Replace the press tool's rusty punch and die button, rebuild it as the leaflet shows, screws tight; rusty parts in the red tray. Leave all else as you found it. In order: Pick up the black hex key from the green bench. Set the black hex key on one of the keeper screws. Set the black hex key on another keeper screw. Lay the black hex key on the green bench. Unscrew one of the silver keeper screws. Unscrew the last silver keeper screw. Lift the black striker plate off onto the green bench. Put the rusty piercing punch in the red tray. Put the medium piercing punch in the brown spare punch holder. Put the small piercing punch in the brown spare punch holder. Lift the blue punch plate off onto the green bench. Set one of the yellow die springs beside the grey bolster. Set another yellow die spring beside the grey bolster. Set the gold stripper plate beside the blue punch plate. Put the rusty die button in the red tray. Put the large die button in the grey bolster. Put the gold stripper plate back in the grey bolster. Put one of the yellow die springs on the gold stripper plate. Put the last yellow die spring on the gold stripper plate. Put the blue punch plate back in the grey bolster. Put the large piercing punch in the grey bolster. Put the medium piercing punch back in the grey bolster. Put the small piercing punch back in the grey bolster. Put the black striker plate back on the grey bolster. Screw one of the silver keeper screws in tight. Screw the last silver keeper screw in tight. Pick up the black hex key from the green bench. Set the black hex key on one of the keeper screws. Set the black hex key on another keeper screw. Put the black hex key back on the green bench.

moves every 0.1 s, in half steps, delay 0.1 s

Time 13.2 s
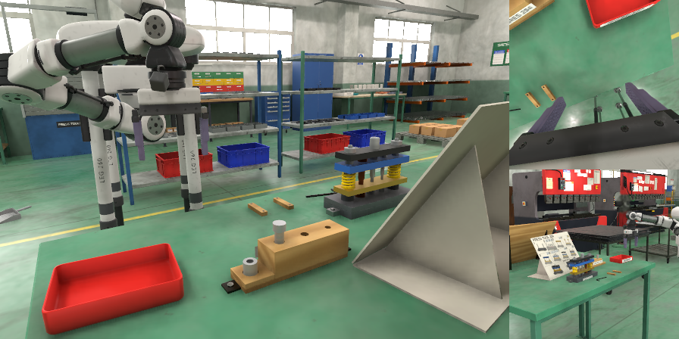C515 R461538408500600499405500468110e375499430

hold
R500496500
R500484500e500484500
R500468500e500468500
R500454500e500456500
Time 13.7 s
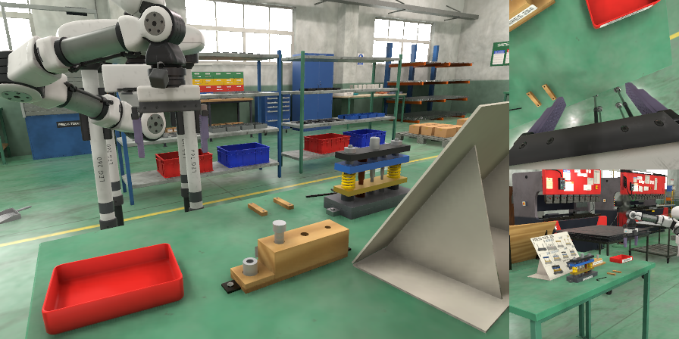C515 R461535408500600500405500468110e375498430

R500446500e501452502
R500450500e501454502
R500458500e500460500
R500462500e500460500
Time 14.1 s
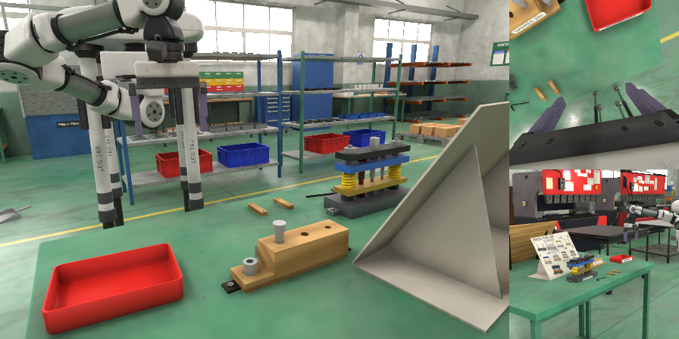C515 R461525408501600499405500468110e376488431

R500462500e500460500
R500462500e500460500
R500460500e500460500
R500460500e500460500
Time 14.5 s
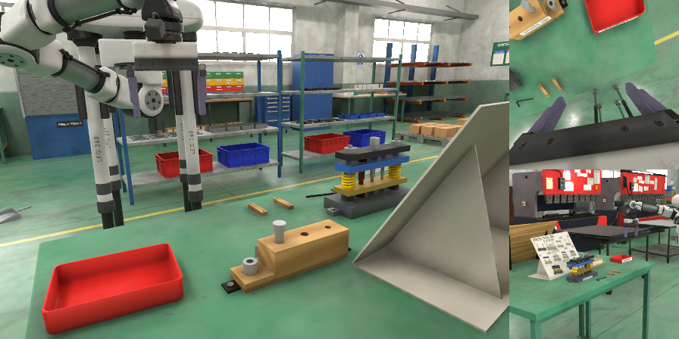C515 R461517408500600499405500468110e376480430

R500462500e499462498
R500472500e497464497
hold
hold
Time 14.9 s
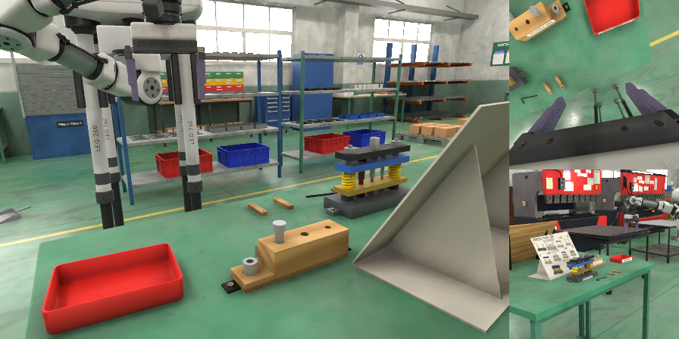C515 R461510408500600499405500468110e375471430

hold
hold
hold
R500498500
B507502505
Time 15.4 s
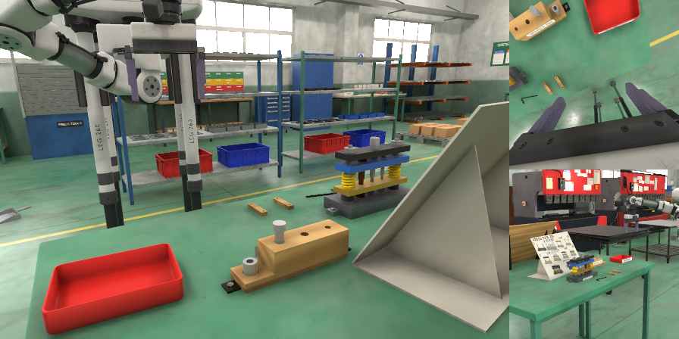C515 R461510408500600499405500468110e375471430

B519507514
B534513525
B546517533
B553520539
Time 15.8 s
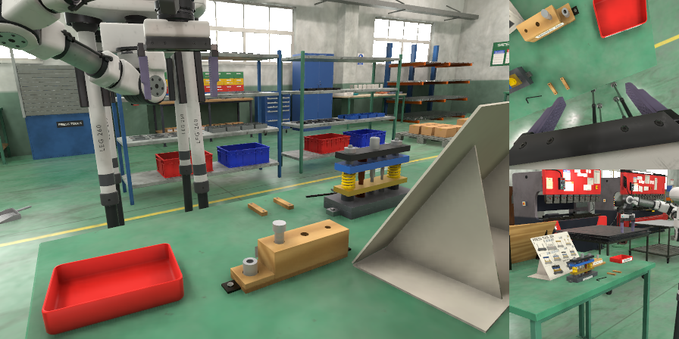C515 R471509405501600499406500465110e385471424

B555521541
B553521539
B546518534
B535513526
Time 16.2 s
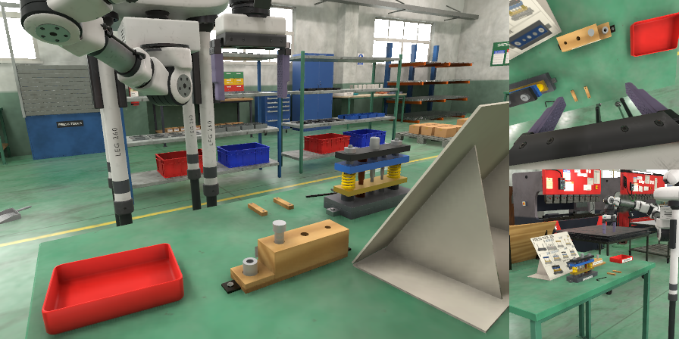C515 R505510396500600500411500454110e416471405

B520507516
hold
hold
hold
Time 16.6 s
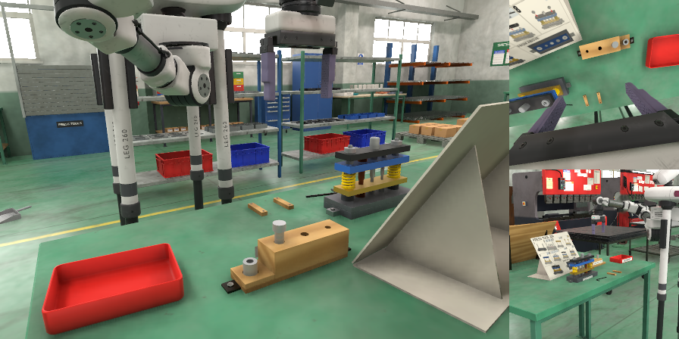C515 R521510393500600500414500450110e432471397

hold
hold
hold
hold
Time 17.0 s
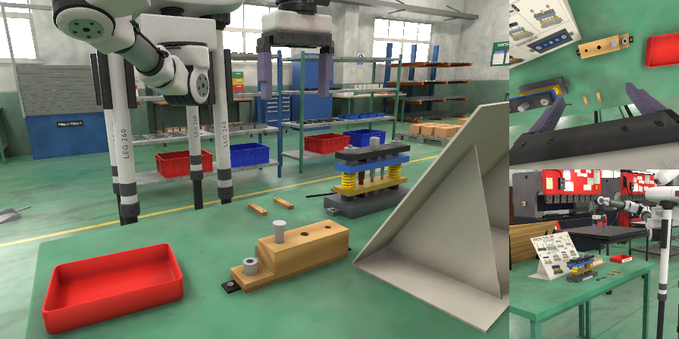C515 R520510393500600500414500450110e431471398

R507508525500528500460
R517518552500556500460
R524528577500576500460
R528536591500586500500e527484501
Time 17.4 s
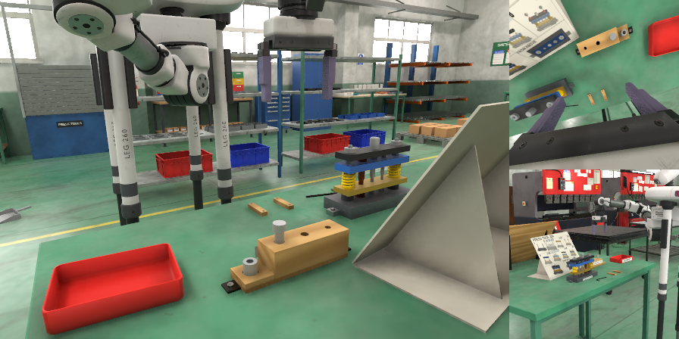C515 R521512398500600499405500467109e432468399

R531542598500590500460e540516482
R532548600500590500460e553538472
R531554598502588499460e562542472
R528558597502586499473e564526482
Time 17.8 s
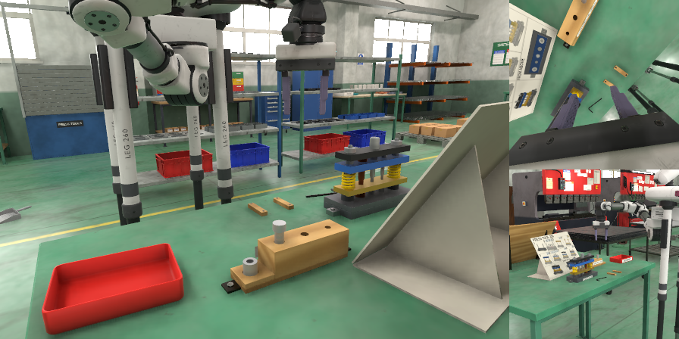C515 R527520418500600499405500530051e440469396

R528562592500582500500e569514489
R527568589500578500500e575518491
R525576581500570500500e575516495
R522584573500564500500
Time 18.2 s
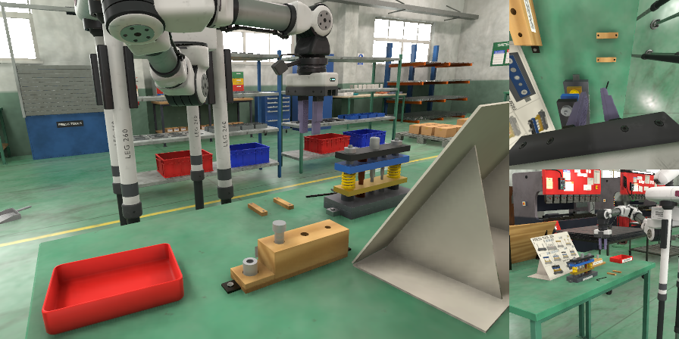C515 R533534438500600500438500578024e455474393

R519594562500552500500
R515598548501538497500
R509586529501522497500
R505564515
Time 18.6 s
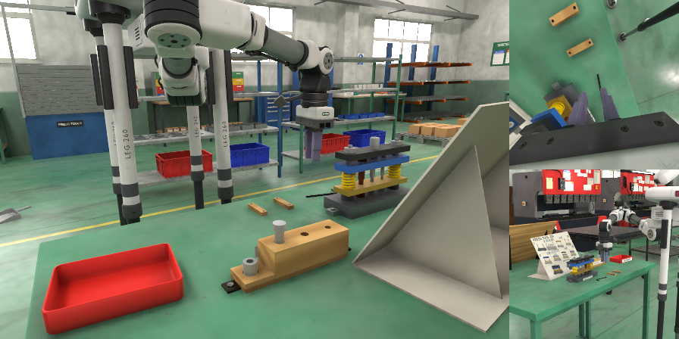C515 R538553451500600500471500596024e470477394

R501536506
hold
R500500500500500500500
hold
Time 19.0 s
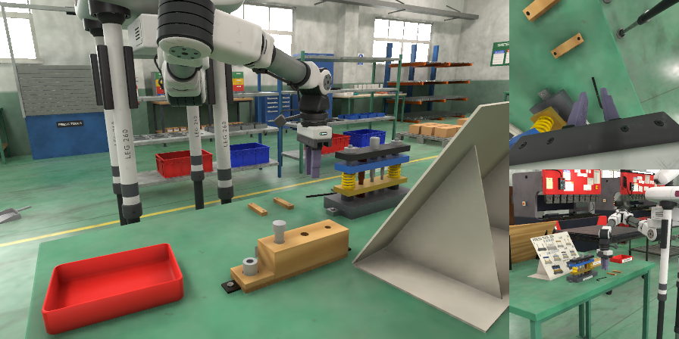C515 R538562454500600500475500597024e474480394

hold
hold
hold
R497526499500496500500
R495550498500494500500
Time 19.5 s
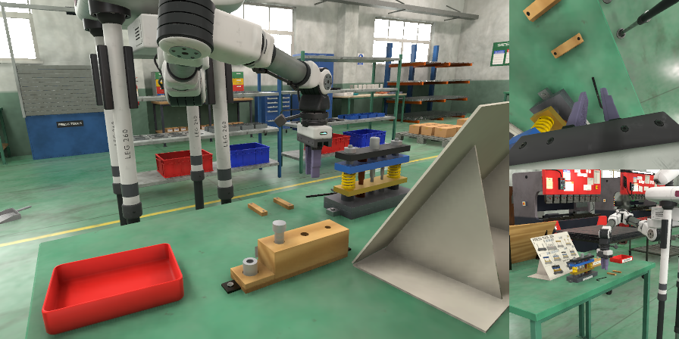C515 R538562454500600500475500597024e474480394

R496560500500494500500
R496554500
R498542501
R500528500
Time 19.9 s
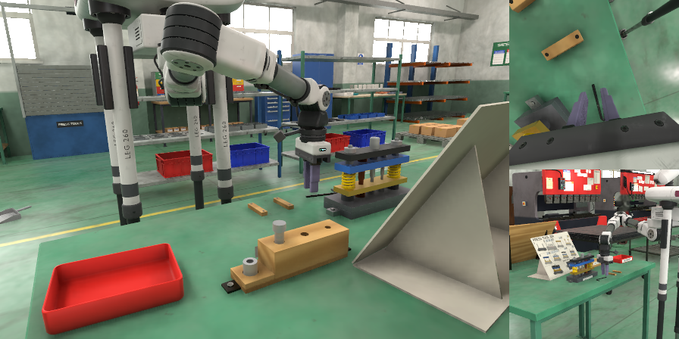C515 R537573453500600500471500596024e476486393

R500520500
R500516500
R500514500
hold
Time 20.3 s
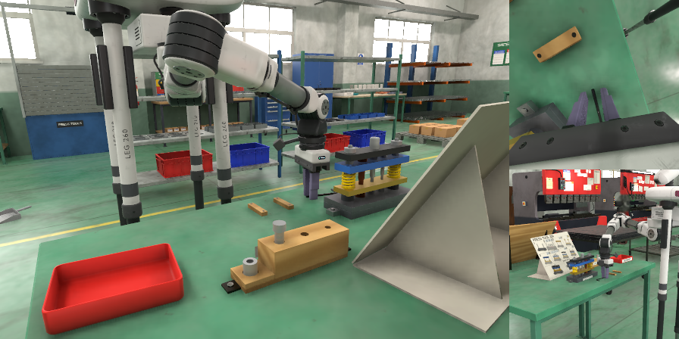C515 R537577453501600500471500596024e477488392

hold
R500508500
R500502500501500502476
hold
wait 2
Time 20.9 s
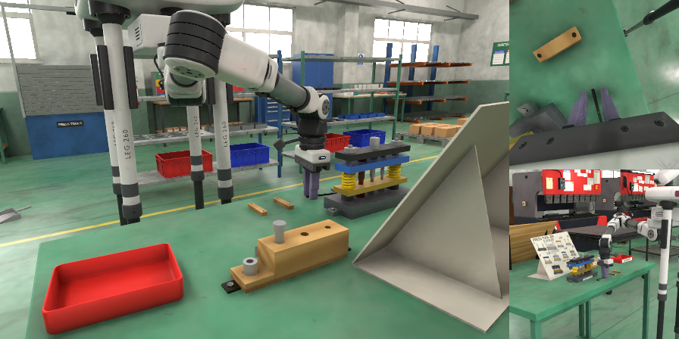C515 R537577453500600500471500596020e477488393

R500502500500500500500
hold
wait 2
R500472500
R500440500500506500500
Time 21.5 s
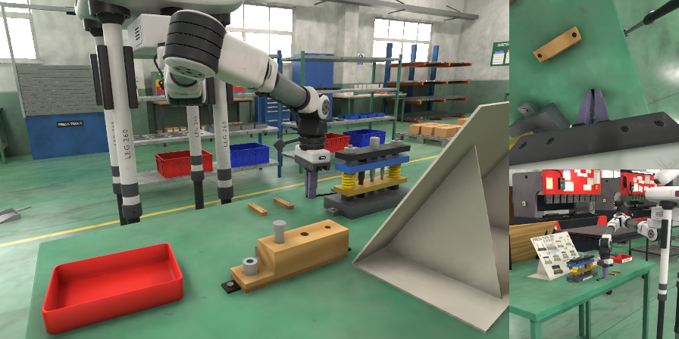C515 R537577453500600500471500596005e477488393

R502412499500530500500
R504398498500558500500
R509390496500574500500e478452510
R513388494498580501500e482472504
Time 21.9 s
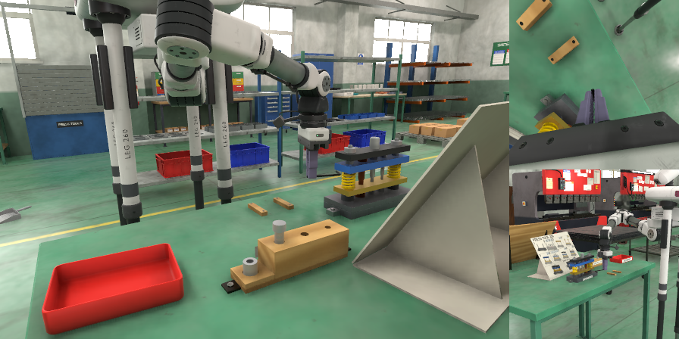C515 R538560453501600500492500600005e473479394

R516390493501584502500e492492501
R520392491501588502500e499490503
R526394489500594500500e508486507
R529398487498596501500e518484510
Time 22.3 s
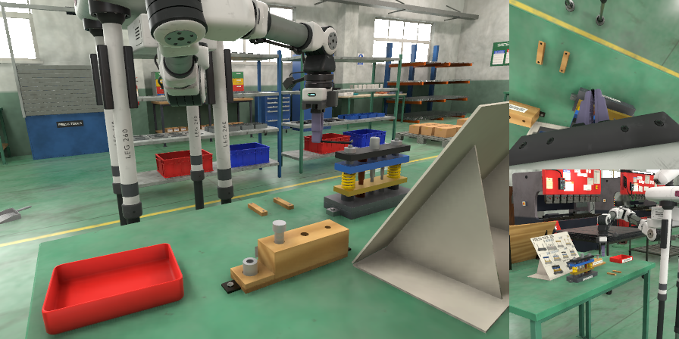C515 R541537452500600500550500587005e470474395

R535406484498596501500e519476513
R536414484500596500500e511448524
R539428485506594495500e489432529
R542438486512588488500e476442524
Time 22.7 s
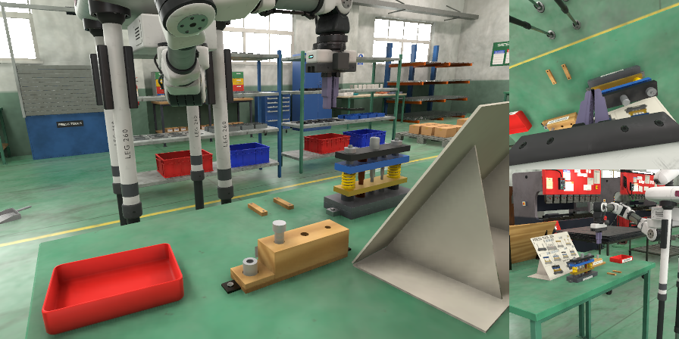C515 R547517449500600500594500534005e473468398

R544446485516582482500e473466512
R546450486521576479500
R548456485527566477500
R551460486529556476500
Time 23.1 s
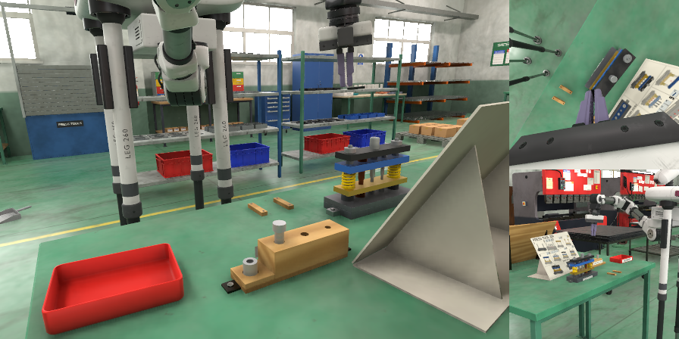C515 R556505446514599508596489474005e468459401

R554462484531540471500
R558466483530526465500
R558474483532520464500
R554480484535518465500
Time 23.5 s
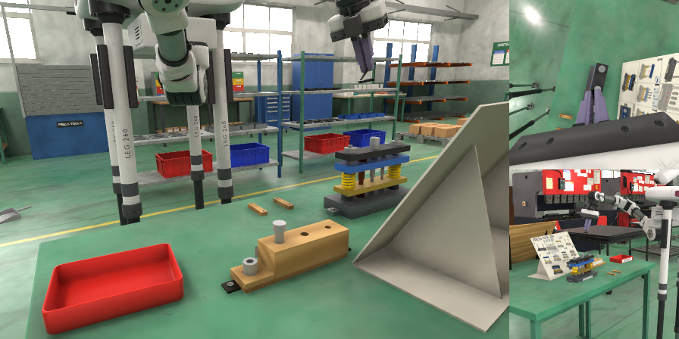C515 R568497443538590522579481442005e462462399

R553488485537520466500
R549494487539522469500e483572472
R546498486543524474500
R544502487549526478500
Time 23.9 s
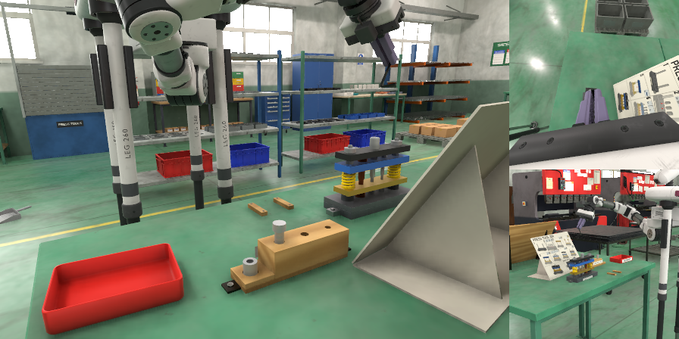C515 R579494439561570536565481426005e459475393

R541506488554528484500e483546488
R535508491560530493500e479512496
R527512492568532505500e478474505
R521512493575534515500e483454512
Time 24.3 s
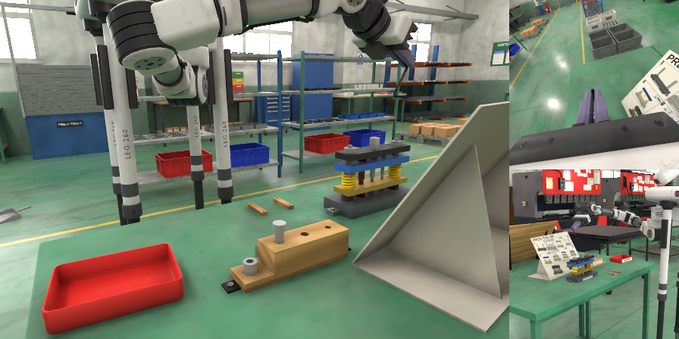C515 R588495437576546545547507412005e456484390

R518514492580532521500e492462510
R518514492581530523500e501480506
R518516492581526525500e507498501
R517518494583524524500e507510497
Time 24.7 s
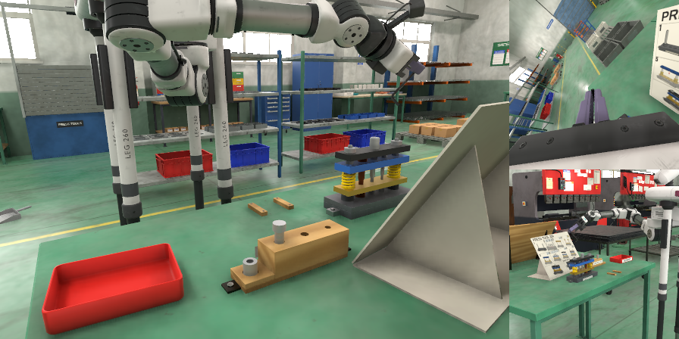C515 R592497435582531548522560423005e454477392

R516520493584520526500e510524493
R516524493584518526500e511534491
R516532493581512523500e517550488
R517544494573508516500e518570486
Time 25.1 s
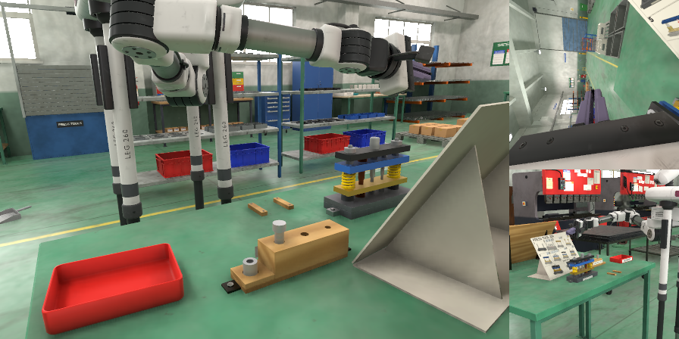C515 R595502434585517549498596471005e456481391

R519568494549504502500e518592486
R518588492520502491500e515612489
R513582494498500486500
R507562497485500487500
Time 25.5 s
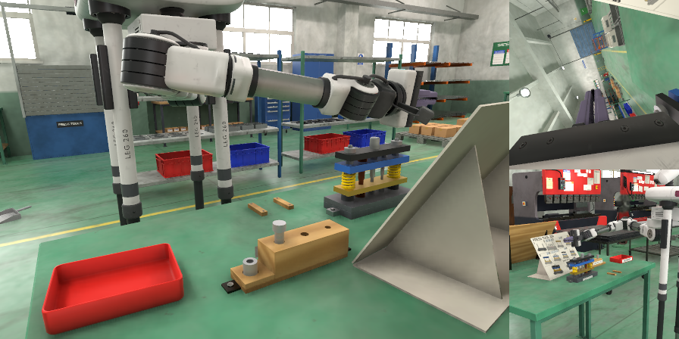C515 R599516432587502550494600507005e460499388

R503532501488500492500
R500510500
hold
hold
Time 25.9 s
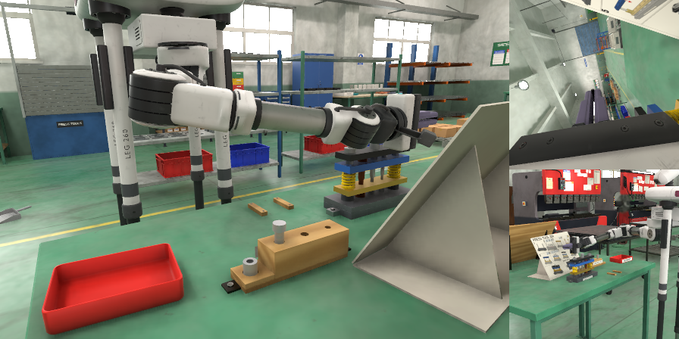C515 R600524432587500550500600500005e461509389

hold
hold
hold
R497514497495500509500
R493526494491500515500
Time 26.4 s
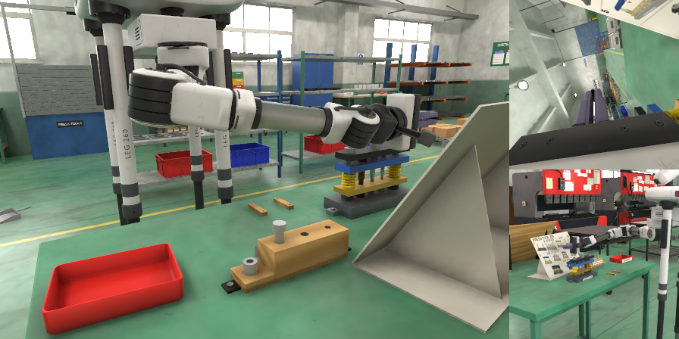C515 R600524432587500550500600500005e461509389

R494526496491500513500
R497522497495500509500
R499520498
R500514500
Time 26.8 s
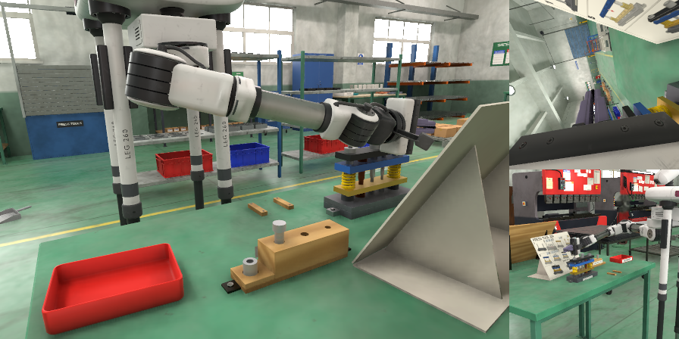C515 R599529431586510550491599495005e461501388

R501508502
hold
hold
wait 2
R504500505500492500500
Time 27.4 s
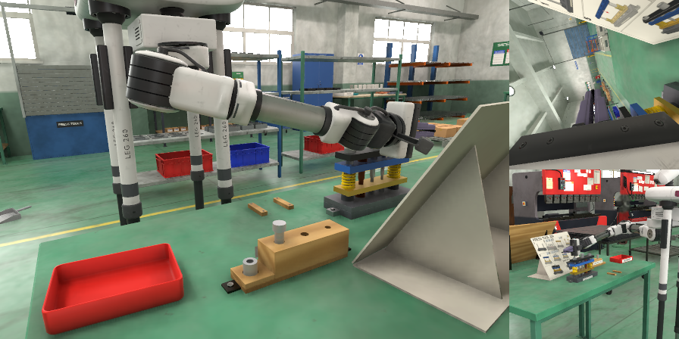C515 R599531431586510550491599495005e462502388

R510500507500482500500
R513502509500480500500
R514502511497484499500
R515500513497486499500
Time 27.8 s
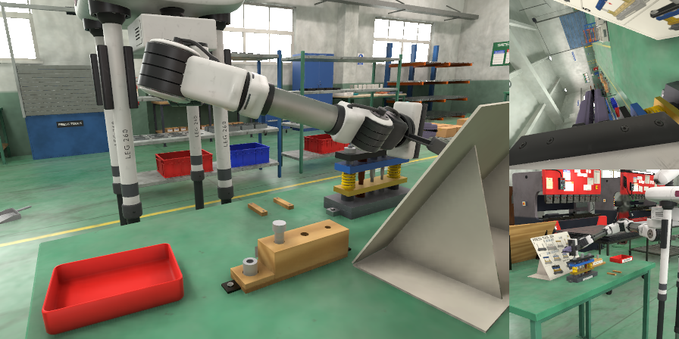C515 R601531432580510559492599495005e467498389

R517500514500486500500
R519500518500482500500
R520502520500480500500
R516502517499486498500
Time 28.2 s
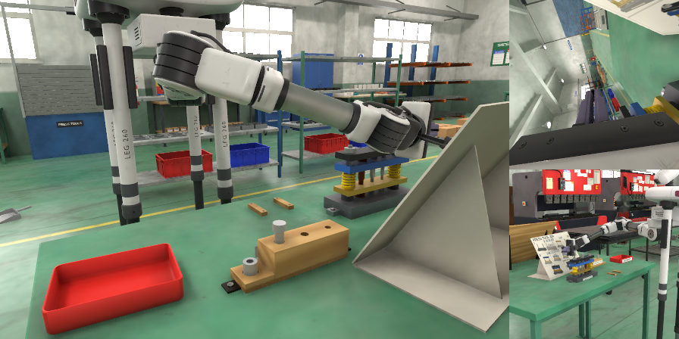C515 R602531434572510569492599493005e473496391

hold
hold
R509502509
hold
R513502514500492500500
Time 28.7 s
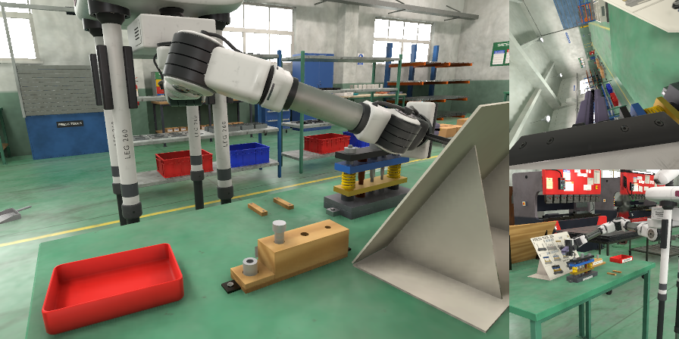C515 R603531435569510572493600493005e477496392

R515502519500484500500
R518502525498482501500
R518502525497488499500
R515502524499490498500
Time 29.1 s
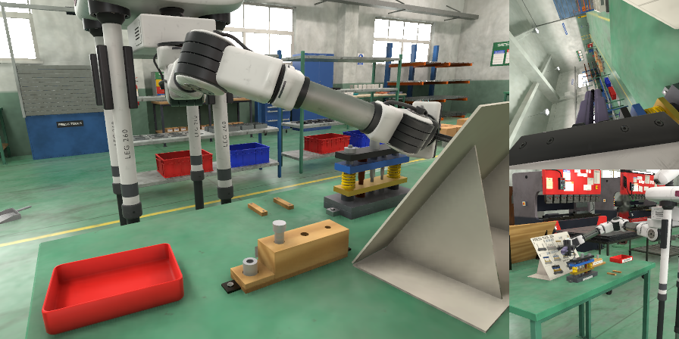C515 R605531436562510578494599492005e483495393

R512504521499490498500
R509504520499492498500
R507502516499494498500
hold
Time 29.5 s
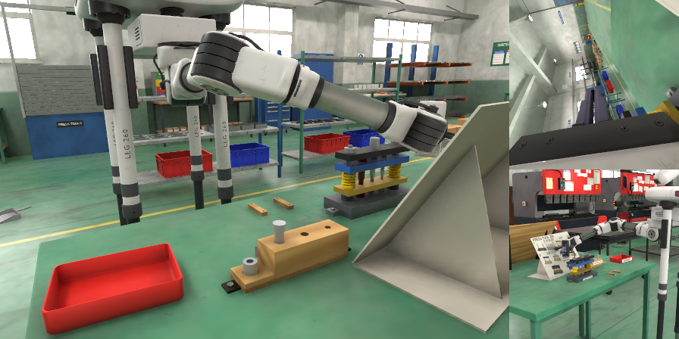C515 R607531440556510582496599491005e488496395

hold
hold
R501502502
hold
hold
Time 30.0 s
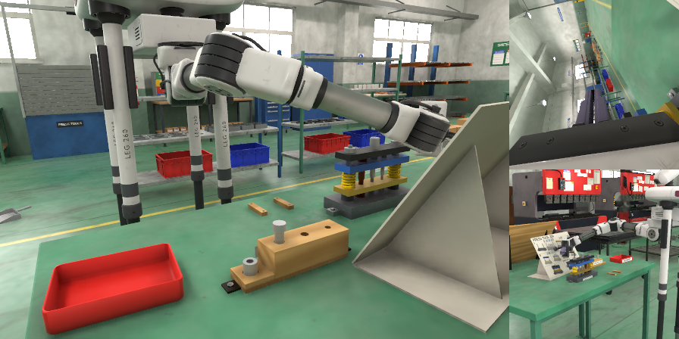C515 R607531441555510583496599491005e489496396

R499502498500502500500
R498498496500506500500
R498490496
R499478498
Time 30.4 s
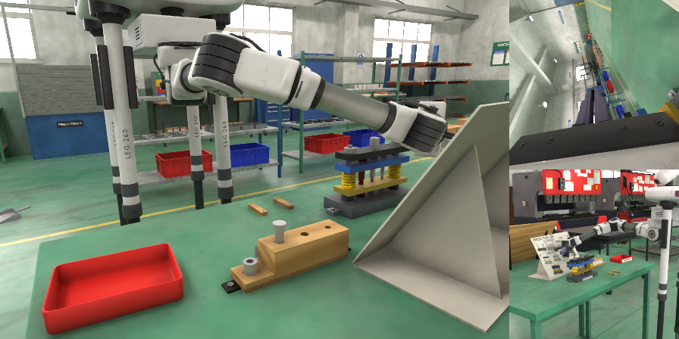C515 R607531441557510582496599491005e488496395

R494460496
R485452491500502500500
R459464472500516500500
R433484453500532500500
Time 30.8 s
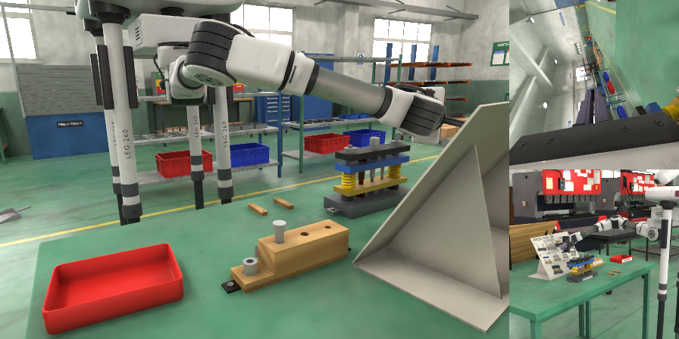C515 R605523439558510581496599491005e485492395

R413494438500540500500
R408496436500540500500
R406498437500538500500
R406500437500538500500
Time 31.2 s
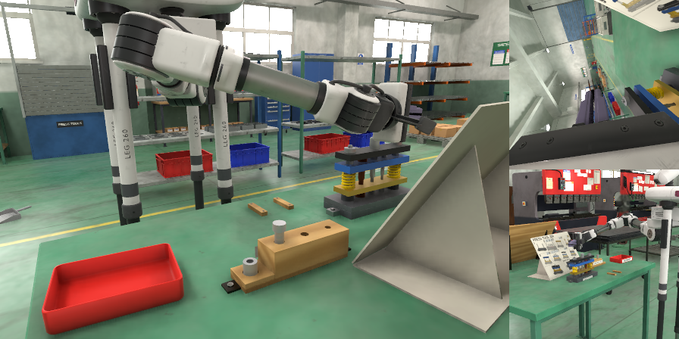C515 R587521427579510561493599492005e458489389

R408498436500540500500
R414500440500538500500
R437512458500526500500
R465524476502512499500
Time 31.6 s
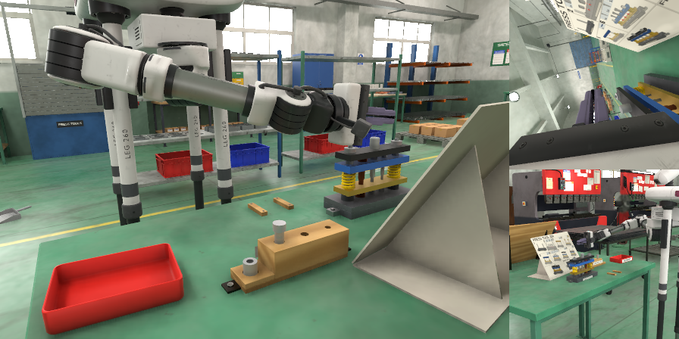C515 R568522414592510537491599494005e429492393

R489520490
hold
hold
hold
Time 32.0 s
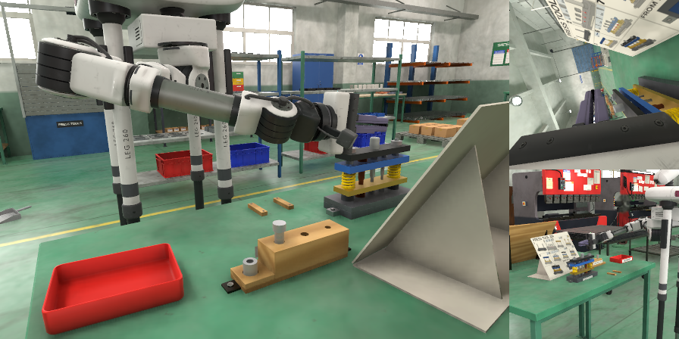C515 R565525412593510534492600495005e423496394

hold
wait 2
R500512500499502503500
R499522498497502503500
R501524497497500503500
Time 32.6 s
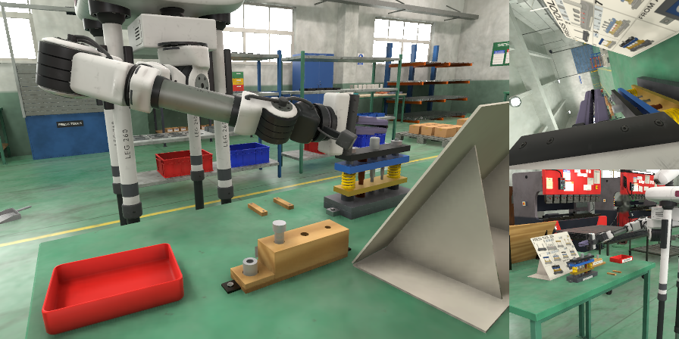C515 R565526412594511533490599494005e423496394

R501522497
R500518500
R500514500
R500508500
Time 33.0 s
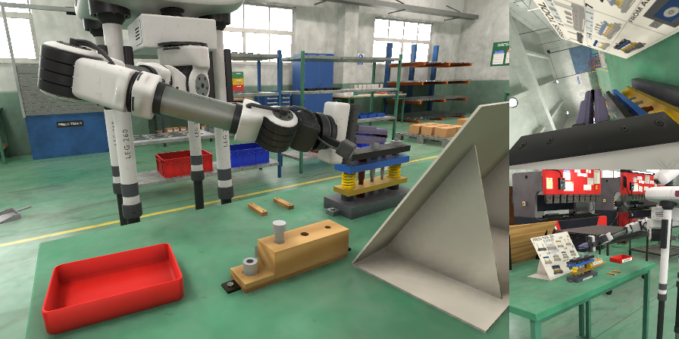C515 R565530412593512534489599494005e424498394

hold
hold
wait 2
R505502502498492501500
R510502507498484501500
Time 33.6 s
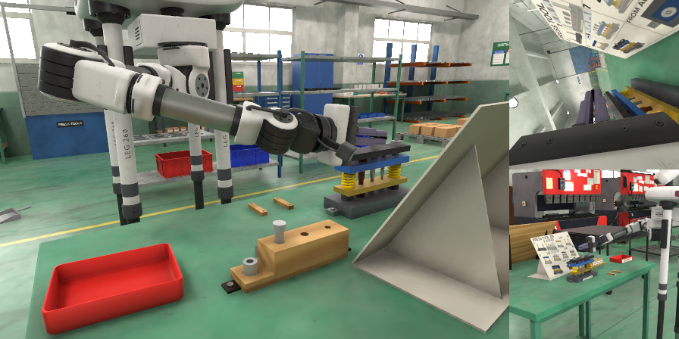C515 R566531411593512534489599494005e424498394

R513502509498480501500
R514502511500482500500
R515500513499484498500
R517500514499486498500
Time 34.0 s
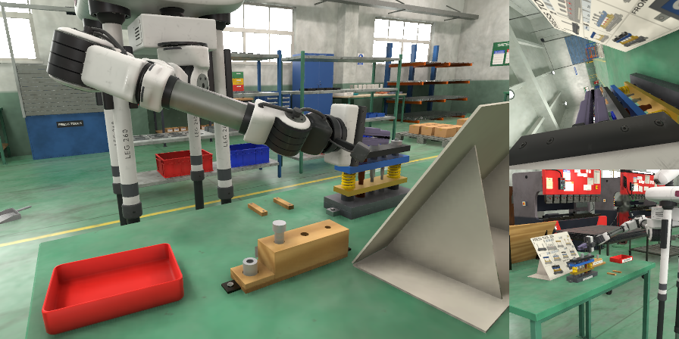C515 R567531413588513545489599493005e431493392

R519502518497482499500
R521502521498480501500
R516502517500486500500
R512502512
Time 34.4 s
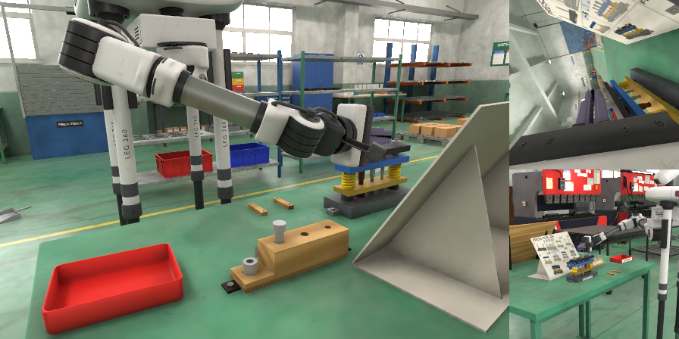C515 R569531415582513556490599491005e437490391

hold
hold
R514502516498486501500
R519502522498474501500
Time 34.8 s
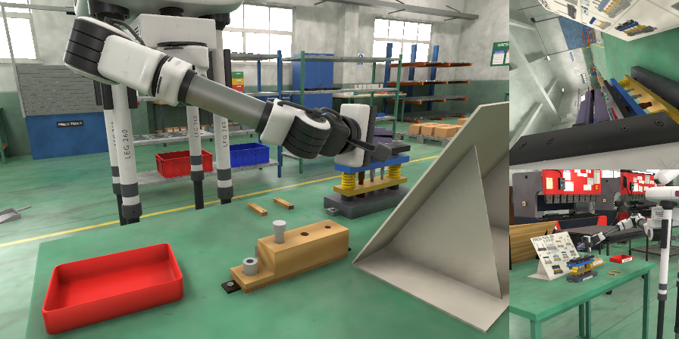C515 R569531415581512558491599491005e439490391

R519502527500470500500
R518502525500470500500
R515502524499472498500
R512502521499474498500
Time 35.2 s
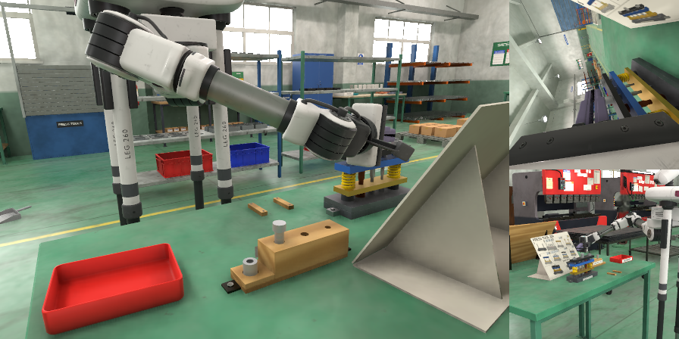C515 R572531418567513573493599489005e450488390

R508504518500478500500
R507504515500482500500
R502502505500494500500
R499500498499506498500
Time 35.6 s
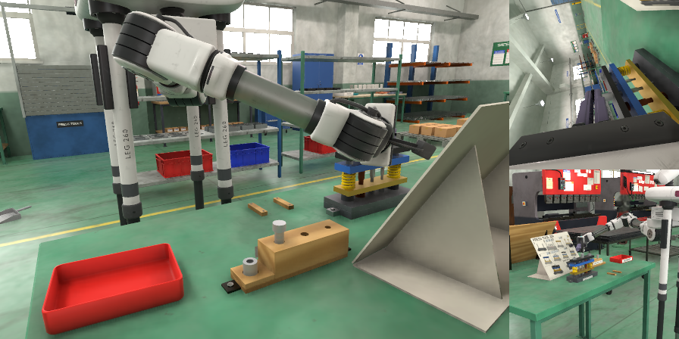C515 R573531422554513583494599488005e459489390

R498486496
R499474498
R502464499
R500464500
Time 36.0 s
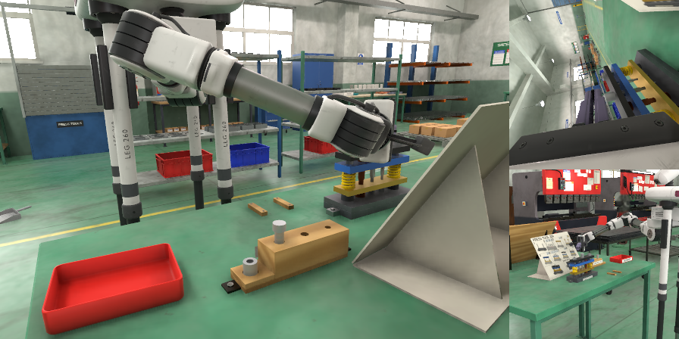C515 R573528421556513582495599488005e457488390

R488468499493498490500
R477476497486498482500
R464492494472496482500
R457510491460494483500
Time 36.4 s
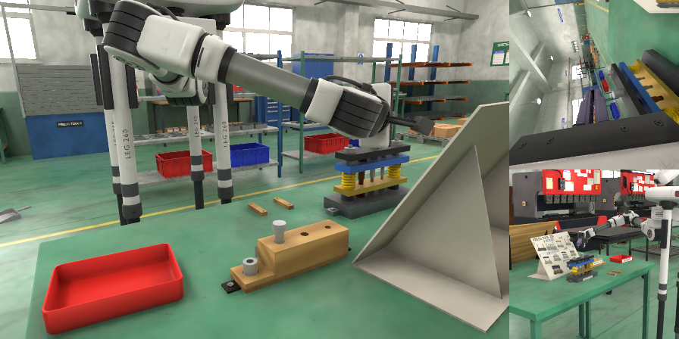C515 R571522421557513581501599483005e454484390

R449526490448490486500
R447534489441488487500e468440521
R445538490440484488500e466446522
R444540488440480490500e458476514
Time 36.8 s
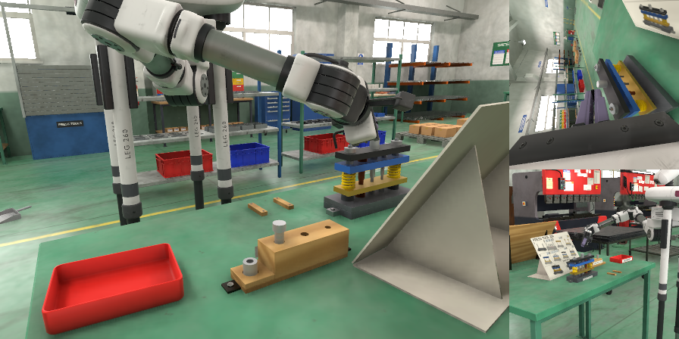C515 R561526419554535576514586451005e446475393

R445542485442478493500e457490511
R445544485443476495500e458494510
R445546485444472497500e461502506
R445548485445470499500e463506506
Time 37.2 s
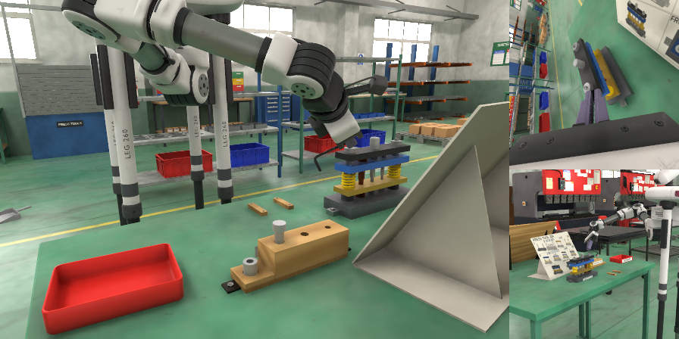C515 R549535416547562563529557423005e437471396

R442550482446470502500e468502508
R440552483447468504500e470506507
R437554482449466508500e474506505
R435558481450466511500e477508504
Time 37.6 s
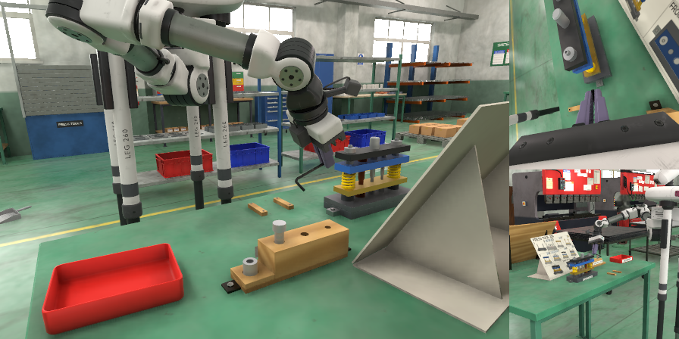C515 R537545412535583543548524415005e430473397

R432564480455466512500e475516503
R430570481462470513500e477520502
R438574484475480509500e477522502
R452574491e474526501
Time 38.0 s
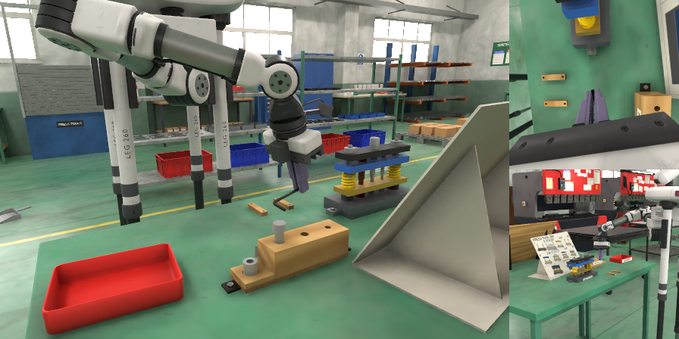C515 R523559408520596521566502425005e424476398

R472566495
R488554499
R500538500
R501526502498500501516
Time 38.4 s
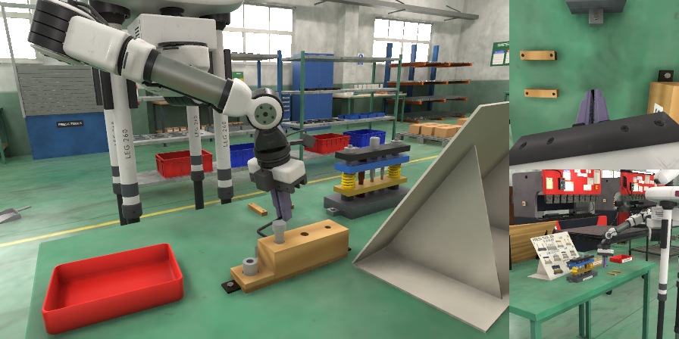C515 R516573407518597517569500427005e422482397

R500512500
hold
hold
hold
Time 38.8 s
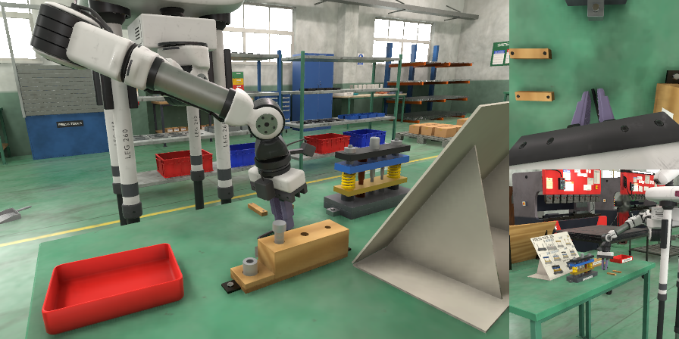C515 R516576407518597516569500427020e423483396

hold
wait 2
R500472500
R503442501500500500520
R518422511496498502500
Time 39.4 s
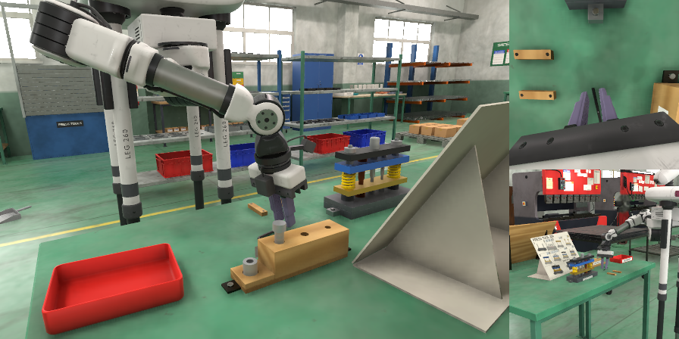C515 R516572407517597516569500427021e422482397

R538418522494494505500e534468498
R558420531493492508500e555484486
R567426536491492509500e574484484
R573432540491492509500e588492480
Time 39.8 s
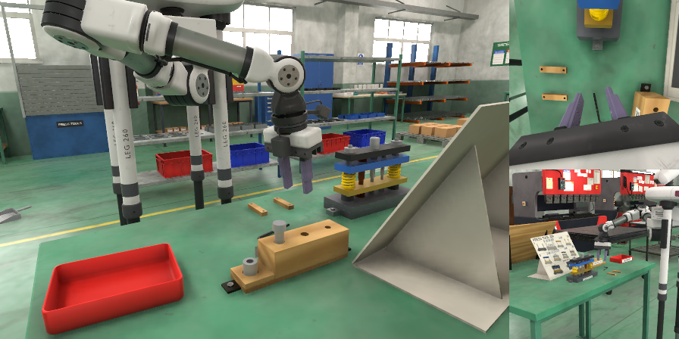C515 R525555412513598512572499430041e428475397

R574436543491490509500e596488485
R576438543491490509500e603492489
R576440543489492509500e608494495
R576446543491492509500e608486506
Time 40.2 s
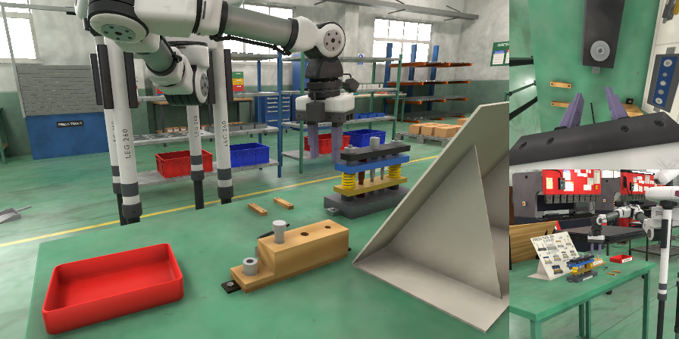C515 R541542421506600506576499435041e448472394

R571454541491492509500e602490511
R556468532494494507500e581510505
R538484522497496503500e556514503
R519494509498498501500e528504503
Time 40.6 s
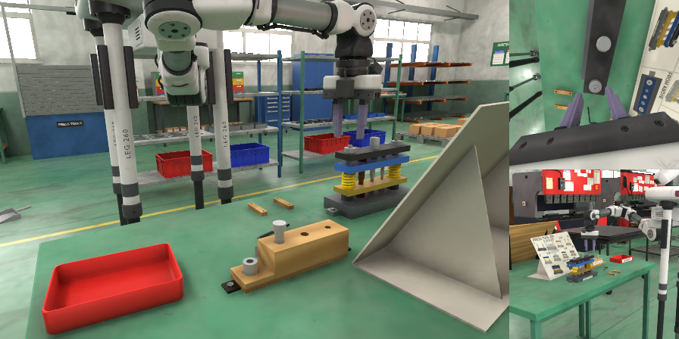C515 R554533429500600501579500439041e468472395

hold
R500500500
hold
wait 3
R497520497
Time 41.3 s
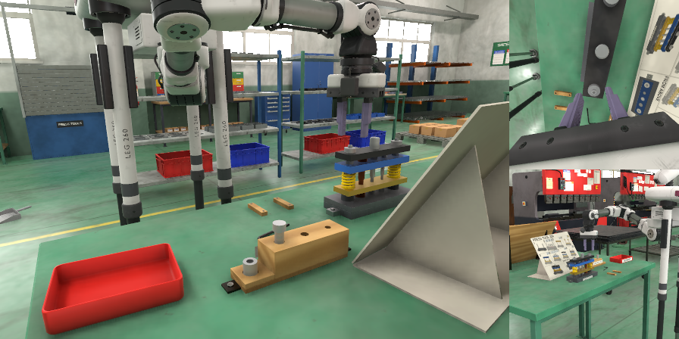C515 R556533430500600500580500439041e472472396

R493538494
R494544496
R497534497
R500518500
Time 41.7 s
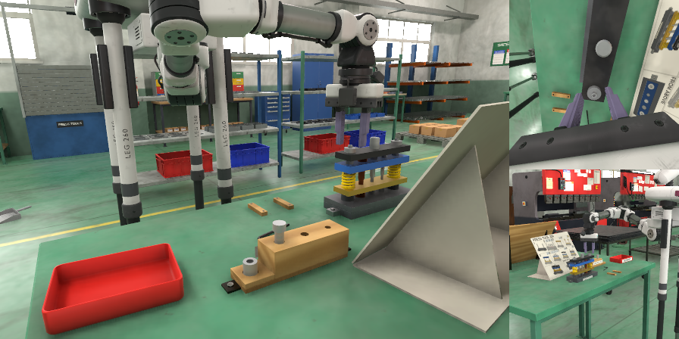C515 R555539429500600500580500439041e471475394

R500506500
hold
R500500500500500500460
hold
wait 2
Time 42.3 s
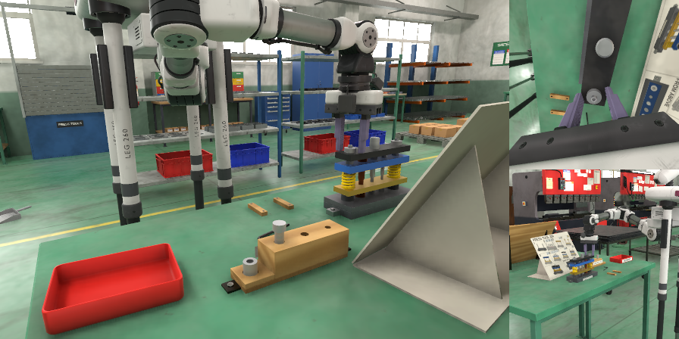C515 R555541429500600500580500439041e471476394

hold
hold
hold
hold
R500500500500452500500
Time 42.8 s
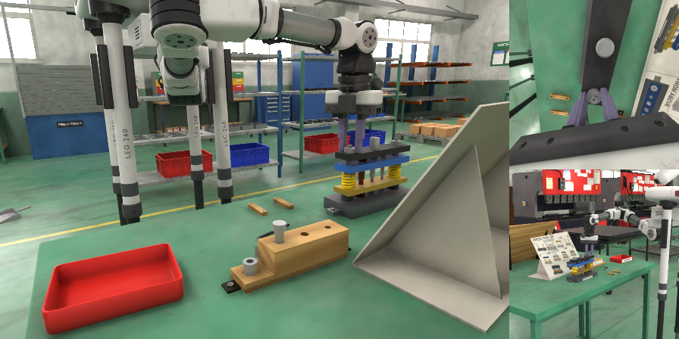C515 R555541429500600500580500440025e471476394

R500500500500406500500
R500500500500384500500
R502500499500382500500e502538490
R502500499502382499500
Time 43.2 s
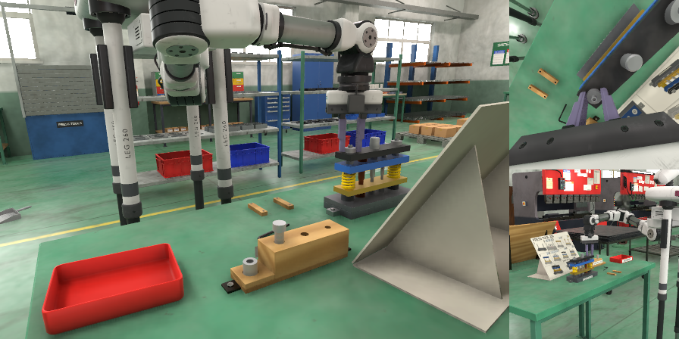C515 R554541429500600500600500500025e471480393

R502500499502384499500
R502500499500384500500
R502500499500382500500
R502500499502382499500
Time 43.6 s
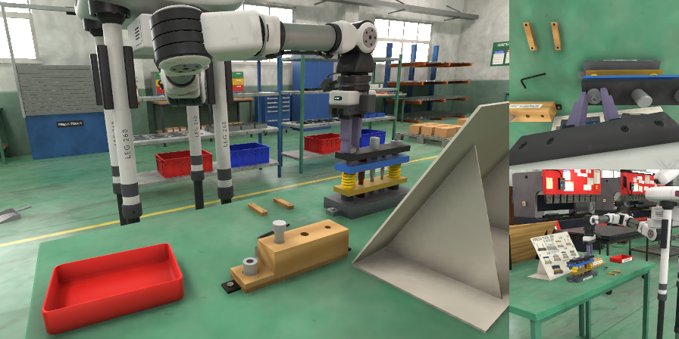C515 R554541429500600500566500575025e472486392

R502500499502382499500
R502500499502382499500
R503500501502382499500
R503500501502382499500
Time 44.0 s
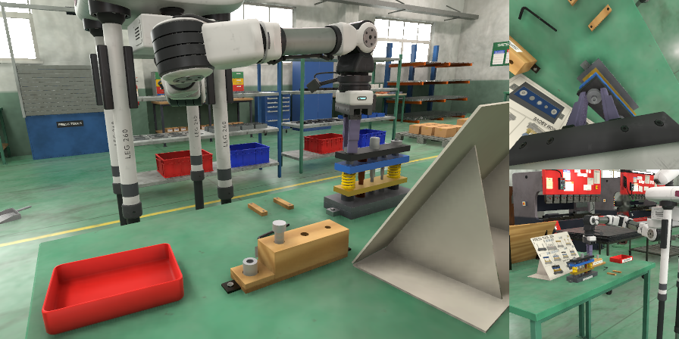C515 R554541429500600500486500599025e472490391

R503500501502382499500e505528498
R503500501502384499500
R503500501503384501500
R503500501503382501500
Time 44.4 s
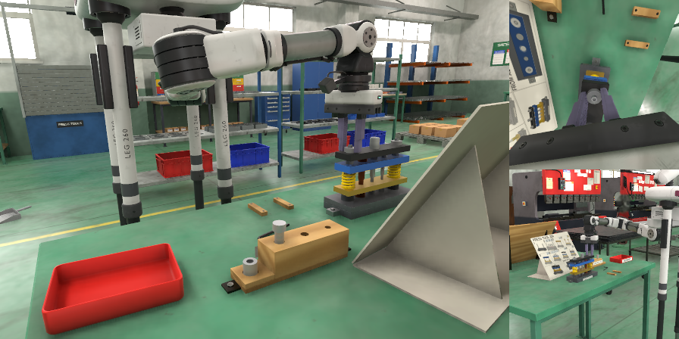C515 R554541429500600499417501555025e473495391

R503500501503382501500e498488501
R501500502502382499500
R501500502500382500500
R501500502500382500500
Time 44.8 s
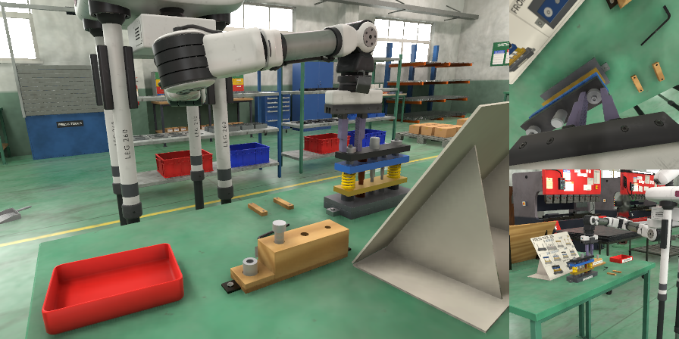C515 R554541429500600500404500473025e473495391

R501500502503382501500
R501500502501382502500e500494500
R501500502500386500500e496476502
R501500502500402500500
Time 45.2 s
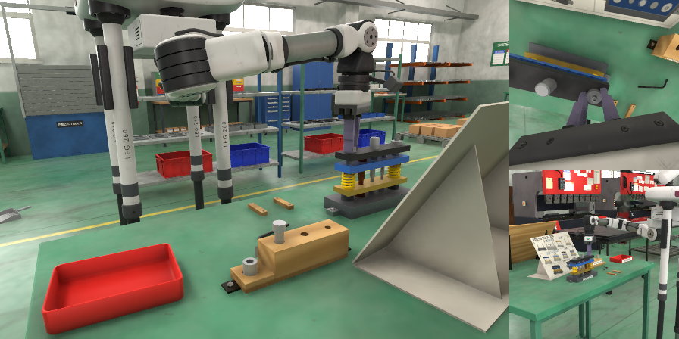C515 R555541429500600499457499410025e474496391

R500500500500424500510
R500500500502458499509
R500500500500486500500
R500500500500498500500
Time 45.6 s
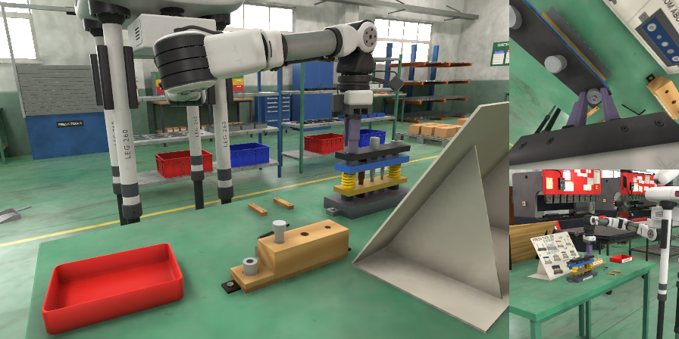C515 R555541429500600500501500400025e473495391

hold
hold
R500500500500508500500
R500500500500548500500
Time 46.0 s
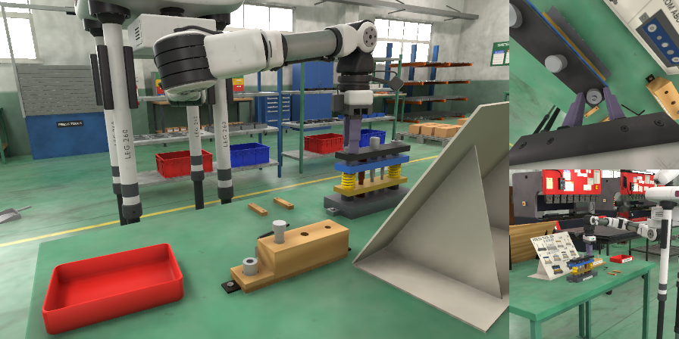C515 R555541429500600500500500400034e473495391

R500500500500590500500
R500500500500612500500
R500500500500618500500
R500500500500618500500
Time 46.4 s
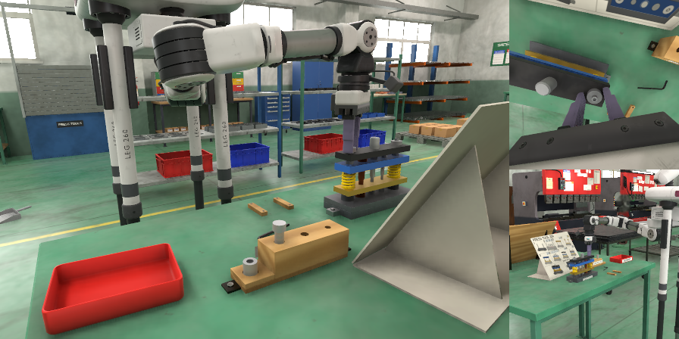C515 R555541429500600500441500420034e473493391

R500500500500618500500
R500498500500618500500
R500500500500616500500
R500500500500616500500
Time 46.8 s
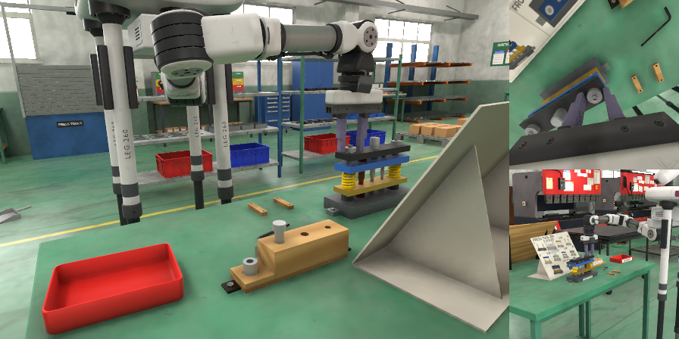C515 R555541429500600500400500492034e472488391

R498500501500618500500
R500500500498618501500
R500500500498618501500
R500498500499618498500
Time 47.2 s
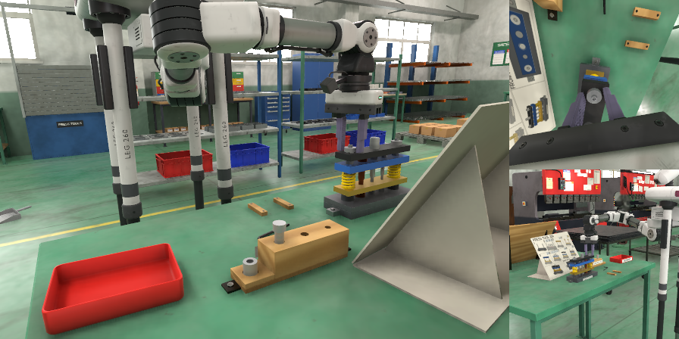C515 R555541429500600500429500570034e472482393

R499500498499618498500
R500500500500616500500
R500500500500616500500e501482506
R500500500500618500500e501506497
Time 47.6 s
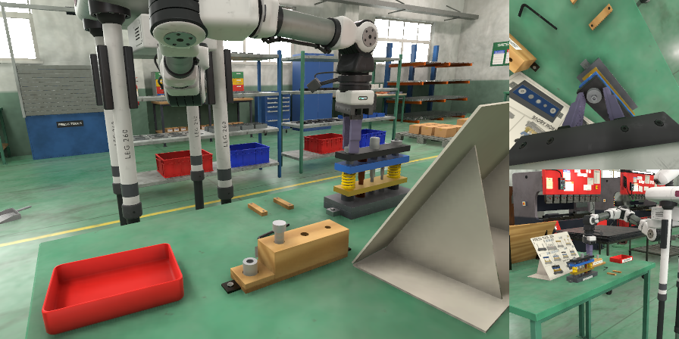C515 R555541429500600500506500600034e471475395

R500500500500618500500
R500500500498616501500e501508497
R500500500498616501500e502506499
R500500500500618500500
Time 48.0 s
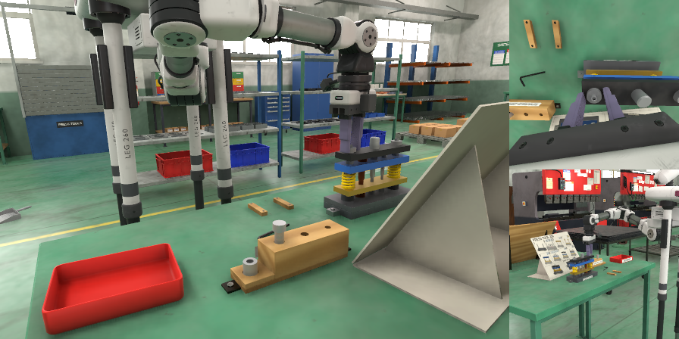C515 R555541429500600500579500562034e471475394

R500500500500618500500e500498500
R500500500498618501500e502504499
R500500500498614501500
R500500500500598500500
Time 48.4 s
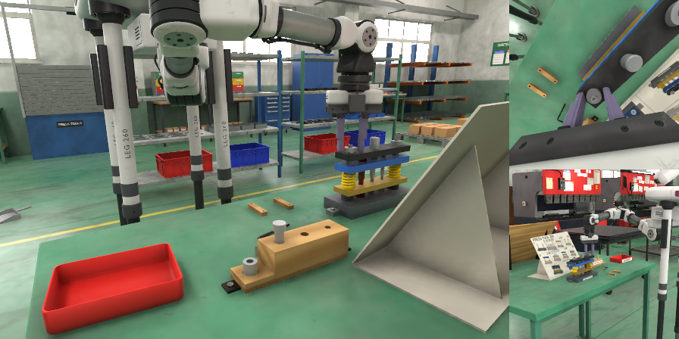C515 R555541429500600500598500481034e471475394

R501498502500576500467
R500500500500542500500
R500500500500514500500
R499500498500502500500
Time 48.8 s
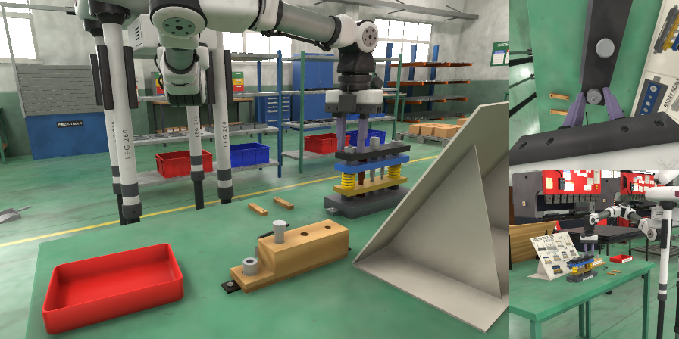C515 R555541429500600500580500440034e471471396

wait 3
R500500500
hold
hold
R500500500500452500500
R500500500500404500500e501534487
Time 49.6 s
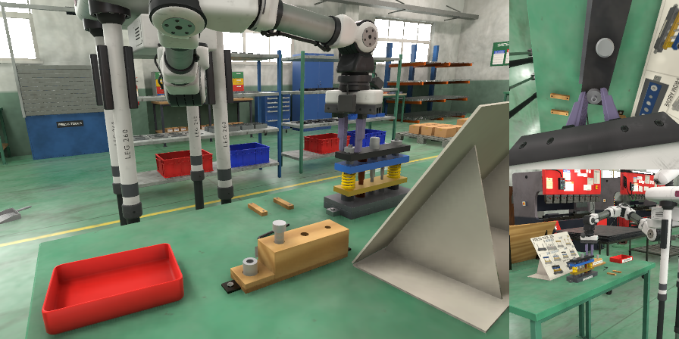C515 R555541429500600500580500439025e471471396

R500500500500384500500
R502500499500384500500
R502500499502384499500
R502500499502382499500
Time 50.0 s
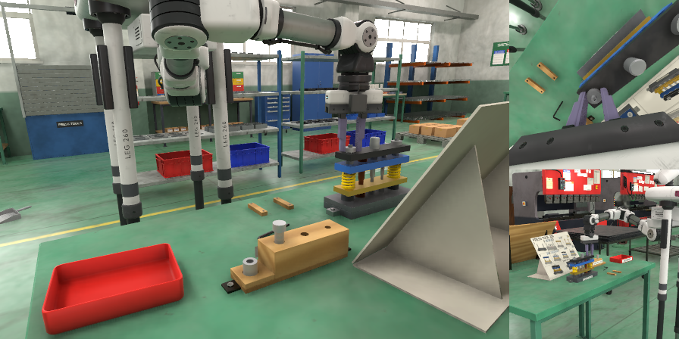C515 R554541429500600499599500511025e471477394

R502500499502382499500
R502500499500382500500
R502500499500382500500
R502500499502382499500e504532494
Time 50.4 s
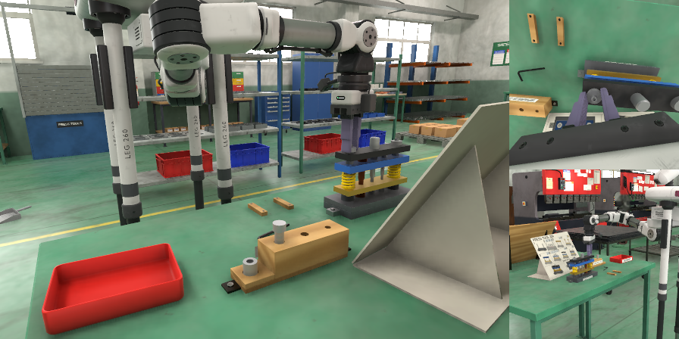C515 R554541429500600500557501582025e472483392

R502500499502384499500
R503500501502384499500
R503500501502382499500
R503500501502382499500
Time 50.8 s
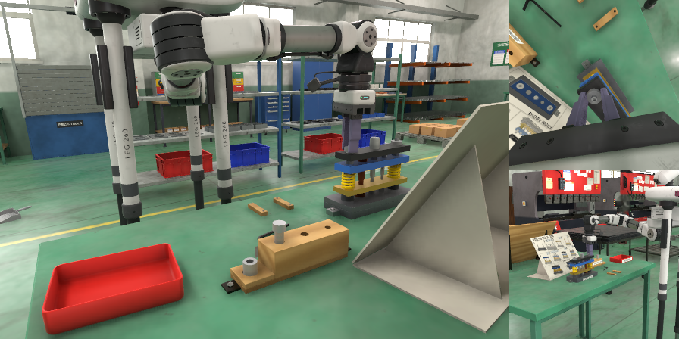C515 R554541429500600499477501597025e472489391

R503500501503382501500
R503500501503382501500
R503500501503382501500
R503498501502382499500
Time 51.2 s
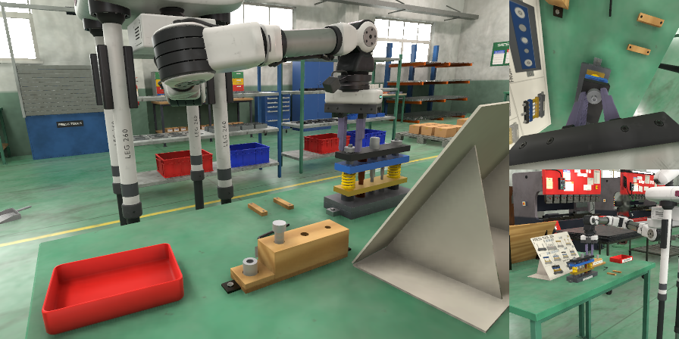C515 R554541429500600499411500546025e473493391

R501498502502382499500e506526499
R501498502503382501500e503500501
R501498502501382502500e498482501
R501498502500384500500
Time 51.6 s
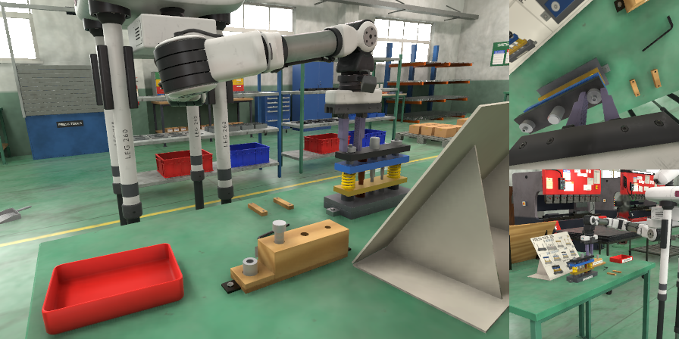C515 R554541429500600500407500463025e473496391

R501498502500384500500
R501498502500386500500
R501498502503402501500
R500498500501424502510
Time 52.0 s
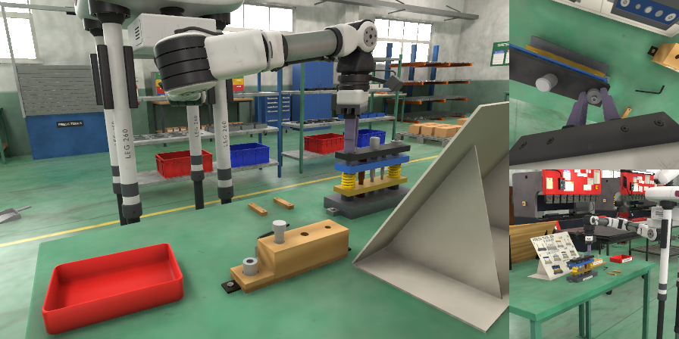C515 R555541429500600499466499406025e474496391

R500498500500456500508
hold
R500500500
R500502500500508500500
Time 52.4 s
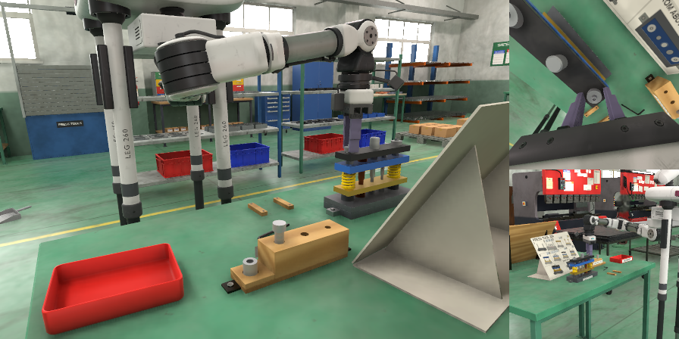C515 R555541429500600499501499400035e474497391

R500502500500548500500
R500500500500590500500
R500500500500612500500
R500500500500618500500
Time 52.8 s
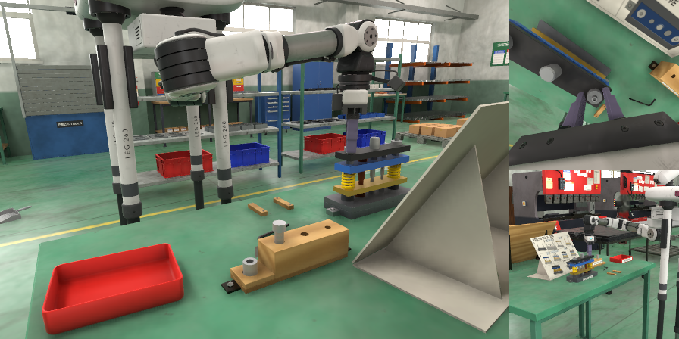C515 R555541429500600500469500405033e474496391

R500500500500618500500
R500500500500618500500
R500500500500618500500
R500500500498618501500e496482502
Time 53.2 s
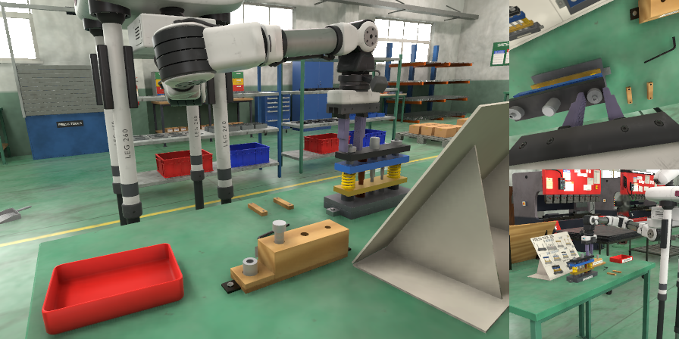C515 R555541429500600500408500461033e473492391

R500498500498616501500
R500498500499616498500
R500500500499618498500
R500500500500618500500
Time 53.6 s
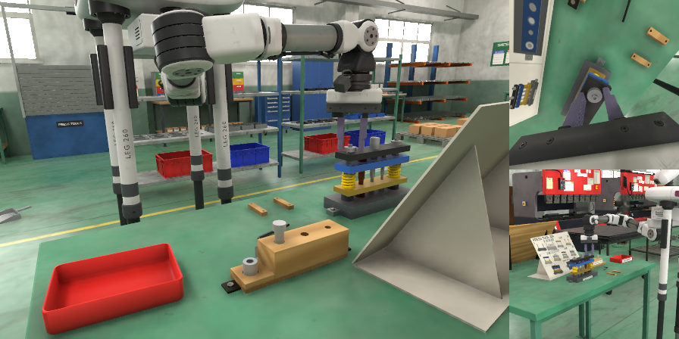C515 R555541429500600500410500544033e472487392

R500500500500618500500
R500500500500618500500
R498500501500616500500e498478505
R500500500498616501500
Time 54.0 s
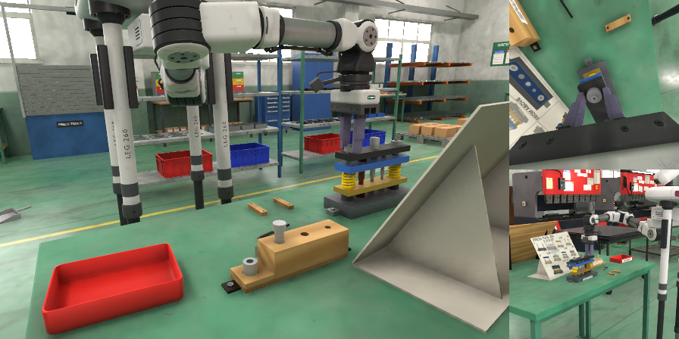C515 R555541429500600500474500597033e471481393

R500500500498618501500
R500500500500618500500
R500500500500618500500e497488503
R499500498498618501500e499504498
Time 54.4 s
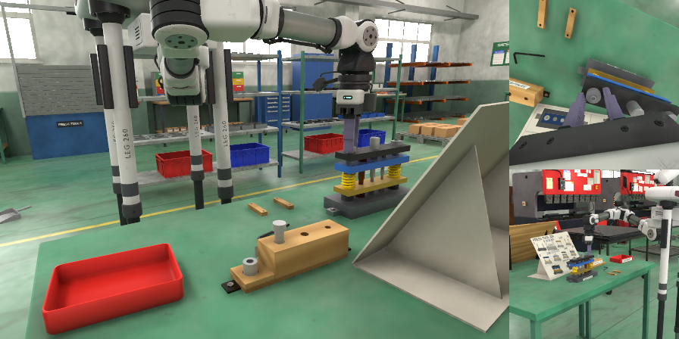C515 R555541429500600500556500583033e471475394

R500500500498616501500
R500500500498616501500e499504498
R500500500499618498500e499506498
R500500500499614498500
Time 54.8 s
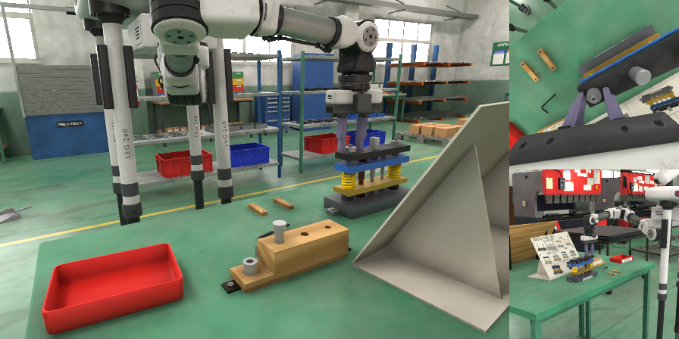C515 R555541429500600500599500513033e471475395

R500500500500598500500
R501498502500576500467
R500500500500542500500
R499500498500514500500
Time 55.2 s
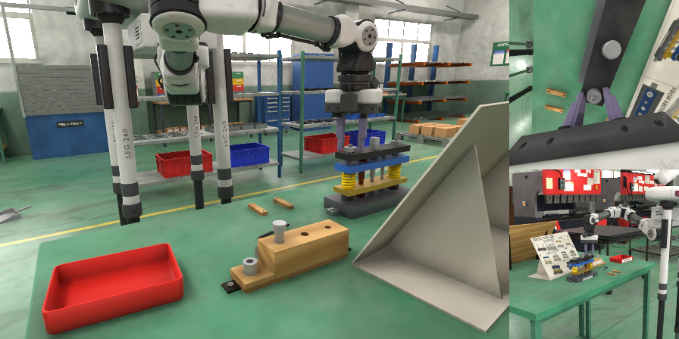C515 R555541429500600500583500445033e471472396

hold
hold
R500500500500500500500
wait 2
R499500498500452500500
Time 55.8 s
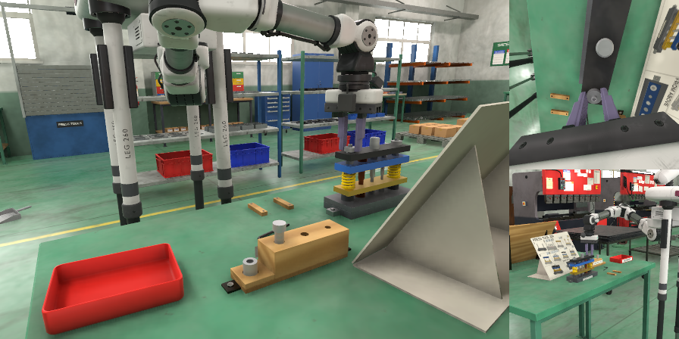C515 R555541429500600500580500440025e471471396

R499500498500406500500
R500500500500384500500e503540488
R502500499500384500500
R502500499500382500500
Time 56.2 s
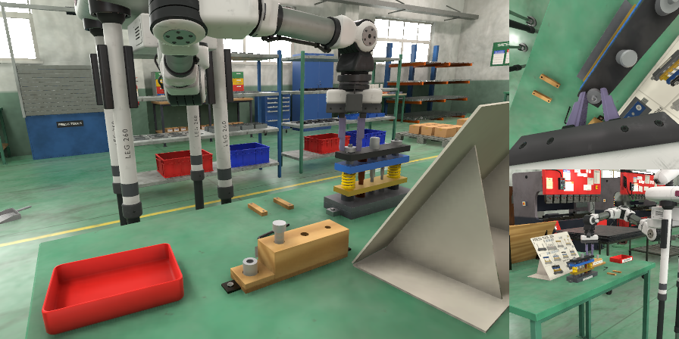C515 R554541429500600500599500489025e471476394

R502500499500382500500
R502500499500382500500
R502500499500382500500
R502500499501382502500
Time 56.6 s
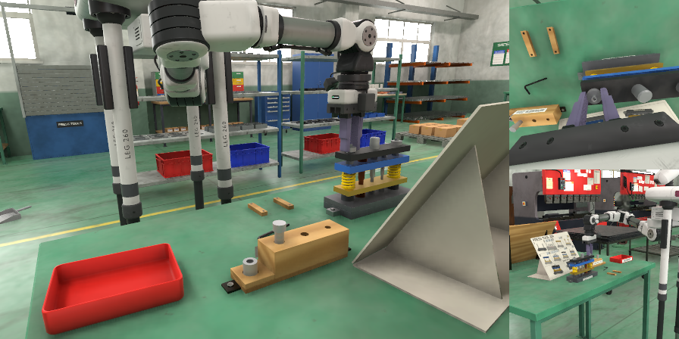C515 R554541429500600499573500568025e471482393

R502500499501384502500
R502500499502384499500
R503500501502382499500e504534494
R503500501502382499500
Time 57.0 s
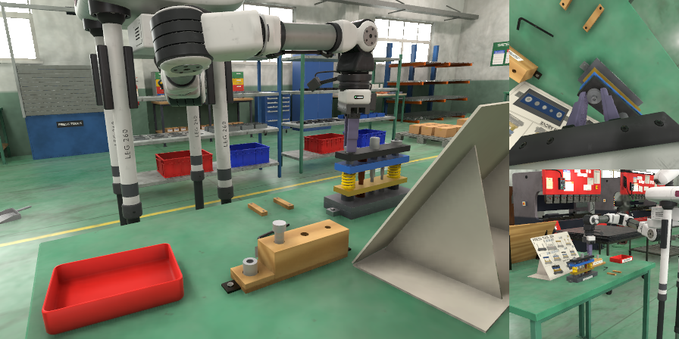C515 R554541429499600500498500600025e472487392

R503500501502382499500
R503500501502382499500
R503500501502382499500
R503500501503382501500
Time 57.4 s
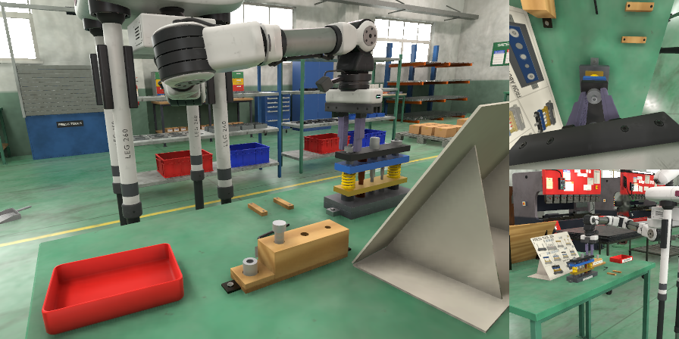C515 R554541429500600499423500564025e473492391

R503500501503382501500
R501500502503382501500
R501500502502382499500e498490501
R501500502500384500500
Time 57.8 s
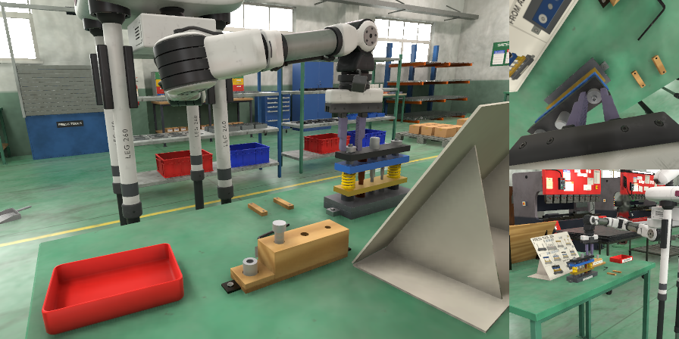C515 R554541429500600500401500484025e473496391

R501500502500384500500
R501500502503382501500
R501498502501384502500
R501500502500402500500
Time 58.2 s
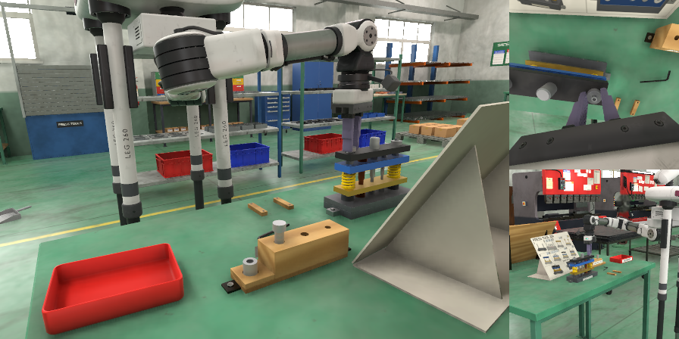C515 R555541429500600500447500415025e474496391

R500500500502424499510
R500500500500458500509
R500500500500484500500
hold
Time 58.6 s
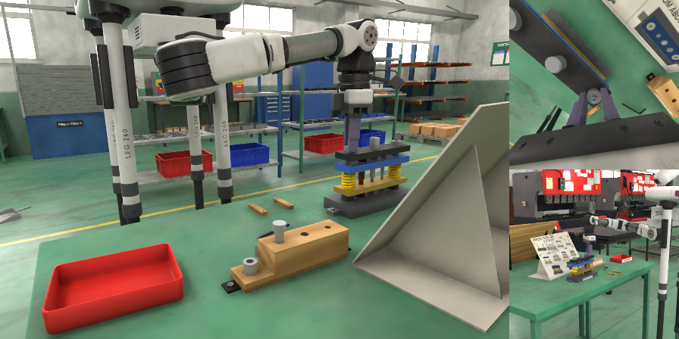C515 R555541429500600500500500400025e474498391

hold
hold
R500500500500510500500
R500500500500548500500
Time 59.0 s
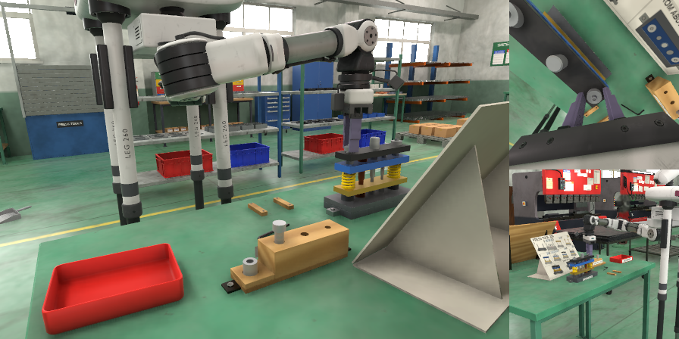C515 R555541429500600500501500400034e474498390

R500500500500590500500
R500498500500612500500
R500500500500618500500
R500500500498618501500
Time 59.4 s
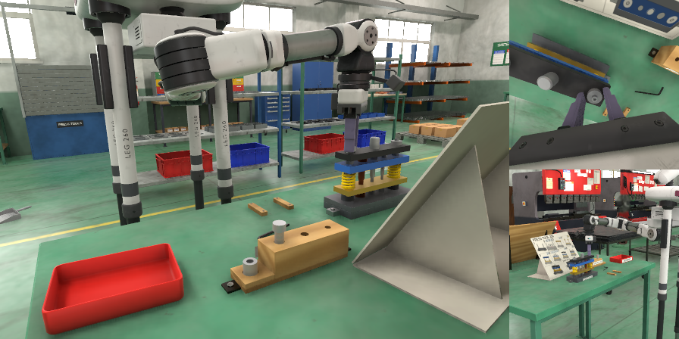C515 R555540429500600500450500414034e474495391

R500500500498618501500
R500500500500618500500
R500500500499618498500
R500500500499616498500e496488502
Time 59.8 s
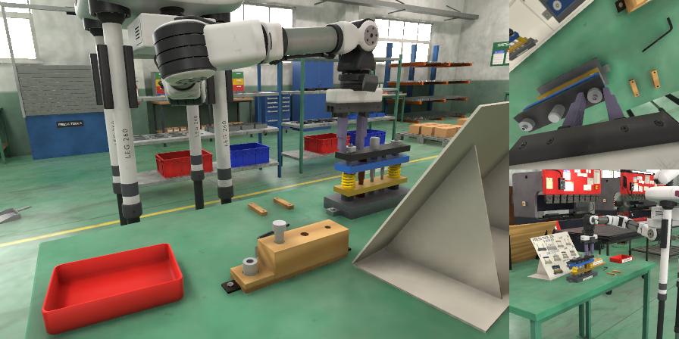C515 R555540429500600500402500482034e473491391

R500500500500616500500
R500500500500618500500
R500500500498618501500
R498500501500616500500
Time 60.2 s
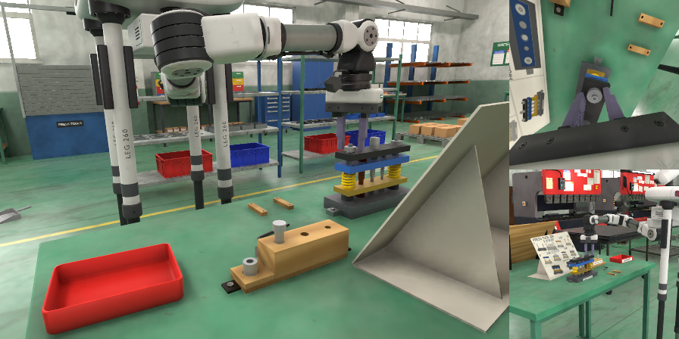C515 R555540429500600500422500562034e472487392

R500500500500616500500
R500500500499618498500
R500500500498618501500
R500498500498618501500
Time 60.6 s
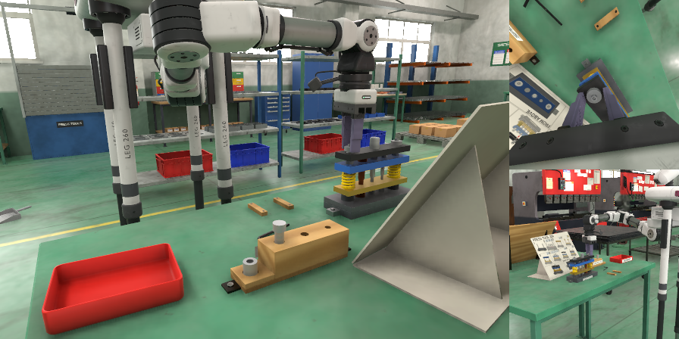C515 R555541429500600500495500600034e471481393

R500500500500618500500
R500500500499618498500e496478506
R500500500500616500500e499504498
R500500500500616500500
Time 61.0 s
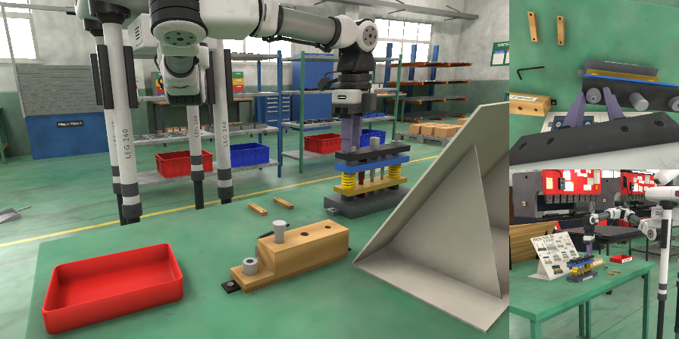C515 R555541429500600500572500569034e471475395

R500500500498618501500e502504499
R500498500498618501500e501508497
R500500500500614500500
R499502498500598500500
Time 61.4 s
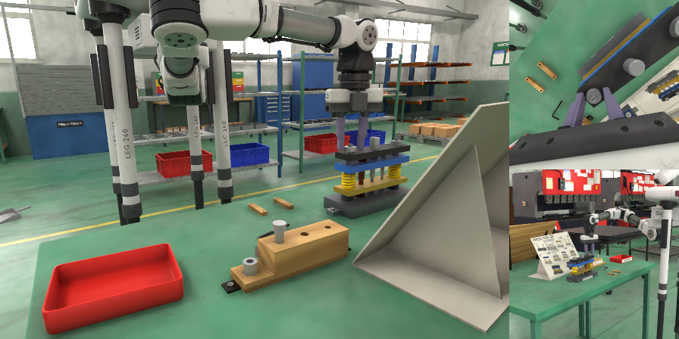C515 R555540429500600500600500491034e471476394

R500500500500576500467
R500498500500542500500
R500500500
R500500500500502500500
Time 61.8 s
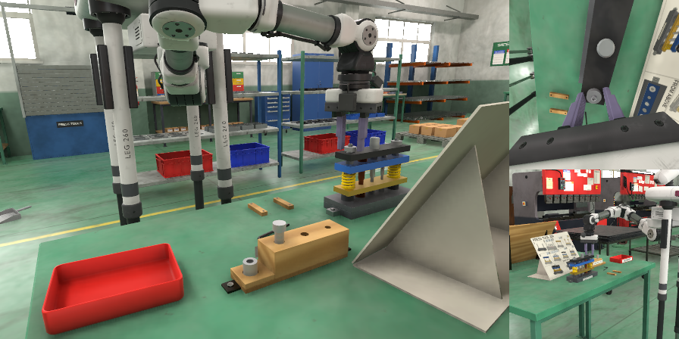C515 R555540429500600500580500440034e471472396

hold
hold
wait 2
R500500500500452500500
R500500500500406500500
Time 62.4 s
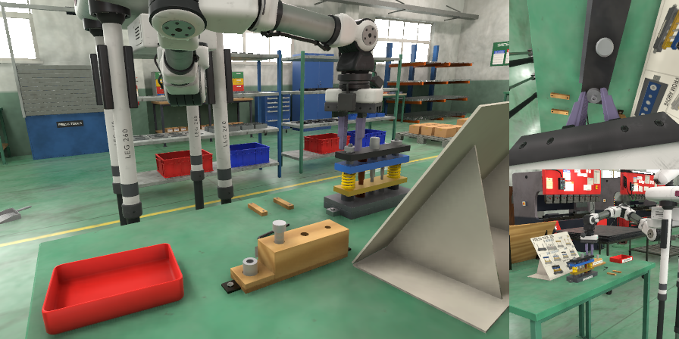C515 R554540429500600500580500440024e471471396

R500500500500384500500e503540488
R502500499502382499500
R502500499502382499500
R502500499500384500500
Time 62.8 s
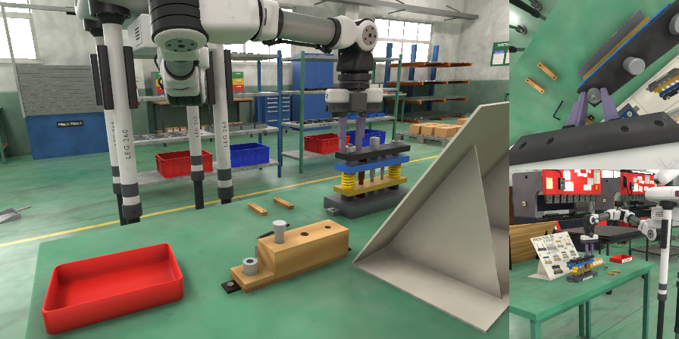C515 R554540429500600500599500511024e471478393

R502500499500384500500
R502500499502382499500
R502500499500382500500
R502500499500382500500
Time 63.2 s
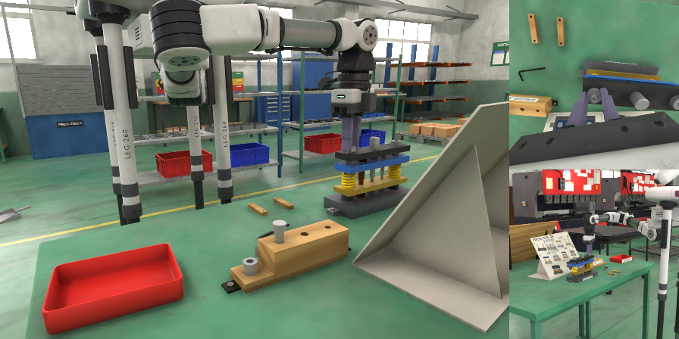C515 R554540429500600500558500582024e472484392

R503500501502382499500
R503500501502382499500
R503500501502382499500
R502500499502384499500e503526497
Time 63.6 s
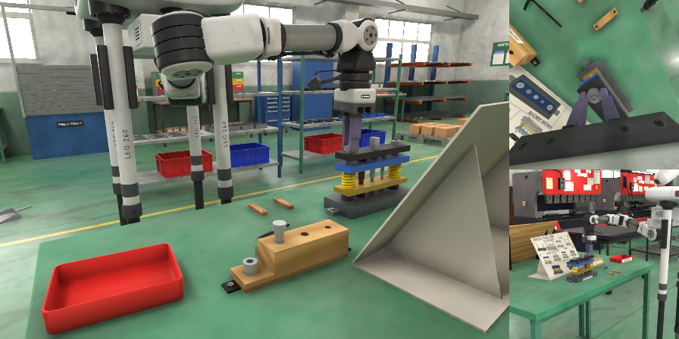C515 R554540429500600500476500597024e473489391

R502500499502384499500
R503500501502382499500
R503500501502382499500
R503500501500382500500
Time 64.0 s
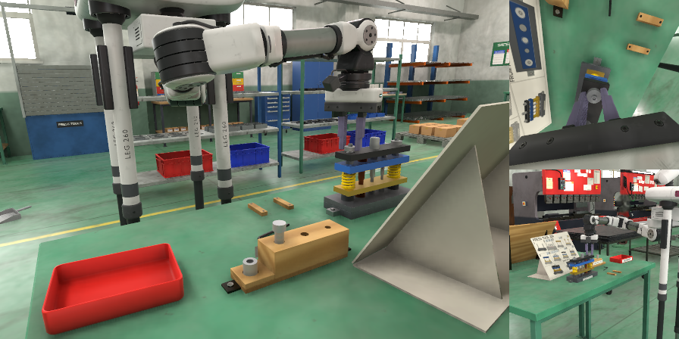C515 R554540429500600500411500546024e473493391

R503500501501382502500e503494501
R503500501501382502500e498484501
R500500500501382502500
R500500500500382500500
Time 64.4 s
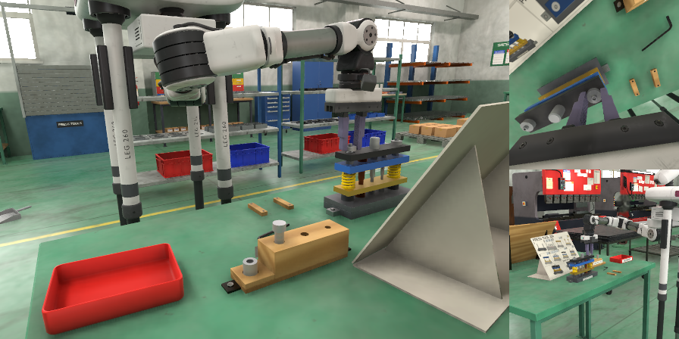C515 R554540429500600500407500463025e473494391

R501500502502384499500
R501500502501386502500
R501500502501402502500e501482502
R500500500502424499510
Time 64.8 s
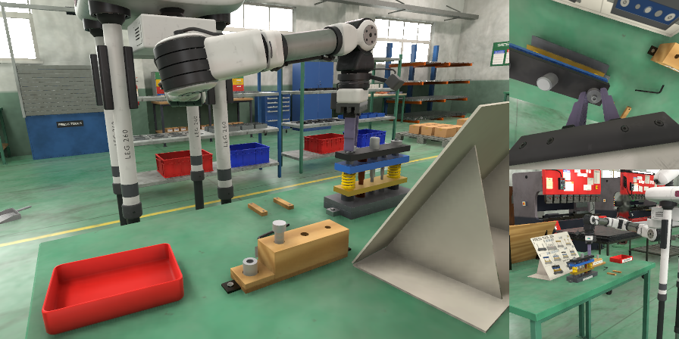C515 R554540429500600499466499406025e474496391

R500500500502458499508
R500500500500484500500
hold
R500500500500508500500
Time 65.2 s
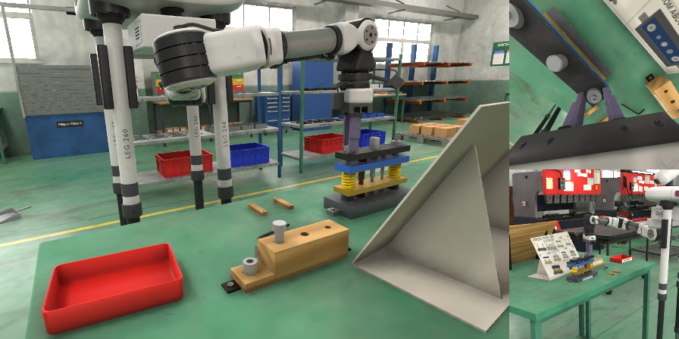C515 R555540429500600500501500400035e473494391

R500500500500548500500
R500500500500592500500
R500500500500614500500
R500500500500616500500
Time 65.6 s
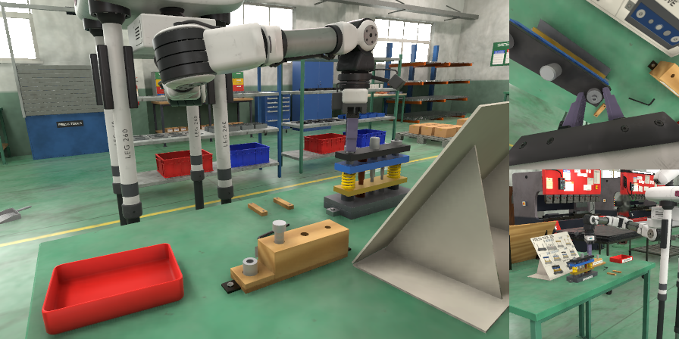C515 R554540429500600500468500405033e473492391

R500500500500616500500
R500500500500618500500
R500498500498618501500
R500500500498618501500
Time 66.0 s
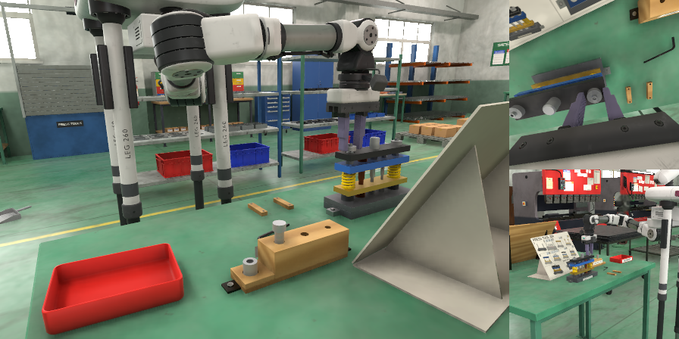C515 R555540429500600500408500461033e472488391

R500500500499618498500
R500500500499618498500
R500500500500616500500
R500500500500616500500
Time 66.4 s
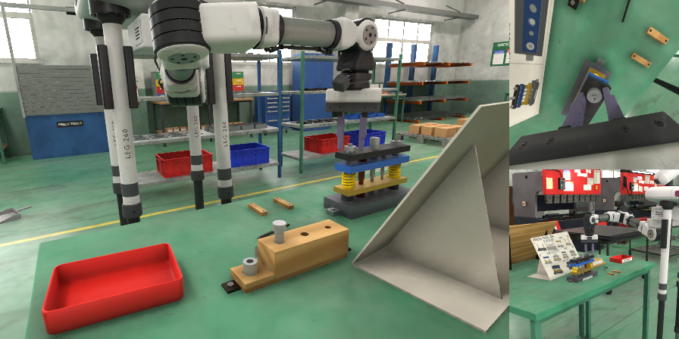C515 R555540429500600500410500544033e471482393

R500500500500618500500
R500500500500618500500
R500498500498618501500e501494502
R500500500498618501500
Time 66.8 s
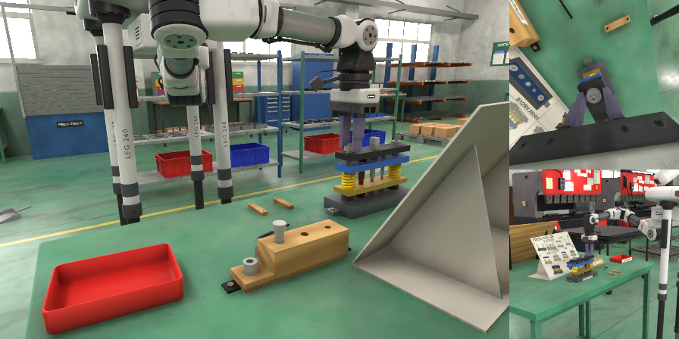C515 R555540429500600500474500597033e471475394

R500500500500616500500e500500500
R500500500500616500500e499506498
R500500500498618501500
R500500500498618501500e502504499
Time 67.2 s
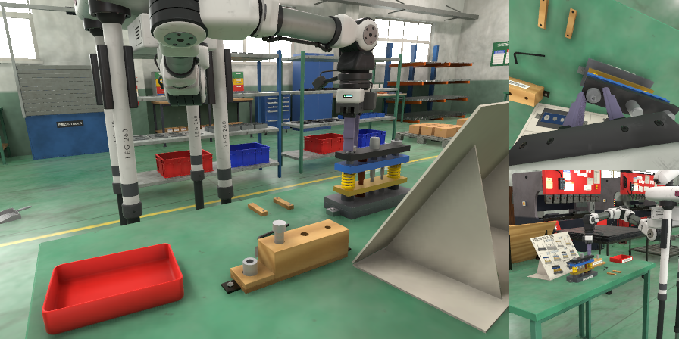C515 R555540429500600500555500583033e471476394

R500498500497618499500e499506498
R499500498500618500500
R499500498500616500500e500500500
R500500500498614501500e501504497
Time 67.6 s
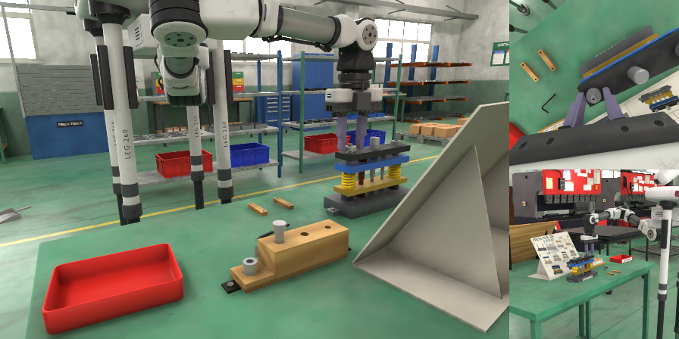C515 R555540429500600500599500512033e471475395

R500502500498598501500
R500500500500576500467
R500500500500542500500
R500500500
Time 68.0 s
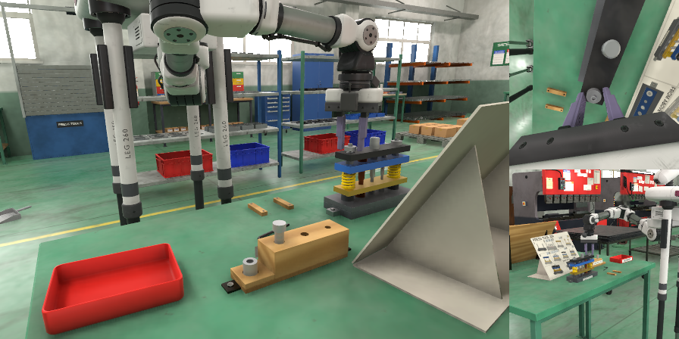C515 R555540429500600500583500445033e471473395

R500500500500502500500
hold
hold
hold
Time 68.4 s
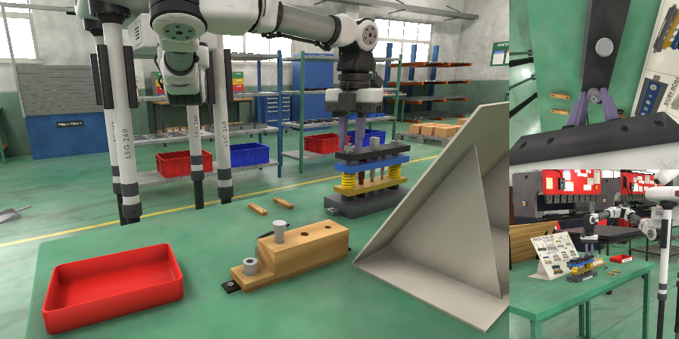C515 R554540429500600500580500439025e471473395

hold
R500500500500452500500
R500500500500404500500
R500498500502384499500
R500498500502384499500
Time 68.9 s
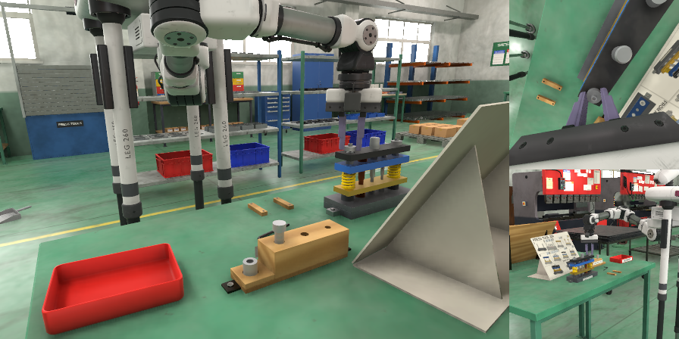C515 R554540429500600499598500479025e471475395

R502498499502384499500
R502498499500382500500e505536491
R502498499500382500500
R502498499502382499500
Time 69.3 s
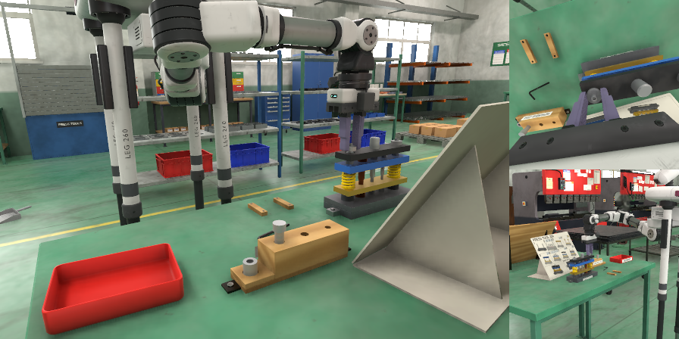C515 R554540429500600500580501560025e472482393

R502498499502382499500
R502498499502384499500
R502498499502384499500
R503498501502382499500
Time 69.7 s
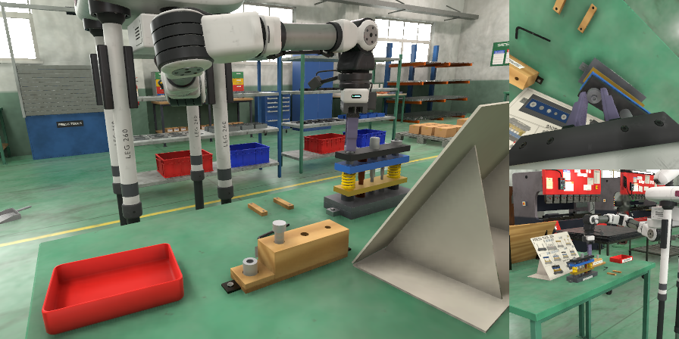C515 R554540429499600500508500600025e472487391

R503498501502382499500
R503498501502382499500
R502498499502382499500
R503498501502382499500
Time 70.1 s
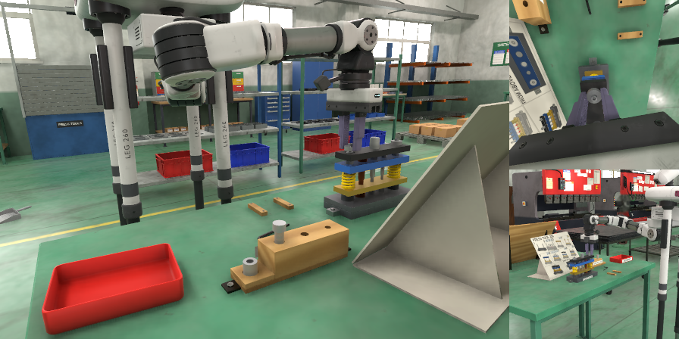C515 R554540429500600499430500571025e473491391

R503498501502384499500e504524498
R503498501503382501500e502506499
R501498502503382501500e498486501
R500498500502382499500
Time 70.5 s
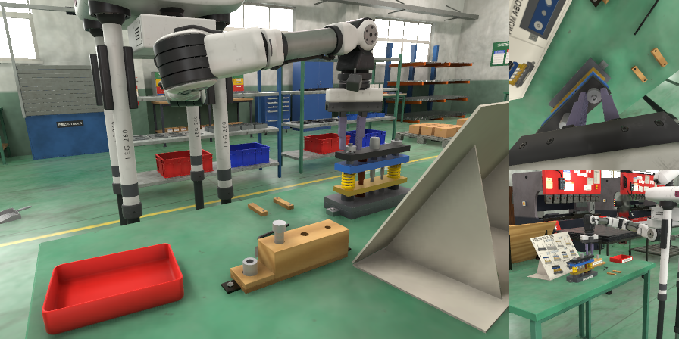C515 R554540429500600500400500494025e473495391

R500498500500382500500
R503498501500382500500
R503498501502384499500e503500501
R501498502502386499500e499482503
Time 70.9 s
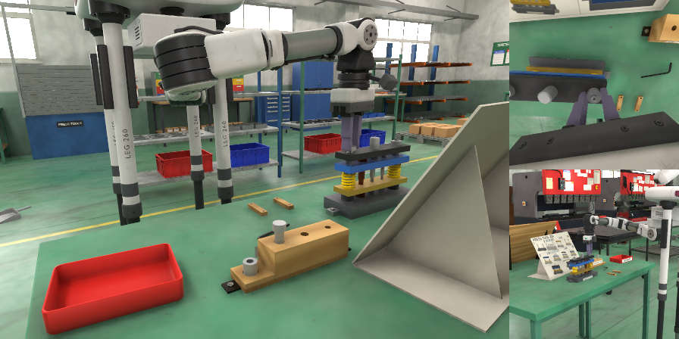C515 R554540429500600500439500421025e474495391

R500498500500402500500
R500498500500424500510
R500498500500458500508
R501498502500484500500
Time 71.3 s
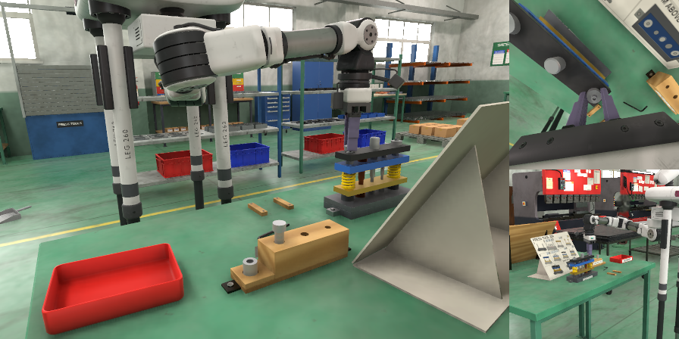C515 R554540429500600499498499400026e473494391

R501500502
R500502500500508500500
R499502498500548500500
R499500498500592500500
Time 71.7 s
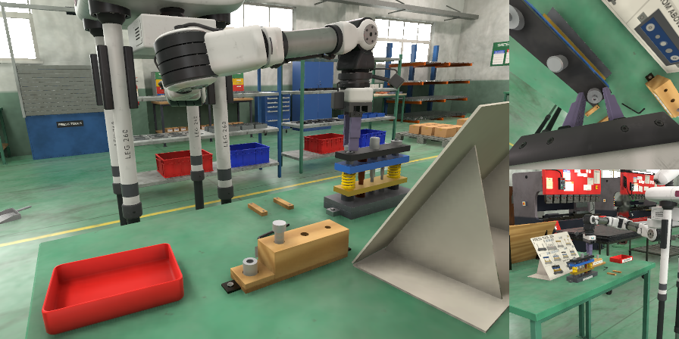C515 R555540429500600499496499400033e474494391

R500500500500614500500
R500500500500616500500
R500500500500616500500
R500498500500618500500
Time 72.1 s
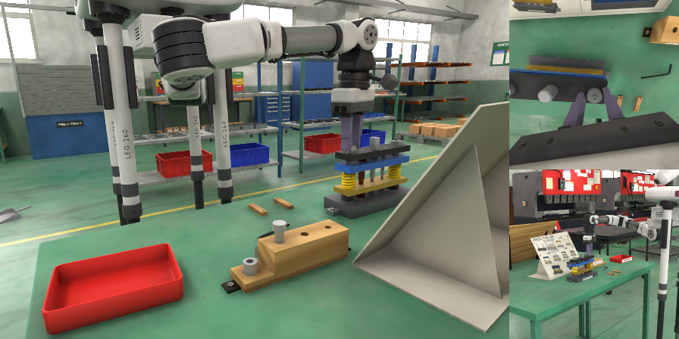C515 R555540429500600500425500434033e473490391

R500498500499618498500
R500500500498618501500
R500500500500618500500
R500500500500618500500
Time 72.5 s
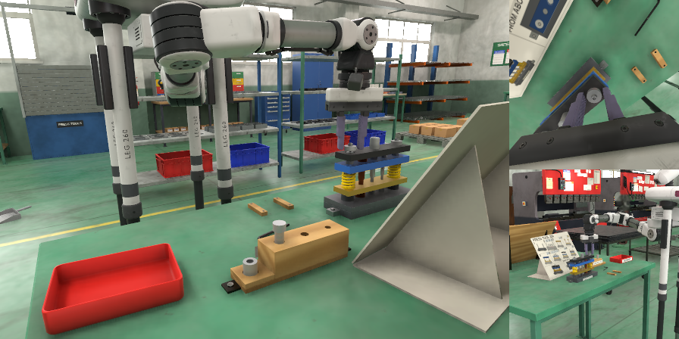C515 R555540429499600500401500513033e472485392

R500500500500618500500
R500500500498616501500
R500500500497616499500
R500500500499618498500
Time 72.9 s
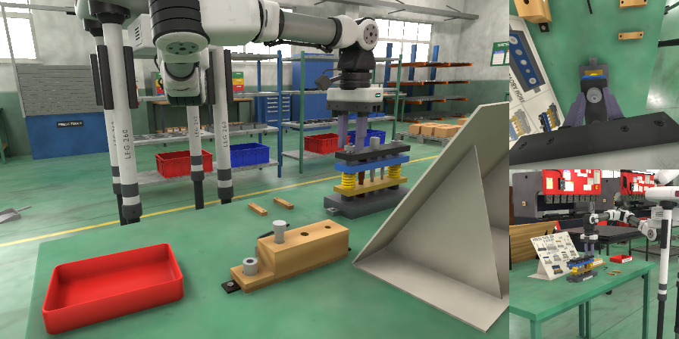C515 R555540429500600500445500583033e471479394

R500500500500618500500e497488503
R500500500500618500500e501506497
R500500500500616500500
R500500500498616501500e499504498
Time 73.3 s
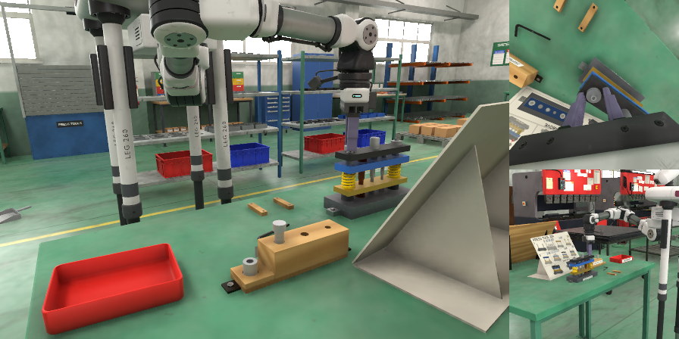C515 R555540429500600500527500596033e471476394

R500500500498618501500e502506499
R500500500500618500500e500500500
R500500500500618500500e499504498
R498500501498618501500
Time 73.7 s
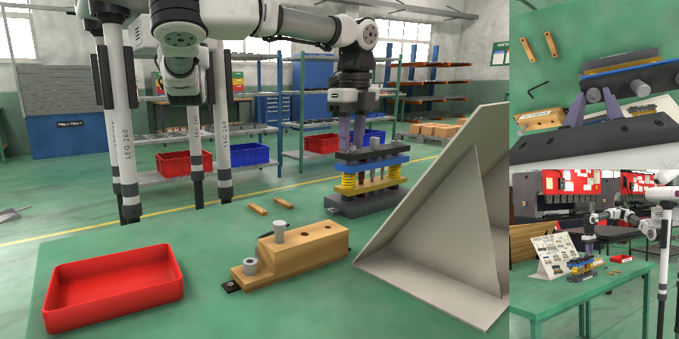C515 R555540429500600500590500543033e471475394

R500500500498616501500e501496502
R500498500500614500500e501508497
R500500500500598500500
R500500500500576500467
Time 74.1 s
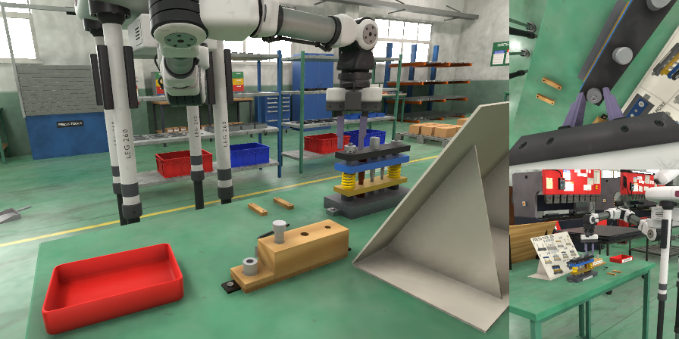C515 R554540429500600500593500462033e471476394

R500500500500542500500
hold
R502500499500502500500
hold
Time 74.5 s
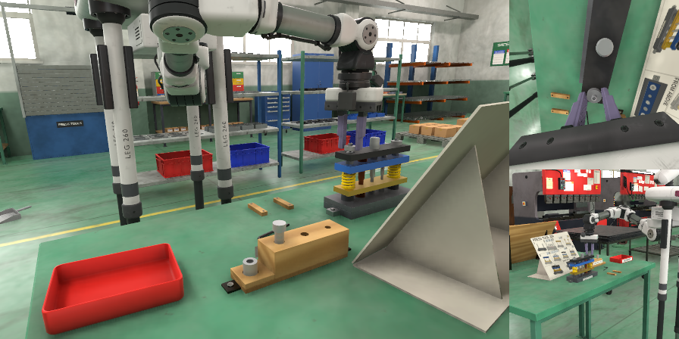C515 R554540429500600500580500440025e471473395

R500500500
hold
hold
R500500500500452500500
R500500500500406500500
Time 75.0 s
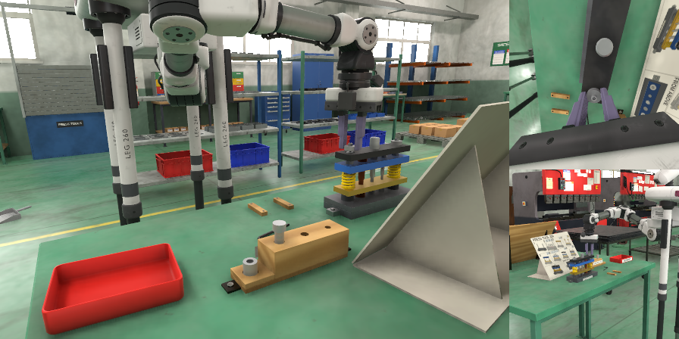C515 R554540429500600500581500442024e471473395

R500500500500384500500e503540488
R502500499500382500500
R502500499502382499500
R502500499502384499500
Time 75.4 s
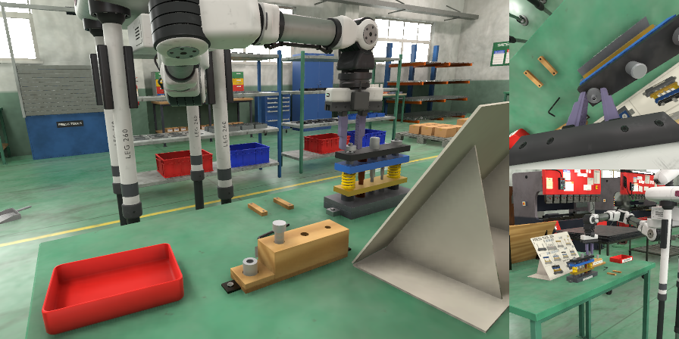C515 R554540429500600500598500521024e471480393

R502500499502384499500
R502500499500382500500
R502500499500382500500
R502500499502382499500
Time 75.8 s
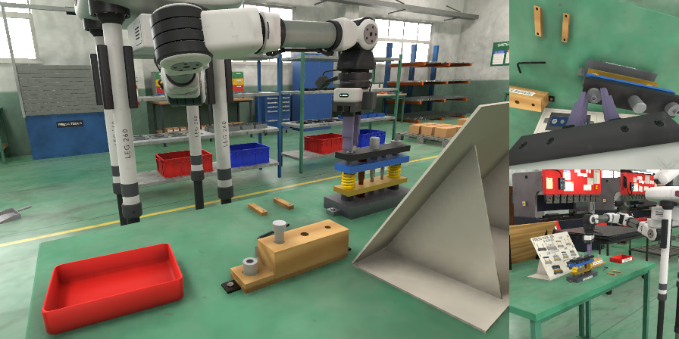C515 R554540429499600499548501588024e472485392

R502500499502382499500
R502500499502382499500
R503500501502384499500e505526498
R503500501502384499500
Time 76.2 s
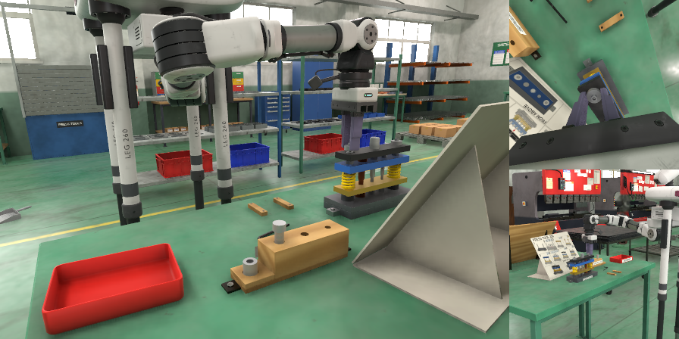C515 R554540429500600499466500594024e473490391

R503500501502382499500
R503500501502382499500
R503500501503382501500e502506499
R501500502503382501500e498488501
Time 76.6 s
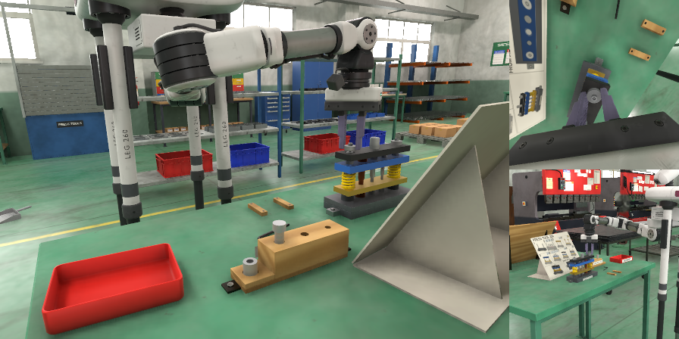C515 R554540429500600499407500536024e473494391

R501500502502382499500
R500500500500382500500
R503500501500382500500
R501500502503384501500e503498501
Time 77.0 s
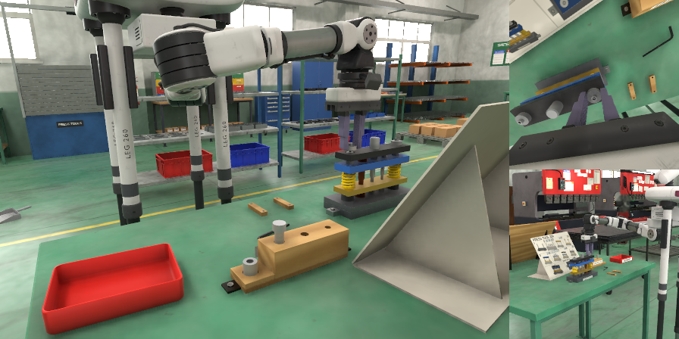C515 R555540429500600499412500453024e473494391

R500498500503384501500e496480502
R500500500500386500500
R500500500500402500500
R500500500500424500500
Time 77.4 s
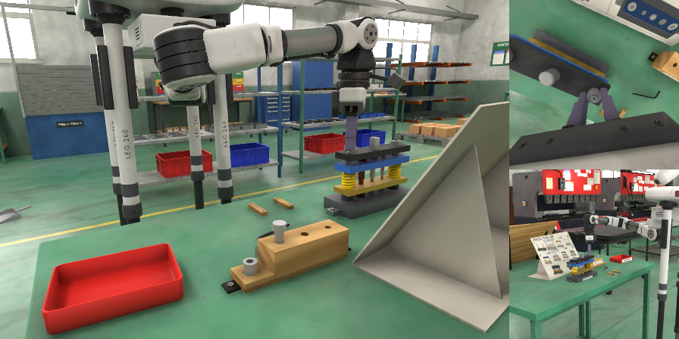C515 R554540429500600500475500403024e473493391

R500500500500456500500
hold
hold
hold
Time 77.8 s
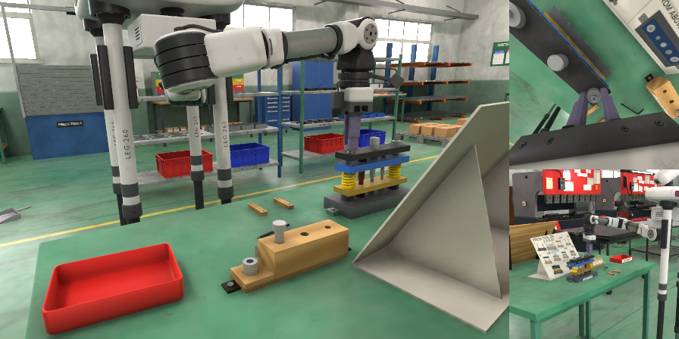C515 R554540429500600500501500400024e474495391

R500496500
R500494500
hold
hold
hold
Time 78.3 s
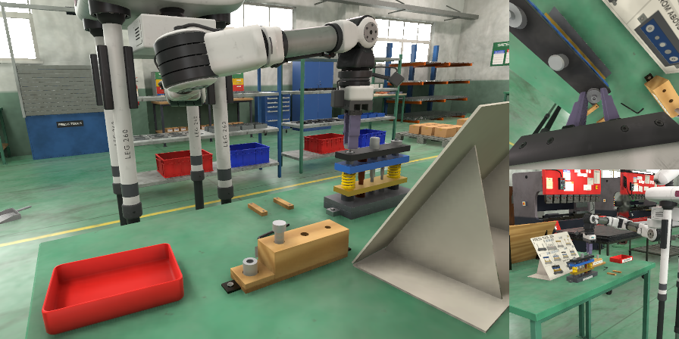C515 R554539429500600500501500400024e474494391

R500502500
R500506500500500500516
hold
hold
hold
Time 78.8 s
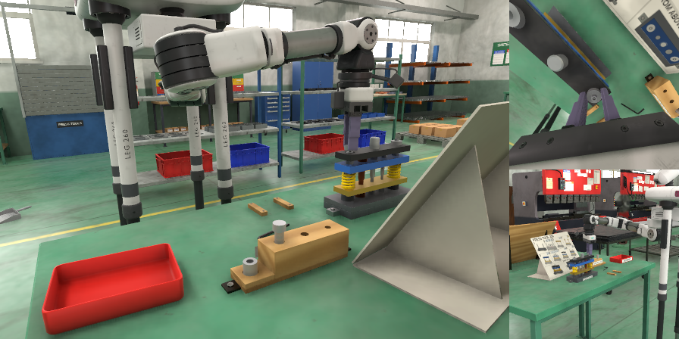C515 R554540429500600500501500400033e474495391

hold
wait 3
R500476500
R502454499500506500500
R506454504500532500500
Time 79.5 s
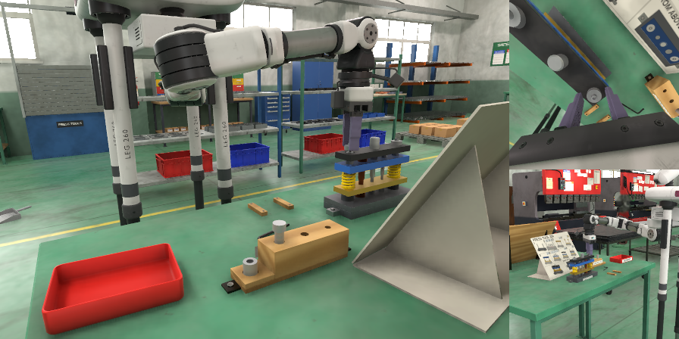C515 R554538429500600500501500400040e474494391

R512468508500560500500e507450510
R515480509500580500500e504436514
R517486508500590500500e507444515
R518492510500594500500
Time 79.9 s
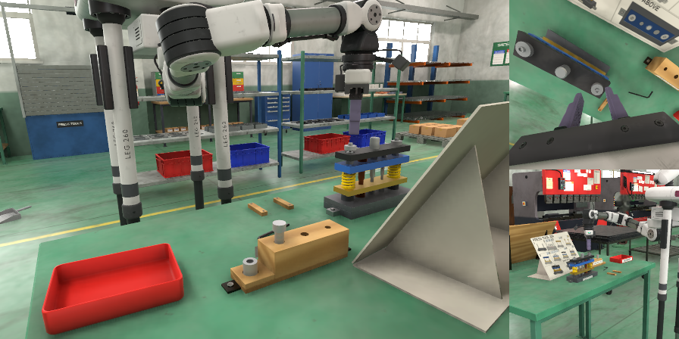C515 R557530430500600500464500407040e475484393

R518494511500594500500
R520496511499594498500e519488509
R518496511498596501500e519488509
R518498511500596500500
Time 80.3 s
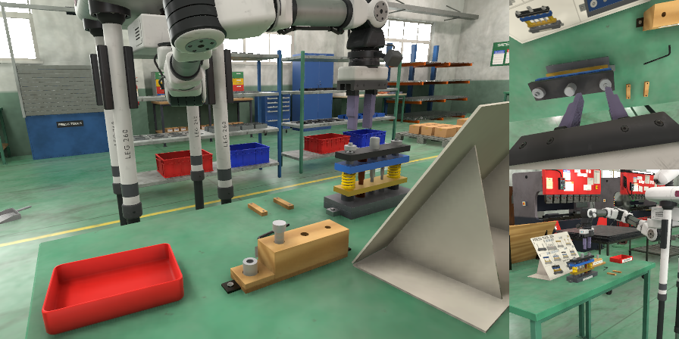C515 R560529432500600500413500450040e478478395

R520498511500594500500
R521500512499594498500
R521500512498594501500e520488511
R520500511500594500500e523502507
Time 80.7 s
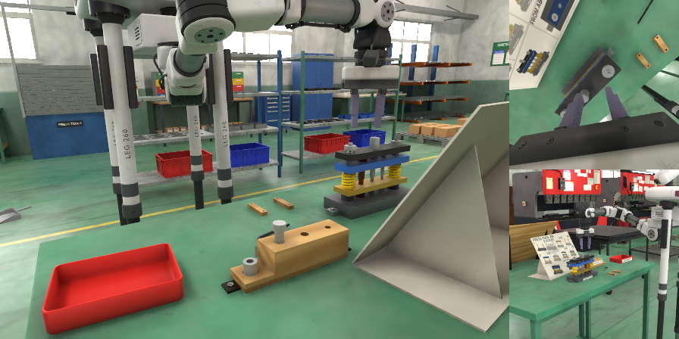C515 R565529435500600500401500517040e482473398

R521502512500594500500e524514505
R521502512499596498500e521504508
R521502512497594499500e520494511
R521502512498594501500e523504507
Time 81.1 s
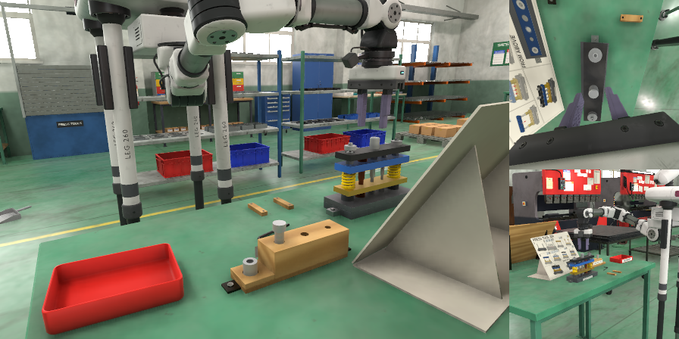C515 R569529437500600500435500576040e487474400

R523502512500594500500e523506507
R523504512500596500500
R521502512497594499500e521496512
R521502512497594499500e524508509
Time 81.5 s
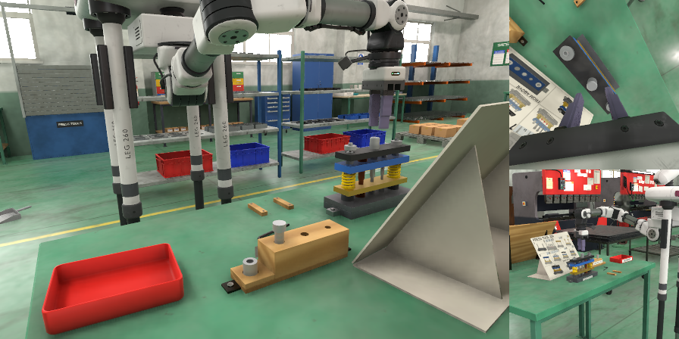C515 R574529440500600500498500600040e491473402

R521504512500594500500e522502510
R523504512500596500500e519490513
R522504514499594498500e522506510
R521504512499594498500e522510510
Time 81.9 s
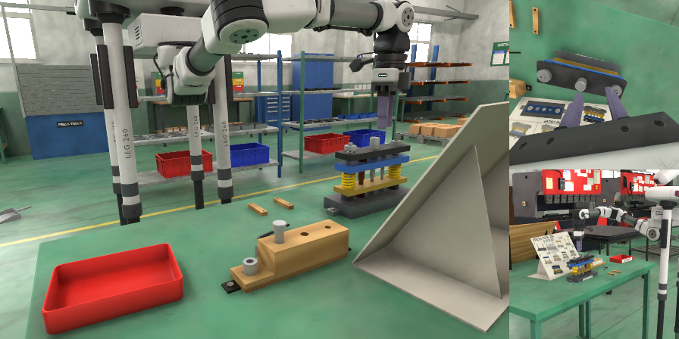C515 R578530442500600500562500578040e496473404

R521504512500594500500e522498514
R521504512498596501500e519486518
R522504514500594500500e523506512
R521504512500594500500e522512510
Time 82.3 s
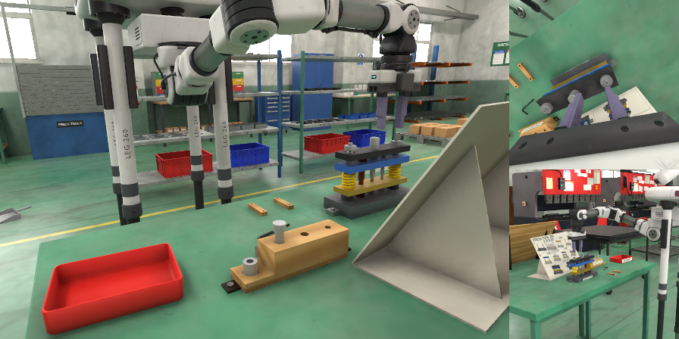C515 R583531445500600500598500521040e500473407

R522506510500590500500e519500513
R519506509498572501500e516492515
R516502510499550498500e515494513
R510502507500526500500
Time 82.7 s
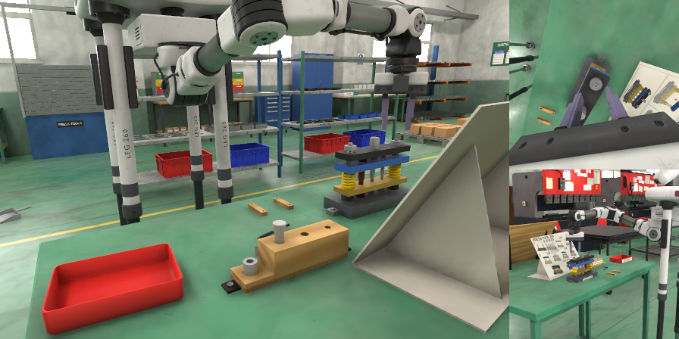C515 R587532448500600500592500460040e505474410

R503502501500508500500
R500500500
hold
hold
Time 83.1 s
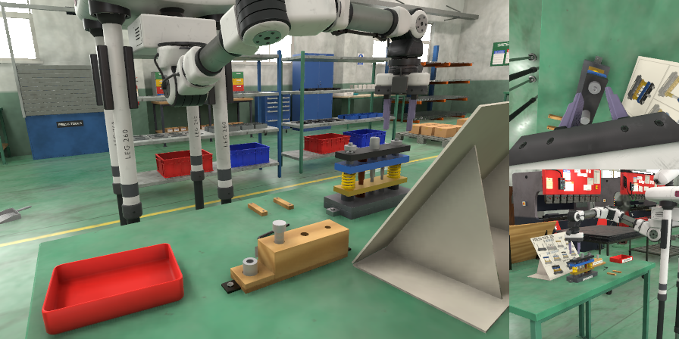C515 R588532448500600500586500450040e506473411

hold
hold
R502520499
R502540499
R502546499
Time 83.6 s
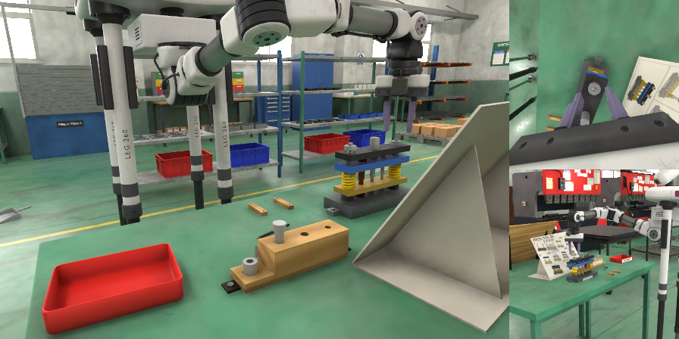C515 R588535448500600500587500450040e506474411

R501536502
R501520502
hold
hold
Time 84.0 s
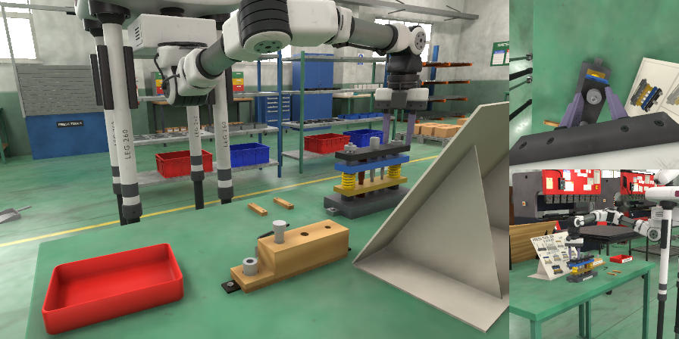C515 R589541449500600500587500450040e507477410

R499500498500500500460
hold
hold
hold
hold
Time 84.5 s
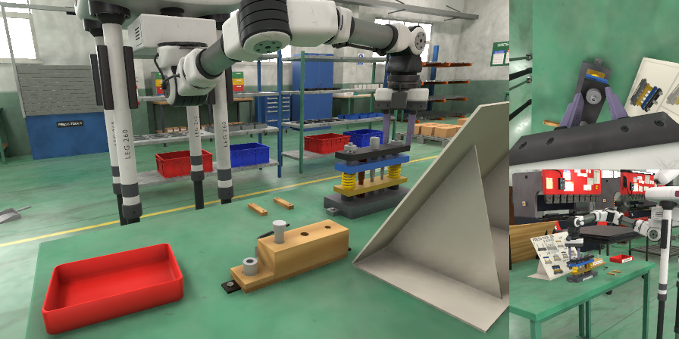C515 R589541448500600500587500450035e507477410

hold
hold
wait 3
R502500499500454500500
R502500499500406500500
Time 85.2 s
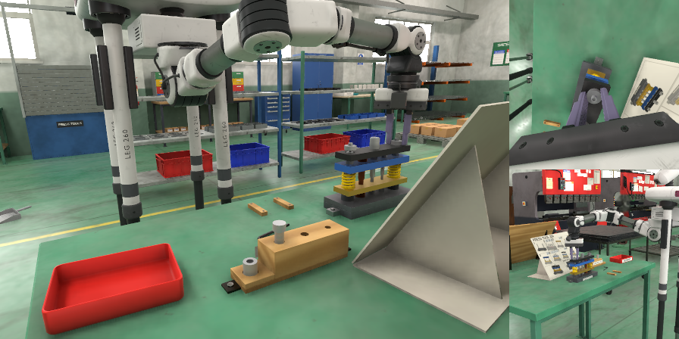C515 R588541448500600500587500450025e507477410

R502500499502384499500
R502498499502382499500
R502498499502382499500
R503498501500382500500
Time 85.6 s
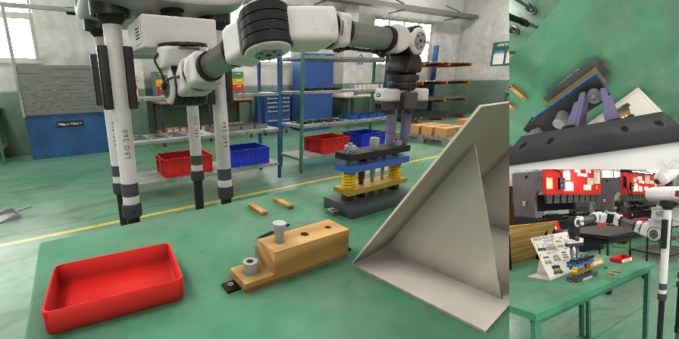C515 R588541448500600500598500522025e507481409

R503498501500382500500
R503498501502382499500
R503498501502382499500
R503498501502382499500
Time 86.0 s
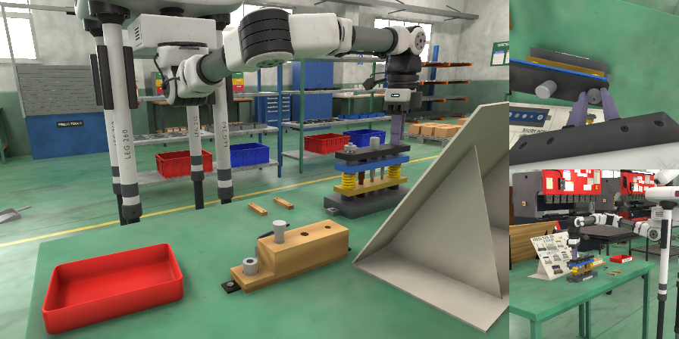C515 R588541448499600500548501588025e507485408

R503498501502382499500
R503498501502382499500
R503498503502382499500
R503498503503382501500
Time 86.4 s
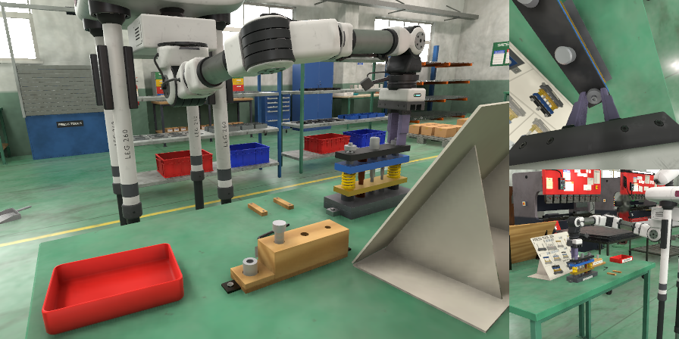C515 R588541448500600499467501594025e508488408

R503498503503382501500
R503498503504382500500
R503498503504382500500
R503498503502382499500
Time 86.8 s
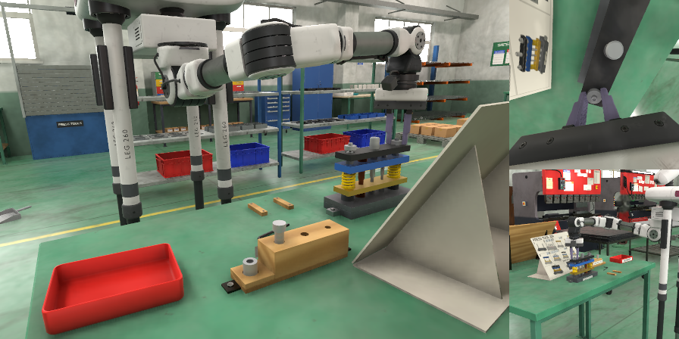C515 R588541448500600499407500538025e508490407

R503498503502382499500
R502498504502382499500
R502498504502382499500
R502498504503382501500
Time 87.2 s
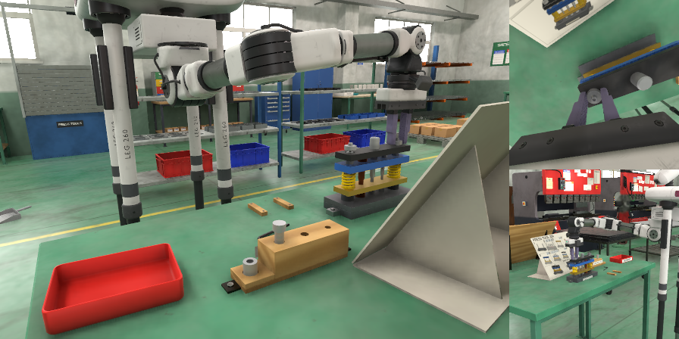C515 R588541448500600499410500456025e508492407

R502498504503382501500
R501498502502384499500
R501498502502400499500
R501498502500424500510
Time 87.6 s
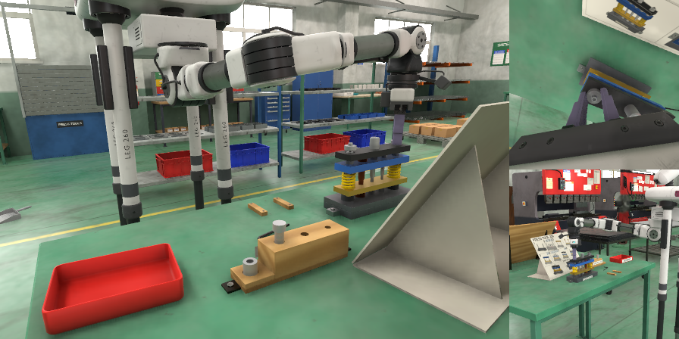C515 R588541448500600500473500404025e509494407

R501498502500458500508
R501498502502484499500
hold
R500500500500508500500e503506501
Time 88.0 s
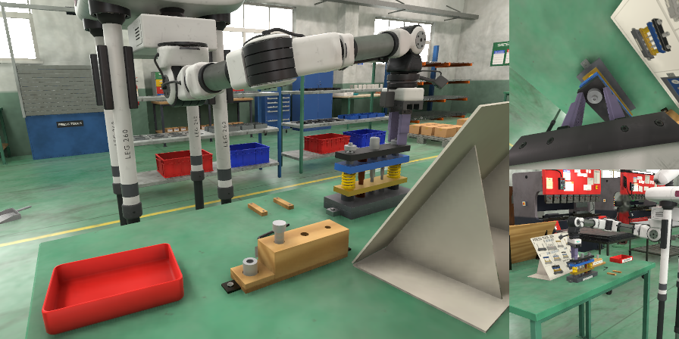C515 R589541448500600500509500400034e509495407

R500500500500548500500e503504501
R500502500500590500500
R500500500500612500500
R500500500498616501500
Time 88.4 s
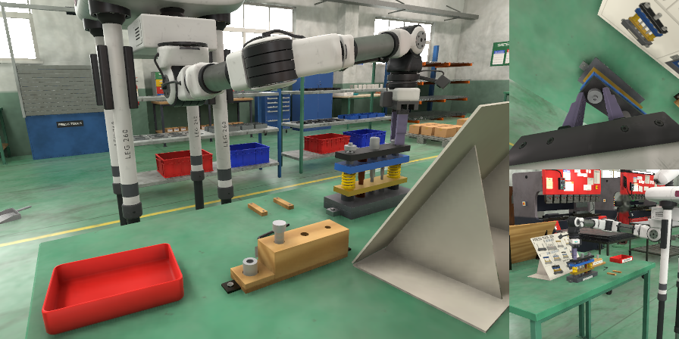C515 R589541448500600500477500403033e509495407

R500500500498616501500
R500500500500616500500
R500500500499616498500e500496500
R500500500499616498500
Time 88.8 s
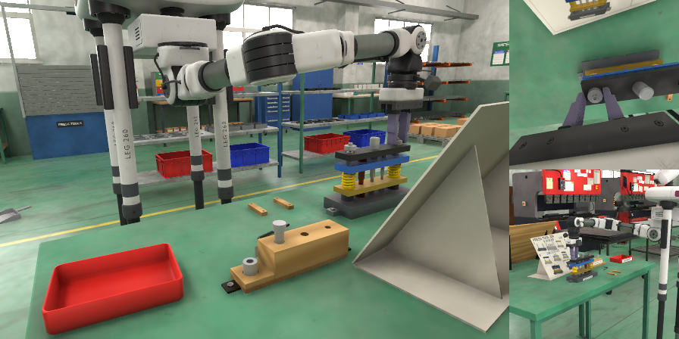C515 R589541448500600500412500453033e509493407

R500500500500616500500
R500500500500616500500
R500500500498616501500
R500500500498616501500
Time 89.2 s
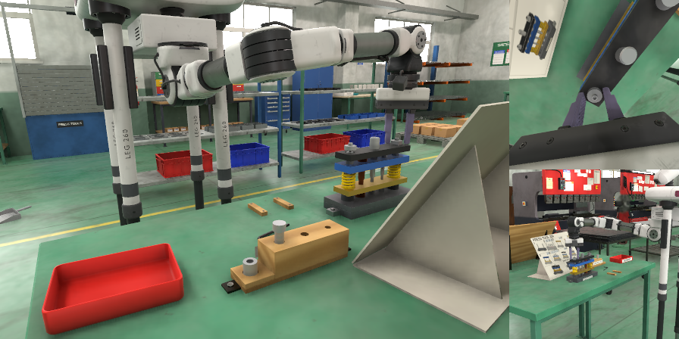C515 R589541448500600500406500534033e508491407

R500498500500618500500
R500500500499618498500
R499500498497616499500e498490501
R500500500500616500500
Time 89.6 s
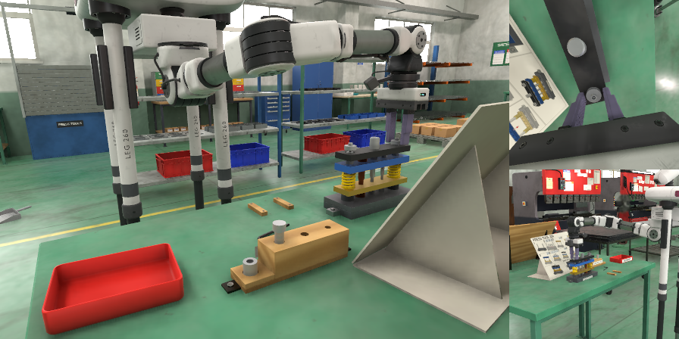C515 R589541448500600500464500593033e508488408

R500500500500616500500
R500500500500616500500
R500500500498616501500
R500500500498616501500
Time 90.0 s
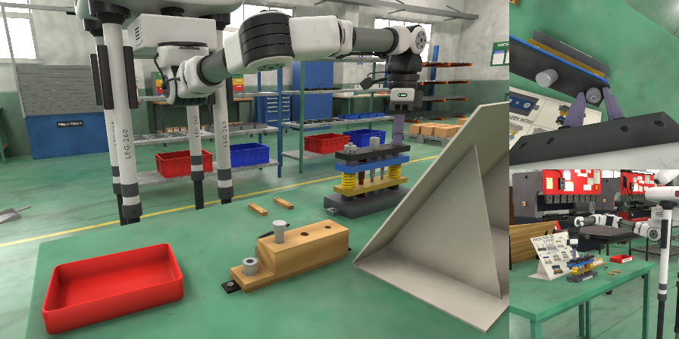C515 R589541448500600500546500589033e508485408

R500500500500616500500
R500500500499616498500
R500500500497618499500e497484503
R500500500498614501500
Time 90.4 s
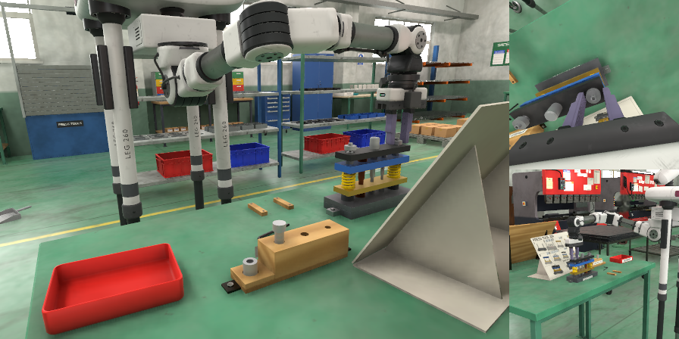C515 R589541448500600500597500525033e507481409

R500500500500598500500
R500500500500574500467
R500500500500542500500
hold
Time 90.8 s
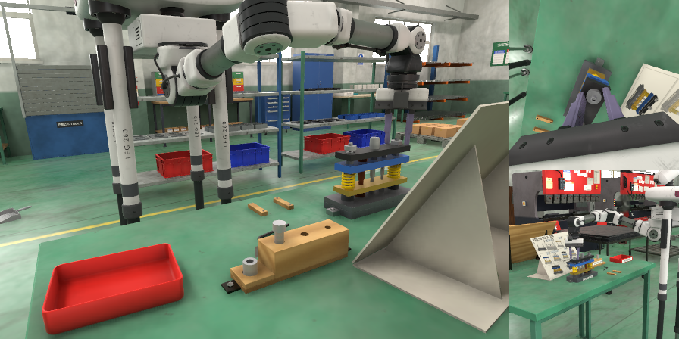C515 R589541448500600499590500456033e507478410

R500500500500502500500
hold
hold
hold
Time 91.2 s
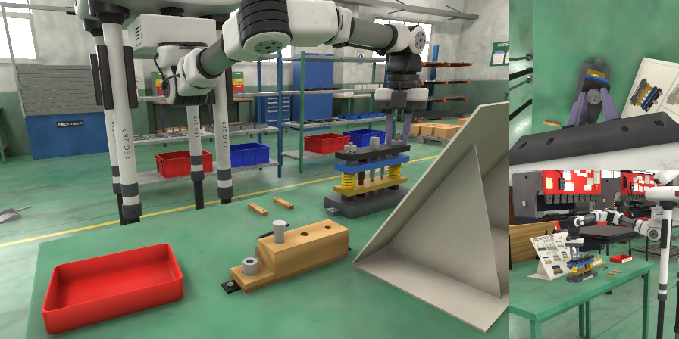C515 R588541449500600500587500450025e507477410

hold
R500500500500454500500
R502498499500406500500
R502498499502384499500
R502498499502384499500
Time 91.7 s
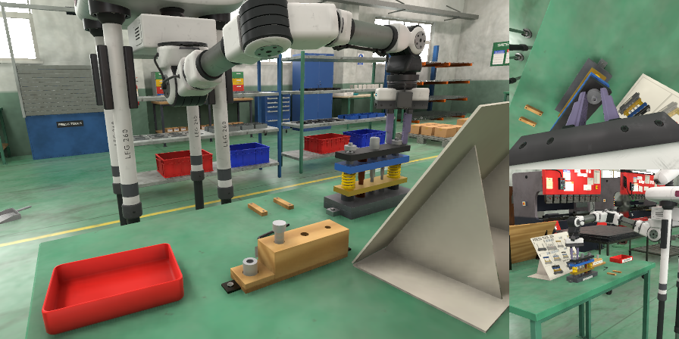C515 R588541449500600499600500491024e507479409

R502498499500384500500
R502498499500384500500
R504498498502382499500
R504498498502382499500
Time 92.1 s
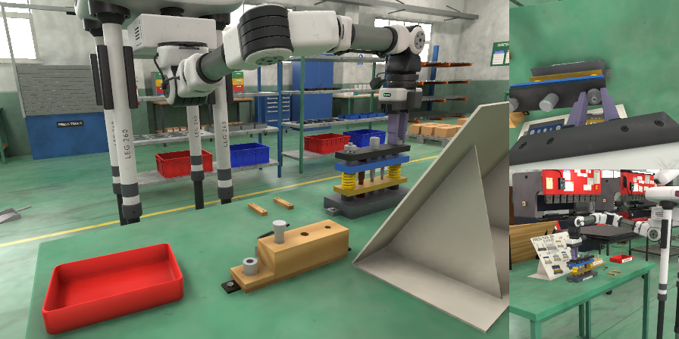C515 R588541448500600500573501568025e507483408

R504498500502384499500
R504498500502384499500
R504498500501382497500
R504498500501382497500
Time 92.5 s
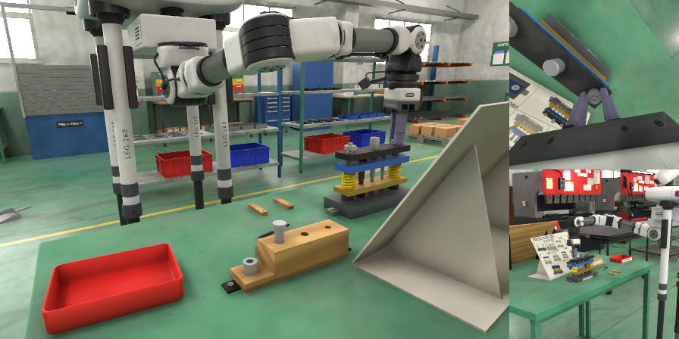C515 R588541448499600500497500600024e508486408

R505498502502384499500
R505498502502384499500
R503498503504382498500
R503498503504382498500
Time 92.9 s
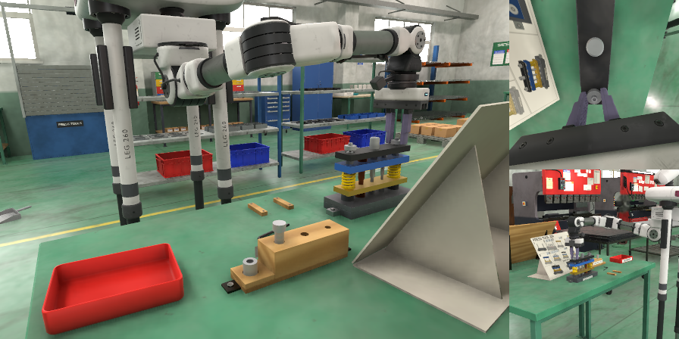C515 R588541448500600499423500564024e508489407

R503498503503384501500
R503498503503384501500
R503498503503382501500
R502498504503382501500
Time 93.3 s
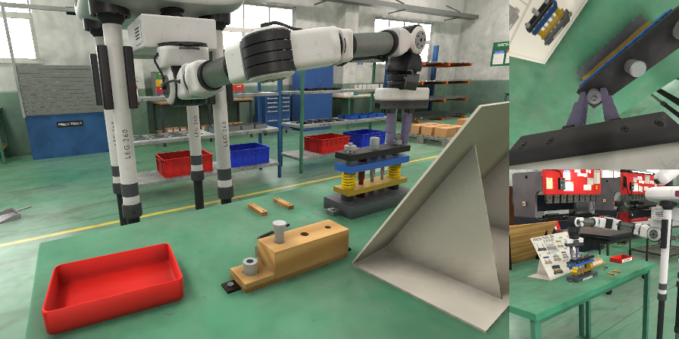C515 R588541448500600499401500485025e508491407

R502498504502384499500e504516500
R502498504502384499500
R502498504502382499500
R502498504503386501500
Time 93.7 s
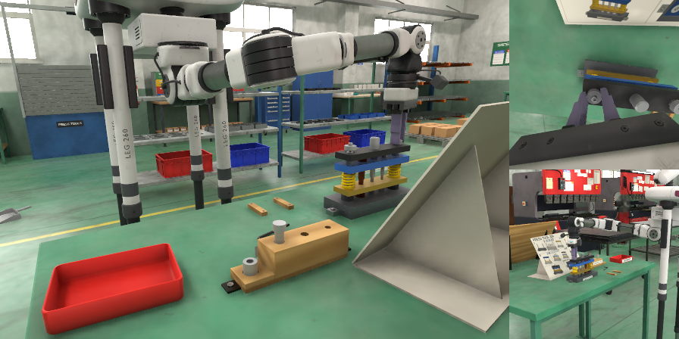C515 R589541448500600499445500416024e509494407

R501498502501402502500
R501498502500424500510
R501498502502456499509
hold
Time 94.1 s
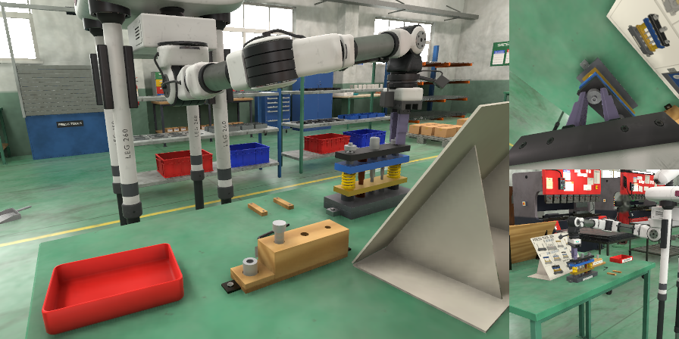C515 R589541448500600499507499400024e509495407

R501498502500498500500
R500500500500508500500
R500500500500548500500
R499500498500590500500
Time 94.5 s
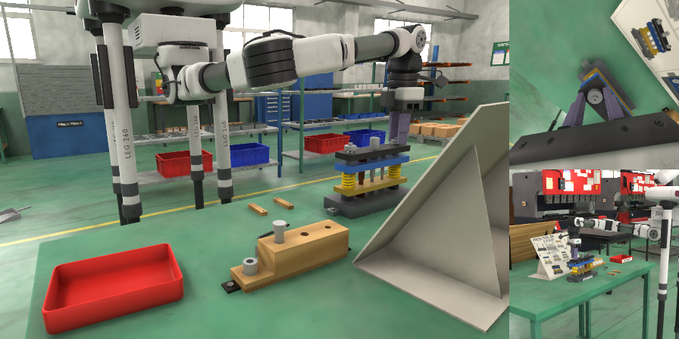C515 R589540448500600500504500400033e509495407

R498500501498612501500
R498502501498616501500e497498499
R500500500500616500500
R502500499499616498500
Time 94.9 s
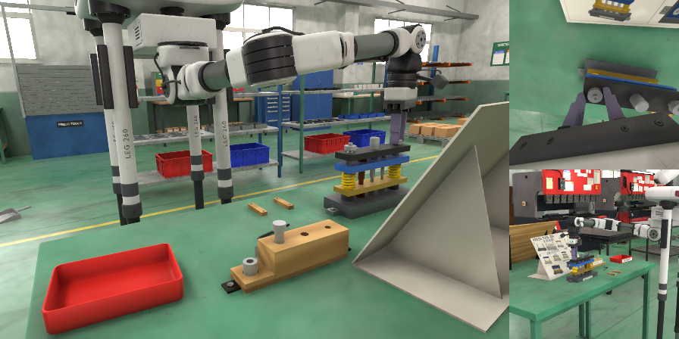C515 R588541449500600500431500427033e509494407

R500500500497618499500
R498500501498618501500
R500500500500616500500
R502500499500616500500
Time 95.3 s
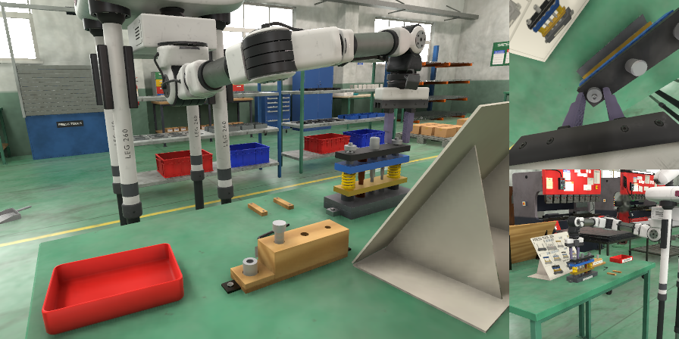C515 R588540449500600499400500504033e509492407

R500500500499616498500e497494499
R500500500499616498500
R500500500500616500500
R500500500500616500500
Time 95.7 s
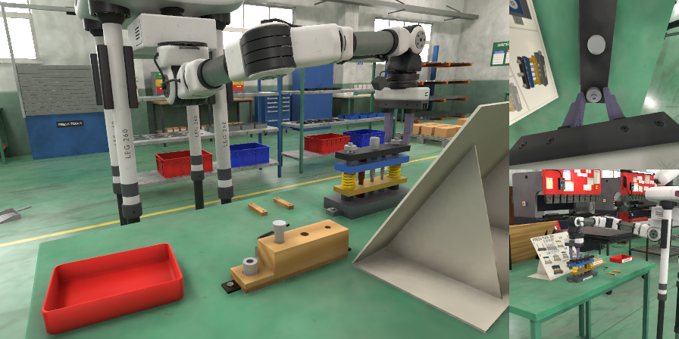C515 R589541448500600500436500577033e508490407

R500500500500616500500
R499500498498616501500
R500498500498618501500
R501500502499618498500
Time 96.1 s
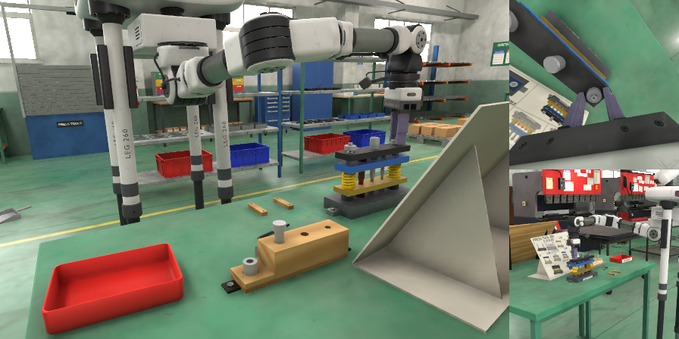C515 R589541448500600500516500599033e508487408

R500500500499616498500e498490501
R500500500500616500500
R500500500500616500500
R500500500498616501500
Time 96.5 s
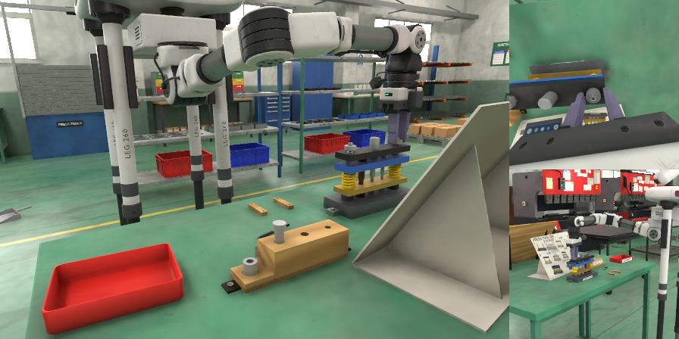C515 R589541448500600500585500553033e507484408

R500500500498616501500
R500500500500614500500
R499500498500598500500
R500500500500574500467
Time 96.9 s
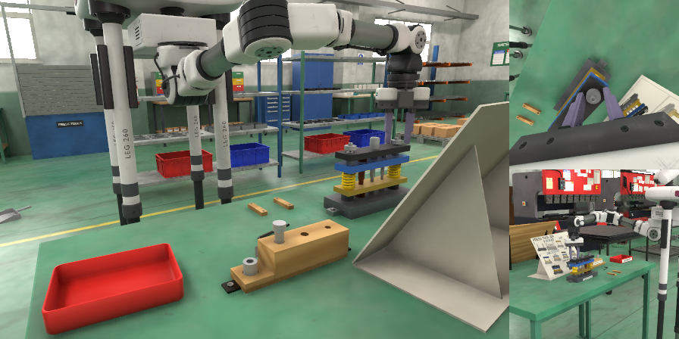C515 R589541448500600500597500474033e507479409

R500500500500542500500
R500498500500516500500
hold
hold
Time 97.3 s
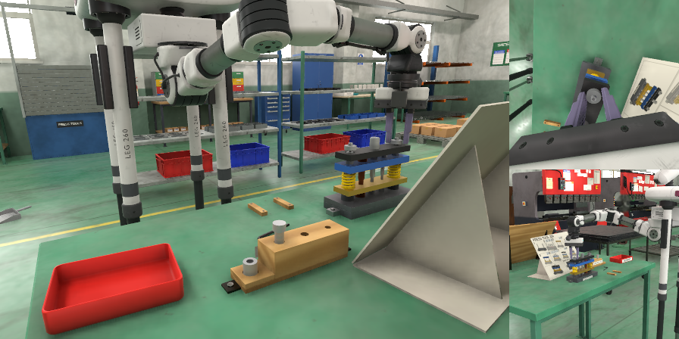C515 R588540448500600500586500450025e507477410

hold
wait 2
R502500499500452500500
R502500499500406500500
R502500499502384499500
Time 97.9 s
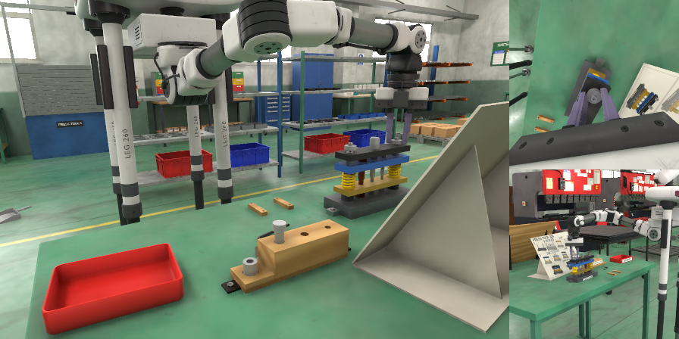C515 R588540448500600500595500470025e507478410

R502500499502382499500
R502500499502382499500
R502500499500382500500
R503500501500380500500
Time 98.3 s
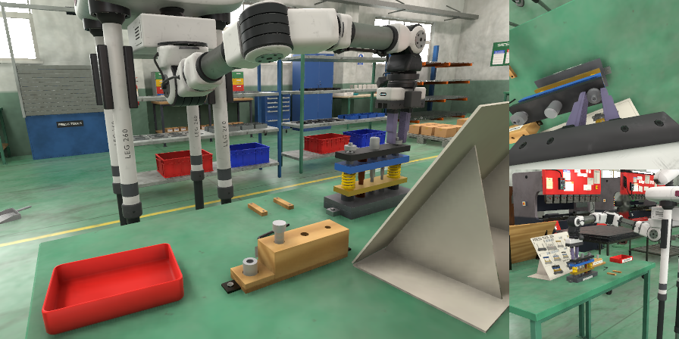C515 R588540448500600500586500550025e507482408

R503500501502380499500
R503500501502382499500e503522497
R504500500502382499500
R504500500502382499500
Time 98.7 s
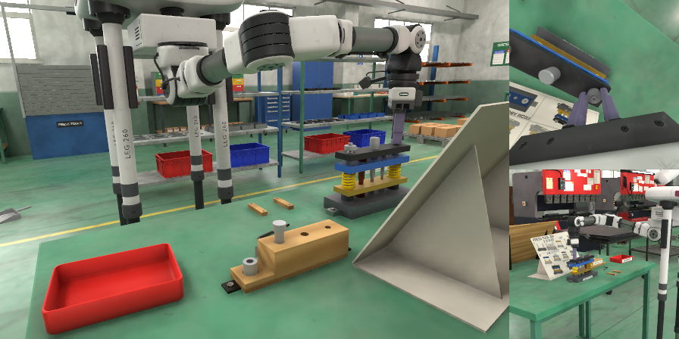C515 R588540448499600499519501598025e508486408

R503500501502382499500
R503500503502380499500
R503500503504380498500
R503500503504382500500
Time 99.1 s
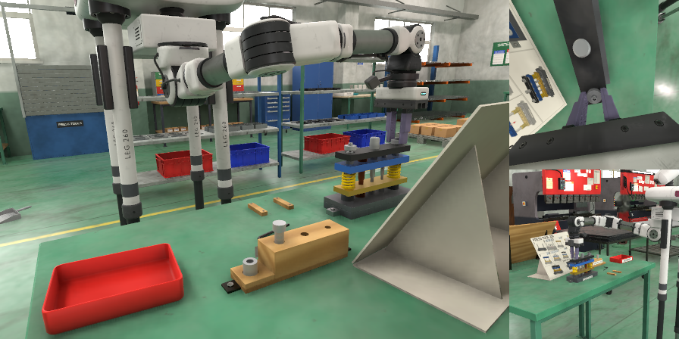C515 R588540448500600499439501579025e508488407

R503500503503382501500
R503500503503380501500
R503498503502380499500
R503498503502382499500
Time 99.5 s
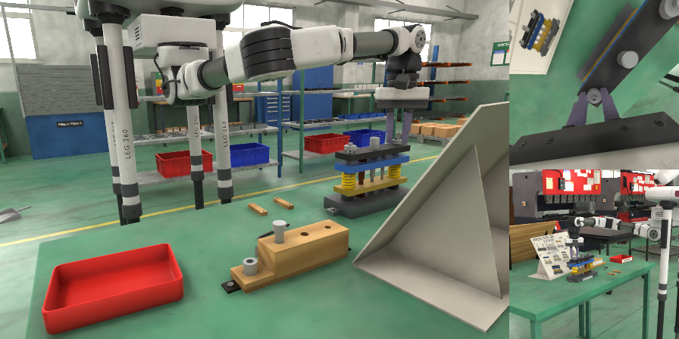C515 R588540448500600499400500507025e508491407

R502498504503382501500
R502498504503382501500
R502498504502380499500
R502498504502380499500
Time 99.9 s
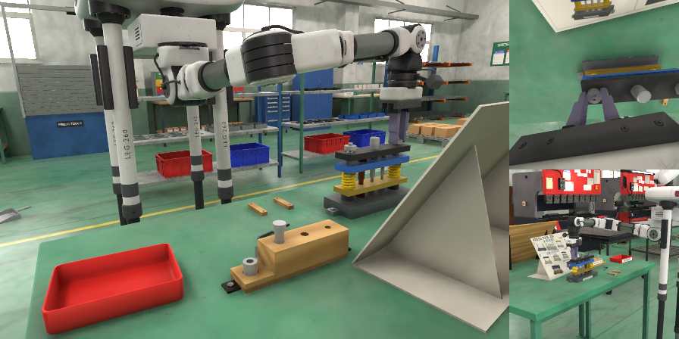C515 R588540448500600500428500430025e509493407

R501498502500384500500
R501498502500402500500e505512502
R501498502503424501510
R501498502502456499508
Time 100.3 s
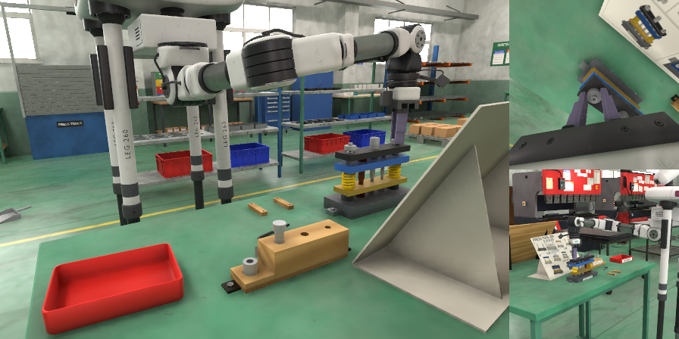C515 R588540448500600499496499400025e509495407

R501498502500482500500
hold
R500502500500508500500
R499502498500548500500
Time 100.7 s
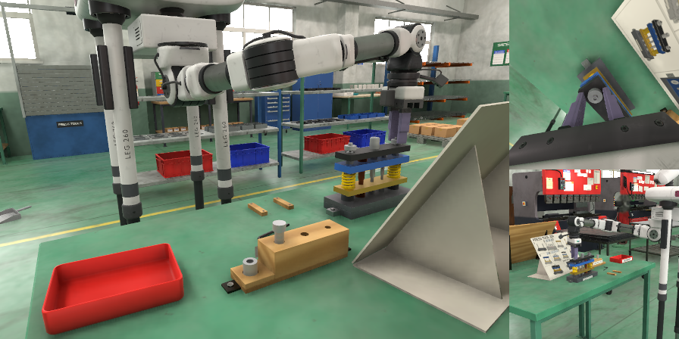C515 R589540449500600500509500400033e509495407

R499500498500590500500
R500498500500612500500
R501500502500616500500
R500500500500616500500
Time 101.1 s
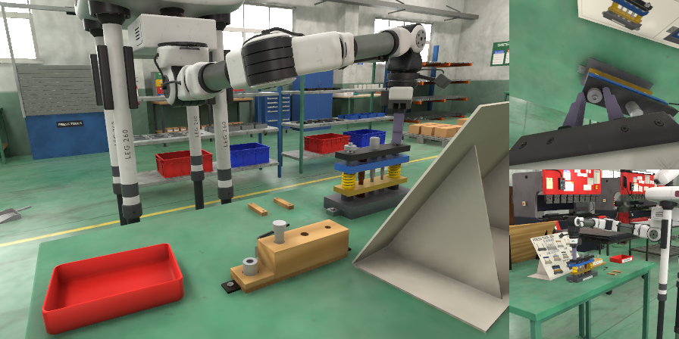C515 R588540448500600500448500415033e509494407

R500500500498616501500e497496499
R500500500498616501500
R501500502499616498500
R500500500499618498500
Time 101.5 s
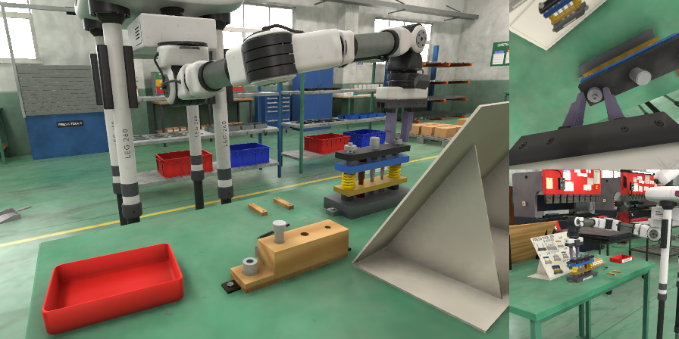C515 R589540448500600500402500482033e509493407

R500500500500618500500
R500500500500616500500
R500500500498616501500
R500500500498616501500
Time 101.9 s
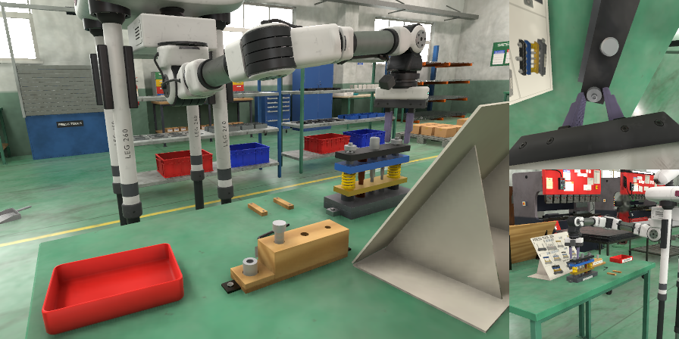C515 R589540448500600500422500562033e508490407

R500500500500616500500e501494502
R500500500499616498500
R499500498499616498500
R500500500498616501500
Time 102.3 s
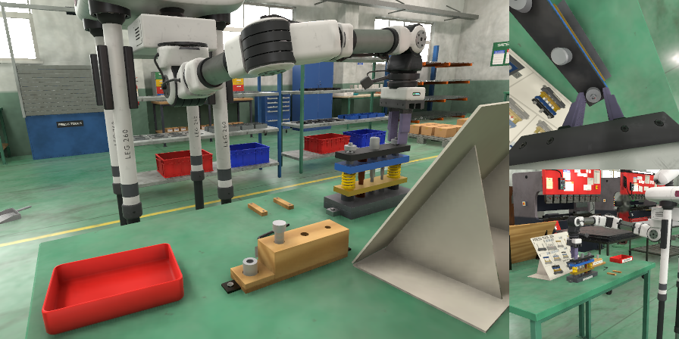C515 R589540448500600500495500600033e508488408

R500500500500618500500
R500500500500618500500
R500500500500616500500
R500500500498616501500e500484504
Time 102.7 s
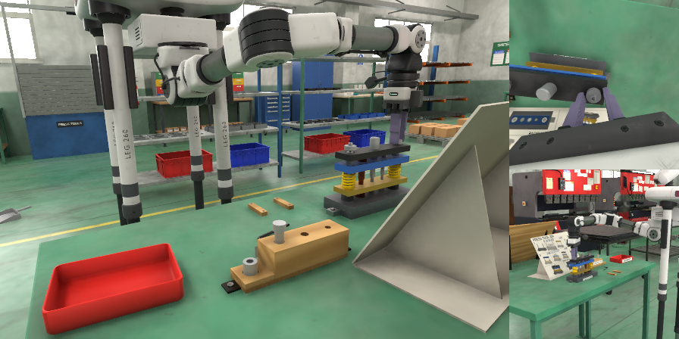C515 R588540448500600500572500570033e507484408

R500500500498616501500
R500500500500616500500
R500500500500612500500
R500500500498598501500
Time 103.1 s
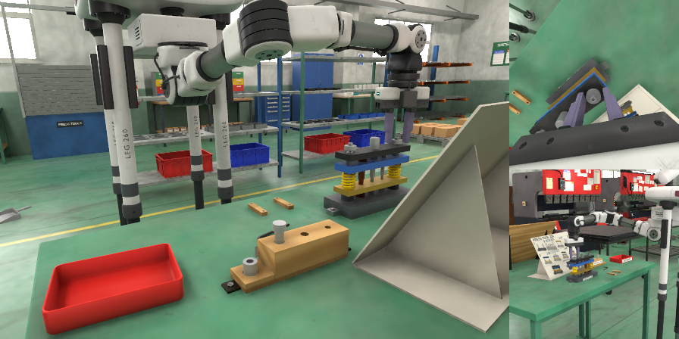C515 R589540448500600500600500493033e507481409

R501498502498576501467
R500500500500542500500
hold
R500500500500502500500
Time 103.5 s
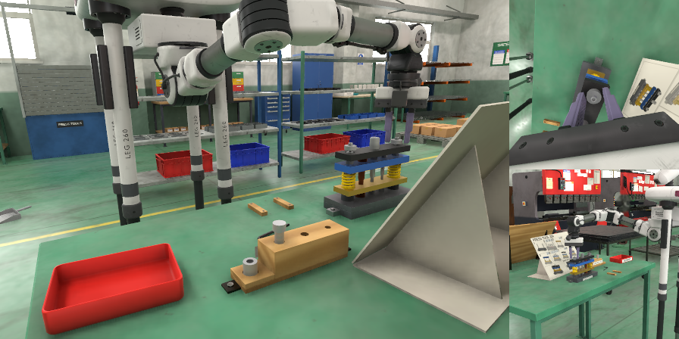C515 R589540448500600500587500450026e507477410

hold
hold
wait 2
R502500499500452500500e499516494
R502500499502406499500
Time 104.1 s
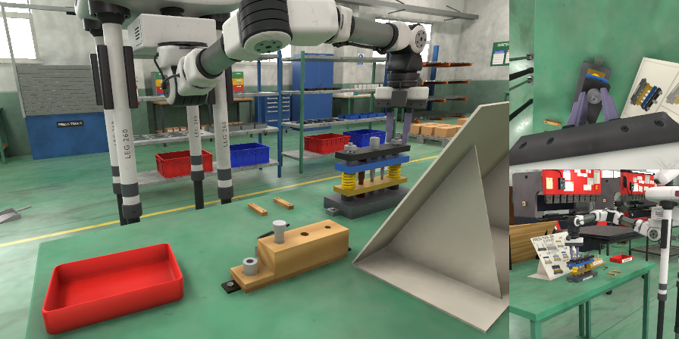C515 R588540449499600500586500450025e507477410

R502500499502384499500
R502500499502382499500
R502500499501382497500
R504500498502382499500
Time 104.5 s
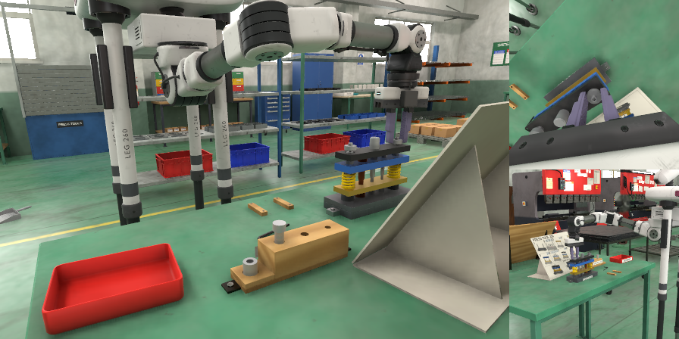C515 R588540449499600500598501522025e507482409

R504500498500382500500
R504500498501382497500
R504500500501382497500
R504500500502382499500
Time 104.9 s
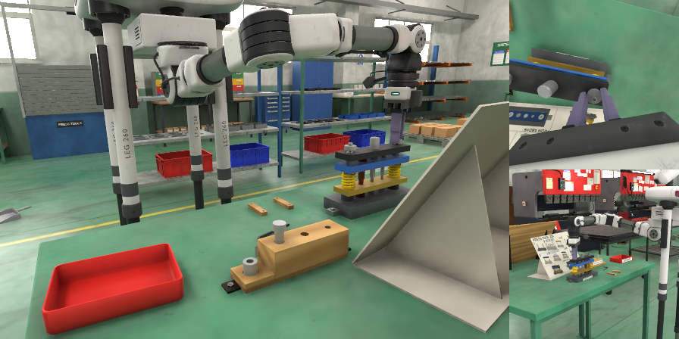C515 R588540448499600500549501587025e508485408

R504500500502382499500
R504498500502382499500
R505498502502380499500
R505498502504380498500
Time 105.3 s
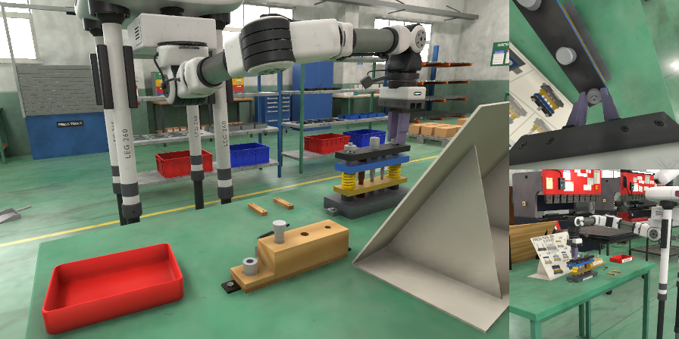C515 R588540448499600499467500595025e508488408

R505498502504382498500
R503498503504382498500
R503498503502382499500
R503498503502382499500e504518500
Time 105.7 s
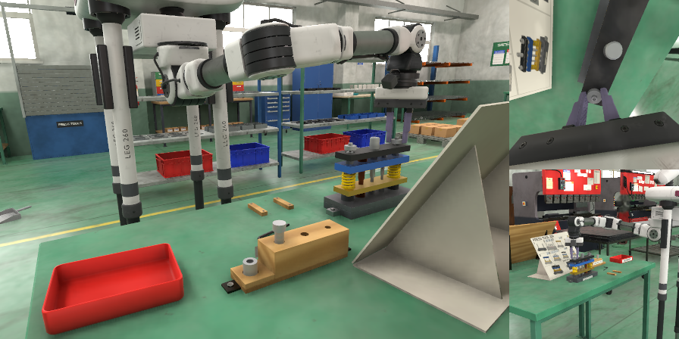C515 R588540448500600499407500538025e508490407

R503498503502382499500
R502498504503380501500
R502498504503380501500
R502498504503382501500
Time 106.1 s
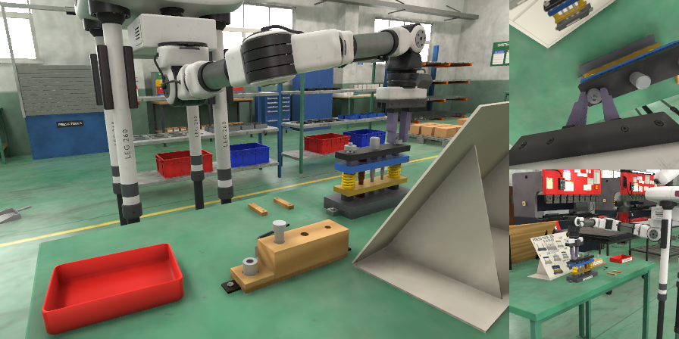C515 R588540448500600499410500456025e509493407

R502498504502382499500
R502498504502384499500
R501498502500400500500
R501498502500424500510
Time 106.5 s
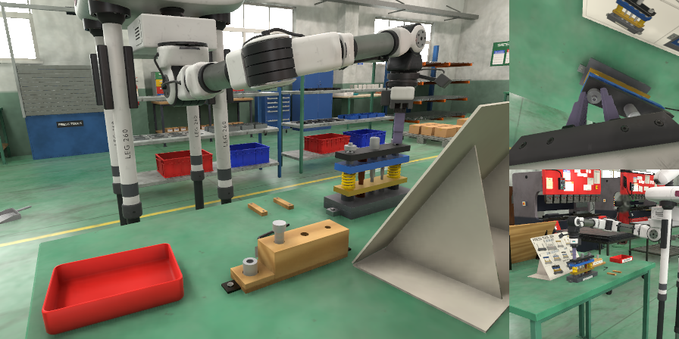C515 R589540448500600500473500404025e509495407

R501498502500456500509
hold
hold
hold
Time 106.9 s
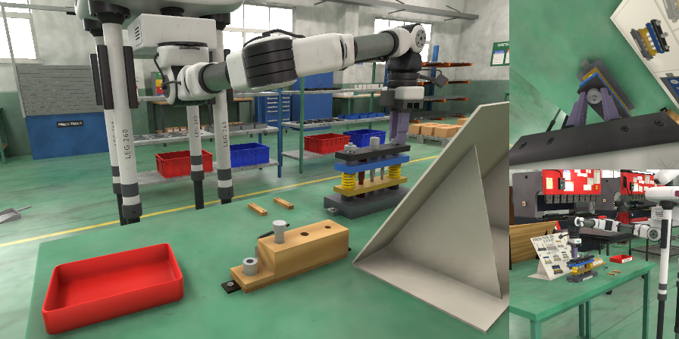C515 R589540448500600499509499400031e509495407

hold
R500502500500508500500
R500500500500546500500
R500500500500588500500
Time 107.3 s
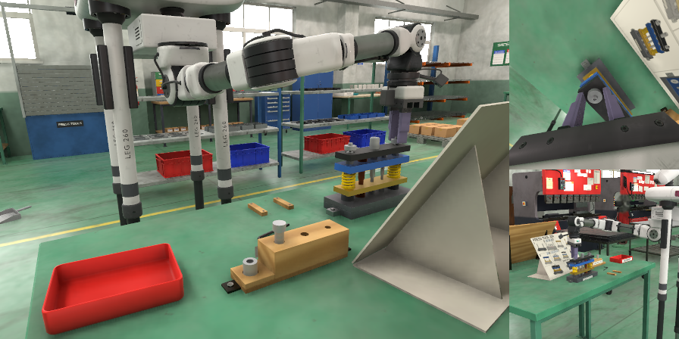C515 R589540448500600499507499400034e509495407

R500500500500612500500e500498500
R500500500500616500500
R500500500500616500500
R500500500500616500500
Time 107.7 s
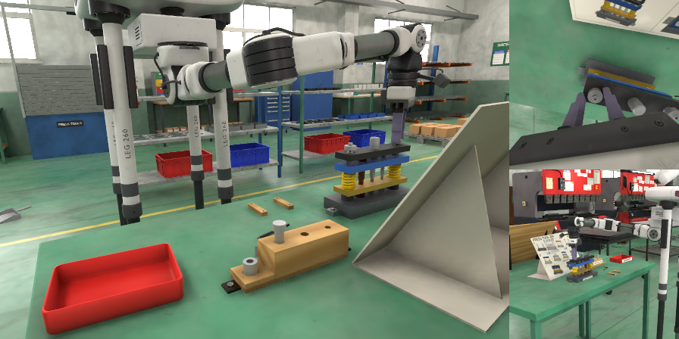C515 R589540448500600500439500421034e509494407

R499500498499618498500
R499500498497618499500
R498500501500616500500
R501500502500616500500e501494502
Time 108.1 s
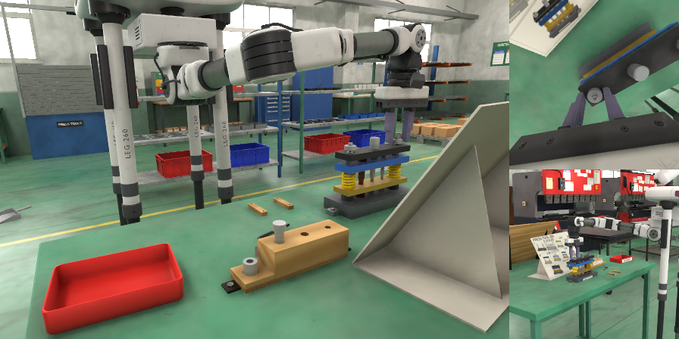C515 R589540448500600499400500493034e508492407

R500500500500616500500
R500500500500616500500
R500500500498616501500
R500500500498616501500
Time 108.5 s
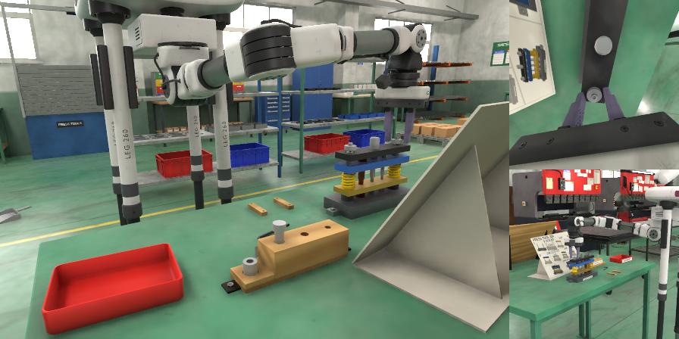C515 R589540448500600500429500570034e508490407

R500500500499616498500e497494499
R500500500499618498500
R500500500500616500500
R500500500498616501500
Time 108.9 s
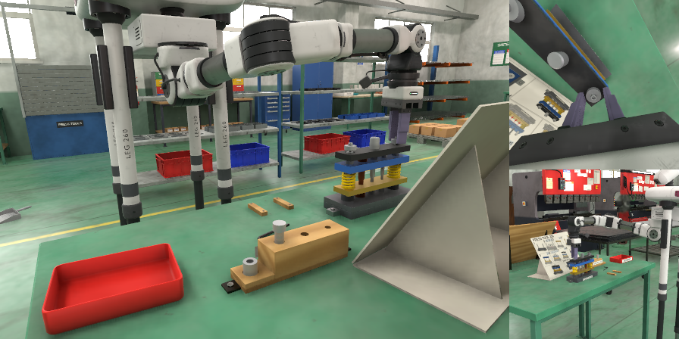C515 R589540448500600500505500600034e508488407

R500500500498616501500
R500500500500616500500
R500498500500616500500
R500500500500618500500
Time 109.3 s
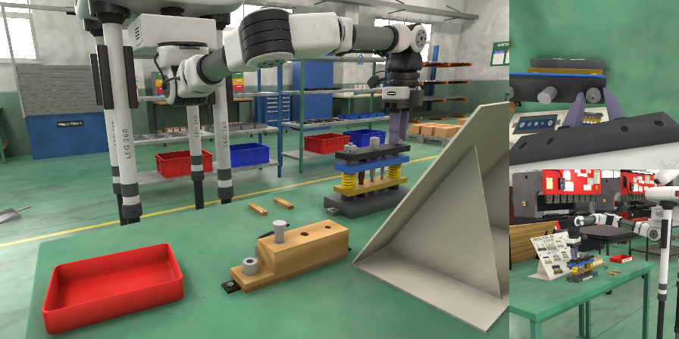C515 R589540448500600500578500562034e507484408

R500500500498618501500
R500500500498614501500
R500498500498596501500e497486503
R500500500500574500467
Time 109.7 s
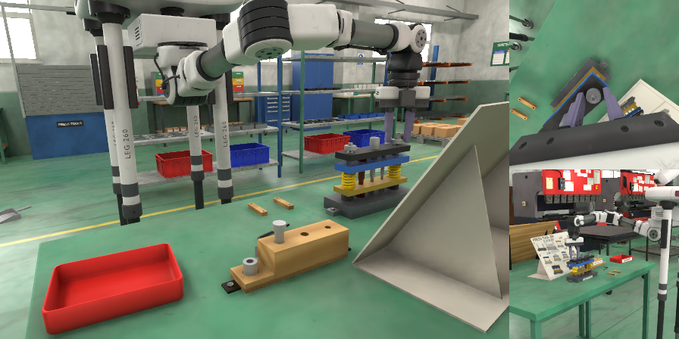C515 R589540448500600500599500483034e507479409

R500500500500542500500
R500500500500516500500
hold
hold
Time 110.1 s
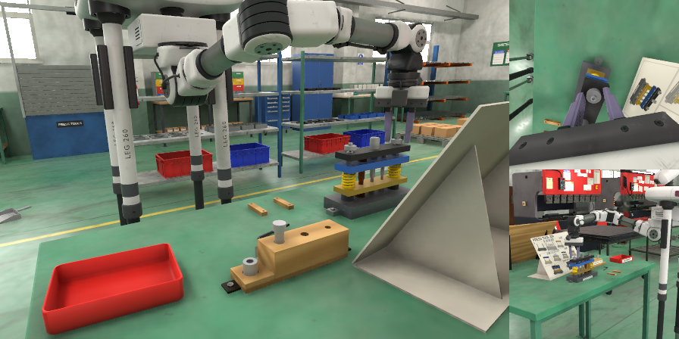C515 R589540448500600500586500450031e507478410

hold
hold
hold
R502500499499452498500
R502500499500406500500
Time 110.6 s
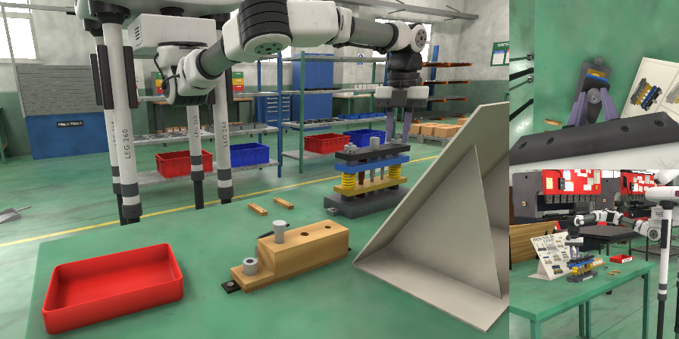C515 R588540448499600500588500452024e507478410

R502500499502384499500
R502500499502382499500
R502500499502382499500
R502500499499382498500
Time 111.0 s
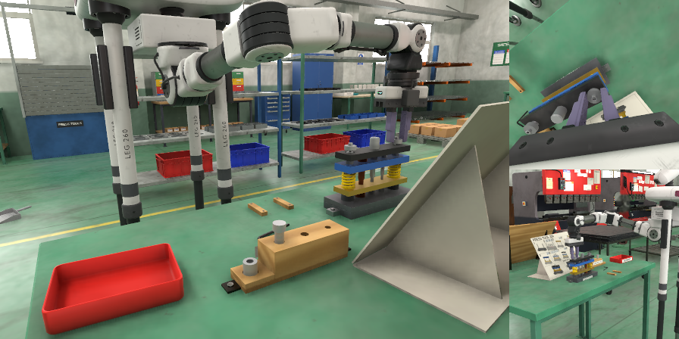C515 R588540448499600500595501532024e507482409

R504500498502382499500
R504500500502382499500
R504500500502382499500
R504500500501382497500
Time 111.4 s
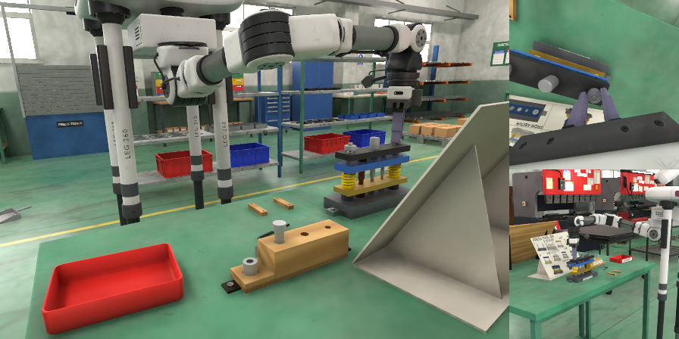C515 R588540448499600500539501592024e508485408

R504500500501382497500
R504500500502382499500
R505500502502382499500
R503500503502382499500
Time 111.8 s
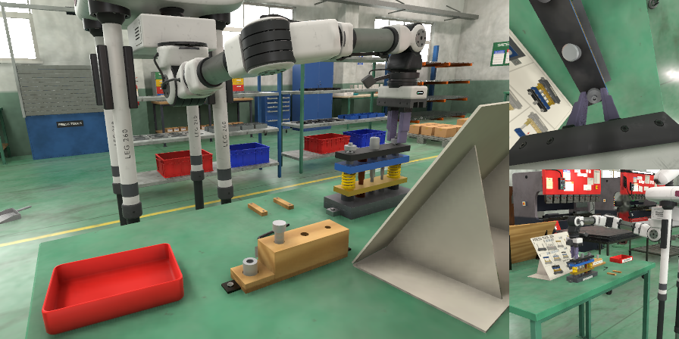C515 R588540448499600499457500590024e508488408

R503500503504382498500
R503500503504382498500e504520498
R503500503503382501500
R503500503503382501500
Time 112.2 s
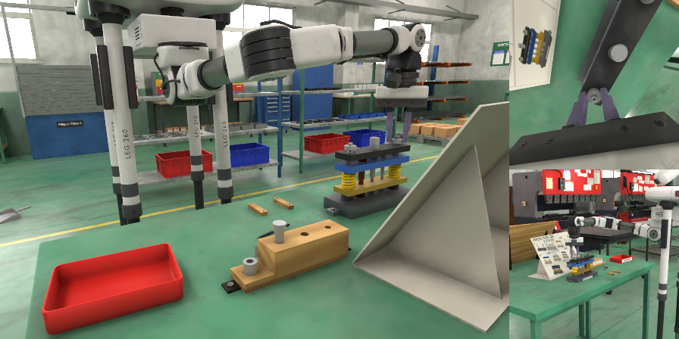C515 R588540448500600499404500528024e508491407

R503500503503382501500
R502500504503382501500
R502500504502382499500
R502500504502382499500
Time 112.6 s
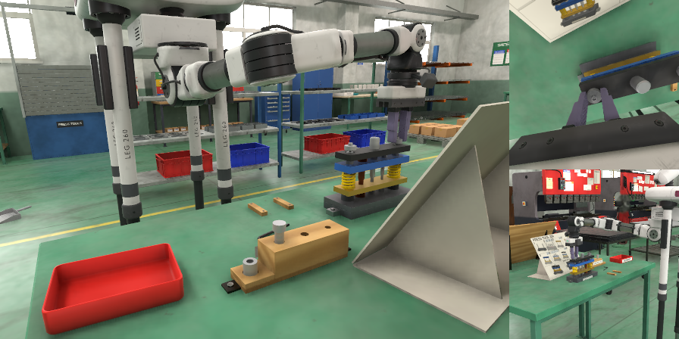C515 R588540448500600499416500446024e509493407

R502500504503382501500
R502500504501384502500
R502500504502400499500
R501500502502422499510
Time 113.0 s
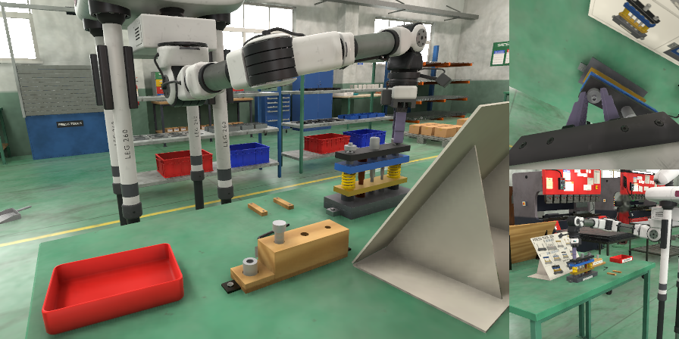C515 R589540448500600499482499402024e509494407

R501500502500456500509
R501500502500484500500
hold
hold
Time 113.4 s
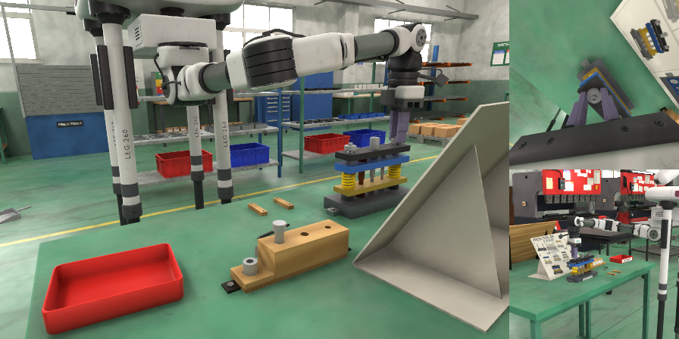C515 R589540448500600500509500400030e509495407

hold
R500500500500508500500
R500500500500546500500
R500500500500588500500e500498500
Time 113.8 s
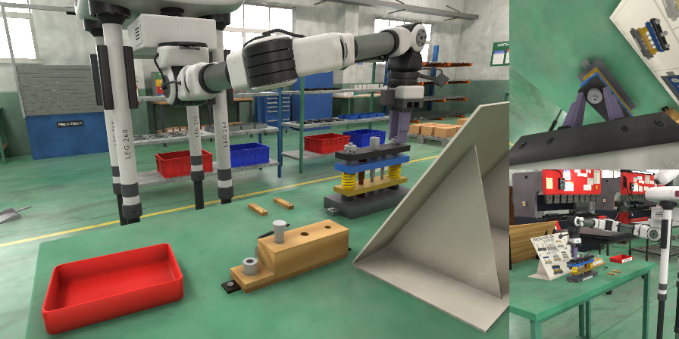C515 R589540448500600500504500400033e509495407

R499500498500612500500
R499500498500616500500
R500500500498616501500
R501500502498616501500e501494502
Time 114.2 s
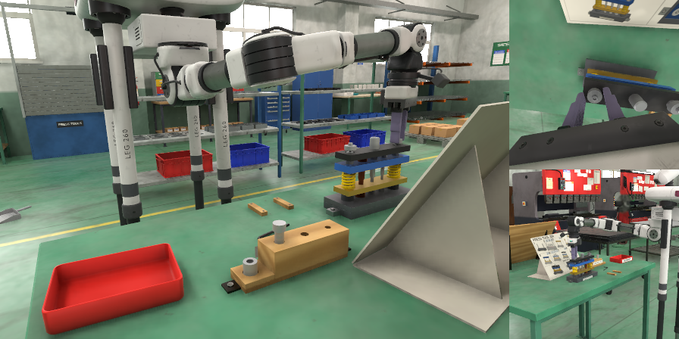C515 R589540448500600500431500427033e509494407

R501500502499618498500
R500500500499618498500
R499498498500616500500
R500500500500616500500
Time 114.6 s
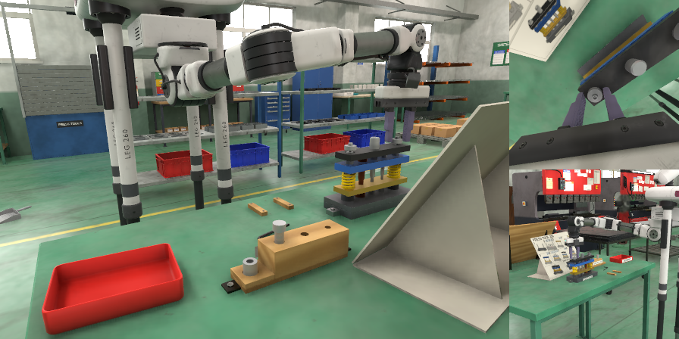C515 R589540448500600500400500504033e509492407

R500500500498616501500e501492502
R500500500498616501500
R500500500499616498500
R500500500499616498500
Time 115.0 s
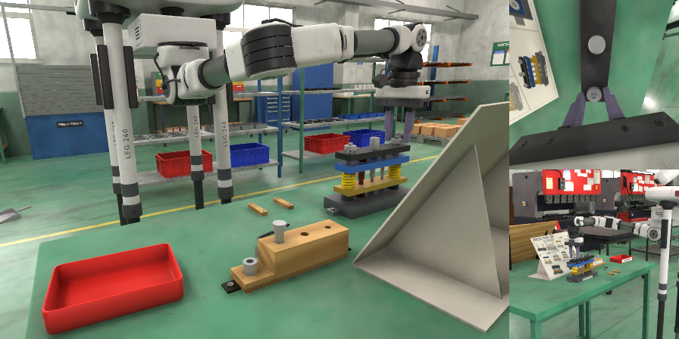C515 R589540448500600500436500577033e509490408

R498500501500616500500
R500500500500618500500
R500500500498618501500e498492501
R500500500498616501500
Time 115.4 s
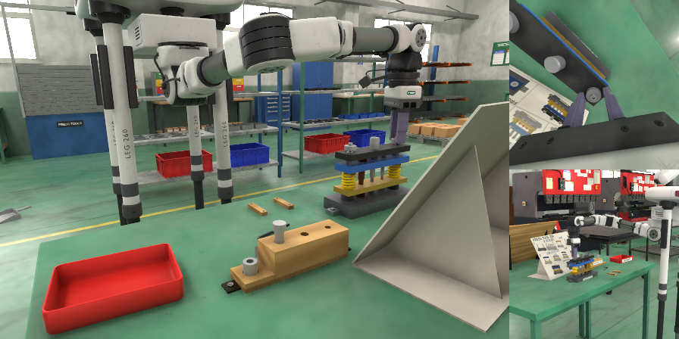C515 R589540448500600500516500599033e508487408

R500500500500616500500
R500500500499616498500
R500500500497616499500
R500500500500616500500
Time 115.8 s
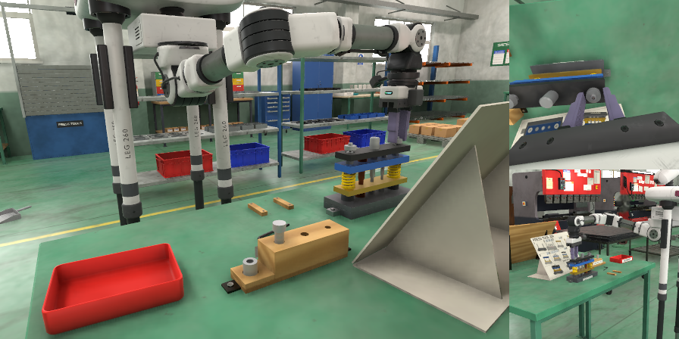C515 R589540448500600500584500554033e507484408

R500500500500616500500
R500500500500614500500
R501498502500598500500
R500498500500576500467
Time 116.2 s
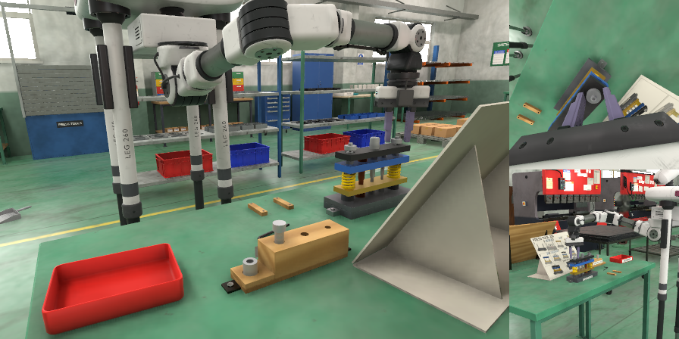C515 R589540448500600500597500474033e507480409

R500500500500542500500
hold
hold
R500500500500500500500
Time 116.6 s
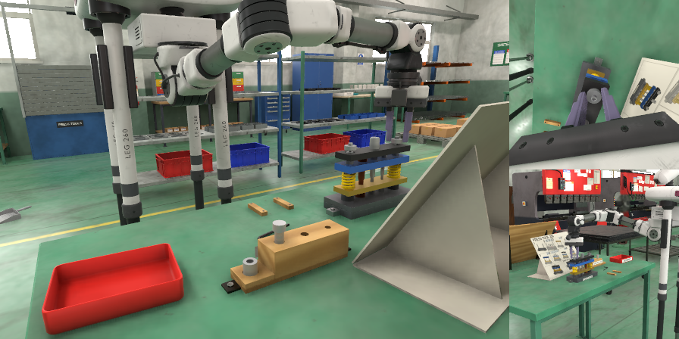C515 R588540449500600500587500450025e507478410

hold
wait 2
R502500499500454500500
R502500499500406500500
R502500499500384500500
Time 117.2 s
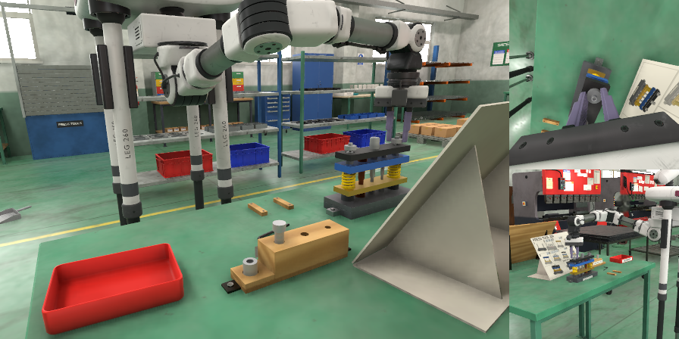C515 R588540449500600500592500460024e507478409

R502500499500382500500
R502500499502382499500e504528494
R504500498502382499500
R504500498500382500500
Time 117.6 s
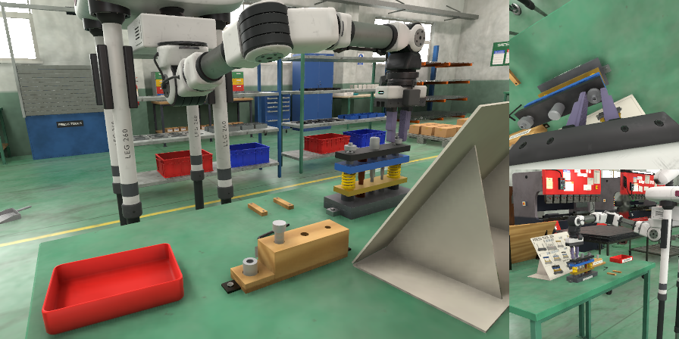C515 R588540449500600500591500542024e507483408

R504500498500382500500
R504500500502382499500
R504500500502382499500
R504500500501382497500
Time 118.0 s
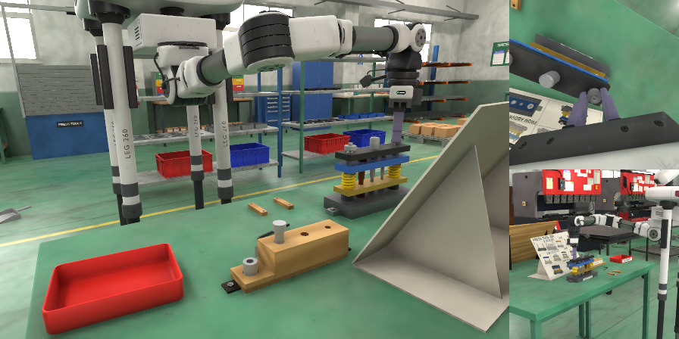C515 R588540448499600500529500596024e508486408

R505500502501382497500
R505500502502382499500
R505500502502382499500
R503500503502382499500
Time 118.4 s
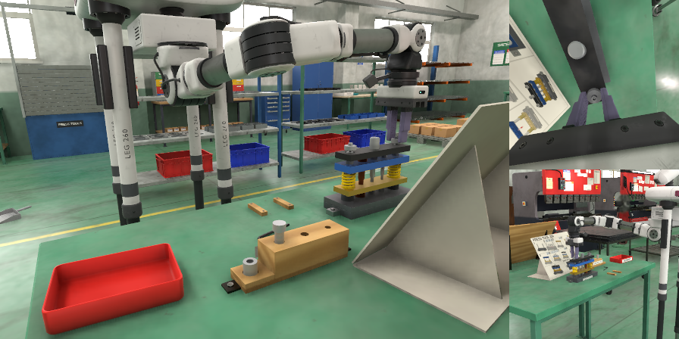C515 R588540448499600499447500585025e508489407

R503498503502382499500
R503498503502382499500
R503498503504382500500
R503498503503382501500
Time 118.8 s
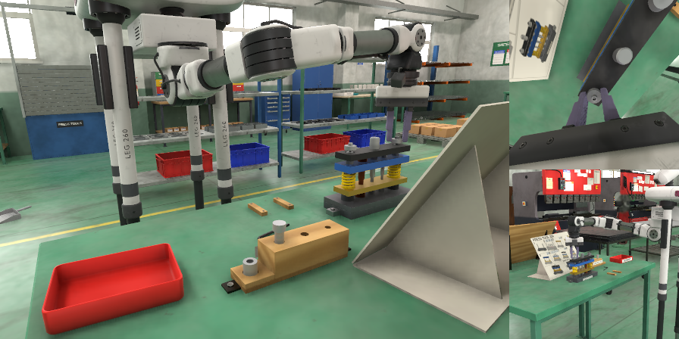C515 R588539448500600499401500517025e508491407

R502498504503382501500
R502498504502382499500e502516499
R502498504502382499500
R502498504502382499500
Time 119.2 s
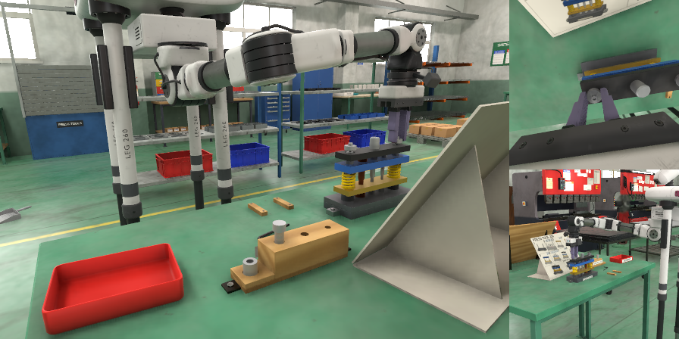C515 R588539448500600499422500438025e509493407

R501500502501386502500
R501500502501402502500
R501500502500424500500
R501500502502456499500
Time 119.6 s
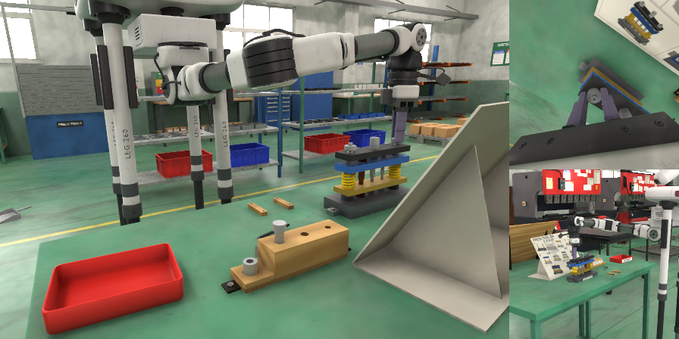C515 R589539448499600499490499401025e509495407

hold
hold
hold
R500496500
R500494500
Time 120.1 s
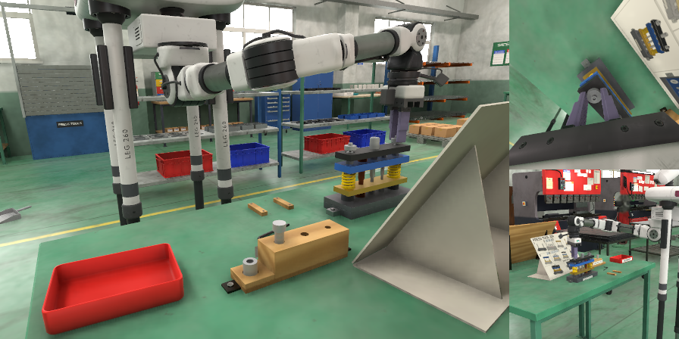C515 R589539448500600500509500400025e509495407

hold
hold
hold
R500504500
R500506500500500500516
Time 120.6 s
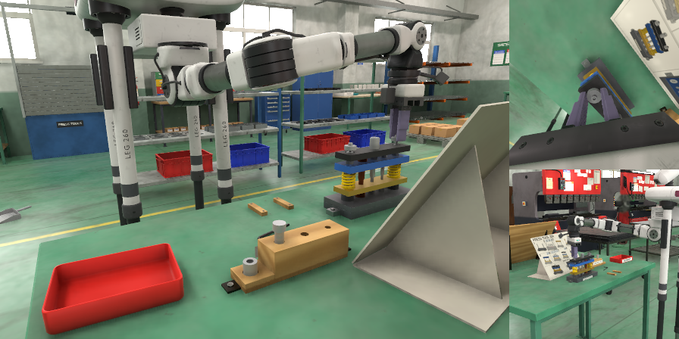C515 R589539448500600500509500400025e509495407

hold
hold
hold
hold
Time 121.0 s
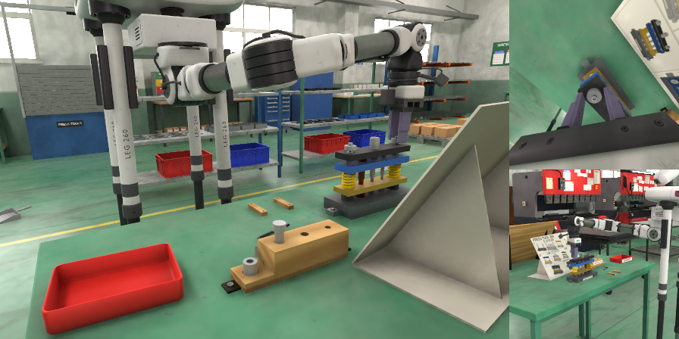C515 R589539448500600500509500400041e509495407

hold
R500476500
R500456500500504500526
R496456500500524500500e495462502
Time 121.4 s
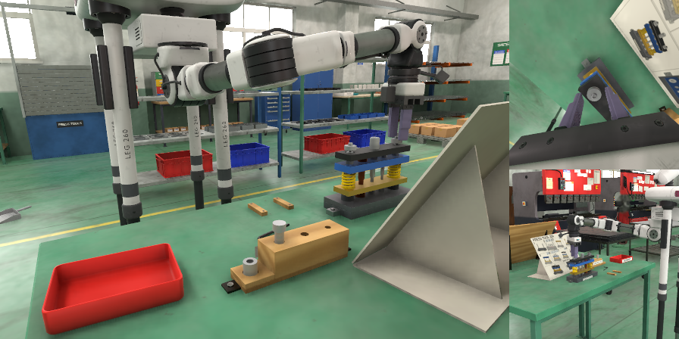C515 R589536448500600500509500400041e509495407

R491472495498550501500e487454499
R487484491498572501500
R484490490500584500500
R482494490500590500500
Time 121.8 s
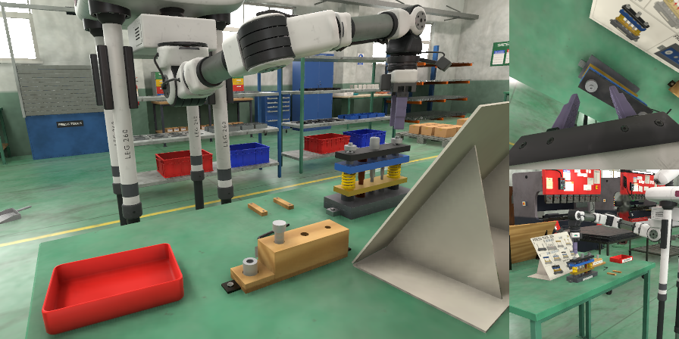C515 R587531447500600499470499405063e507487407

R482496489500592500500
R482498489499592498500
R479500488500592500500
R480502489500592500500
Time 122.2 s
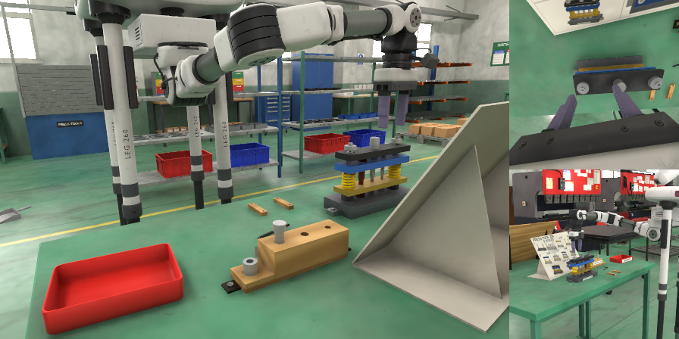C515 R583530445500600500417500444067e503483405

R480502489500594500500
R480502489500592500500
R479502488500592500500
R479504488500592500500e480498489
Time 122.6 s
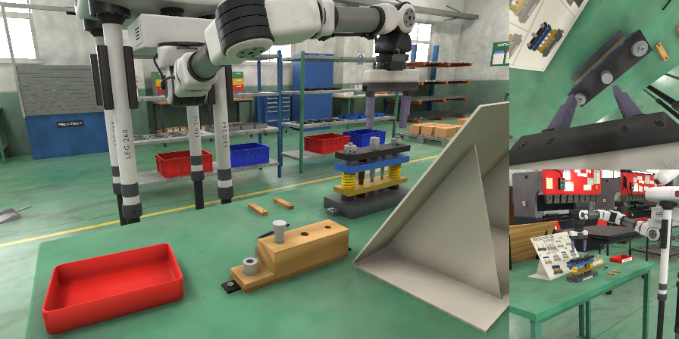C515 R578530442500600500400500508067e498480403

R479506488500592500500e480500489
R480510489500592500500
R482510489498588501500
R482512490500568500500
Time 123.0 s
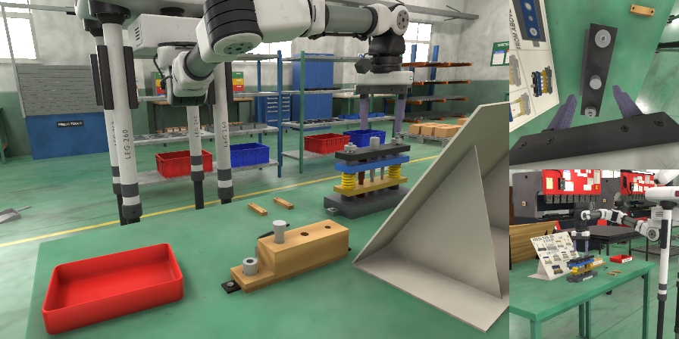C515 R574532440500600500427500568067e493478401

R488514492500546500500
R491510495500524500500
hold
hold
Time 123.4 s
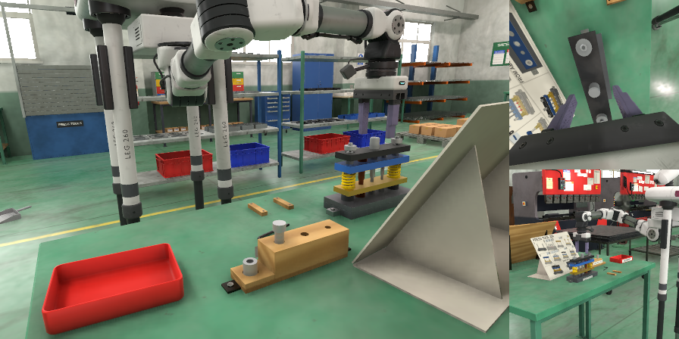C515 R572534438500600500450500586067e490477400

hold
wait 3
R500526500
R499550498501498502500
R499554498
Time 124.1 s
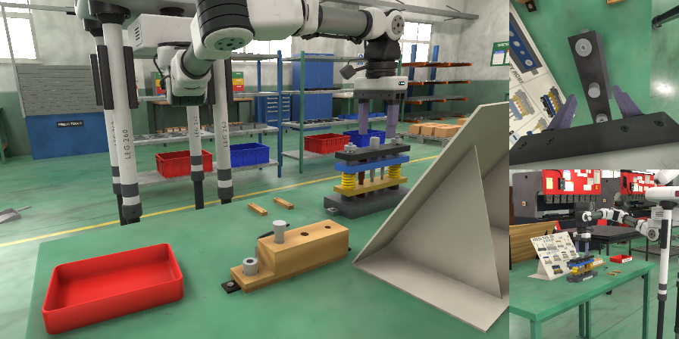C515 R572536439500600500449500586067e490477400

R500542500500500500500
R499522503
R498508501
hold
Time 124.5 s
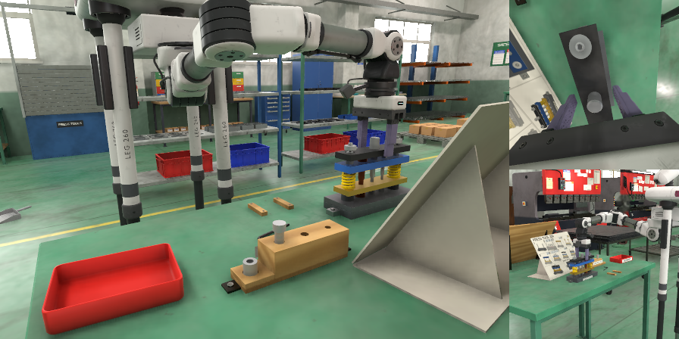C515 R572545439500600500449500586067e490481399

R500500500500500500460
R500500500500500500460
R500500500500500500460
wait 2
R500498500500500500460
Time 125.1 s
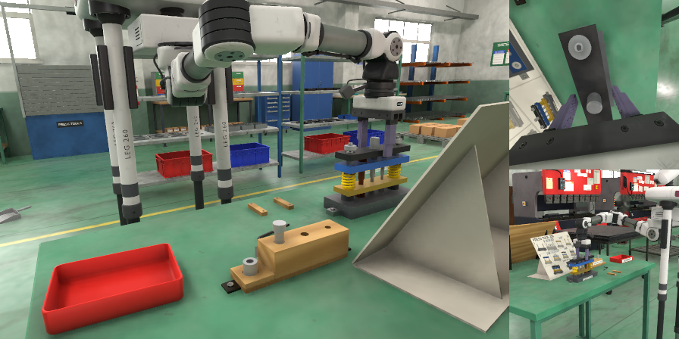C515 R571545438500600500449500586055e490482399

R502498499500500500490
R502498499500500500490
R500498500500500500490
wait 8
R500468500
R500440500
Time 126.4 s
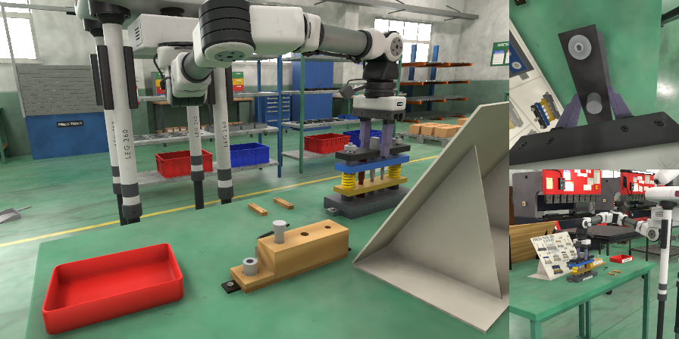C515 R571545438500600500449500586048e490482399

R498430505
R491446515
R484468527
R478494538
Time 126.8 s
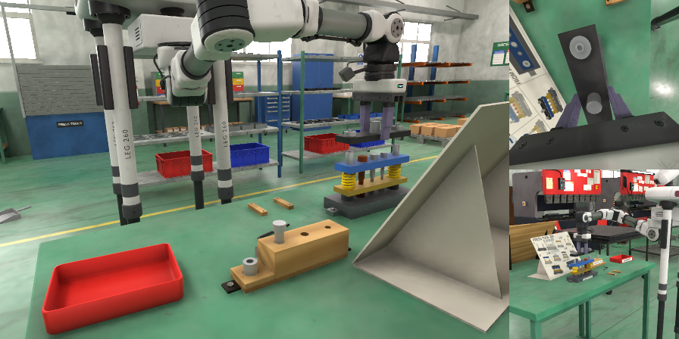C515 R571535440500600500449500586048e489477400

R473526547
R469552553
R466572555
R466582555
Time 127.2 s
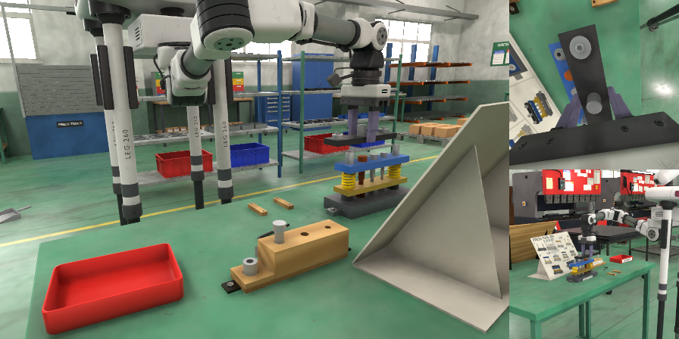C515 R565540449500600500449500586048e489477400

R468588552
R472588545500500500500
R480580533
R488566521
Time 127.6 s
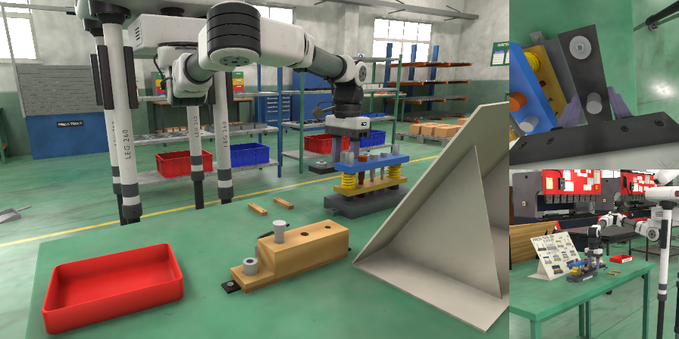C515 R559560460500600500449500586048e493485399

R493548510
R496536502
R497524499
R500520500500500500518
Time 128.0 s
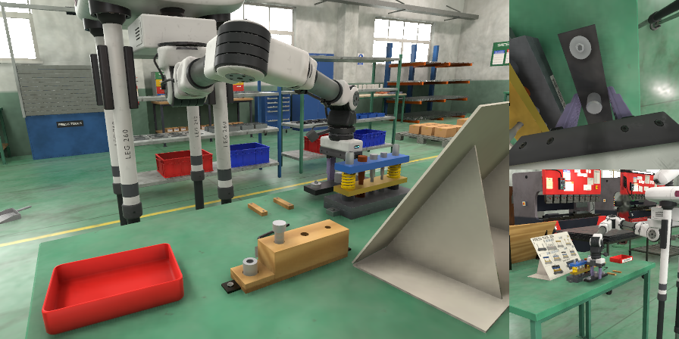C515 R557574462500600500449500586048e496491400

R501510502
hold
R500498500
hold
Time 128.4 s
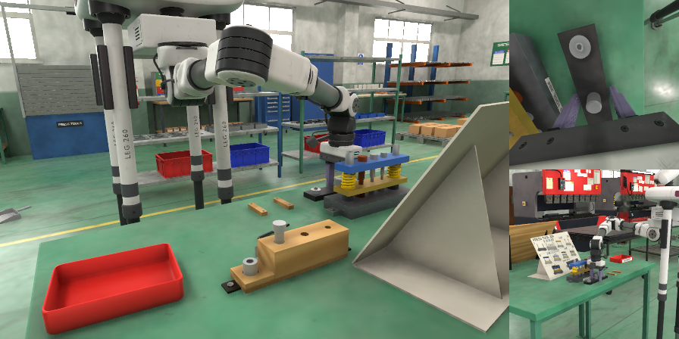C515 R558576462500600500449500586062e497492400

hold
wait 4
R500502500
hold
hold
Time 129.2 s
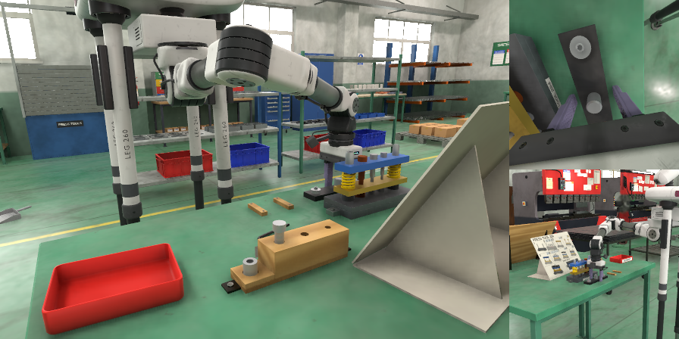C515 R557576462500600500449500586066e497493400

hold
R500482500
R500460500500500500474
R500428496
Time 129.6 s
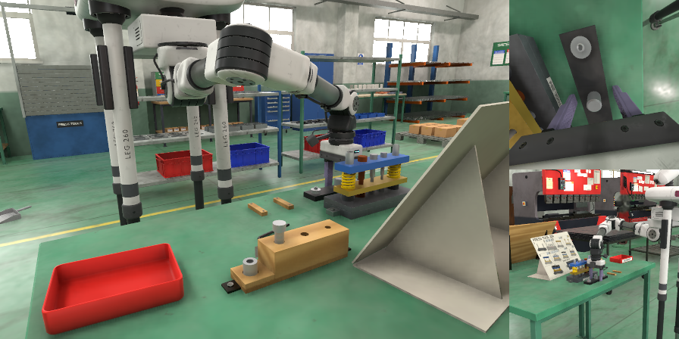C515 R558574462500600500449500586066e497492400

R503404488
R505392476e470454496
R507394462
R512404444
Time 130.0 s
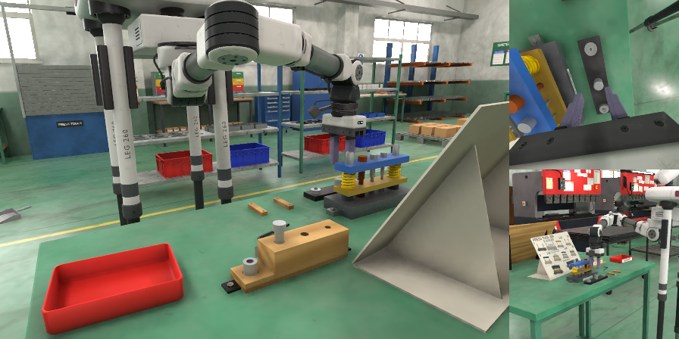C515 R558554459500600500449500586040e492483399

R516414429
R517432416
R517452411
R515480425
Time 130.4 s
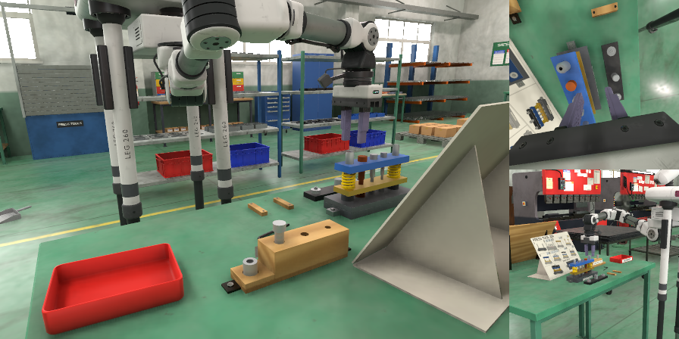C515 R561537443500600500449500586040e484477398

R511500447
R505506472
R502502490
hold
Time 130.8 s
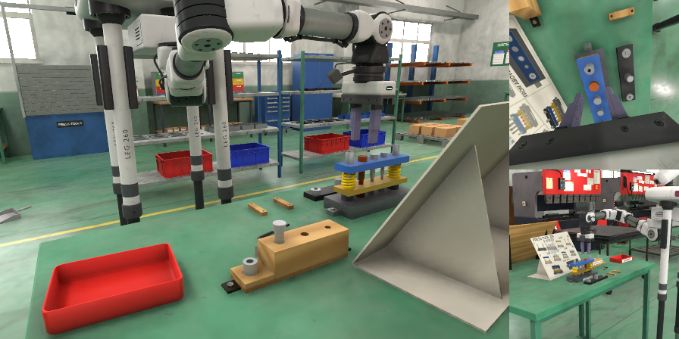C515 R563537434500600500449500586040e481477396

hold
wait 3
R500528500
R501552502
R501556502
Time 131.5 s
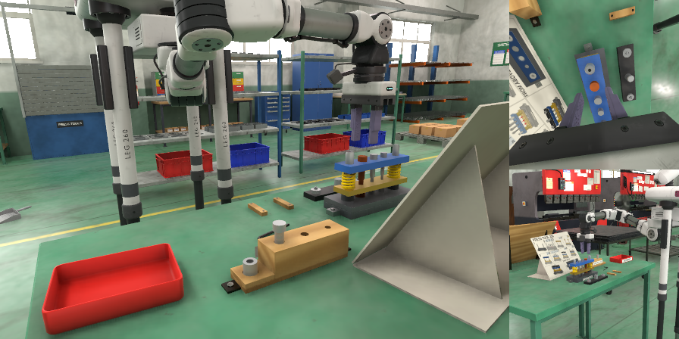C515 R563538434500600500449500586040e481478396

R500544500
R498524501
hold
R500500500
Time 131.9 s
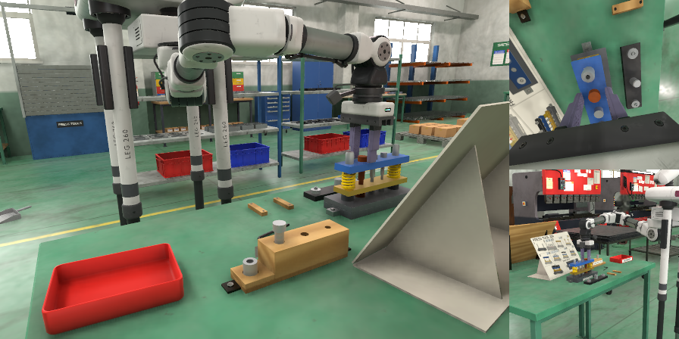C515 R563548434499600500449500586040e482482395

R502500499500500500460
hold
R500500500
hold
hold
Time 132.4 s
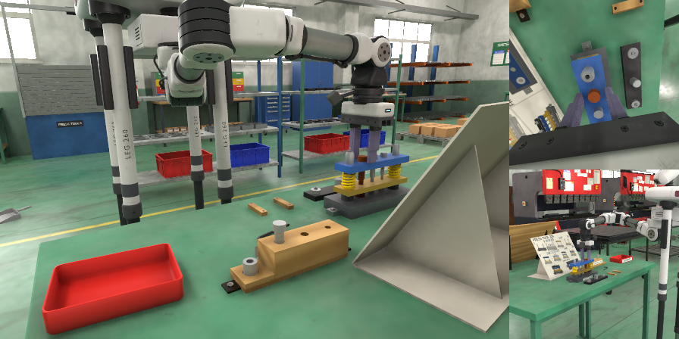C515 R564548434500600500449500586040e482482395

hold
hold
hold
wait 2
R500468500
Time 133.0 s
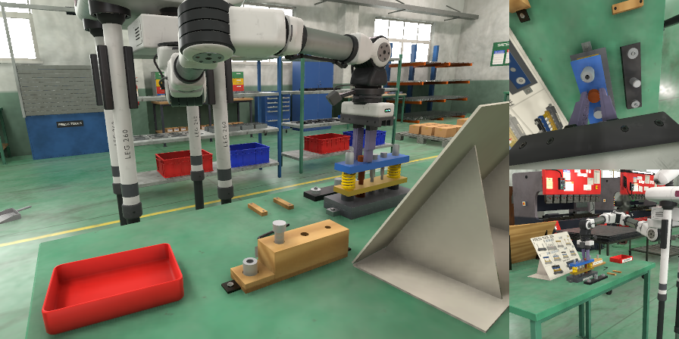C515 R563548434500600500449500586020e482482395

R500436500
R500414500
R497410497
R484410485501502497500
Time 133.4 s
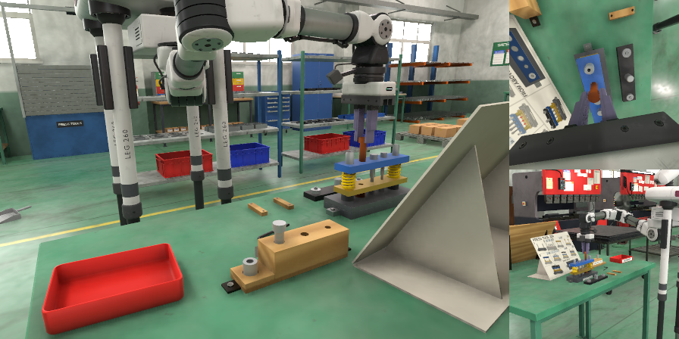C515 R563534434500600500449500586020e481477396

R466418474504502494500
R444440457506502489500
R427462445507502486500
R418482436507502486500
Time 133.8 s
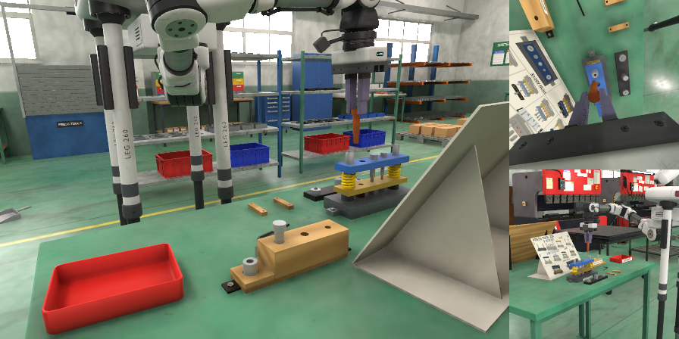C515 R555520427506600503450501587020e470471396

R416496435508502488500
R413506434508502488500
R413512434506502489500
R413518434506502489500
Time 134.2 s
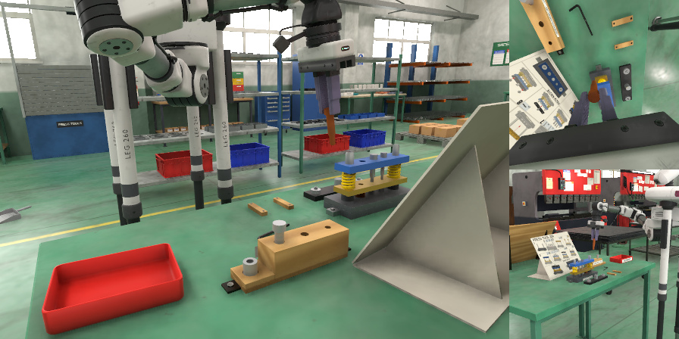C515 R537519413516598508452501588020e443478393

R414520436506502489500
R416522435506504489500
R416524435506502489500
R416526435508502488500
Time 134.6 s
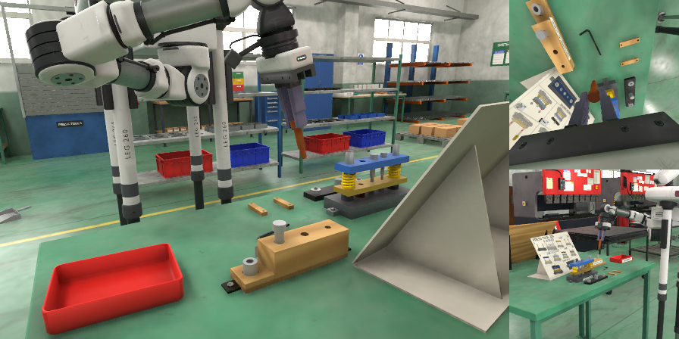C515 R519523399525596511454502589020e419490396

R416526435508502488500
R416528435506502489500
R416530435506502489500
R417532437506502489500
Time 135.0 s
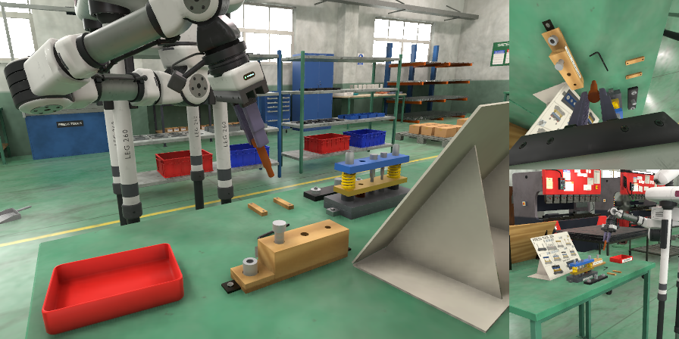C515 R501529385534593516455501589020e402503405

R417532437507502490500
R417532437507502490500
R417532437506502489500
R417534437506504489500
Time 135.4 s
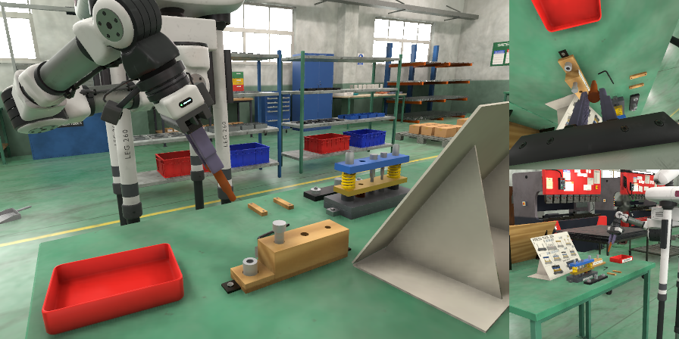C515 R483536372541589520456500590020e393513413

R417536437506504489500
R418536436506502489500
R422534439505502491500
R437528452504502494500
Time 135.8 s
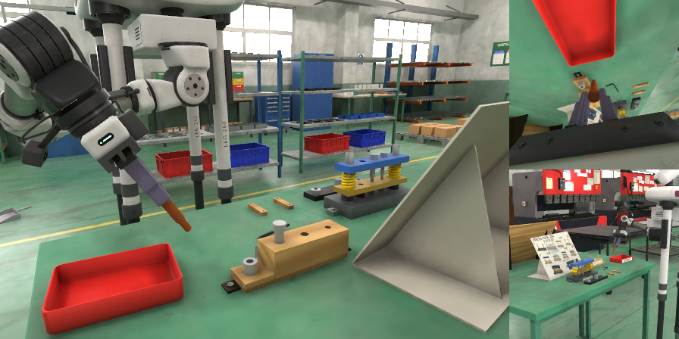C515 R466544358549584523458500591020e390520417

R454522466
R477512482
hold
hold
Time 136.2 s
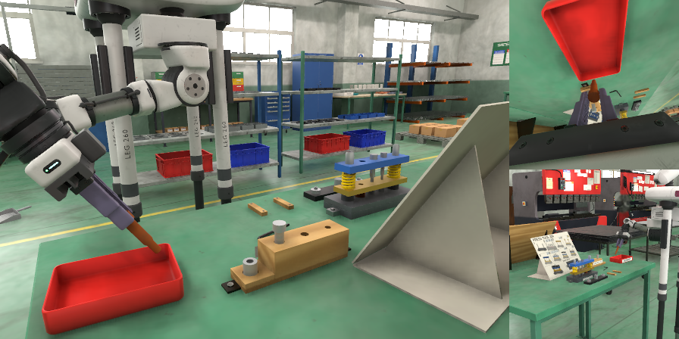C515 R457548352551583524459500591020e390522418

hold
hold
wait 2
R490520493
R482540489
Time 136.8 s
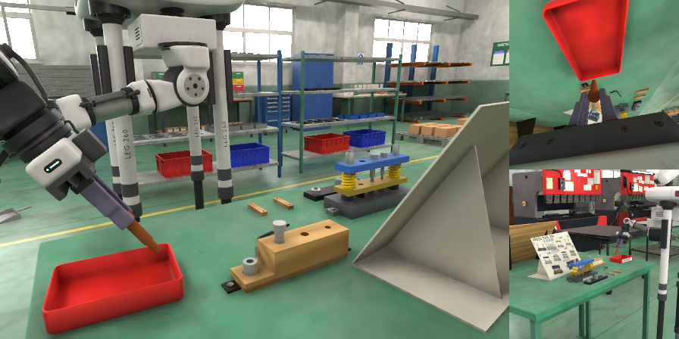C515 R457548352551583523458500591020e390521418

R484552490501500497500
R491552495
R492548497
R487538495
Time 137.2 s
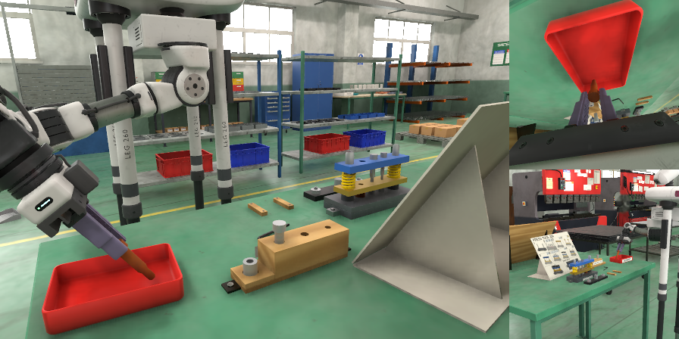C515 R455559350552582524458500591020e390526418

R481532493
R481528491
R481530491
R483530492
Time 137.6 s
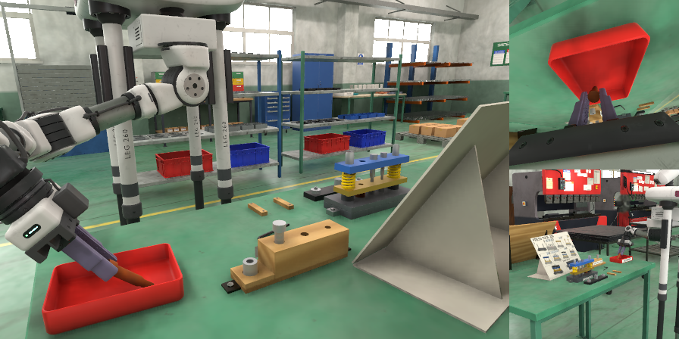C515 R451565348552582524459500591020e391529419

R489528494
R491528495
R494528496
R497526497499500503520
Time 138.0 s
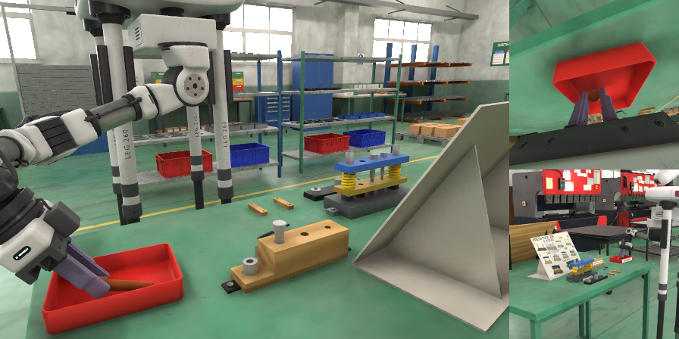C515 R448571347552582524458500591021e391531419

R499516498
hold
hold
hold
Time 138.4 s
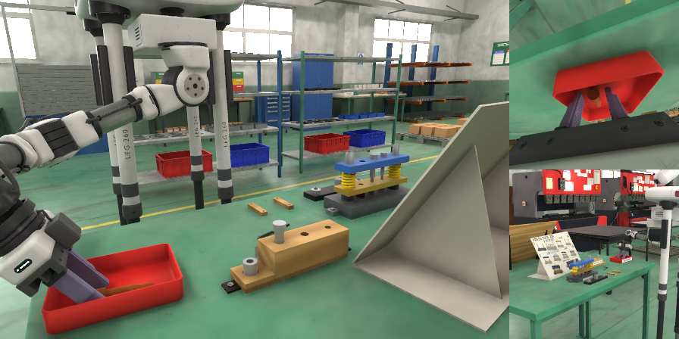C515 R448574347551583524458500591041e392532419

hold
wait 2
R498482501
R498462501
R500446500
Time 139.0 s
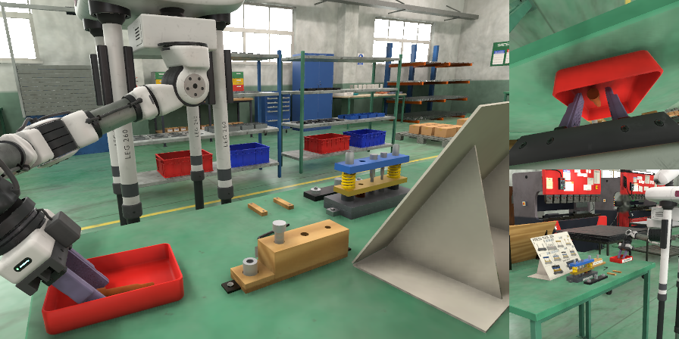C515 R448572347551583524458500591041e391531420

R506442504
R531444521497498503500
R559448544495498509500
R579456559494498511500
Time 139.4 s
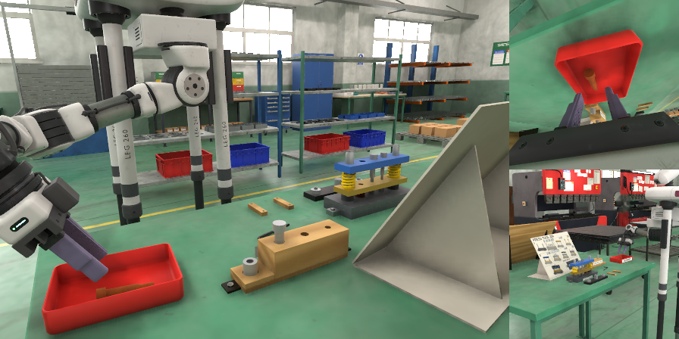C515 R450561349550583523458500591041e390526419

R583464563494498511500
R586472564494498511500e504494494
R588474564494498511500
R588476564494498511500
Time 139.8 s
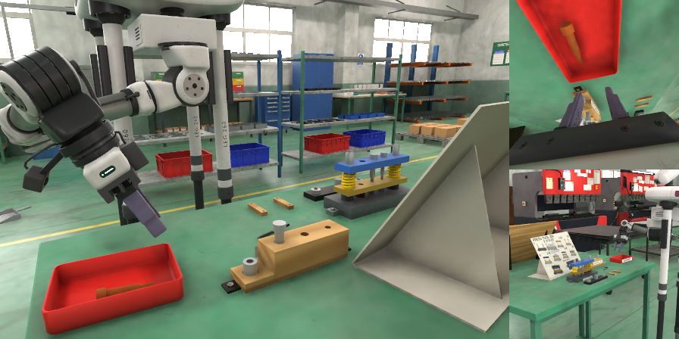C515 R467553361542589519457501590041e389524420

R587478566494498511500
R587478566495498509500
R589478565495498509500
R588480564496498511500
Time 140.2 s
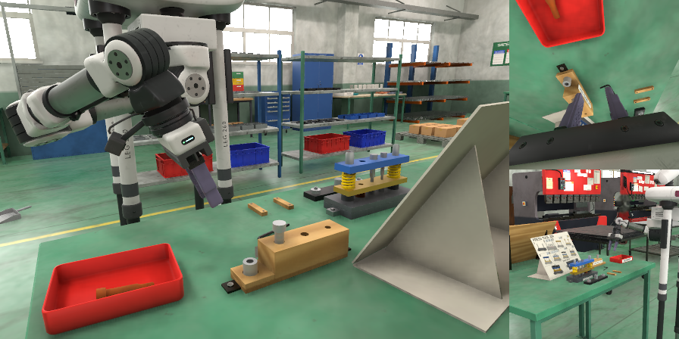C515 R486548375534593516456501590041e393519414

R588482564494498511500
R589482565493496510500
R589482565495496509500
R589482565496498511500
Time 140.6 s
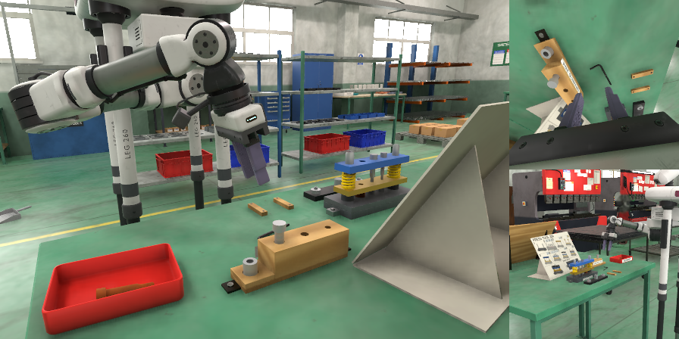C515 R504544389527596512454502589041e404511404

R588484564494498511500
R589484565493498510500
R589486565495498509500e608466462
R589486565496498511500
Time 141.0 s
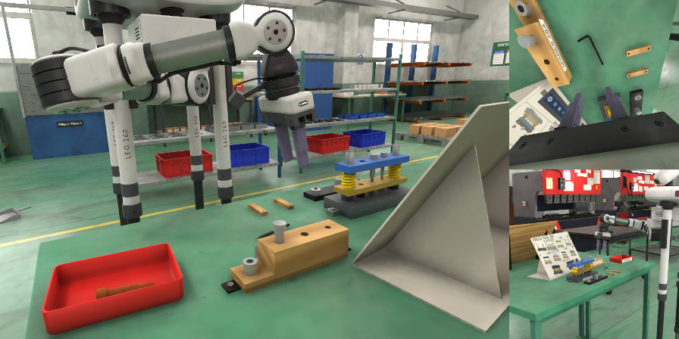C515 R523540403519598509452502588041e423501394

R589488565496498511500
R589488565493498510500
R589490565493498510500
R590492565496498511500
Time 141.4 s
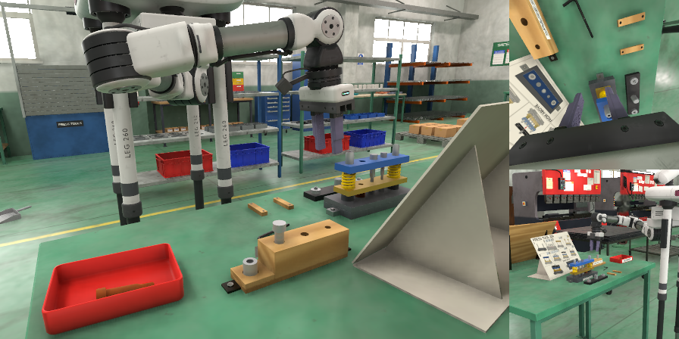C515 R542538417511599505451501587041e449493389

R590496563496498511500
R583500562495498509500
R576504556494498507500
R565514547496498506500
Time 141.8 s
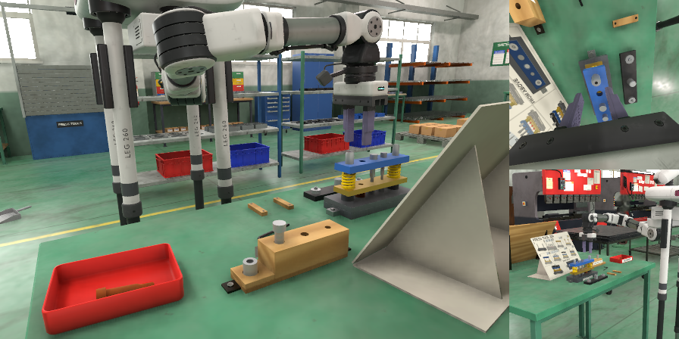C515 R560537430503600502450500586041e476487392

R552526538
R530538522
R510542508
R500536500
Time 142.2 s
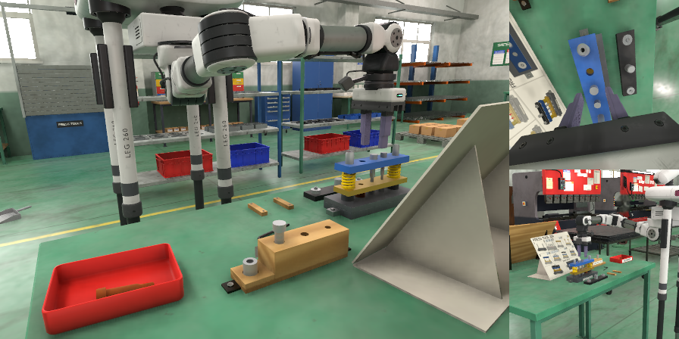C515 R571542439500600500449500586041e491487397

R500528500
R500516500
hold
hold
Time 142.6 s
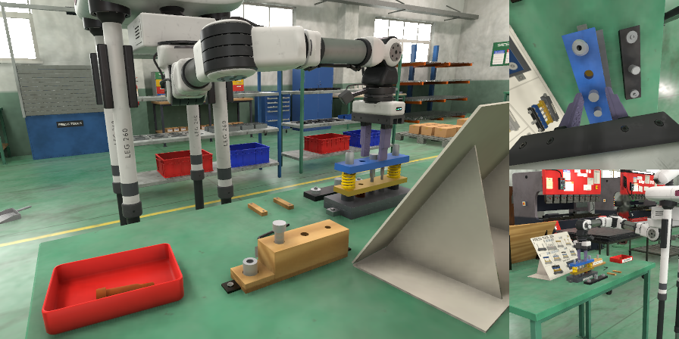C515 R571548439500600500449500586041e491490397

R500498500500500500460
hold
hold
hold
hold
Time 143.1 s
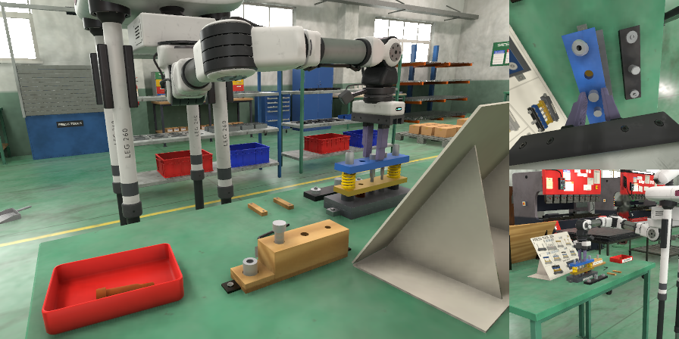C515 R571548439500600500449500586019e491490397

hold
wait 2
R500468500
R500436500e500478504
R500414500
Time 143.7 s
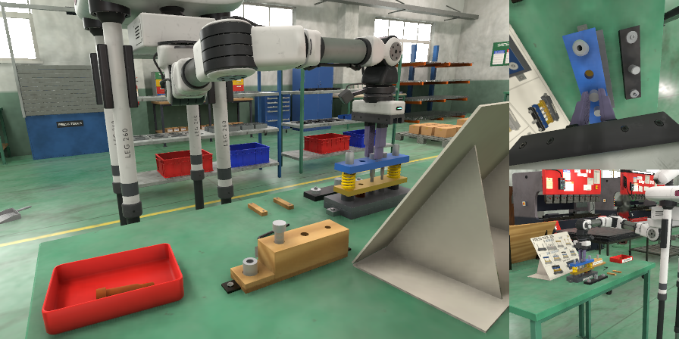C515 R571546439500600500449500586017e491489397

R497414497
R484434479
R467462456
R449486431
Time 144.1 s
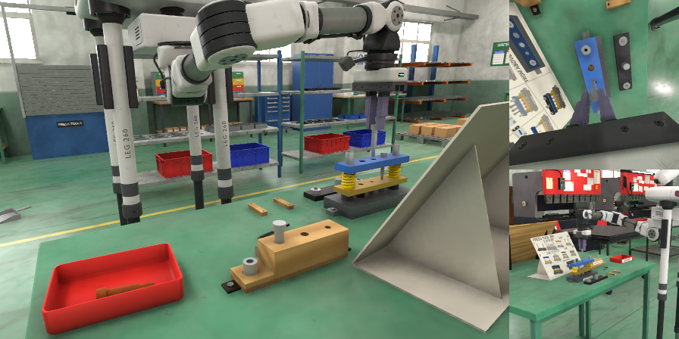C515 R570529437500600500449500586017e489482398

R438500416
R433510410
R432516408
R432520408
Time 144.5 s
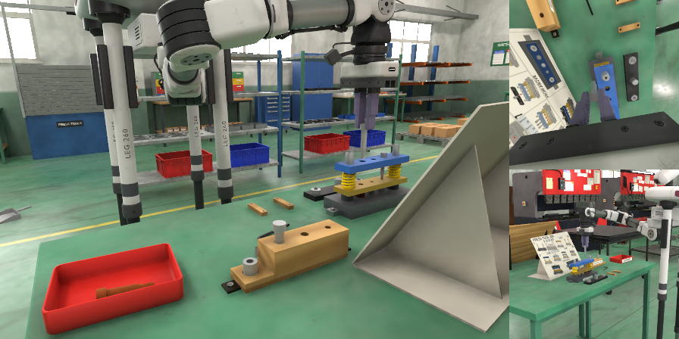C515 R558528421500600500449500586017e473483392

R432520408
R433522410
R433524410
R432528412
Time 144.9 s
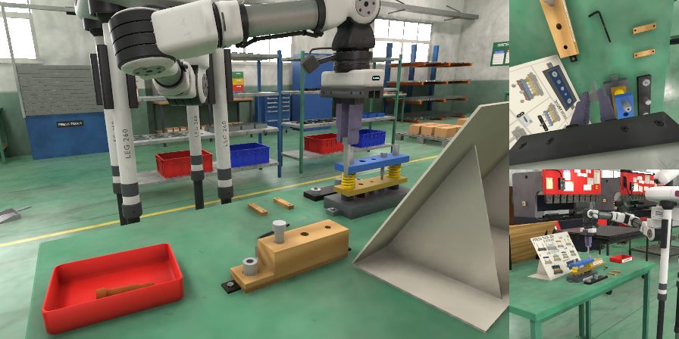C515 R544532401500600500449500586017e455488390

R434528411
R436530412
R440530420e450526505
R452528438
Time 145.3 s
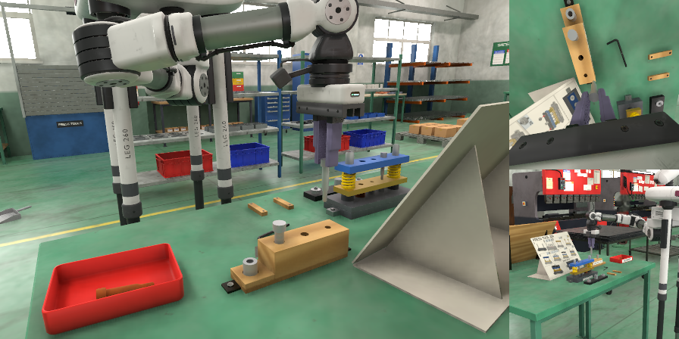C515 R530538382500600500449500586017e440492390

R467524456
R484514479
R494504492
hold
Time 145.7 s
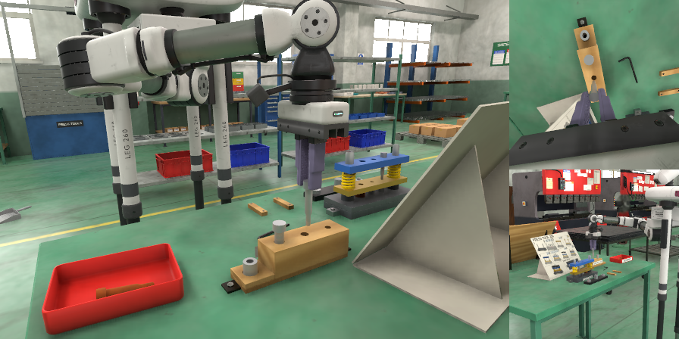C515 R522543372500600500449500586017e434496391

hold
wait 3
R496510502
R492518501
R494520501
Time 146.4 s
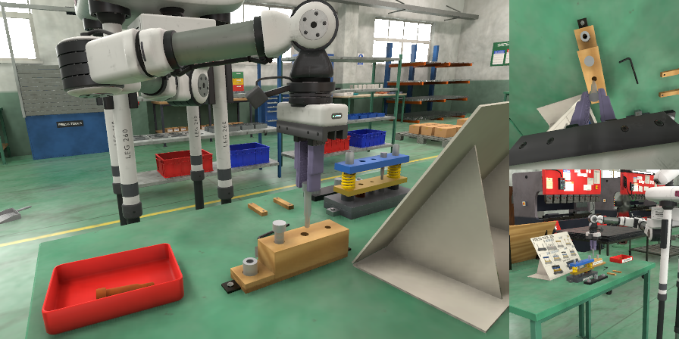C515 R522545372500600500449500586017e434496391

R498518501
R500520500
R500524500
R500534500
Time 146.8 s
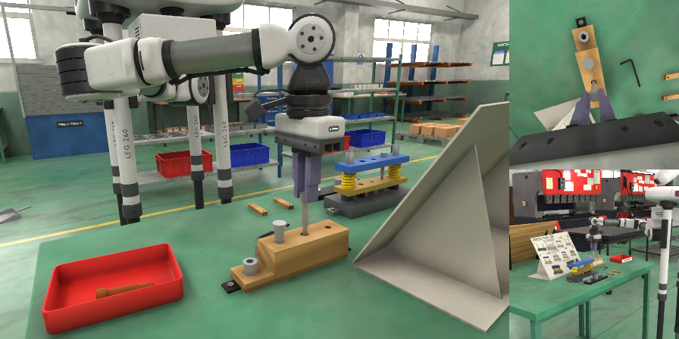C515 R521549372500600500449500586017e433498391

R500542500
R502538499
R502526499
R500514500
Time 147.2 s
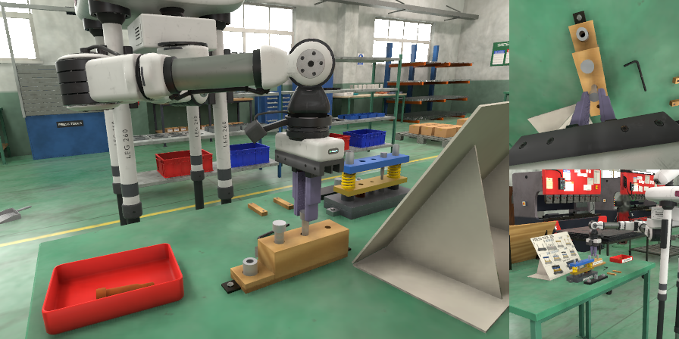C515 R521557372500600500449500586017e433502391

hold
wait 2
R500500500500500500523
hold
hold
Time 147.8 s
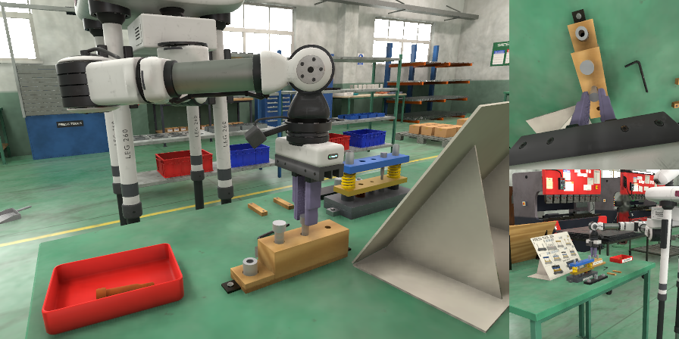C515 R521558372500600500449500586017e433503391

hold
hold
hold
hold
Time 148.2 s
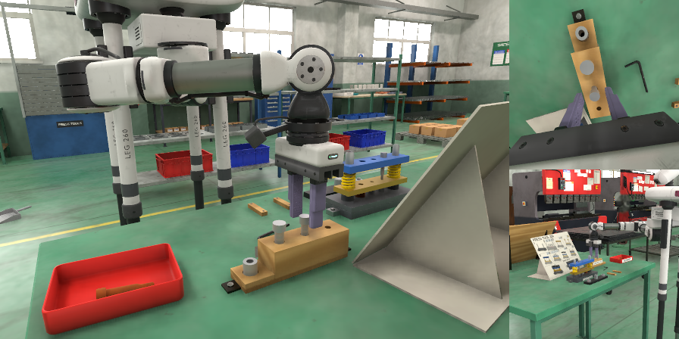C515 R521558372500600500449500586040e433503391

hold
hold
hold
R500482500
R503464503
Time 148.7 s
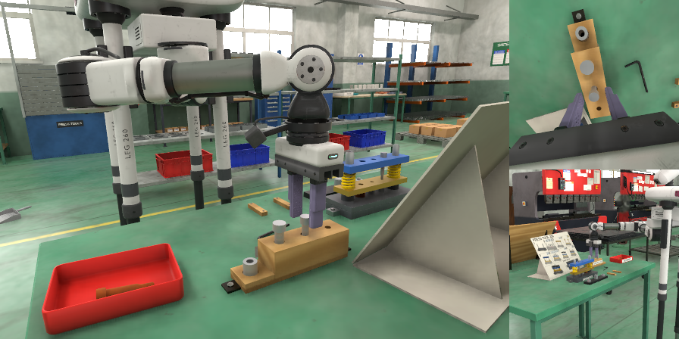C515 R521558372500600500449500586040e433503391

R520452524
R539452548
R556456567
R562464575
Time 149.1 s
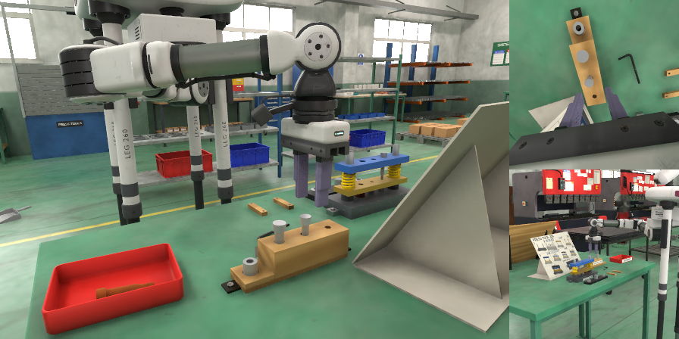C515 R525549377500600500449500586040e436498390

R566470582e565486493
R567474582e570488495
R568478583e574486498
R568480583e575482501
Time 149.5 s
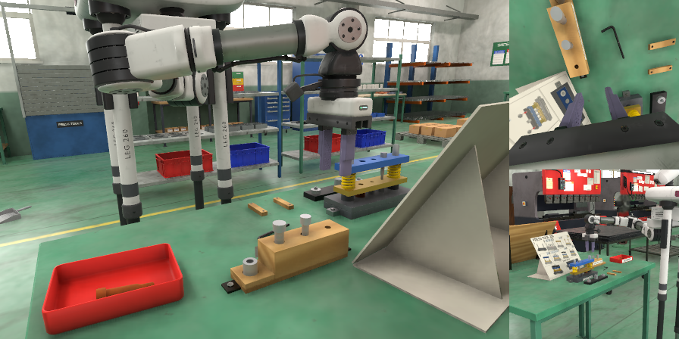C515 R539542394500600500449500586040e449494389

R568482583e581486505
R569484585
R569488585
R568490583
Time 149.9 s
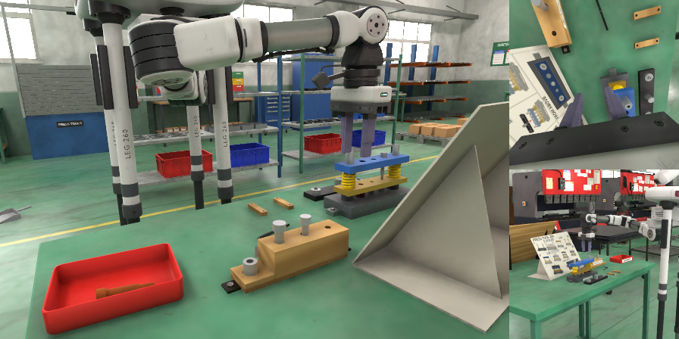C515 R553538412500600500449500586040e466491390

R570492583
R570494583
R565500581
R559504572
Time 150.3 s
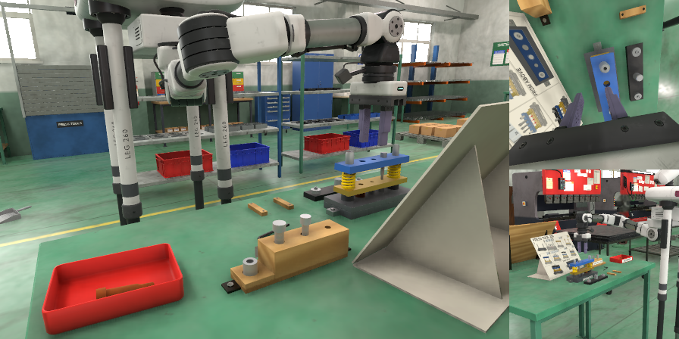C515 R568537429500600500449500586040e485488395

R548514557
R534524542
R517536523
R505542506
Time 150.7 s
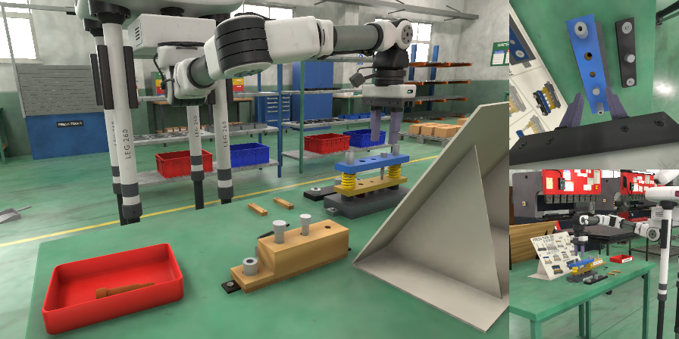C515 R578539442500600500449500586040e498489401

R500538500
R500526500
R500514500
hold
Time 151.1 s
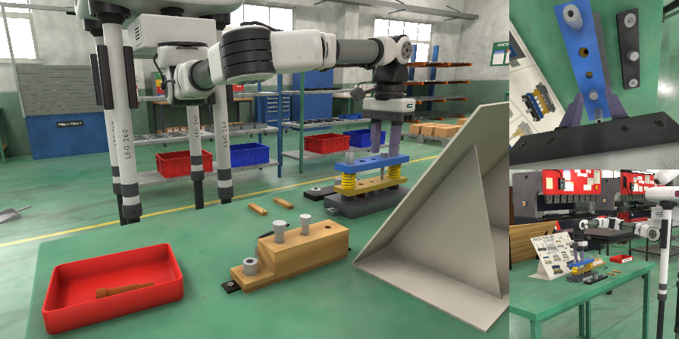C515 R579547443500600500449500586040e499492401

hold
R500500500500500500460
hold
hold
hold
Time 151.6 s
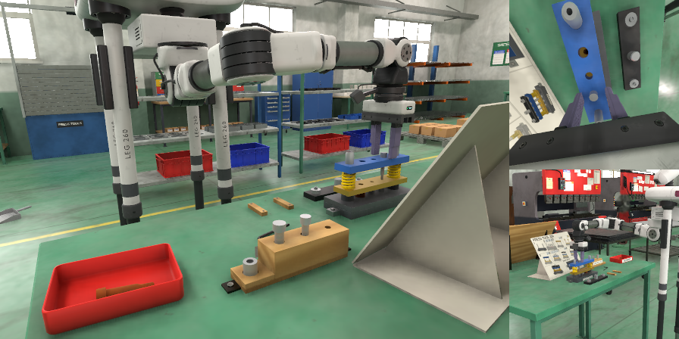C515 R579548443500600500449500586040e499492401

hold
hold
hold
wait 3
R500468500
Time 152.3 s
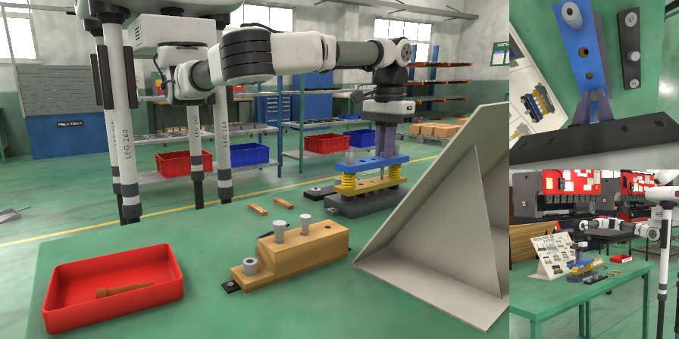C515 R579548443500600500449500586014e499492401

R500436500
R500414500
R498414496e499464507
R487434480e483476497
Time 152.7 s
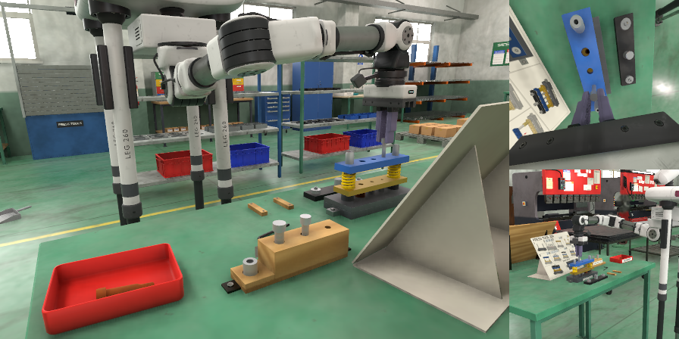C515 R579537443500600500449500586014e498487401

R470462457
R451486434
R440500420
R434512411
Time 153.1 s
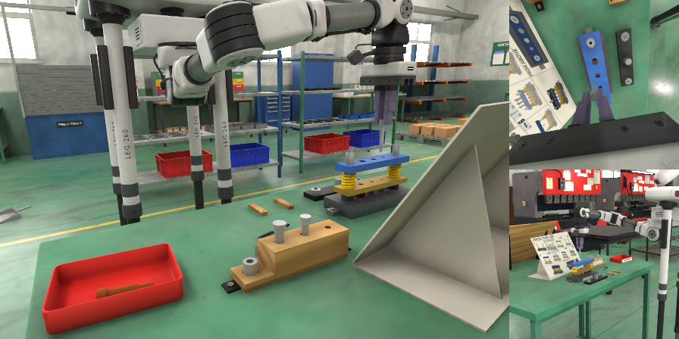C515 R573527435500600500449500586014e491484399

R435516409
R436518411
R434520411
R434524411
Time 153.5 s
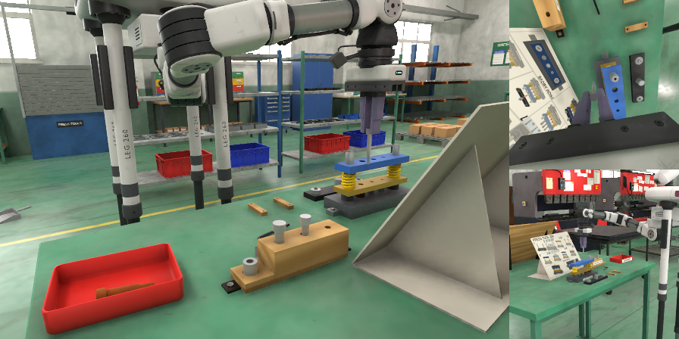C515 R559530416500600500449500586014e473487392

R436526411
R436528412
R436528412
R438528416e437530497
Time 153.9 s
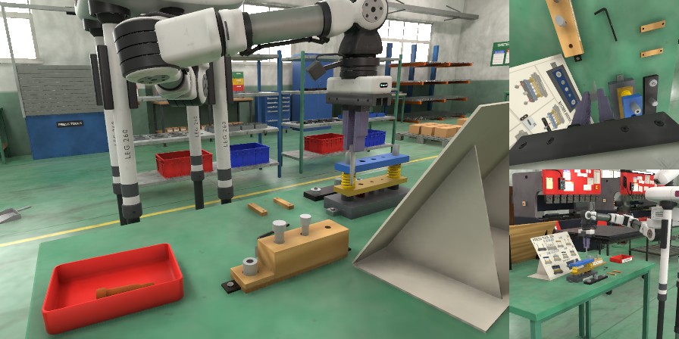C515 R546535397500600500449500586014e456491389

R443530422e447528500
R455528439
R470524459
R486514478
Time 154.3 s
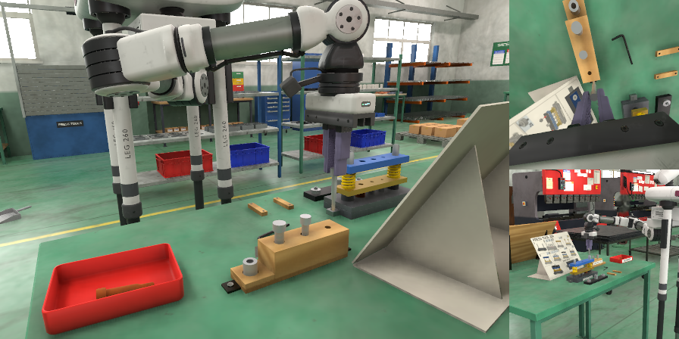C515 R534542381500600500449500586014e445496389

hold
hold
hold
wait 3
R499510503
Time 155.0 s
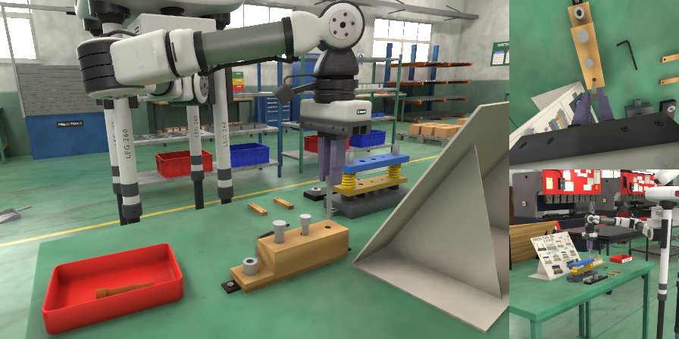C515 R532543378500600500449500586014e443497389

R499518503
R498522501
R500518500
R500520500
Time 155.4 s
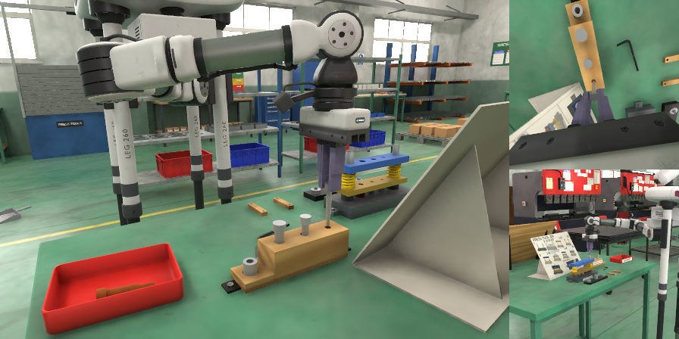C515 R532547379500600500449500586014e443498389

R500524500
R500534500
R502540499
R499538498
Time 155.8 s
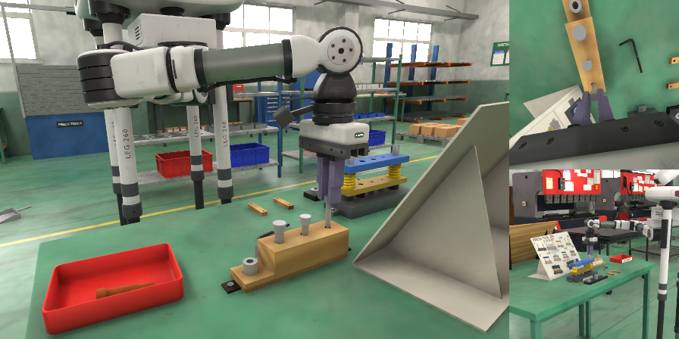C515 R532553379500600500449500586014e442501389

R500528500
R500514500
hold
hold
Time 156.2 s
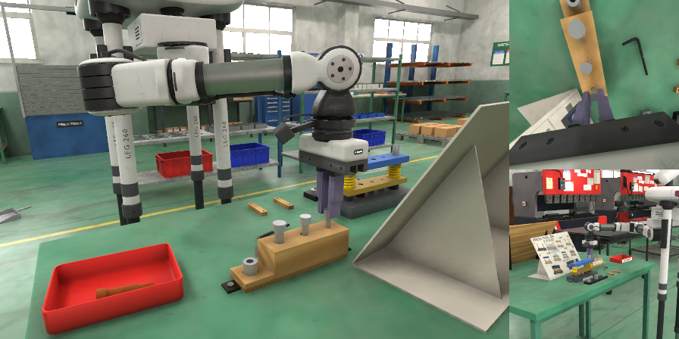C515 R532558378500600500449500586014e442504389

hold
R500500500500500500526
hold
hold
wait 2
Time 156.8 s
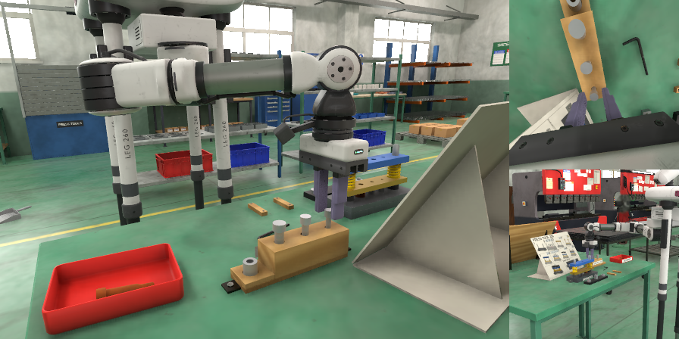C515 R532558378500600500449500586036e442504389

hold
hold
hold
hold
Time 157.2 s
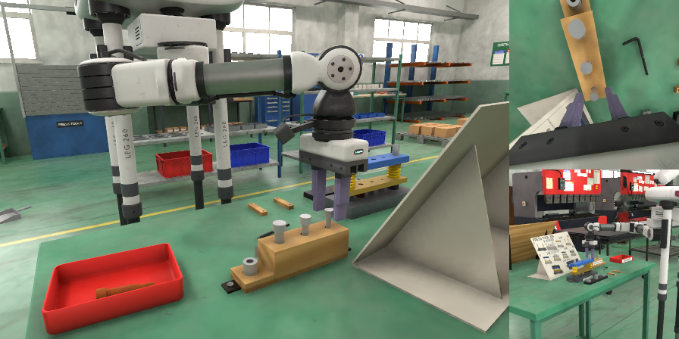C515 R532558378500600500449500586040e442504389

hold
R500482500
R502464504500500500526
R514446522
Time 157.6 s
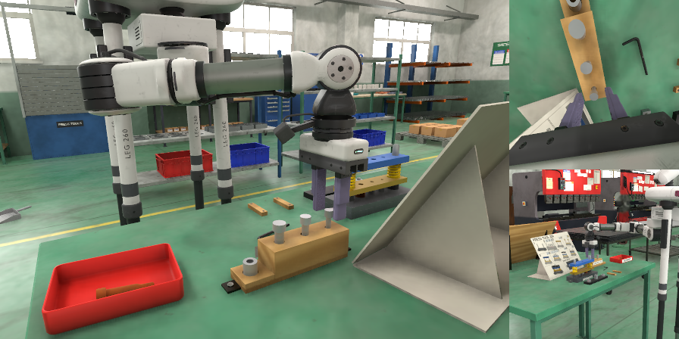C515 R532557378500600500449500586040e442503389

R531438545
R546444567
R556454585
R562466593
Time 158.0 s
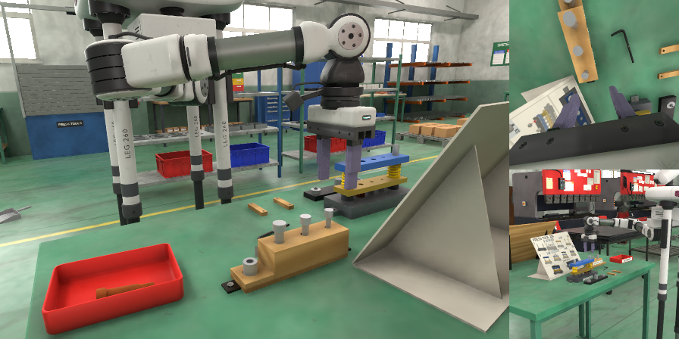C515 R538545387500600500449500586062e448497389

R562472595
R562480595e577492505
R562484595e581492510
R563492597
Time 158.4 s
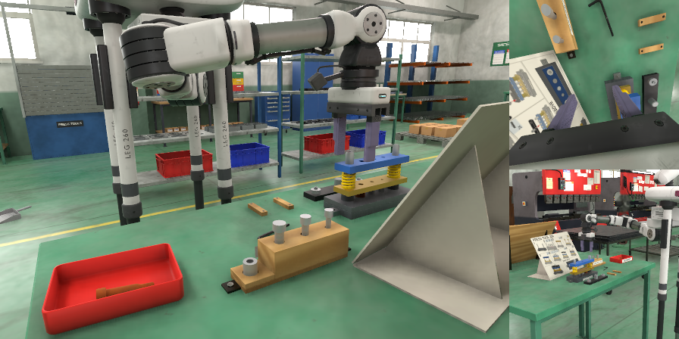C515 R551539407500600500449500586066e463493389

R563496597
R562504595
R560514589
R547530571
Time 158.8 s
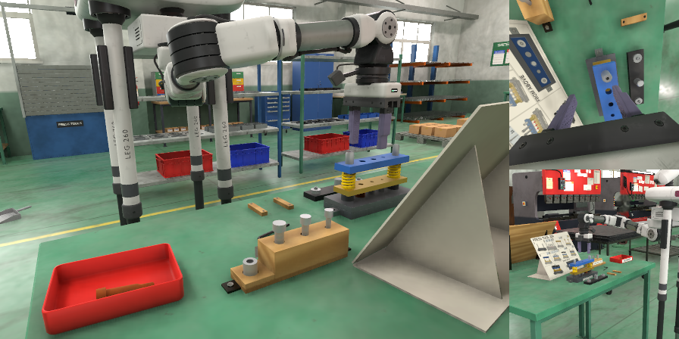C515 R564538427500600500449500586066e481491393

R533540549
R517546523
R506546508
R500538500
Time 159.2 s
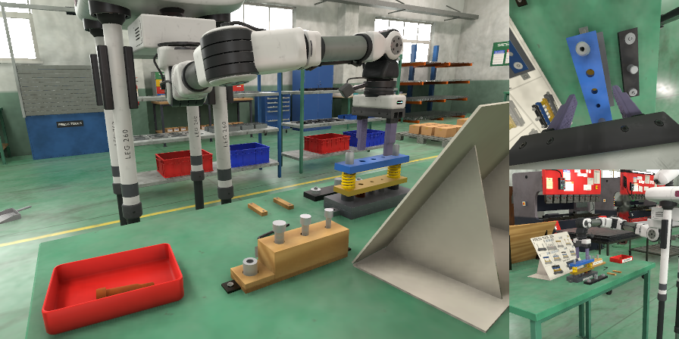C515 R571545438500600500449500586066e491493397

R498526501
R500514500
hold
hold
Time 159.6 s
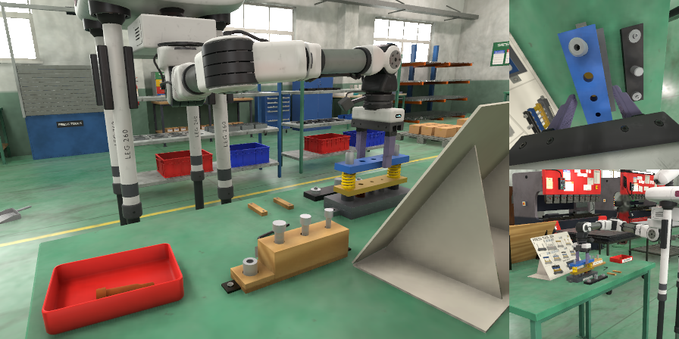C515 R571551439500600500449500586066e491496396

R498500501500500500460
R498500501500500500460
R500500500500500500460
hold
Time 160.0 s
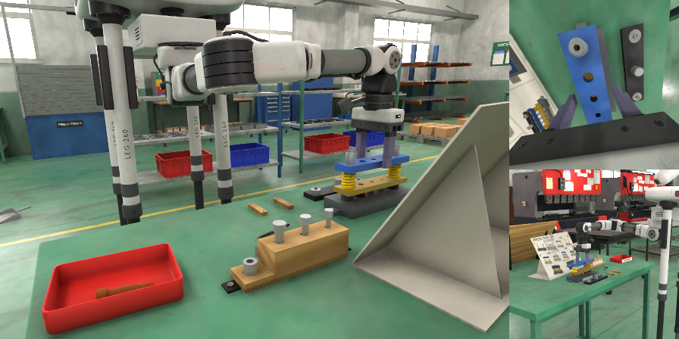C515 R571552439500600500449500586066e491496396

R500500500500500500460
R500500500500500500460
R500500500500500500490
R500500500500500500490
R500500500500500500490
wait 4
R500482500
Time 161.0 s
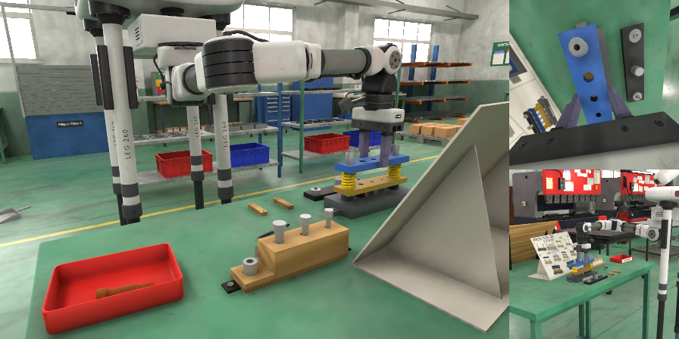C515 R571552439500600500449500586048e491496396

R500466500
R500448500
R500442500
R500442500
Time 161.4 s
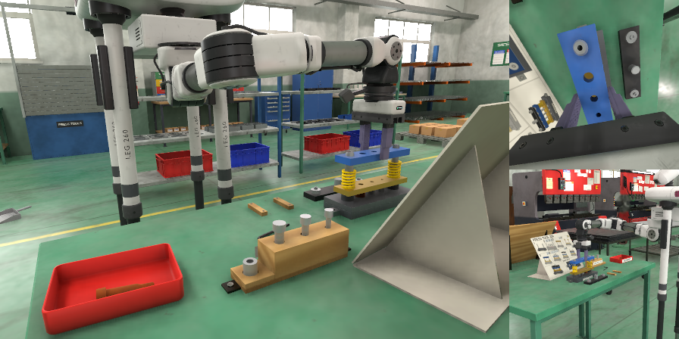C515 R571545438500600500449500586048e491494397

R501438502
R511438510
R523444522e530482517
R541456543e550488528
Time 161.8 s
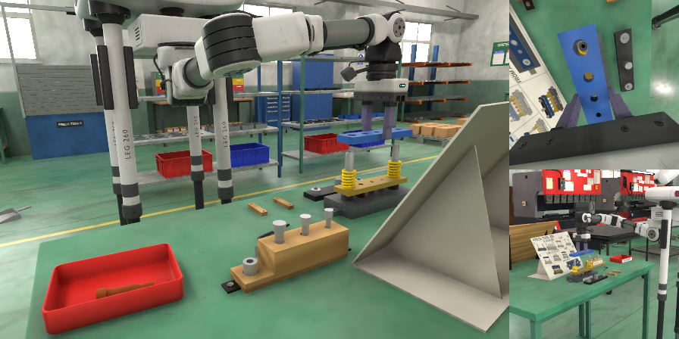C515 R573534440500600500449500586048e492488398

R557468558e566488540
R571484571e579486554
R577498579
R580512580
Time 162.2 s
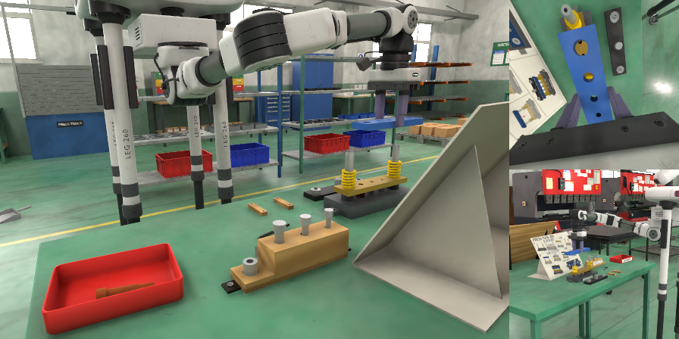C515 R586530452500600500449500586048e505486406

R579524578
R575540574
R569554570
R560570561
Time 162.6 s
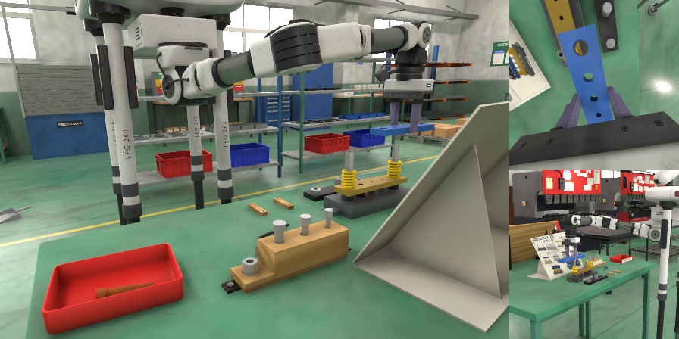C515 R602538469500600500449499586048e522488421

R550582552
R540592539
R528596529
R516586517
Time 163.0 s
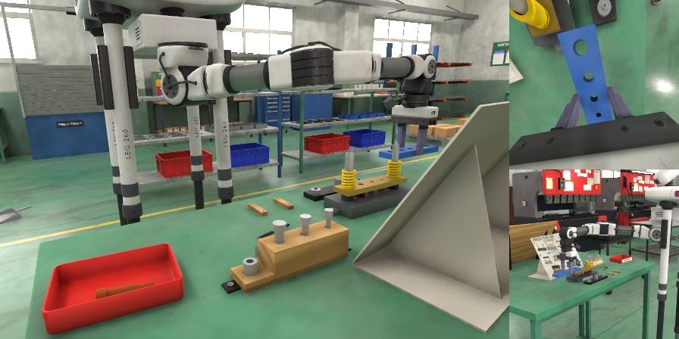C515 R612557479500600500449500586048e532497433

R508572507
R503552501
R500538500
R498524501
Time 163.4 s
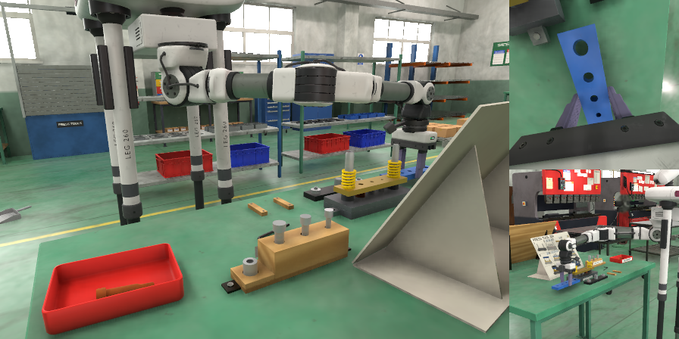C515 R614572481500600500449500586048e535505437

R498522501500500500518
hold
hold
hold
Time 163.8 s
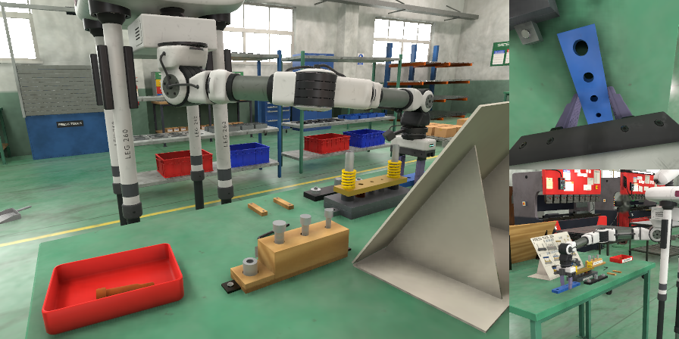C515 R614576481500600500449500586048e535508437

hold
R497502499
hold
hold
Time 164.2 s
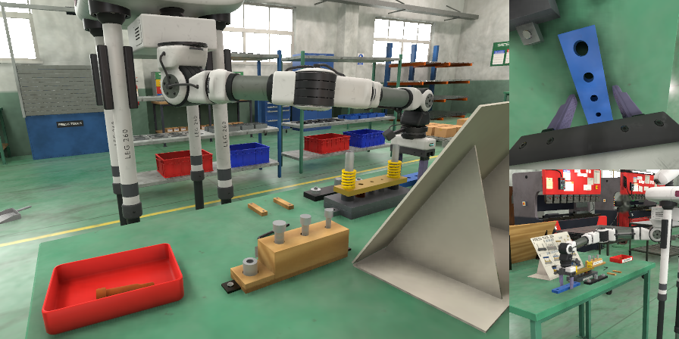C515 R614576481500600500449500586066e535508437

hold
R500482500
R499462498500500500484
R492432493
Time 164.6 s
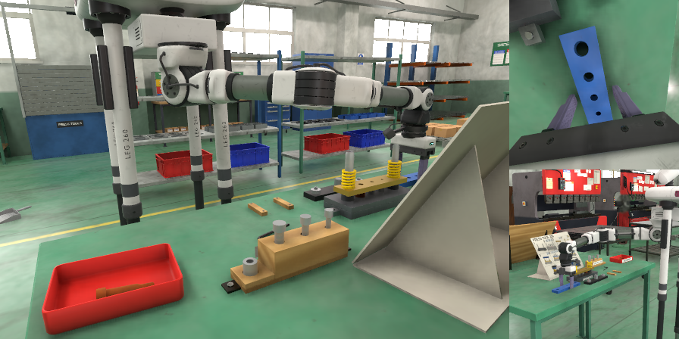C515 R614573481500600500449500586066e535507437

R482410484
R468402473
R456410461
R445422450
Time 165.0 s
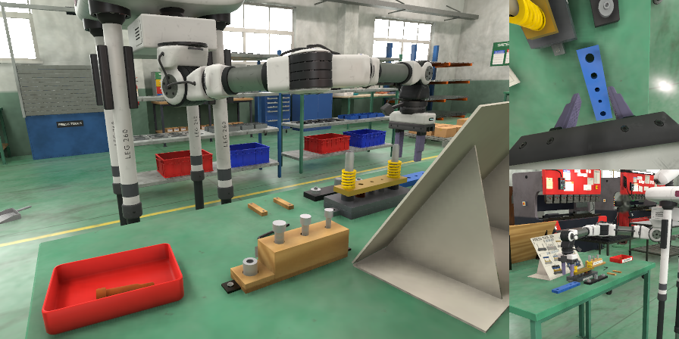C515 R609555476501600500449500586050e531498431

R435432444
R428442438e436474430
R425448435e429480431
R423458432e424482433
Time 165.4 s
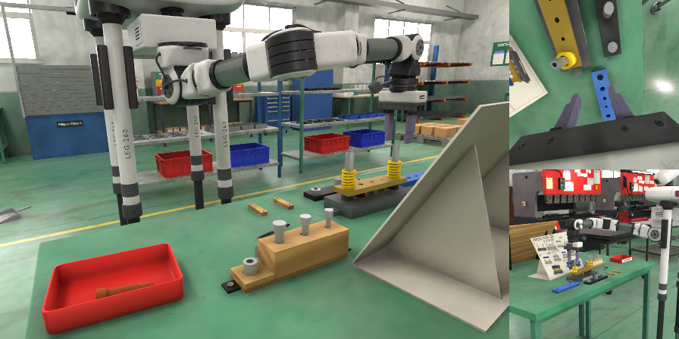C515 R595542464501600500449500586050e520491418

R420466430e422484439
R418476429e416490441
R417484428e411498444
R416494426
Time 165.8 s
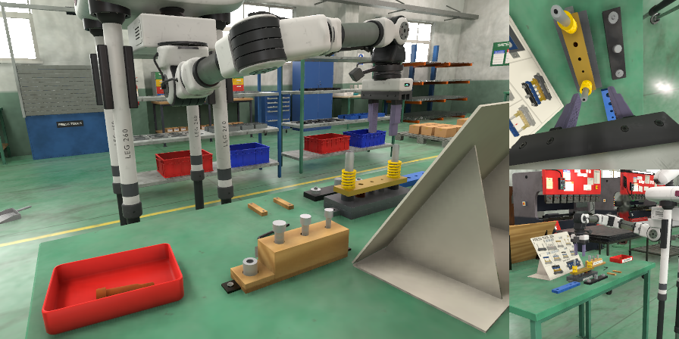C515 R578535450501600500449500586050e503487404

R417504428
R419524431
R426542437
R445562450
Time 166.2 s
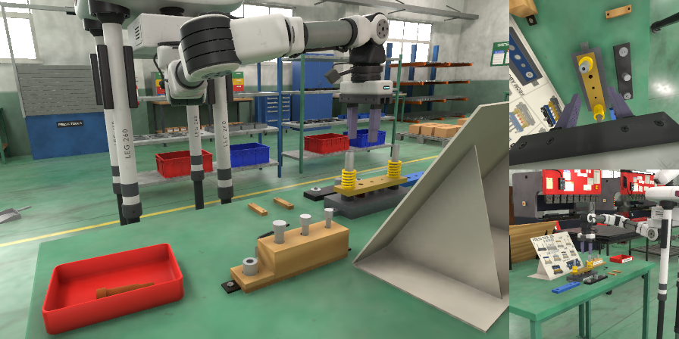C515 R561538435501600500449500586050e483489394

R464574468
R483570486
R494554496
R500538500
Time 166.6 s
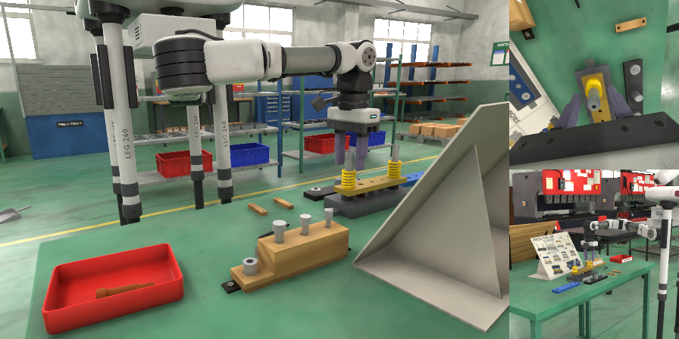C515 R554552429500600500449500586050e472496390

R500526500
R500514500
hold
hold
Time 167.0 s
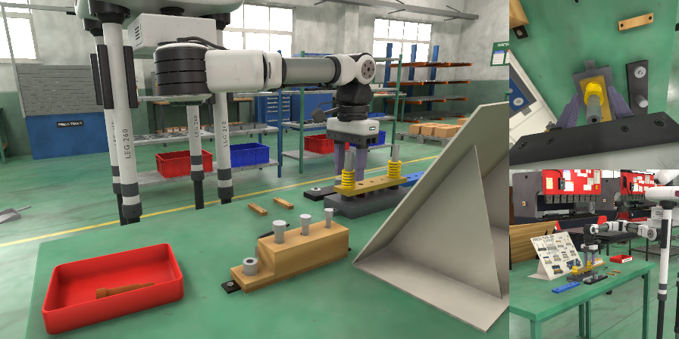C515 R554556429500600500449500586050e472499390

R500500500500500500460
R500500500500500500460
R500500500500500500460
hold
R500500500500500500460
hold
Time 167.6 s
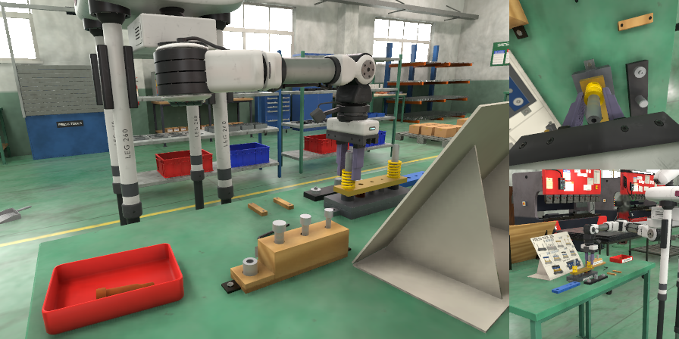C515 R554556429500600500449500586030e472499390

hold
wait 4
R502476499
R502450499
R500430500
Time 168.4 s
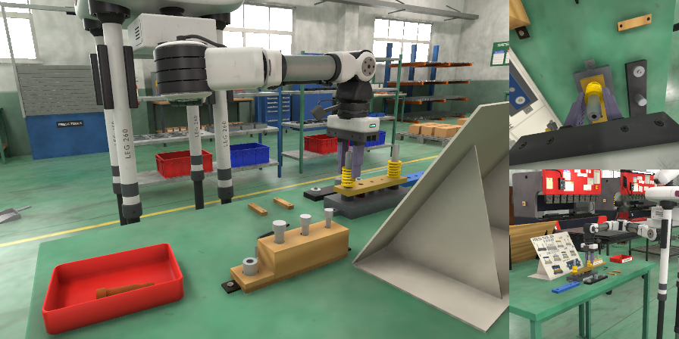C515 R555553429500600500449500586030e472498390

R500424500e502470504
R500420500
R500422500
R498430496
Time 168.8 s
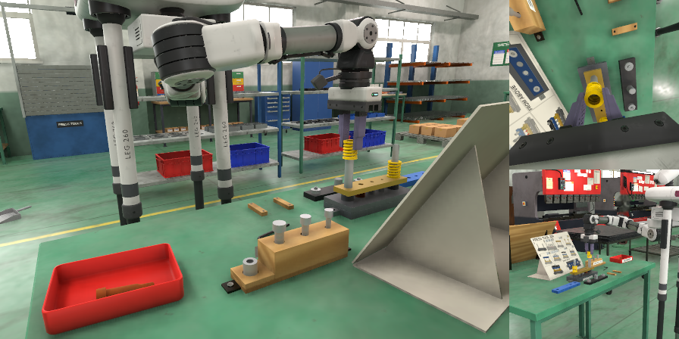C515 R555537429500600500449500586030e473491391

R496442491
R493468479e484470503
R488494468e472470502
R484530459e463494495
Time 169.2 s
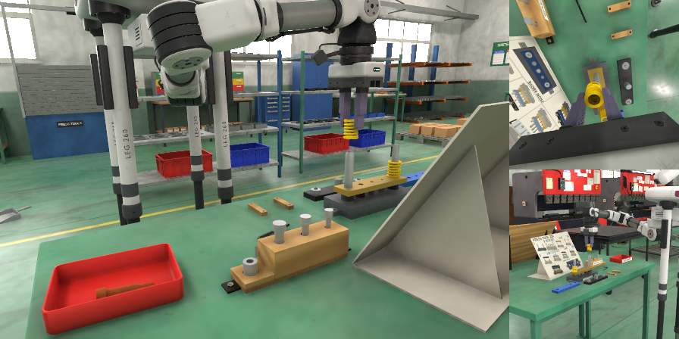C515 R553528426500600500449500586030e471484392

R481560454
R481584454
R483592457
R486598465
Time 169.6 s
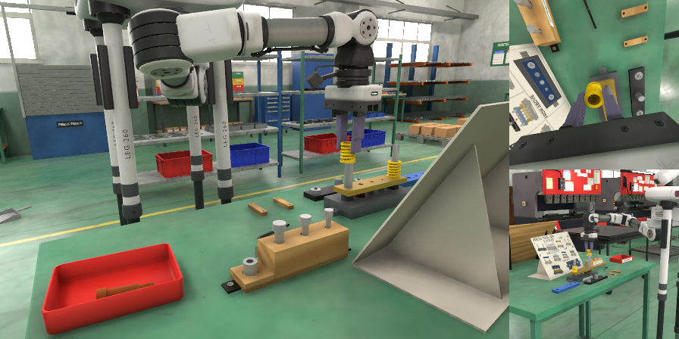C515 R550541416500600500449500586030e464487390

R489598470
R490590478
R494578487
R498562495
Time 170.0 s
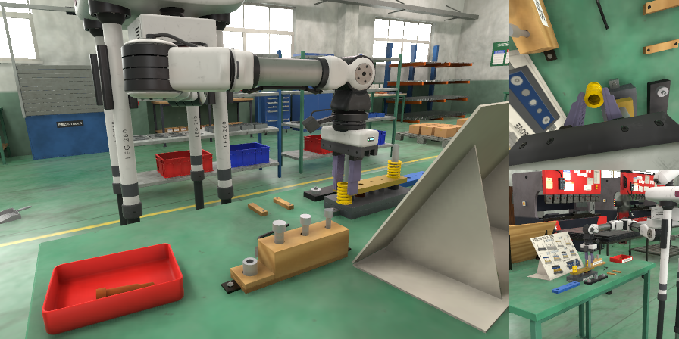C515 R548561411500600500449500586030e460498389

R499546498
R500530500
R500522500500500500520
hold
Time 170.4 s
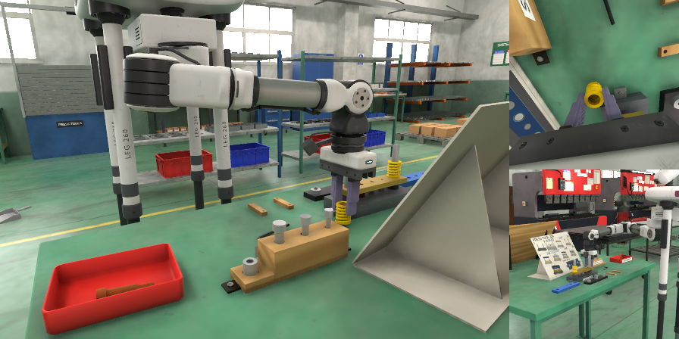C515 R547570410500600500449500586030e460503388

R500504500
hold
hold
hold
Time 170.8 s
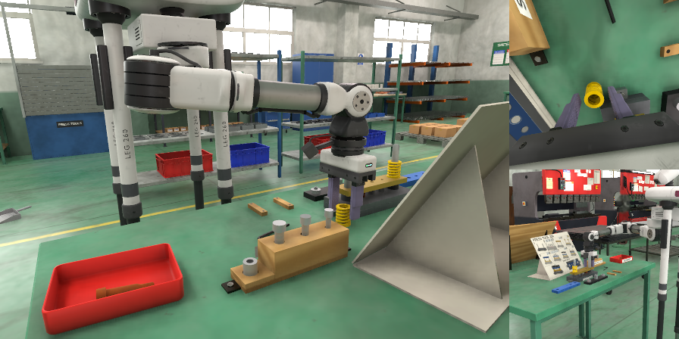C515 R547571410500600500449500586050e460503388

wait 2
R500482500
R500460500
R501432502
R505412506
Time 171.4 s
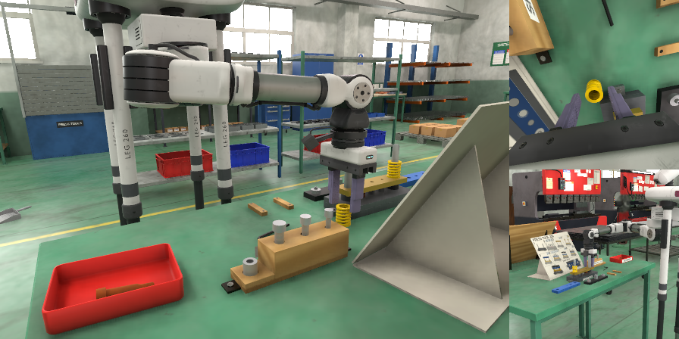C515 R547566410500600500449500586050e460501388

R514402511
R522404519e525458506
R534412531
R545422541
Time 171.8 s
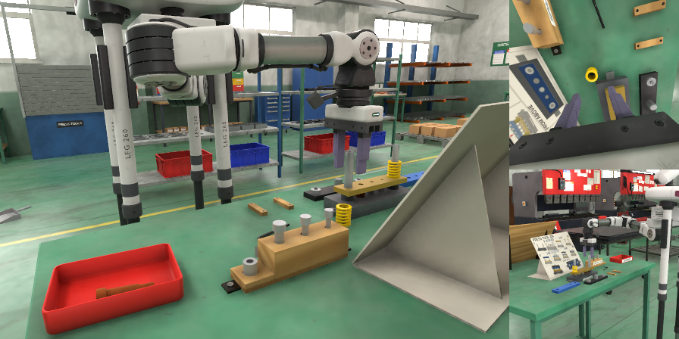C515 R551545413500600500449500586050e462492389

R556438552
R566458560
R573480566
R574498567
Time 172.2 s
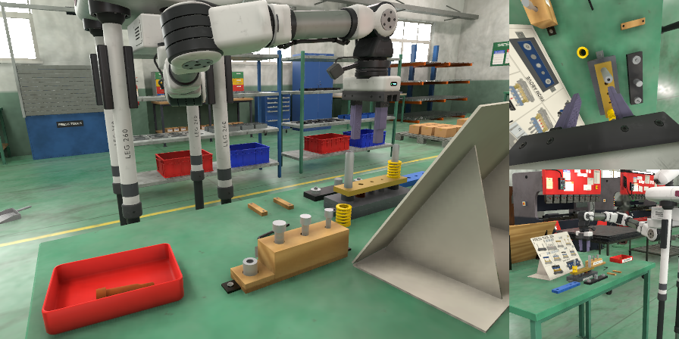C515 R563534425500600500449500586050e476485393

R572516568
R572528566
R570540563
R564550559
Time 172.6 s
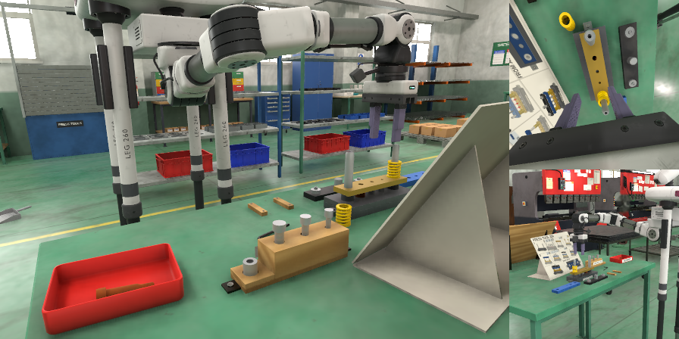C515 R578538439499600500449500586050e494485400

R550554548
R535556535
R519554518
R507548506
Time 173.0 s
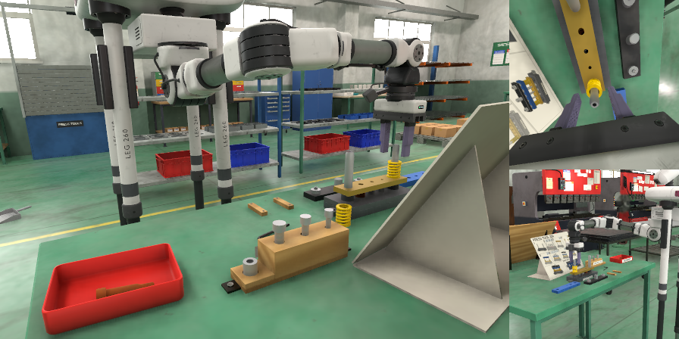C515 R588549448500600500449500586050e507490406

R500538500
R500526500
R500514500
hold
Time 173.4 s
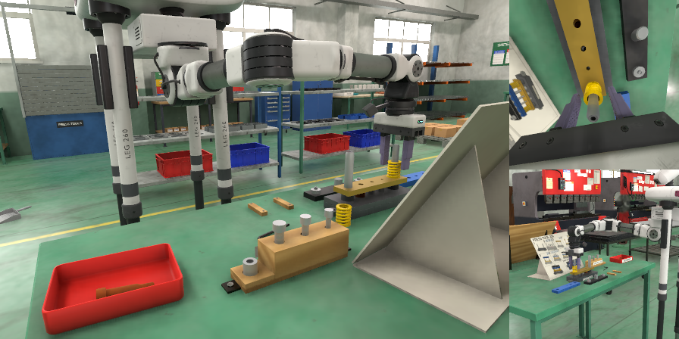C515 R588556449500600500449500586050e508494407

R500500500
R500500500500500500460
R500500500500500500460
R500500500500500500460
hold
R500500500500502500460
R500500500500500500467
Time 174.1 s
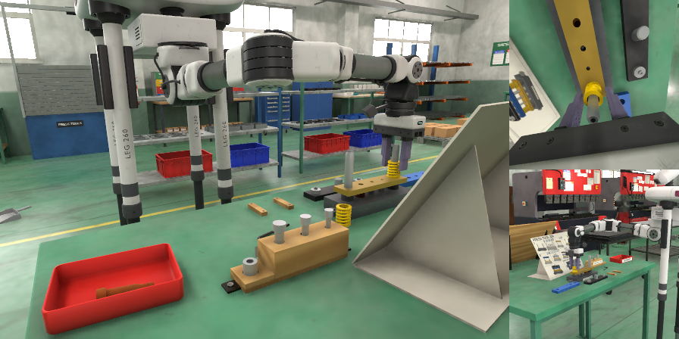C515 R588556449500600500449500586033e508494406

R500500500500500500500
hold
hold
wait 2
R500474500
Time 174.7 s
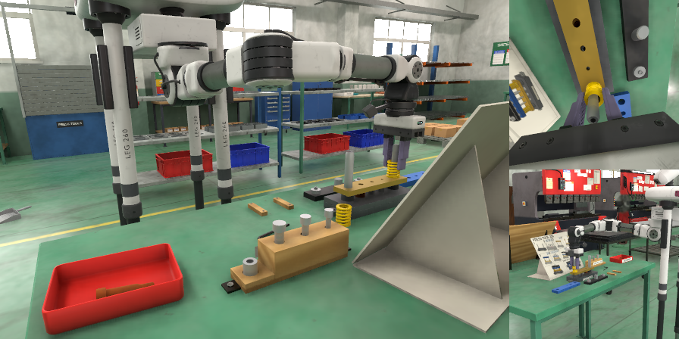C515 R588556449500600500450500586030e508494406

R500448500
R499428498
R499422498
R500422500
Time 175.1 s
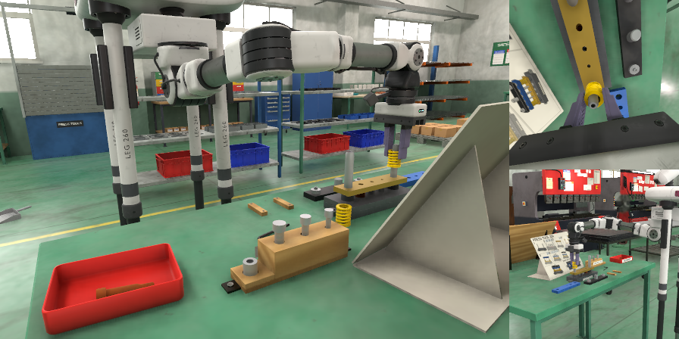C515 R588547448500600500450500586030e508490407

R503426501
R508438499
R519458498
R537494494
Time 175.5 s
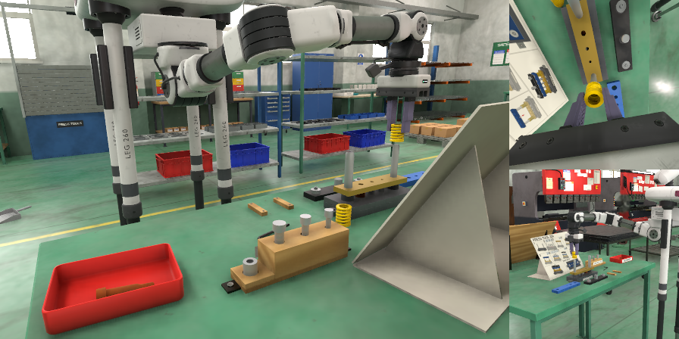C515 R589532448500600500450500586030e508482409

R551530492
R559566491
R559588491
R551602492
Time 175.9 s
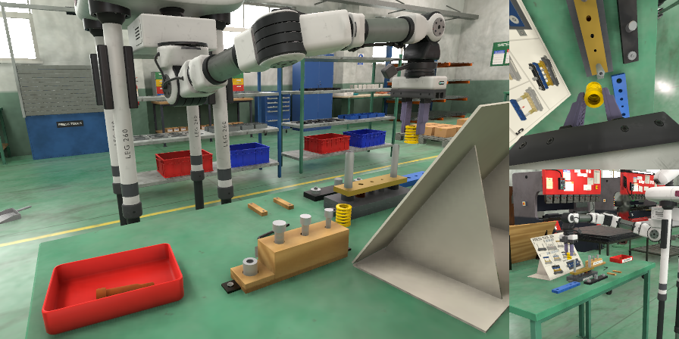C515 R598537447499600500450499586030e515485414

R540606495
R527600497
R514588498
R506568499
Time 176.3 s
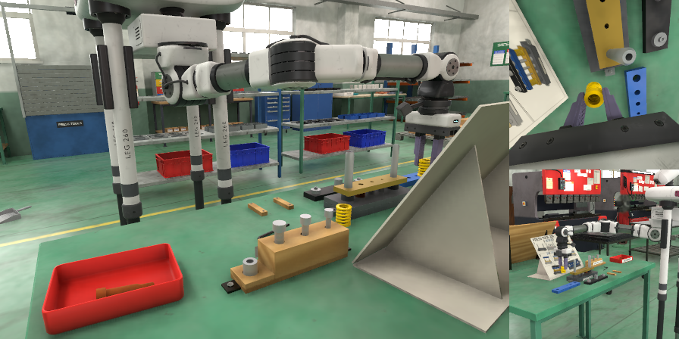C515 R607558446499600500450499586030e521497418

R502548499
R500532500
R500522500499500498520
R500512500
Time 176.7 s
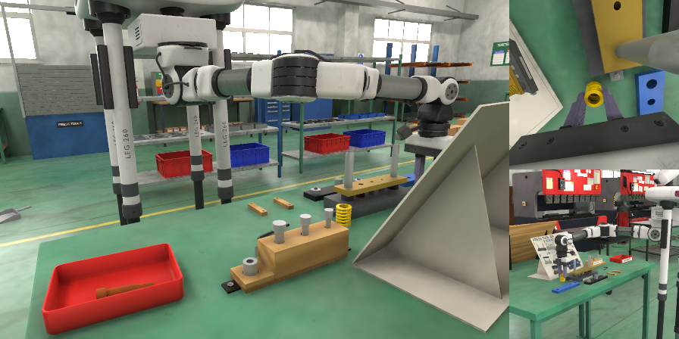C515 R608569446500600500450500586030e522502419

R499504498500500500500
hold
hold
hold
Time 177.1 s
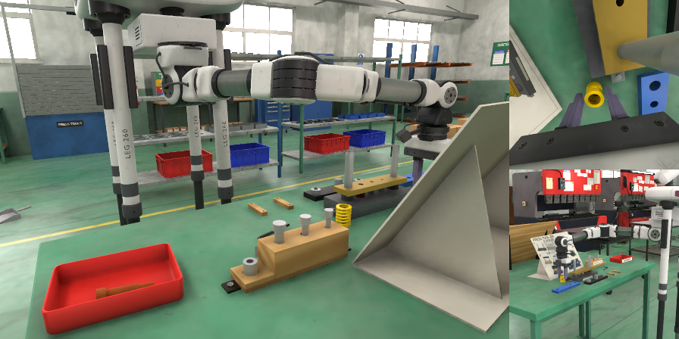C515 R608571445500600500450500586047e522503418

hold
hold
R500482500
R498462501500500500516
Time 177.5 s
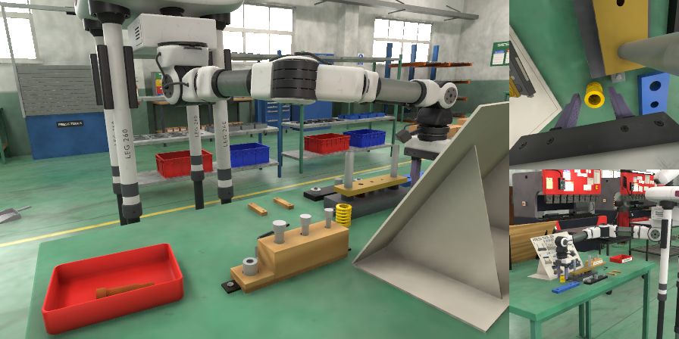C515 R608571445500600500450500586050e522503418

R496432500
R493412499e490466493
R485402496e487458491
R473404494
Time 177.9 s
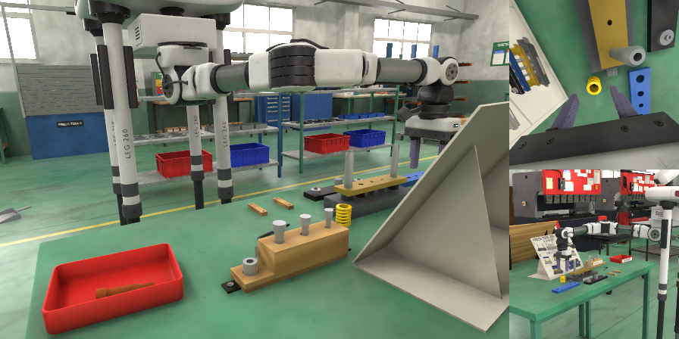C515 R607555445500600500450500586065e521497417

R459410492
R445420490
R425442485
R411466483
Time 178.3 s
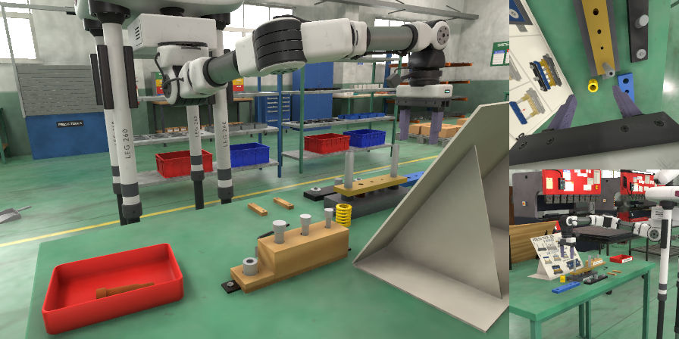C515 R597537443501600500450501586066e514487413

R407502483
R412532485
R426562487
R442580489
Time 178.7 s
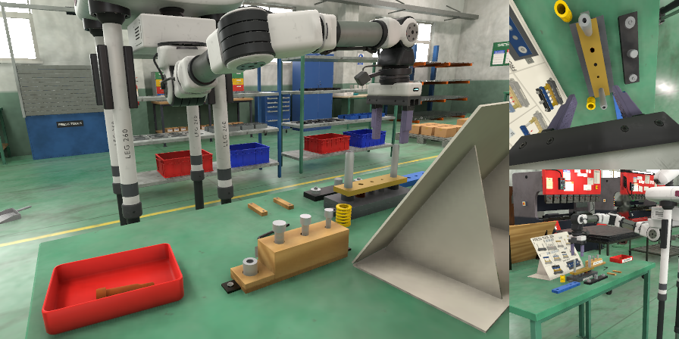C515 R579539440501600500450501586066e498485402

R462588493
R479584498
R491570500
R496554502
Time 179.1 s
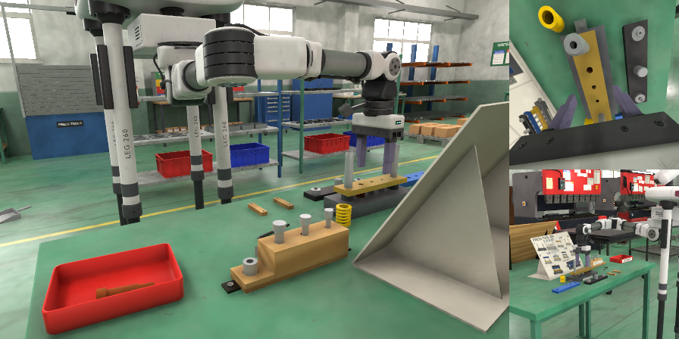C515 R572557439500600500450500586066e491493397

R500538500
R500528500
hold
R500504500
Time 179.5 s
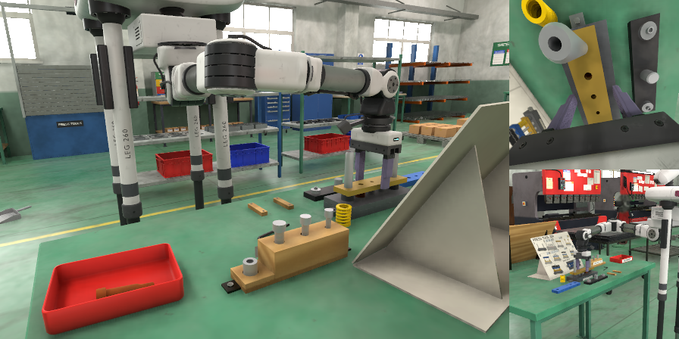C515 R571565439500600500450500586066e492497396

hold
R500500500500500500460
R500500500500500500460
R500500500500500500460
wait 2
R500500500500500500460
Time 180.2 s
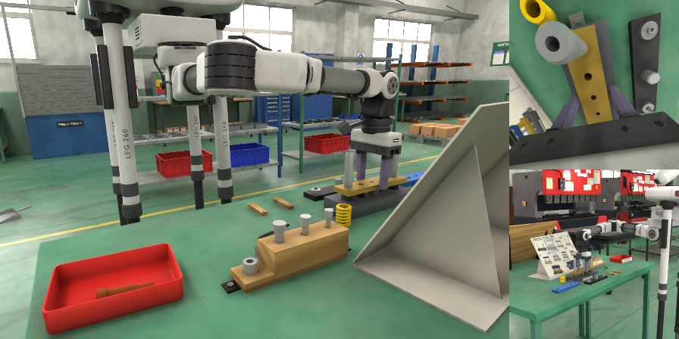C515 R571565439500600500450500586051e492498396

R500500500500500500490
R500500500500500500490
R500500500500500500490
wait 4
R500480500
R500460500
R501442502
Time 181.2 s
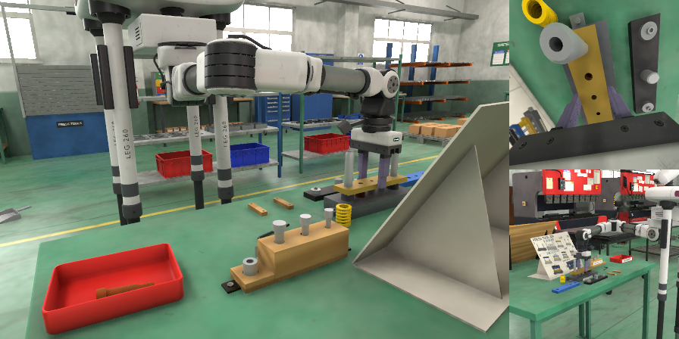C515 R571563438500600500450500586048e491497396

R498434501
R500434500
R500438500
R500442500e499482503
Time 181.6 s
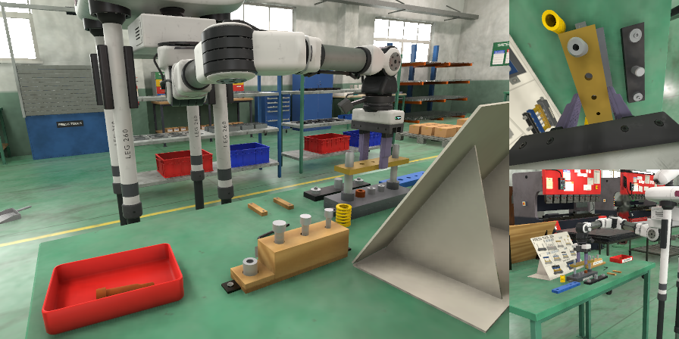C515 R571551439500600500450500586048e491491397

R500442500e499484503
R500442500e500478504
R502442504e501472506
R510446513e515472513
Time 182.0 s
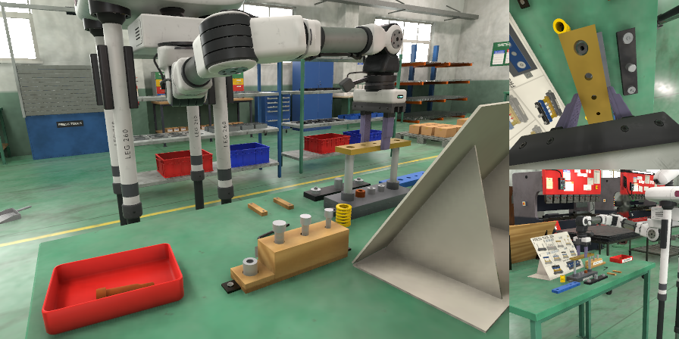C515 R571540439500600500450500586048e491487397

R524452524e529476520
R543460542e552480532
R559470557e567484542
R569482570
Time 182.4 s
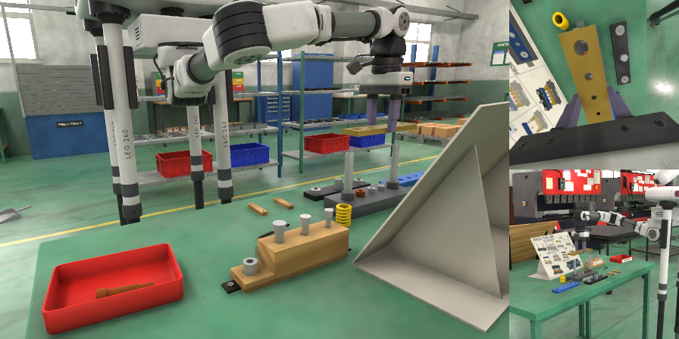C515 R578531445500600500450500586048e496483401

R576492576
R579504578
R578514577
R573530575
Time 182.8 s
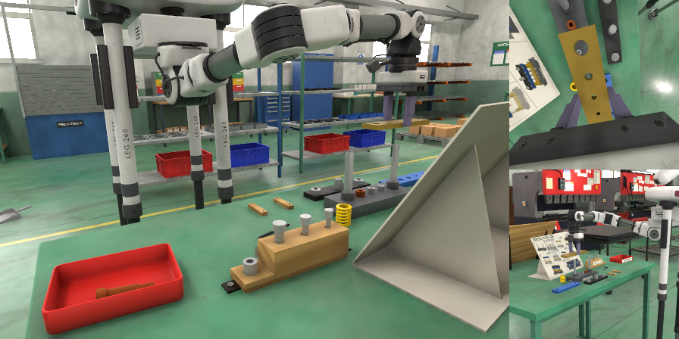C515 R594532461500600500450500586048e514482414

R569544570
R563562562
R554576552
R540588539
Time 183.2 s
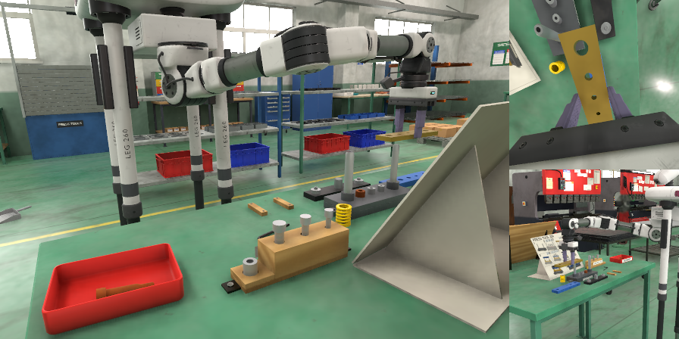C515 R608543475500600500450500586048e528487429

R528592529
R516584517
R508570507
R503552501
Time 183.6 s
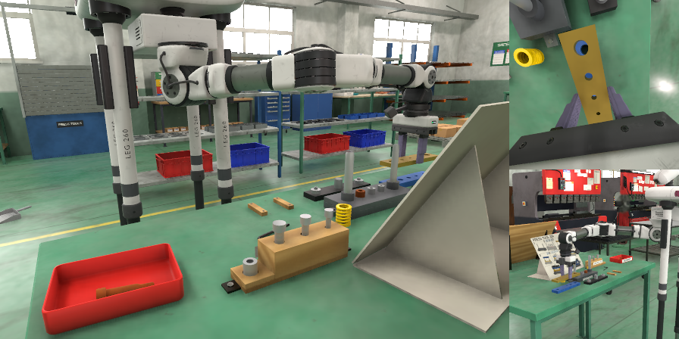C515 R614562481500600500450500586048e534497437

R499540498
R500526500
R497522499500500500518
hold
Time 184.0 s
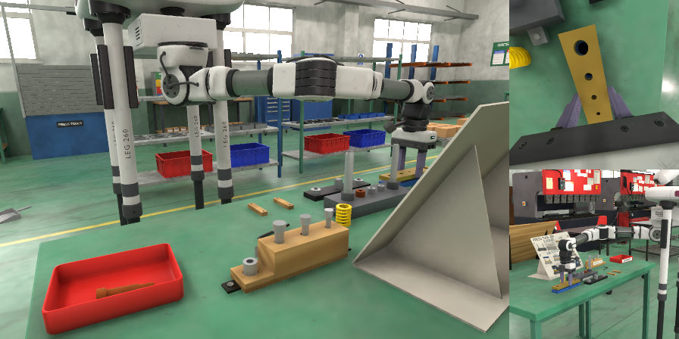C515 R614571481500600500450500586048e535503437

R499500498
hold
hold
hold
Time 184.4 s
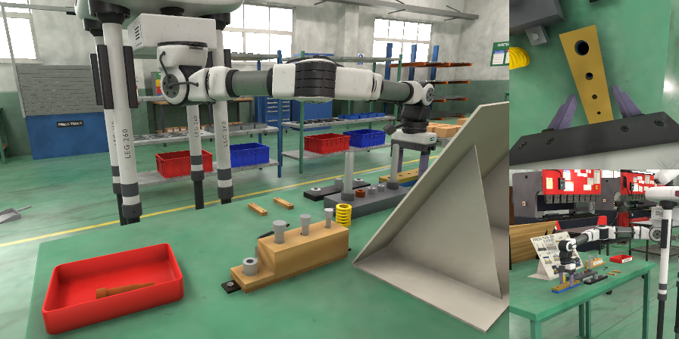C515 R614572481500600500450500586066e535503437

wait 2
R498484501
R497462499500502500470
R492432493500518500500
R482414484500536500500
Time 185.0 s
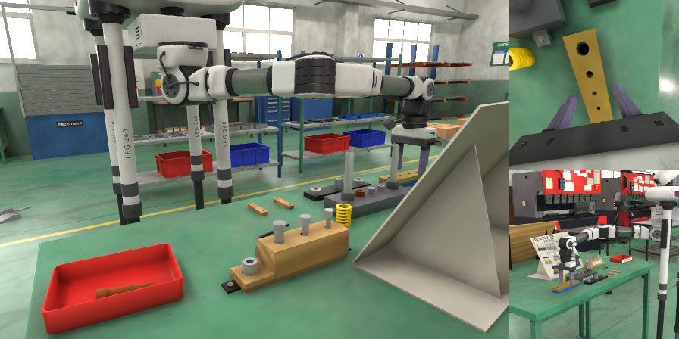C515 R613567480500600500451500587066e534501437

R470408472500560500500
R458416460500578500500
R450428452501588502500
R447438449499590503500
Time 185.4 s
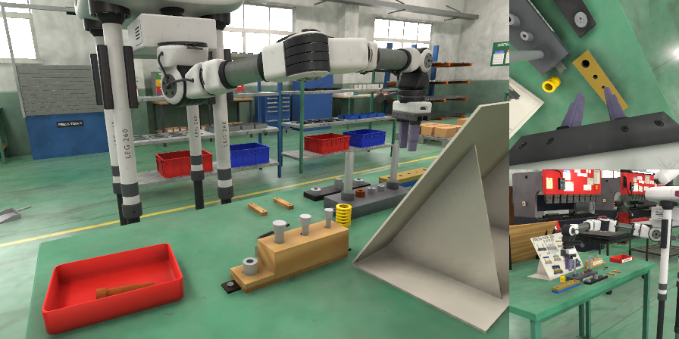C515 R606548474501600500496500600036e529491429

R447446449499590503500
R444450448500590500500
R443458447500590500500
R441462447501592502500
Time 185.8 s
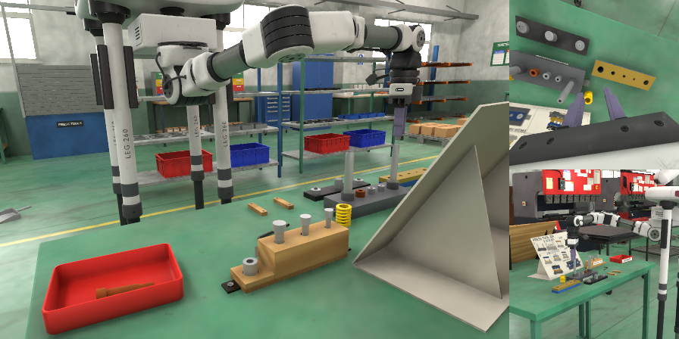C515 R595537463501600500558499582036e518481418

R443466447501592502500e438468460
R442470445501590502500
R440478446501590502500e438490460
R441480447499590503500e436498461
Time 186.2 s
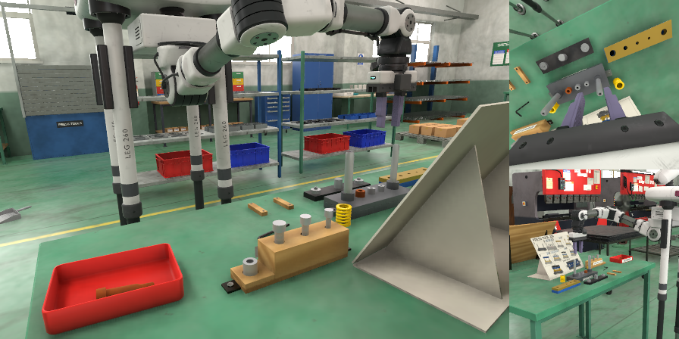C515 R583530451501600500596499529036e504474409

R443488447499590503500
R443494447498590501500
R445506450500584500500e435496472
R451518454501572502500e447522469
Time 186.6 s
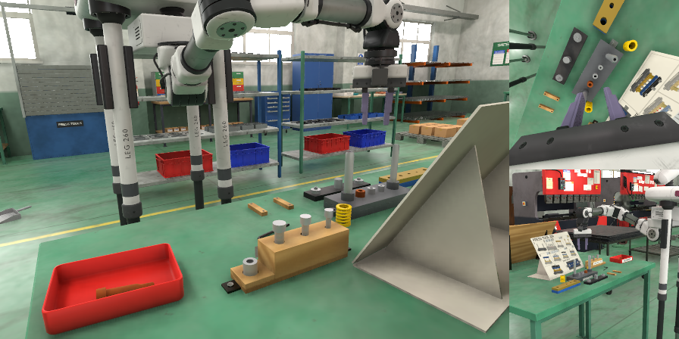C515 R570528440501600499593499464036e490471402

R466530467501546502500e463528475
R480534480500522500500
R490524493
hold
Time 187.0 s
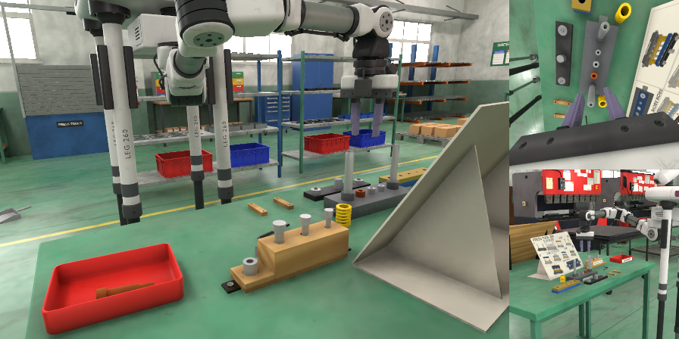C515 R564534434501600500579500439036e481475397

hold
hold
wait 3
R500526500
R500554500
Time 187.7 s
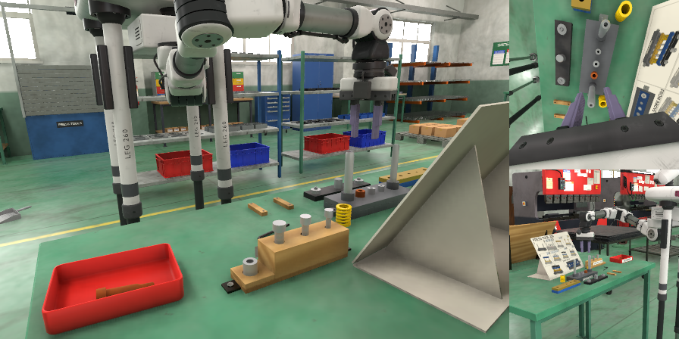C515 R564535434501600500579500439036e481476397

R500572500
R502574499
R501576502
R501576502
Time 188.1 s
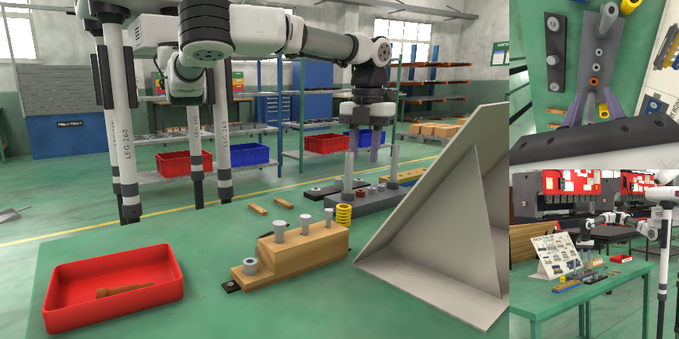C515 R564550434500600500579500439036e482481396

R500572500
R500566500500502500500
R500554500
R500540500500500500500
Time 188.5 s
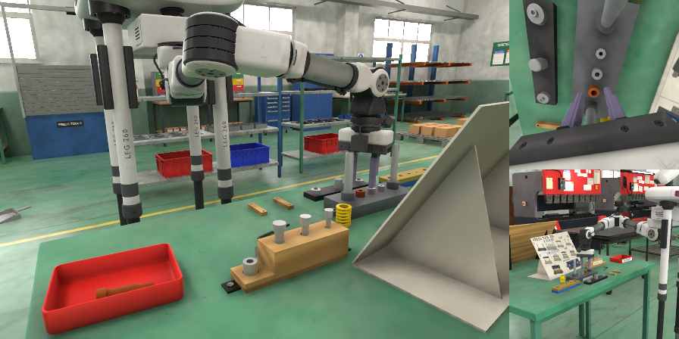C515 R564565434500600500579500438036e484488395

R500520500
R500506500
hold
R500500500500500500464
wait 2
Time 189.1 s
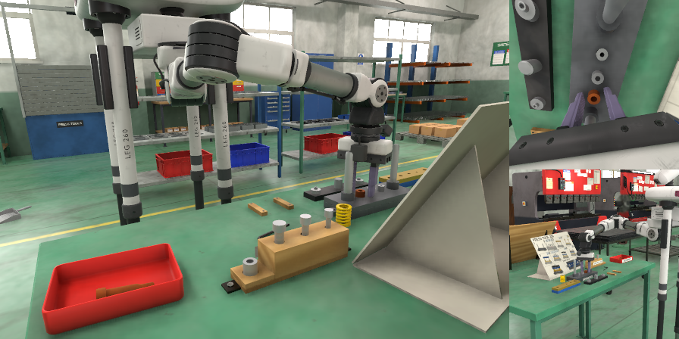C515 R564569434500600500579500439036e485491394

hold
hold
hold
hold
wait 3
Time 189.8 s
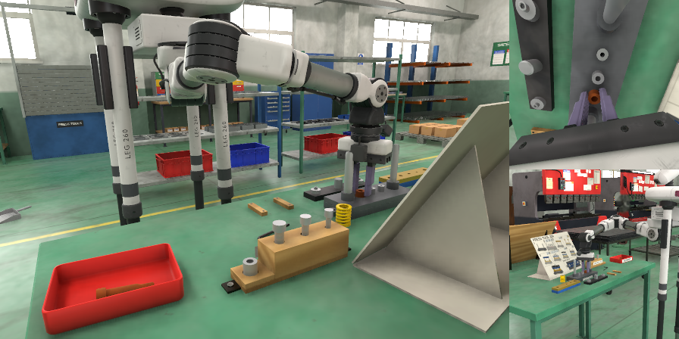C515 R564569434500600500579500439021e485491394

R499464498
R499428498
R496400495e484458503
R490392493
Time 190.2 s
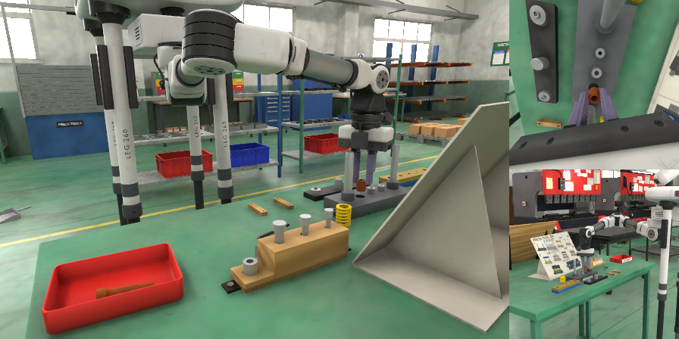C515 R564559434500600500579500439022e483487395

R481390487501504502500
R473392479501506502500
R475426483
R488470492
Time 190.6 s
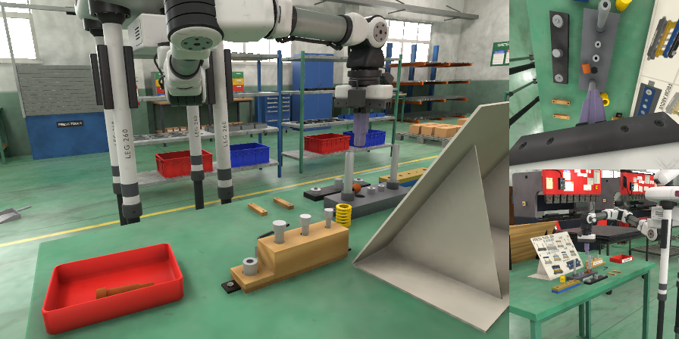C515 R560536431500600500577500437000e477477395

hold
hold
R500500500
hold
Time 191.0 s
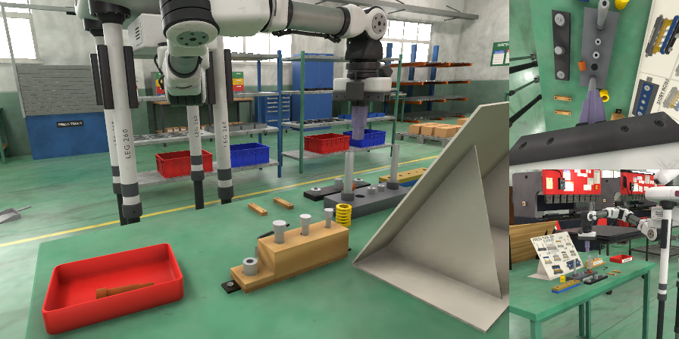C515 R559535430500600501577501437000e475475395

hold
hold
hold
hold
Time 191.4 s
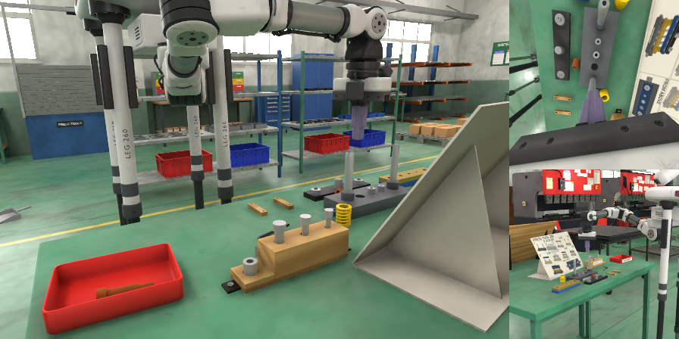C515 R559535430500600501577501437000e475475395

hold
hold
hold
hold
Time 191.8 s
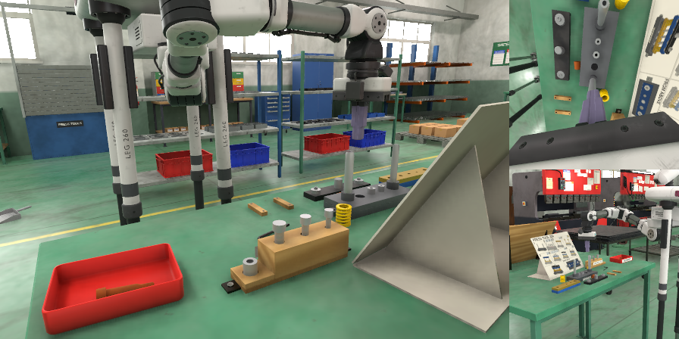C515 R559535430500600501577501437000e475475395

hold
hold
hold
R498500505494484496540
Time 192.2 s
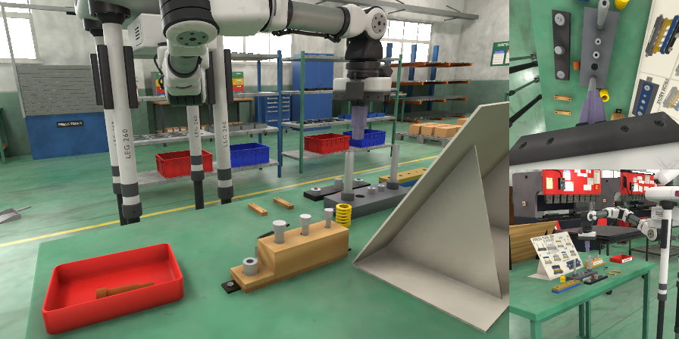C515 R559535430500600501577501437000e475475395

R497504512489464494540
R496520520483446492540
R495538524479436492540
R493552527475430494535
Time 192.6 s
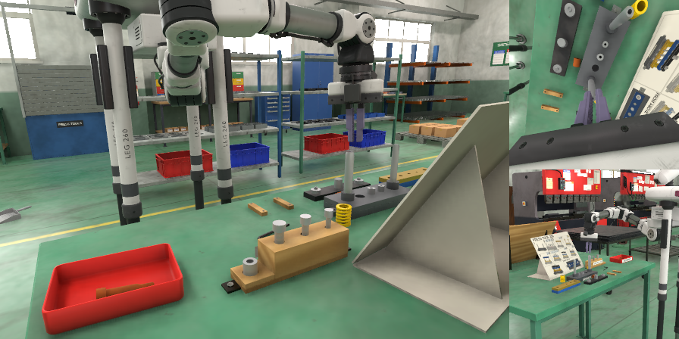C515 R558537433505600492592492462015e475475396

R493558529474430496500
R492562532471430498500
R492566532470430501500
R492566532469432503500
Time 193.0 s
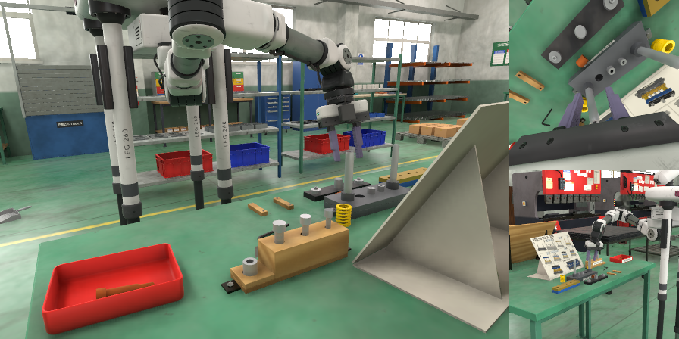C515 R557550440516596477598487514043e478476396

R493564529468438506500
R494554525474452505500
R496538520483468506500
R498520510
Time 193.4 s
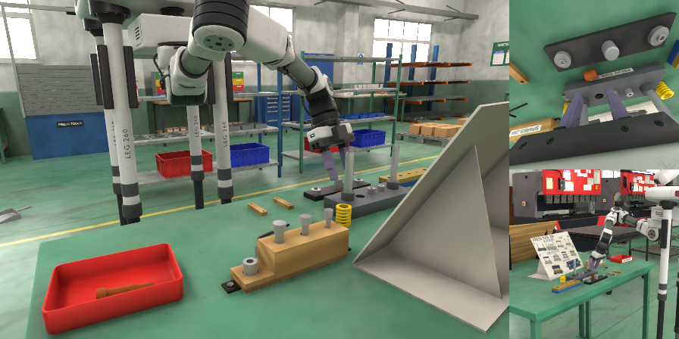C515 R555562445524591465584498553043e488477399

R499506503498496501500
hold
R500500500
hold
hold
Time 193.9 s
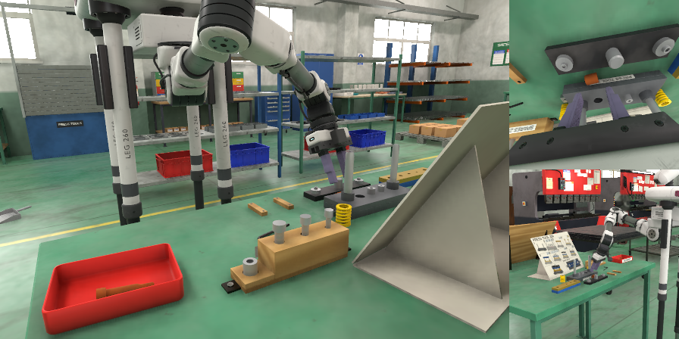C515 R555564446525590464582500557043e490477400

hold
R498518501
R495536504500502500500
R497544503
R498540501
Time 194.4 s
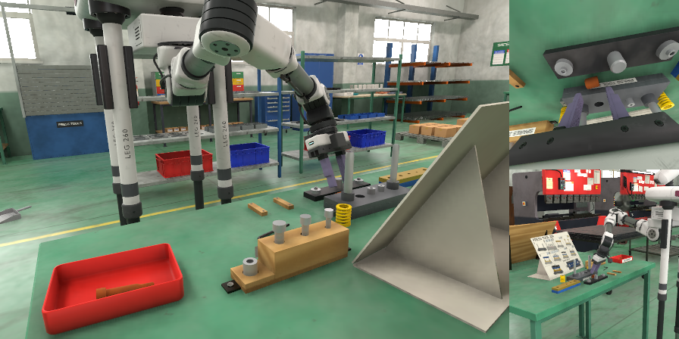C515 R555568447524590464583500556043e491480400

R500532500
R500524500
R500512500
hold
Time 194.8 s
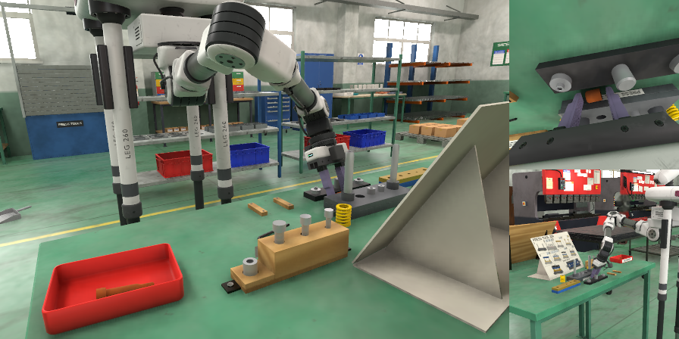C515 R555575447524590464583500556043e494484400

hold
R500500500500500500460
R500500500500500500460
R500500500500500500460
R500500500500500500460
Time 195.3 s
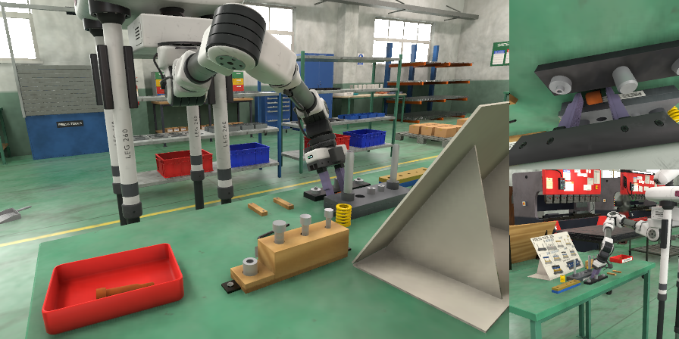C515 R555575447524590464583500556040e494485399

hold
hold
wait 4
R500466500
R496436495500504500500
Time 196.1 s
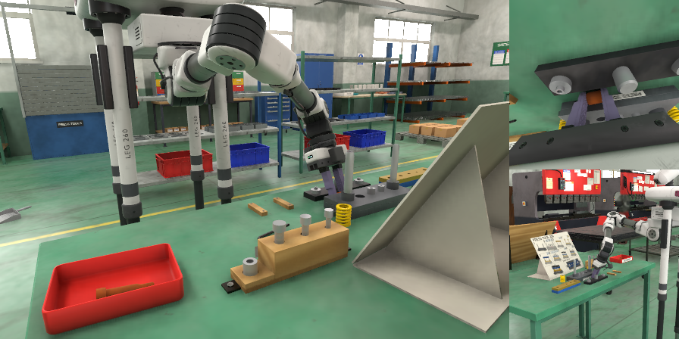C515 R555575447524590464583500556026e494485399

R473434475507516497500
R447454451515532493500
R428472434520540491500
R421484428520544491500
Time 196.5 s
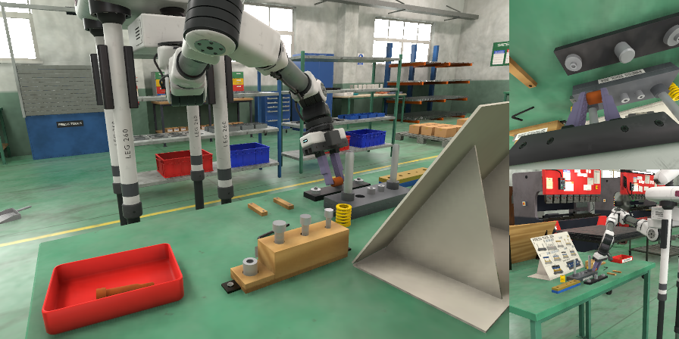C515 R549563442522591466589495546026e481478396

R421490426519544494500
R421494428517542494500
R421494426517542494500e364502509
R421496426515542495500
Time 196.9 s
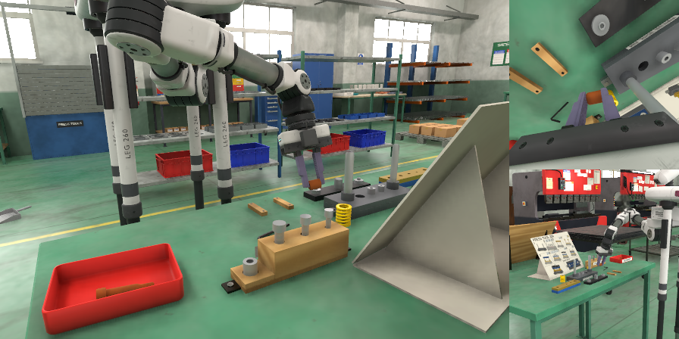C515 R533561426518595473598485515026e451479392

R421496426516540497500
R421496426514540498500
R421498426514540498500
R421498426513540499500
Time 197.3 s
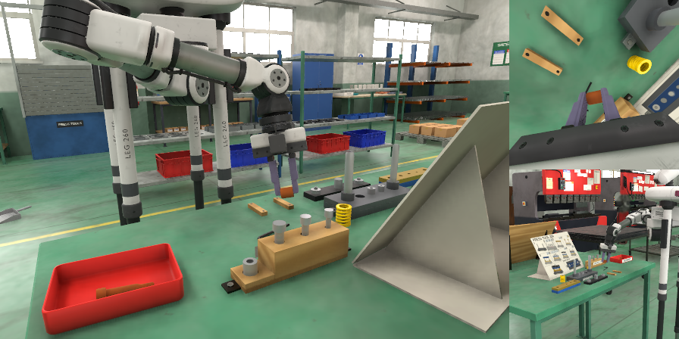C515 R516560410514597480597483484026e424480397

R421498426513540501500
R421498426513540501500
R421500426512540501500
R421500426512540501500
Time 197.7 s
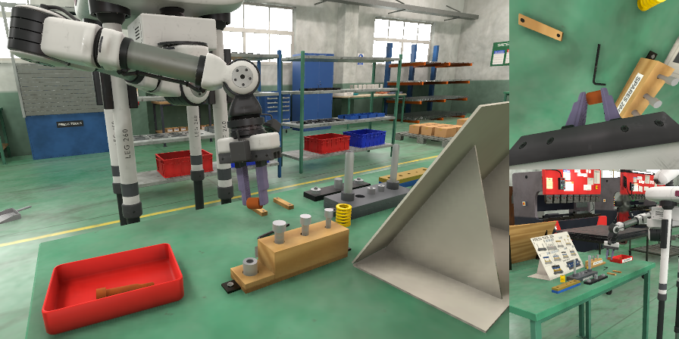C515 R499560395510599486588485455026e405482406

R421500426512540501500
R421500426510540502500
R421502426511540504500
R421502426511540504500
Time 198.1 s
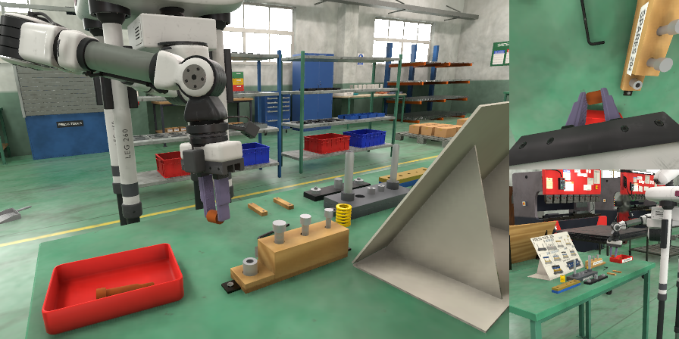C515 R482560379506600492571490430026e395483413

R422500425509540505500
R427500430507538506500
R440500444505528506500
R455502459503516503500
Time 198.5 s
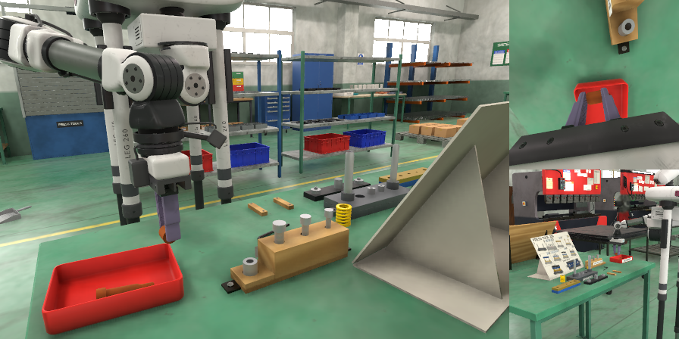C515 R466560363502600499548498412026e393484416

R477500478
hold
hold
hold
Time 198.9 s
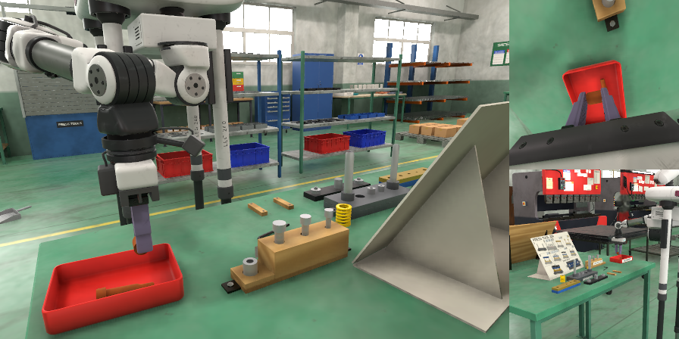C515 R460560358500600500542500409026e392484416

hold
hold
hold
R500520515
R498540529
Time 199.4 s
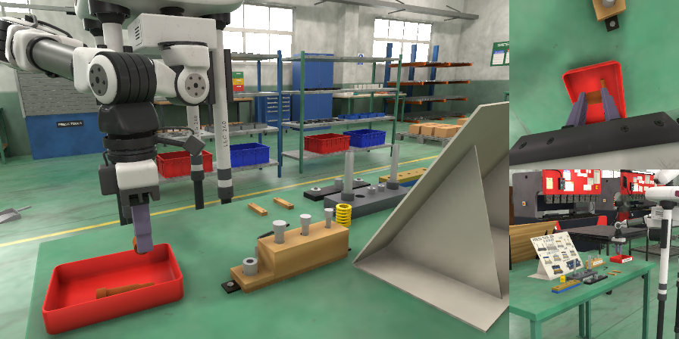C515 R460560358500600500542500409026e392484416

R498554525
R500554511
R502546504
R500530500500500500510
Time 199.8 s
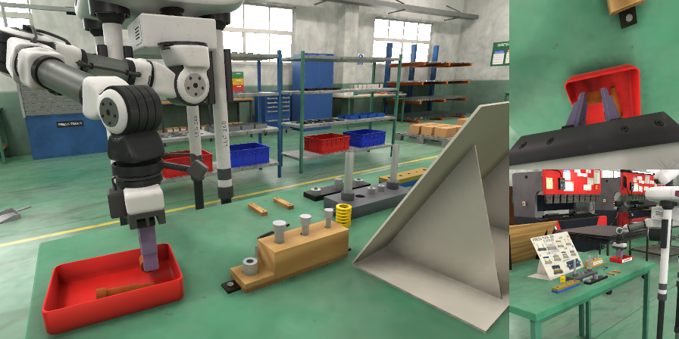C515 R460571362500600500542500409026e391488416

R500514500
hold
R500502500
hold
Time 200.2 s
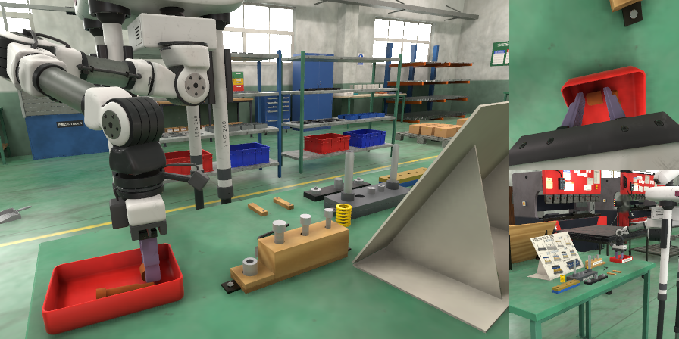C515 R460574362500600500542500409036e391490415

hold
hold
hold
hold
R500466500e498488505
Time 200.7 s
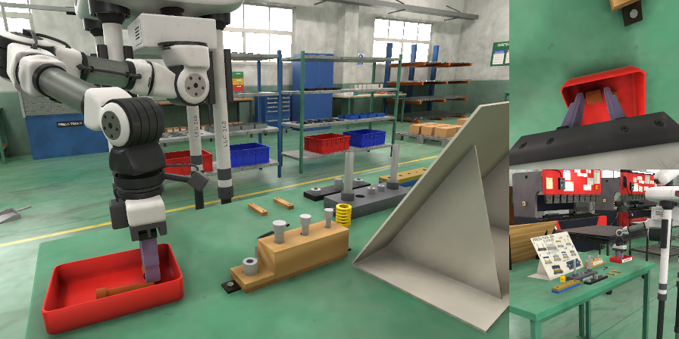C515 R460574362500600500542500409036e391490416

R503434501e498472510
R515432500498492501500e507470501
R534450498500484500500
R563468494500476500500
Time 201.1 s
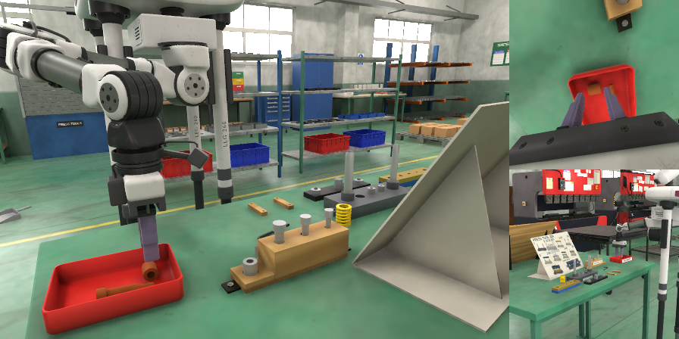C515 R461564362500600500543500410036e391486417

R583478494500470500500
R598488493500466500500
R600494492500466500500
R598500493500466500500
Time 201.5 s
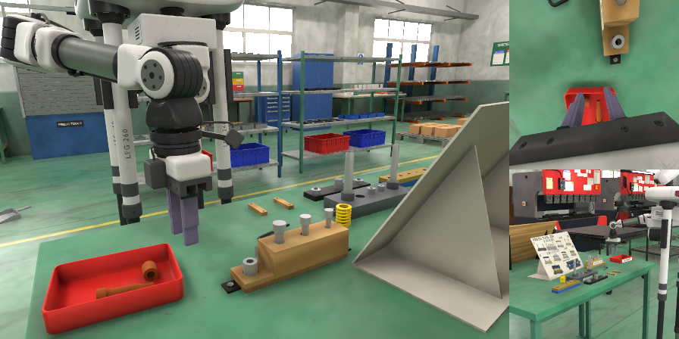C515 R477559361500600500561500421036e401484408

R592502494500468500500
R575504497500476500500
R554504498500484500500
R526504499
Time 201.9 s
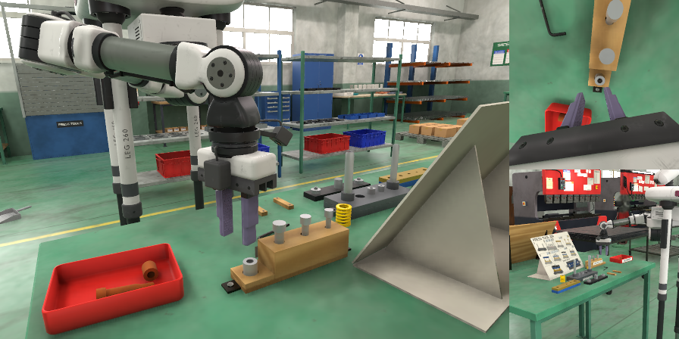C515 R496559360500600500577501436036e416486399

R508502499
R500500500499500498500
R500498500
hold
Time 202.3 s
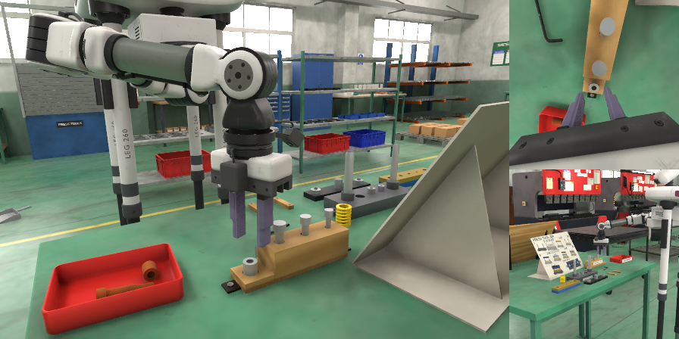C515 R499560360500600500579500439036e418487397

hold
hold
R500528500
R498554501
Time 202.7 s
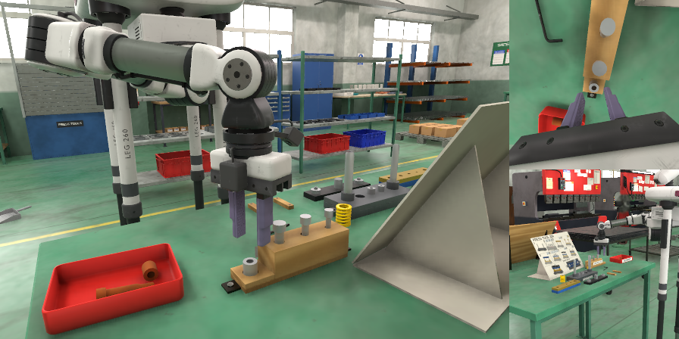C515 R499560360500600500579500439036e418487398

R498558501
R498544501
R500522500
R500508500
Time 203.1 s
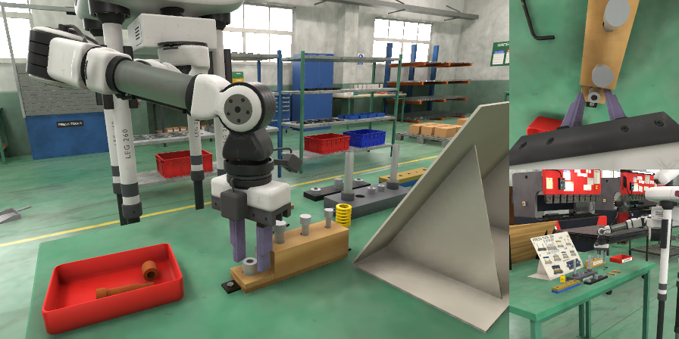C515 R499570360500600500579500439036e418492397

hold
R500500500500500500464
hold
hold
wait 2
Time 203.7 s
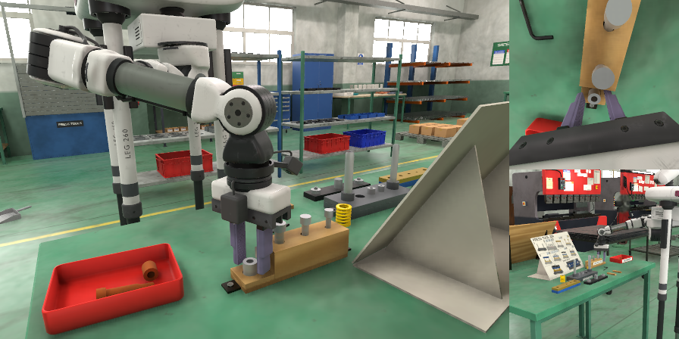C515 R499571360500600500579500439029e419492396

hold
hold
hold
R500478500
R501454502
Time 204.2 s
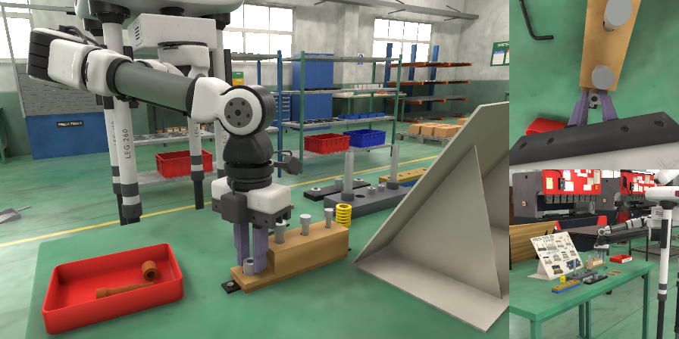C515 R499570360500600500579500439021e419492396

R505426506
R514408516
R527404530e510456507
R539410544
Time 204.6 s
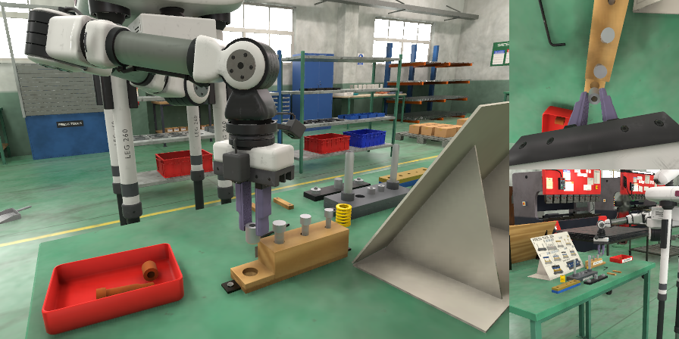C515 R501554362500600500579500439021e418485398

R549424555
R556434565
R561446571
R566456573e547488488
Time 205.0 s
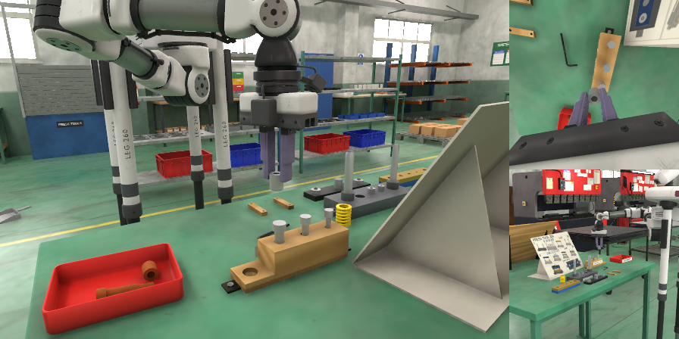C515 R512538374500600500579500439021e423476399

R569466576e555508480
R570474578e558504483
R571478580e565490488
R570484583
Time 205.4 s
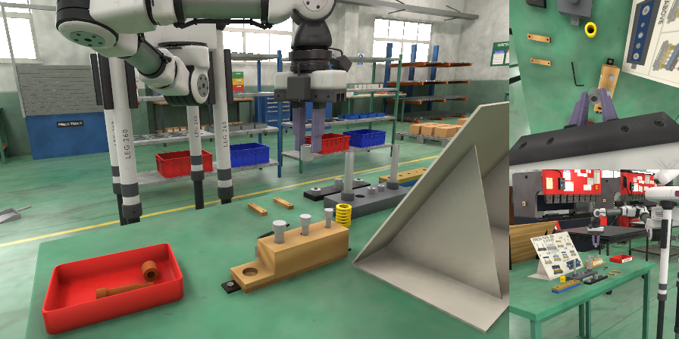C515 R526532390500600500579500439021e434474396

R570490583500500500500e574500489
R572494582e581518485
R574498581e588514491
R572504582
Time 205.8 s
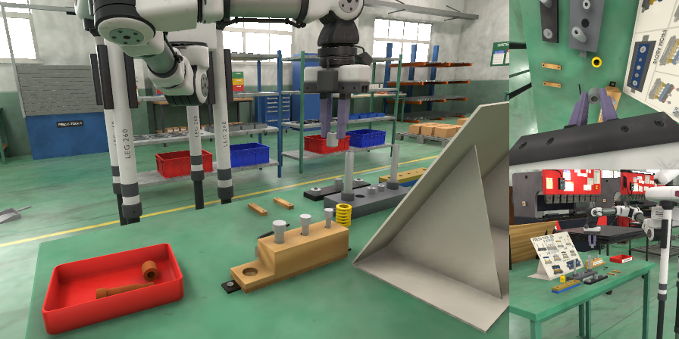C515 R541530408500600500579500439021e450474393

R572508582
R569514581
R563520572
R557526562
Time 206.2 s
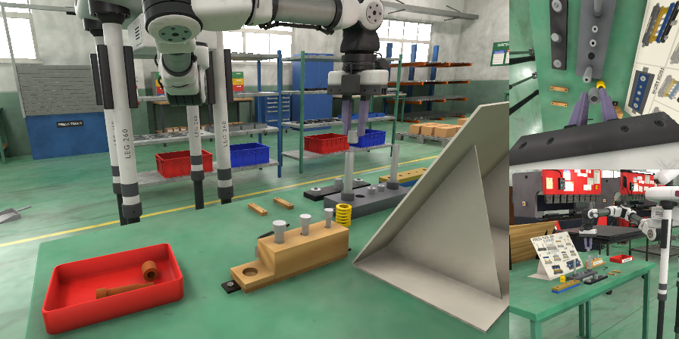C515 R556532425500600500579500439021e468473395

R540530546
R526532532
R513520514
hold
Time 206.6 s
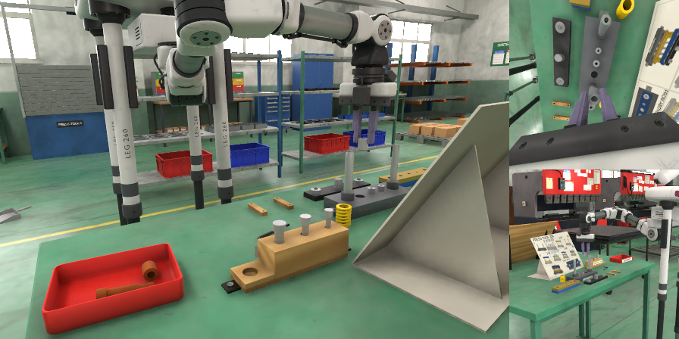C515 R564538434500600500579500439021e480475397

hold
hold
hold
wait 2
R501524502e505518496
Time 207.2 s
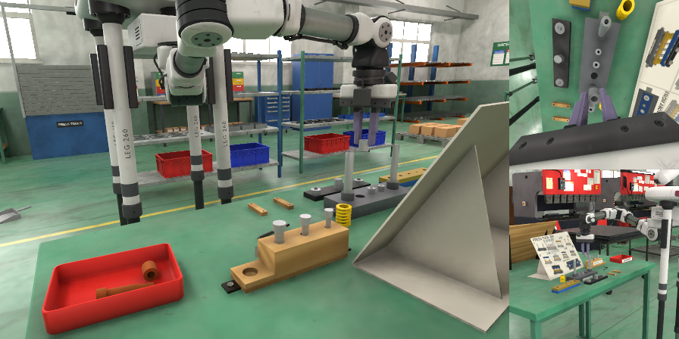C515 R564538434500600500579500439021e481475397

R501552502
R500572500
R497578499
R498578501
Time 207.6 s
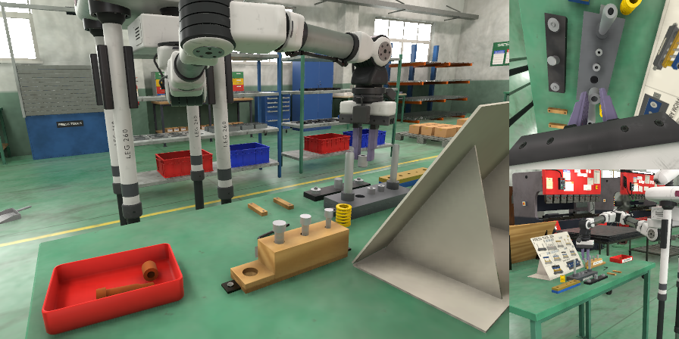C515 R564550434500600500579500439021e482480396

R500572500
R500556500
R501538502
R500524500
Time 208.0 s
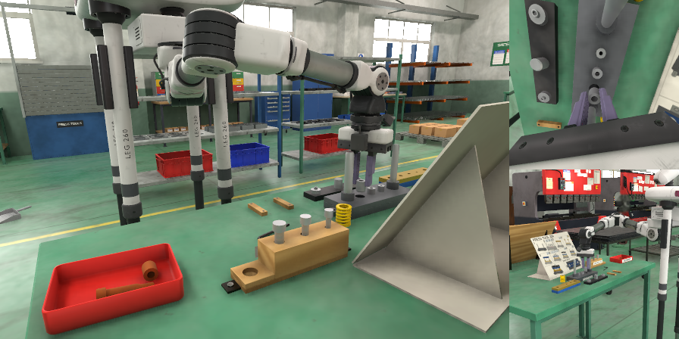C515 R564563434500600500579500439021e484487395

R500516500
R500512500
R500512500
R500512500
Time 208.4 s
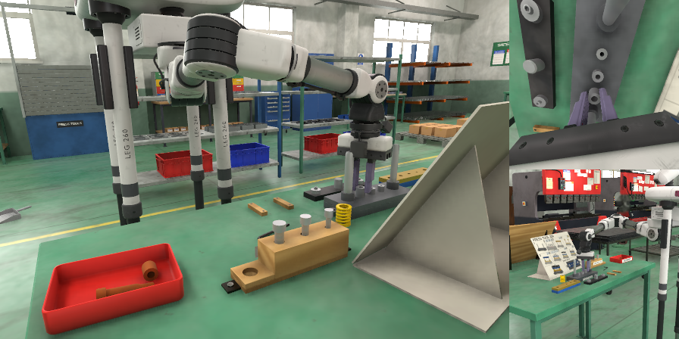C515 R564567434500600500579500439021e484489395

R500512500
R500508500
hold
hold
R500502500500500500515
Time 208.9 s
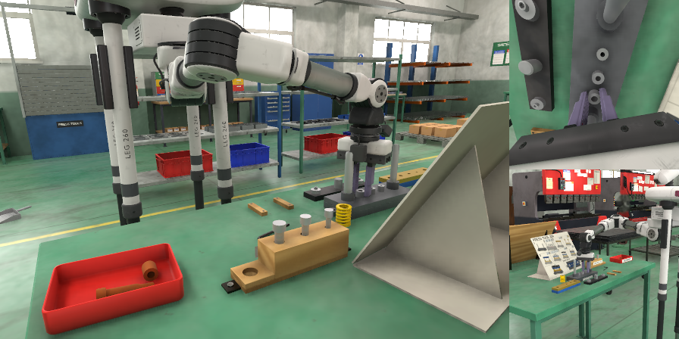C515 R564569434500600500579500439021e485490395

hold
hold
hold
hold
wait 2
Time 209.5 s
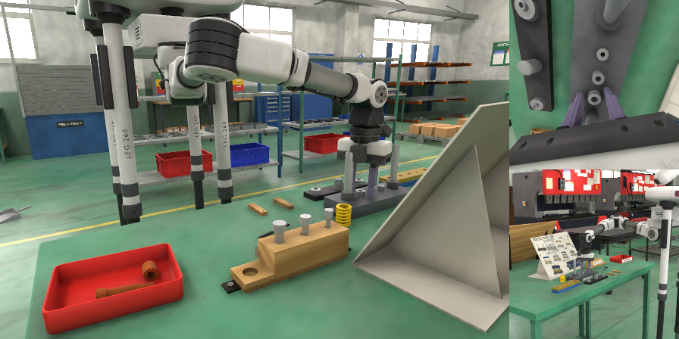C515 R564569434500600500579500439036e485490395

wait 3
R500482500
R500460500500498500530
R506428504498488501500
R514406511500474500500
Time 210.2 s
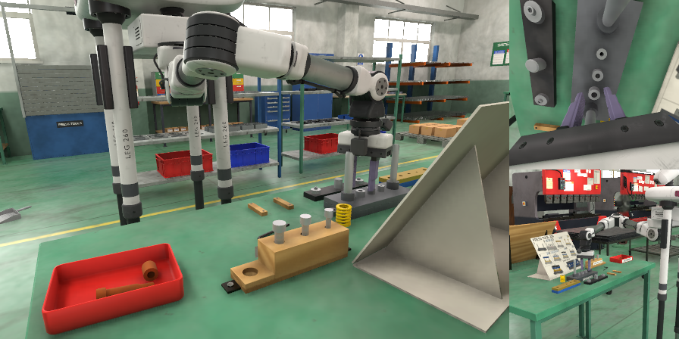C515 R564563434500600500580500440036e484488395

R527396525500450500500e523468516
R538402536501426502500
R549422546501410502500
R556442552500404500500
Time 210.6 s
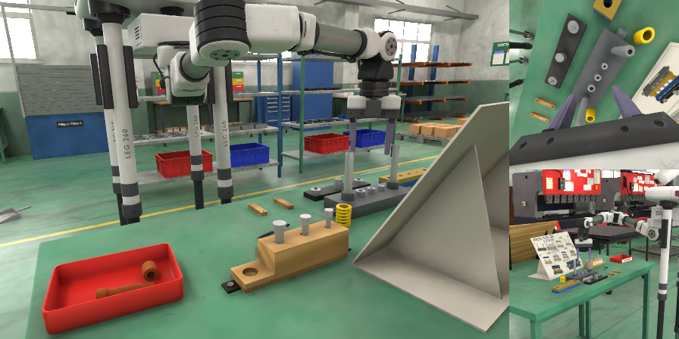C515 R570542440500600500597500477066e488481398

R560460556500402500500
R560474556502400499500
R563486557502400499500
R563496557500402500500
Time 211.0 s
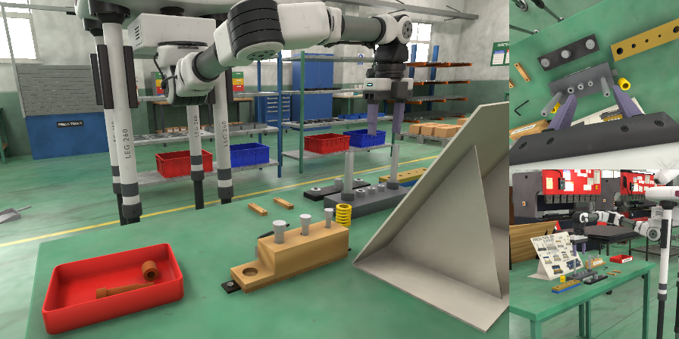C515 R583535452500600500588500547066e503481406

R564506559500402500500
R563514557502400499500
R563524557501400497500
R564536559501402497500
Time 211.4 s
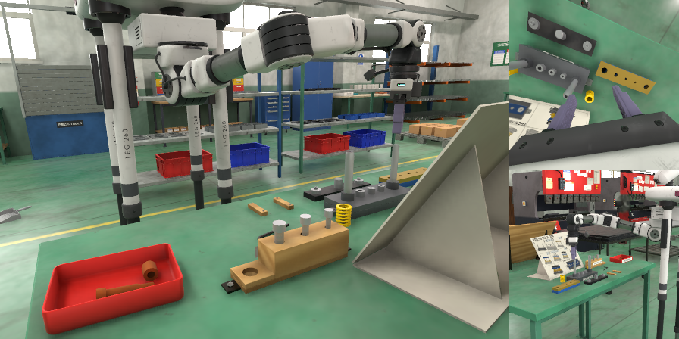C515 R596536464499600500535500594066e517485416

R564550559502402499500
R560566556502406499500
R550584548501422497500
R541592537499442498500
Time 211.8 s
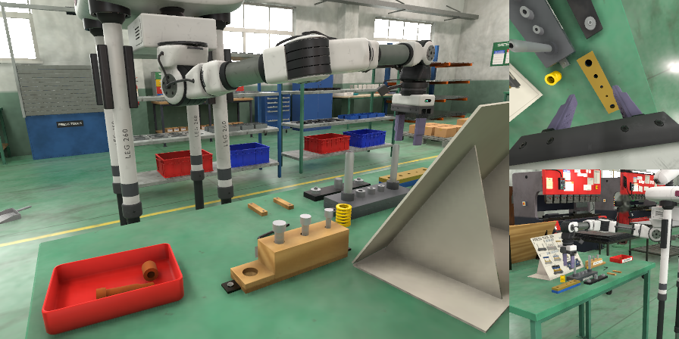C515 R609548476499600500467499595066e530492430

R526584523499468498500
R512564512
R503536501
hold
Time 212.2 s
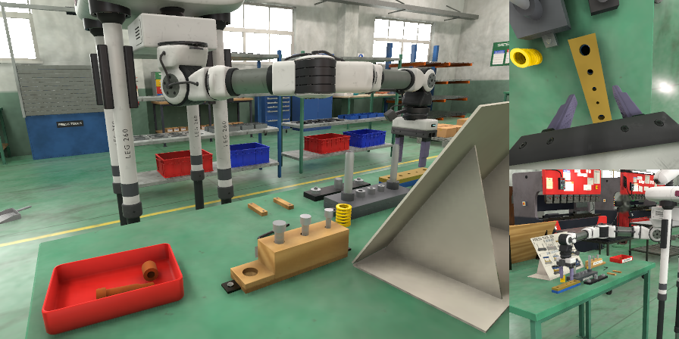C515 R613563481499600500449500586066e534501437

hold
hold
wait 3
R501520502
R503540503
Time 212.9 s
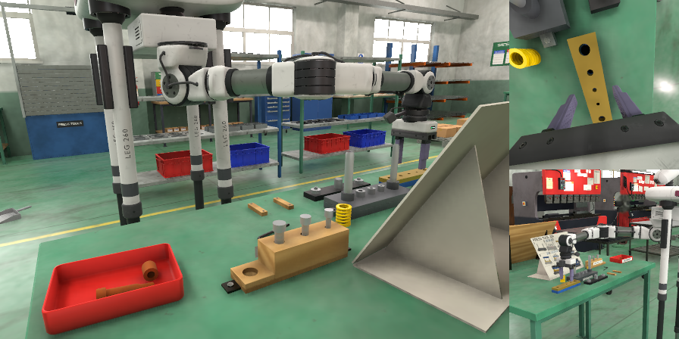C515 R613564480500600500449500586066e534502436

R503546501
R500534500
R498518501
R500506500
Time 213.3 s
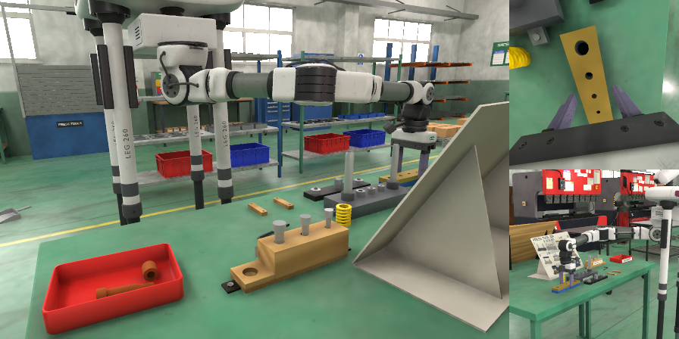C515 R614572481500600500449500586066e535506437

hold
R500500500500500500460
R500500500500500500460
R500500500500500500460
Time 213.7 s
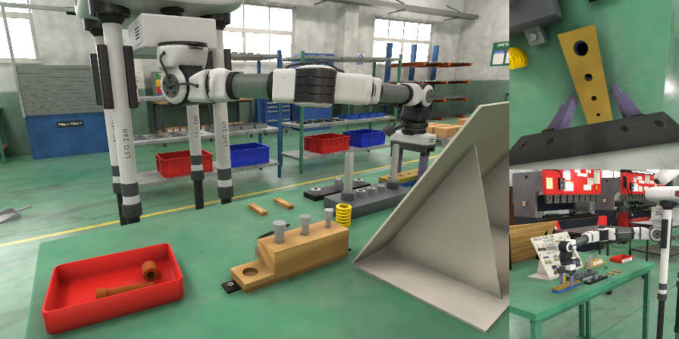C515 R614573481500600500449500586066e535506437

R500500500500500500460
R500500500500500500460
R500500500500500500490
R500500500500500500490
R500500500500500500490
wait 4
R500486500
R500468500
R498438496
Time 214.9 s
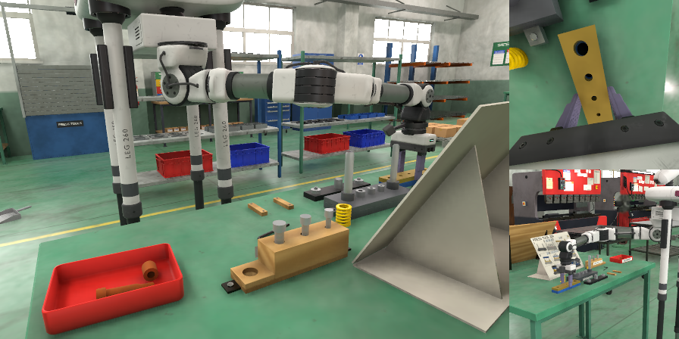C515 R613572481500600500449500586048e535506437

R492416493
R480398480
R469394470
R460400459e465460452
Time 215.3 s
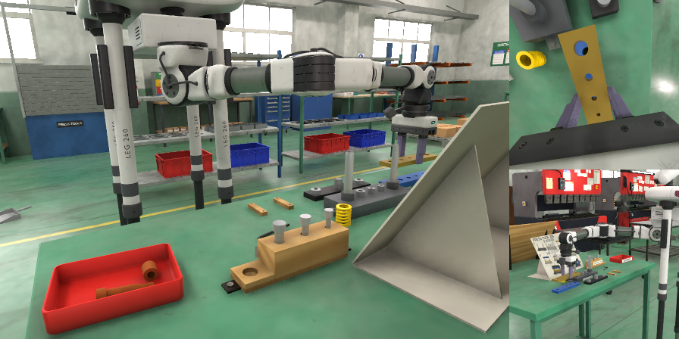C515 R612558479500600500449500586048e533498434

R450410452e458464446
R443420442e449466440
R439426438e442464439
R433436434e435470437
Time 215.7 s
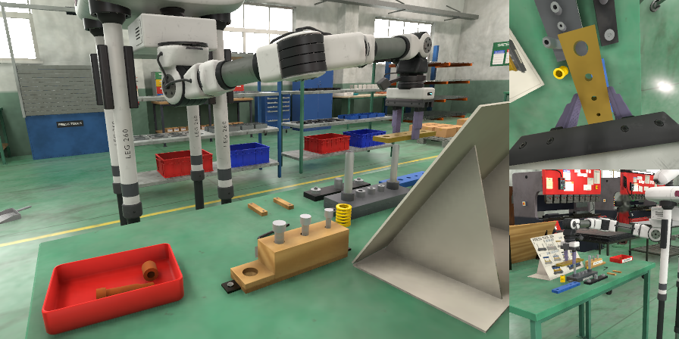C515 R602539469500600500449500586048e524490423

R429446429e427476436
R425460426e424482438
R425472426e421488441
R429490431e423498447
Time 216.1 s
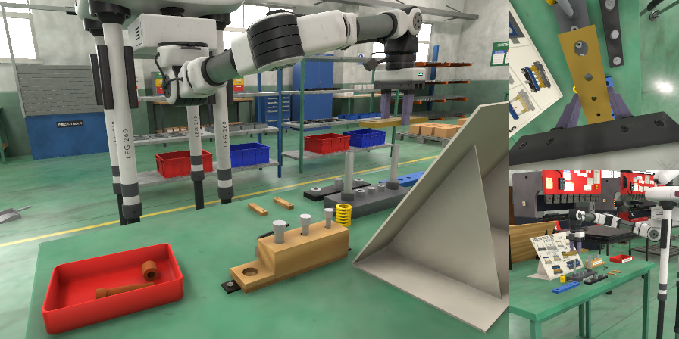C515 R587529454500600500450500586048e510485410

R437506438e429510453
R450526452e442518463
R462538464e455522472
R478540479e472524482
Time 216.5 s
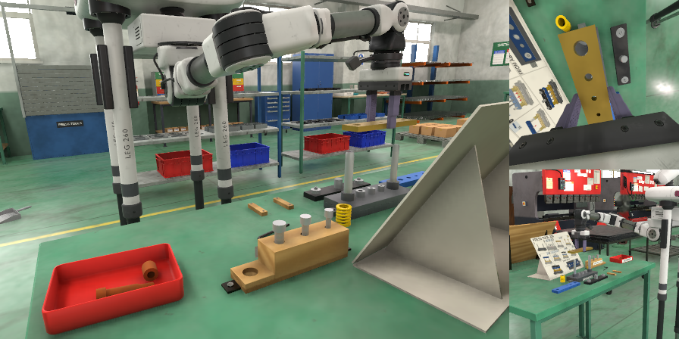C515 R574531441500600500450500586048e495487400

R489532490e484518490
R497516497e494506496
Re497500499
hold
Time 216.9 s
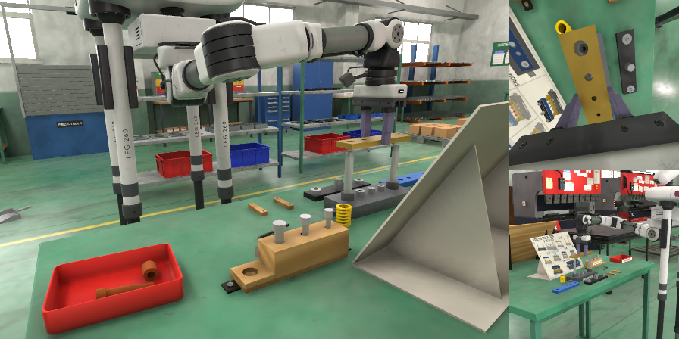C515 R571539438500600500450500586048e491491397

hold
R498494501
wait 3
R500500500502500499500
R500506500
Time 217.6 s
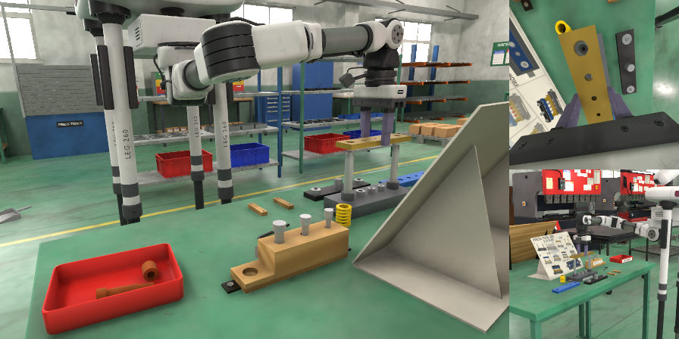C515 R571539438500600500450500586048e491491397

R500510500
R499510503
R499512503
R498518501
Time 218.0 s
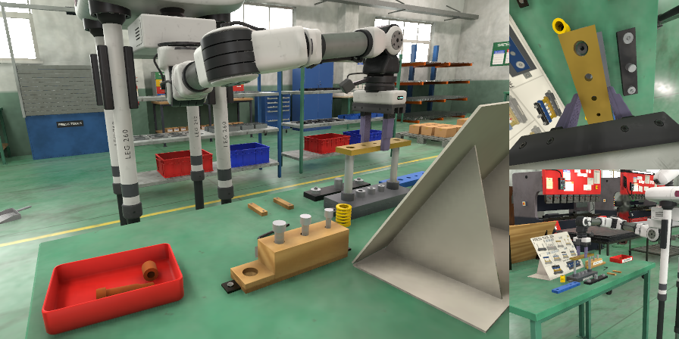C515 R571542439500600500449500586048e491493397

R500534500
R500546500
R498552501
R498552501
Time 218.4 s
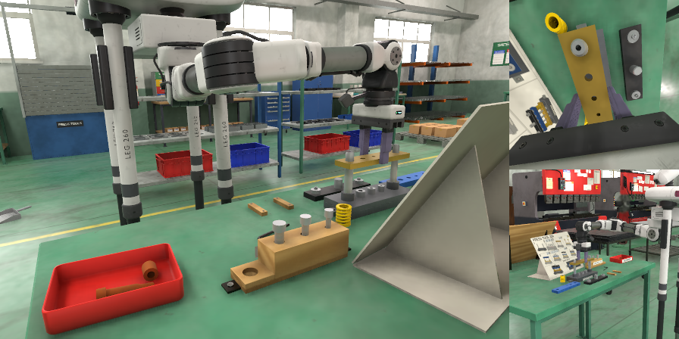C515 R571551438500600500450500586048e491496396

R498552501
R500548500
R500536500
R498520501
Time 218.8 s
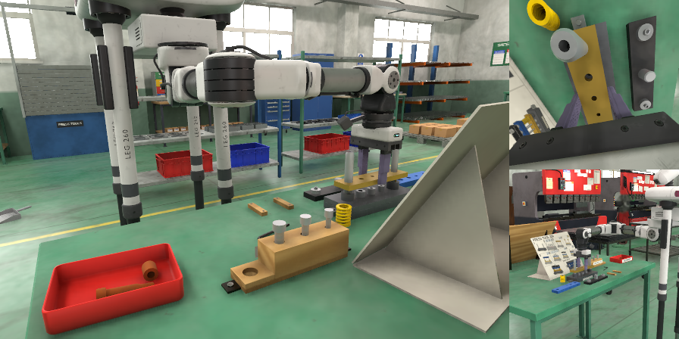C515 R571563438500600500450500586048e491502396

R498506501
hold
hold
R500500500500498500518
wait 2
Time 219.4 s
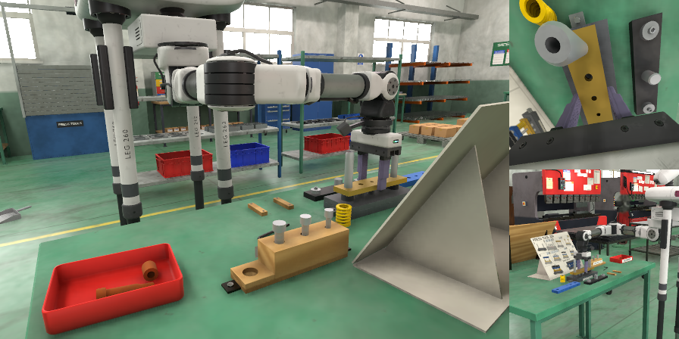C515 R571565438500600500449500586048e491504396

hold
R498502501
hold
hold
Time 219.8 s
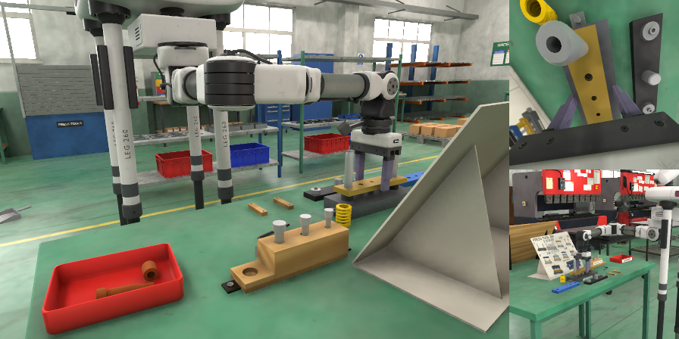C515 R571565438500600500449500586066e491504396

hold
R500482500
R502460499500500500484
R507432501
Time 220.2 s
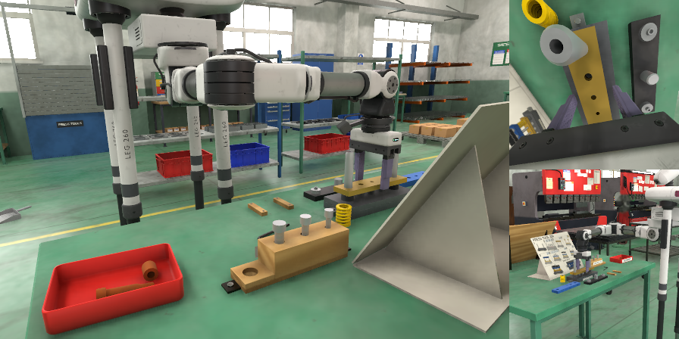C515 R571563439500600500449500586066e491503396

R514412502
R528404505
R545408508
R567426512
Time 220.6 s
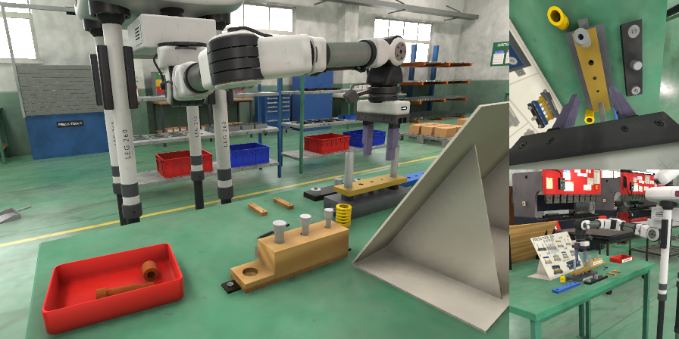C515 R575545439500600500449500586050e494495398

R584450515
R593484517
R596518518
R586550516
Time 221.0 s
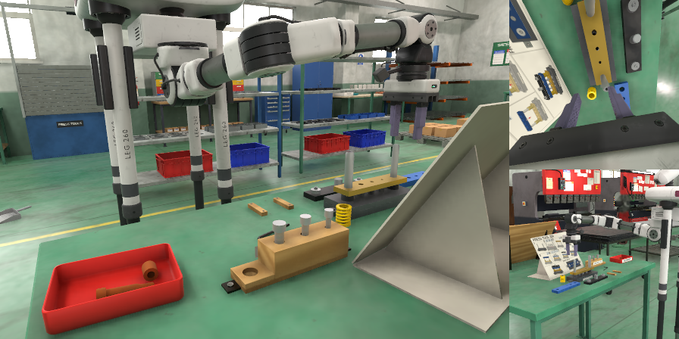C515 R593537443500600500449500586050e508489407

R569574513
R550590508
R534596507
R519582503
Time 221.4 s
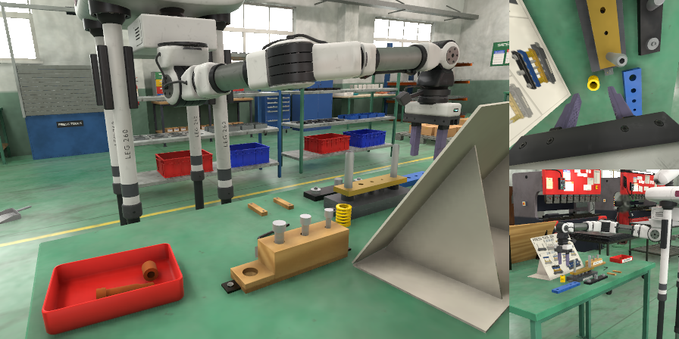C515 R606552445500600500449500586050e520496417

R507560501
R503530501
R500510500
hold
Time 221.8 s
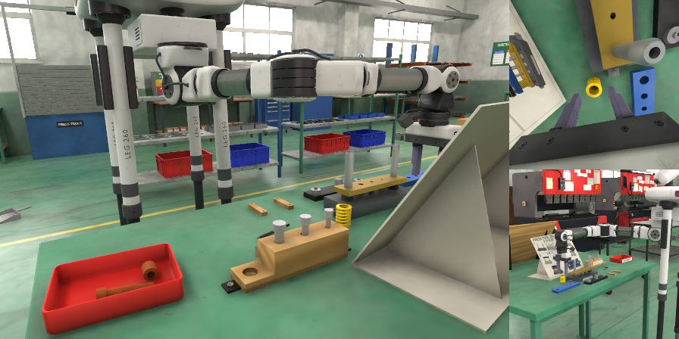C515 R608562446500600500449500586050e522502418

hold
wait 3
R500522500
R500542500501502502500
R500546500
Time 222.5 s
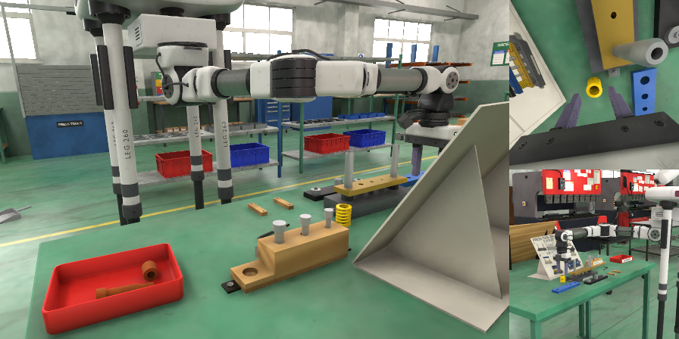C515 R608564445500600500449500586050e521503418

R500532500500500500500
R500518500
R500506500
hold
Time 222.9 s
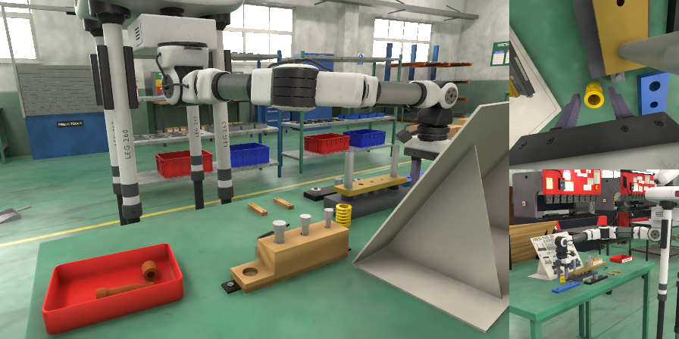C515 R608571446500600500449500586050e522506418

R500500500500500500460
R500500500500500500460
R500500500500500500460
R500500500500500500460
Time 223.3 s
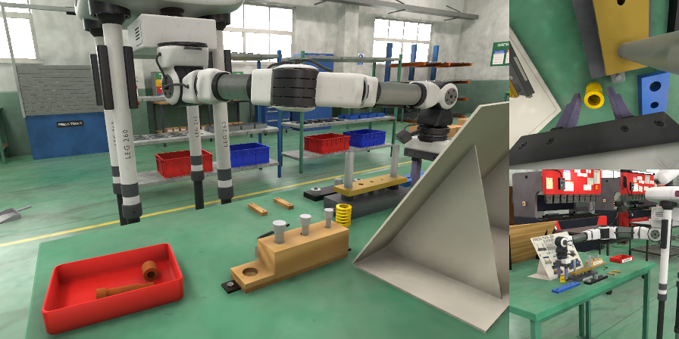C515 R608571446500600500449500586040e522506418

R500500500500500500467
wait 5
R500484500
R499466498
R496438500
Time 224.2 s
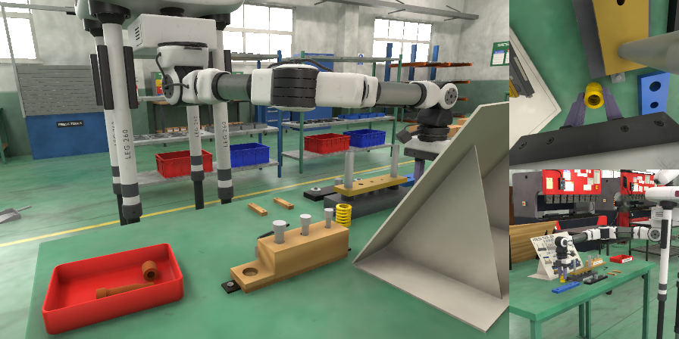C515 R608570446500600500449500586030e522506418

R492418501
R486404502e490456492
R477402504e483458488
R469404505
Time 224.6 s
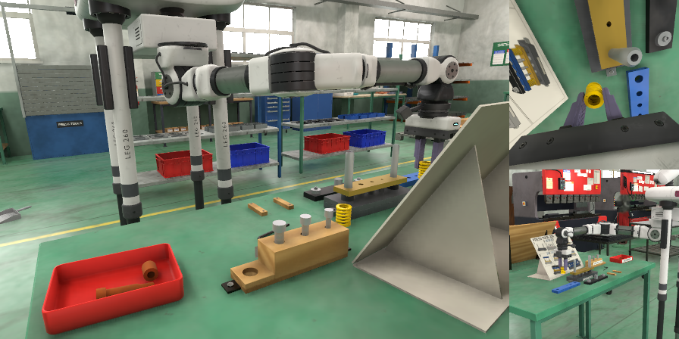C515 R606555446500600500449500586030e520498417

R461410506
R453420508
R447432509
R449456508
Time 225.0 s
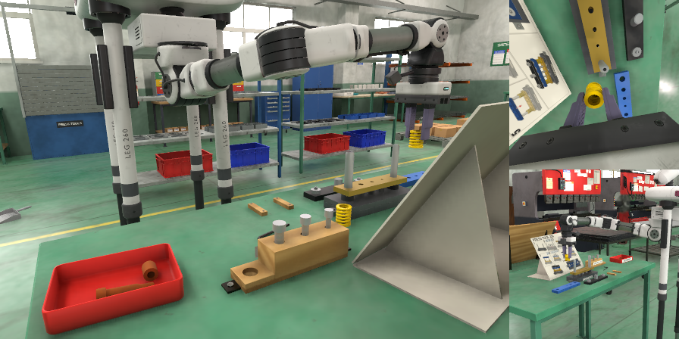C515 R598536447500600500449500586030e515489413

R455482507
R471508504
R484522503
R494520501
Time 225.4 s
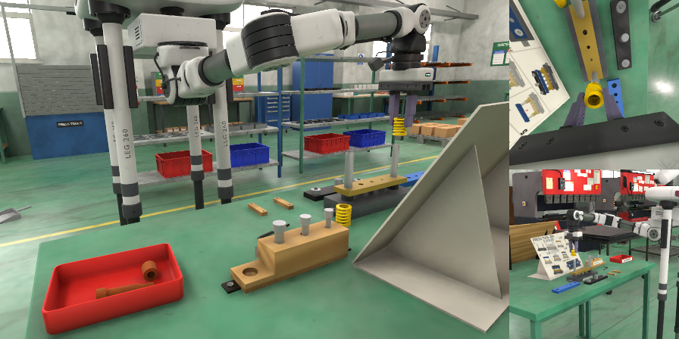C515 R589531448500600500449500586030e509486409

hold
R500500500
hold
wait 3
R499508498497500503500
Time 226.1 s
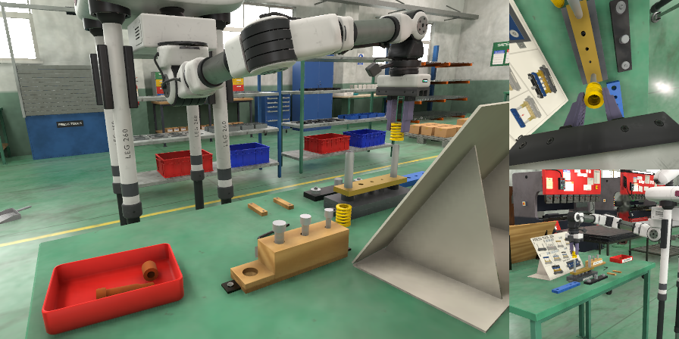C515 R588533449500600500449500586030e508487408

R498516496496500506500
R499518498496500506500
R500516500
R500514500
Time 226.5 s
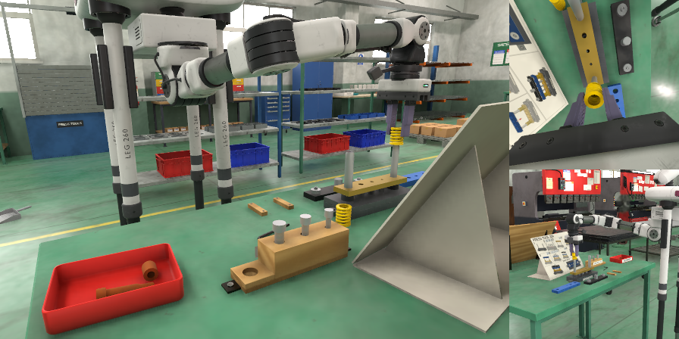C515 R588536448496600498449500586030e510488409

R500518500
R500530500
R500544500
R500552500
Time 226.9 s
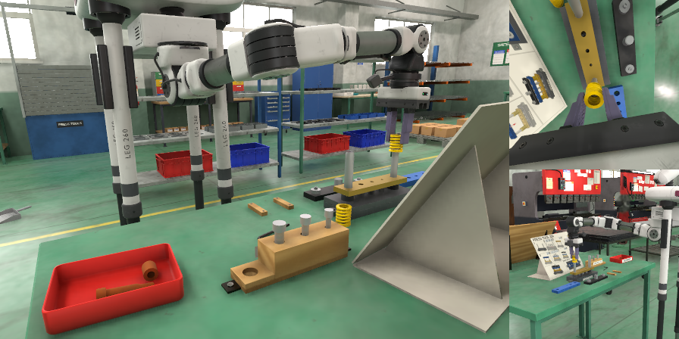C515 R588542448496600498449500586030e510490409

R500554500
R498554501
R500548500
R500536500
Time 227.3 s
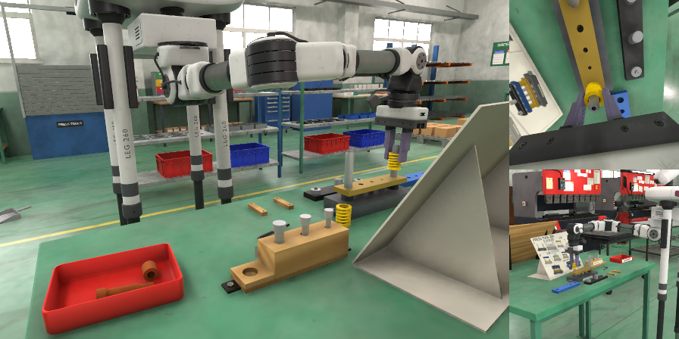C515 R588553448496600498449500586030e510495408

R500522500
R500510500
R500504500
hold
hold
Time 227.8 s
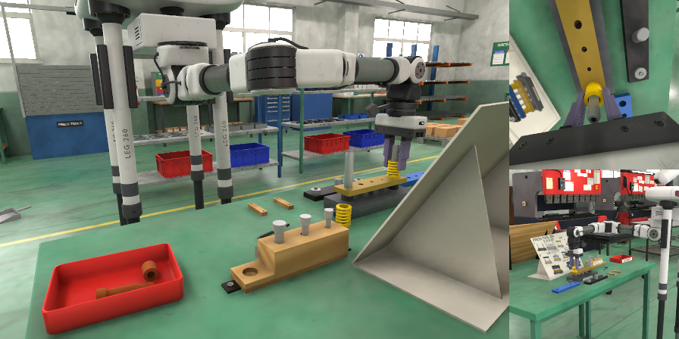C515 R588557448497600498449500586030e510498407

R500504500500500500520
hold
hold
hold
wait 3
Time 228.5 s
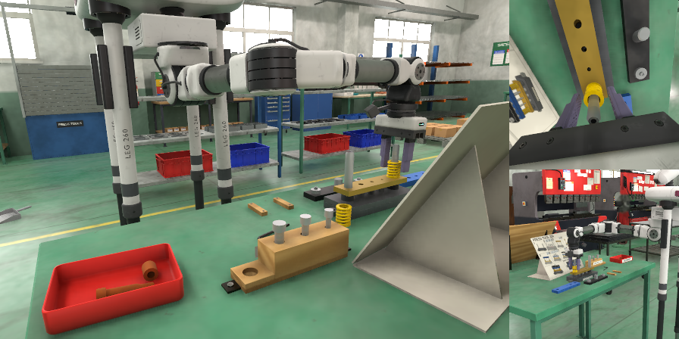C515 R588557448497600498449500586050e510498407

hold
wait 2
R500482500
R497462497
R485438487
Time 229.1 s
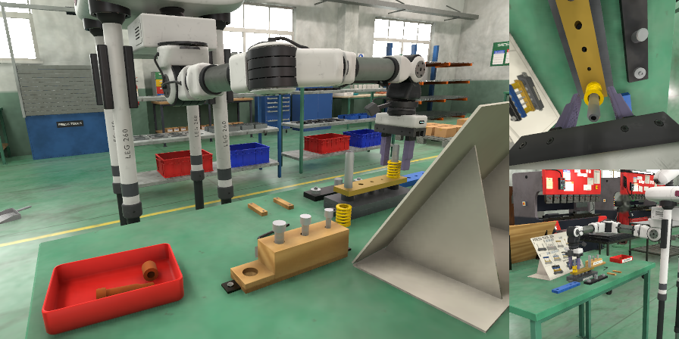C515 R588555448497600498449500586050e510498407

R471426474e467472480
R454428457502500499500
R442440445502500499500
R435454437
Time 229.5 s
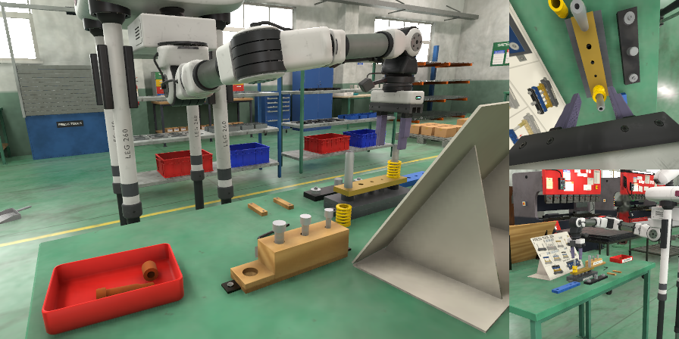C515 R581541441497600499449500586050e503492404

R429466435502500499500
R426482433
R425496431502500499500
R426516433
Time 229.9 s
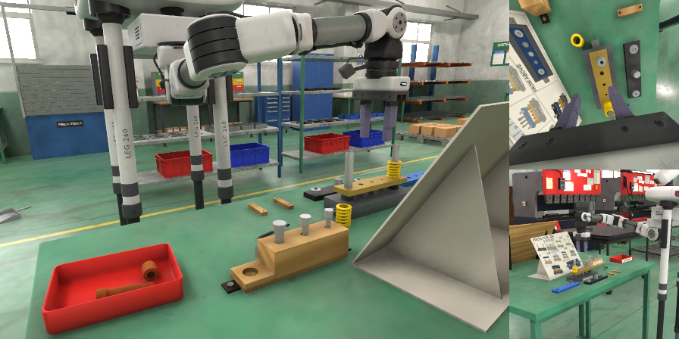C515 R566535427499600499449500586050e486489395

R429534435501500497500
R438556445
R448572453
R464586468
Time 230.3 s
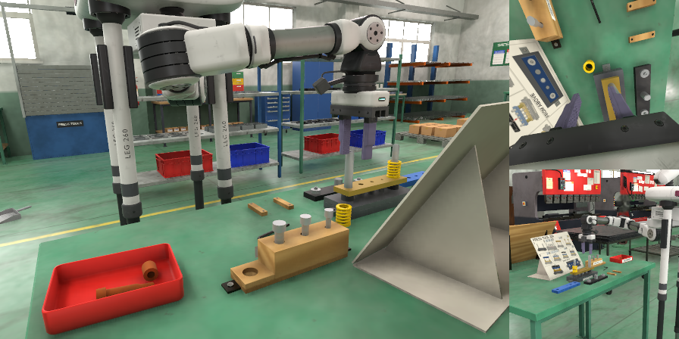C515 R552543415500600500449500586050e467493390

R478590479
R488578488e485548496
R493556494e490534498
R497528499e498518501
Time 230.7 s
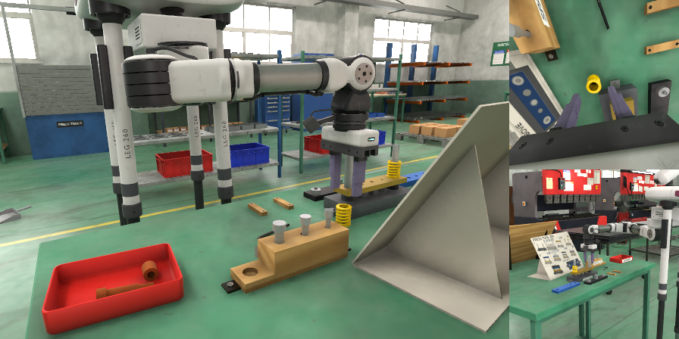C515 R548560410500600500449500586050e460503388

R500508500e500506500
hold
hold
hold
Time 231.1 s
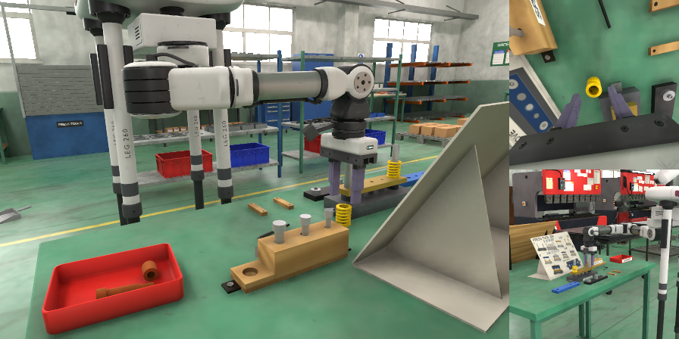C515 R547563410500600500449500586050e460505388

hold
hold
R499520498
R499540498
R499546498
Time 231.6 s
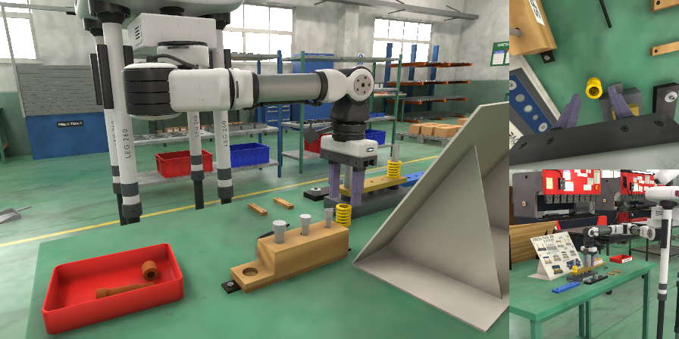C515 R547565410500600500449500586050e460506388

R500536500
R500518500
hold
R500500500
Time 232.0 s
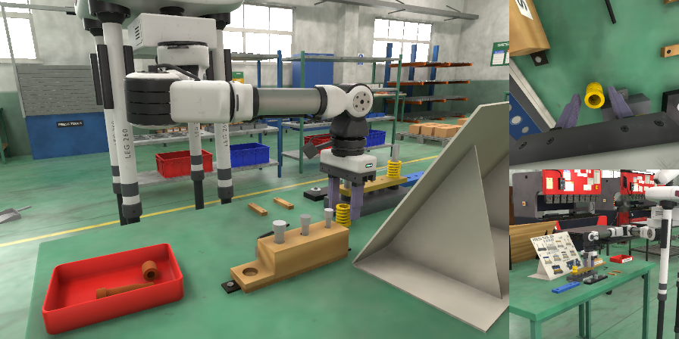C515 R547571410500600500449500586050e460509388

R500500500500500500460
R500500500500500500460
R500500500500500500460
hold
R500500500500500500464
hold
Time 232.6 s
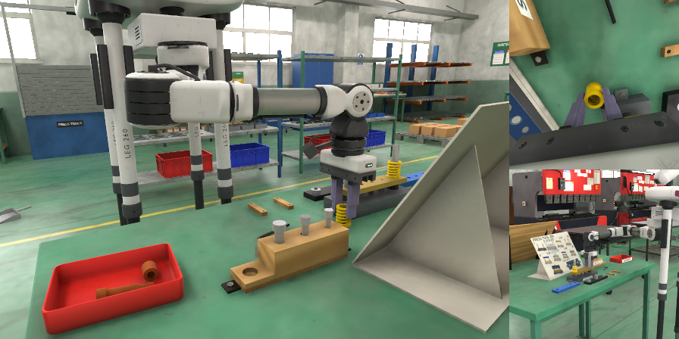C515 R547571410500600500449500586030e459509388

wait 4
R500486500
R500466500
R502434504
R503408507
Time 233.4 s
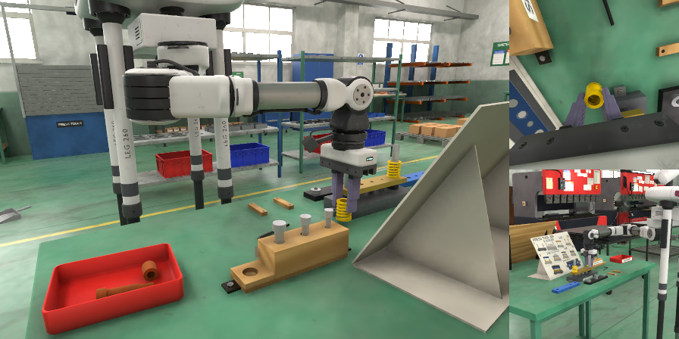C515 R547567410500600500449500586030e459508388

R507394516
R508392523
R512396532
R516400541
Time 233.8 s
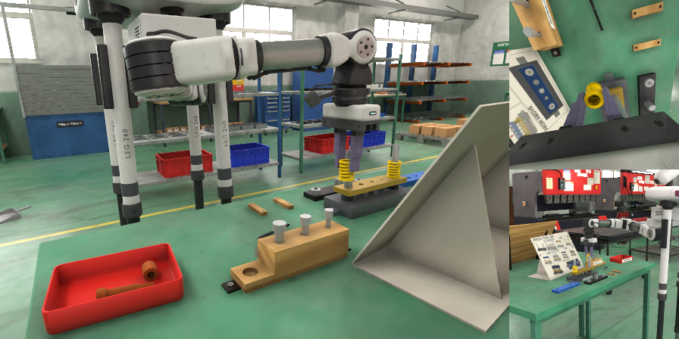C515 R549544414500600500449500586030e462497389

R519414546
R520432548e530434517
R518464545e524448515
R515494539e524478509
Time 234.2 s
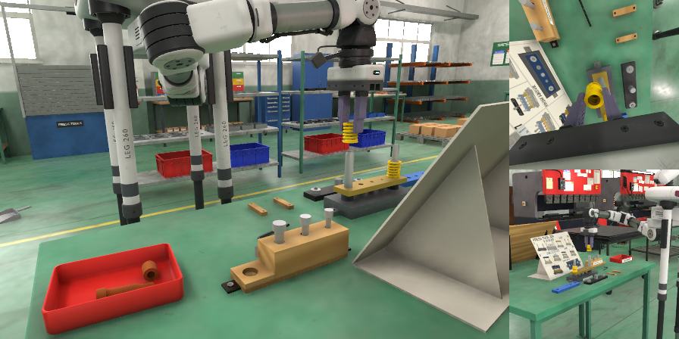C515 R553528424500600500449500586030e468485391

R511524526
R506536513
R502526505
R501510502
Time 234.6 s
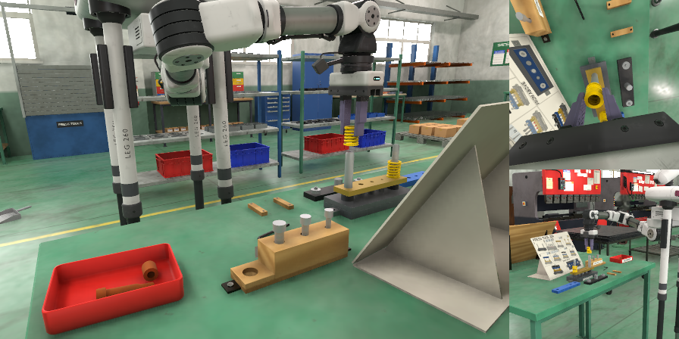C515 R555533428500600500449500586030e472483392

hold
hold
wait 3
R500506500
R498512501
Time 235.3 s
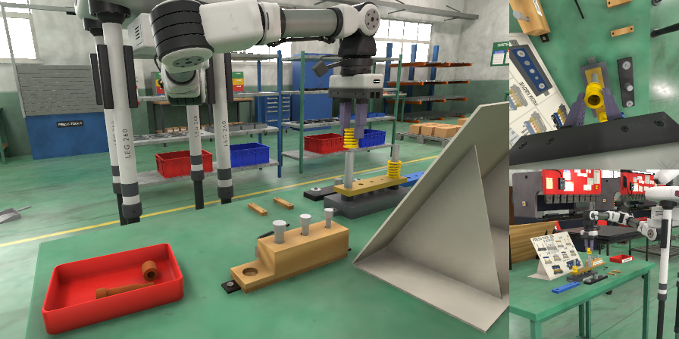C515 R555533429500600500449500586030e472484392

R498516501
R500516500
R500516500
R500518500
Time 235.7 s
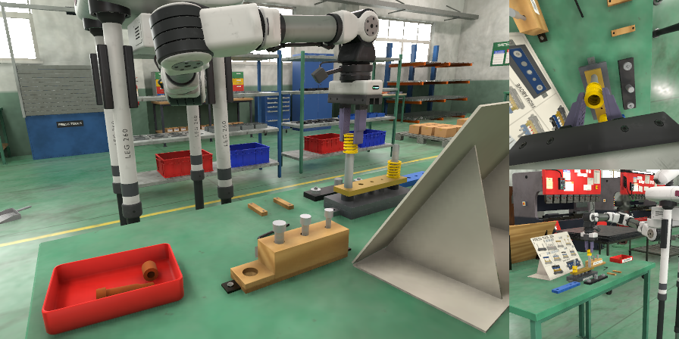C515 R555537429500600500449500586030e472485392

R500530500
R500544500
R500552500
R500554500
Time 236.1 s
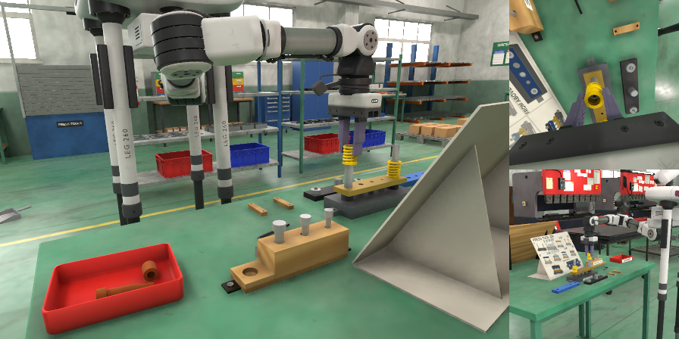C515 R555544429500600500449500586030e472488391

R500552500
R500548500
R500536500
R500524500
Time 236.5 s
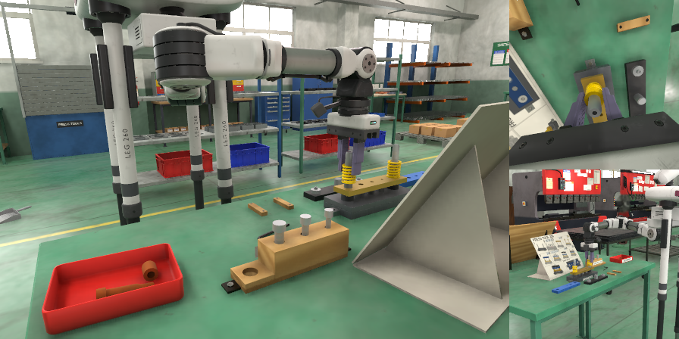C515 R554555429500600500449500586030e472493391

R500510500
hold
hold
R500500500500500500520
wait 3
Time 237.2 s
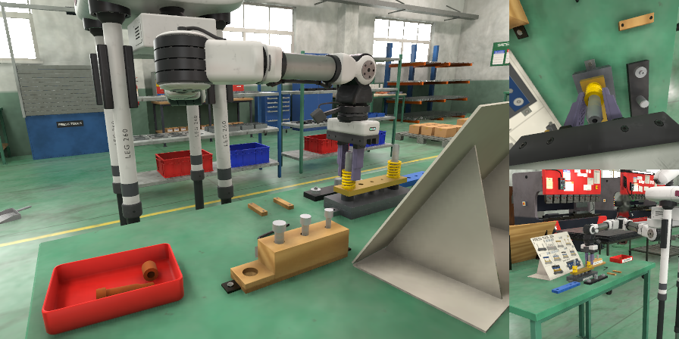C515 R555557429500600500449500586030e472495390

hold
hold
hold
hold
R500484500
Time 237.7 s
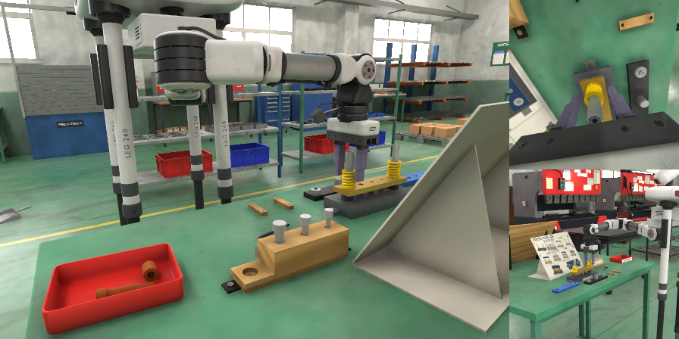C515 R555557429500600500449500586050e472495390

R501462502500500500516
R514434511
R531416525
R553422544
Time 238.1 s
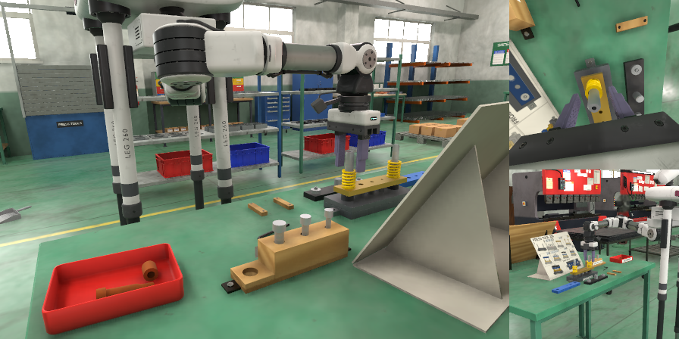C515 R555549429500600500449500586060e473491391

R569442561
R580466570
R586482573
R586496575
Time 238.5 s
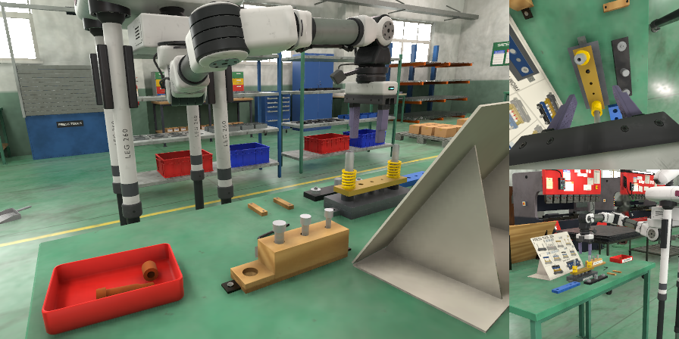C515 R569536441500600500449500586066e490484398

R586506575
R586516573
R585526572
R582538571
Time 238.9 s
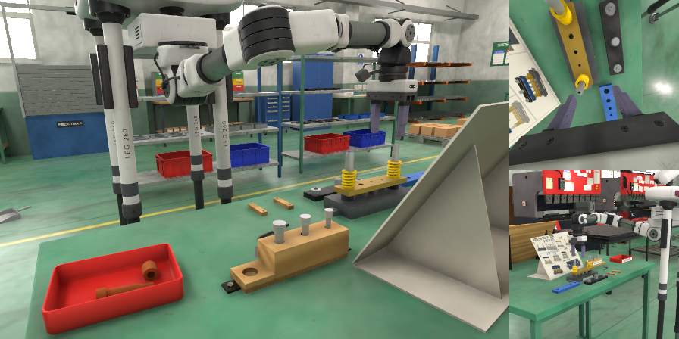C515 R587537457499600500449500586066e510484410

R580546570
R575558565
R568572559
R557584549
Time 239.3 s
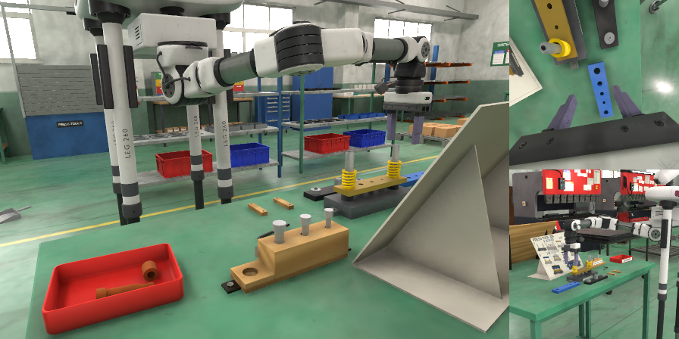C515 R603546472499600500449499586066e526489425

R545592537
R528584523
R513564509
R504536500
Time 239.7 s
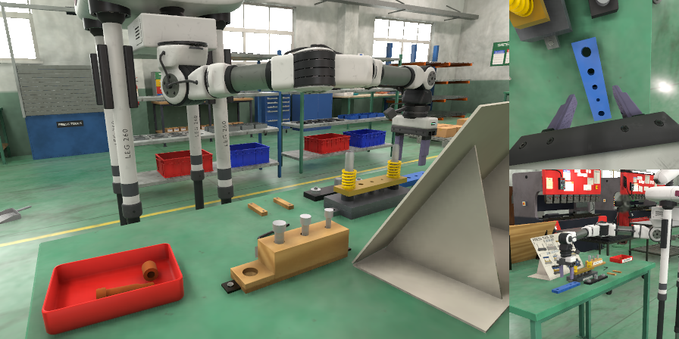C515 R613563480499600500449499586066e534499436

hold
R500502500
hold
hold
hold
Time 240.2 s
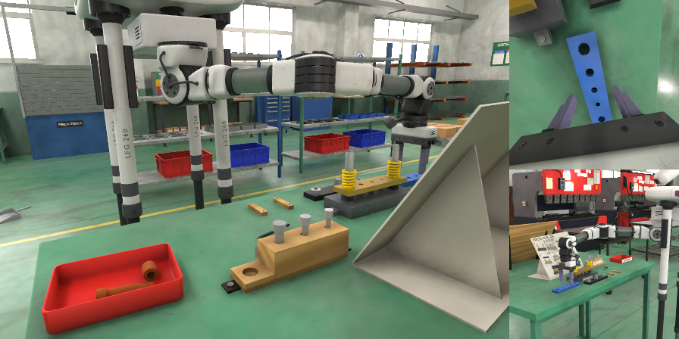C515 R614568481500600500449500586066e535501437

hold
R501520502
R501540502
R501546502
R502534499
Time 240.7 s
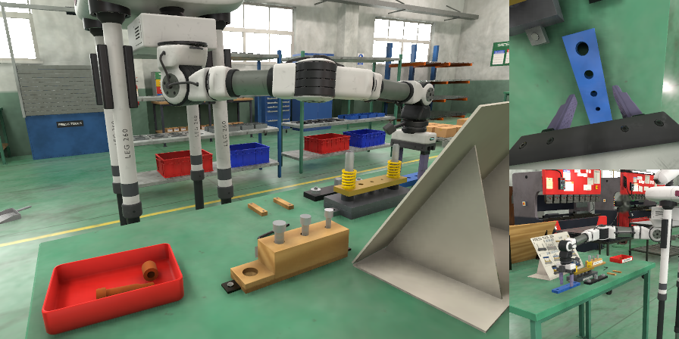C515 R614573481500600500449500586066e535503437

R500518500
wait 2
R500500500500500500460
R500500500500500500460
R500500500500500500460
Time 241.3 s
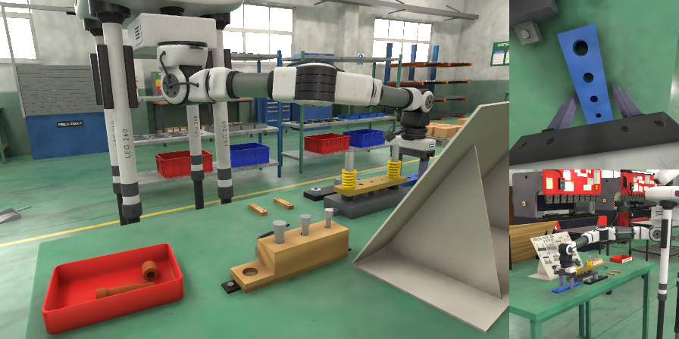C515 R614576481500600500449500586066e535505438

hold
R500500500500500500460
R500500500500500500460
R500500500500500500490
R500500500500500500490
R500500500500500500490
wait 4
R500486500
R500468500
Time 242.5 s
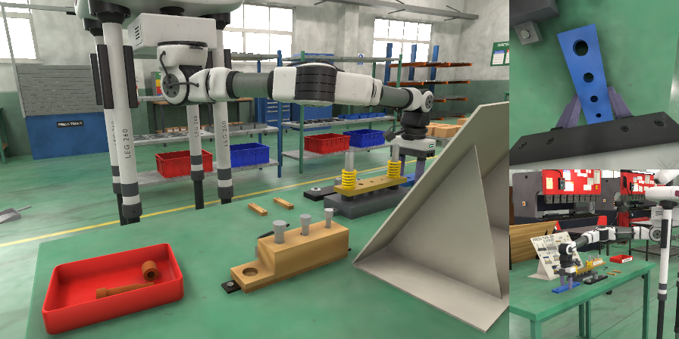C515 R614576481500600500449500586048e535505438

R499436498
R496408495
R488384488
R479382479e481452473
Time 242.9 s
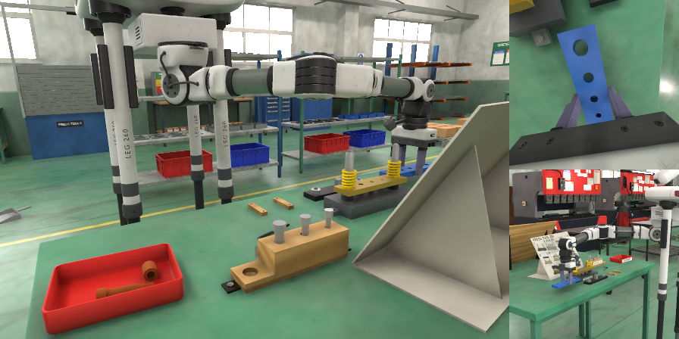C515 R613566480500600500449500586048e534500436

R467388466e469452459
R453400455e460450450
R441414443e445454437
R430432433e438464431
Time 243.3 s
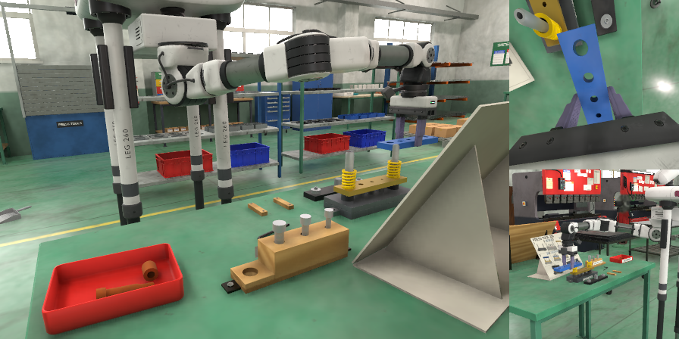C515 R607545474500600500449500586048e528490428

R424454424e427474425
R418470421e417484423
R417484419e413490427
R418494421e411496433
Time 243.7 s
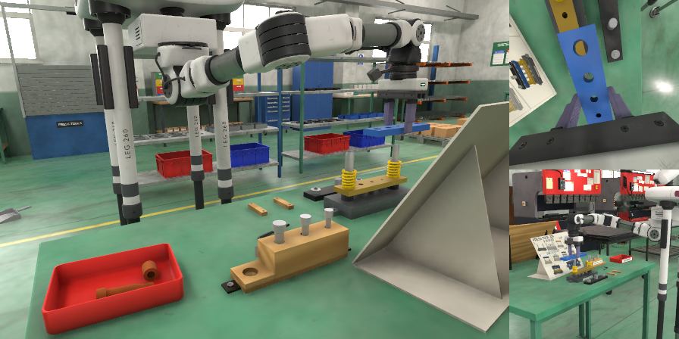C515 R592535459500600500449500586048e513484413

R423504427e415504442
R432510436e424506453
R449510450e441506467
R466504467e461502480
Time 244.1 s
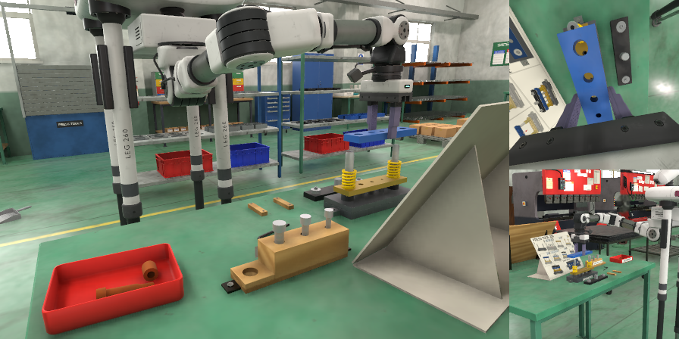C515 R576537443500600500449500586048e496485400

R482500484e481502491
Re492498497
hold
hold
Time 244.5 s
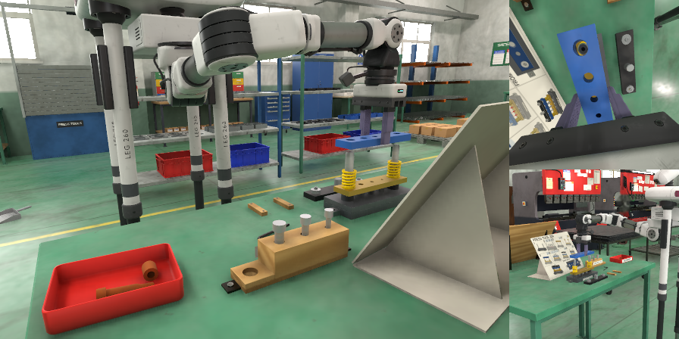C515 R571538438500600500449500586048e490486398

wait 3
R500500500
R500506500
R500510500
R498510501
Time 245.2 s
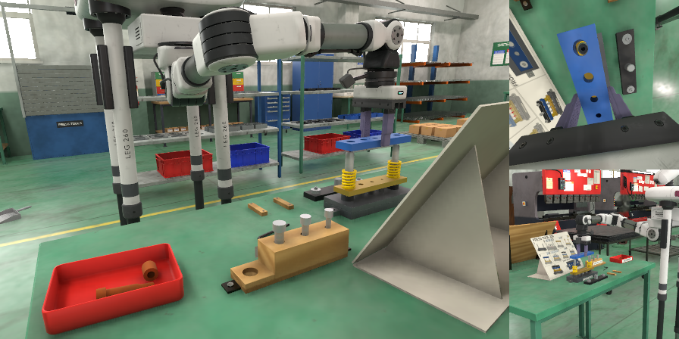C515 R571540438500600500449500586048e491486398

R498510501
R500514500
R500528500
R500538500
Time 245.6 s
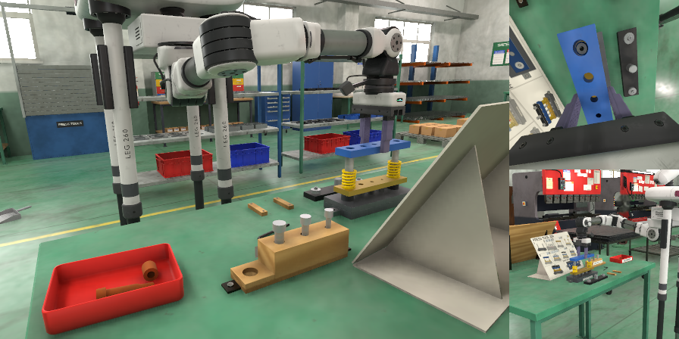C515 R571544438500600500449500586048e491488397

R498534501
R498520501
hold
hold
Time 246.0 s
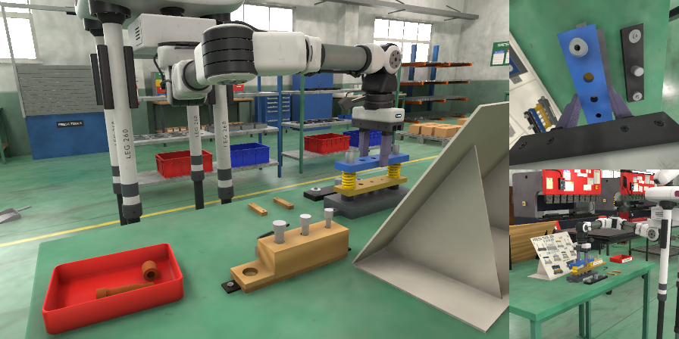C515 R571552438500600500450500586048e491492397

R498500501500500500518
hold
hold
hold
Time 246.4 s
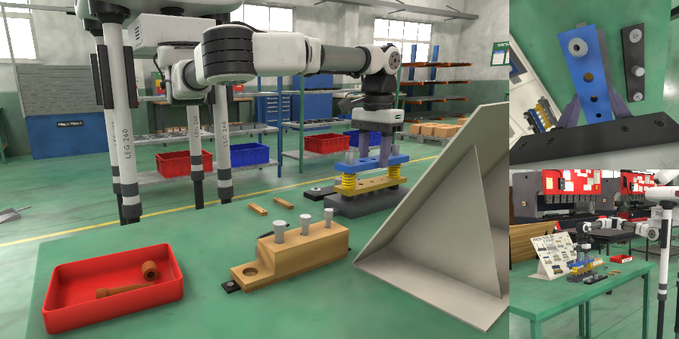C515 R571552439500600500450500586055e491492397

hold
hold
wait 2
R502484499
R498464496500500500474
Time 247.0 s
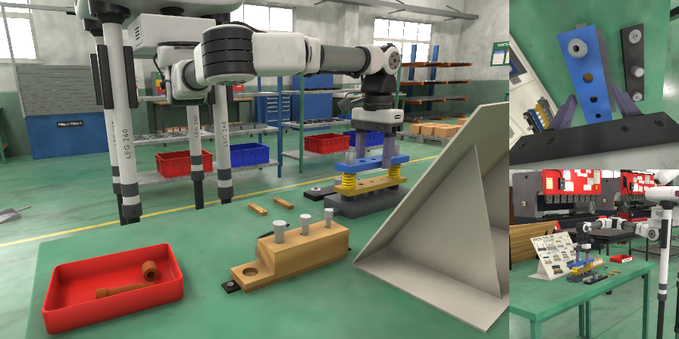C515 R571552439500600500450500586066e491492397

R485448481
R464442459
R445450437
R434464422
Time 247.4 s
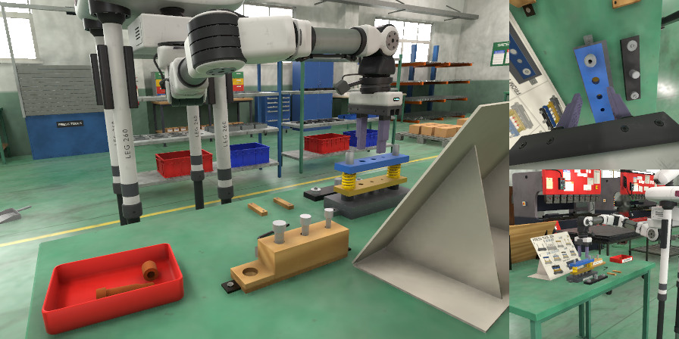C515 R566541433500600500449500586040e486487395

R429480416
R427488415
R426494413
R425498411
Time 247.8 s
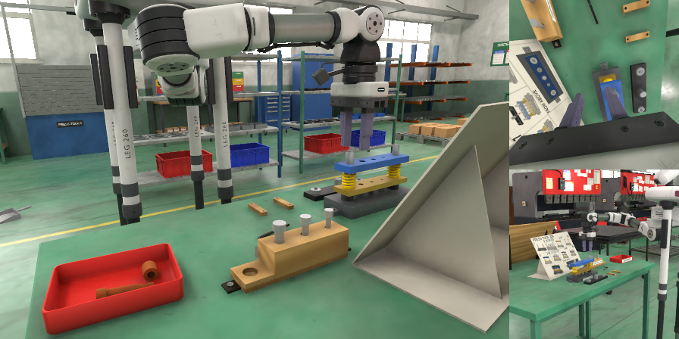C515 R551537415500600500449500586040e467486391

R426502413
R426506413
R426510413e420522503
R426514413500500500500
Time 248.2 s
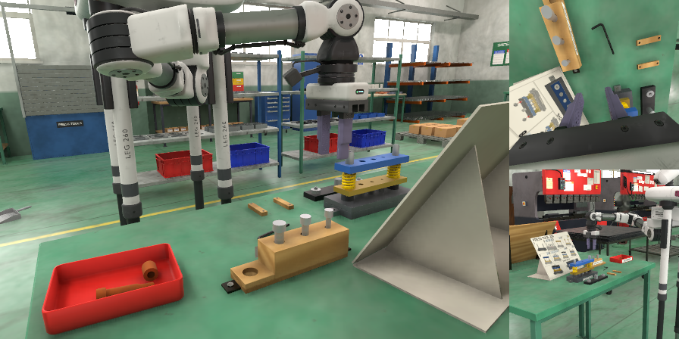C515 R536537396500600500449500586040e448488390

R427518415
R428522414
R430532417
R435540424
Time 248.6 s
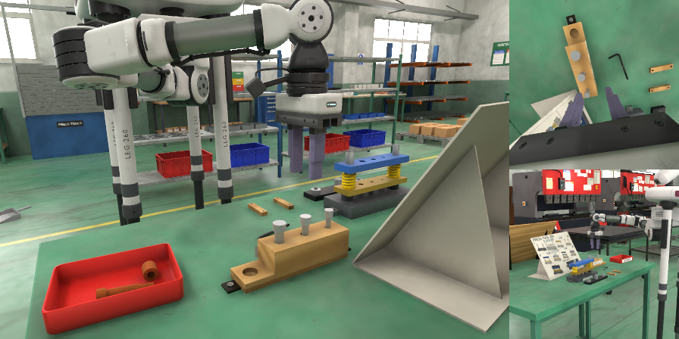C515 R520542378500600500449500586040e432492392

R449548440
R463556457
R481552478500500500500
R494542492
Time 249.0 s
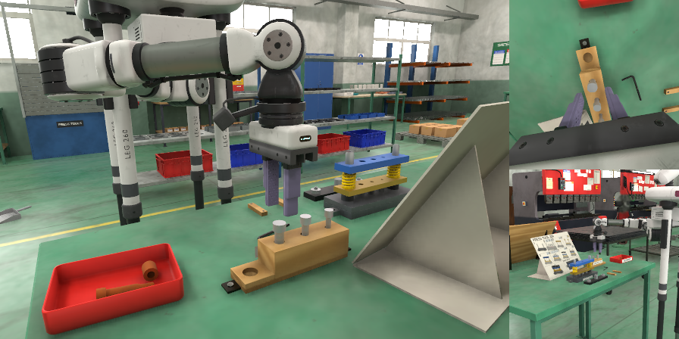C515 R510552366500600500449500586040e424498394

R500530500
R501522502
R500512500
hold
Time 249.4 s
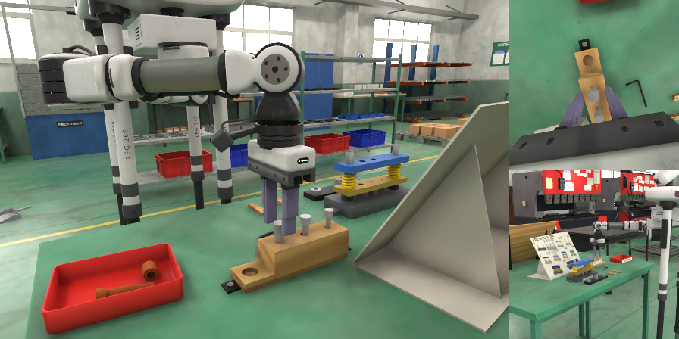C515 R510558366500600500449500586040e424502394

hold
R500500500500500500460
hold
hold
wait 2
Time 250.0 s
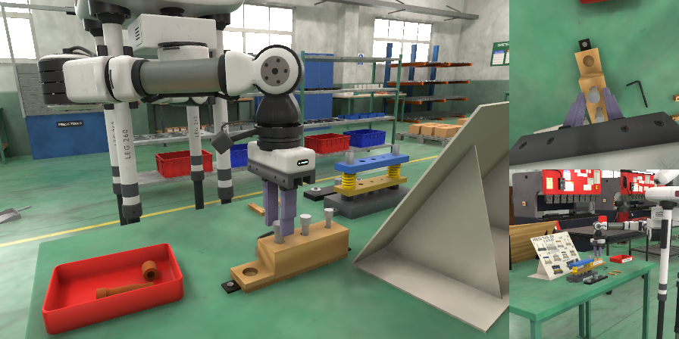C515 R510558366500600500449500586025e424502394

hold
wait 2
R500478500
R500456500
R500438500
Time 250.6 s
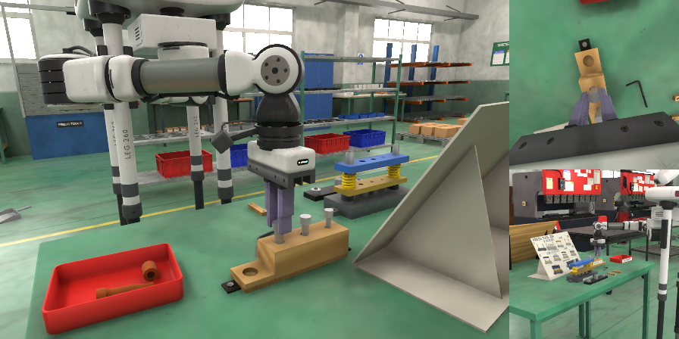C515 R510557366500600500449500586020e424501394

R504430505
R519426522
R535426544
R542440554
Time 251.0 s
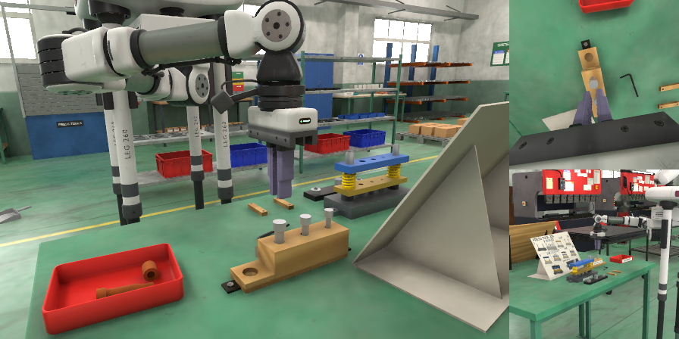C515 R512543368501600500450500586003e425494394

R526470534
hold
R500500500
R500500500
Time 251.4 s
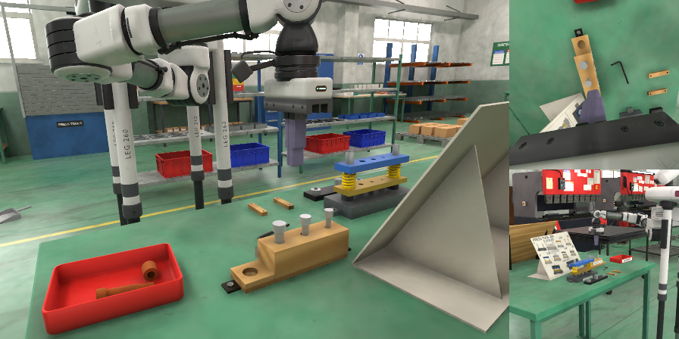C515 R517535375500600500449500586000e429489393

hold
R500500500500500500540
hold
hold
hold
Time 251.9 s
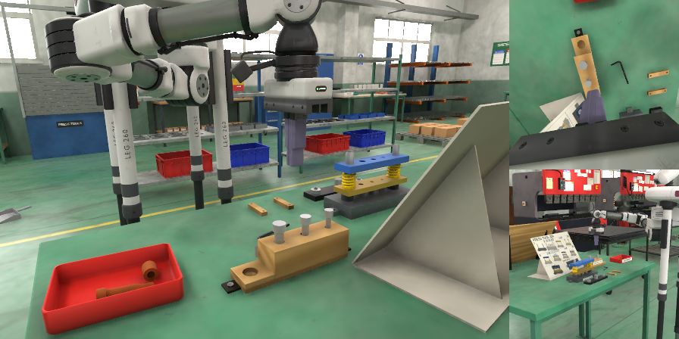C515 R517535375500600500449500586005e429489393

hold
hold
hold
hold
R492516488
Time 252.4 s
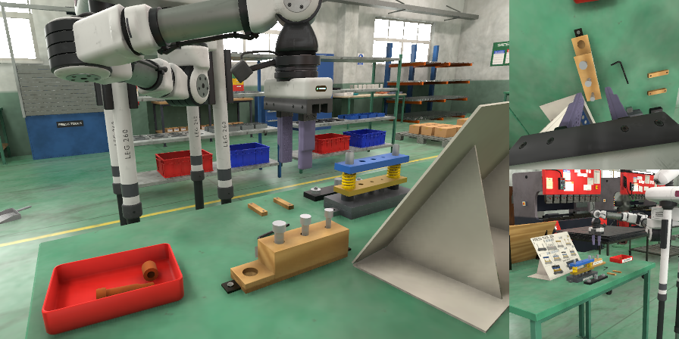C515 R517535375500600500449500586040e429489393

R478542470
R469568459
R470584457
R477578469
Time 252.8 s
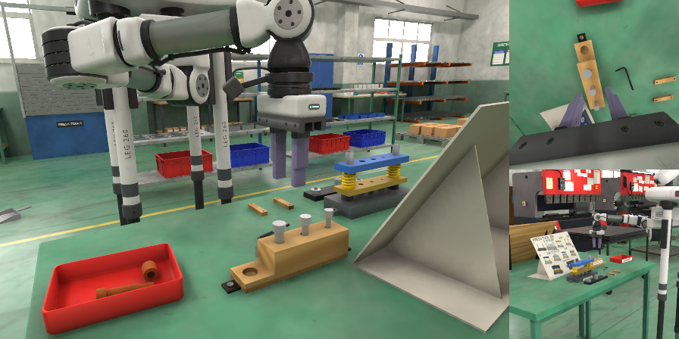C515 R513543370500600500449500586040e426493393

R490560487
R498538496
R500526500
R500518500
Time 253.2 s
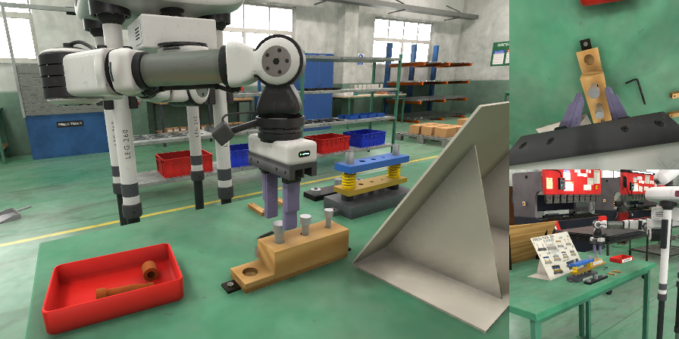C515 R511556366500600500449500586040e424500393

hold
hold
R501498502500500500460
hold
R500500500
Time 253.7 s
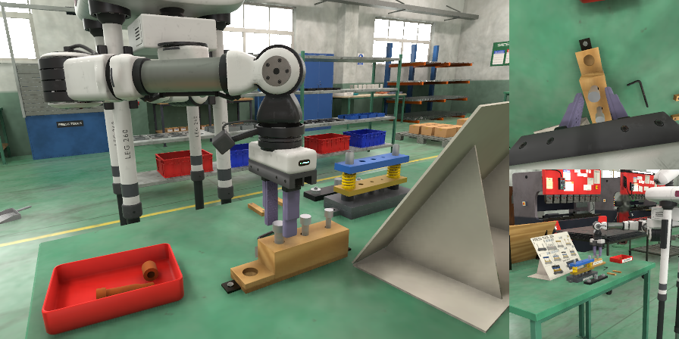C515 R511558366500600500449500586040e424501393

hold
hold
hold
hold
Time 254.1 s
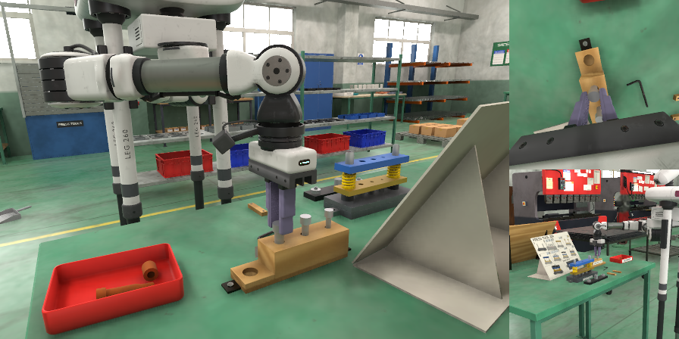C515 R510558366500600500449500586020e424501393

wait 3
R500478500
R500456500
R500438500
R503432503
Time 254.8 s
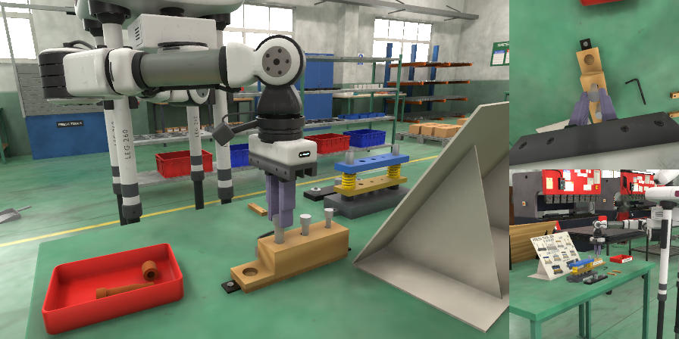C515 R510554366500600500449500586020e424499394

R518426520
R535424544
R548430564
R558442575
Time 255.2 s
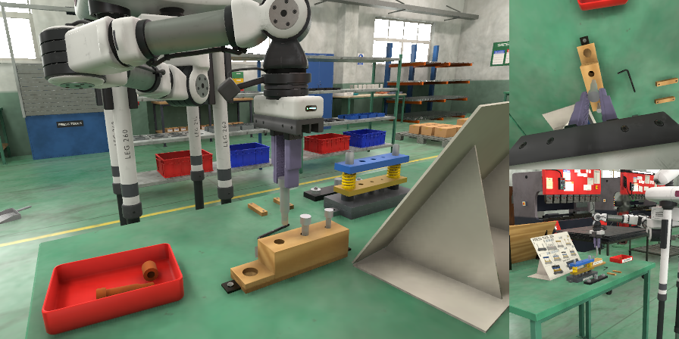C515 R514539370500600500449500586020e427491393

R562452580
R563456581
R566462582500500500500
R566464584
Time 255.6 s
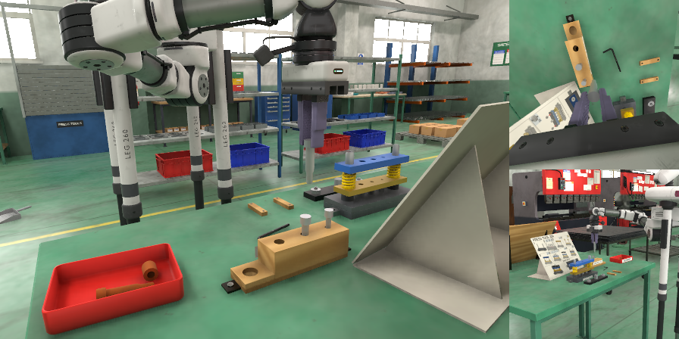C515 R527528387500600500449500586020e437483392

R567470586e574480498
R567472586
R569478585
R569484585500500500500
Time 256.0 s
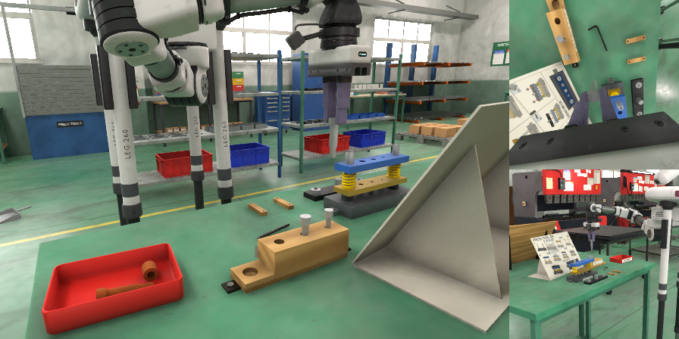C515 R541521405500600500449500586020e452478392

R568492588
R567500586
R562518580
R555534569
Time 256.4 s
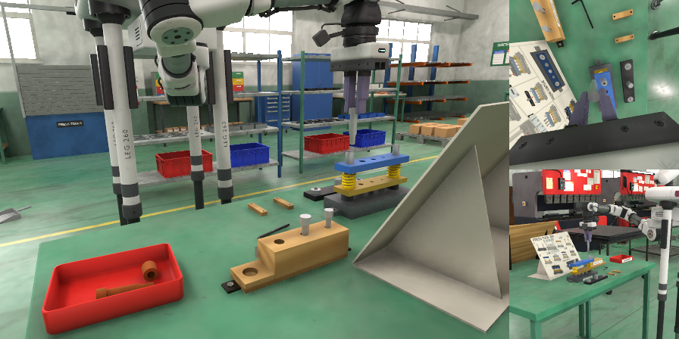C515 R555520423500600500449500586020e470474395

R537544547
R520544524
R507528510
hold
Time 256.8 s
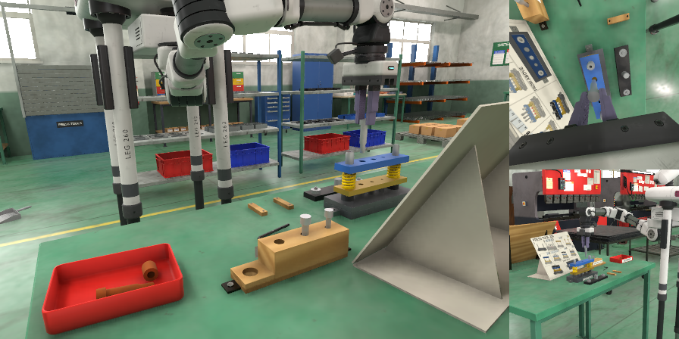C515 R563528434500600500449500586020e481476397

hold
hold
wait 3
R500506500
R500512500
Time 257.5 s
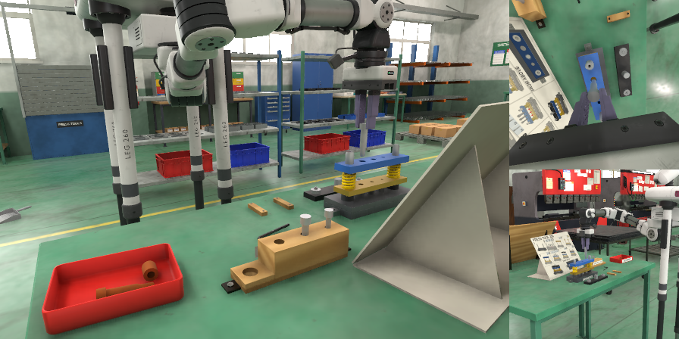C515 R564529434500600500449500586020e481477397

R498516501
R498516501
R500518500
R500520500
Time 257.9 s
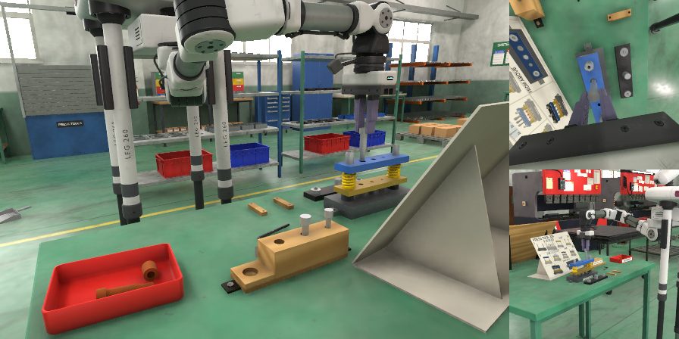C515 R564532434500600500449500586020e481478396

R500532500
R500546500
R500554500
R500552500
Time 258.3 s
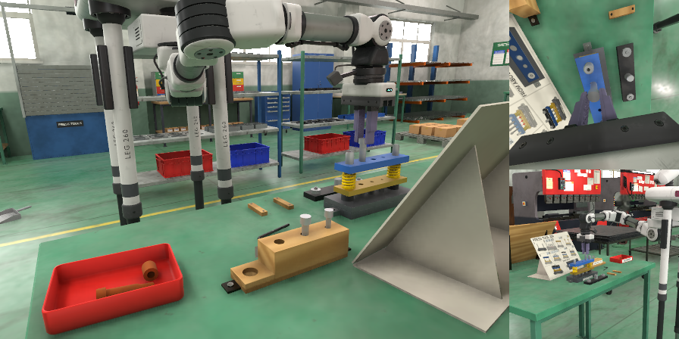C515 R564539434500600500449500586020e482481395

R500538500
R500524500
R500510500
hold
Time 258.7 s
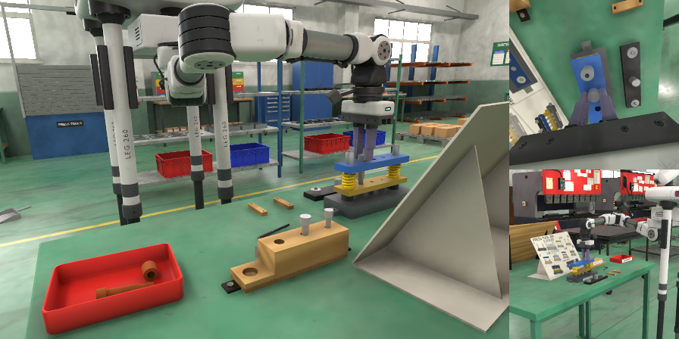C515 R564548434500600500449500586020e482485395

hold
R500502500500500500520
hold
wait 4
R500500500
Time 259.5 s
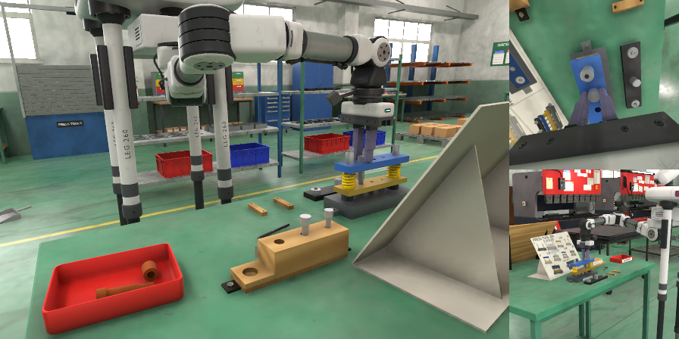C515 R564548434500600500449500586027e482485395

hold
hold
hold
R500482500
R498466496
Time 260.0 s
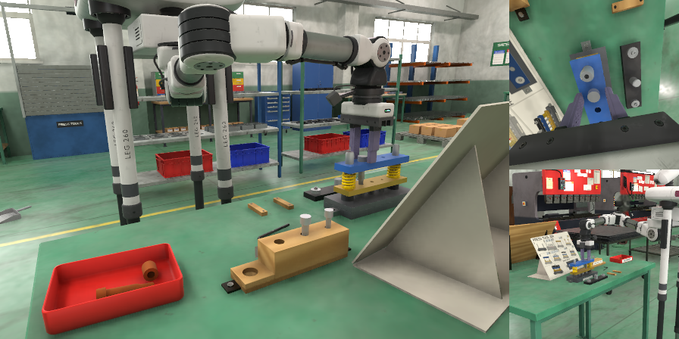C515 R564548434500600500449500586040e482485395

R487454482
R475456463
R460464441
R448478424
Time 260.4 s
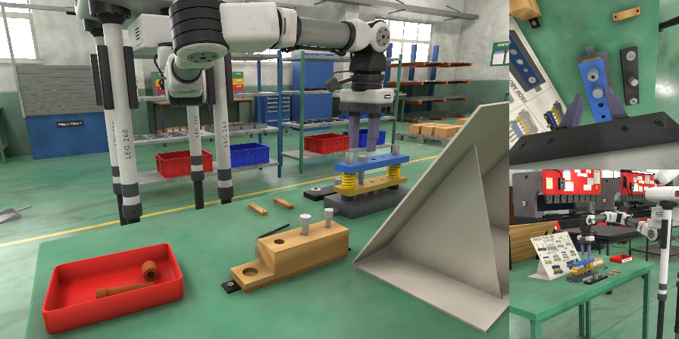C515 R561540430500600500449500586040e478482394

R441490417
R439498413
R441504413
R441508413
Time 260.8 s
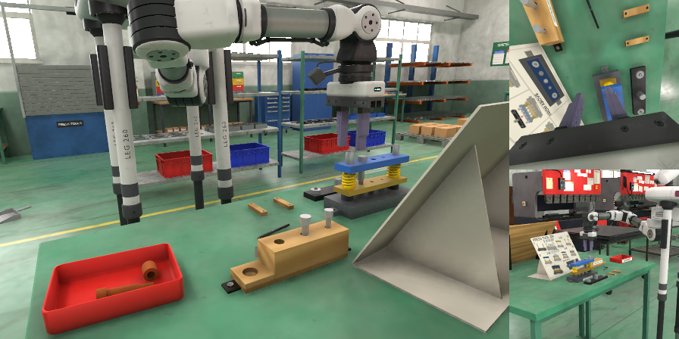C515 R549537413500600500449500586040e461482391

R439512413
R439516413
R442520414
R442526414
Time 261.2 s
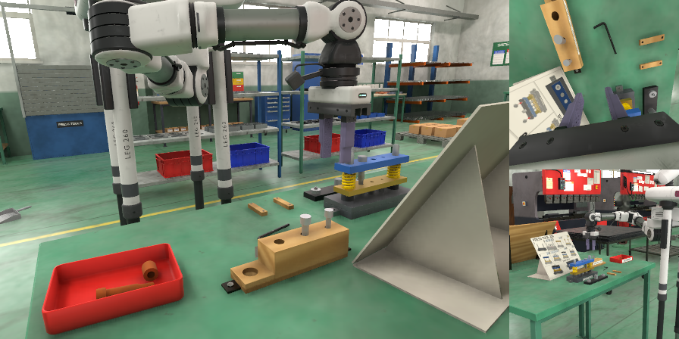C515 R537539395500600500449500586040e446485391

R443532418
R448538424
R460544441
R473550460e480532500
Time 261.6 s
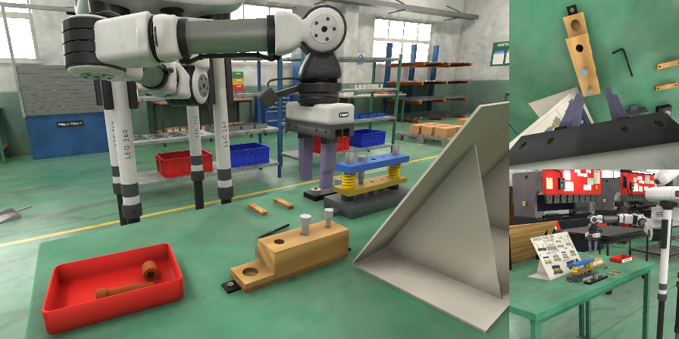C515 R525545378500600500449500586040e435489391

R486548478e488532499
R494540492
R500530500
R501522502
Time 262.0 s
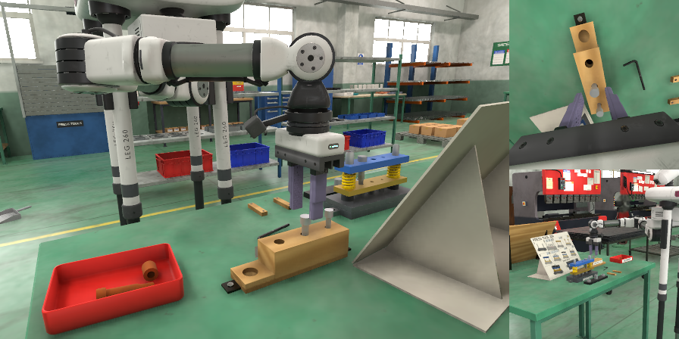C515 R521555372500600500449500586040e433495391

R501514502
hold
hold
R500498500500500500460
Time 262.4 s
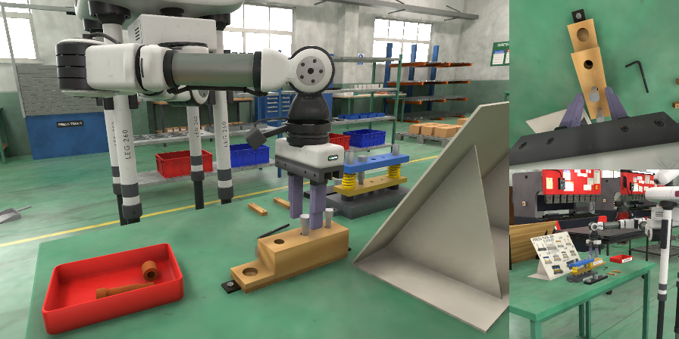C515 R521558372500600500449500586040e433497391

hold
hold
hold
hold
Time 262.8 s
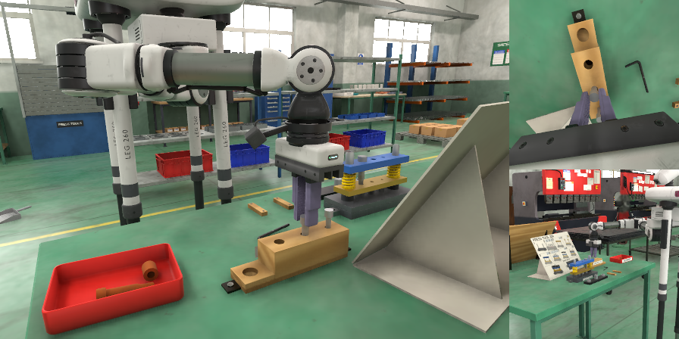C515 R521558372500600500449500586017e433497391

hold
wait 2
R500478500
R500456500
R500438500
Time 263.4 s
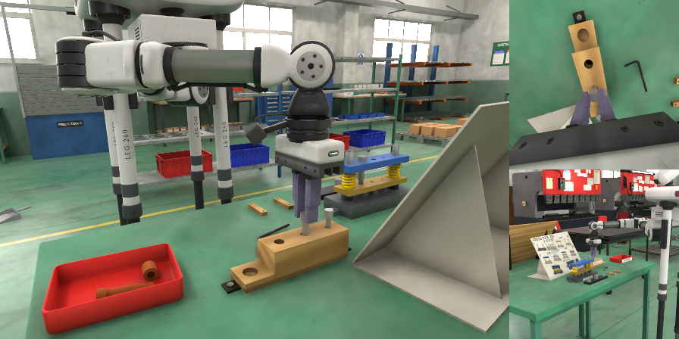C515 R521555372500600500449500586017e433496391

R502432504
R513428518
R530428537
R543436557
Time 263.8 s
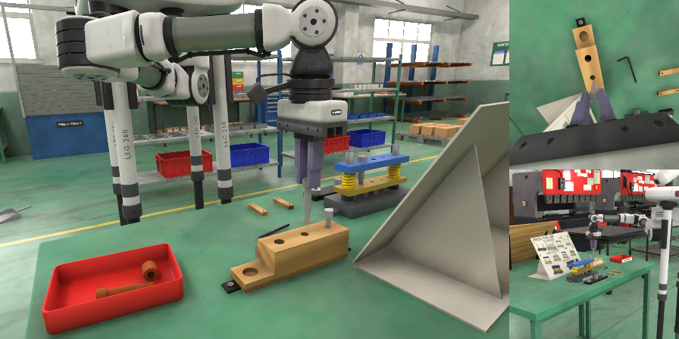C515 R523541374500600500449500586017e433489392

R554448570
R559458577
R562466580
R563470581
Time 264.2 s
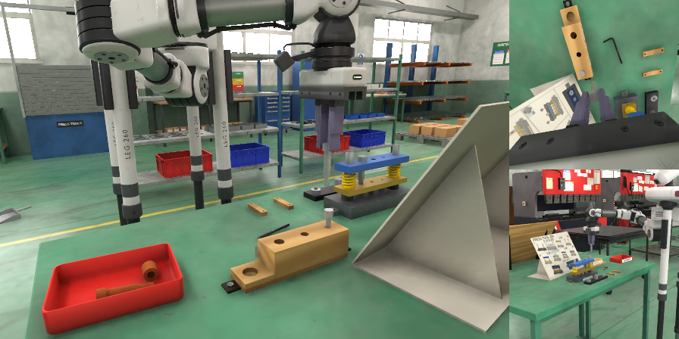C515 R534530389500600500449500586017e443482392

R562476584
R562480584
R565482585
R566486584
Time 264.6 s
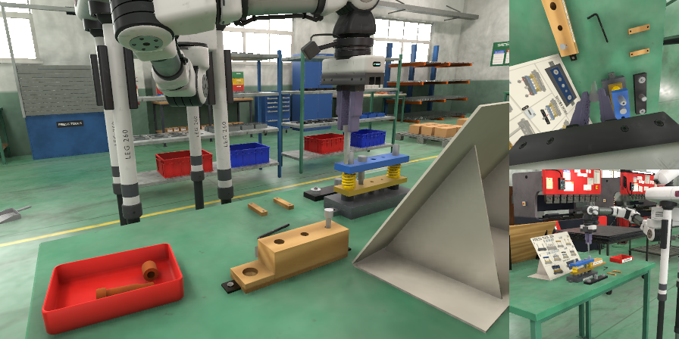C515 R547526407500600500449500586017e457477392

R565490585
R565496585
R564498583
R558506575
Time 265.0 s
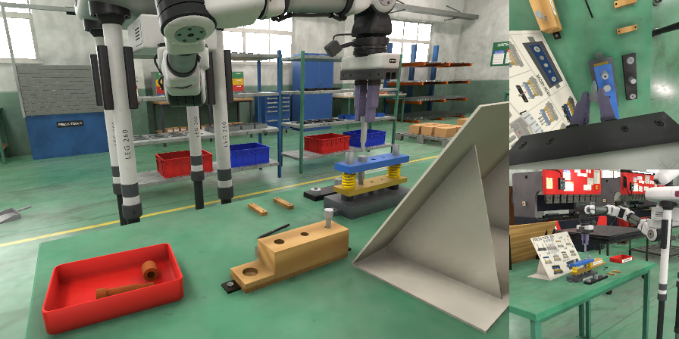C515 R561524425500600500449500586017e474473396

R548514564
R534522546
R523526531
R511518515
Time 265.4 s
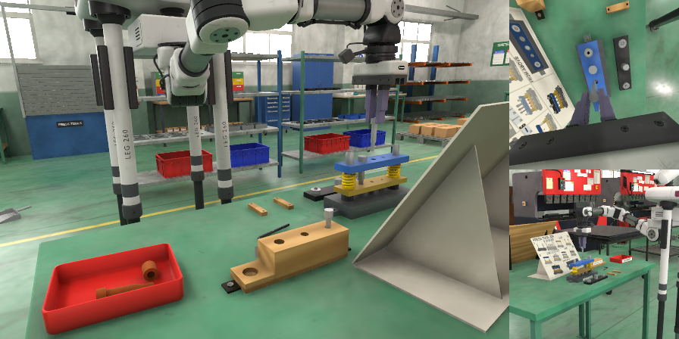C515 R570527437500600500449500586017e487473400

hold
hold
hold
hold
hold
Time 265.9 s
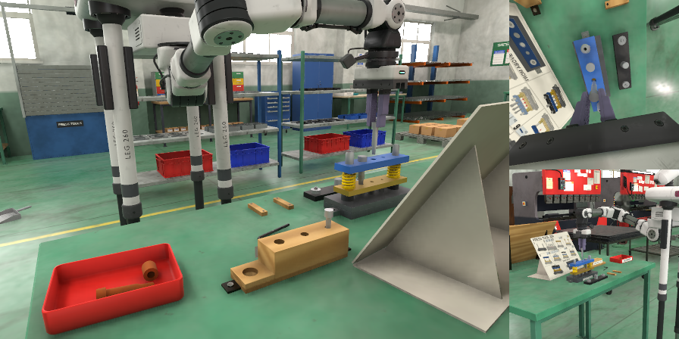C515 R571529439500600500449500586017e489474401

hold
R500506500
R500514500
R500516500
R500516500
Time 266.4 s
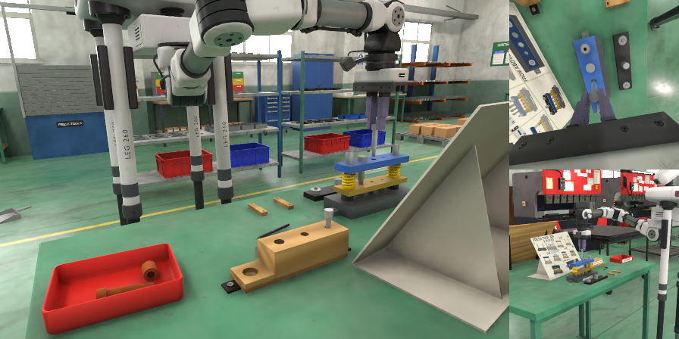C515 R571531439500600500449500586017e489475400

R500516500
R500520500
R500534500
R500548500
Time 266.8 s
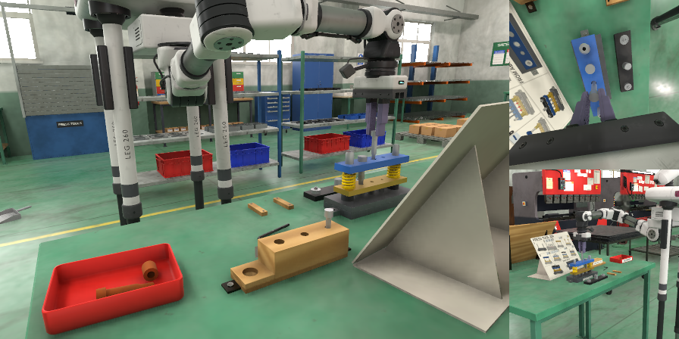C515 R571535439500600500449500586017e489477400

R500552500
R500550500
R500538500
R500526500
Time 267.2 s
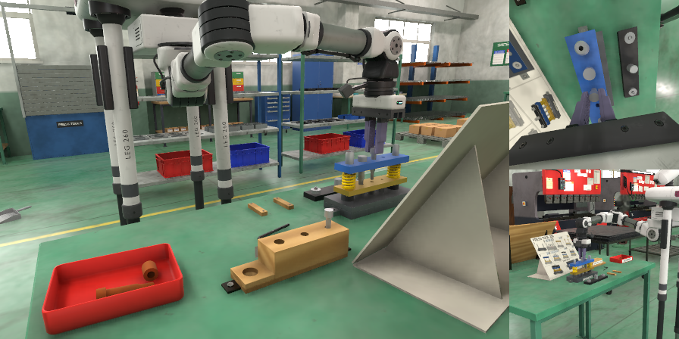C515 R571545439500600500449500586017e490481399

R500512500
hold
hold
R500500500498500501523
hold
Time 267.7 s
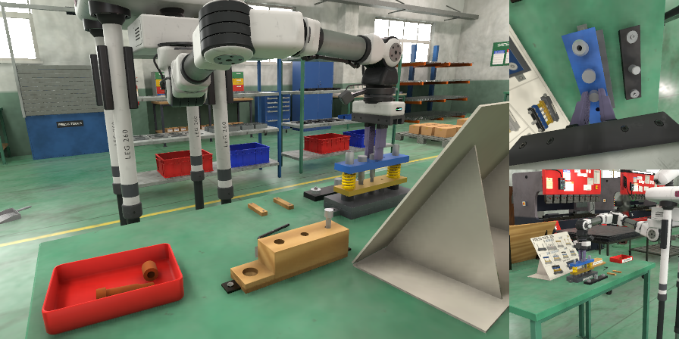C515 R571548439500600500449500586017e490483398

R500500500500500500500
hold
hold
hold
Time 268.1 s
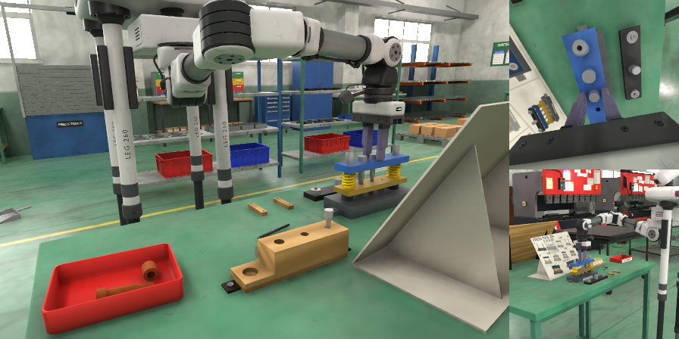C515 R571548438500600500449500586035e490483398

hold
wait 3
R500484500
R497466497
R487454480
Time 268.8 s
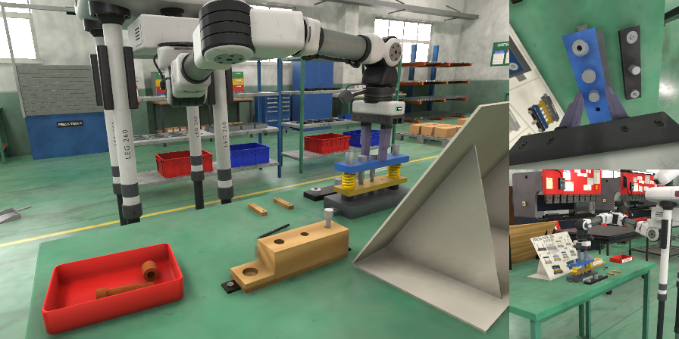C515 R571547439500600500449500586040e490482399

R473456460
R456468432
R444482414
R437496403
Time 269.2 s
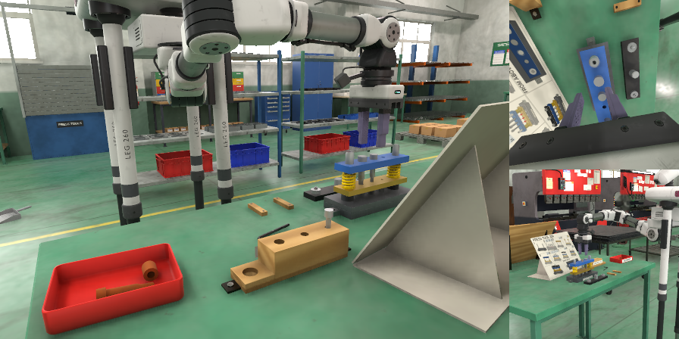C515 R566538430500600500449500586040e482478396

R435506404
R437512403
R437516403e421524485
R437522403
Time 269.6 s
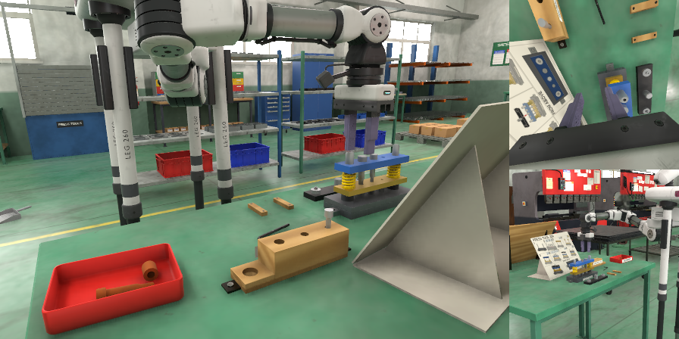C515 R553539410500600500449500586040e464480392

R437526403
R438532407
R443536412
R453542429
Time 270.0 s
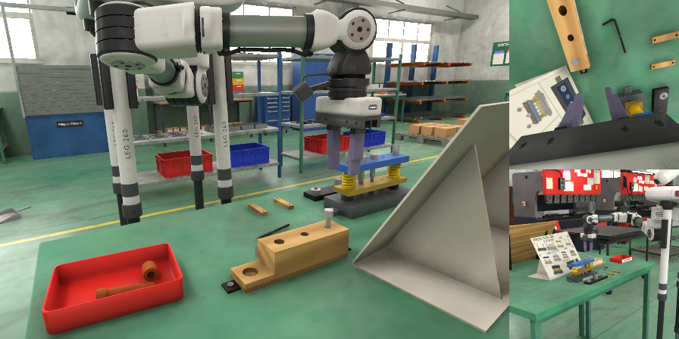C515 R539544390500600500449500586040e449485390

R466546449
R484544474500500500500
R496540491
R500532500
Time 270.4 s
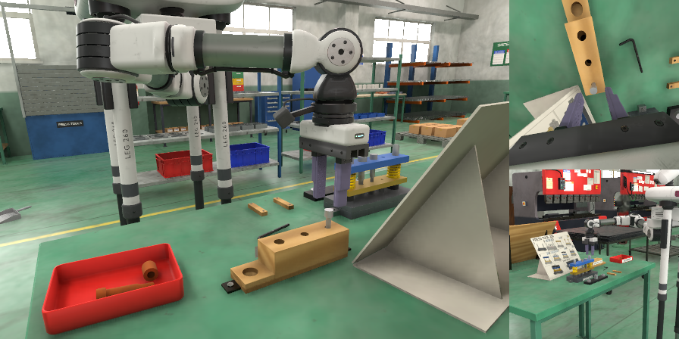C515 R532553378500600500449500586040e442491390

R500522500
R500512500
hold
hold
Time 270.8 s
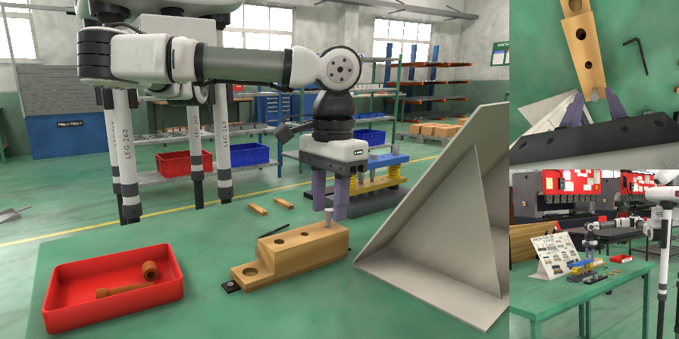C515 R532558378500600500449500586040e442493390

R500498500500500500460
hold
R500500500
hold
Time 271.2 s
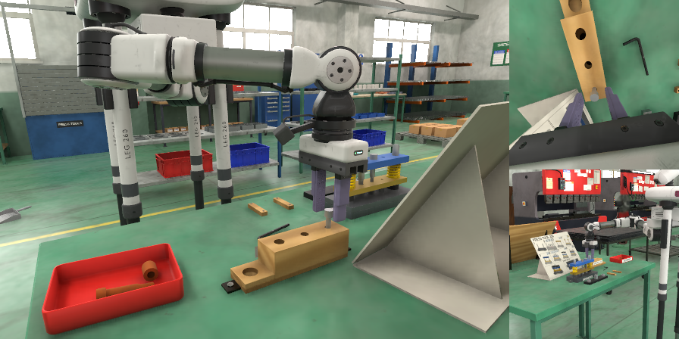C515 R532558378500600500449500586040e442493390

hold
hold
hold
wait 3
R500478500
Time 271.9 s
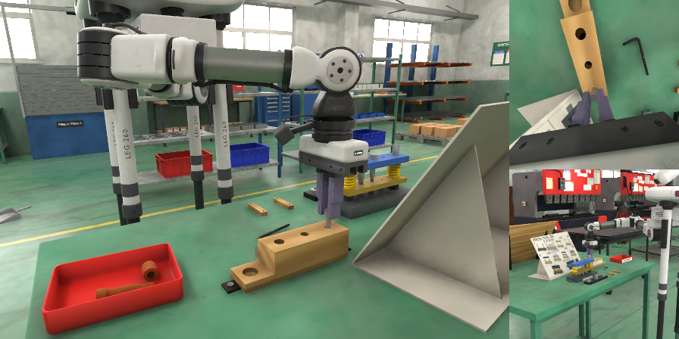C515 R532558378500600500449500586014e442493390

R500456500
R500438500
R502432504
R517428523
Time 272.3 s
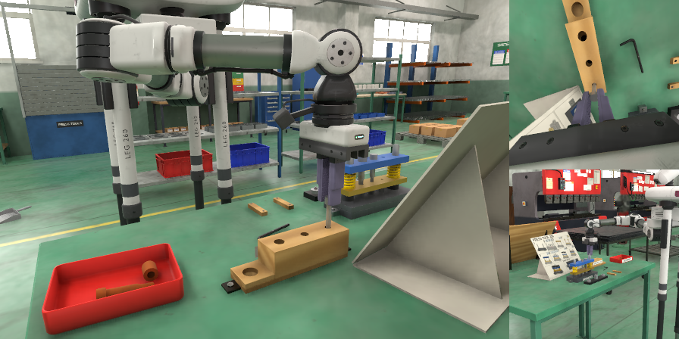C515 R532551378500600500449500586014e442489390

R534430546
R550440567
R558450579
R563460586
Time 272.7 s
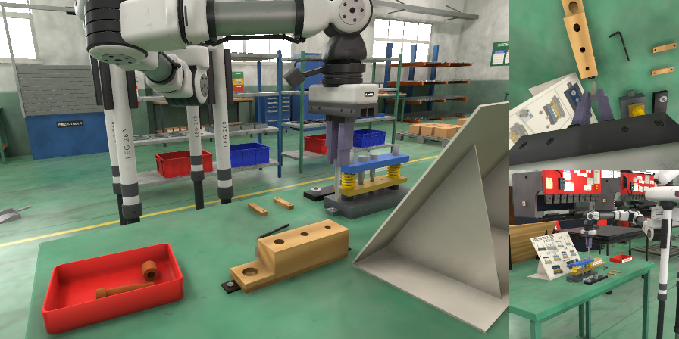C515 R538536387500600500449500586014e448482391

R564466589
R567470590
R567474590
R567478590
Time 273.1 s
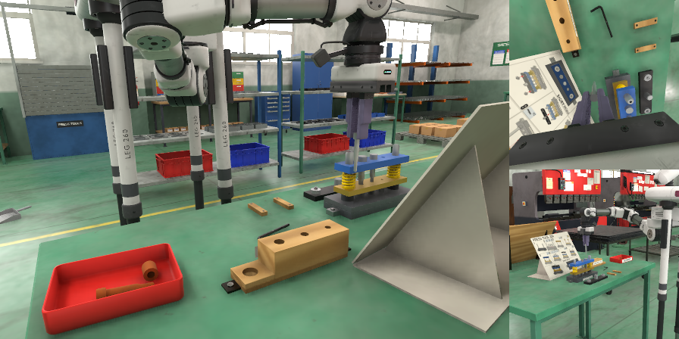C515 R552529406500600500449500586014e462476393

R568482592
R568486592
R567494590
R562502584
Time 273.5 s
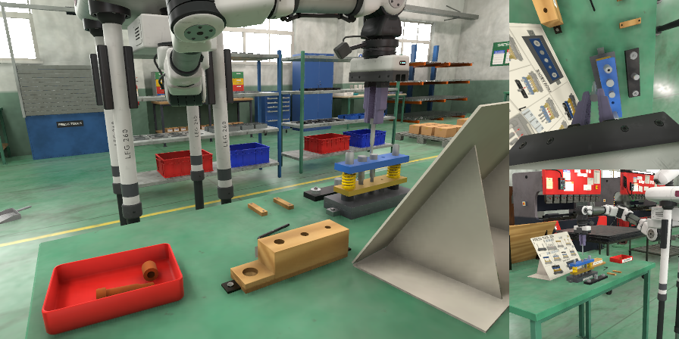C515 R566525425500600500449500586014e480472398

R554510577
R541518556
R525524535
R511518515
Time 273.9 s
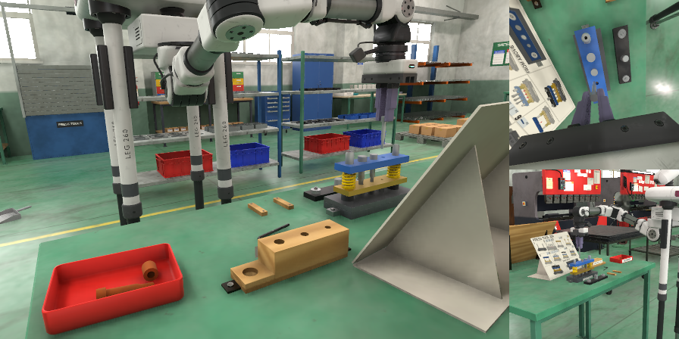C515 R577526441500600500449500586014e495472404

R504508505
hold
hold
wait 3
R500506500
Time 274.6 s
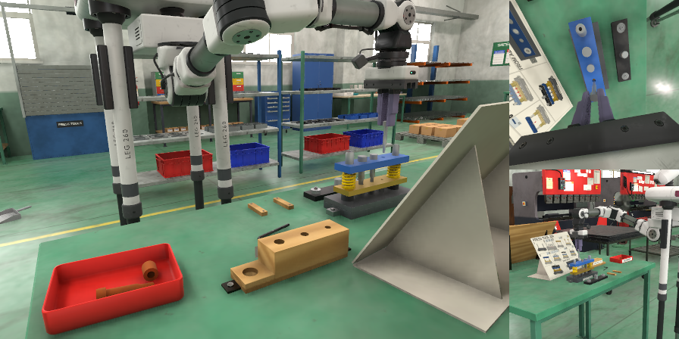C515 R579529443500600500449500586014e496473405

R500512500498500501500
R498516501
R498516501
R499518498
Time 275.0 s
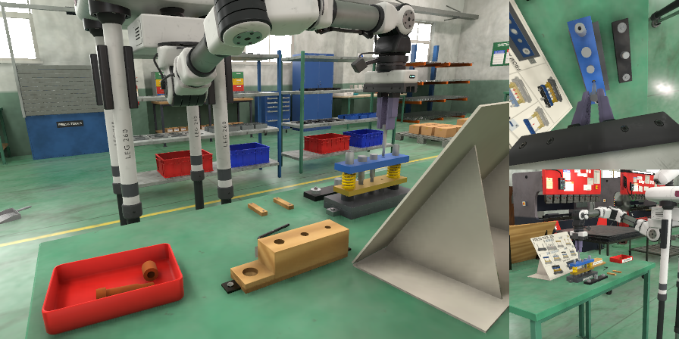C515 R579531443500600499449500586014e497474405

R501520497
R500532500
R501546502
R500554500
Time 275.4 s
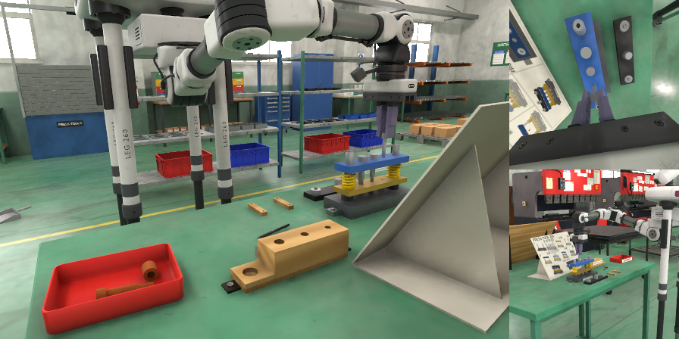C515 R579537443500600499449500586014e497476404

R500552500
R500540500
R500526500
hold
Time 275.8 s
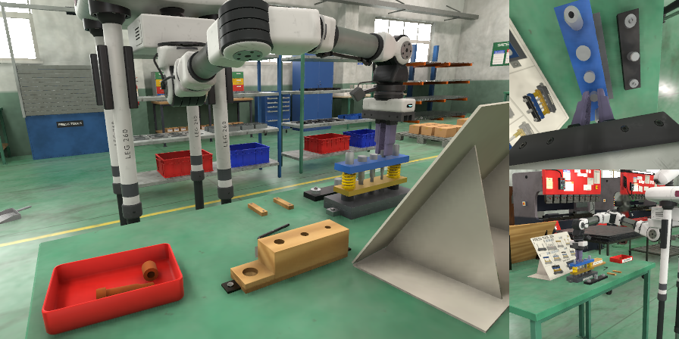C515 R579547443500600499449500586014e498481403

hold
hold
R500500500500500500526
hold
hold
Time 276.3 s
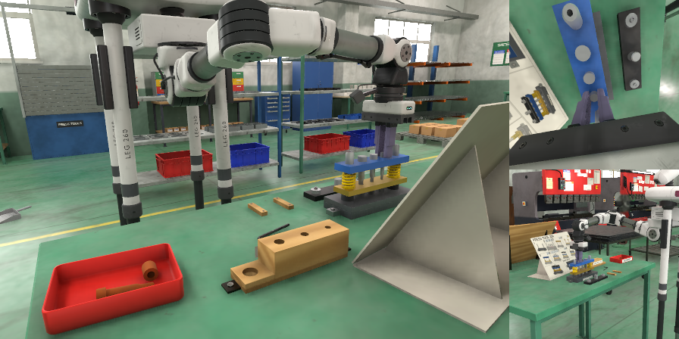C515 R579548443500600500449500586014e498482403

hold
hold
hold
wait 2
R500484500
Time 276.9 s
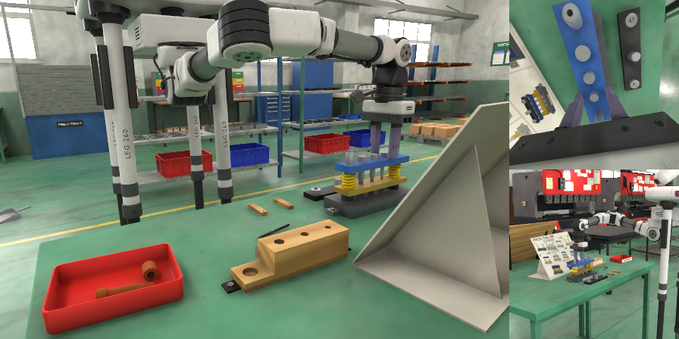C515 R579548443500600499449500586040e498482403

R498464501500500500526
R494446505
R488440512
R474456525
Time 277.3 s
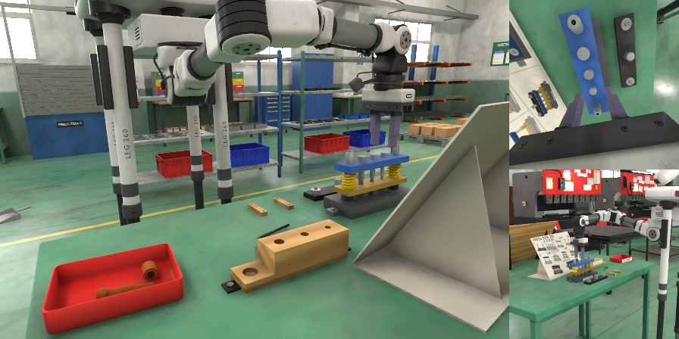C515 R578540444500600500449500586040e497479403

R459482536
R448518545
R444546551
R445568549
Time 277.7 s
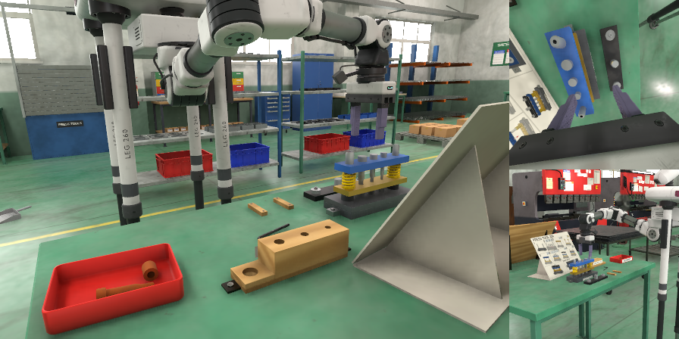C515 R569538452500600499449501586066e494475403

R450578544
R460588538
R469588529
R480574518
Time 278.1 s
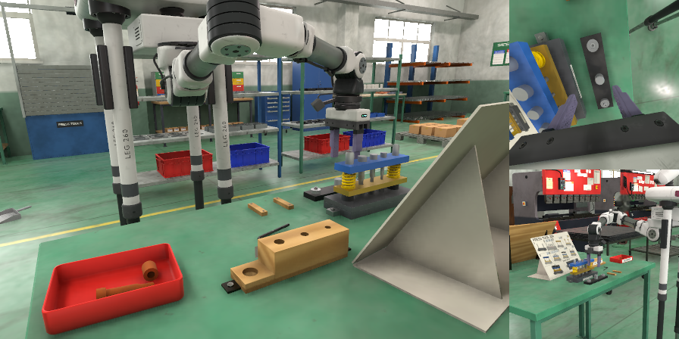C515 R559555460500600499449501586066e493479401

R489554509
R497528503
hold
hold
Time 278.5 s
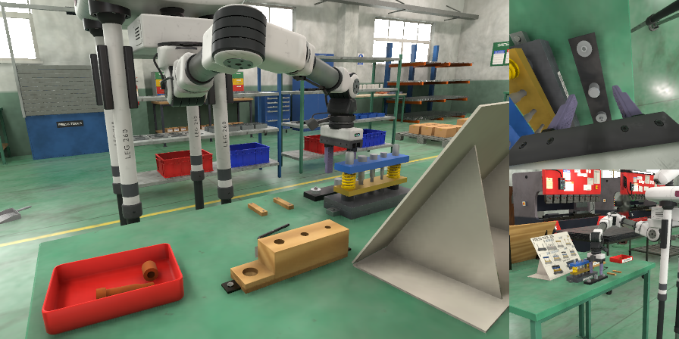C515 R557565462500600500449500586066e495485400

hold
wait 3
R500526500
R500552500
R500558500
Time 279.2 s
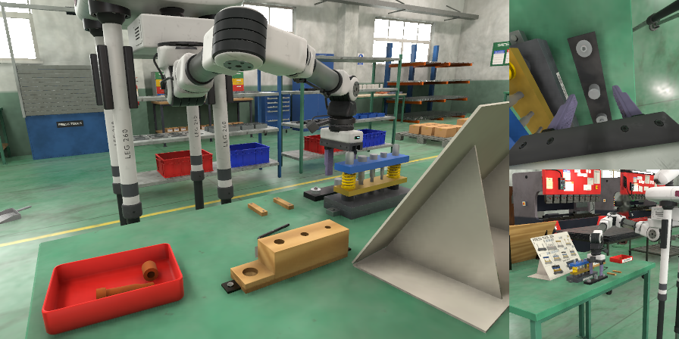C515 R557568462500600500449500586066e495485400

R500546500
R500526500
R500508500
hold
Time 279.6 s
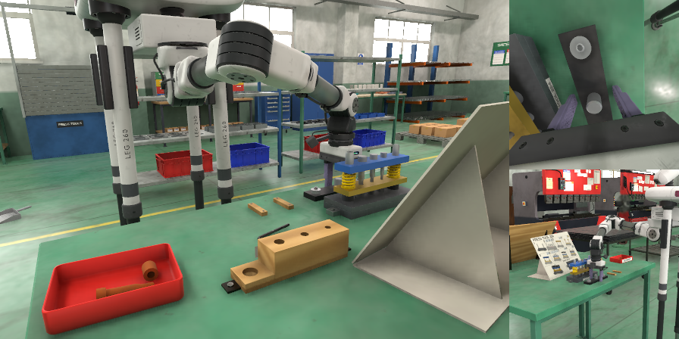C515 R557576462500600500449500586066e497491400

R500500500500500500460
R500500500500500500460
R500500500500500500460
R500500500500500500460
R500500500500500500490
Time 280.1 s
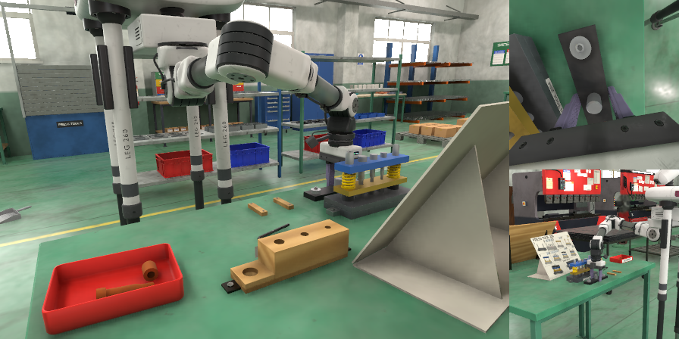C515 R557576462500600500449500586048e497491400

R500500500500500500490
R500500500500500500490
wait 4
R500484500
R502468499
R505440496
R505412491
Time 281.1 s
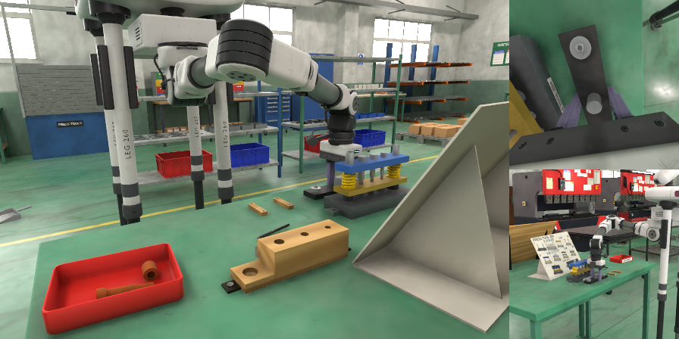C515 R557574462499600500449500586048e497489400

R511396482
R518392472
R524394461
R528398455
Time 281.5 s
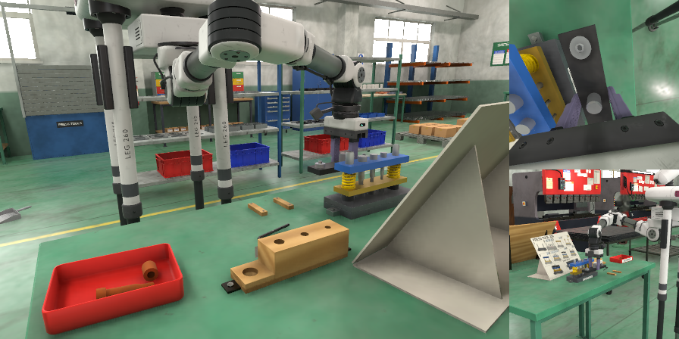C515 R560556458499600500449500586048e492480400

R529408447
R531420447
R530440449
R526460455
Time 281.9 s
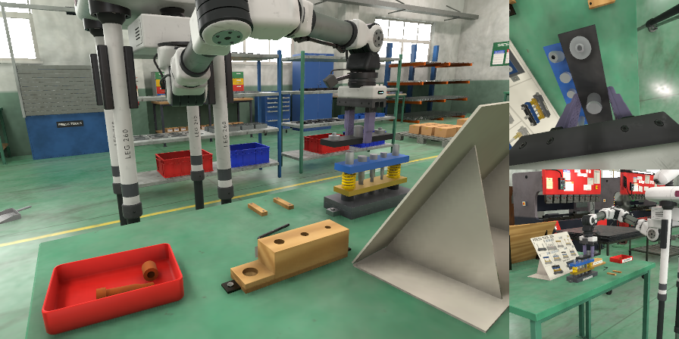C515 R566537448499600500449500586048e489474401

R521486464
R517504470
R511518482
R505522491
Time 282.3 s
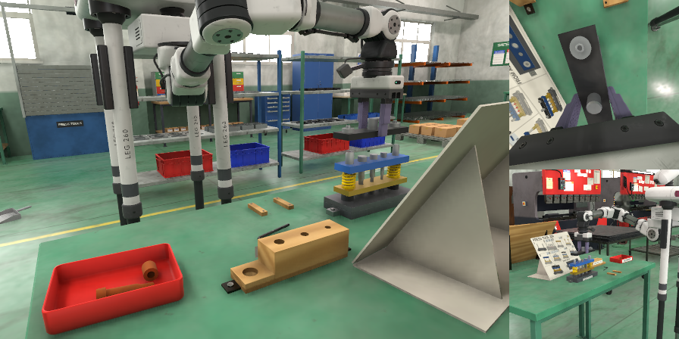C515 R571534440500600500449500586048e489474401

R501512497
hold
R498492501
hold
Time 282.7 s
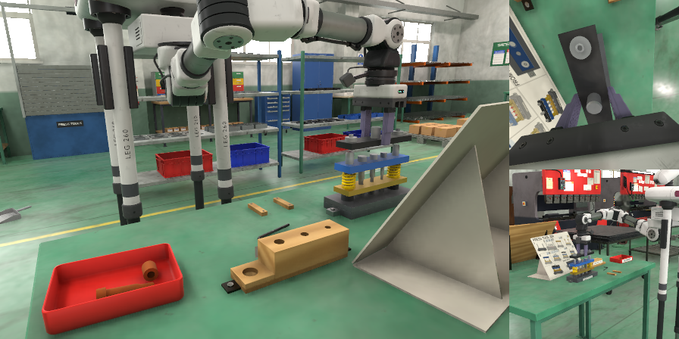C515 R571538438500600499449500586048e489476400

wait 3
R498498501
R498506501502500499500
R500510500
R500508500
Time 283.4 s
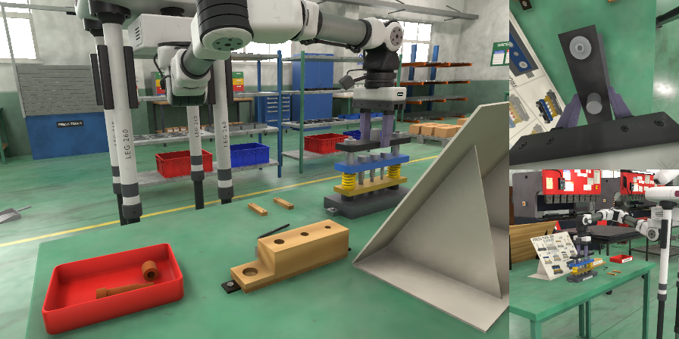C515 R571540438500600500449500586048e489477400

R500506500
R498506501
R500510500
R500508500
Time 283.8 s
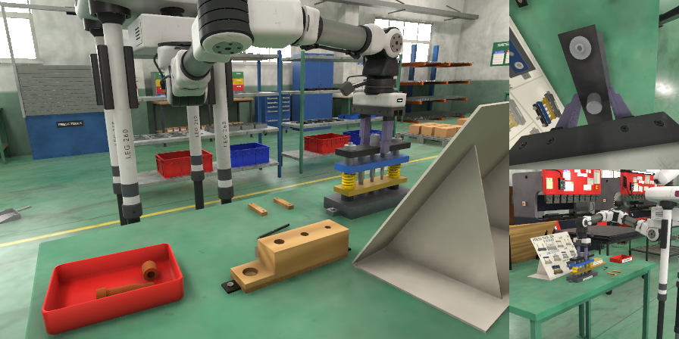C515 R571544438500600500449500586048e489478399

R500502500
hold
hold
R498502501500500500518
hold
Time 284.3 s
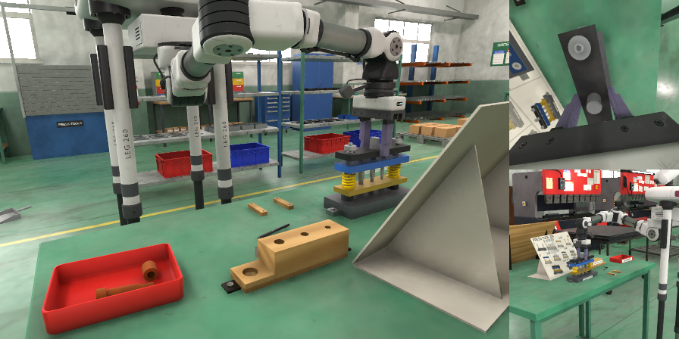C515 R571545438500600500450500586048e490479399

hold
hold
hold
hold
hold
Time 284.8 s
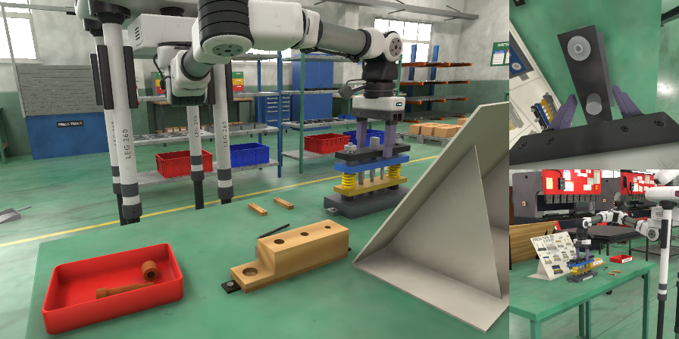C515 R571545438500600500449500586066e490479399

hold
R500482500
R502466499500494500474
R505456502500470500500
R511456506500442500500
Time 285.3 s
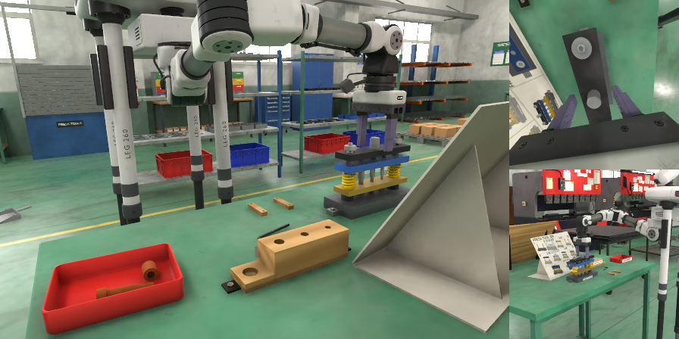C515 R571541438500600500446500584066e489478399

R515464509500422500500
R518472510500414500500
R518480511500410500500
R520484511500410500500
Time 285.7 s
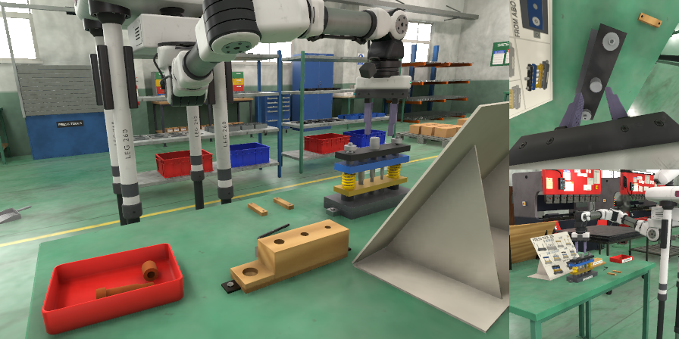C515 R574533440500600500409500542040e492478401

R520486511500410500500
R520488511502410499500
R519490513500410500500
R521492512500410500500
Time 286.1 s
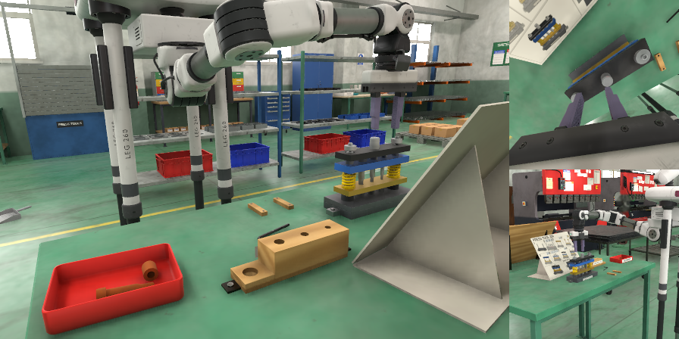C515 R579531443500600500402500478040e497481402

R521492512500410500500
R520496511500412500500
R520498511500410500500
R520500511500410500500
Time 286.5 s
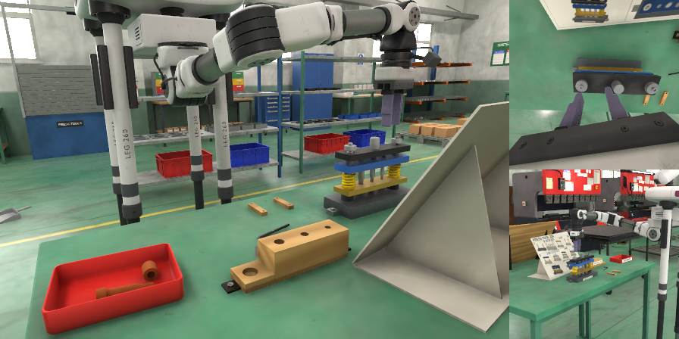C515 R583529445500600500436500423040e502484405

R521502512502412499500
R518508511500418500500
R515516509500436500500
R512520508500458500500
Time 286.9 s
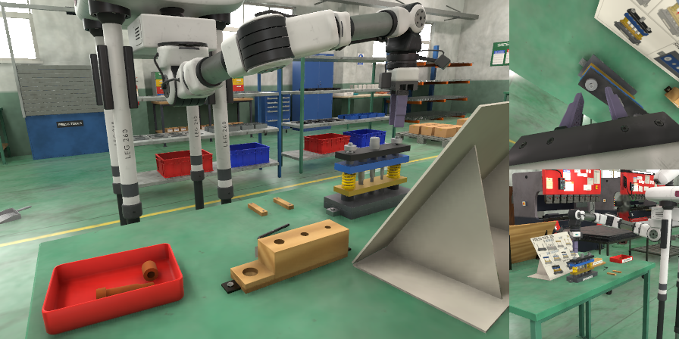C515 R587530448500600500492500400040e507487407

R506514504500480500500
hold
R500500500
hold
hold
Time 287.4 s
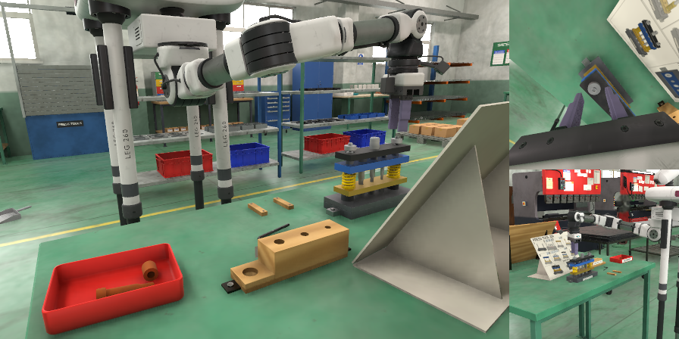C515 R588533448500600500505500400040e508489408

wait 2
R500516500
R502534499
R502538499
R500530500
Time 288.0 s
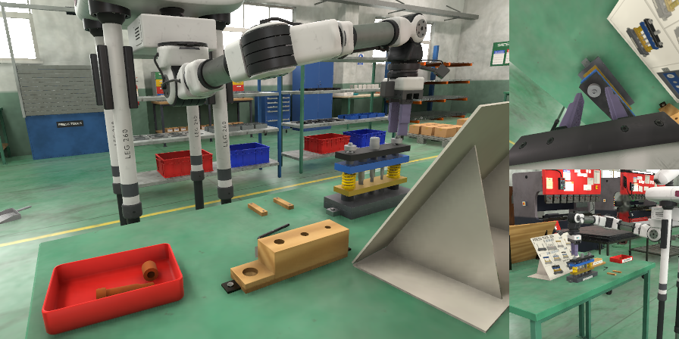C515 R588536448500600500505500400040e508490407

R500516500
R500506500
hold
R500500500500500500460
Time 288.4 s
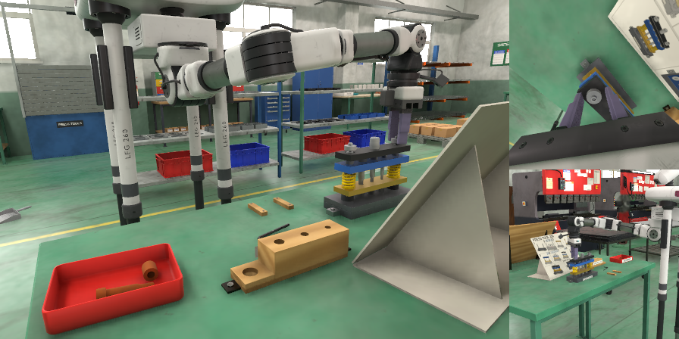C515 R588540448500600500505500400040e508492407

hold
hold
hold
hold
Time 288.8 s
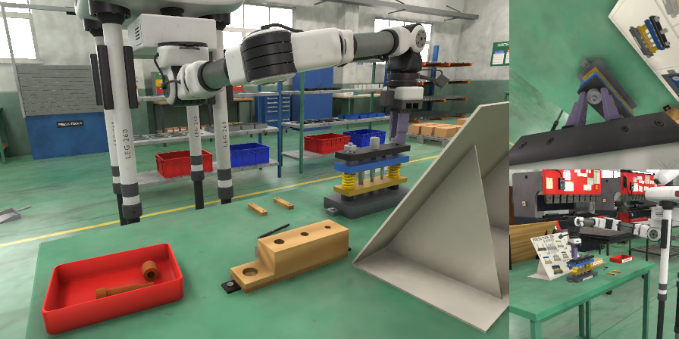C515 R588540448500600500505500400025e508492407

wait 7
R501500497
R501502497500508500500
R501502497500548500500
R501502497500590500500
R501502497500612500500
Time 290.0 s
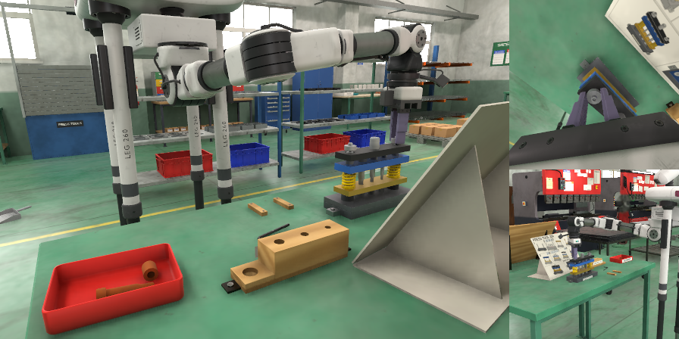C515 R588540448500600500492500400025e508492407

R501502497498616501500
R502502499498618501500e498492501
R502502499498618501500
R502502499498618501500
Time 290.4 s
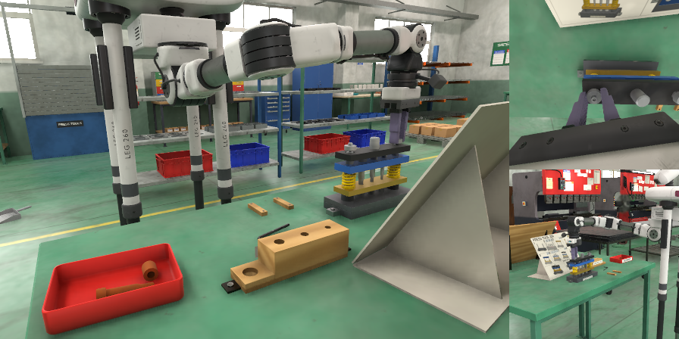C515 R588540448500600500421500438025e508490407

R502502499498618501500
R502502499497618499500
R502502499497618499500
R502502499498618501500
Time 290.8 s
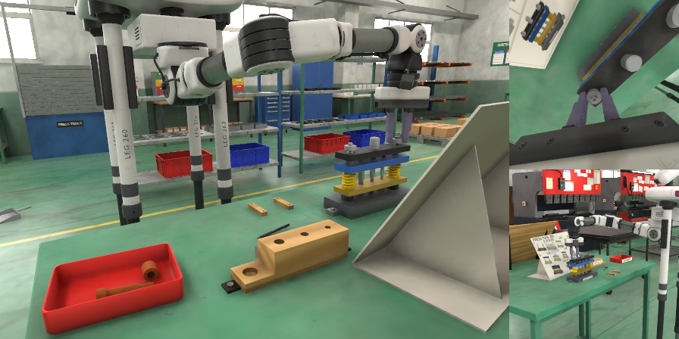C515 R588540448500600500402500518025e507487407

R502502499500618500500
R502502499499618498500e498490501
R504502498497618499500
R504502498498618501500
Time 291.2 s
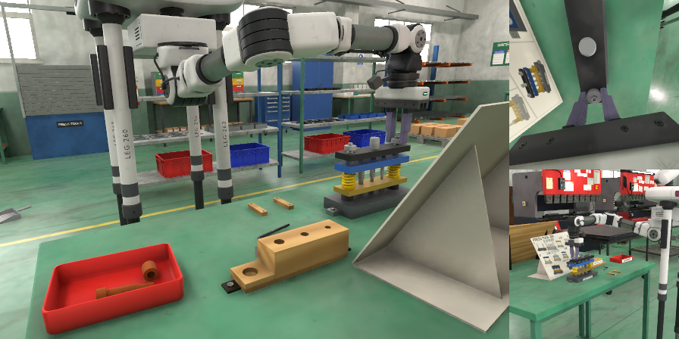C515 R588540448500600500448500586025e507484408

R504502498498618501500
R504502498497618499500
R504502498497618499500
R503502497497618499500
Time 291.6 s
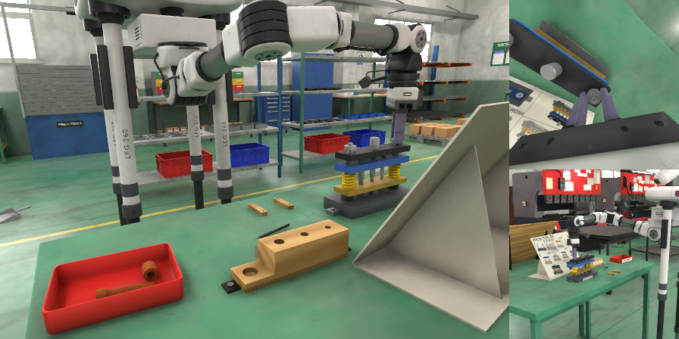C515 R588540448499600501530500595025e507480409

R503502497497618499500
R503502497498618501500
R503502497498618501500e501484508
R503502497498618501500e503502501
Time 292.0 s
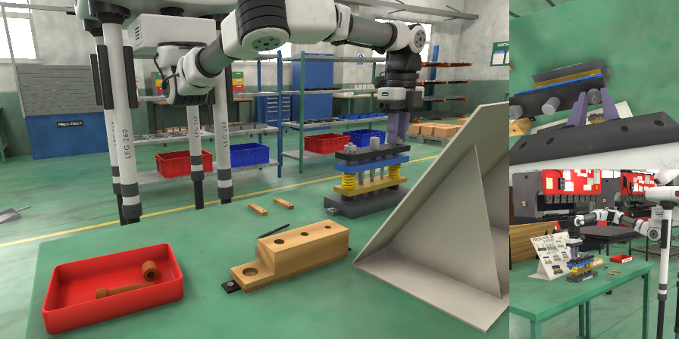C515 R588540448500600501591499541025e506475410

R503502497498616501500
R501502497498600501500
R501502497498576501510
R501502497498544501508
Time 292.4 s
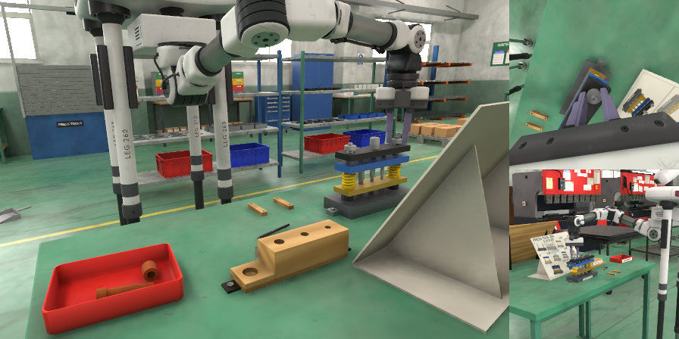C515 R588540448501600501593500463025e506474411

hold
hold
R501502497
hold
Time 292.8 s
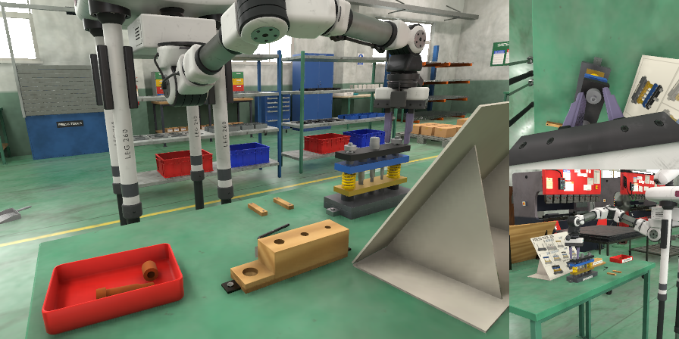C515 R588540448500600500584500446033e506472411

R500500500500492500500
R500500500500454500500
R500500500500412500500
R500500500500388500500
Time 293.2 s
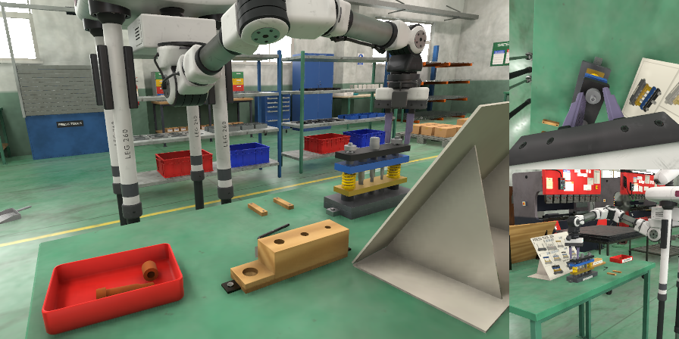C515 R589541448500600500591500458033e506473411

R500500500500384500500
R500500500500384500500
R500502500500384500500
R500502500500382500500
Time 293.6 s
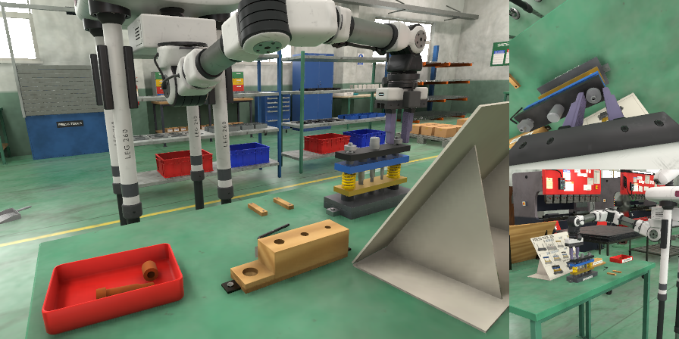C515 R589540448500600500593500538033e506478409

R500500500500382500500
R500500500503384501500
R500500500501384502500
R500500500502384499500
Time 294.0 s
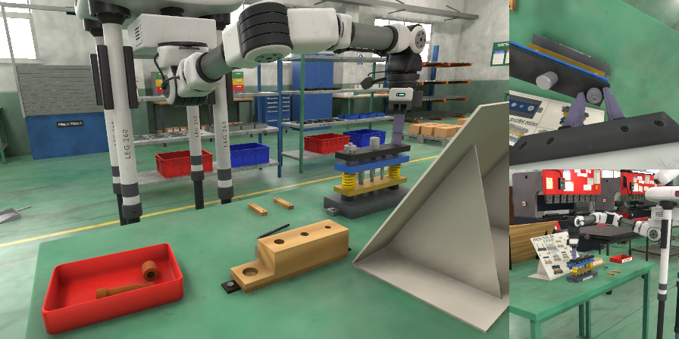C515 R588541448500600500533500595033e507482408

R500500500502384499500
R500500500500384500500
R501500502500384500500
R500500500500384500500
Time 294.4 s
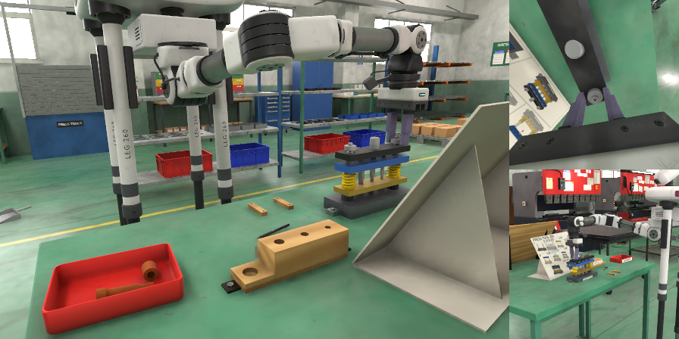C515 R589541448500600500451500587033e507486408

R500500500502384499500
R500500500502382499500
R500500500500382500500
R500500500500384500500
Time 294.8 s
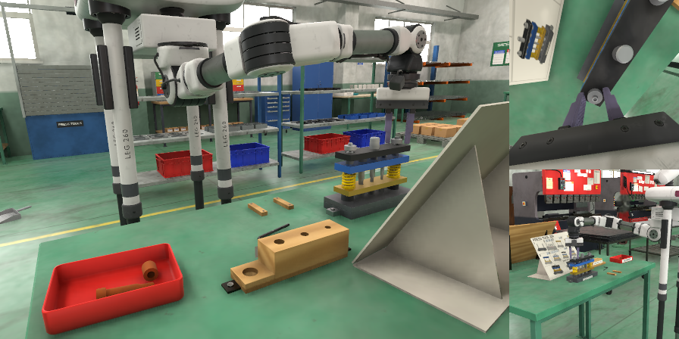C515 R589541448500600500402500521033e508489407

R500500500500384500500
R500500500500384500500e504518500
R500500500500384500500
R500502500503384501500
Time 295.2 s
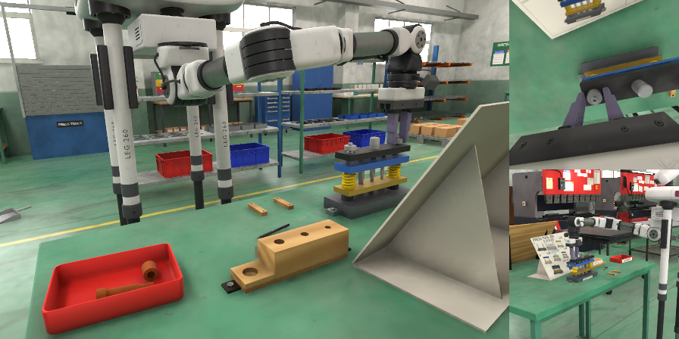C515 R589540448500600500420500441033e508492407

R500500500501386502500
R500500500500402500500
R500500500500424500467
R500500500500458500500
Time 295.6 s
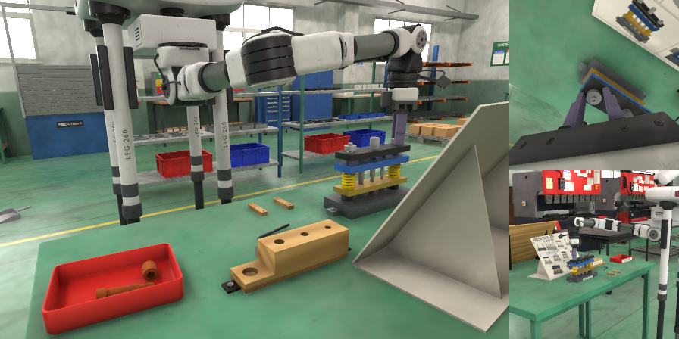C515 R589541448500600500486500401033e509494407

hold
R500500500500498500500
hold
hold
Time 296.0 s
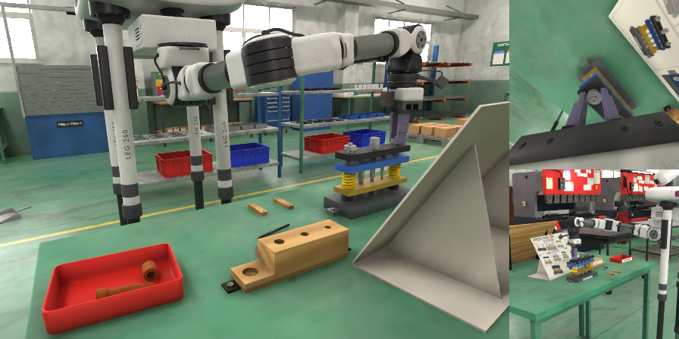C515 R589541448500600500505500400025e509494407

hold
hold
R499500498500548500500
R499500498500594500500
R499500498498616501500
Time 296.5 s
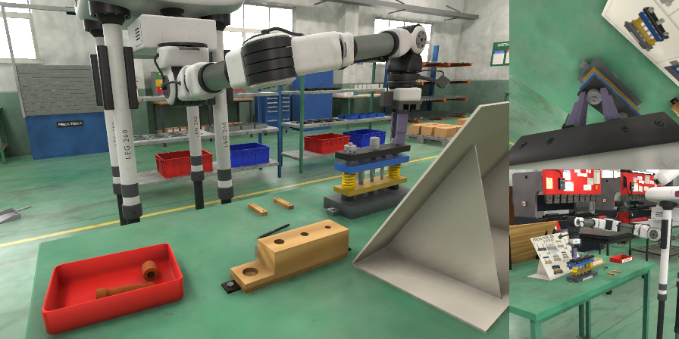C515 R589541448500600500483500401025e509494407

R499500498498618501500
R500500500498618501500
R500500500498616501500e497496499
R500500500498616501500
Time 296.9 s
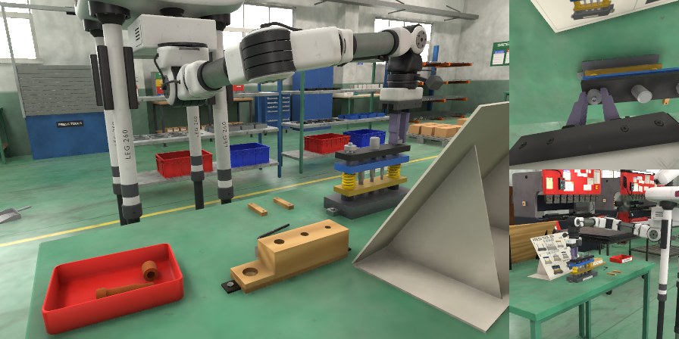C515 R588541448500600500415500448025e508492407

R500500500498616501500
R502500499498616501500
R502500499498616501500
R502500499500618500500
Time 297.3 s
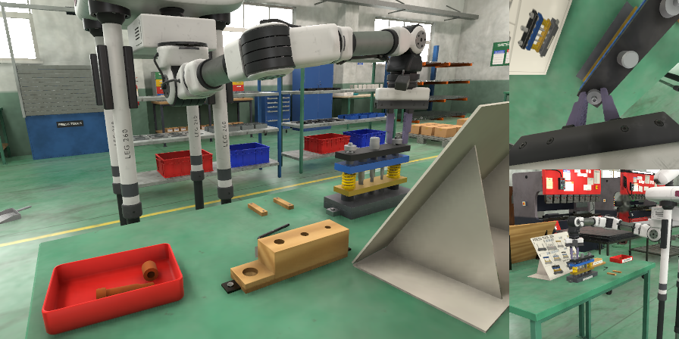C515 R588541448500600500404500529025e508490407

R503500501500618500500
R503500501498616501500
R504502498498616501500
R504502498497616499500
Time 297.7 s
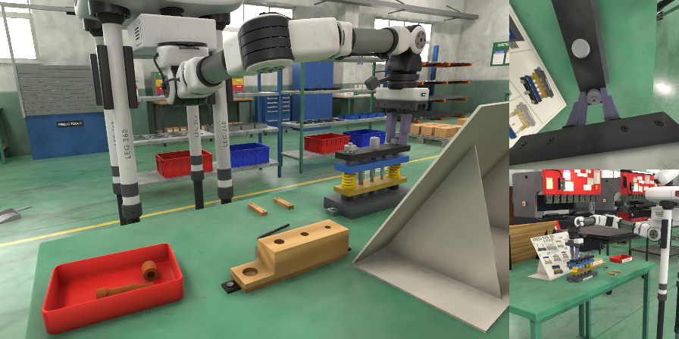C515 R588541448499600500458500591025e507487407

R504502498497618499500
R504502498499618498500
R504502498497616499500e499488503
R504502498497616499500
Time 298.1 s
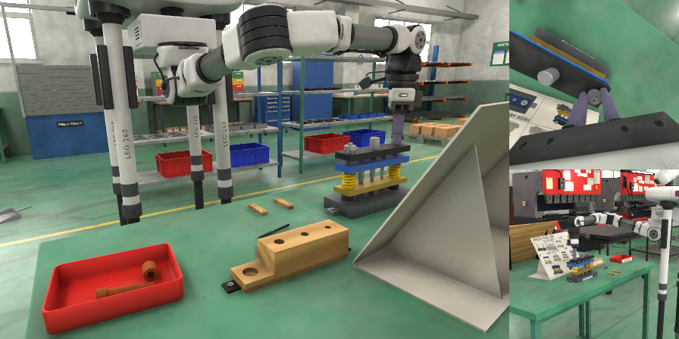C515 R588541448500600501540499591025e507483408

R503502497498618501500
R503502497498618501500
R503502497498616501500
R503502497498616501500
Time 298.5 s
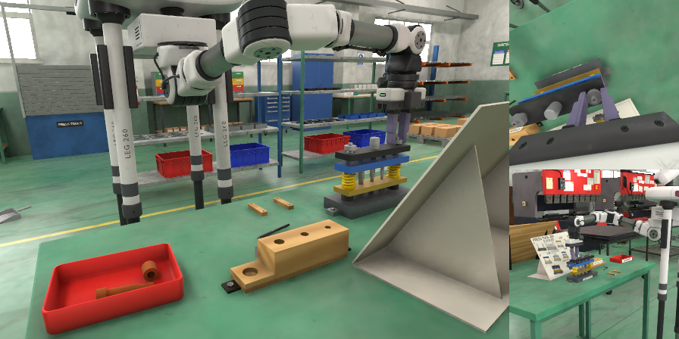C515 R588541448500600501595500530025e507480409

R503502497498614501500
R503502497498598501500
R500502496498576501510
R500502496498544501508
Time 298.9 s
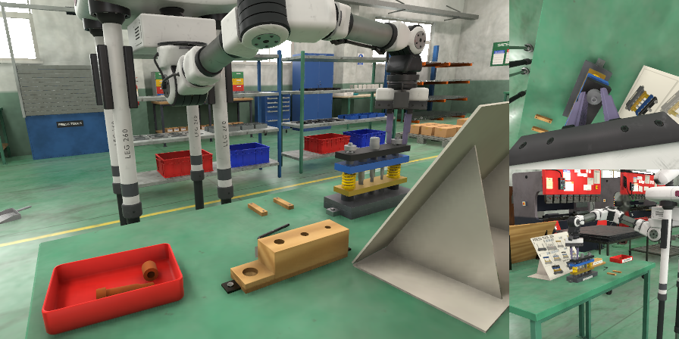C515 R588541448500600501590500457025e506475410

hold
hold
hold
hold
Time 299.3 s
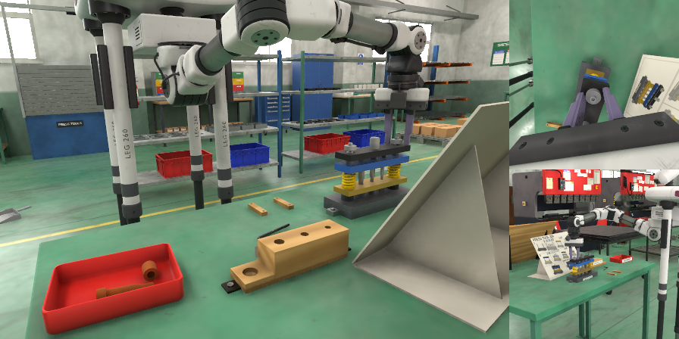C515 R588541448500600500584500446033e506473411

R501498502500492500500
R501498502500452500500
R500500500500410500500
R500502500500388500500
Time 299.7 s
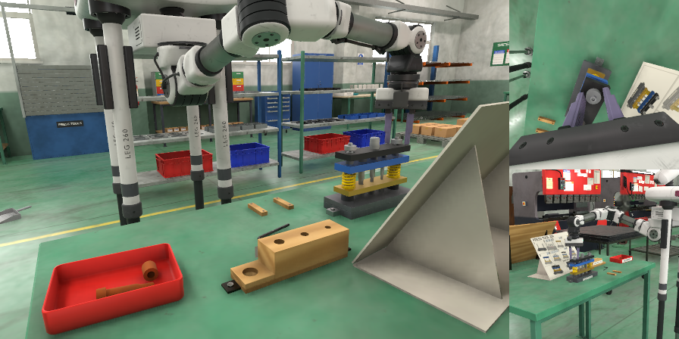C515 R589541448500600500594500466033e506474411

R500500500500384500500
R500500500500384500500
R500500500502384499500
R500500500502384499500
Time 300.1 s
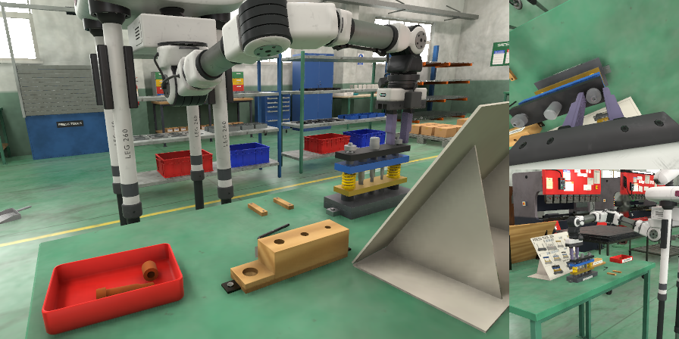C515 R589541448500600500588500547033e507479409

R500500500500384500500
R500500500500382500500
R500500500500382500500
R500500500502384499500
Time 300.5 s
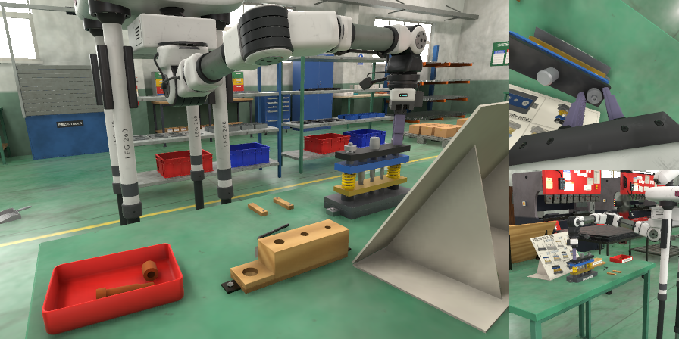C515 R589541448500600500522500597033e507483408

R500502500500384500500
R500502500500384500500
R500500500500384500500
R500500500502384499500
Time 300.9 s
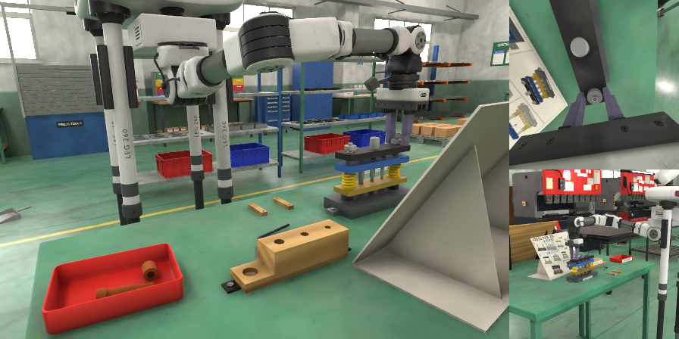C515 R589541448500600500442500581033e507486408

R500500500502384499500
R500500500500384500500
R500500500500384500500e507520501
R500500500501382502500
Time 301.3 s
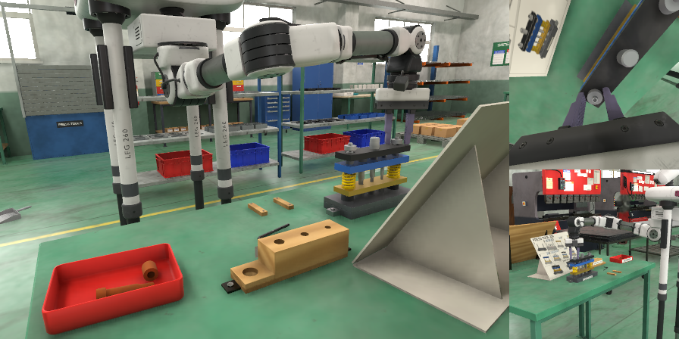C515 R588541448500600500401500511033e508489407

R500500500500382500500
R500500500500384500500
R500500500500384500500
R500500500502384499500
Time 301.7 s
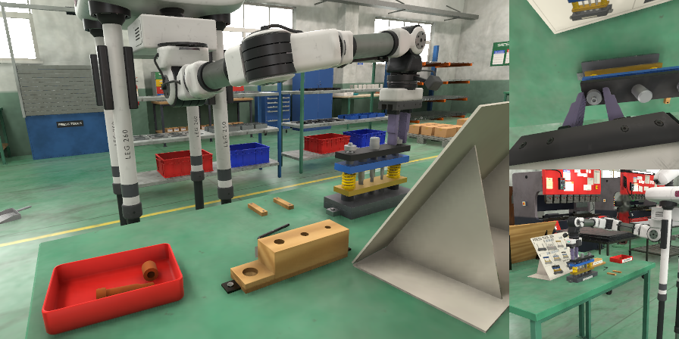C515 R588541448500600500426500433033e508493407

R500500500502386499500
R500500500500402500500
R500500500498426501467
R500500500500458500500
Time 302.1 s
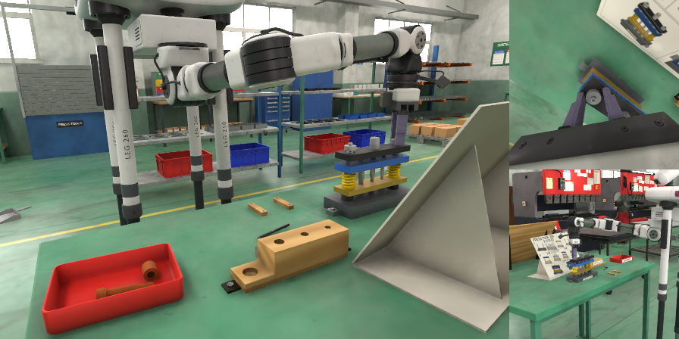C515 R588541448500600500493500400033e508494407

hold
R500500500500498500500
hold
hold
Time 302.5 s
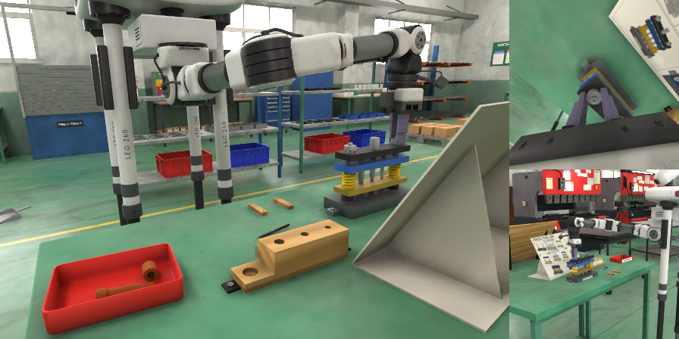C515 R588541448500600500505500400025e508495407

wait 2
R501500497498548501500
R501500497498594501500
R501500497498616501500
R501500497498618501500
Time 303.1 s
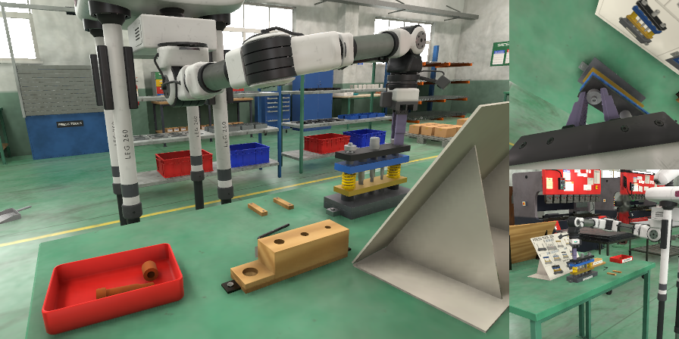C515 R588541448500600500473500404025e508494407

R501500497498618501500e497496499
R502500499498618501500
R502500499498618501500
R502500499498618501500
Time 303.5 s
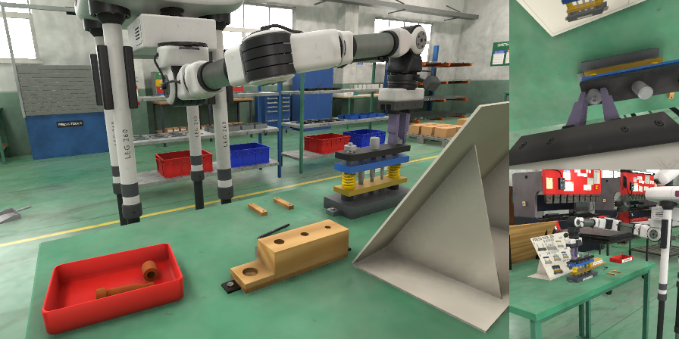C515 R588541448500600501410500456025e508493407

R502500499498618501500
R502500499498618501500
R502500499498618501500
R502502499498620501500
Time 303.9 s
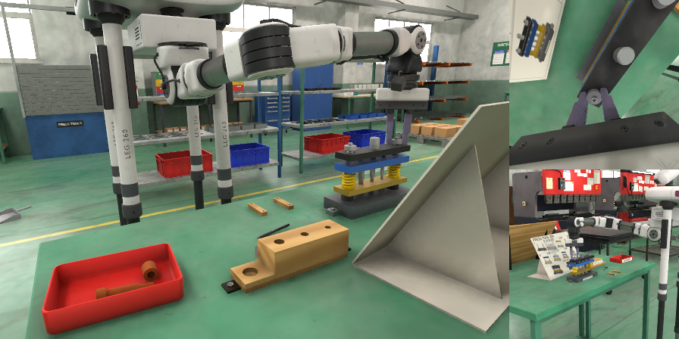C515 R588541448500600500407500538025e508490407

R502502499497620499500
R504502498497618499500
R504502498498618501500
R504502498497618499500e499490503
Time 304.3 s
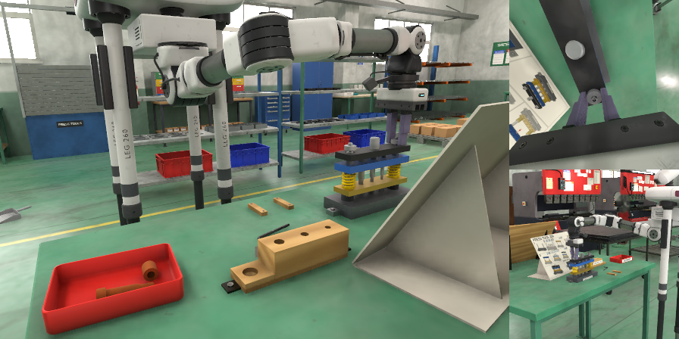C515 R588541448500600500467500594025e507486407

R504502498497618499500
R504502498497618499500
R504502498497620499500
R503502497498620501500
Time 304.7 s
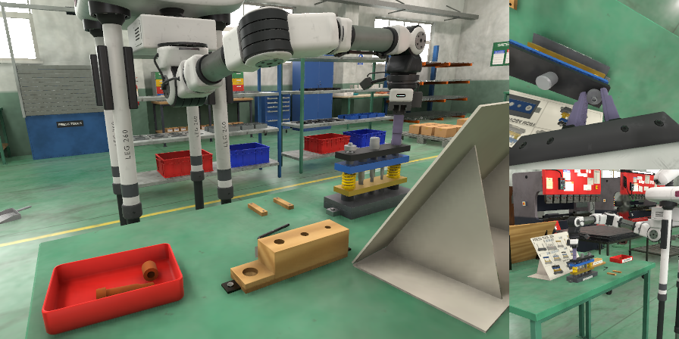C515 R588541448500600500549500587025e507484408

R503502497498618501500
R503502497498618501500
R503502497498618501500
R503502497498616501500
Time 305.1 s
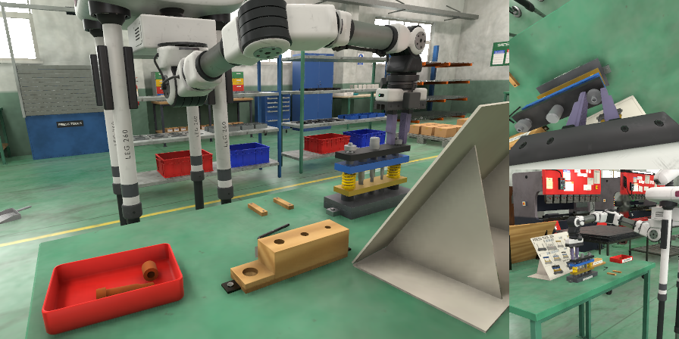C515 R588541448500600501598500521025e506479409

R503502497498600501500
R501502497498578501510
R501502497498544501509
hold
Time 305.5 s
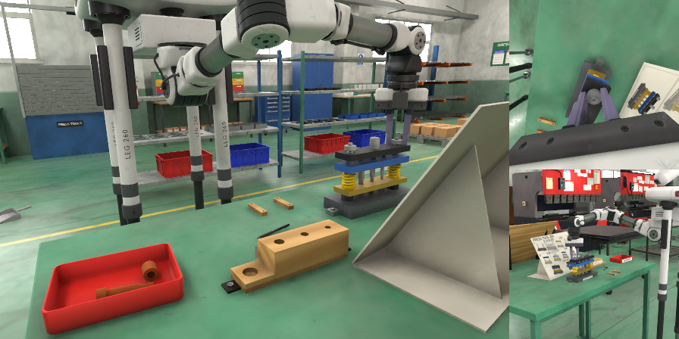C515 R588541448500600501588500452025e506475411

R501500497498504501500
R500500500500494500500
R500500500500454500500
R500500500500410500500
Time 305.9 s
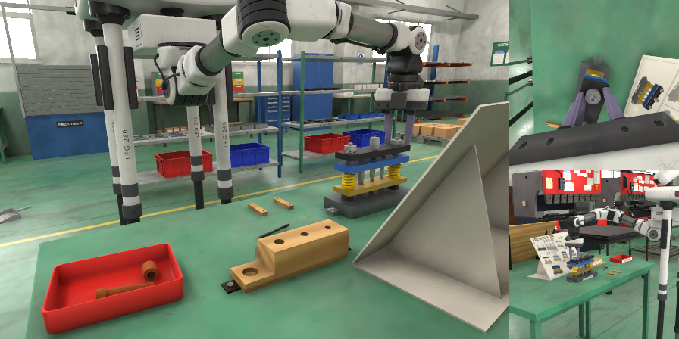C515 R589541448500600500585500448034e506474411

R500500500500388500500
R500500500500384500500
R500500500500384500500
R500500500502384499500
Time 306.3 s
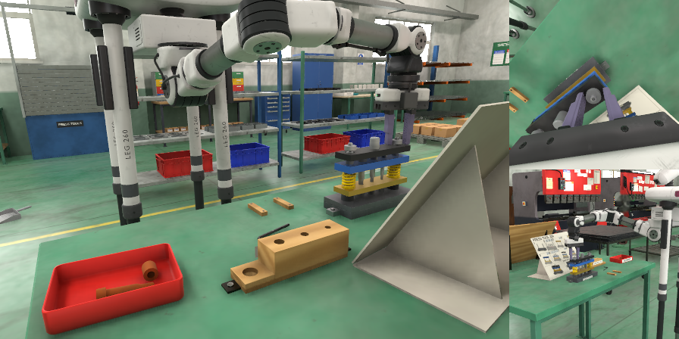C515 R589541448500600500598500518034e507478409

R500500500502384499500
R500500500500382500500
R500500500500382500500
R501500502500384500500
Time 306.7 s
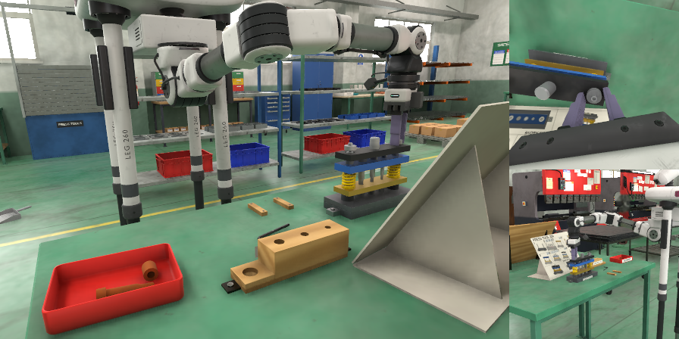C515 R589541448500600500552500586034e507482408

R500500500500384500500
R500502500500384500500
R500502500502384499500
R500500500502384499500
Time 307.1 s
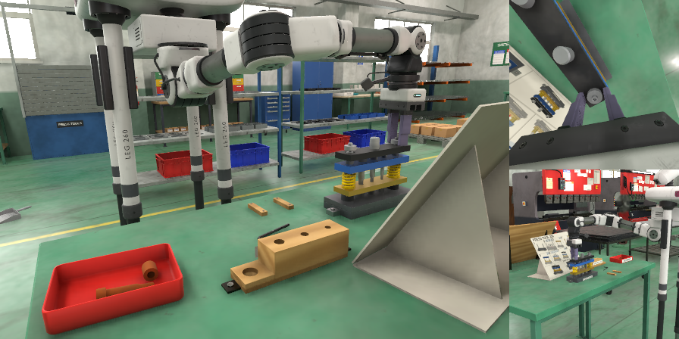C515 R589541448500600500470500596034e507486408

R500500500500384500500
R500500500500384500500
R500500500500382500500
R500500500500382500500
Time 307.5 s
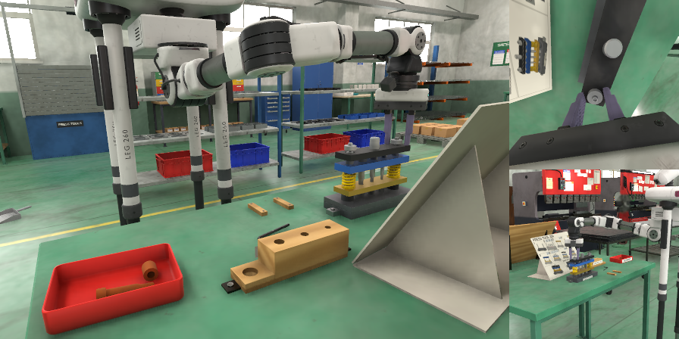C515 R589541448500600500409500541034e508489407

R500500500501384502500
R500500500501384502500
R500500500502384499500
R500500500502384499500
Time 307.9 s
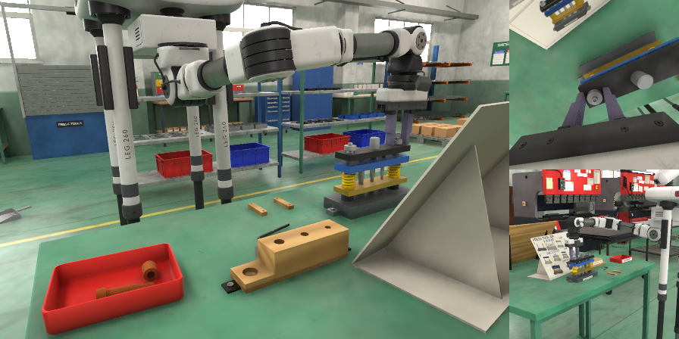C515 R589541448500600500409500459034e508491407

R500500500500384500500
R500500500500386500500
R500500500500402500500e502514499
R500500500500426500467
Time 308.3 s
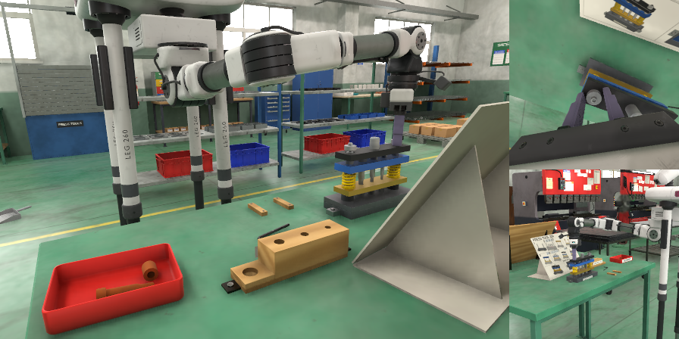C515 R589541448500600500470500405034e508493407

R500500500500458500500
R501500502500484500500
R500500500
hold
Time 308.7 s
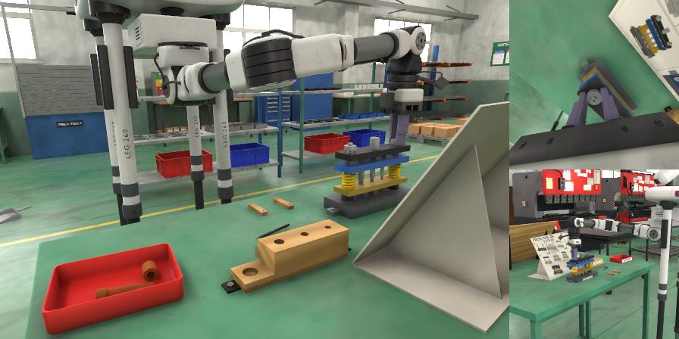C515 R589541448500600500505500400025e509495407

hold
R499500498500548500500
R499500498500594500500
R499500498498616501500
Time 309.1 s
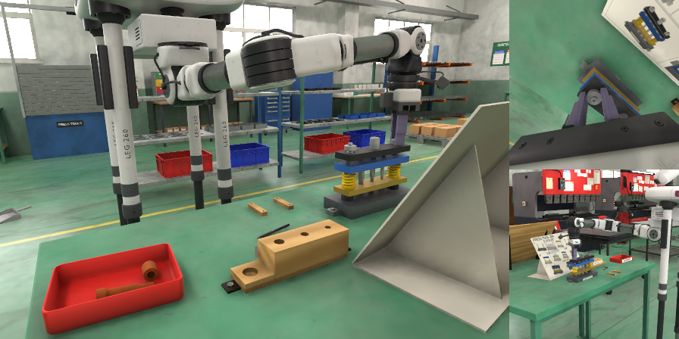C515 R589541448500600500483500401025e509495407

R499500498498618501500
R500500500498616501500
R500500500498616501500
R500500500498616501500
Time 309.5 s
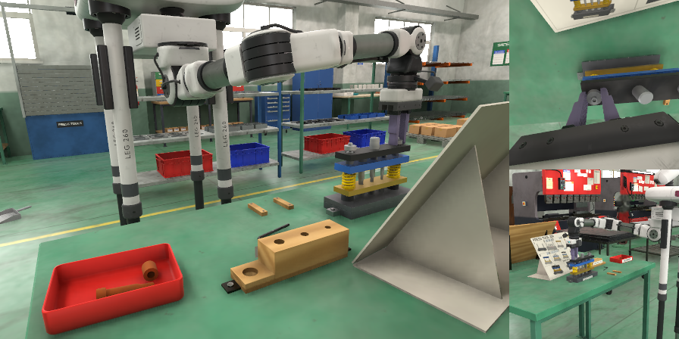C515 R588541448500600500415500447025e508493407

R500500500498616501500e501494502
R502500499498616501500
R502500499500616500500
R502500499500618500500
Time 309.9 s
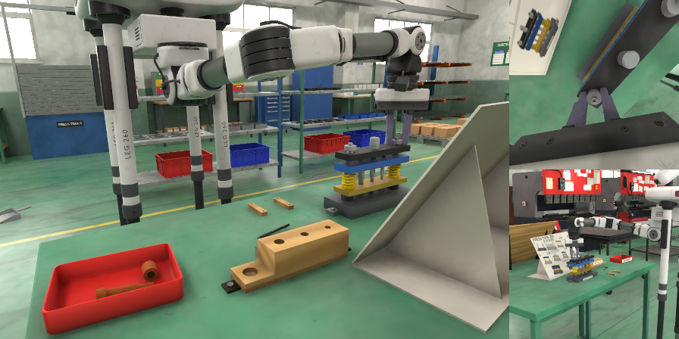C515 R588541448500600500404500529025e508491407

R503500501500618500500
R503500501500616500500
R504500498498616501500
R504500498498616501500
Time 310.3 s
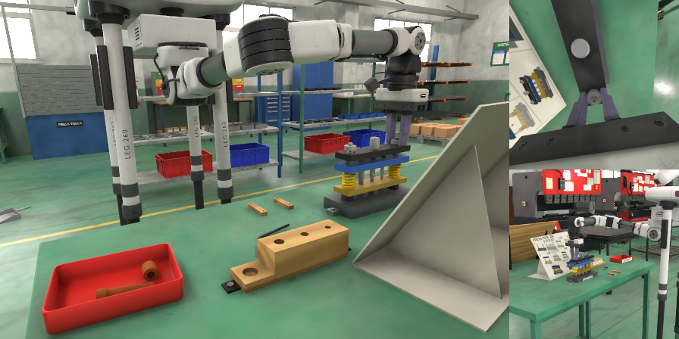C515 R588541448500600500458500591025e507488407

R504500498497618499500
R504500498499618498500e498490501
R504500498497616499500
R504500498497616499500
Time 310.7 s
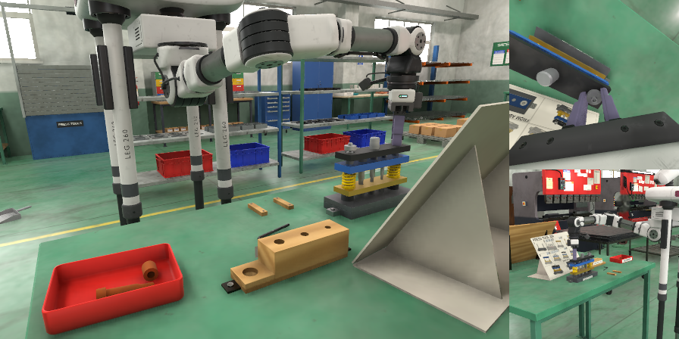C515 R588541448500600501540499592025e507485408

R503500497497618499500
R503500497498618501500
R503502497498616501500
R503502497498616501500
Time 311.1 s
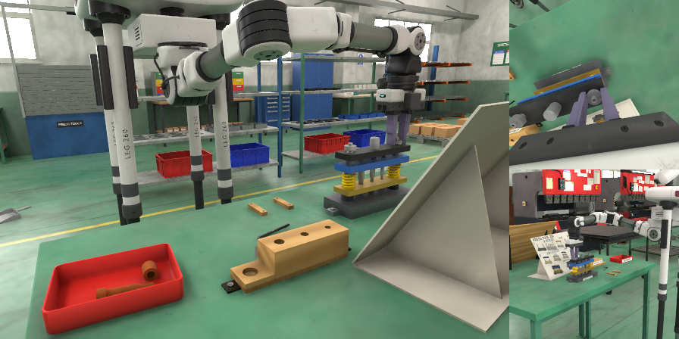C515 R588541448500600501595500530025e507481409

R503502497498614501500
R502502495498598501500
R500500496498576501510
R500500496498544501508
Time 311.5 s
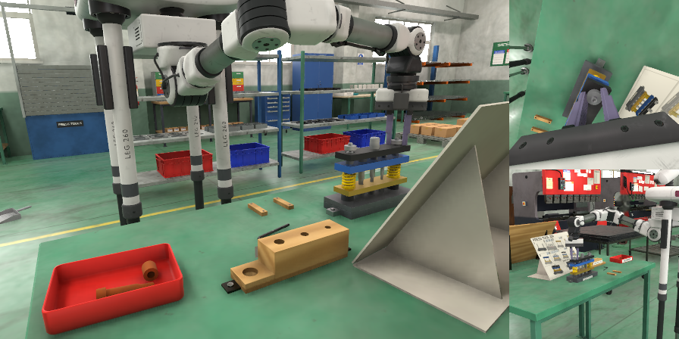C515 R588541448500600501590500457025e506476410

hold
R501500497
R500500500500492500500
R501502502500452500500
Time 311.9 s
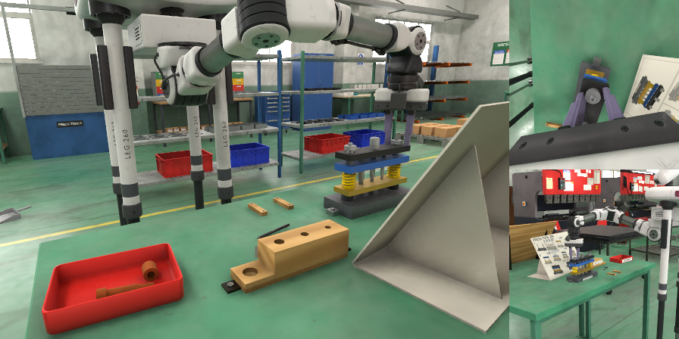C515 R589541448500600500584500446033e506475410

R500502500500410500500
R500500500500388500500
R500500500500384500500
R501500502500384500500
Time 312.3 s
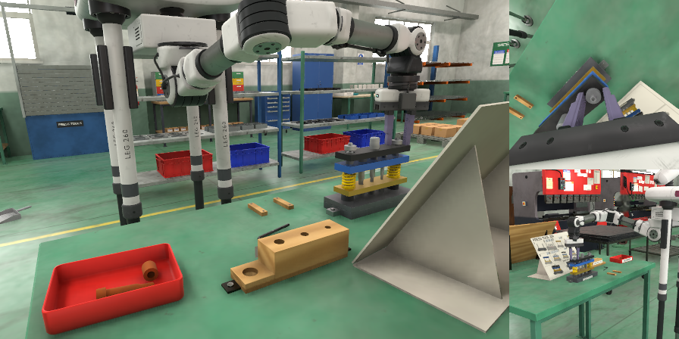C515 R588542448500600500600500507033e506478409

R500500500500382500500
R500500500500382500500
R500500500502384499500
R500500500502384499500
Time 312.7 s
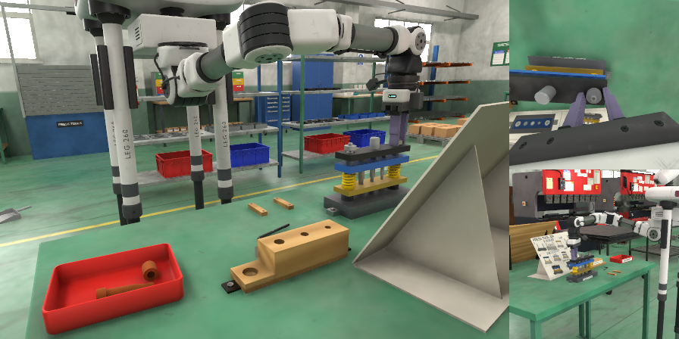C515 R589541448500600500560500580033e507482408

R500500500500384500500
R500500500500384500500
R500500500500384500500
R500500500502384499500
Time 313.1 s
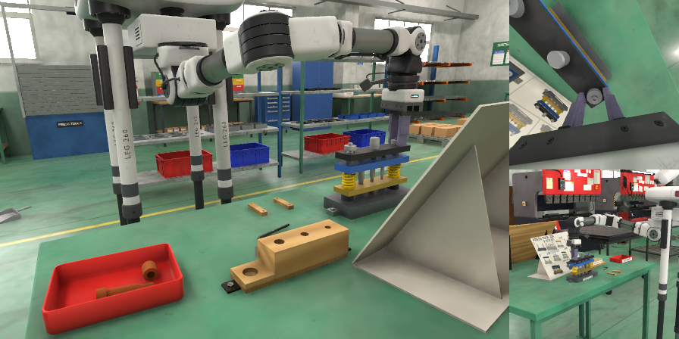C515 R589542448500600500481500598033e507486408

R500500500500384500500
R500502500500384500500
R500500500500382500500e504520498
R500500500500382500500
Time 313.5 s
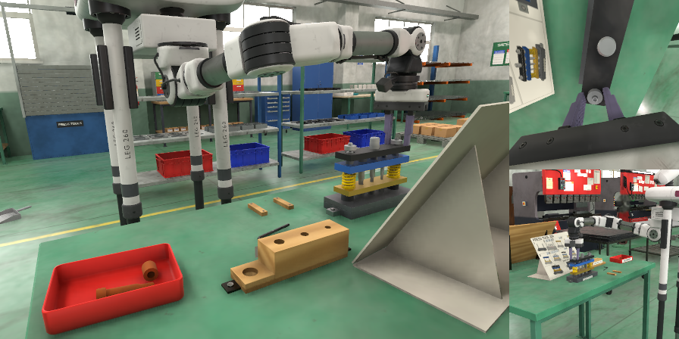C515 R589542448500600500414500551033e508489407

R500500500501384502500
R500500500502384499500
R500500500502384499500
R500500500500384500500
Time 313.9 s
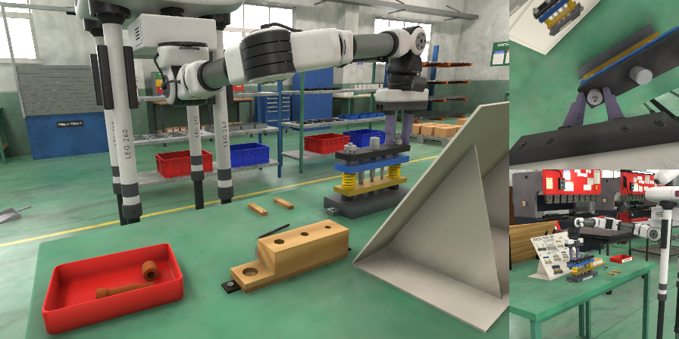C515 R589541448501600500405501469033e508492407

R500500500500384500500
R500500500500384500500
R500500500500386500500
R500500500500402500500
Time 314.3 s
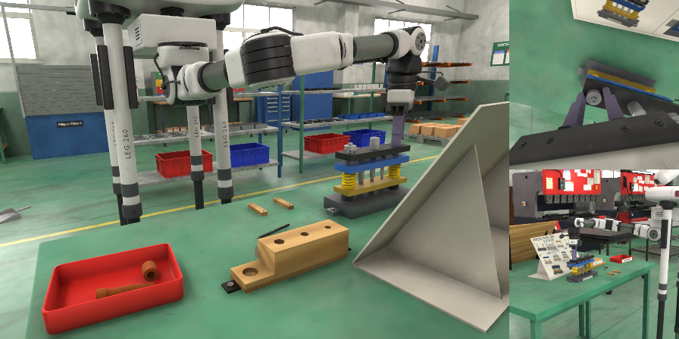C515 R588541448500600500460500408033e508494407

R500500500500424500467
R500500500500458500500
hold
R500500500500498500500
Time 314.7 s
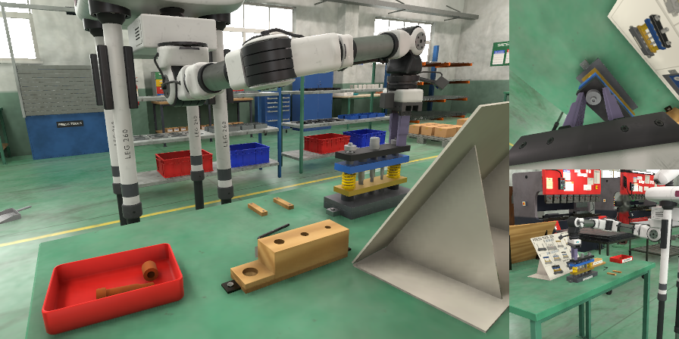C515 R589541448500600500505500400026e508495407

hold
hold
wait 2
R499500498500548500500
R499502498498594501500
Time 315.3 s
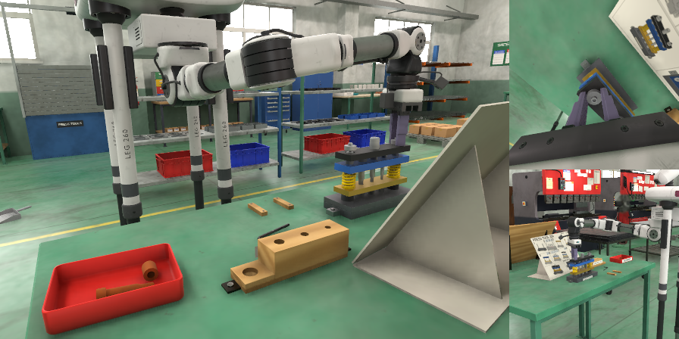C515 R589541448500600500505500400024e508495407

R499502498498616501500e500500500
R499502498500618500500
R500502500500618500500
R500502500498616501500
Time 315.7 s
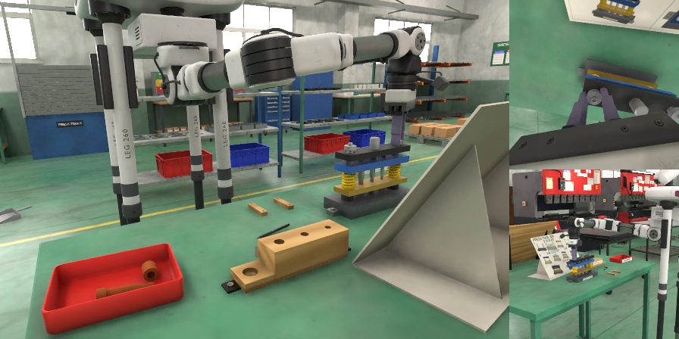C515 R588541448501600500436500424024e508494407

R502502499498616501500
R502502499500616500500
R502502499500616500500
R502502499500616500500
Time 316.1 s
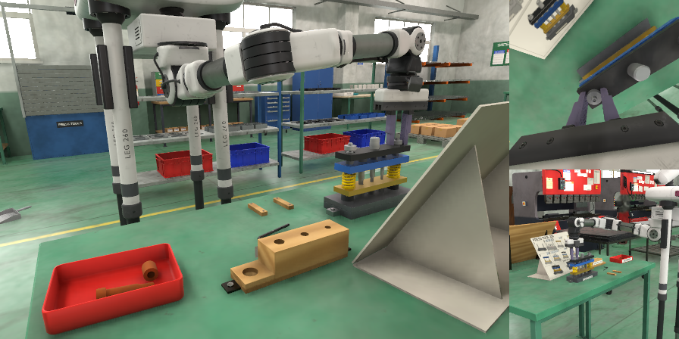C515 R588541448500600500400500497024e508492407

R502502499500618500500
R502502499498618501500
R502502499498616501500
R504502498500616500500
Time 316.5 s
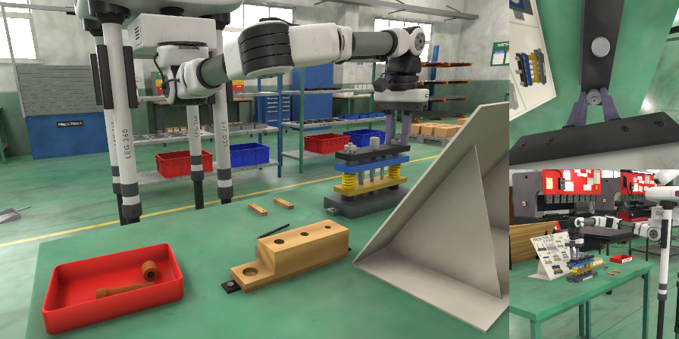C515 R588542448500600500432500573024e508489407

R504502498500616500500
R504502498498618501500
R504502498498618501500
R504502498497616499500
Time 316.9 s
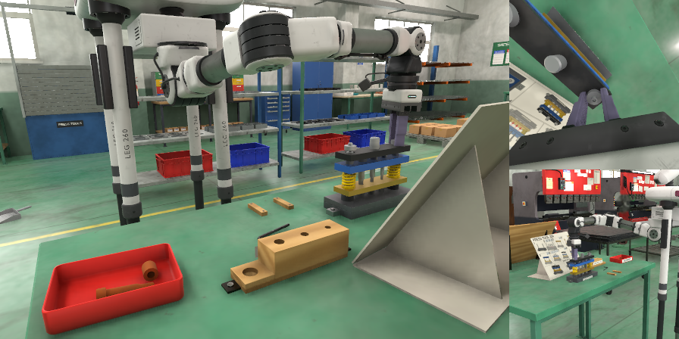C515 R588542448499600500510500600025e507486408

R504502498497616499500e499488503
R503502497497618499500
R503502497498618501500
R503502497498616501500
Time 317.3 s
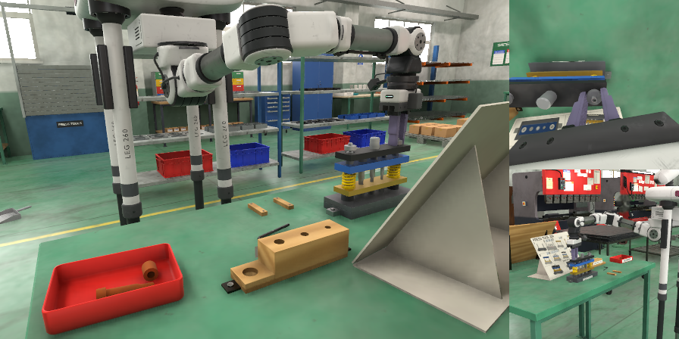C515 R588542448500600501581500559024e507483408

R503502497498616501500
R503502497498614501500
R503502497498598501500
R501502497498576501510
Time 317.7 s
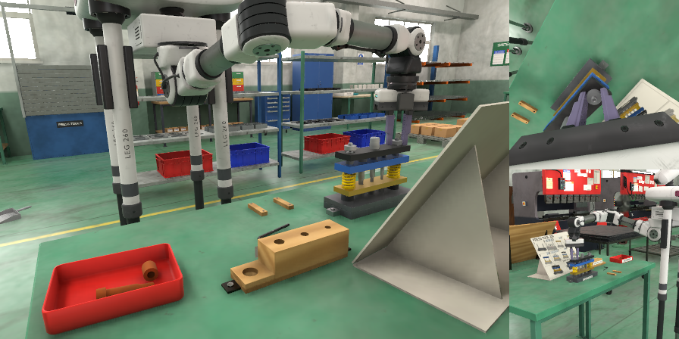C515 R588542448500600501598500479024e506478409

R500502496498544501509
hold
R501502497
R502502499500492500500
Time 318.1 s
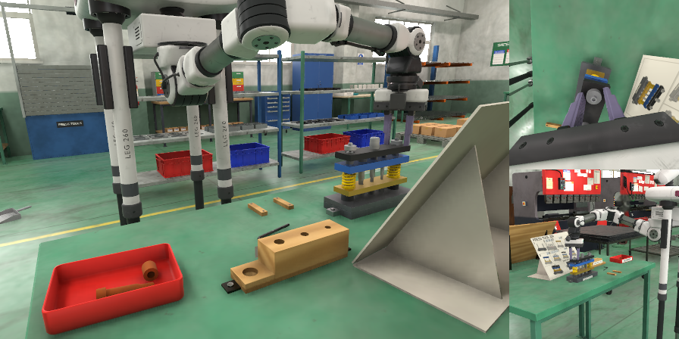C515 R588542448501600500584500446034e506475410

R502502499500452500500
R500502500500410500500
R500502500500388500500
R499502503501382502500
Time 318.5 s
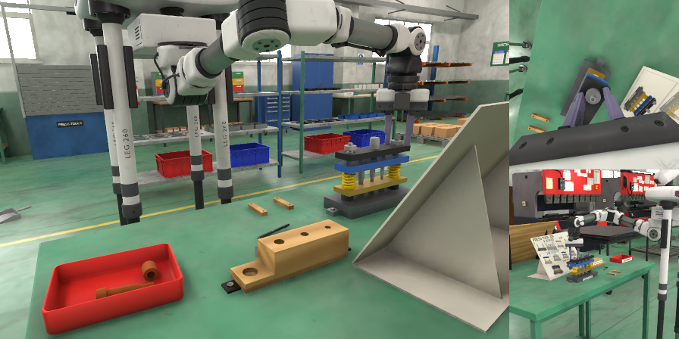C515 R589542448501600500597499475033e506477410

R501502502500382500500
R501502502502382499500
R501502502502384499500
R501502502501384502500
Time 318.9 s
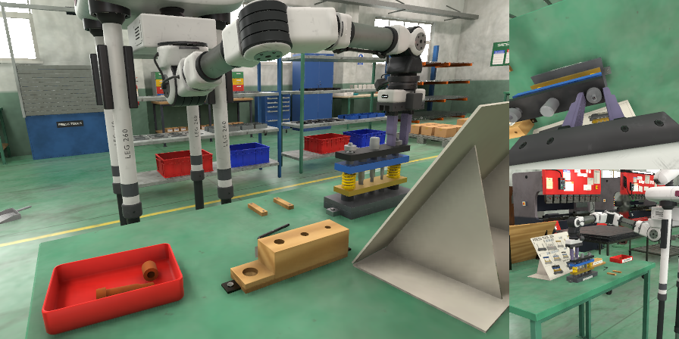C515 R589542448500600500582500557033e507482408

R500502500500384500500
R500502500502382499500e502526495
R498502501500382500500
R500502500500384500500
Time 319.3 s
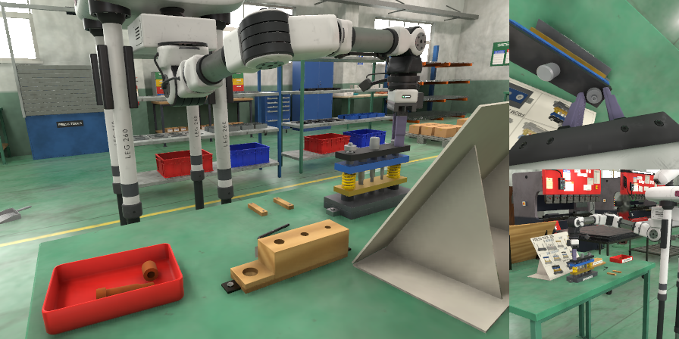C515 R589542448500600500512500599034e507486407

R500502500500384500500
R500502500501382502500
R500502500501382502500
R501502502502384499500
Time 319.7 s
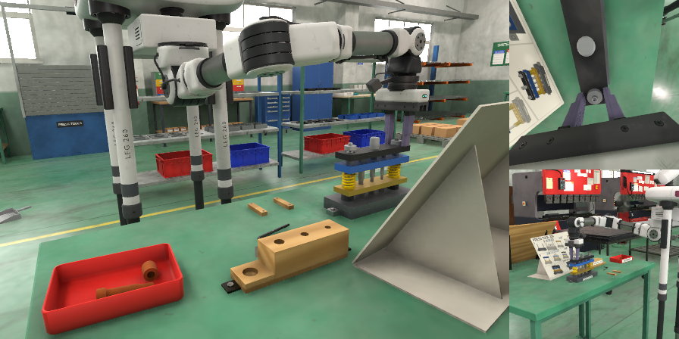C515 R588542448500600500434500575034e508489407

R501502502502384499500
R501502502500382500500
R501502502500382500500
R501502502501384502500
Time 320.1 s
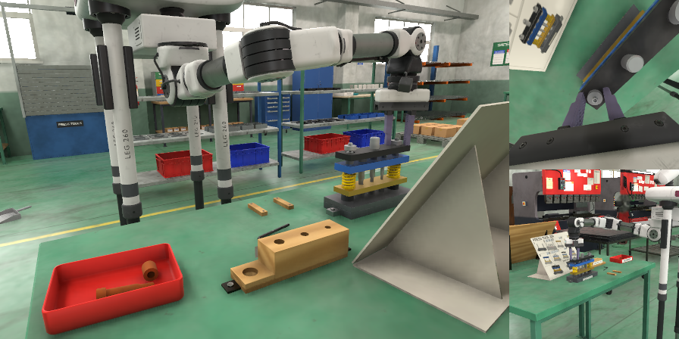C515 R589542448500600500400500500034e508491407

R500502500501384502500
R498502501503382501500
R498502501502382499500
R499502503500386500500
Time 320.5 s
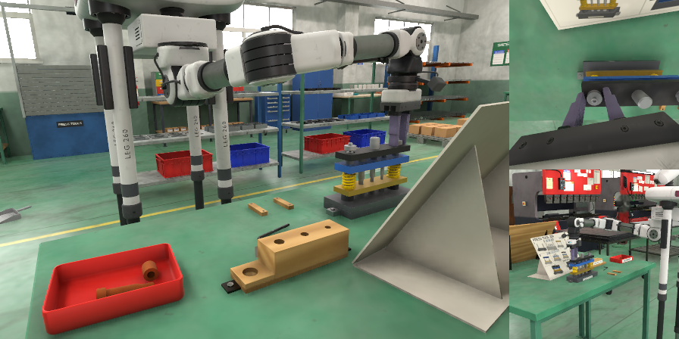C515 R589542448500600500434500425033e508493407

R502502499500404500500
R502502499500426500466
R502502499500456500500
hold
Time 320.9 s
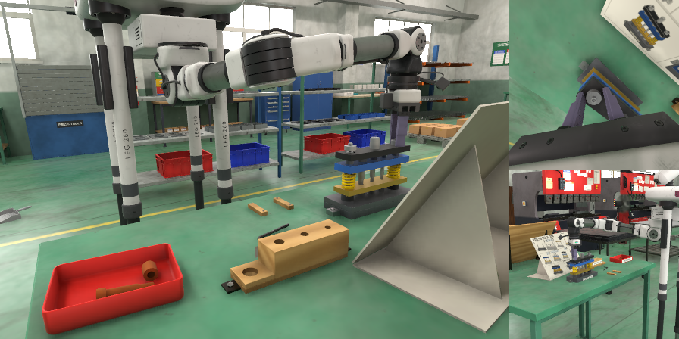C515 R588542448500600500498500400034e508495407

hold
hold
hold
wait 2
R499502498500548500500e499506498
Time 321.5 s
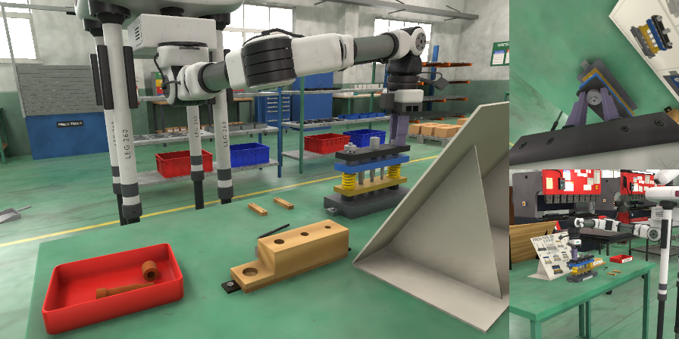C515 R589542448500600500505500400025e509495407

R499502498500596500500
R499502498498616501500
R499502498498616501500
R500502500500616500500
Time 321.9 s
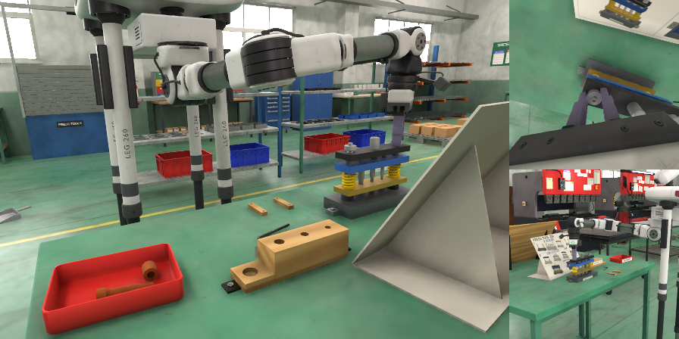C515 R589542448500600500444500417025e508494407

R500502500498616501500
R500502500498618501500
R500502500500618500500
R502502499500616500500
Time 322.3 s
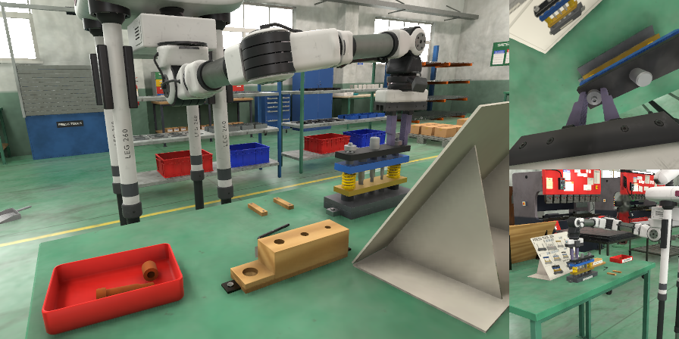C515 R588542448500600500401500487025e508492407

R502502499500616500500
R503502501500618500500
R503502501498618501500e502492504
R503502501500618500500
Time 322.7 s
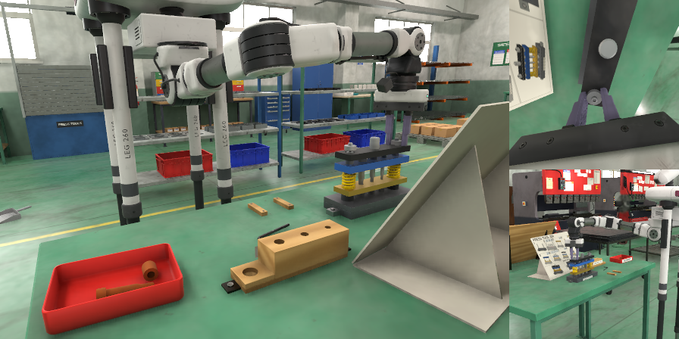C515 R588542448500600500424500566025e508489407

R504502498500616500500
R504502498500616500500
R504502498499618498500
R504502498497618499500
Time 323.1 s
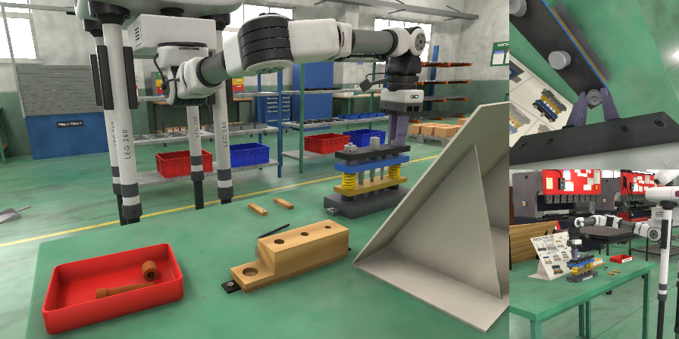C515 R588542448500600500499500600025e507487407

R504502498498618501500
R504504498500618500500
R503504497498616501500e499488503
R503504497498616501500
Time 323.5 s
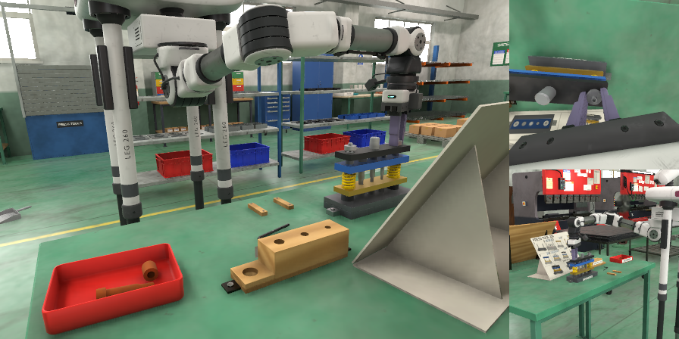C515 R588542448500600500574500567025e507483408

R503504497497618499500
R503504497497618499500
R502504499500614500500
R502504499500600500500
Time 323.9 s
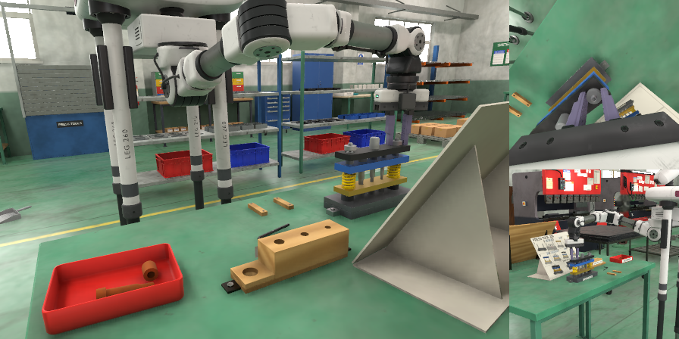C515 R588542448500600500600500490026e507479409

R502504499500578500500
R502504499500546500500
hold
hold
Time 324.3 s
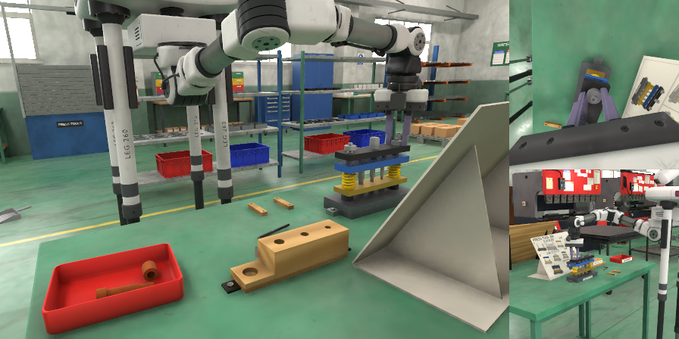C515 R588542448500600500585500447025e506476410

hold
R502504499500502500515
hold
hold
hold
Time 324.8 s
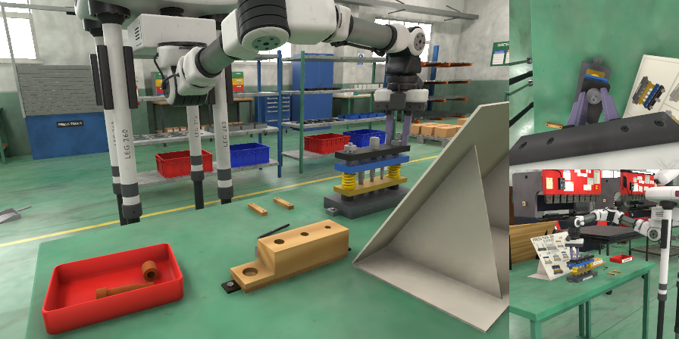C515 R588542448500600500584500446025e506476410

hold
hold
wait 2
R502480499
R500458500500494500500
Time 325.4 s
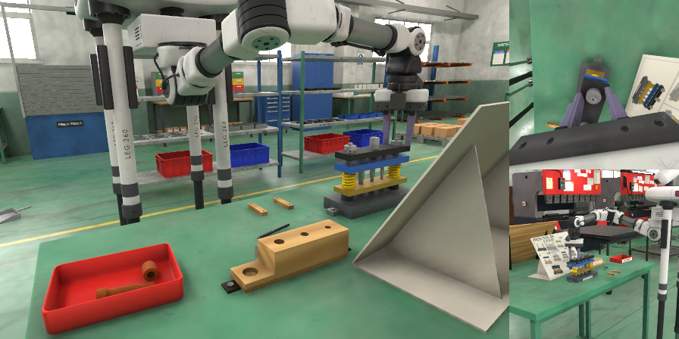C515 R588542448500600500584500446039e506476410

R495452498500466500500
R489466494500438500500
R487478491500418500500e489516485
R484488490500408500500e486518482
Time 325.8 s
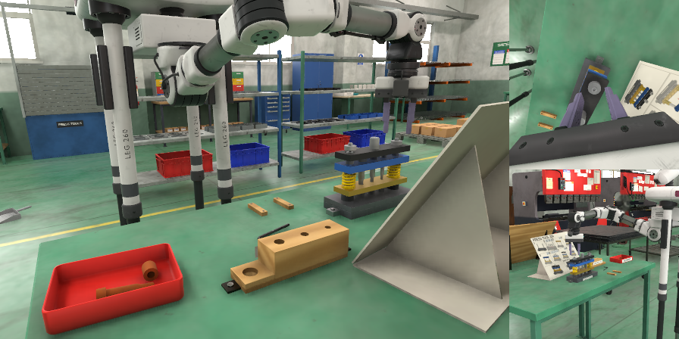C515 R587534447500600500594500466040e505473410

R482492489501404502500e486518482
R480492489500406500500
R480496489500406500500
R480498489500404500500
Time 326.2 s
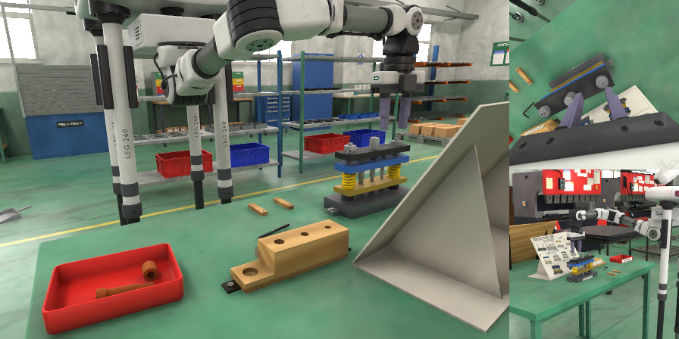C515 R584531445500600500595500532040e502477406

R482496489501404502500
R480498489503406501500
R479498488502406499500
R479500488500406500500
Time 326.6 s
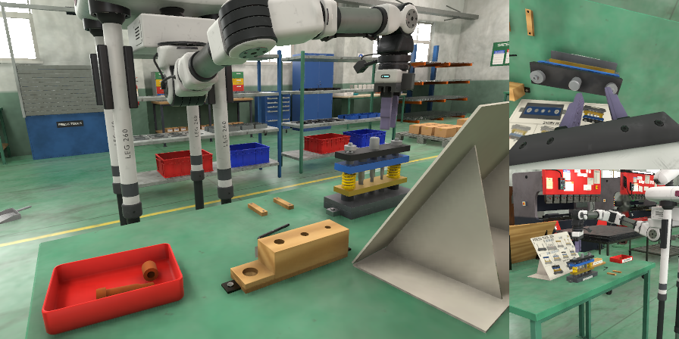C515 R580531443500600500552500585040e498480403

R480500489500404500500
R480500489500404500500
R479500488500406500500
R479500488500406500500
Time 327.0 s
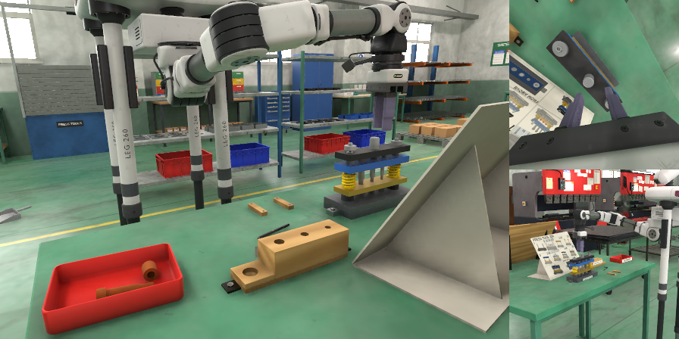C515 R575531440500600500485500599040e495484400

R477502488500404500500e483528486
R479502488502404499500e482518489
R479502488501406502500e476494491
R479502488501406502500e477488493
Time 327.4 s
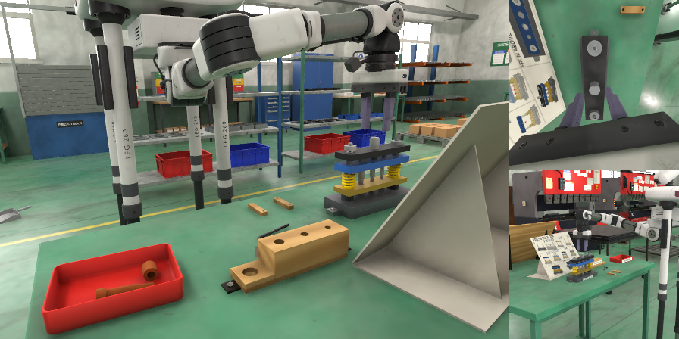C515 R571531438501600500426500567040e491488397

R477502488500406500500
R477504488502404499500
R479502488500404500500e476498491
R479502488500406500500e475488494
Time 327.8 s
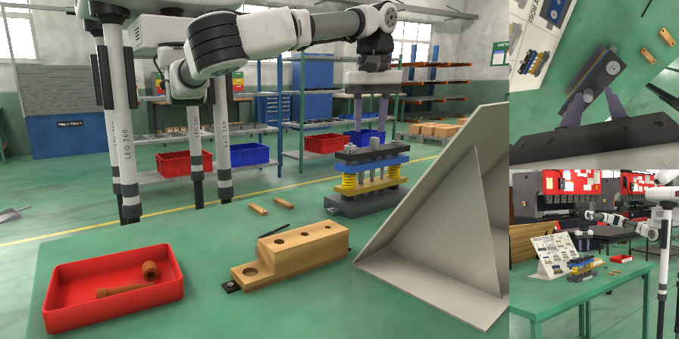C515 R566531435500600500400500504040e486488395

R477502488500406500500e477500493
R477504488501404502500
R479504488501404502500e477498493
R479504488500406500500e473488494
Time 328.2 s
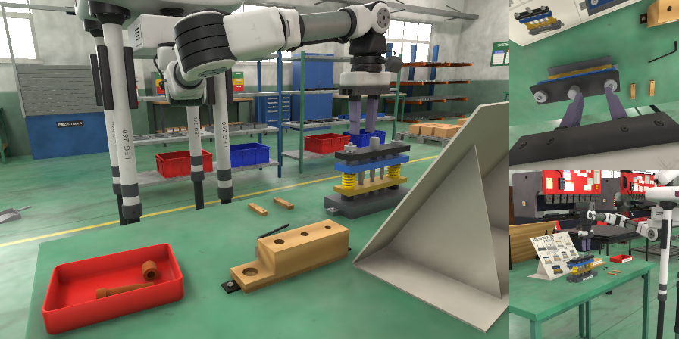C515 R561532433500600500421500439040e481489394

R479502488500406500500e475498494
R479504488500410500500
R482504489500428500500
R483504492500450500500
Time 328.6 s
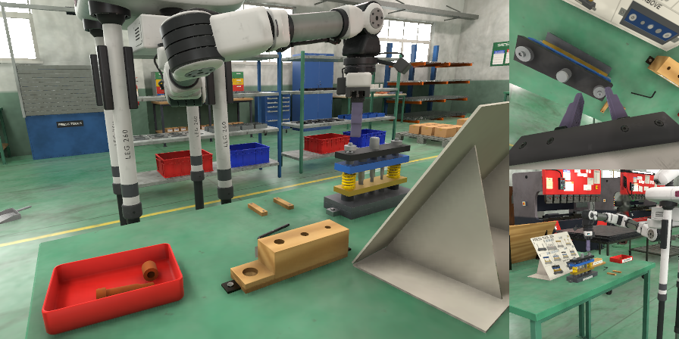C515 R557533430500600500476500403040e476489392

R489502496501474502500
hold
hold
hold
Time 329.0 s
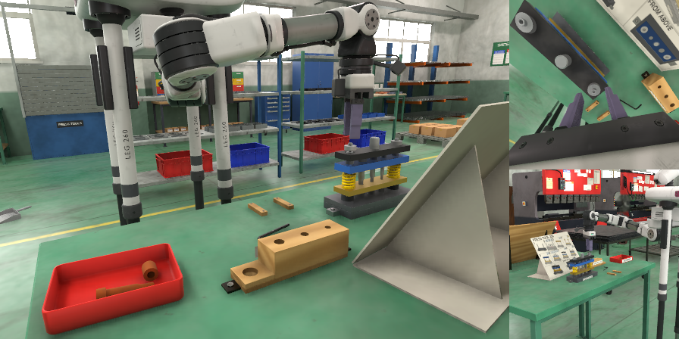C515 R555533429500600500500500400040e474491391

hold
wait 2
R499516498
R497532499
R498536501
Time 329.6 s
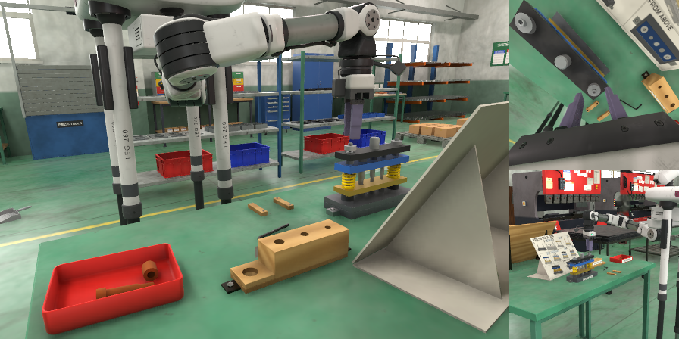C515 R555534429500600500499500400040e474491391

R500528500
R500516500
R500506500
hold
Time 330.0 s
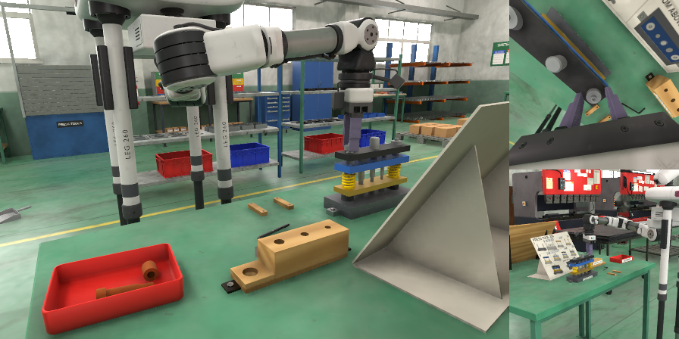C515 R554540429500600500499500400040e473494391

R500500500500500500460
hold
R500500500
hold
hold
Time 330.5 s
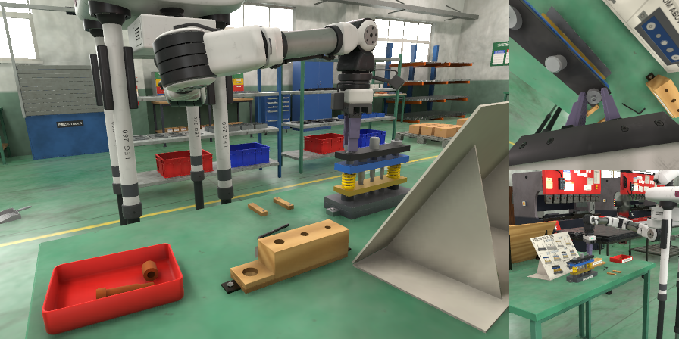C515 R554540429500600500499500400025e473494391

hold
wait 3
R500502500499508498500
R500502500499546498500
R500502500500590500500
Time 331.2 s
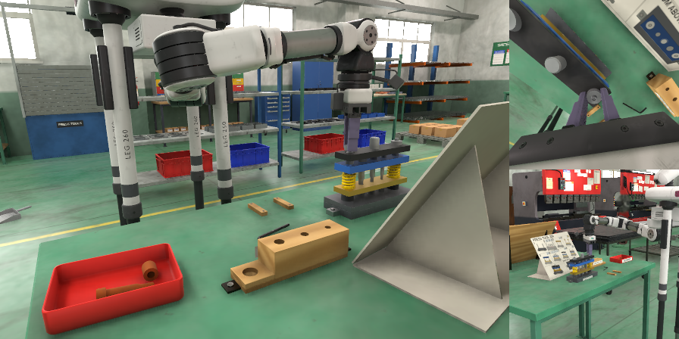C515 R554540429500600500494500400025e473494391

R500502500500612500500
R500502500500616500500
R500502500500616500500
R500502500498616501500
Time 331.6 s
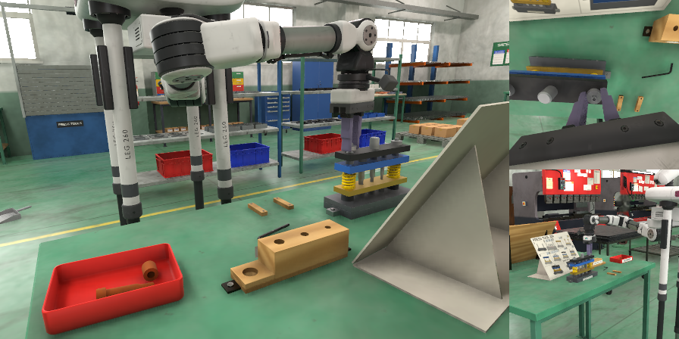C515 R554540429500600500424500435024e472490391

R500502500499616503500
R500502500500616500500
R500502500500618500500e497482503
R500502500500618500500
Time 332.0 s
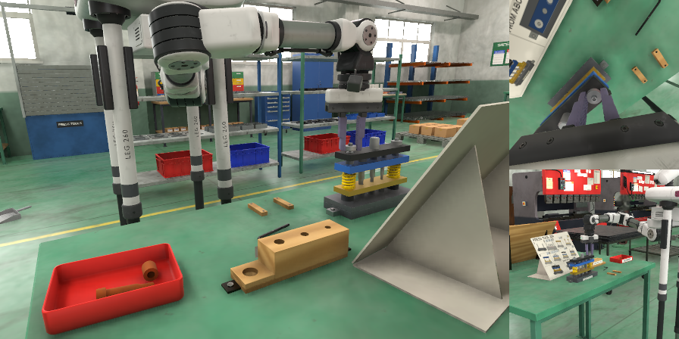C515 R554540429500600500401500514024e471485392

R500502500500616500500
R500502500499616503500
R500502500499616503500
R500502500498616501500
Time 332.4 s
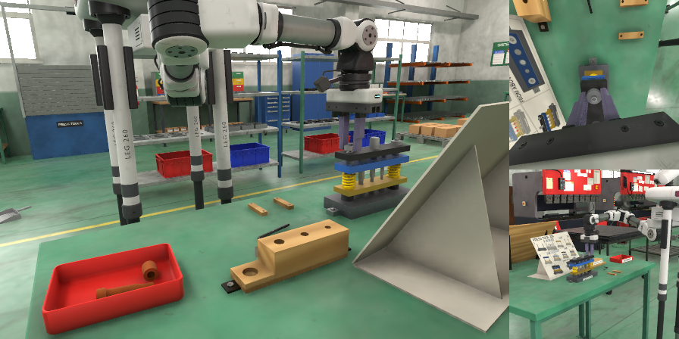C515 R554540429500600500445500583025e471480393

R500502500500616500500
R500502500500616500500e500498500
R499502498498618501500e501506497
R502502499498618501500e500500500
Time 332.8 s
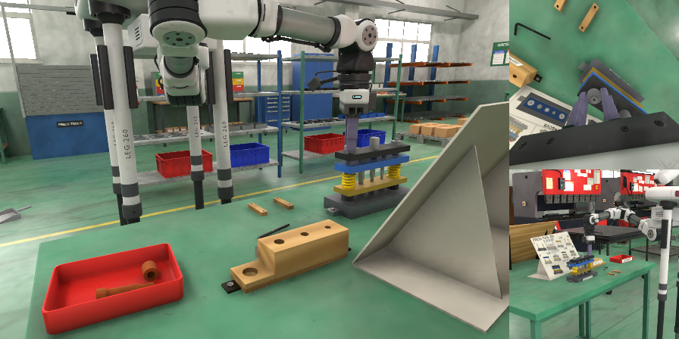C515 R554540429500600500526500597024e471475394

R502502499498616501500e502504499
R502502499498616501500
R499502498498616501500e501496502
R499502498498616501500e499506498
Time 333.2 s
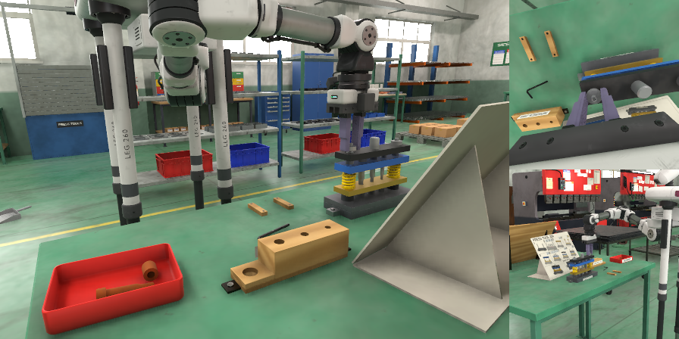C515 R554540429500600500589500545024e471475394

R499502498500616500500
R500502500500614500500e503498501
R500502500499598503500e505508498
R500502500501576502510
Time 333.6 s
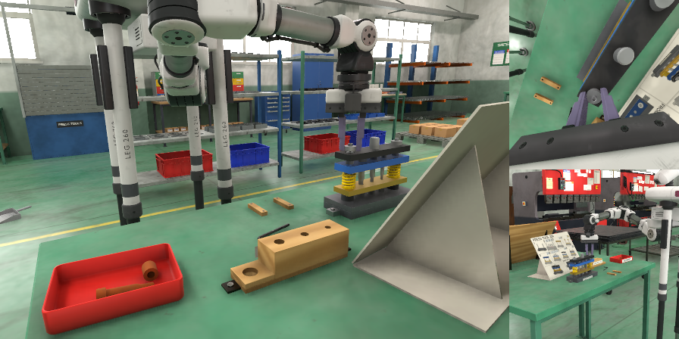C515 R554540429501600500594499465024e470475395

R499502498500544500509
hold
hold
R503500501501492502500
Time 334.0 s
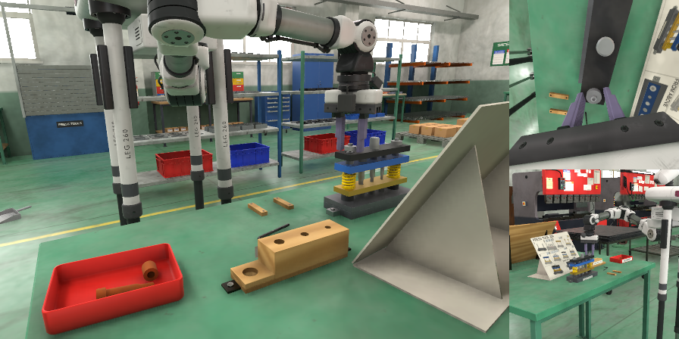C515 R554541429501600500581499441034e470475395

R501500502501452502500
R500500500500410500500
R499500498500388500500e500534489
R500500500500384500500
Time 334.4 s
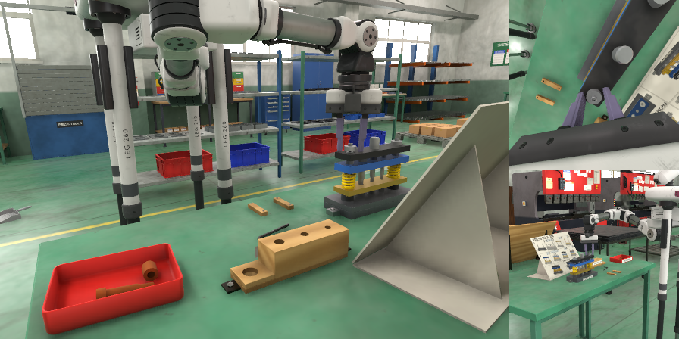C515 R554541429500600500598500480034e471477394

R501500502502382499500
R500500500502384499500
R500500500500384500500
R500500500500384500500
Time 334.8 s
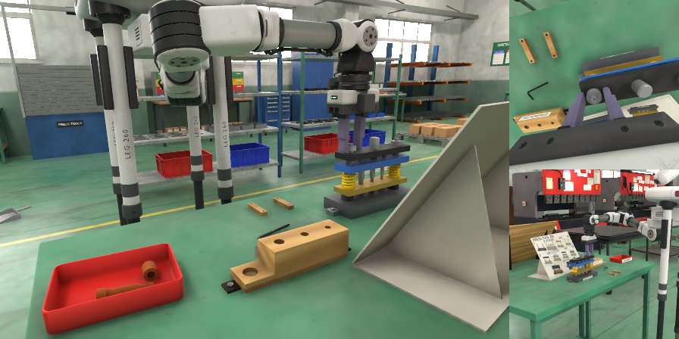C515 R554541429500600500580500560034e471484392

R502500499502384499500
R500500500502384499500e502530495
R500502500500382500500
R500502500499382498500
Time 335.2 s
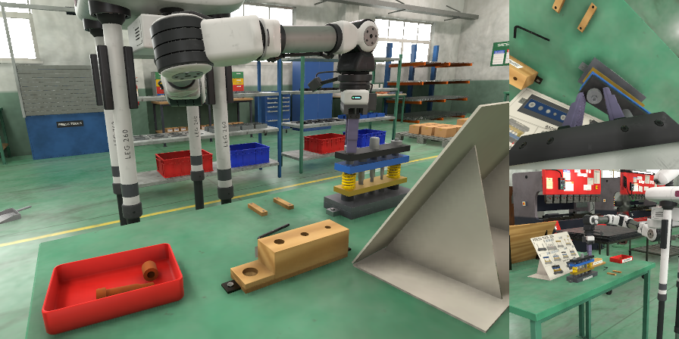C515 R554541429500600500508500600034e472489391

R500500500502384499500
R500500500500384500500
R500500500500384500500
R500500500500384500500
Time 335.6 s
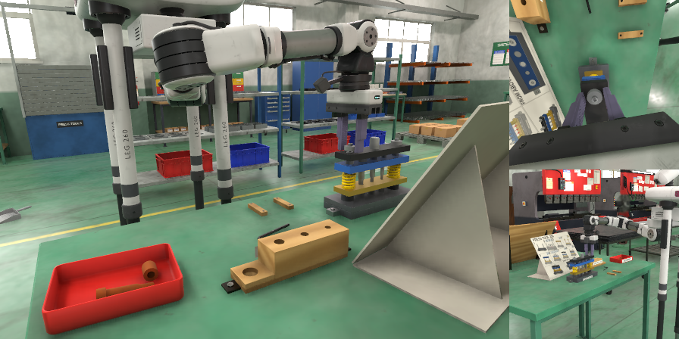C515 R555541429500600500430500571034e473493391

R500500500502384499500e504526498
R500500500502384499500e500502500
R500500500500384500500e498484501
R500500500500384500500
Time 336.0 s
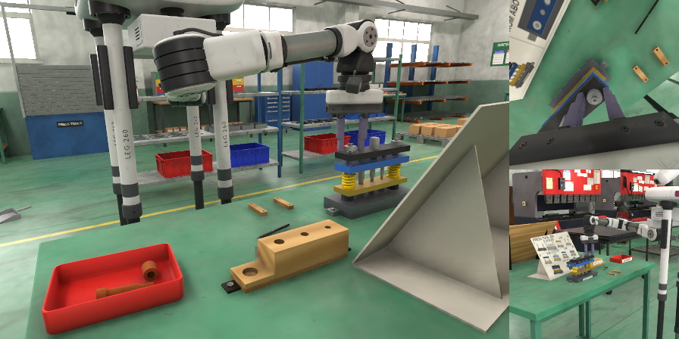C515 R555541428500600500400500495034e473496390

R501500502500382500500
R500500500500382500500
R500500500500384500500e500500500
R500500500500388500500e496480502
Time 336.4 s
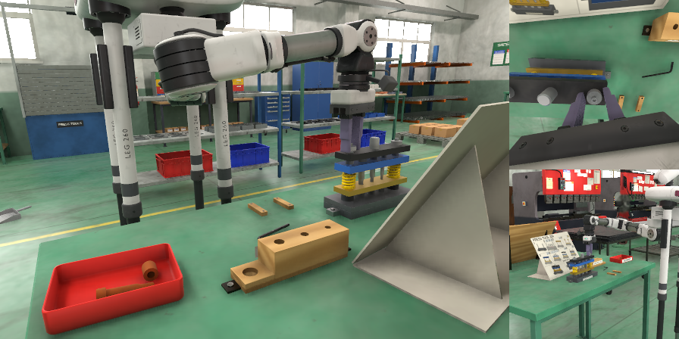C515 R555541429500600500438500422034e473496390

R500500500500404500500
R500500500500424500467
R500500500501456502500
hold
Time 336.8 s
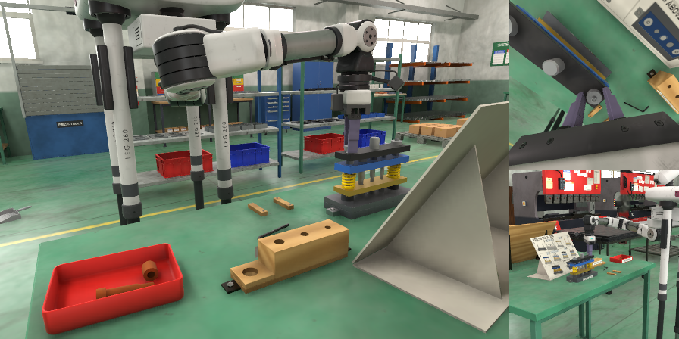C515 R555541429500600500497500400034e473495391

R500500500500498500500
hold
hold
hold
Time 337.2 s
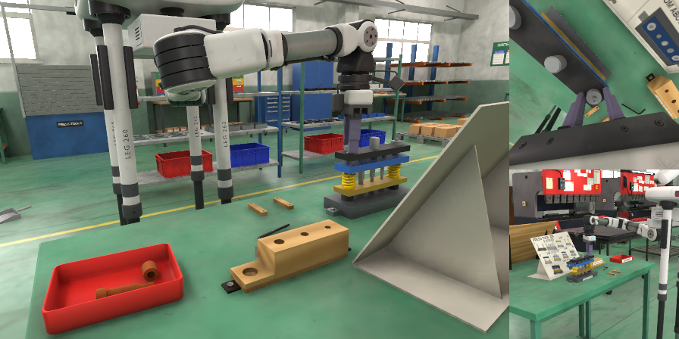C515 R554541429500600500500500400034e473495391

hold
hold
hold
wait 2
R500500500500548500500
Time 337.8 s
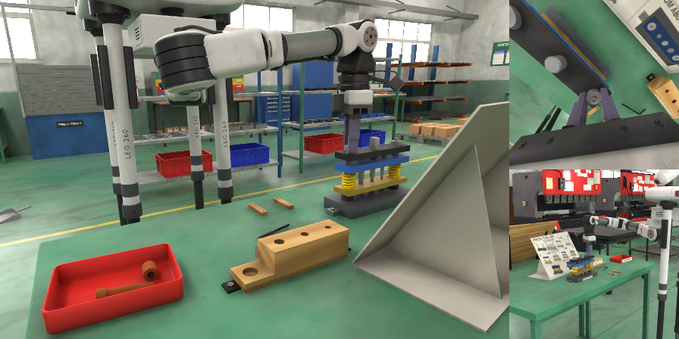C515 R555541429500600500499500400025e473495391

R499500498500594500500
R499500498500614500500
R500500500498616501500
R500500500498618501500
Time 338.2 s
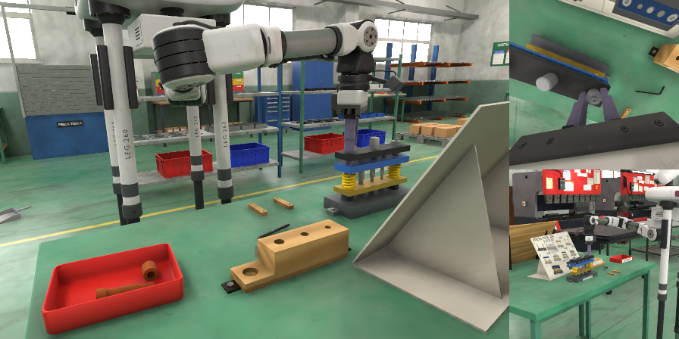C515 R554541429500600500448500414025e473493391

R500500500500616500500
R500500500500616500500
R500500500498616501500
R500500500498616501500
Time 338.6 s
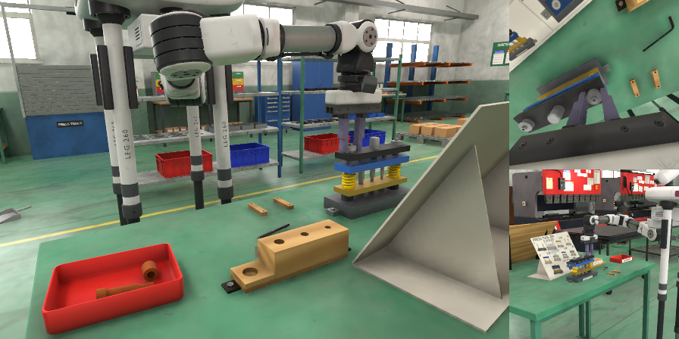C515 R554541429500600500402500482025e472488391

R500500500498616501500
R500500500500618500500
R500500500500618500500
R502500499500616500500
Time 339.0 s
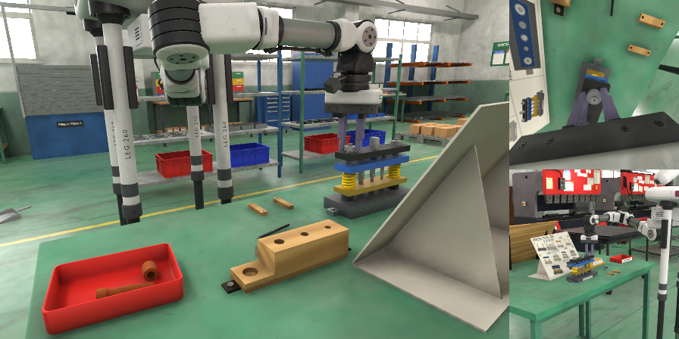C515 R554541429500600500421500562025e471482393

R502500499498616501500
R502500499498616501500
R502500499500616500500e502492504
R502500499500618500500e501508497
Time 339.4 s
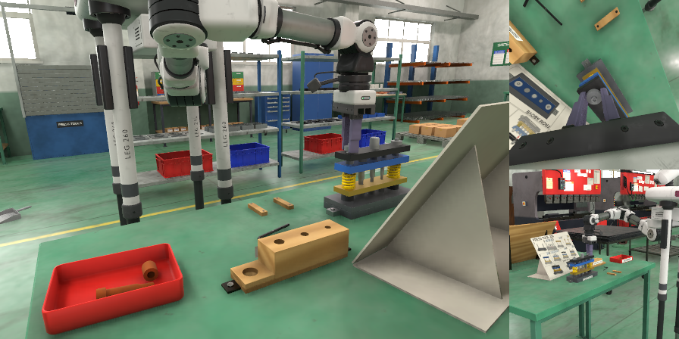C515 R554541429500600500494500600025e471475395

R502500499498618501500
R502500499498616501500e501506497
R501500497498616501500
R501500497500616500500e499494503
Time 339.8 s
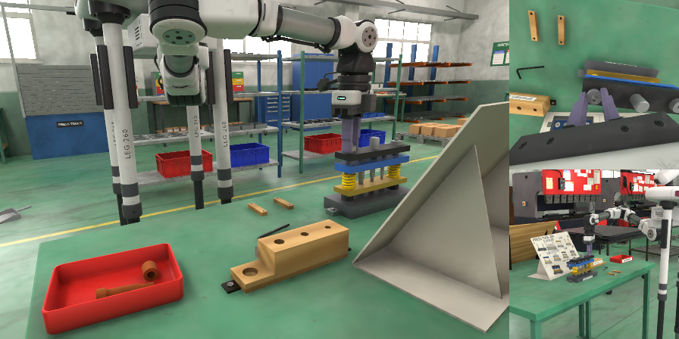C515 R554541429500600500571500570025e471476394

R501500497498616501500e502504499
R501500497498618501500e502504499
R501500497498614501500
R501500497498598501500
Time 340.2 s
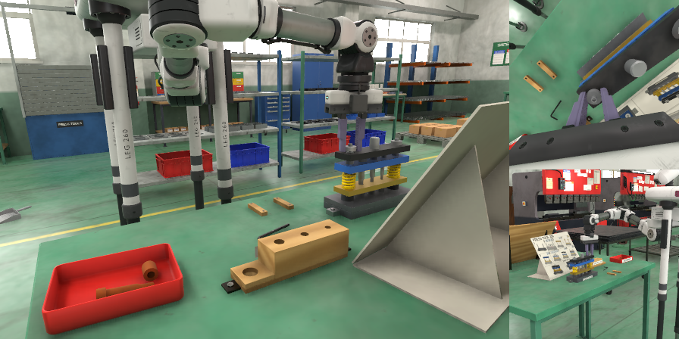C515 R554541429500600500600500493025e471476394

R499500498498576501510
R499500498500542500508
R499500498500516500500
hold
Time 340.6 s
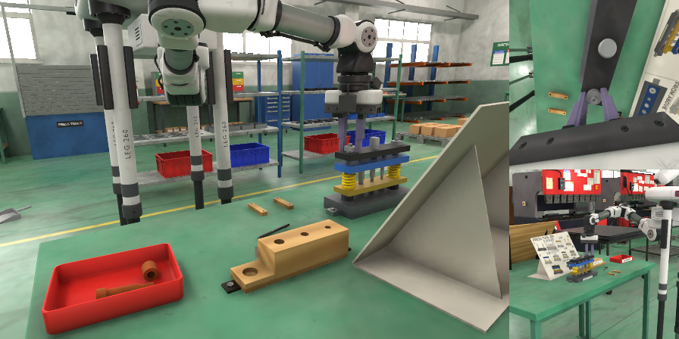C515 R555541429501600500582500442025e470471396

hold
hold
R500500500500490500500
R500500500500452500500
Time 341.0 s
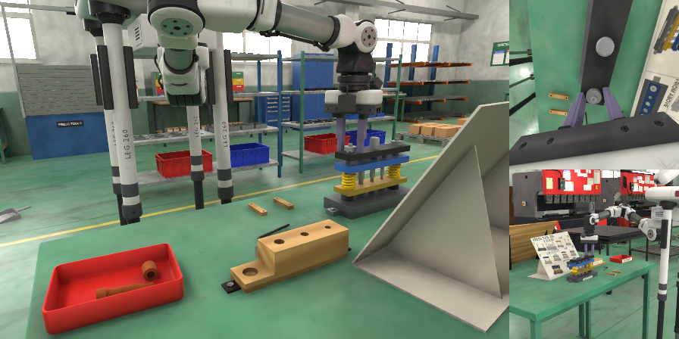C515 R554541429501600500581500441033e470471396

R500500500500410500500
R500500500500388500500
R500500500500384500500
R501500502500384500500e504536489
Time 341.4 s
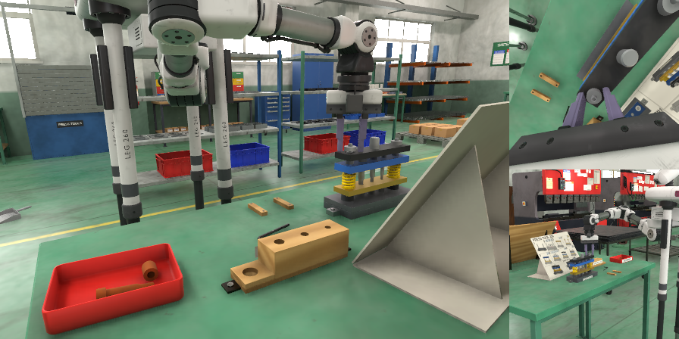C515 R554541429500600500600500491033e470475394

R500502500500384500500
R500502500500384500500
R500500500500384500500
R500500500500382500500
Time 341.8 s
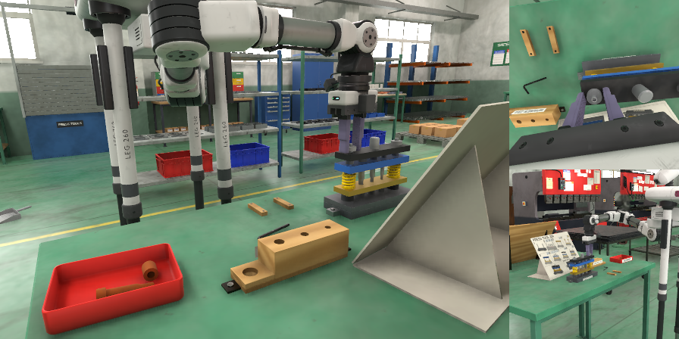C515 R554541429500600500573500568033e471482393

R502500499502382499500
R500500500502384499500
R500500500500384500500
R500500500500384500500e505528496
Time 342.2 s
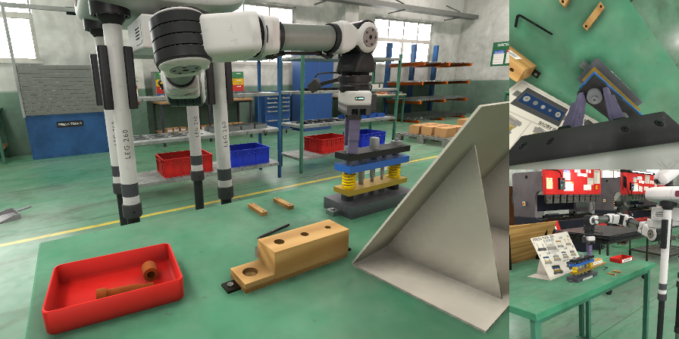C515 R555541429500600500497500600033e472487391

R500500500500384500500
R500500500500384500500
R500500500500384500500
R500500500500384500500
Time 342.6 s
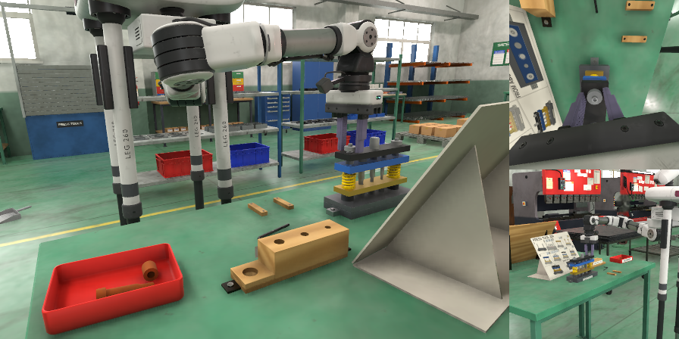C515 R554541429500600500423500564033e473492391

R500500500502384499500
R501500502503382501500
R500500500500382500500
R500500500500384500500e498488501
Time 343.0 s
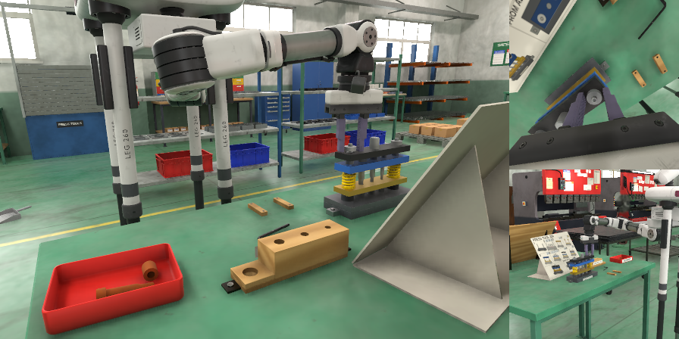C515 R554541429500600500401500485033e473496390

R500500500500384500500
R500500500500384500500
R500500500502386499500
R500500500500402500500
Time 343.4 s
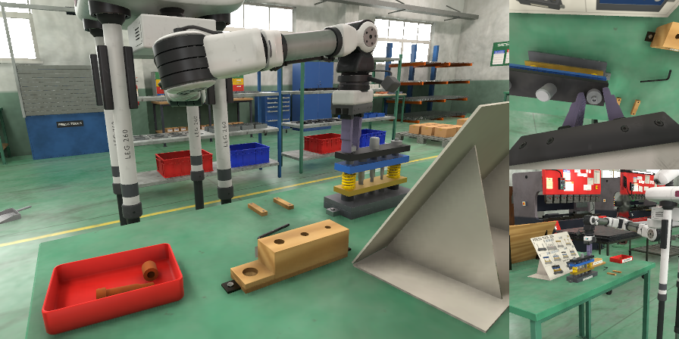C515 R554541429500600500446500416033e473496391

R500500500500426500467
R500500500500458500500
hold
R500500500500498500500
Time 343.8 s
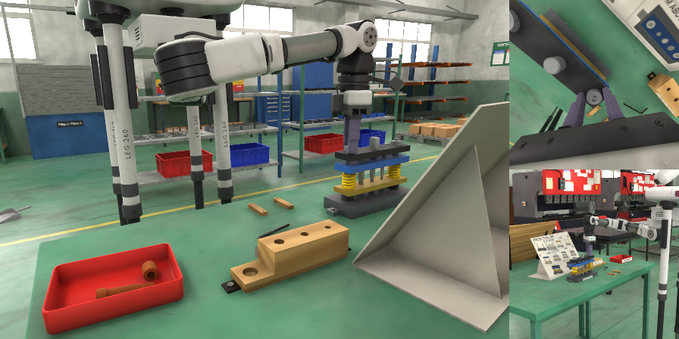C515 R554541429500600500498500400033e474498390

hold
hold
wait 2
R499500498500548500500
R499500498498594501500
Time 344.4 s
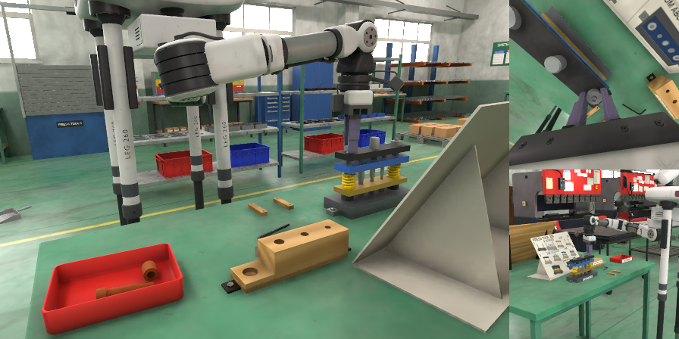C515 R554541429500600500499500400024e474498390

R500500500498614501500
R500500500500616500500
R500502500500616500500
R500502500498616501500
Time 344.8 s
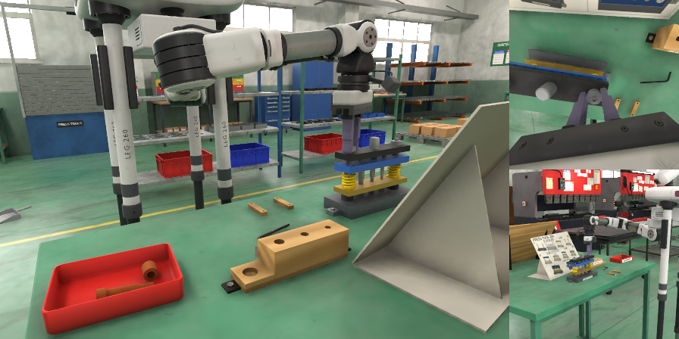C515 R554541429500600500432500427024e473494391

R500502500498618501500
R500502500500618500500
R500502500500616500500
R500502500499616503500
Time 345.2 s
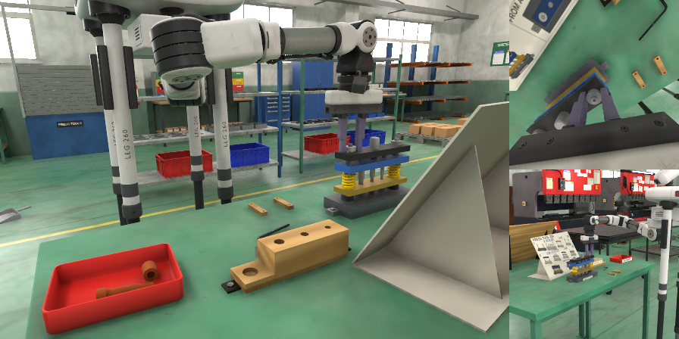C515 R554541429501600500400501504024e472490391

R500502500501616502500e499484503
R500502500500616500500
R502502499498616501500
R502502499498618501500
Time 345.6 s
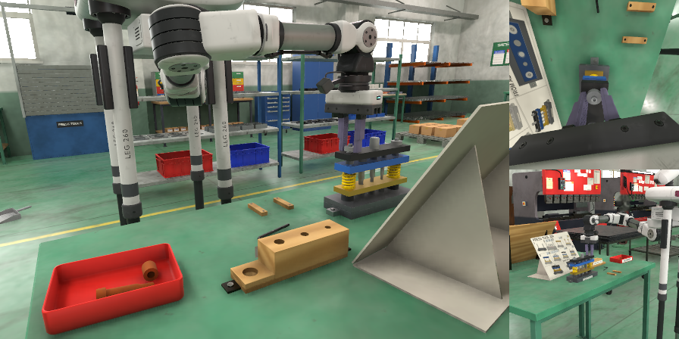C515 R554541429500600500436500577024e471485392

R502502499500618500500
R502502499500616500500
R502502499498616501500
R502502499498616501500
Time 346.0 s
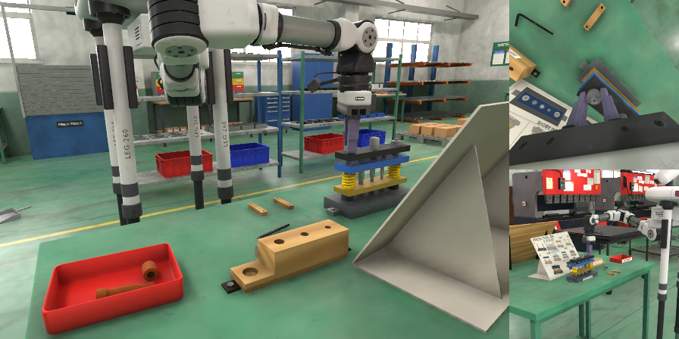C515 R554541429500600500515500599024e471479393

R502502499498616501500e500486504
R501502497498616501500e499506498
R501502497498618501500
R501502497498618501500e502504499
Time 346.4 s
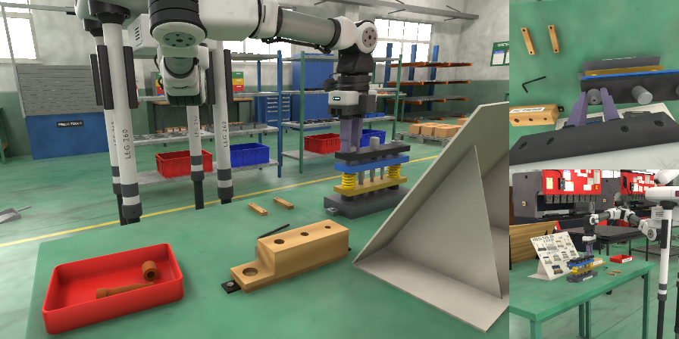C515 R554541429500600500584500554024e471476394

R501502497498616501500e501506497
R501502497498612501500
R501502497498598501500
R499502498498576501510
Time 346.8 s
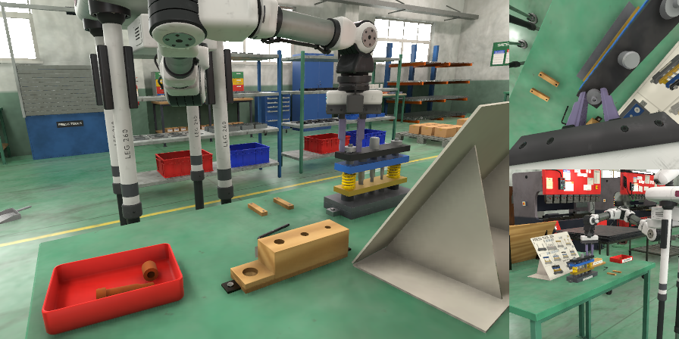C515 R554541429500600500596500474024e471475395

R499502498500544500509
hold
hold
R500500500499490503500
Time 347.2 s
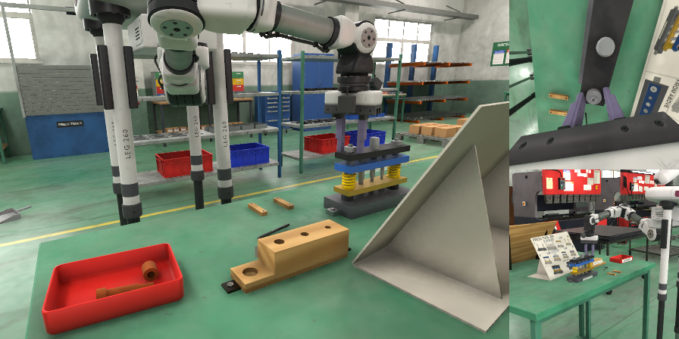C515 R554542429501600500581500441034e470471396

R501498502500452500500
R501500502500410500500
R500500500500388500500e503538488
R500500500500384500500
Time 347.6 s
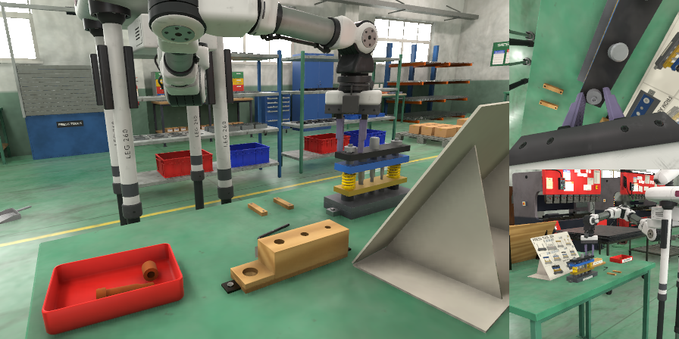C515 R554541429500600500596500470033e471474395

R502500499502384499500
R500500500500384500500
R500500500500384500500
R500500500500384500500
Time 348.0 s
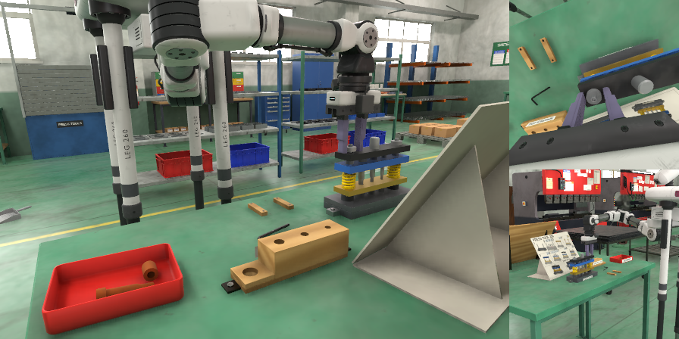C515 R555541429500600500586500552033e471481393

R500500500502384499500
R500500500502382499500
R500500500500384500500
R500500500500384500500
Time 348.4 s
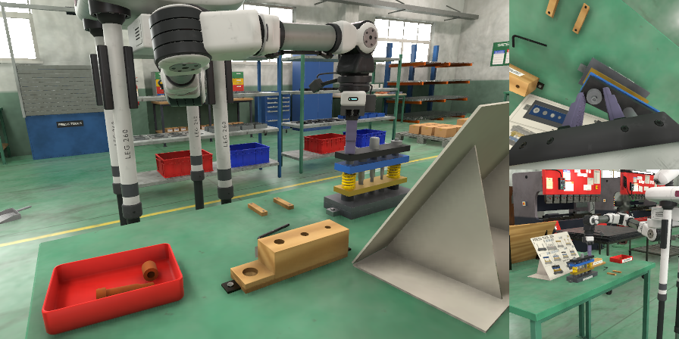C515 R554541429500600500518500598033e472486392

R500500500500384500500e502530495
R500502500502384499500
R500502500502384499500
R500500500500382500500
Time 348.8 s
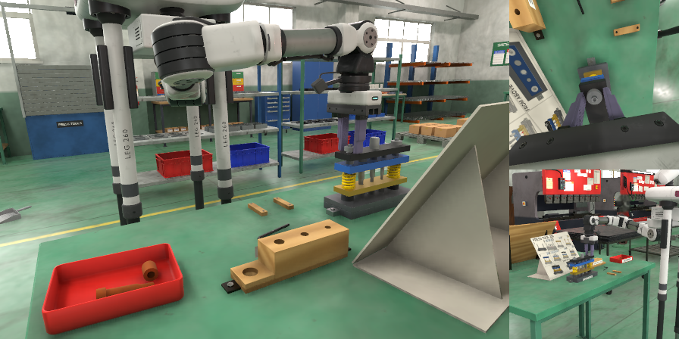C515 R554541429500600500438500579033e472492391

R500500500500382500500
R500500500500384500500
R500500500500384500500
R500500500500384500500
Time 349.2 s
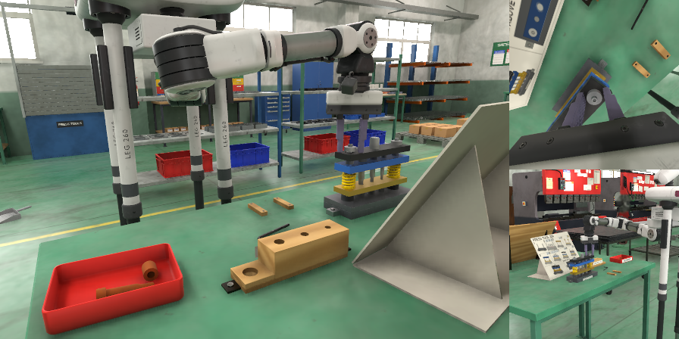C515 R554541429500600500400500506033e473495391

R500500500502384499500e498492501
R500500500502384499500
R500500500500384500500
R500500500500386500500
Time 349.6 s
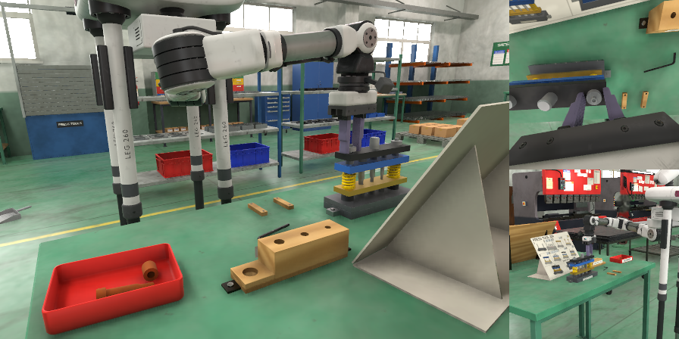C515 R554541429500600500429501429033e473496390

R500500500500402500500
R500500500500424500467
R500500500500458500500
R500500500500486500500
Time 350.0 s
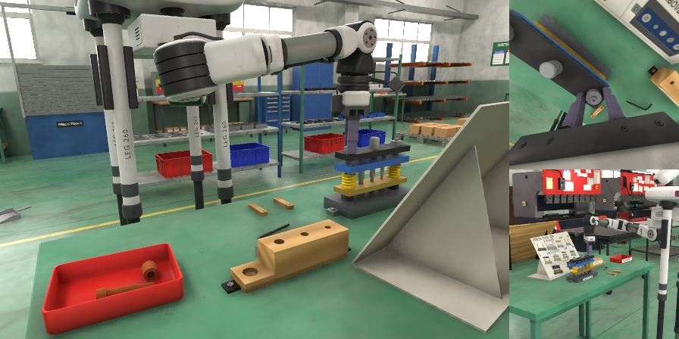C515 R554541429500600500493500400033e473498390

R500500500500498500500
hold
hold
hold
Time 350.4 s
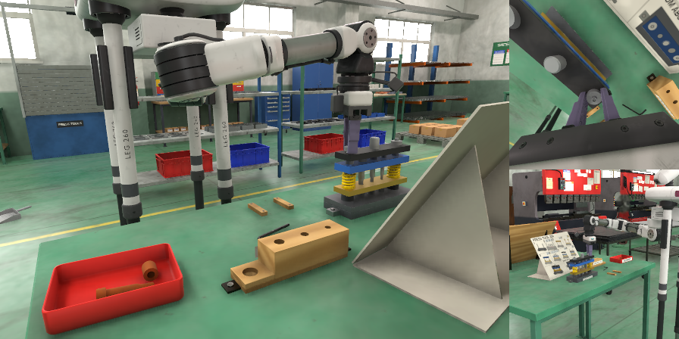C515 R554541429500600500499500400025e473498390

hold
R500500500500548500500
R500500500498594501500
R500500500498614501500
R500500500500616500500
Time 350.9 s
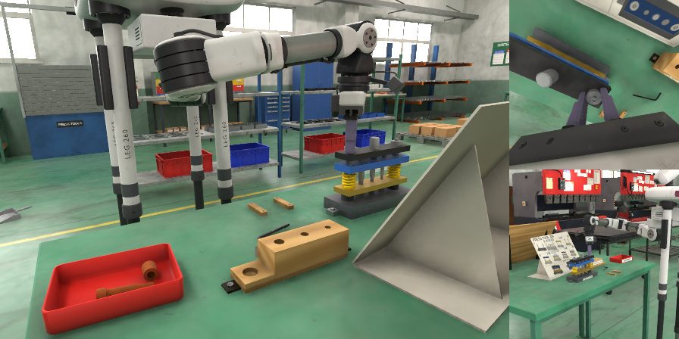C515 R554541429500600500458500409025e473497390

R500500500500616500500
R500500500500616500500
R500500500500616500500
R500500500498616501500
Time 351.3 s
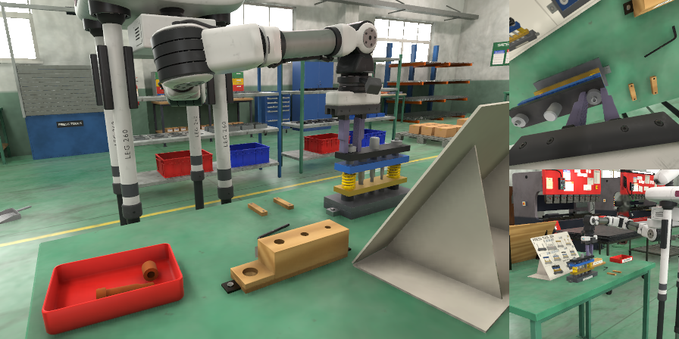C515 R554541429501600500404501472025e472493391

R500500500498618501500
R500500500500618500500
R500500500500616500500
R500500500501616502500
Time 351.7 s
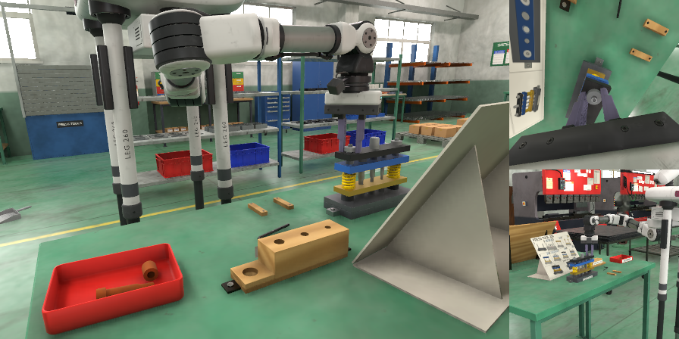C515 R554542429501600500415500553025e472488391

R500500500501616502500
R502500499498616501500e500478504
R502500499498618501500
R502500499500618500500
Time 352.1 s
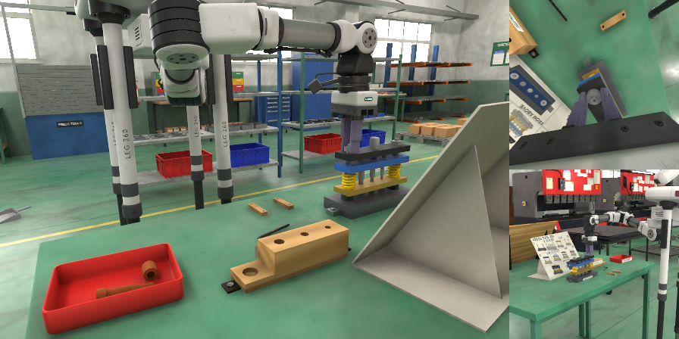C515 R554542429500600500484500599025e471482392

R502500499500616500500
R501500497498616501500
R501500497498616501500
R501500497498616501500e501498502
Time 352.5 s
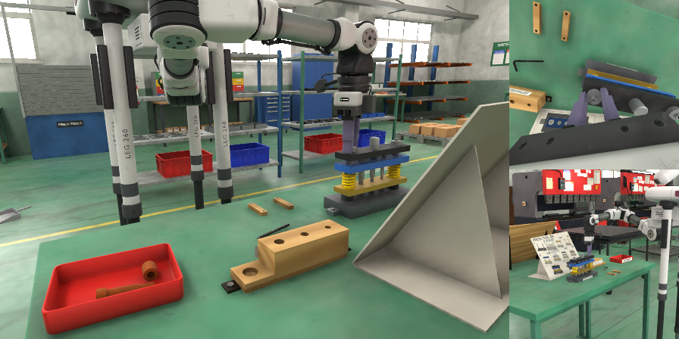C515 R554542429500600500563500578025e471476394

R502500499498616501500
R502500499498618501500e501508497
R501500497498618501500e504506498
R501500497498614501500
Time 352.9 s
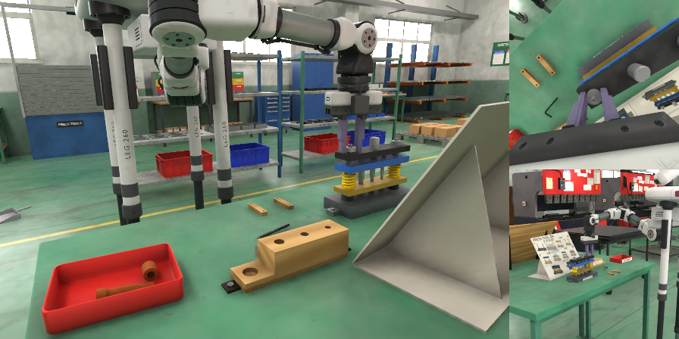C515 R554542429500600500600500504025e471475394

R499500498498596501500
R499500498501574502510
R499500498501544502508
hold
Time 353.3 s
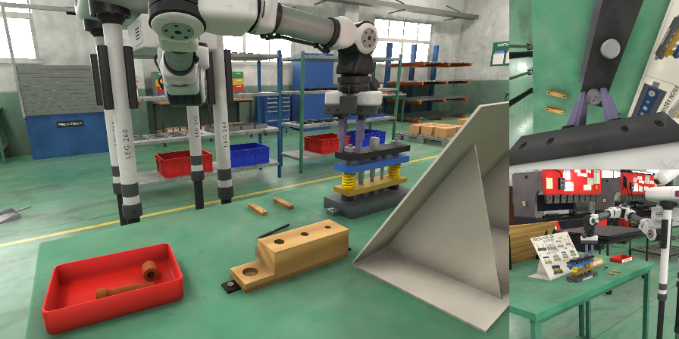C515 R554542429500600501583500444025e470472395

hold
R500502500500492500500
R501500502500452500500e503522492
R501500502500410500500
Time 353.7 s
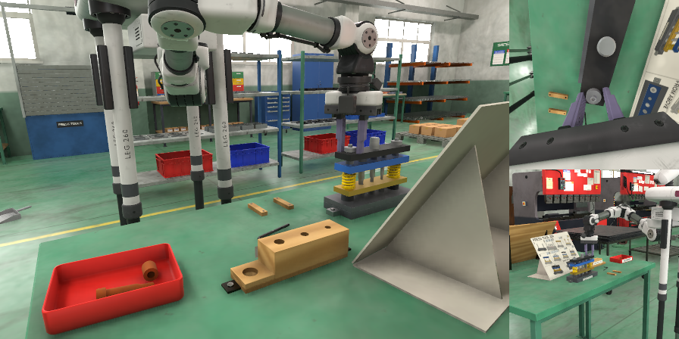C515 R554542428500600500584500445033e470472396

R502502499500388500500
R500500500500384500500
R500500500500382500500
R500502500502382499500
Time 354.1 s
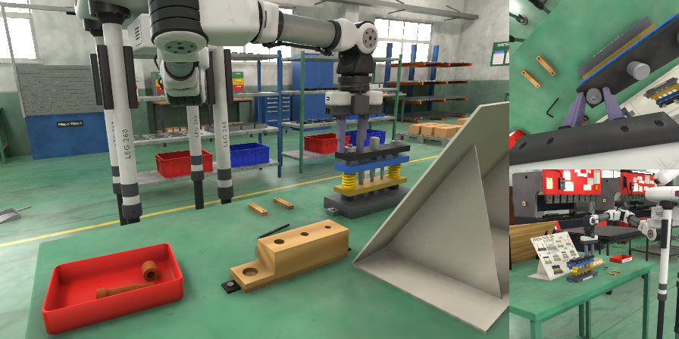C515 R554542429500600500597500522033e471478394

R500502500502384499500
R500500500500384500500
R501500502500384500500e504532494
R500500500500384500500
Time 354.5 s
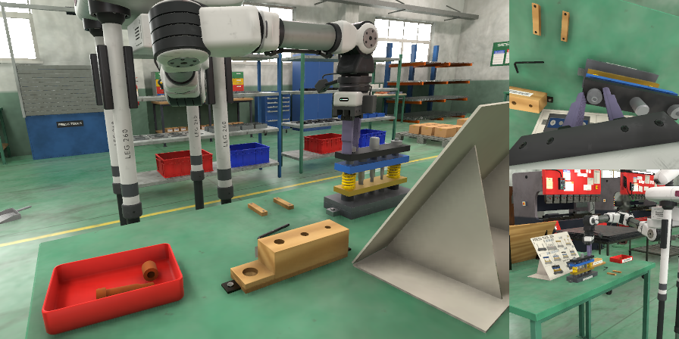C515 R554542429500600500548500588033e471484392

R500502500500384500500
R500500500502382499500
R500500500502382499500
R500502500500384500500
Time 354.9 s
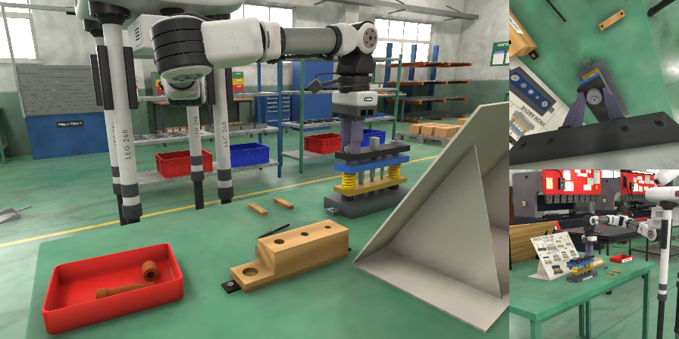C515 R554542429500600500465500594033e472490391

R501500502500384500500
R501500502502384499500
R500502500502384499500
R500500500500384500500
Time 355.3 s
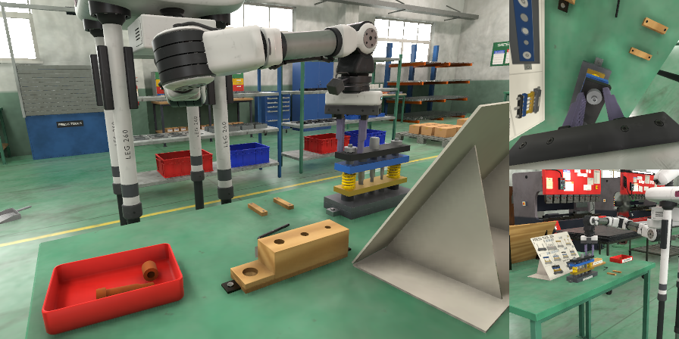C515 R554542429500600500407500537033e473494391

R501500502500382500500
R500500500500382500500
R500500500500384500500e498490501
R500500500500384500500
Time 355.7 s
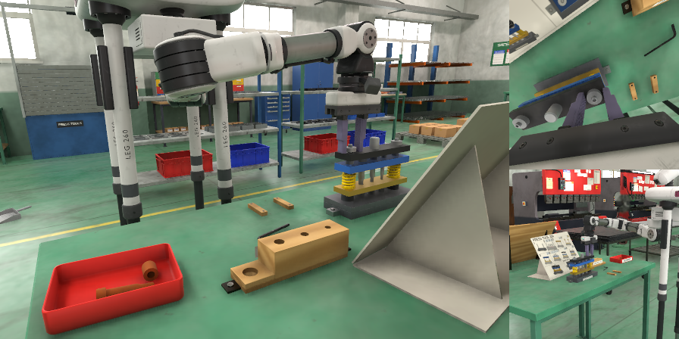C515 R554542429500600500411500454033e473497390

R500500500501384502500
R500502500503386501500
R502502499502402499500
R499500498500426500467
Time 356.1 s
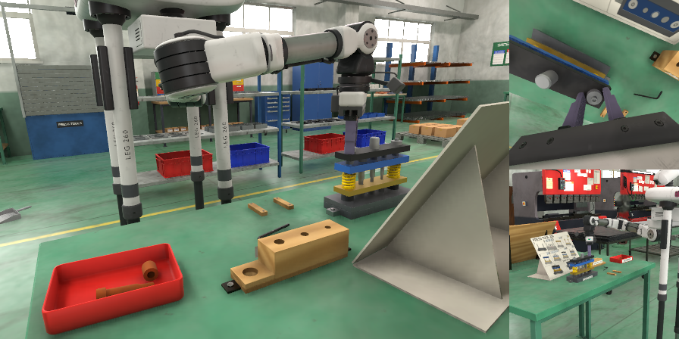C515 R554542429500600500473500404033e473497391

R500500500500458500500
R500500500500484500500
R500500500
hold
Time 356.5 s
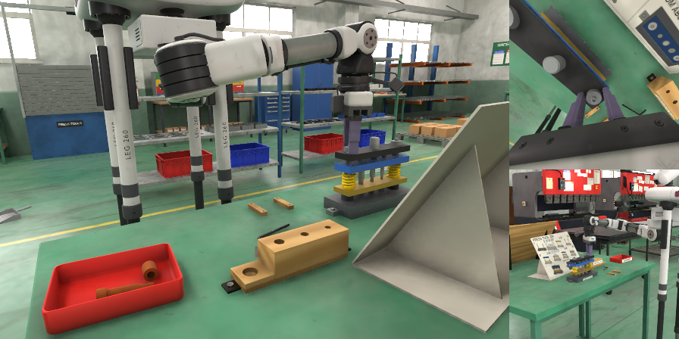C515 R554542429500600500500500400029e474498390

hold
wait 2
R500500500500548500500
R500500500500594500500
R500500500498614501500
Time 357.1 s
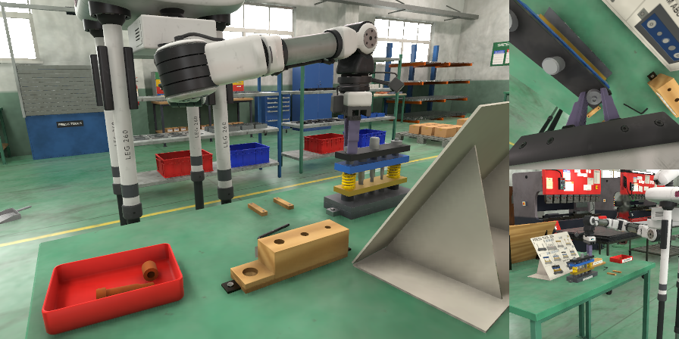C515 R554542429500600500487500401025e473498390

R500500500498616501500
R500500500500618500500
R500502500500618500500
R500502500498616501500
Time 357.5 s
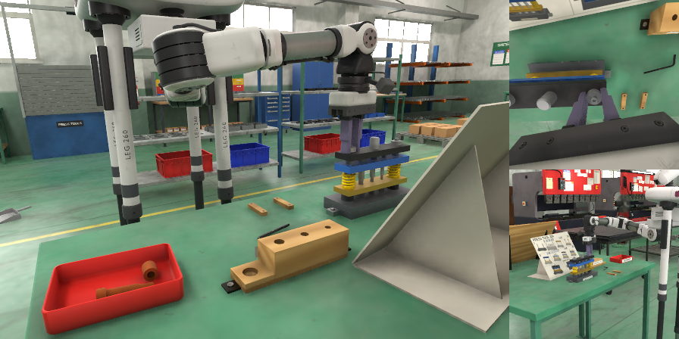C515 R554542429500600500418500443025e473494391

R500502500498616501500
R500502500500616500500
R500502500500616500500
R500502500499618503500e499480503
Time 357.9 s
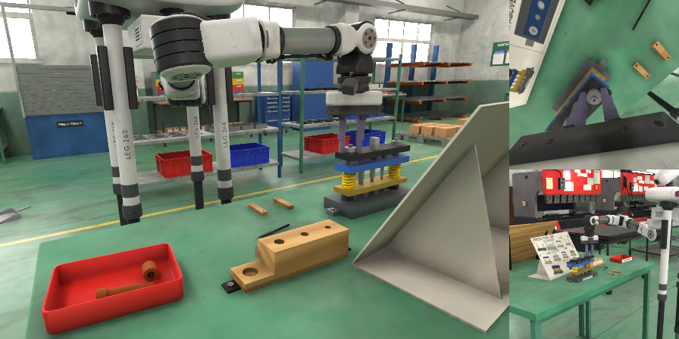C515 R554542429501600500403501524025e472489391

R500502500499618503500
R502502499498618501500
R502502499500616500500
R500502500500616500500
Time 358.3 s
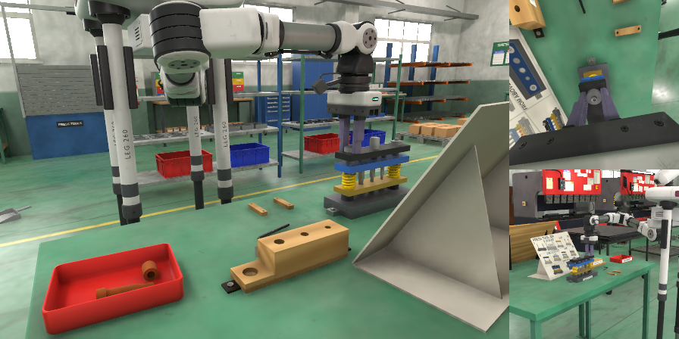C515 R554542429500600500454500589025e471484392

R499502498498618501500
R499502498498618501500
R500502500499618503500e501474508
R502502499499616503500
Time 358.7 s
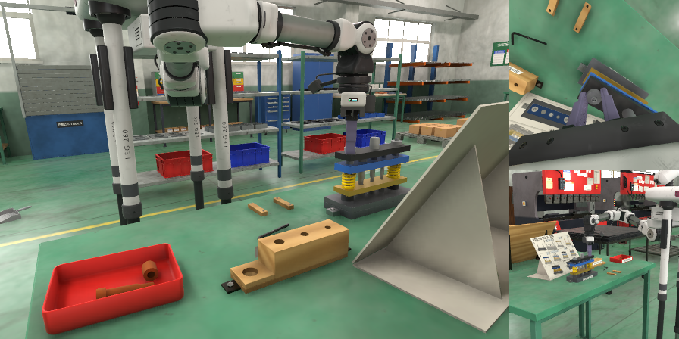C515 R554542429501600500536500593025e471478394

R502502499498616501500e502502499
R501502497498618501500
R501502497498618501500e503498501
R501502497498616501500e501506497
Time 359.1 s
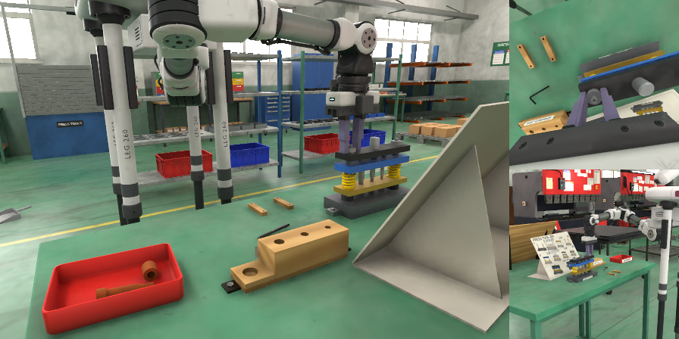C515 R554542429500600500594500535025e471476394

R501502497499614503500
R501502497500598500500
R499502498498576501510
R499502498499544503509
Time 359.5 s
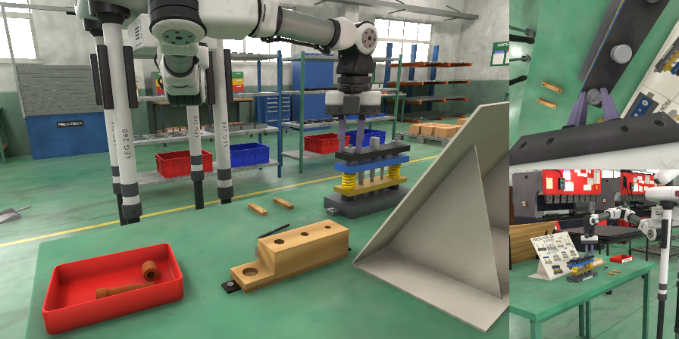C515 R554542429501600500591500458025e470474395

Re502502499
hold
R502504499500492500500
R502504499500452500500
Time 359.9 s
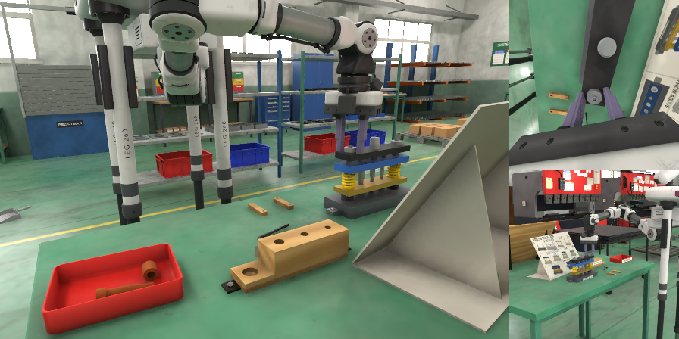C515 R554542429500600500581500441033e471473395

R500504500500410500500
R501504502502386499500
R502504504502382499500
R500502504501380502500
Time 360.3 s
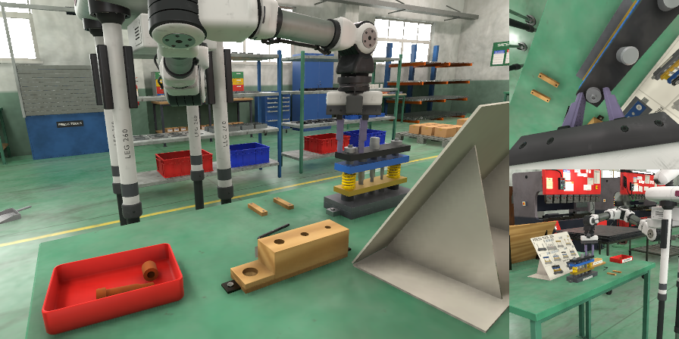C515 R554542428500600500599500490034e471477394

R501502502500380500500
R501504502502382499500e503536492
R499504503503384501500
R500502500500382500500
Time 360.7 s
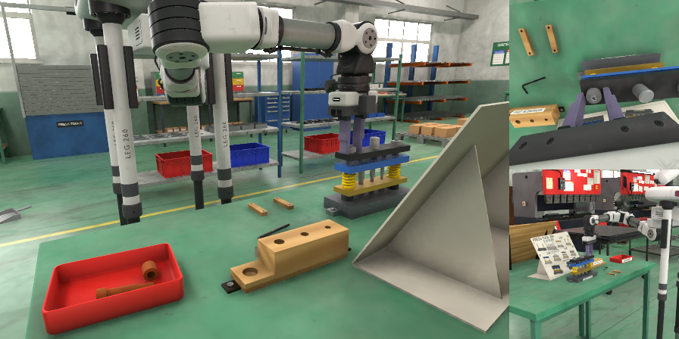C515 R555542429501600500573500568034e471483392

R502502499500382500500
R500502500500382500500
R498502501500384500500
R500502500500384500500
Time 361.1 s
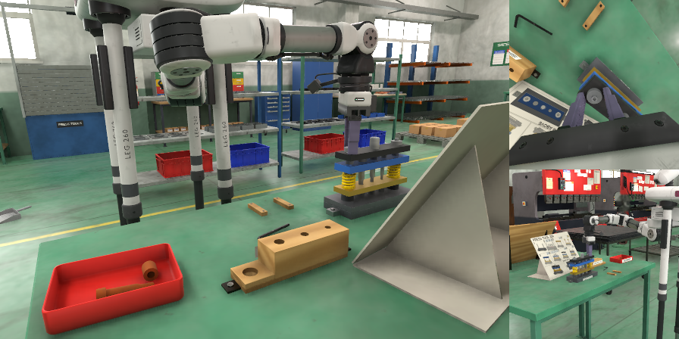C515 R555542429500600500497500600034e472488391

R500502500501382502500e507530497
R500502500501382502500
R500502500502384499500
R501502502502384499500
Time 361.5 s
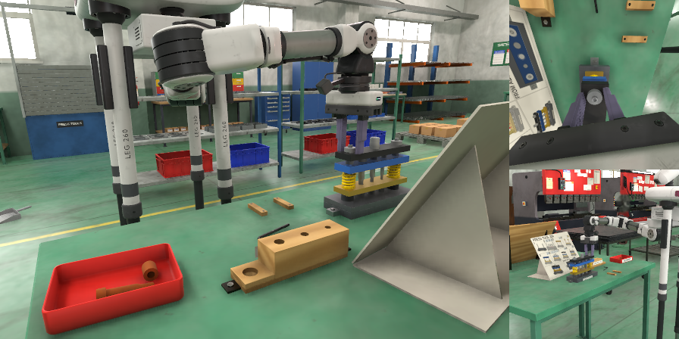C515 R554542428500600500423500564034e473493391

R501502502500382500500
R502502504500382500500
R501502502501382502500
R501502502501384502500e500494500
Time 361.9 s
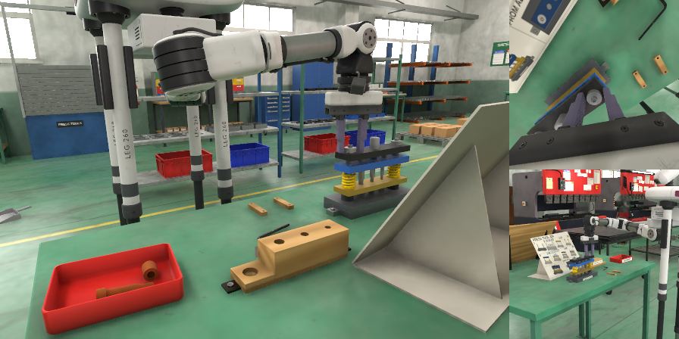C515 R554542428501600500401500485034e473496390

R500502500500384500500e496486500
R498502501502384499500
R498502501501386502500
R500502500501402502500
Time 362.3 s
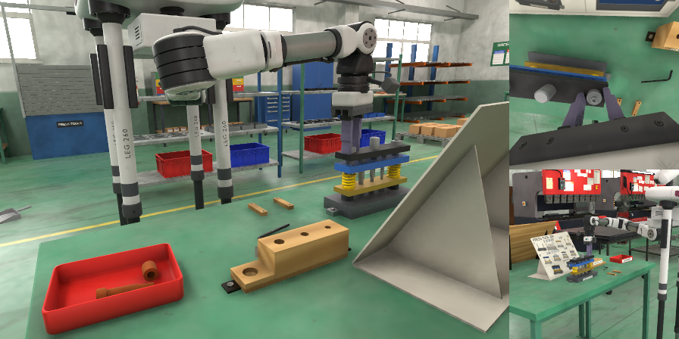C515 R554542429501600500446500416034e473496390

R502502499500424500467
R500502500500456500500
hold
hold
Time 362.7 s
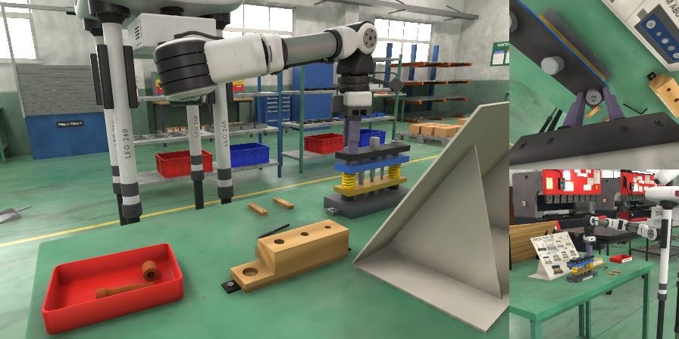C515 R554542429500600500498500400034e473498390

hold
hold
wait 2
R500502500500548500500
R500502500500594500500
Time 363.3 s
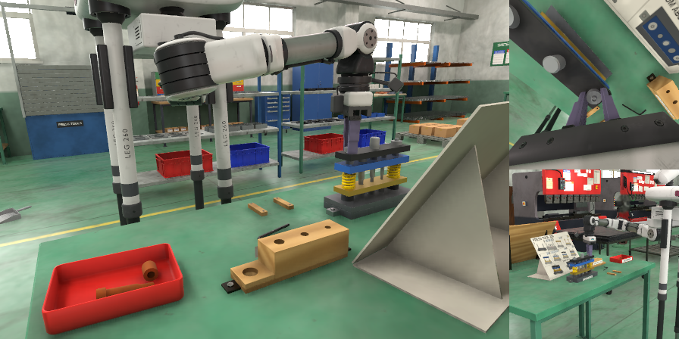C515 R554542429500600500497500400025e474498390

R500504500500616500500
R500504500500618500500
R500504500498618501500
R500504500499618503500
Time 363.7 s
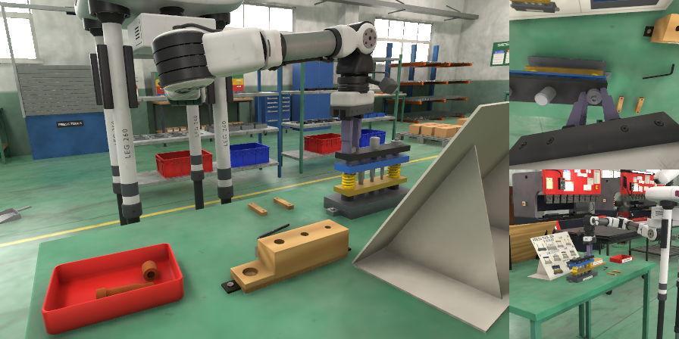C515 R554542429501600500424500434025e473494391

R500504500501618502500
R500504500498618501500
R500504500498618501500
R500504500498618501500e499486503
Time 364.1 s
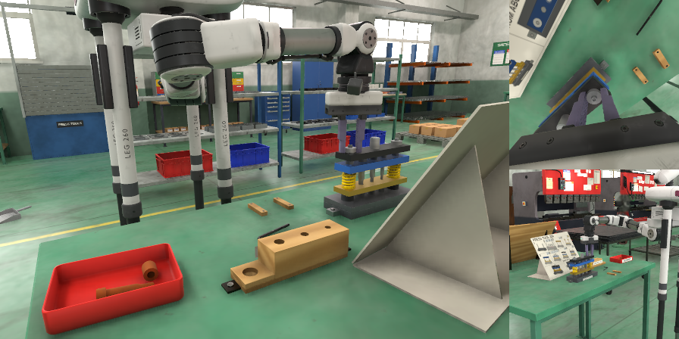C515 R554542429500600500401500513025e472490391

R500504500501618502500
R500504500501618502500
R499504498498618501500
R500504500498618501500
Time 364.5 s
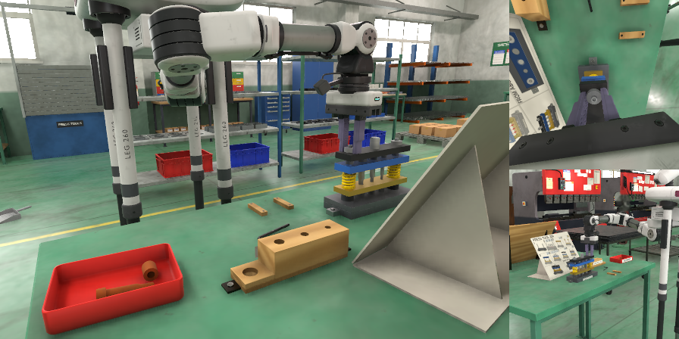C515 R554542429501600500444500583025e471486392

R500504500499618503500
R500504500499618503500
R499504498499618503500
R499504498498618501500
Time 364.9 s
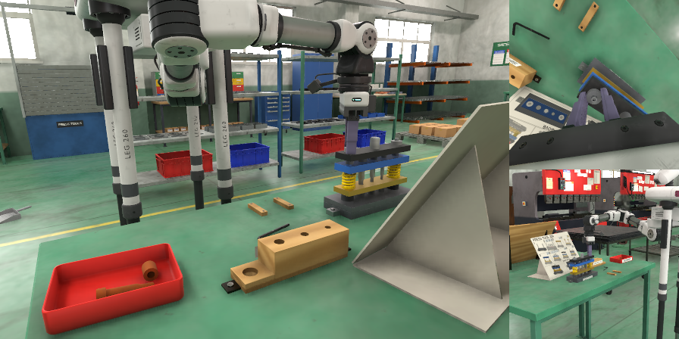C515 R554542429500600500526500597025e471480393

R499504498498616501500
R502504499498616501500e503498501
R502504499499618503500e504506498
R502504499501618502500e504502500
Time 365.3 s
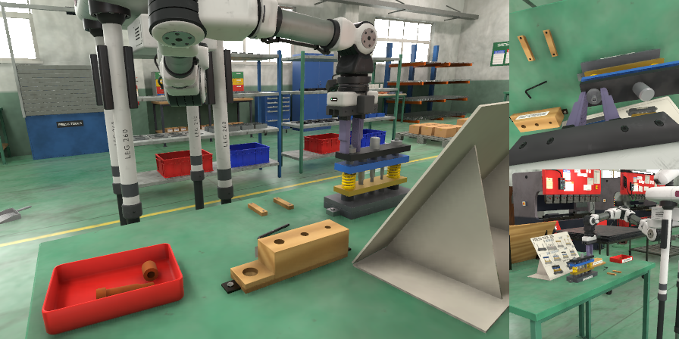C515 R554542429500600500589500545025e471475394

R499506498498618501500e502504499
R501506497498614501500
R501506497498600501500e502490504
R500506496501578502500
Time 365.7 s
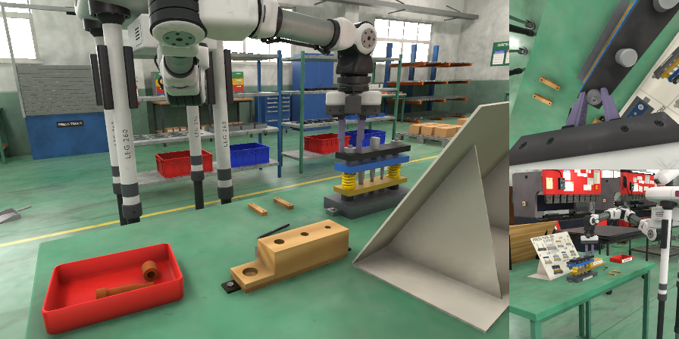C515 R555542429501600500594499466025e471475395

R499506498501546502500
hold
hold
hold
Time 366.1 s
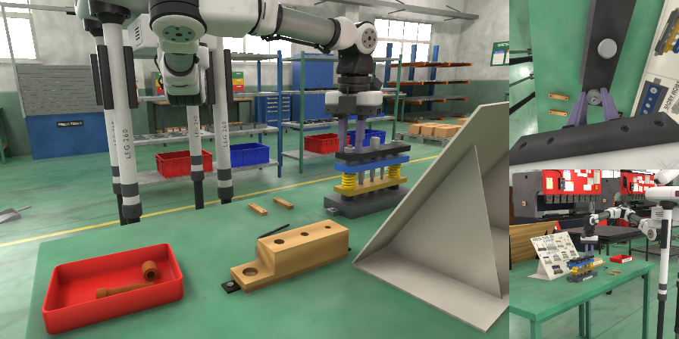C515 R555542429501600500581500442025e471473395

R498506496498502501515
hold
hold
R498506496501500502500
hold
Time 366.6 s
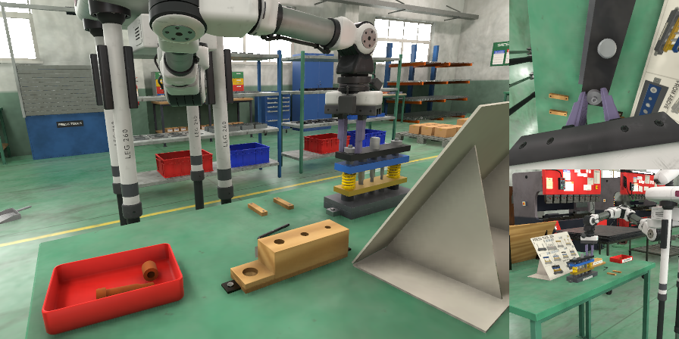C515 R554542429500600500581500441032e471473395

hold
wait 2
R501482497
R500460496500500500485
R488460492500502500500
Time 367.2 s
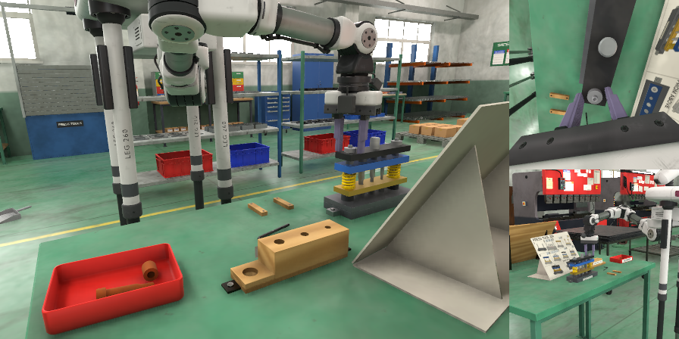C515 R554541429500600500581500441040e470473395

R471478484500504500500e468508492
R453508473500508500500e449538479
R437534463500510500500e429538479
R427550458500510500500e420526488
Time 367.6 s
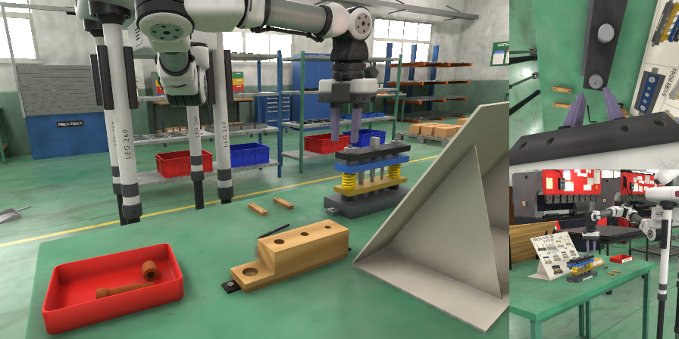C515 R549536426500600500579500439026e464474394

R422556458500510500500e415528492
R422560458500510500500
R424564457500510500500
R427564458500510500500
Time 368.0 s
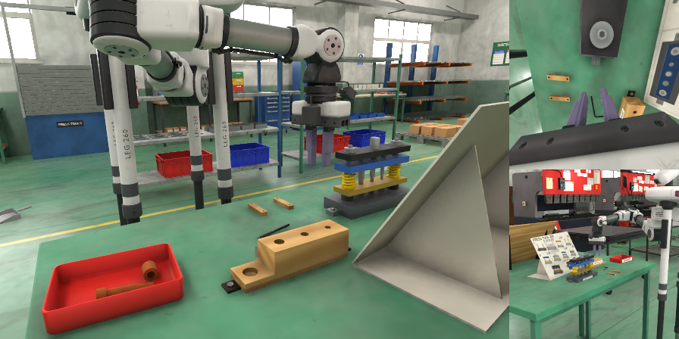C515 R533548416501600500574500433024e446480392

R430560461500510500500e431510513
R444550468500508500500e445500514
R462536478e465506509
R480518489e482508504
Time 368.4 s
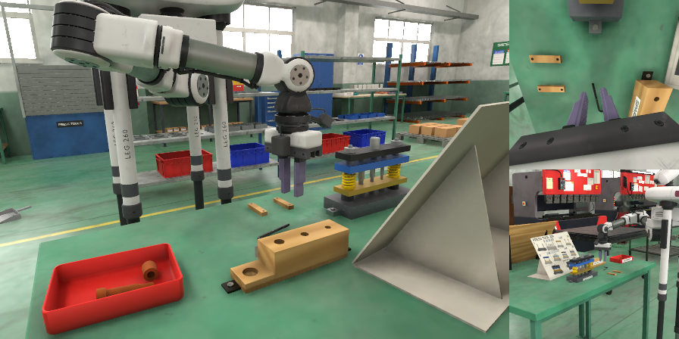C515 R519560408501600500569500428024e431483394

R492506497e496504502
hold
hold
R500500500500502500500
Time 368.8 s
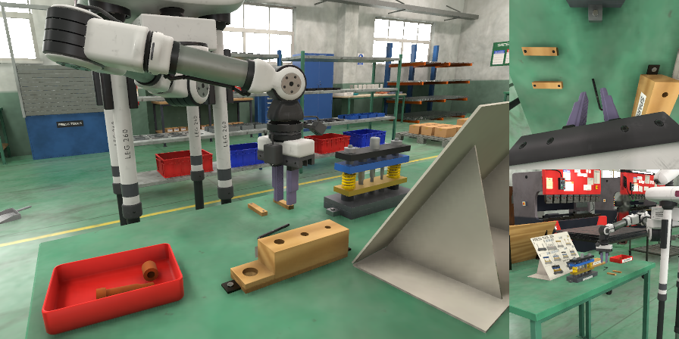C515 R516563407501600500569500428024e428484394

hold
hold
hold
R500522500499500503500
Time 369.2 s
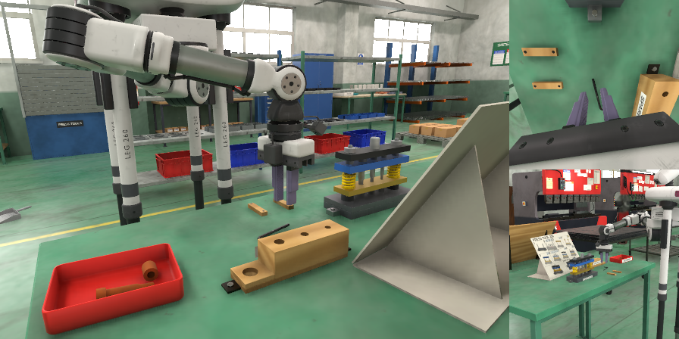C515 R516563407501600500568500427024e428484394

R500544500
R503554501
R500550500
R500538500
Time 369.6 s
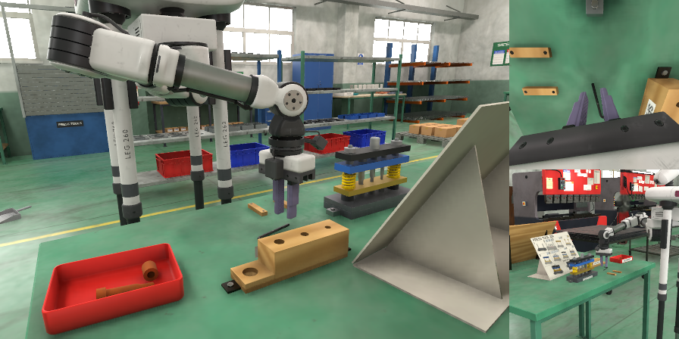C515 R516571407499600500568500427024e430488393

R500526500
R500520500
R500516500
R500510500
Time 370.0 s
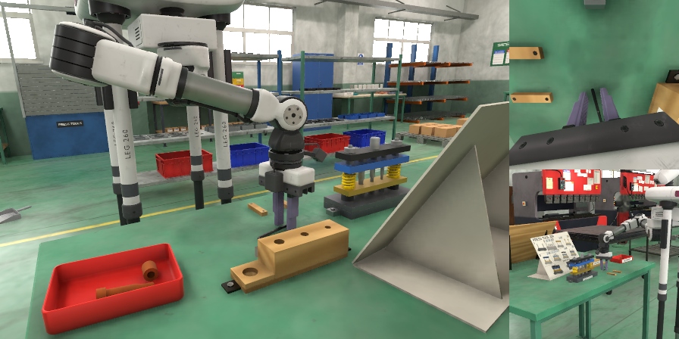C515 R516577407500600500568500427024e431491392

hold
hold
R500504500
R500502500501500502476
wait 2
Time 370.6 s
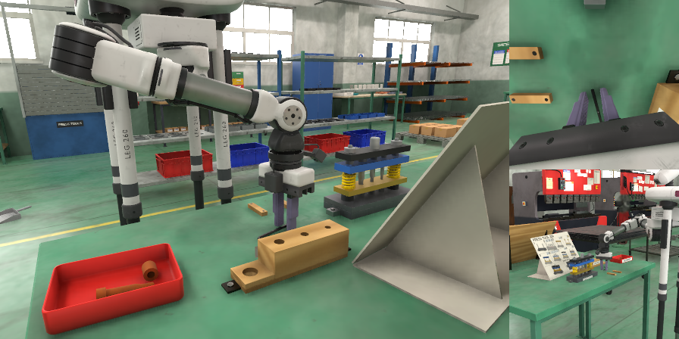C515 R516577407500600500568500427024e431491392

hold
hold
hold
hold
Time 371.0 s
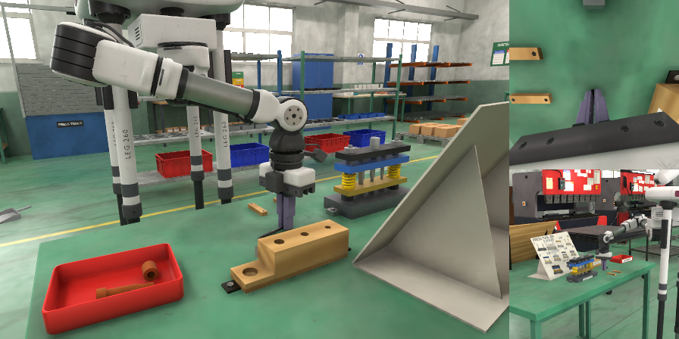C515 R516577407500600500568500427005e431491392

hold
R498472501
R503442501502502499500
R519420503508512494500
R536416508519524489500
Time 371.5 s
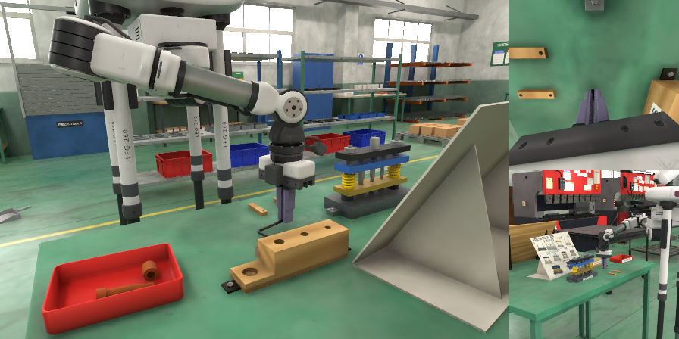C515 R516571407500600500568500427005e430488393

R549422511531530486500
R554432513538530483500e494530496
R557440514542528481500e499540494
R557442514543526483500e503544492
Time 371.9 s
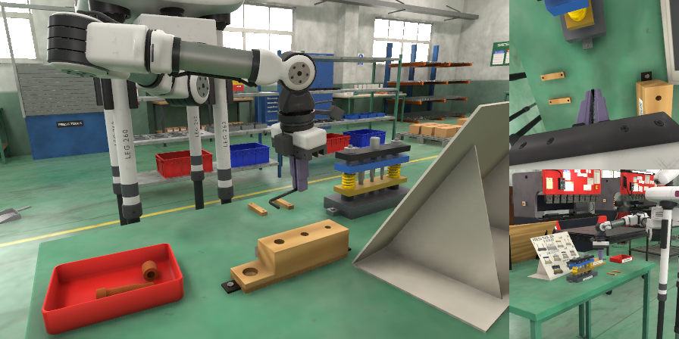C515 R526555409511598518553510416005e429488393

R559446513544526485500
R557448514544526487500
R557450514548526489500
R556452512549526491500
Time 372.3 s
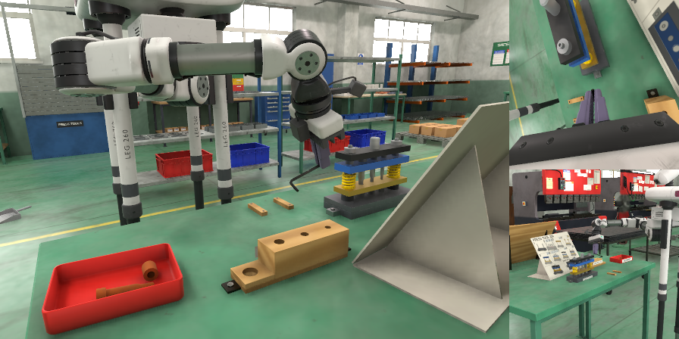C515 R538543412527586544539532414005e431497392

R555456510550524495500
R553456511551522497500
R553458511552522499500
R553460511553522500500
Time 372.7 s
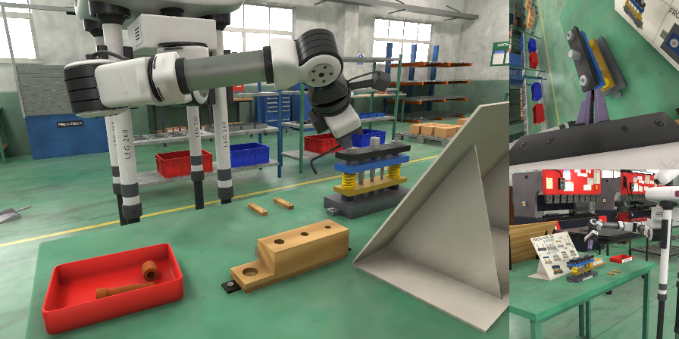C515 R549533415540564566526561425005e437506390

R551462510554518504500
R550464508555516506500
R549470506556514508500
R546474505554512508500
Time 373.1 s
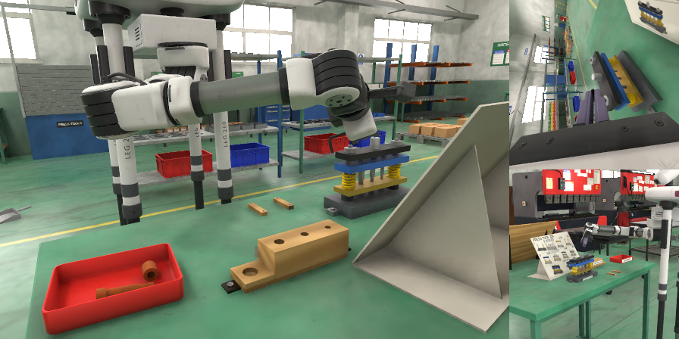C515 R560525417549536580515586452005e443513389

R545484506556508512500
R541496503555506515500
R530512504541504514500
R519524503525502511500
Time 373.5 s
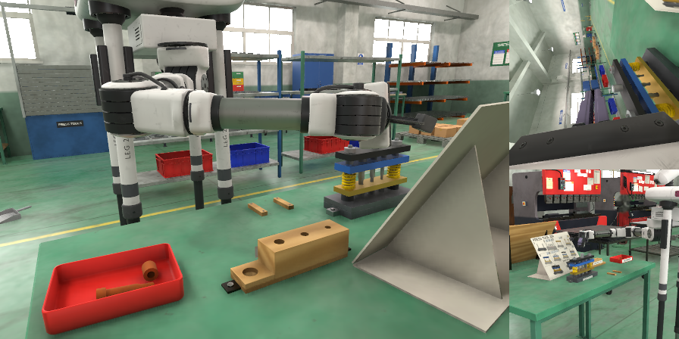C515 R569521418552507585505599489005e451513389

R509518500
hold
hold
hold
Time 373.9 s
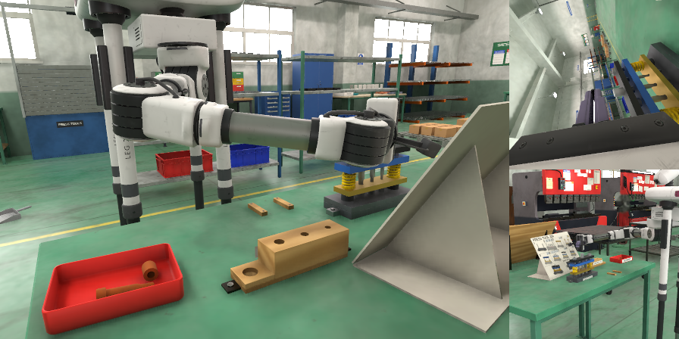C515 R572525418553500585500600500005e453514389

hold
hold
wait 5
R499512503e497486499
R499522503e502488499
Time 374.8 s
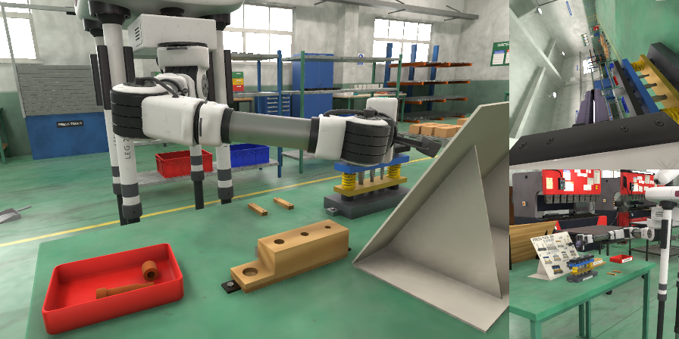C515 R572525418553500585500600500005e453514389

R501524502e504494500
R500520500500502500500e500496500
R500518500e504492498
R500514500e502494499
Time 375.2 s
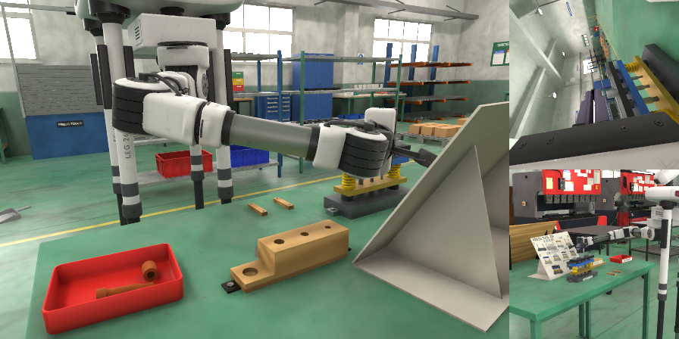C515 R572530419553500585500600500005e454512389

R500510500e506498499
Re500498500
hold
hold
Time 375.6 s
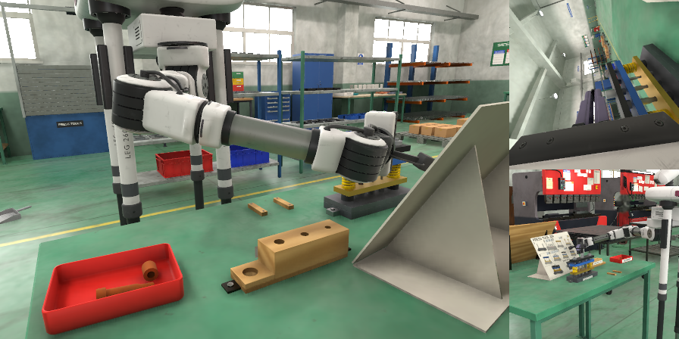C515 R572531419553500584499600501005e454511388

hold
R500488500e504478498
R500472500e505458498
R500474500e504464498
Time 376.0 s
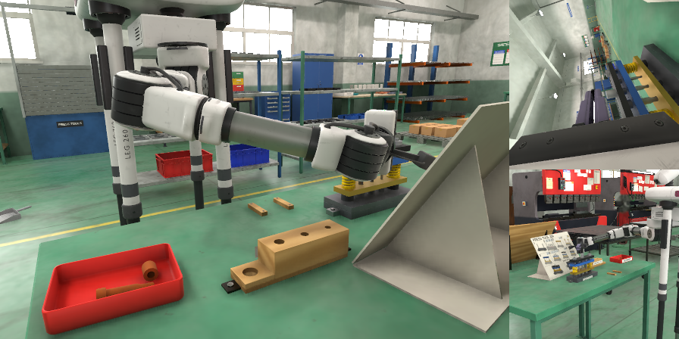C515 R572529419553500585500600500005e454510388

hold
hold
hold
hold
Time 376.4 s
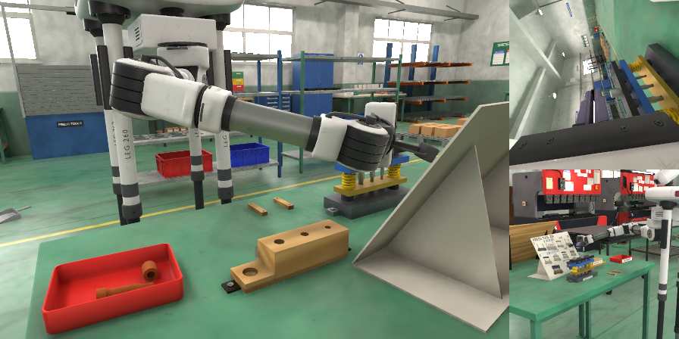C515 R572527419553500585500600500005e455505388

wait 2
R500512500503500501500
R500522500
R501522502e511494500
R500516500e513482499
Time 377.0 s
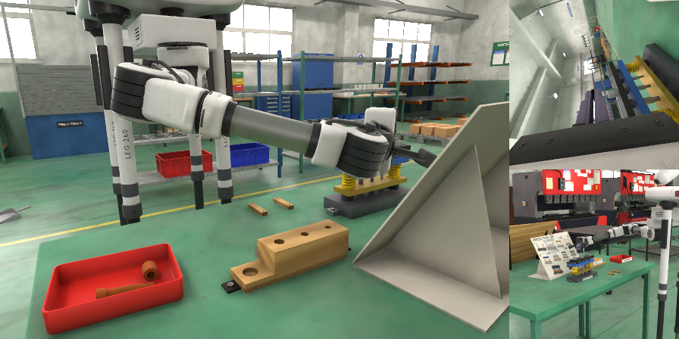C515 R572530419553500585500600501005e455507388

R500508500e509490500
hold
hold
hold
hold
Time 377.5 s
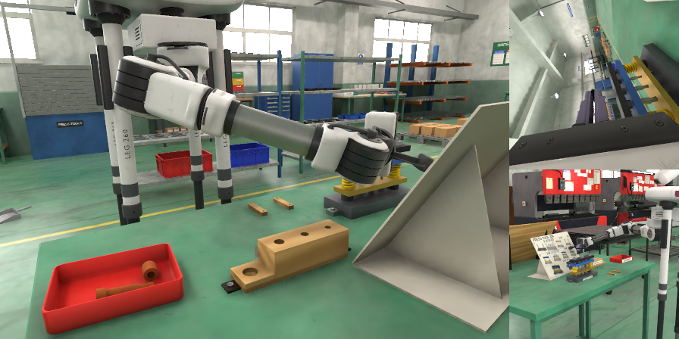C515 R572531419553499585499600502005e456504388

R493504494497512499500
R490504487497524499500
R486502484497526497500
R490502487497522497500
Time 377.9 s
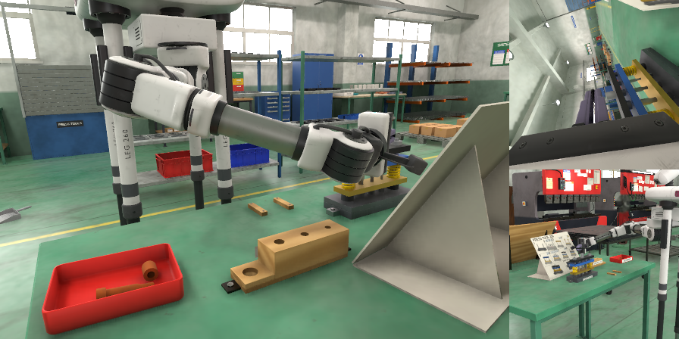C515 R571531417562499578499600502005e451504388

R494504492497514499500
hold
hold
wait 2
R495502494496512500500
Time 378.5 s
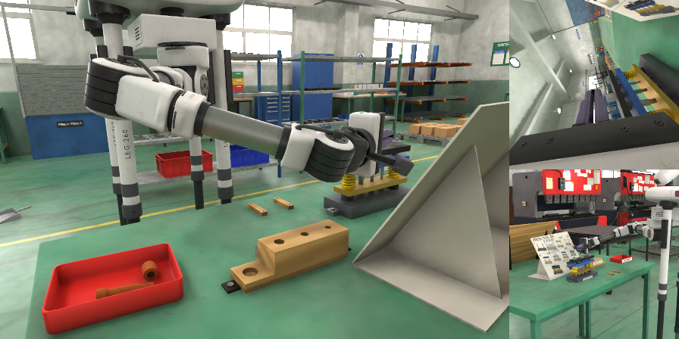C515 R570531416568499573499600502005e444505389

R488502488496524500500
R485502487497526499500
R488504488497522499500
R492504493
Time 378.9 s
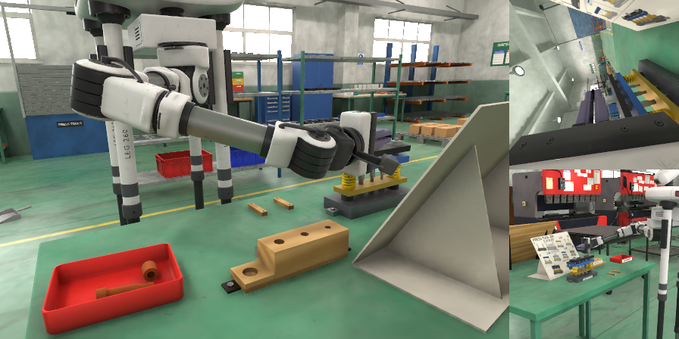C515 R568531414577499564500600501005e437506390

R497504497497506499500
hold
hold
hold
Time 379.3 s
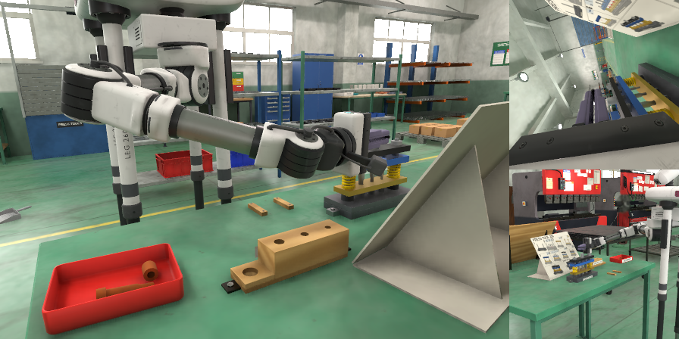C515 R567531413581499559500600502005e433507391

R494502496496512500500
R487502491496524502500
R484502490498526501500
R485502491497522499500
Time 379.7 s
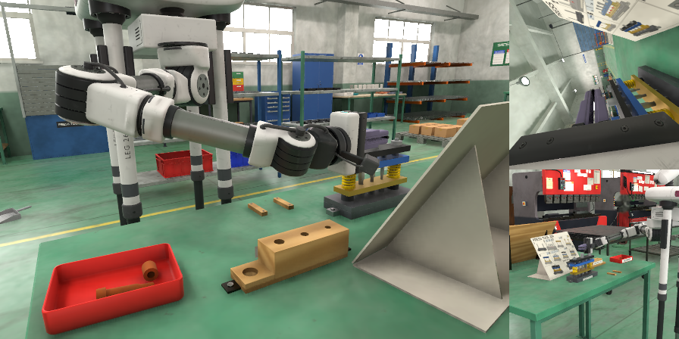C515 R566531412586500552499600501005e428507392

R490504493497514499500
R497504497
hold
hold
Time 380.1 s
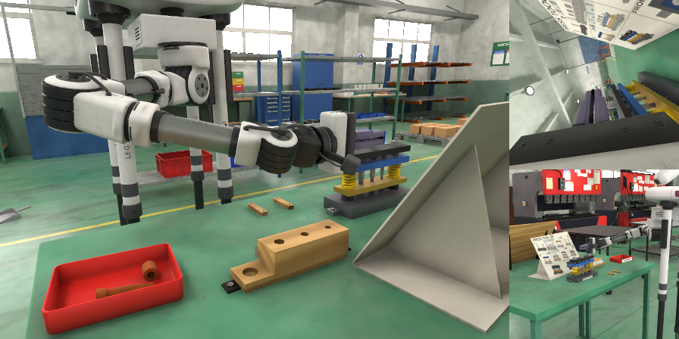C515 R564531411591499543500600502005e423511394

hold
R492502497496512500500
R486502493496524500500
R481502493498526501500
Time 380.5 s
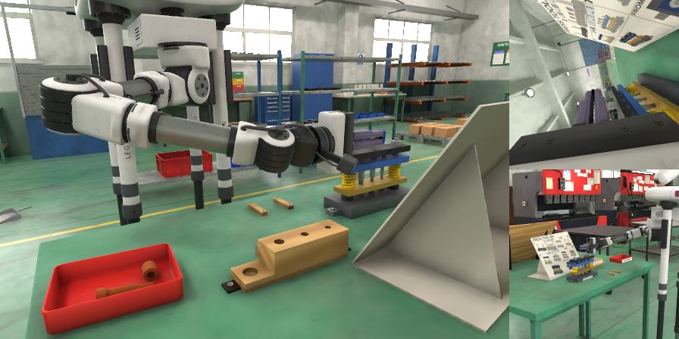C515 R563531411593500537500600501005e421511395

R484502494498522501500
R491502495498514501500
hold
hold
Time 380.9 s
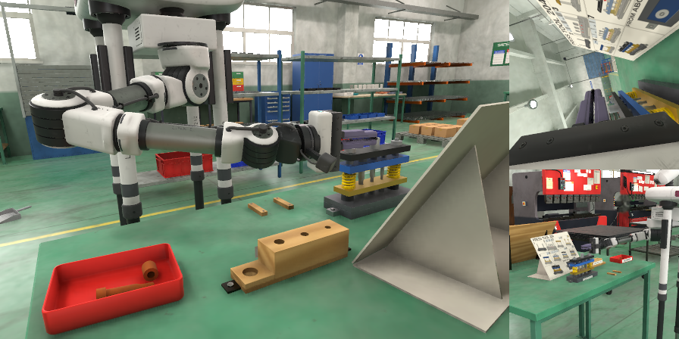C515 R560531410597500525500600502005e414518399

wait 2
R502496499496498500500
R505490502496492500500
R513488509497478499500
R520490515500466500500
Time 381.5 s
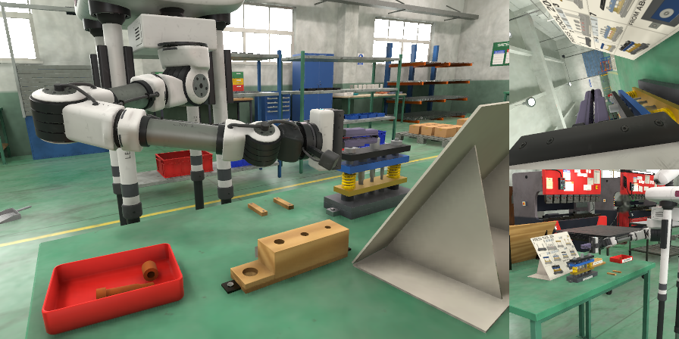C515 R561529410596500529500600500005e415515398

R526494519500458500500
R527494521500454500500
R525494522502454499500
R524494520500454500500
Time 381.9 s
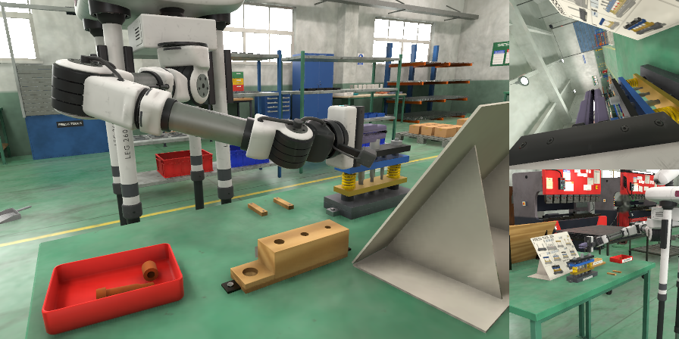C515 R566528414582500557500600500005e429505392

R523496518500456500500
R523496516500458500500
R517496514500464500500
R511496510500474500500
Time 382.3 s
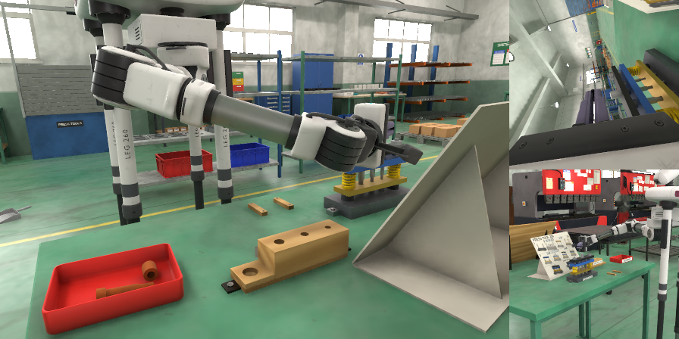C515 R571527418560500580500600500005e448501388

R505498506500486500500
hold
hold
hold
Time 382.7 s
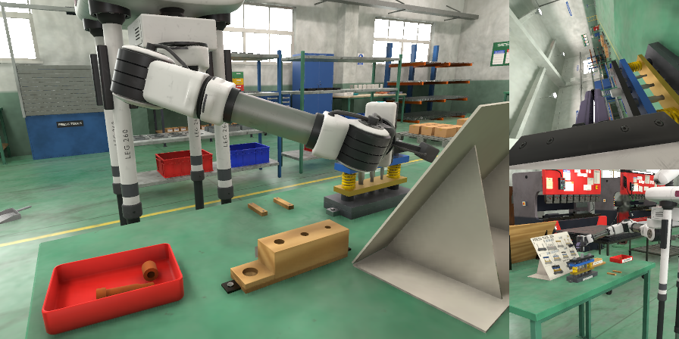C515 R572527419553500585500600500005e456501388

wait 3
R502512499
R501522497
R499522498
R500516500
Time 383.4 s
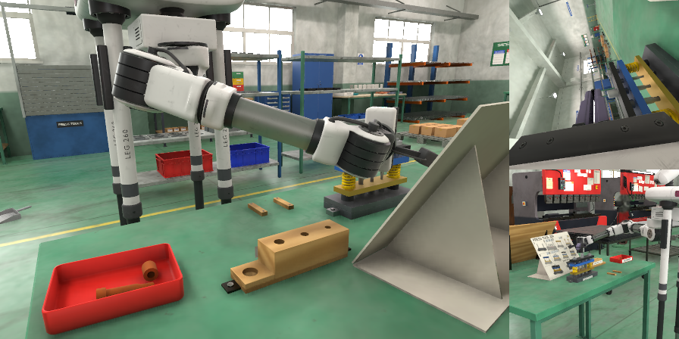C515 R572529419553500585500600500005e457502388

R500510500
hold
hold
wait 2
R500500500499500498510
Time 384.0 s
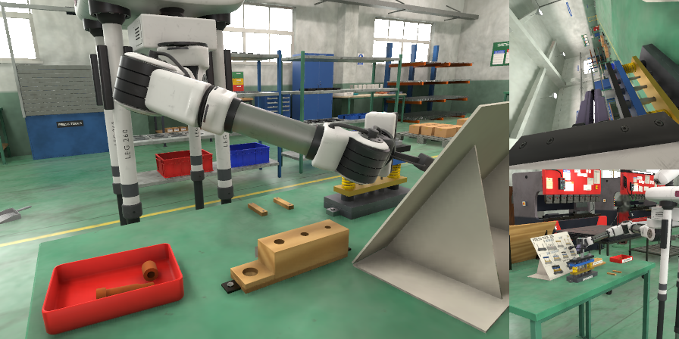C515 R572531419553500585499600500005e457503388

R500500500499500498508
hold
hold
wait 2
R503500503
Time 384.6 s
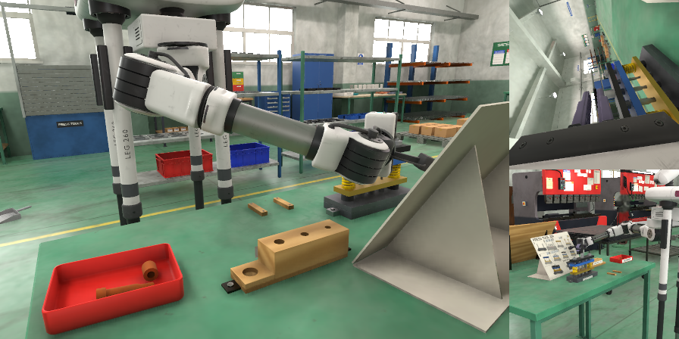C515 R572531419553500585500600500013e457503388

R508500512500498500500
R512500517500494500500
R513500518500494500500
R511500515500496500500
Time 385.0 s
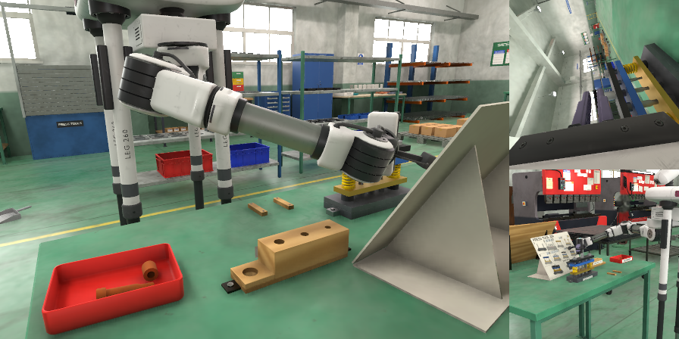C515 R574531421551500586500600500013e459504388

hold
hold
R500500500500500500488
hold
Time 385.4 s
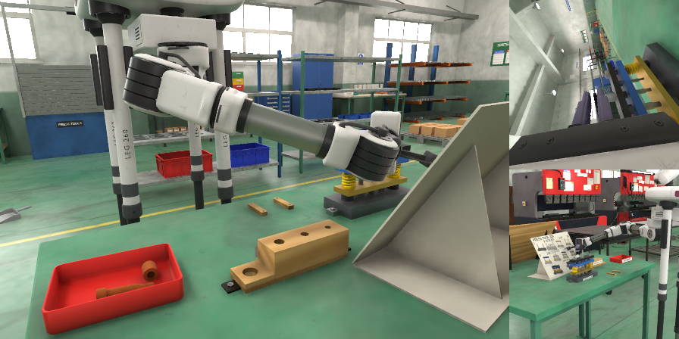C515 R575531422550500587500600500013e461504388

hold
hold
hold
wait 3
R497500493500512500500
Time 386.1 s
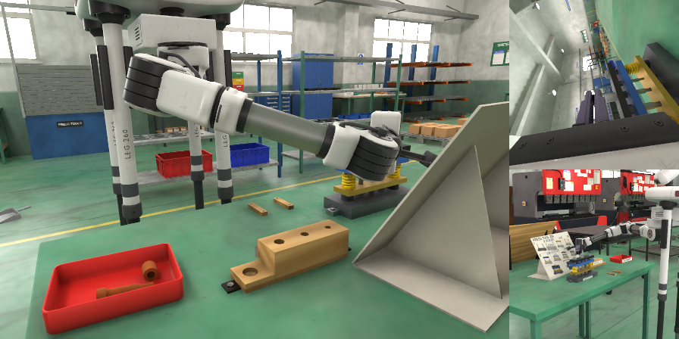C515 R575531423550500587500600500005e461504388

R493500484500524500500
R490500478500528500500
R488500479500528500500
R486500478500528500500
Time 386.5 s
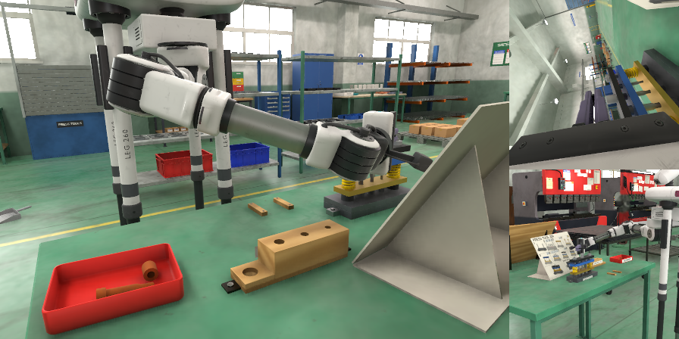C515 R574531420561500579500600500005e453504388

R483500477500528500500
R480502476500528500500
R479502477500526500500
R479502479501524502500
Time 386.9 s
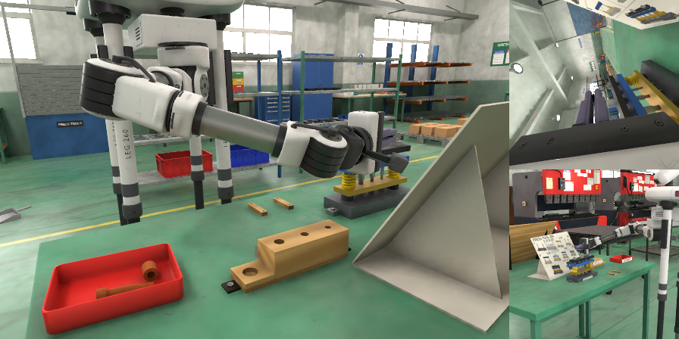C515 R572531416576499565501600500005e441505389

R478502481501522502500
R479502483501518502500
R480502485501516502500
R483502488501512502500
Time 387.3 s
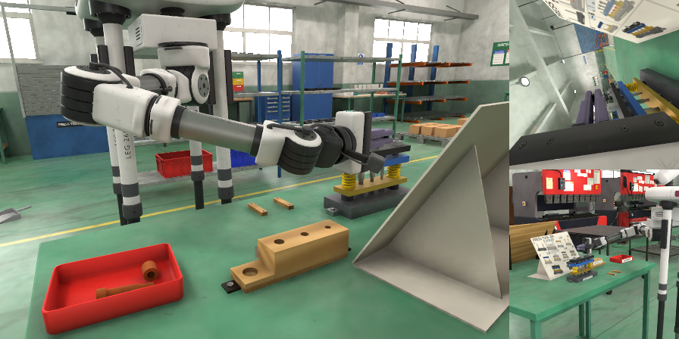C515 R569531414586500552500600500005e431508391

R484502490500508500500
hold
R490504492503502501500
R490504493
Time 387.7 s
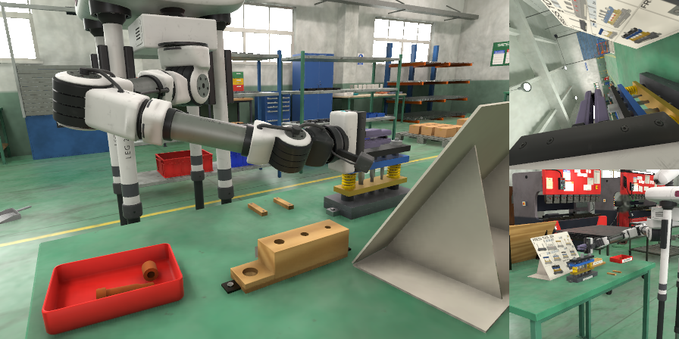C515 R568531413589500546501600500005e428509392

hold
R490502493501502502500
R487502491501506502500
R484502490501510502500
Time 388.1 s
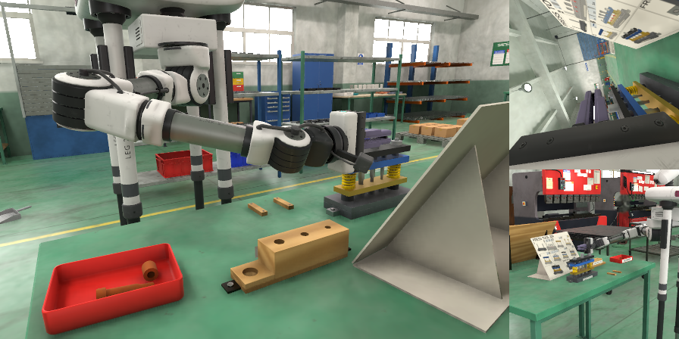C515 R568531413589500545500600500005e427510392

hold
hold
hold
R487502491500506500500
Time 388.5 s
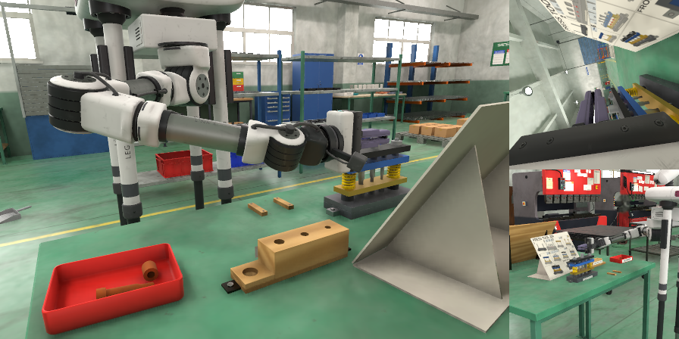C515 R567531412591500541500600500005e425511393

R483502488500512500500
hold
hold
hold
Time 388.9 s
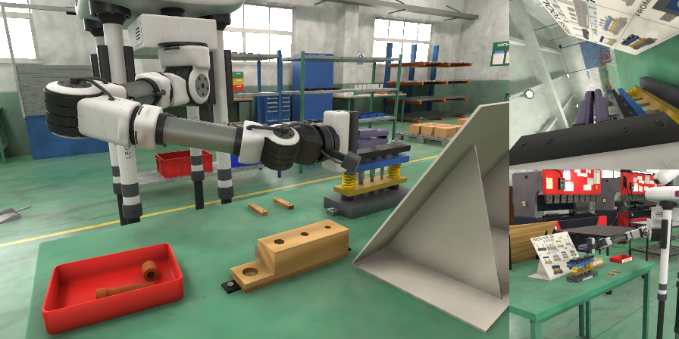C515 R566531412593500537500600500005e423513394

R494502496503498501500
R500502500503494501500
R507500506501486502500
R510500508501480502500
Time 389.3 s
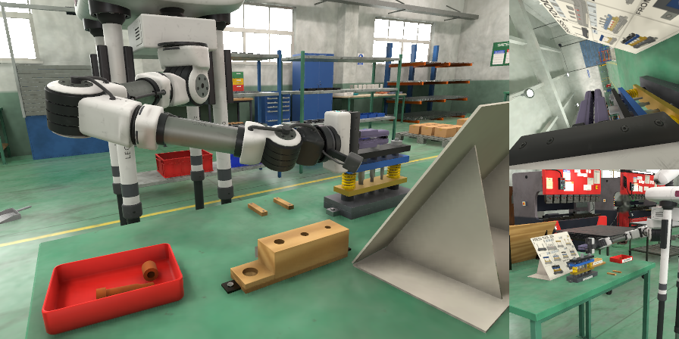C515 R567531412592499539500600500005e424513394

R510500508500482500500
R506498504
R503490501500498500500
R503478501
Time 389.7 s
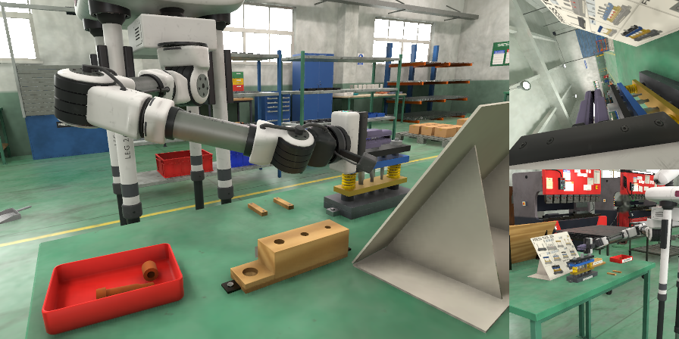C515 R568530413588500548500600500005e429508392

R506462504
R518452510
R548464529500494500500e552470488
R580484547500488500500
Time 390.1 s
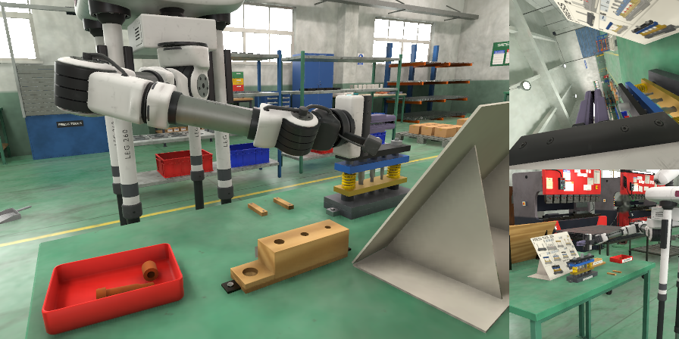C515 R571522415587500549500600500005e430504391

R598496557500488500500
R601498558502488499500
R599496559502488499500
R595500556500490500500
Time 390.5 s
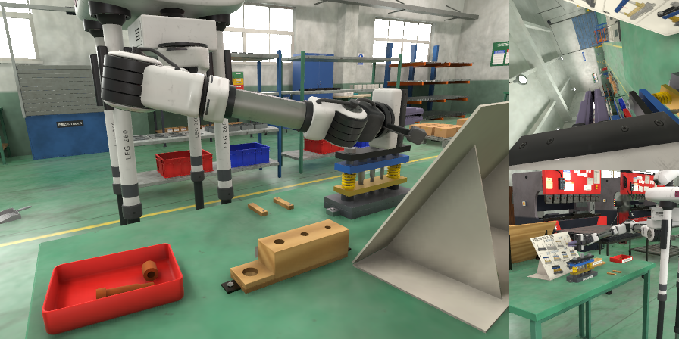C515 R591521427582500557500600501005e452502388

R572512542500492500500
R545524526500496500500
R519520509
R505508502
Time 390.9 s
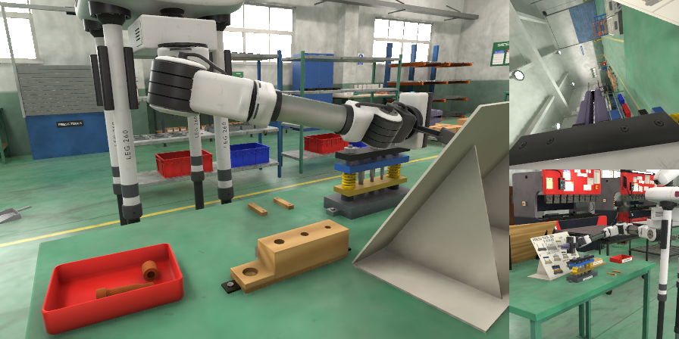C515 R605524435579500561500600501005e469504389

hold
hold
R500500500
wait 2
R500510500
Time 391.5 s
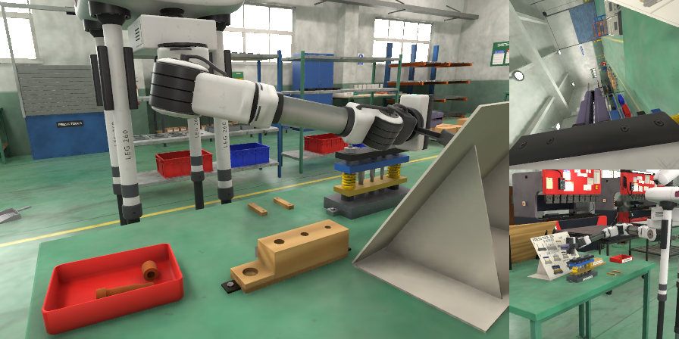C515 R605524435579500561500600500005e470505390

R498522501
R498526501
R499522498
R500518500
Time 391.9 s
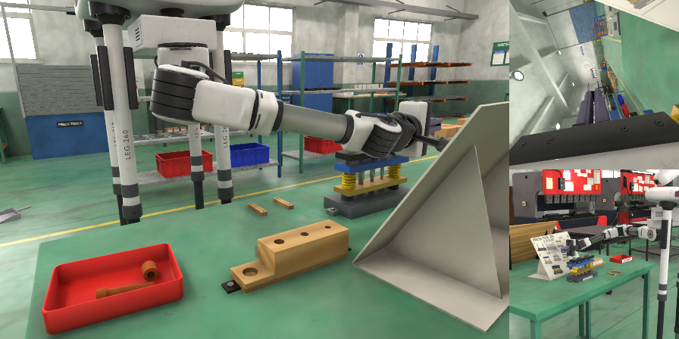C515 R605528435579500561500600501005e470508390

R500514500
R500508500
hold
hold
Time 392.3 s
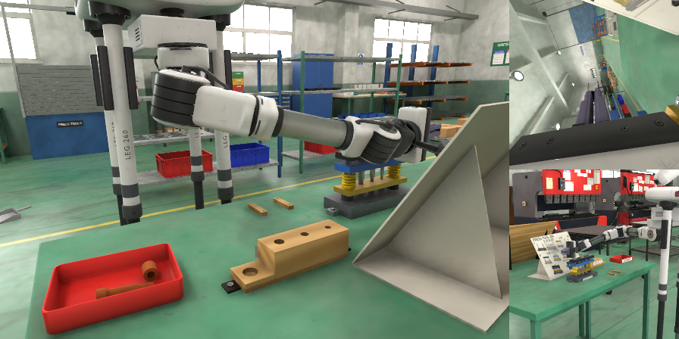C515 R605531435579500561500600501005e470510390

hold
hold
R502500499500498500510
R502500499500498500508
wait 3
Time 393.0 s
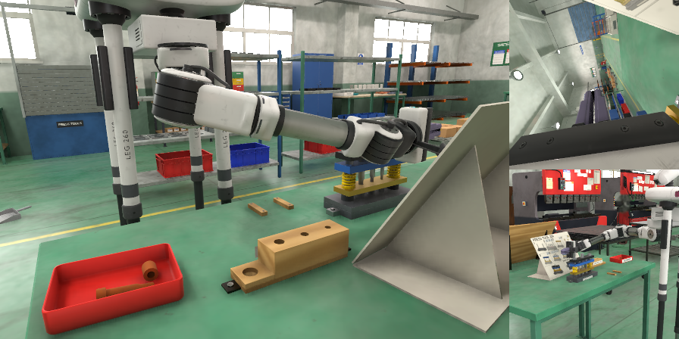C515 R605531435579500562500600501011e471509390

hold
R501500502500496500500
R505500506500488500500
R509500509500482500500
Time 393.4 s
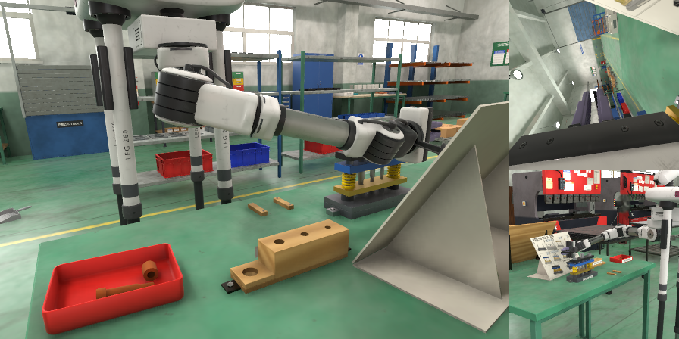C515 R605531435577500564500600501013e471509390

R509500511500478500500
R506500508500482500500
hold
R501500502
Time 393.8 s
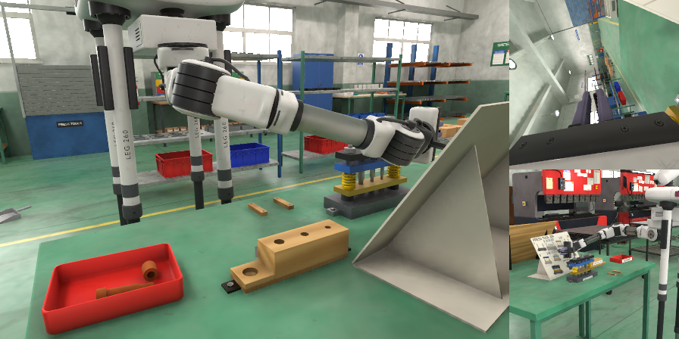C515 R606531437568500573500600501013e479506392

hold
R500500500500500500488
hold
hold
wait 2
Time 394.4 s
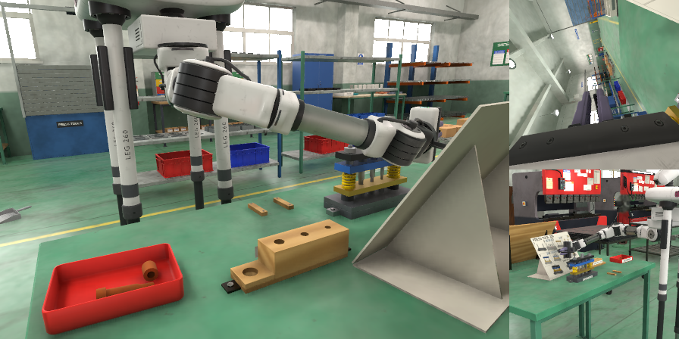C515 R606531437568500573500600501007e479506392

hold
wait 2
R495500494500506500500
R489500485500514500500
R485500481500516500500
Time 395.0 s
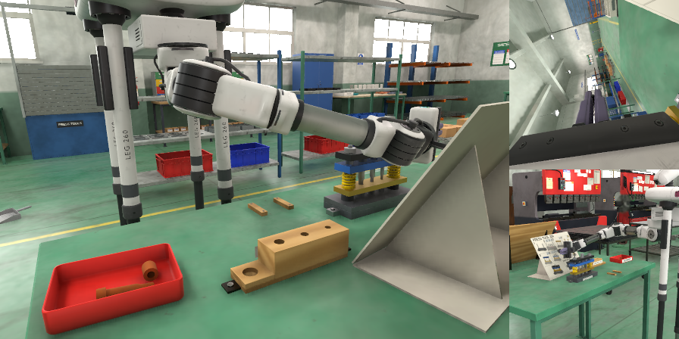C515 R606531437569500572500600500005e478506391

R483500481500516500500
R481500482500516500500
R477500482500516500500
R472500482500518500500
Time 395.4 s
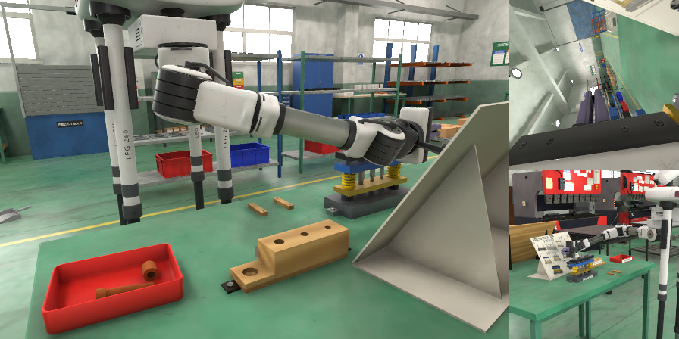C515 R604531434578500563500600500005e470508390

R473500484500520500500
R474500485500522500500
R475500487500522500500
R477500488500520500500
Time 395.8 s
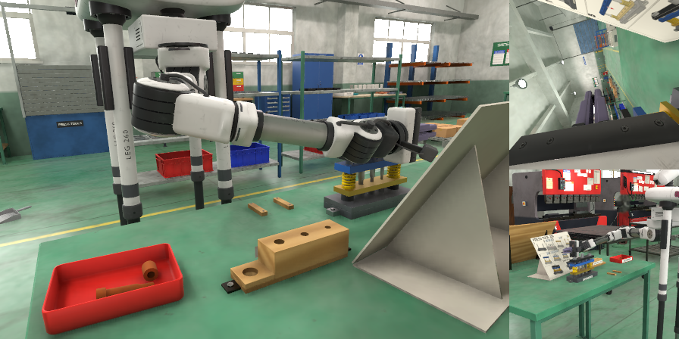C515 R600531431586500550500600500005e461514389

R481500491500516500500
R483500492500512500500
R484500494500508500500
hold
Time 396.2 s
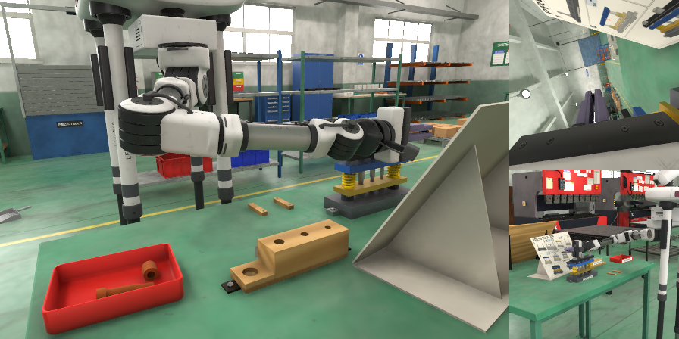C515 R597531430592500539500600500005e454521390

hold
R489500496
hold
R489500496500502500500
R487500495500506500500
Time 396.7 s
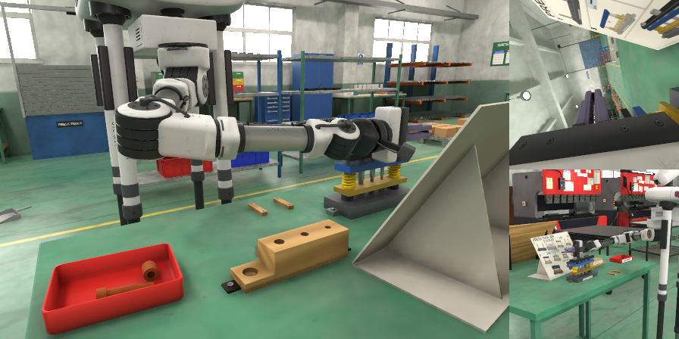C515 R597531429593500537500600500005e453522390

R484500494502510499500
hold
hold
R489500496500500500500
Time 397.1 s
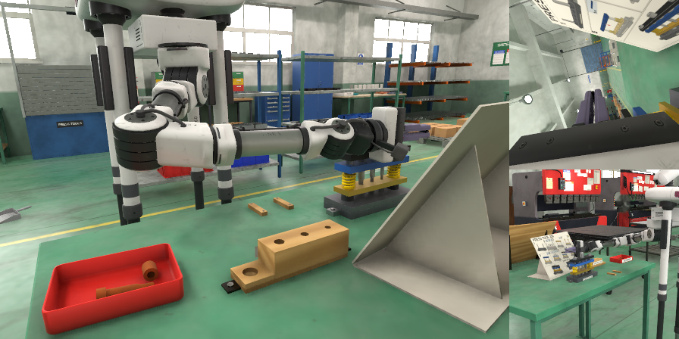C515 R596531429595500532500600500005e452527391

hold
hold
R487500495500504500500
R484500494500510500500
hold
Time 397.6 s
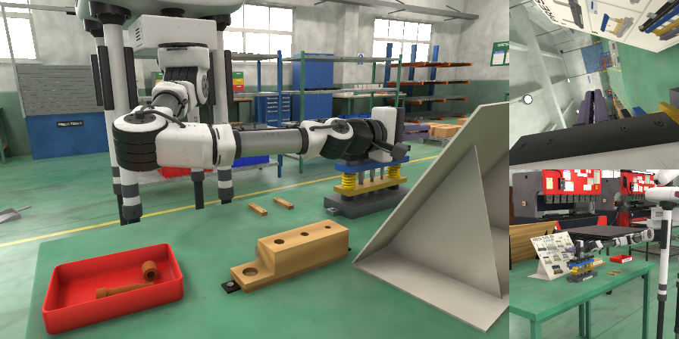C515 R596531429595500531500600500005e451528391

R488500497
hold
hold
R495500498500498500500
R500500500501494502500
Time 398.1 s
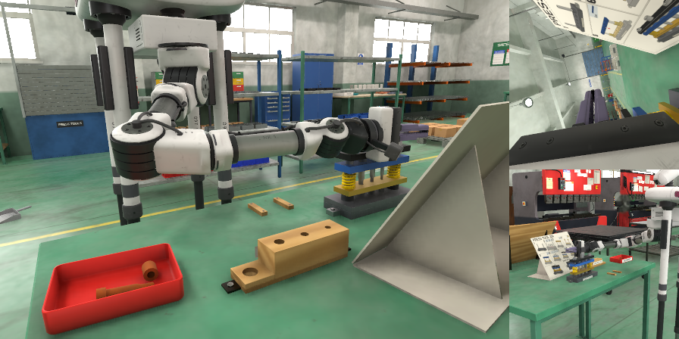C515 R595531429596500528500600500005e450531392

R504500500501492502500
R507500501502490499510
R507500501502494499508
R504500500500498500500
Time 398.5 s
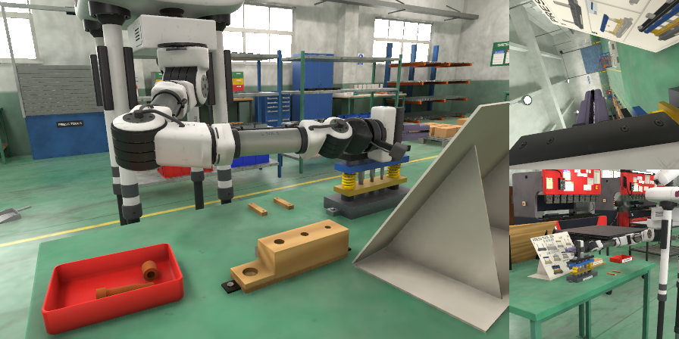C515 R596531429595500533500600500005e452527391

hold
hold
R507502501500494500500
R514502502500488500500
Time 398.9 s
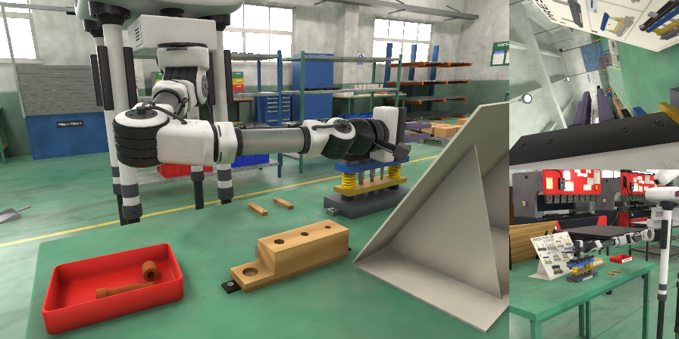C515 R596531429594500533500600500013e452526391

R521500502500486500500
R522500501500488500500
R520502500500494500488
hold
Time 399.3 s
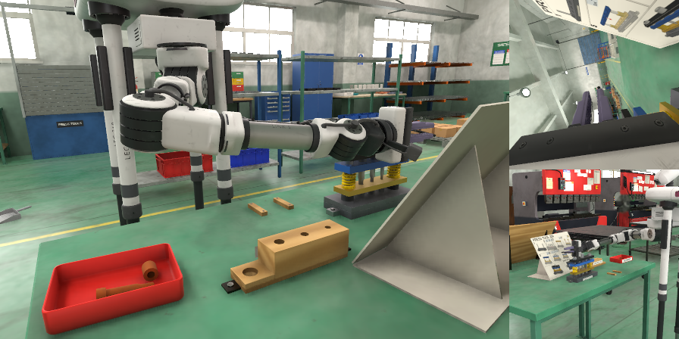C515 R598530429590500543500600500012e457518389

R513502499500502500500
hold
hold
hold
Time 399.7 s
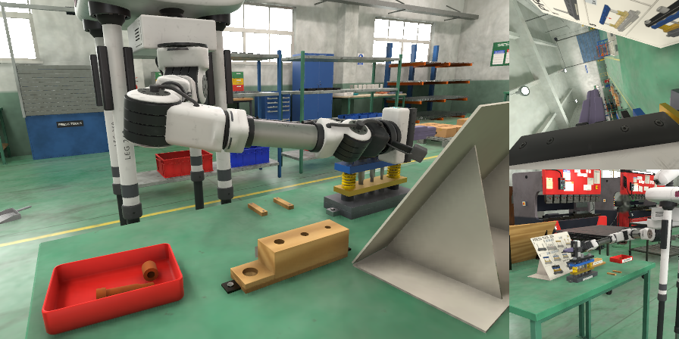C515 R599531429590500544500600500000e458517389

hold
hold
R496502495500490500530
R482504490500480500500
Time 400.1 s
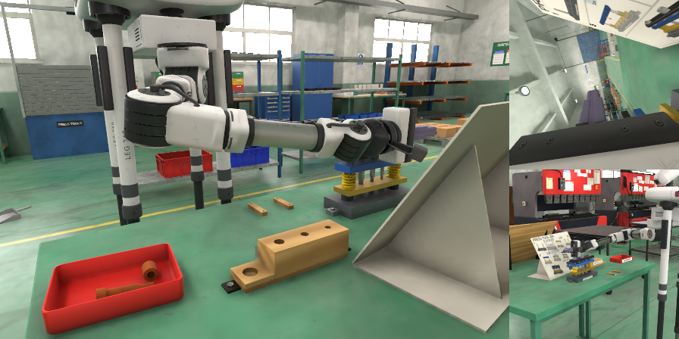C515 R599531429590500544500600500000e458517389

R473504488500478500500
R471504489500480500500
R483502492500488500500
R495502498500494500500
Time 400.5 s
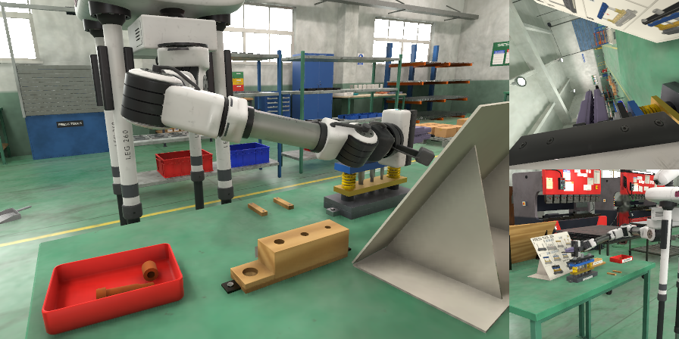C515 R595532427583500556500600500010e459508388

hold
hold
hold
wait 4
R514506507500504500500
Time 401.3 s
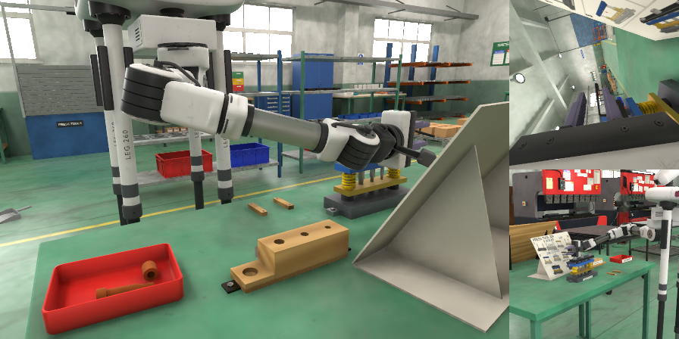C515 R594532427581500558500600500030e459507388

R526510515
R531510519
R529504516499502498500
R526500515
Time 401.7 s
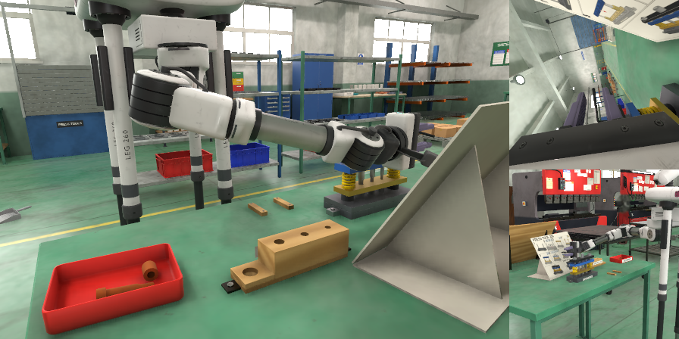C515 R598533429582500557500600500030e463510389

R524500514500500500483
R515496509
R505494502
R500490500
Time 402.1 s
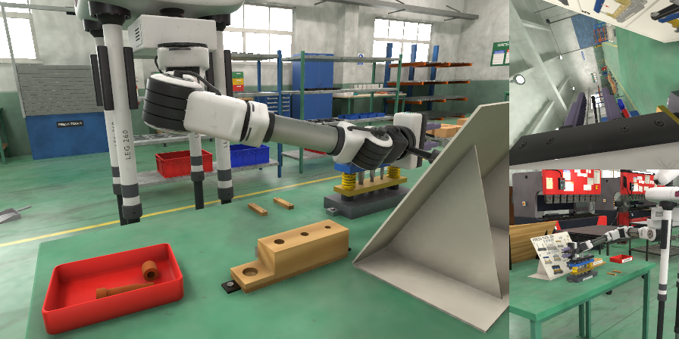C515 R603533432582500557500600500030e467511389

R500490500
R500490500
R500492500
R500494500
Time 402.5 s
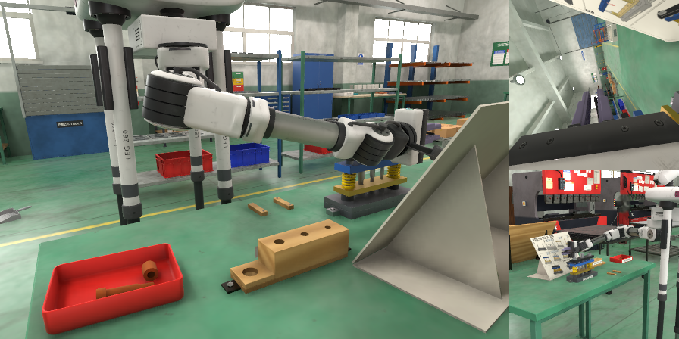C515 R603531432582500557500600500013e467510389

hold
hold
R500500500500500500487
hold
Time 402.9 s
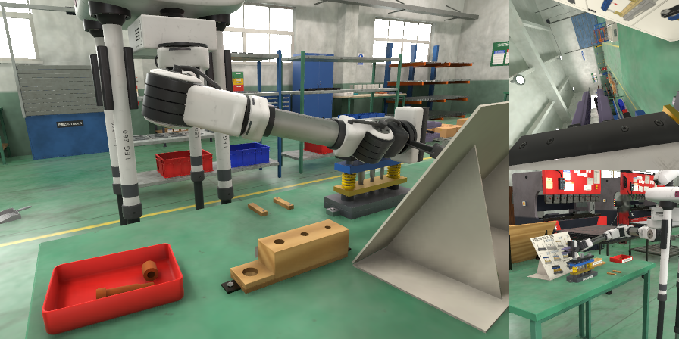C515 R603530432582500557500600500013e467509389

hold
hold
hold
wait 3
R497500497500508500500
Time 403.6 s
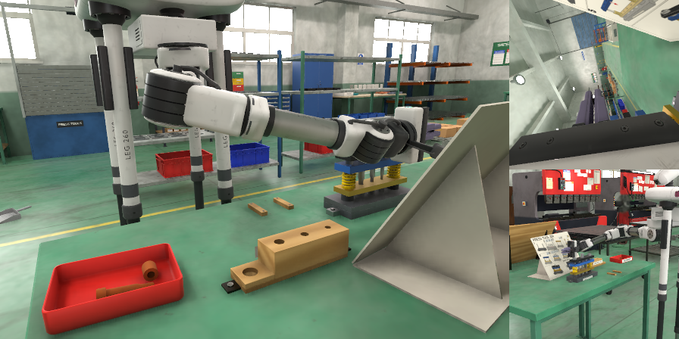C515 R603530432582500557500600500005e467509389

R492502493500514500500
R490502492500516500500
R487502491500516500500
R485500491500516500500
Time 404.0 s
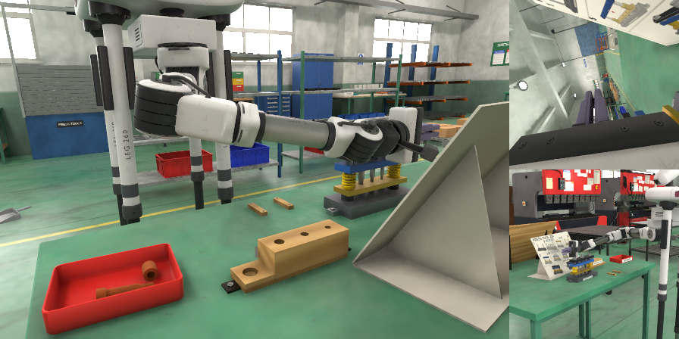C515 R601531431587500549500600500005e463513389

R483500492500514500500
R484500494500512500500
R483502492500512500500
R484502494500510500500
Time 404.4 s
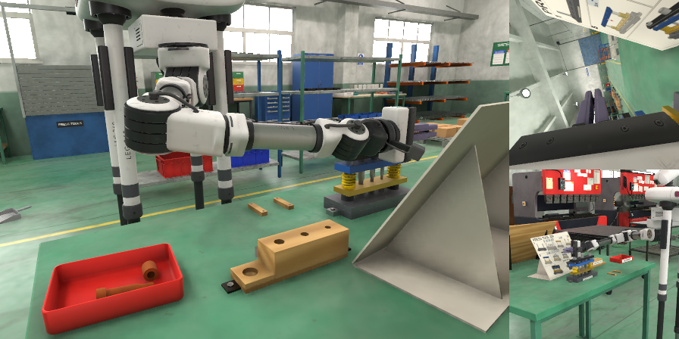C515 R600530429592500539500600500005e457520389

R485502496501506502500
hold
R489502496
R489502496502500499500
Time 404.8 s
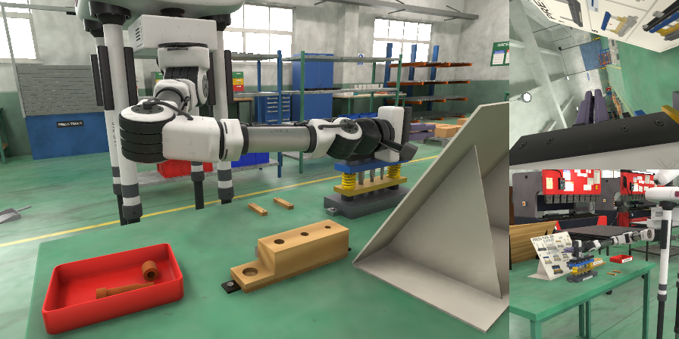C515 R599530429594500535500600500005e455524390

hold
R491502495500500500500
R492502497
R497502497500498500500
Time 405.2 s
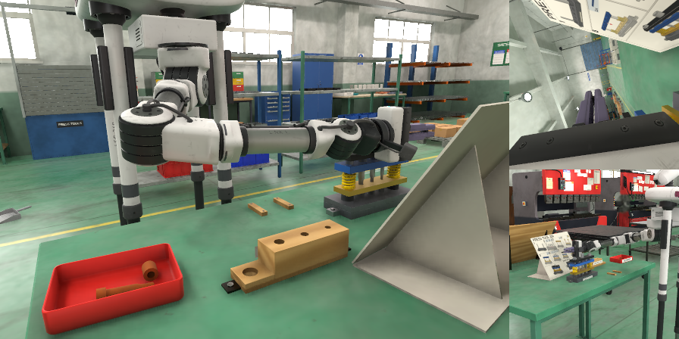C515 R598530429594500535500600500005e455525390

R500502500501496502500
R503502501501494502500
R505502502501494502500
R504504500496496511500
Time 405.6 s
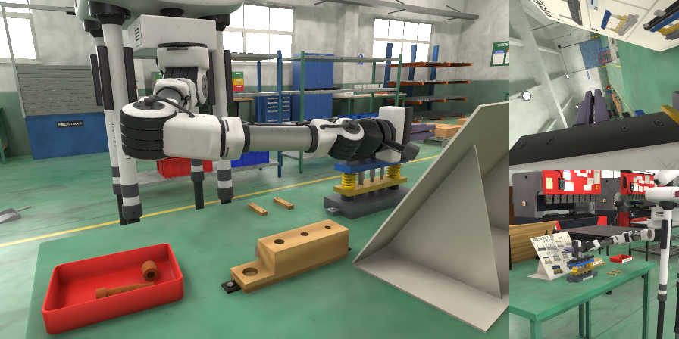C515 R599531429593500538500600500005e456522390

R502504499492500521500
R500506500491500528500
R500506500491500528500
R500506500491500528500
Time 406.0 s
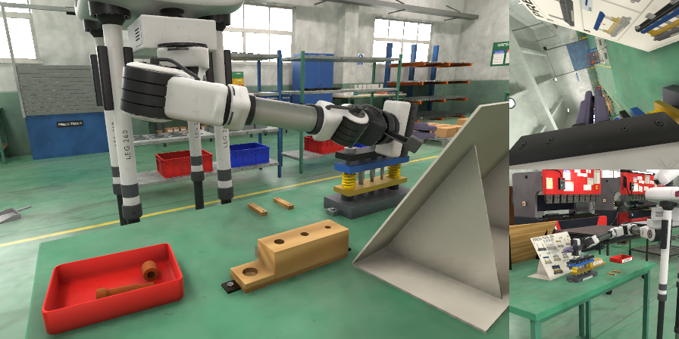C515 R599531429591516538485599495004e459506388

R498506501491500528500
R498506501491500528500
R498506501491500528500
R498504501490500526500
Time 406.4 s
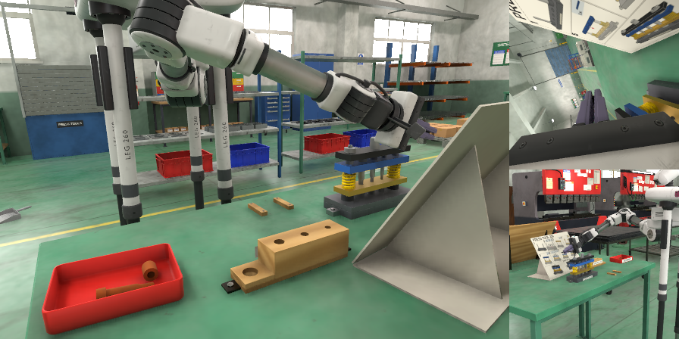C515 R599533429586536537465593489004e465480392

R497502499490500526500
R495500498
R490500498496500506500
R488502497
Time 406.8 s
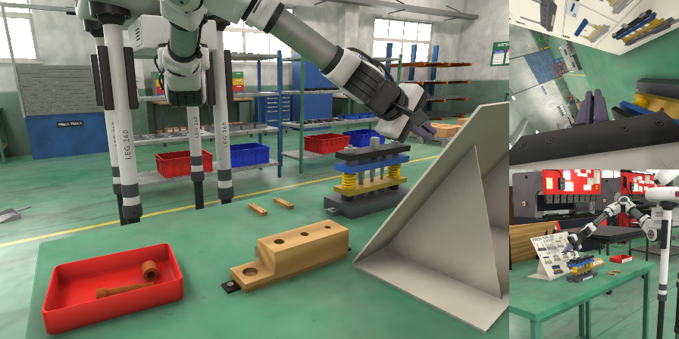C515 R599533429580550534453587484004e474459403

R488502497
R486500498
R485502496
R483502497
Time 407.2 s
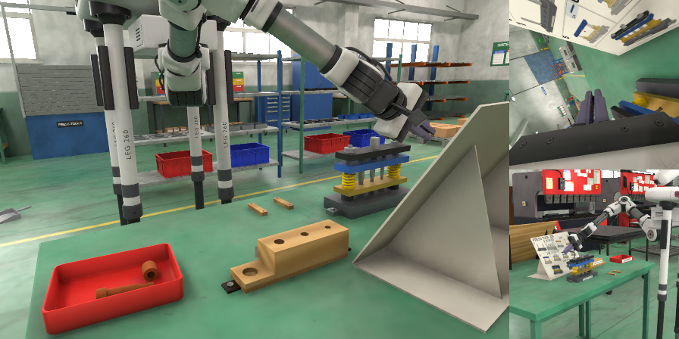C515 R598533429580550534452587484004e473458403

hold
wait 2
R484504494
hold
hold
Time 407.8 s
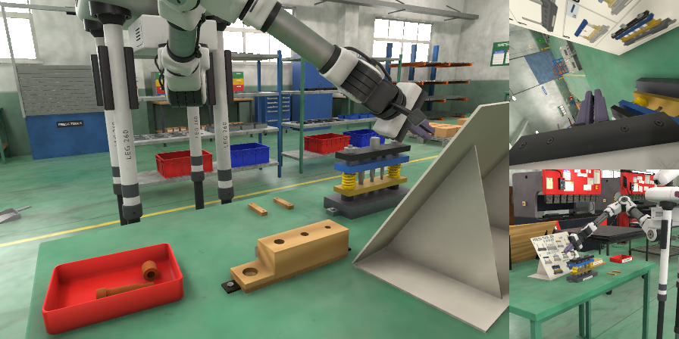C515 R598532429580550534453587484004e472458403

R487504495505500491500
R488502497508500479500
R489500496510498474500
R489500496510498474500
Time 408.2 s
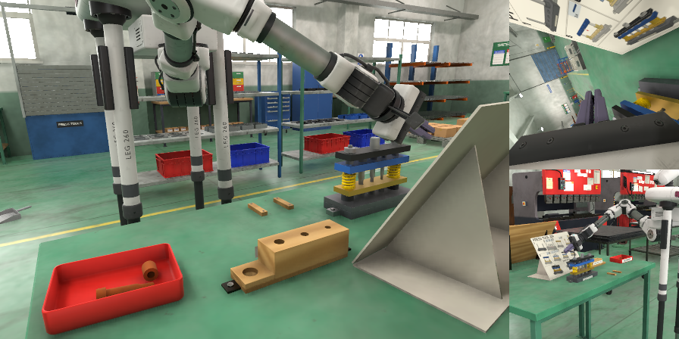C515 R598532429583543535459590487004e468467397

R489500496507500473500
R489500496509500472500
R489498496509500472500
R490498498509500472500
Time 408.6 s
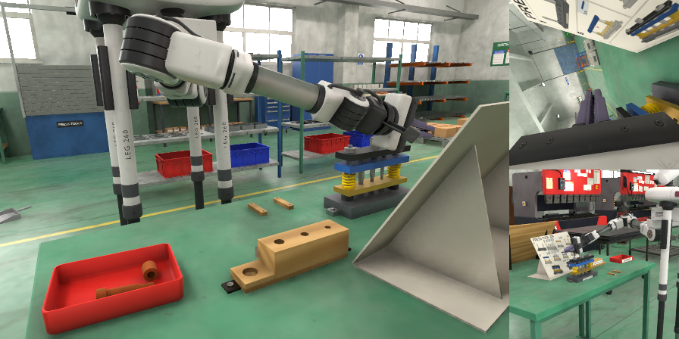C515 R598531429590523537478597493004e460493389

R489498496509500472500
R489498496510500474500
R491498495506500484500
hold
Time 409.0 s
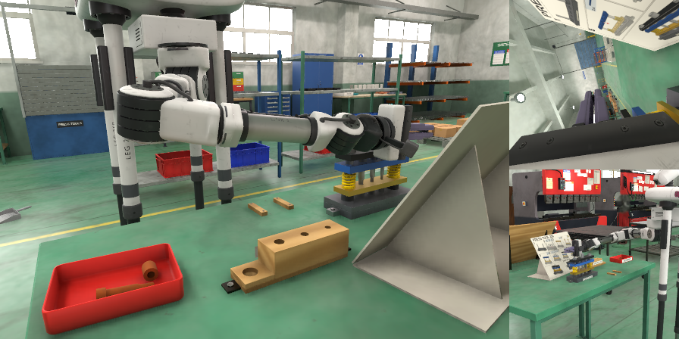C515 R598531429592503538498600499005e455518389

hold
R497500499502498499500
R503500501502494499500
R509500505500488500500
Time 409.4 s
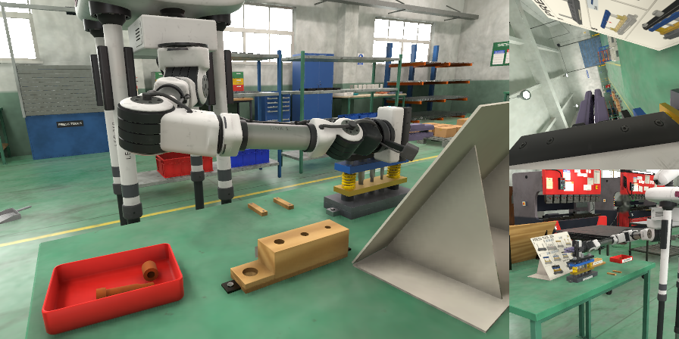C515 R598531429592500539500600500005e455520389

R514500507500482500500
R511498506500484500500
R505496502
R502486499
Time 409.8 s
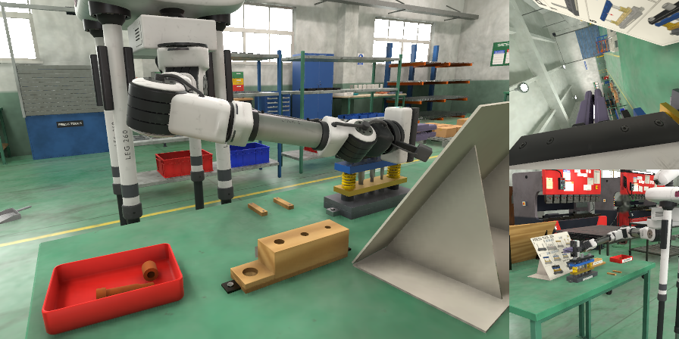C515 R600530430587500549500600500005e461512389

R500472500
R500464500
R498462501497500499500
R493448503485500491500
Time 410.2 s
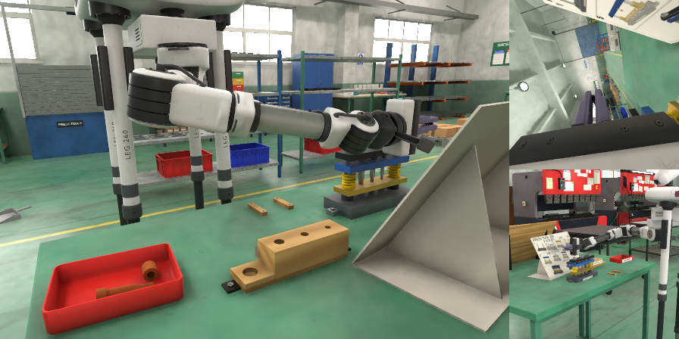C515 R600526430587500549500600500007e461508388

R485436507471500484500
R478440510457498482500
R476456511445498481500
R476472511430496477500
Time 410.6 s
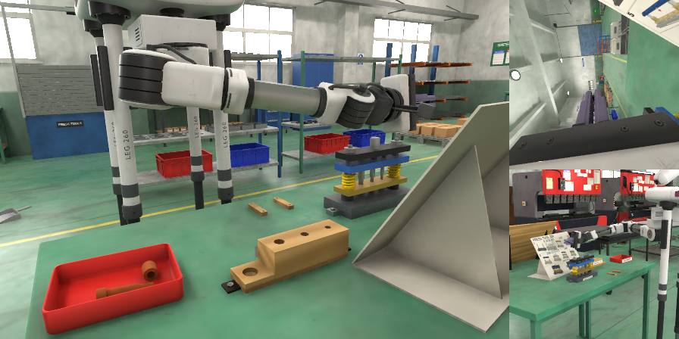C515 R597514432587502549509598481005e457500388

R478482510419492471500
R482488508414490469500
R484494507411488468500
R485496507411486468500
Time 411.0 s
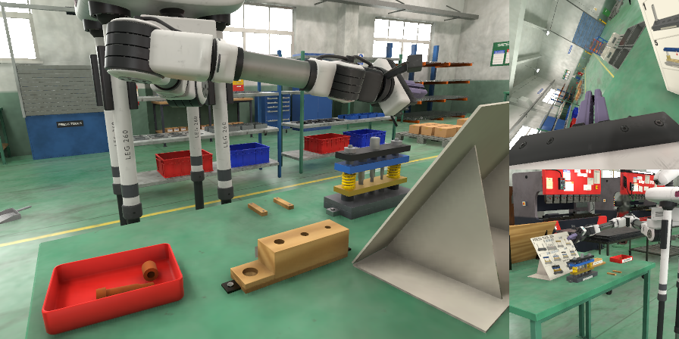C515 R593509434586512549528569433005e454489389

R485496507414482469500
R484496507414480471500
R482496508414478471500
R480498509416474474500
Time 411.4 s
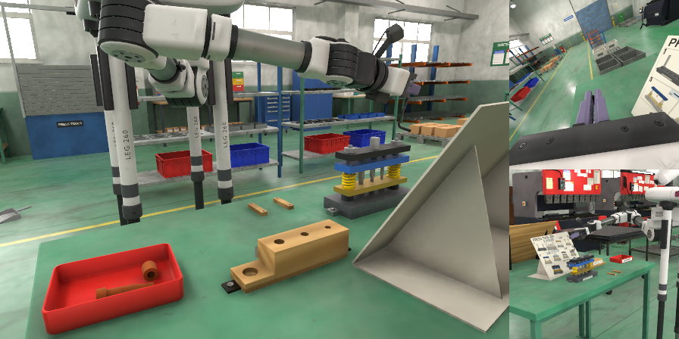C515 R589508435584523548548508412005e452480392

R478500510417472480500
R475500509420468483500
R474500510421466485500
R468504512426464492500e493452523
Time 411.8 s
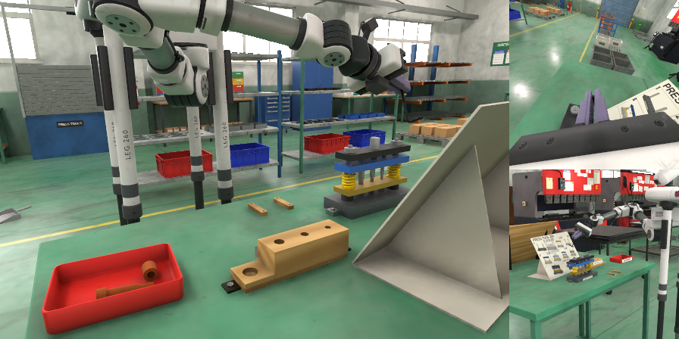C515 R585508437580539546560451437005e450468396

R465508514431464498500e494468516
R463510515436462505500e496486506
R460512514438462508500e502498499
R458514514442460513500e509512491
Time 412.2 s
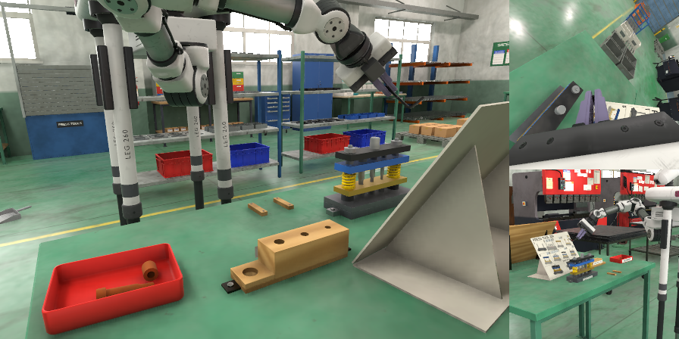C515 R578509440569559541569428488005e449461399

R458516514446458516500e520524487
R456518513449456519500e529534482
R454522514454456521500e537542481
R452526515458454523500e547548479
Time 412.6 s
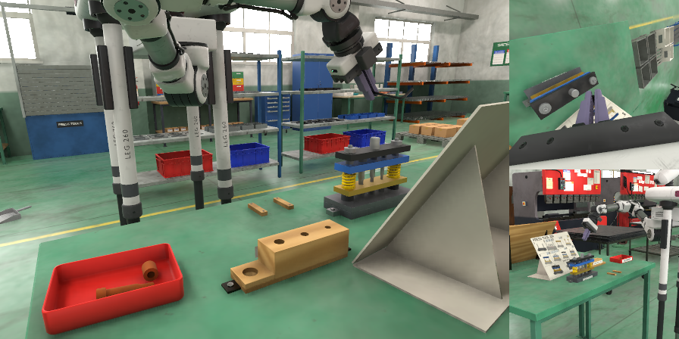C515 R568513443551580531572441537005e452465397

R453530517459450525500e556546484
R451534518461448526500e553520496
R449538519467448528500e547494507
R448542517470446531500e550504504
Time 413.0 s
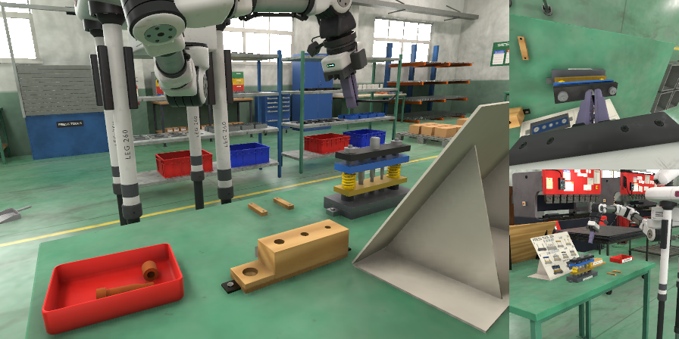C515 R558519446528594518560469574005e462473394

R448550517475442531500e554526498
R448562517478438530500e552532499
R449574519482434528500
R454590519489434520500
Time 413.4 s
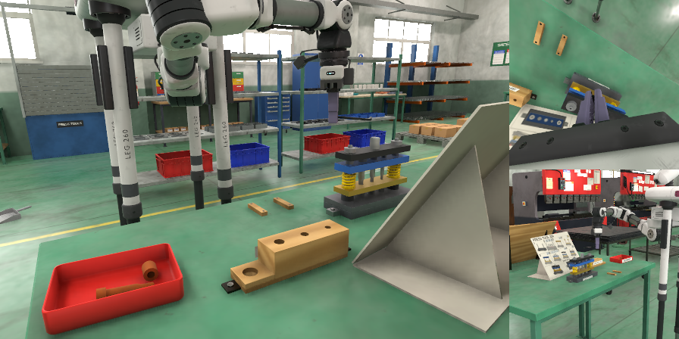C515 R548529449502600504527495596005e472477394

R460602518498436510500
R469610514503446503500
R478612510503460501500
R486606508503478501500
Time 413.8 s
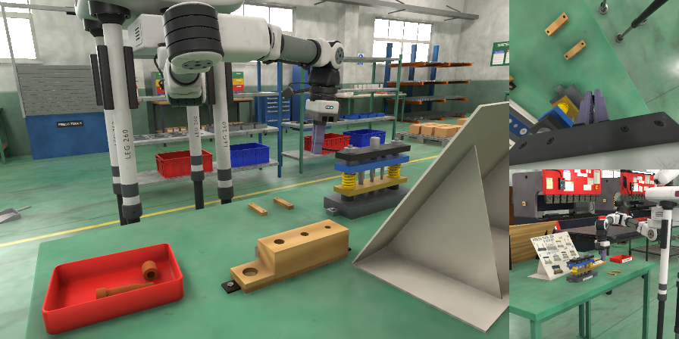C515 R539550452492600498482501598005e477487393

R492596506502490499500
R496576502
R498556501
R500538500
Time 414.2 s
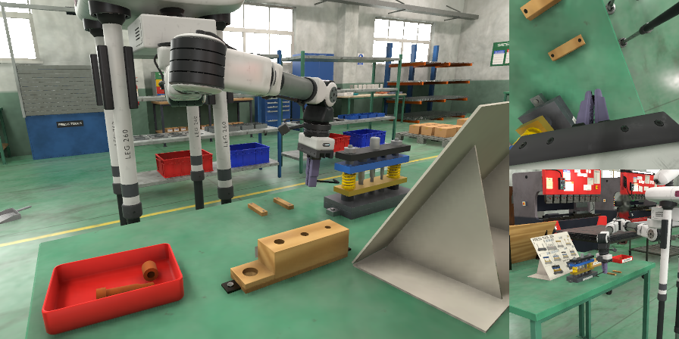C515 R537570453492600498471499596005e478497392

R500526500500502500516
R502512499
hold
R500500500
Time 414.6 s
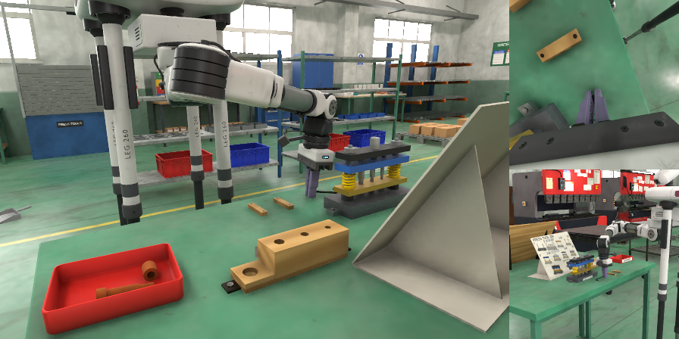C515 R537576453492600498472499596005e479500392

hold
hold
hold
hold
R500470500
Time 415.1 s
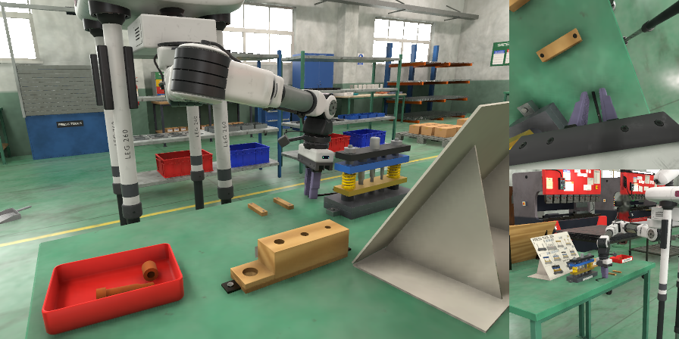C515 R537576453492600498472499596021e479500392

R499440503499498498500
R491424515501492497500e492468501
R483422532503486497540
R475424546503480497540
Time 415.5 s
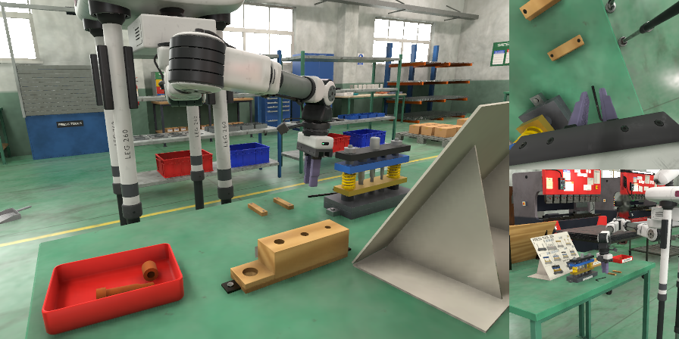C515 R536566455493600498470500595021e478495392

R467428559502476495540
R462434567502474495540
R462442567504474494540
R470456555503480497540
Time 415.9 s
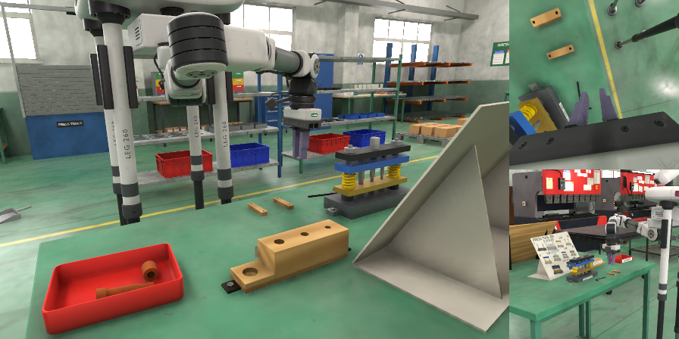C515 R530551466498600499455500589021e479488393

R479470540501486497540
R490486522502492499540
R496496506502498499540
R500500500501500502540
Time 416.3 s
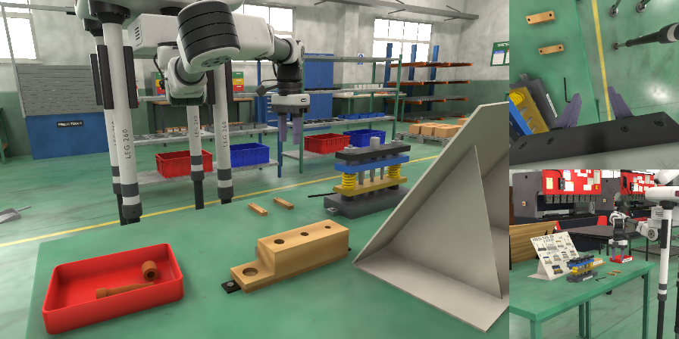C515 R525544475500600500445501583056e483484395

R500500500500500500540
R500500500500500500540
R500500500500500500537
hold
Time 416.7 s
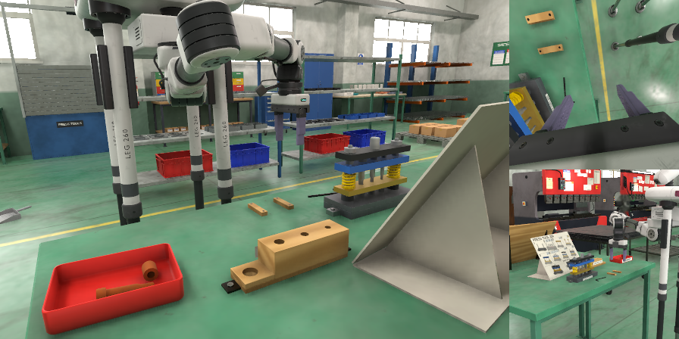C515 R525544475500600500445500583087e482484395

hold
hold
hold
hold
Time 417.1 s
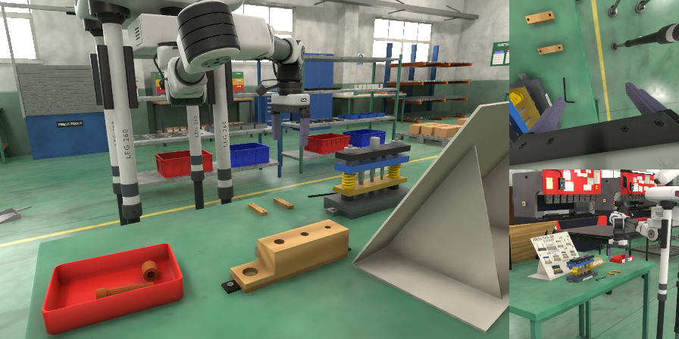C515 R525544475500600500445500583110e483484395

hold
hold
hold
hold
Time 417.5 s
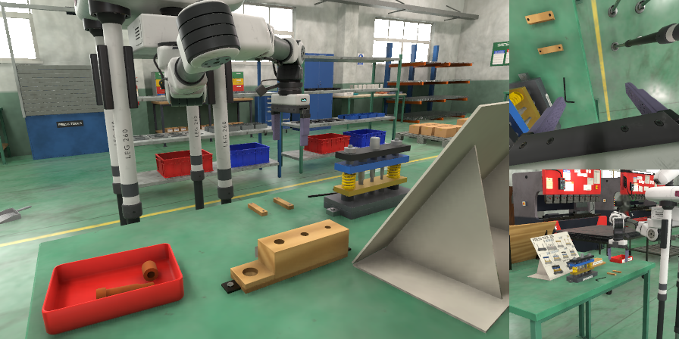C515 R525544475500600500445500583110e483484395

hold
hold
hold
hold
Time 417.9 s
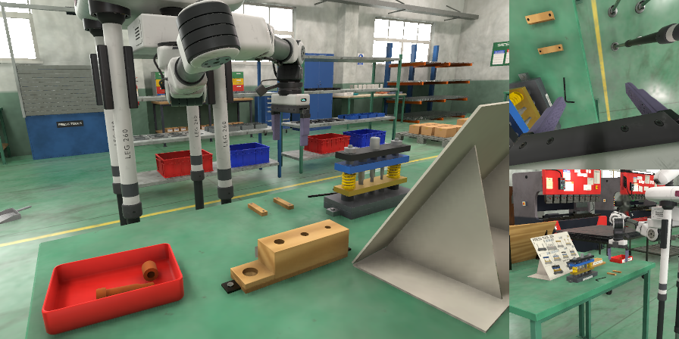C515 R525544475500600500445500583110e483484395

done
